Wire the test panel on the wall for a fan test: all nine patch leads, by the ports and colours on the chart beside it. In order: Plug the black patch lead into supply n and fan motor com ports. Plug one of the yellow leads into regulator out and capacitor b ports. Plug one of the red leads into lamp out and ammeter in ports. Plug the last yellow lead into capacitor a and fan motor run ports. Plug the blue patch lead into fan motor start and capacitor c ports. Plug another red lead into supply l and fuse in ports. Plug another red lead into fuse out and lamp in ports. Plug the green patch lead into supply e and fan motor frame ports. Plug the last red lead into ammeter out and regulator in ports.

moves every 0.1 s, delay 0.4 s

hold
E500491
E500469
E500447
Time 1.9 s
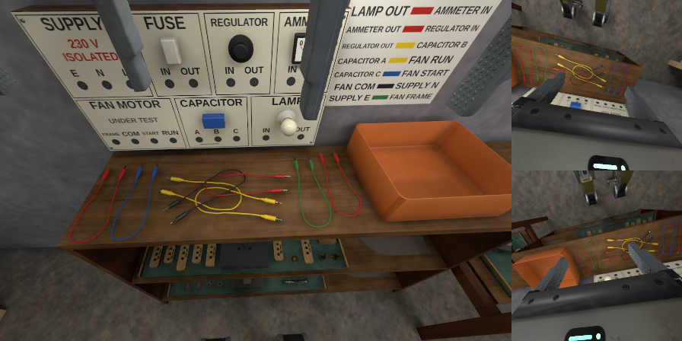C549 R525524282501600500400501496110e595482271 L459524292500600500400500496110e396483259 E497548

E500439
E500453
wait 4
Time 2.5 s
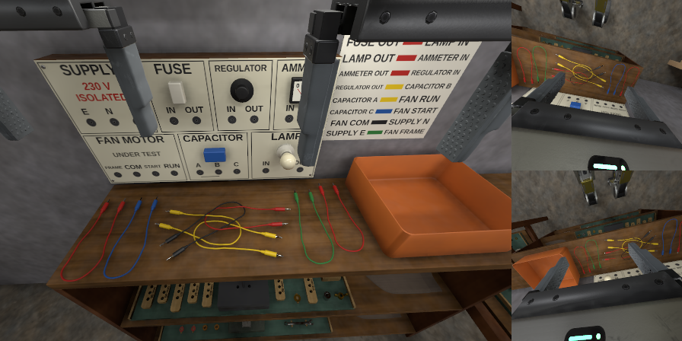C537 R525529280500600500400500496110e595487270 L459529290500600500400500496110e396488257 E497536

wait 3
R500503500e500503500 L500503500e500503500
R500510500e500510500 L500510500e500510500
R500518500e500518500 L500518500e500518500
R500524500e500522501 L500524500e499522500
R500526500e501523501 L500526500e499523501
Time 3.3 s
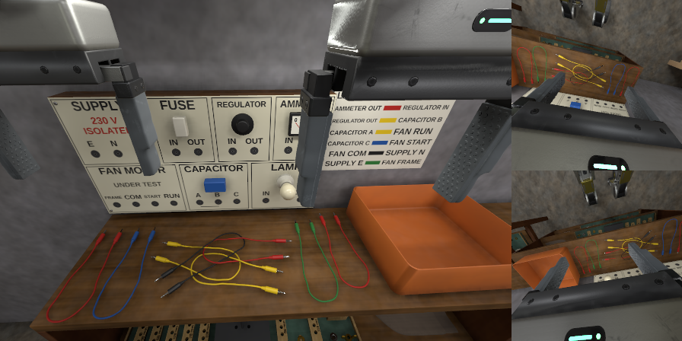C534 R525531280500600500400500496110e595489269 L459530290500600500400500496110e396490256 E497533

R500524500e501522501 L500524500e499522501
R500521500e500521500 L500521500e500521500
R500520500e500521500 L500520500e500521500
R500520500e500521500 L500520500e500521500
R500520500e500521500 L500520500e500520500
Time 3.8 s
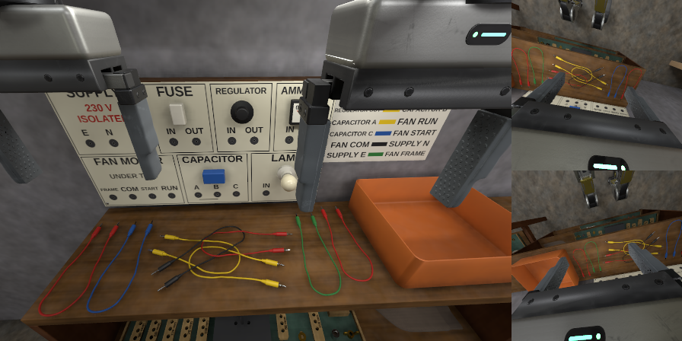C534 R525532280501600500400501495110e595490270 L459532289500600500400500496110e396491257 E497533

R500517500e500519499 L500517500e501519499
R500510500e499514498 L500510500e502514499
hold
R500500500 L500500500
hold
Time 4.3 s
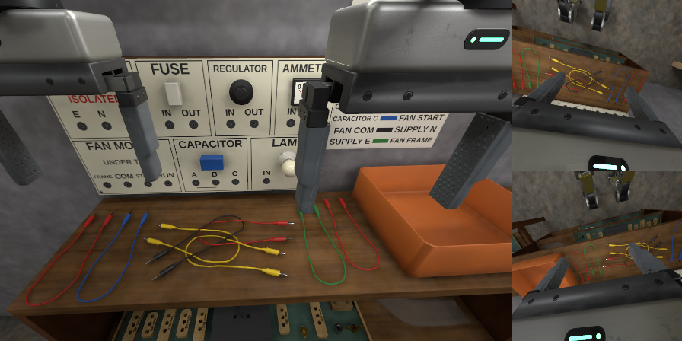C534 R525532280500600500400500496110e595490270 L459532289500600500400500496110e396491256 E497533

hold
hold
hold
L500501501500502500500
L500503503501505500500
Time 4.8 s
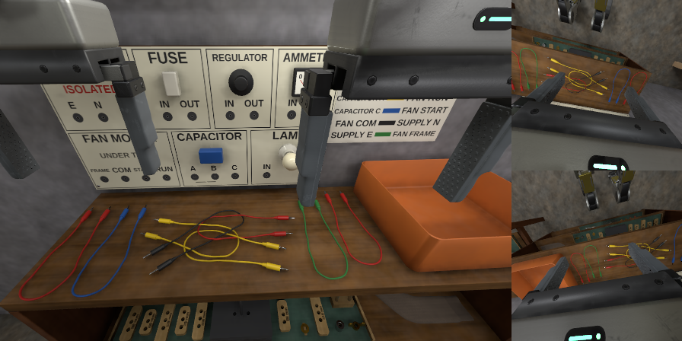C534 R525530280501600500400501496110e595489269 L459530290500600500400500496110e396489256 E497533

L500505505501508500500
L500507506502511500500
L500509508503514499500e496511509
L500510510503517499500e495515511
L500512512504520499500e495516512
L501513514505522500500e495517512
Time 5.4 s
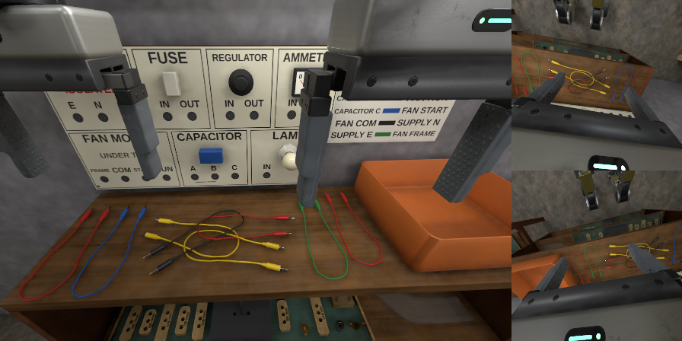C534 R525530280500600500400500496110e595489269 L459532291501600502400500507110e396491258 E497533

L500514515506525500500e494519512
L500516516507527500500e493522511
L500517517508528500500e493524511
L500517518508530501500e493526511
L500516519510531501500e493527509
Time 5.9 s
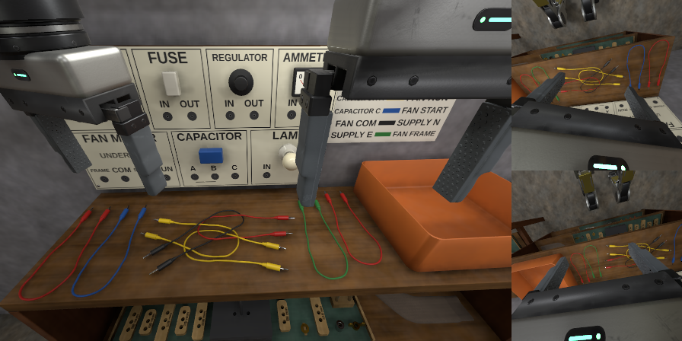C534 R525530280500600500400500496110e595489269 L459539298504600509411499545110e393500264 E497533

L499517520511531502500e492529507
L497517520512531503500e492530505
L496516520513531505500e492530503
L495515519515530506500e492530500
L493515519515530508500e491532498
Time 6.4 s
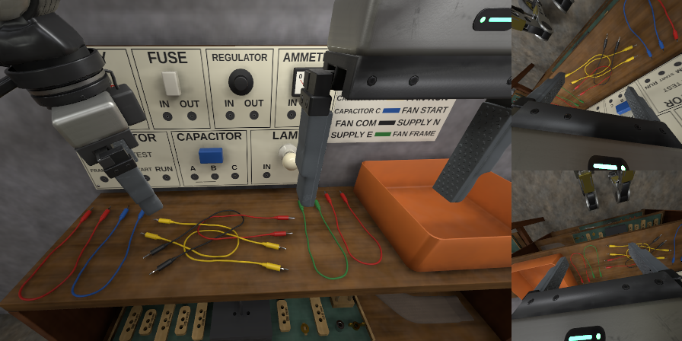C534 R525530280500600500400500496110e595489269 L459548308511597522449486585110e389514270 E497533

L490514519516529510500e492532496
L489513519516527511500e492531494
Re501500500 L487513517516526513500e493529491
L484512516516524515500e493528489
L482510514515522517500e493525488
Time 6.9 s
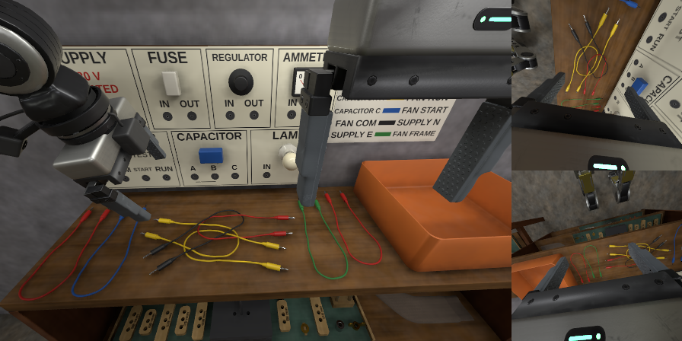C534 R525530280500600500400500496110e595489269 L455556319516590540505459591110e384531269 E497533

L480509513515520519500e494522487
L480508511514519520500e494521486
L479507509512517520500e493519484
L479505508511516521500e496516486
L479504506510514521500e495513485
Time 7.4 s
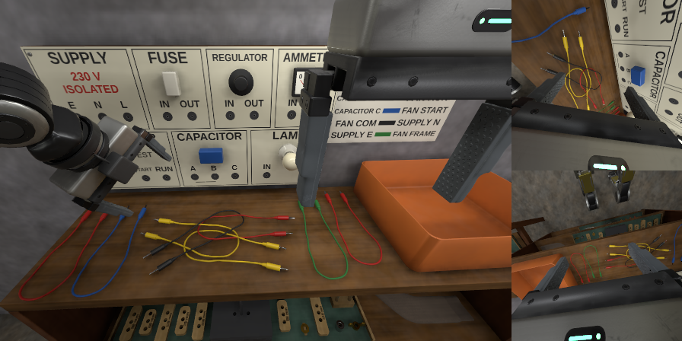C534 R525530280500600500400500496110e595489269 L447562327513582556551446567110e381543265 E497533

L480504504509512521500e495512485
L480503503508511520500e496511485
L482501503506510519500e497509488
L484501502505508517500e498506490
L487501501504506515500e498505491
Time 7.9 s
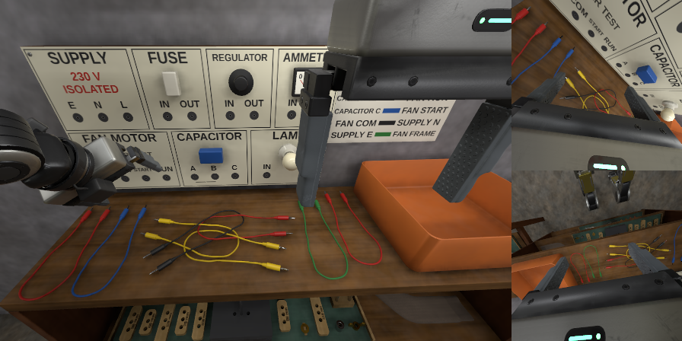C534 R525530280500600500400500496110e595489269 L435565331502570571588464533110e378554255 E497533

L489500500503505513500e498504492
L491499500502504511500e499504495
L493500500502503508500e499503495
L496500500501502505500e498501496
L498500500500501503500e499499499
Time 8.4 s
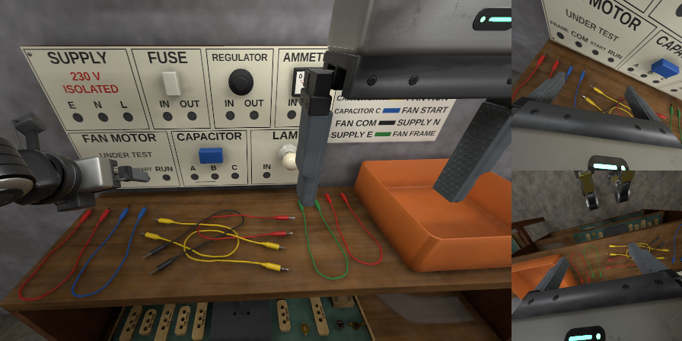C534 R525531280500600500400500496110e595489269 L427566332492562578598491516110e377558250 E497533

Le499500500
L499500500500500500500
hold
hold
hold
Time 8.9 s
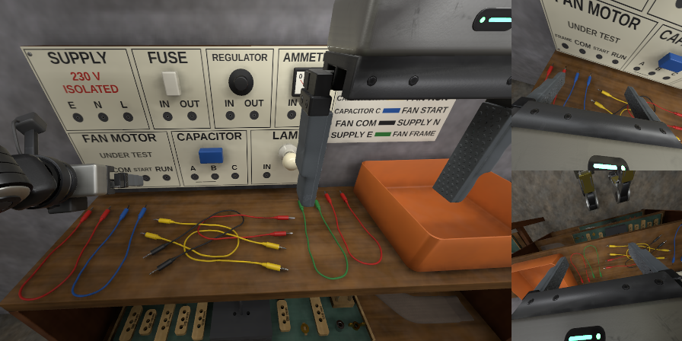C534 R525530280500600500400500496110e595489269 L424565332490560579599500513110e376558248 E497533

R498501499499500501500
R494502497498499504500
R490502495496499507500
R486502493494499509500
R481502491493498512500
R477501489491498515500
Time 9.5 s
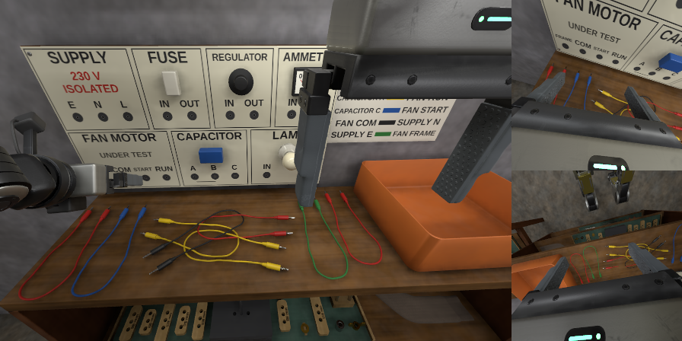C534 R524531279498600499400498495110e595489270 L424565332490560579599500513110e376558248 E497533

R474499487489499517500
R471495486488500520500
R469490485486501522500
R468484485484502524500
R468478487483503526500
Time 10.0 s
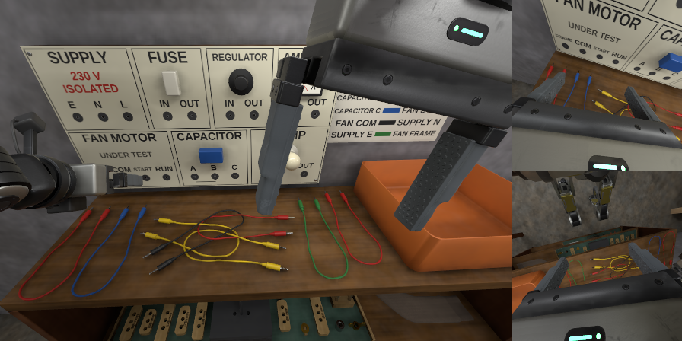C534 R513531274474595484404473495110e597495274 L424565332490560579599500513110e376558248 E497533

R470472491481505528500
R472465496479508529500
R476459504478510529500
R481456512477512528500e510525504
R487455522475515528500
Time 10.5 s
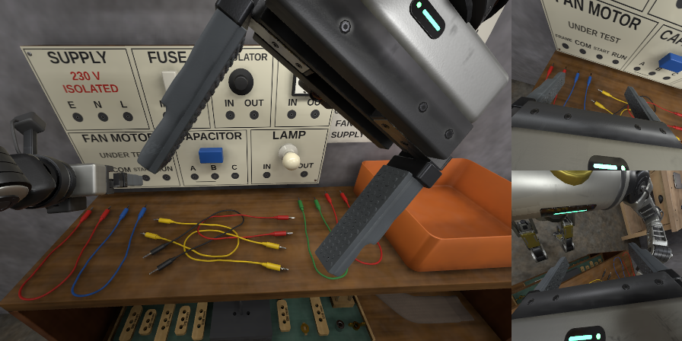C534 R496522267435565461426434513110e600506279 L424565332490560579599500513110e376558248 E497533

R494455533473518527500
R502459544473520526500
R510466554472522524500
R517476562471524522500
R524487567471525519500
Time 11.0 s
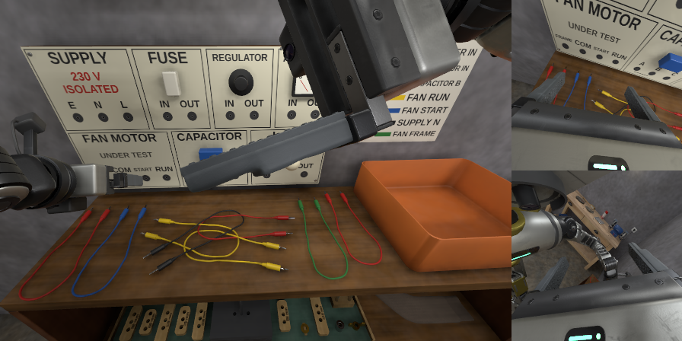C534 R487501273407511464470422555110e604517281 L424565332490560579599500513110e376558248 E497533

R530500570470526516500
R536514570470527513500e510525490 Le500500500
R540528567470527510500e509527489
R543540562470527507500e508524488
R545548553471527504500e508520487
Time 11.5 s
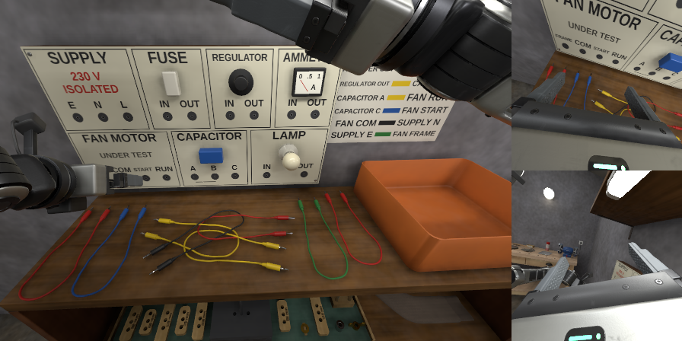C534 R497488309409464521534467588110e611535279 L424565332490560579599500513110e376558248 E497533

R547554544474527500500e507518487
R548557535477526496500e508516486
R547557525478523493500e506514487
R546557516478521491500e505512488
R544556507479519490500e504511488
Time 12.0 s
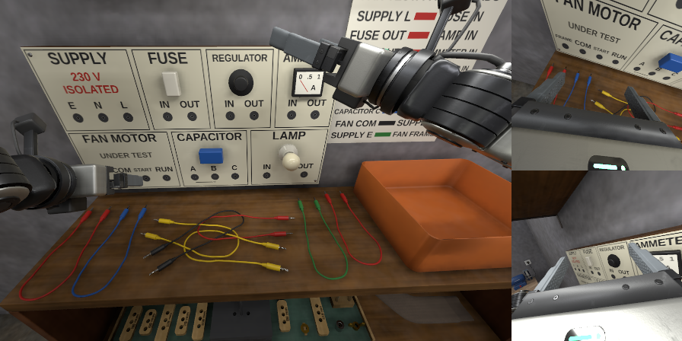C534 R520510340439482577576516563110e615547272 L424566332490560579599500513110e376558248 E497533

R541553500480517489500e504508489
R538549495481515489500e504507490
R534544491482513490500e504506491
R530539489484510491500e503505491
R526533487486508492500e502505492
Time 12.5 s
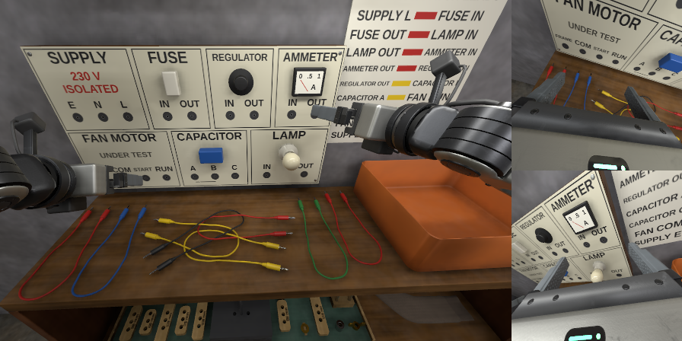C534 R545540347473524593596519523110e619554264 L424565332490560579599500513110e376558248 E497533

R522527487488507493500e502504493
R518521488490506494500e500503496
R514516490492505495500
R510512493494503496500
R505506496496501498500
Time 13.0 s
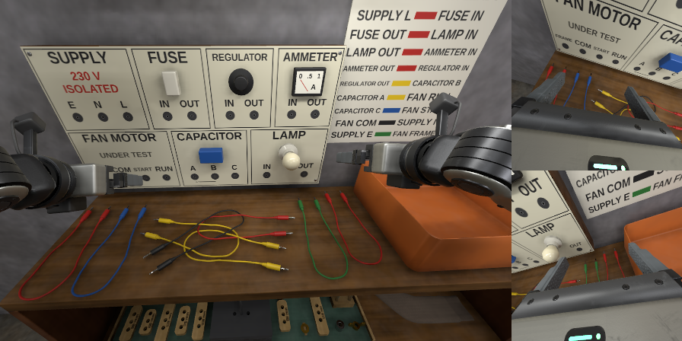C534 R561560341496552585600506501110e621556259 L424565332490560579599500513110e376558248 E497533

R502502498
hold
hold
hold
B498500494
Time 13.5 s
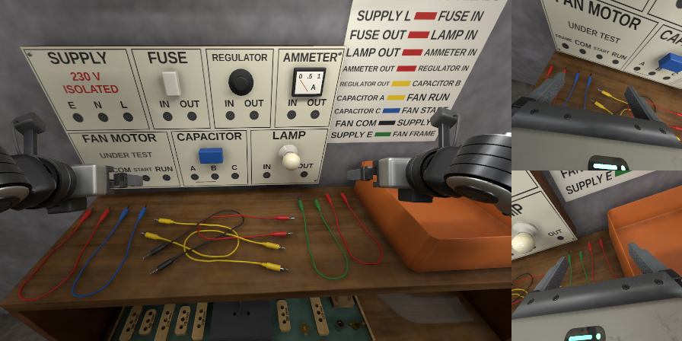C534 R565565338503560580600500496110e621556258 L424565332490560579599500513110e376558248 E497533

B493500482
B488500468
R501500499 L502499500 B483501456
B480501446
R501500499500501500500 B476501437
B474502430
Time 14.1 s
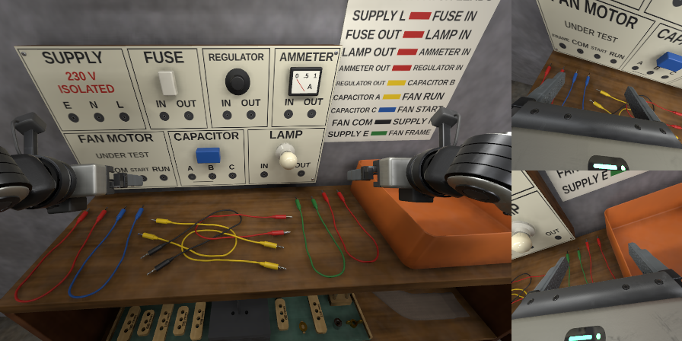C534 R565565338503560580600500496110e621556257 L424566332490560579599500513110e376558248 E498533

L501500499 B472502426
B472502426
B473502427
L500500500 B475502431
B477501438
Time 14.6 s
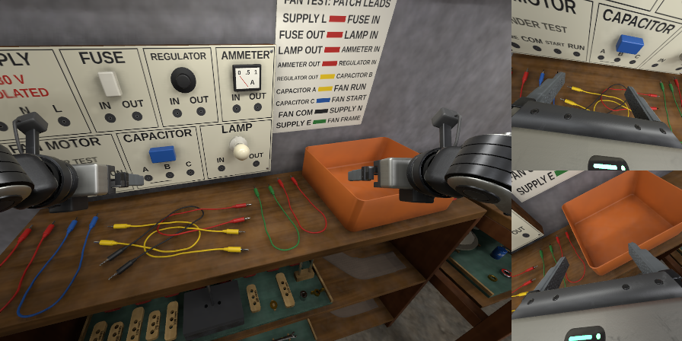C534 R566566338504560580600500495110e623556252 L425565332490560579599500513110e377558251 E497533

B480501447
B484501457
L499500500 B489501470
R499500501 B494500483
R499500502 L498500500 B498500496
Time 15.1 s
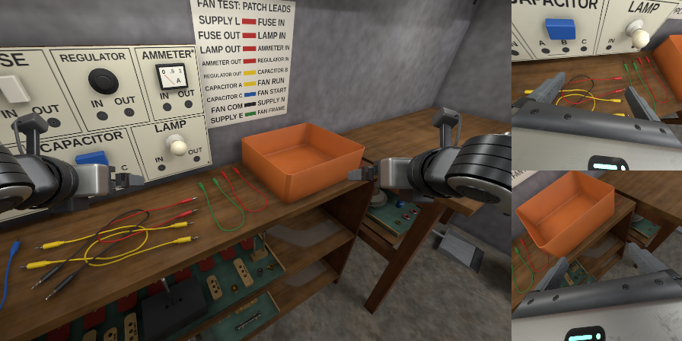C534 R566565338504560580600500495110e621556258 L425566332490560579599500513110e376558249 E497533

B500500508
L499501500 B501500518
B500500527
R499500500500499500500 B500500536
L499500499 B500500544
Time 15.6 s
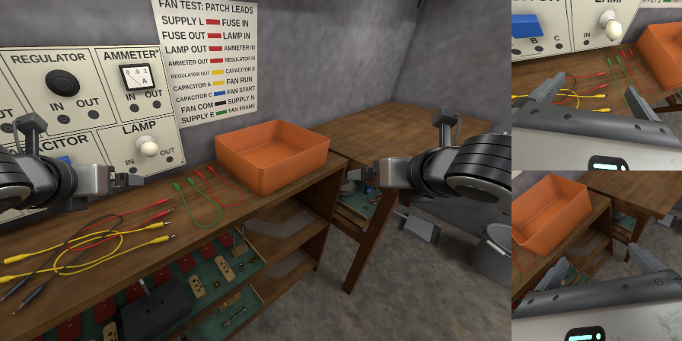C534 R565565338504560580600500495110e621556259 L424565332490560579599500513110e376558247 E497533

R499500500 B500500552
B500500559
R499500500 B500500565
L499500500 B500500570
B499500575
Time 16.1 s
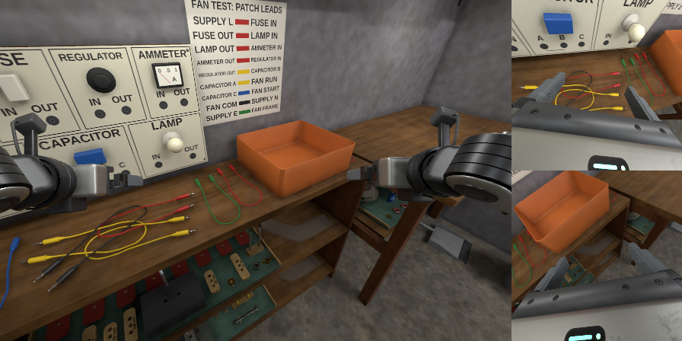C534 R565565338503560580600500496110e621556258 L424566332490560579599500513110e376558248 E497533

B500500578
B500500580
L500500500 B500500580
B500500580
B500500579
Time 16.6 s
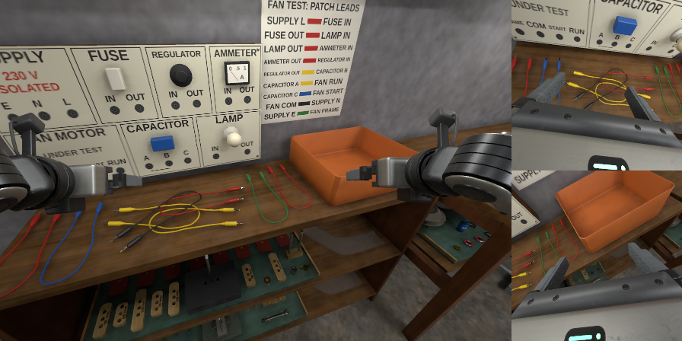C534 R565566338503560580600500496110e620556262 L424566332490560579599500513110e375557244 E497533

B500500576
B500500572
R500500500 B500500567
B500500561
L501500500 B500500555
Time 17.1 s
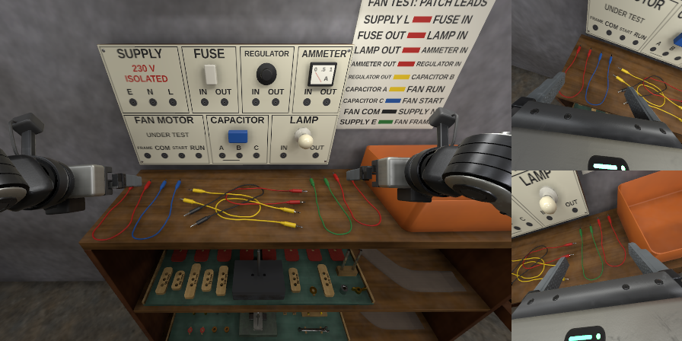C534 R565566338503560580600500496110e620556262 L424566332490560579599500513110e375557244 E497533

B500500548
R501500500 B500500539
B500500530
R501500499 L501500501 B500500521
B500500512
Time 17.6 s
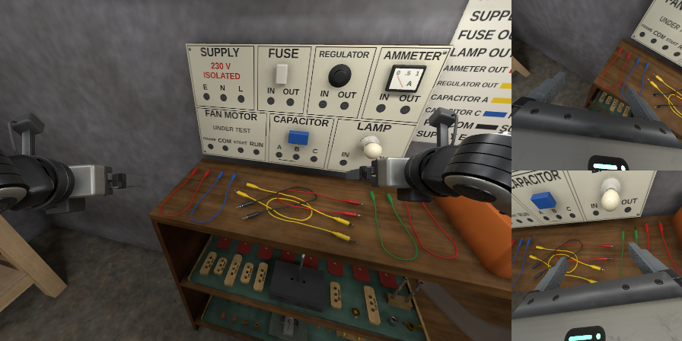C534 R565566338503560580600500496110e621556258 L424566332490560579599500513110e376557247 E498533

R501500500 B503500500
R501500500 B513500484
B527499465
R501501501 L501501503 B540498450
L502501503 B548497441
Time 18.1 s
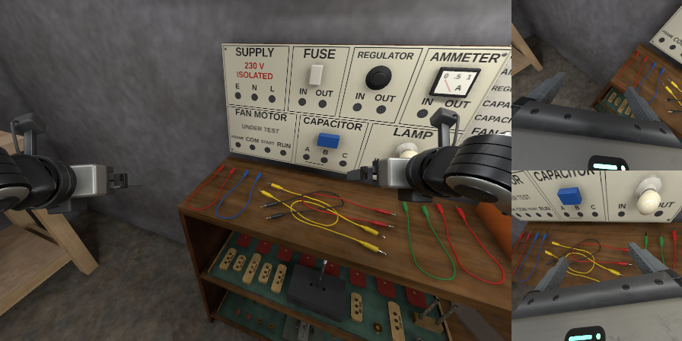C534 R565565338503560580600500496110e621556258 L424566332490560579599500513110e376558249 E498533

R501501500500501500500 B549497439
B545498443
B536499455
B522499472
R499499499 L499499498
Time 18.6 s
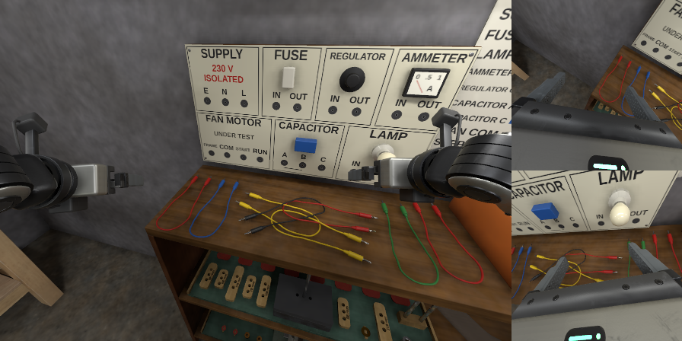C534 R566565338503560580600500496110e622556257 L425566332490560579599500513110e377558254 E498533

R499498499
hold
hold
L500500500
R500500500500499500500
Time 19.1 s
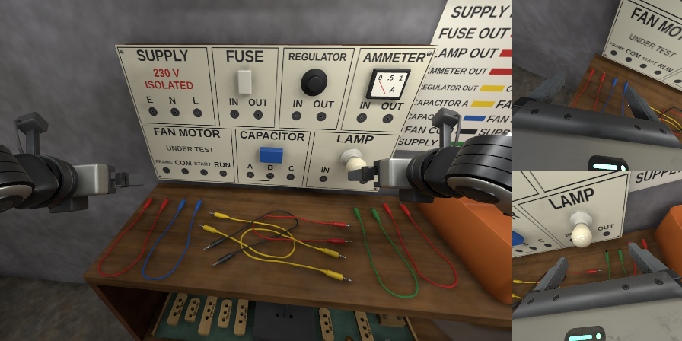C534 R565566338504560580600500495110e621556258 L424565332490560579599500513110e376558248 E497533

hold
hold
R499501499499500500500 L502499500500498499500
R499501497498500500460 L505497499499496499460
R498503495497499500460 L511495499499493497460
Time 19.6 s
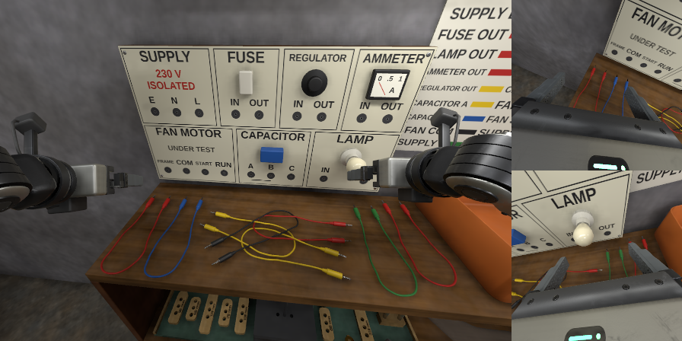C534 R565565338503560580600500496110e621556258 L424565332490560579599500513110e376558248 E497533

R497504493496499500460 L515493498498489496460
R496506491495498499460 L519491497497485495460
R494507490493498499500 L522489497497484494470e531501546
R495506490493498500500 L522489497498484494500e524486540
R496505491495498500500 L521490497498486495500e512461531
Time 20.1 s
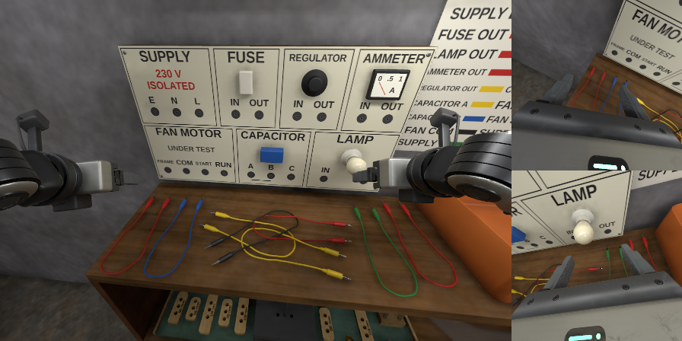C534 R565566337503562578600500496072e621556258 L427564332487561578598498519070e379560253 E497533

R496505491495499499500 L521490497497486495500e506443525
R495506489493499500500 L520490496497485495500e511435522
R494507489493498500500 L520490496497484494500e517441518
R495506489493498499500 L522489496497483494500e522447516
R495506489493498499500 L522492495497482494500e527457515
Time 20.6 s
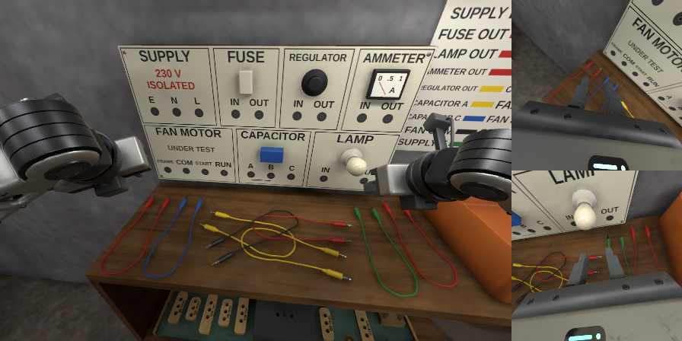C534 R562569332501570571600499500032e621556259 L438559330473567569589489545029e391554275 E497533

R495507489493498500500 L521499495497482493500e526469512
R494507489493498500500 L519507496497483493500e524479510
R494506489493499500500 L517515496497483493500e522485509
R495506489493499500500 L516521496497483494500e521489508
R495506488493498499500 L515523496497483494500e520491507
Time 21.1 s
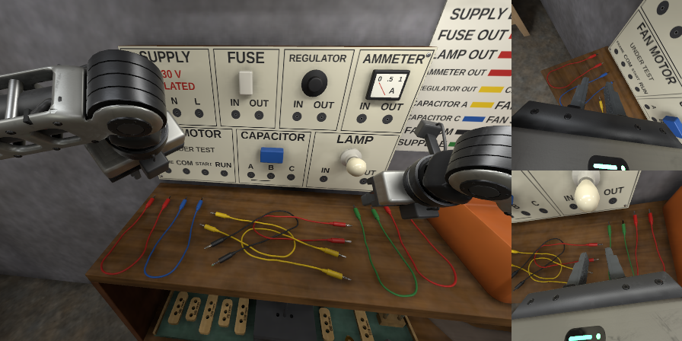C534 R559573325500579561600498503032e619557262 L451554328459574553566484573029e404521286 E497533

R495507488493498499500 L515525496497483493500e519492506
R495506489493498500500 L515525496498483493500e519493506
R495506489493498500500 L516525496498483494500e520492505
R495506489493498499500e497499505 L516525496497483494500e520492504
R494506489493498499500e498496505 L515525496497483493500e518499505
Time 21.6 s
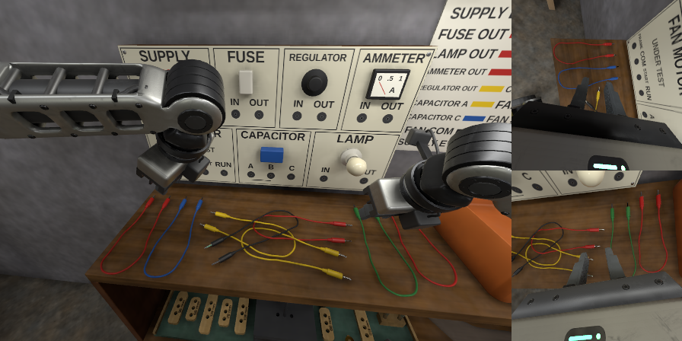C534 R556576319499587550600498507032e617558265 L459563325454582534537482591029e416515290 E497533

R494507489493498500500e499496504 L515524497497483493500e514509507
R493509490493498500500e498497504 L516524496497483493500e511515507
R492511491493498500500e498496505 L515524496497484494500
R490513491494498500500e496497506 L515523497498484494500
R488514493494497500500 L516524497498483494500
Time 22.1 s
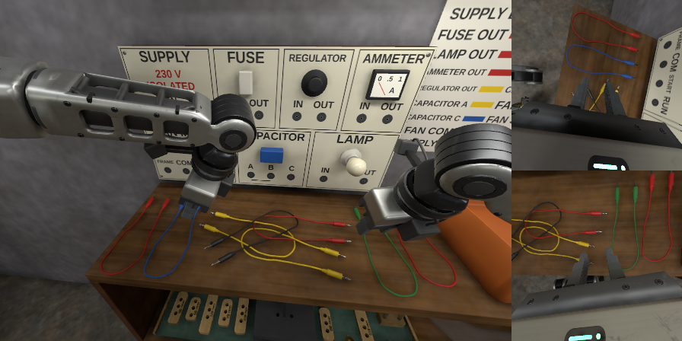C534 R553580313498592538599498511032e616557267 L468577323456588515503485599029e426514293 E497533

R487515494494497500500 L517524497497483494500
R487516493494497499500 L517524496497483493500
R488515493494497499500 L516523496498484494500
R490513495495497500500 L514521497498486495500
R492511496496498500500e498500504 L511517498498488495500
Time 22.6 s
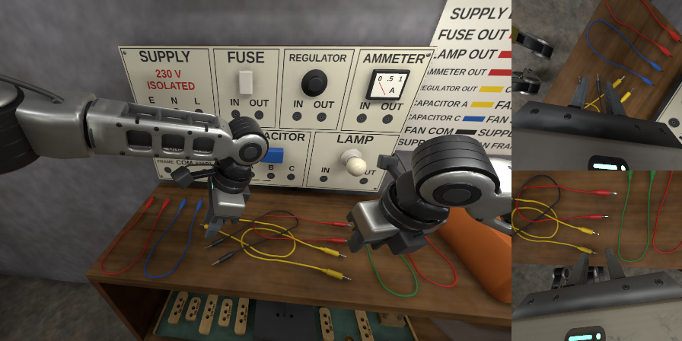C534 R548586308497596527599499516032e614558271 L477590321464593498470491595029e432524297 E497533

R494507497e499496504 L508511499499492496500
R497503498499499500500e500497502 L504506499500496498500
R499501499e500499500
L501500500500500500500
hold
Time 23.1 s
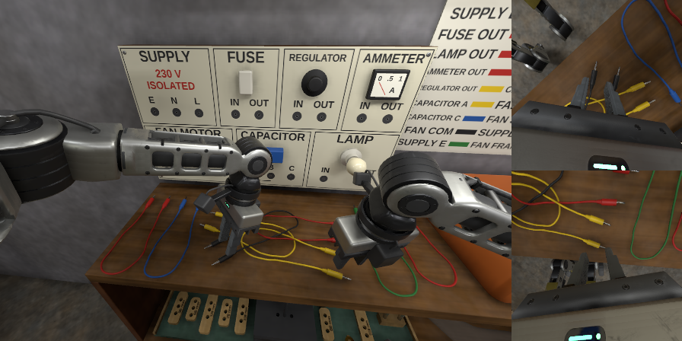C534 R543594305497598518598500520032e610560274 L484601320476596485445499584029e434532298 E497533

hold
L498502499
L496505498500501500500
L494509496500502500500
L492511494500503500500
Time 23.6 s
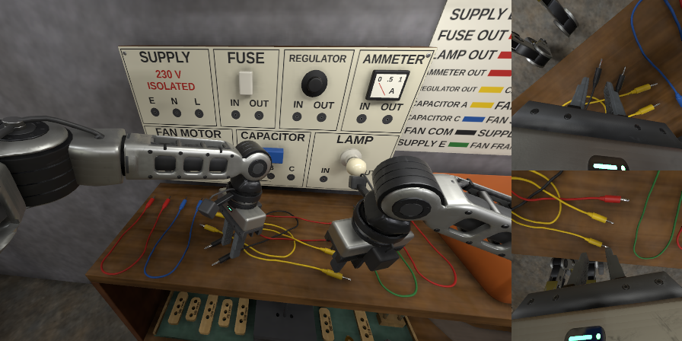C534 R542594305496598517598500521032e610560274 L485603320477596485444500583029e434533299 E497533

L493510494
L496507496499501500500
L498503499
hold
hold
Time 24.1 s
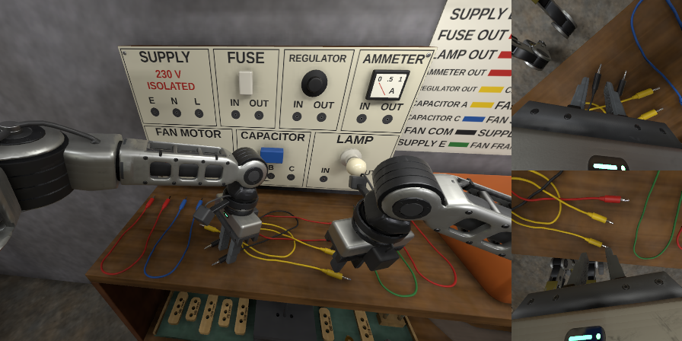C534 R542594305496598517598500521032e610560274 L482606318477596485446500584029e431534298 E497533

L500500500500500500484
hold
hold
hold
L500500500500501500500
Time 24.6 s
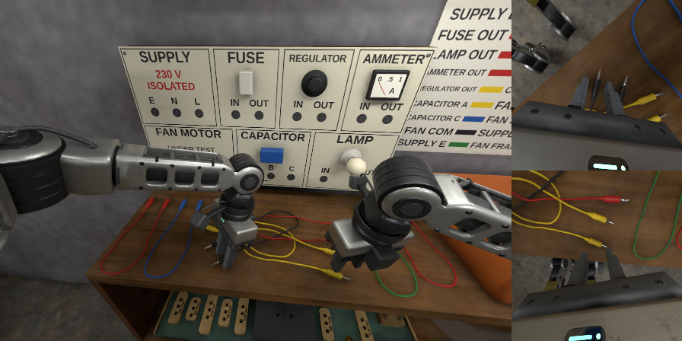C534 R542594305496598517598500521032e610560274 L481608317477596485447501585029e430535298 E497533

L500500500500504500500
L500500500500507501500
L500499501500512502500
L499499501499515502500e506496501
L499500501499517502500
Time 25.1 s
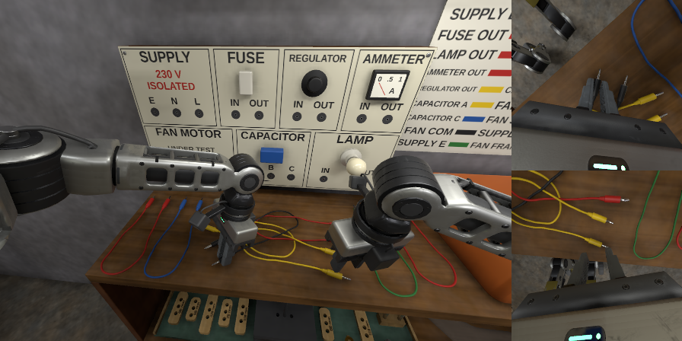C534 R542594305496598517598500521032e610560274 L481608317476596485449501586013e431535298 E497533

L499500501499518502500
L500500501499518503500
L500500501500517504500
L500499500500516504500
L500499501500516504500e507493500
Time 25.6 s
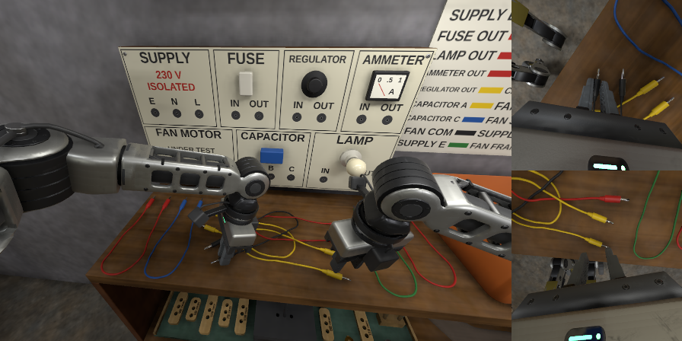C534 R542595305496598517598500521032e610560274 L481608318470595492475500597014e433534299 E497533

L500500501500516505500
L500499501500516505500
L500499501501516505500
L500500501501517505500
R500501500 L501500501501517505500
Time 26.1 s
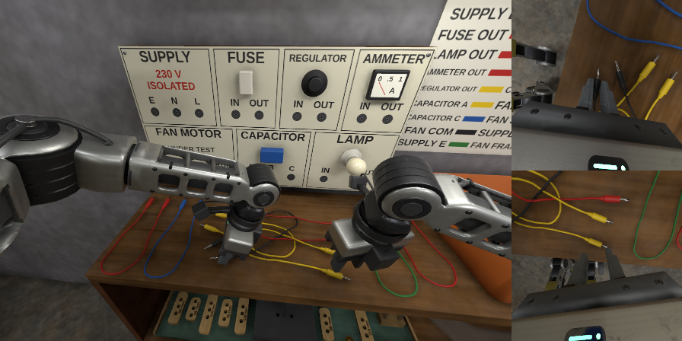C534 R542594305497598517598500521032e610559274 L481607318462593501503500600014e436531299 E497533

L500499501502516505500
L500499501502516505500
L501500500502517505500
L501500500503517506500
L501499501504517506500e508490499
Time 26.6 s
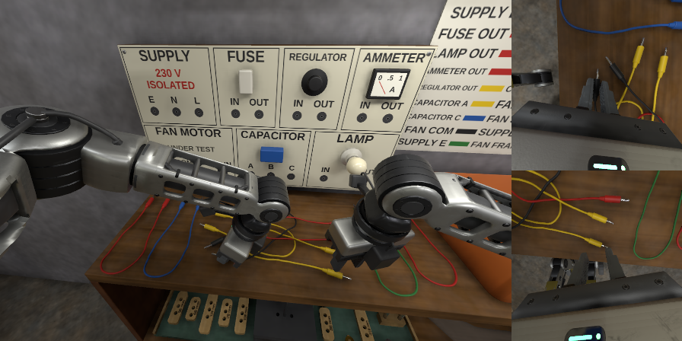C534 R542594305496598517598500521032e610559274 L481606319455588517536500593014e440529299 E497533

L501499501504516505500
L501500500504516505500
L500500500505516505500
L501499500505516504500
L501499500505516504500
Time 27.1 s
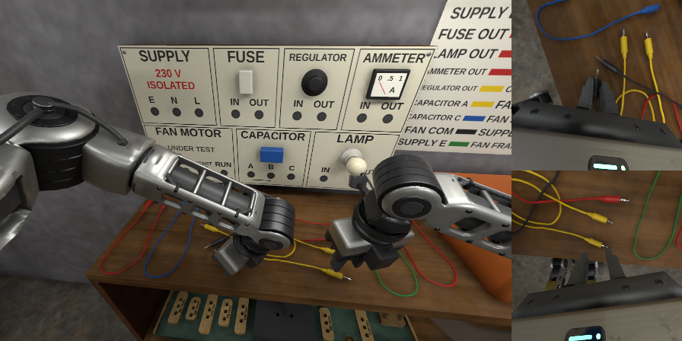C534 R542594305496598517598500521032e610560274 L481607319455581537564500577014e444526298 E497533

L501500500506515504500
L501500499506515504500
L501500499506516504500
L501500500506515503500
L500500500506515502500
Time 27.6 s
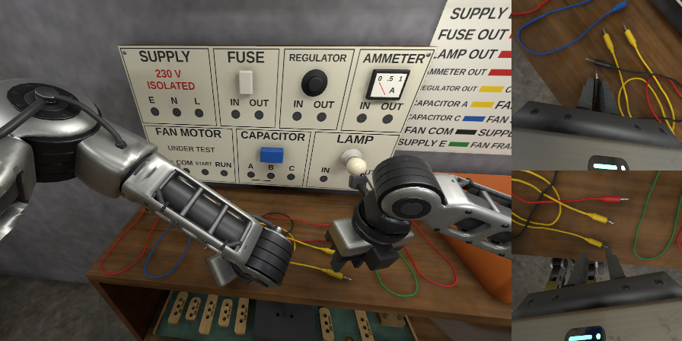C534 R542594305496598517598500521032e610560274 L482606319463573557584500555014e445523298 E497533

L500499500507515502500
L500499500508515502500
L501500500508515502500
L501500499507515502500e497502501
L500500499506512501500
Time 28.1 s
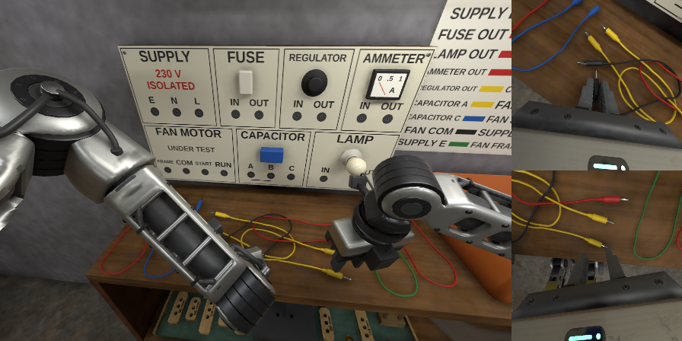C534 R542594305496598517598500521032e610560274 L482606319479564574596500528014e446521297 E497533

L500500499504508500500e494506501
L501500499502504500500
L500501500
hold
L499500500500500500493
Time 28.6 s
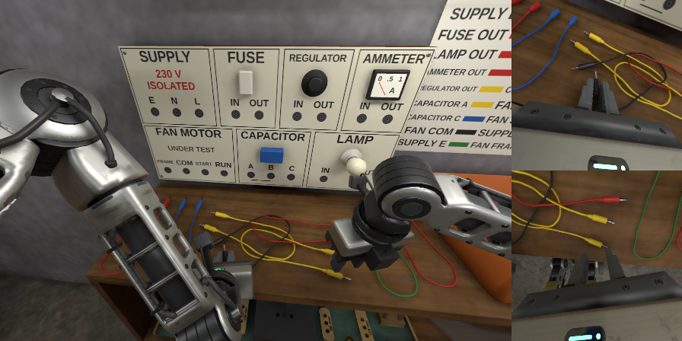C534 R542594305496598517598500521032e610560274 L483606318496554584600500504014e445522298 E497533

L499500500500500500493
L500500500500500500495
L500500500500500500495
L500500500500500500495
hold
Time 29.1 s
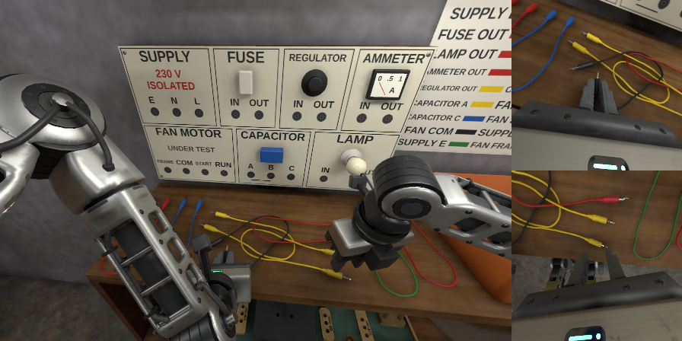C534 R542594305496598517598500521032e610560274 L482606318497553585600500503011e445522298 E497533

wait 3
L500496498
L501490497
L503481498502501500500
L504472500504502500500
L507462505506504499500
L510454511508505499500
L511451515509505499500
L511452516509506498500
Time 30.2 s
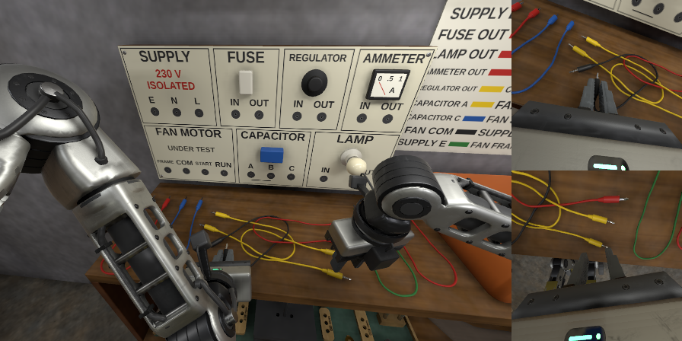C534 R542594305496598517598500521032e610560274 L483600318498551586600500502011e444517297 E497533

L511450517510506498500
L512448518511506498500
L512449518511506498500
L511451517510506499500e488476481
L512450516510506499500e488477480
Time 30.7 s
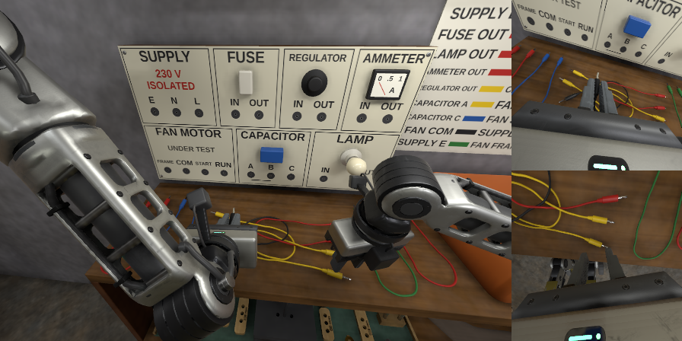C534 R542594305496598517598500521032e610560274 L489575324508538592600497493011e437500289 E497533

L512448516510506498500e487481481
L511449517510506498500e487485483
L511451517510506498500e489488485
L512450516510506498500
L512448516511506498500
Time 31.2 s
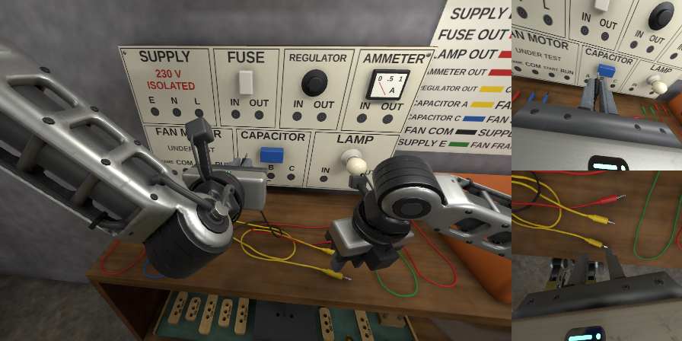C534 R542594305496598517598500521032e610559274 L495547334519519596598497481011e430488279 E497533

L509447514511506498500
L506447511510504498500
L500449506509501498500e495489485
L495451501509499499500e495488482
L489450497509497498500e492490481
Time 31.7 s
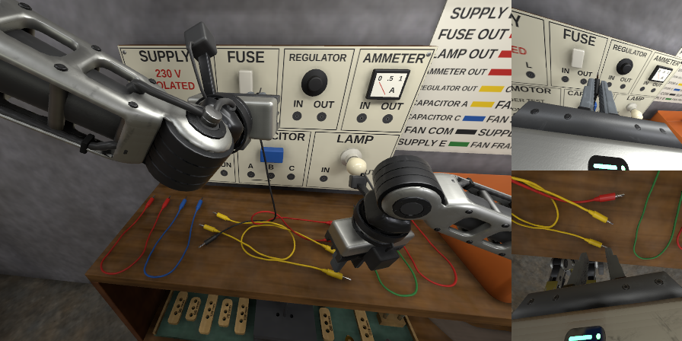C534 R542594305496598517598500521032e610560274 L501519343530499595595499470011e425483272 E497533

L485449493509495497500e486496486
L480454490508494498500e483498487
L476462489507495498500e479502489
L469470484507496498500e471507488
L463478481506496498500e464513488
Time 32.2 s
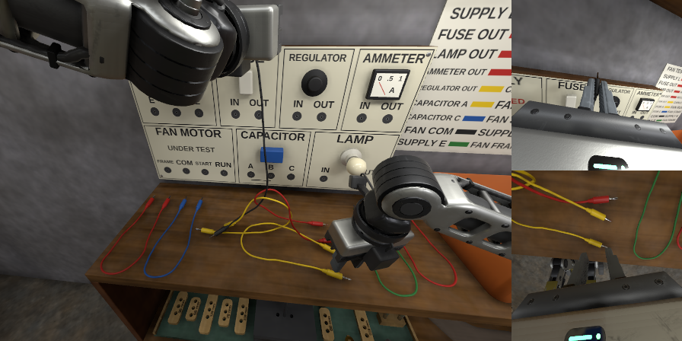C534 R542594305496598517598500521032e610559274 L499491344529482594596501471011e420478263 E497533

L463485481505496499500e464516488
L467492484504497499500
L475495488
L484496492502499499500
L493498496
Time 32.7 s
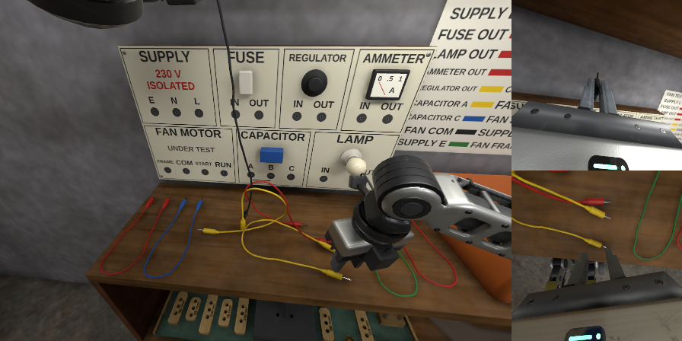C534 R542594305496598517598500521032e610560274 L483474336520470593598500479011e404483256 E497533

L498500499
hold
hold
hold
hold
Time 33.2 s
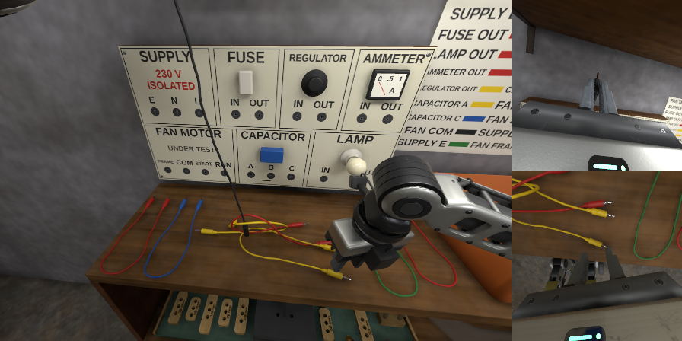C534 R542594305496598517598500521032e610560274 L473472331517466592598500482011e397486252 E497533

hold
hold
L497500500500499500500
L493500499e494506501
L486500497500497500500e488511500
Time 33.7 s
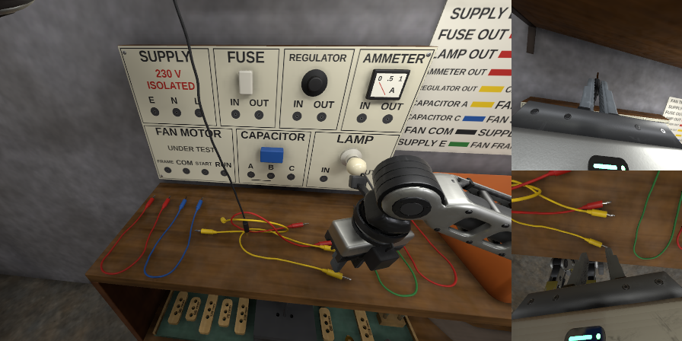C534 R542594305496598517598500521032e610560274 L473472331517466592598500482011e397486252 E497533

L479500496500496500500e486512495
L473500494500495500500e483512488
L469499493500494500500e481516489
L471500494500494500500e482518493
L476501495499495500500e486515494
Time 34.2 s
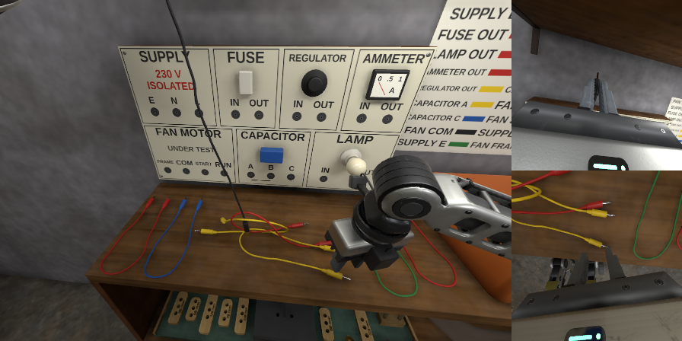C534 R542594305496598517598500521032e610560274 L469472330514466593599500485011e393490252 E497533

L484500496500496500500e491509494
L490499498e495504495
L496499500500499500500
hold
L500500500
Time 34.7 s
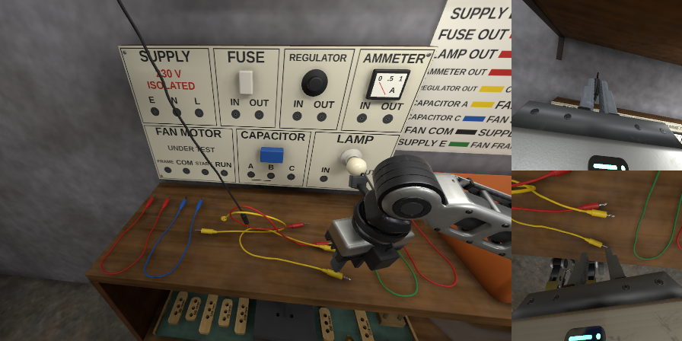C534 R542594305496598517598500521032e610560274 L454472327505466594600500494011e385497247 E497533

hold
hold
hold
L504500500500501500500
L509500501500502500500
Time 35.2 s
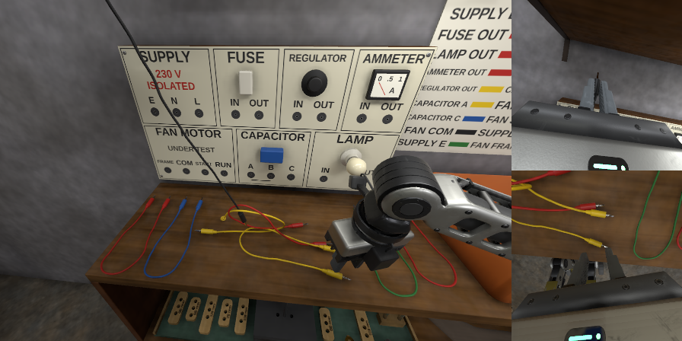C534 R542594305496598517598500521032e610560274 L453472326504466594600500496011e384498246 E497533

L518500502500504500500
L525500503500505500500
L531500504500507500500
L534500505500507500500
L532500504501507500500
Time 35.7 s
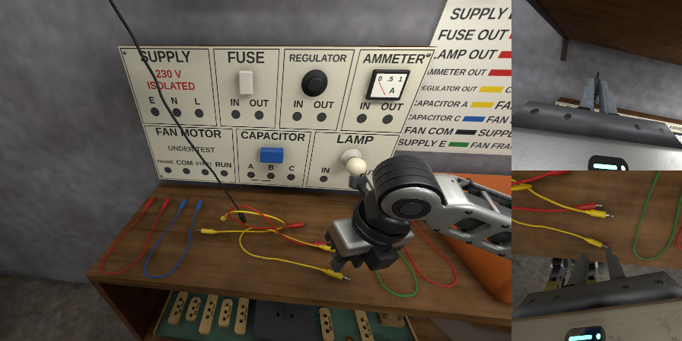C534 R542594305496598517598500521032e610560274 L454472327506466594600500494011e385497247 E497533

L528500503501506500500
L520500502500505500500e511493507
L512500501500503500500
L505500500
L501500501
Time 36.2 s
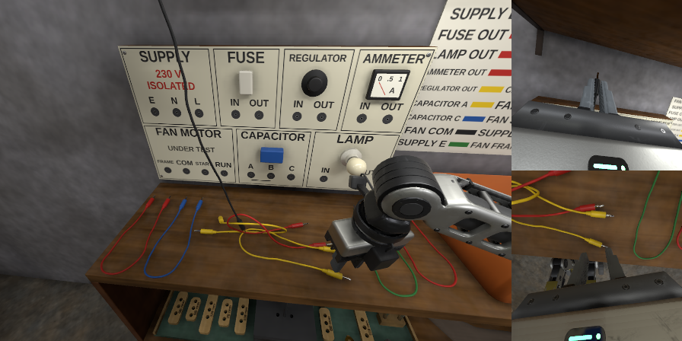C534 R542594305496598517598500521032e610560274 L472472329517466592598500482011e395491256 E497533

hold
hold
hold
hold
hold
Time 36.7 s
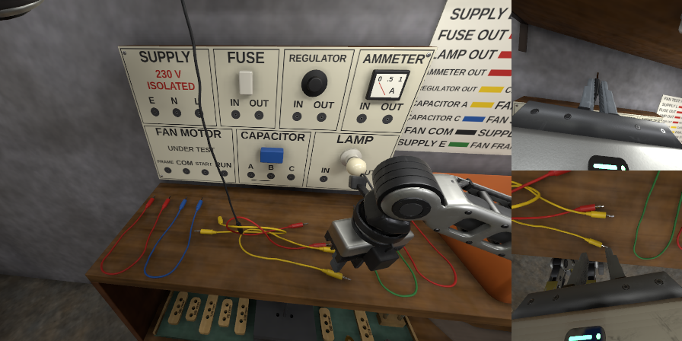C534 R542594305496598517598500521032e610560274 L477472329521466592598500478011e397490257 E497533

L500503500
L500508500
L500515499
L500520499499500500500
L501526497495500500500
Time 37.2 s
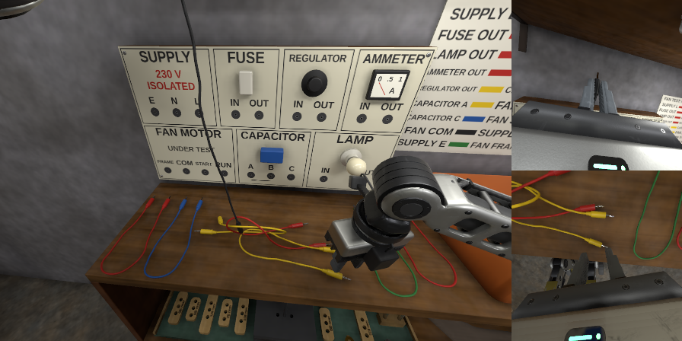C534 R542594305496598517598500521032e610560274 L477473329521466592598500478011e397490258 E497533

L501531494492499500500
L502532491489498501500e503496498
L503532489485498502500
L503532486483498502500
L503533484482497502500
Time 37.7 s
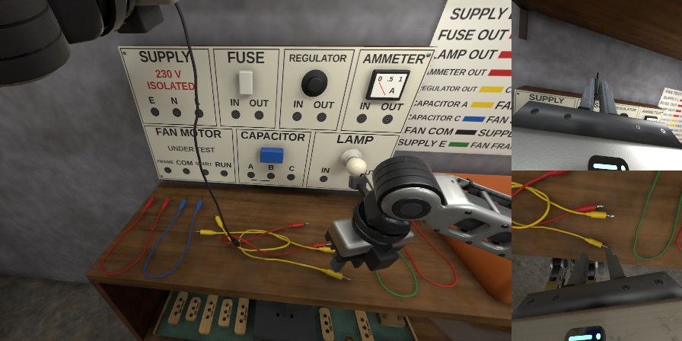C534 R542594305496598517598500521032e610560274 L477485328520471594598499479011e396492260 E497533

L503533485482497502500
L503532485482498501500
L503532484482498501500
L503533484482497502500e510491499
L503533484482497502500e510491500
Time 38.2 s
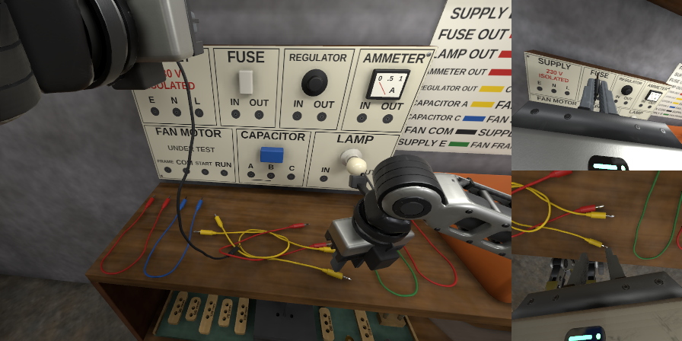C534 R542594305496598517598500521032e610559274 L478502320516502599599496484011e399488258 E497533

L503532484483498502500
L503532483482498502500
L503533482481497501500
L503534482481497501500
L503533482482498502500
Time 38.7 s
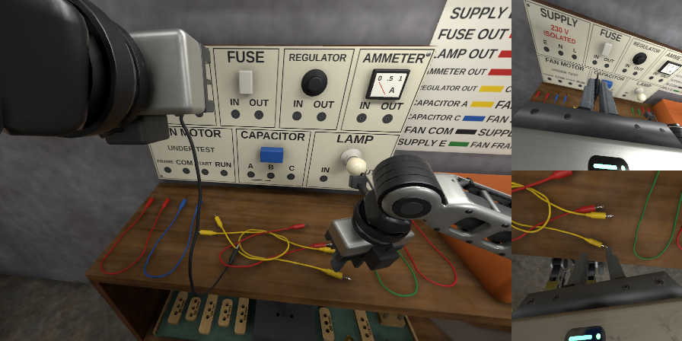C534 R542594305496598517598500521032e610560274 L480518312512531594599495489011e403485258 E497533

L503532482482498502500
L503531482482498501500e510500509
L503531481482498501500e510501510
L503531480482498502500e510505513
L503531481482498502500e510507515
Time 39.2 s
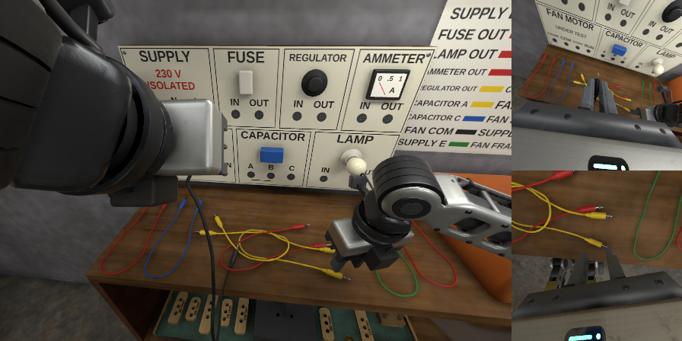C534 R542594305496598517598500521032e610560274 L482538302506564576600496496011e409484264 E497533

L502530483483497501500
L498530486484497501500
L494531491486497501500
L486530500489497501500
L479528509493496500500
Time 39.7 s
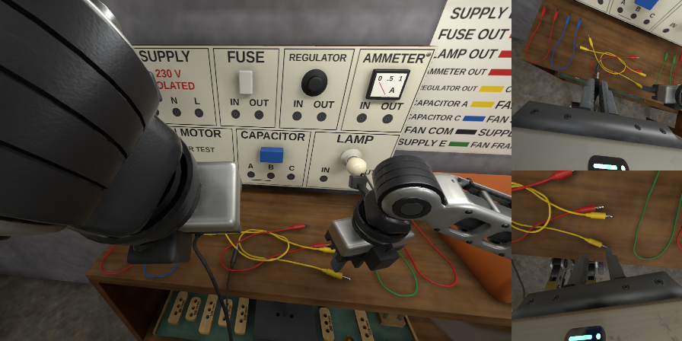C534 R542594305496598517598500521032e610560274 L483555291501586551600498502011e414486271 E497533

L472529518496495500500e475522502
L467530523498495500500e472523497
L466528525500495500500
L467527525502495500500
L466528526505495501500
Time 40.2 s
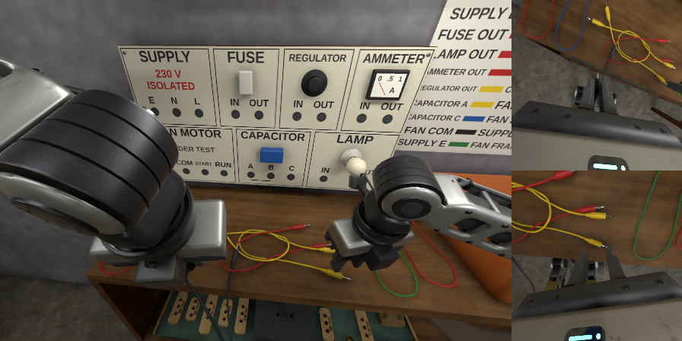C534 R542594305496598517598500521032e610560274 L474572293497594535600500509011e408497276 E497533

L466528526507495502500
L470525523508496502500
L475520520507497501500
L482514515505497501500e488520496
L488509510503498501500
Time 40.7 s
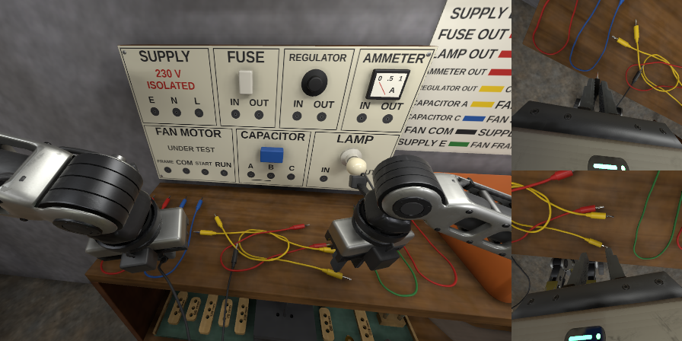C534 R542594305496598517598500521032e610559274 L456587307493592538598500518011e394510273 E497533

L494504505502499500500
hold
hold
L500500500
hold
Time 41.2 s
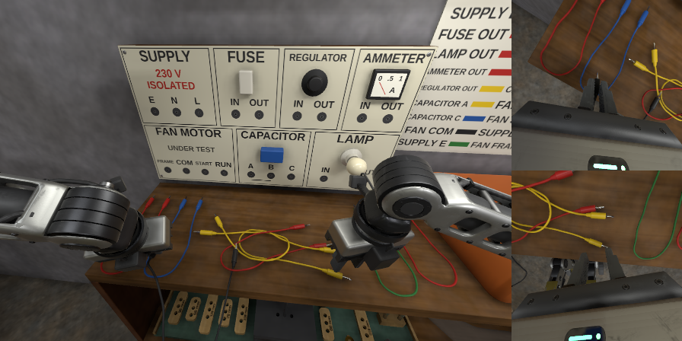C534 R542594305496598517598500521032e610559274 L447595314490589545597500522011e388518271 E497533

R498499500
R494496501502501501500
R487492503505501501500
R477486505510501501500e484495519
R467480507513501502500e479485527
R459475509516502503500e473476533
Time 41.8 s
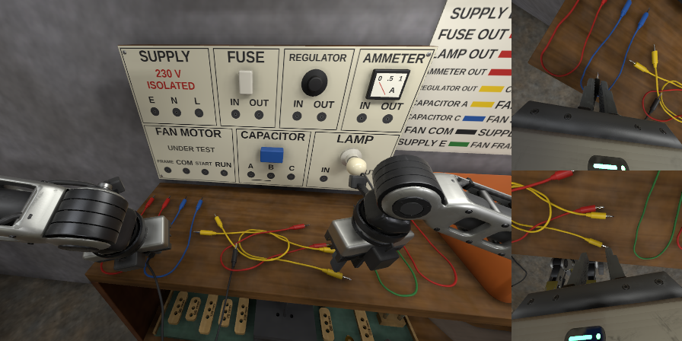C534 R541594305496598517598500521032e609560275 L447595314490588546597500523011e388518271 E497533

R455476509518502503500e467471535
R456484509518502503500e462474531
R458496509518502503500e459490525
R460511508518502503500e456507519
R461522508518502503500e457517514
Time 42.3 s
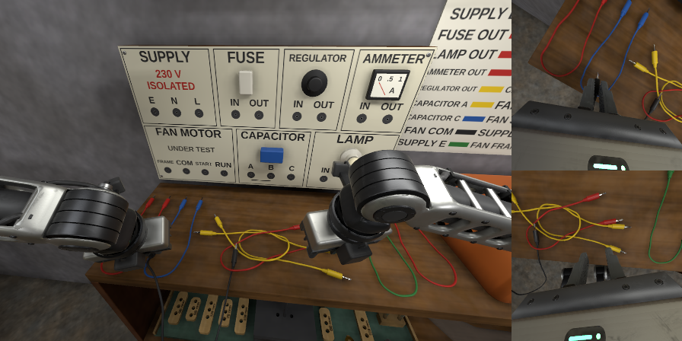C534 R525584309494592539598499518032e596551290 L447595314490588546597500523011e388518271 E497533

R462529507518502503500
R463531507518502503500
R467529506516501503500
R473524504513501503500
R482517503509501502500
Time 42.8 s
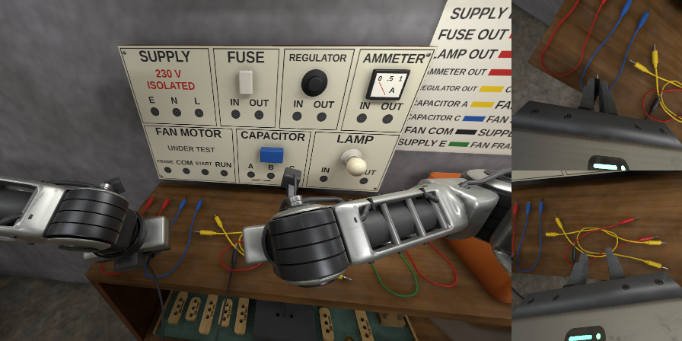C534 R503588313492573568599499513032e573553300 L447595314490588545597500523011e388518271 E497533

R490510502505501501500
R496504501502500500500
hold
hold
R501503502
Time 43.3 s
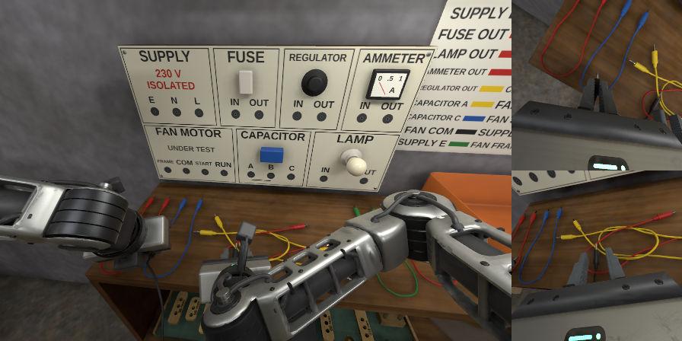C534 R488600316491554584599500511032e558562300 L447595314490588546597500523011e388518271 E497533

R501506503
R500510505
R500511506
R500510505
R500507504
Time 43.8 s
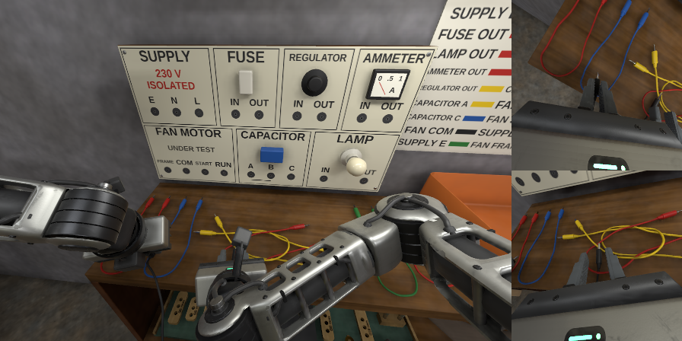C534 R488601316491553584599500511032e558562300 L447595314490588546597500523011e388518271 E497533

R500504502
hold
R500501500500500500468
hold
hold
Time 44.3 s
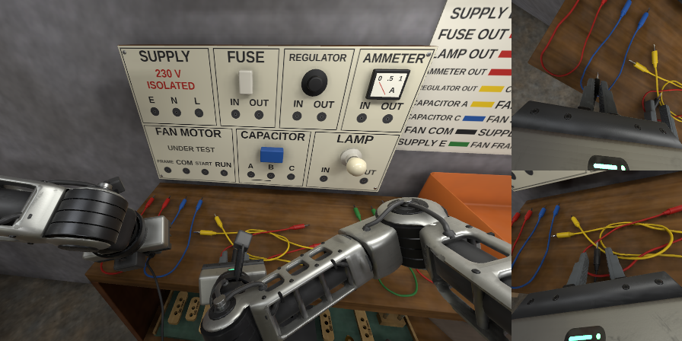C534 R488606319491553584599500511032e558563299 L447595314490588546597500523011e388518271 E497533

hold
hold
hold
hold
R500496498 L500497503501501500500
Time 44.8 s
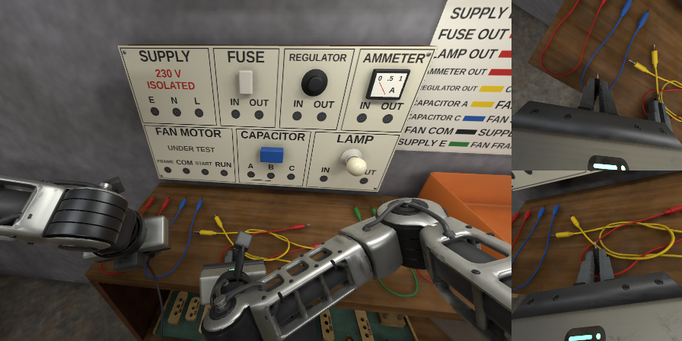C534 R488606319491553584599500511010e558563299 L447595314490588546597500523011e388518271 E497533

R499491497 L500492506502501499500
R496483498499500503500 L500485512504502498500
R492477501499501507500 L500479518506503498500
R487474507500502511500 L500474522508503497500
R481473511500502514500 L500471524508503497500
R478471516499502516500 L500469526509504496500
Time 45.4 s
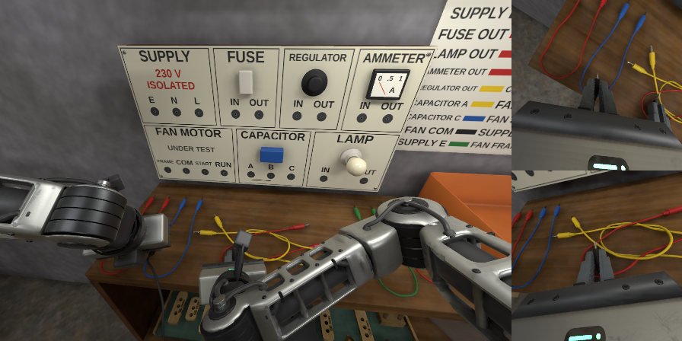C534 R487604318491553584599501511010e558562300 L447592316491588548598498521011e387518269 E497533

R477469519499503517500 L501467527510504496500
R476469520499503518500 L500466528510504496500
R475471521499503518500 L500467528509505496500
R476478522500502518500 L500468526509505497500e499495495
R478486523500502517500 L501469525509504497500e499494496
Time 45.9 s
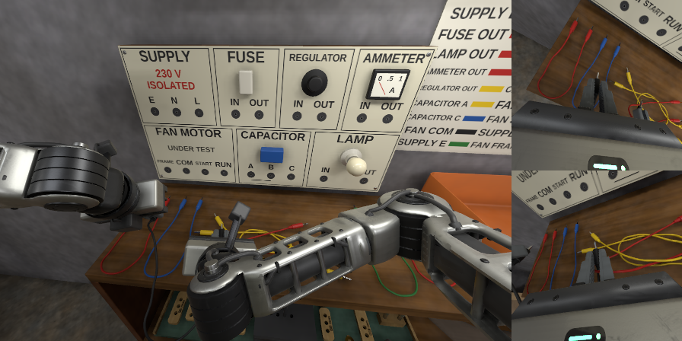C534 R478589324481551584597525507010e557559301 L447577329500580560598490514011e384516264 E497533

R478496526500502518500 L501468526509504496500e500497498
R476504530499503518500 L500467527510504496500e500497498
R475510533499503518500 L500466527510504496500
R475513533499502519500 L501467526509504496500
R477515534500502518500 L501473526508504497500
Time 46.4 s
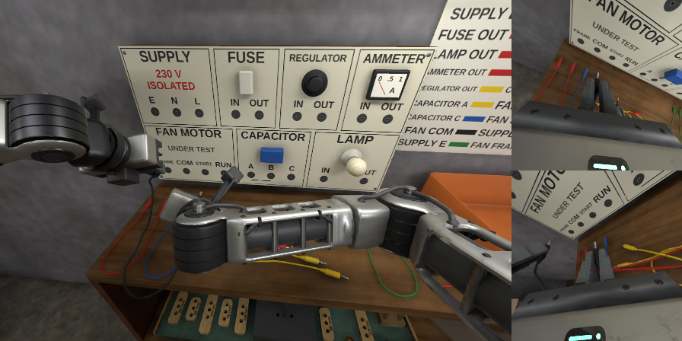C534 R465577336470544584583555501010e552561300 L447560343510568573598482503011e383514261 E497533

R478515534500502517500 L502480526507503497500
R481513531500502513500 L503489523505502498500
R485510527499501509500 L503496519503501499500
R491507521500501505500 L502500514
R496504515500500502500 L501501510
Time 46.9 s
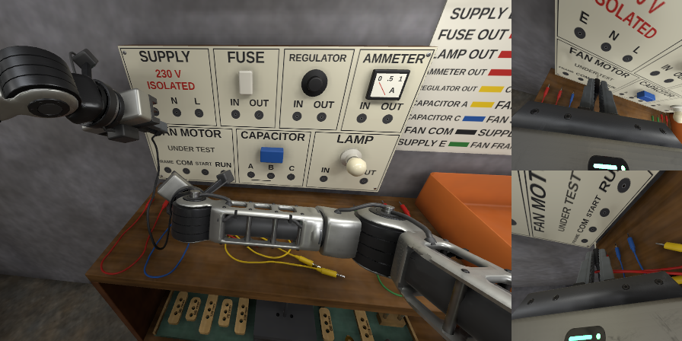C534 R452583354461534585560580496010e544568296 L447543358520554582597476492011e385512263 E497533

R499502509 L500500506
R500500505500500500500 L501500503
R500500502
L500500500
hold
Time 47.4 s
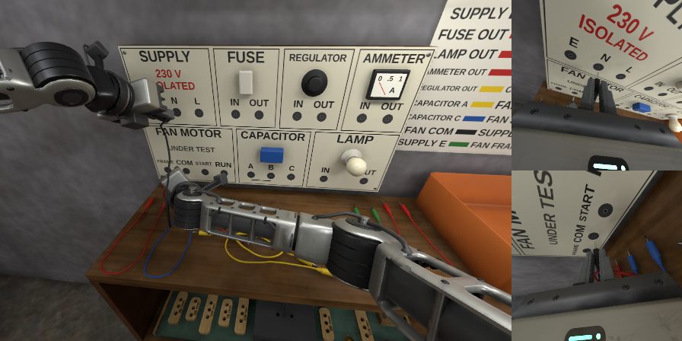C534 R446586366458530586550586494010e537569295 L448541366522551583596474490011e388512267 E497533

hold
hold
R501500500501501500500 L498500501
L498501502
R500500501 L498501502
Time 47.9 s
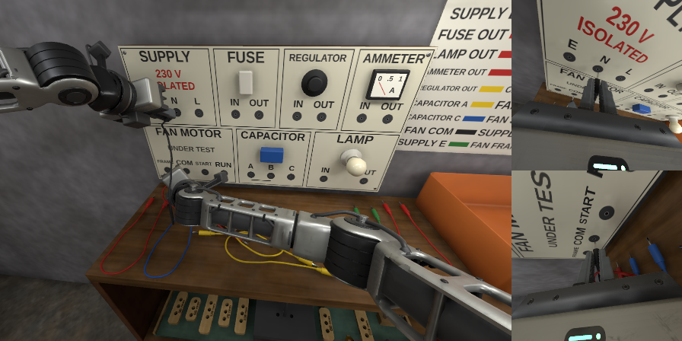C534 R446587367458530586550586494010e537568295 L449541367522551583596474490011e388512268 E497533

R500500503 L500501503501500500500
R501499504 L500500504
R501499505 L501500505
R501500506 L501499506
R500500506 L501500506
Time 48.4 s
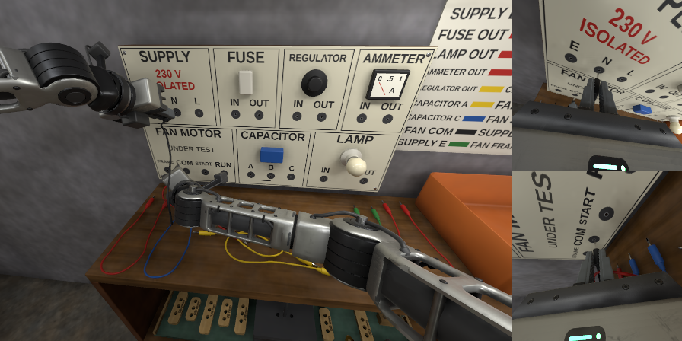C534 R447587368459529587550586495010e537569295 L448542368522551583596474490011e388513268 E497533

R501500505 L500500505
hold
hold
R501500501501501500500
R502500504 L499500504
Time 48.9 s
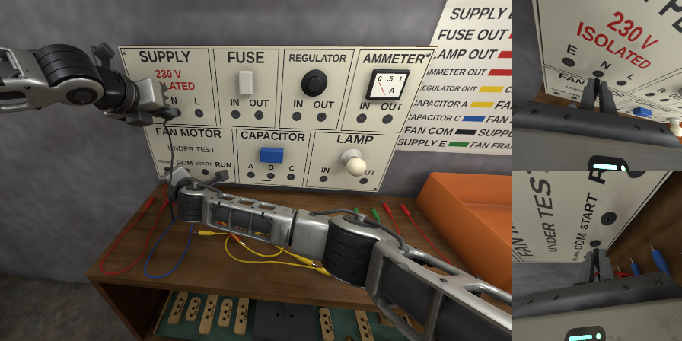C534 R447586370459529586550586495010e536568295 L449542370522550583596474490011e390513270 E497533

R504500509 L499500509
R506500514 L500500513
R508501517 L500500513
R508501515 L499500512
R509501515 L499501513e505497504
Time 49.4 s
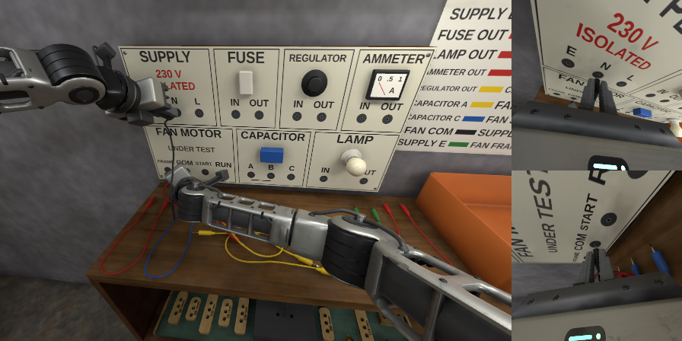C533 R447586371458529586550587495010e536568295 L449542372522551583596474490011e390513271 E497533

R508501512
R508501512
R507501510 L499500507
R504500505 L499500504
R502500501 L498500501
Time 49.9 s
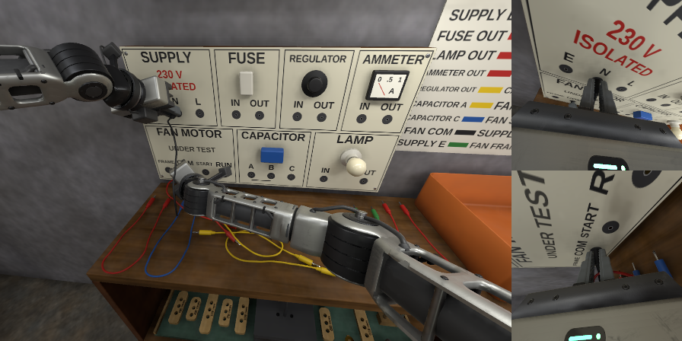C533 R447587374457529585550587496010e536567296 L449542375523551583596474490011e392512273 E497533

R501500499 L498500498
R501500498 L499500497
hold
hold
R501500498500501500517 L498500497499500500516
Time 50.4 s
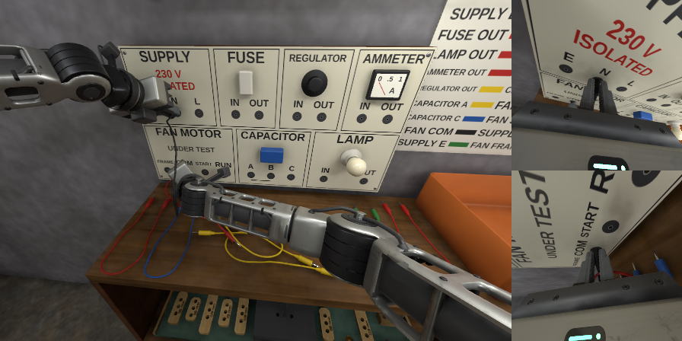C534 R447586373458528586550587496010e535567295 L449542373522551583596474490011e392512271 E497533

L499500497
hold
L500500500
hold
R500500500
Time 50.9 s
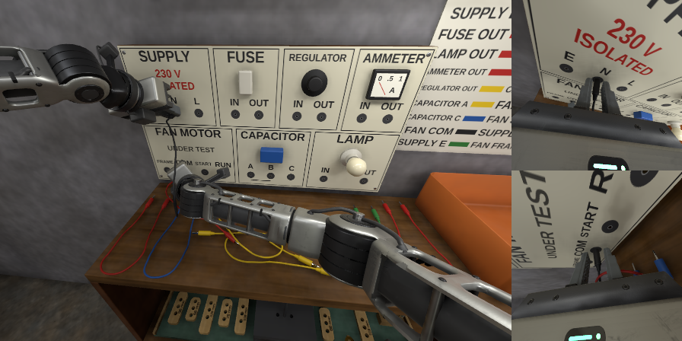C534 R447586373459528587550587495027e535567295 L448542373522551583596474490027e391512271 E497533

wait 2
R501500500
R502499497 L500499498
R504498492500500499500 L499497496
R511495485500499498500e519499506 L497494491
R518494480499499496505 L496491486
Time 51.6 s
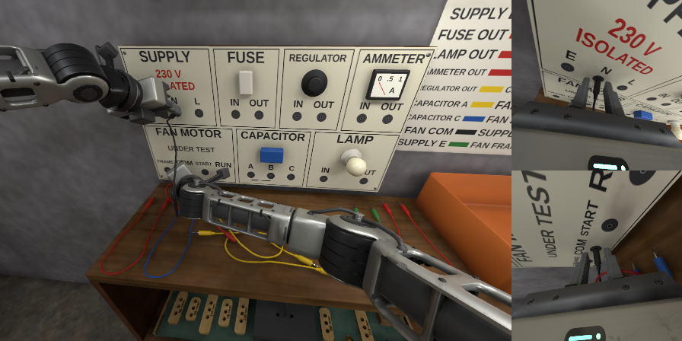C534 R447586373459528587550587495027e535567295 L448542373522551583596474490027e391512271 E497533

R526493477499498492500 L496489481
R532493476498497488500 L495488479
R539494478498497485500 L493489478
R543495479498497483500 L491492479500500501506
R543496480498496482500 L489498480500501501500
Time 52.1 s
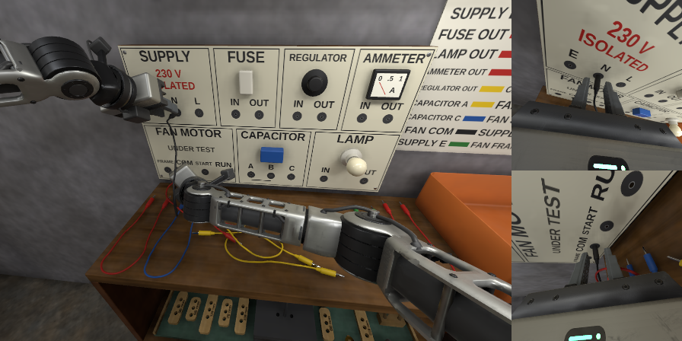C534 R452585367460530586553585495033e543567297 L447539369522551583596474490027e389511268 E497533

R542496481497496483500 L487503482499501501500
R543495481497496483500 L484508483499502502500
R545495480498496482500 L483512484499502502500
R544495480498497482500 L482513484499502502500
R543495481497497482500 L482512485499502502500
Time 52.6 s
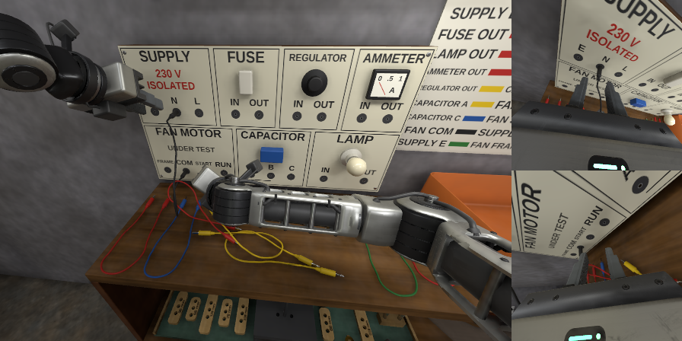C534 R475581354465545582576565497032e568560299 L442535356522551583596475489033e381513257 E497533

R544495481497497482500 L482512484499503502500
R546495480497496482500e532477489 L482513483498503502500
R545495480498496482500 L482513484498502502500
R542495482498497483500 L483512485499502502500
R538495483498497484500 L484512486499502502500
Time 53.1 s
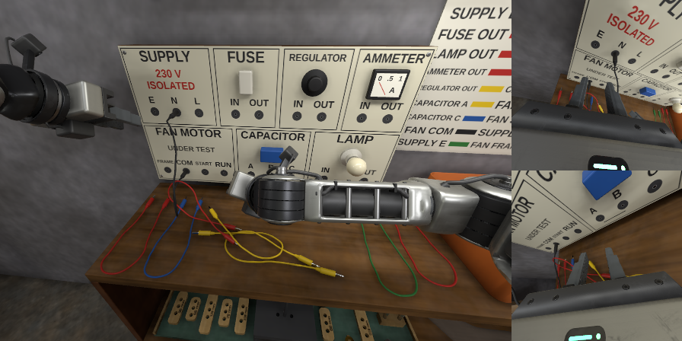C534 R498579343477558578593537501032e585549296 L433541348523553582597479486033e374521246 E497533

R534495485498497486500 L486510488499501502500
R525497490498498490500 L490507492
R515498494499500494500 L495504495499501501500
R506499497499500497500 L497502498
hold
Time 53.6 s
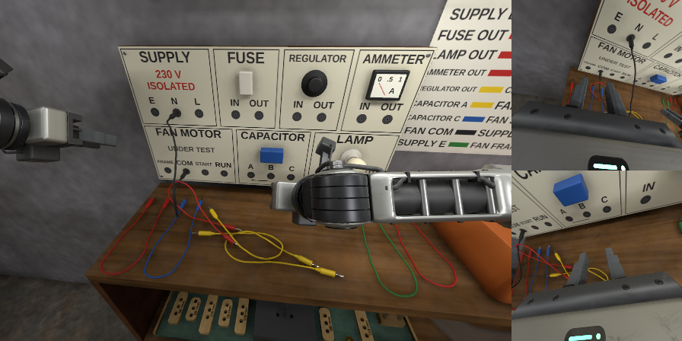C534 R521576332490565575600507507032e600541289 L424548339525556579597482482033e371529236 E497533

R500500501
hold
L501500500
R495502501501499500500 L503503498
R489504503501498501497 L507508496498501501500
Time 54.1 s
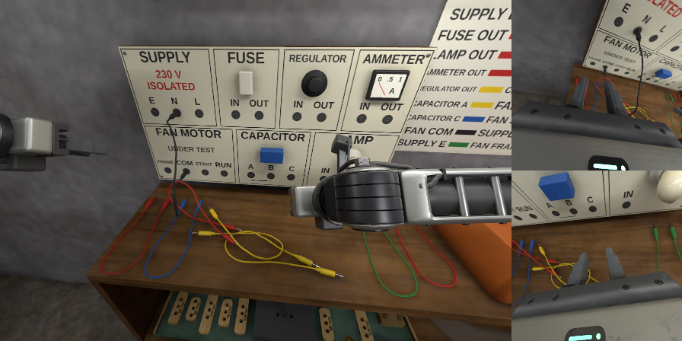C534 R526576330495567574600499508032e602539287 L421549337525557579597483482033e370531234 E497533

R480508506502496501500 L512515493496502503500
R472512509503494501500 L518521489494503504500
R464516511503493501500 L523528485493503505500
R458517513504492501500 L527531483492503506500e504489514
R453519514505490501500 L529534482491504506500
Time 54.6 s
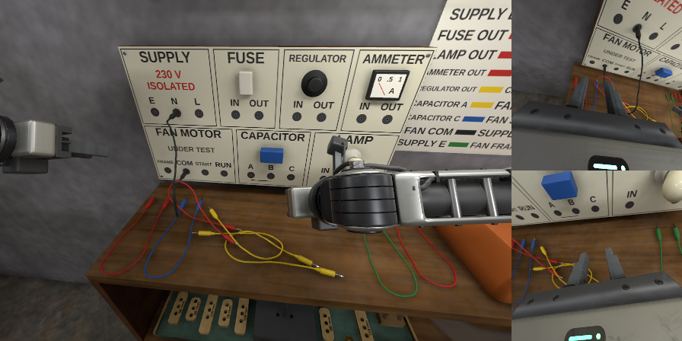C534 R523577331493566575600500510029e598541290 L423551336525558577597484481033e370530235 E497533

R451520514505489502500 L531535482490504506500
R450521514505490502500 L531538480490504506500
R451520514505490502500 L531536480490505507500
R455519514504491502500 L530534481490505507500
R461518515504492501500 L528533482491504506500
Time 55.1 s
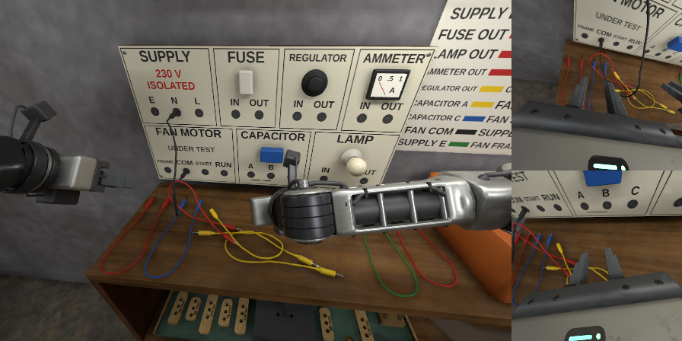C534 R504585337482561577597500523029e586546297 L436565329523570568597490477033e372526240 E497533

R469516516503494501500 L525529484492503505500
R477514515502496501500 L521524486493503504500
R486510512 L516518490495502503500
R493507509500499500500 L510512493497502502500
R497503505 L505505496
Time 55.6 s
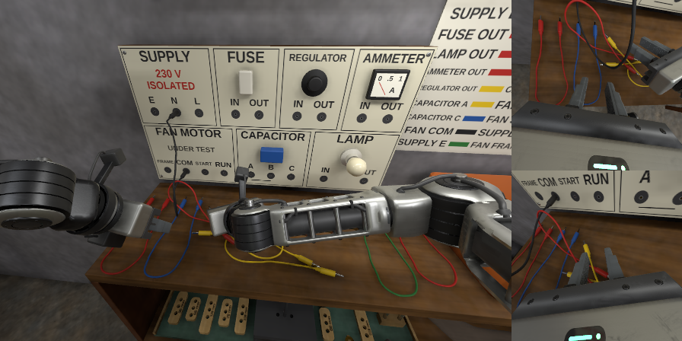C534 R477597346466554577592500540029e566555301 L453586317518584551596498471033e382521262 E497533

R500501502
L500500500
hold
R500500500500500500495
R499503501
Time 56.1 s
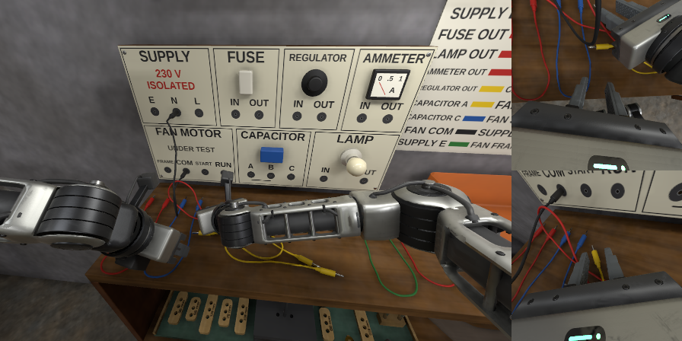C534 R472601351464553577590500543029e562557301 L459593313515588545595500468033e386521269 E497533

R498506502
R498509504
R497510505
R497510503500499501500
R498507502
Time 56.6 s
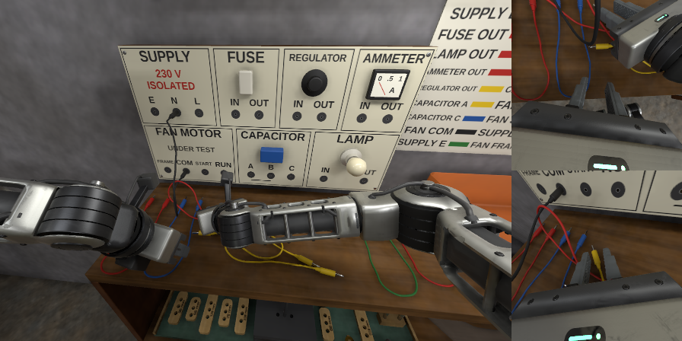C534 R471602351464553577590500543024e561558301 L459593313516588545595500467033e386521269 E497533

R499504502500500500500
R499501501
hold
R501499500500500500476
hold
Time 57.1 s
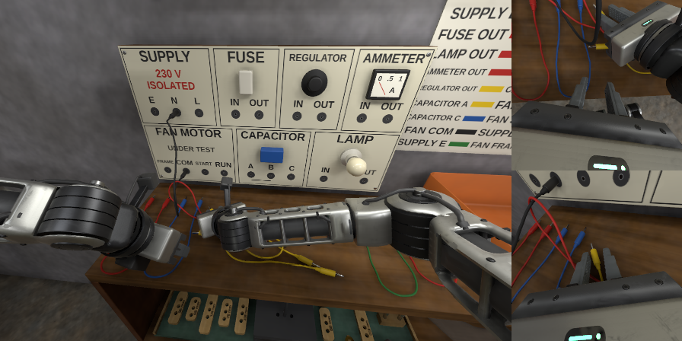C534 R470606353463553576590501543024e560560300 L459593313516588545595500467033e386521269 E497533

R500500500
hold
hold
hold
R501496498
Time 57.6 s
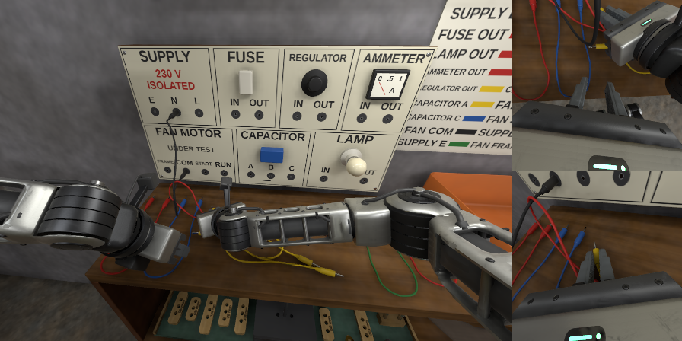C534 R470606353463553576590500543011e560560300 L459593313516588545595500467033e386521269 E497533

R503490494
R505480490501500500500
R507472487502500501500e511484503
R508464487503500502500
R508458489505500502500
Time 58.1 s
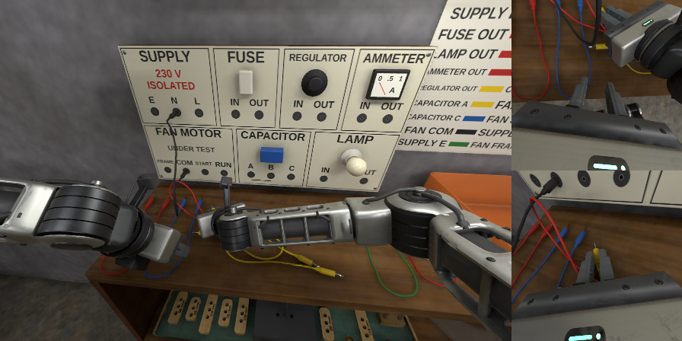C534 R471604352463553576590500543011e561559301 L459593313516588545595500467033e386521269 E497533

R508451492507500503500
R507446494509499505500
R507445496510499505500
R507445496511500505500
R507445496511500505500
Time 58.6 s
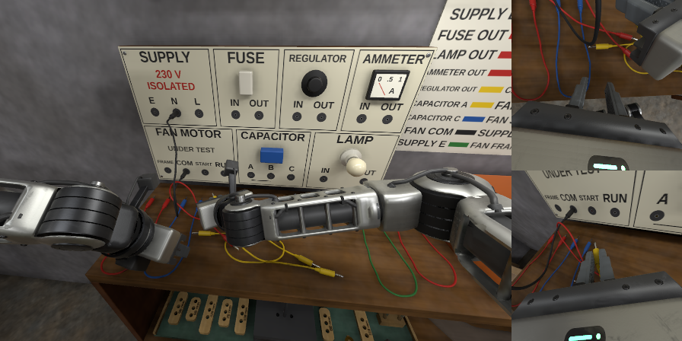C534 R474587346461547580590500544011e566552302 L459594313516588545595500467033e386521269 E497533

R507445496511499505500
R507444496511499505500
R507444496510500506500
R507447496510500506500
R507449496510500505500
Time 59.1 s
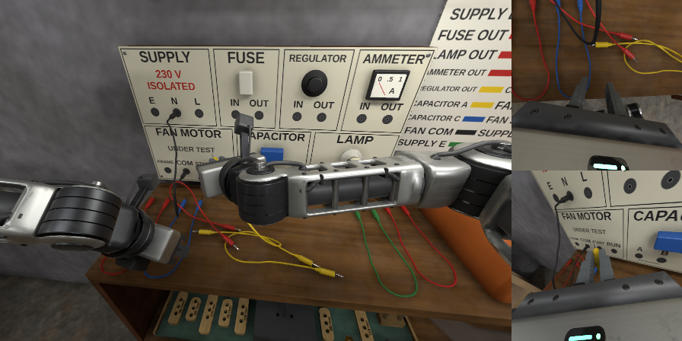C534 R479553343456525587589500545011e575539301 L459594313516588545595500467033e386521269 E497533

R507448496510500505500
R508446496510500505500
R512446496511502504500
R517447497510505504500
R522449499509508503500
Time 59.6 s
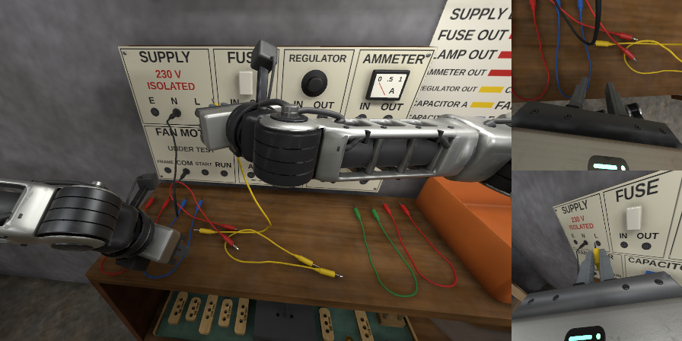C534 R483524341455503589589500545011e579529299 L459594313516588545595500467033e386521269 E497533

R525451501508510502500
R527454502508512502500e505477491
R529457502508512502500 Le501496500
R533462501507512502500
R539467501507512502500
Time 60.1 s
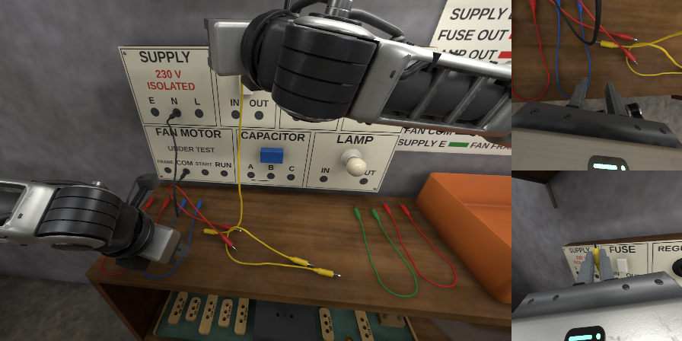C534 R493496340465485592593498536011e583518296 L459594313516588545595500467033e386521269 E497533

R545477501507511502500
R549485501506510502500
R548490501504508502500
R543494501503506501500
R537497501
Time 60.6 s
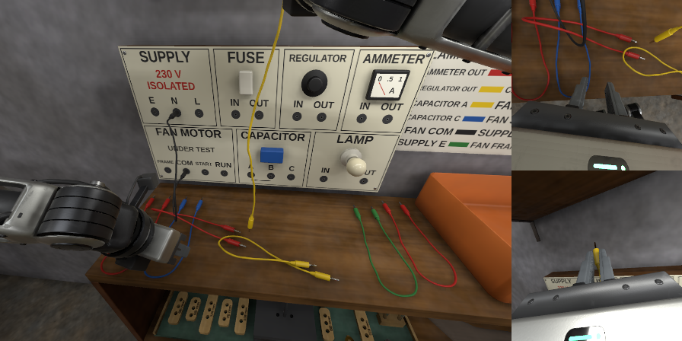C534 R512477341486471595599499514011e590511290 L460593313516588545595500467033e386520269 E497533

R531498501501502500500
R527498501
R524498501
R523498501
R520498501
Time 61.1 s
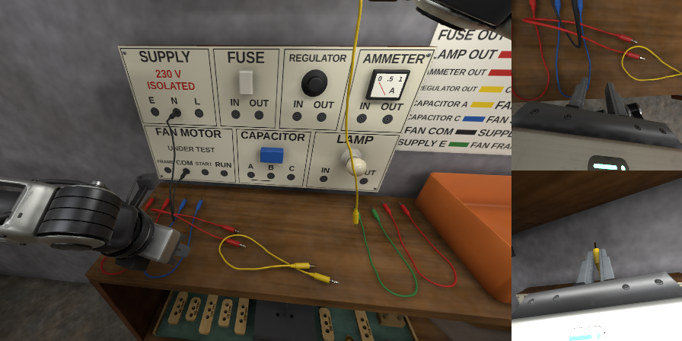C534 R535473341496466594600500504011e604516281 L459593313516588545595500467033e386520269 E497533

R515498501
R510498500
hold
R501500500
hold
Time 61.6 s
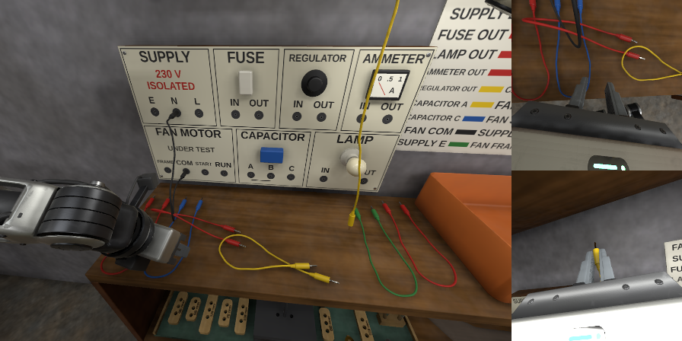C534 R546472341496466594600500504011e612520274 L459593313516588545595500467033e386520269 E497533

hold
hold
hold
hold
hold
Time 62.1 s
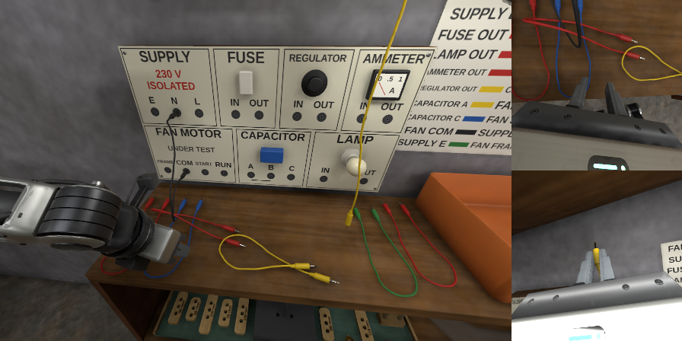C534 R547472341496466594600500504011e613520273 L459593313516588545595500467033e386520269 E497533

hold
hold
hold
hold
hold
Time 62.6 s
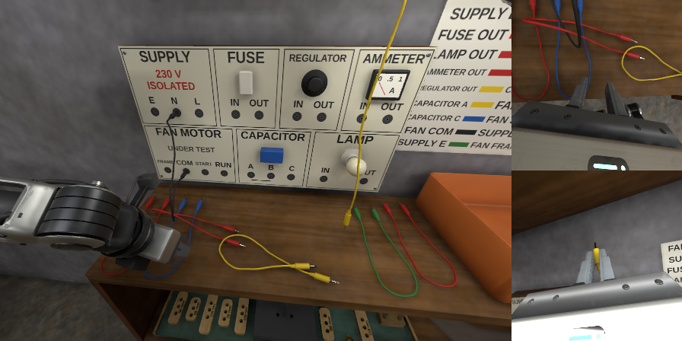C534 R547472341496466594600500504011e613520273 L459593313516588545595500467033e386520269 E497533

hold
hold
hold
hold
hold
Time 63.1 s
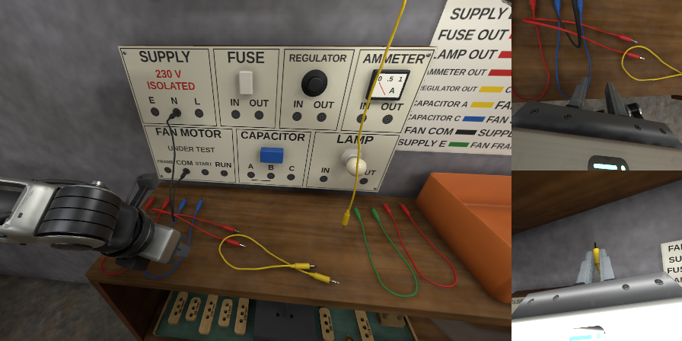C534 R547472341496466594600500504011e613520273 L459593313516588545595500467033e386520269 E497533

R500504500
R500509500
R500516500
R500522499498500500500
R499526497495499500500
R498529495492499499500e505502493
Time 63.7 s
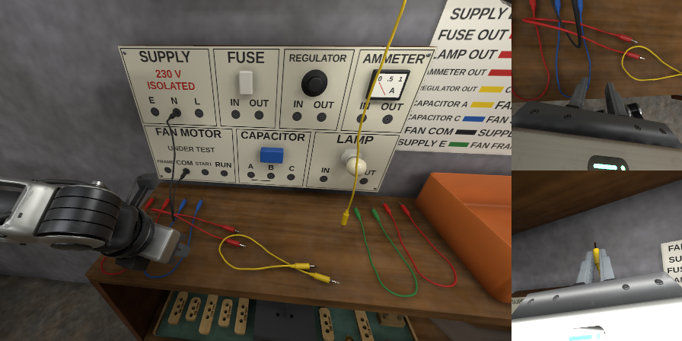C534 R547473341496466594600500504011e613520273 L459593313516588545595500467033e386520269 E497533

R497532493488500499500
R497534490485500499500
R496535488482499498500
R496534488481499498500
R496534487481499498500
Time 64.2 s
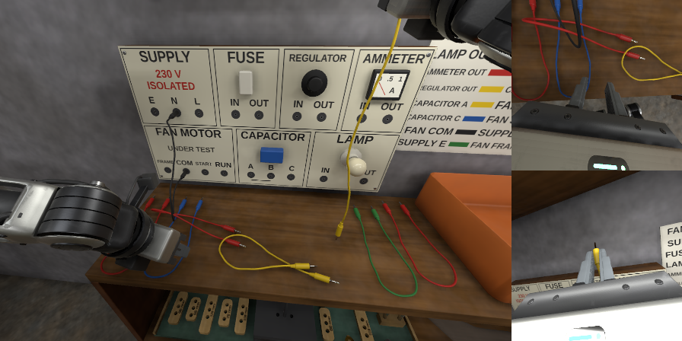C534 R546487340495474597600499505011e616523270 L459593313516588545595500467033e386520269 E497533

R496535487481499498500
R496535487481499499500
R496534486481499499500
R496533486482499498500
R496532486482499498500
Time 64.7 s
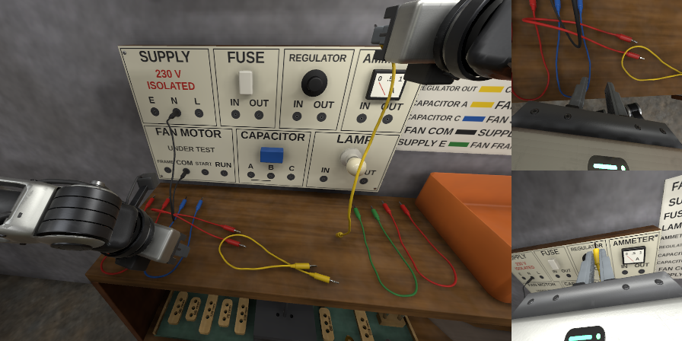C534 R544506333493508599600498507011e616522269 L459593313516588545595500467033e386520269 E497533

R496533486482499499500e497497502
R497534485482500499500e498497502
R497534485481499498500
R496534485481499498500
R496534484481499498500
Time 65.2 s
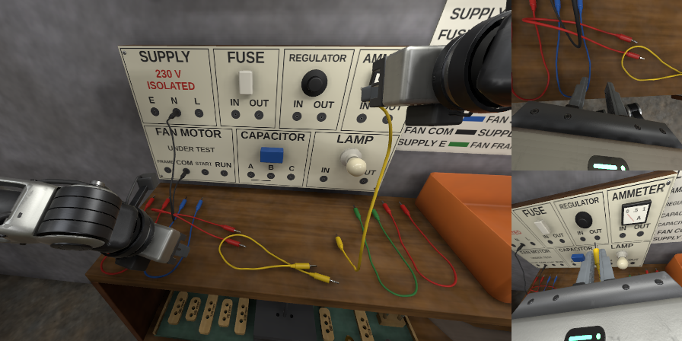C534 R542524325492541591600498509011e616522270 L459593313516588545595500467033e386520269 E497533

R496533483481499498500
R497531484482499499500
R497530485483500499500
R498531485482500498500
R500532484482500498500
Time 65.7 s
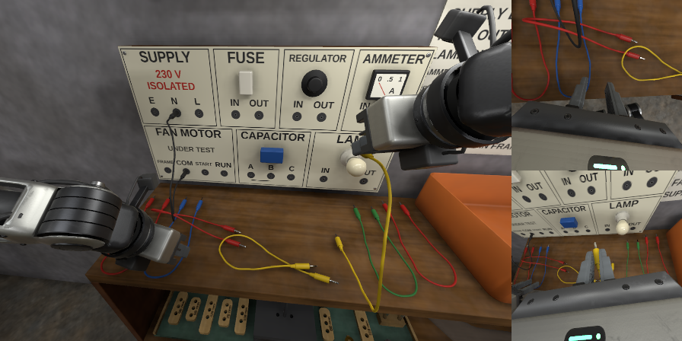C534 R540543317493570571599498511011e614523273 L459594313516588545595500467033e386520269 E497533

R507533487484503499500
R516533490485506500500
R527533494487510501500
R536533498490514501500
R541534500492516500500
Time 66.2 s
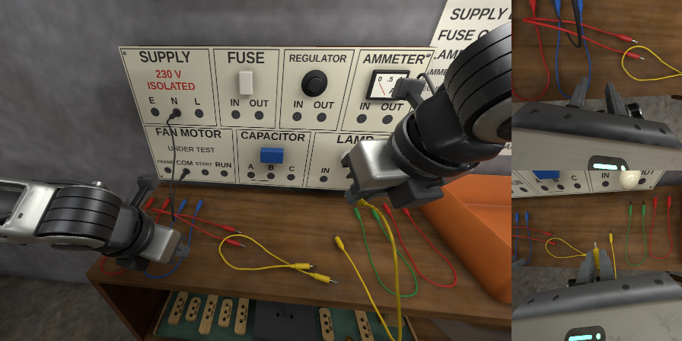C534 R540560308495589544599499511011e613527275 L460594313516588545595500467033e386520269 E497533

R542533501495516499500
R541531501498515499500
R539530501500515499500
R536528502502514499500
R532525502502512499500
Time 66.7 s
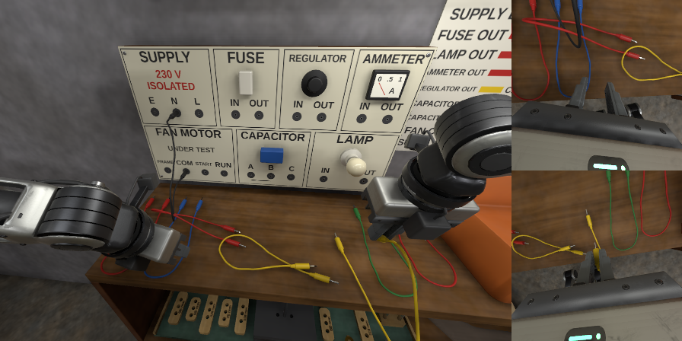C534 R557579306502597525599501488011e622536261 L459594313516588545595500467033e386520269 E497533

R524518502502509499500
R515511501501506499500
R507505500
hold
R500500500
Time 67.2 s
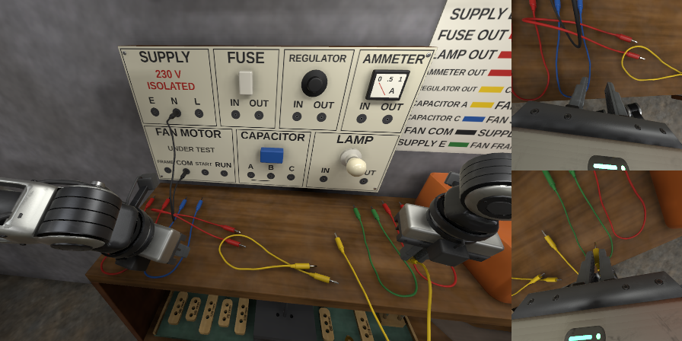C534 R577594307510596525593500463011e627539247 L459594313516588545595500467033e386520269 E497533

hold
L501500500
L504500500
L510501501501500500509
L522501502504500499500
L533501504506501498500
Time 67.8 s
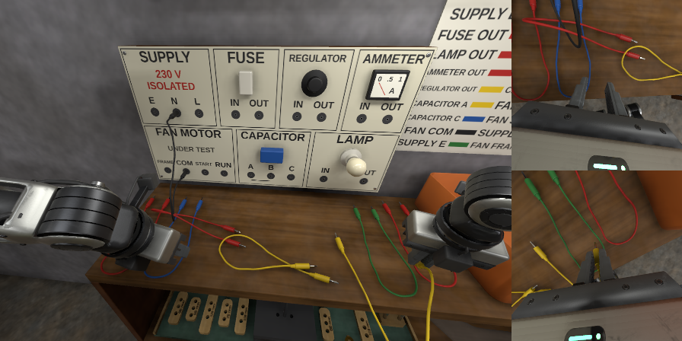C534 R579596308511596525592500460011e628539246 L460594313516588545595500467033e386520269 E497533

L541501504506501497500
L546501504507501497500
L549501504508502497500
L550501504508502497500
L549501505508501497500
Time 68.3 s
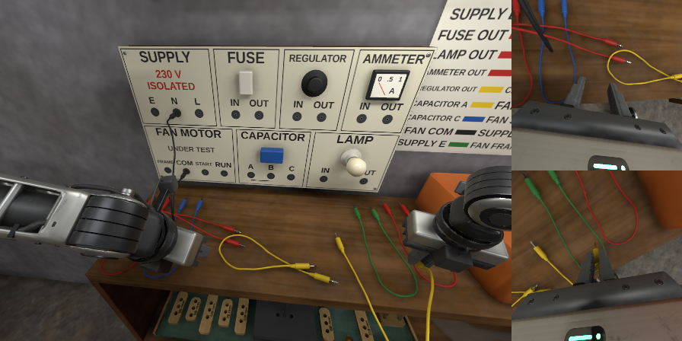C534 R579596308511596525592500460011e627539246 L473594315518584551594500467042e397521280 E497533

L549501504508501496500
L552501504508502496500
L553501504509502497500
L552501504509502497500
L550501504508501497500
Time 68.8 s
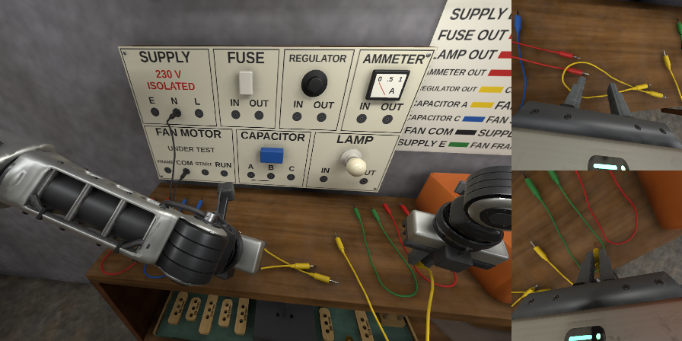C534 R579596308511596525592500460011e627539246 L497595317523576561594500465042e416525293 E497533

L549501504508501497500
L548501504508502497500
L545503505507502497500e541509495
L540506507506501497500
L532509509505501498500
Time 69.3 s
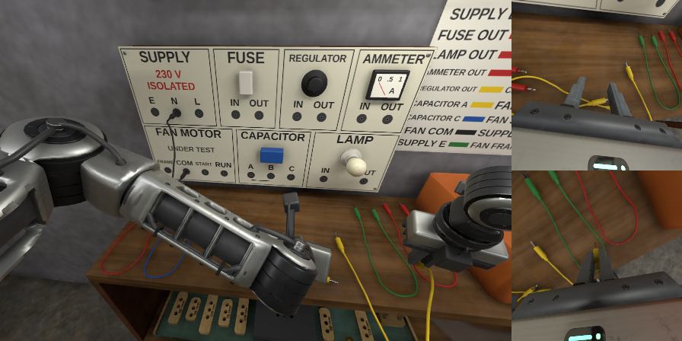C534 R579596308511596525592500460011e627539246 L528595319529563572593500462042e448534299 E497533

L523511510504501499500e516519495
L513510509e506520497
L505509507e499514499
Le497508500
hold
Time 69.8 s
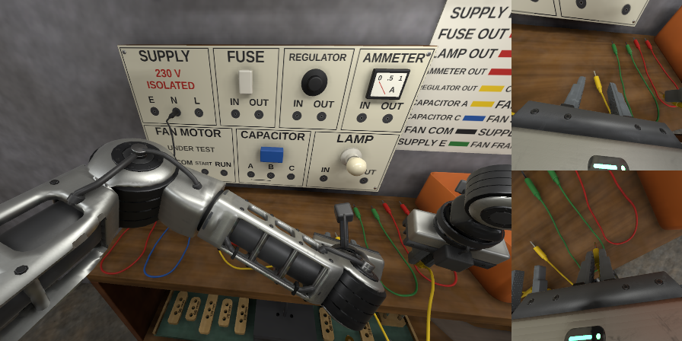C534 R579595308511596525592500460011e627539246 L548599323533554578592500460042e466541296 E497533

hold
hold
L500503502
L500505504500500499500
L501509506
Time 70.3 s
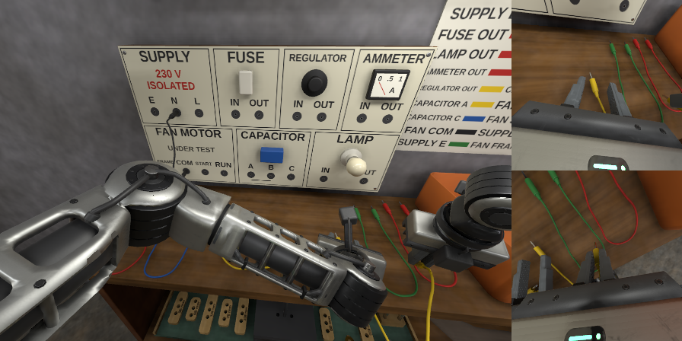C534 R579595308511596525592500460011e627539246 L550601325534553578592501460042e466546296 E497533

L501511507
L502510505
L502506503e498508499
L501503502
hold
hold
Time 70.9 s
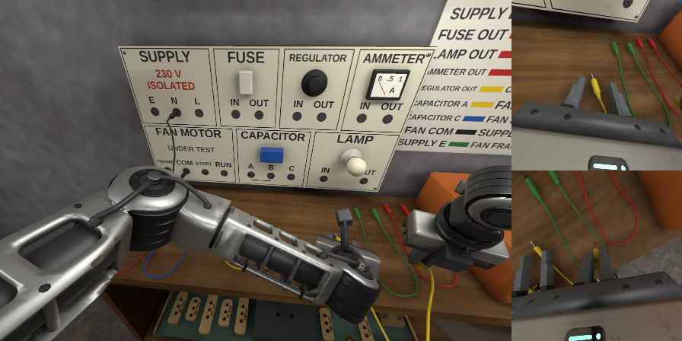C534 R579596308511596525592500460011e627539246 L550605327534553578592500460042e466548295 E497533

L500500499500500500460
hold
L500500500
hold
hold
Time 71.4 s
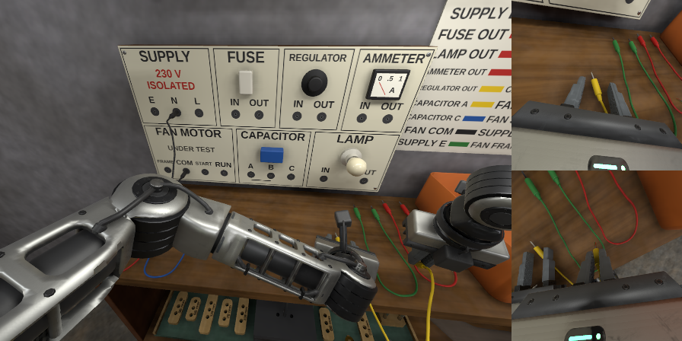C534 R579595308511596525592500460011e627539246 L550606328534553578592500460042e466550295 E497533

hold
R497496503502500500500 L499496498
R494491507504499501500 L498492496
R487482514507498501500 L495485493
R481474520510498501500e496495517 L492479491499500499500
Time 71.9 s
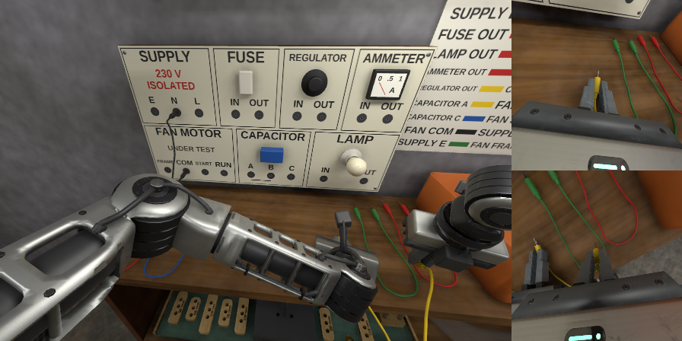C534 R579595308511596525592500460011e627539246 L551606328534553578592500460011e466550295 E497533

R475468526513497501500e494493522 L485471495499498496500
R472463529516496501500e491493525 L479467501498496494500e489491504
R471460531516496501500e490493526 L476467510497495492500e468486507
R471459531516496501500 L473469518497495490500
R470460531516496501500 L471471522496494489500
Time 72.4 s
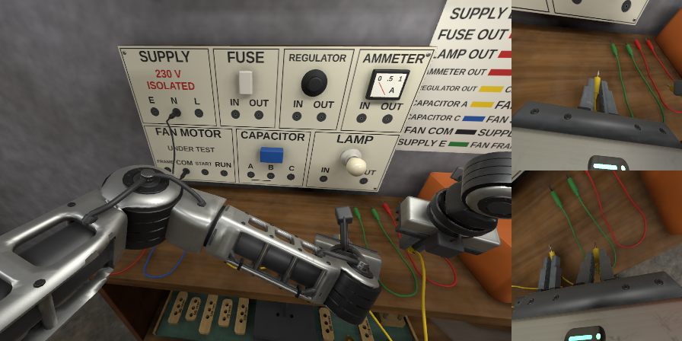C534 R574588313509593535593505462011e626538250 L548600325535553577592499460011e463547296 E497533

R470460530516496501500 L470474523496493489500
R471459530516496502500 L470482525496493489500
R471459530517496502500 L469491526497493488500
R471461530516496501500 L468501526497493488500
R473464530515496501500e482489520 L467508527496493489500
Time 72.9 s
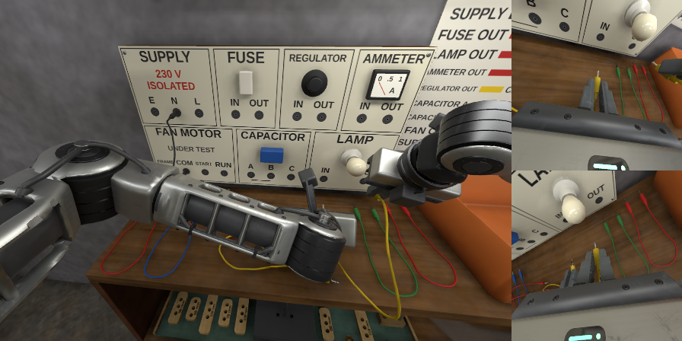C534 R557565331504577563595517474011e618533268 L533582332536552578593480471011e442539299 E497533

R478472529512497501500 L470513528497494490500
R485482526509498501500 L474515527497494491500
R492492521505499501500 L482514525498496493500
R497499516503499500500 L489511523499497496500
R500501511 L496507518499498498500
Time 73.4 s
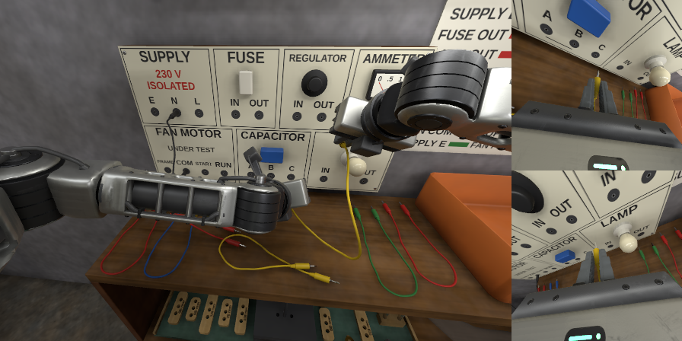C534 R542544348497556583596525487011e609528280 L516580347536549579590458485011e424544296 E497533

R501501506500500500500 L501503512
L501501507
R500500500 L501500504
hold
hold
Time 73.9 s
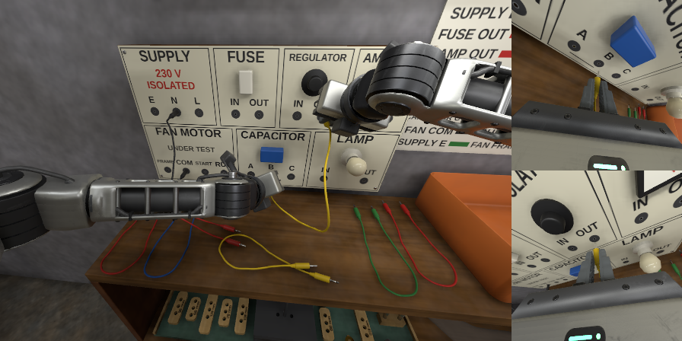C534 R538541357495550586596526490011e606528283 L509586359536549580586450492011e422548295 E497533

hold
hold
hold
hold
R499501501 L499500501501500500500
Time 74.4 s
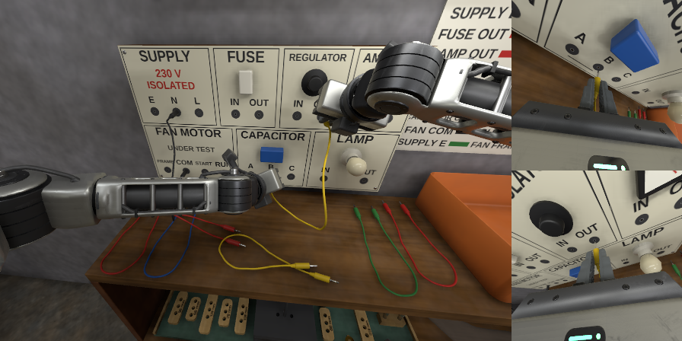C534 R538541357495551586596526490011e606528283 L510586360536549580586450492011e422548295 E497533

R499502502501500500500 L498501502502500500500
R499502503 L498501502
R500501503 L499500503
R500500504 L500500504
R500500505 L501500504
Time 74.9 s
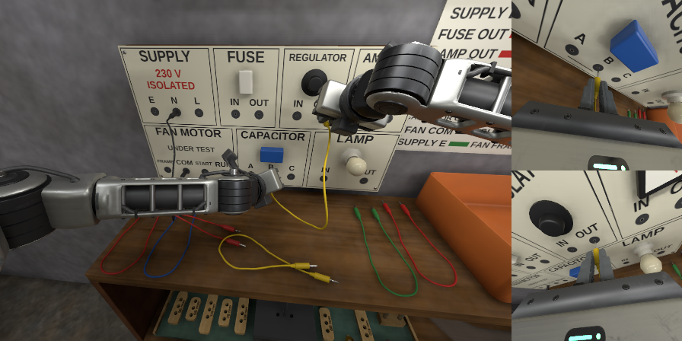C534 R538541358495550586596526490011e606529283 L509586361536548580586450491011e422548295 E497533

R501500506 L501500505
R501500506 L501500507
hold
hold
hold
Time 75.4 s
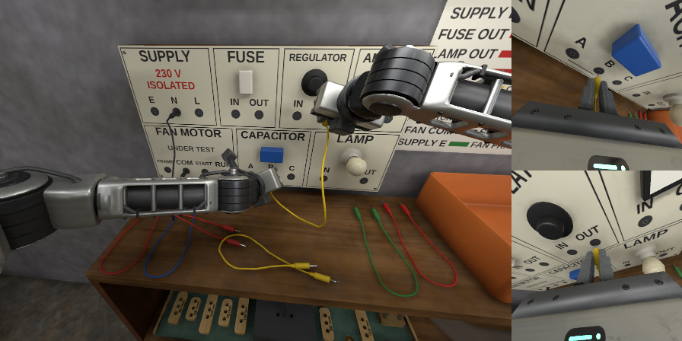C534 R538541360495550586596526490011e605529284 L509586363536547580586450491011e422548295 E497533

R501500507 L499499508
R503500513 L499499513
R503500515 L498499515
R504500512 L497499513
R504500513 L497499514
R504500511 L497499513
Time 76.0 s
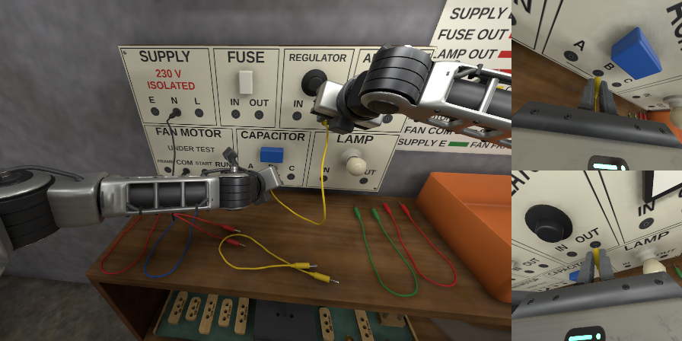C533 R538541362495550586596526490011e605529285 L510586365536548580586450491011e424548296 E497533

hold
hold
R502500506 L498499507
R501500503 L499500503
R500500500 L499500501
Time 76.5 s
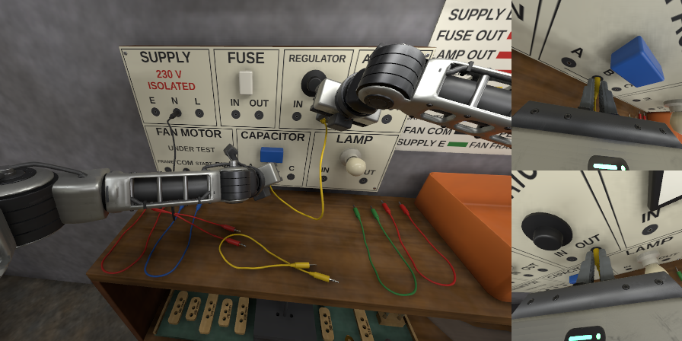C533 R539541365494551586596526491011e604529286 L510586368537548579586450490011e424547297 E497533

R500500498 L499500499
L499500499
hold
hold
R500500498500500500516 L499500499500499500517
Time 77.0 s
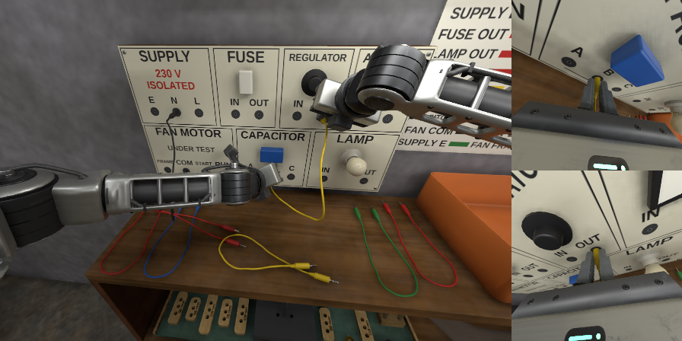C534 R539541364495550586596526490011e604529284 L510586366536547580586450491011e424548296 E497533

hold
hold
L500500499
hold
hold
Le499504499
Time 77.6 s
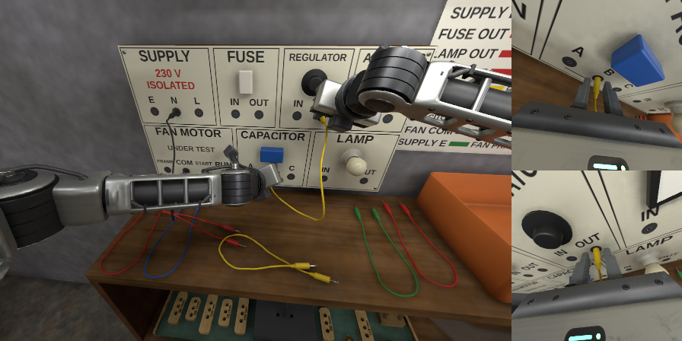C534 R539541363495550587596526490027e605529284 L509586366536547581586450491028e424548296 E497533

Le498517496
L500500500e500528494
Le501532492
R500500500 Le503532491
Le505531490
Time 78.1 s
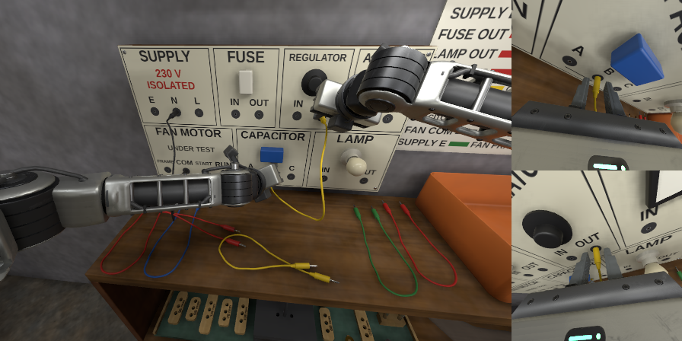C534 R539541363495550587596526490027e605529284 L510586366536547581586450491028e424551295 E497533

Le507531489
Le510531488
Le512530487
Le514528486
Le511519490
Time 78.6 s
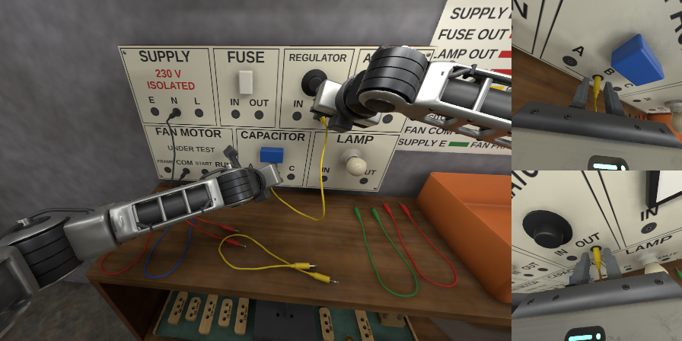C534 R539541363495550587596526490027e605529284 L510586366536548580586450491028e426568290 E497533

L500500500
hold
hold
R500498496 L499498497
R500495491 L497496493
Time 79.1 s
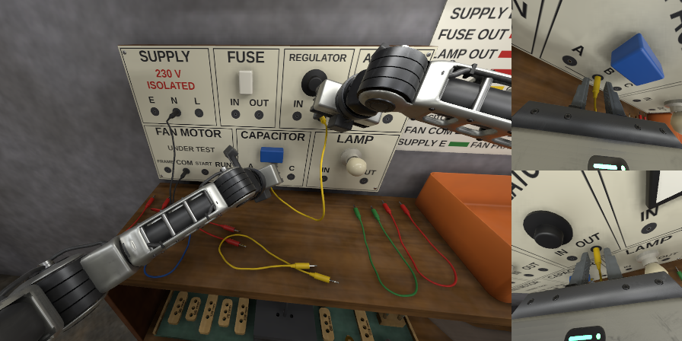C534 R539541363495550587596526490027e605529284 L510586366536548581586450491028e431579285 E497533

R497491487499502501500 L493492486499500500500
R493489485498504502500 L490488479498500501500
R486488485497506503500 L488485473498500501500
R481489486495509504500 L487483469498500501500
R475489490494513505500 L486482468497500501500
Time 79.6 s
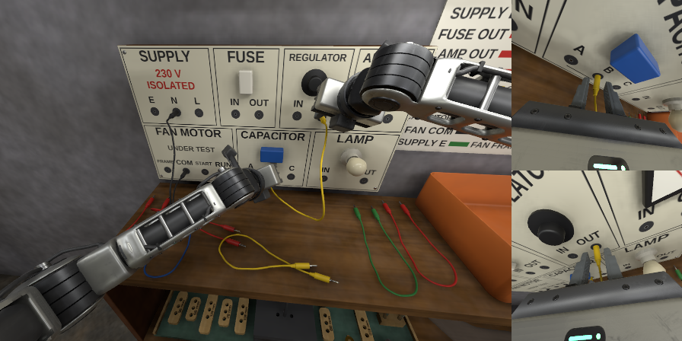C534 R538539360496550586596527489027e605528284 L508584363535548580586450492028e429580284 E497533

R470490493493515506500 L485482468
R468491494493516507500 L485482468498500501500e488498496
R469492494493516507500e455481515 L486482467497500501500e490498497
R471493494493515506500e458475508 L486482467497500501500
R472496494493514506500e462474503 L485482468498500501500
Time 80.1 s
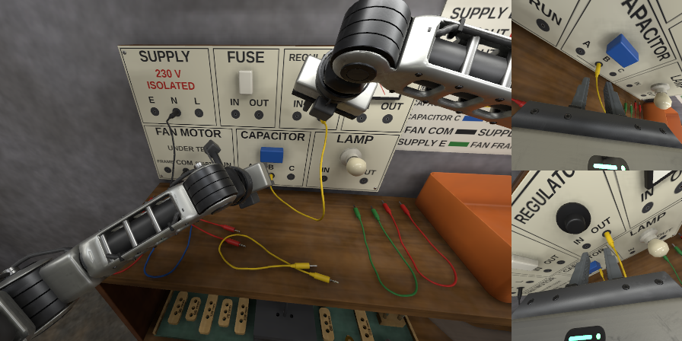C534 R527533354507558581589533468027e590521293 L501575347535551579587451493028e420578282 E497533

R475502495493513506500e466480501 L484483470497501502500
R478509495493513506500e470486500 L482486472496501503505
R481519496493514507500e473491500 L479491477494502504500
R483527496494515507500e476494500 L475496482492503506500
R485532495493516507500e477499501 L473499486491503507500
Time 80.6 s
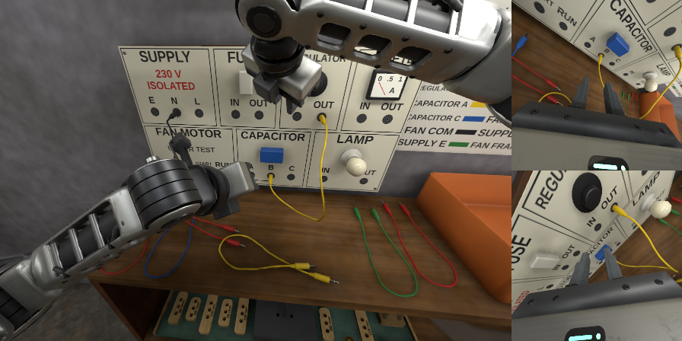C533 R511531350521570568572537441027e568510297 L492566329534555576588453495028e415576282 E497533

R485533495493516507500e478508504 L472501489491503507500e477483494
R486533496493515507500e480515506 L471502489490504508500e469474492
R486532496493514506500 L469503489490504508500e466470488
R486530495493513506500 L468503489489504508500e471476486
R485530495493514506500 L468502489490504508500e474479484
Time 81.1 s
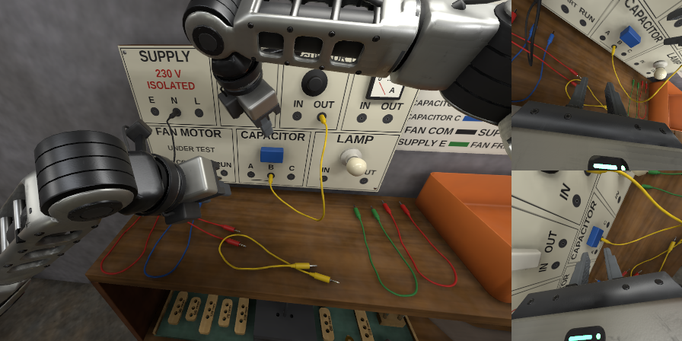C534 R502545348529581551546535419027e555508298 L479563319531568566592462496033e405570280 E497533

R485532495493515507500 L468502490491504508500e473479481
R485533495493515507500 L467502493494504507500
R484533495493515507500 L467501500499504505500
R483533495493515507500 L466500506503505502500
R484532495493515507500 L465499511507505500500e476499458
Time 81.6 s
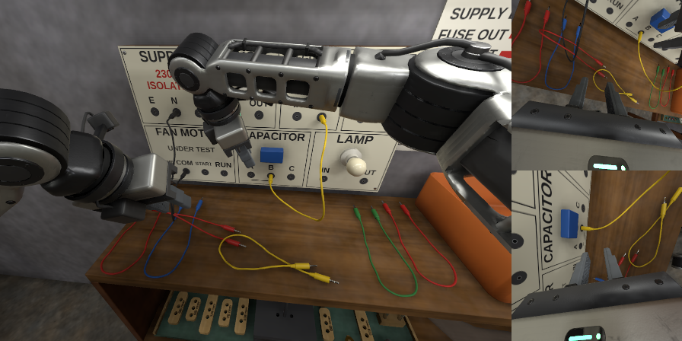C534 R494563345530590531518527405027e545518301 L462565313524583550597476495033e389556271 E497533

R485530496494514506500 L464499515511504499500
R485530496494514506500 L464499517513504499500
R484530495494514507500 L465498516513505499500
R487530495494513506500 L468498514512505499500
R490531495494512505500 L472498512510504498500
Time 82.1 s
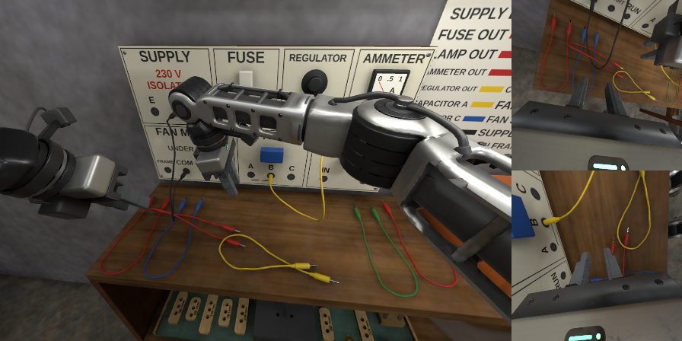C534 R486581343524596511487515402027e535530301 L443565317525580555597480485033e376553251 E497533

R495529495496509505500 L480498509508502499500
R501524495497506503500 L488498506505501499500
R505516497499503502500 L495500503
R504509498500501501500 L498500501501500500500
R503504499
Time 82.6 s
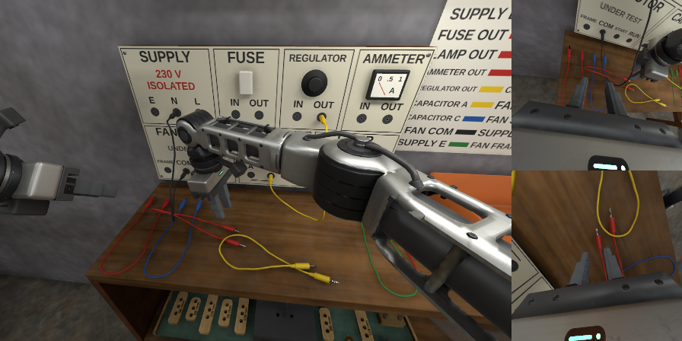C534 R480597340515599496464502407027e530541300 L427564324531567567595482474033e370539229 E497533

L500500500
hold
hold
R500502500500500500497
R501506499e500500501
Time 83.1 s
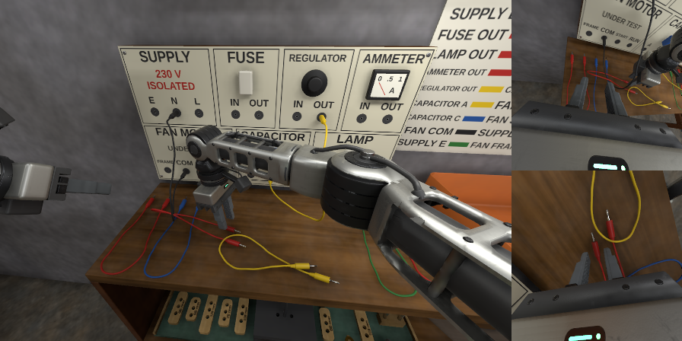C534 R481602339513599495461500408027e533544300 L425564325532566569595483473033e369537227 E497533

R502511499e501502501
R502512499
R501511500
R501507500
R500503500
R500501500
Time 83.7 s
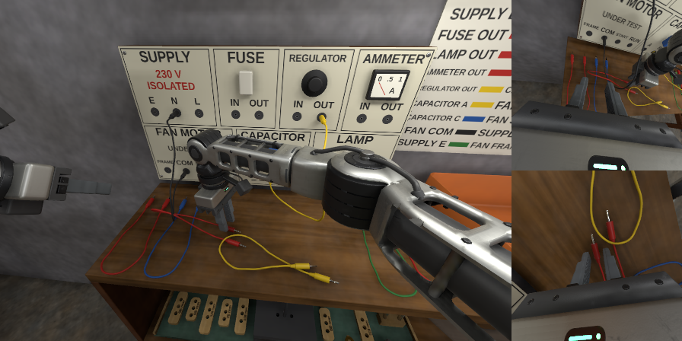C534 R482605339513599495461500408024e534545301 L425564325532566569595483473033e369537227 E497533

hold
R500500500500500500490
hold
hold
hold
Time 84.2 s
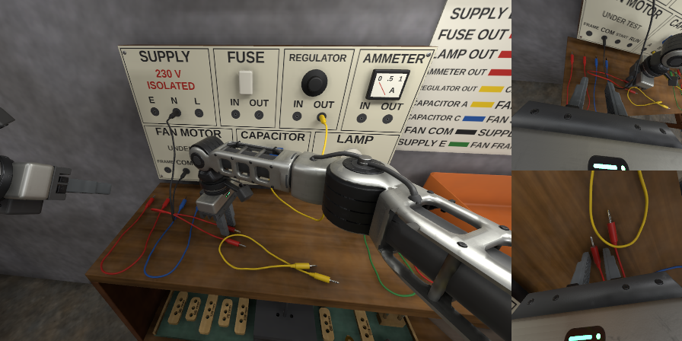C534 R482608339513599495461500408024e534546300 L425563325532566569595483473033e369537227 E497533

R500500500500499500500
R500500501500496500500
R501500502500493500500
R501500504500489500500
R501500505500484500500
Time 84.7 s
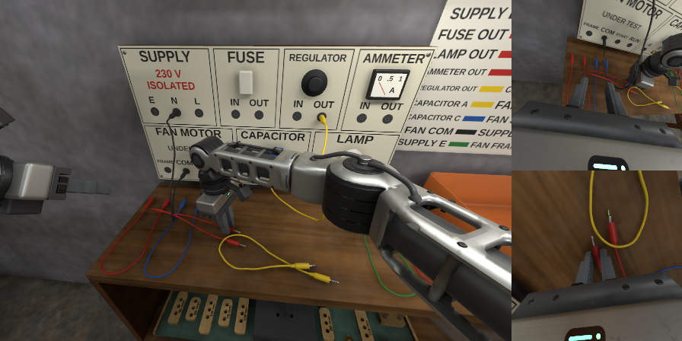C534 R482608339513599495462500408014e534546300 L425563325532566569595483473033e369537227 E497533

R501500505500482500500
R501500505500482500500
R501500505500483500500
R500499504500483500500
R500499504500483500500
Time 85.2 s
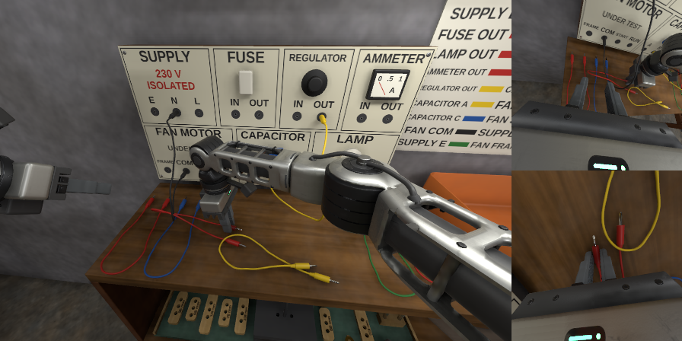C534 R482608341514599498485500401014e533546300 L425563325532566569595483473033e369537227 E497533

R500500504500482499500
R500500503500482499500
R499500502500483500500
R499500502500483500500e503495501
R500500502501483500500
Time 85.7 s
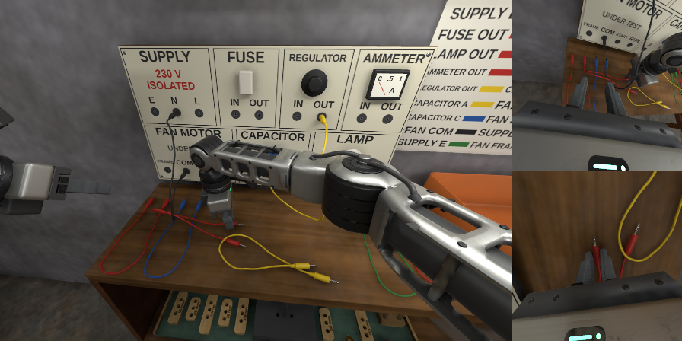C534 R483608343514599502518499402014e533546300 L425563325532566569595483473033e369537227 E497533

R500499502501483499500
R500500501500482499500
R499500501501482498500
R500500501502483498500
R500500500502483498500
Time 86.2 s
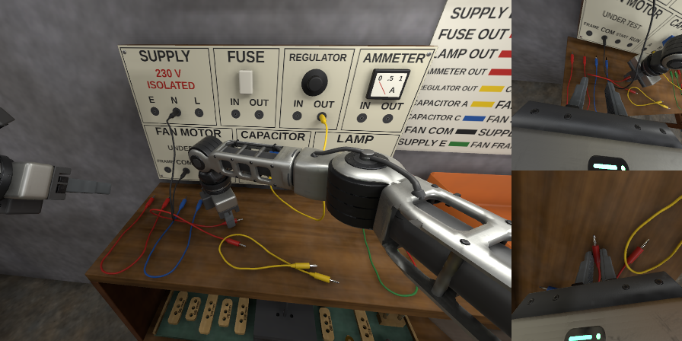C534 R482607344514599507546500411014e535544301 L425563325532566569595483473033e369537227 E498533

R501500501502483498500
R501499501503483498500
R500499500503483498500
R500500500504484497500
R500500501506484497500
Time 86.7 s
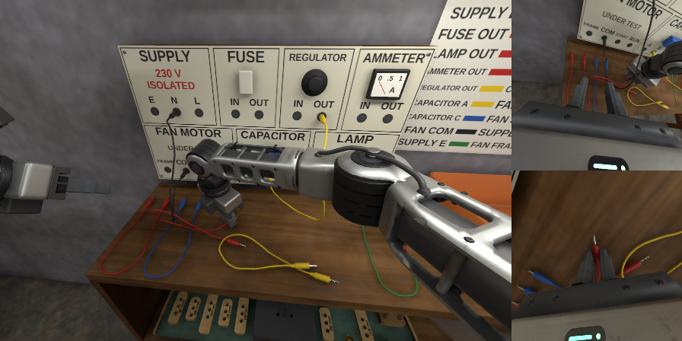C534 R482607344514598514573500431014e537544301 L425563325532566569595483473033e369537227 E497533

R500499501507483497500e509493502
R500499500507483497500
R500500500508484497500
R499500500510485497500
R500499501511486498500
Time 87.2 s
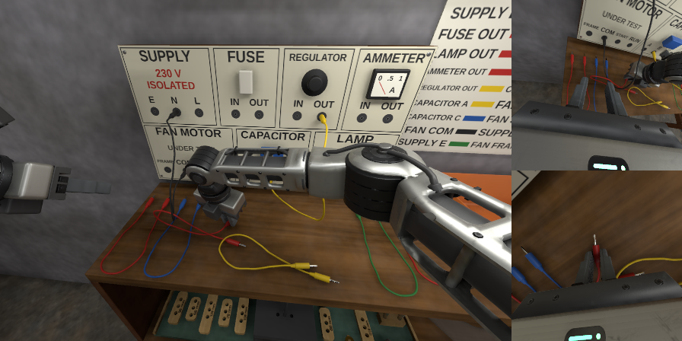C534 R482607345512595528592500461014e542542303 L425563325532566569595483473033e369537227 E497533

R500499500511486498500
R500499500512487499500
R499499500513487500500
R500499501513488500500
R500499500513488500500
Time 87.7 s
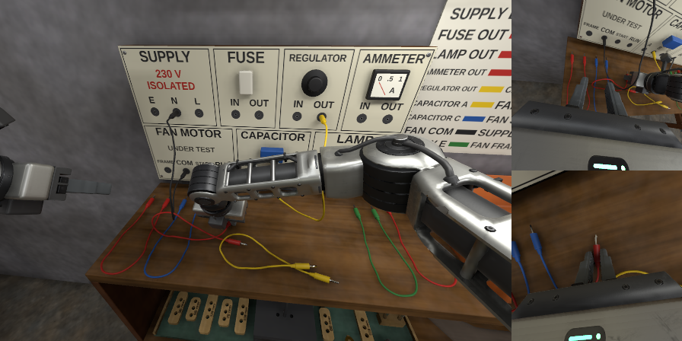C534 R482607345506587548599500488014e547539304 L425564325532566569595483473033e369537227 E497533

R500499500514489501500
R500500500515489502500
R500500500515489503500e509501500
R500499499514490503500
R500499499512493502500
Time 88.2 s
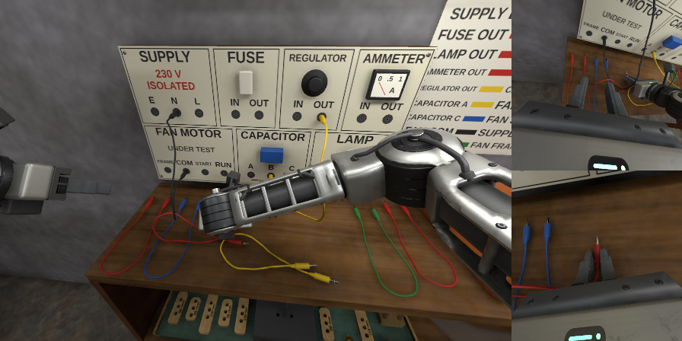C534 R482606345492572568599500511014e553538304 L425563325532566569595483473033e369537227 E497533

R500500500508495502500
R500500500504497501500
hold
hold
R500500500500500500493
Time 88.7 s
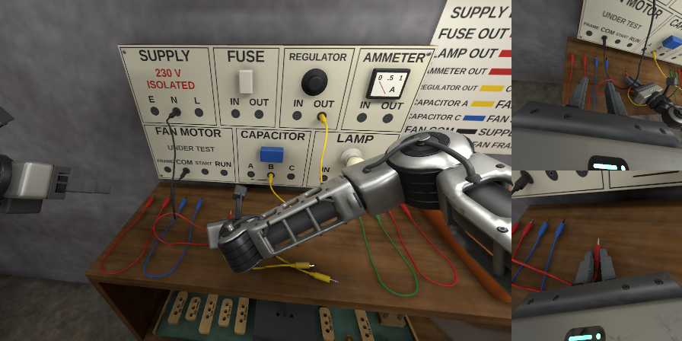C534 R482606345477554581596500527014e557539304 L425563325532566569595483473033e369537227 E497533

R500500500500500500493
R500500500500500500493
R500500500500500500495
R500500500500500500495
R500500500500500500495
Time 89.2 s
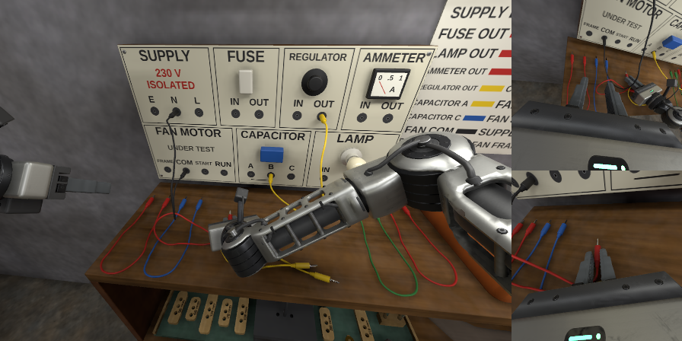C534 R482606344476553581596500528011e557540304 L425563325532566569595483473033e369537227 E497533

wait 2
R500496498
R501491496
R503483493500499500500
R506476490
R509467485501497500500
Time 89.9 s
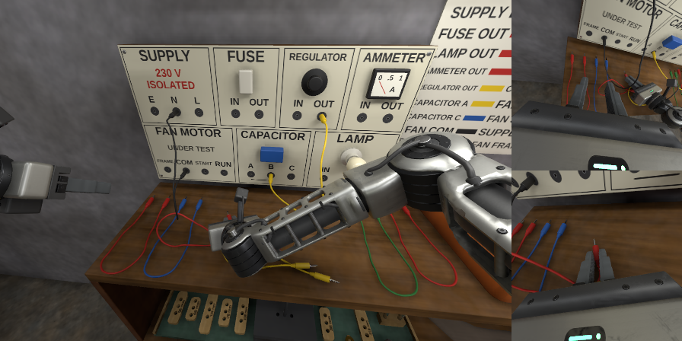C534 R482605344476553581596500528011e557539304 L425563325532566569595483473033e369537227 E497533

R511462481501496500500
R513459480501495501500
R513458479501495501500
R513459480502495500500e523469489
R514461482502496500500e523471487
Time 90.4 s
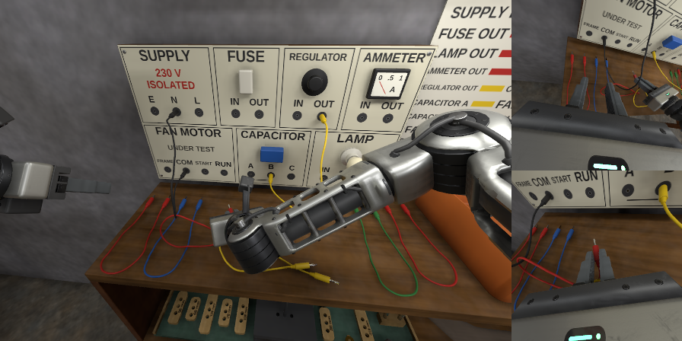C534 R486591337473553581595500532011e565529303 L425563325532566569595483473033e369537227 E497533

R515463484501496501500e526473484
R516464486501496501500e529477482
R517465489502496501500
R519466492502497501500
R519467493502497501500
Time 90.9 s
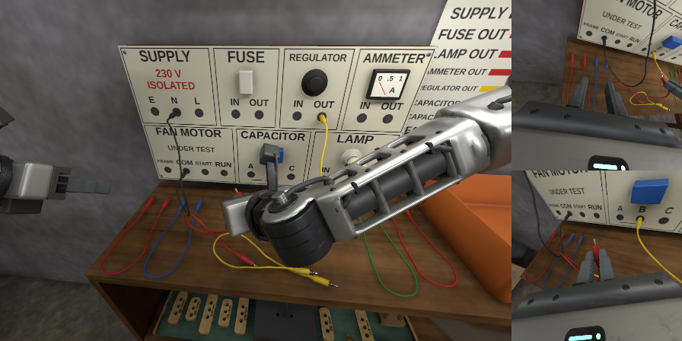C534 R494569327465550579592500540011e578514296 L425563325532566569595482473033e369537227 E497533

R519468493501497501500
R518469493501497501500
R517470493502497501500
R518469493502497501500
R519468493
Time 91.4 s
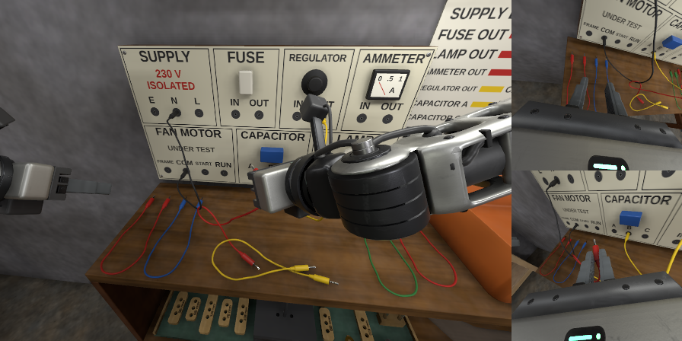C534 R504551322459547578589501546011e596506283 L425563325532566569595482473033e369537227 E497533

R519467493501498501500
R519468493502497501500
R519469493502497501500e521506470
R518470493502497501500
R518469493501497501500
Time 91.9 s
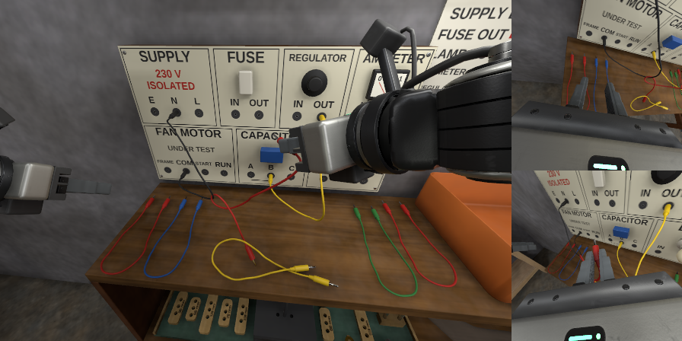C534 R514534318455544578586501550011e610505267 L425563325532566569595483473033e369537227 E497533

R519468493501497501500
R519468492502497500500
R519468492502497500500
R517472494501498501500
R514477495501498501500
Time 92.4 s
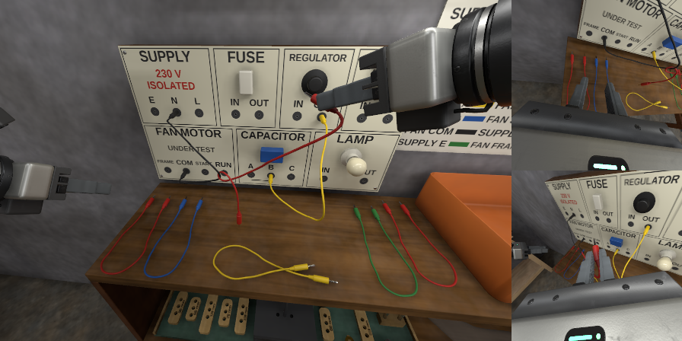C534 R524516314449540576583501555011e620510253 L425563325532566569595483473033e369537227 E497533

R510483496
R506489497501499500500
R503494499
hold
hold
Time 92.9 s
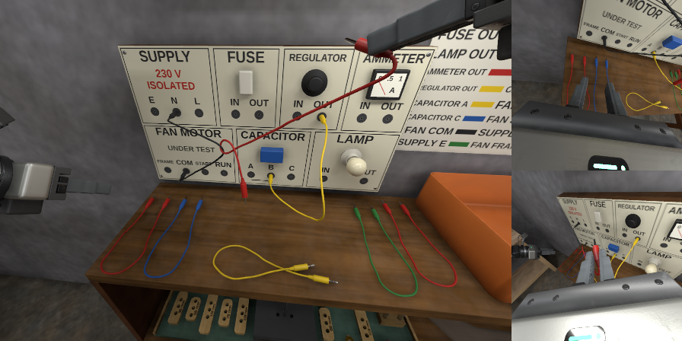C534 R532503310446538575581500559011e623514248 L425563325532566569595483473033e369537227 E497533

hold
hold
hold
hold
hold
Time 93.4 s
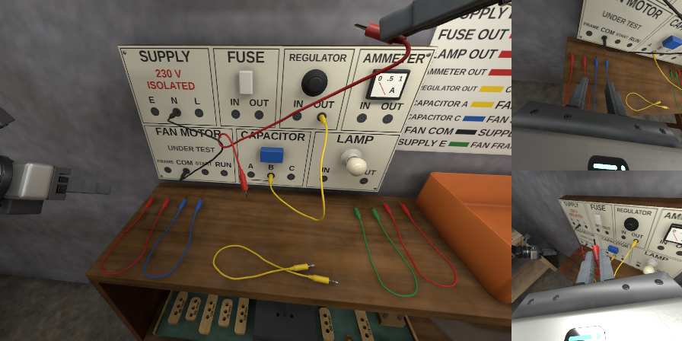C534 R533501310445537575581500559011e623514247 L425563325532566569595483473033e369537227 E497533

hold
hold
hold
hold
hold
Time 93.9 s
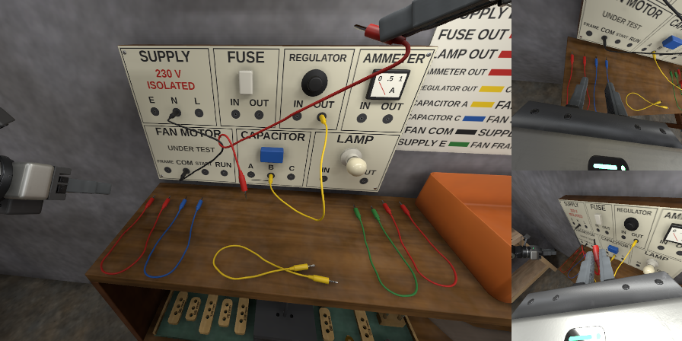C534 R533501310445537575581500559011e623514247 L425563325532566569595483473033e369537227 E497533

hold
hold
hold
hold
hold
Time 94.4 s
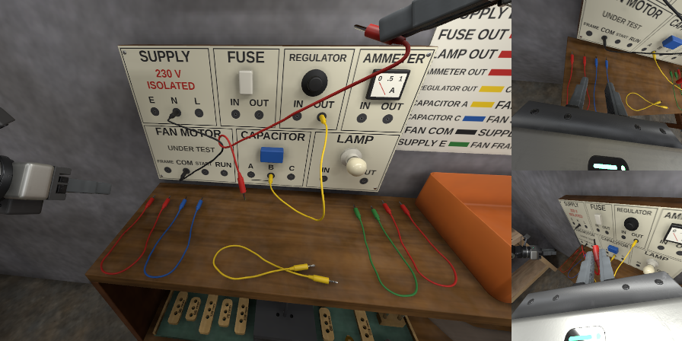C534 R533501310445537575581500559011e623514247 L425563325532566569595483473033e369537227 E497533

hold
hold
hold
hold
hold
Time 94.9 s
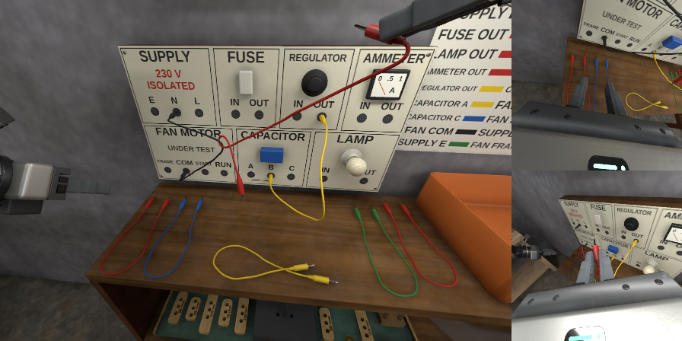C534 R533501310445537575581500559011e623514247 L425563325532566569595483473033e369537227 E497533

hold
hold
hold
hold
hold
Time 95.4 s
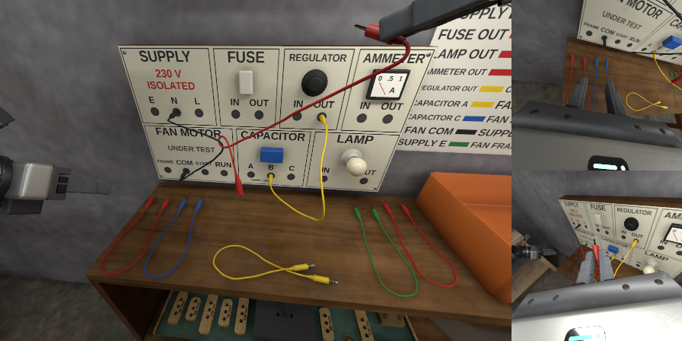C534 R533501310445537575581500559011e623514247 L425563325532566569595483473033e369537227 E497533

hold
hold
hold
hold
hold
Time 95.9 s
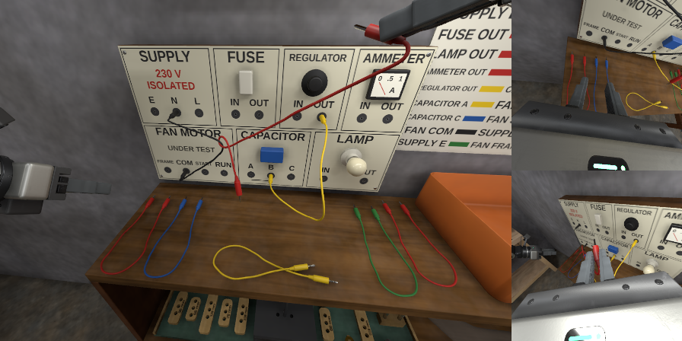C534 R533501310445537575581500559011e623514247 L425563325532566569595483473033e369537227 E497533

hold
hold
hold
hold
R503501500499502500500
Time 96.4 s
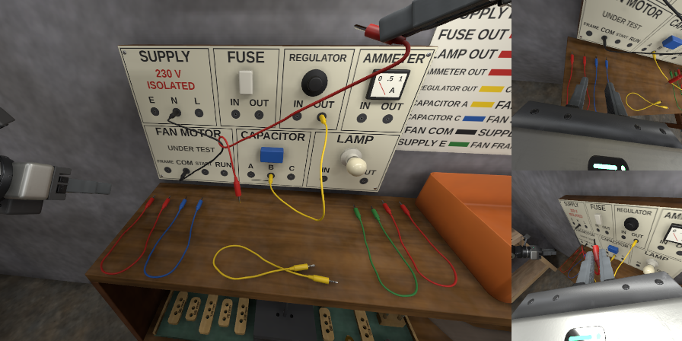C534 R533501310445537575581500559011e623514247 L425563325532566569595483473033e369537227 E497533

R507503500498504500500
R513506500497507499500
R518508500495511498500
R522510500494513498500
R525511500493515498500
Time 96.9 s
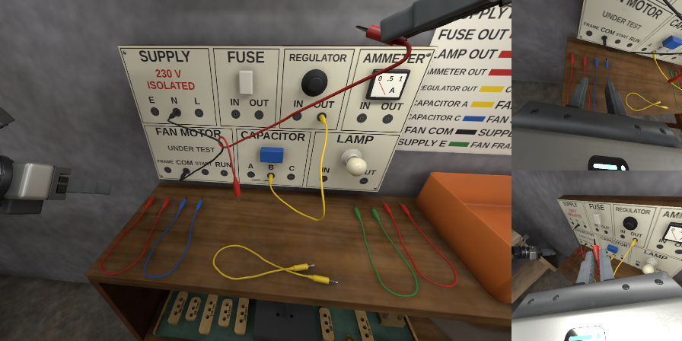C534 R534502310447539576582501557011e624514247 L425563325532566569595483473033e369537227 E497533

R528512501492516498500
R528512500492516497500
R528512500492516497500
R527512499492516497500
R528511498493516497500
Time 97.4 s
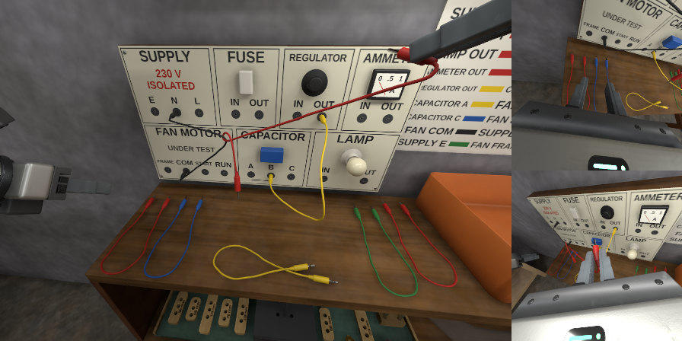C534 R546507311468549581594503535011e624515246 L425563325532566569595483473033e369537227 E497533

R529511498493516497500
R529510498494515498500
R528509499495514499500
R527508499497513499500
R527508500498512499500
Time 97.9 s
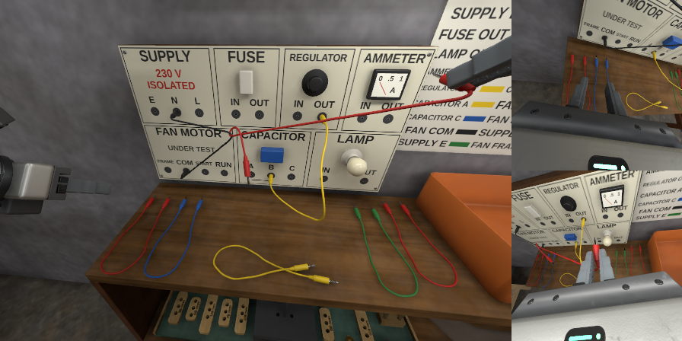C534 R561514310495561579600502505011e624514246 L425563325532566569595482473033e370537227 E497533

R526507500498511500500
R526507500499510500500
R526507500499511500500
R526506500499511500500
R526506500499511500500
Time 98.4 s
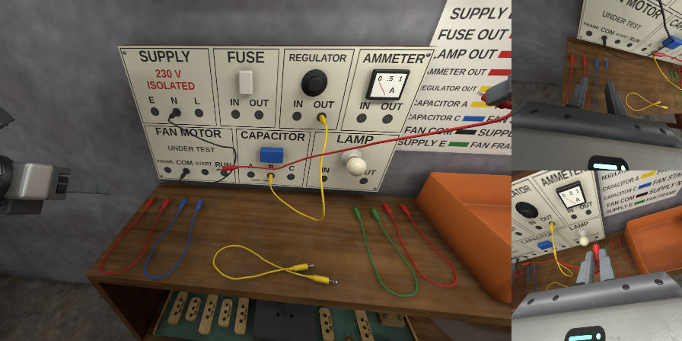C534 R576518310514565574598501482011e625518244 L425563325532566569595483473033e369537227 E497533

R525506500499511500500
R522506500499510500500
R519505500499508500500
R514503500500506499500
R508502500500504499500
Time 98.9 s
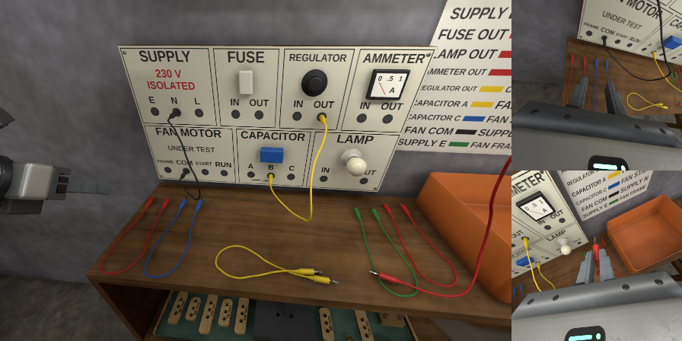C534 R590522310528567569593500462011e627524242 L425563325532566569595483473033e369537227 E497533

R503501500
hold
hold
hold
hold
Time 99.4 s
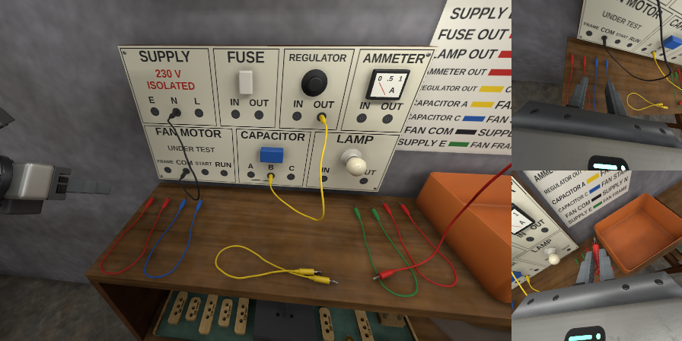C534 R596524310535567565588499453011e628526241 L425563325532566569595483473033e369537227 E497533

hold
hold
hold
hold
hold
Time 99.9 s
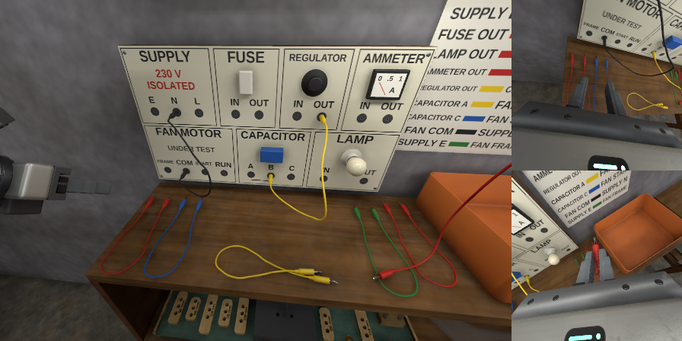C534 R596524310535567565588499453011e628526241 L425563325532566569595483473033e369537227 E497533

R500500500500500501500
hold
hold
hold
hold
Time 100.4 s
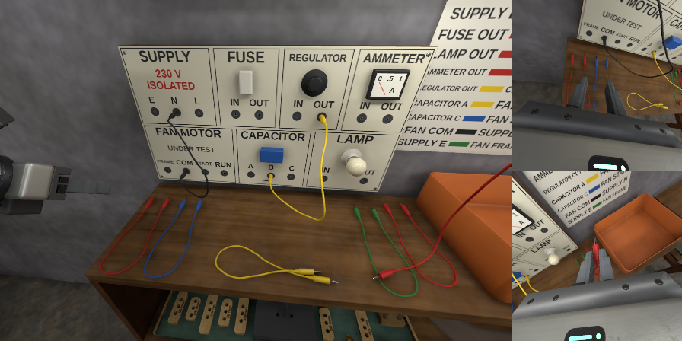C534 R596524310535567565588500453011e628526241 L425563325532566569595483473033e369537227 E497533

hold
R498498502502499499500 L504502498499500500500
R496495504503499499500 L509504496497501501500
R491489507507498498500 L519507493495501503500
R486483511510496497500 L528511490493501505500
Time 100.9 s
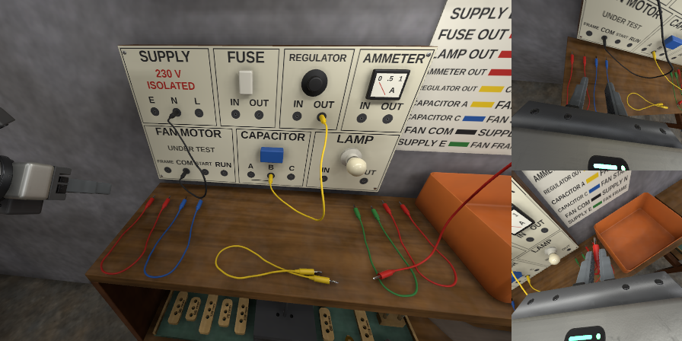C534 R596524310534567565588500453011e628526241 L425563325532566569595483473033e369537227 E497533

R481478514513495497500 L536515487490501506500
R479475517515494496500 L540516485489502507500
R479474517515494496500 L542516484489502508500
R479474516515494496500 L543516484489502508500
R478474516516494496500 L545517484489502507500
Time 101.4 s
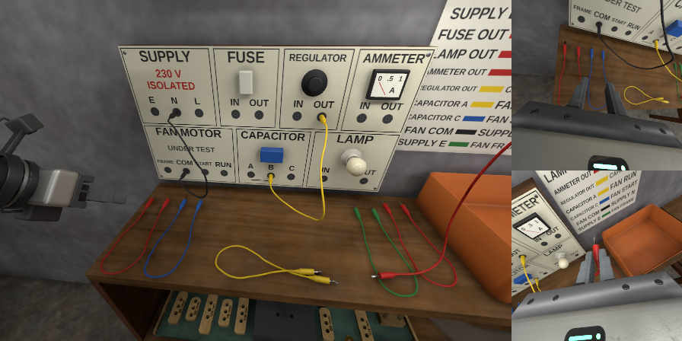C534 R590517315533555576591503458011e627523243 L437568320528575560595486473033e372551241 E497533

R478474516516494496500e495488506 L546517485491502507500
R477473516516494496500 L545516490e535502540
R476471516517494496500 L544514496502501502500e530501531
R476472516517494496500 L545514503509502499500
R477473515516494496500 L547513507514502496500
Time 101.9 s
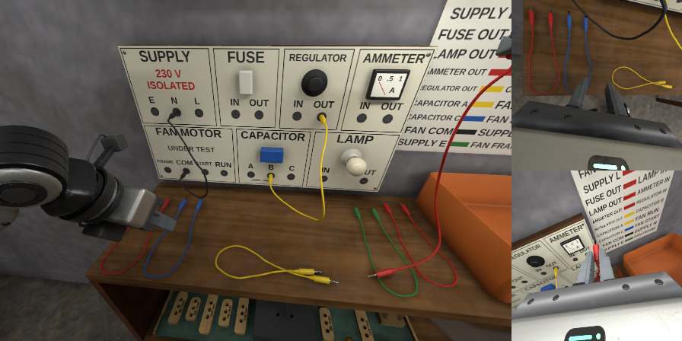C534 R578502324527529592595506470011e624516248 L461577312519588544596494472033e390563270 E497533

R478474514516494496500 L547512509516502495500
R478474514516494496500 L545511509516502495500
R478474514515494495500 L544510509516502495500
R478474513515494495500 L543510509516502495500
R479476512515494496500 L540510509515502496500
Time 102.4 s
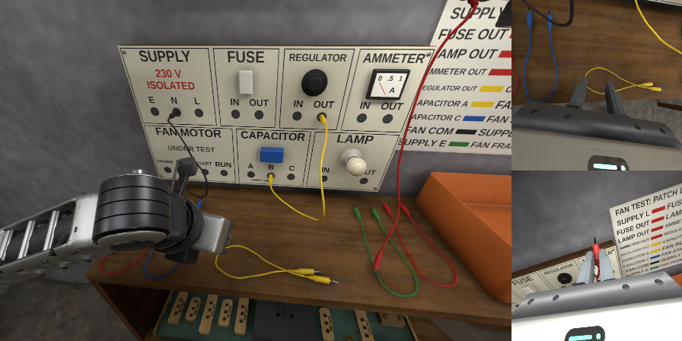C534 R566487333518497598598506482011e620511254 L486585314521579558595497469033e408568282 E497533

R482479511513495497500 L535508508514501496500
R487485507509497498500 L525506505510501497500
R492491504505498499500e496495503 L514504503506501498500
R496496501 L506502501
R499498500501500500500
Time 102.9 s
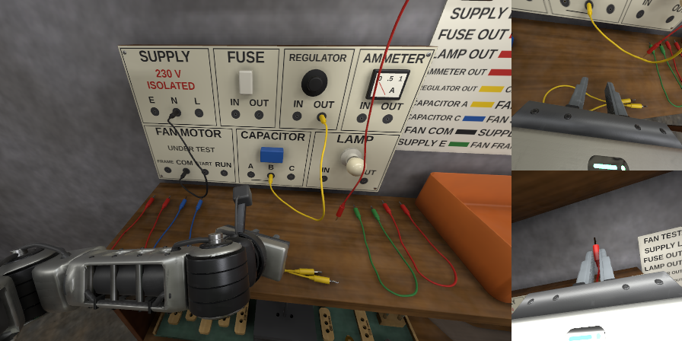C534 R555475339507472596600502493011e617508260 L507589318528560575594499465033e421574285 E497533

L500500500
hold
hold
hold
hold
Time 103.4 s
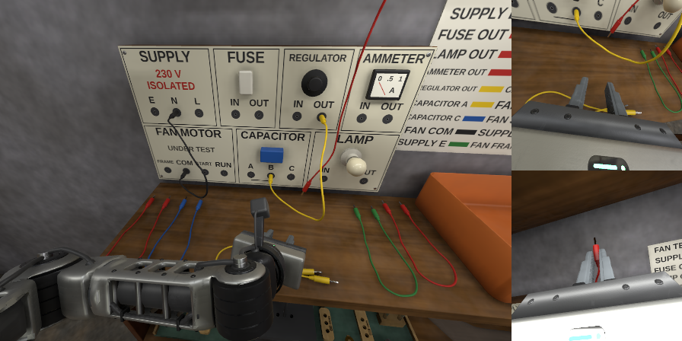C534 R552472341504465594600501496011e615507262 L513591319530553579594500465033e426577286 E497533

hold
hold
hold
hold
hold
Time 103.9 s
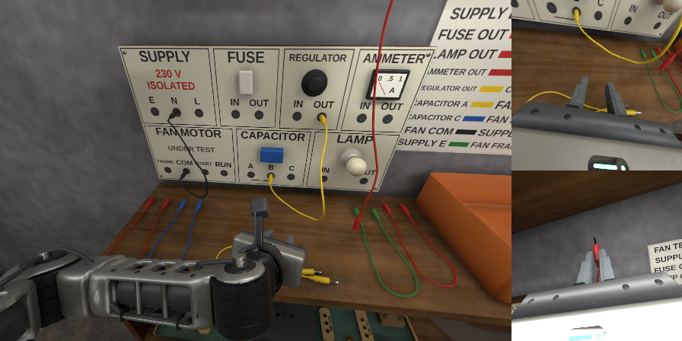C534 R552472341504466594600501496011e615507262 L512591319530553579594500465033e426577286 E497533

hold
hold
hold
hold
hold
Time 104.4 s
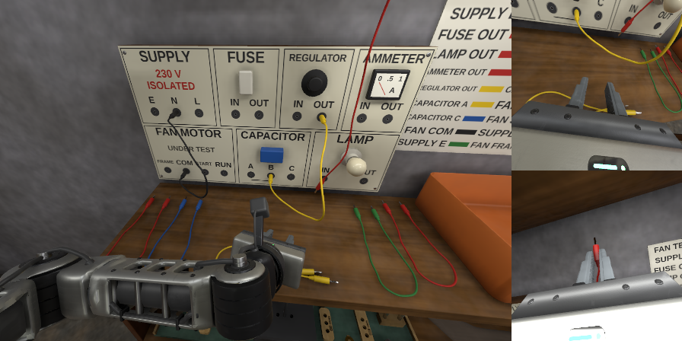C534 R552472341504466594600501496011e615507262 L512591319530553579594500465033e426577286 E497533

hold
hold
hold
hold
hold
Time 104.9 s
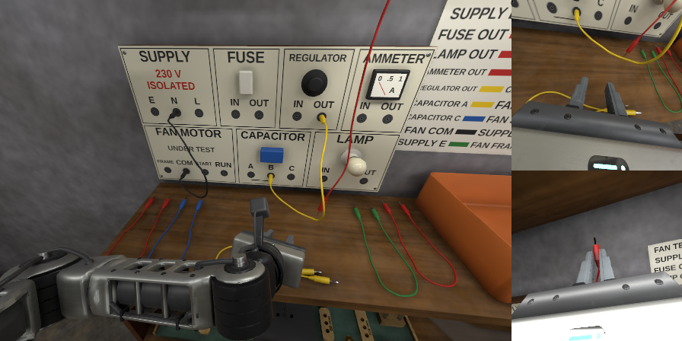C534 R552472341504466594600501496011e615507262 L512591319530553579594500465033e426577286 E497533

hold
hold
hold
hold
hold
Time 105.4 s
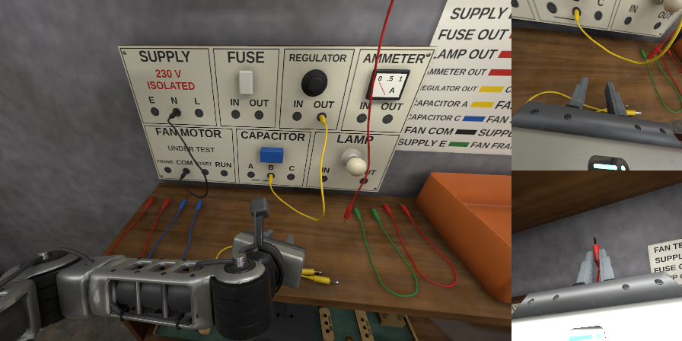C534 R552472341504466594600501496011e615507262 L512591319530553579594500465033e426577286 E497533

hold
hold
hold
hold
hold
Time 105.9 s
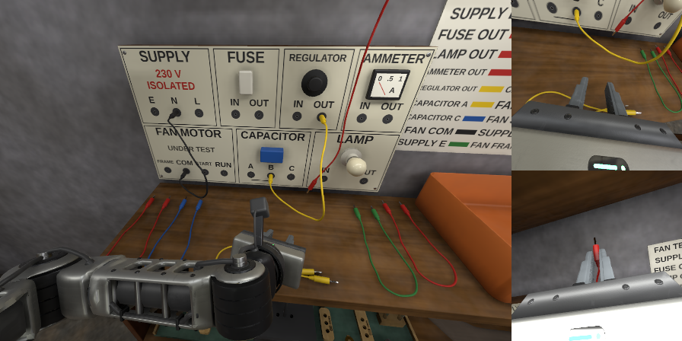C534 R552472341504466594600501496011e615507262 L512591319530553579594500465033e426577286 E497533

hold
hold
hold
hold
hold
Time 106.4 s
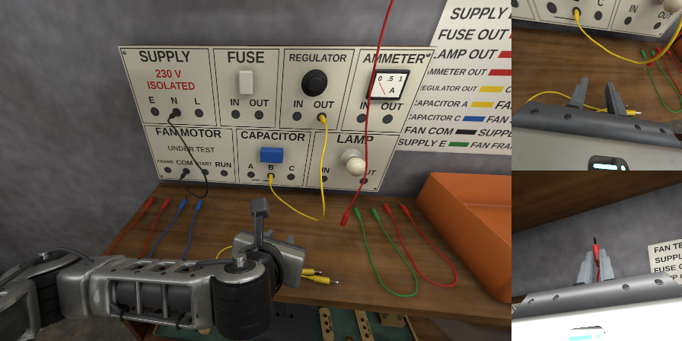C534 R552472341504466594600501496011e615507262 L512591319530553579594500465033e426577286 E497533

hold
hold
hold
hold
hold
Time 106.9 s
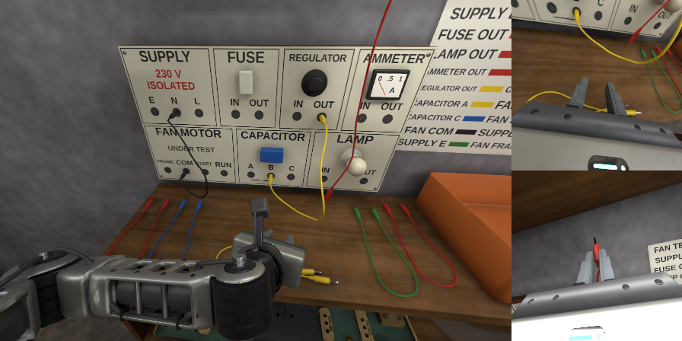C534 R552472341504466594600501496011e615507262 L512591319530553579594500465033e426577286 E497533

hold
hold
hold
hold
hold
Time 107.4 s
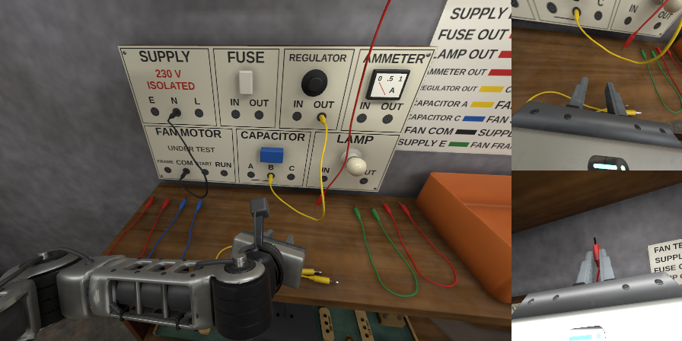C534 R552472341504466594600501496011e615507262 L512591319530553579594500465033e426577286 E497533

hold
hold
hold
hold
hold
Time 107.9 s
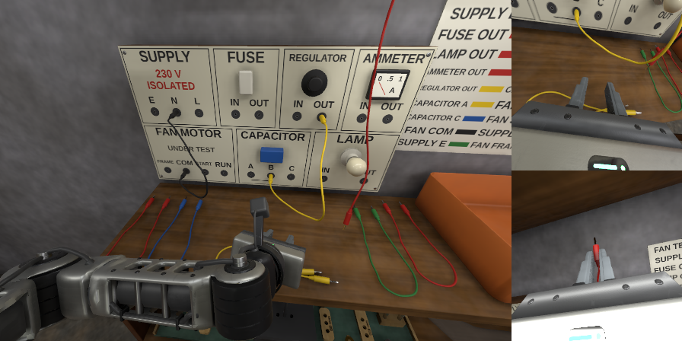C534 R552472341504466594600501496011e615507262 L512591319530553579594500465033e426577286 E497533

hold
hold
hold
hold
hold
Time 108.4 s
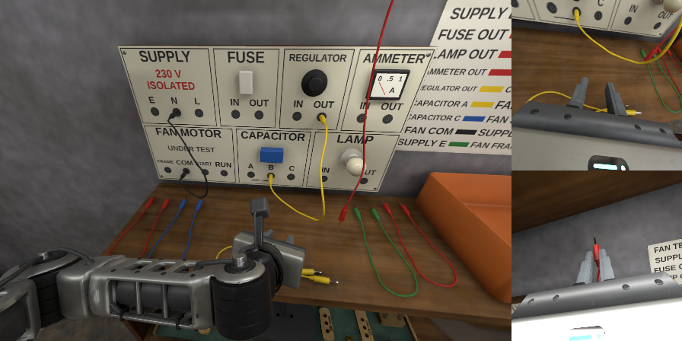C534 R552472341504466594600501496011e615507262 L512591319530553579594500465033e426577286 E497533

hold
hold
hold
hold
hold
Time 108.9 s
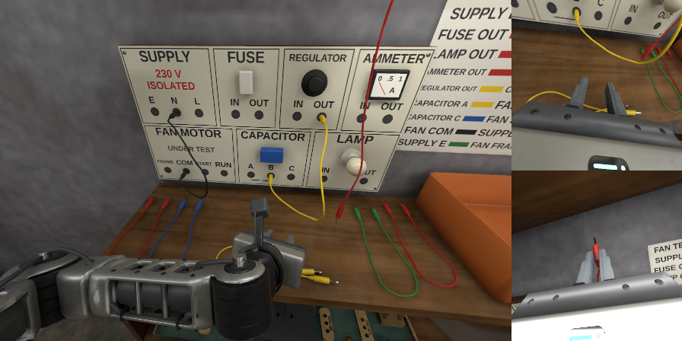C534 R552472341504466594600501496011e615507262 L512591319530553579594500465033e426577286 E497533

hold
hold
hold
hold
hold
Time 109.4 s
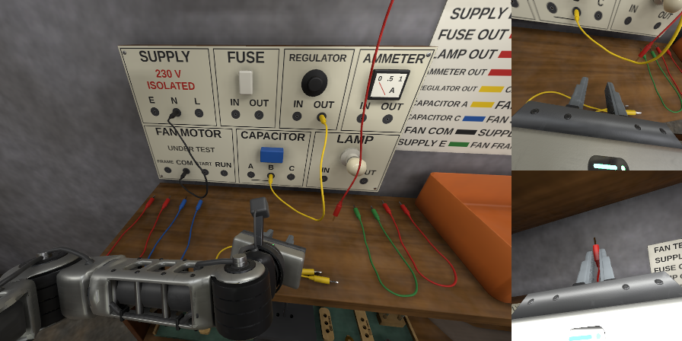C534 R552472341504466594600501496011e615507262 L512591319530553579594500465033e426577286 E497533

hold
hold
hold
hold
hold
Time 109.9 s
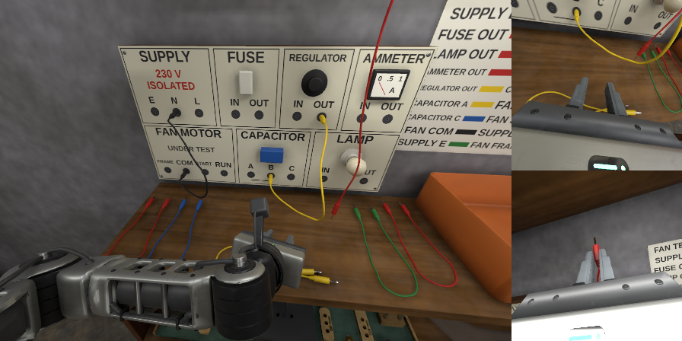C534 R552472341504466594600501496011e615507262 L512591319530553579594500465033e426577286 E497533

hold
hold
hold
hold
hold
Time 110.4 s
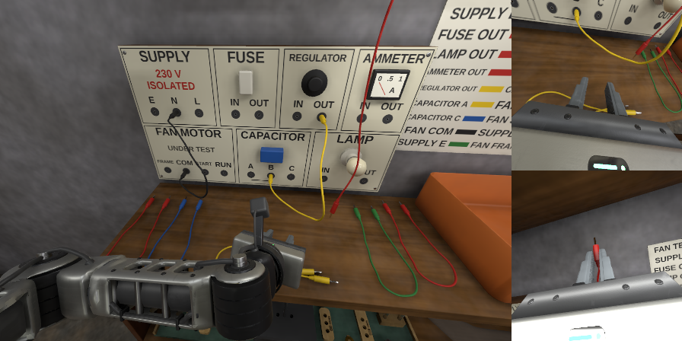C534 R552472341504466594600501496011e615507262 L512591319530553579594500465033e426577286 E497533

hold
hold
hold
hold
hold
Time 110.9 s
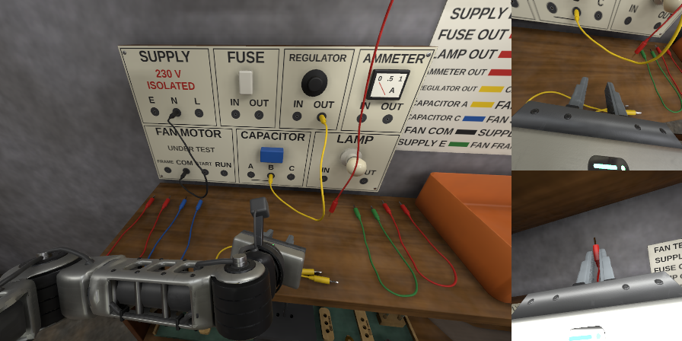C534 R552472341504466594600501496011e615507262 L512591319530553579594500465033e426577286 E497533

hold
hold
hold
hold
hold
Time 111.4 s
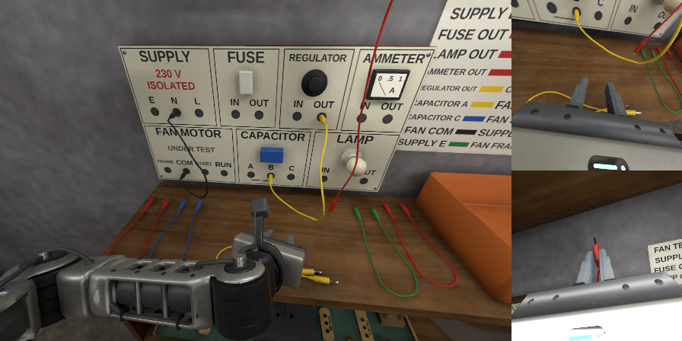C534 R552472341504466594600501496011e615507262 L512591319530553579594500465033e426577286 E497533

R495500501500499500500 L496500502500499500500
R488500501500497500500 L491500504500497500500
R478500503500495500500 L482500508500495500500
R468500504500493499500 L475500511500493500500
R456501505500491499500 L466500514500491500500
R448501506500489500500 L460500516500489500500
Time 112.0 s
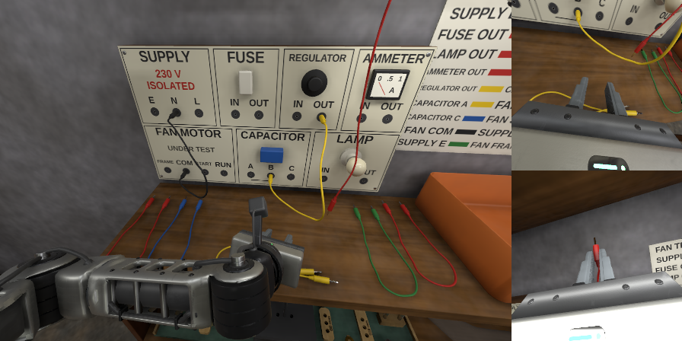C534 R550472341503466594600501498011e614506263 L511591320529553580594500466033e425577285 E497533

R444500506500488500500e472486521 L456500518500488501500
R444500506500488500500e471487520 L456500518500487501500
R444500506500488500500e470490521 L457500517500488500500
R446501506500488500500e470494520 L458500517500488500500
R452501504501489500500 L462501515500489500500
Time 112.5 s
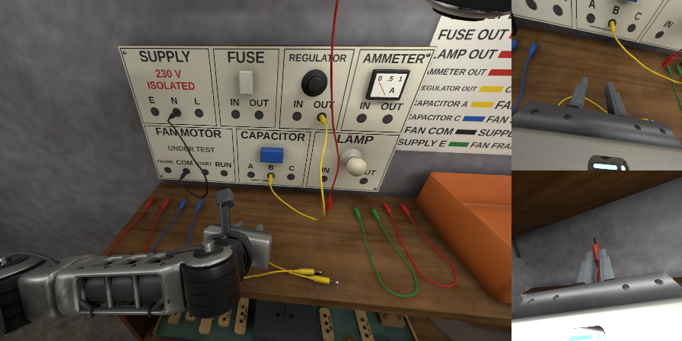C534 R526472344486466593599500515011e602500273 L492591328514553583599500484033e413575282 E497533

R461501503500491500500 L469500512500491500500
R472500503500494499500 L478500509500494500500
R482500502500496500500 L486500506501496500500
R491500501 L493500503
R498500500500499500500
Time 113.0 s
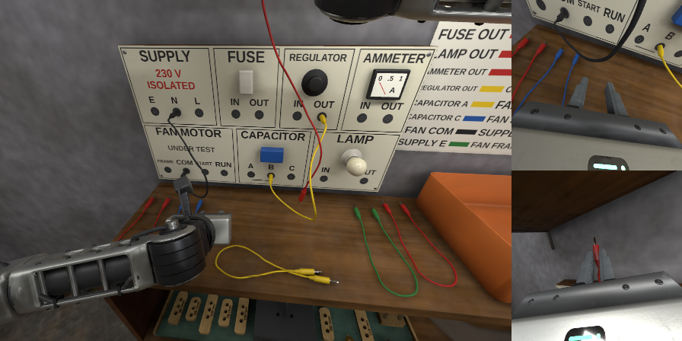C534 R499472347468466588594500535011e587497283 L471591336496553584600500504033e403572276 E497533

hold
hold
hold
hold
R495499497500499500500 L499500498499500499500
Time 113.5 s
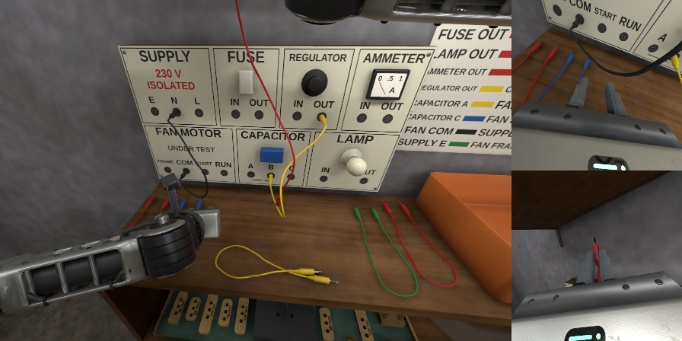C534 R494472347464466587592500538011e584497285 L467591338494553585600500508033e401571275 E497533

R489499494500497500500 L498500495497501497500
R480499490501494500500 L496501491496503495500
R472500489501492500500 L494501487495504492500
R466500495500491500500 L491502483492505489500
R464500502500491500500 L489502480491506487500
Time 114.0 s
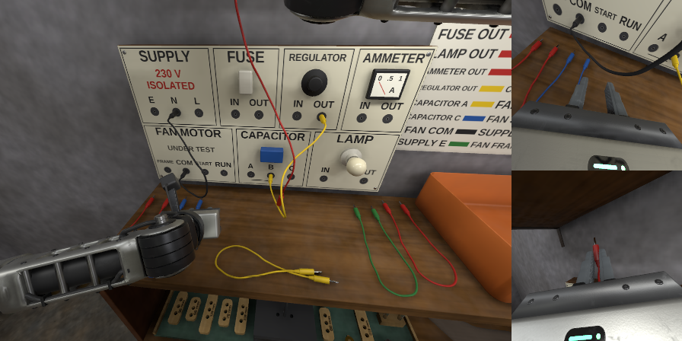C534 R492472346463466586592500539011e583497285 L466591337494554584600499508033e400571275 E497533

R471500511500494500500e479500508 L490502481492506488500
R479500516 L492501484493505490500
R487500516500499500500 L495500488494503493500
R492501512 L497500492496502495500
R497500506
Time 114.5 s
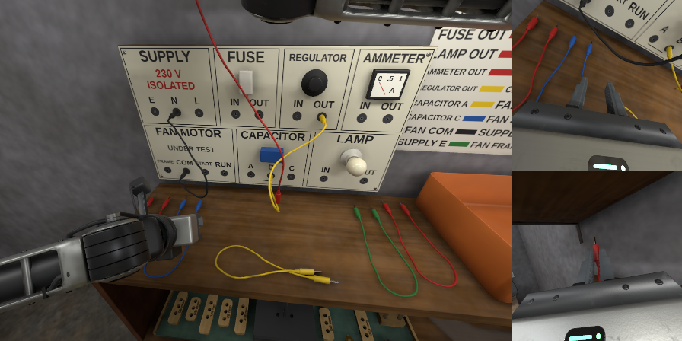C534 R475472345451466580585500553011e573497289 L462592328514564575598479499033e387566263 E497533

L499500499
hold
hold
hold
hold
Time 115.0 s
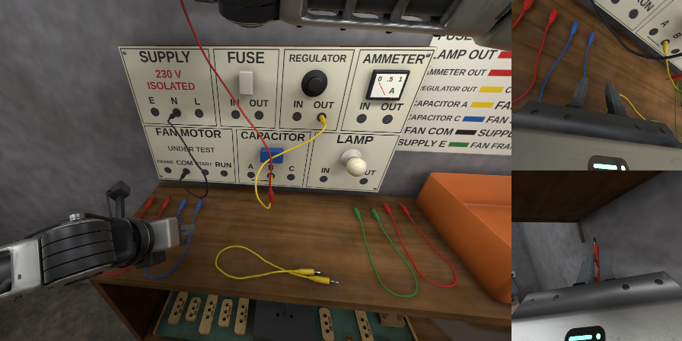C534 R471472351450466579585500553011e569498291 L460592324522567571596471497033e382563257 E497533

R500503500
R500508500
R501516499
R501523497499500499500
R502529490496501498500
R503533481492501496500
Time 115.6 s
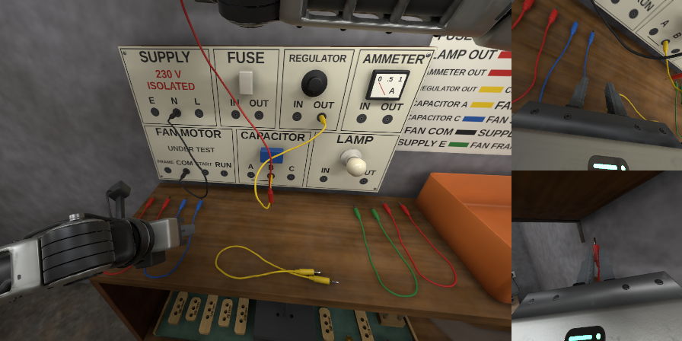C534 R471473350450466579585500553011e569499292 L460592324522567571596471497033e382563257 E497533

R505535470489501493500
R507536464486502492500
R508536462485502492500e506485488
R508534461485502491500
R508535459485502491500
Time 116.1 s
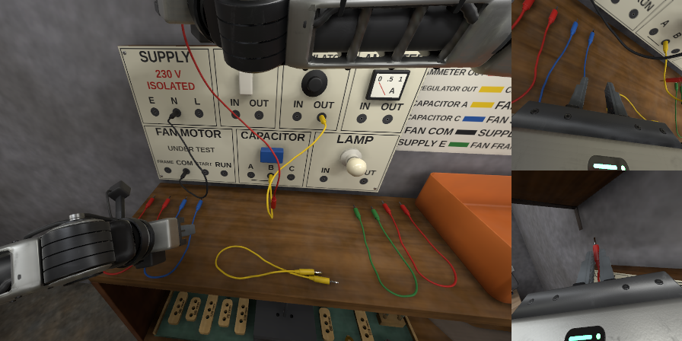C534 R472488344449475582585500553011e573500292 L460592324522567571596471497033e382563257 E497533

R508536458484502491500
R508537457484502491500
R509538457483502491500
R509538459483502491500
R511539464483502491500
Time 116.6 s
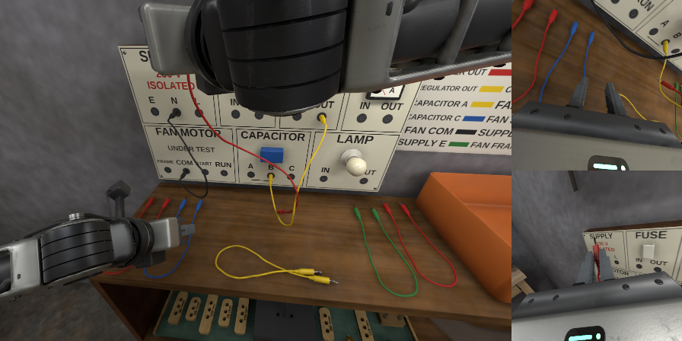C534 R476505325450502587587500550011e574494287 L460592324522567571596471497033e382563257 E497533

R515540475483503491500
R518541487483504492500
R522543500483505493500e510513507
R525544508483505493500e517518508
R527544512483505493500
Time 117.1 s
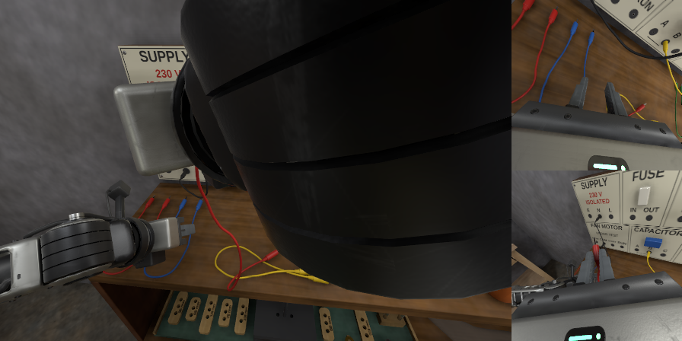C534 R483528302458539582589500546011e570490285 L460592324522567571596471497033e382563257 E497533

R527544512483505494500
R525542512486505495500
R525541513489506495500
R526542514492506496500
R528543515494506498500
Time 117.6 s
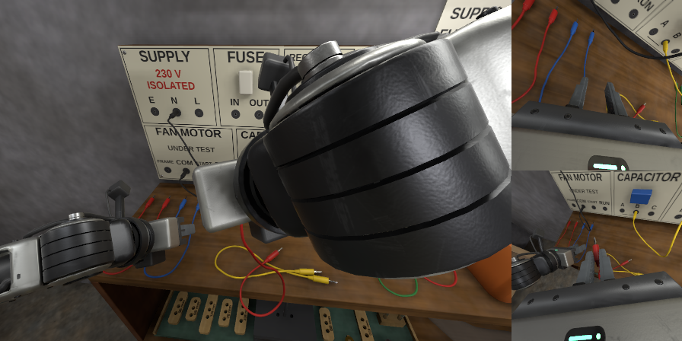C534 R496552304472568567593501537011e579501290 L460592324522567571596471497033e382563257 E497533

R529544515496505499500
R528543515497505499500
R525540514498505498500e514521498
R522535512499505498500
R516525509499504499500
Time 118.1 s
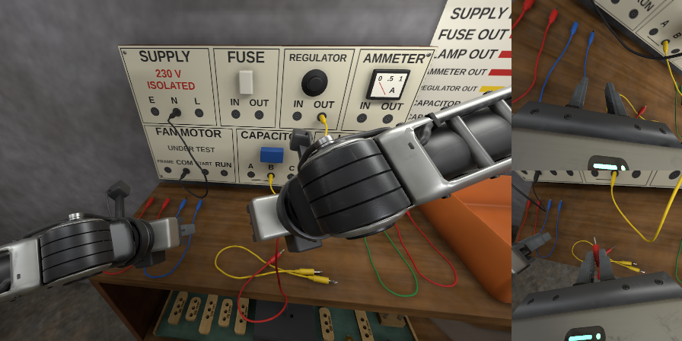C534 R510575311483581557596501527011e590516292 L460592324522567571596471497033e382563257 E497533

R510515505
R505507502500501500500
hold
hold
hold
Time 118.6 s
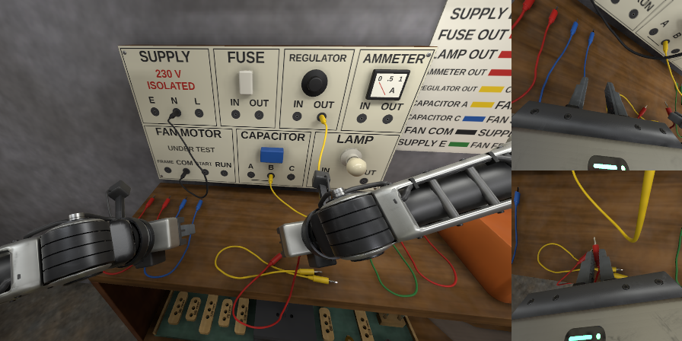C534 R521593317489583555598500519011e596525290 L460592324522567571596471497033e382563257 E497533

hold
R502498499499500500500 L504501499
R505496498497500499500 L510502499501500501507
R510492495494500499500 L521504497503501503500
R515489493492500499500 L530505495504501505500
R520487490490500498500 L539507493505500506500
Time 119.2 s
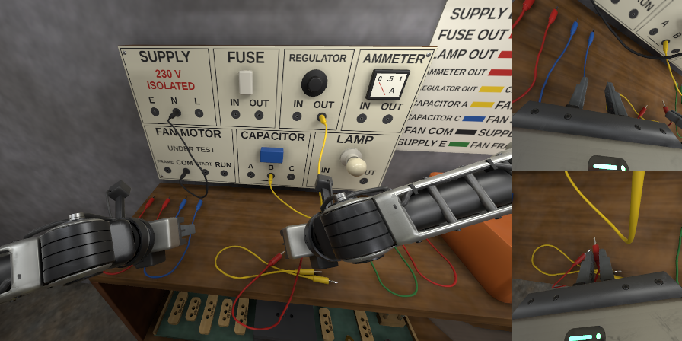C534 R523594317490583555598500519011e597525290 L461592324522567571596471497033e382563258 E497533

R523485488488500497500 L545508492506500507500
R522486489488500497500 L549509491506501508500
R520490492489500498500 L550508491507501508500
R514501497 L549508491507501507500
R508511503 L547508491506500507500
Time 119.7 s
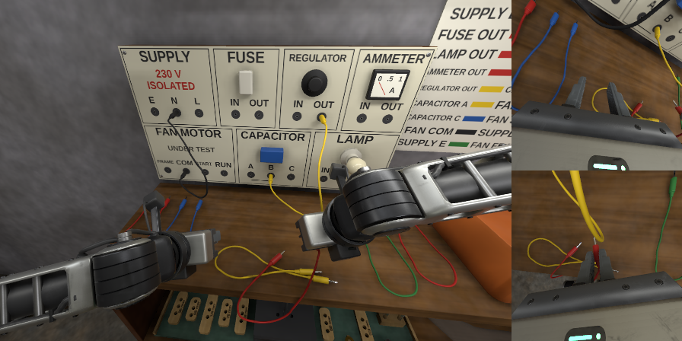C534 R531588313492591541598500519011e605520282 L478595321517563576598481494040e399575271 E497533

R503518507502500500500 L543507492505500506500
R500520509504500501500 L538506493504501506500
R499516507504500501500 L526505495503501504500
R499510505503500500500 L515503497502501502500
R499505502502500500500 L507501499
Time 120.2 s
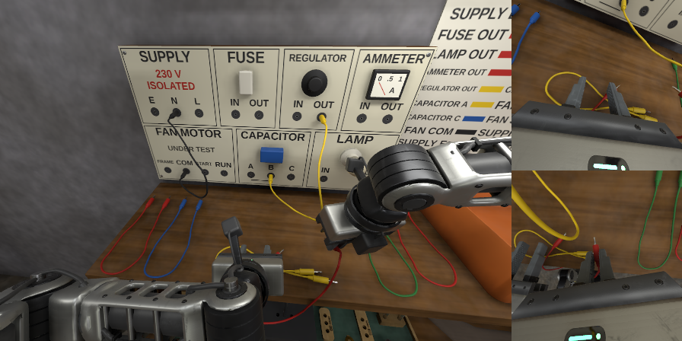C534 R538590312494594533598500519011e610522278 L504599316509555583600495492040e429584281 E497533

Re500497500
R500500500 L500500500500500500500
hold
L500500500500500500496
L500501501500502500500
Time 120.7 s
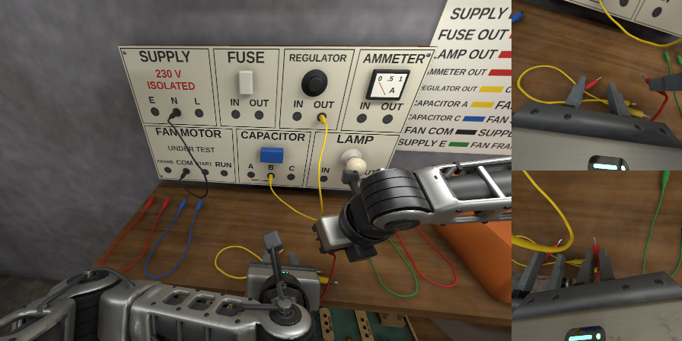C534 R537595315493593537598500519011e609525279 L512601315508553584600500491040e438584282 E497533

L498502502500505500500e490501498
L497504503500508500500
L497506505500509500500
L498509507500507500500
L500510507500505500500
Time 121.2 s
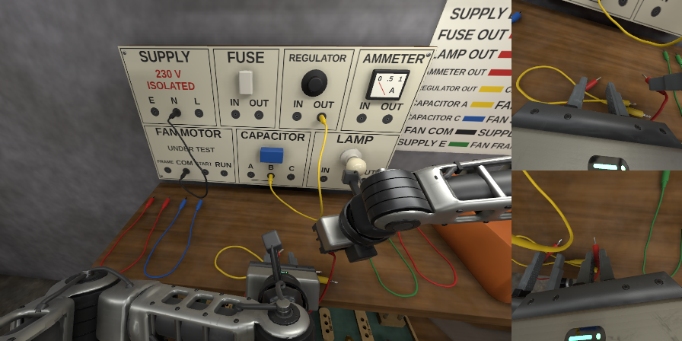C534 R537595315493593537598500519011e609524279 L512601315510553584599500488036e436584282 E497533

L500509506
L500506504
hold
hold
L500500500500500500465
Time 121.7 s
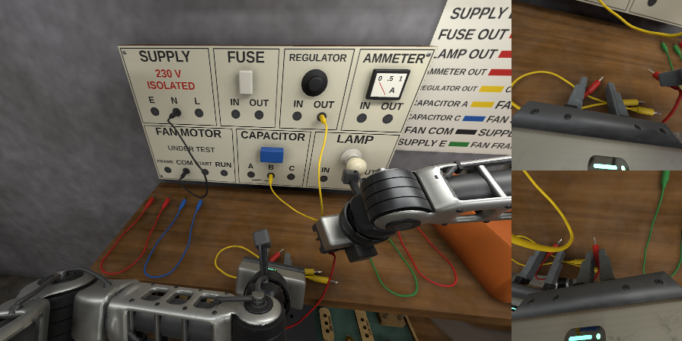C534 R537595315493593537598500519011e609524279 L511605318520553582597500477036e429583282 E497533

hold
hold
hold
hold
hold
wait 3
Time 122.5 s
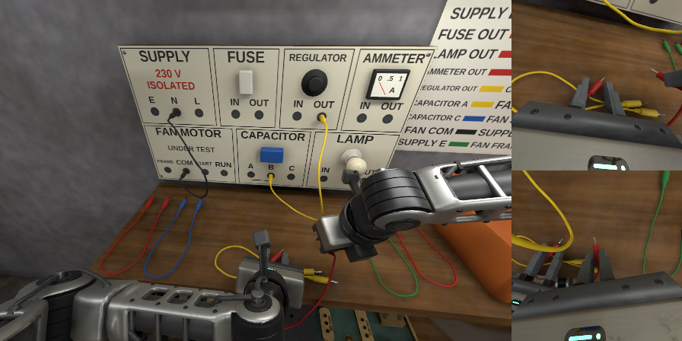C534 R537595315493593537598500519011e609524279 L511606319520553582597500477011e429583282 E497533

hold
hold
R503497499499501501500 L500496497
R507494498499502501500 L500490495
R513489496498504502500 L502481493500499497500
R519485495497506503500 L505473491499499494500
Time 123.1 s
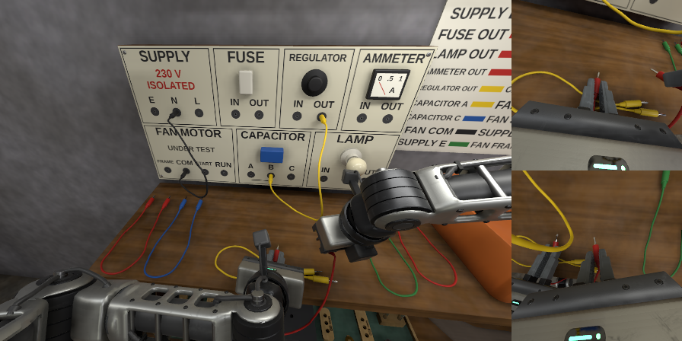C534 R537595315493593537598500519011e609524279 L511606319520553582597500477011e429583282 E497533

R526480493496508504500 L510463490498499490500
R529478493496509504500 L514455490498498487500
R527481497499508505500 L516453491498498485500
R523487503502507505500 L517453492498498485500
R519493511505507506500 L517451492498498484500
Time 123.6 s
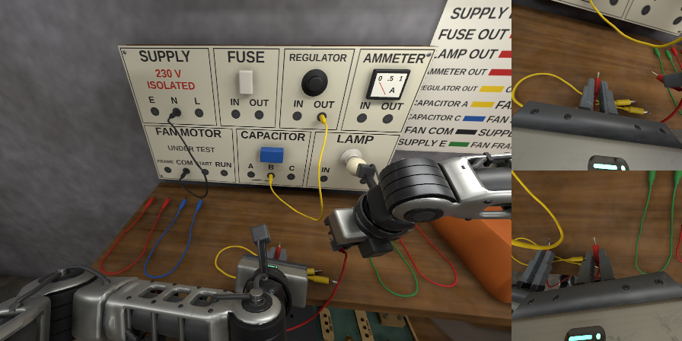C534 R544589313492594534599504512011e617524268 L513597315522553582597493478011e432582283 E497533

R516497518508507506500 L518450492497498483500
R514501520510506506500 L518452493497498484500
R513502521511505507500 L518455496498497484500
R513502523512505507500 L521460504498497483500e528493501
R512502523512506507500 L523464513498498483500e524495499
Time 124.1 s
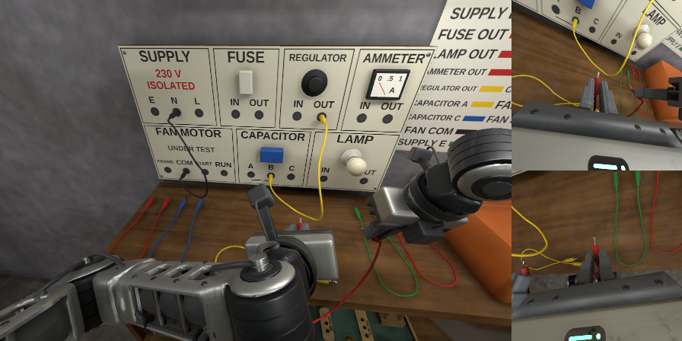C534 R557582315487591538599515498011e625529253 L521570310534548581592465482011e445579287 E497533

R512502523512506507500 L526472525498498483500
R514502523512506507500 L528478534498498483500
R514501522512505507500 L528483539498498483500
R513501521512505507500 L527485540498498484500e505489505
R512501521512506507500 L527488540499498485500e501480510
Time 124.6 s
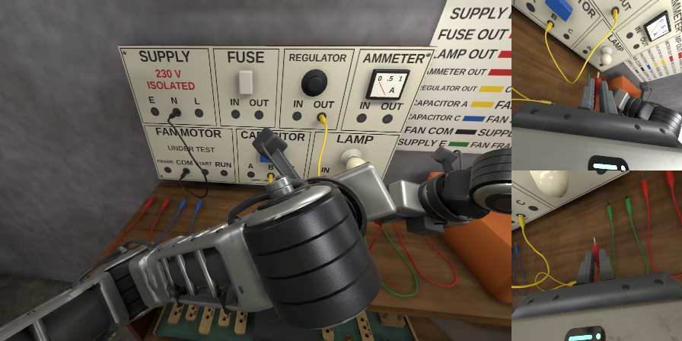C534 R563582326482581556596527493011e627534247 L532550311543541580579440488011e458575288 E497533

R513501522512506507500 L528491540499499487500e502478510
R511503521510505506500 L526497538499500491500e502478509
R509504520508504505500 L523503535500500495500e505482506
R505505520506502503500 L519506532500500497500e507484504
R502505518504501502500 L516508528500500499500e505483504
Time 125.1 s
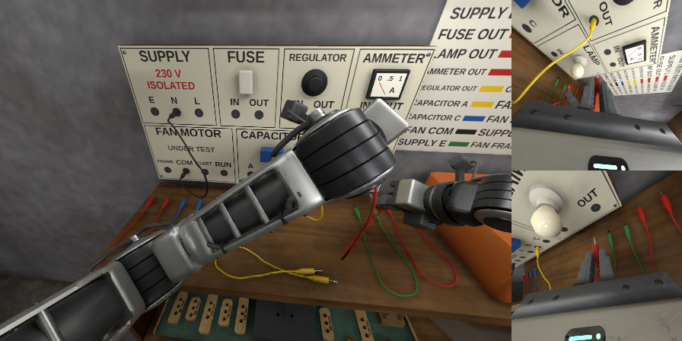C534 R570583338479563574590541490011e628537243 L547540332551530581558419494011e463569289 E497533

R501503514 L511506522e504486503
R500501510 L506504517e503490502
R500500507 L503502510e502496500
R500500504 L501501505e501499500
L500501502
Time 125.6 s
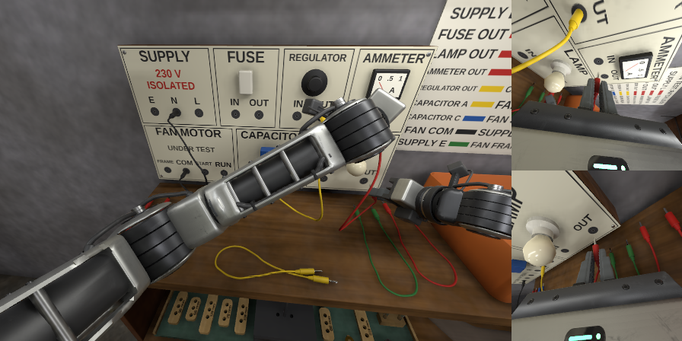C534 R574586349479551583586550492011e627537247 L559541350553526581550413496011e467559292 E497533

hold
hold
hold
R500500501501501500500 L498500502
R500501501 L498500503501499500500
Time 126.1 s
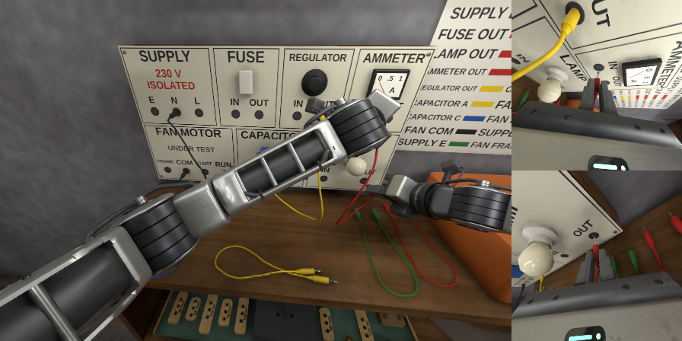C534 R574586352479550584586550491011e626537250 L561542355553526581550413495011e468556293 E497533

R499501502 L498500503
R500500503 L500501503
R500500504 L500500504
R500500505 L501500505
R501500506 L501500505
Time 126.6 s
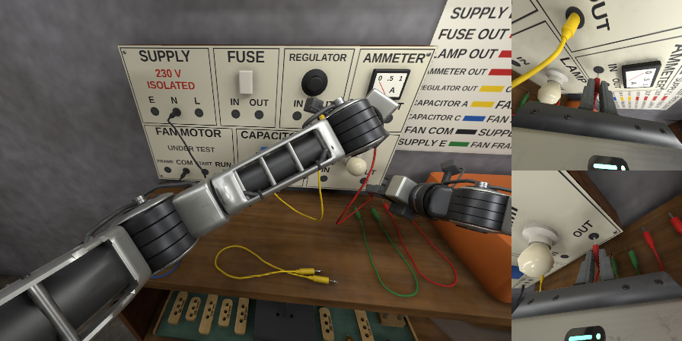C534 R574586353480550584586550491011e626537251 L560542356552526581550414495011e468556293 E497533

R501500506 L501500506
L500500505
R502499506
hold
hold
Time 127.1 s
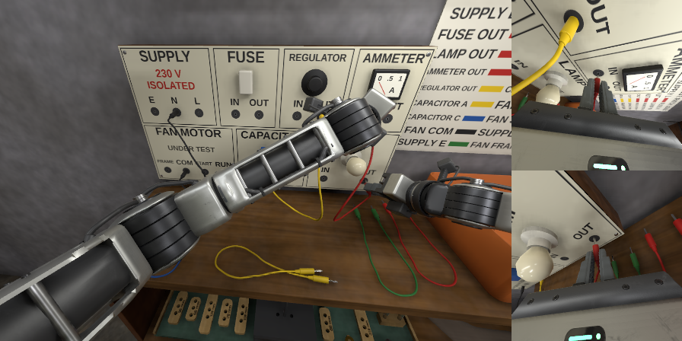C533 R574586354479550584586550491011e626537252 L560542359552526581550414495011e468555293 E497533

R502498502
R501498499
R501499496497498500500
R500500494492495500500
R500499497490494500500
R500500501491495500500
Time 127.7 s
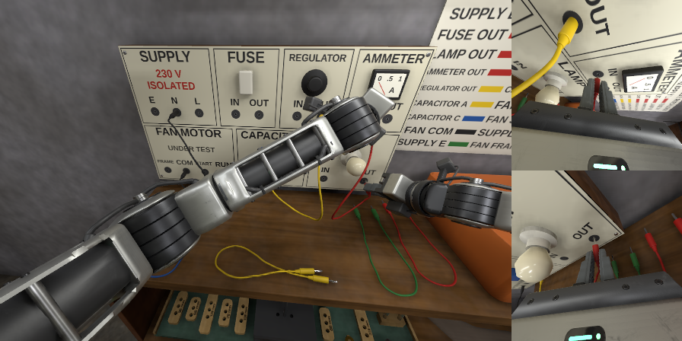C533 R574586354479551584586550491011e626537252 L560542359552526581550413495011e468555293 E497533

R500500503494497500500
R500500502
R500500501
hold
hold
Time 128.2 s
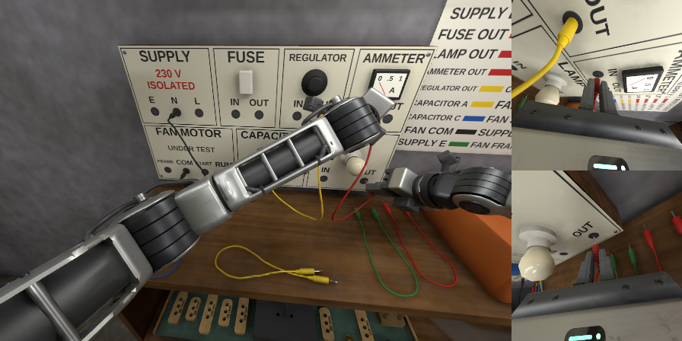C534 R575586353473561575587549491011e626533253 L560542359553526581550413495011e468555293 E497533

R499502499500499501500
R498503497
R499502499
R500500502
R500500504
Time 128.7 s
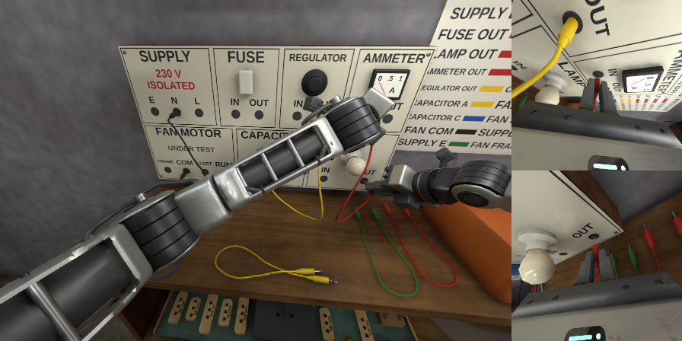C534 R574586354473561574587549491011e626533253 L560542359552526581550413495011e468555293 E497533

R501500505
R501501506
R501501507
hold
R500500502
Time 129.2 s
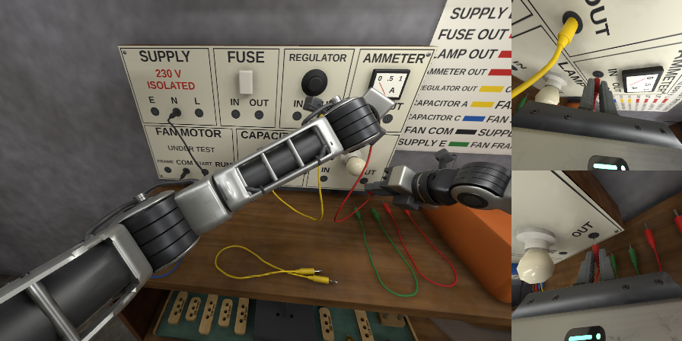C534 R574586354472561574586550492011e625533254 L560542359552526581550413495011e468555293 E497533

hold
hold
R500499508 L499501508
R501499513 L499501513
R501498515 L498502515
R501497514 L497503514
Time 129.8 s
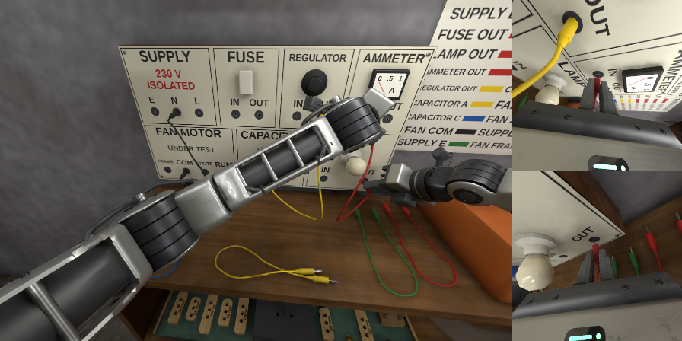C533 R574586356472561574586550492011e625533255 L560542359552526581550413495011e468555293 E497533

R501497515 L496503515
R501498514 L496503515
hold
R500498509 L496503511
R500499506 L497502507
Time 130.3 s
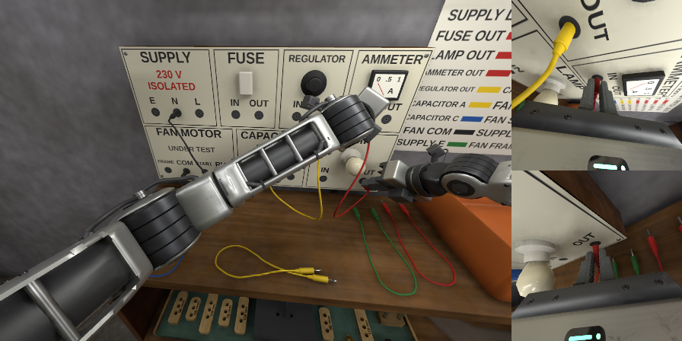C533 R574586359471563572587549491011e623532259 L560542363554526580550413494011e469554294 E498533

R500500502 L499501503
R500500500 L499501501
R500501498 L499501499
hold
hold
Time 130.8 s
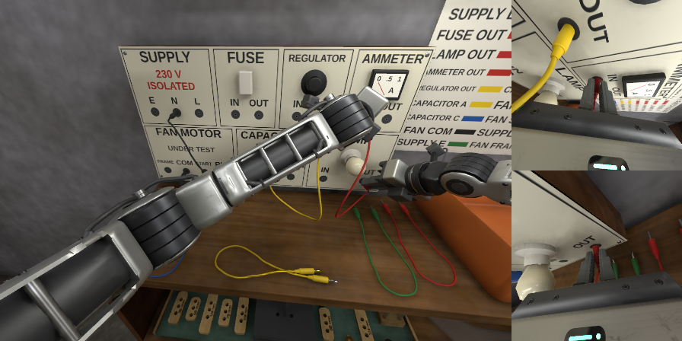C533 R575586359472562573586550491011e623532258 L561542362553526581550413495011e469554293 E497533

R499500498499500499516 L499500499500499500516
hold
R500499499500500500500 L499500499
R501500500
hold
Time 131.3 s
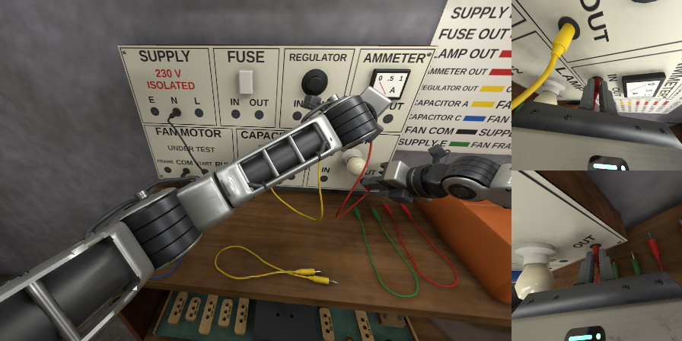C534 R575586359472562574587549492022e624532257 L561542362552525581550413495025e469554293 E497533

hold
hold
R501497497 L498499497
R502494493 L495498492
R502489486499502500500 L490495484
R501485479498504500495 L486493477
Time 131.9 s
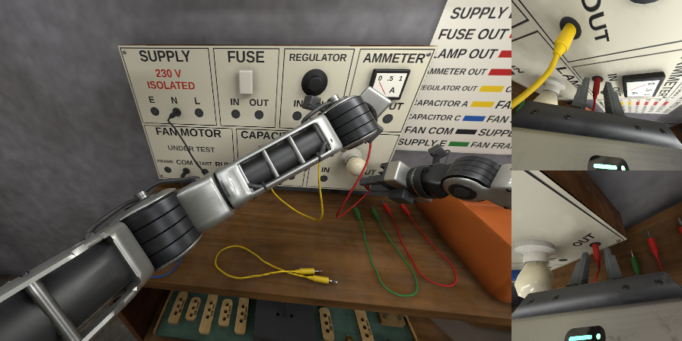C534 R575586358472561574587549492027e624532257 L560542362552525582550413495027e469554293 E497533

R497482474496507500500 L481491471
R493481472494510499500 L479490467
R488481471493513499500 L477489466
R485482469492516499500 L477490466500500501505
R484483470491516499500 L475495469499500503500
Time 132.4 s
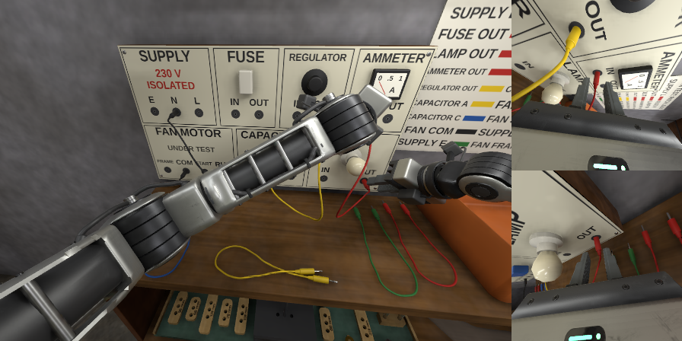C534 R575580349476564573586549485022e627533249 L554539352552525582550413495027e462558294 E497533

R483483471491515500500e494483515 L473502473499499505500
R483483469491516500500e491479519 L470510479500499508500
R483483468491517499500e489476522 L468517484500498510500
R483484468491516499500e485473523 L466523487499498512500
R484484469491515499500 L465526488499498514500
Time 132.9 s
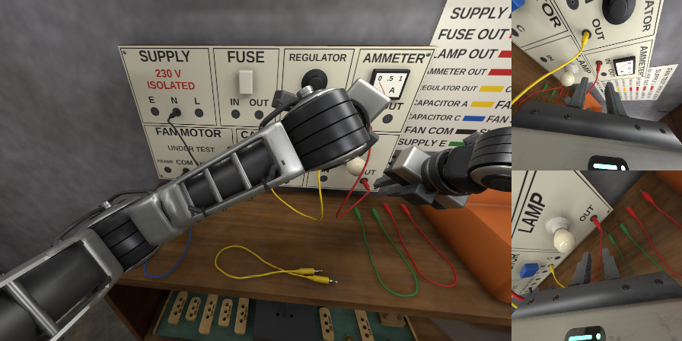C534 R567570333496574567578544456022e626529251 L541536334551527582553415495032e453560295 E497533

R484483468491516499500 L464526489499498514500
R482482467490517499500 L464526489499497514500
R482484469490516499500 L464526489499497514500
R482488472491515499500 L464526489499498514500
R481497478492516498500 L464526490499498514500
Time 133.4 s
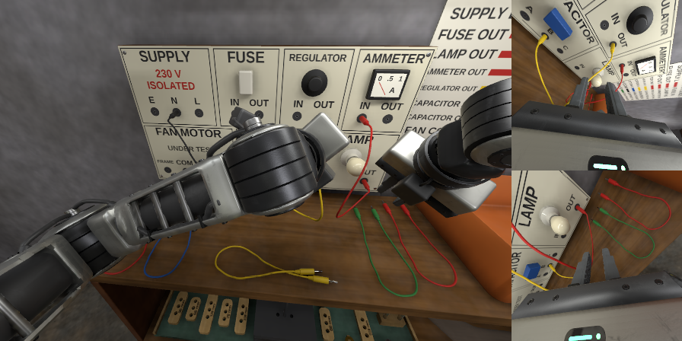C534 R559561316516583553561534429022e618515262 L522547327541538583570429498032e439563295 E497533

R480506485492517498500e466479524 L464526492499497514500
R479518493493517498500e464486526 L464526496500497513500
R480526500494516497500e463495529 L464525500500498513500
R479532504494516496500e461503532 L464526503499498514500
R478534505494516497500e461508531 L464526504499498514500
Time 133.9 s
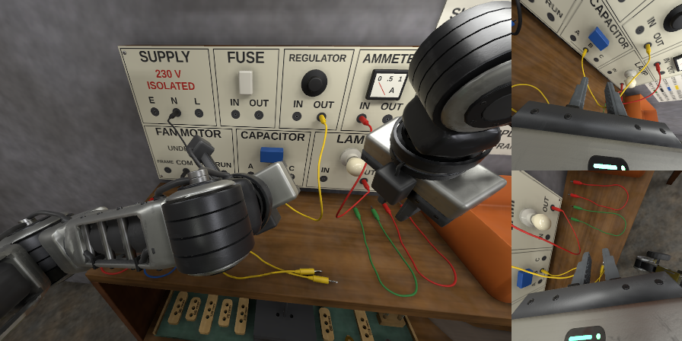C534 R549557303531589532537520409022e603502274 L503562321526547584586450502032e425565291 E497533

R479534504495516497500 L464526504499498513500
R480532504495516497500 L464526505500497513500
R480533504495516497500 L464526505500497513500
R481534504495515497500 L464525505499498513500
R488534502497512498500 L467523504499498512500
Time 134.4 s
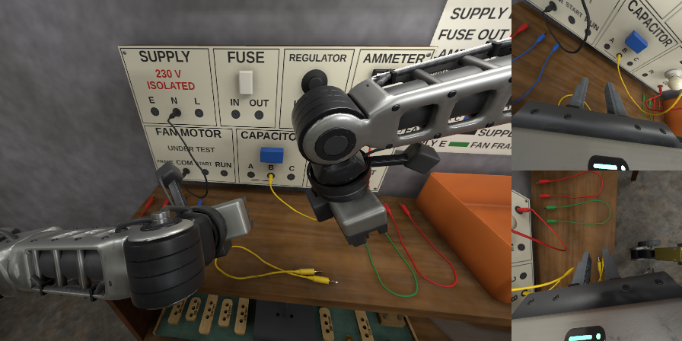C534 R538574304544589510508508401022e582504290 L483576322510552585596473505032e408565284 E497533

R497533500498508498500 L472520504500498511500
R506531499499505499500e497515505 L480514503500499508500
R510528498499502500500 L487508501500499505500
R509519498 L494503500
R506511499 L498501500
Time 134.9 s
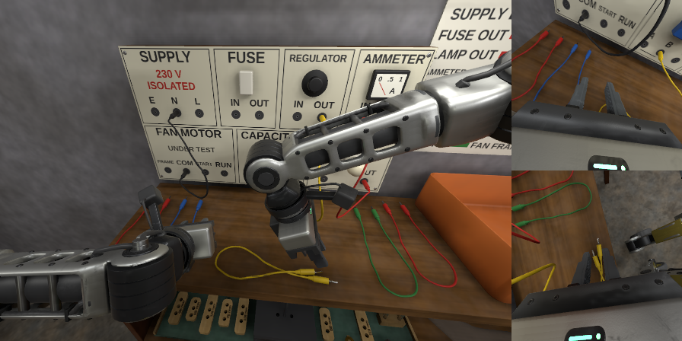C534 R530592305549587492483500401022e569516299 L465589325494553585599496510032e396564275 E498533

R503505499
hold
L501500500
hold
R500500501500500500495
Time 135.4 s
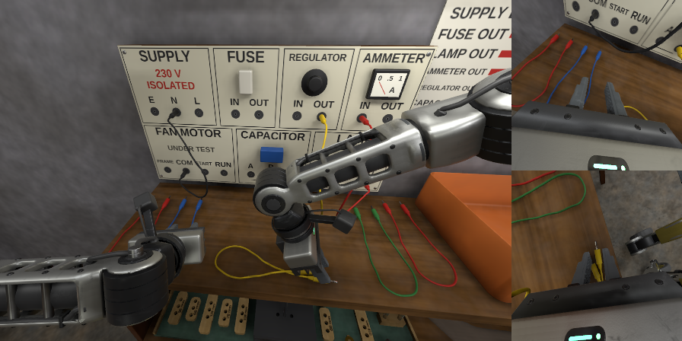C534 R534601304549587490481500402022e570520300 L461591325491553584599500510032e394564273 E497533

R502503500500501500500
R504506499500502500500 L500500500
R505510499501502500500
R504512499
R502510499500501500500
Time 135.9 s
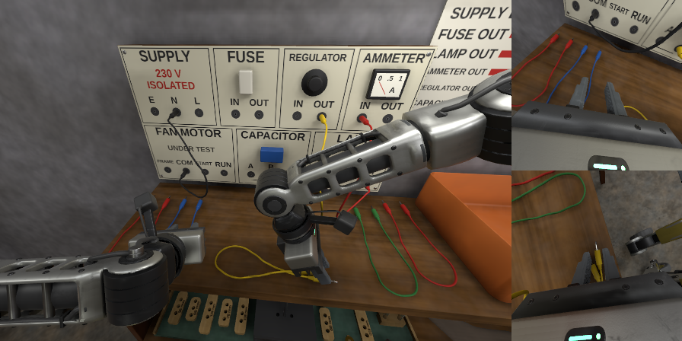C534 R534602304549587490481500402022e571520300 L461591325491553584599500511032e394564274 E497533

R500507500
hold
R500501500
R500500500500500500497
hold
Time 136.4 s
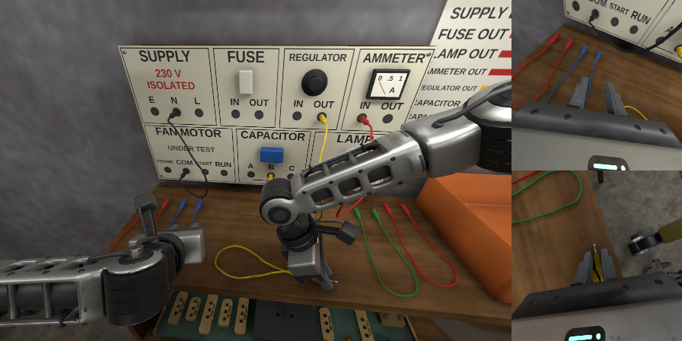C534 R536607304549587489478500402017e571523301 L461591325491553584599500510032e394564274 E497533

R500500500500499500500
R500500498500497500500
R499500497500494500500
R498499497500489500500
R498499498500485500500
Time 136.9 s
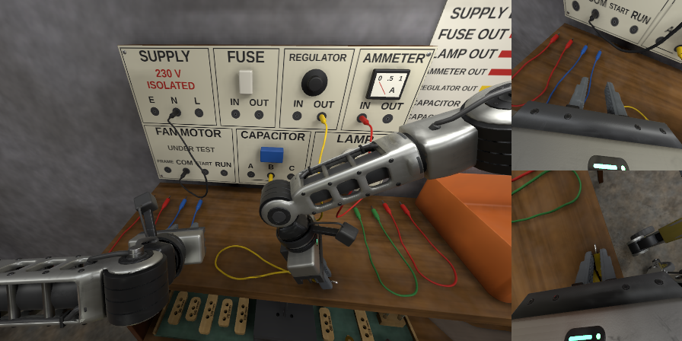C534 R536607304549587490479500402014e571523301 L461591325491553584599500510032e394564274 E497533

R498500499500483500500e494494500
R498500499500483500500
R498500500500483499500
R498500501500482499500
R498500501500482499500
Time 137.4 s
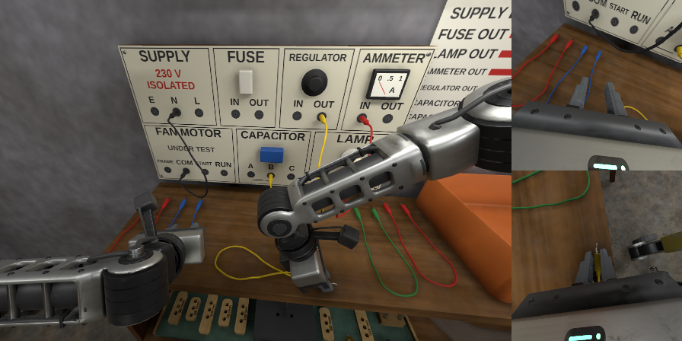C534 R535607303550587501501500400014e569522301 L461591325491553584599500510032e394564274 E497533

R498500500501482499500
R498500500501483498500
R498500500501483497500
R498500500501483497500
R498499500502483497500
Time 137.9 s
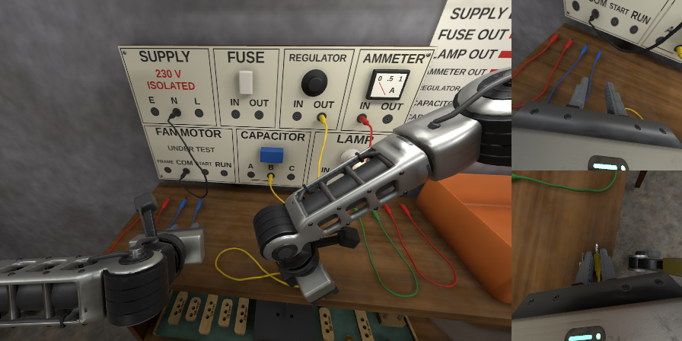C534 R534607303548586518534500406014e567520301 L461591325491553584599500510032e394564273 E497533

R499499500503483497500e491493499
R499500500503483497500
R498500500504483496500
R498500499505483495500
R499499499505483496500
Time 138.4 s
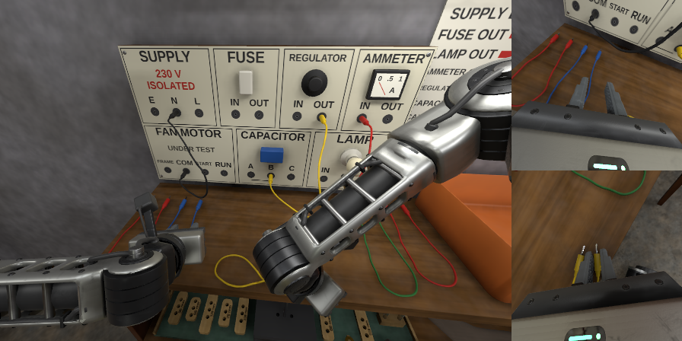C534 R533607303545582536562500422014e563517301 L461591325491553584599500510032e394564274 E497533

R500499500506484496500
R500500500507485496500
R499500499507486496500
R499500499506489497500
R499500500504492498500
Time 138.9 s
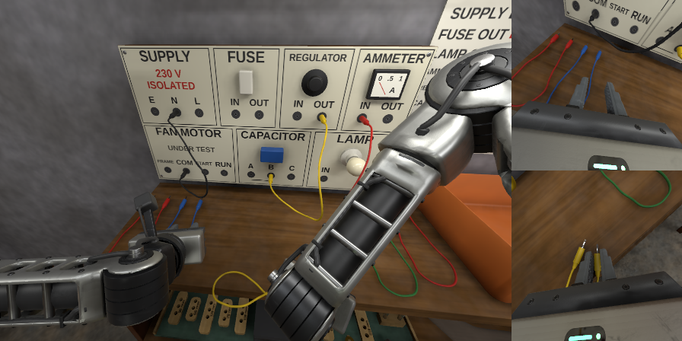C534 R533606303536575556584501445014e557516301 L461591325491553584599500510032e394564274 E497533

R500500500502496498500
hold
R500500500500500500500
R500500500500500500493
R500500500500500500486
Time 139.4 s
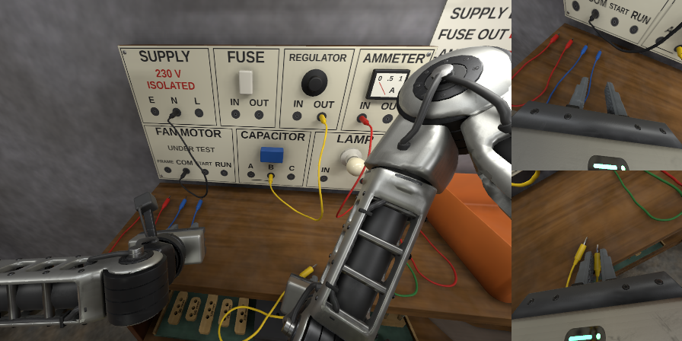C534 R532606303528567569592500462014e551517301 L461591325491553584599500510032e394564274 E497533

hold
hold
hold
hold
hold
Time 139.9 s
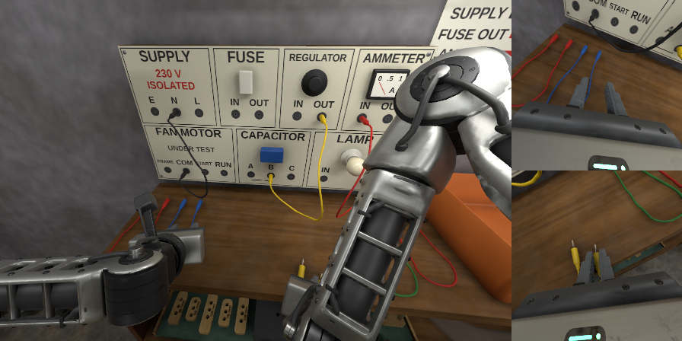C534 R532606303528567569592500462011e551517301 L461591325491553584599500510032e394564274 E497533

hold
hold
hold
hold
hold
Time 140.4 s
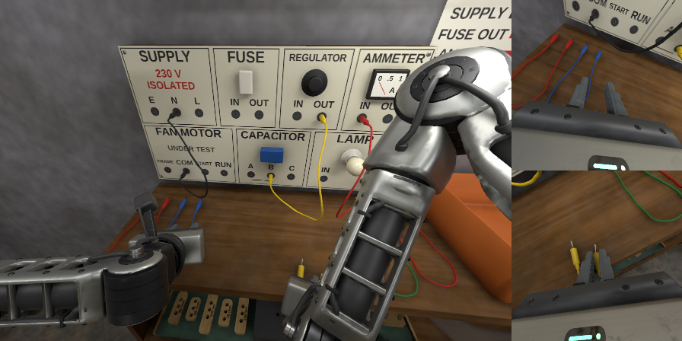C534 R532606303528567569592500462011e551517301 L461591325491553584599500510032e394564274 E497533

hold
hold
R500499499
R499496498
R498491498501499500500
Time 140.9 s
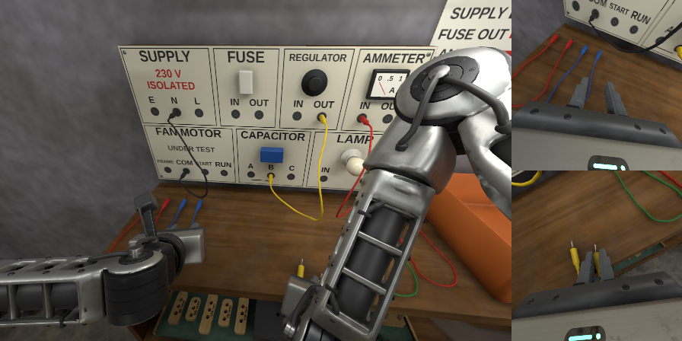C534 R532606303528567569592500462011e551517301 L461591325491553584599500510032e394564274 E497533

R494481501503498500500
R491471506505496500500
R487463514507494500500
R484458523509491500500
R482455528511490500500
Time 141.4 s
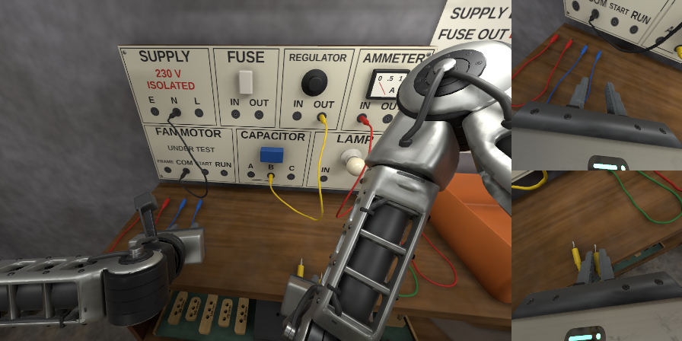C534 R531602302527566570593501463011e551514300 L461591325491553584599500510032e394564273 E497533

R482454530512490500500e510466480
R483456530512490500500
R483457528512490500500
R483456527512490500500
R481453526512489500500
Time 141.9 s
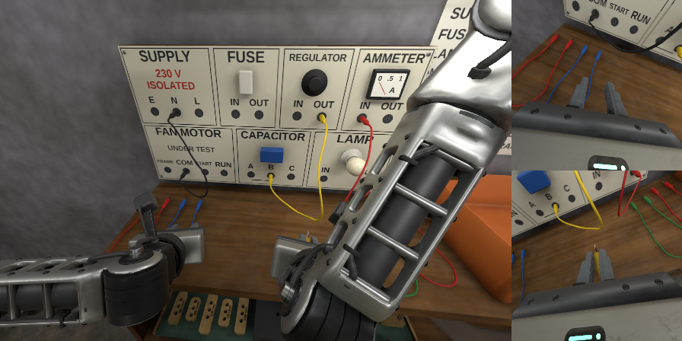C534 R522579314515552584598506479011e556496292 L461591325491553584599500510032e394564274 E497533

R481451519513489500500
R481450511513488500500
R481448503514488500500e512481476
R481447497514488501500e511481474
R480447494514488501500e518490481
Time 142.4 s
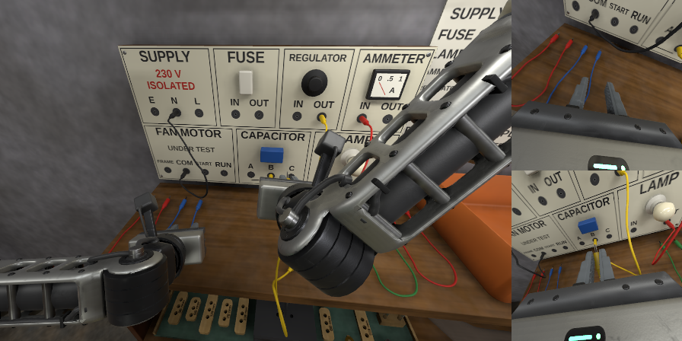C534 R513554328498532595600508500011e563485282 L461591325491553584599500510032e394564273 E497533

R480447493514488500500e524497488
R482447494514488500500e526502492
R483446495513489501500e525504494
R485446499512491501500
R488447503511492502500
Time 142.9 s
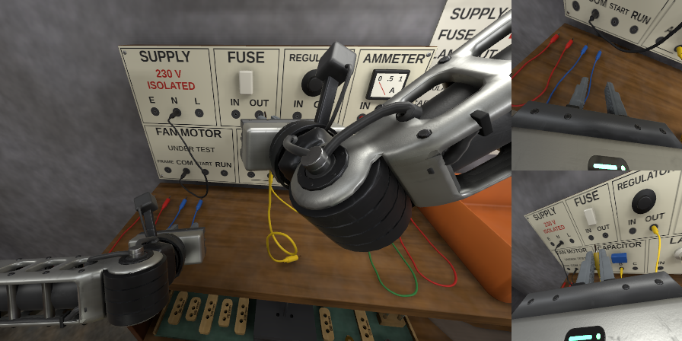C534 R502526327475507597597505524011e572478271 L461591325491553584599500510032e394564273 E497533

R492449507510494503500
R496451512509496503500e513506501
R496453516508497503500e509508505
R496457521507497504500
R494464528507497504500
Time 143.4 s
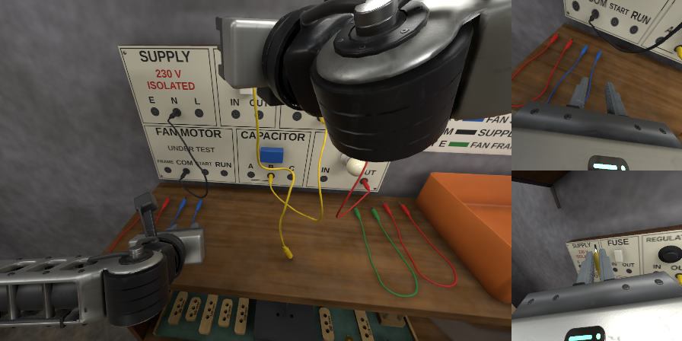C534 R495499327461487591592501539011e581478267 L461591325491553584599500510032e394564274 E498533

R492473534506498503500
R491484538505498502500
R492490536504498502500
R494495528503499502500
R496497517
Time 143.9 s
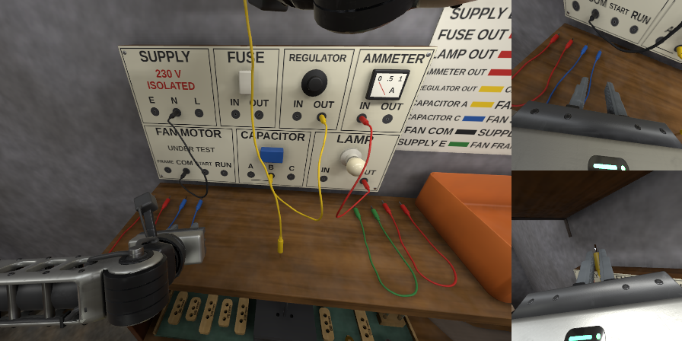C534 R492475341457471586590500544011e583482271 L461591325491553584599500511032e394564274 E497533

R498499507501500500500
R500500502
hold
hold
hold
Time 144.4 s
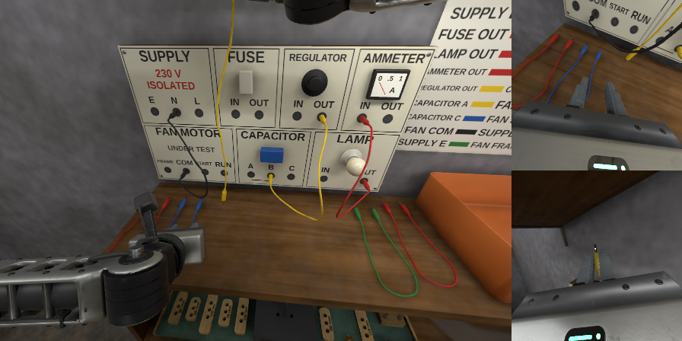C534 R489472353457466583589500546011e579486278 L461591325491553584599500510032e394564274 E497533

hold
hold
hold
hold
hold
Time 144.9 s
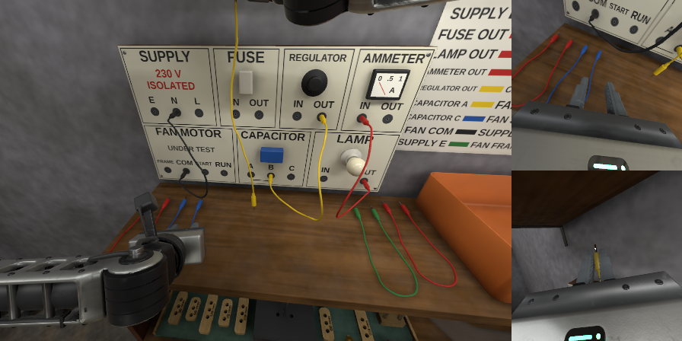C534 R489472354457466583589500546011e579486278 L461591325491553584599500510032e394564274 E497533

hold
hold
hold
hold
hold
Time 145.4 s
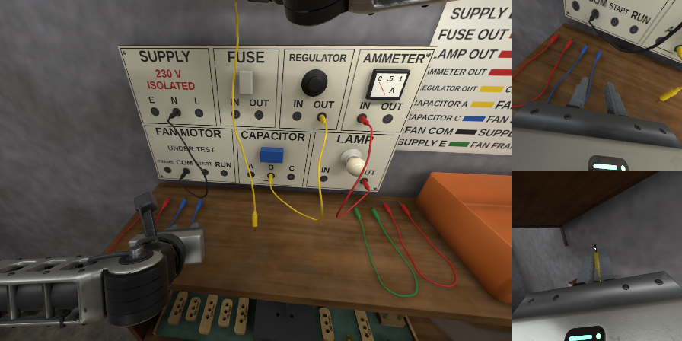C534 R489472354457466583589500546011e579486278 L461591325491553584599500510032e394564274 E497533

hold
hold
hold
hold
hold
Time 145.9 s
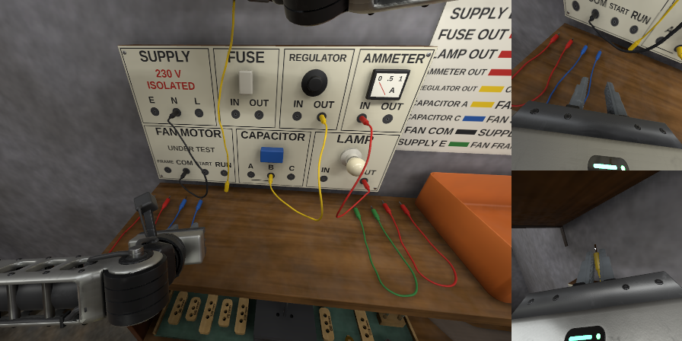C534 R489472354457466583589500546011e579486278 L461591325491553584599500510032e394564274 E497533

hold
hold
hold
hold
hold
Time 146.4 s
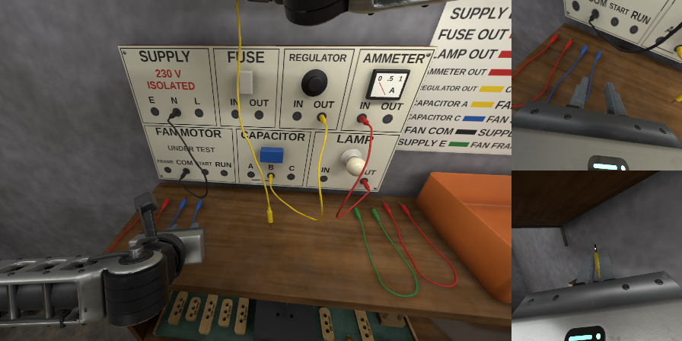C534 R489472354457466583589500546011e579486278 L461591325491553584599500510032e394564274 E497533

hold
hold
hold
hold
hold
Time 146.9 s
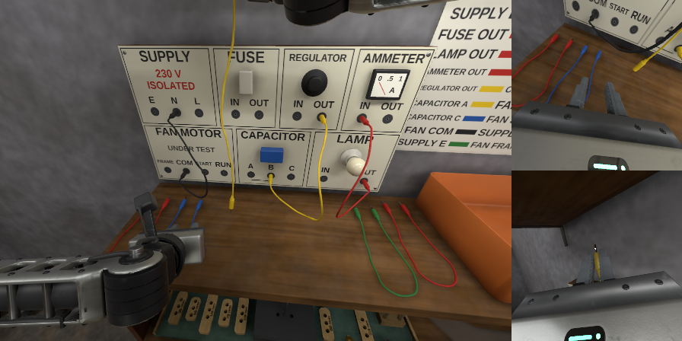C534 R489472354457466583589500546011e579486278 L461591325491553584599500510032e394564274 E497533

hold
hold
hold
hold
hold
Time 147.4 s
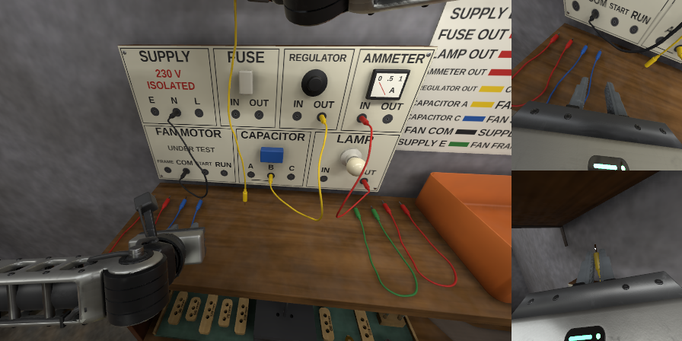C534 R489472354457466583589500546011e579486278 L461591325491553584599500510032e394564274 E497533

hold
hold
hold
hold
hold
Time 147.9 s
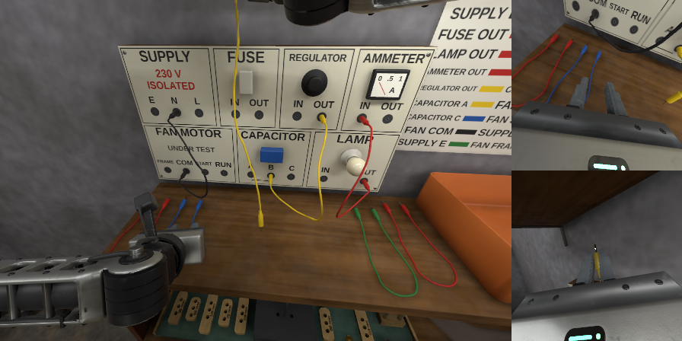C534 R489472354457466583589500546011e579486278 L461591325491553584599500510032e394564274 E497533

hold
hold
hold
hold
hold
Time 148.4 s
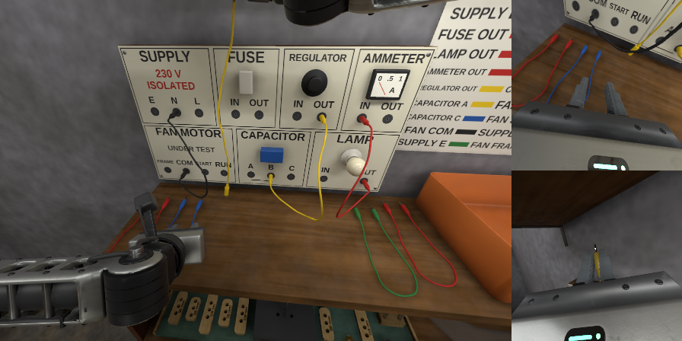C534 R489472354457466583589500546011e579486278 L461591325491553584599500510032e394564274 E497533

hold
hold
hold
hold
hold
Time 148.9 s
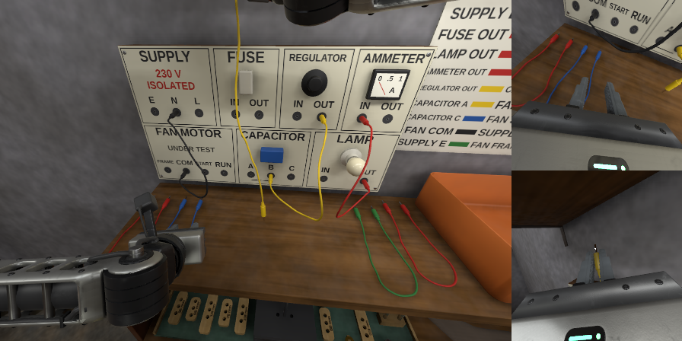C534 R489472354457466583589500546011e579486278 L461591325491553584599500510032e394564274 E497533

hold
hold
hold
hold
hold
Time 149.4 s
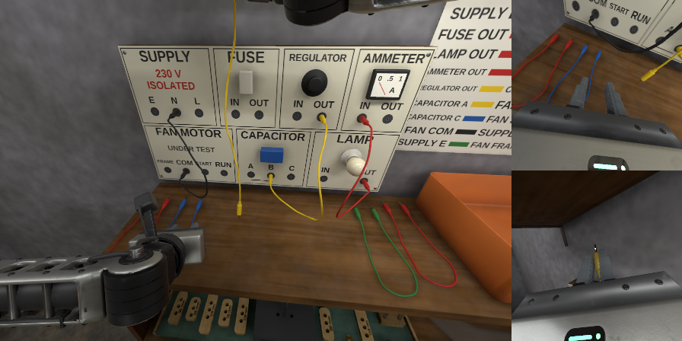C534 R489472354457466583589500546011e579486278 L461591325491553584599500510032e394564274 E497533

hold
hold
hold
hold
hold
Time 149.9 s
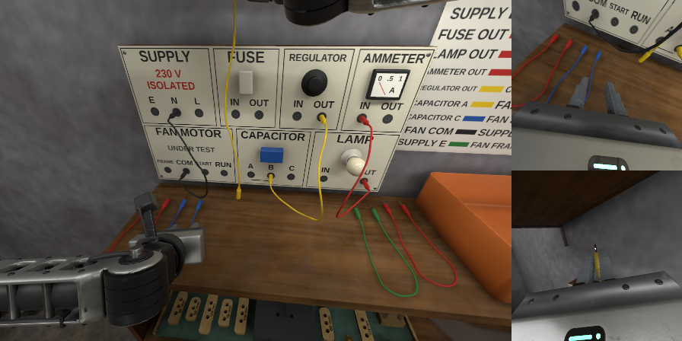C534 R489472354457466583589500546011e579486278 L461591325491553584599500510032e394564274 E497533

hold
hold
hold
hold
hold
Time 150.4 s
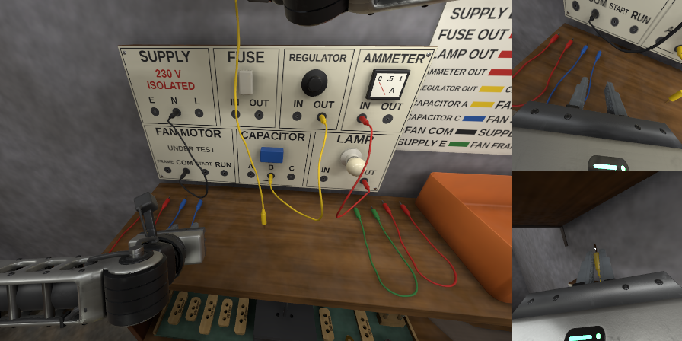C534 R489472354457466583589500546011e579486278 L461591325491553584599500510032e394564274 E497533

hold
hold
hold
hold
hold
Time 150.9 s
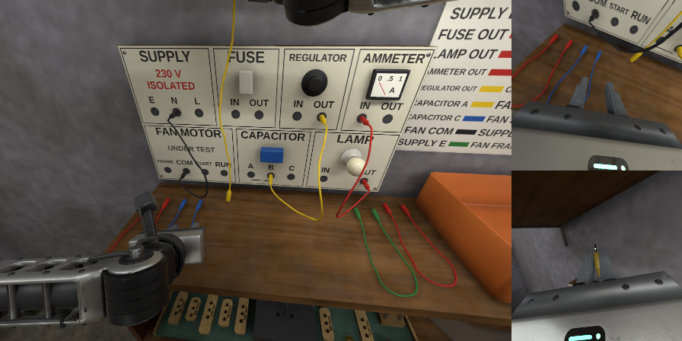C534 R489472354457466583589500546011e579486278 L461591325491553584599500510032e394564274 E497533

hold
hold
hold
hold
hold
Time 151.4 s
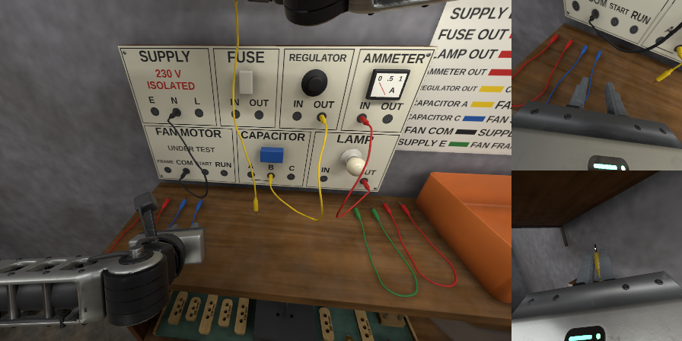C534 R489472354457466583589500546011e579486278 L461591325491553584599500510032e394564274 E497533

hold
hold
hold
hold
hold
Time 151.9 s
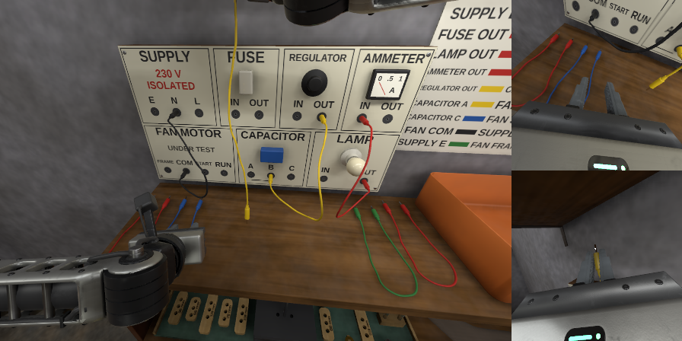C534 R489472354457466583589500546011e579486278 L461591325491553584599500510032e394564274 E497533

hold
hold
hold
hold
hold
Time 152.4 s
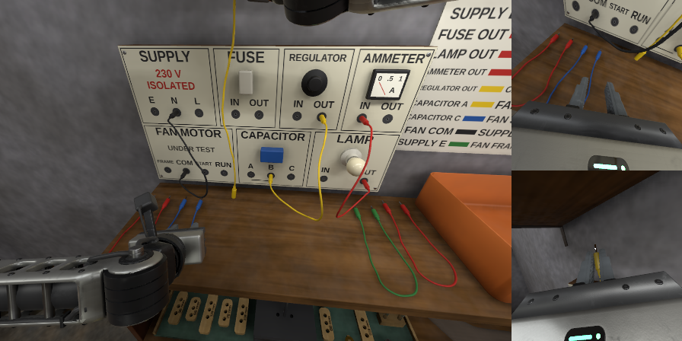C534 R489472354457466583589500546011e579486278 L461591325491553584599500510032e394564274 E497533

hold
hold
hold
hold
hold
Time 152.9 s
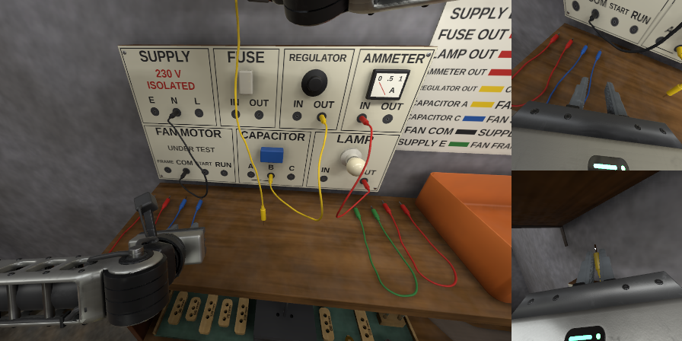C534 R489472354457466583589500546011e579486278 L461591325491553584599500510032e394564274 E497533

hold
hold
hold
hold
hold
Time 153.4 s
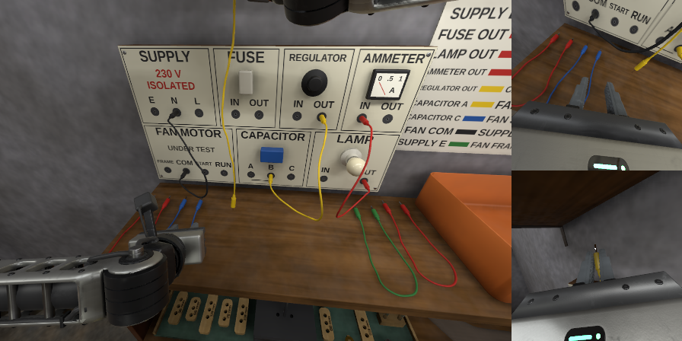C534 R489472354457466583589500546011e579486278 L461591325491553584599500510032e394564274 E497533

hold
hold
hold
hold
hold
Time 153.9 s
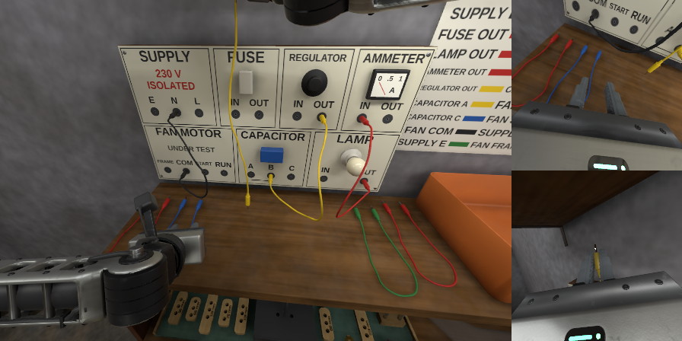C534 R489472354457466583589500546011e579486278 L461591325491553584599500510032e394564274 E497533

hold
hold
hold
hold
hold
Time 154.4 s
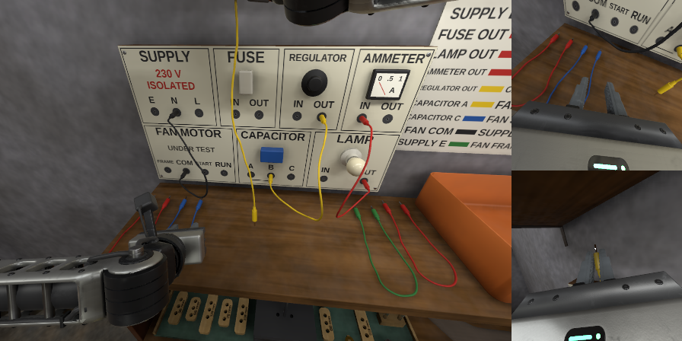C534 R489472354457466583589500546011e579486278 L461591325491553584599500510032e394564274 E497533

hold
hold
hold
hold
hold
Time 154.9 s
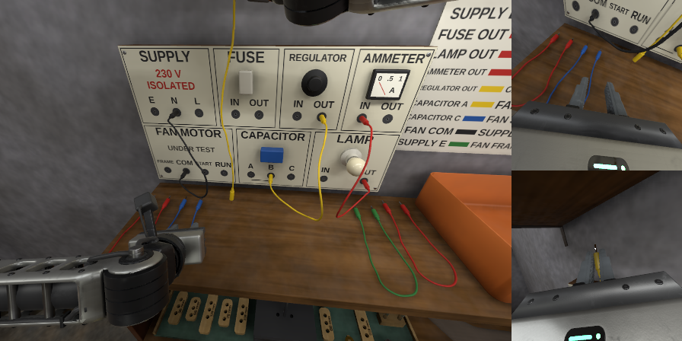C534 R489472354457466583589500546011e579486278 L461591325491553584599500510032e394564274 E497533

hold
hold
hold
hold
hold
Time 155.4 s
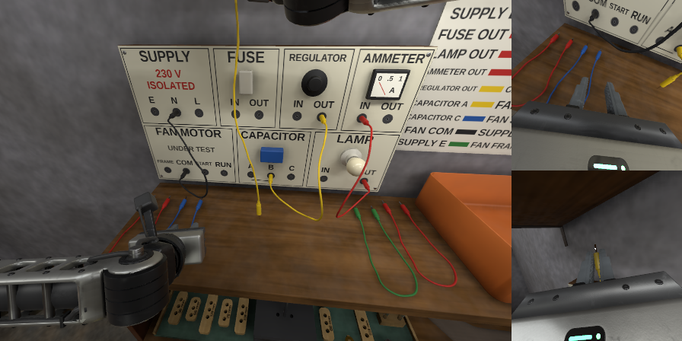C534 R489472354457466583589500546011e579486278 L461591325491553584599500510032e394564274 E497533

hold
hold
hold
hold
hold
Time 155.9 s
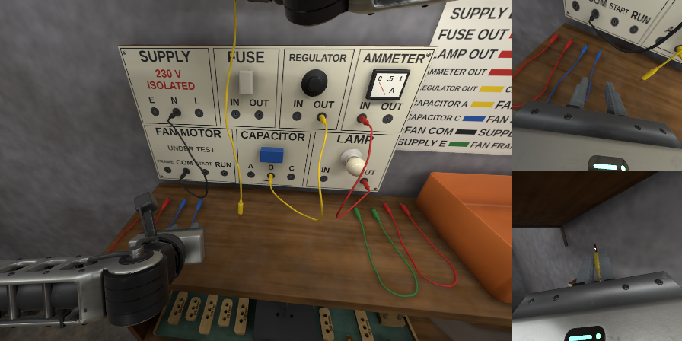C534 R489472354457466583589500546011e579486278 L461591325491553584599500510032e394564274 E497533

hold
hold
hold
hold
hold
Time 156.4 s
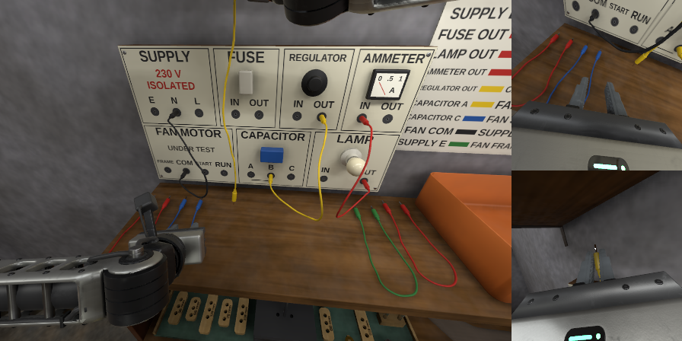C534 R489472354457466583589500546011e579486278 L461591325491553584599500510032e394564274 E497533

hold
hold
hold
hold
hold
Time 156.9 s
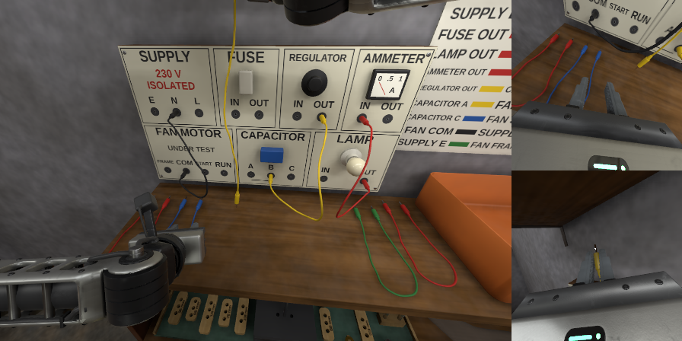C534 R489472354457466583589500546011e579486278 L461591325491553584599500510032e394564274 E497533

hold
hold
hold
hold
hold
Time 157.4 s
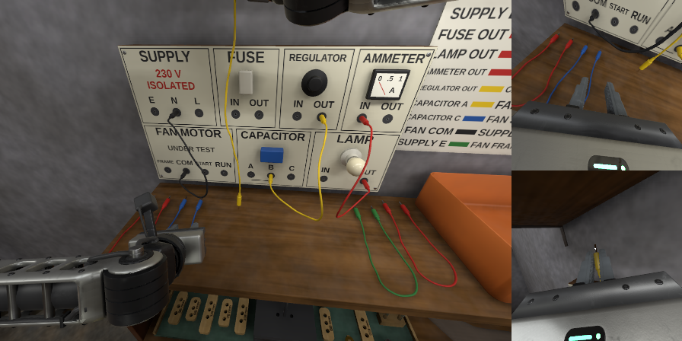C534 R489472354457466583589500546011e579486278 L461591325491553584599500510032e394564274 E497533

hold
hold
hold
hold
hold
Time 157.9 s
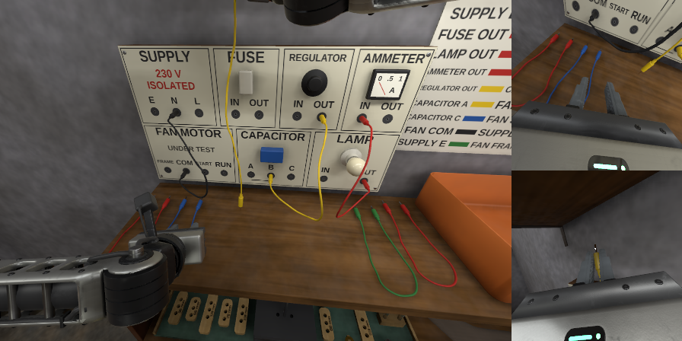C534 R489472354457466583589500546011e579486278 L461591325491553584599500510032e394564274 E497533

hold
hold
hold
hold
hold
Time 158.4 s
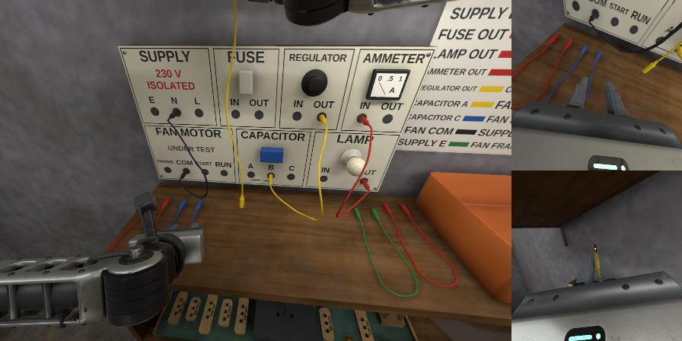C534 R489472354457466583589500546011e579486278 L461591325491553584599500510032e394564274 E497533

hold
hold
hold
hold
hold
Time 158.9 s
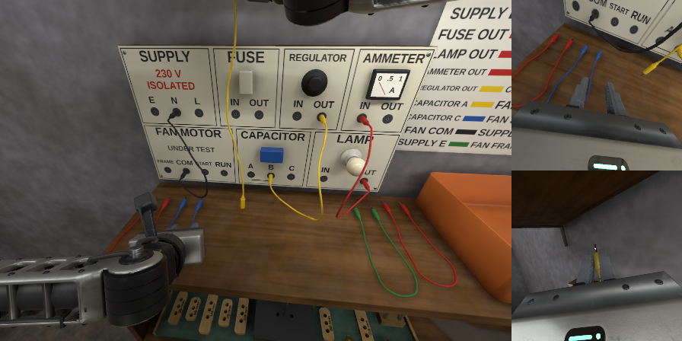C534 R489472354457466583589500546011e579486278 L461591325491553584599500510032e394564274 E497533

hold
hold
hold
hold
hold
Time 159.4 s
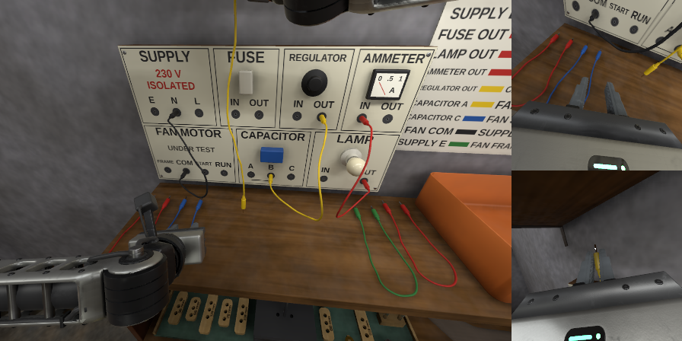C534 R489472354457466583589500546011e579486278 L461591325491553584599500510032e394564274 E497533

R500504500e499499500
R500508500e500501501
R499515499e501504504
R500523498498500500500e502506505
R500529493495500498500e504503501
R500533488492500496500e505499497
R501534481489500494500e506493490
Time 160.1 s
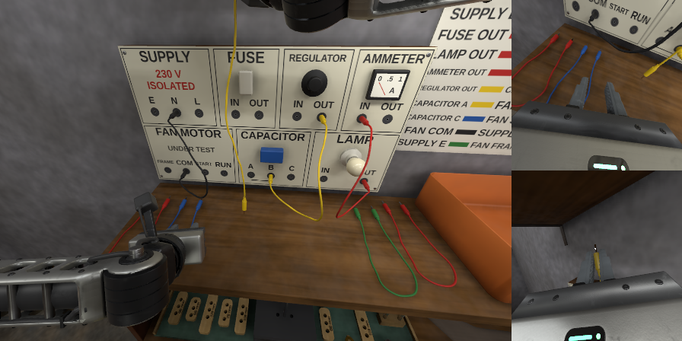C534 R489474354457466583589500546011e578486279 L461591325491553584599500510032e394564274 E497533

R501535476486500492500
R500534474485500492500
R500534475484500492500
R501535475484500492500
R501535473483500491500
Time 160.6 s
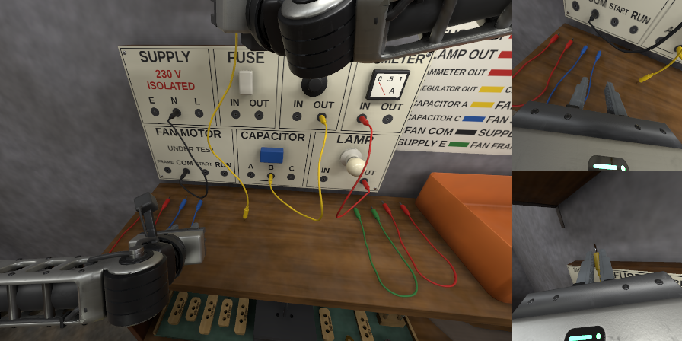C534 R489490348455478587589500546011e581487278 L461591325491553584599500510032e394564273 E497533

R501535472483500491500
R501536471483500491500
R502536471483500491500e498495493
R502536470483500491500e498498498
R502537470483500492500e496497498
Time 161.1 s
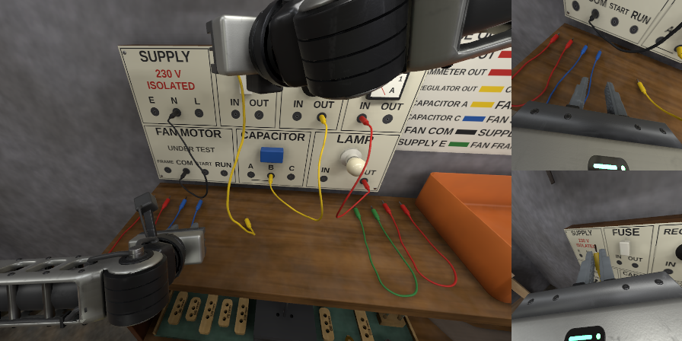C534 R490510332454515588589500546011e581479268 L461591325491553584599500510032e394564273 E497533

R502536470483500491500
R502535470483500491500
R502536470483500491500
R503536470483500492500
R504535471483500492500
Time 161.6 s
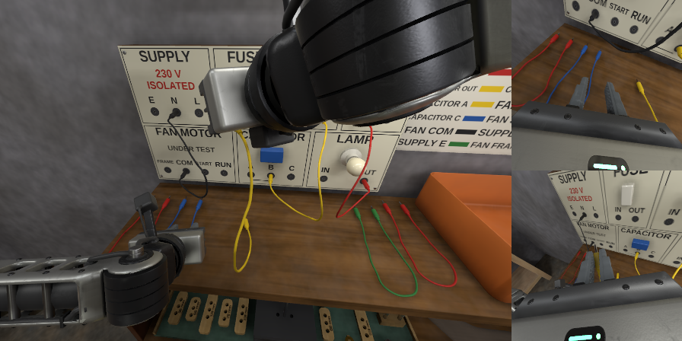C534 R491530316460548578589500546011e579477265 L461591325491553584599500511032e394564274 E497533

R509534477484502493500e492502508
R515534486486504494500e496504509
R523532497489506495500
R529530507491509497500
R535530514493511498500
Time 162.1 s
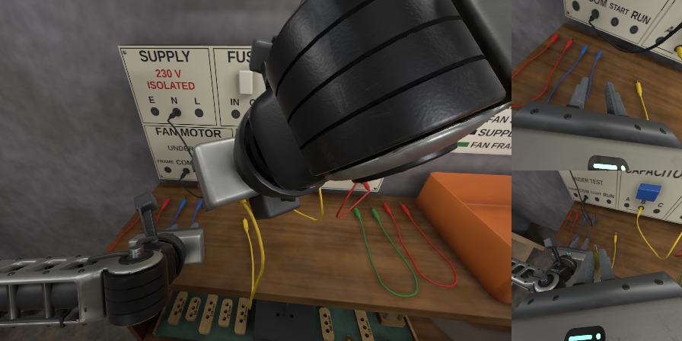C534 R493549300470575558589501546011e574477269 L461591325491553584599500510032e394564274 E497533

R538531517493513498500e517514509
R540532518493513497500e517515508
R539531518494513497500
R536529517494512498500e523526512
R532525515495510498500e527532513
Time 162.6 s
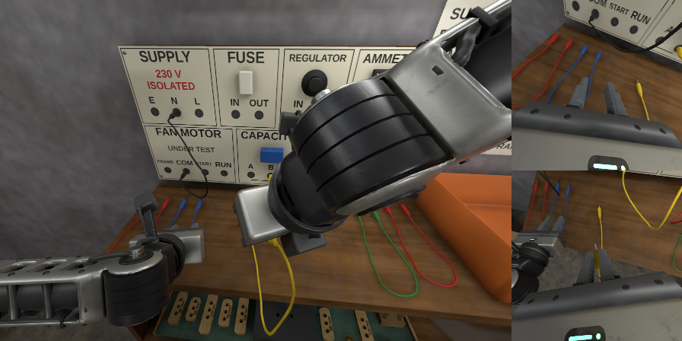C534 R508567302483587547595502531011e580484274 L461591325491553584599500510032e394564273 E497533

R523518511496508499500e523529510
R514510506498505499500e515522506
R506504503e508512503
Re502504501
R500500500
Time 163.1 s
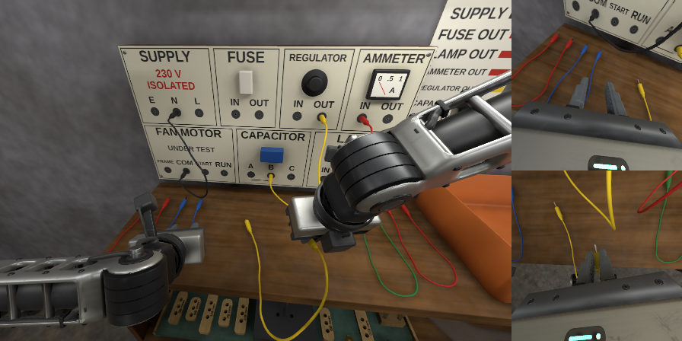C534 R527582311496592538600501510011e592497280 L461591325491553584599500510032e394564273 E497533

hold
L501500500
R504500499499500500500 L505501501
R510500498498500500500e514509495 L511501503
R521500497497500500500e528520489 L522503506499499500500
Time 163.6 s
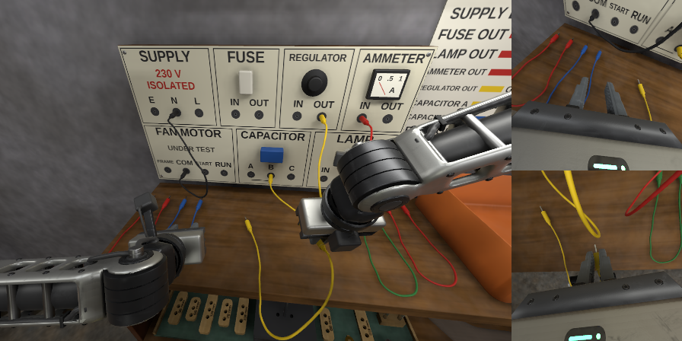C534 R529584312497593538600500507011e594501281 L461591325491553584599500511032e394564274 E497533

R531501496496500500500e536524481 L533504509499498500500
R535501496496500500500e537527476 L542505511500497500500
R532501496496500500500e530524476 L546506512500497500500
Re515512487 L545508513500497500500
R499500500501501499500 L540509514
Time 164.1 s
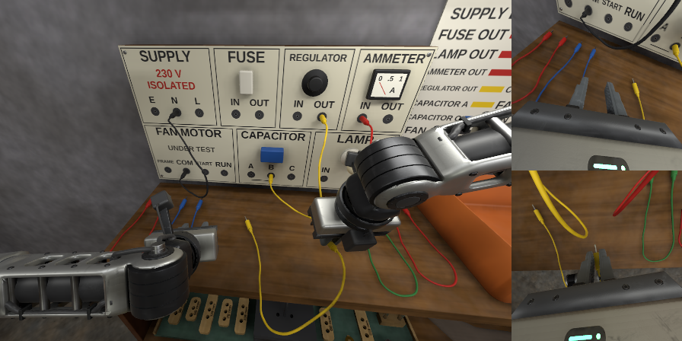C534 R536584311497594535600500507011e601505278 L468592327490554584599500511032e400566277 E498533

R482499503504500499500 L531511514500499500500
R473499504505500500500 L521513514500499500500
R476499504504500501500 L511513512
R483500502503500501500 L503510508
L501505504
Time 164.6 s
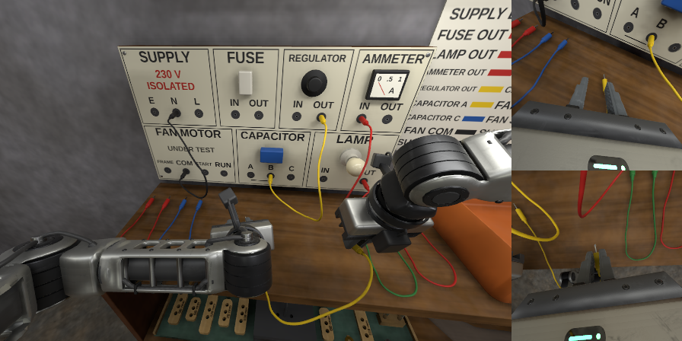C534 R543584310498594533600500506011e610512272 L492597335485553583599501517032e428572289 E497533

R498500500 L500502501
hold
hold
hold
R500500500 L500502502500500499506
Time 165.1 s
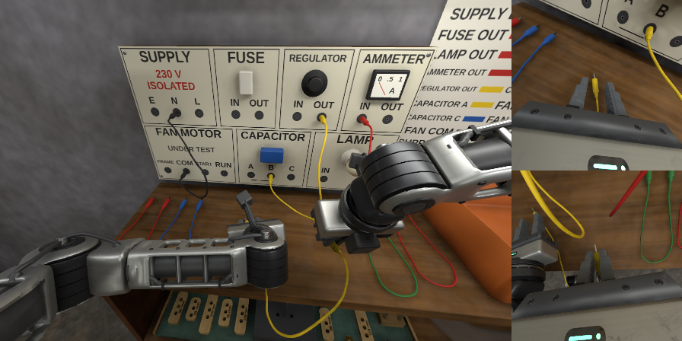C534 R535584311497593537600501506011e604510278 L495601339485553583598501517032e432573289 E497533

L500505504500501499500
L499509505500503500500
L499511506501504500500
L499509506
L499507504500502500500
L500504502
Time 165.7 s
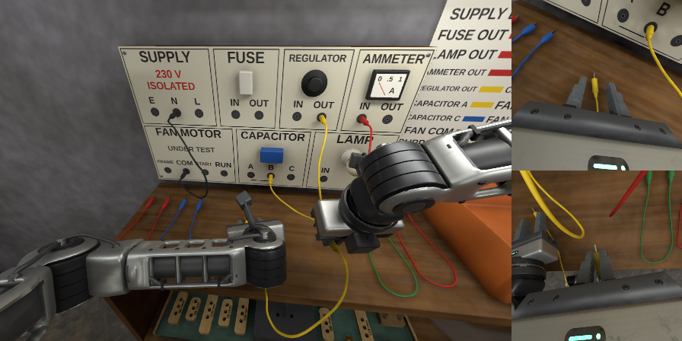C534 R535584311497593537600501506011e604510278 L495603340487554583599500516038e430574289 E497533

hold
hold
L500500500500500500462
hold
hold
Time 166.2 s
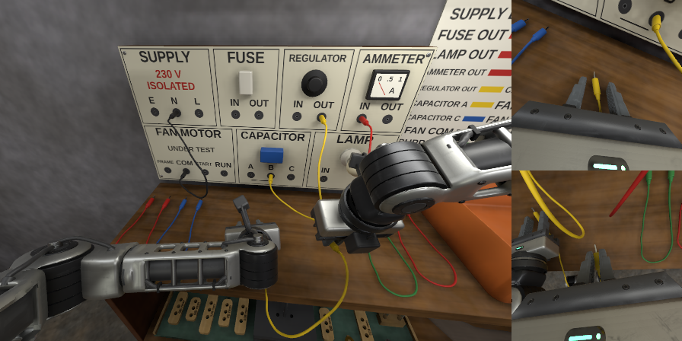C534 R535584311497593537600501506011e604510278 L495606342490553584599500512038e429574288 E497533

hold
hold
hold
R496498497499501501500 L500496497
R492495493498502502500 L501491493
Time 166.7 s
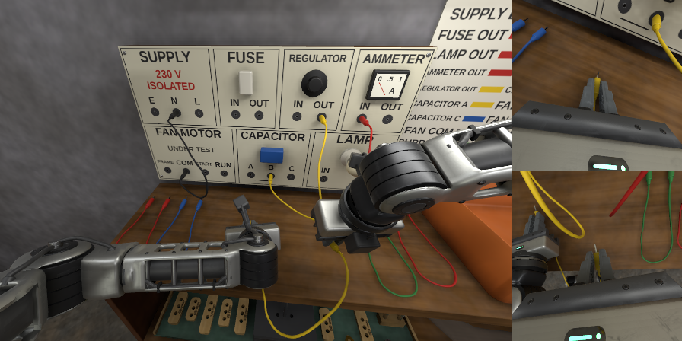C534 R535584311497593537600501506011e604510278 L495606342490553584599500512011e429574288 E497533

R484491489497504504500 L500484488500500499500
R477489489498505506500 L499479484500500497500
R473488497501506508500 L495476486500501494500
R473489508504507509500e485493508 L491475491500503491500
R475491520509507510500e487496508 L486476499500504487500
R476492528513506511500e489501509 L482477506500504484500
R478493532514506511500 L481477509501504482500
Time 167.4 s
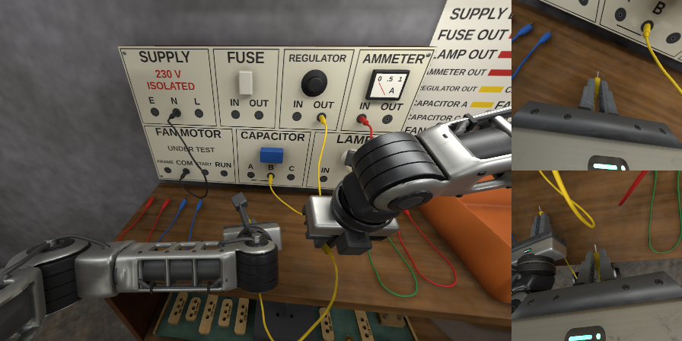C534 R527580307493593535600508500011e599507281 L495599336492553584599496511011e426572288 E497533

R478493533514506511500 L481478510501504482500
R478492533515506511500 L479481510500505483500
R479492532515506510500 L477485510500505483500
R480494532514506509500 L475490511501505482500
R481497532512505509500 L474495512501504482500
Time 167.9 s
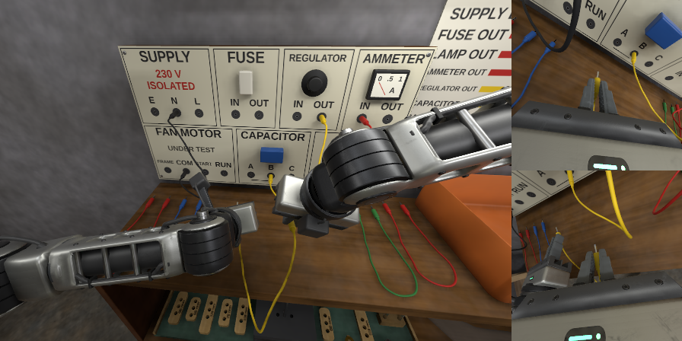C534 R514576320481582554596528491011e592508287 L486586337513552584595469504011e406569281 E497533

R483504533510504507500 L476499514500504484500
R485511533507503505500 L481502516500504486500
R487518534e484515511 L490506521500503489500
R489523534e483515510 L500510526500502493500
R491523532501500500500e485516509 L509511529
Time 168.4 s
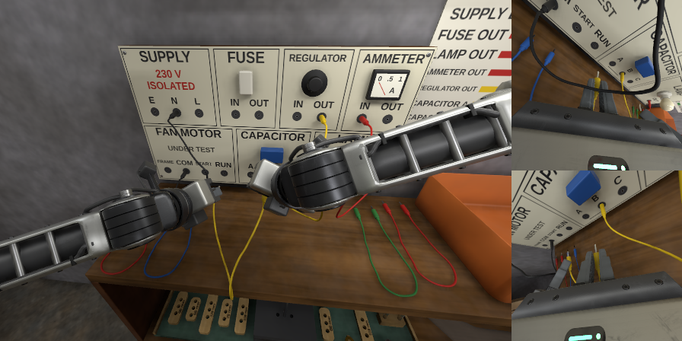C534 R504573336475564573589545490011e585513293 L474580343534545583582443497011e390565268 E497533

R493520529 L513511529501500499500
R496514523 L511508523
R498508517 L507505517
R500503510 L503502511
R500501505 L501501506
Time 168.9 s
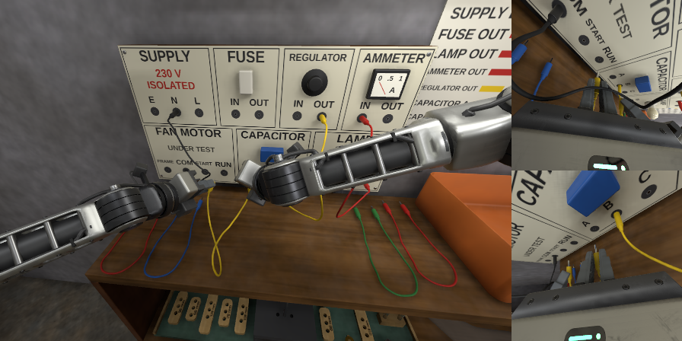C534 R496583356474558578586550491011e575524300 L472584357545538581570429494011e391567269 E497533

R500501502
hold
hold
L500500500
R500500501
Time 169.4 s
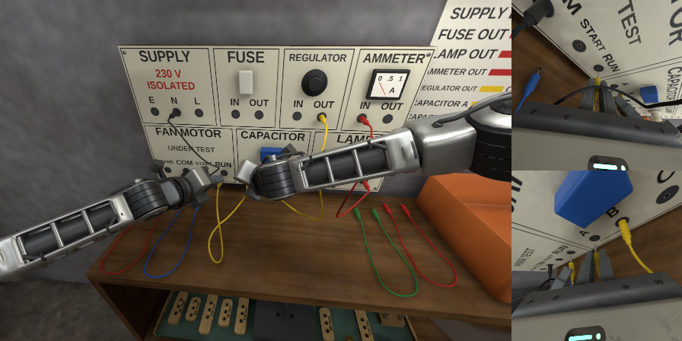C534 R495586362474558578586550491011e573526301 L474586364545537581570429493011e395568272 E497533

R501500504 L500500502
R502501508 L501500504
R502501508 L501500505
R501500506 L501500505
R500499506 L500500506
R501500507 L501500506
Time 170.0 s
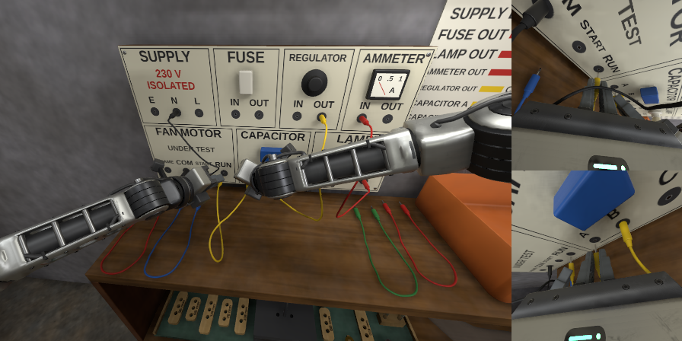C534 R496586364475558578586550491011e573526301 L475586364545537581570429493011e395568273 E497533

L500500504
R501499503 L500500502
hold
hold
R501499505
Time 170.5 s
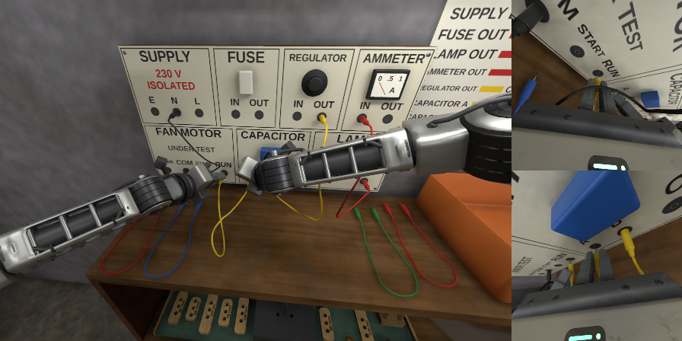C534 R496587367474558577586550491011e572526301 L475586367545537581570429493011e397567274 E497533

R502499508
R502499508
R501499505501500500510
R501499503501501500508
hold
R500500500500500500500
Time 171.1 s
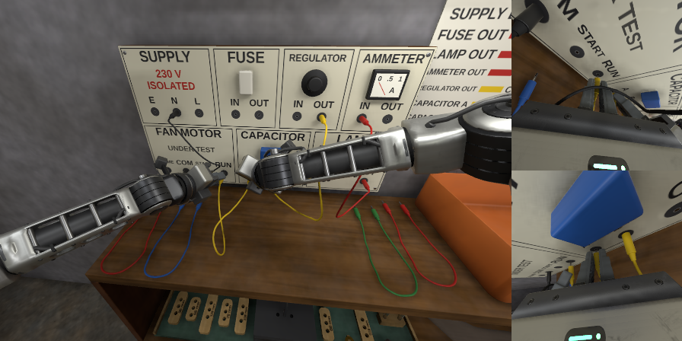C533 R496587369474558577586550491011e572526301 L475586367545537581570429493011e397567274 E497533

hold
hold
R500501497504502499500
R500501494508504499500
R500501493510505499500
R500500493509505500500
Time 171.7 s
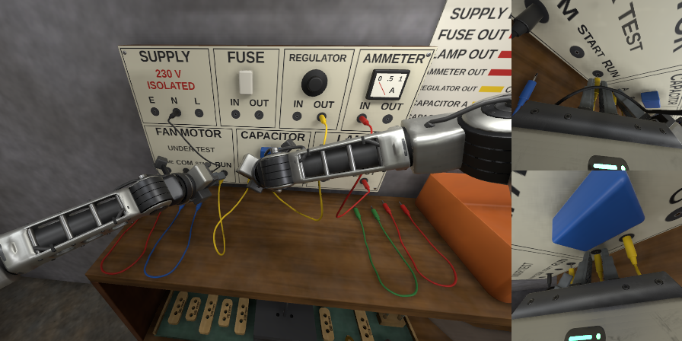C534 R496586370474558578586550491019e572527301 L475586367545537581570429493011e397567274 E497533

R500500496505504500500
R500500499
hold
R500500500500500500481
hold
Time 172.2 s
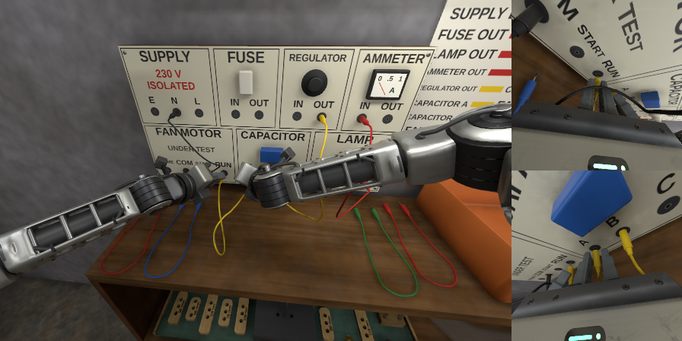C534 R496586366481547586586550492019e570531302 L475586367545537581570429493011e397567274 E497533

hold
hold
hold
hold
R502500504 L500500507
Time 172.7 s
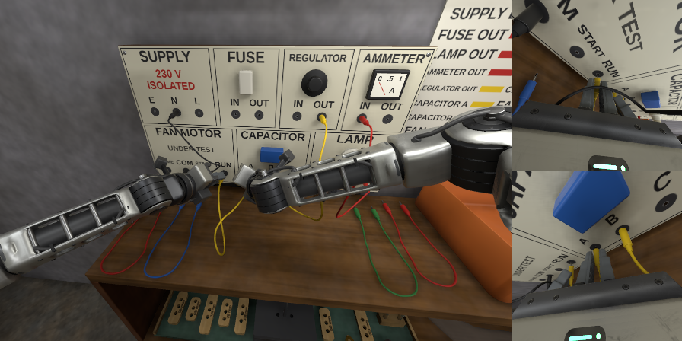C534 R496586366482546587586550491011e570531302 L475586367545537581570429493011e397567274 E497533

R503500508 L500499513
R505499511 L500499514
R506499514 L500499513
R506499514 L500499513
R506499514 L499499511
hold
R505499510 L499499509
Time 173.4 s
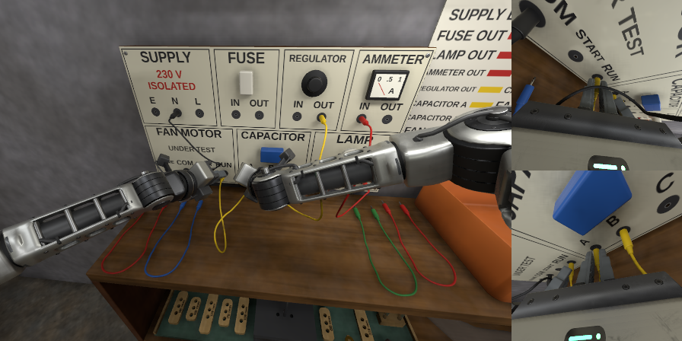C533 R496586368480547586586550492011e571531303 L475586371546538580570429493011e398566277 E497533

R503500507 L499499506
R502501503 L500499503
R501501500 L500500500
R501502498e498497500 L500500498
hold
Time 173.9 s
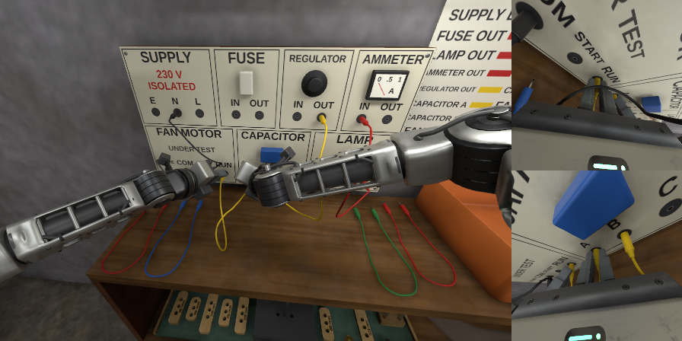C533 R497586369480547586586550492011e571531303 L475586371546538580570429493011e398565277 E497533

hold
hold
R501501498500500500516 L500500498500500500517
hold
hold
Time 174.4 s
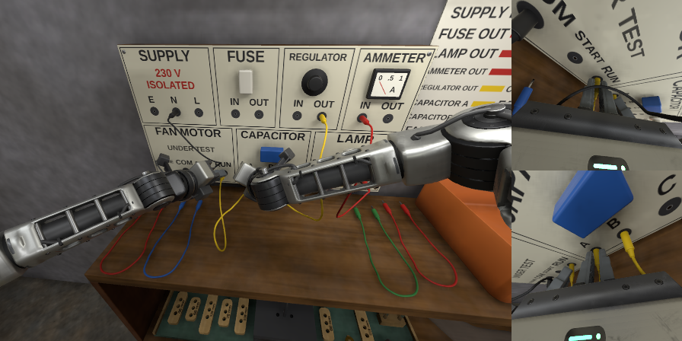C534 R496586368481546587586551492011e569530302 L475586370545537581570429493011e398566276 E497533

L499500500
hold
hold
hold
R500499498 L498499497
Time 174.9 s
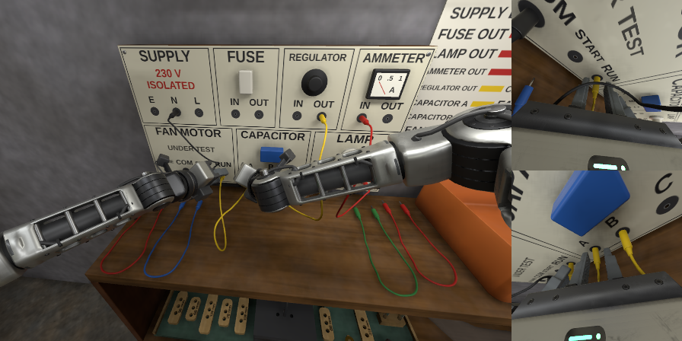C534 R496586367481546587586551492027e570530302 L475586370545537581570429493028e398566276 E497533

R501497494 L496497493
R503493488 L491494488500500502500
R504490481 L485491486501500504500
R503488474500500499500 L477487485501500508500
R502488469500500497506 L471486486501500512500
R498493469500499495500 L468487489501500515500
R493499470499498493500 L469489493501500516500
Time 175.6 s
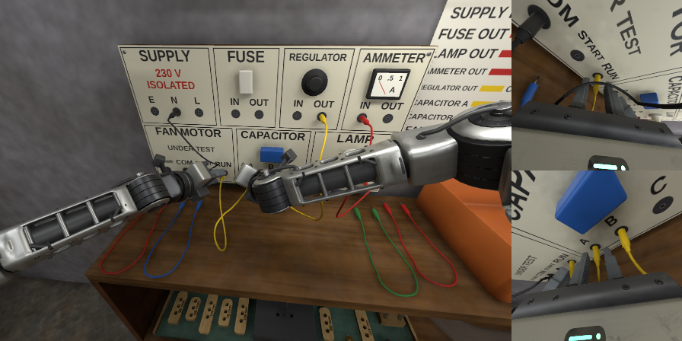C534 R497584364481546587586551492027e572528301 L472584366545538581572431493028e393564272 E497533

R487506471499497491500 L471493495501500516500
R482510472500497489500 L474498495501499516500
R480513472500497488500e466498505 L478508494501499517500
R480513473500497488500e463497503 L484517494501500517500
R480514475499497488500e465503502 L488525493501500516500
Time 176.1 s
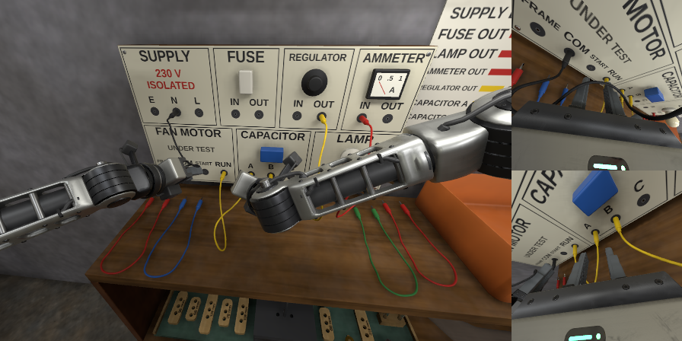C534 R496580347483548586590543494033e569524301 L456577360534546582587451492028e384553266 E497533

R478516477499496488500e463507500 L491531494502499516500
R476517479500496488500 L494533496502499516500
R474518481500496487500 L495532500501500514500
R476517485499497489500 L497526505500500510500
R481514489499498491500 L498520508500500506500
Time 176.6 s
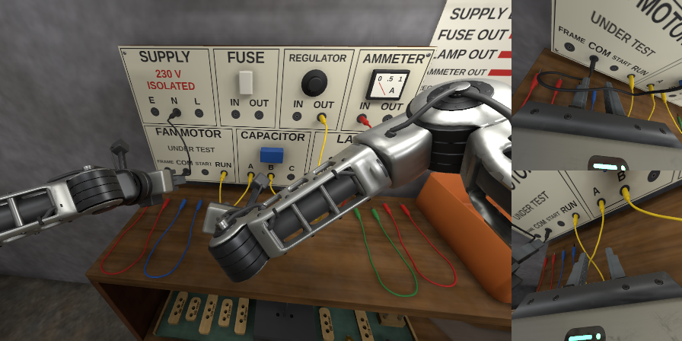C534 R485588333489551585598522499033e550525303 L446586357518552584598480492028e382554264 E497533

R487510492500498494500 L500512509501500503500
R492506495500498496500 L500507507
R496502498 L501503504
hold
L500500500
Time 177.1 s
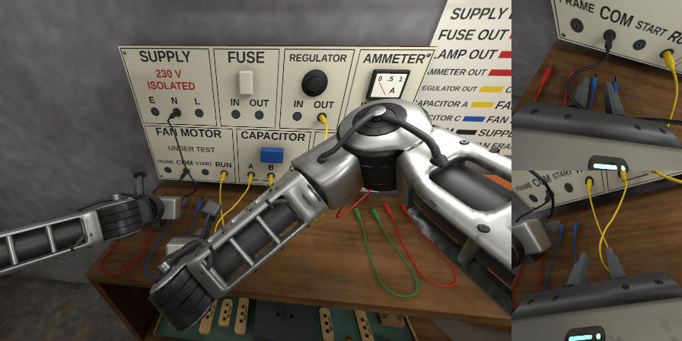C534 R473596324495553585600502505033e533530300 L445600358507553585600500492028e386559267 E497533

hold
R500500500
L500502501
L500505503
L500509505499500500500
L500511506
L500510505
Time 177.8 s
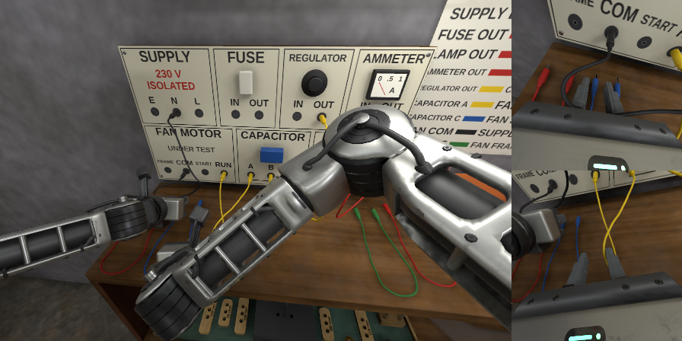C534 R472597324495553584600499506033e532530300 L445601360507552585600500492028e387560268 E497533

L500507504
hold
hold
L500500500500499500473
hold
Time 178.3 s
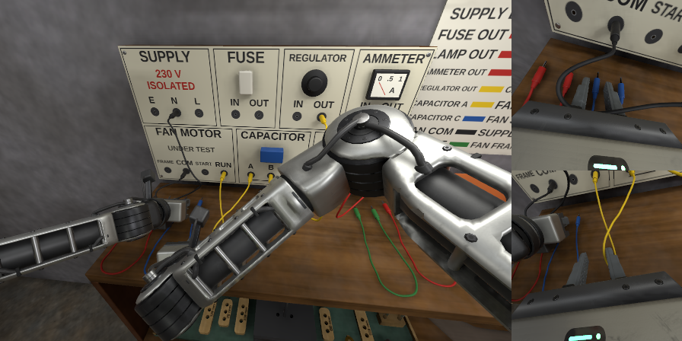C534 R472597324495553584600499506033e532530300 L445606363507553584600500492028e389562269 E497533

hold
hold
hold
hold
R498500503 L500497498
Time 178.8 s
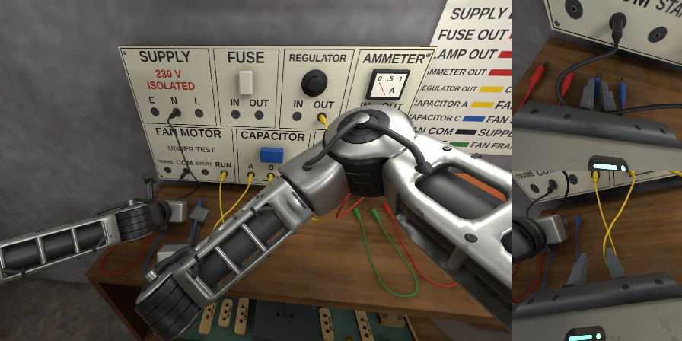C534 R472597324495553584600499506033e532530300 L445606363506553585600500493011e389562269 E497533

R495500507 L499493495
R490499513 L496485491
R486498519e498508500 L493480487
R482498526e497514500 L485480488
R480498532 L475484492
R481500532 L462491499
R485501531501500501500e494512499 L455496504
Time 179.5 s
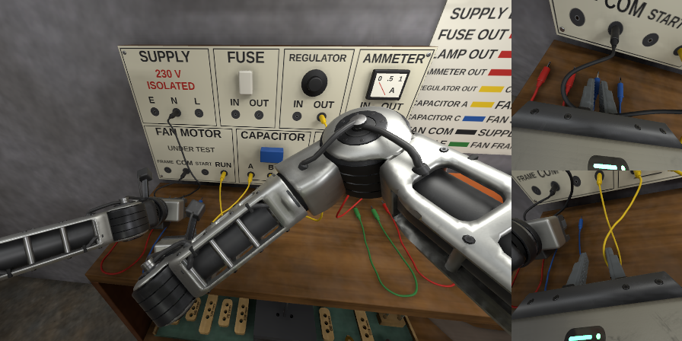C534 R468597329495553584600499506033e531532300 L443600359506553585600500493011e386559267 E497533

R490505531e498519499 L456500506
R495508532e499516499 L465502506
R497508529e498510498 L479503506
R498506523e498507498 L493503505
R499505516e498505498 L503502503
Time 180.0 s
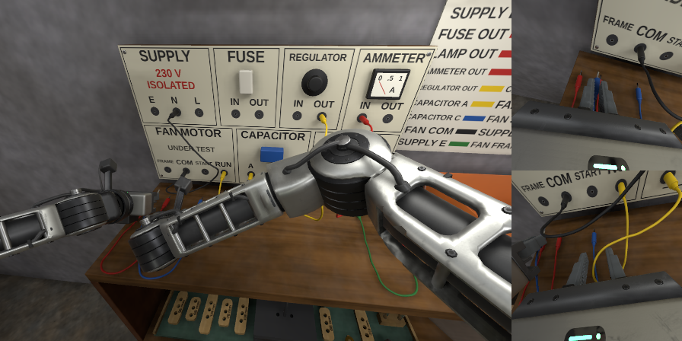C534 R459598346495553585600500506033e528539299 L424596358506553584600500493011e378552256 E497533

R499503511e498505499 L508502501
R499502505 L506501500
R500500502
hold
hold
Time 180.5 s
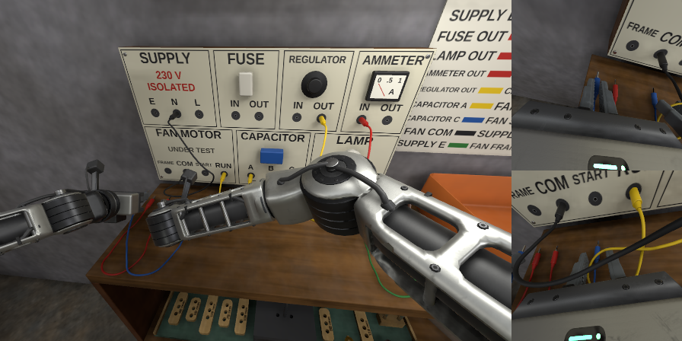C533 R458601358495553585600500506033e526544298 L420597361506553584600500493011e378552256 E497533

hold
hold
hold
R500503502500499500505
R500506504
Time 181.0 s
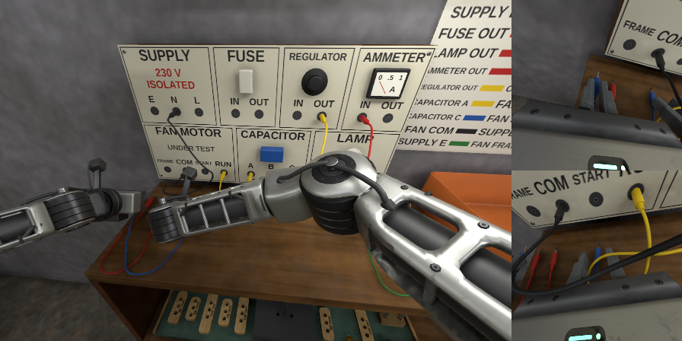C534 R458600358495553585600500506033e526543298 L420597361506553584600500493011e378552256 E497533

R499509506499498500500
R498511507499497500500
R499509507500497500500e503512499
R499507505e502513499
hold
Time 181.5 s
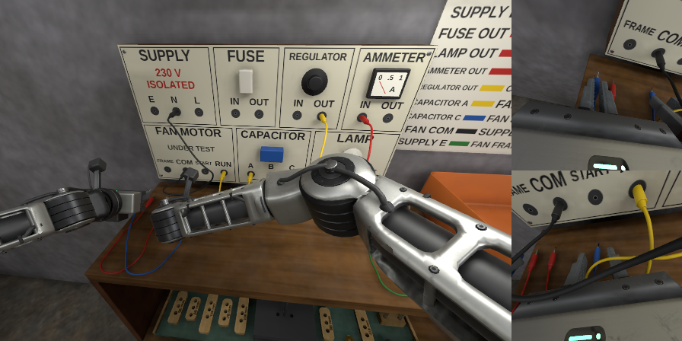C534 R458603360493553584600500508038e526545298 L420597361506553584600500493011e378552256 E497533

hold
R500500500
R501500500500500500462
hold
R500500500
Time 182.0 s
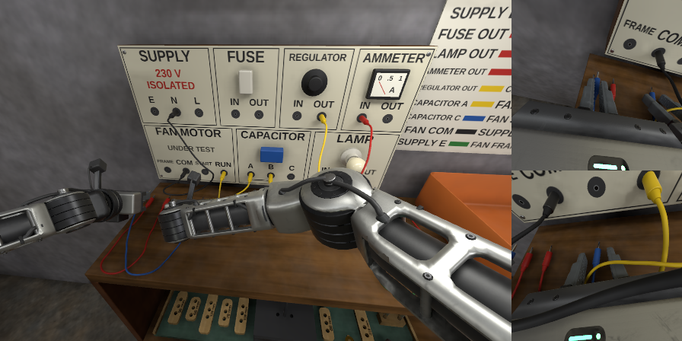C534 R457606362491553584599500511038e527549297 L420597360506553584600500493011e378552256 E497533

hold
hold
hold
R500500500500500500515
hold
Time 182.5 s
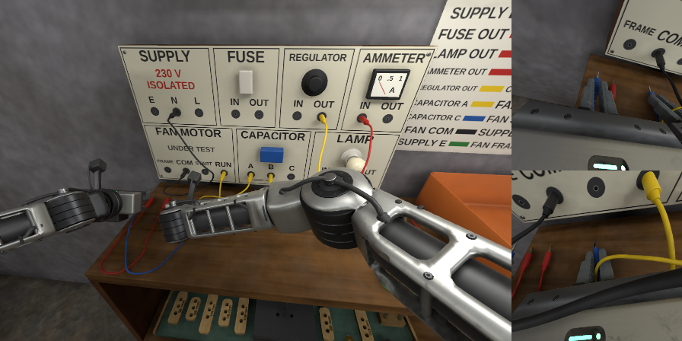C534 R458606362491553584599500511011e527549297 L420597361506553584600500493011e378552256 E497533

hold
hold
R500499499
R500497498
R501494494
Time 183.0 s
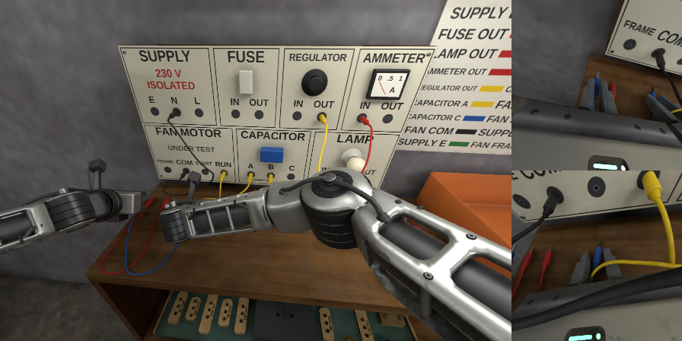C534 R458606362491553584599500511026e527549297 L420597361506553584600500493011e378552256 E497533

R501491489499500500500
R502489483498500500500
R503488478498500500500
R504486474497500500500
R505487471496500499500
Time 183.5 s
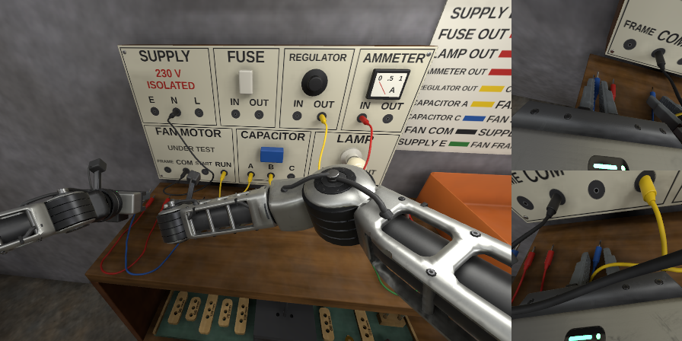C534 R458604359491554584599500511026e528547298 L420597361506553584600500493011e378552256 E497533

R504487469495500499500
R504488466495500499500
R504489465496500499500
R504493465496500499500
R503494466496500500500
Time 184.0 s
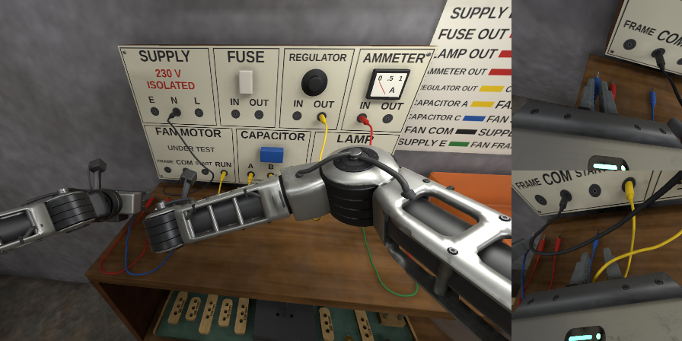C534 R460597345491559580599500511026e533541301 L420597361506553584600500493011e378552256 E497533

R503495466496500500500
R503496467
R502497469498500499500e494495499
R502497476498500499500
R501499483
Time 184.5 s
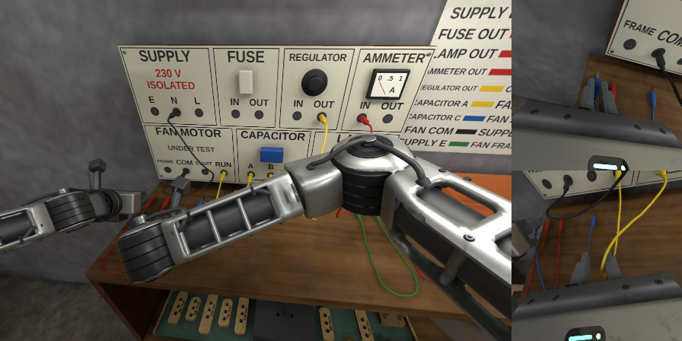C534 R462592326491565576599501511026e535538301 L420597361506553584600500493011e378552256 E497533

R498500486497500500500
R498500491498500500500
hold
R500501501
hold
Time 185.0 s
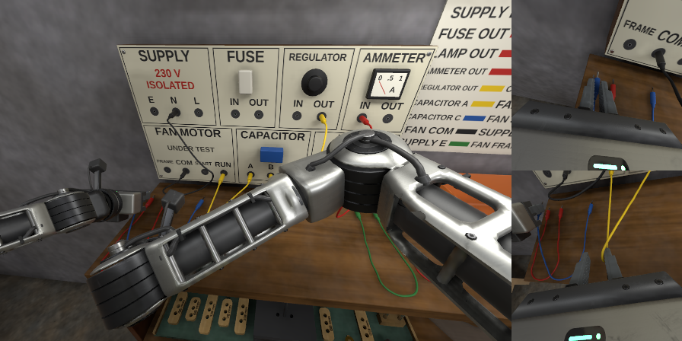C534 R463591315492567574599500511026e533537301 L420597361506553584600500493011e378552256 E497533

hold
hold
R501496500
R501492500
R502486500
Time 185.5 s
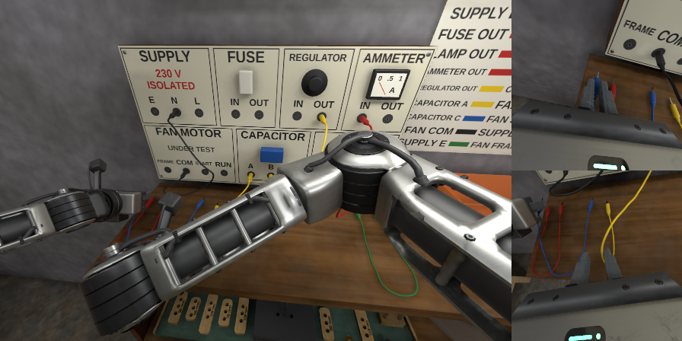C534 R463591314492567574599500511026e533537301 L420597361506553584600500493011e378552256 E497533

R504482499
R504484499
R502490500
R500495501
hold
hold
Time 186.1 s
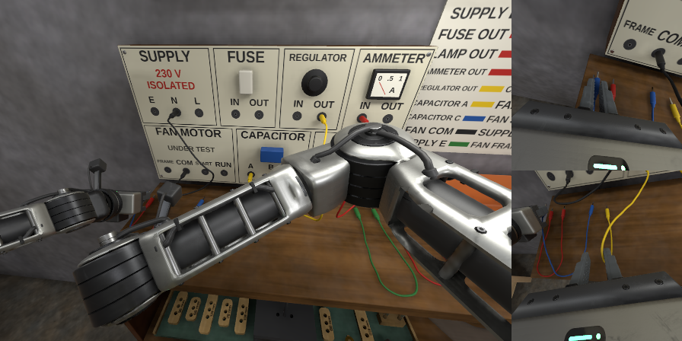C534 R464585314492567574599500511026e535534301 L420597361506553584600500493011e378552256 E497533

hold
hold
hold
R502504504501499501500
R504508509502497501500
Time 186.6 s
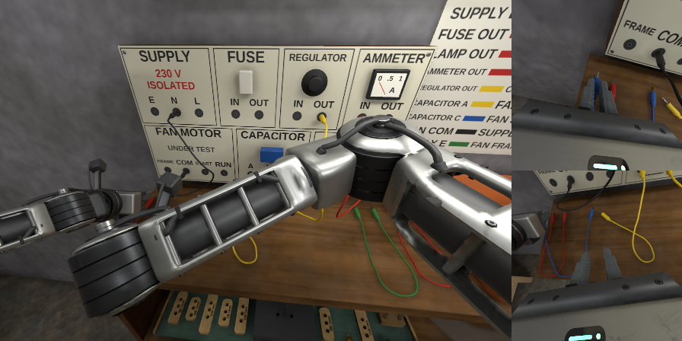C534 R465583314492567574599500511026e535533301 L420597361506553584600500493011e378552256 E497533

R507514518504495501500
R509519526506493501500
R510523532507491501500
R510523534507490502514
R509520534505490502500
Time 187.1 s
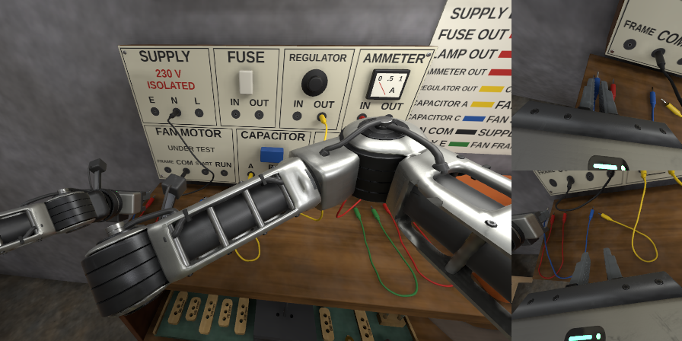C534 R466585317489565575599501514026e539534302 L420597361506553584600500493011e378552256 E497533

R506515534504491501500
R504510535503492501500
R502508535502493501500
R502506533502494501500
R501505528501494500500
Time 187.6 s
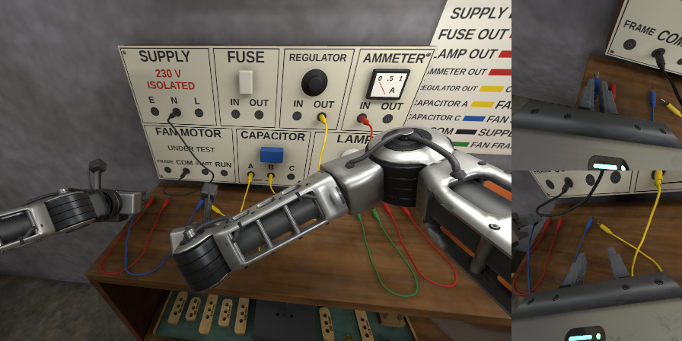C534 R471597335474556579595501530040e551538304 L420597360506553584600500493011e378552256 E497533

R501504520501496500500
R501502513501498501500
R501501506500499500500
hold
hold
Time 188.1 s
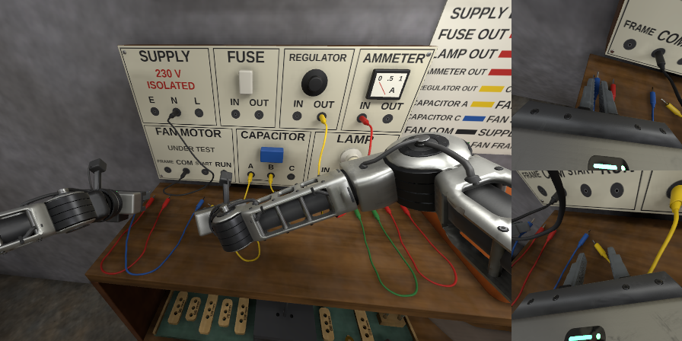C534 R472600351465553577591500541040e556540304 L420597360506553584600500493011e378552256 E497533

hold
hold
R498502501
R497505503
R497508505500499500500
R497510506
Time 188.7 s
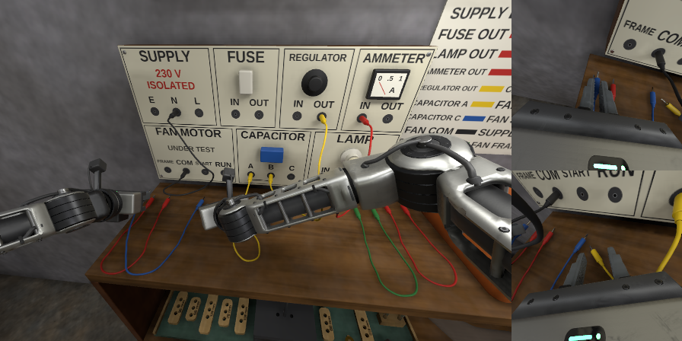C534 R472601354464553577590500543040e556540304 L420597361506553584600500493011e378552256 E497533

R497509505
R497507503
hold
hold
R500500500
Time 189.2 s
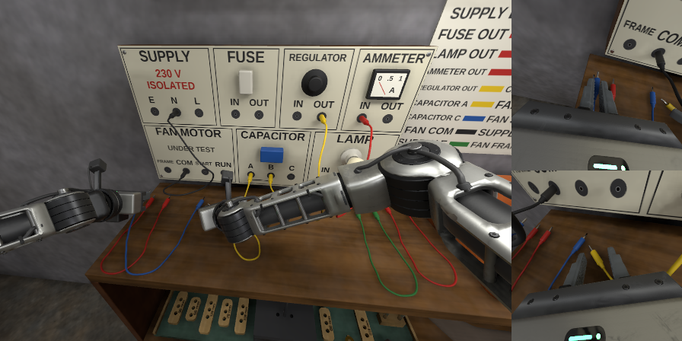C534 R470605357463553576590500544040e554543304 L420597360506553584600500493011e378552256 E497533

R500500501500500500460
hold
hold
hold
hold
hold
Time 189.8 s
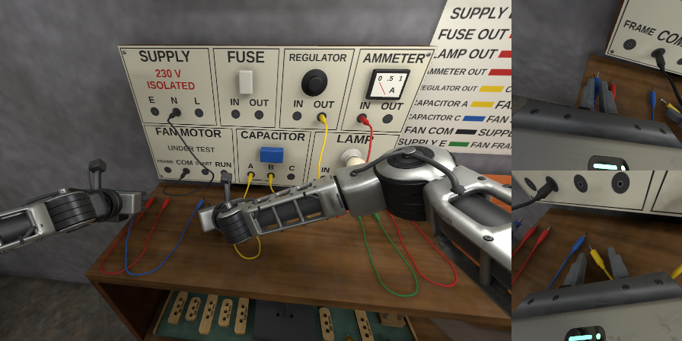C534 R470606357463553576590500544029e554544304 L420597361506553584600500493011e378552256 E497533

R500498499
R501495498500500501500
R501489498500501502500
R502486498499503504500
R502485499498505507500
R503487501498507511500
R503489502498509513500
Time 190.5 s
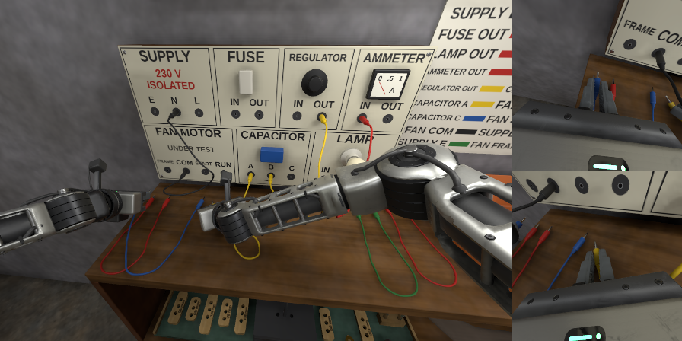C534 R470604357463553576590501544011e555543304 L420597361506553584600500493011e378552256 E497533

R503491503497510514500
R503491503497510515500e506506499
R504491503497510516500
R503491502497510516500
R504492502497510515500
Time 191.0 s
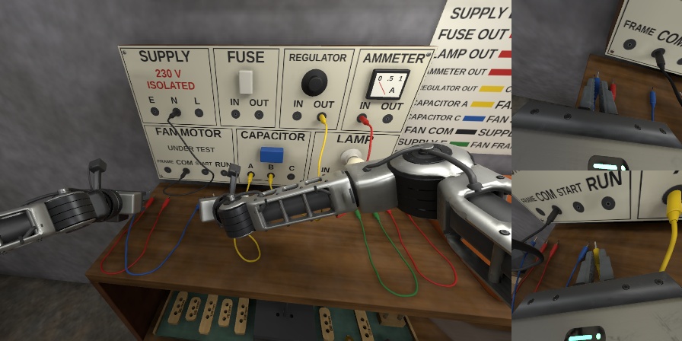C534 R471597357463549579593519532011e559544304 L420597361506553584600500493011e378552256 E497533

R503492503497510515500
R503492503497510515500
R503491503497510515500
R504491503497509514500
R504492505497508512500
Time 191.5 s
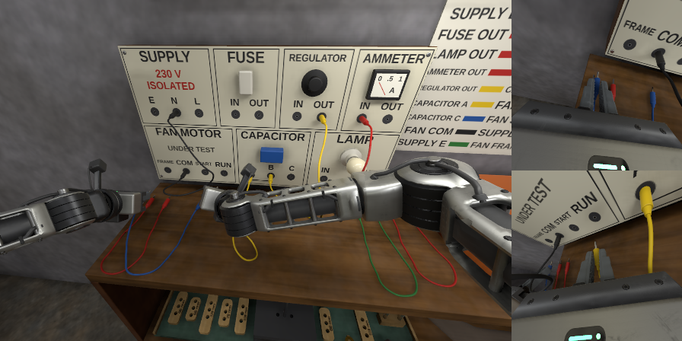C534 R473592358465543583587547512011e562550303 L420597361506553584600500493011e378552256 E497533

R503493507498506509500
R501495508499504506500
R501496508
R500497506500500501500
R501498504
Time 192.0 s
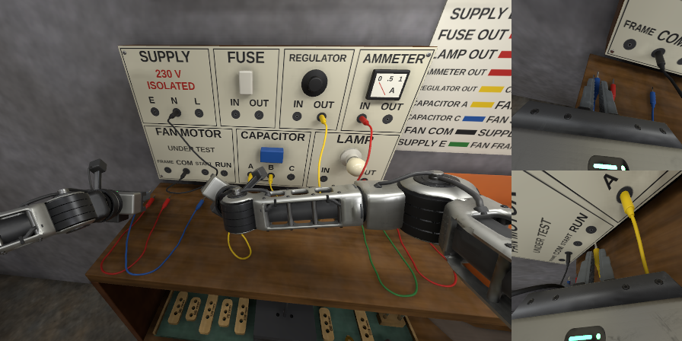C534 R475588360468540586573568495011e563554302 L420597361506553584600500493011e378552256 E497533

R501499502
hold
hold
hold
R500500501500501500500
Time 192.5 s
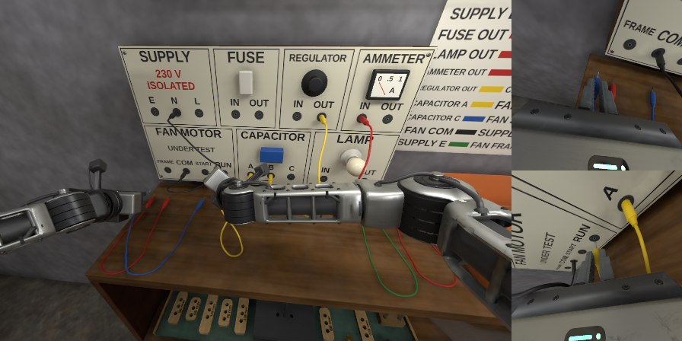C534 R476586364469539587570571493011e563554302 L420597361506553584600500493011e378552256 E497533

R500500503
R500500504
R501500505
R501500507
R501500507
hold
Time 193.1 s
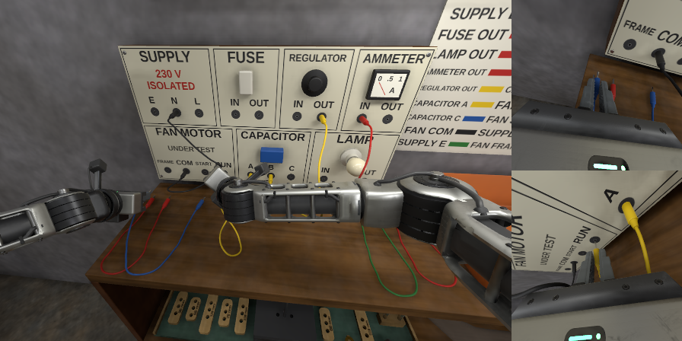C534 R476586365470539587570571493011e562554302 L420597361506553584600500493011e378552256 E497533

R501500502
hold
hold
R502500507
R504499513
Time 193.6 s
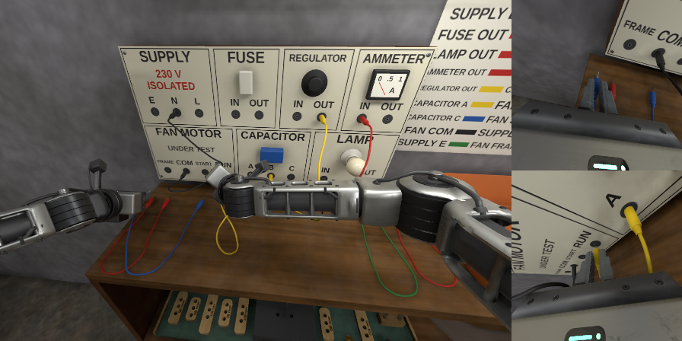C534 R476586367469539587570571493011e562553302 L420597361506553584600500493011e378552256 E497533

R506499516
R507499515
R508499517
R507499515
hold
R505499510
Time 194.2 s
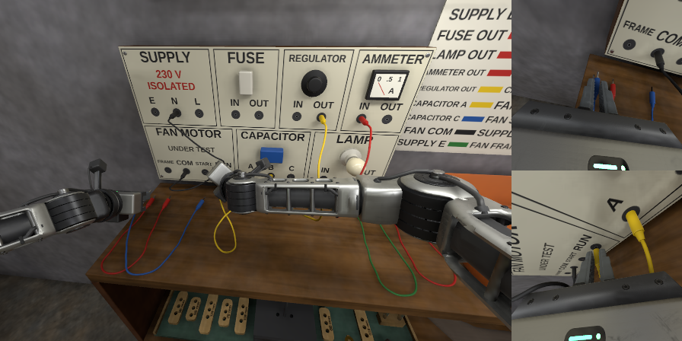C533 R476586369468540586570571493011e562553302 L420597361506553585600500493011e378552256 E497533

R503500506
R501500502
R500500499
R499501497
hold
hold
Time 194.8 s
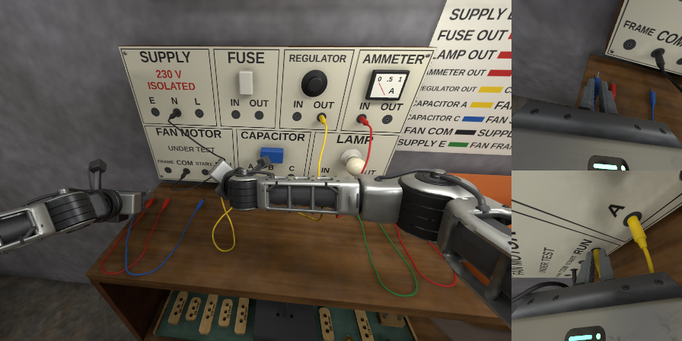C533 R477586370468540586570571493011e562553302 L420597361506553585600500493011e378552256 E497533

R499501497500500500513
hold
R499500497
hold
hold
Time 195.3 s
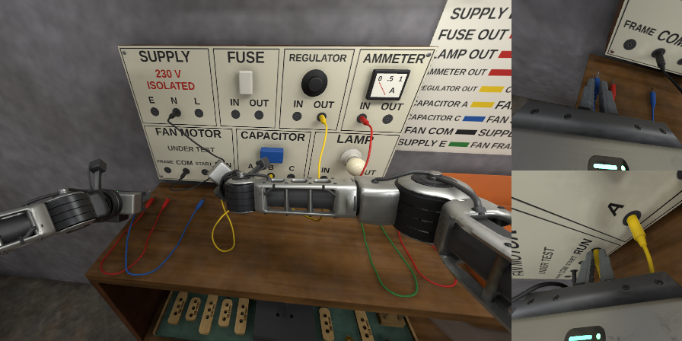C534 R476586370470539587570571493011e561554302 L420597360506553584600500493011e378552256 E497533

hold
R502498499
R503496497499500500500
R504493492499500497500
R504492488500499494500
R503491489500498490500e501483503
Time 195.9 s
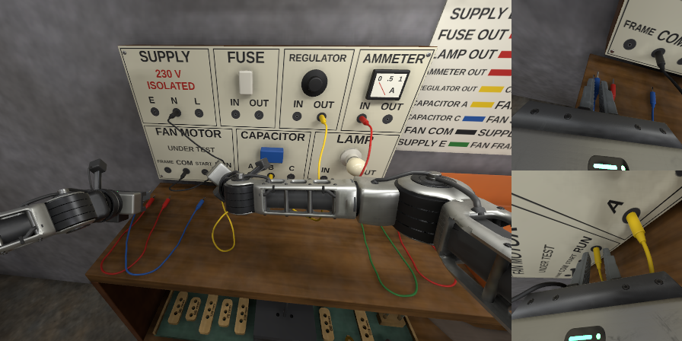C534 R476586369470539587570571493024e562553302 L420597361506553584600500493011e378552256 E497533

R502492493500498486500
R500492494500497484500
R498492494500497483500
R494494495500497483500
R488498495499497483500
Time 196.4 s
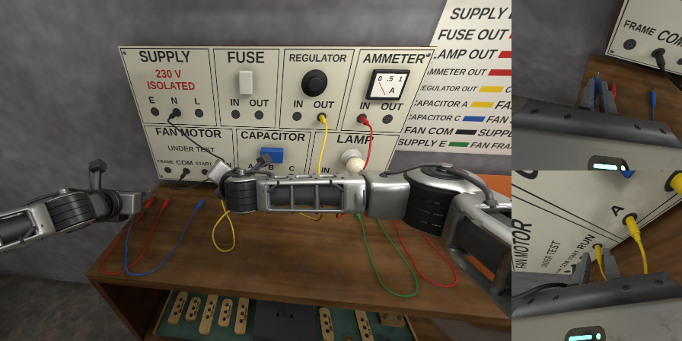C534 R478582365473542586578562494024e563547303 L420597361506553584600500493011e378552256 E497533

R483503495499498484500
R478505495500498484500
R475507495500497483500
R474511495500497484514
R477520495500498486500
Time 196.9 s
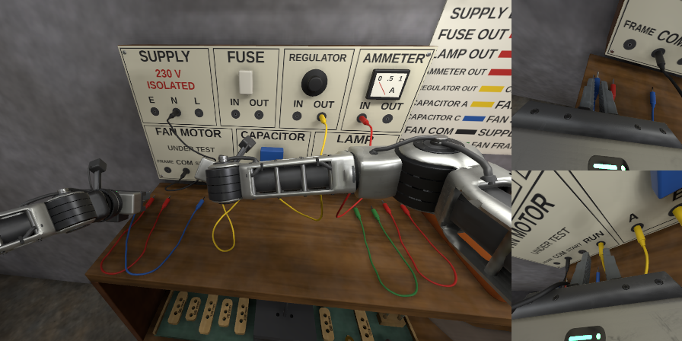C534 R475579362483550585594535498024e553539304 L420597361506553584600500493011e378552256 E497533

R481529496500498489500
R485534498500499493500
R489536499500499495500
R493527499500499497500
R497515499
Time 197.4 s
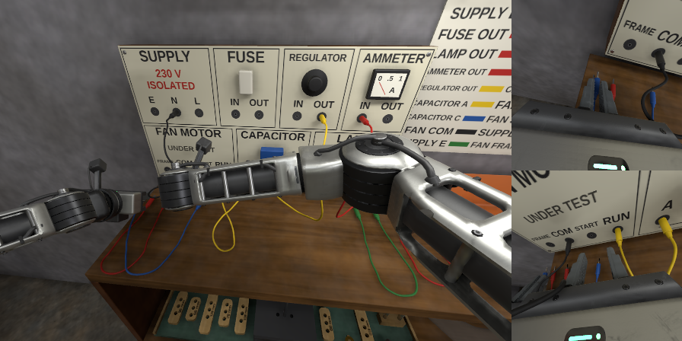C534 R463585360493553585600509502038e536539302 L420597361506553584600500493011e378552256 E497533

R500507500
hold
hold
hold
R500502502
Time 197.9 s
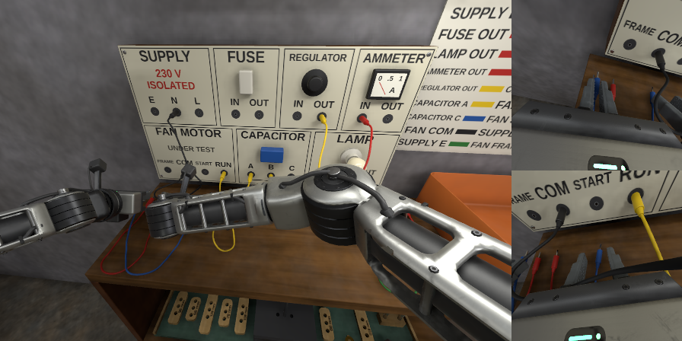C534 R458601359497553584600500504038e527549297 L420597361506553584600500493011e378552256 E497533

R500505504
R500509505
R500510506
R500509506
R500507504
R500504502
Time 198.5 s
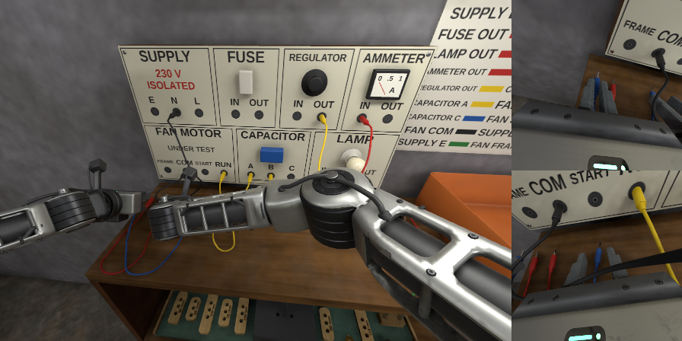C534 R458602360496553584600500504038e526550297 L420597361506553584600500493011e378552256 E497533

hold
hold
R500500500500500500462
hold
R500500500
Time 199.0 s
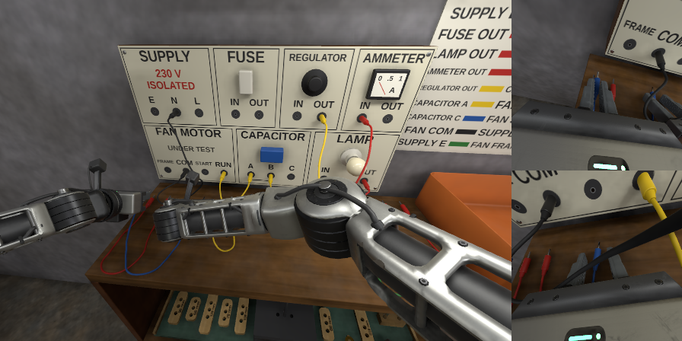C534 R458606362496553584600500504038e525552296 L420597361506553584600500493011e378552256 E497533

hold
hold
hold
R500498497 L500499498
R500494493e500492503 L500498495
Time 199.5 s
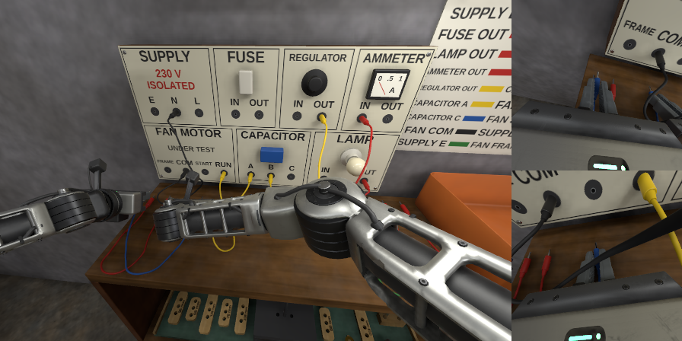C534 R458606362496553585600500504011e525552296 L420597361506553584600500493011e378552256 E497533

R501490487 L499497490
R501488480 L500496485
R500487469 L499496479
R499487460 L499496474
R499488455 L499496471
R501489454500501498500 L500496469
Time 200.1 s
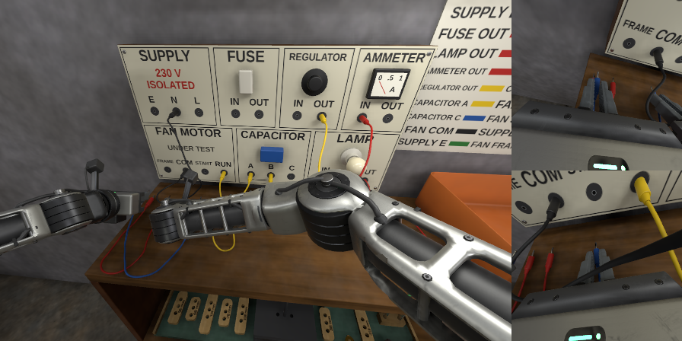C534 R458603358496553584600500504011e527548298 L420596357506553585600500493011e376551253 E497533

R508488456500501496500 L503497470
R515485460500502495500 L506497473499501499500
R525481468500503492500 L510498478499501497500
R533479475500503489500 L513499482500500496500
R540477481500504487500e513478505 L516499485500500496500
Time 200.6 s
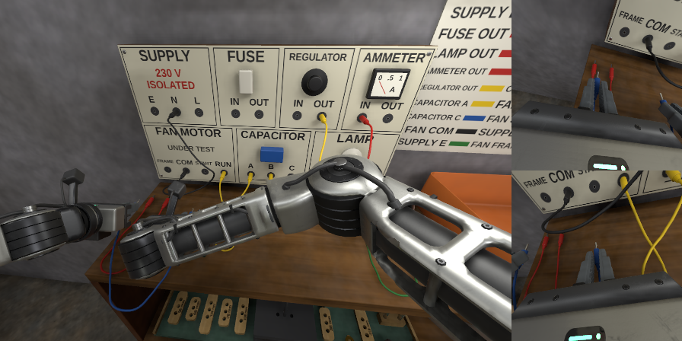C534 R458596335497553584600499504011e528544299 L420594342506553585600500493011e372547241 E497533

R545477485499504486500e512467503 L518499487499501495500
R547479490499504486500e512456500 L523500490499501494500
R547482494500504487500e512451496 L526501492499501494500
R550482498500505487500e514448492 L530499495500501495500
R552482501499505487500e516449488 L533499496500501494500
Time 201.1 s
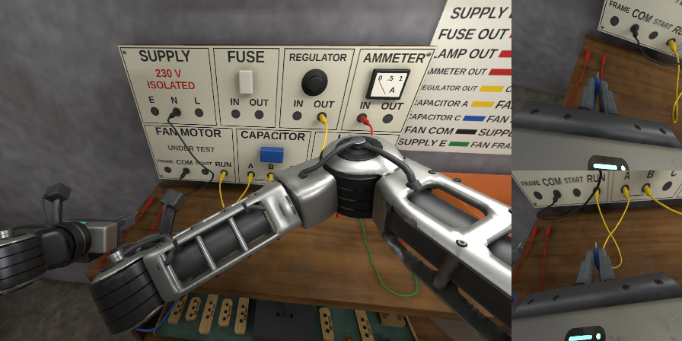C534 R475586320510553584598481500011e534534301 L427594331510553584600494492011e371546237 E497533

R547484502499504488500e515454486 L534500498499500494500
R538487501499503490500e509461484 L532500499499500494500
R528491501499503493500e505471486 L528500499500501495500
R518494501500502495500e504483491 L524500499500501496500
R509497500 L518500499500500497500
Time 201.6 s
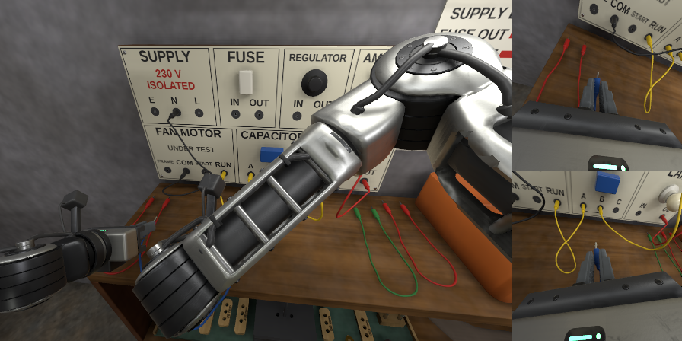C534 R501575319528548583591458493011e542507296 L442593328517552583598483491011e374552246 E497533

L512500500500500498500
L506500500
hold
hold
R501502504 L500500504
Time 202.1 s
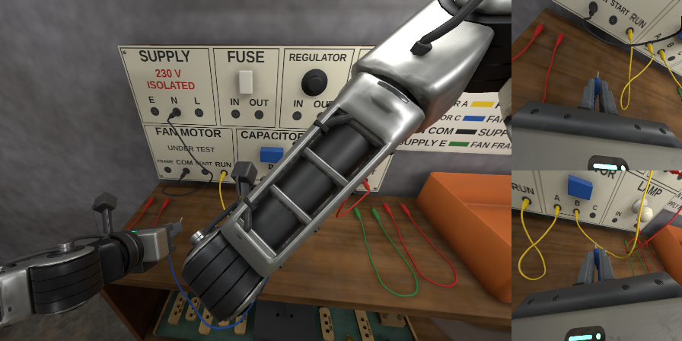C534 R512572319535545582586450491011e543498292 L455592328522551583596475490011e378557254 E497533

R502503509 L501500510
R505506516 L502500518
R507509523 L503500525
R508511529 L504499532
R509513533 L504499537
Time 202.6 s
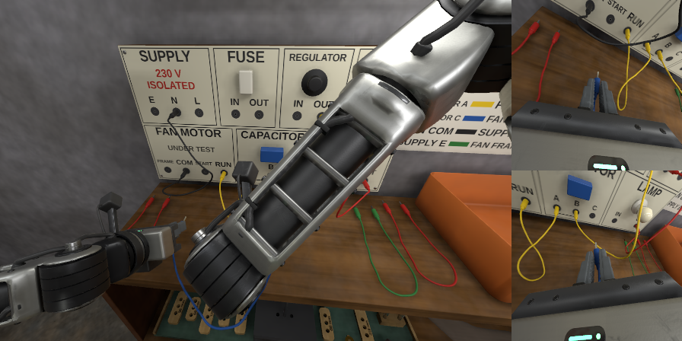C534 R513572320535545582586450491011e544499292 L456593330522551583596475490011e379558255 E497533

R510514534 L504497537500500499500
R510514535499500501500 L503494534
R509513536e517518510 L503491531
R510513536e521526512 L504488528
R509512533e520526510 L504489524
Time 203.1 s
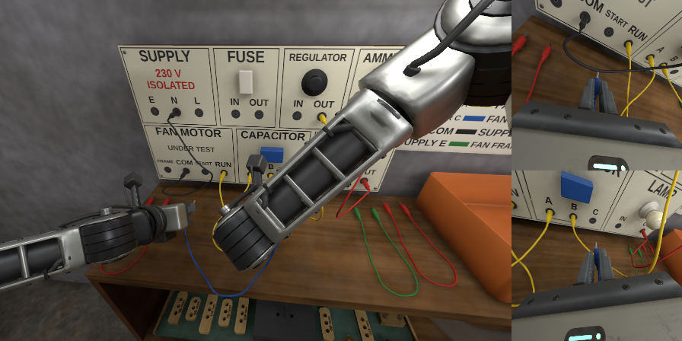C534 R517579336536545582586449491011e549503295 L458592347522551583596474490011e385559265 E497533

R507509527e516523507 L503491519
R504505520e512517505 L501493514
R503503514e508511503 L501496511
R502501508 L501498507
R501501504 L500500504
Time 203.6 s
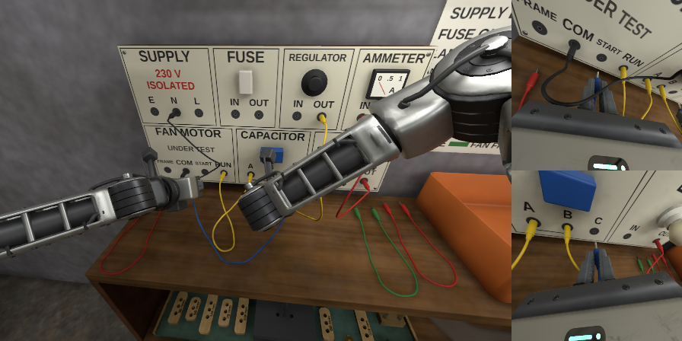C534 R522585354535546581586450491011e559515300 L460587361522551583596474490011e390557273 E497533

R500500502
hold
hold
R501499502501499500500e504502500 L500500502
R501499504e506506501 L500499503
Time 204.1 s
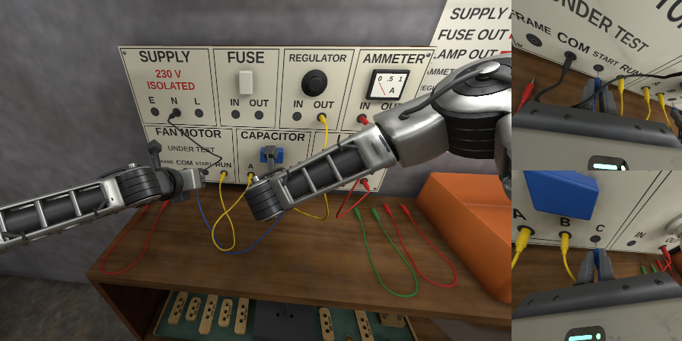C534 R523586359535546581586450491011e561518301 L460586365522551583596474490011e392556275 E497533

R501500505e506507501 L501499504
R501500505e505507501 L500500505501500500500
R501500506 L500500507
R501500506 L501500507
R501500504 L501500504
hold
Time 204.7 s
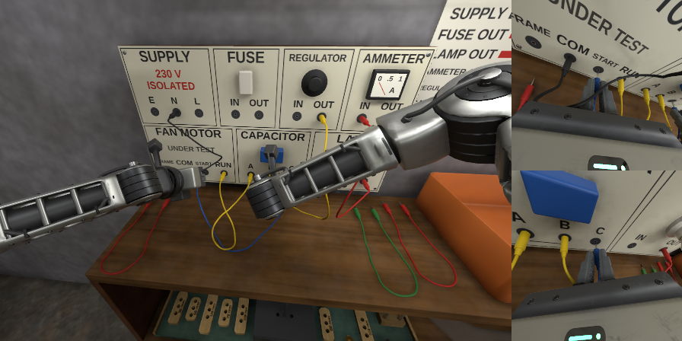C534 R523586360534546582586450491011e562520302 L461586366522551583596474490011e392556275 E497533

hold
R502499507 L500499507
R503498513 L500499512
R504498514 L500498514
R504498512 L500498512
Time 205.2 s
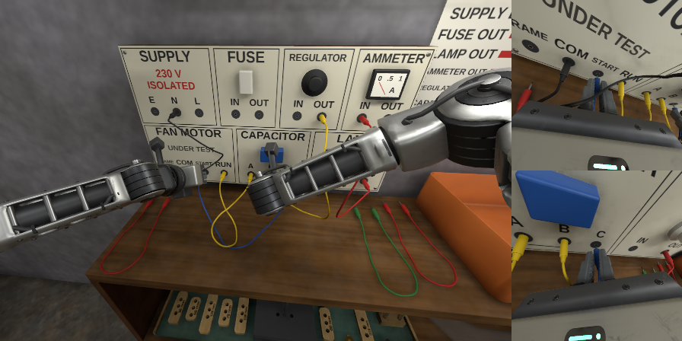C533 R524586362534546582586450492011e563521302 L461586368522551583596474490011e393556277 E497533

R504497513 L500498513
R504497513
L499498509
R503498509 L500498508
R502499506 L500499505
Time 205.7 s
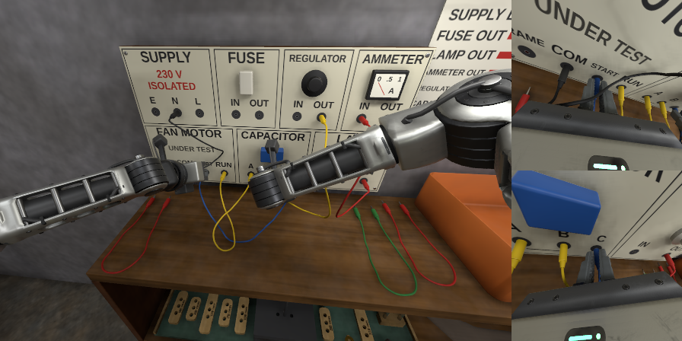C533 R524586366534547581586450493011e564522302 L461586372522552582596474490011e395555279 E497533

R501499503 L500500501
R500500500 L500500499
R500500498 L500500497
L500500497
hold
hold
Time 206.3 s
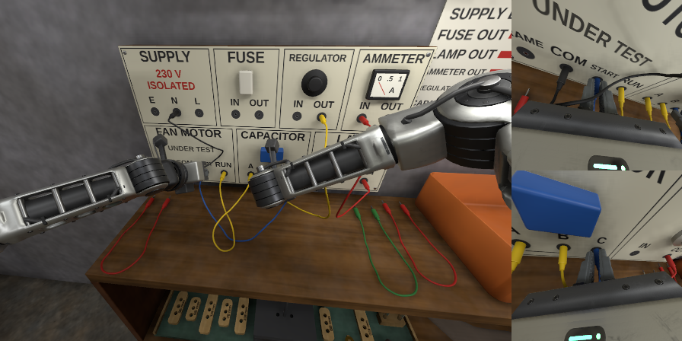C534 R524586365534546582586450492011e563522302 L461586372522551583596474490011e395556278 E497533

R500500498500500500516 L500500497499500500517
hold
hold
hold
hold
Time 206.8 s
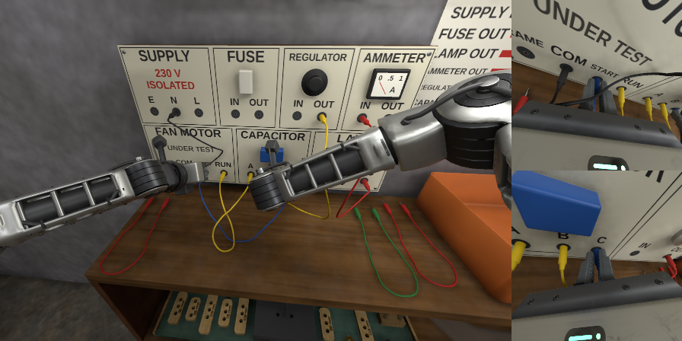C534 R524586365534546582586450492027e563522302 L461586371522551583596474490015e395556278 E497533

hold
R498498497 L499498496
R496496493 L498494490
R494492486 L495489482
R492488480 L493485475
R489484472 L493484468501501501500
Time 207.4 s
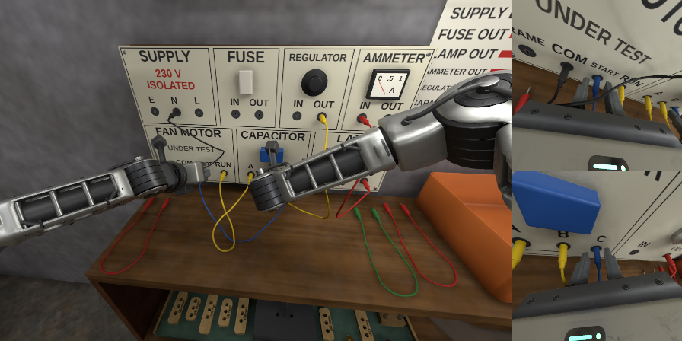C534 R524586365534546582586450492027e563522302 L461586371522551583596474490028e394555277 E497533

R487483467500500501500 L494485462501502502497
R486484464501501503500 L496491457501504504490
R487486462501502506500 L499496454501507507506
R487489461501502509500 L502504456501509509500
R488491462502503512500e494494499 L504508460502510510500
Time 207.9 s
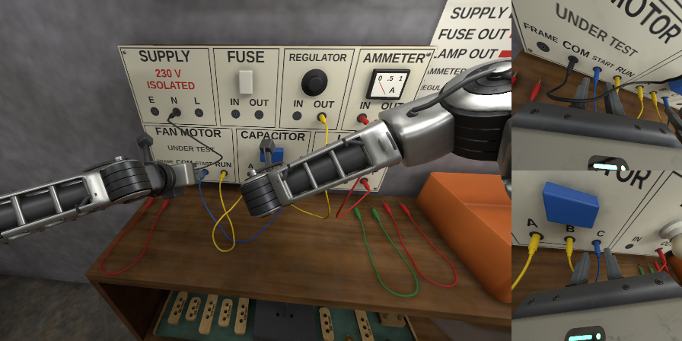C534 R520581356534546582586450492027e563518301 L458580360522551583596475490028e388553271 E497533

R488495466502503513500e489488497 L505511467502510510500
R489498471502503515500e487485495 L504510475502509510500
R489501475502504516500e489487496 L503508484501507507500
R490503479502504516500e489489496 L502506491501504504500
R491504484502503515500e491492496 L501503495500502502500
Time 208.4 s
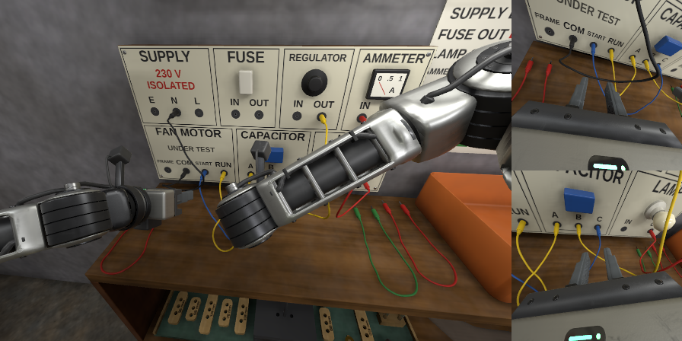C534 R513574335530548582592463488027e560514300 L458579336526552582596488477032e379550259 E497533

R494504488501503512500e495497499 L501501498500501501500
R496502492501502508500
R497501495500501505500
hold
R500500499
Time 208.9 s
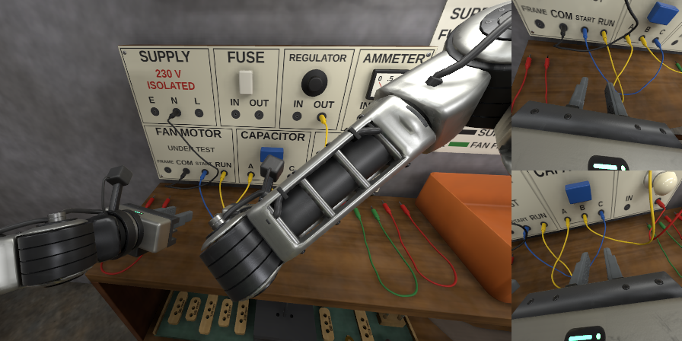C534 R507574321520552583598493481027e554508298 L459582328529553580594500466032e377550256 E497533

hold
hold
B500500501
B500500509
B500500524
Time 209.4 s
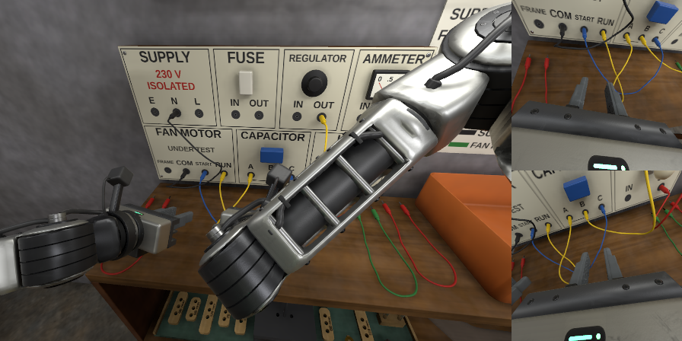C534 R506575319518553583598500480027e553509298 L460583328529553580594500466032e377550256 E497533

R499500500 L499500500 B500500540
L498500500 B500500554
R499500500 B500500563
B500500566
R499500500 B500500565
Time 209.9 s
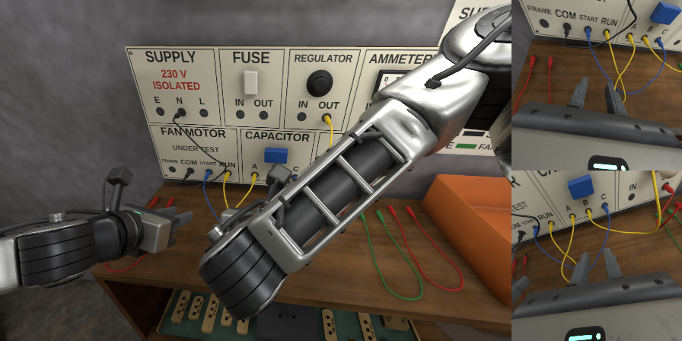C534 R506575319517553583598500480027e552509299 L460583328529553580594500466032e376550254 E497533

L500500500 B500500560
B500500550
R501500500 B500500536
L501500500 B500500520
hold
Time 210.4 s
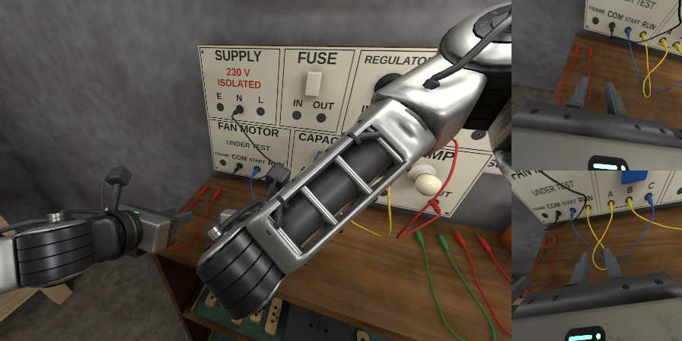C534 R506575319518553583598499480027e551509299 L459583328529553580594500466032e376550253 E497533

R501500500 L502500500
hold
hold
hold
R500502501 L502502504
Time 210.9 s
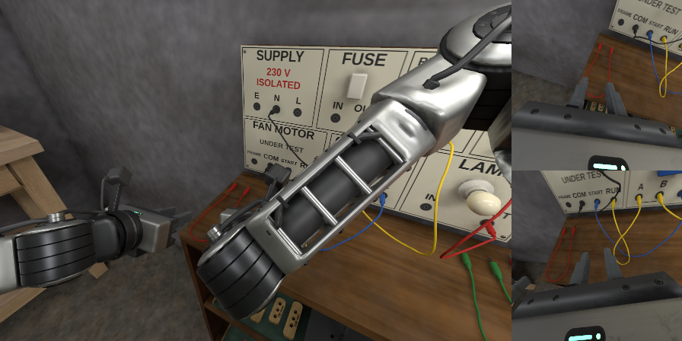C534 R506575319518553583598499480027e553509298 L459583328529553580594500466032e377550256 E498533

R499504503500501500506 L505504510
R498506505 L509508519500499500500
R498508507500501500500 L513512527500498500500
R498511509500502500500 L517516536500498500500
R497513511500503500500 L519518542500498500500
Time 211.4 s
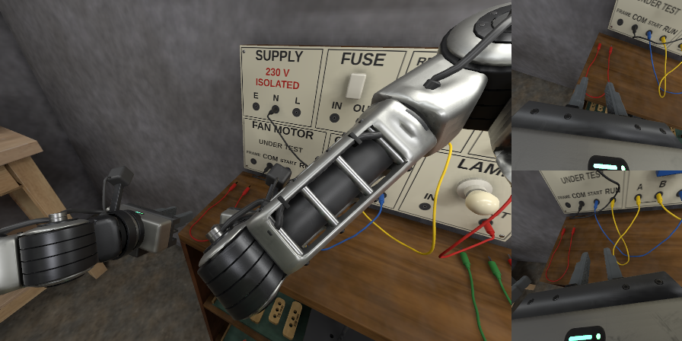C533 R506576320518553583598500479029e553509299 L460583329529553580594500466032e378551258 E497533

R496514511 L519517542500498500500
R496514511500502500500 L518515540500498500500
R496513511500503500500 L515513539
R497513510 L514512538500499500500
R498511509500502500500 L513511539
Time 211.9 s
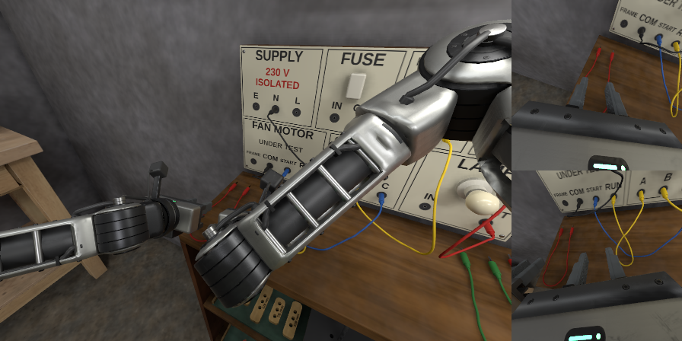C534 R505581324521553582597499476033e550514300 L469591347526553581595500469032e391558273 E497533

R498509508 L512510539
R498507506500501501500 L510508535
R498505503 L508507528
R499502501 L505505519
L503502512
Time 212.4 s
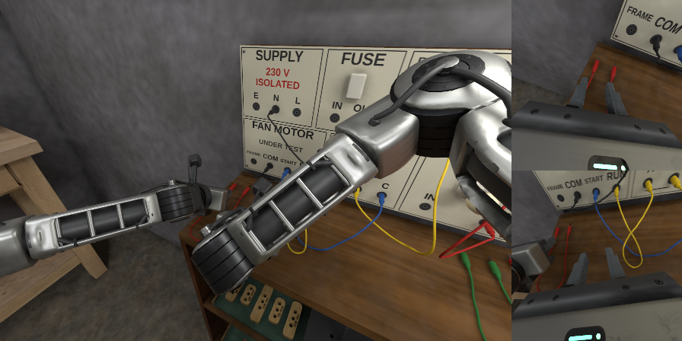C534 R503588330525553581596499471033e547519301 L477598369525553581596500471032e406561284 E497533

hold
L500500502
hold
L500500500
hold
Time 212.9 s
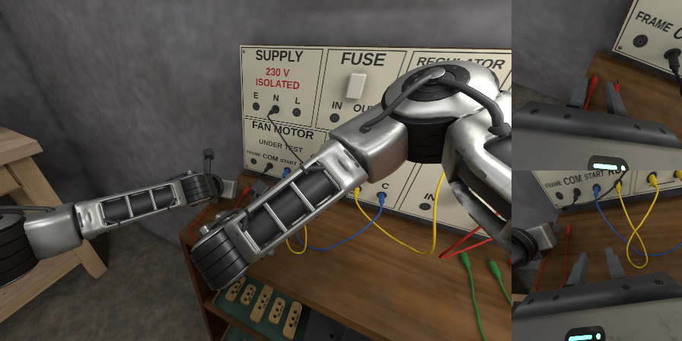C534 R502590331525553581596500471033e547520301 L480601380525553581596500471032e413561288 E497533

hold
L500503501
L501506503
L502509505
L503510506
L502509505
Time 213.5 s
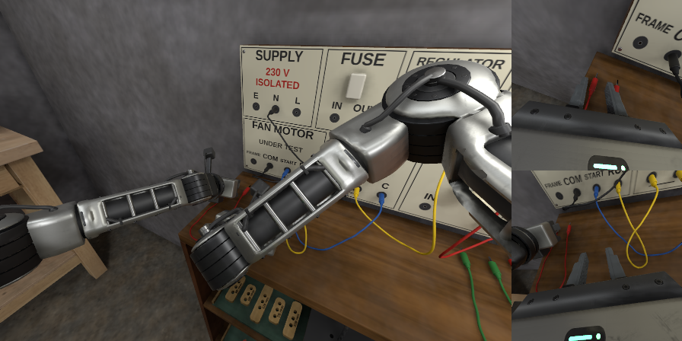C534 R502590331524553581596500471033e547520301 L480601380525553581596500471032e413561289 E497533

L501507504
hold
L500501501
hold
L500500500500500501468
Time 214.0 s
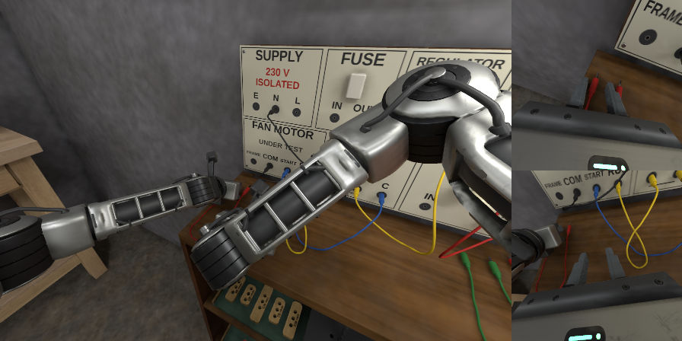C534 R502590331525553581596500471033e547520301 L481606383525553581596500471032e417563289 E497533

hold
hold
hold
hold
hold
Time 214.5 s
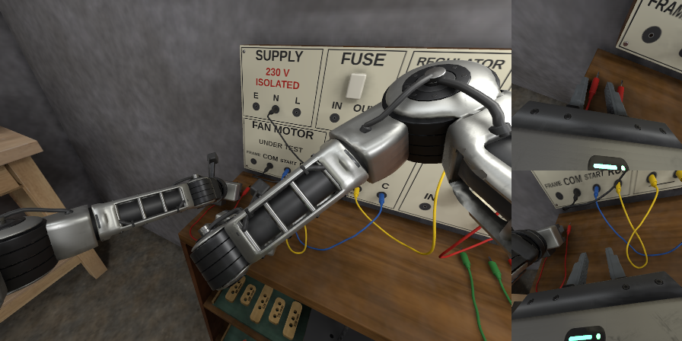C534 R502590331524553581596500471033e547520301 L481606383524553581596501471011e417563290 E497533

R499501504 L499496497
R497502510 L498492494
R494504517 L494487490
R491505525 L489484487
R489507533 L479484490
R487508539 L471487496
R485509543500500500500 L463493505
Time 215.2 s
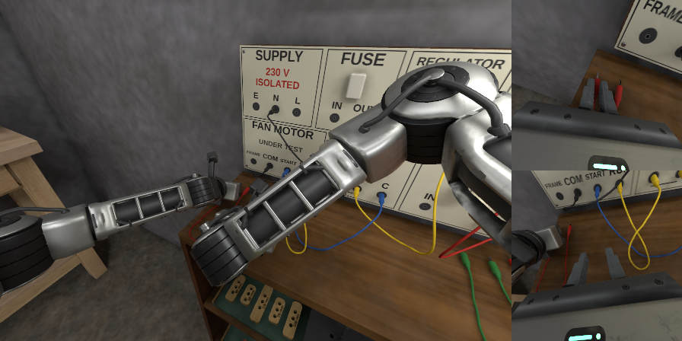C534 R502590333525553581596500471033e547520302 L481605382524553581596501471011e416562289 E497533

R485509543 L459498512
R487510542501500500500 L458499515
R489510540e487523499 L462500512
R494510534e490524500 L474500504
R498510527 L487501497
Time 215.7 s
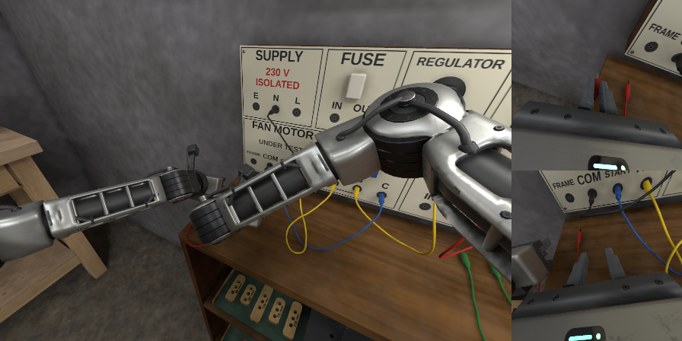C534 R495594354525553581595500470033e541528302 L466598380524553581596501471011e402556284 E497533

R501508519 L498501493
R501507511e498512500 L503501492
R501504505500500500500e501508500 L503499495
hold
hold
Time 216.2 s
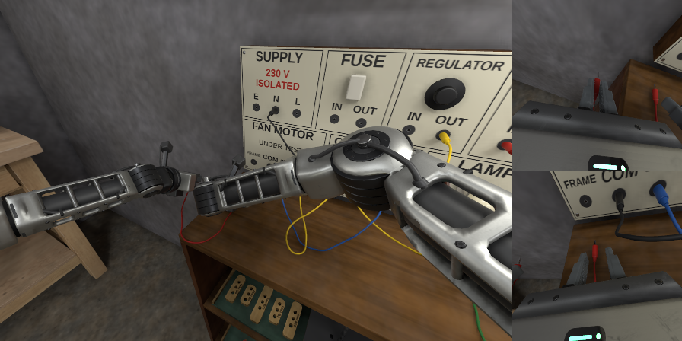C534 R491600373526553581595500470033e536539301 L452598382524553581596501471011e397554280 E497533

hold
R499502502
R499505505
R499509506
R501511507
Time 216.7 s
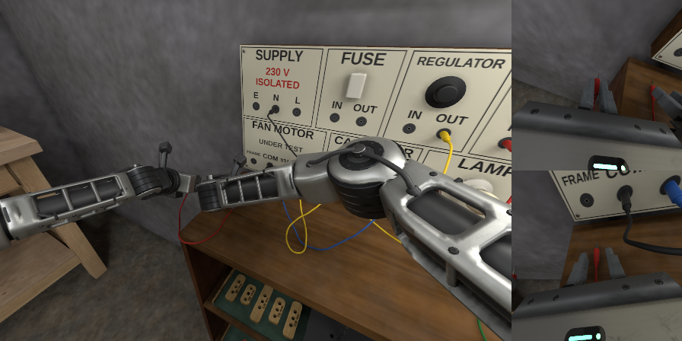C534 R492601375526553581595500470033e536540301 L453597381524553581596501471011e396554280 E497533

R502510506e499515499
R501507504e502513499
R501504502
hold
hold
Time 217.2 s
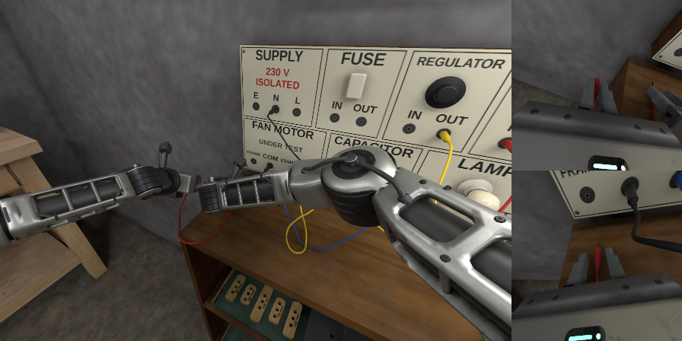C534 R492605378526553581595500470033e534546301 L453597381524553581596501471011e397554280 E497533

R500500500500500500467
hold
hold
hold
hold
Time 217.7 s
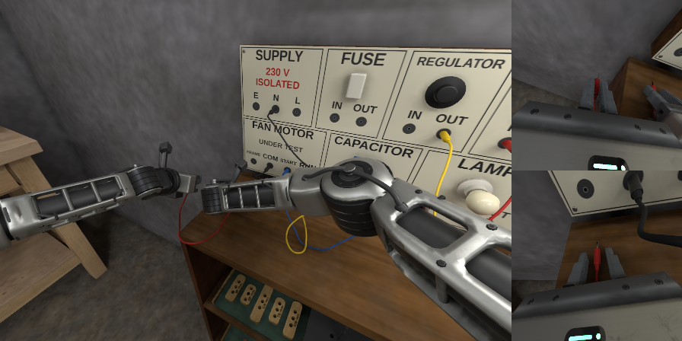C534 R492606378526553581595500470022e534547300 L453597381524553581596501471011e397554280 E497533

hold
R499496497 L502496499500501498500
R498491493 L504490498499501497500
R496484487 L508481496498501496500
R494480480 L512474495497502494500
R491475471 L515464493496502491500
R489472464 L517457492495503489500
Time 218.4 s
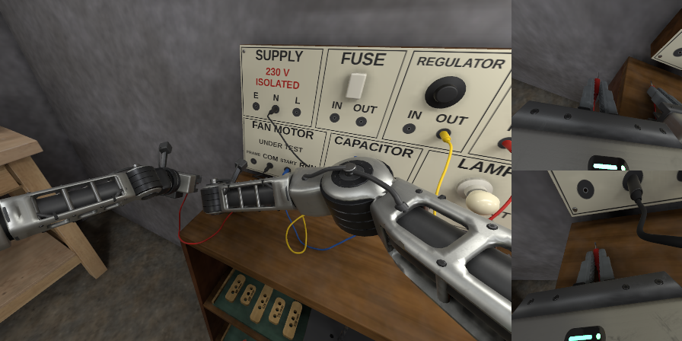C534 R491605377525553581595500470010e535546301 L453596380526553581595499470011e396553280 E497533

R490469460500501501500 L518453492495503488500
R493468461500501503500 L519454491495503489500
R502465468502502505500e514475501 L518456491495503489500
R511463475503502508500e521474501 L518457492496503489500
R518461481504503510500e528474500 L521459491496503489500
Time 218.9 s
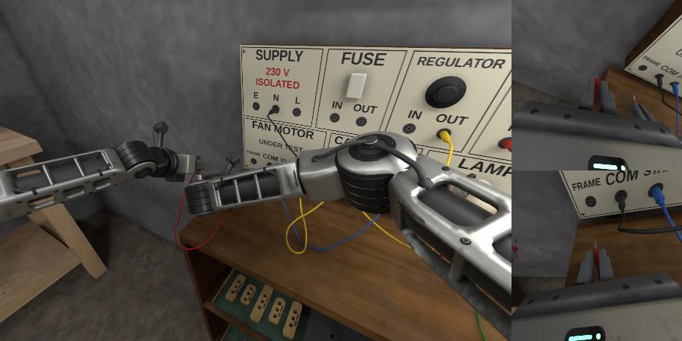C534 R487592363525553581595500470010e539535302 L461578377537554576593482467011e394543280 E497533

R523461486504503512500e535478499 L526462489495503489500
R526459488505503513500 L531466486495503488500
R528458488505504514500 L535473483495503489500
R530459489505504514500 L538478481496503489500
R533462493505503514500 L539482481496503489500
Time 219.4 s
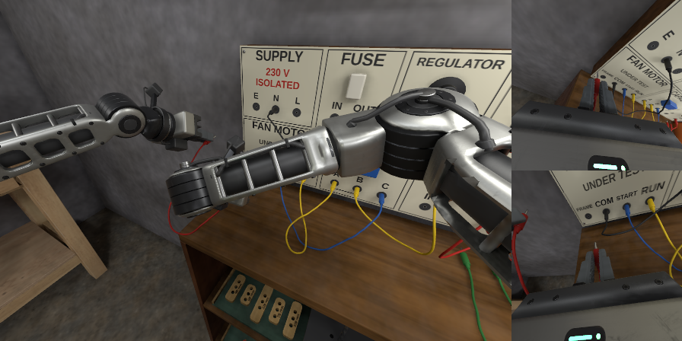C534 R491573348520552583593515468010e552522302 L471555372552551569585460465011e395536281 E497533

R536470499505503513500 L541483481495503489500e513494509
R538477504505503513500 L542483482495503489500
R543482509505503513500 L538487487496502491500
R547484513505503513500 L535494495497502493500
R547488516505503513500e549509473 L533502505
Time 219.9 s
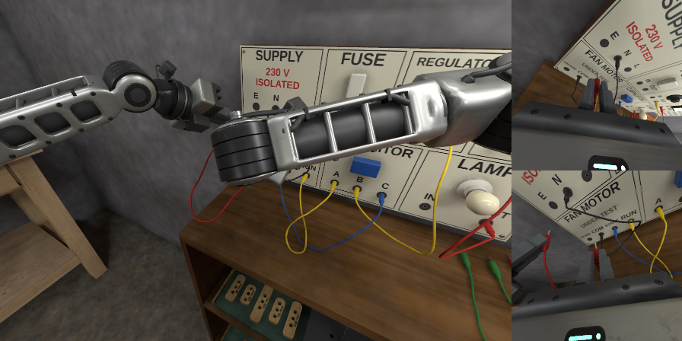C534 R508551342511548587584542466010e575515298 L491542363565544561573440465011e401533286 E497533

R543490517504503512500 L530508513499501498500
R535493518503503510500 L526510517500500498500
R526497519503502507500 L521509518
R516500517 L514506515
R509501513501500501500 L509503511
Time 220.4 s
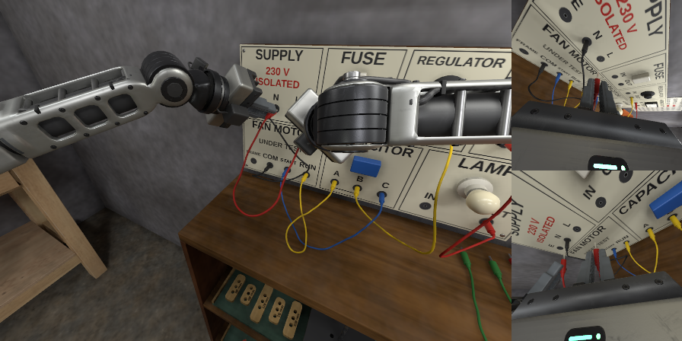C534 R531542348505542591569564466010e602519285 L511538360573539556563430467011e413533293 E497533

R504501508 L504501507
R502501505 L502500504
hold
hold
L500500500
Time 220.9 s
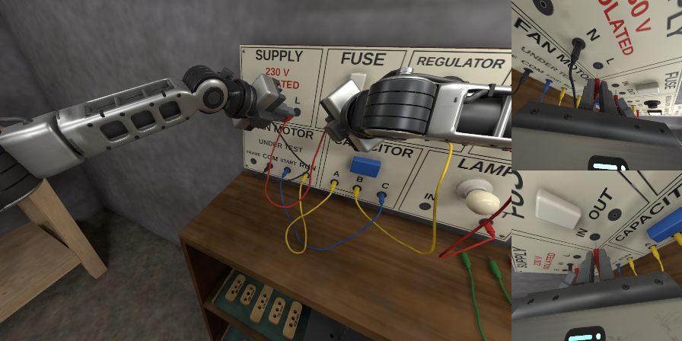C534 R542541357504539592563571467010e607523280 L520541367573538556562429467011e422535296 E497533

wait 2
R501500501 L501501503
L502502505500499500500
R502500503 L503501506
R503500504 L502500505
R503500506 L502500505
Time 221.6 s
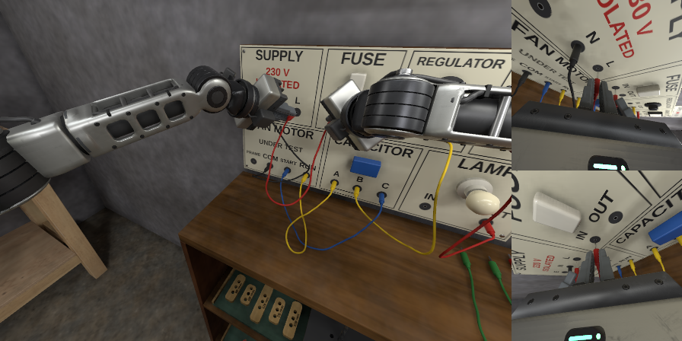C534 R542542358504539592563571467010e607523280 L521542369573538557562429467011e423535296 E497533

R503500506 L503500505
R502500504 L502500504
L501500502
hold
L500500502500499500500
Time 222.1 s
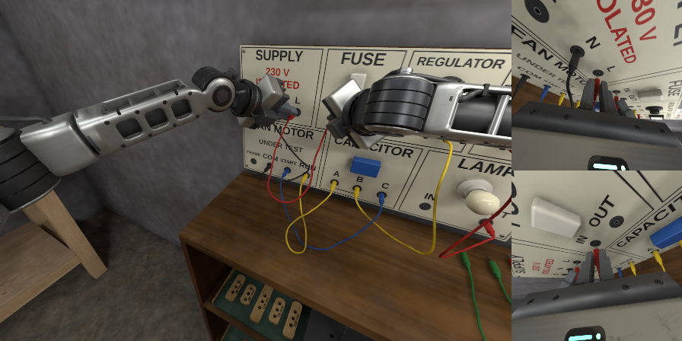C534 R544542360504540592563571467010e608524280 L522542372573538557562429467011e426535297 E497533

hold
hold
R504500506 L503500506500500500500
R507500511 L505500511
R509500513501501500500 L506501513
R508500511 L506501511
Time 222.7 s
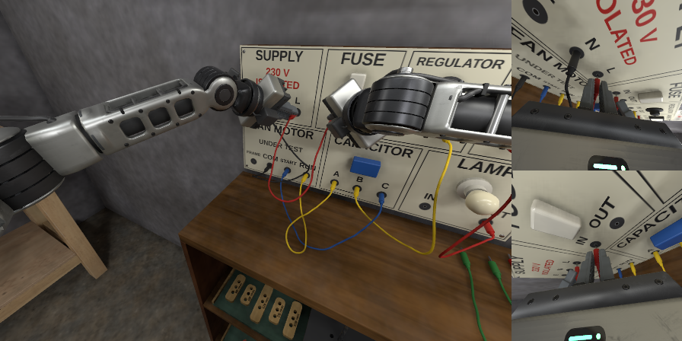C533 R544542360503540592563571467010e608524280 L522542372573538557563429468011e426535297 E497533

R509500511 L506501512
R508500511 L505501510
R507500508
R506500508
R504500505 L502500505
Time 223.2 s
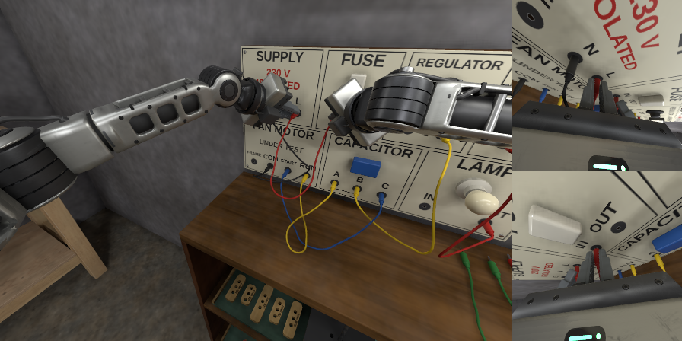C533 R546542363503540592563570467010e609524280 L524542375573539557563429468011e431535299 E497533

R502500503 L500500502
R500500500 L499500500
R499500499 L499500498
L499500498
hold
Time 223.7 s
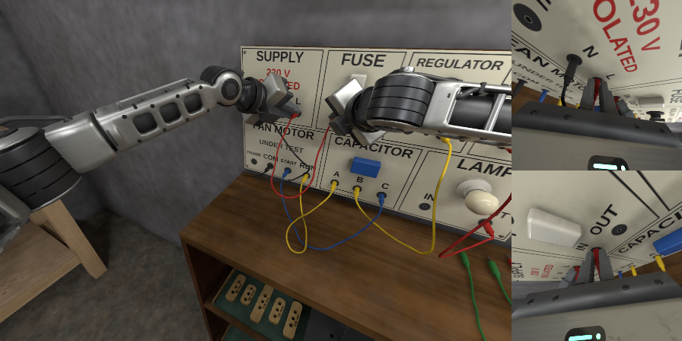C533 R545542363503540592563571468010e608524280 L524542375573539556563429468011e430535298 E497533

hold
hold
R499500499500500500517 L499500498500500500516
hold
hold
hold
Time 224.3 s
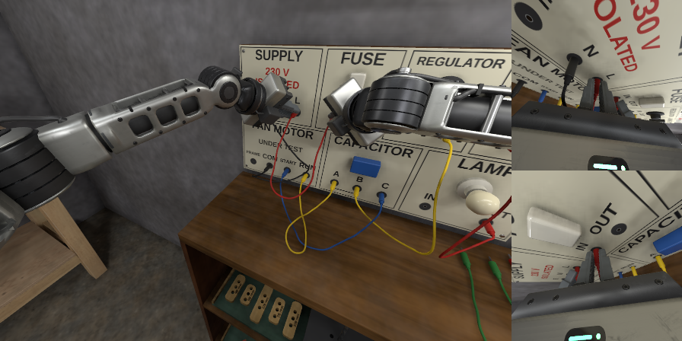C534 R545542363504539592563571467010e607524280 L523542374573538558563429468011e429535298 E497533

hold
hold
R500498496 L496498497
R500496491 L492496493
R500492483500500499500 L486492489500500501500e482491495
R500488476499499498500 L483490484501499503500e478488493
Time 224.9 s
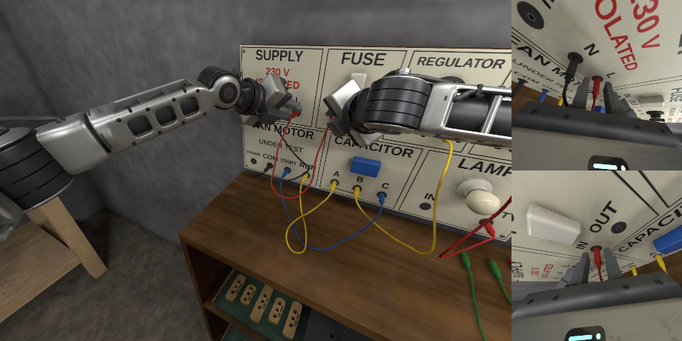C534 R545542363504539592563571467027e608524281 L523542374572538558563429468027e429535298 E497533

R500486472498497495500 L480487478502497505500
R502484472498496492500e506489488 L480487473502495508500
R503483473498495489500e506486487 L482486471504494511500
R504483475497494487508 L487489471504493513508
R506485478497494486500 L492493473504492514500
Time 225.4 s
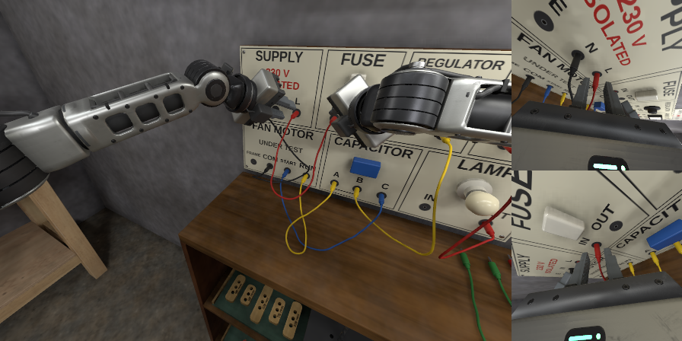C534 R545538354504540592565569468027e610522277 L517539368571539559565431468027e419531295 E497533

R510488480497494485500 L496495473505491515500
R514491482496493484500 L501498474506491516500
R518493484496492484500 L504500475506491516500
R519495487497492485500 L506502477505492515500
R519496488497493485500 L506502478505492515500
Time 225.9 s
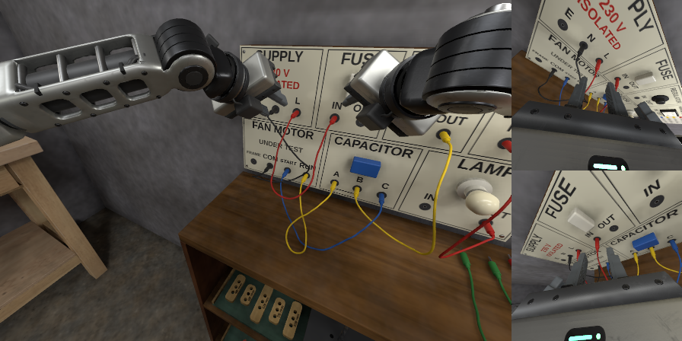C534 R547529340504543590582551473035e614516269 L509532353552548570582450473035e414519291 E497533

R519497488497494485500 L505502478505491515500
R519497488497494485500 L505502477505491515500
R518497489497494486500 L505501478504492513500
R516497490497494488500 L505501482504494511500
R511498493498496492500 L503501488503496508500
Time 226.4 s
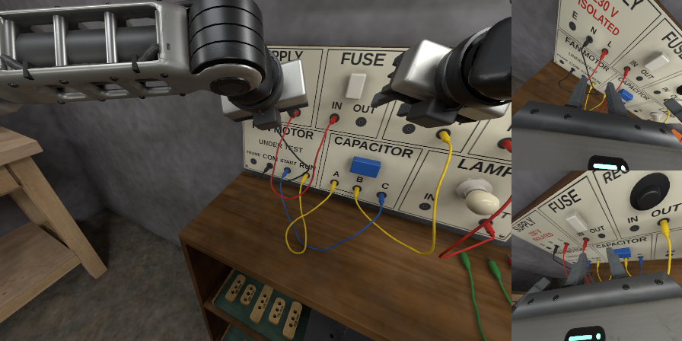C534 R557526332505547588596523483035e621519259 L511533340526551582596478484035e427507291 E497533

R506499497499498495500 L502501492502497505500
R502500499
R501500500 L500500499500499501500
hold
hold
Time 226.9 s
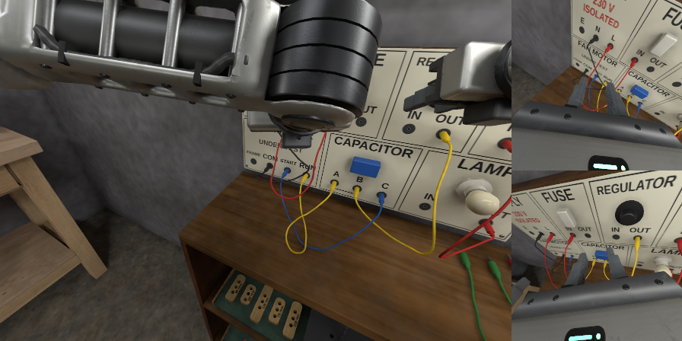C534 R565525327507550587600501492035e624521253 L513533330506547588600499494035e440500289 E497533

B500500499
B500500495
B500500486
B500500476
R501500499 L501500500 B500500466
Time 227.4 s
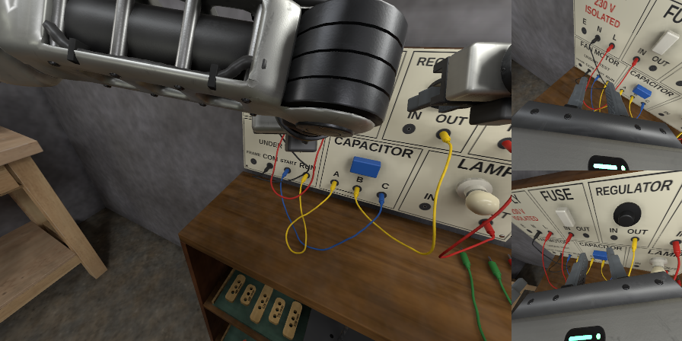C534 R565525327507550586600500492035e624522253 L514533330504547588600501496035e440500289 E497533

L501500500 B500500458
B500500449
L501500500500501500500 B500500442
R501500500 B500500435
B500500430
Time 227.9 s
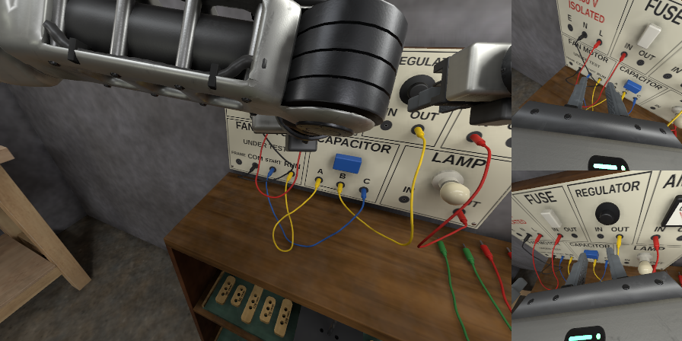C534 R565525327507550586600500492035e624522252 L514533330504547588600500496035e441500289 E498533

L501500499 B500500425
B500500422
R500500499 B500500421
B500500420
B500500421
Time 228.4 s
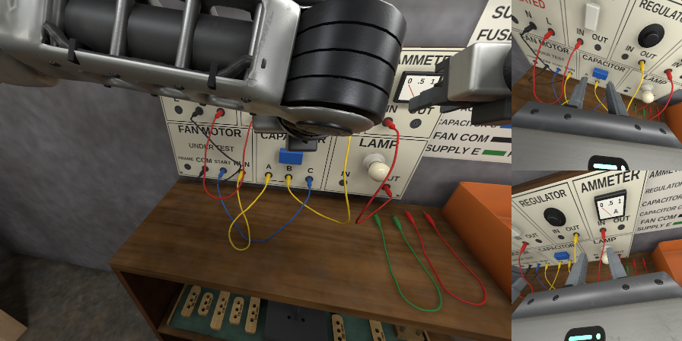C534 R566525327507550586600500492035e624522252 L514533330504547588600500495035e441500289 E497533

B500500423
B500500426
B500500430
B500500436
B500500443
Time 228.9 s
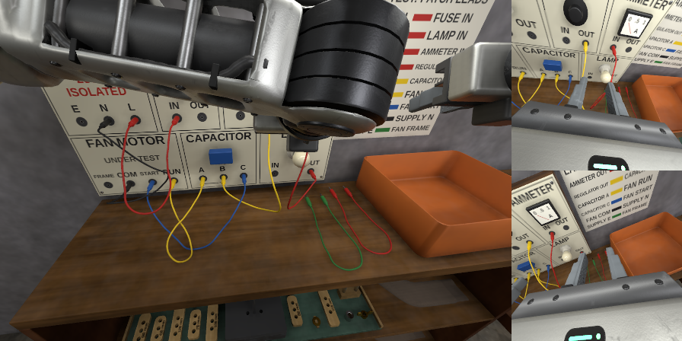C534 R566525327507550586600500492035e624522252 L514533330504547588600500495035e441500289 E497533

B500500450
L499500500 B500500458
R499500501 B500500467
B500500477
L499500501 B500500487
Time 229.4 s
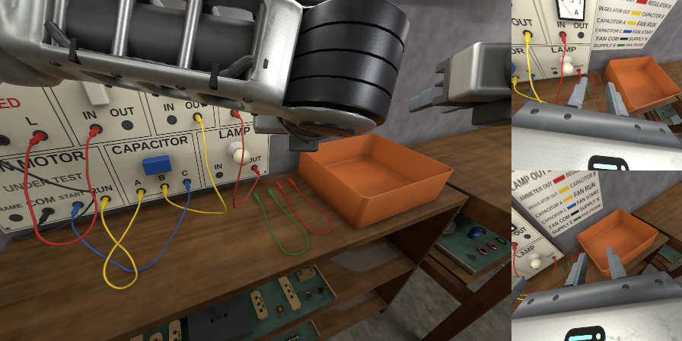C534 R566525327507550586600500492035e624522252 L514533330504547588600500495035e441500289 E497533

R499500501
hold
L499500500
hold
hold
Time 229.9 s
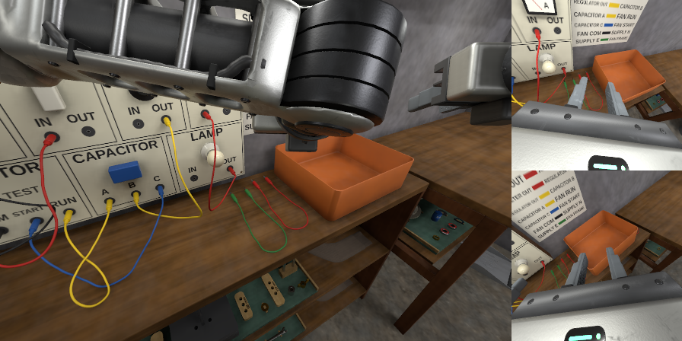C534 R565525327507550586600500492035e624522253 L514533330504547588600500495035e440500289 E497533

R499503502500499500500 L499504505500499500500
R497506504500498500510 L498510510499497500503
R495511507500497500500 L497519519498494500500
R493516510500496500500 L495527526498492500500
R491522513499494500500 L494532531498490499500
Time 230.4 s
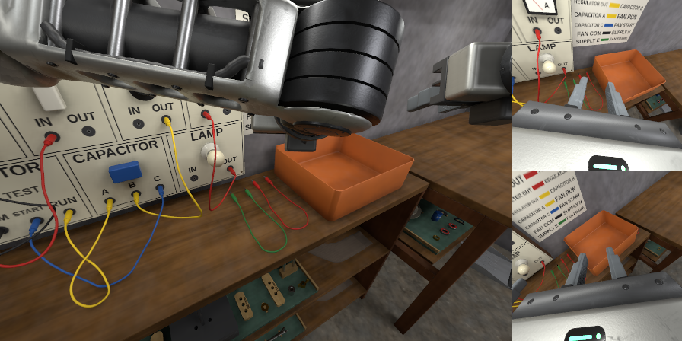C533 R565525327506550586600500492035e624522253 L513534330504547588600500495035e440500290 E497533

R489525516499493500500 L494534533497489499500
R488525516500493500500 L493536534497490500500
R488525515500493500500 L492538535498492500500
R488525515499493500500 L492541533499495500500
R489524515499493500500 L492543532499497500500
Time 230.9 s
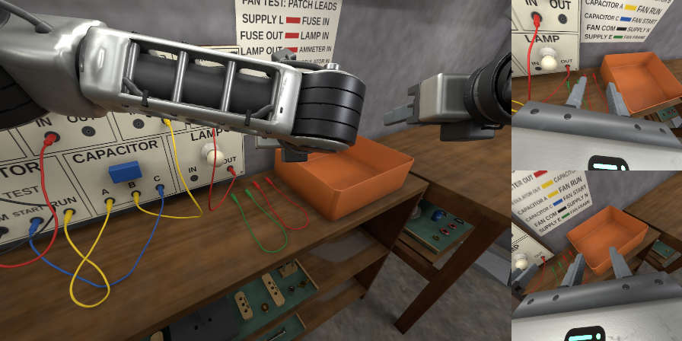C534 R561535333499551586600500501045e624525254 L511548345490551585599500512038e445509294 E497533

R489524515500493500500 L491544530
R489524515500493500500 L491544530
R489524515499493500500 L491544529e504525503
R489524515499493500500 L492543529
R488526515500492500500e495502510 L493539526
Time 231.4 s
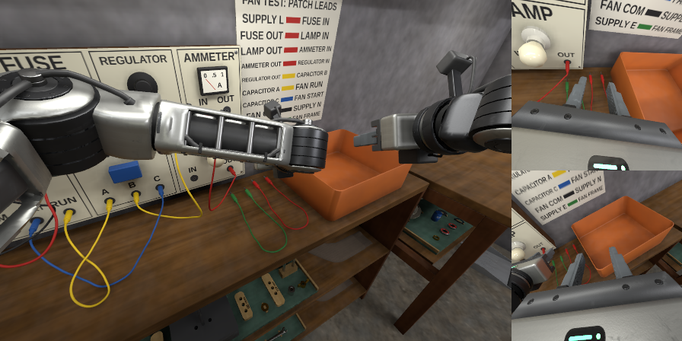C534 R554548342488552585599500514045e623528258 L506571363482553583598501521038e449524298 E497533

R488526515500492500500 L494535524
R490522513500494500500 L495529521
R492518510499495500500 L497524518
R495512507500496500500 L498517513
R497508505 L498510507
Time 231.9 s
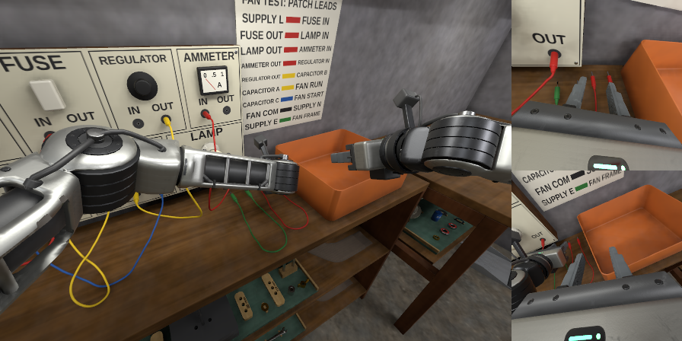C534 R549561349477552582596500527045e621530263 L502591376482553583598501521038e452535299 E497533

R499503502500499500500 L499504503
R499501500
L501500500
hold
hold
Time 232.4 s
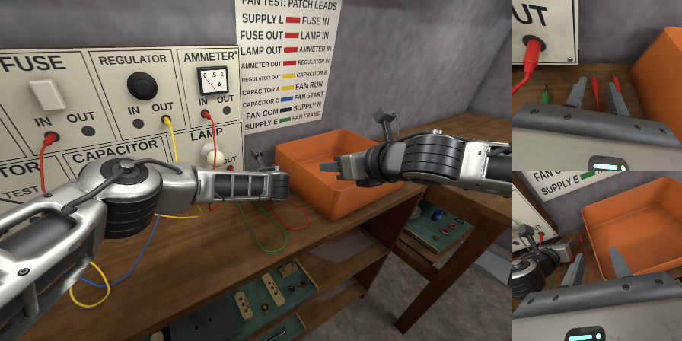C534 R545568354471553580594500534045e619532267 L500601384482553583598501521038e457545298 E497533

L500502501
L499505503
L498509505501500499500
L498511507
L498509506
L499506504
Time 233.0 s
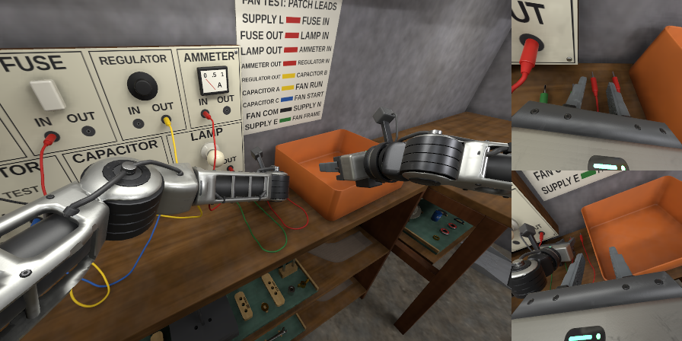C534 R545568354471553580594500534045e619532267 L500602384482553583598500521038e457546298 E497533

hold
hold
hold
L499500500500500500462
hold
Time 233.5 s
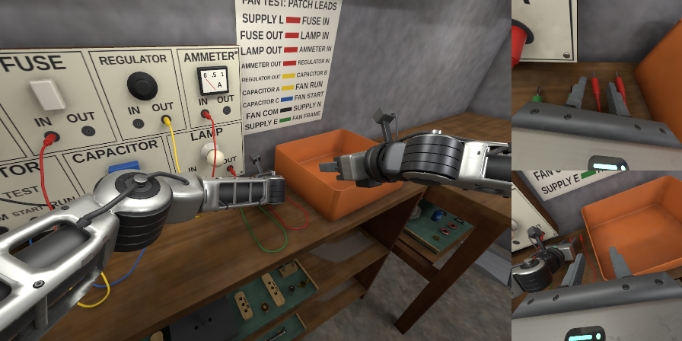C534 R545568354471553580594500534045e619532267 L500606387483553583598499520038e460550297 E497533

hold
hold
hold
hold
L501497498
L501493495
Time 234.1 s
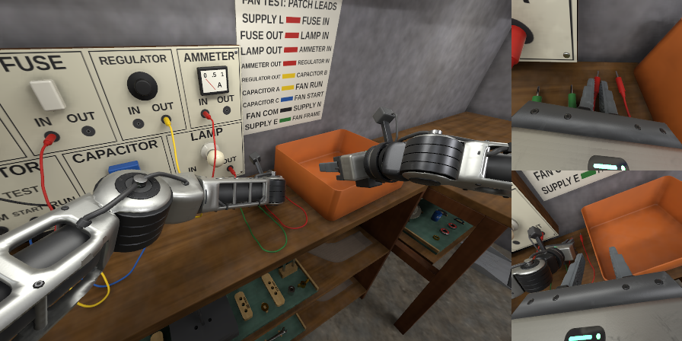C534 R545568354471553580594500534045e619532267 L500606387483553583598499520011e459550297 E497533

L502486492
L502480489
L502473486
R499500501500500500492 L503466485e489472504
R494502504501502500500 L503459486
R488504508502503500500 L501456487
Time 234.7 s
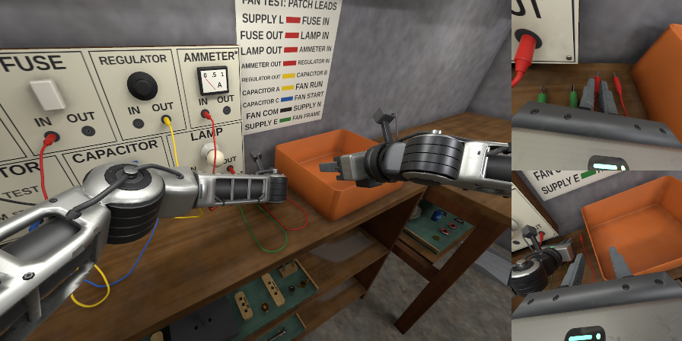C534 R545568354471553580594500534045e619532267 L500600384483553583598499520011e456545298 E497533

R479508513502505500500 L501457489
R473511518503506501500 L501458490
R470514521503506501500 L501456489
R470516523503506501500 L501455489
R470520525503505501500 L501459490e497474495
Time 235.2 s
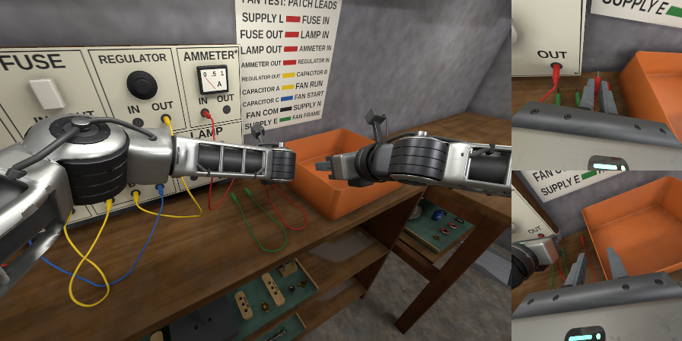C534 R542569356474552582595500531037e617532271 L501581377483553583598499520011e450532299 E497533

R471525528502503500500 L501466492
R472529530 L501476494
R473532531 L500486496
R478532530 L500493499
R482530527
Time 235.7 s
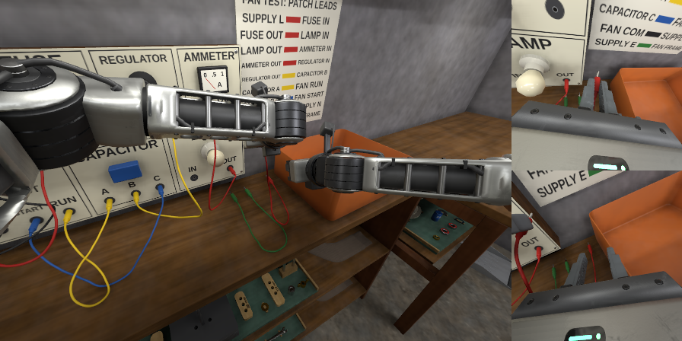C534 R524580371482547586598500521037e597540291 L502557370483553583598499520011e446517296 E497533

R488526522 L501500500
R493522517
R498515512
R500509508
R500504503
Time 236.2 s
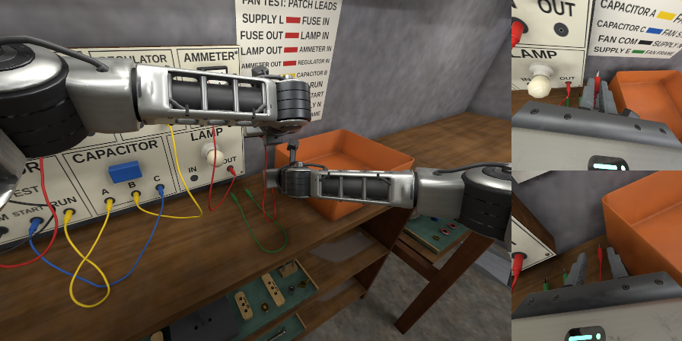C534 R513595385482547586598500521037e582548298 L502553369483553583598499521011e446515296 E497533

hold
R500500500
hold
R500500501500501500496
R501501501499504500500
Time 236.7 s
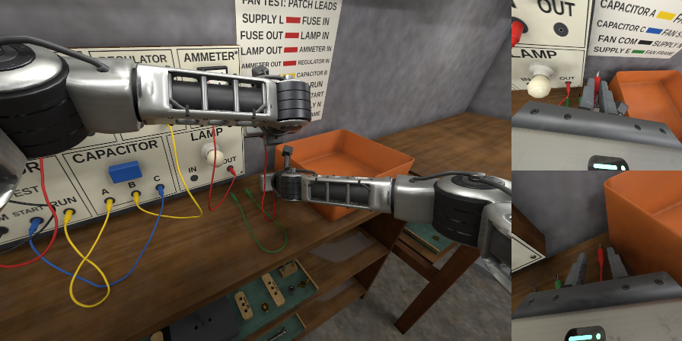C534 R511601389482547586598500521037e575552300 L502553369483553583598499520011e446515296 E497533

R501502502497507500500
R502503503496510500500
R502503504496513500500
R502507505496511500500
R501509506497507499500
R501509505
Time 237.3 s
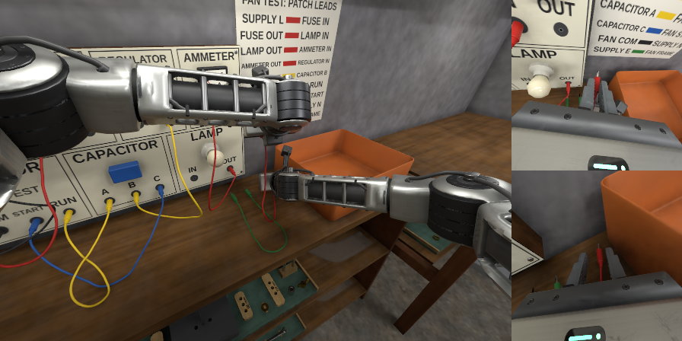C534 R512602390488549586599500513033e571553301 L502553369483553583598499521011e446515296 E497533

R500508504
hold
R500501501
hold
R500500500500500500467
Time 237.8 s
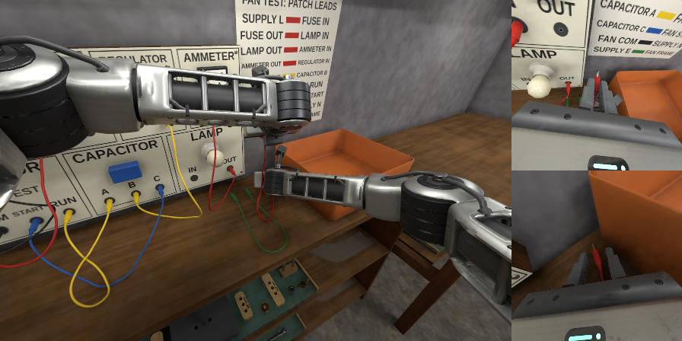C534 R512605393501554584600500499033e564555301 L502553369483553583598499521011e446515296 E497533

hold
hold
hold
hold
hold
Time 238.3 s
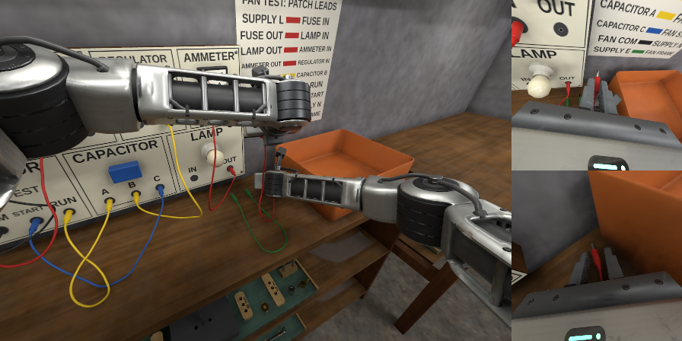C534 R512606393500553584600500500011e564555301 L502553369483553583598499520011e446515296 E497533

R500497497
R500493494 L500499498
R501488488500500501500 L500495493500499500500
R502485482 L500491487500499499500
R503480473500499502500 L500485479500498499500
R504477466500498502500e531484495 L499479472501498499500
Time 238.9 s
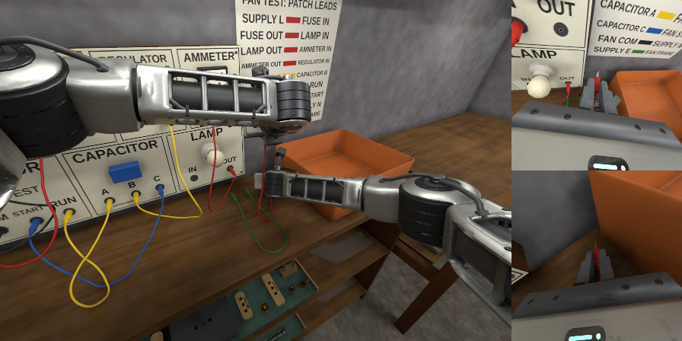C534 R512605392500553585600500500011e565554301 L502553369483553583598499520011e446515296 E497533

R506477461499498503500 L499476467501498498500
R506479460498497505500 L497476466501497498500
R504479461497495508500 L493478468501496498500
R503479461496494510500 L488481470501497498500
R500478462496492512500 L479485472500497498500
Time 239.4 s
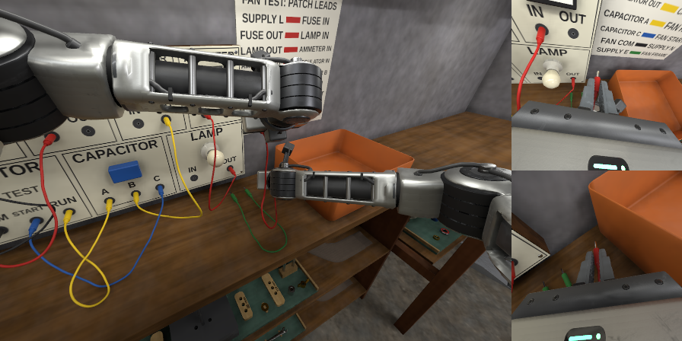C534 R514594376496554584600504502011e579547299 L502544357482552583597497523011e442508293 E497533

R498479463496491514500 L470488473501496497500
R496480466496490515500 L465490474501495497500e469490489
R494481468496490515500 L463491474501495497500e467489486
R489483471495491515500 L463491474501496497500e467484480
R483486475495491515500 L462492475501496497500e467486478
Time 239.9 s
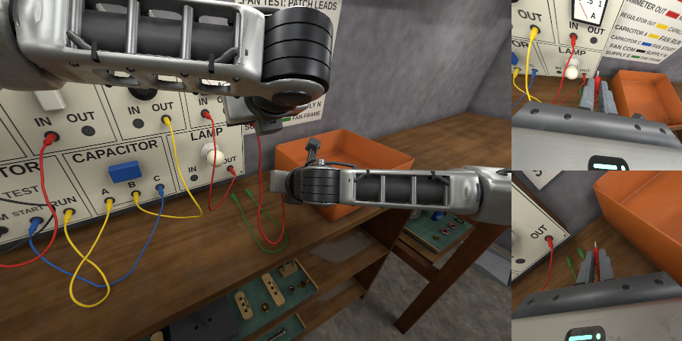C534 R515582355475556579596524513011e598543290 L493534340480551583595491528011e433502289 E497533

R476489480496490514500 L461494478501496497500e466488475
R472491485496490514500 L460496482501495497500e465491473
R468492487496491514500 L457499487501495497500e463500474
R467494489496492514500 L456502491501495497500e460510477
R468498495497493512500 L455503494501496497500e460516477
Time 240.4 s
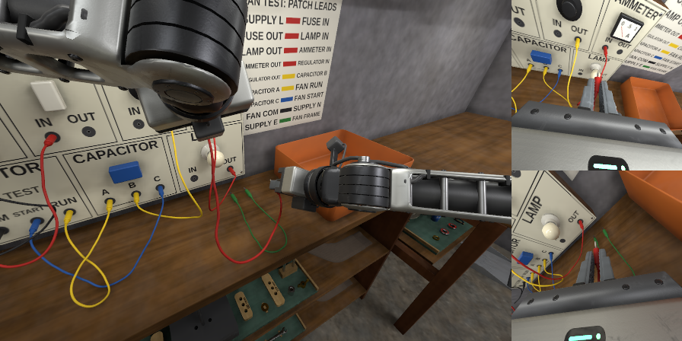C534 R508574341447551568582550526011e606543283 L473530327477550583593485535011e414495279 E497533

R469502502497494509500 L455504495501496497500e461519474
R468507510498496505500 L455504496501496497500
R467513517 L457505498501496497500
R467516521500500501500 L462507503501497498500
R468518523 L467510508501497499500
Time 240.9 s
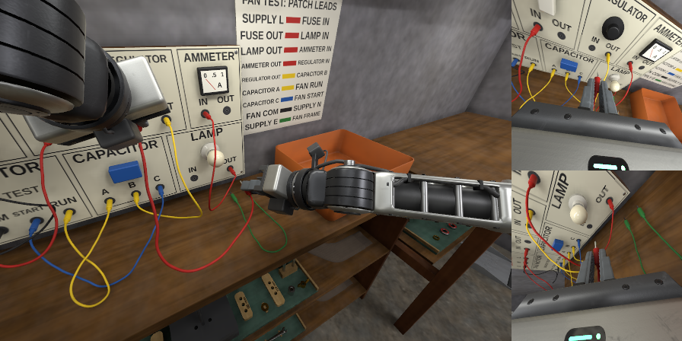C534 R491572337428541555564569533011e600548288 L449530322473550583588479542011e393500265 E497533

R469517523 L472513514
R471516523 L475516519
R472515522 L478516522
R475513521 L481514521
R482509517 L485509517
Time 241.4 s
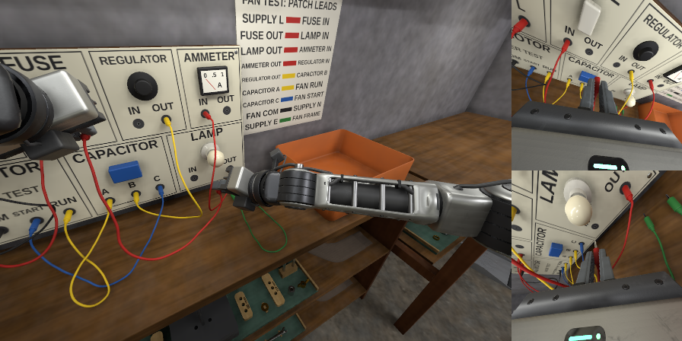C534 R473580348426540554562571533011e582554297 L429535324470549582585475546011e379513253 E497533

R489505513 L490505513
R494502508 L495502509
R497501504 L497501505
R499500502 L499500502
L500499500500500499500
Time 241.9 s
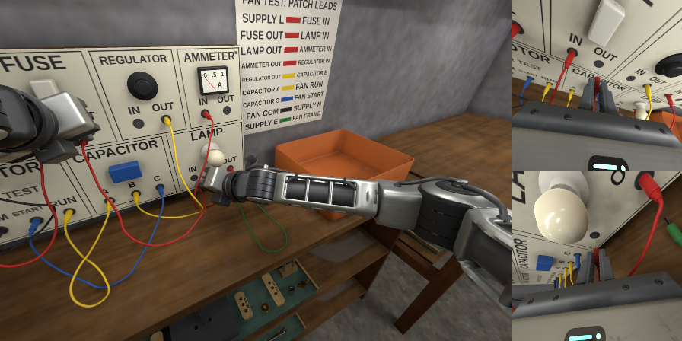C534 R461586358426540554562571533011e568556301 L420541335470549582585475546011e376520251 E497533

hold
hold
R500500501 L499501502501500500500
R499501502 L497501505501500501500
R498501503 L497501505501500501500
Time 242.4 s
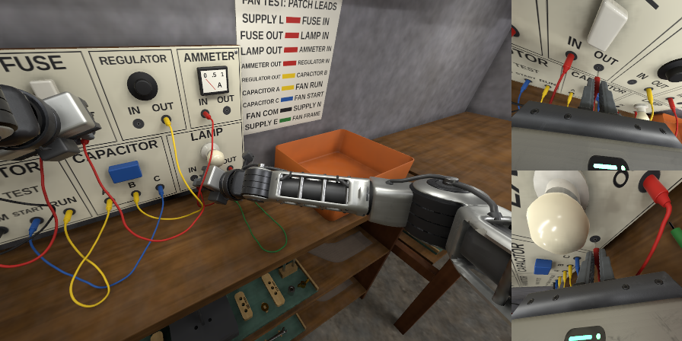C534 R460586359426540554562571533011e567555301 L419541336471549582585474546011e376520251 E497533

R498500504501500500500 L498500505
R497500505 L497500505
R496500506 L497500506
hold
L499500502
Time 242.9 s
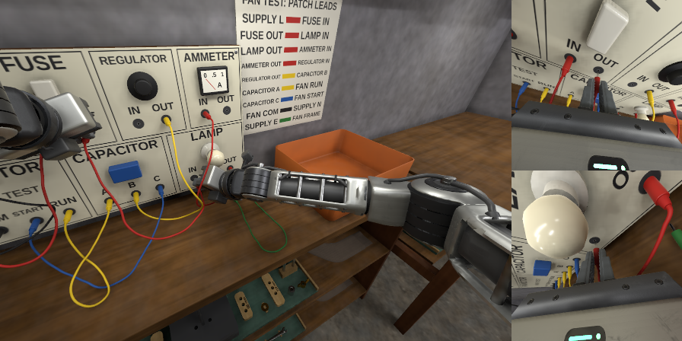C534 R460586360426539554562571534011e566555301 L418542338470548583585474546011e376521251 E497533

hold
hold
R497500507 L496500506
R495500512 L493500511
R495500513 L492500513
R496500512 L492500511
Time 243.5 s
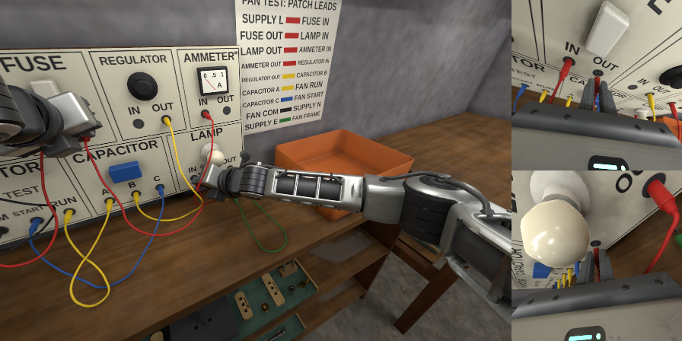C533 R459586362426539555562571534011e564554302 L418542339470548582585474546011e376521251 E497533

R496500512 L492500511
R497499510 L493501509
hold
L494501507
R498500506 L496501505
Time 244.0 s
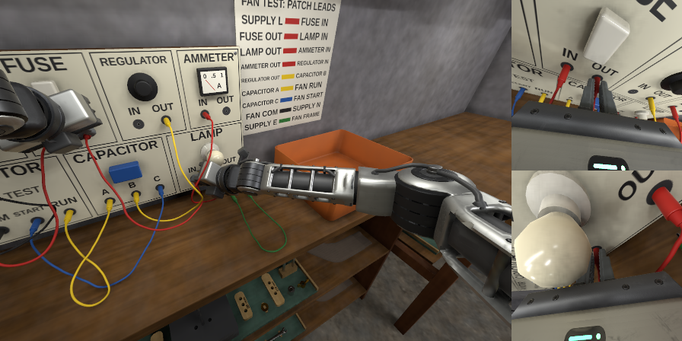C533 R457586365425540553562571534011e561551303 L416541343471549582586475545011e376521252 E497533

R499500502 L498501502
R500500500 L500501500
R501500498 L501501498
hold
hold
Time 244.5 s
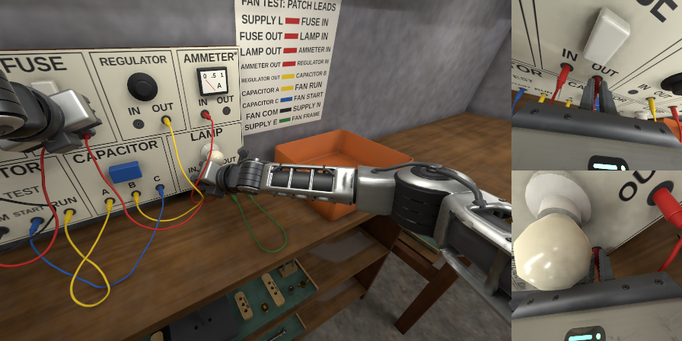C533 R457586365426540554562571534011e561551303 L416541342471549582586474545011e376521252 E497533

R501500498500500500516 L501500498499500500517
hold
hold
L500500500
hold
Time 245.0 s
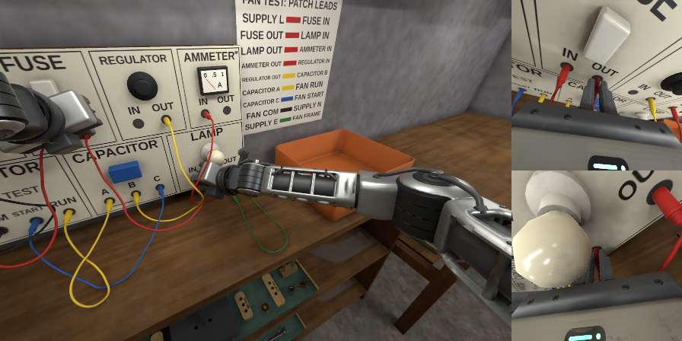C534 R457586364426539555562571534018e562553302 L416542342470548583585475545015e376521251 E497533

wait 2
R503499499 L501498496
R506497497 L503495491
R511494494 L506490484
R516493492500500499500 L509487478
R523492490501500497500 L514485472
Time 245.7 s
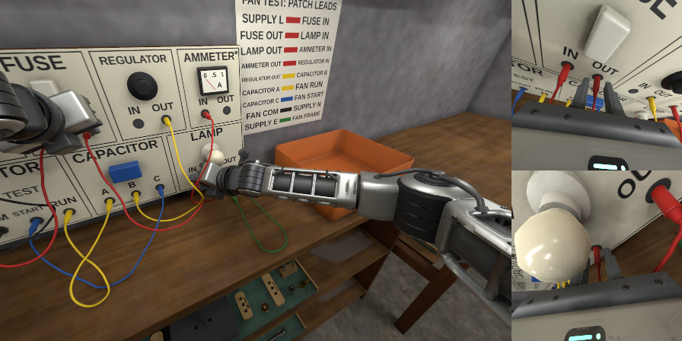C534 R458586364426539555562571534027e562553302 L416542341470548582585475546028e376521252 E497533

R528491488503500496500 L519485469499500501500
R531490489504500494500 L525488468498500502500e508481506
R532491490504500492503 L530491470498500503500e514475513
R530495492505500490500 L536497472498500503500e522470521
R528499495506500489500 L541503475497500504500
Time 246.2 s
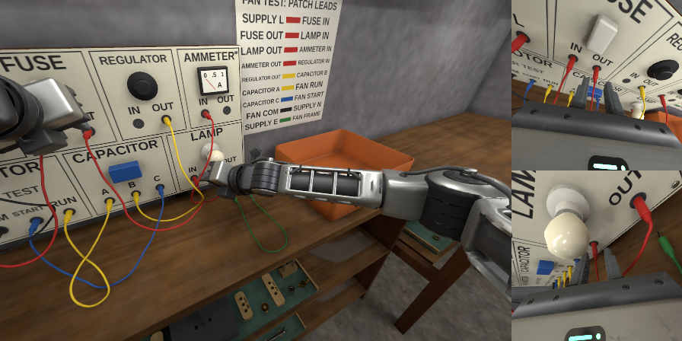C534 R468582359428541556565567535027e574551300 L423534328470548582586475545028e376518249 E497533

R526502500507500487500 L543510482496500504500e539464533
R526504503508500485500 L543516488497500503500e547459528
R525506504509501484500 L544522492497500503500e557456523
R524507505509501484500 L544526494497500504500e563465524
R521508506509500485500 L542528496497500503500e564476523
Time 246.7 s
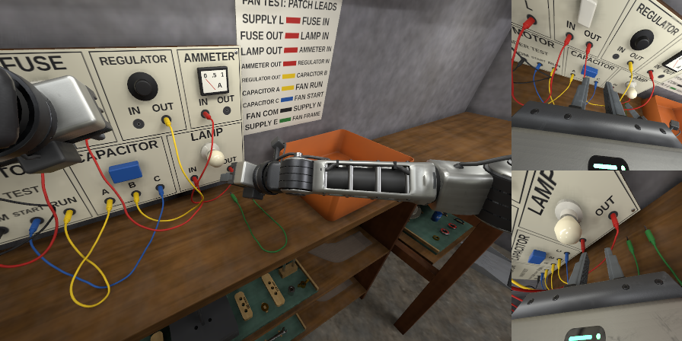C534 R483580355435547560575552541030e585545297 L440533315468549581587482546028e385506258 E497533

R518509508508500487500 L539530498497500502500e562485521
R512513511506501489500 L534534501498500503500e556499524
R506519516505501490500 L530539504498501503500e549513527
R499524520504500492500 L524542508498501502500e541521526
R494526522503500494500 L520544510498500502500e536524524
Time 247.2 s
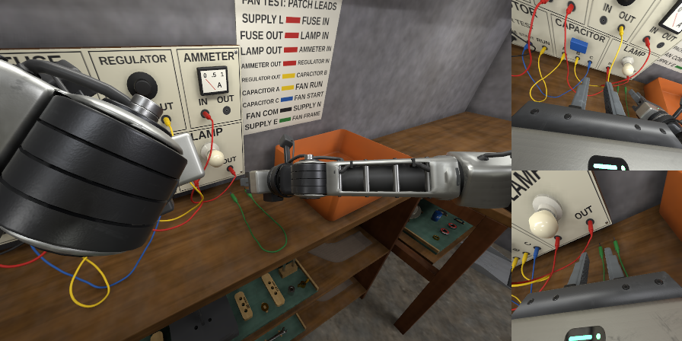C534 R496584358451552570586519547030e589539296 L465548311464551578588490547028e422486274 E497533

R493525520503500496500 L518546511498500502500
R494520517502500497500 L518547511498501502500
R496515512501500498500 L516542509498501501500
R497509508501500498500 L513534508499501501500
R499504504 L510524506
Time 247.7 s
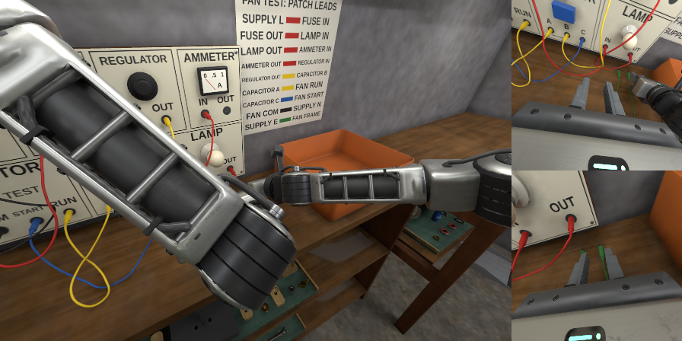C534 R496596369459553574588503547030e581544299 L478571315461552576588497548028e446497287 E497533

L507516503499500500500
R500500499 L503508502499500500500
hold
R500500500 L500500500
hold
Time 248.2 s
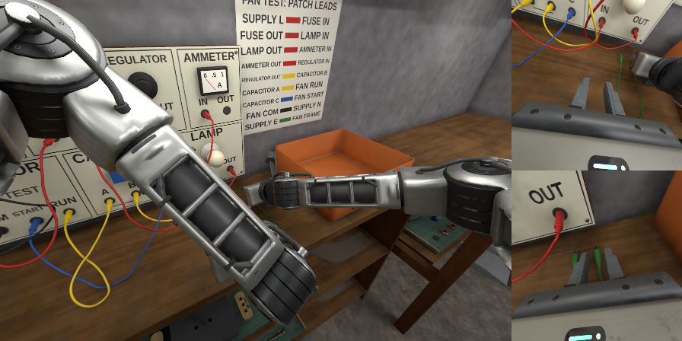C534 R495601373460553574588500547030e577546300 L485588319460553575588499547028e457509293 E497533

hold
R499503501
R498505503
R497508505
R498511506501501500500
R498510505
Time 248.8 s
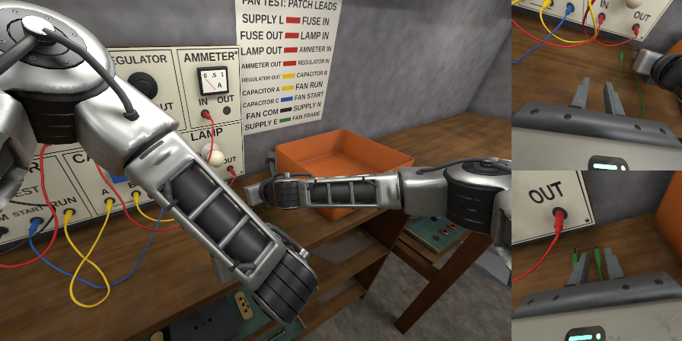C534 R495602373460553574588500547030e576547300 L485589319460553575588500547028e457510293 E497533

R498506504
R499503502
hold
hold
R500500500500500500470
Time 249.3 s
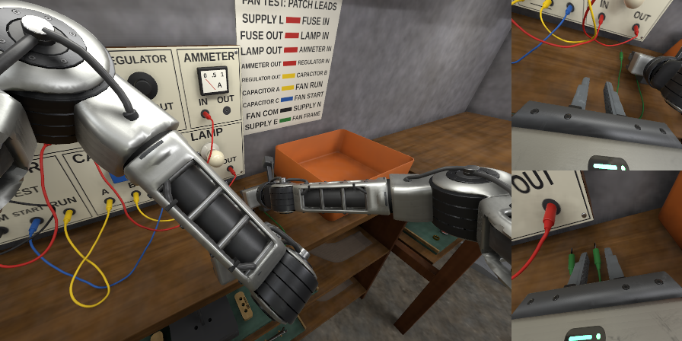C534 R493606376460553575589500546030e573550300 L485589319460553575588500547028e457510293 E497533

hold
hold
hold
hold
hold
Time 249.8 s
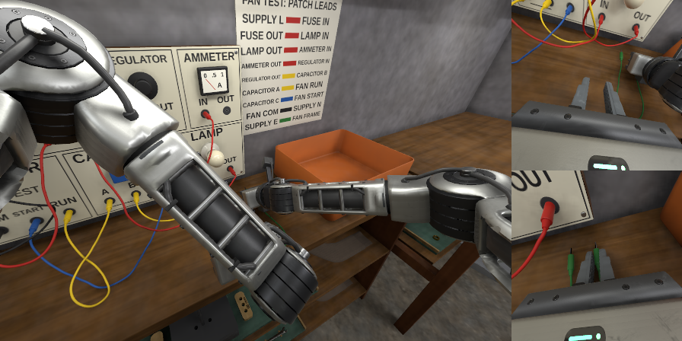C534 R493606376460553575589500546011e573551300 L485589319460553575588500547028e457510293 E497533

R501497498 L499501503
R502492496 L497503508
R505486493 L496505517
R507480490 L495507525
R511474490 L499508533
R514471493 L504509539e493518507
R517470500 L511509541e497524508
R519470506 L515508540e500529508
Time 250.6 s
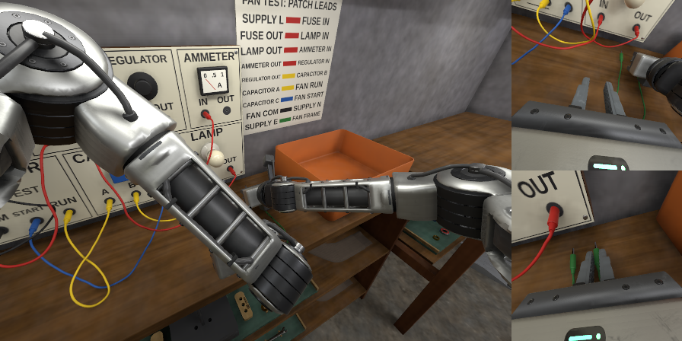C534 R495602373461553575589500546011e577547300 L484590325460553575588500547028e455511294 E497533

R521469509 L515507538e501527506
R521469510 L510508535e500528505
R516472508 L502508535
R511475505 L495509534
R506483502 L491509530
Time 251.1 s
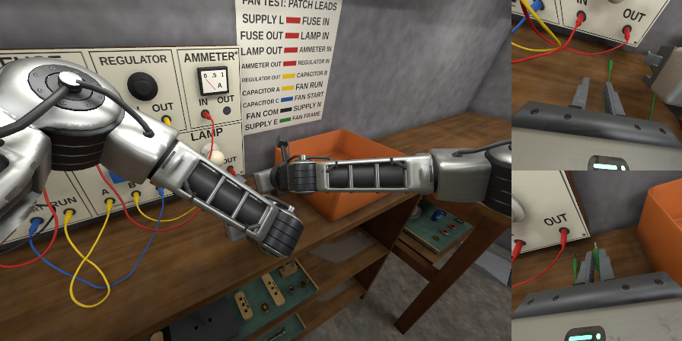C534 R504586373460553575589500546011e587535297 L488595346460553575588500548028e453524297 E497533

R503490500 L490508525e495514502
R501495500 L491506518e493514502
L494503511e493509501
L498501504e498505501
L499501501500500500500
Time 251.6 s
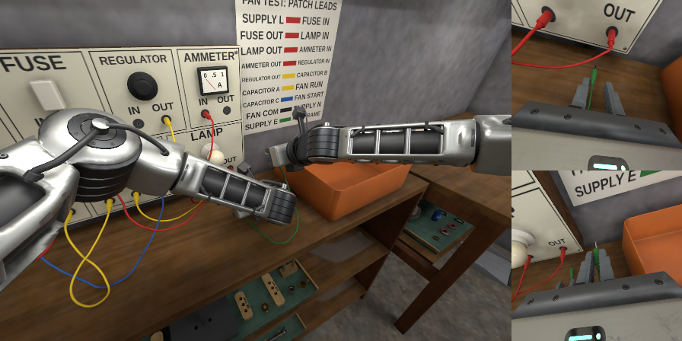C534 R510573375460553575589500546011e590526294 L487600363460553575588500547028e452533299 E497533

hold
hold
L498501500500500500493
L495504500
L494509502500499500500
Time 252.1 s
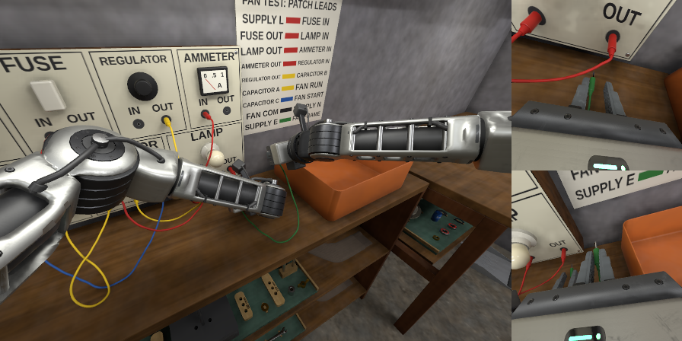C534 R511573375461553575589500546011e590526294 L485601368460553575588500547028e451536299 E497533

L494511504
L496509504
L497507503
L499504502
hold
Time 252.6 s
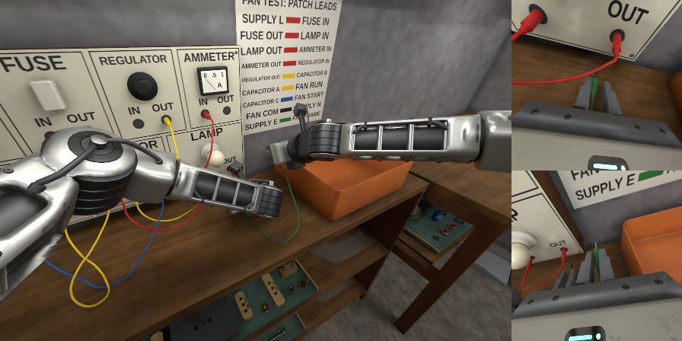C534 R511572375461553575589500546011e590526294 L482604368459553574588500548021e450538299 E497533

hold
L500500500500500500480
hold
hold
hold
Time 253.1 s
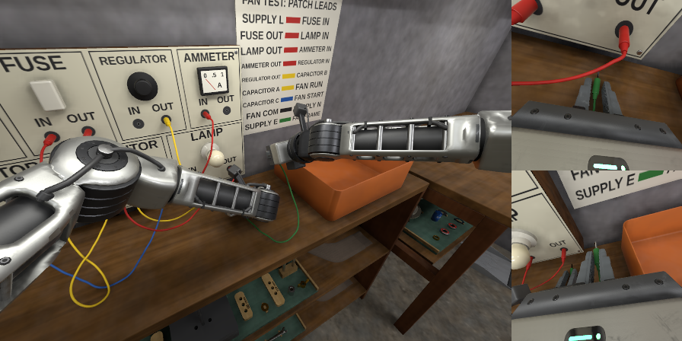C534 R511572375461553575589500546011e590526294 L481606370459553574588500548021e450539299 E497533

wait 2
R500497497 L502498497
R500493493499501502500 L504495493
R501485486498503504500 L507491486
R502479479498504506500 L510489479500501499500
R502475474498504508500 L514488471500503498500
R501473472497505509500 L517489463500504497500
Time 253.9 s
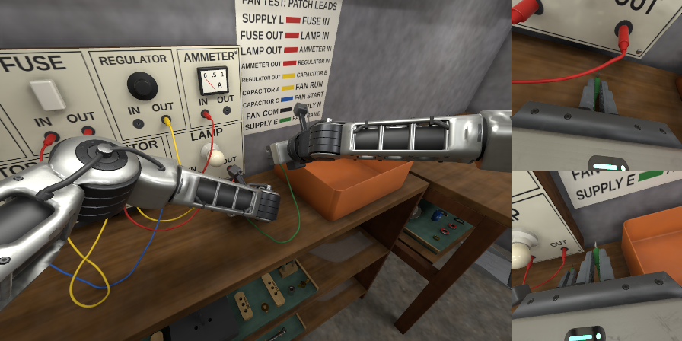C534 R511571374460553575589501546011e591525294 L482605368459553575588500548011e450538299 E497533

R500473471497505509500 L518490457500505496500e498485499
R498473471497505508500 L516491454500506495500
R495474471496506509500 L510492452500507495500
R491474471496506510500 L502492452500508494500
R489477472496506510500 L492492453500510492500
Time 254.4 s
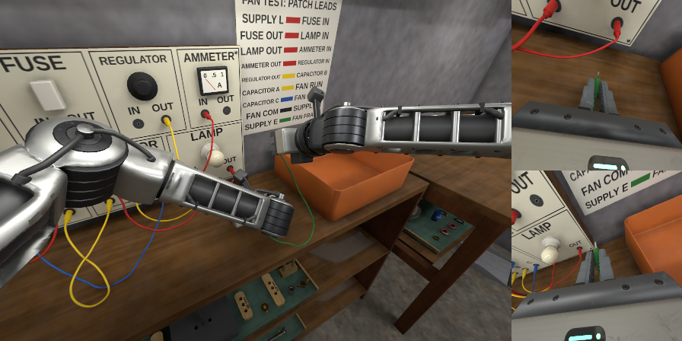C534 R511557360459550576591516538011e599522288 L490599351467554577591495542011e448531299 E497533

R488478473497506509500 L485493454501510492500
R487479473497505509500 L483493457501509493500
R488480474497505509500 L484494463500508494500
R490481476497505508500e493486501 L488495474500506495500
R490483479497505507500e492485501 L492498484500504497500
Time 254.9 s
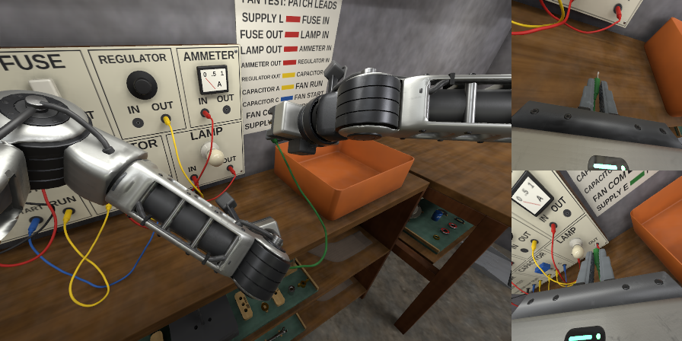C534 R507544344459548578590535526011e600517285 L490594325488557581595483526011e438525298 E497533

R493488485498503506500 L497500492
R496494491499502503500
R498497496
hold
hold
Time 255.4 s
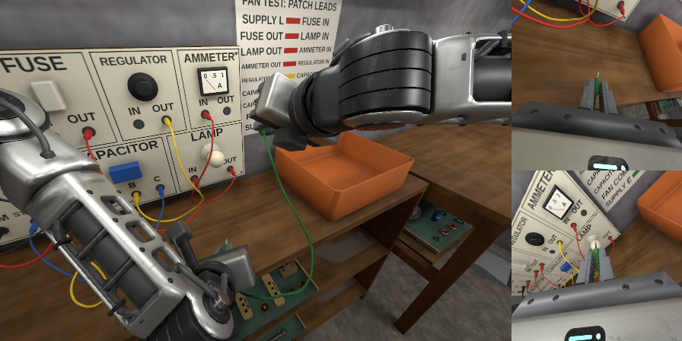C533 R502535332459546579586549516011e596511286 L484593312500557582596476517011e430524297 E497533

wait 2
B500500505
B500500515
B500500527
R499500500 L499500500 B500500539
B500500550
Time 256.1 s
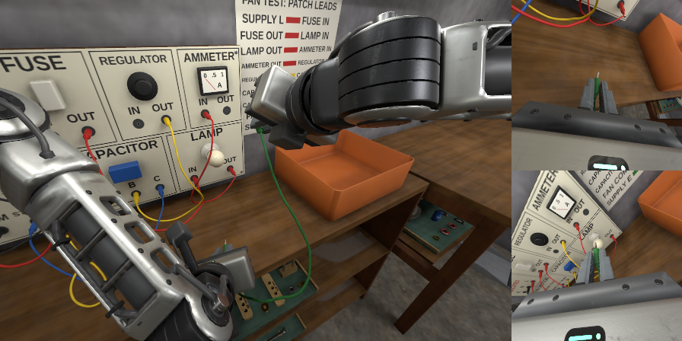C534 R501534331459546579586549515011e595511286 L484592312500557582596476517011e430524297 E497533

R499500500 L499500500 B500500559
L499500500 B500500566
R499500500500499501500 B500500572
B500500575
R500500500500500500500 B500500576
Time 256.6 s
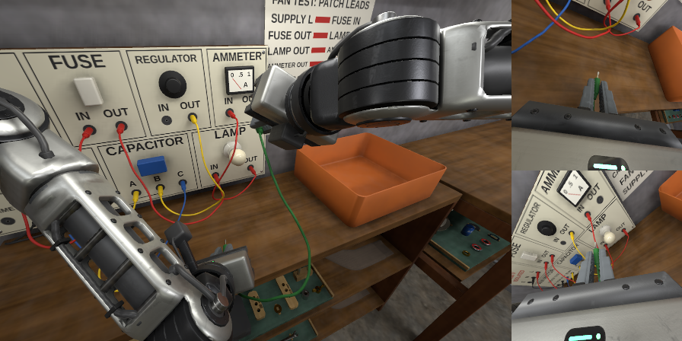C534 R501534331459546579586549515011e593511288 L484592312500557582596476517011e428524295 E497533

B500500576
B500500573
B500500568
B500500562
B500500554
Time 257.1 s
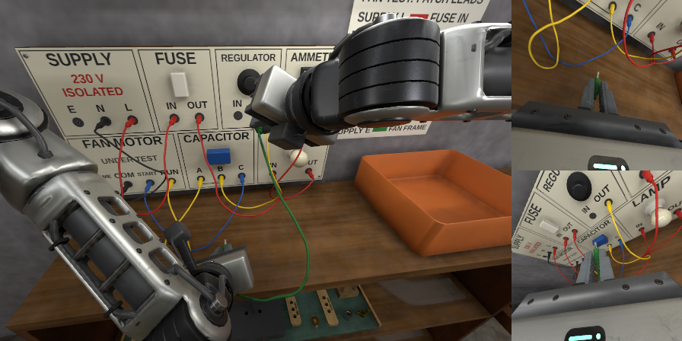C534 R501534331459546579585550516011e593511289 L484592312500557582596476517011e428524295 E497533

B500500543
B500500532
R501500500 B500500520
R501500500
R502500500 L501500500
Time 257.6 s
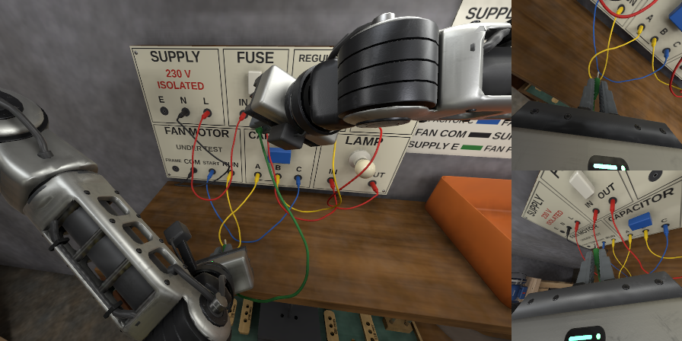C534 R501534331459546579585550516011e595511287 L484592312500557582596476517011e429524296 E498533

hold
hold
hold
hold
R497500502500501501500 L496499503500501499500
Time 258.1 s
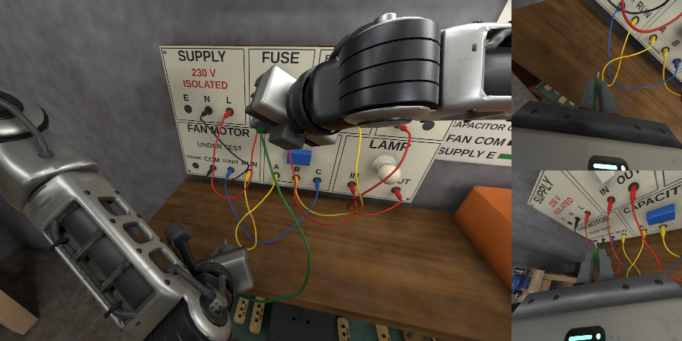C534 R501534332459546579585550516011e596511286 L484592312500557582596476517011e430524297 E498533

R492500504500502502500 L490498506500501498500
R484500508500503504500 L480498512500503495500
R478500512500504507500 L472496518501505493500
R472500515500506508500 L465494521501506491500
R469500516500507509500 L463494522501506490500e430498457
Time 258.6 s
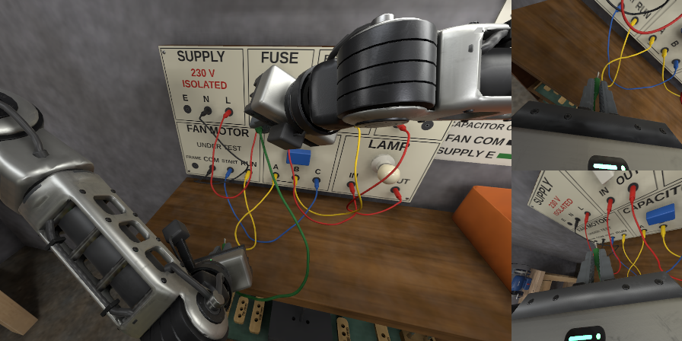C534 R499534332459545579585551515011e594511287 L482592313501557582595475516011e427523296 E497533

R469500517501507509500 L462494523501506490500e428513446
R469500517501506509500 L462493525501506490500e435525439
R468500518500506510500 L465493530501507489500e449527441
R467500518500507510500 L468494535501508488500e467527452
R467501518500507510500 L472495539501508488500e482518470
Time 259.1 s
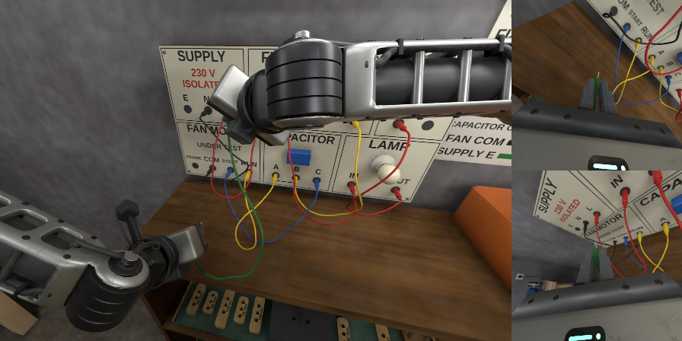C534 R485534340462539584577563506011e578512296 L464589325519554582591459506011e392522277 E497533

R469501517500507509500 L478494541502507488500e494511489
R472501518500506509500 L485495543501507489500
R475503519500505508500 L491497545501506490500
R478506522501505507500 L498498544501505491500
R482509524501504507500 L504500540500504493500
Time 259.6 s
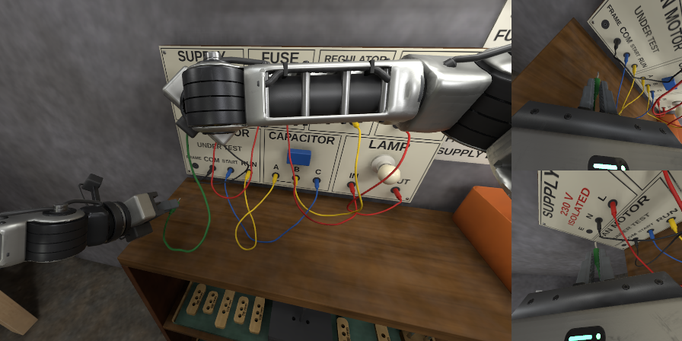C534 R469535349466534588566575497011e562516301 L449587342539547579582443494011e377532257 E497533

R485510525500504506500 L507501535500502496500
R488510525500503505500 L509501530501501497500
R491509523500502504500 L508501524
R494507521500502503500e488504498 L505501517
R497504517e490504499 L503500510500500500500
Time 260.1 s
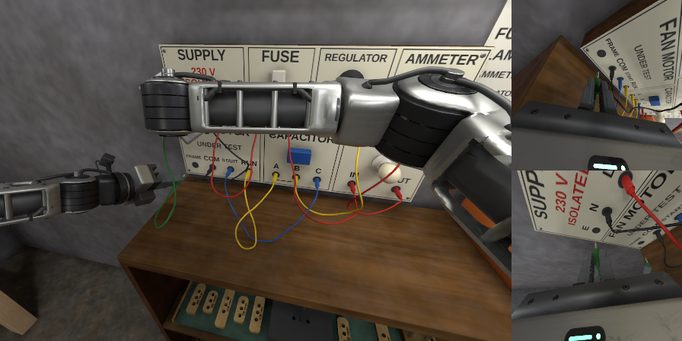C534 R456538363471529591554584491011e543523302 L447585366553539575571431486011e383536268 E498533

R498502513501501501500e493503499 L501500505
R500502509 L501500502
R501500505
hold
hold
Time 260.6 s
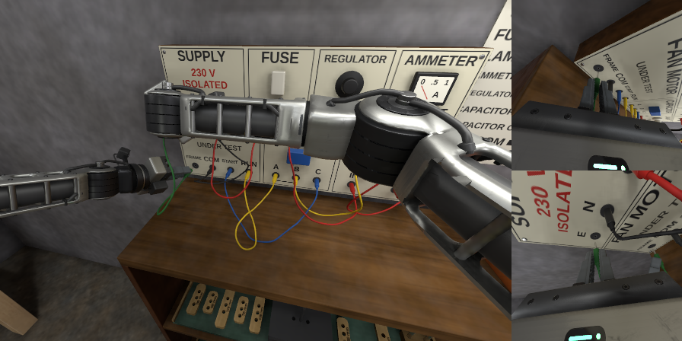C534 R452542373473527592549586489011e536527301 L449586375554537575569429485011e388538274 E497533

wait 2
R501501502 L500500502
R501501503 L500501504
R502501505 L501501505
R501500505 L502500505
R501500506 L502500506
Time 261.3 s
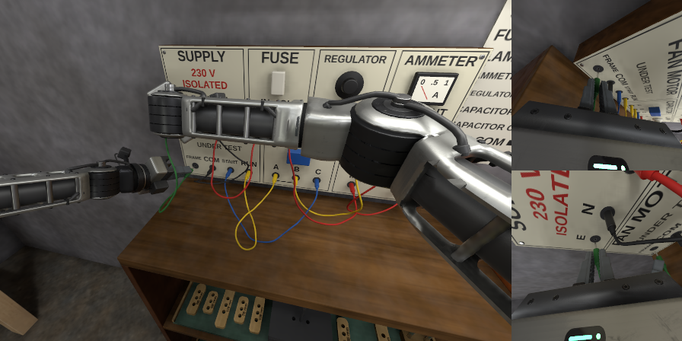C534 R453542374473527592549587490011e536527301 L449586375554537575569429485011e388538275 E497533

R501500506 L501500506
L501500504
R501500502500501500500
hold
hold
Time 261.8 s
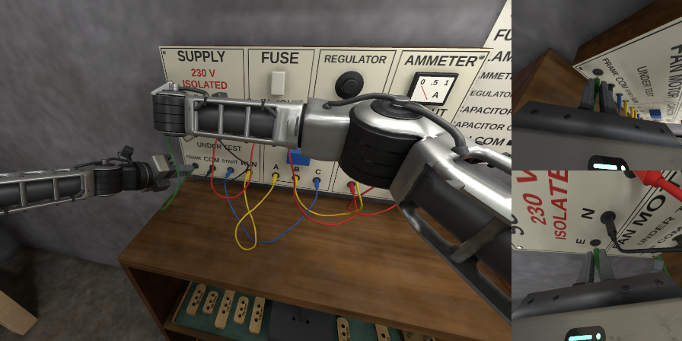C534 R453542377473527592549586489011e536528301 L450586378554537575569429485011e391538277 E497533

R503500507 L501499507
R505500512500500500500 L503499512
R508501516 L503498514
R509501515 L502498512
R509501515 L502498513
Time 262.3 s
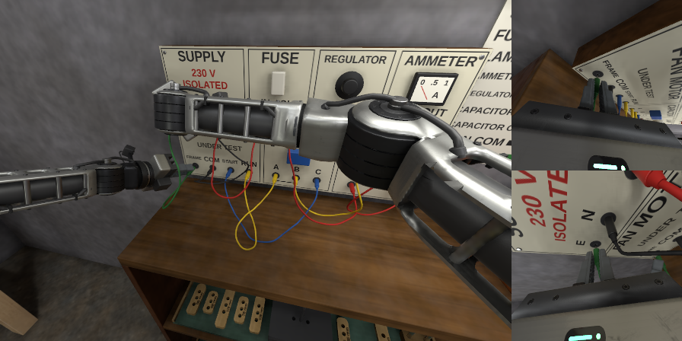C533 R453542378473527592549586489011e536528301 L450586379555537575569429485011e391538278 E497533

R510501515 L503498512
hold
L502498509
R506500507 L502499505
R503500503 L501499502
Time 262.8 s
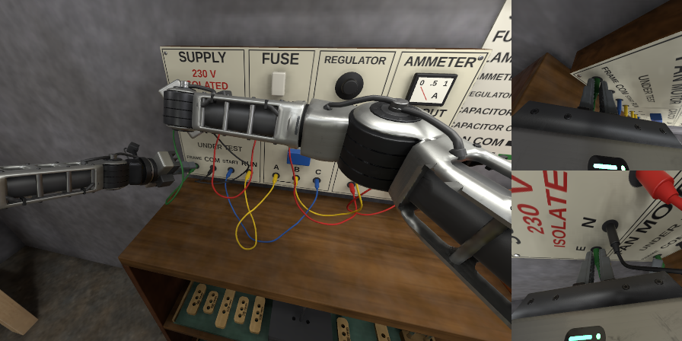C533 R455542381471527592549586490011e537529302 L451586382555538574569429485011e395538281 E497533

R501500501 L501500500502499499500
R500500499 L500500498
R500500499 L500500498
hold
hold
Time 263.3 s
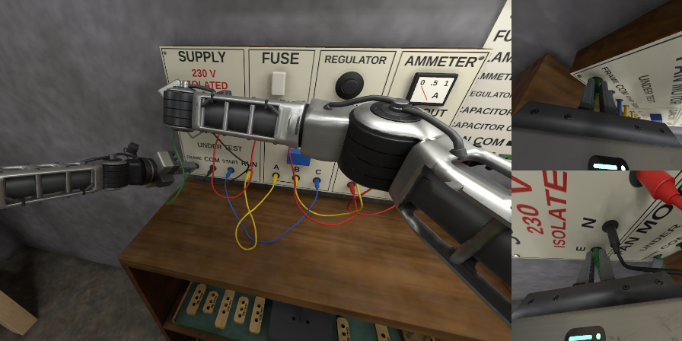C534 R454542381472527592549587490011e536529301 L451586382555538575569429485011e393539280 E497533

R500500499500500500516 L500500498500500500516
hold
R500500499
hold
hold
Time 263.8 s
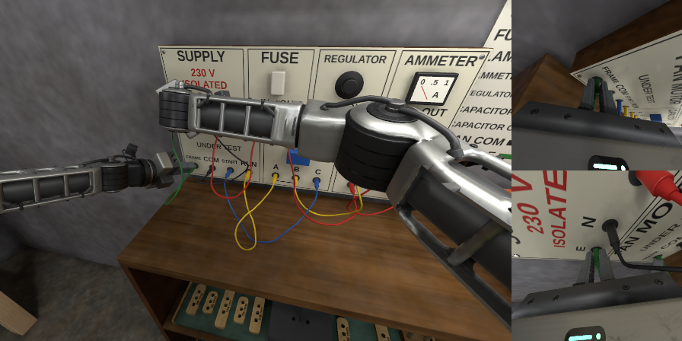C534 R454542380473527592549587489011e535529301 L450586381554537576569429485011e393540279 E497533

hold
R501499495 L497498496
R503497490 L494496492
R505494484 L489493486500500501500
R507493478499501499505 L484491481500500502505
R509489469499500497500 L480490478501498504500
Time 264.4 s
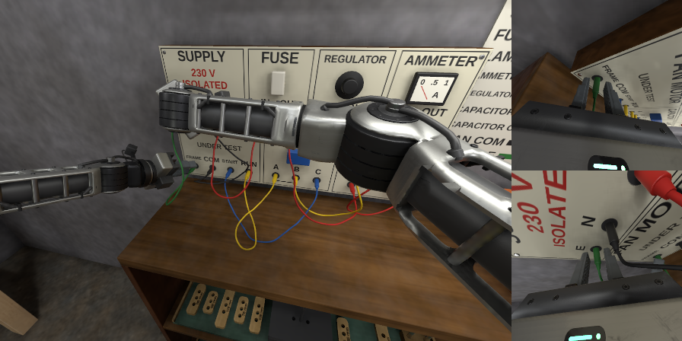C534 R454542380473527592549587489027e535529301 L450586381554537576569429485027e392540279 E497533

R511484463498500495500e517479499 L478490477503496507500
R513481458497500493500 L478490478505494511500
R514480456497499490500 L476491479505492514500
R519481459496499489500 L476491480505492515500
R526484464495500488500 L476491480506492515500
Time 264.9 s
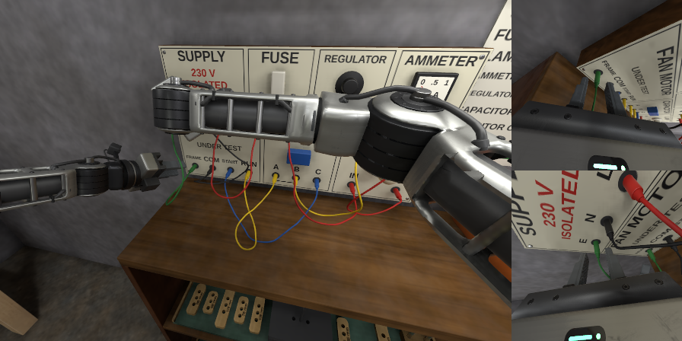C534 R458538367473529592551585488032e544523302 L442582371551538577572433486032e383533268 E498533

R533490472495500488500 L476491479506491515500e489496476
R540495479495499488500 L477489479505491515500e489504476
R548499485495499487500 L481485476503492515500e490505475
R553501487495499486500 L484479472501492515500e490504472
R555502487495499486500 L489473468498492515500e492506474
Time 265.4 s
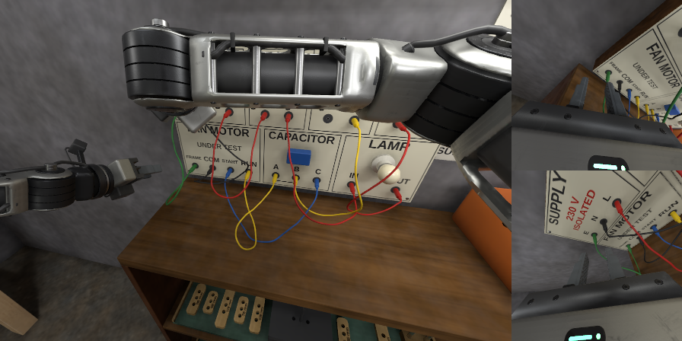C534 R467529348478538590565575484032e551513300 L431577361531540586588453490032e378526258 E497533

R555501487495500487500 L493468466496492514500e494507478
R553502487495500487500 L498466465494493513500e496502484
R551502488495499487500 L503465467493493512500e500493496
R553501488495499487500 L513465473491495508500e505480509
R555501488495500487500 L523466480490496505500e510471522
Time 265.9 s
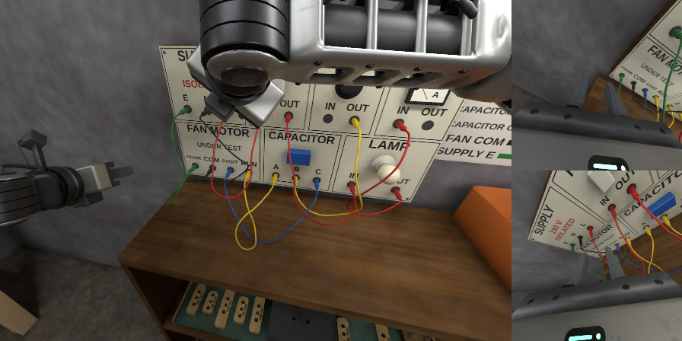C534 R493528338487549586581555480032e572508296 L421567346505541591598480504032e372529243 E497533

R555502487495500487500 L533467486490497502500e517461530
R555501487495499486500 L539469491490498499500e522456531
R556501487495499486500 L538470493491499498500
R554501487495500487500 L533475494492499498500
R547500489496500489500 L524482495494499499500
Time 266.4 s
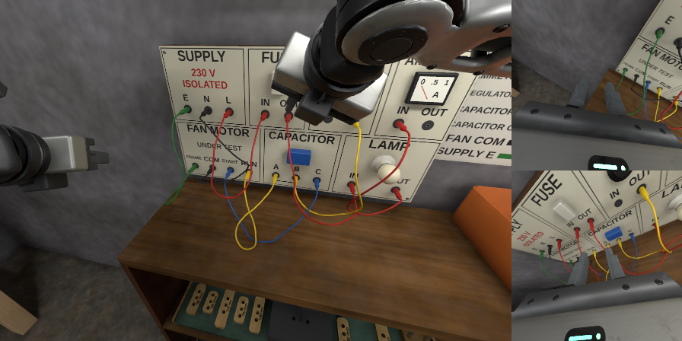C534 R524529331500559581593530477032e598508283 L427547329487555583599500516032e375518246 E497533

R539500491496499491500 L515489497496500499500
R528501493497500493500 L507494499498500499500
R518500495498500495500e508502487
R508500498
R502500500
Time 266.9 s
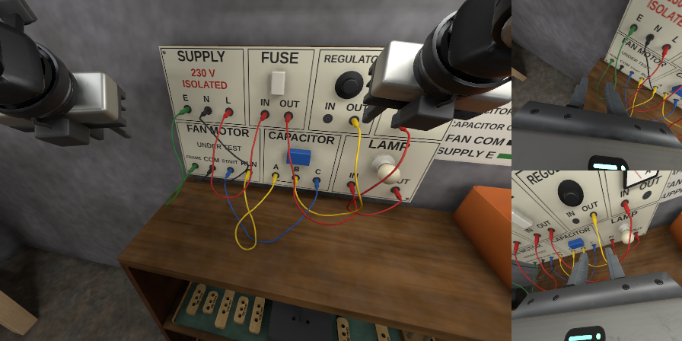C534 R552529324513564576597507478032e614514268 L443534326486566574598501518032e385503256 E497533

hold
hold
hold
B500500497
B500500491
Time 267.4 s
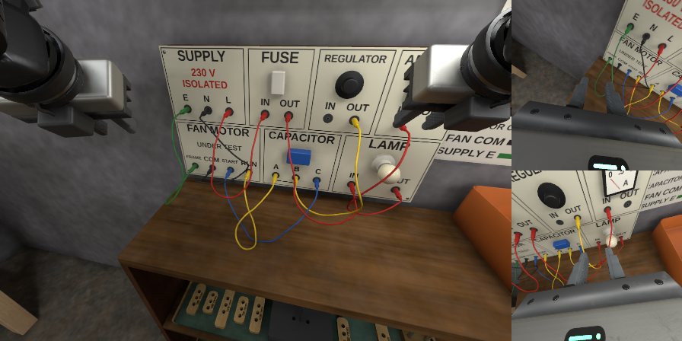C534 R559529322516565574598500478032e617515264 L444533325487567573598500518032e386502257 E497533

B500500485
B500500479
R501500500 B500500473
L501500500 B500500467
B500500462
B500500457
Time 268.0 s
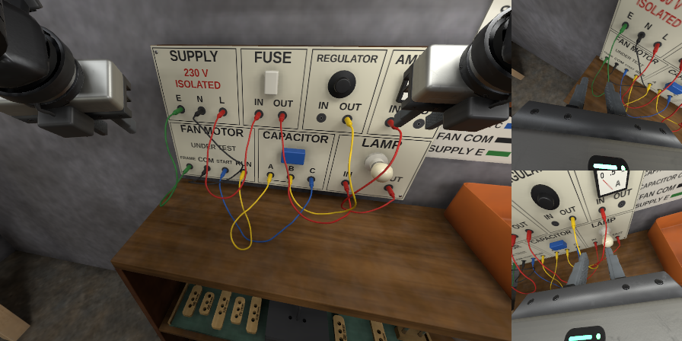C534 R559529322517565574598500478032e617515264 L444533326487567573598500518032e386503257 E498533

R500500499 B500500452
B500500446
B500500442
R501500500 L501500501 B500500438
B500500433
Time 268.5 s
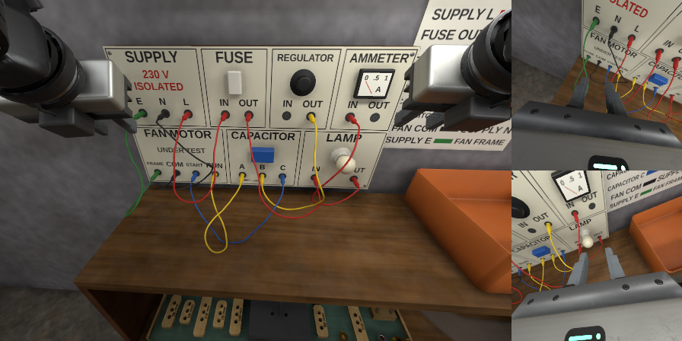C534 R559529322517565574598500478032e616515266 L445533326487567573598500518032e385502255 E498533

R500500500500501500500 B500500429
R500500500 B500500427
B500500424
B500500421
B500500419
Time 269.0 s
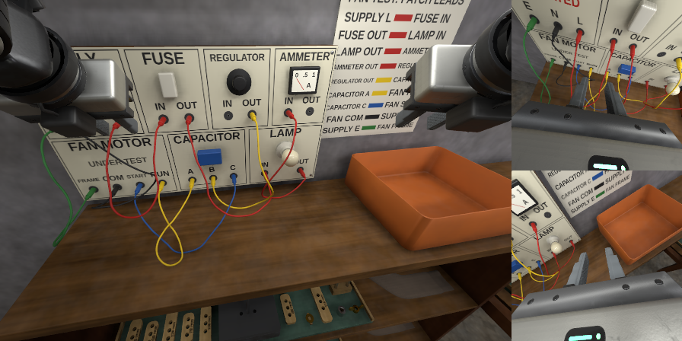C534 R559529322517565574597500478032e617515264 L445533326487567573598500518032e386502257 E497533

B500500417
B500500416
B500500416
B500500415
B500500415
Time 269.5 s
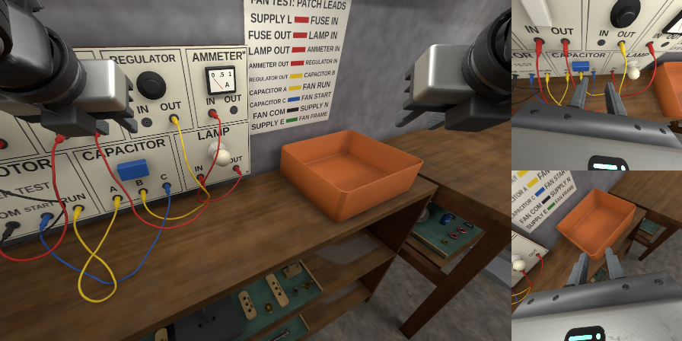C534 R560529322517565574597500477032e617515264 L445533326487567573598500518032e386502257 E497533

B500500416
B500500417
B500500418
B500500420
B500500422
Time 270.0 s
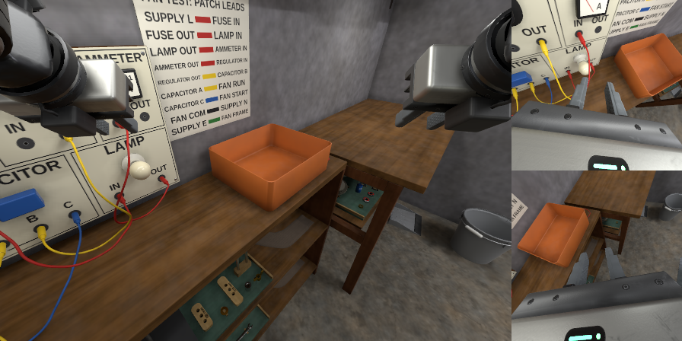C534 R560529322517565574597500477032e617515264 L445533326487567573598500518032e386502257 E497533

B500500425
B500500428
B500500432
B500500436
B500500440
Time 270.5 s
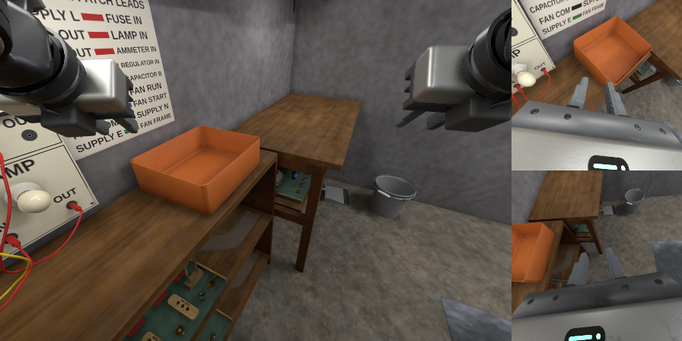C534 R560529322517565574597500477032e617515264 L445533326487567573598500518032e386502257 E497533

B500500444
B500500448
B500500454
L499500499 B500500459
B500500465
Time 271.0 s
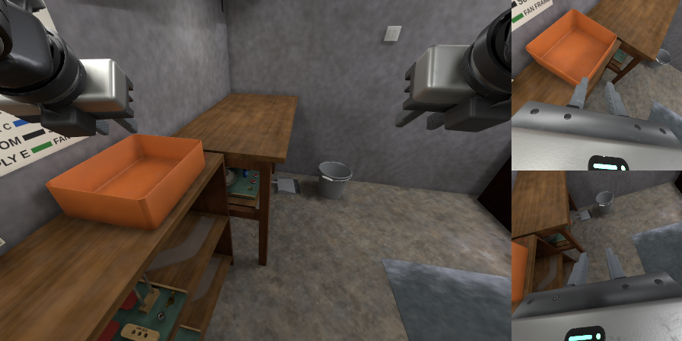C534 R560529322517565574597500477032e617515264 L445533326487567573598500518032e386502257 E497533

R499500500 B500500470
B500500476
B500500482
R499500501 L499500500 B500500489
B500500495
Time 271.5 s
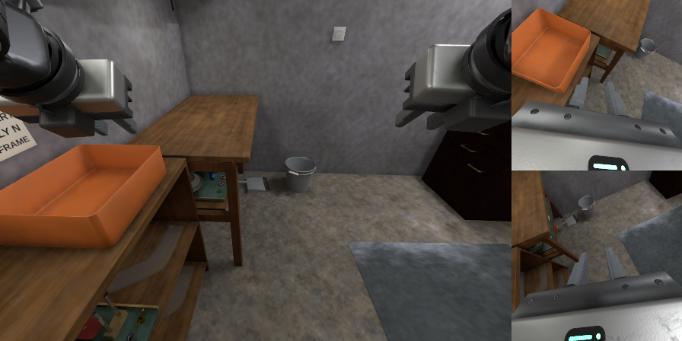C534 R559529322517565574597500477032e617515264 L445533326487567573598500518032e386502257 E497533

R500500500500499499500
hold
R500500500500500500500
hold
hold
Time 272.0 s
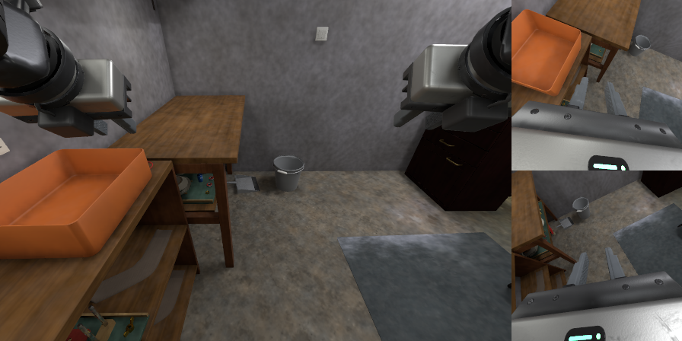C534 R559529322517565574598500478032e617515264 L444533326487567573598500518032e386503257 E497533

hold
B504500500
B512500500
B523500500
B535500500
B545500500
B552500500
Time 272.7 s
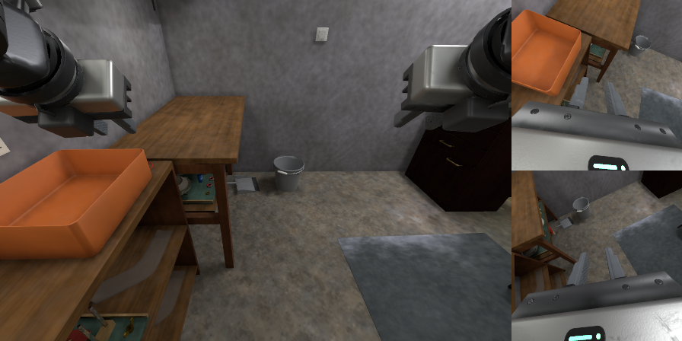C533 R559529322517565574598500478032e617515265 L444533326487567573598500518032e386503257 E497533

B558500500
B563500500
B566500500
B566500500
B565500500
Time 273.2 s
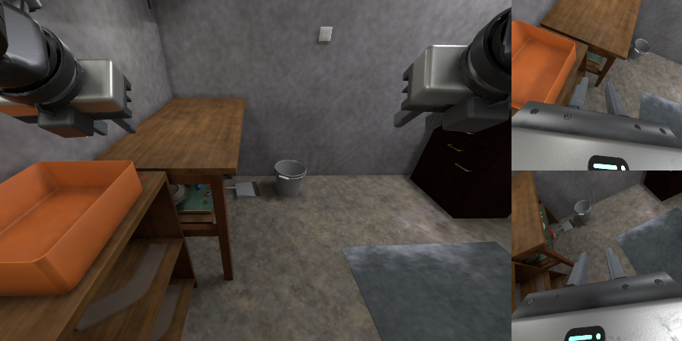C533 R559529322517565574598500478032e617515265 L444533326487567573598500518032e386503257 E497533

B562500500
B557500500
B549500500
B541500500
B532500500
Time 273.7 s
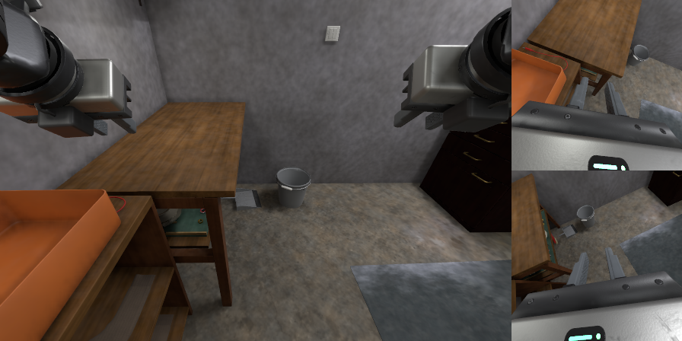C534 R559529322517565574597500478032e617515264 L444533326487567573598500518032e386503256 E497533

B521500500
B510500500
hold
hold
hold
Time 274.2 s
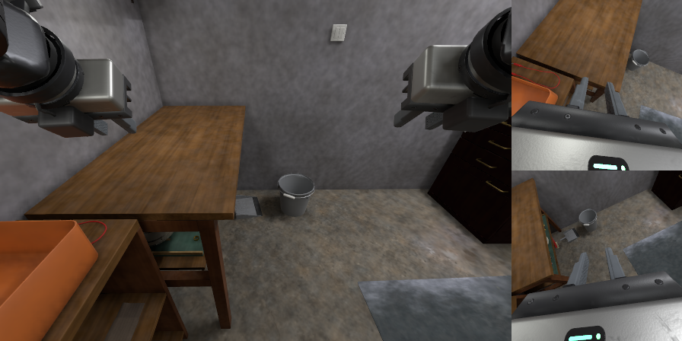C534 R559530322517565574597500478032e617515264 L444533326487567573598500518032e386502256 E497533

hold
hold
B500500503
B500500508
B500500516
B500500524
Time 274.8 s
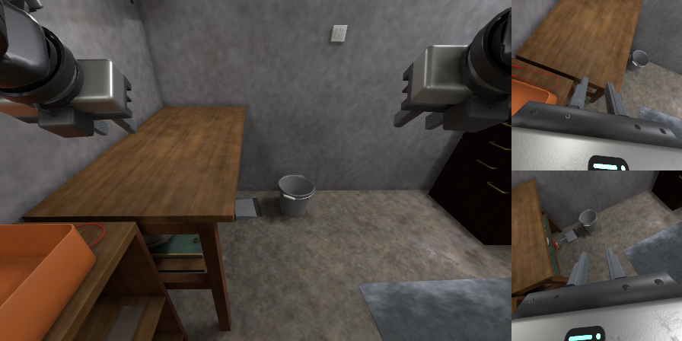C534 R559529322517565574598500478032e617515265 L444533326487567573598500518032e386503257 E497533

R499500500 B499500532
L499500499 B499500539
R499500500 B499500546
B499500553
B499500559
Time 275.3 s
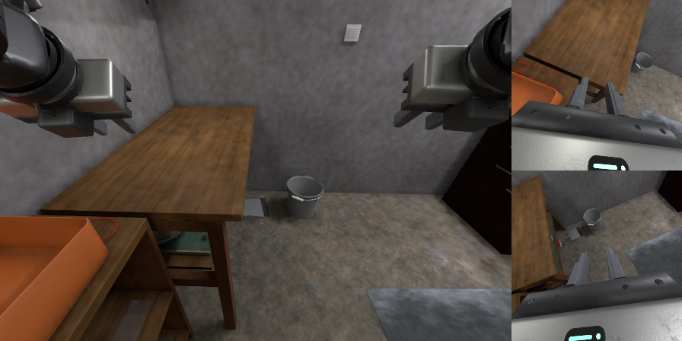C534 R559529322517565574598500478032e617515265 L444533326487567573598500518032e386503257 E497533

B499500563
B499500568
B498500573
R499500500 L499500500 B498500576
B498500579
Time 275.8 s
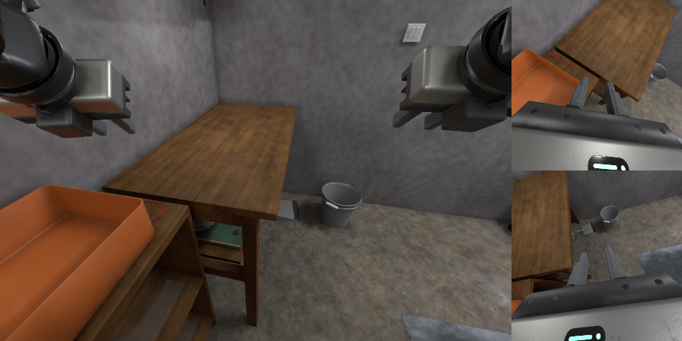C534 R559530322517565574597500478032e617515265 L444533325487567573598500518032e386503256 E497533

B499500581
B499500582
B498500583
R500499500 B498500583
B498499582
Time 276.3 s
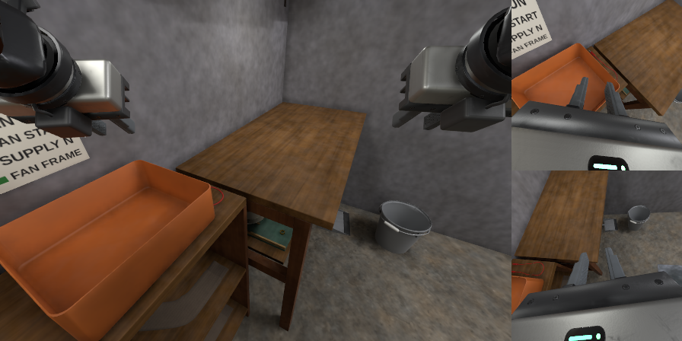C534 R559530322517565574597500478032e616515265 L444533325487567573598500518032e386503256 E497533

B498499580
B499500578
B499500575
B499500571
B498500566
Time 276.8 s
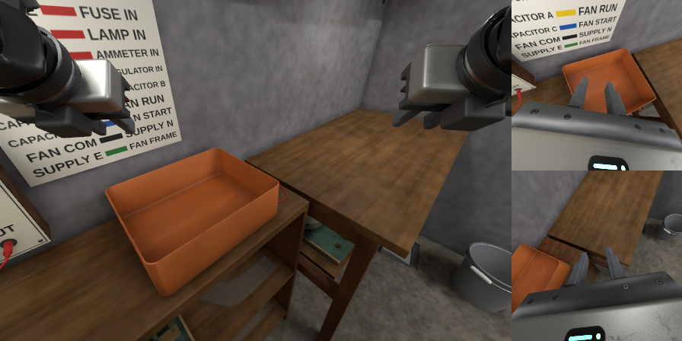C534 R559529322517565574597500478032e616515265 L444533325487567573598500518032e386503256 E497533

B499500561
B499500556
B499500550
R501500500 L501500500 B499500543
R501500499 B499500536
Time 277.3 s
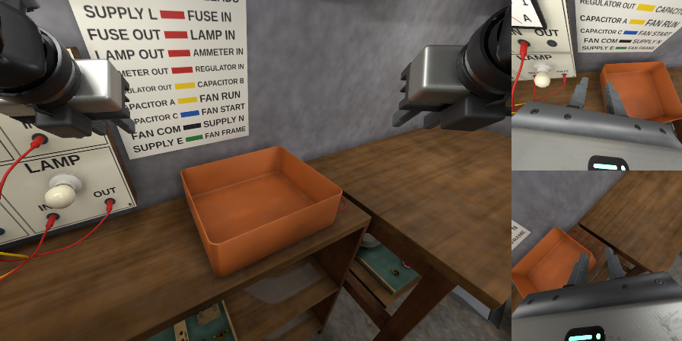C534 R559529322517565574597500478032e617515262 L444533325487567573598500518032e387503259 E497533

B499500529
B500500521
B500500513
R501500500 L501500501 B500500506
hold
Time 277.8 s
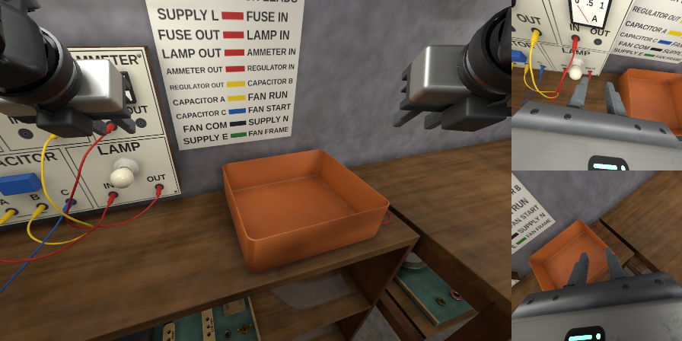C534 R559529322517565574597500478032e617515265 L444533325487567573598500518032e386503256 E498533

hold
hold
hold
R502502506502499500500
R504505513504498500500
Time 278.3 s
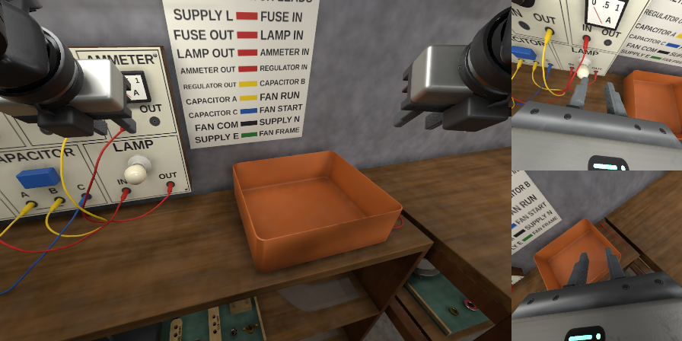C534 R559529322517565574598500478032e617515265 L444533326487567573598500518032e386503257 E497533

R508509522507497499500
R510511530510496499500
R513514539513494499500
R515516546515493499500
R515517546516493498500
R515516545516494498500
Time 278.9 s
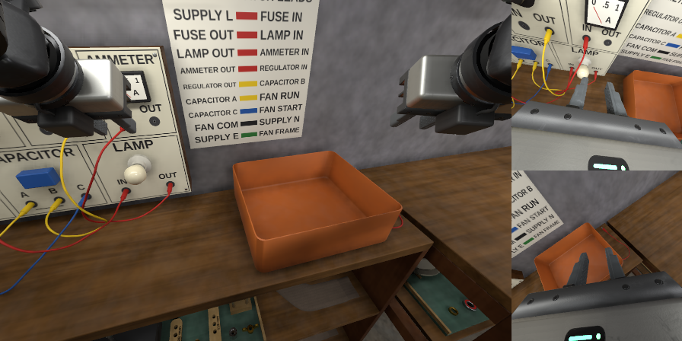C534 R561532329515558580598501481032e620521263 L444533326487567573598500518032e386503257 E497533

R515515546516494499500
R515516546516493499500
R515520542514492499500
R515523537510491499500
R516530532506490499500e499509502
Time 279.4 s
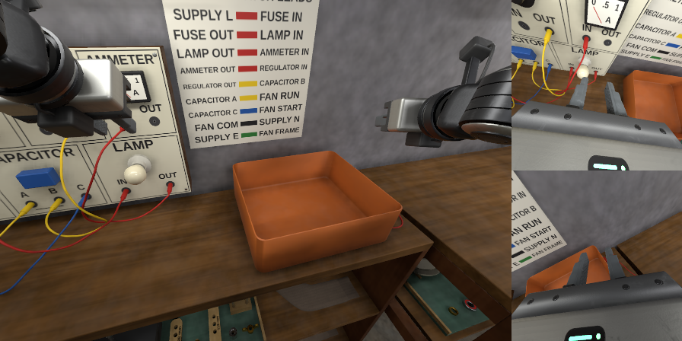C534 R569540354506534594600502493032e623532259 L444533326487567573598500518032e386503257 E497533

R518536527502489499500
R518541521498488499500
R518543516495487499500
R518545515493487499500
R517546516493488498500
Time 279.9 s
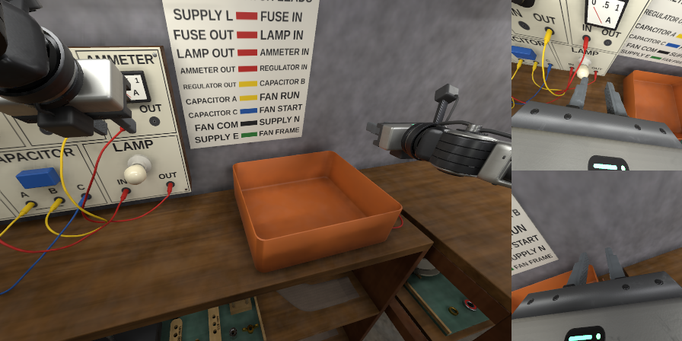C534 R578553374491517598600500509032e623538261 L444533326487567573598500518032e386503257 E497533

R512544515492489498500
R507540514491491497500
R500536514490494496500
R496537514488495495500
R494531513488496495500
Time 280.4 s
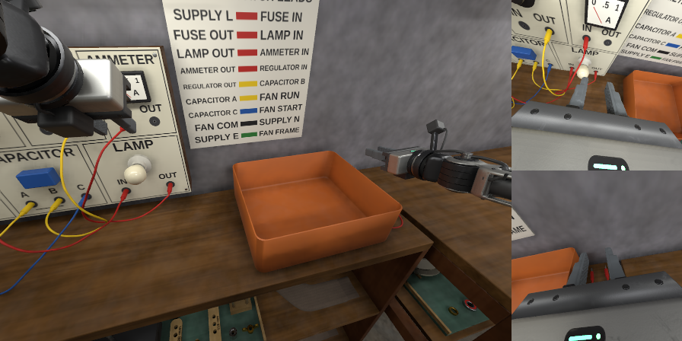C534 R587578383469527591595499532032e619543267 L444533326487567573598500518032e386503257 E497533

R495525510490498496500
R496518507493499497500
R497512504495499497500
R498506502
hold
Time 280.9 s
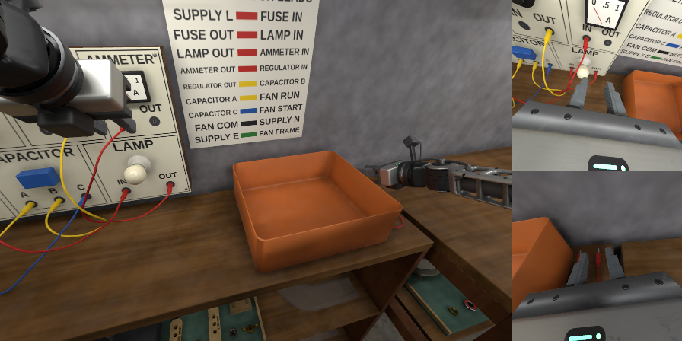C534 R586596391462547580590500543032e608542282 L444533326487567573598500518032e386503257 E497533

hold
hold
R500502502
R498505503500501500500
R496509505
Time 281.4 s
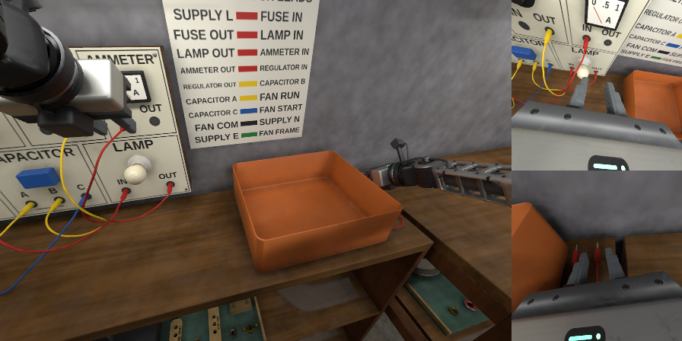C534 R585601392463553576590500544032e605542285 L444533326487567573598500518032e386503257 E497533

R496510506
R497510505
R498507504500501501500
hold
hold
R500500500
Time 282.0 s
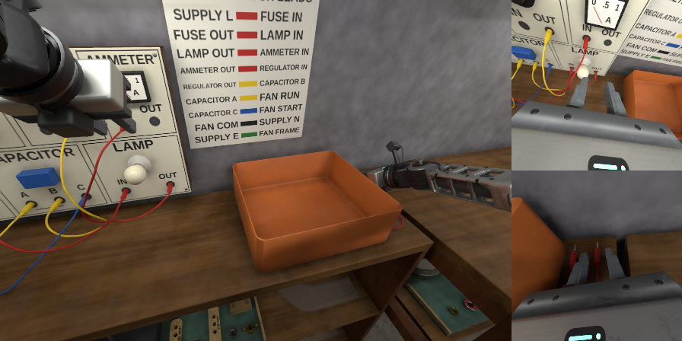C534 R584605395464553576590500543032e601546287 L444533326487567573598500518032e386503257 E497533

R500500500500500499468
hold
hold
hold
hold
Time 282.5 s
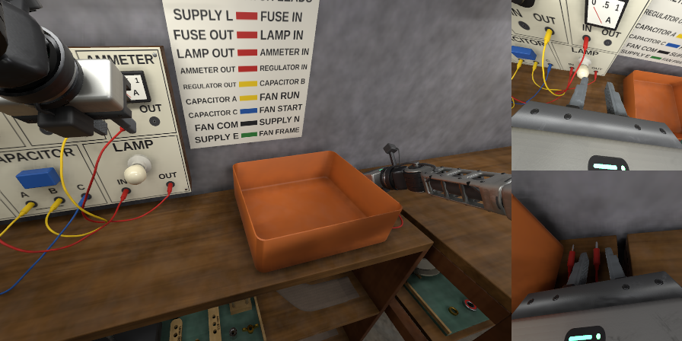C534 R583606395464553577591500542024e600546288 L444533326487567573598500518032e386503257 E497533

hold
E500492
E500471
E500448
E500439
E500453
hold
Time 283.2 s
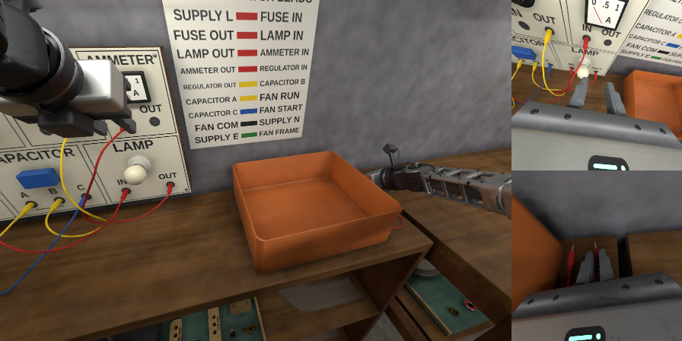C533 R583607395464553577591500542011e601547288 L444534325487567573598500518032e386503257 E497532

hold
hold
hold
hold
hold
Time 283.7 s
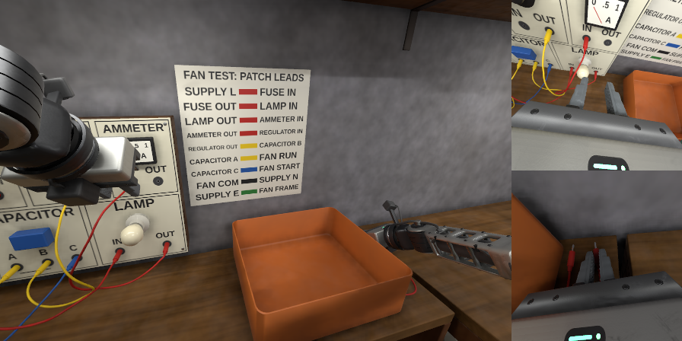C519 R583613395464553577591500542011e600553287 L444540325487567573598500518032e386509256 E497518

R500495500502501501500
R501488500504502502500
R503478499506503503500
R503469499508504503500
R504461498511505504500
R504454497513507505500
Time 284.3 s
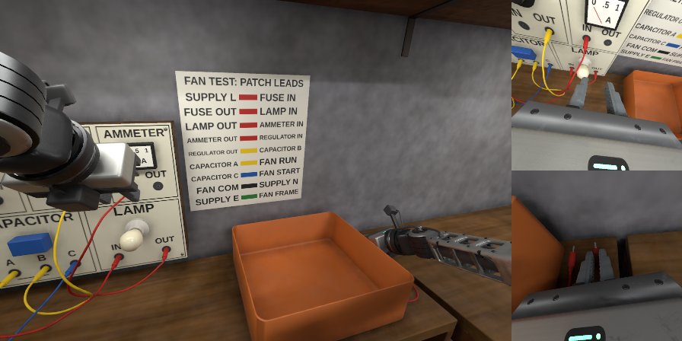C519 R583611395465551579591500541011e602553286 L444540325487567573598500518032e386509256 E497518

R505450495513509505500
R505446493513510504500
R505444492513510502500
R505444491513511502500
R504446491512511502500e509500486
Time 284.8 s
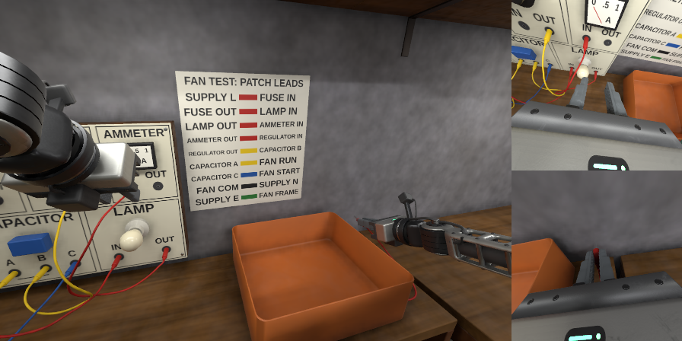C519 R585592394470533590595500531011e611550278 L444540325487567573598500518032e386509256 E497518

R503448491511511502500
R502447493511511501500
R501444495511511501500
R499443497510510501500
R497444499509509500500
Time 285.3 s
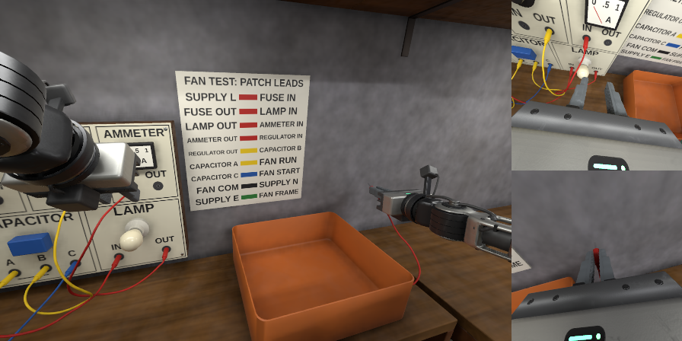C519 R588559389491508599600499509011e619548267 L444540325487567573598500518032e386509256 E497518

R496444500509508499500
R495445501509508499500
R495446501508508499500
R495449501507508499500
R496452501506507499500
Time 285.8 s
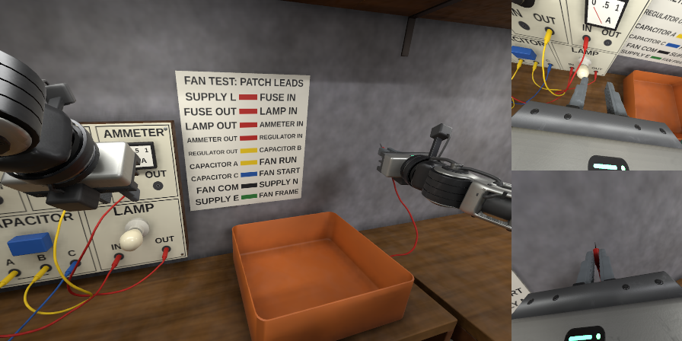C519 R587528387509490599600500491011e617543270 L444540325487567573598500518032e386509256 E497518

R497456501505505500500e488482512
R497461501504503500500
R498466500
R499470500
R499471500
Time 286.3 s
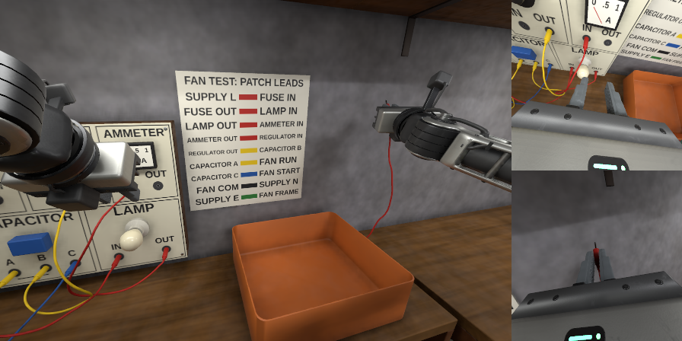C519 R585501388522477595598500478011e611535278 L444540325487567573598500518032e386509256 E497518

R498475501
R499479501
R500485500
R500490500
hold
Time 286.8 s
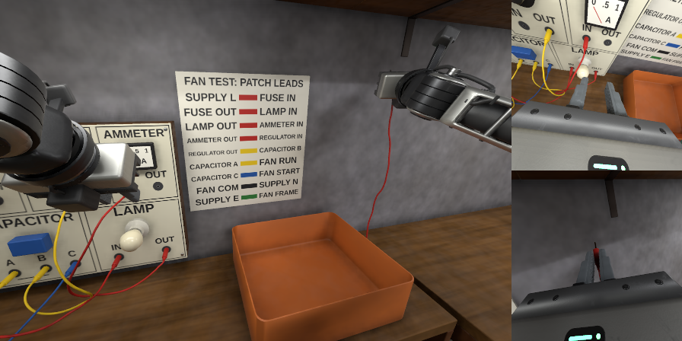C519 R584485388523476594597501477011e607528280 L444540325487567573598500518032e386509256 E497518

hold
hold
hold
hold
hold
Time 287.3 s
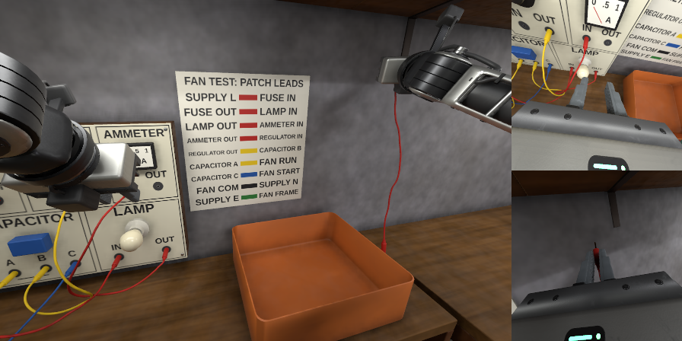C519 R584480388523476594597501477011e605526281 L444540325487567573598500518032e386509256 E497518

hold
hold
hold
hold
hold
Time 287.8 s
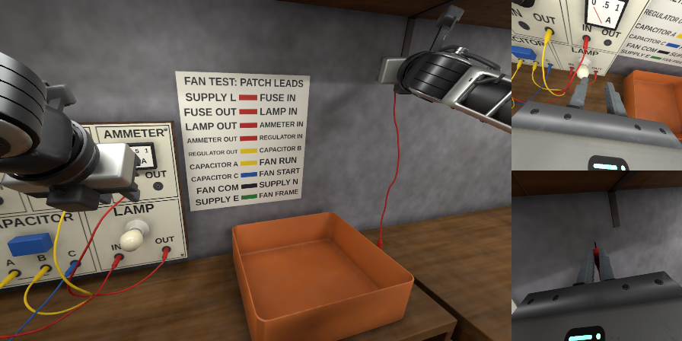C519 R584480388523476594597501477011e605526281 L444540325487567573598500518032e386509256 E497518

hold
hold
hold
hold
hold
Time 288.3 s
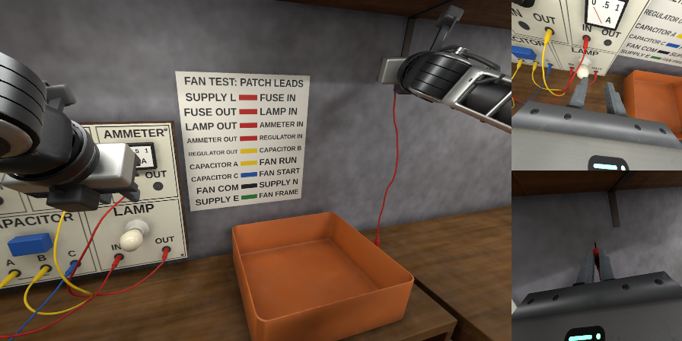C519 R584480388523476594597501477011e605526281 L444540325487567573598500518032e386509256 E497518

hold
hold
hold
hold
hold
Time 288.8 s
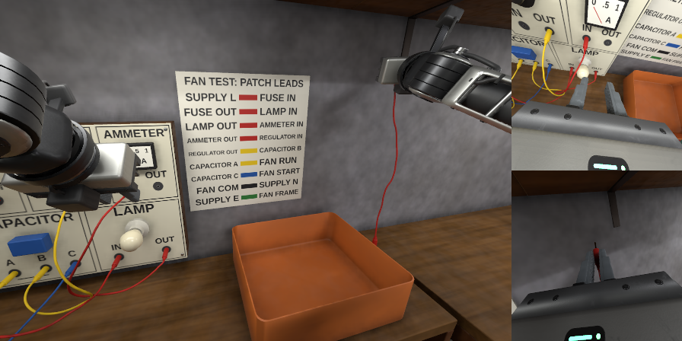C519 R584480388523476594597501477011e605526281 L444540325487567573598500518032e386509256 E497518

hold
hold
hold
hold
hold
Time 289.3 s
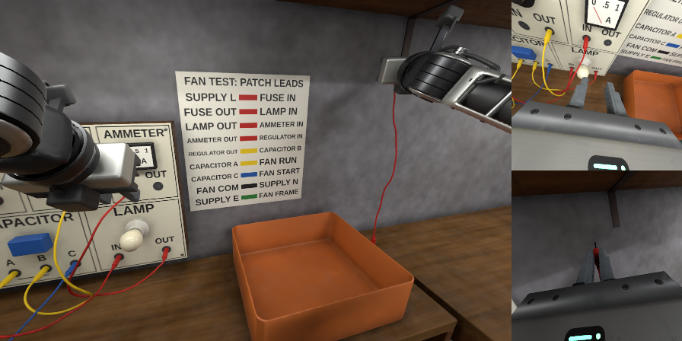C519 R584480388523476594597501477011e605526281 L444540325487567573598500518032e386509256 E497518

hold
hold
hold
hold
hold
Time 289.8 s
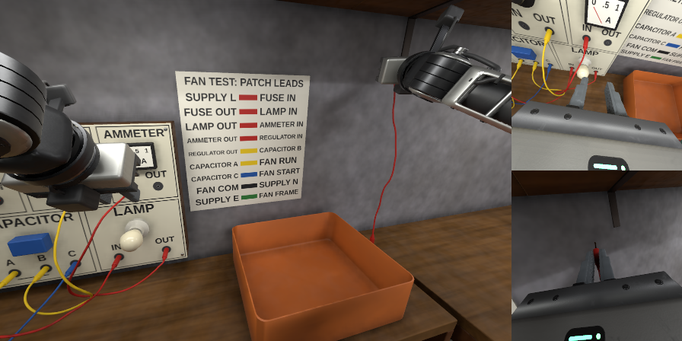C519 R584480388523476594597501477011e605526281 L444540325487567573598500518032e386509256 E497518

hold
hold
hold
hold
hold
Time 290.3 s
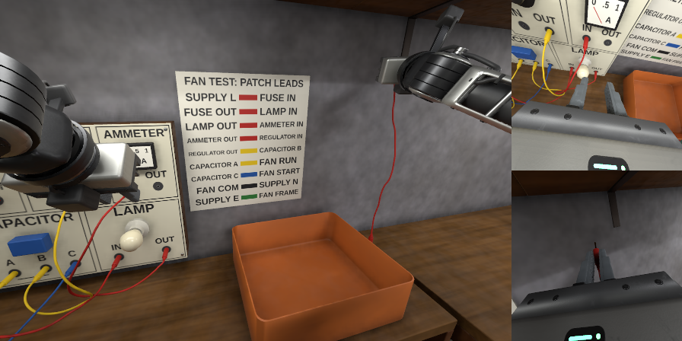C519 R584480388523476594597501477011e605526281 L444540325487567573598500518032e386509256 E497518

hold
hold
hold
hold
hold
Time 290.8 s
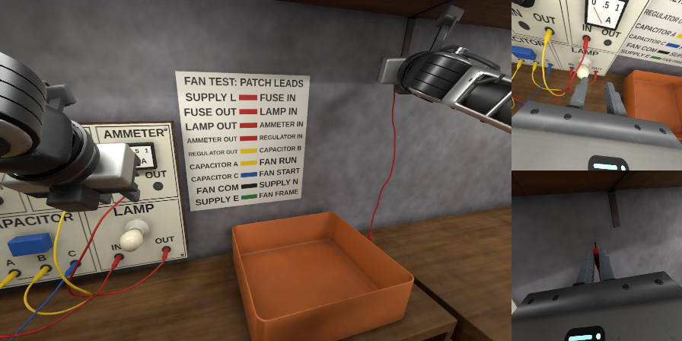C519 R584480388523476594597501477011e605526281 L444540325487567573598500518032e386509256 E497518

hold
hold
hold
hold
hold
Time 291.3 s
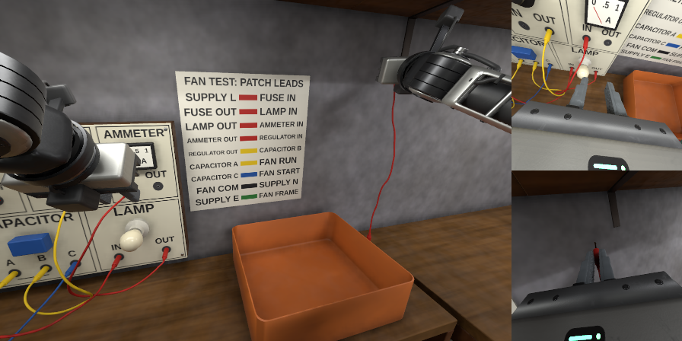C519 R584480388523476594597501477011e605526281 L444540325487567573598500518032e386509256 E497518

R501500498
R501500496
R503500493499500500500
R504500490498500500500
R505501486497500501500
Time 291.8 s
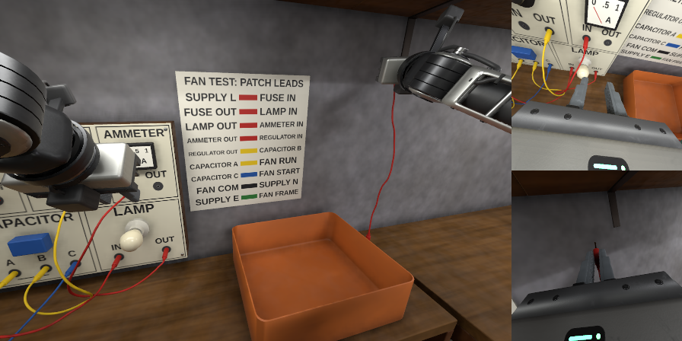C519 R584480388523476594597500477011e605526281 L444540325487567573598500518032e386509256 E497518

R505501482497500501500
R508501478496500501500
R509501475496500501500
R510502471495500501500
R511502468494500501500
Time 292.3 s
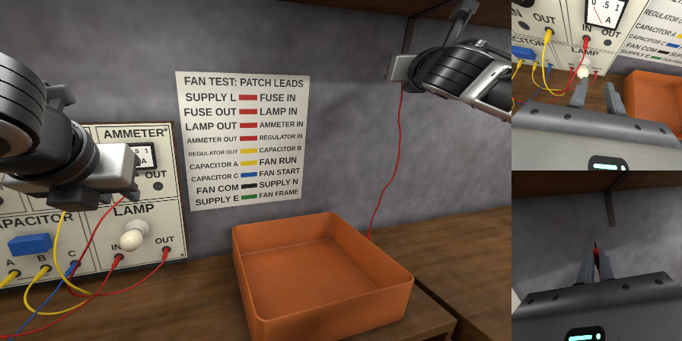C519 R586480381523479595597501477011e610526276 L444540325487567573598500518032e386509256 E497518

R510501466494500501500
R507502466495499501500
R504502464494498501500
R501502462494496501500
R495502462494495501500e510501477
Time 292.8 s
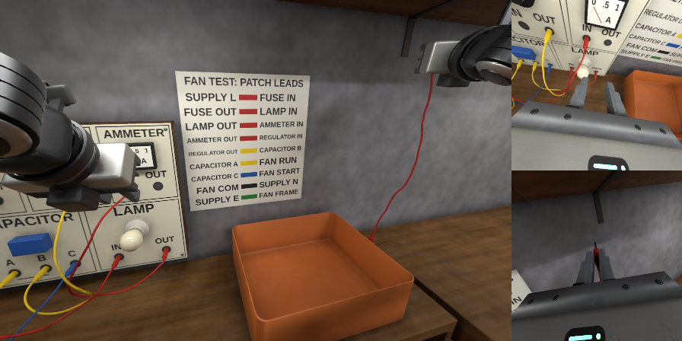C519 R592481365523489597597500477011e618527265 L444540325487567573598500518032e386509256 E497518

R490502464494494501500
R484502466495492501500 L498500499
R480502469496491501500 L495501498
R475501473496491500500 L489501496
R470500476497490500500 L484501495500499500500
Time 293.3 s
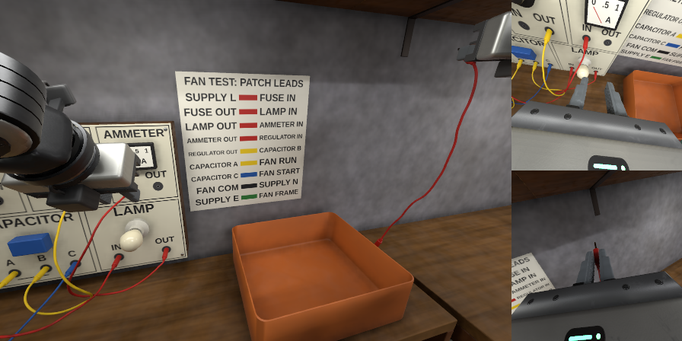C519 R591482347517498599599500483011e623528255 L444540325487567573598500518032e386509256 E497518

R464500478497488500500 L481501494
R459500480498486500500 L480501493500499500500
R452500482499485500500 L478502492500499500500
R448500484499484500500e495489507 L477502492500498500500
R447500485500484500500 L478502493
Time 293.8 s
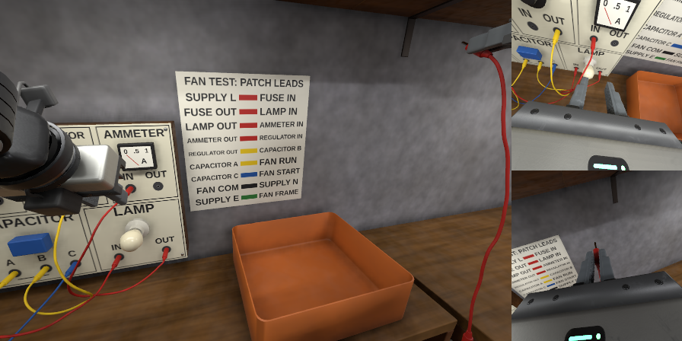C519 R576483330497506600600500503011e625528250 L438540323486567573598500519032e381513251 E497518

R448500486500485500500 L482501494
R447500486500484500500 L487501495
R445500485500484500500 L492501497500499500500
R445500484500484500500e486484517 L496500499
R444500484500484500500e484483518
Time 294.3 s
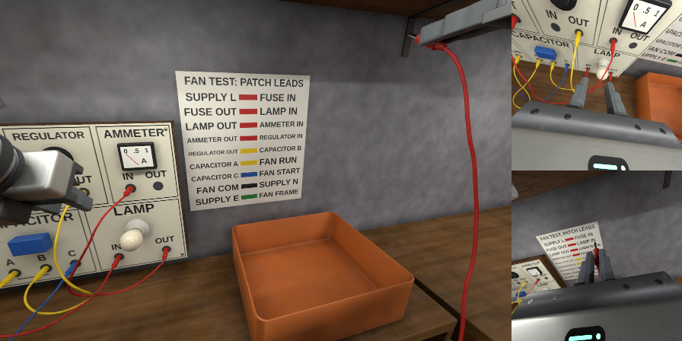C519 R551483321472507596596500529011e623524253 L427541319485567573598500521032e376520244 E497518

R445500484500484501500e480484520
R447500486501485501500e479486521
R451499490502488501500e478487521
R455499494502490501500e476488521
R456499499502491502500e475490521
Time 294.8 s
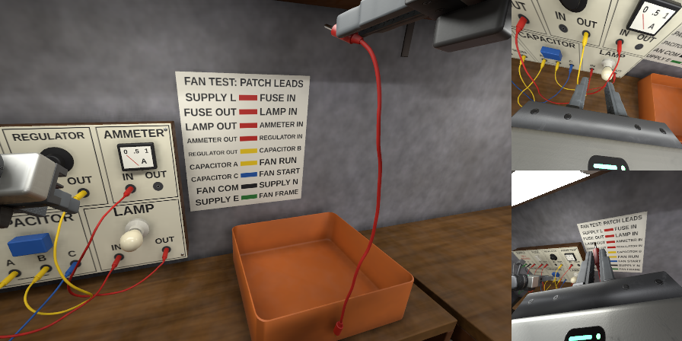C519 R518483312442507581582500558011e613514265 L424542318484567573598500522032e374523241 E497518

R457498503503493503500
R459498507505495504500
R462498512506497505500
R466497517506499505500
R469497519506501505500
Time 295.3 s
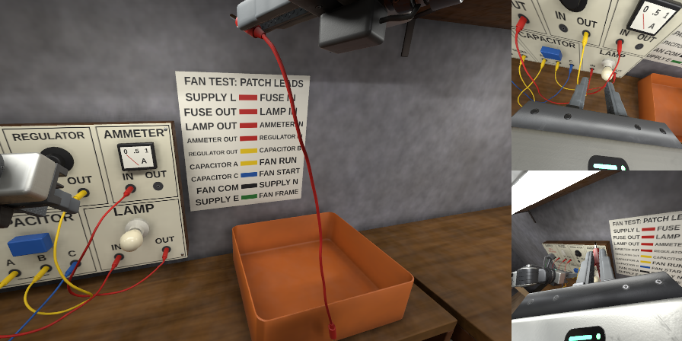C519 R493483310428502570570500572011e599508277 L424541318484567572598500522032e374523241 E497518

R473497520506502506500
R477498521505503506500
R482497523505504506500
R485497524506505506500
R487497525506505506500
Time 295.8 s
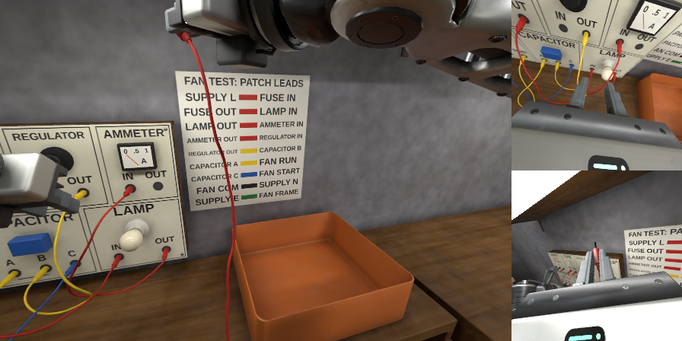C519 R474481319428488568569498573011e583508288 L424541318484567572598500522032e374523241 E497518

R489498524506506505500
R492498521505506505500
R494498518504505504500
R496498514503503503500
R496499510502502502500
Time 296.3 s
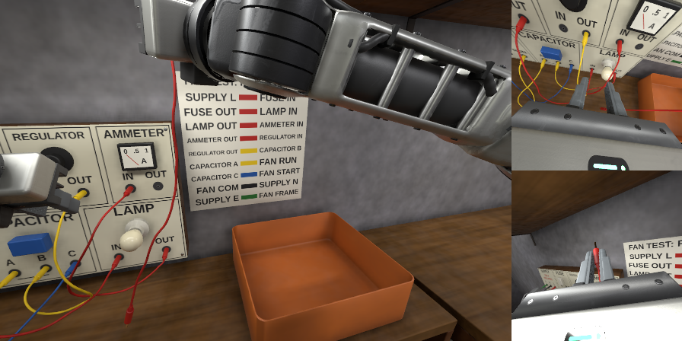C519 R466480332436474572575499566011e571514295 L424541318484567572598500522032e374523241 E497518

R497500507501502502500
R498500505
hold
R500499500501500500500
hold
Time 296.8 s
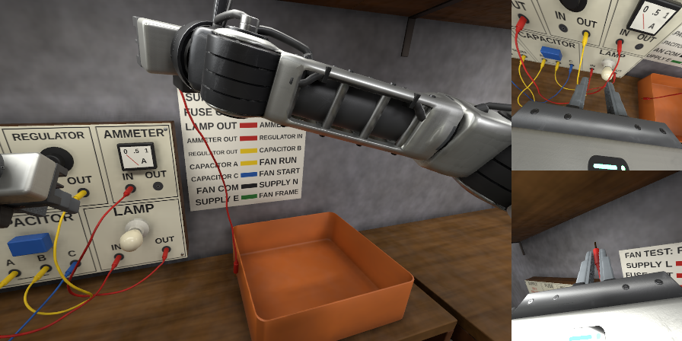C519 R463479339442467575579500561011e564517298 L424541318484567572598500522032e374523241 E497518

R500500500
hold
hold
hold
hold
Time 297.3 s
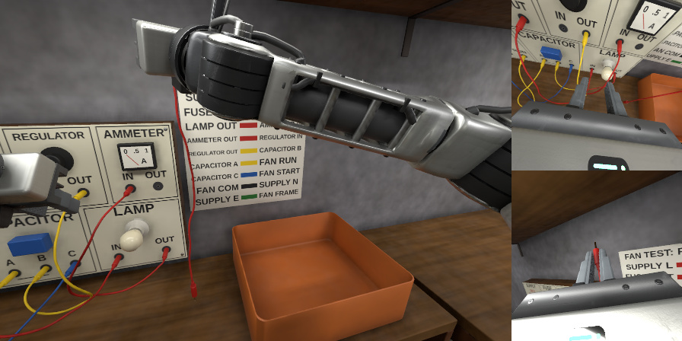C519 R463479339443466574579499561011e564517298 L424541318484567572598500522032e374523241 E497518

hold
hold
hold
hold
hold
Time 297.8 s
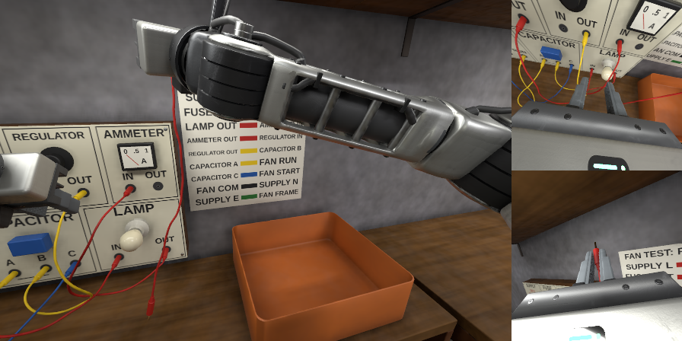C519 R463479339443466574579499561011e564517298 L424541318484567572598500522032e374523241 E497518

hold
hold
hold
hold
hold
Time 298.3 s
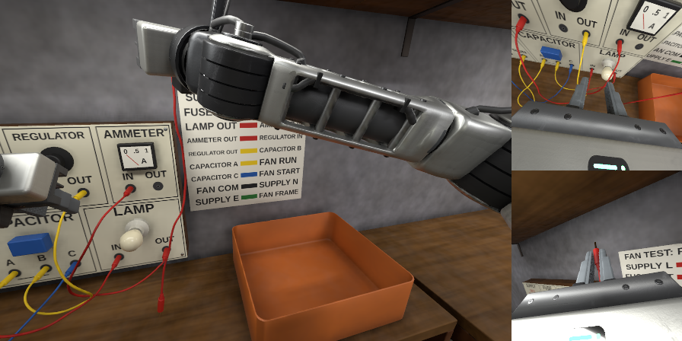C519 R463479339443466574579499561011e564517298 L424541318484567572598500522032e374523241 E497518

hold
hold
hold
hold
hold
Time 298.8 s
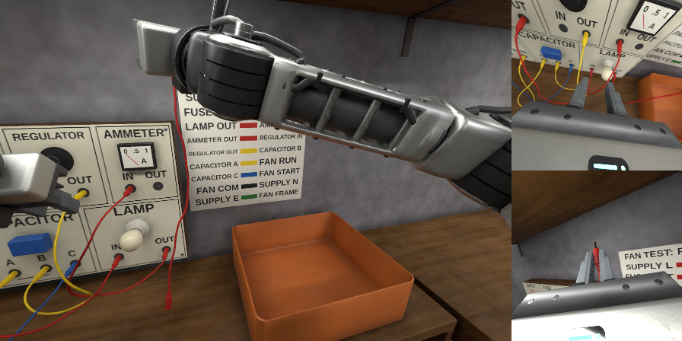C519 R463479339443466574579499561011e564517298 L424541318484567572598500522032e374523241 E497518

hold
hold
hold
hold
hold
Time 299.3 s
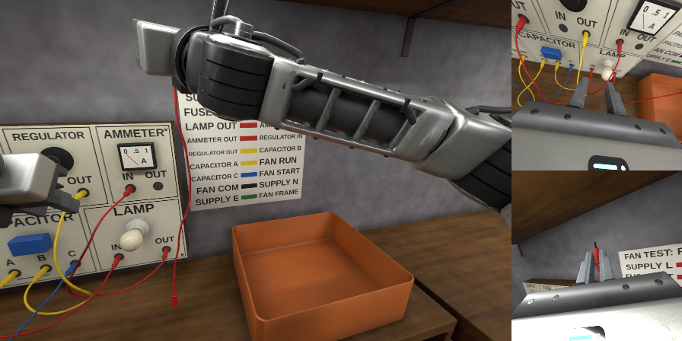C519 R463479339443466574579499561011e564517298 L424541318484567573598500522032e374523241 E497518

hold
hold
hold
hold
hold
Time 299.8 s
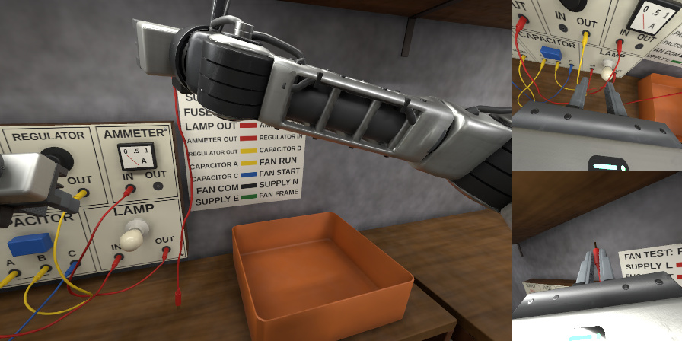C519 R463479339443466574579499561011e564517298 L424541318484567572598500522032e374523241 E497518

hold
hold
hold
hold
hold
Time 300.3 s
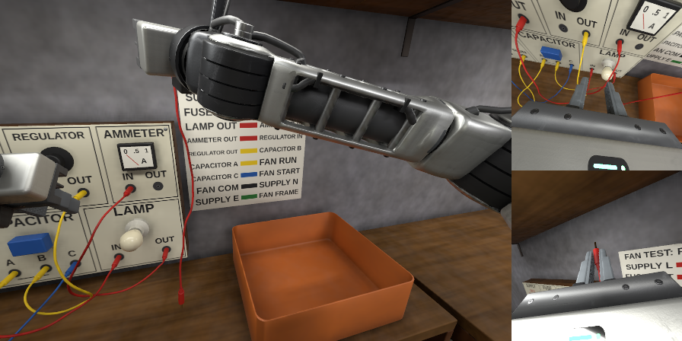C519 R463479339443466574579499561011e564517298 L424541318484567572598500522032e374523241 E497518

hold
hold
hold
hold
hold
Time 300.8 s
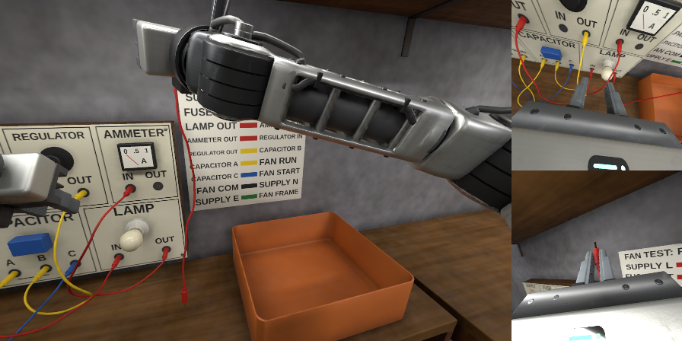C519 R463479339443466574579499561011e564517298 L424541318484567572598500522032e374523241 E497518

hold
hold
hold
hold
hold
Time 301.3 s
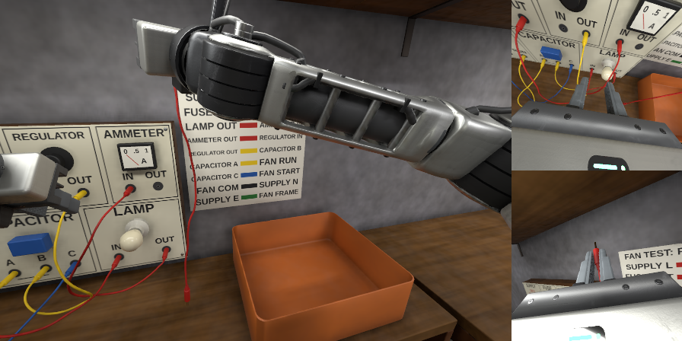C519 R463479339443466574579499561011e564517298 L424541318484567572598500522032e374523241 E497518

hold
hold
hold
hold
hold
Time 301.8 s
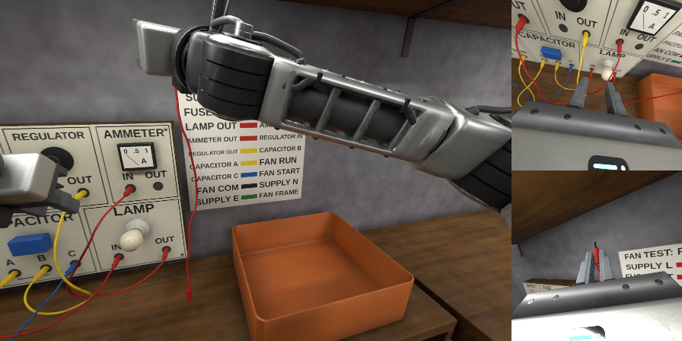C519 R463479339443466574579499561011e564517298 L424541318484567572598500522032e374523241 E497518

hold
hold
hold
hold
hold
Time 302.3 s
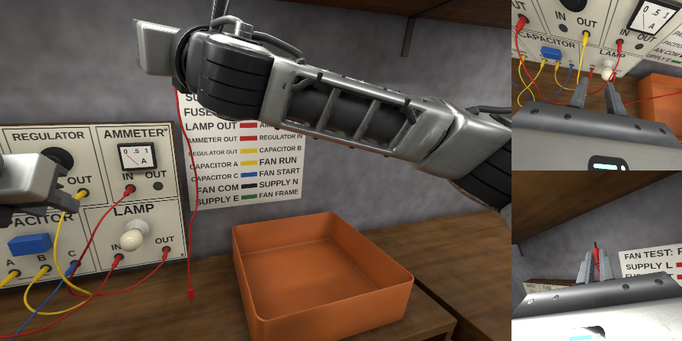C519 R463479339443466574579499561011e564517298 L424541318484567572598500522032e374523241 E497518

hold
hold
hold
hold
R500504500
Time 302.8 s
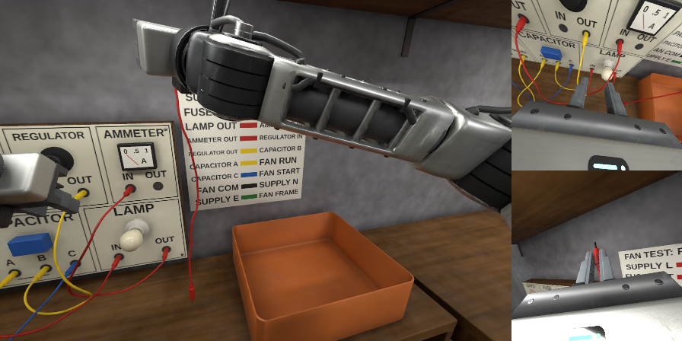C519 R463479339443466574579499561011e564517298 L424541318484567573598500522032e374523241 E497518

R500509500
R500516499499500500500
R501523497498500499500
R502529492496501497500
R503533486493501495500
R505535478490501493500
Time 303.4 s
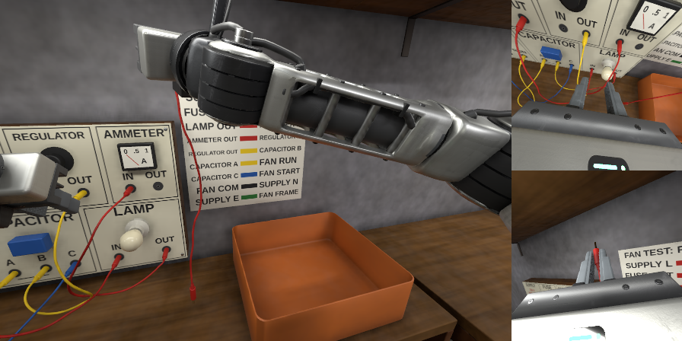C519 R463482339443466575579499561011e565519299 L424541318484567572598500522032e374523241 E497518

R506536474487501492500
R507536470486501491500
R507537468485501489500
R508539467484502489500
R508539467484502489500
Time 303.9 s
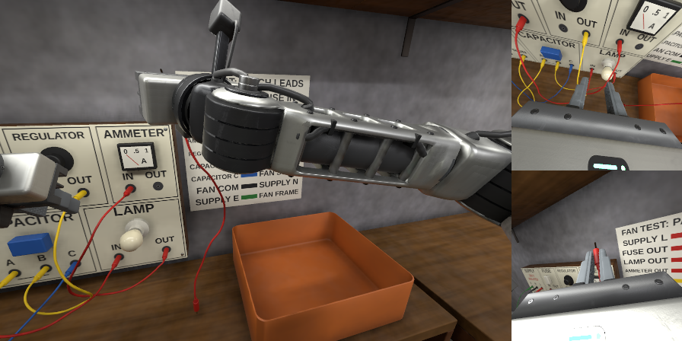C519 R465499332441480579580500560011e568521299 L424541318484567572598500522032e374523241 E497518

R508539466484501489500
R509539465484501489500
R509539466484502489500
R509539466484502489500
R509539465484501489500
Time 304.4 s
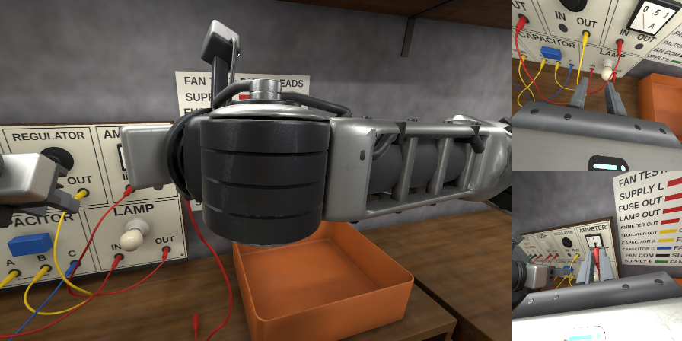C519 R470520314443515581582501557011e567517298 L424541318484567572598500522032e374523241 E497518

R509538466485501490500
R511537473486503491500
R513535484488504492500e494500500
R517533501491505493500e509498499
R520529517493507496500e520506501
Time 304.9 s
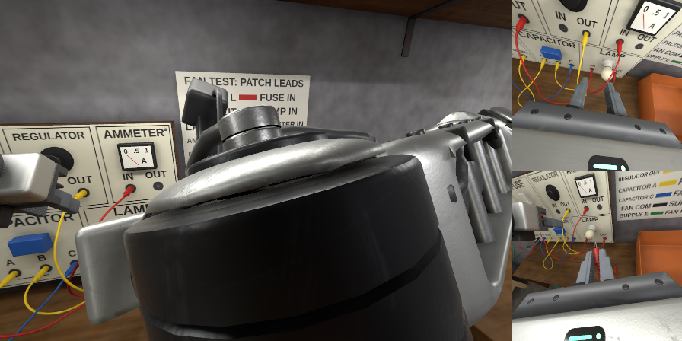C519 R474539297450545574583501555011e560516298 L424541318484567572598500522032e374523241 E497518

R521526528496508498500
R522524535500508500500
R523523539504509501500
R523523539507509502500
R521521537508509503500
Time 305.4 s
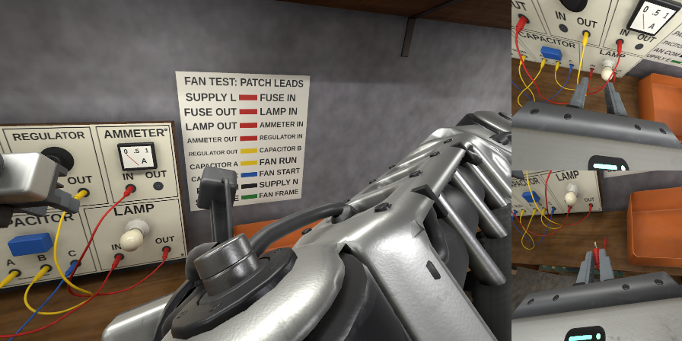C519 R484559294465566567589501546011e563520299 L424541318484567573598500522032e374523241 E497518

R519518533508508503500
R514513524506505502500
R508508514504503502500
R504503506502502501500
hold
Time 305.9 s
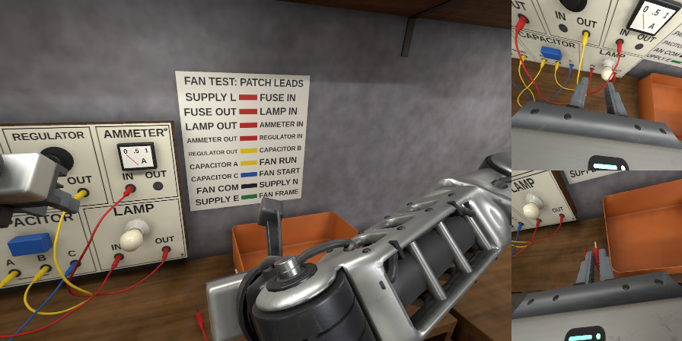C519 R495571315475558577595500531011e576530299 L424541318484567573598500521032e374523241 E497518

hold
R500500500
hold
hold
hold
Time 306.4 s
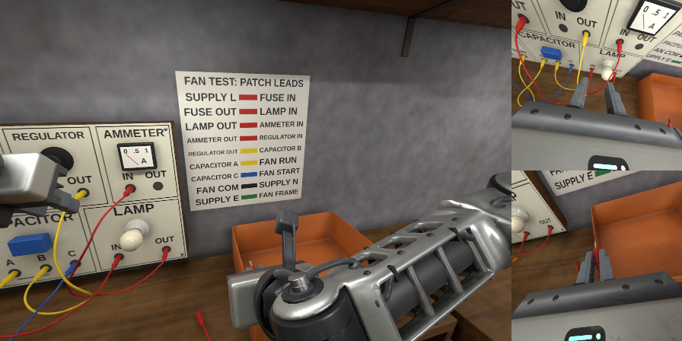C519 R499574320477553581596501527011e579532299 L424541318484567573598500522032e374523241 E497518

hold
hold
hold
hold
hold
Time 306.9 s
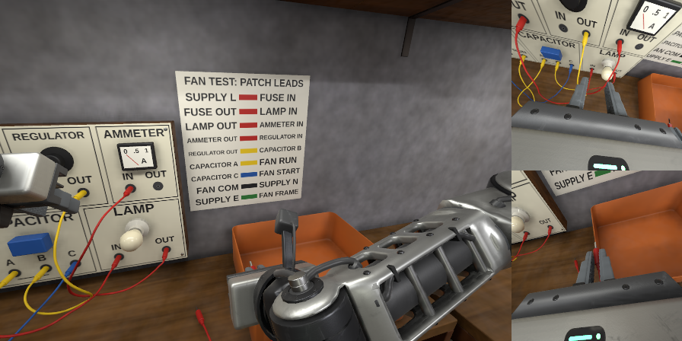C519 R499574320477553581596500527011e579532299 L424541318484567572598500522032e374523241 E497518

hold
hold
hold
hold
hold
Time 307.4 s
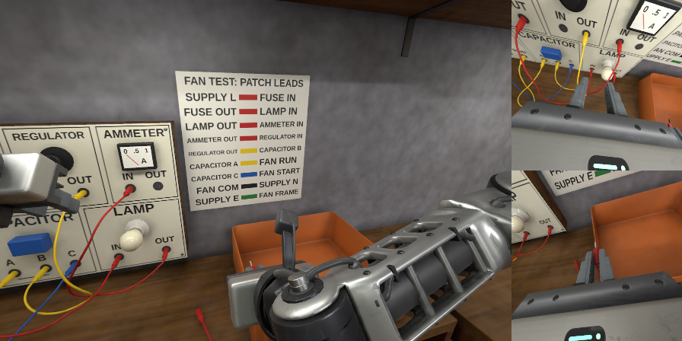C519 R499574320477553581596500527011e579532299 L424541318484567572598500522032e374523241 E497518

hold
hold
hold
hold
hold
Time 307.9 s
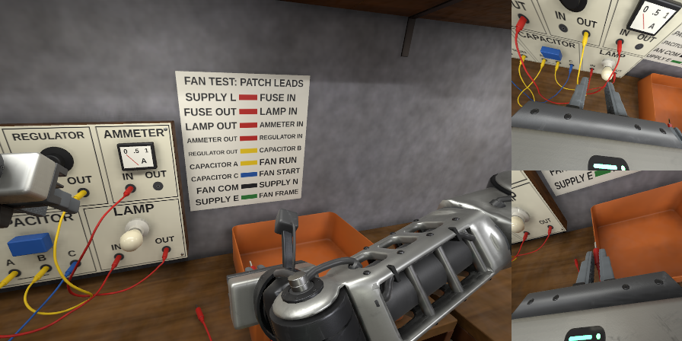C519 R499574320477553581596500527011e579532299 L424541318484567572598500522032e374523241 E497518

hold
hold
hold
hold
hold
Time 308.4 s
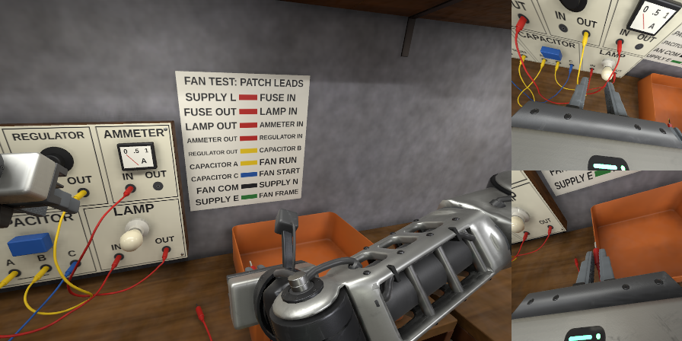C519 R499574320477553581596500527011e579532299 L424541318484567572598500522032e374523241 E497518

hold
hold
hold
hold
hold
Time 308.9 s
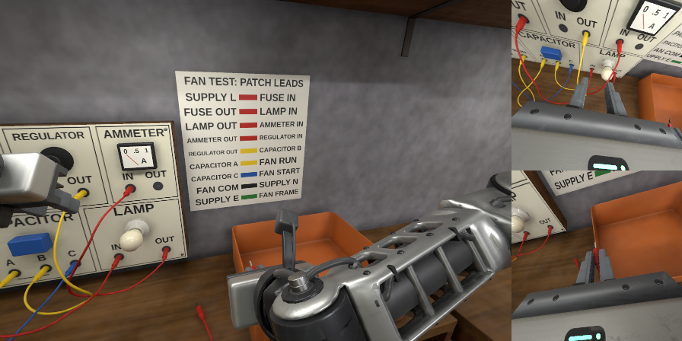C519 R499574320477553581596500527011e579532299 L424541318484567572598500522032e374523241 E497518

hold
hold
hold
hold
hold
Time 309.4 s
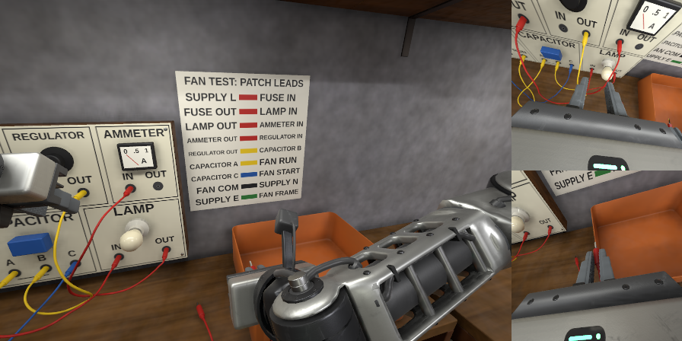C519 R499574320477553581596500527011e579532299 L424541318484567572598500522032e374523241 E497518

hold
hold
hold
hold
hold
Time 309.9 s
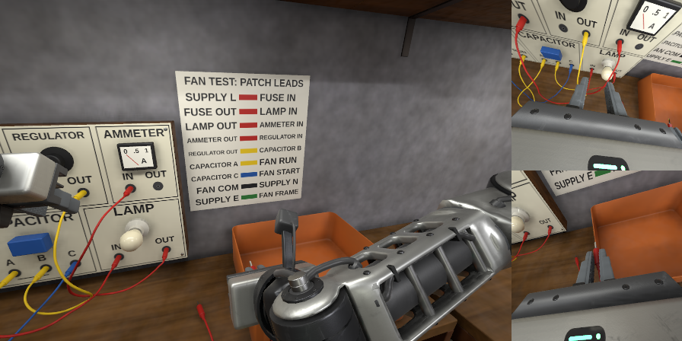C519 R499574320477553581596500527011e579532299 L424541318484567572598500522032e374523241 E497518

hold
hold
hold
L505501500
L512503501501500500506
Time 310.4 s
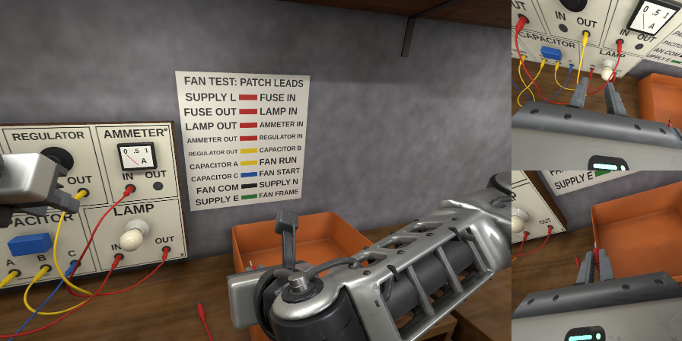C519 R499574320477553581596500527011e579532299 L424541318484567573598500522032e374523241 E497518

L523505502
L534508502502500501500e515476522
L541511503503500501500
L543513503503500501500
L539520503503501500500
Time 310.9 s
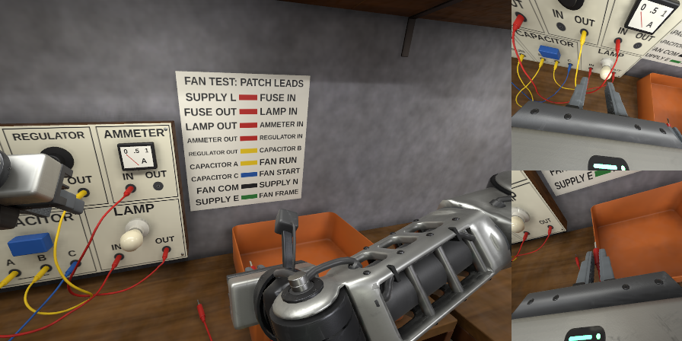C519 R499574320477553581596500527011e579532299 L428542318484566573598500522038e376520245 E497518

L533527503503501500500
L525535503503500501500
L519541504504500501500e524503531
L517546504504501501500
L516549503504501501500
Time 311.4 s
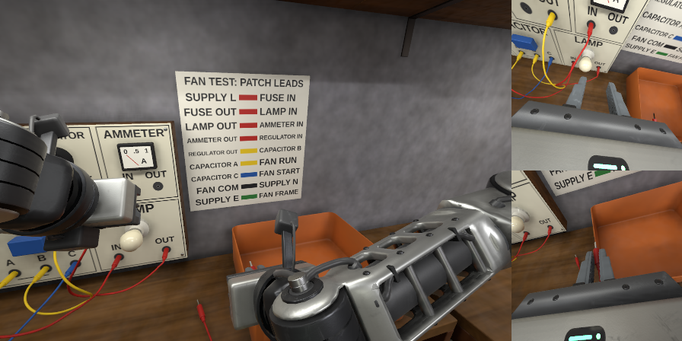C519 R499574320477553581596500527011e578532299 L449551320483562576598500521038e390510262 E497518

L515548504504500500500
L514545504504500500500
L513542506503500501500
L512539508
L511537509501500500500
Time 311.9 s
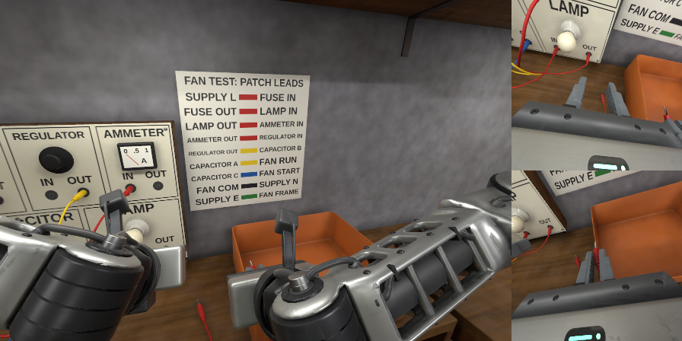C519 R499574320477553581596500527011e579532299 L459574322482556581598501521038e404517281 E497518

L511535510
L510532510
L509527509
L506519506e509511505
L504511503e507505503
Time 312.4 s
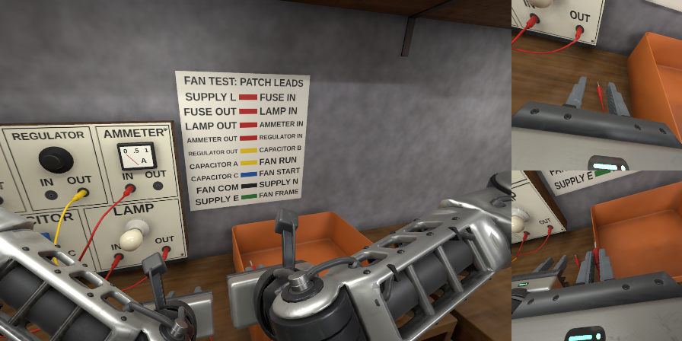C519 R499574320477553581596500527011e579532299 L466596326482553583598500522038e417531293 E497518

L501505502
hold
L500500500
hold
L500500500
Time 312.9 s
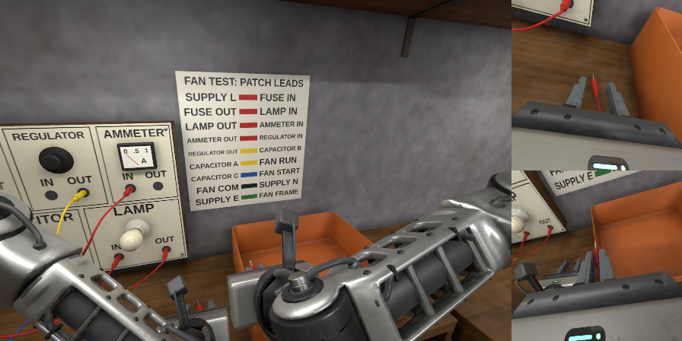C519 R499574320477553581596500527011e579532299 L469607330482553583598500521038e421538295 E497518

L500503501
L499506503500499500500
L499509505
L499510506500498500500
L499509506
L499507504499499499500
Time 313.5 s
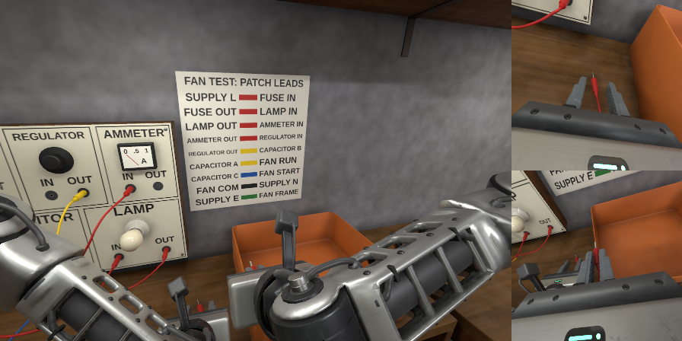C519 R499574320477553581596500527011e579532299 L469608330482553583598500521038e422538295 E497518

L499503502
L499501501500499500500
hold
L500500500500500500462
hold
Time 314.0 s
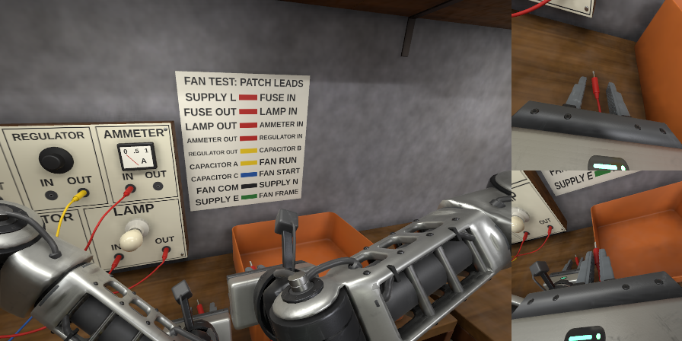C519 R499574320477553581596500527011e579532299 L469613333480553582597500524038e422541296 E497518

hold
hold
hold
hold
hold
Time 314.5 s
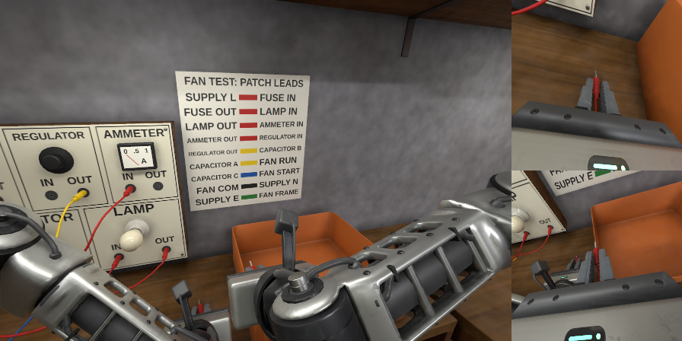C519 R499574320477553581596500527011e579532299 L469613333479553582597500525011e422541296 E497518

L499495499
L498489498
R500499500 L496481496
R500497501 L494474494
R500491503 L492464492
R500485504 L490457491499501500500e481467486
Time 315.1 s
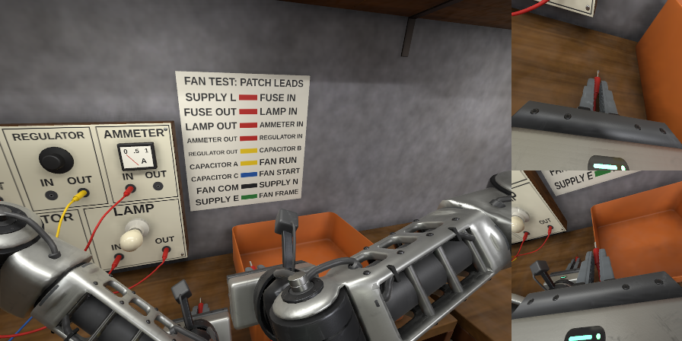C519 R499574320477553581596500527011e579532299 L468612333479553582597500524011e421540295 E497518

R501478506 L489455491498501500500
R501473507499499499500 L489454492497501500500
R502470508 L489452492497501500500
R501468509499500500500 L488451492498501499500
R500468509 L486453492498500499500
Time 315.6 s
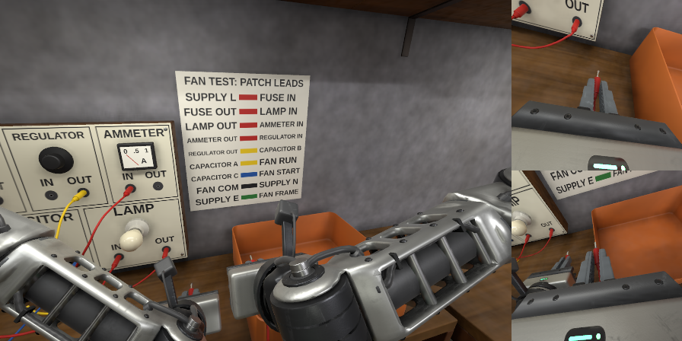C519 R499569321477554581596500527011e580529298 L464593329481554582597500523011e412525289 E497518

R498469510499500501500 L483455494498499500500
R493472510499500503500 L479455496498498500500
R487475510498500505500 L476454497498497500500e476487465
R480478509498500507500 L473457498498497500500e479491466
R476480509498500509500 L472461499499497500500
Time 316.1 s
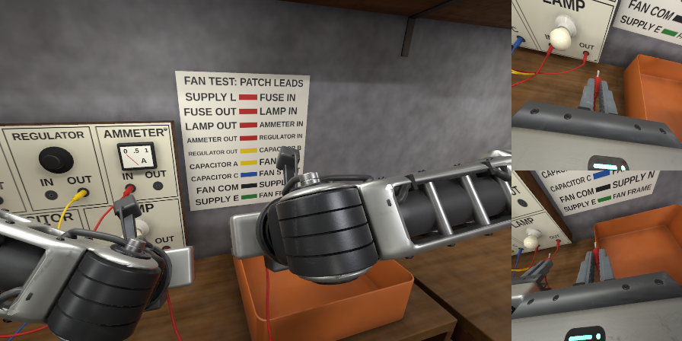C519 R499552326477555580596500528011e583521294 L457567324482558579598500522011e398512273 E497518

R473483510498500509500 L467467500499498501500
R471487510498500510500 L461474501499498502500
R469492508498500510500 L454484502500499503500
R467498508497501510500 L449492503501500504500
R465503507497501510500 L448498503501501505500
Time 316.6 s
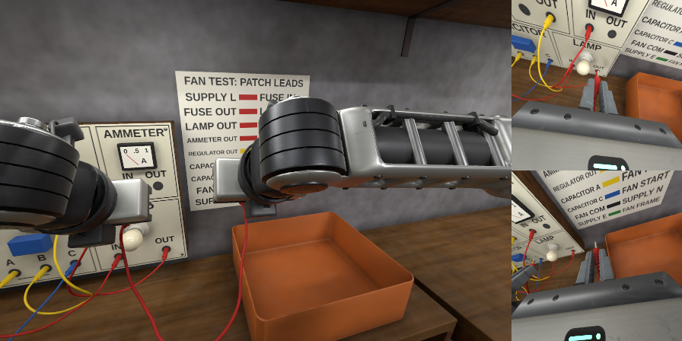C519 R490540331470555578595513527011e576518296 L443544323479561577596500526011e386509256 E497518

R464506507498500510500 L450500503500501505500
R465508507498500510500 L453503505500501505500
R465509507498500510500 L457506508501500505500
R467509507498500510500 L465511511501500505500
R470508508498501509500 L474515514500501505500
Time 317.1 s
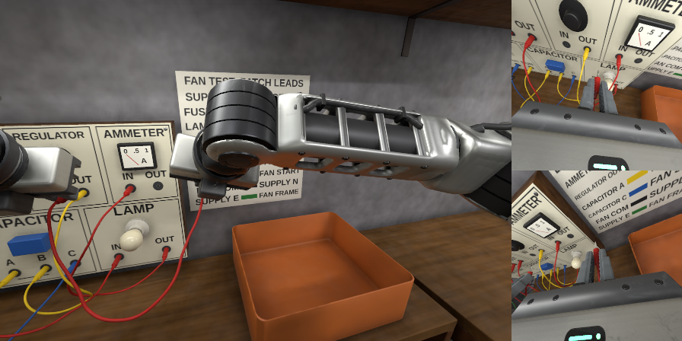C519 R472538336461553575591532525011e563521300 L417538324475559577596507526011e374525240 E497518

R474510511498501508500 L482517517500501504500
R476512513498500507500 L487516518501500503500
R481512516498500507500 L493512516e501496504
R486510516499500506500 L496506512500501501500
R491507514 L497501508
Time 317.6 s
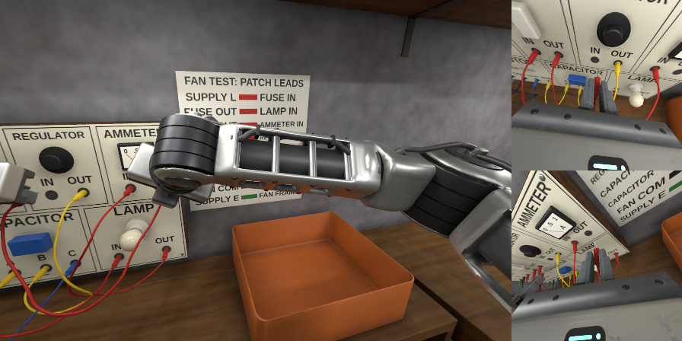C519 R454543340453548574585548522011e550528302 L398544330471557577596515525011e371534234 E497518

R493504512500500502500 L498501505500500500500
R496502509
R499500505
hold
hold
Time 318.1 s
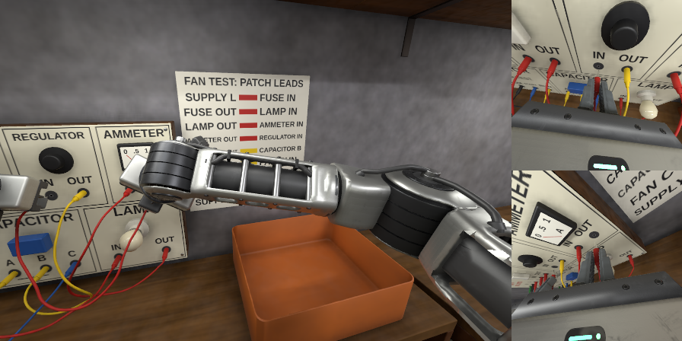C519 R445548348449546573580557521011e545534302 L394548337470556577595517524011e371533236 E497518

R499500500
hold
R500500500
hold
R500500502501501500500 L499500502
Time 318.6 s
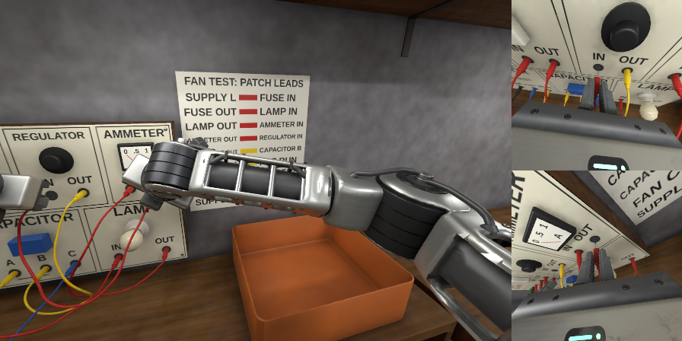C519 R445548350448545573579557521011e544534302 L395548337470556578595517524011e371533236 E497518

R500501503502502501500 L498501504501500500500
R499501504 L498501505
R499501505 L498500505
R499500506 L498500506
R499500506 L499500506
hold
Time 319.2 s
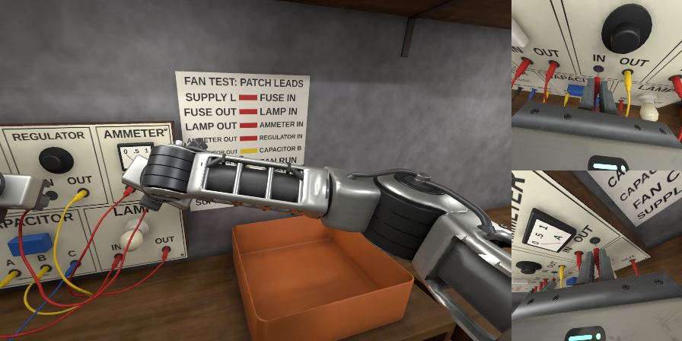C519 R444549351449543574579558520011e543535302 L394549338470555578595517525011e371532237 E497518

hold
R500501508 L498499507
R500501513 L497499512
R500501516 L496499514
R501501514 L496499512
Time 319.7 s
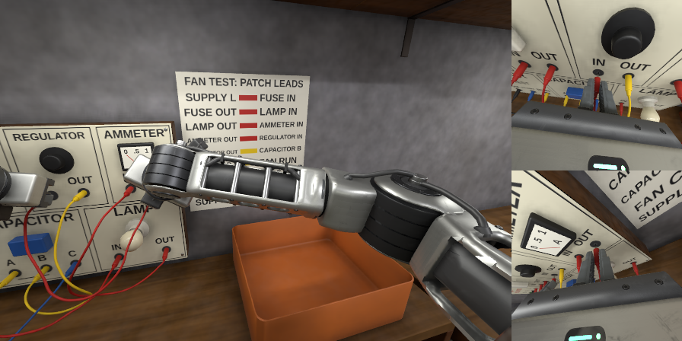C519 R444548353449543574579558521011e543535302 L393549340470555578595517525011e372532238 E497518

R502501515 L496499512
R502501514 L496499510
L497499509
R502501511 L497499508
R501501507 L498500505
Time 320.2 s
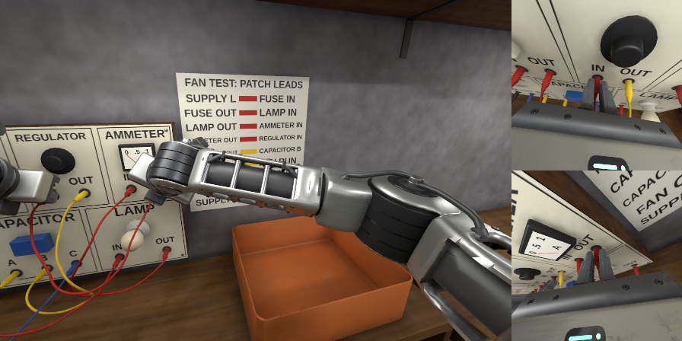C518 R443548357448544573579558521011e542535303 L392549344470556577595517524011e372530241 E497518

R501501503 L499500502
R501501501e500494499 L500500500
R501501499e501494499 L501500498
Re499499500
R501500499500501499500
hold
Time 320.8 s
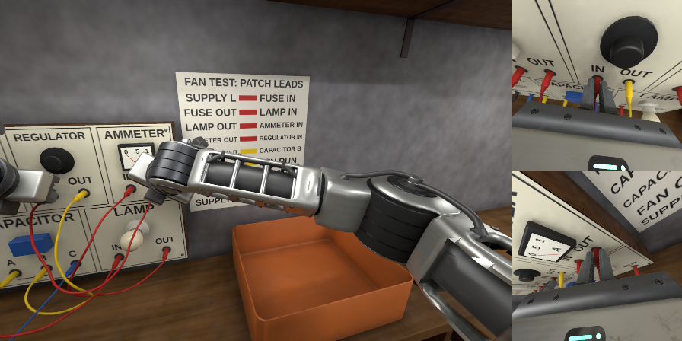C519 R443548356448544574579558521011e542534302 L392549343470556578595517525011e372531240 E497518

hold
R501500499500500500516 L501499498500500500516
hold
hold
hold
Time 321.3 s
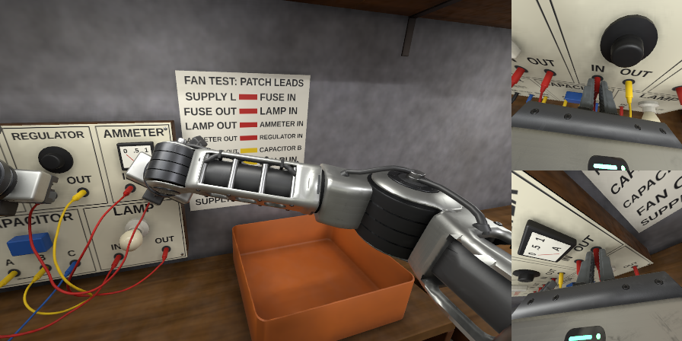C519 R443548356449543574579557521011e542533302 L393549343470555578595517525011e372531239 E497518

L500501500
hold
hold
R502499497 L501498497
R504497493 L502496493
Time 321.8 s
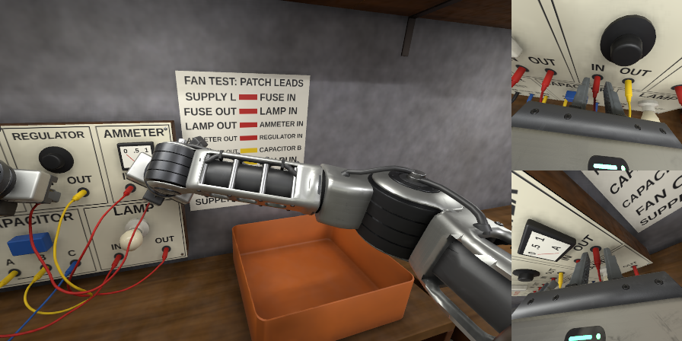C519 R443548356449543574579557521027e542533302 L393548343470555578595517525027e372531239 E497518

R509492487 L505491488
R513489482500500499518 L507488483500499500518
R518486477501499497500 L512482475500498498500
R521486474502497494500 L516478470500497496500
R524485471502494490500 L519476468500495494500
R526484469503493487500 L520477468500494492500e502488497
R527484469504492485500 L519479471500494492500
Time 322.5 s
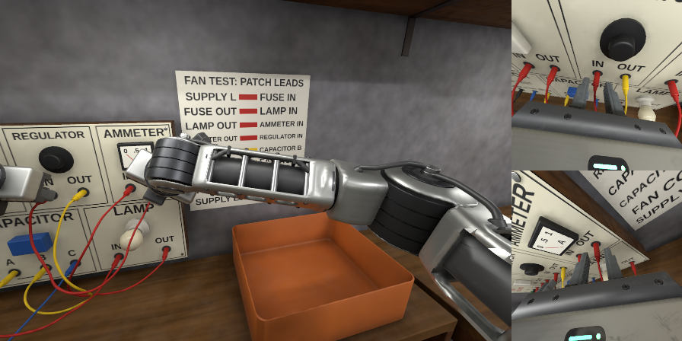C519 R448544349449544574580556521045e548530302 L395544336469555578595517526045e371532236 E497518

R527486470504492485500 L516482475501494493500
R525487474503493486500 L512488483500495495500
R521488477503493488500 L508492490500497496500
R515492483502495491500
R509496490501497495500 L501499499
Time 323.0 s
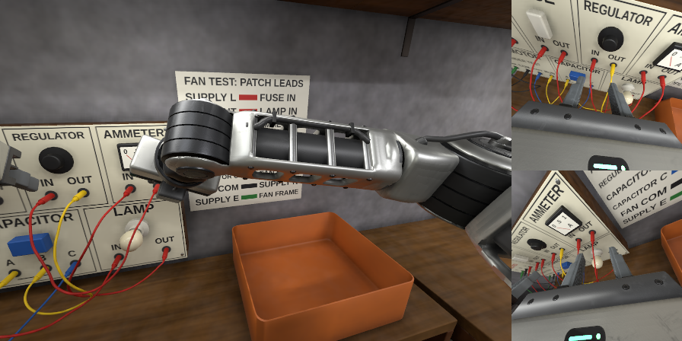C519 R462536333451550572587537534045e561520300 L405532320469558576594505534045e372527235 E497518

R504499496500499497500 L500500500
hold
hold
hold
hold
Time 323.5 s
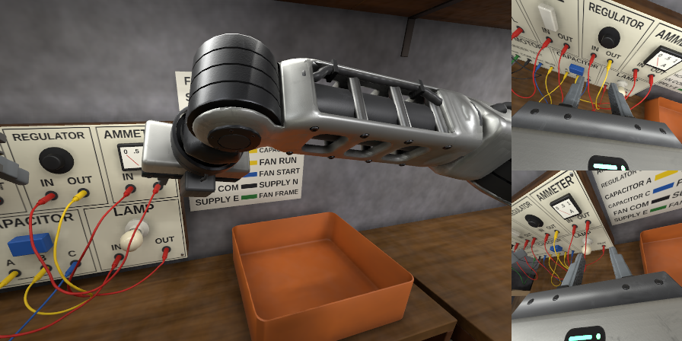C519 R470532324453554569588521543045e567515297 L408529316469559575593500538045e372526235 E497518

hold
hold
hold
hold
hold
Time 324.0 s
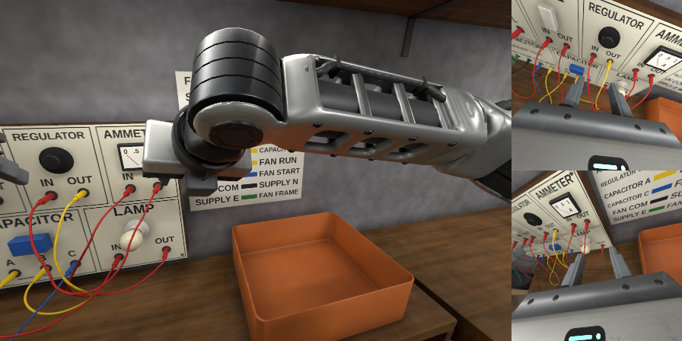C519 R471532324453555569588520543045e566515297 L408529316469559575593500538045e372526235 E497518

hold
hold
hold
hold
hold
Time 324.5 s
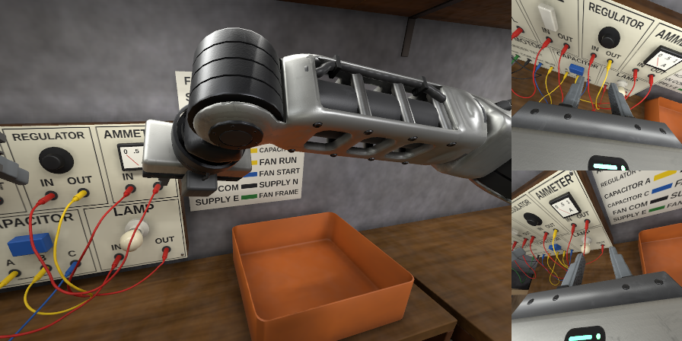C519 R470532324453555569588521543045e566515297 L408529316469559575593500538045e372526235 E497518

done
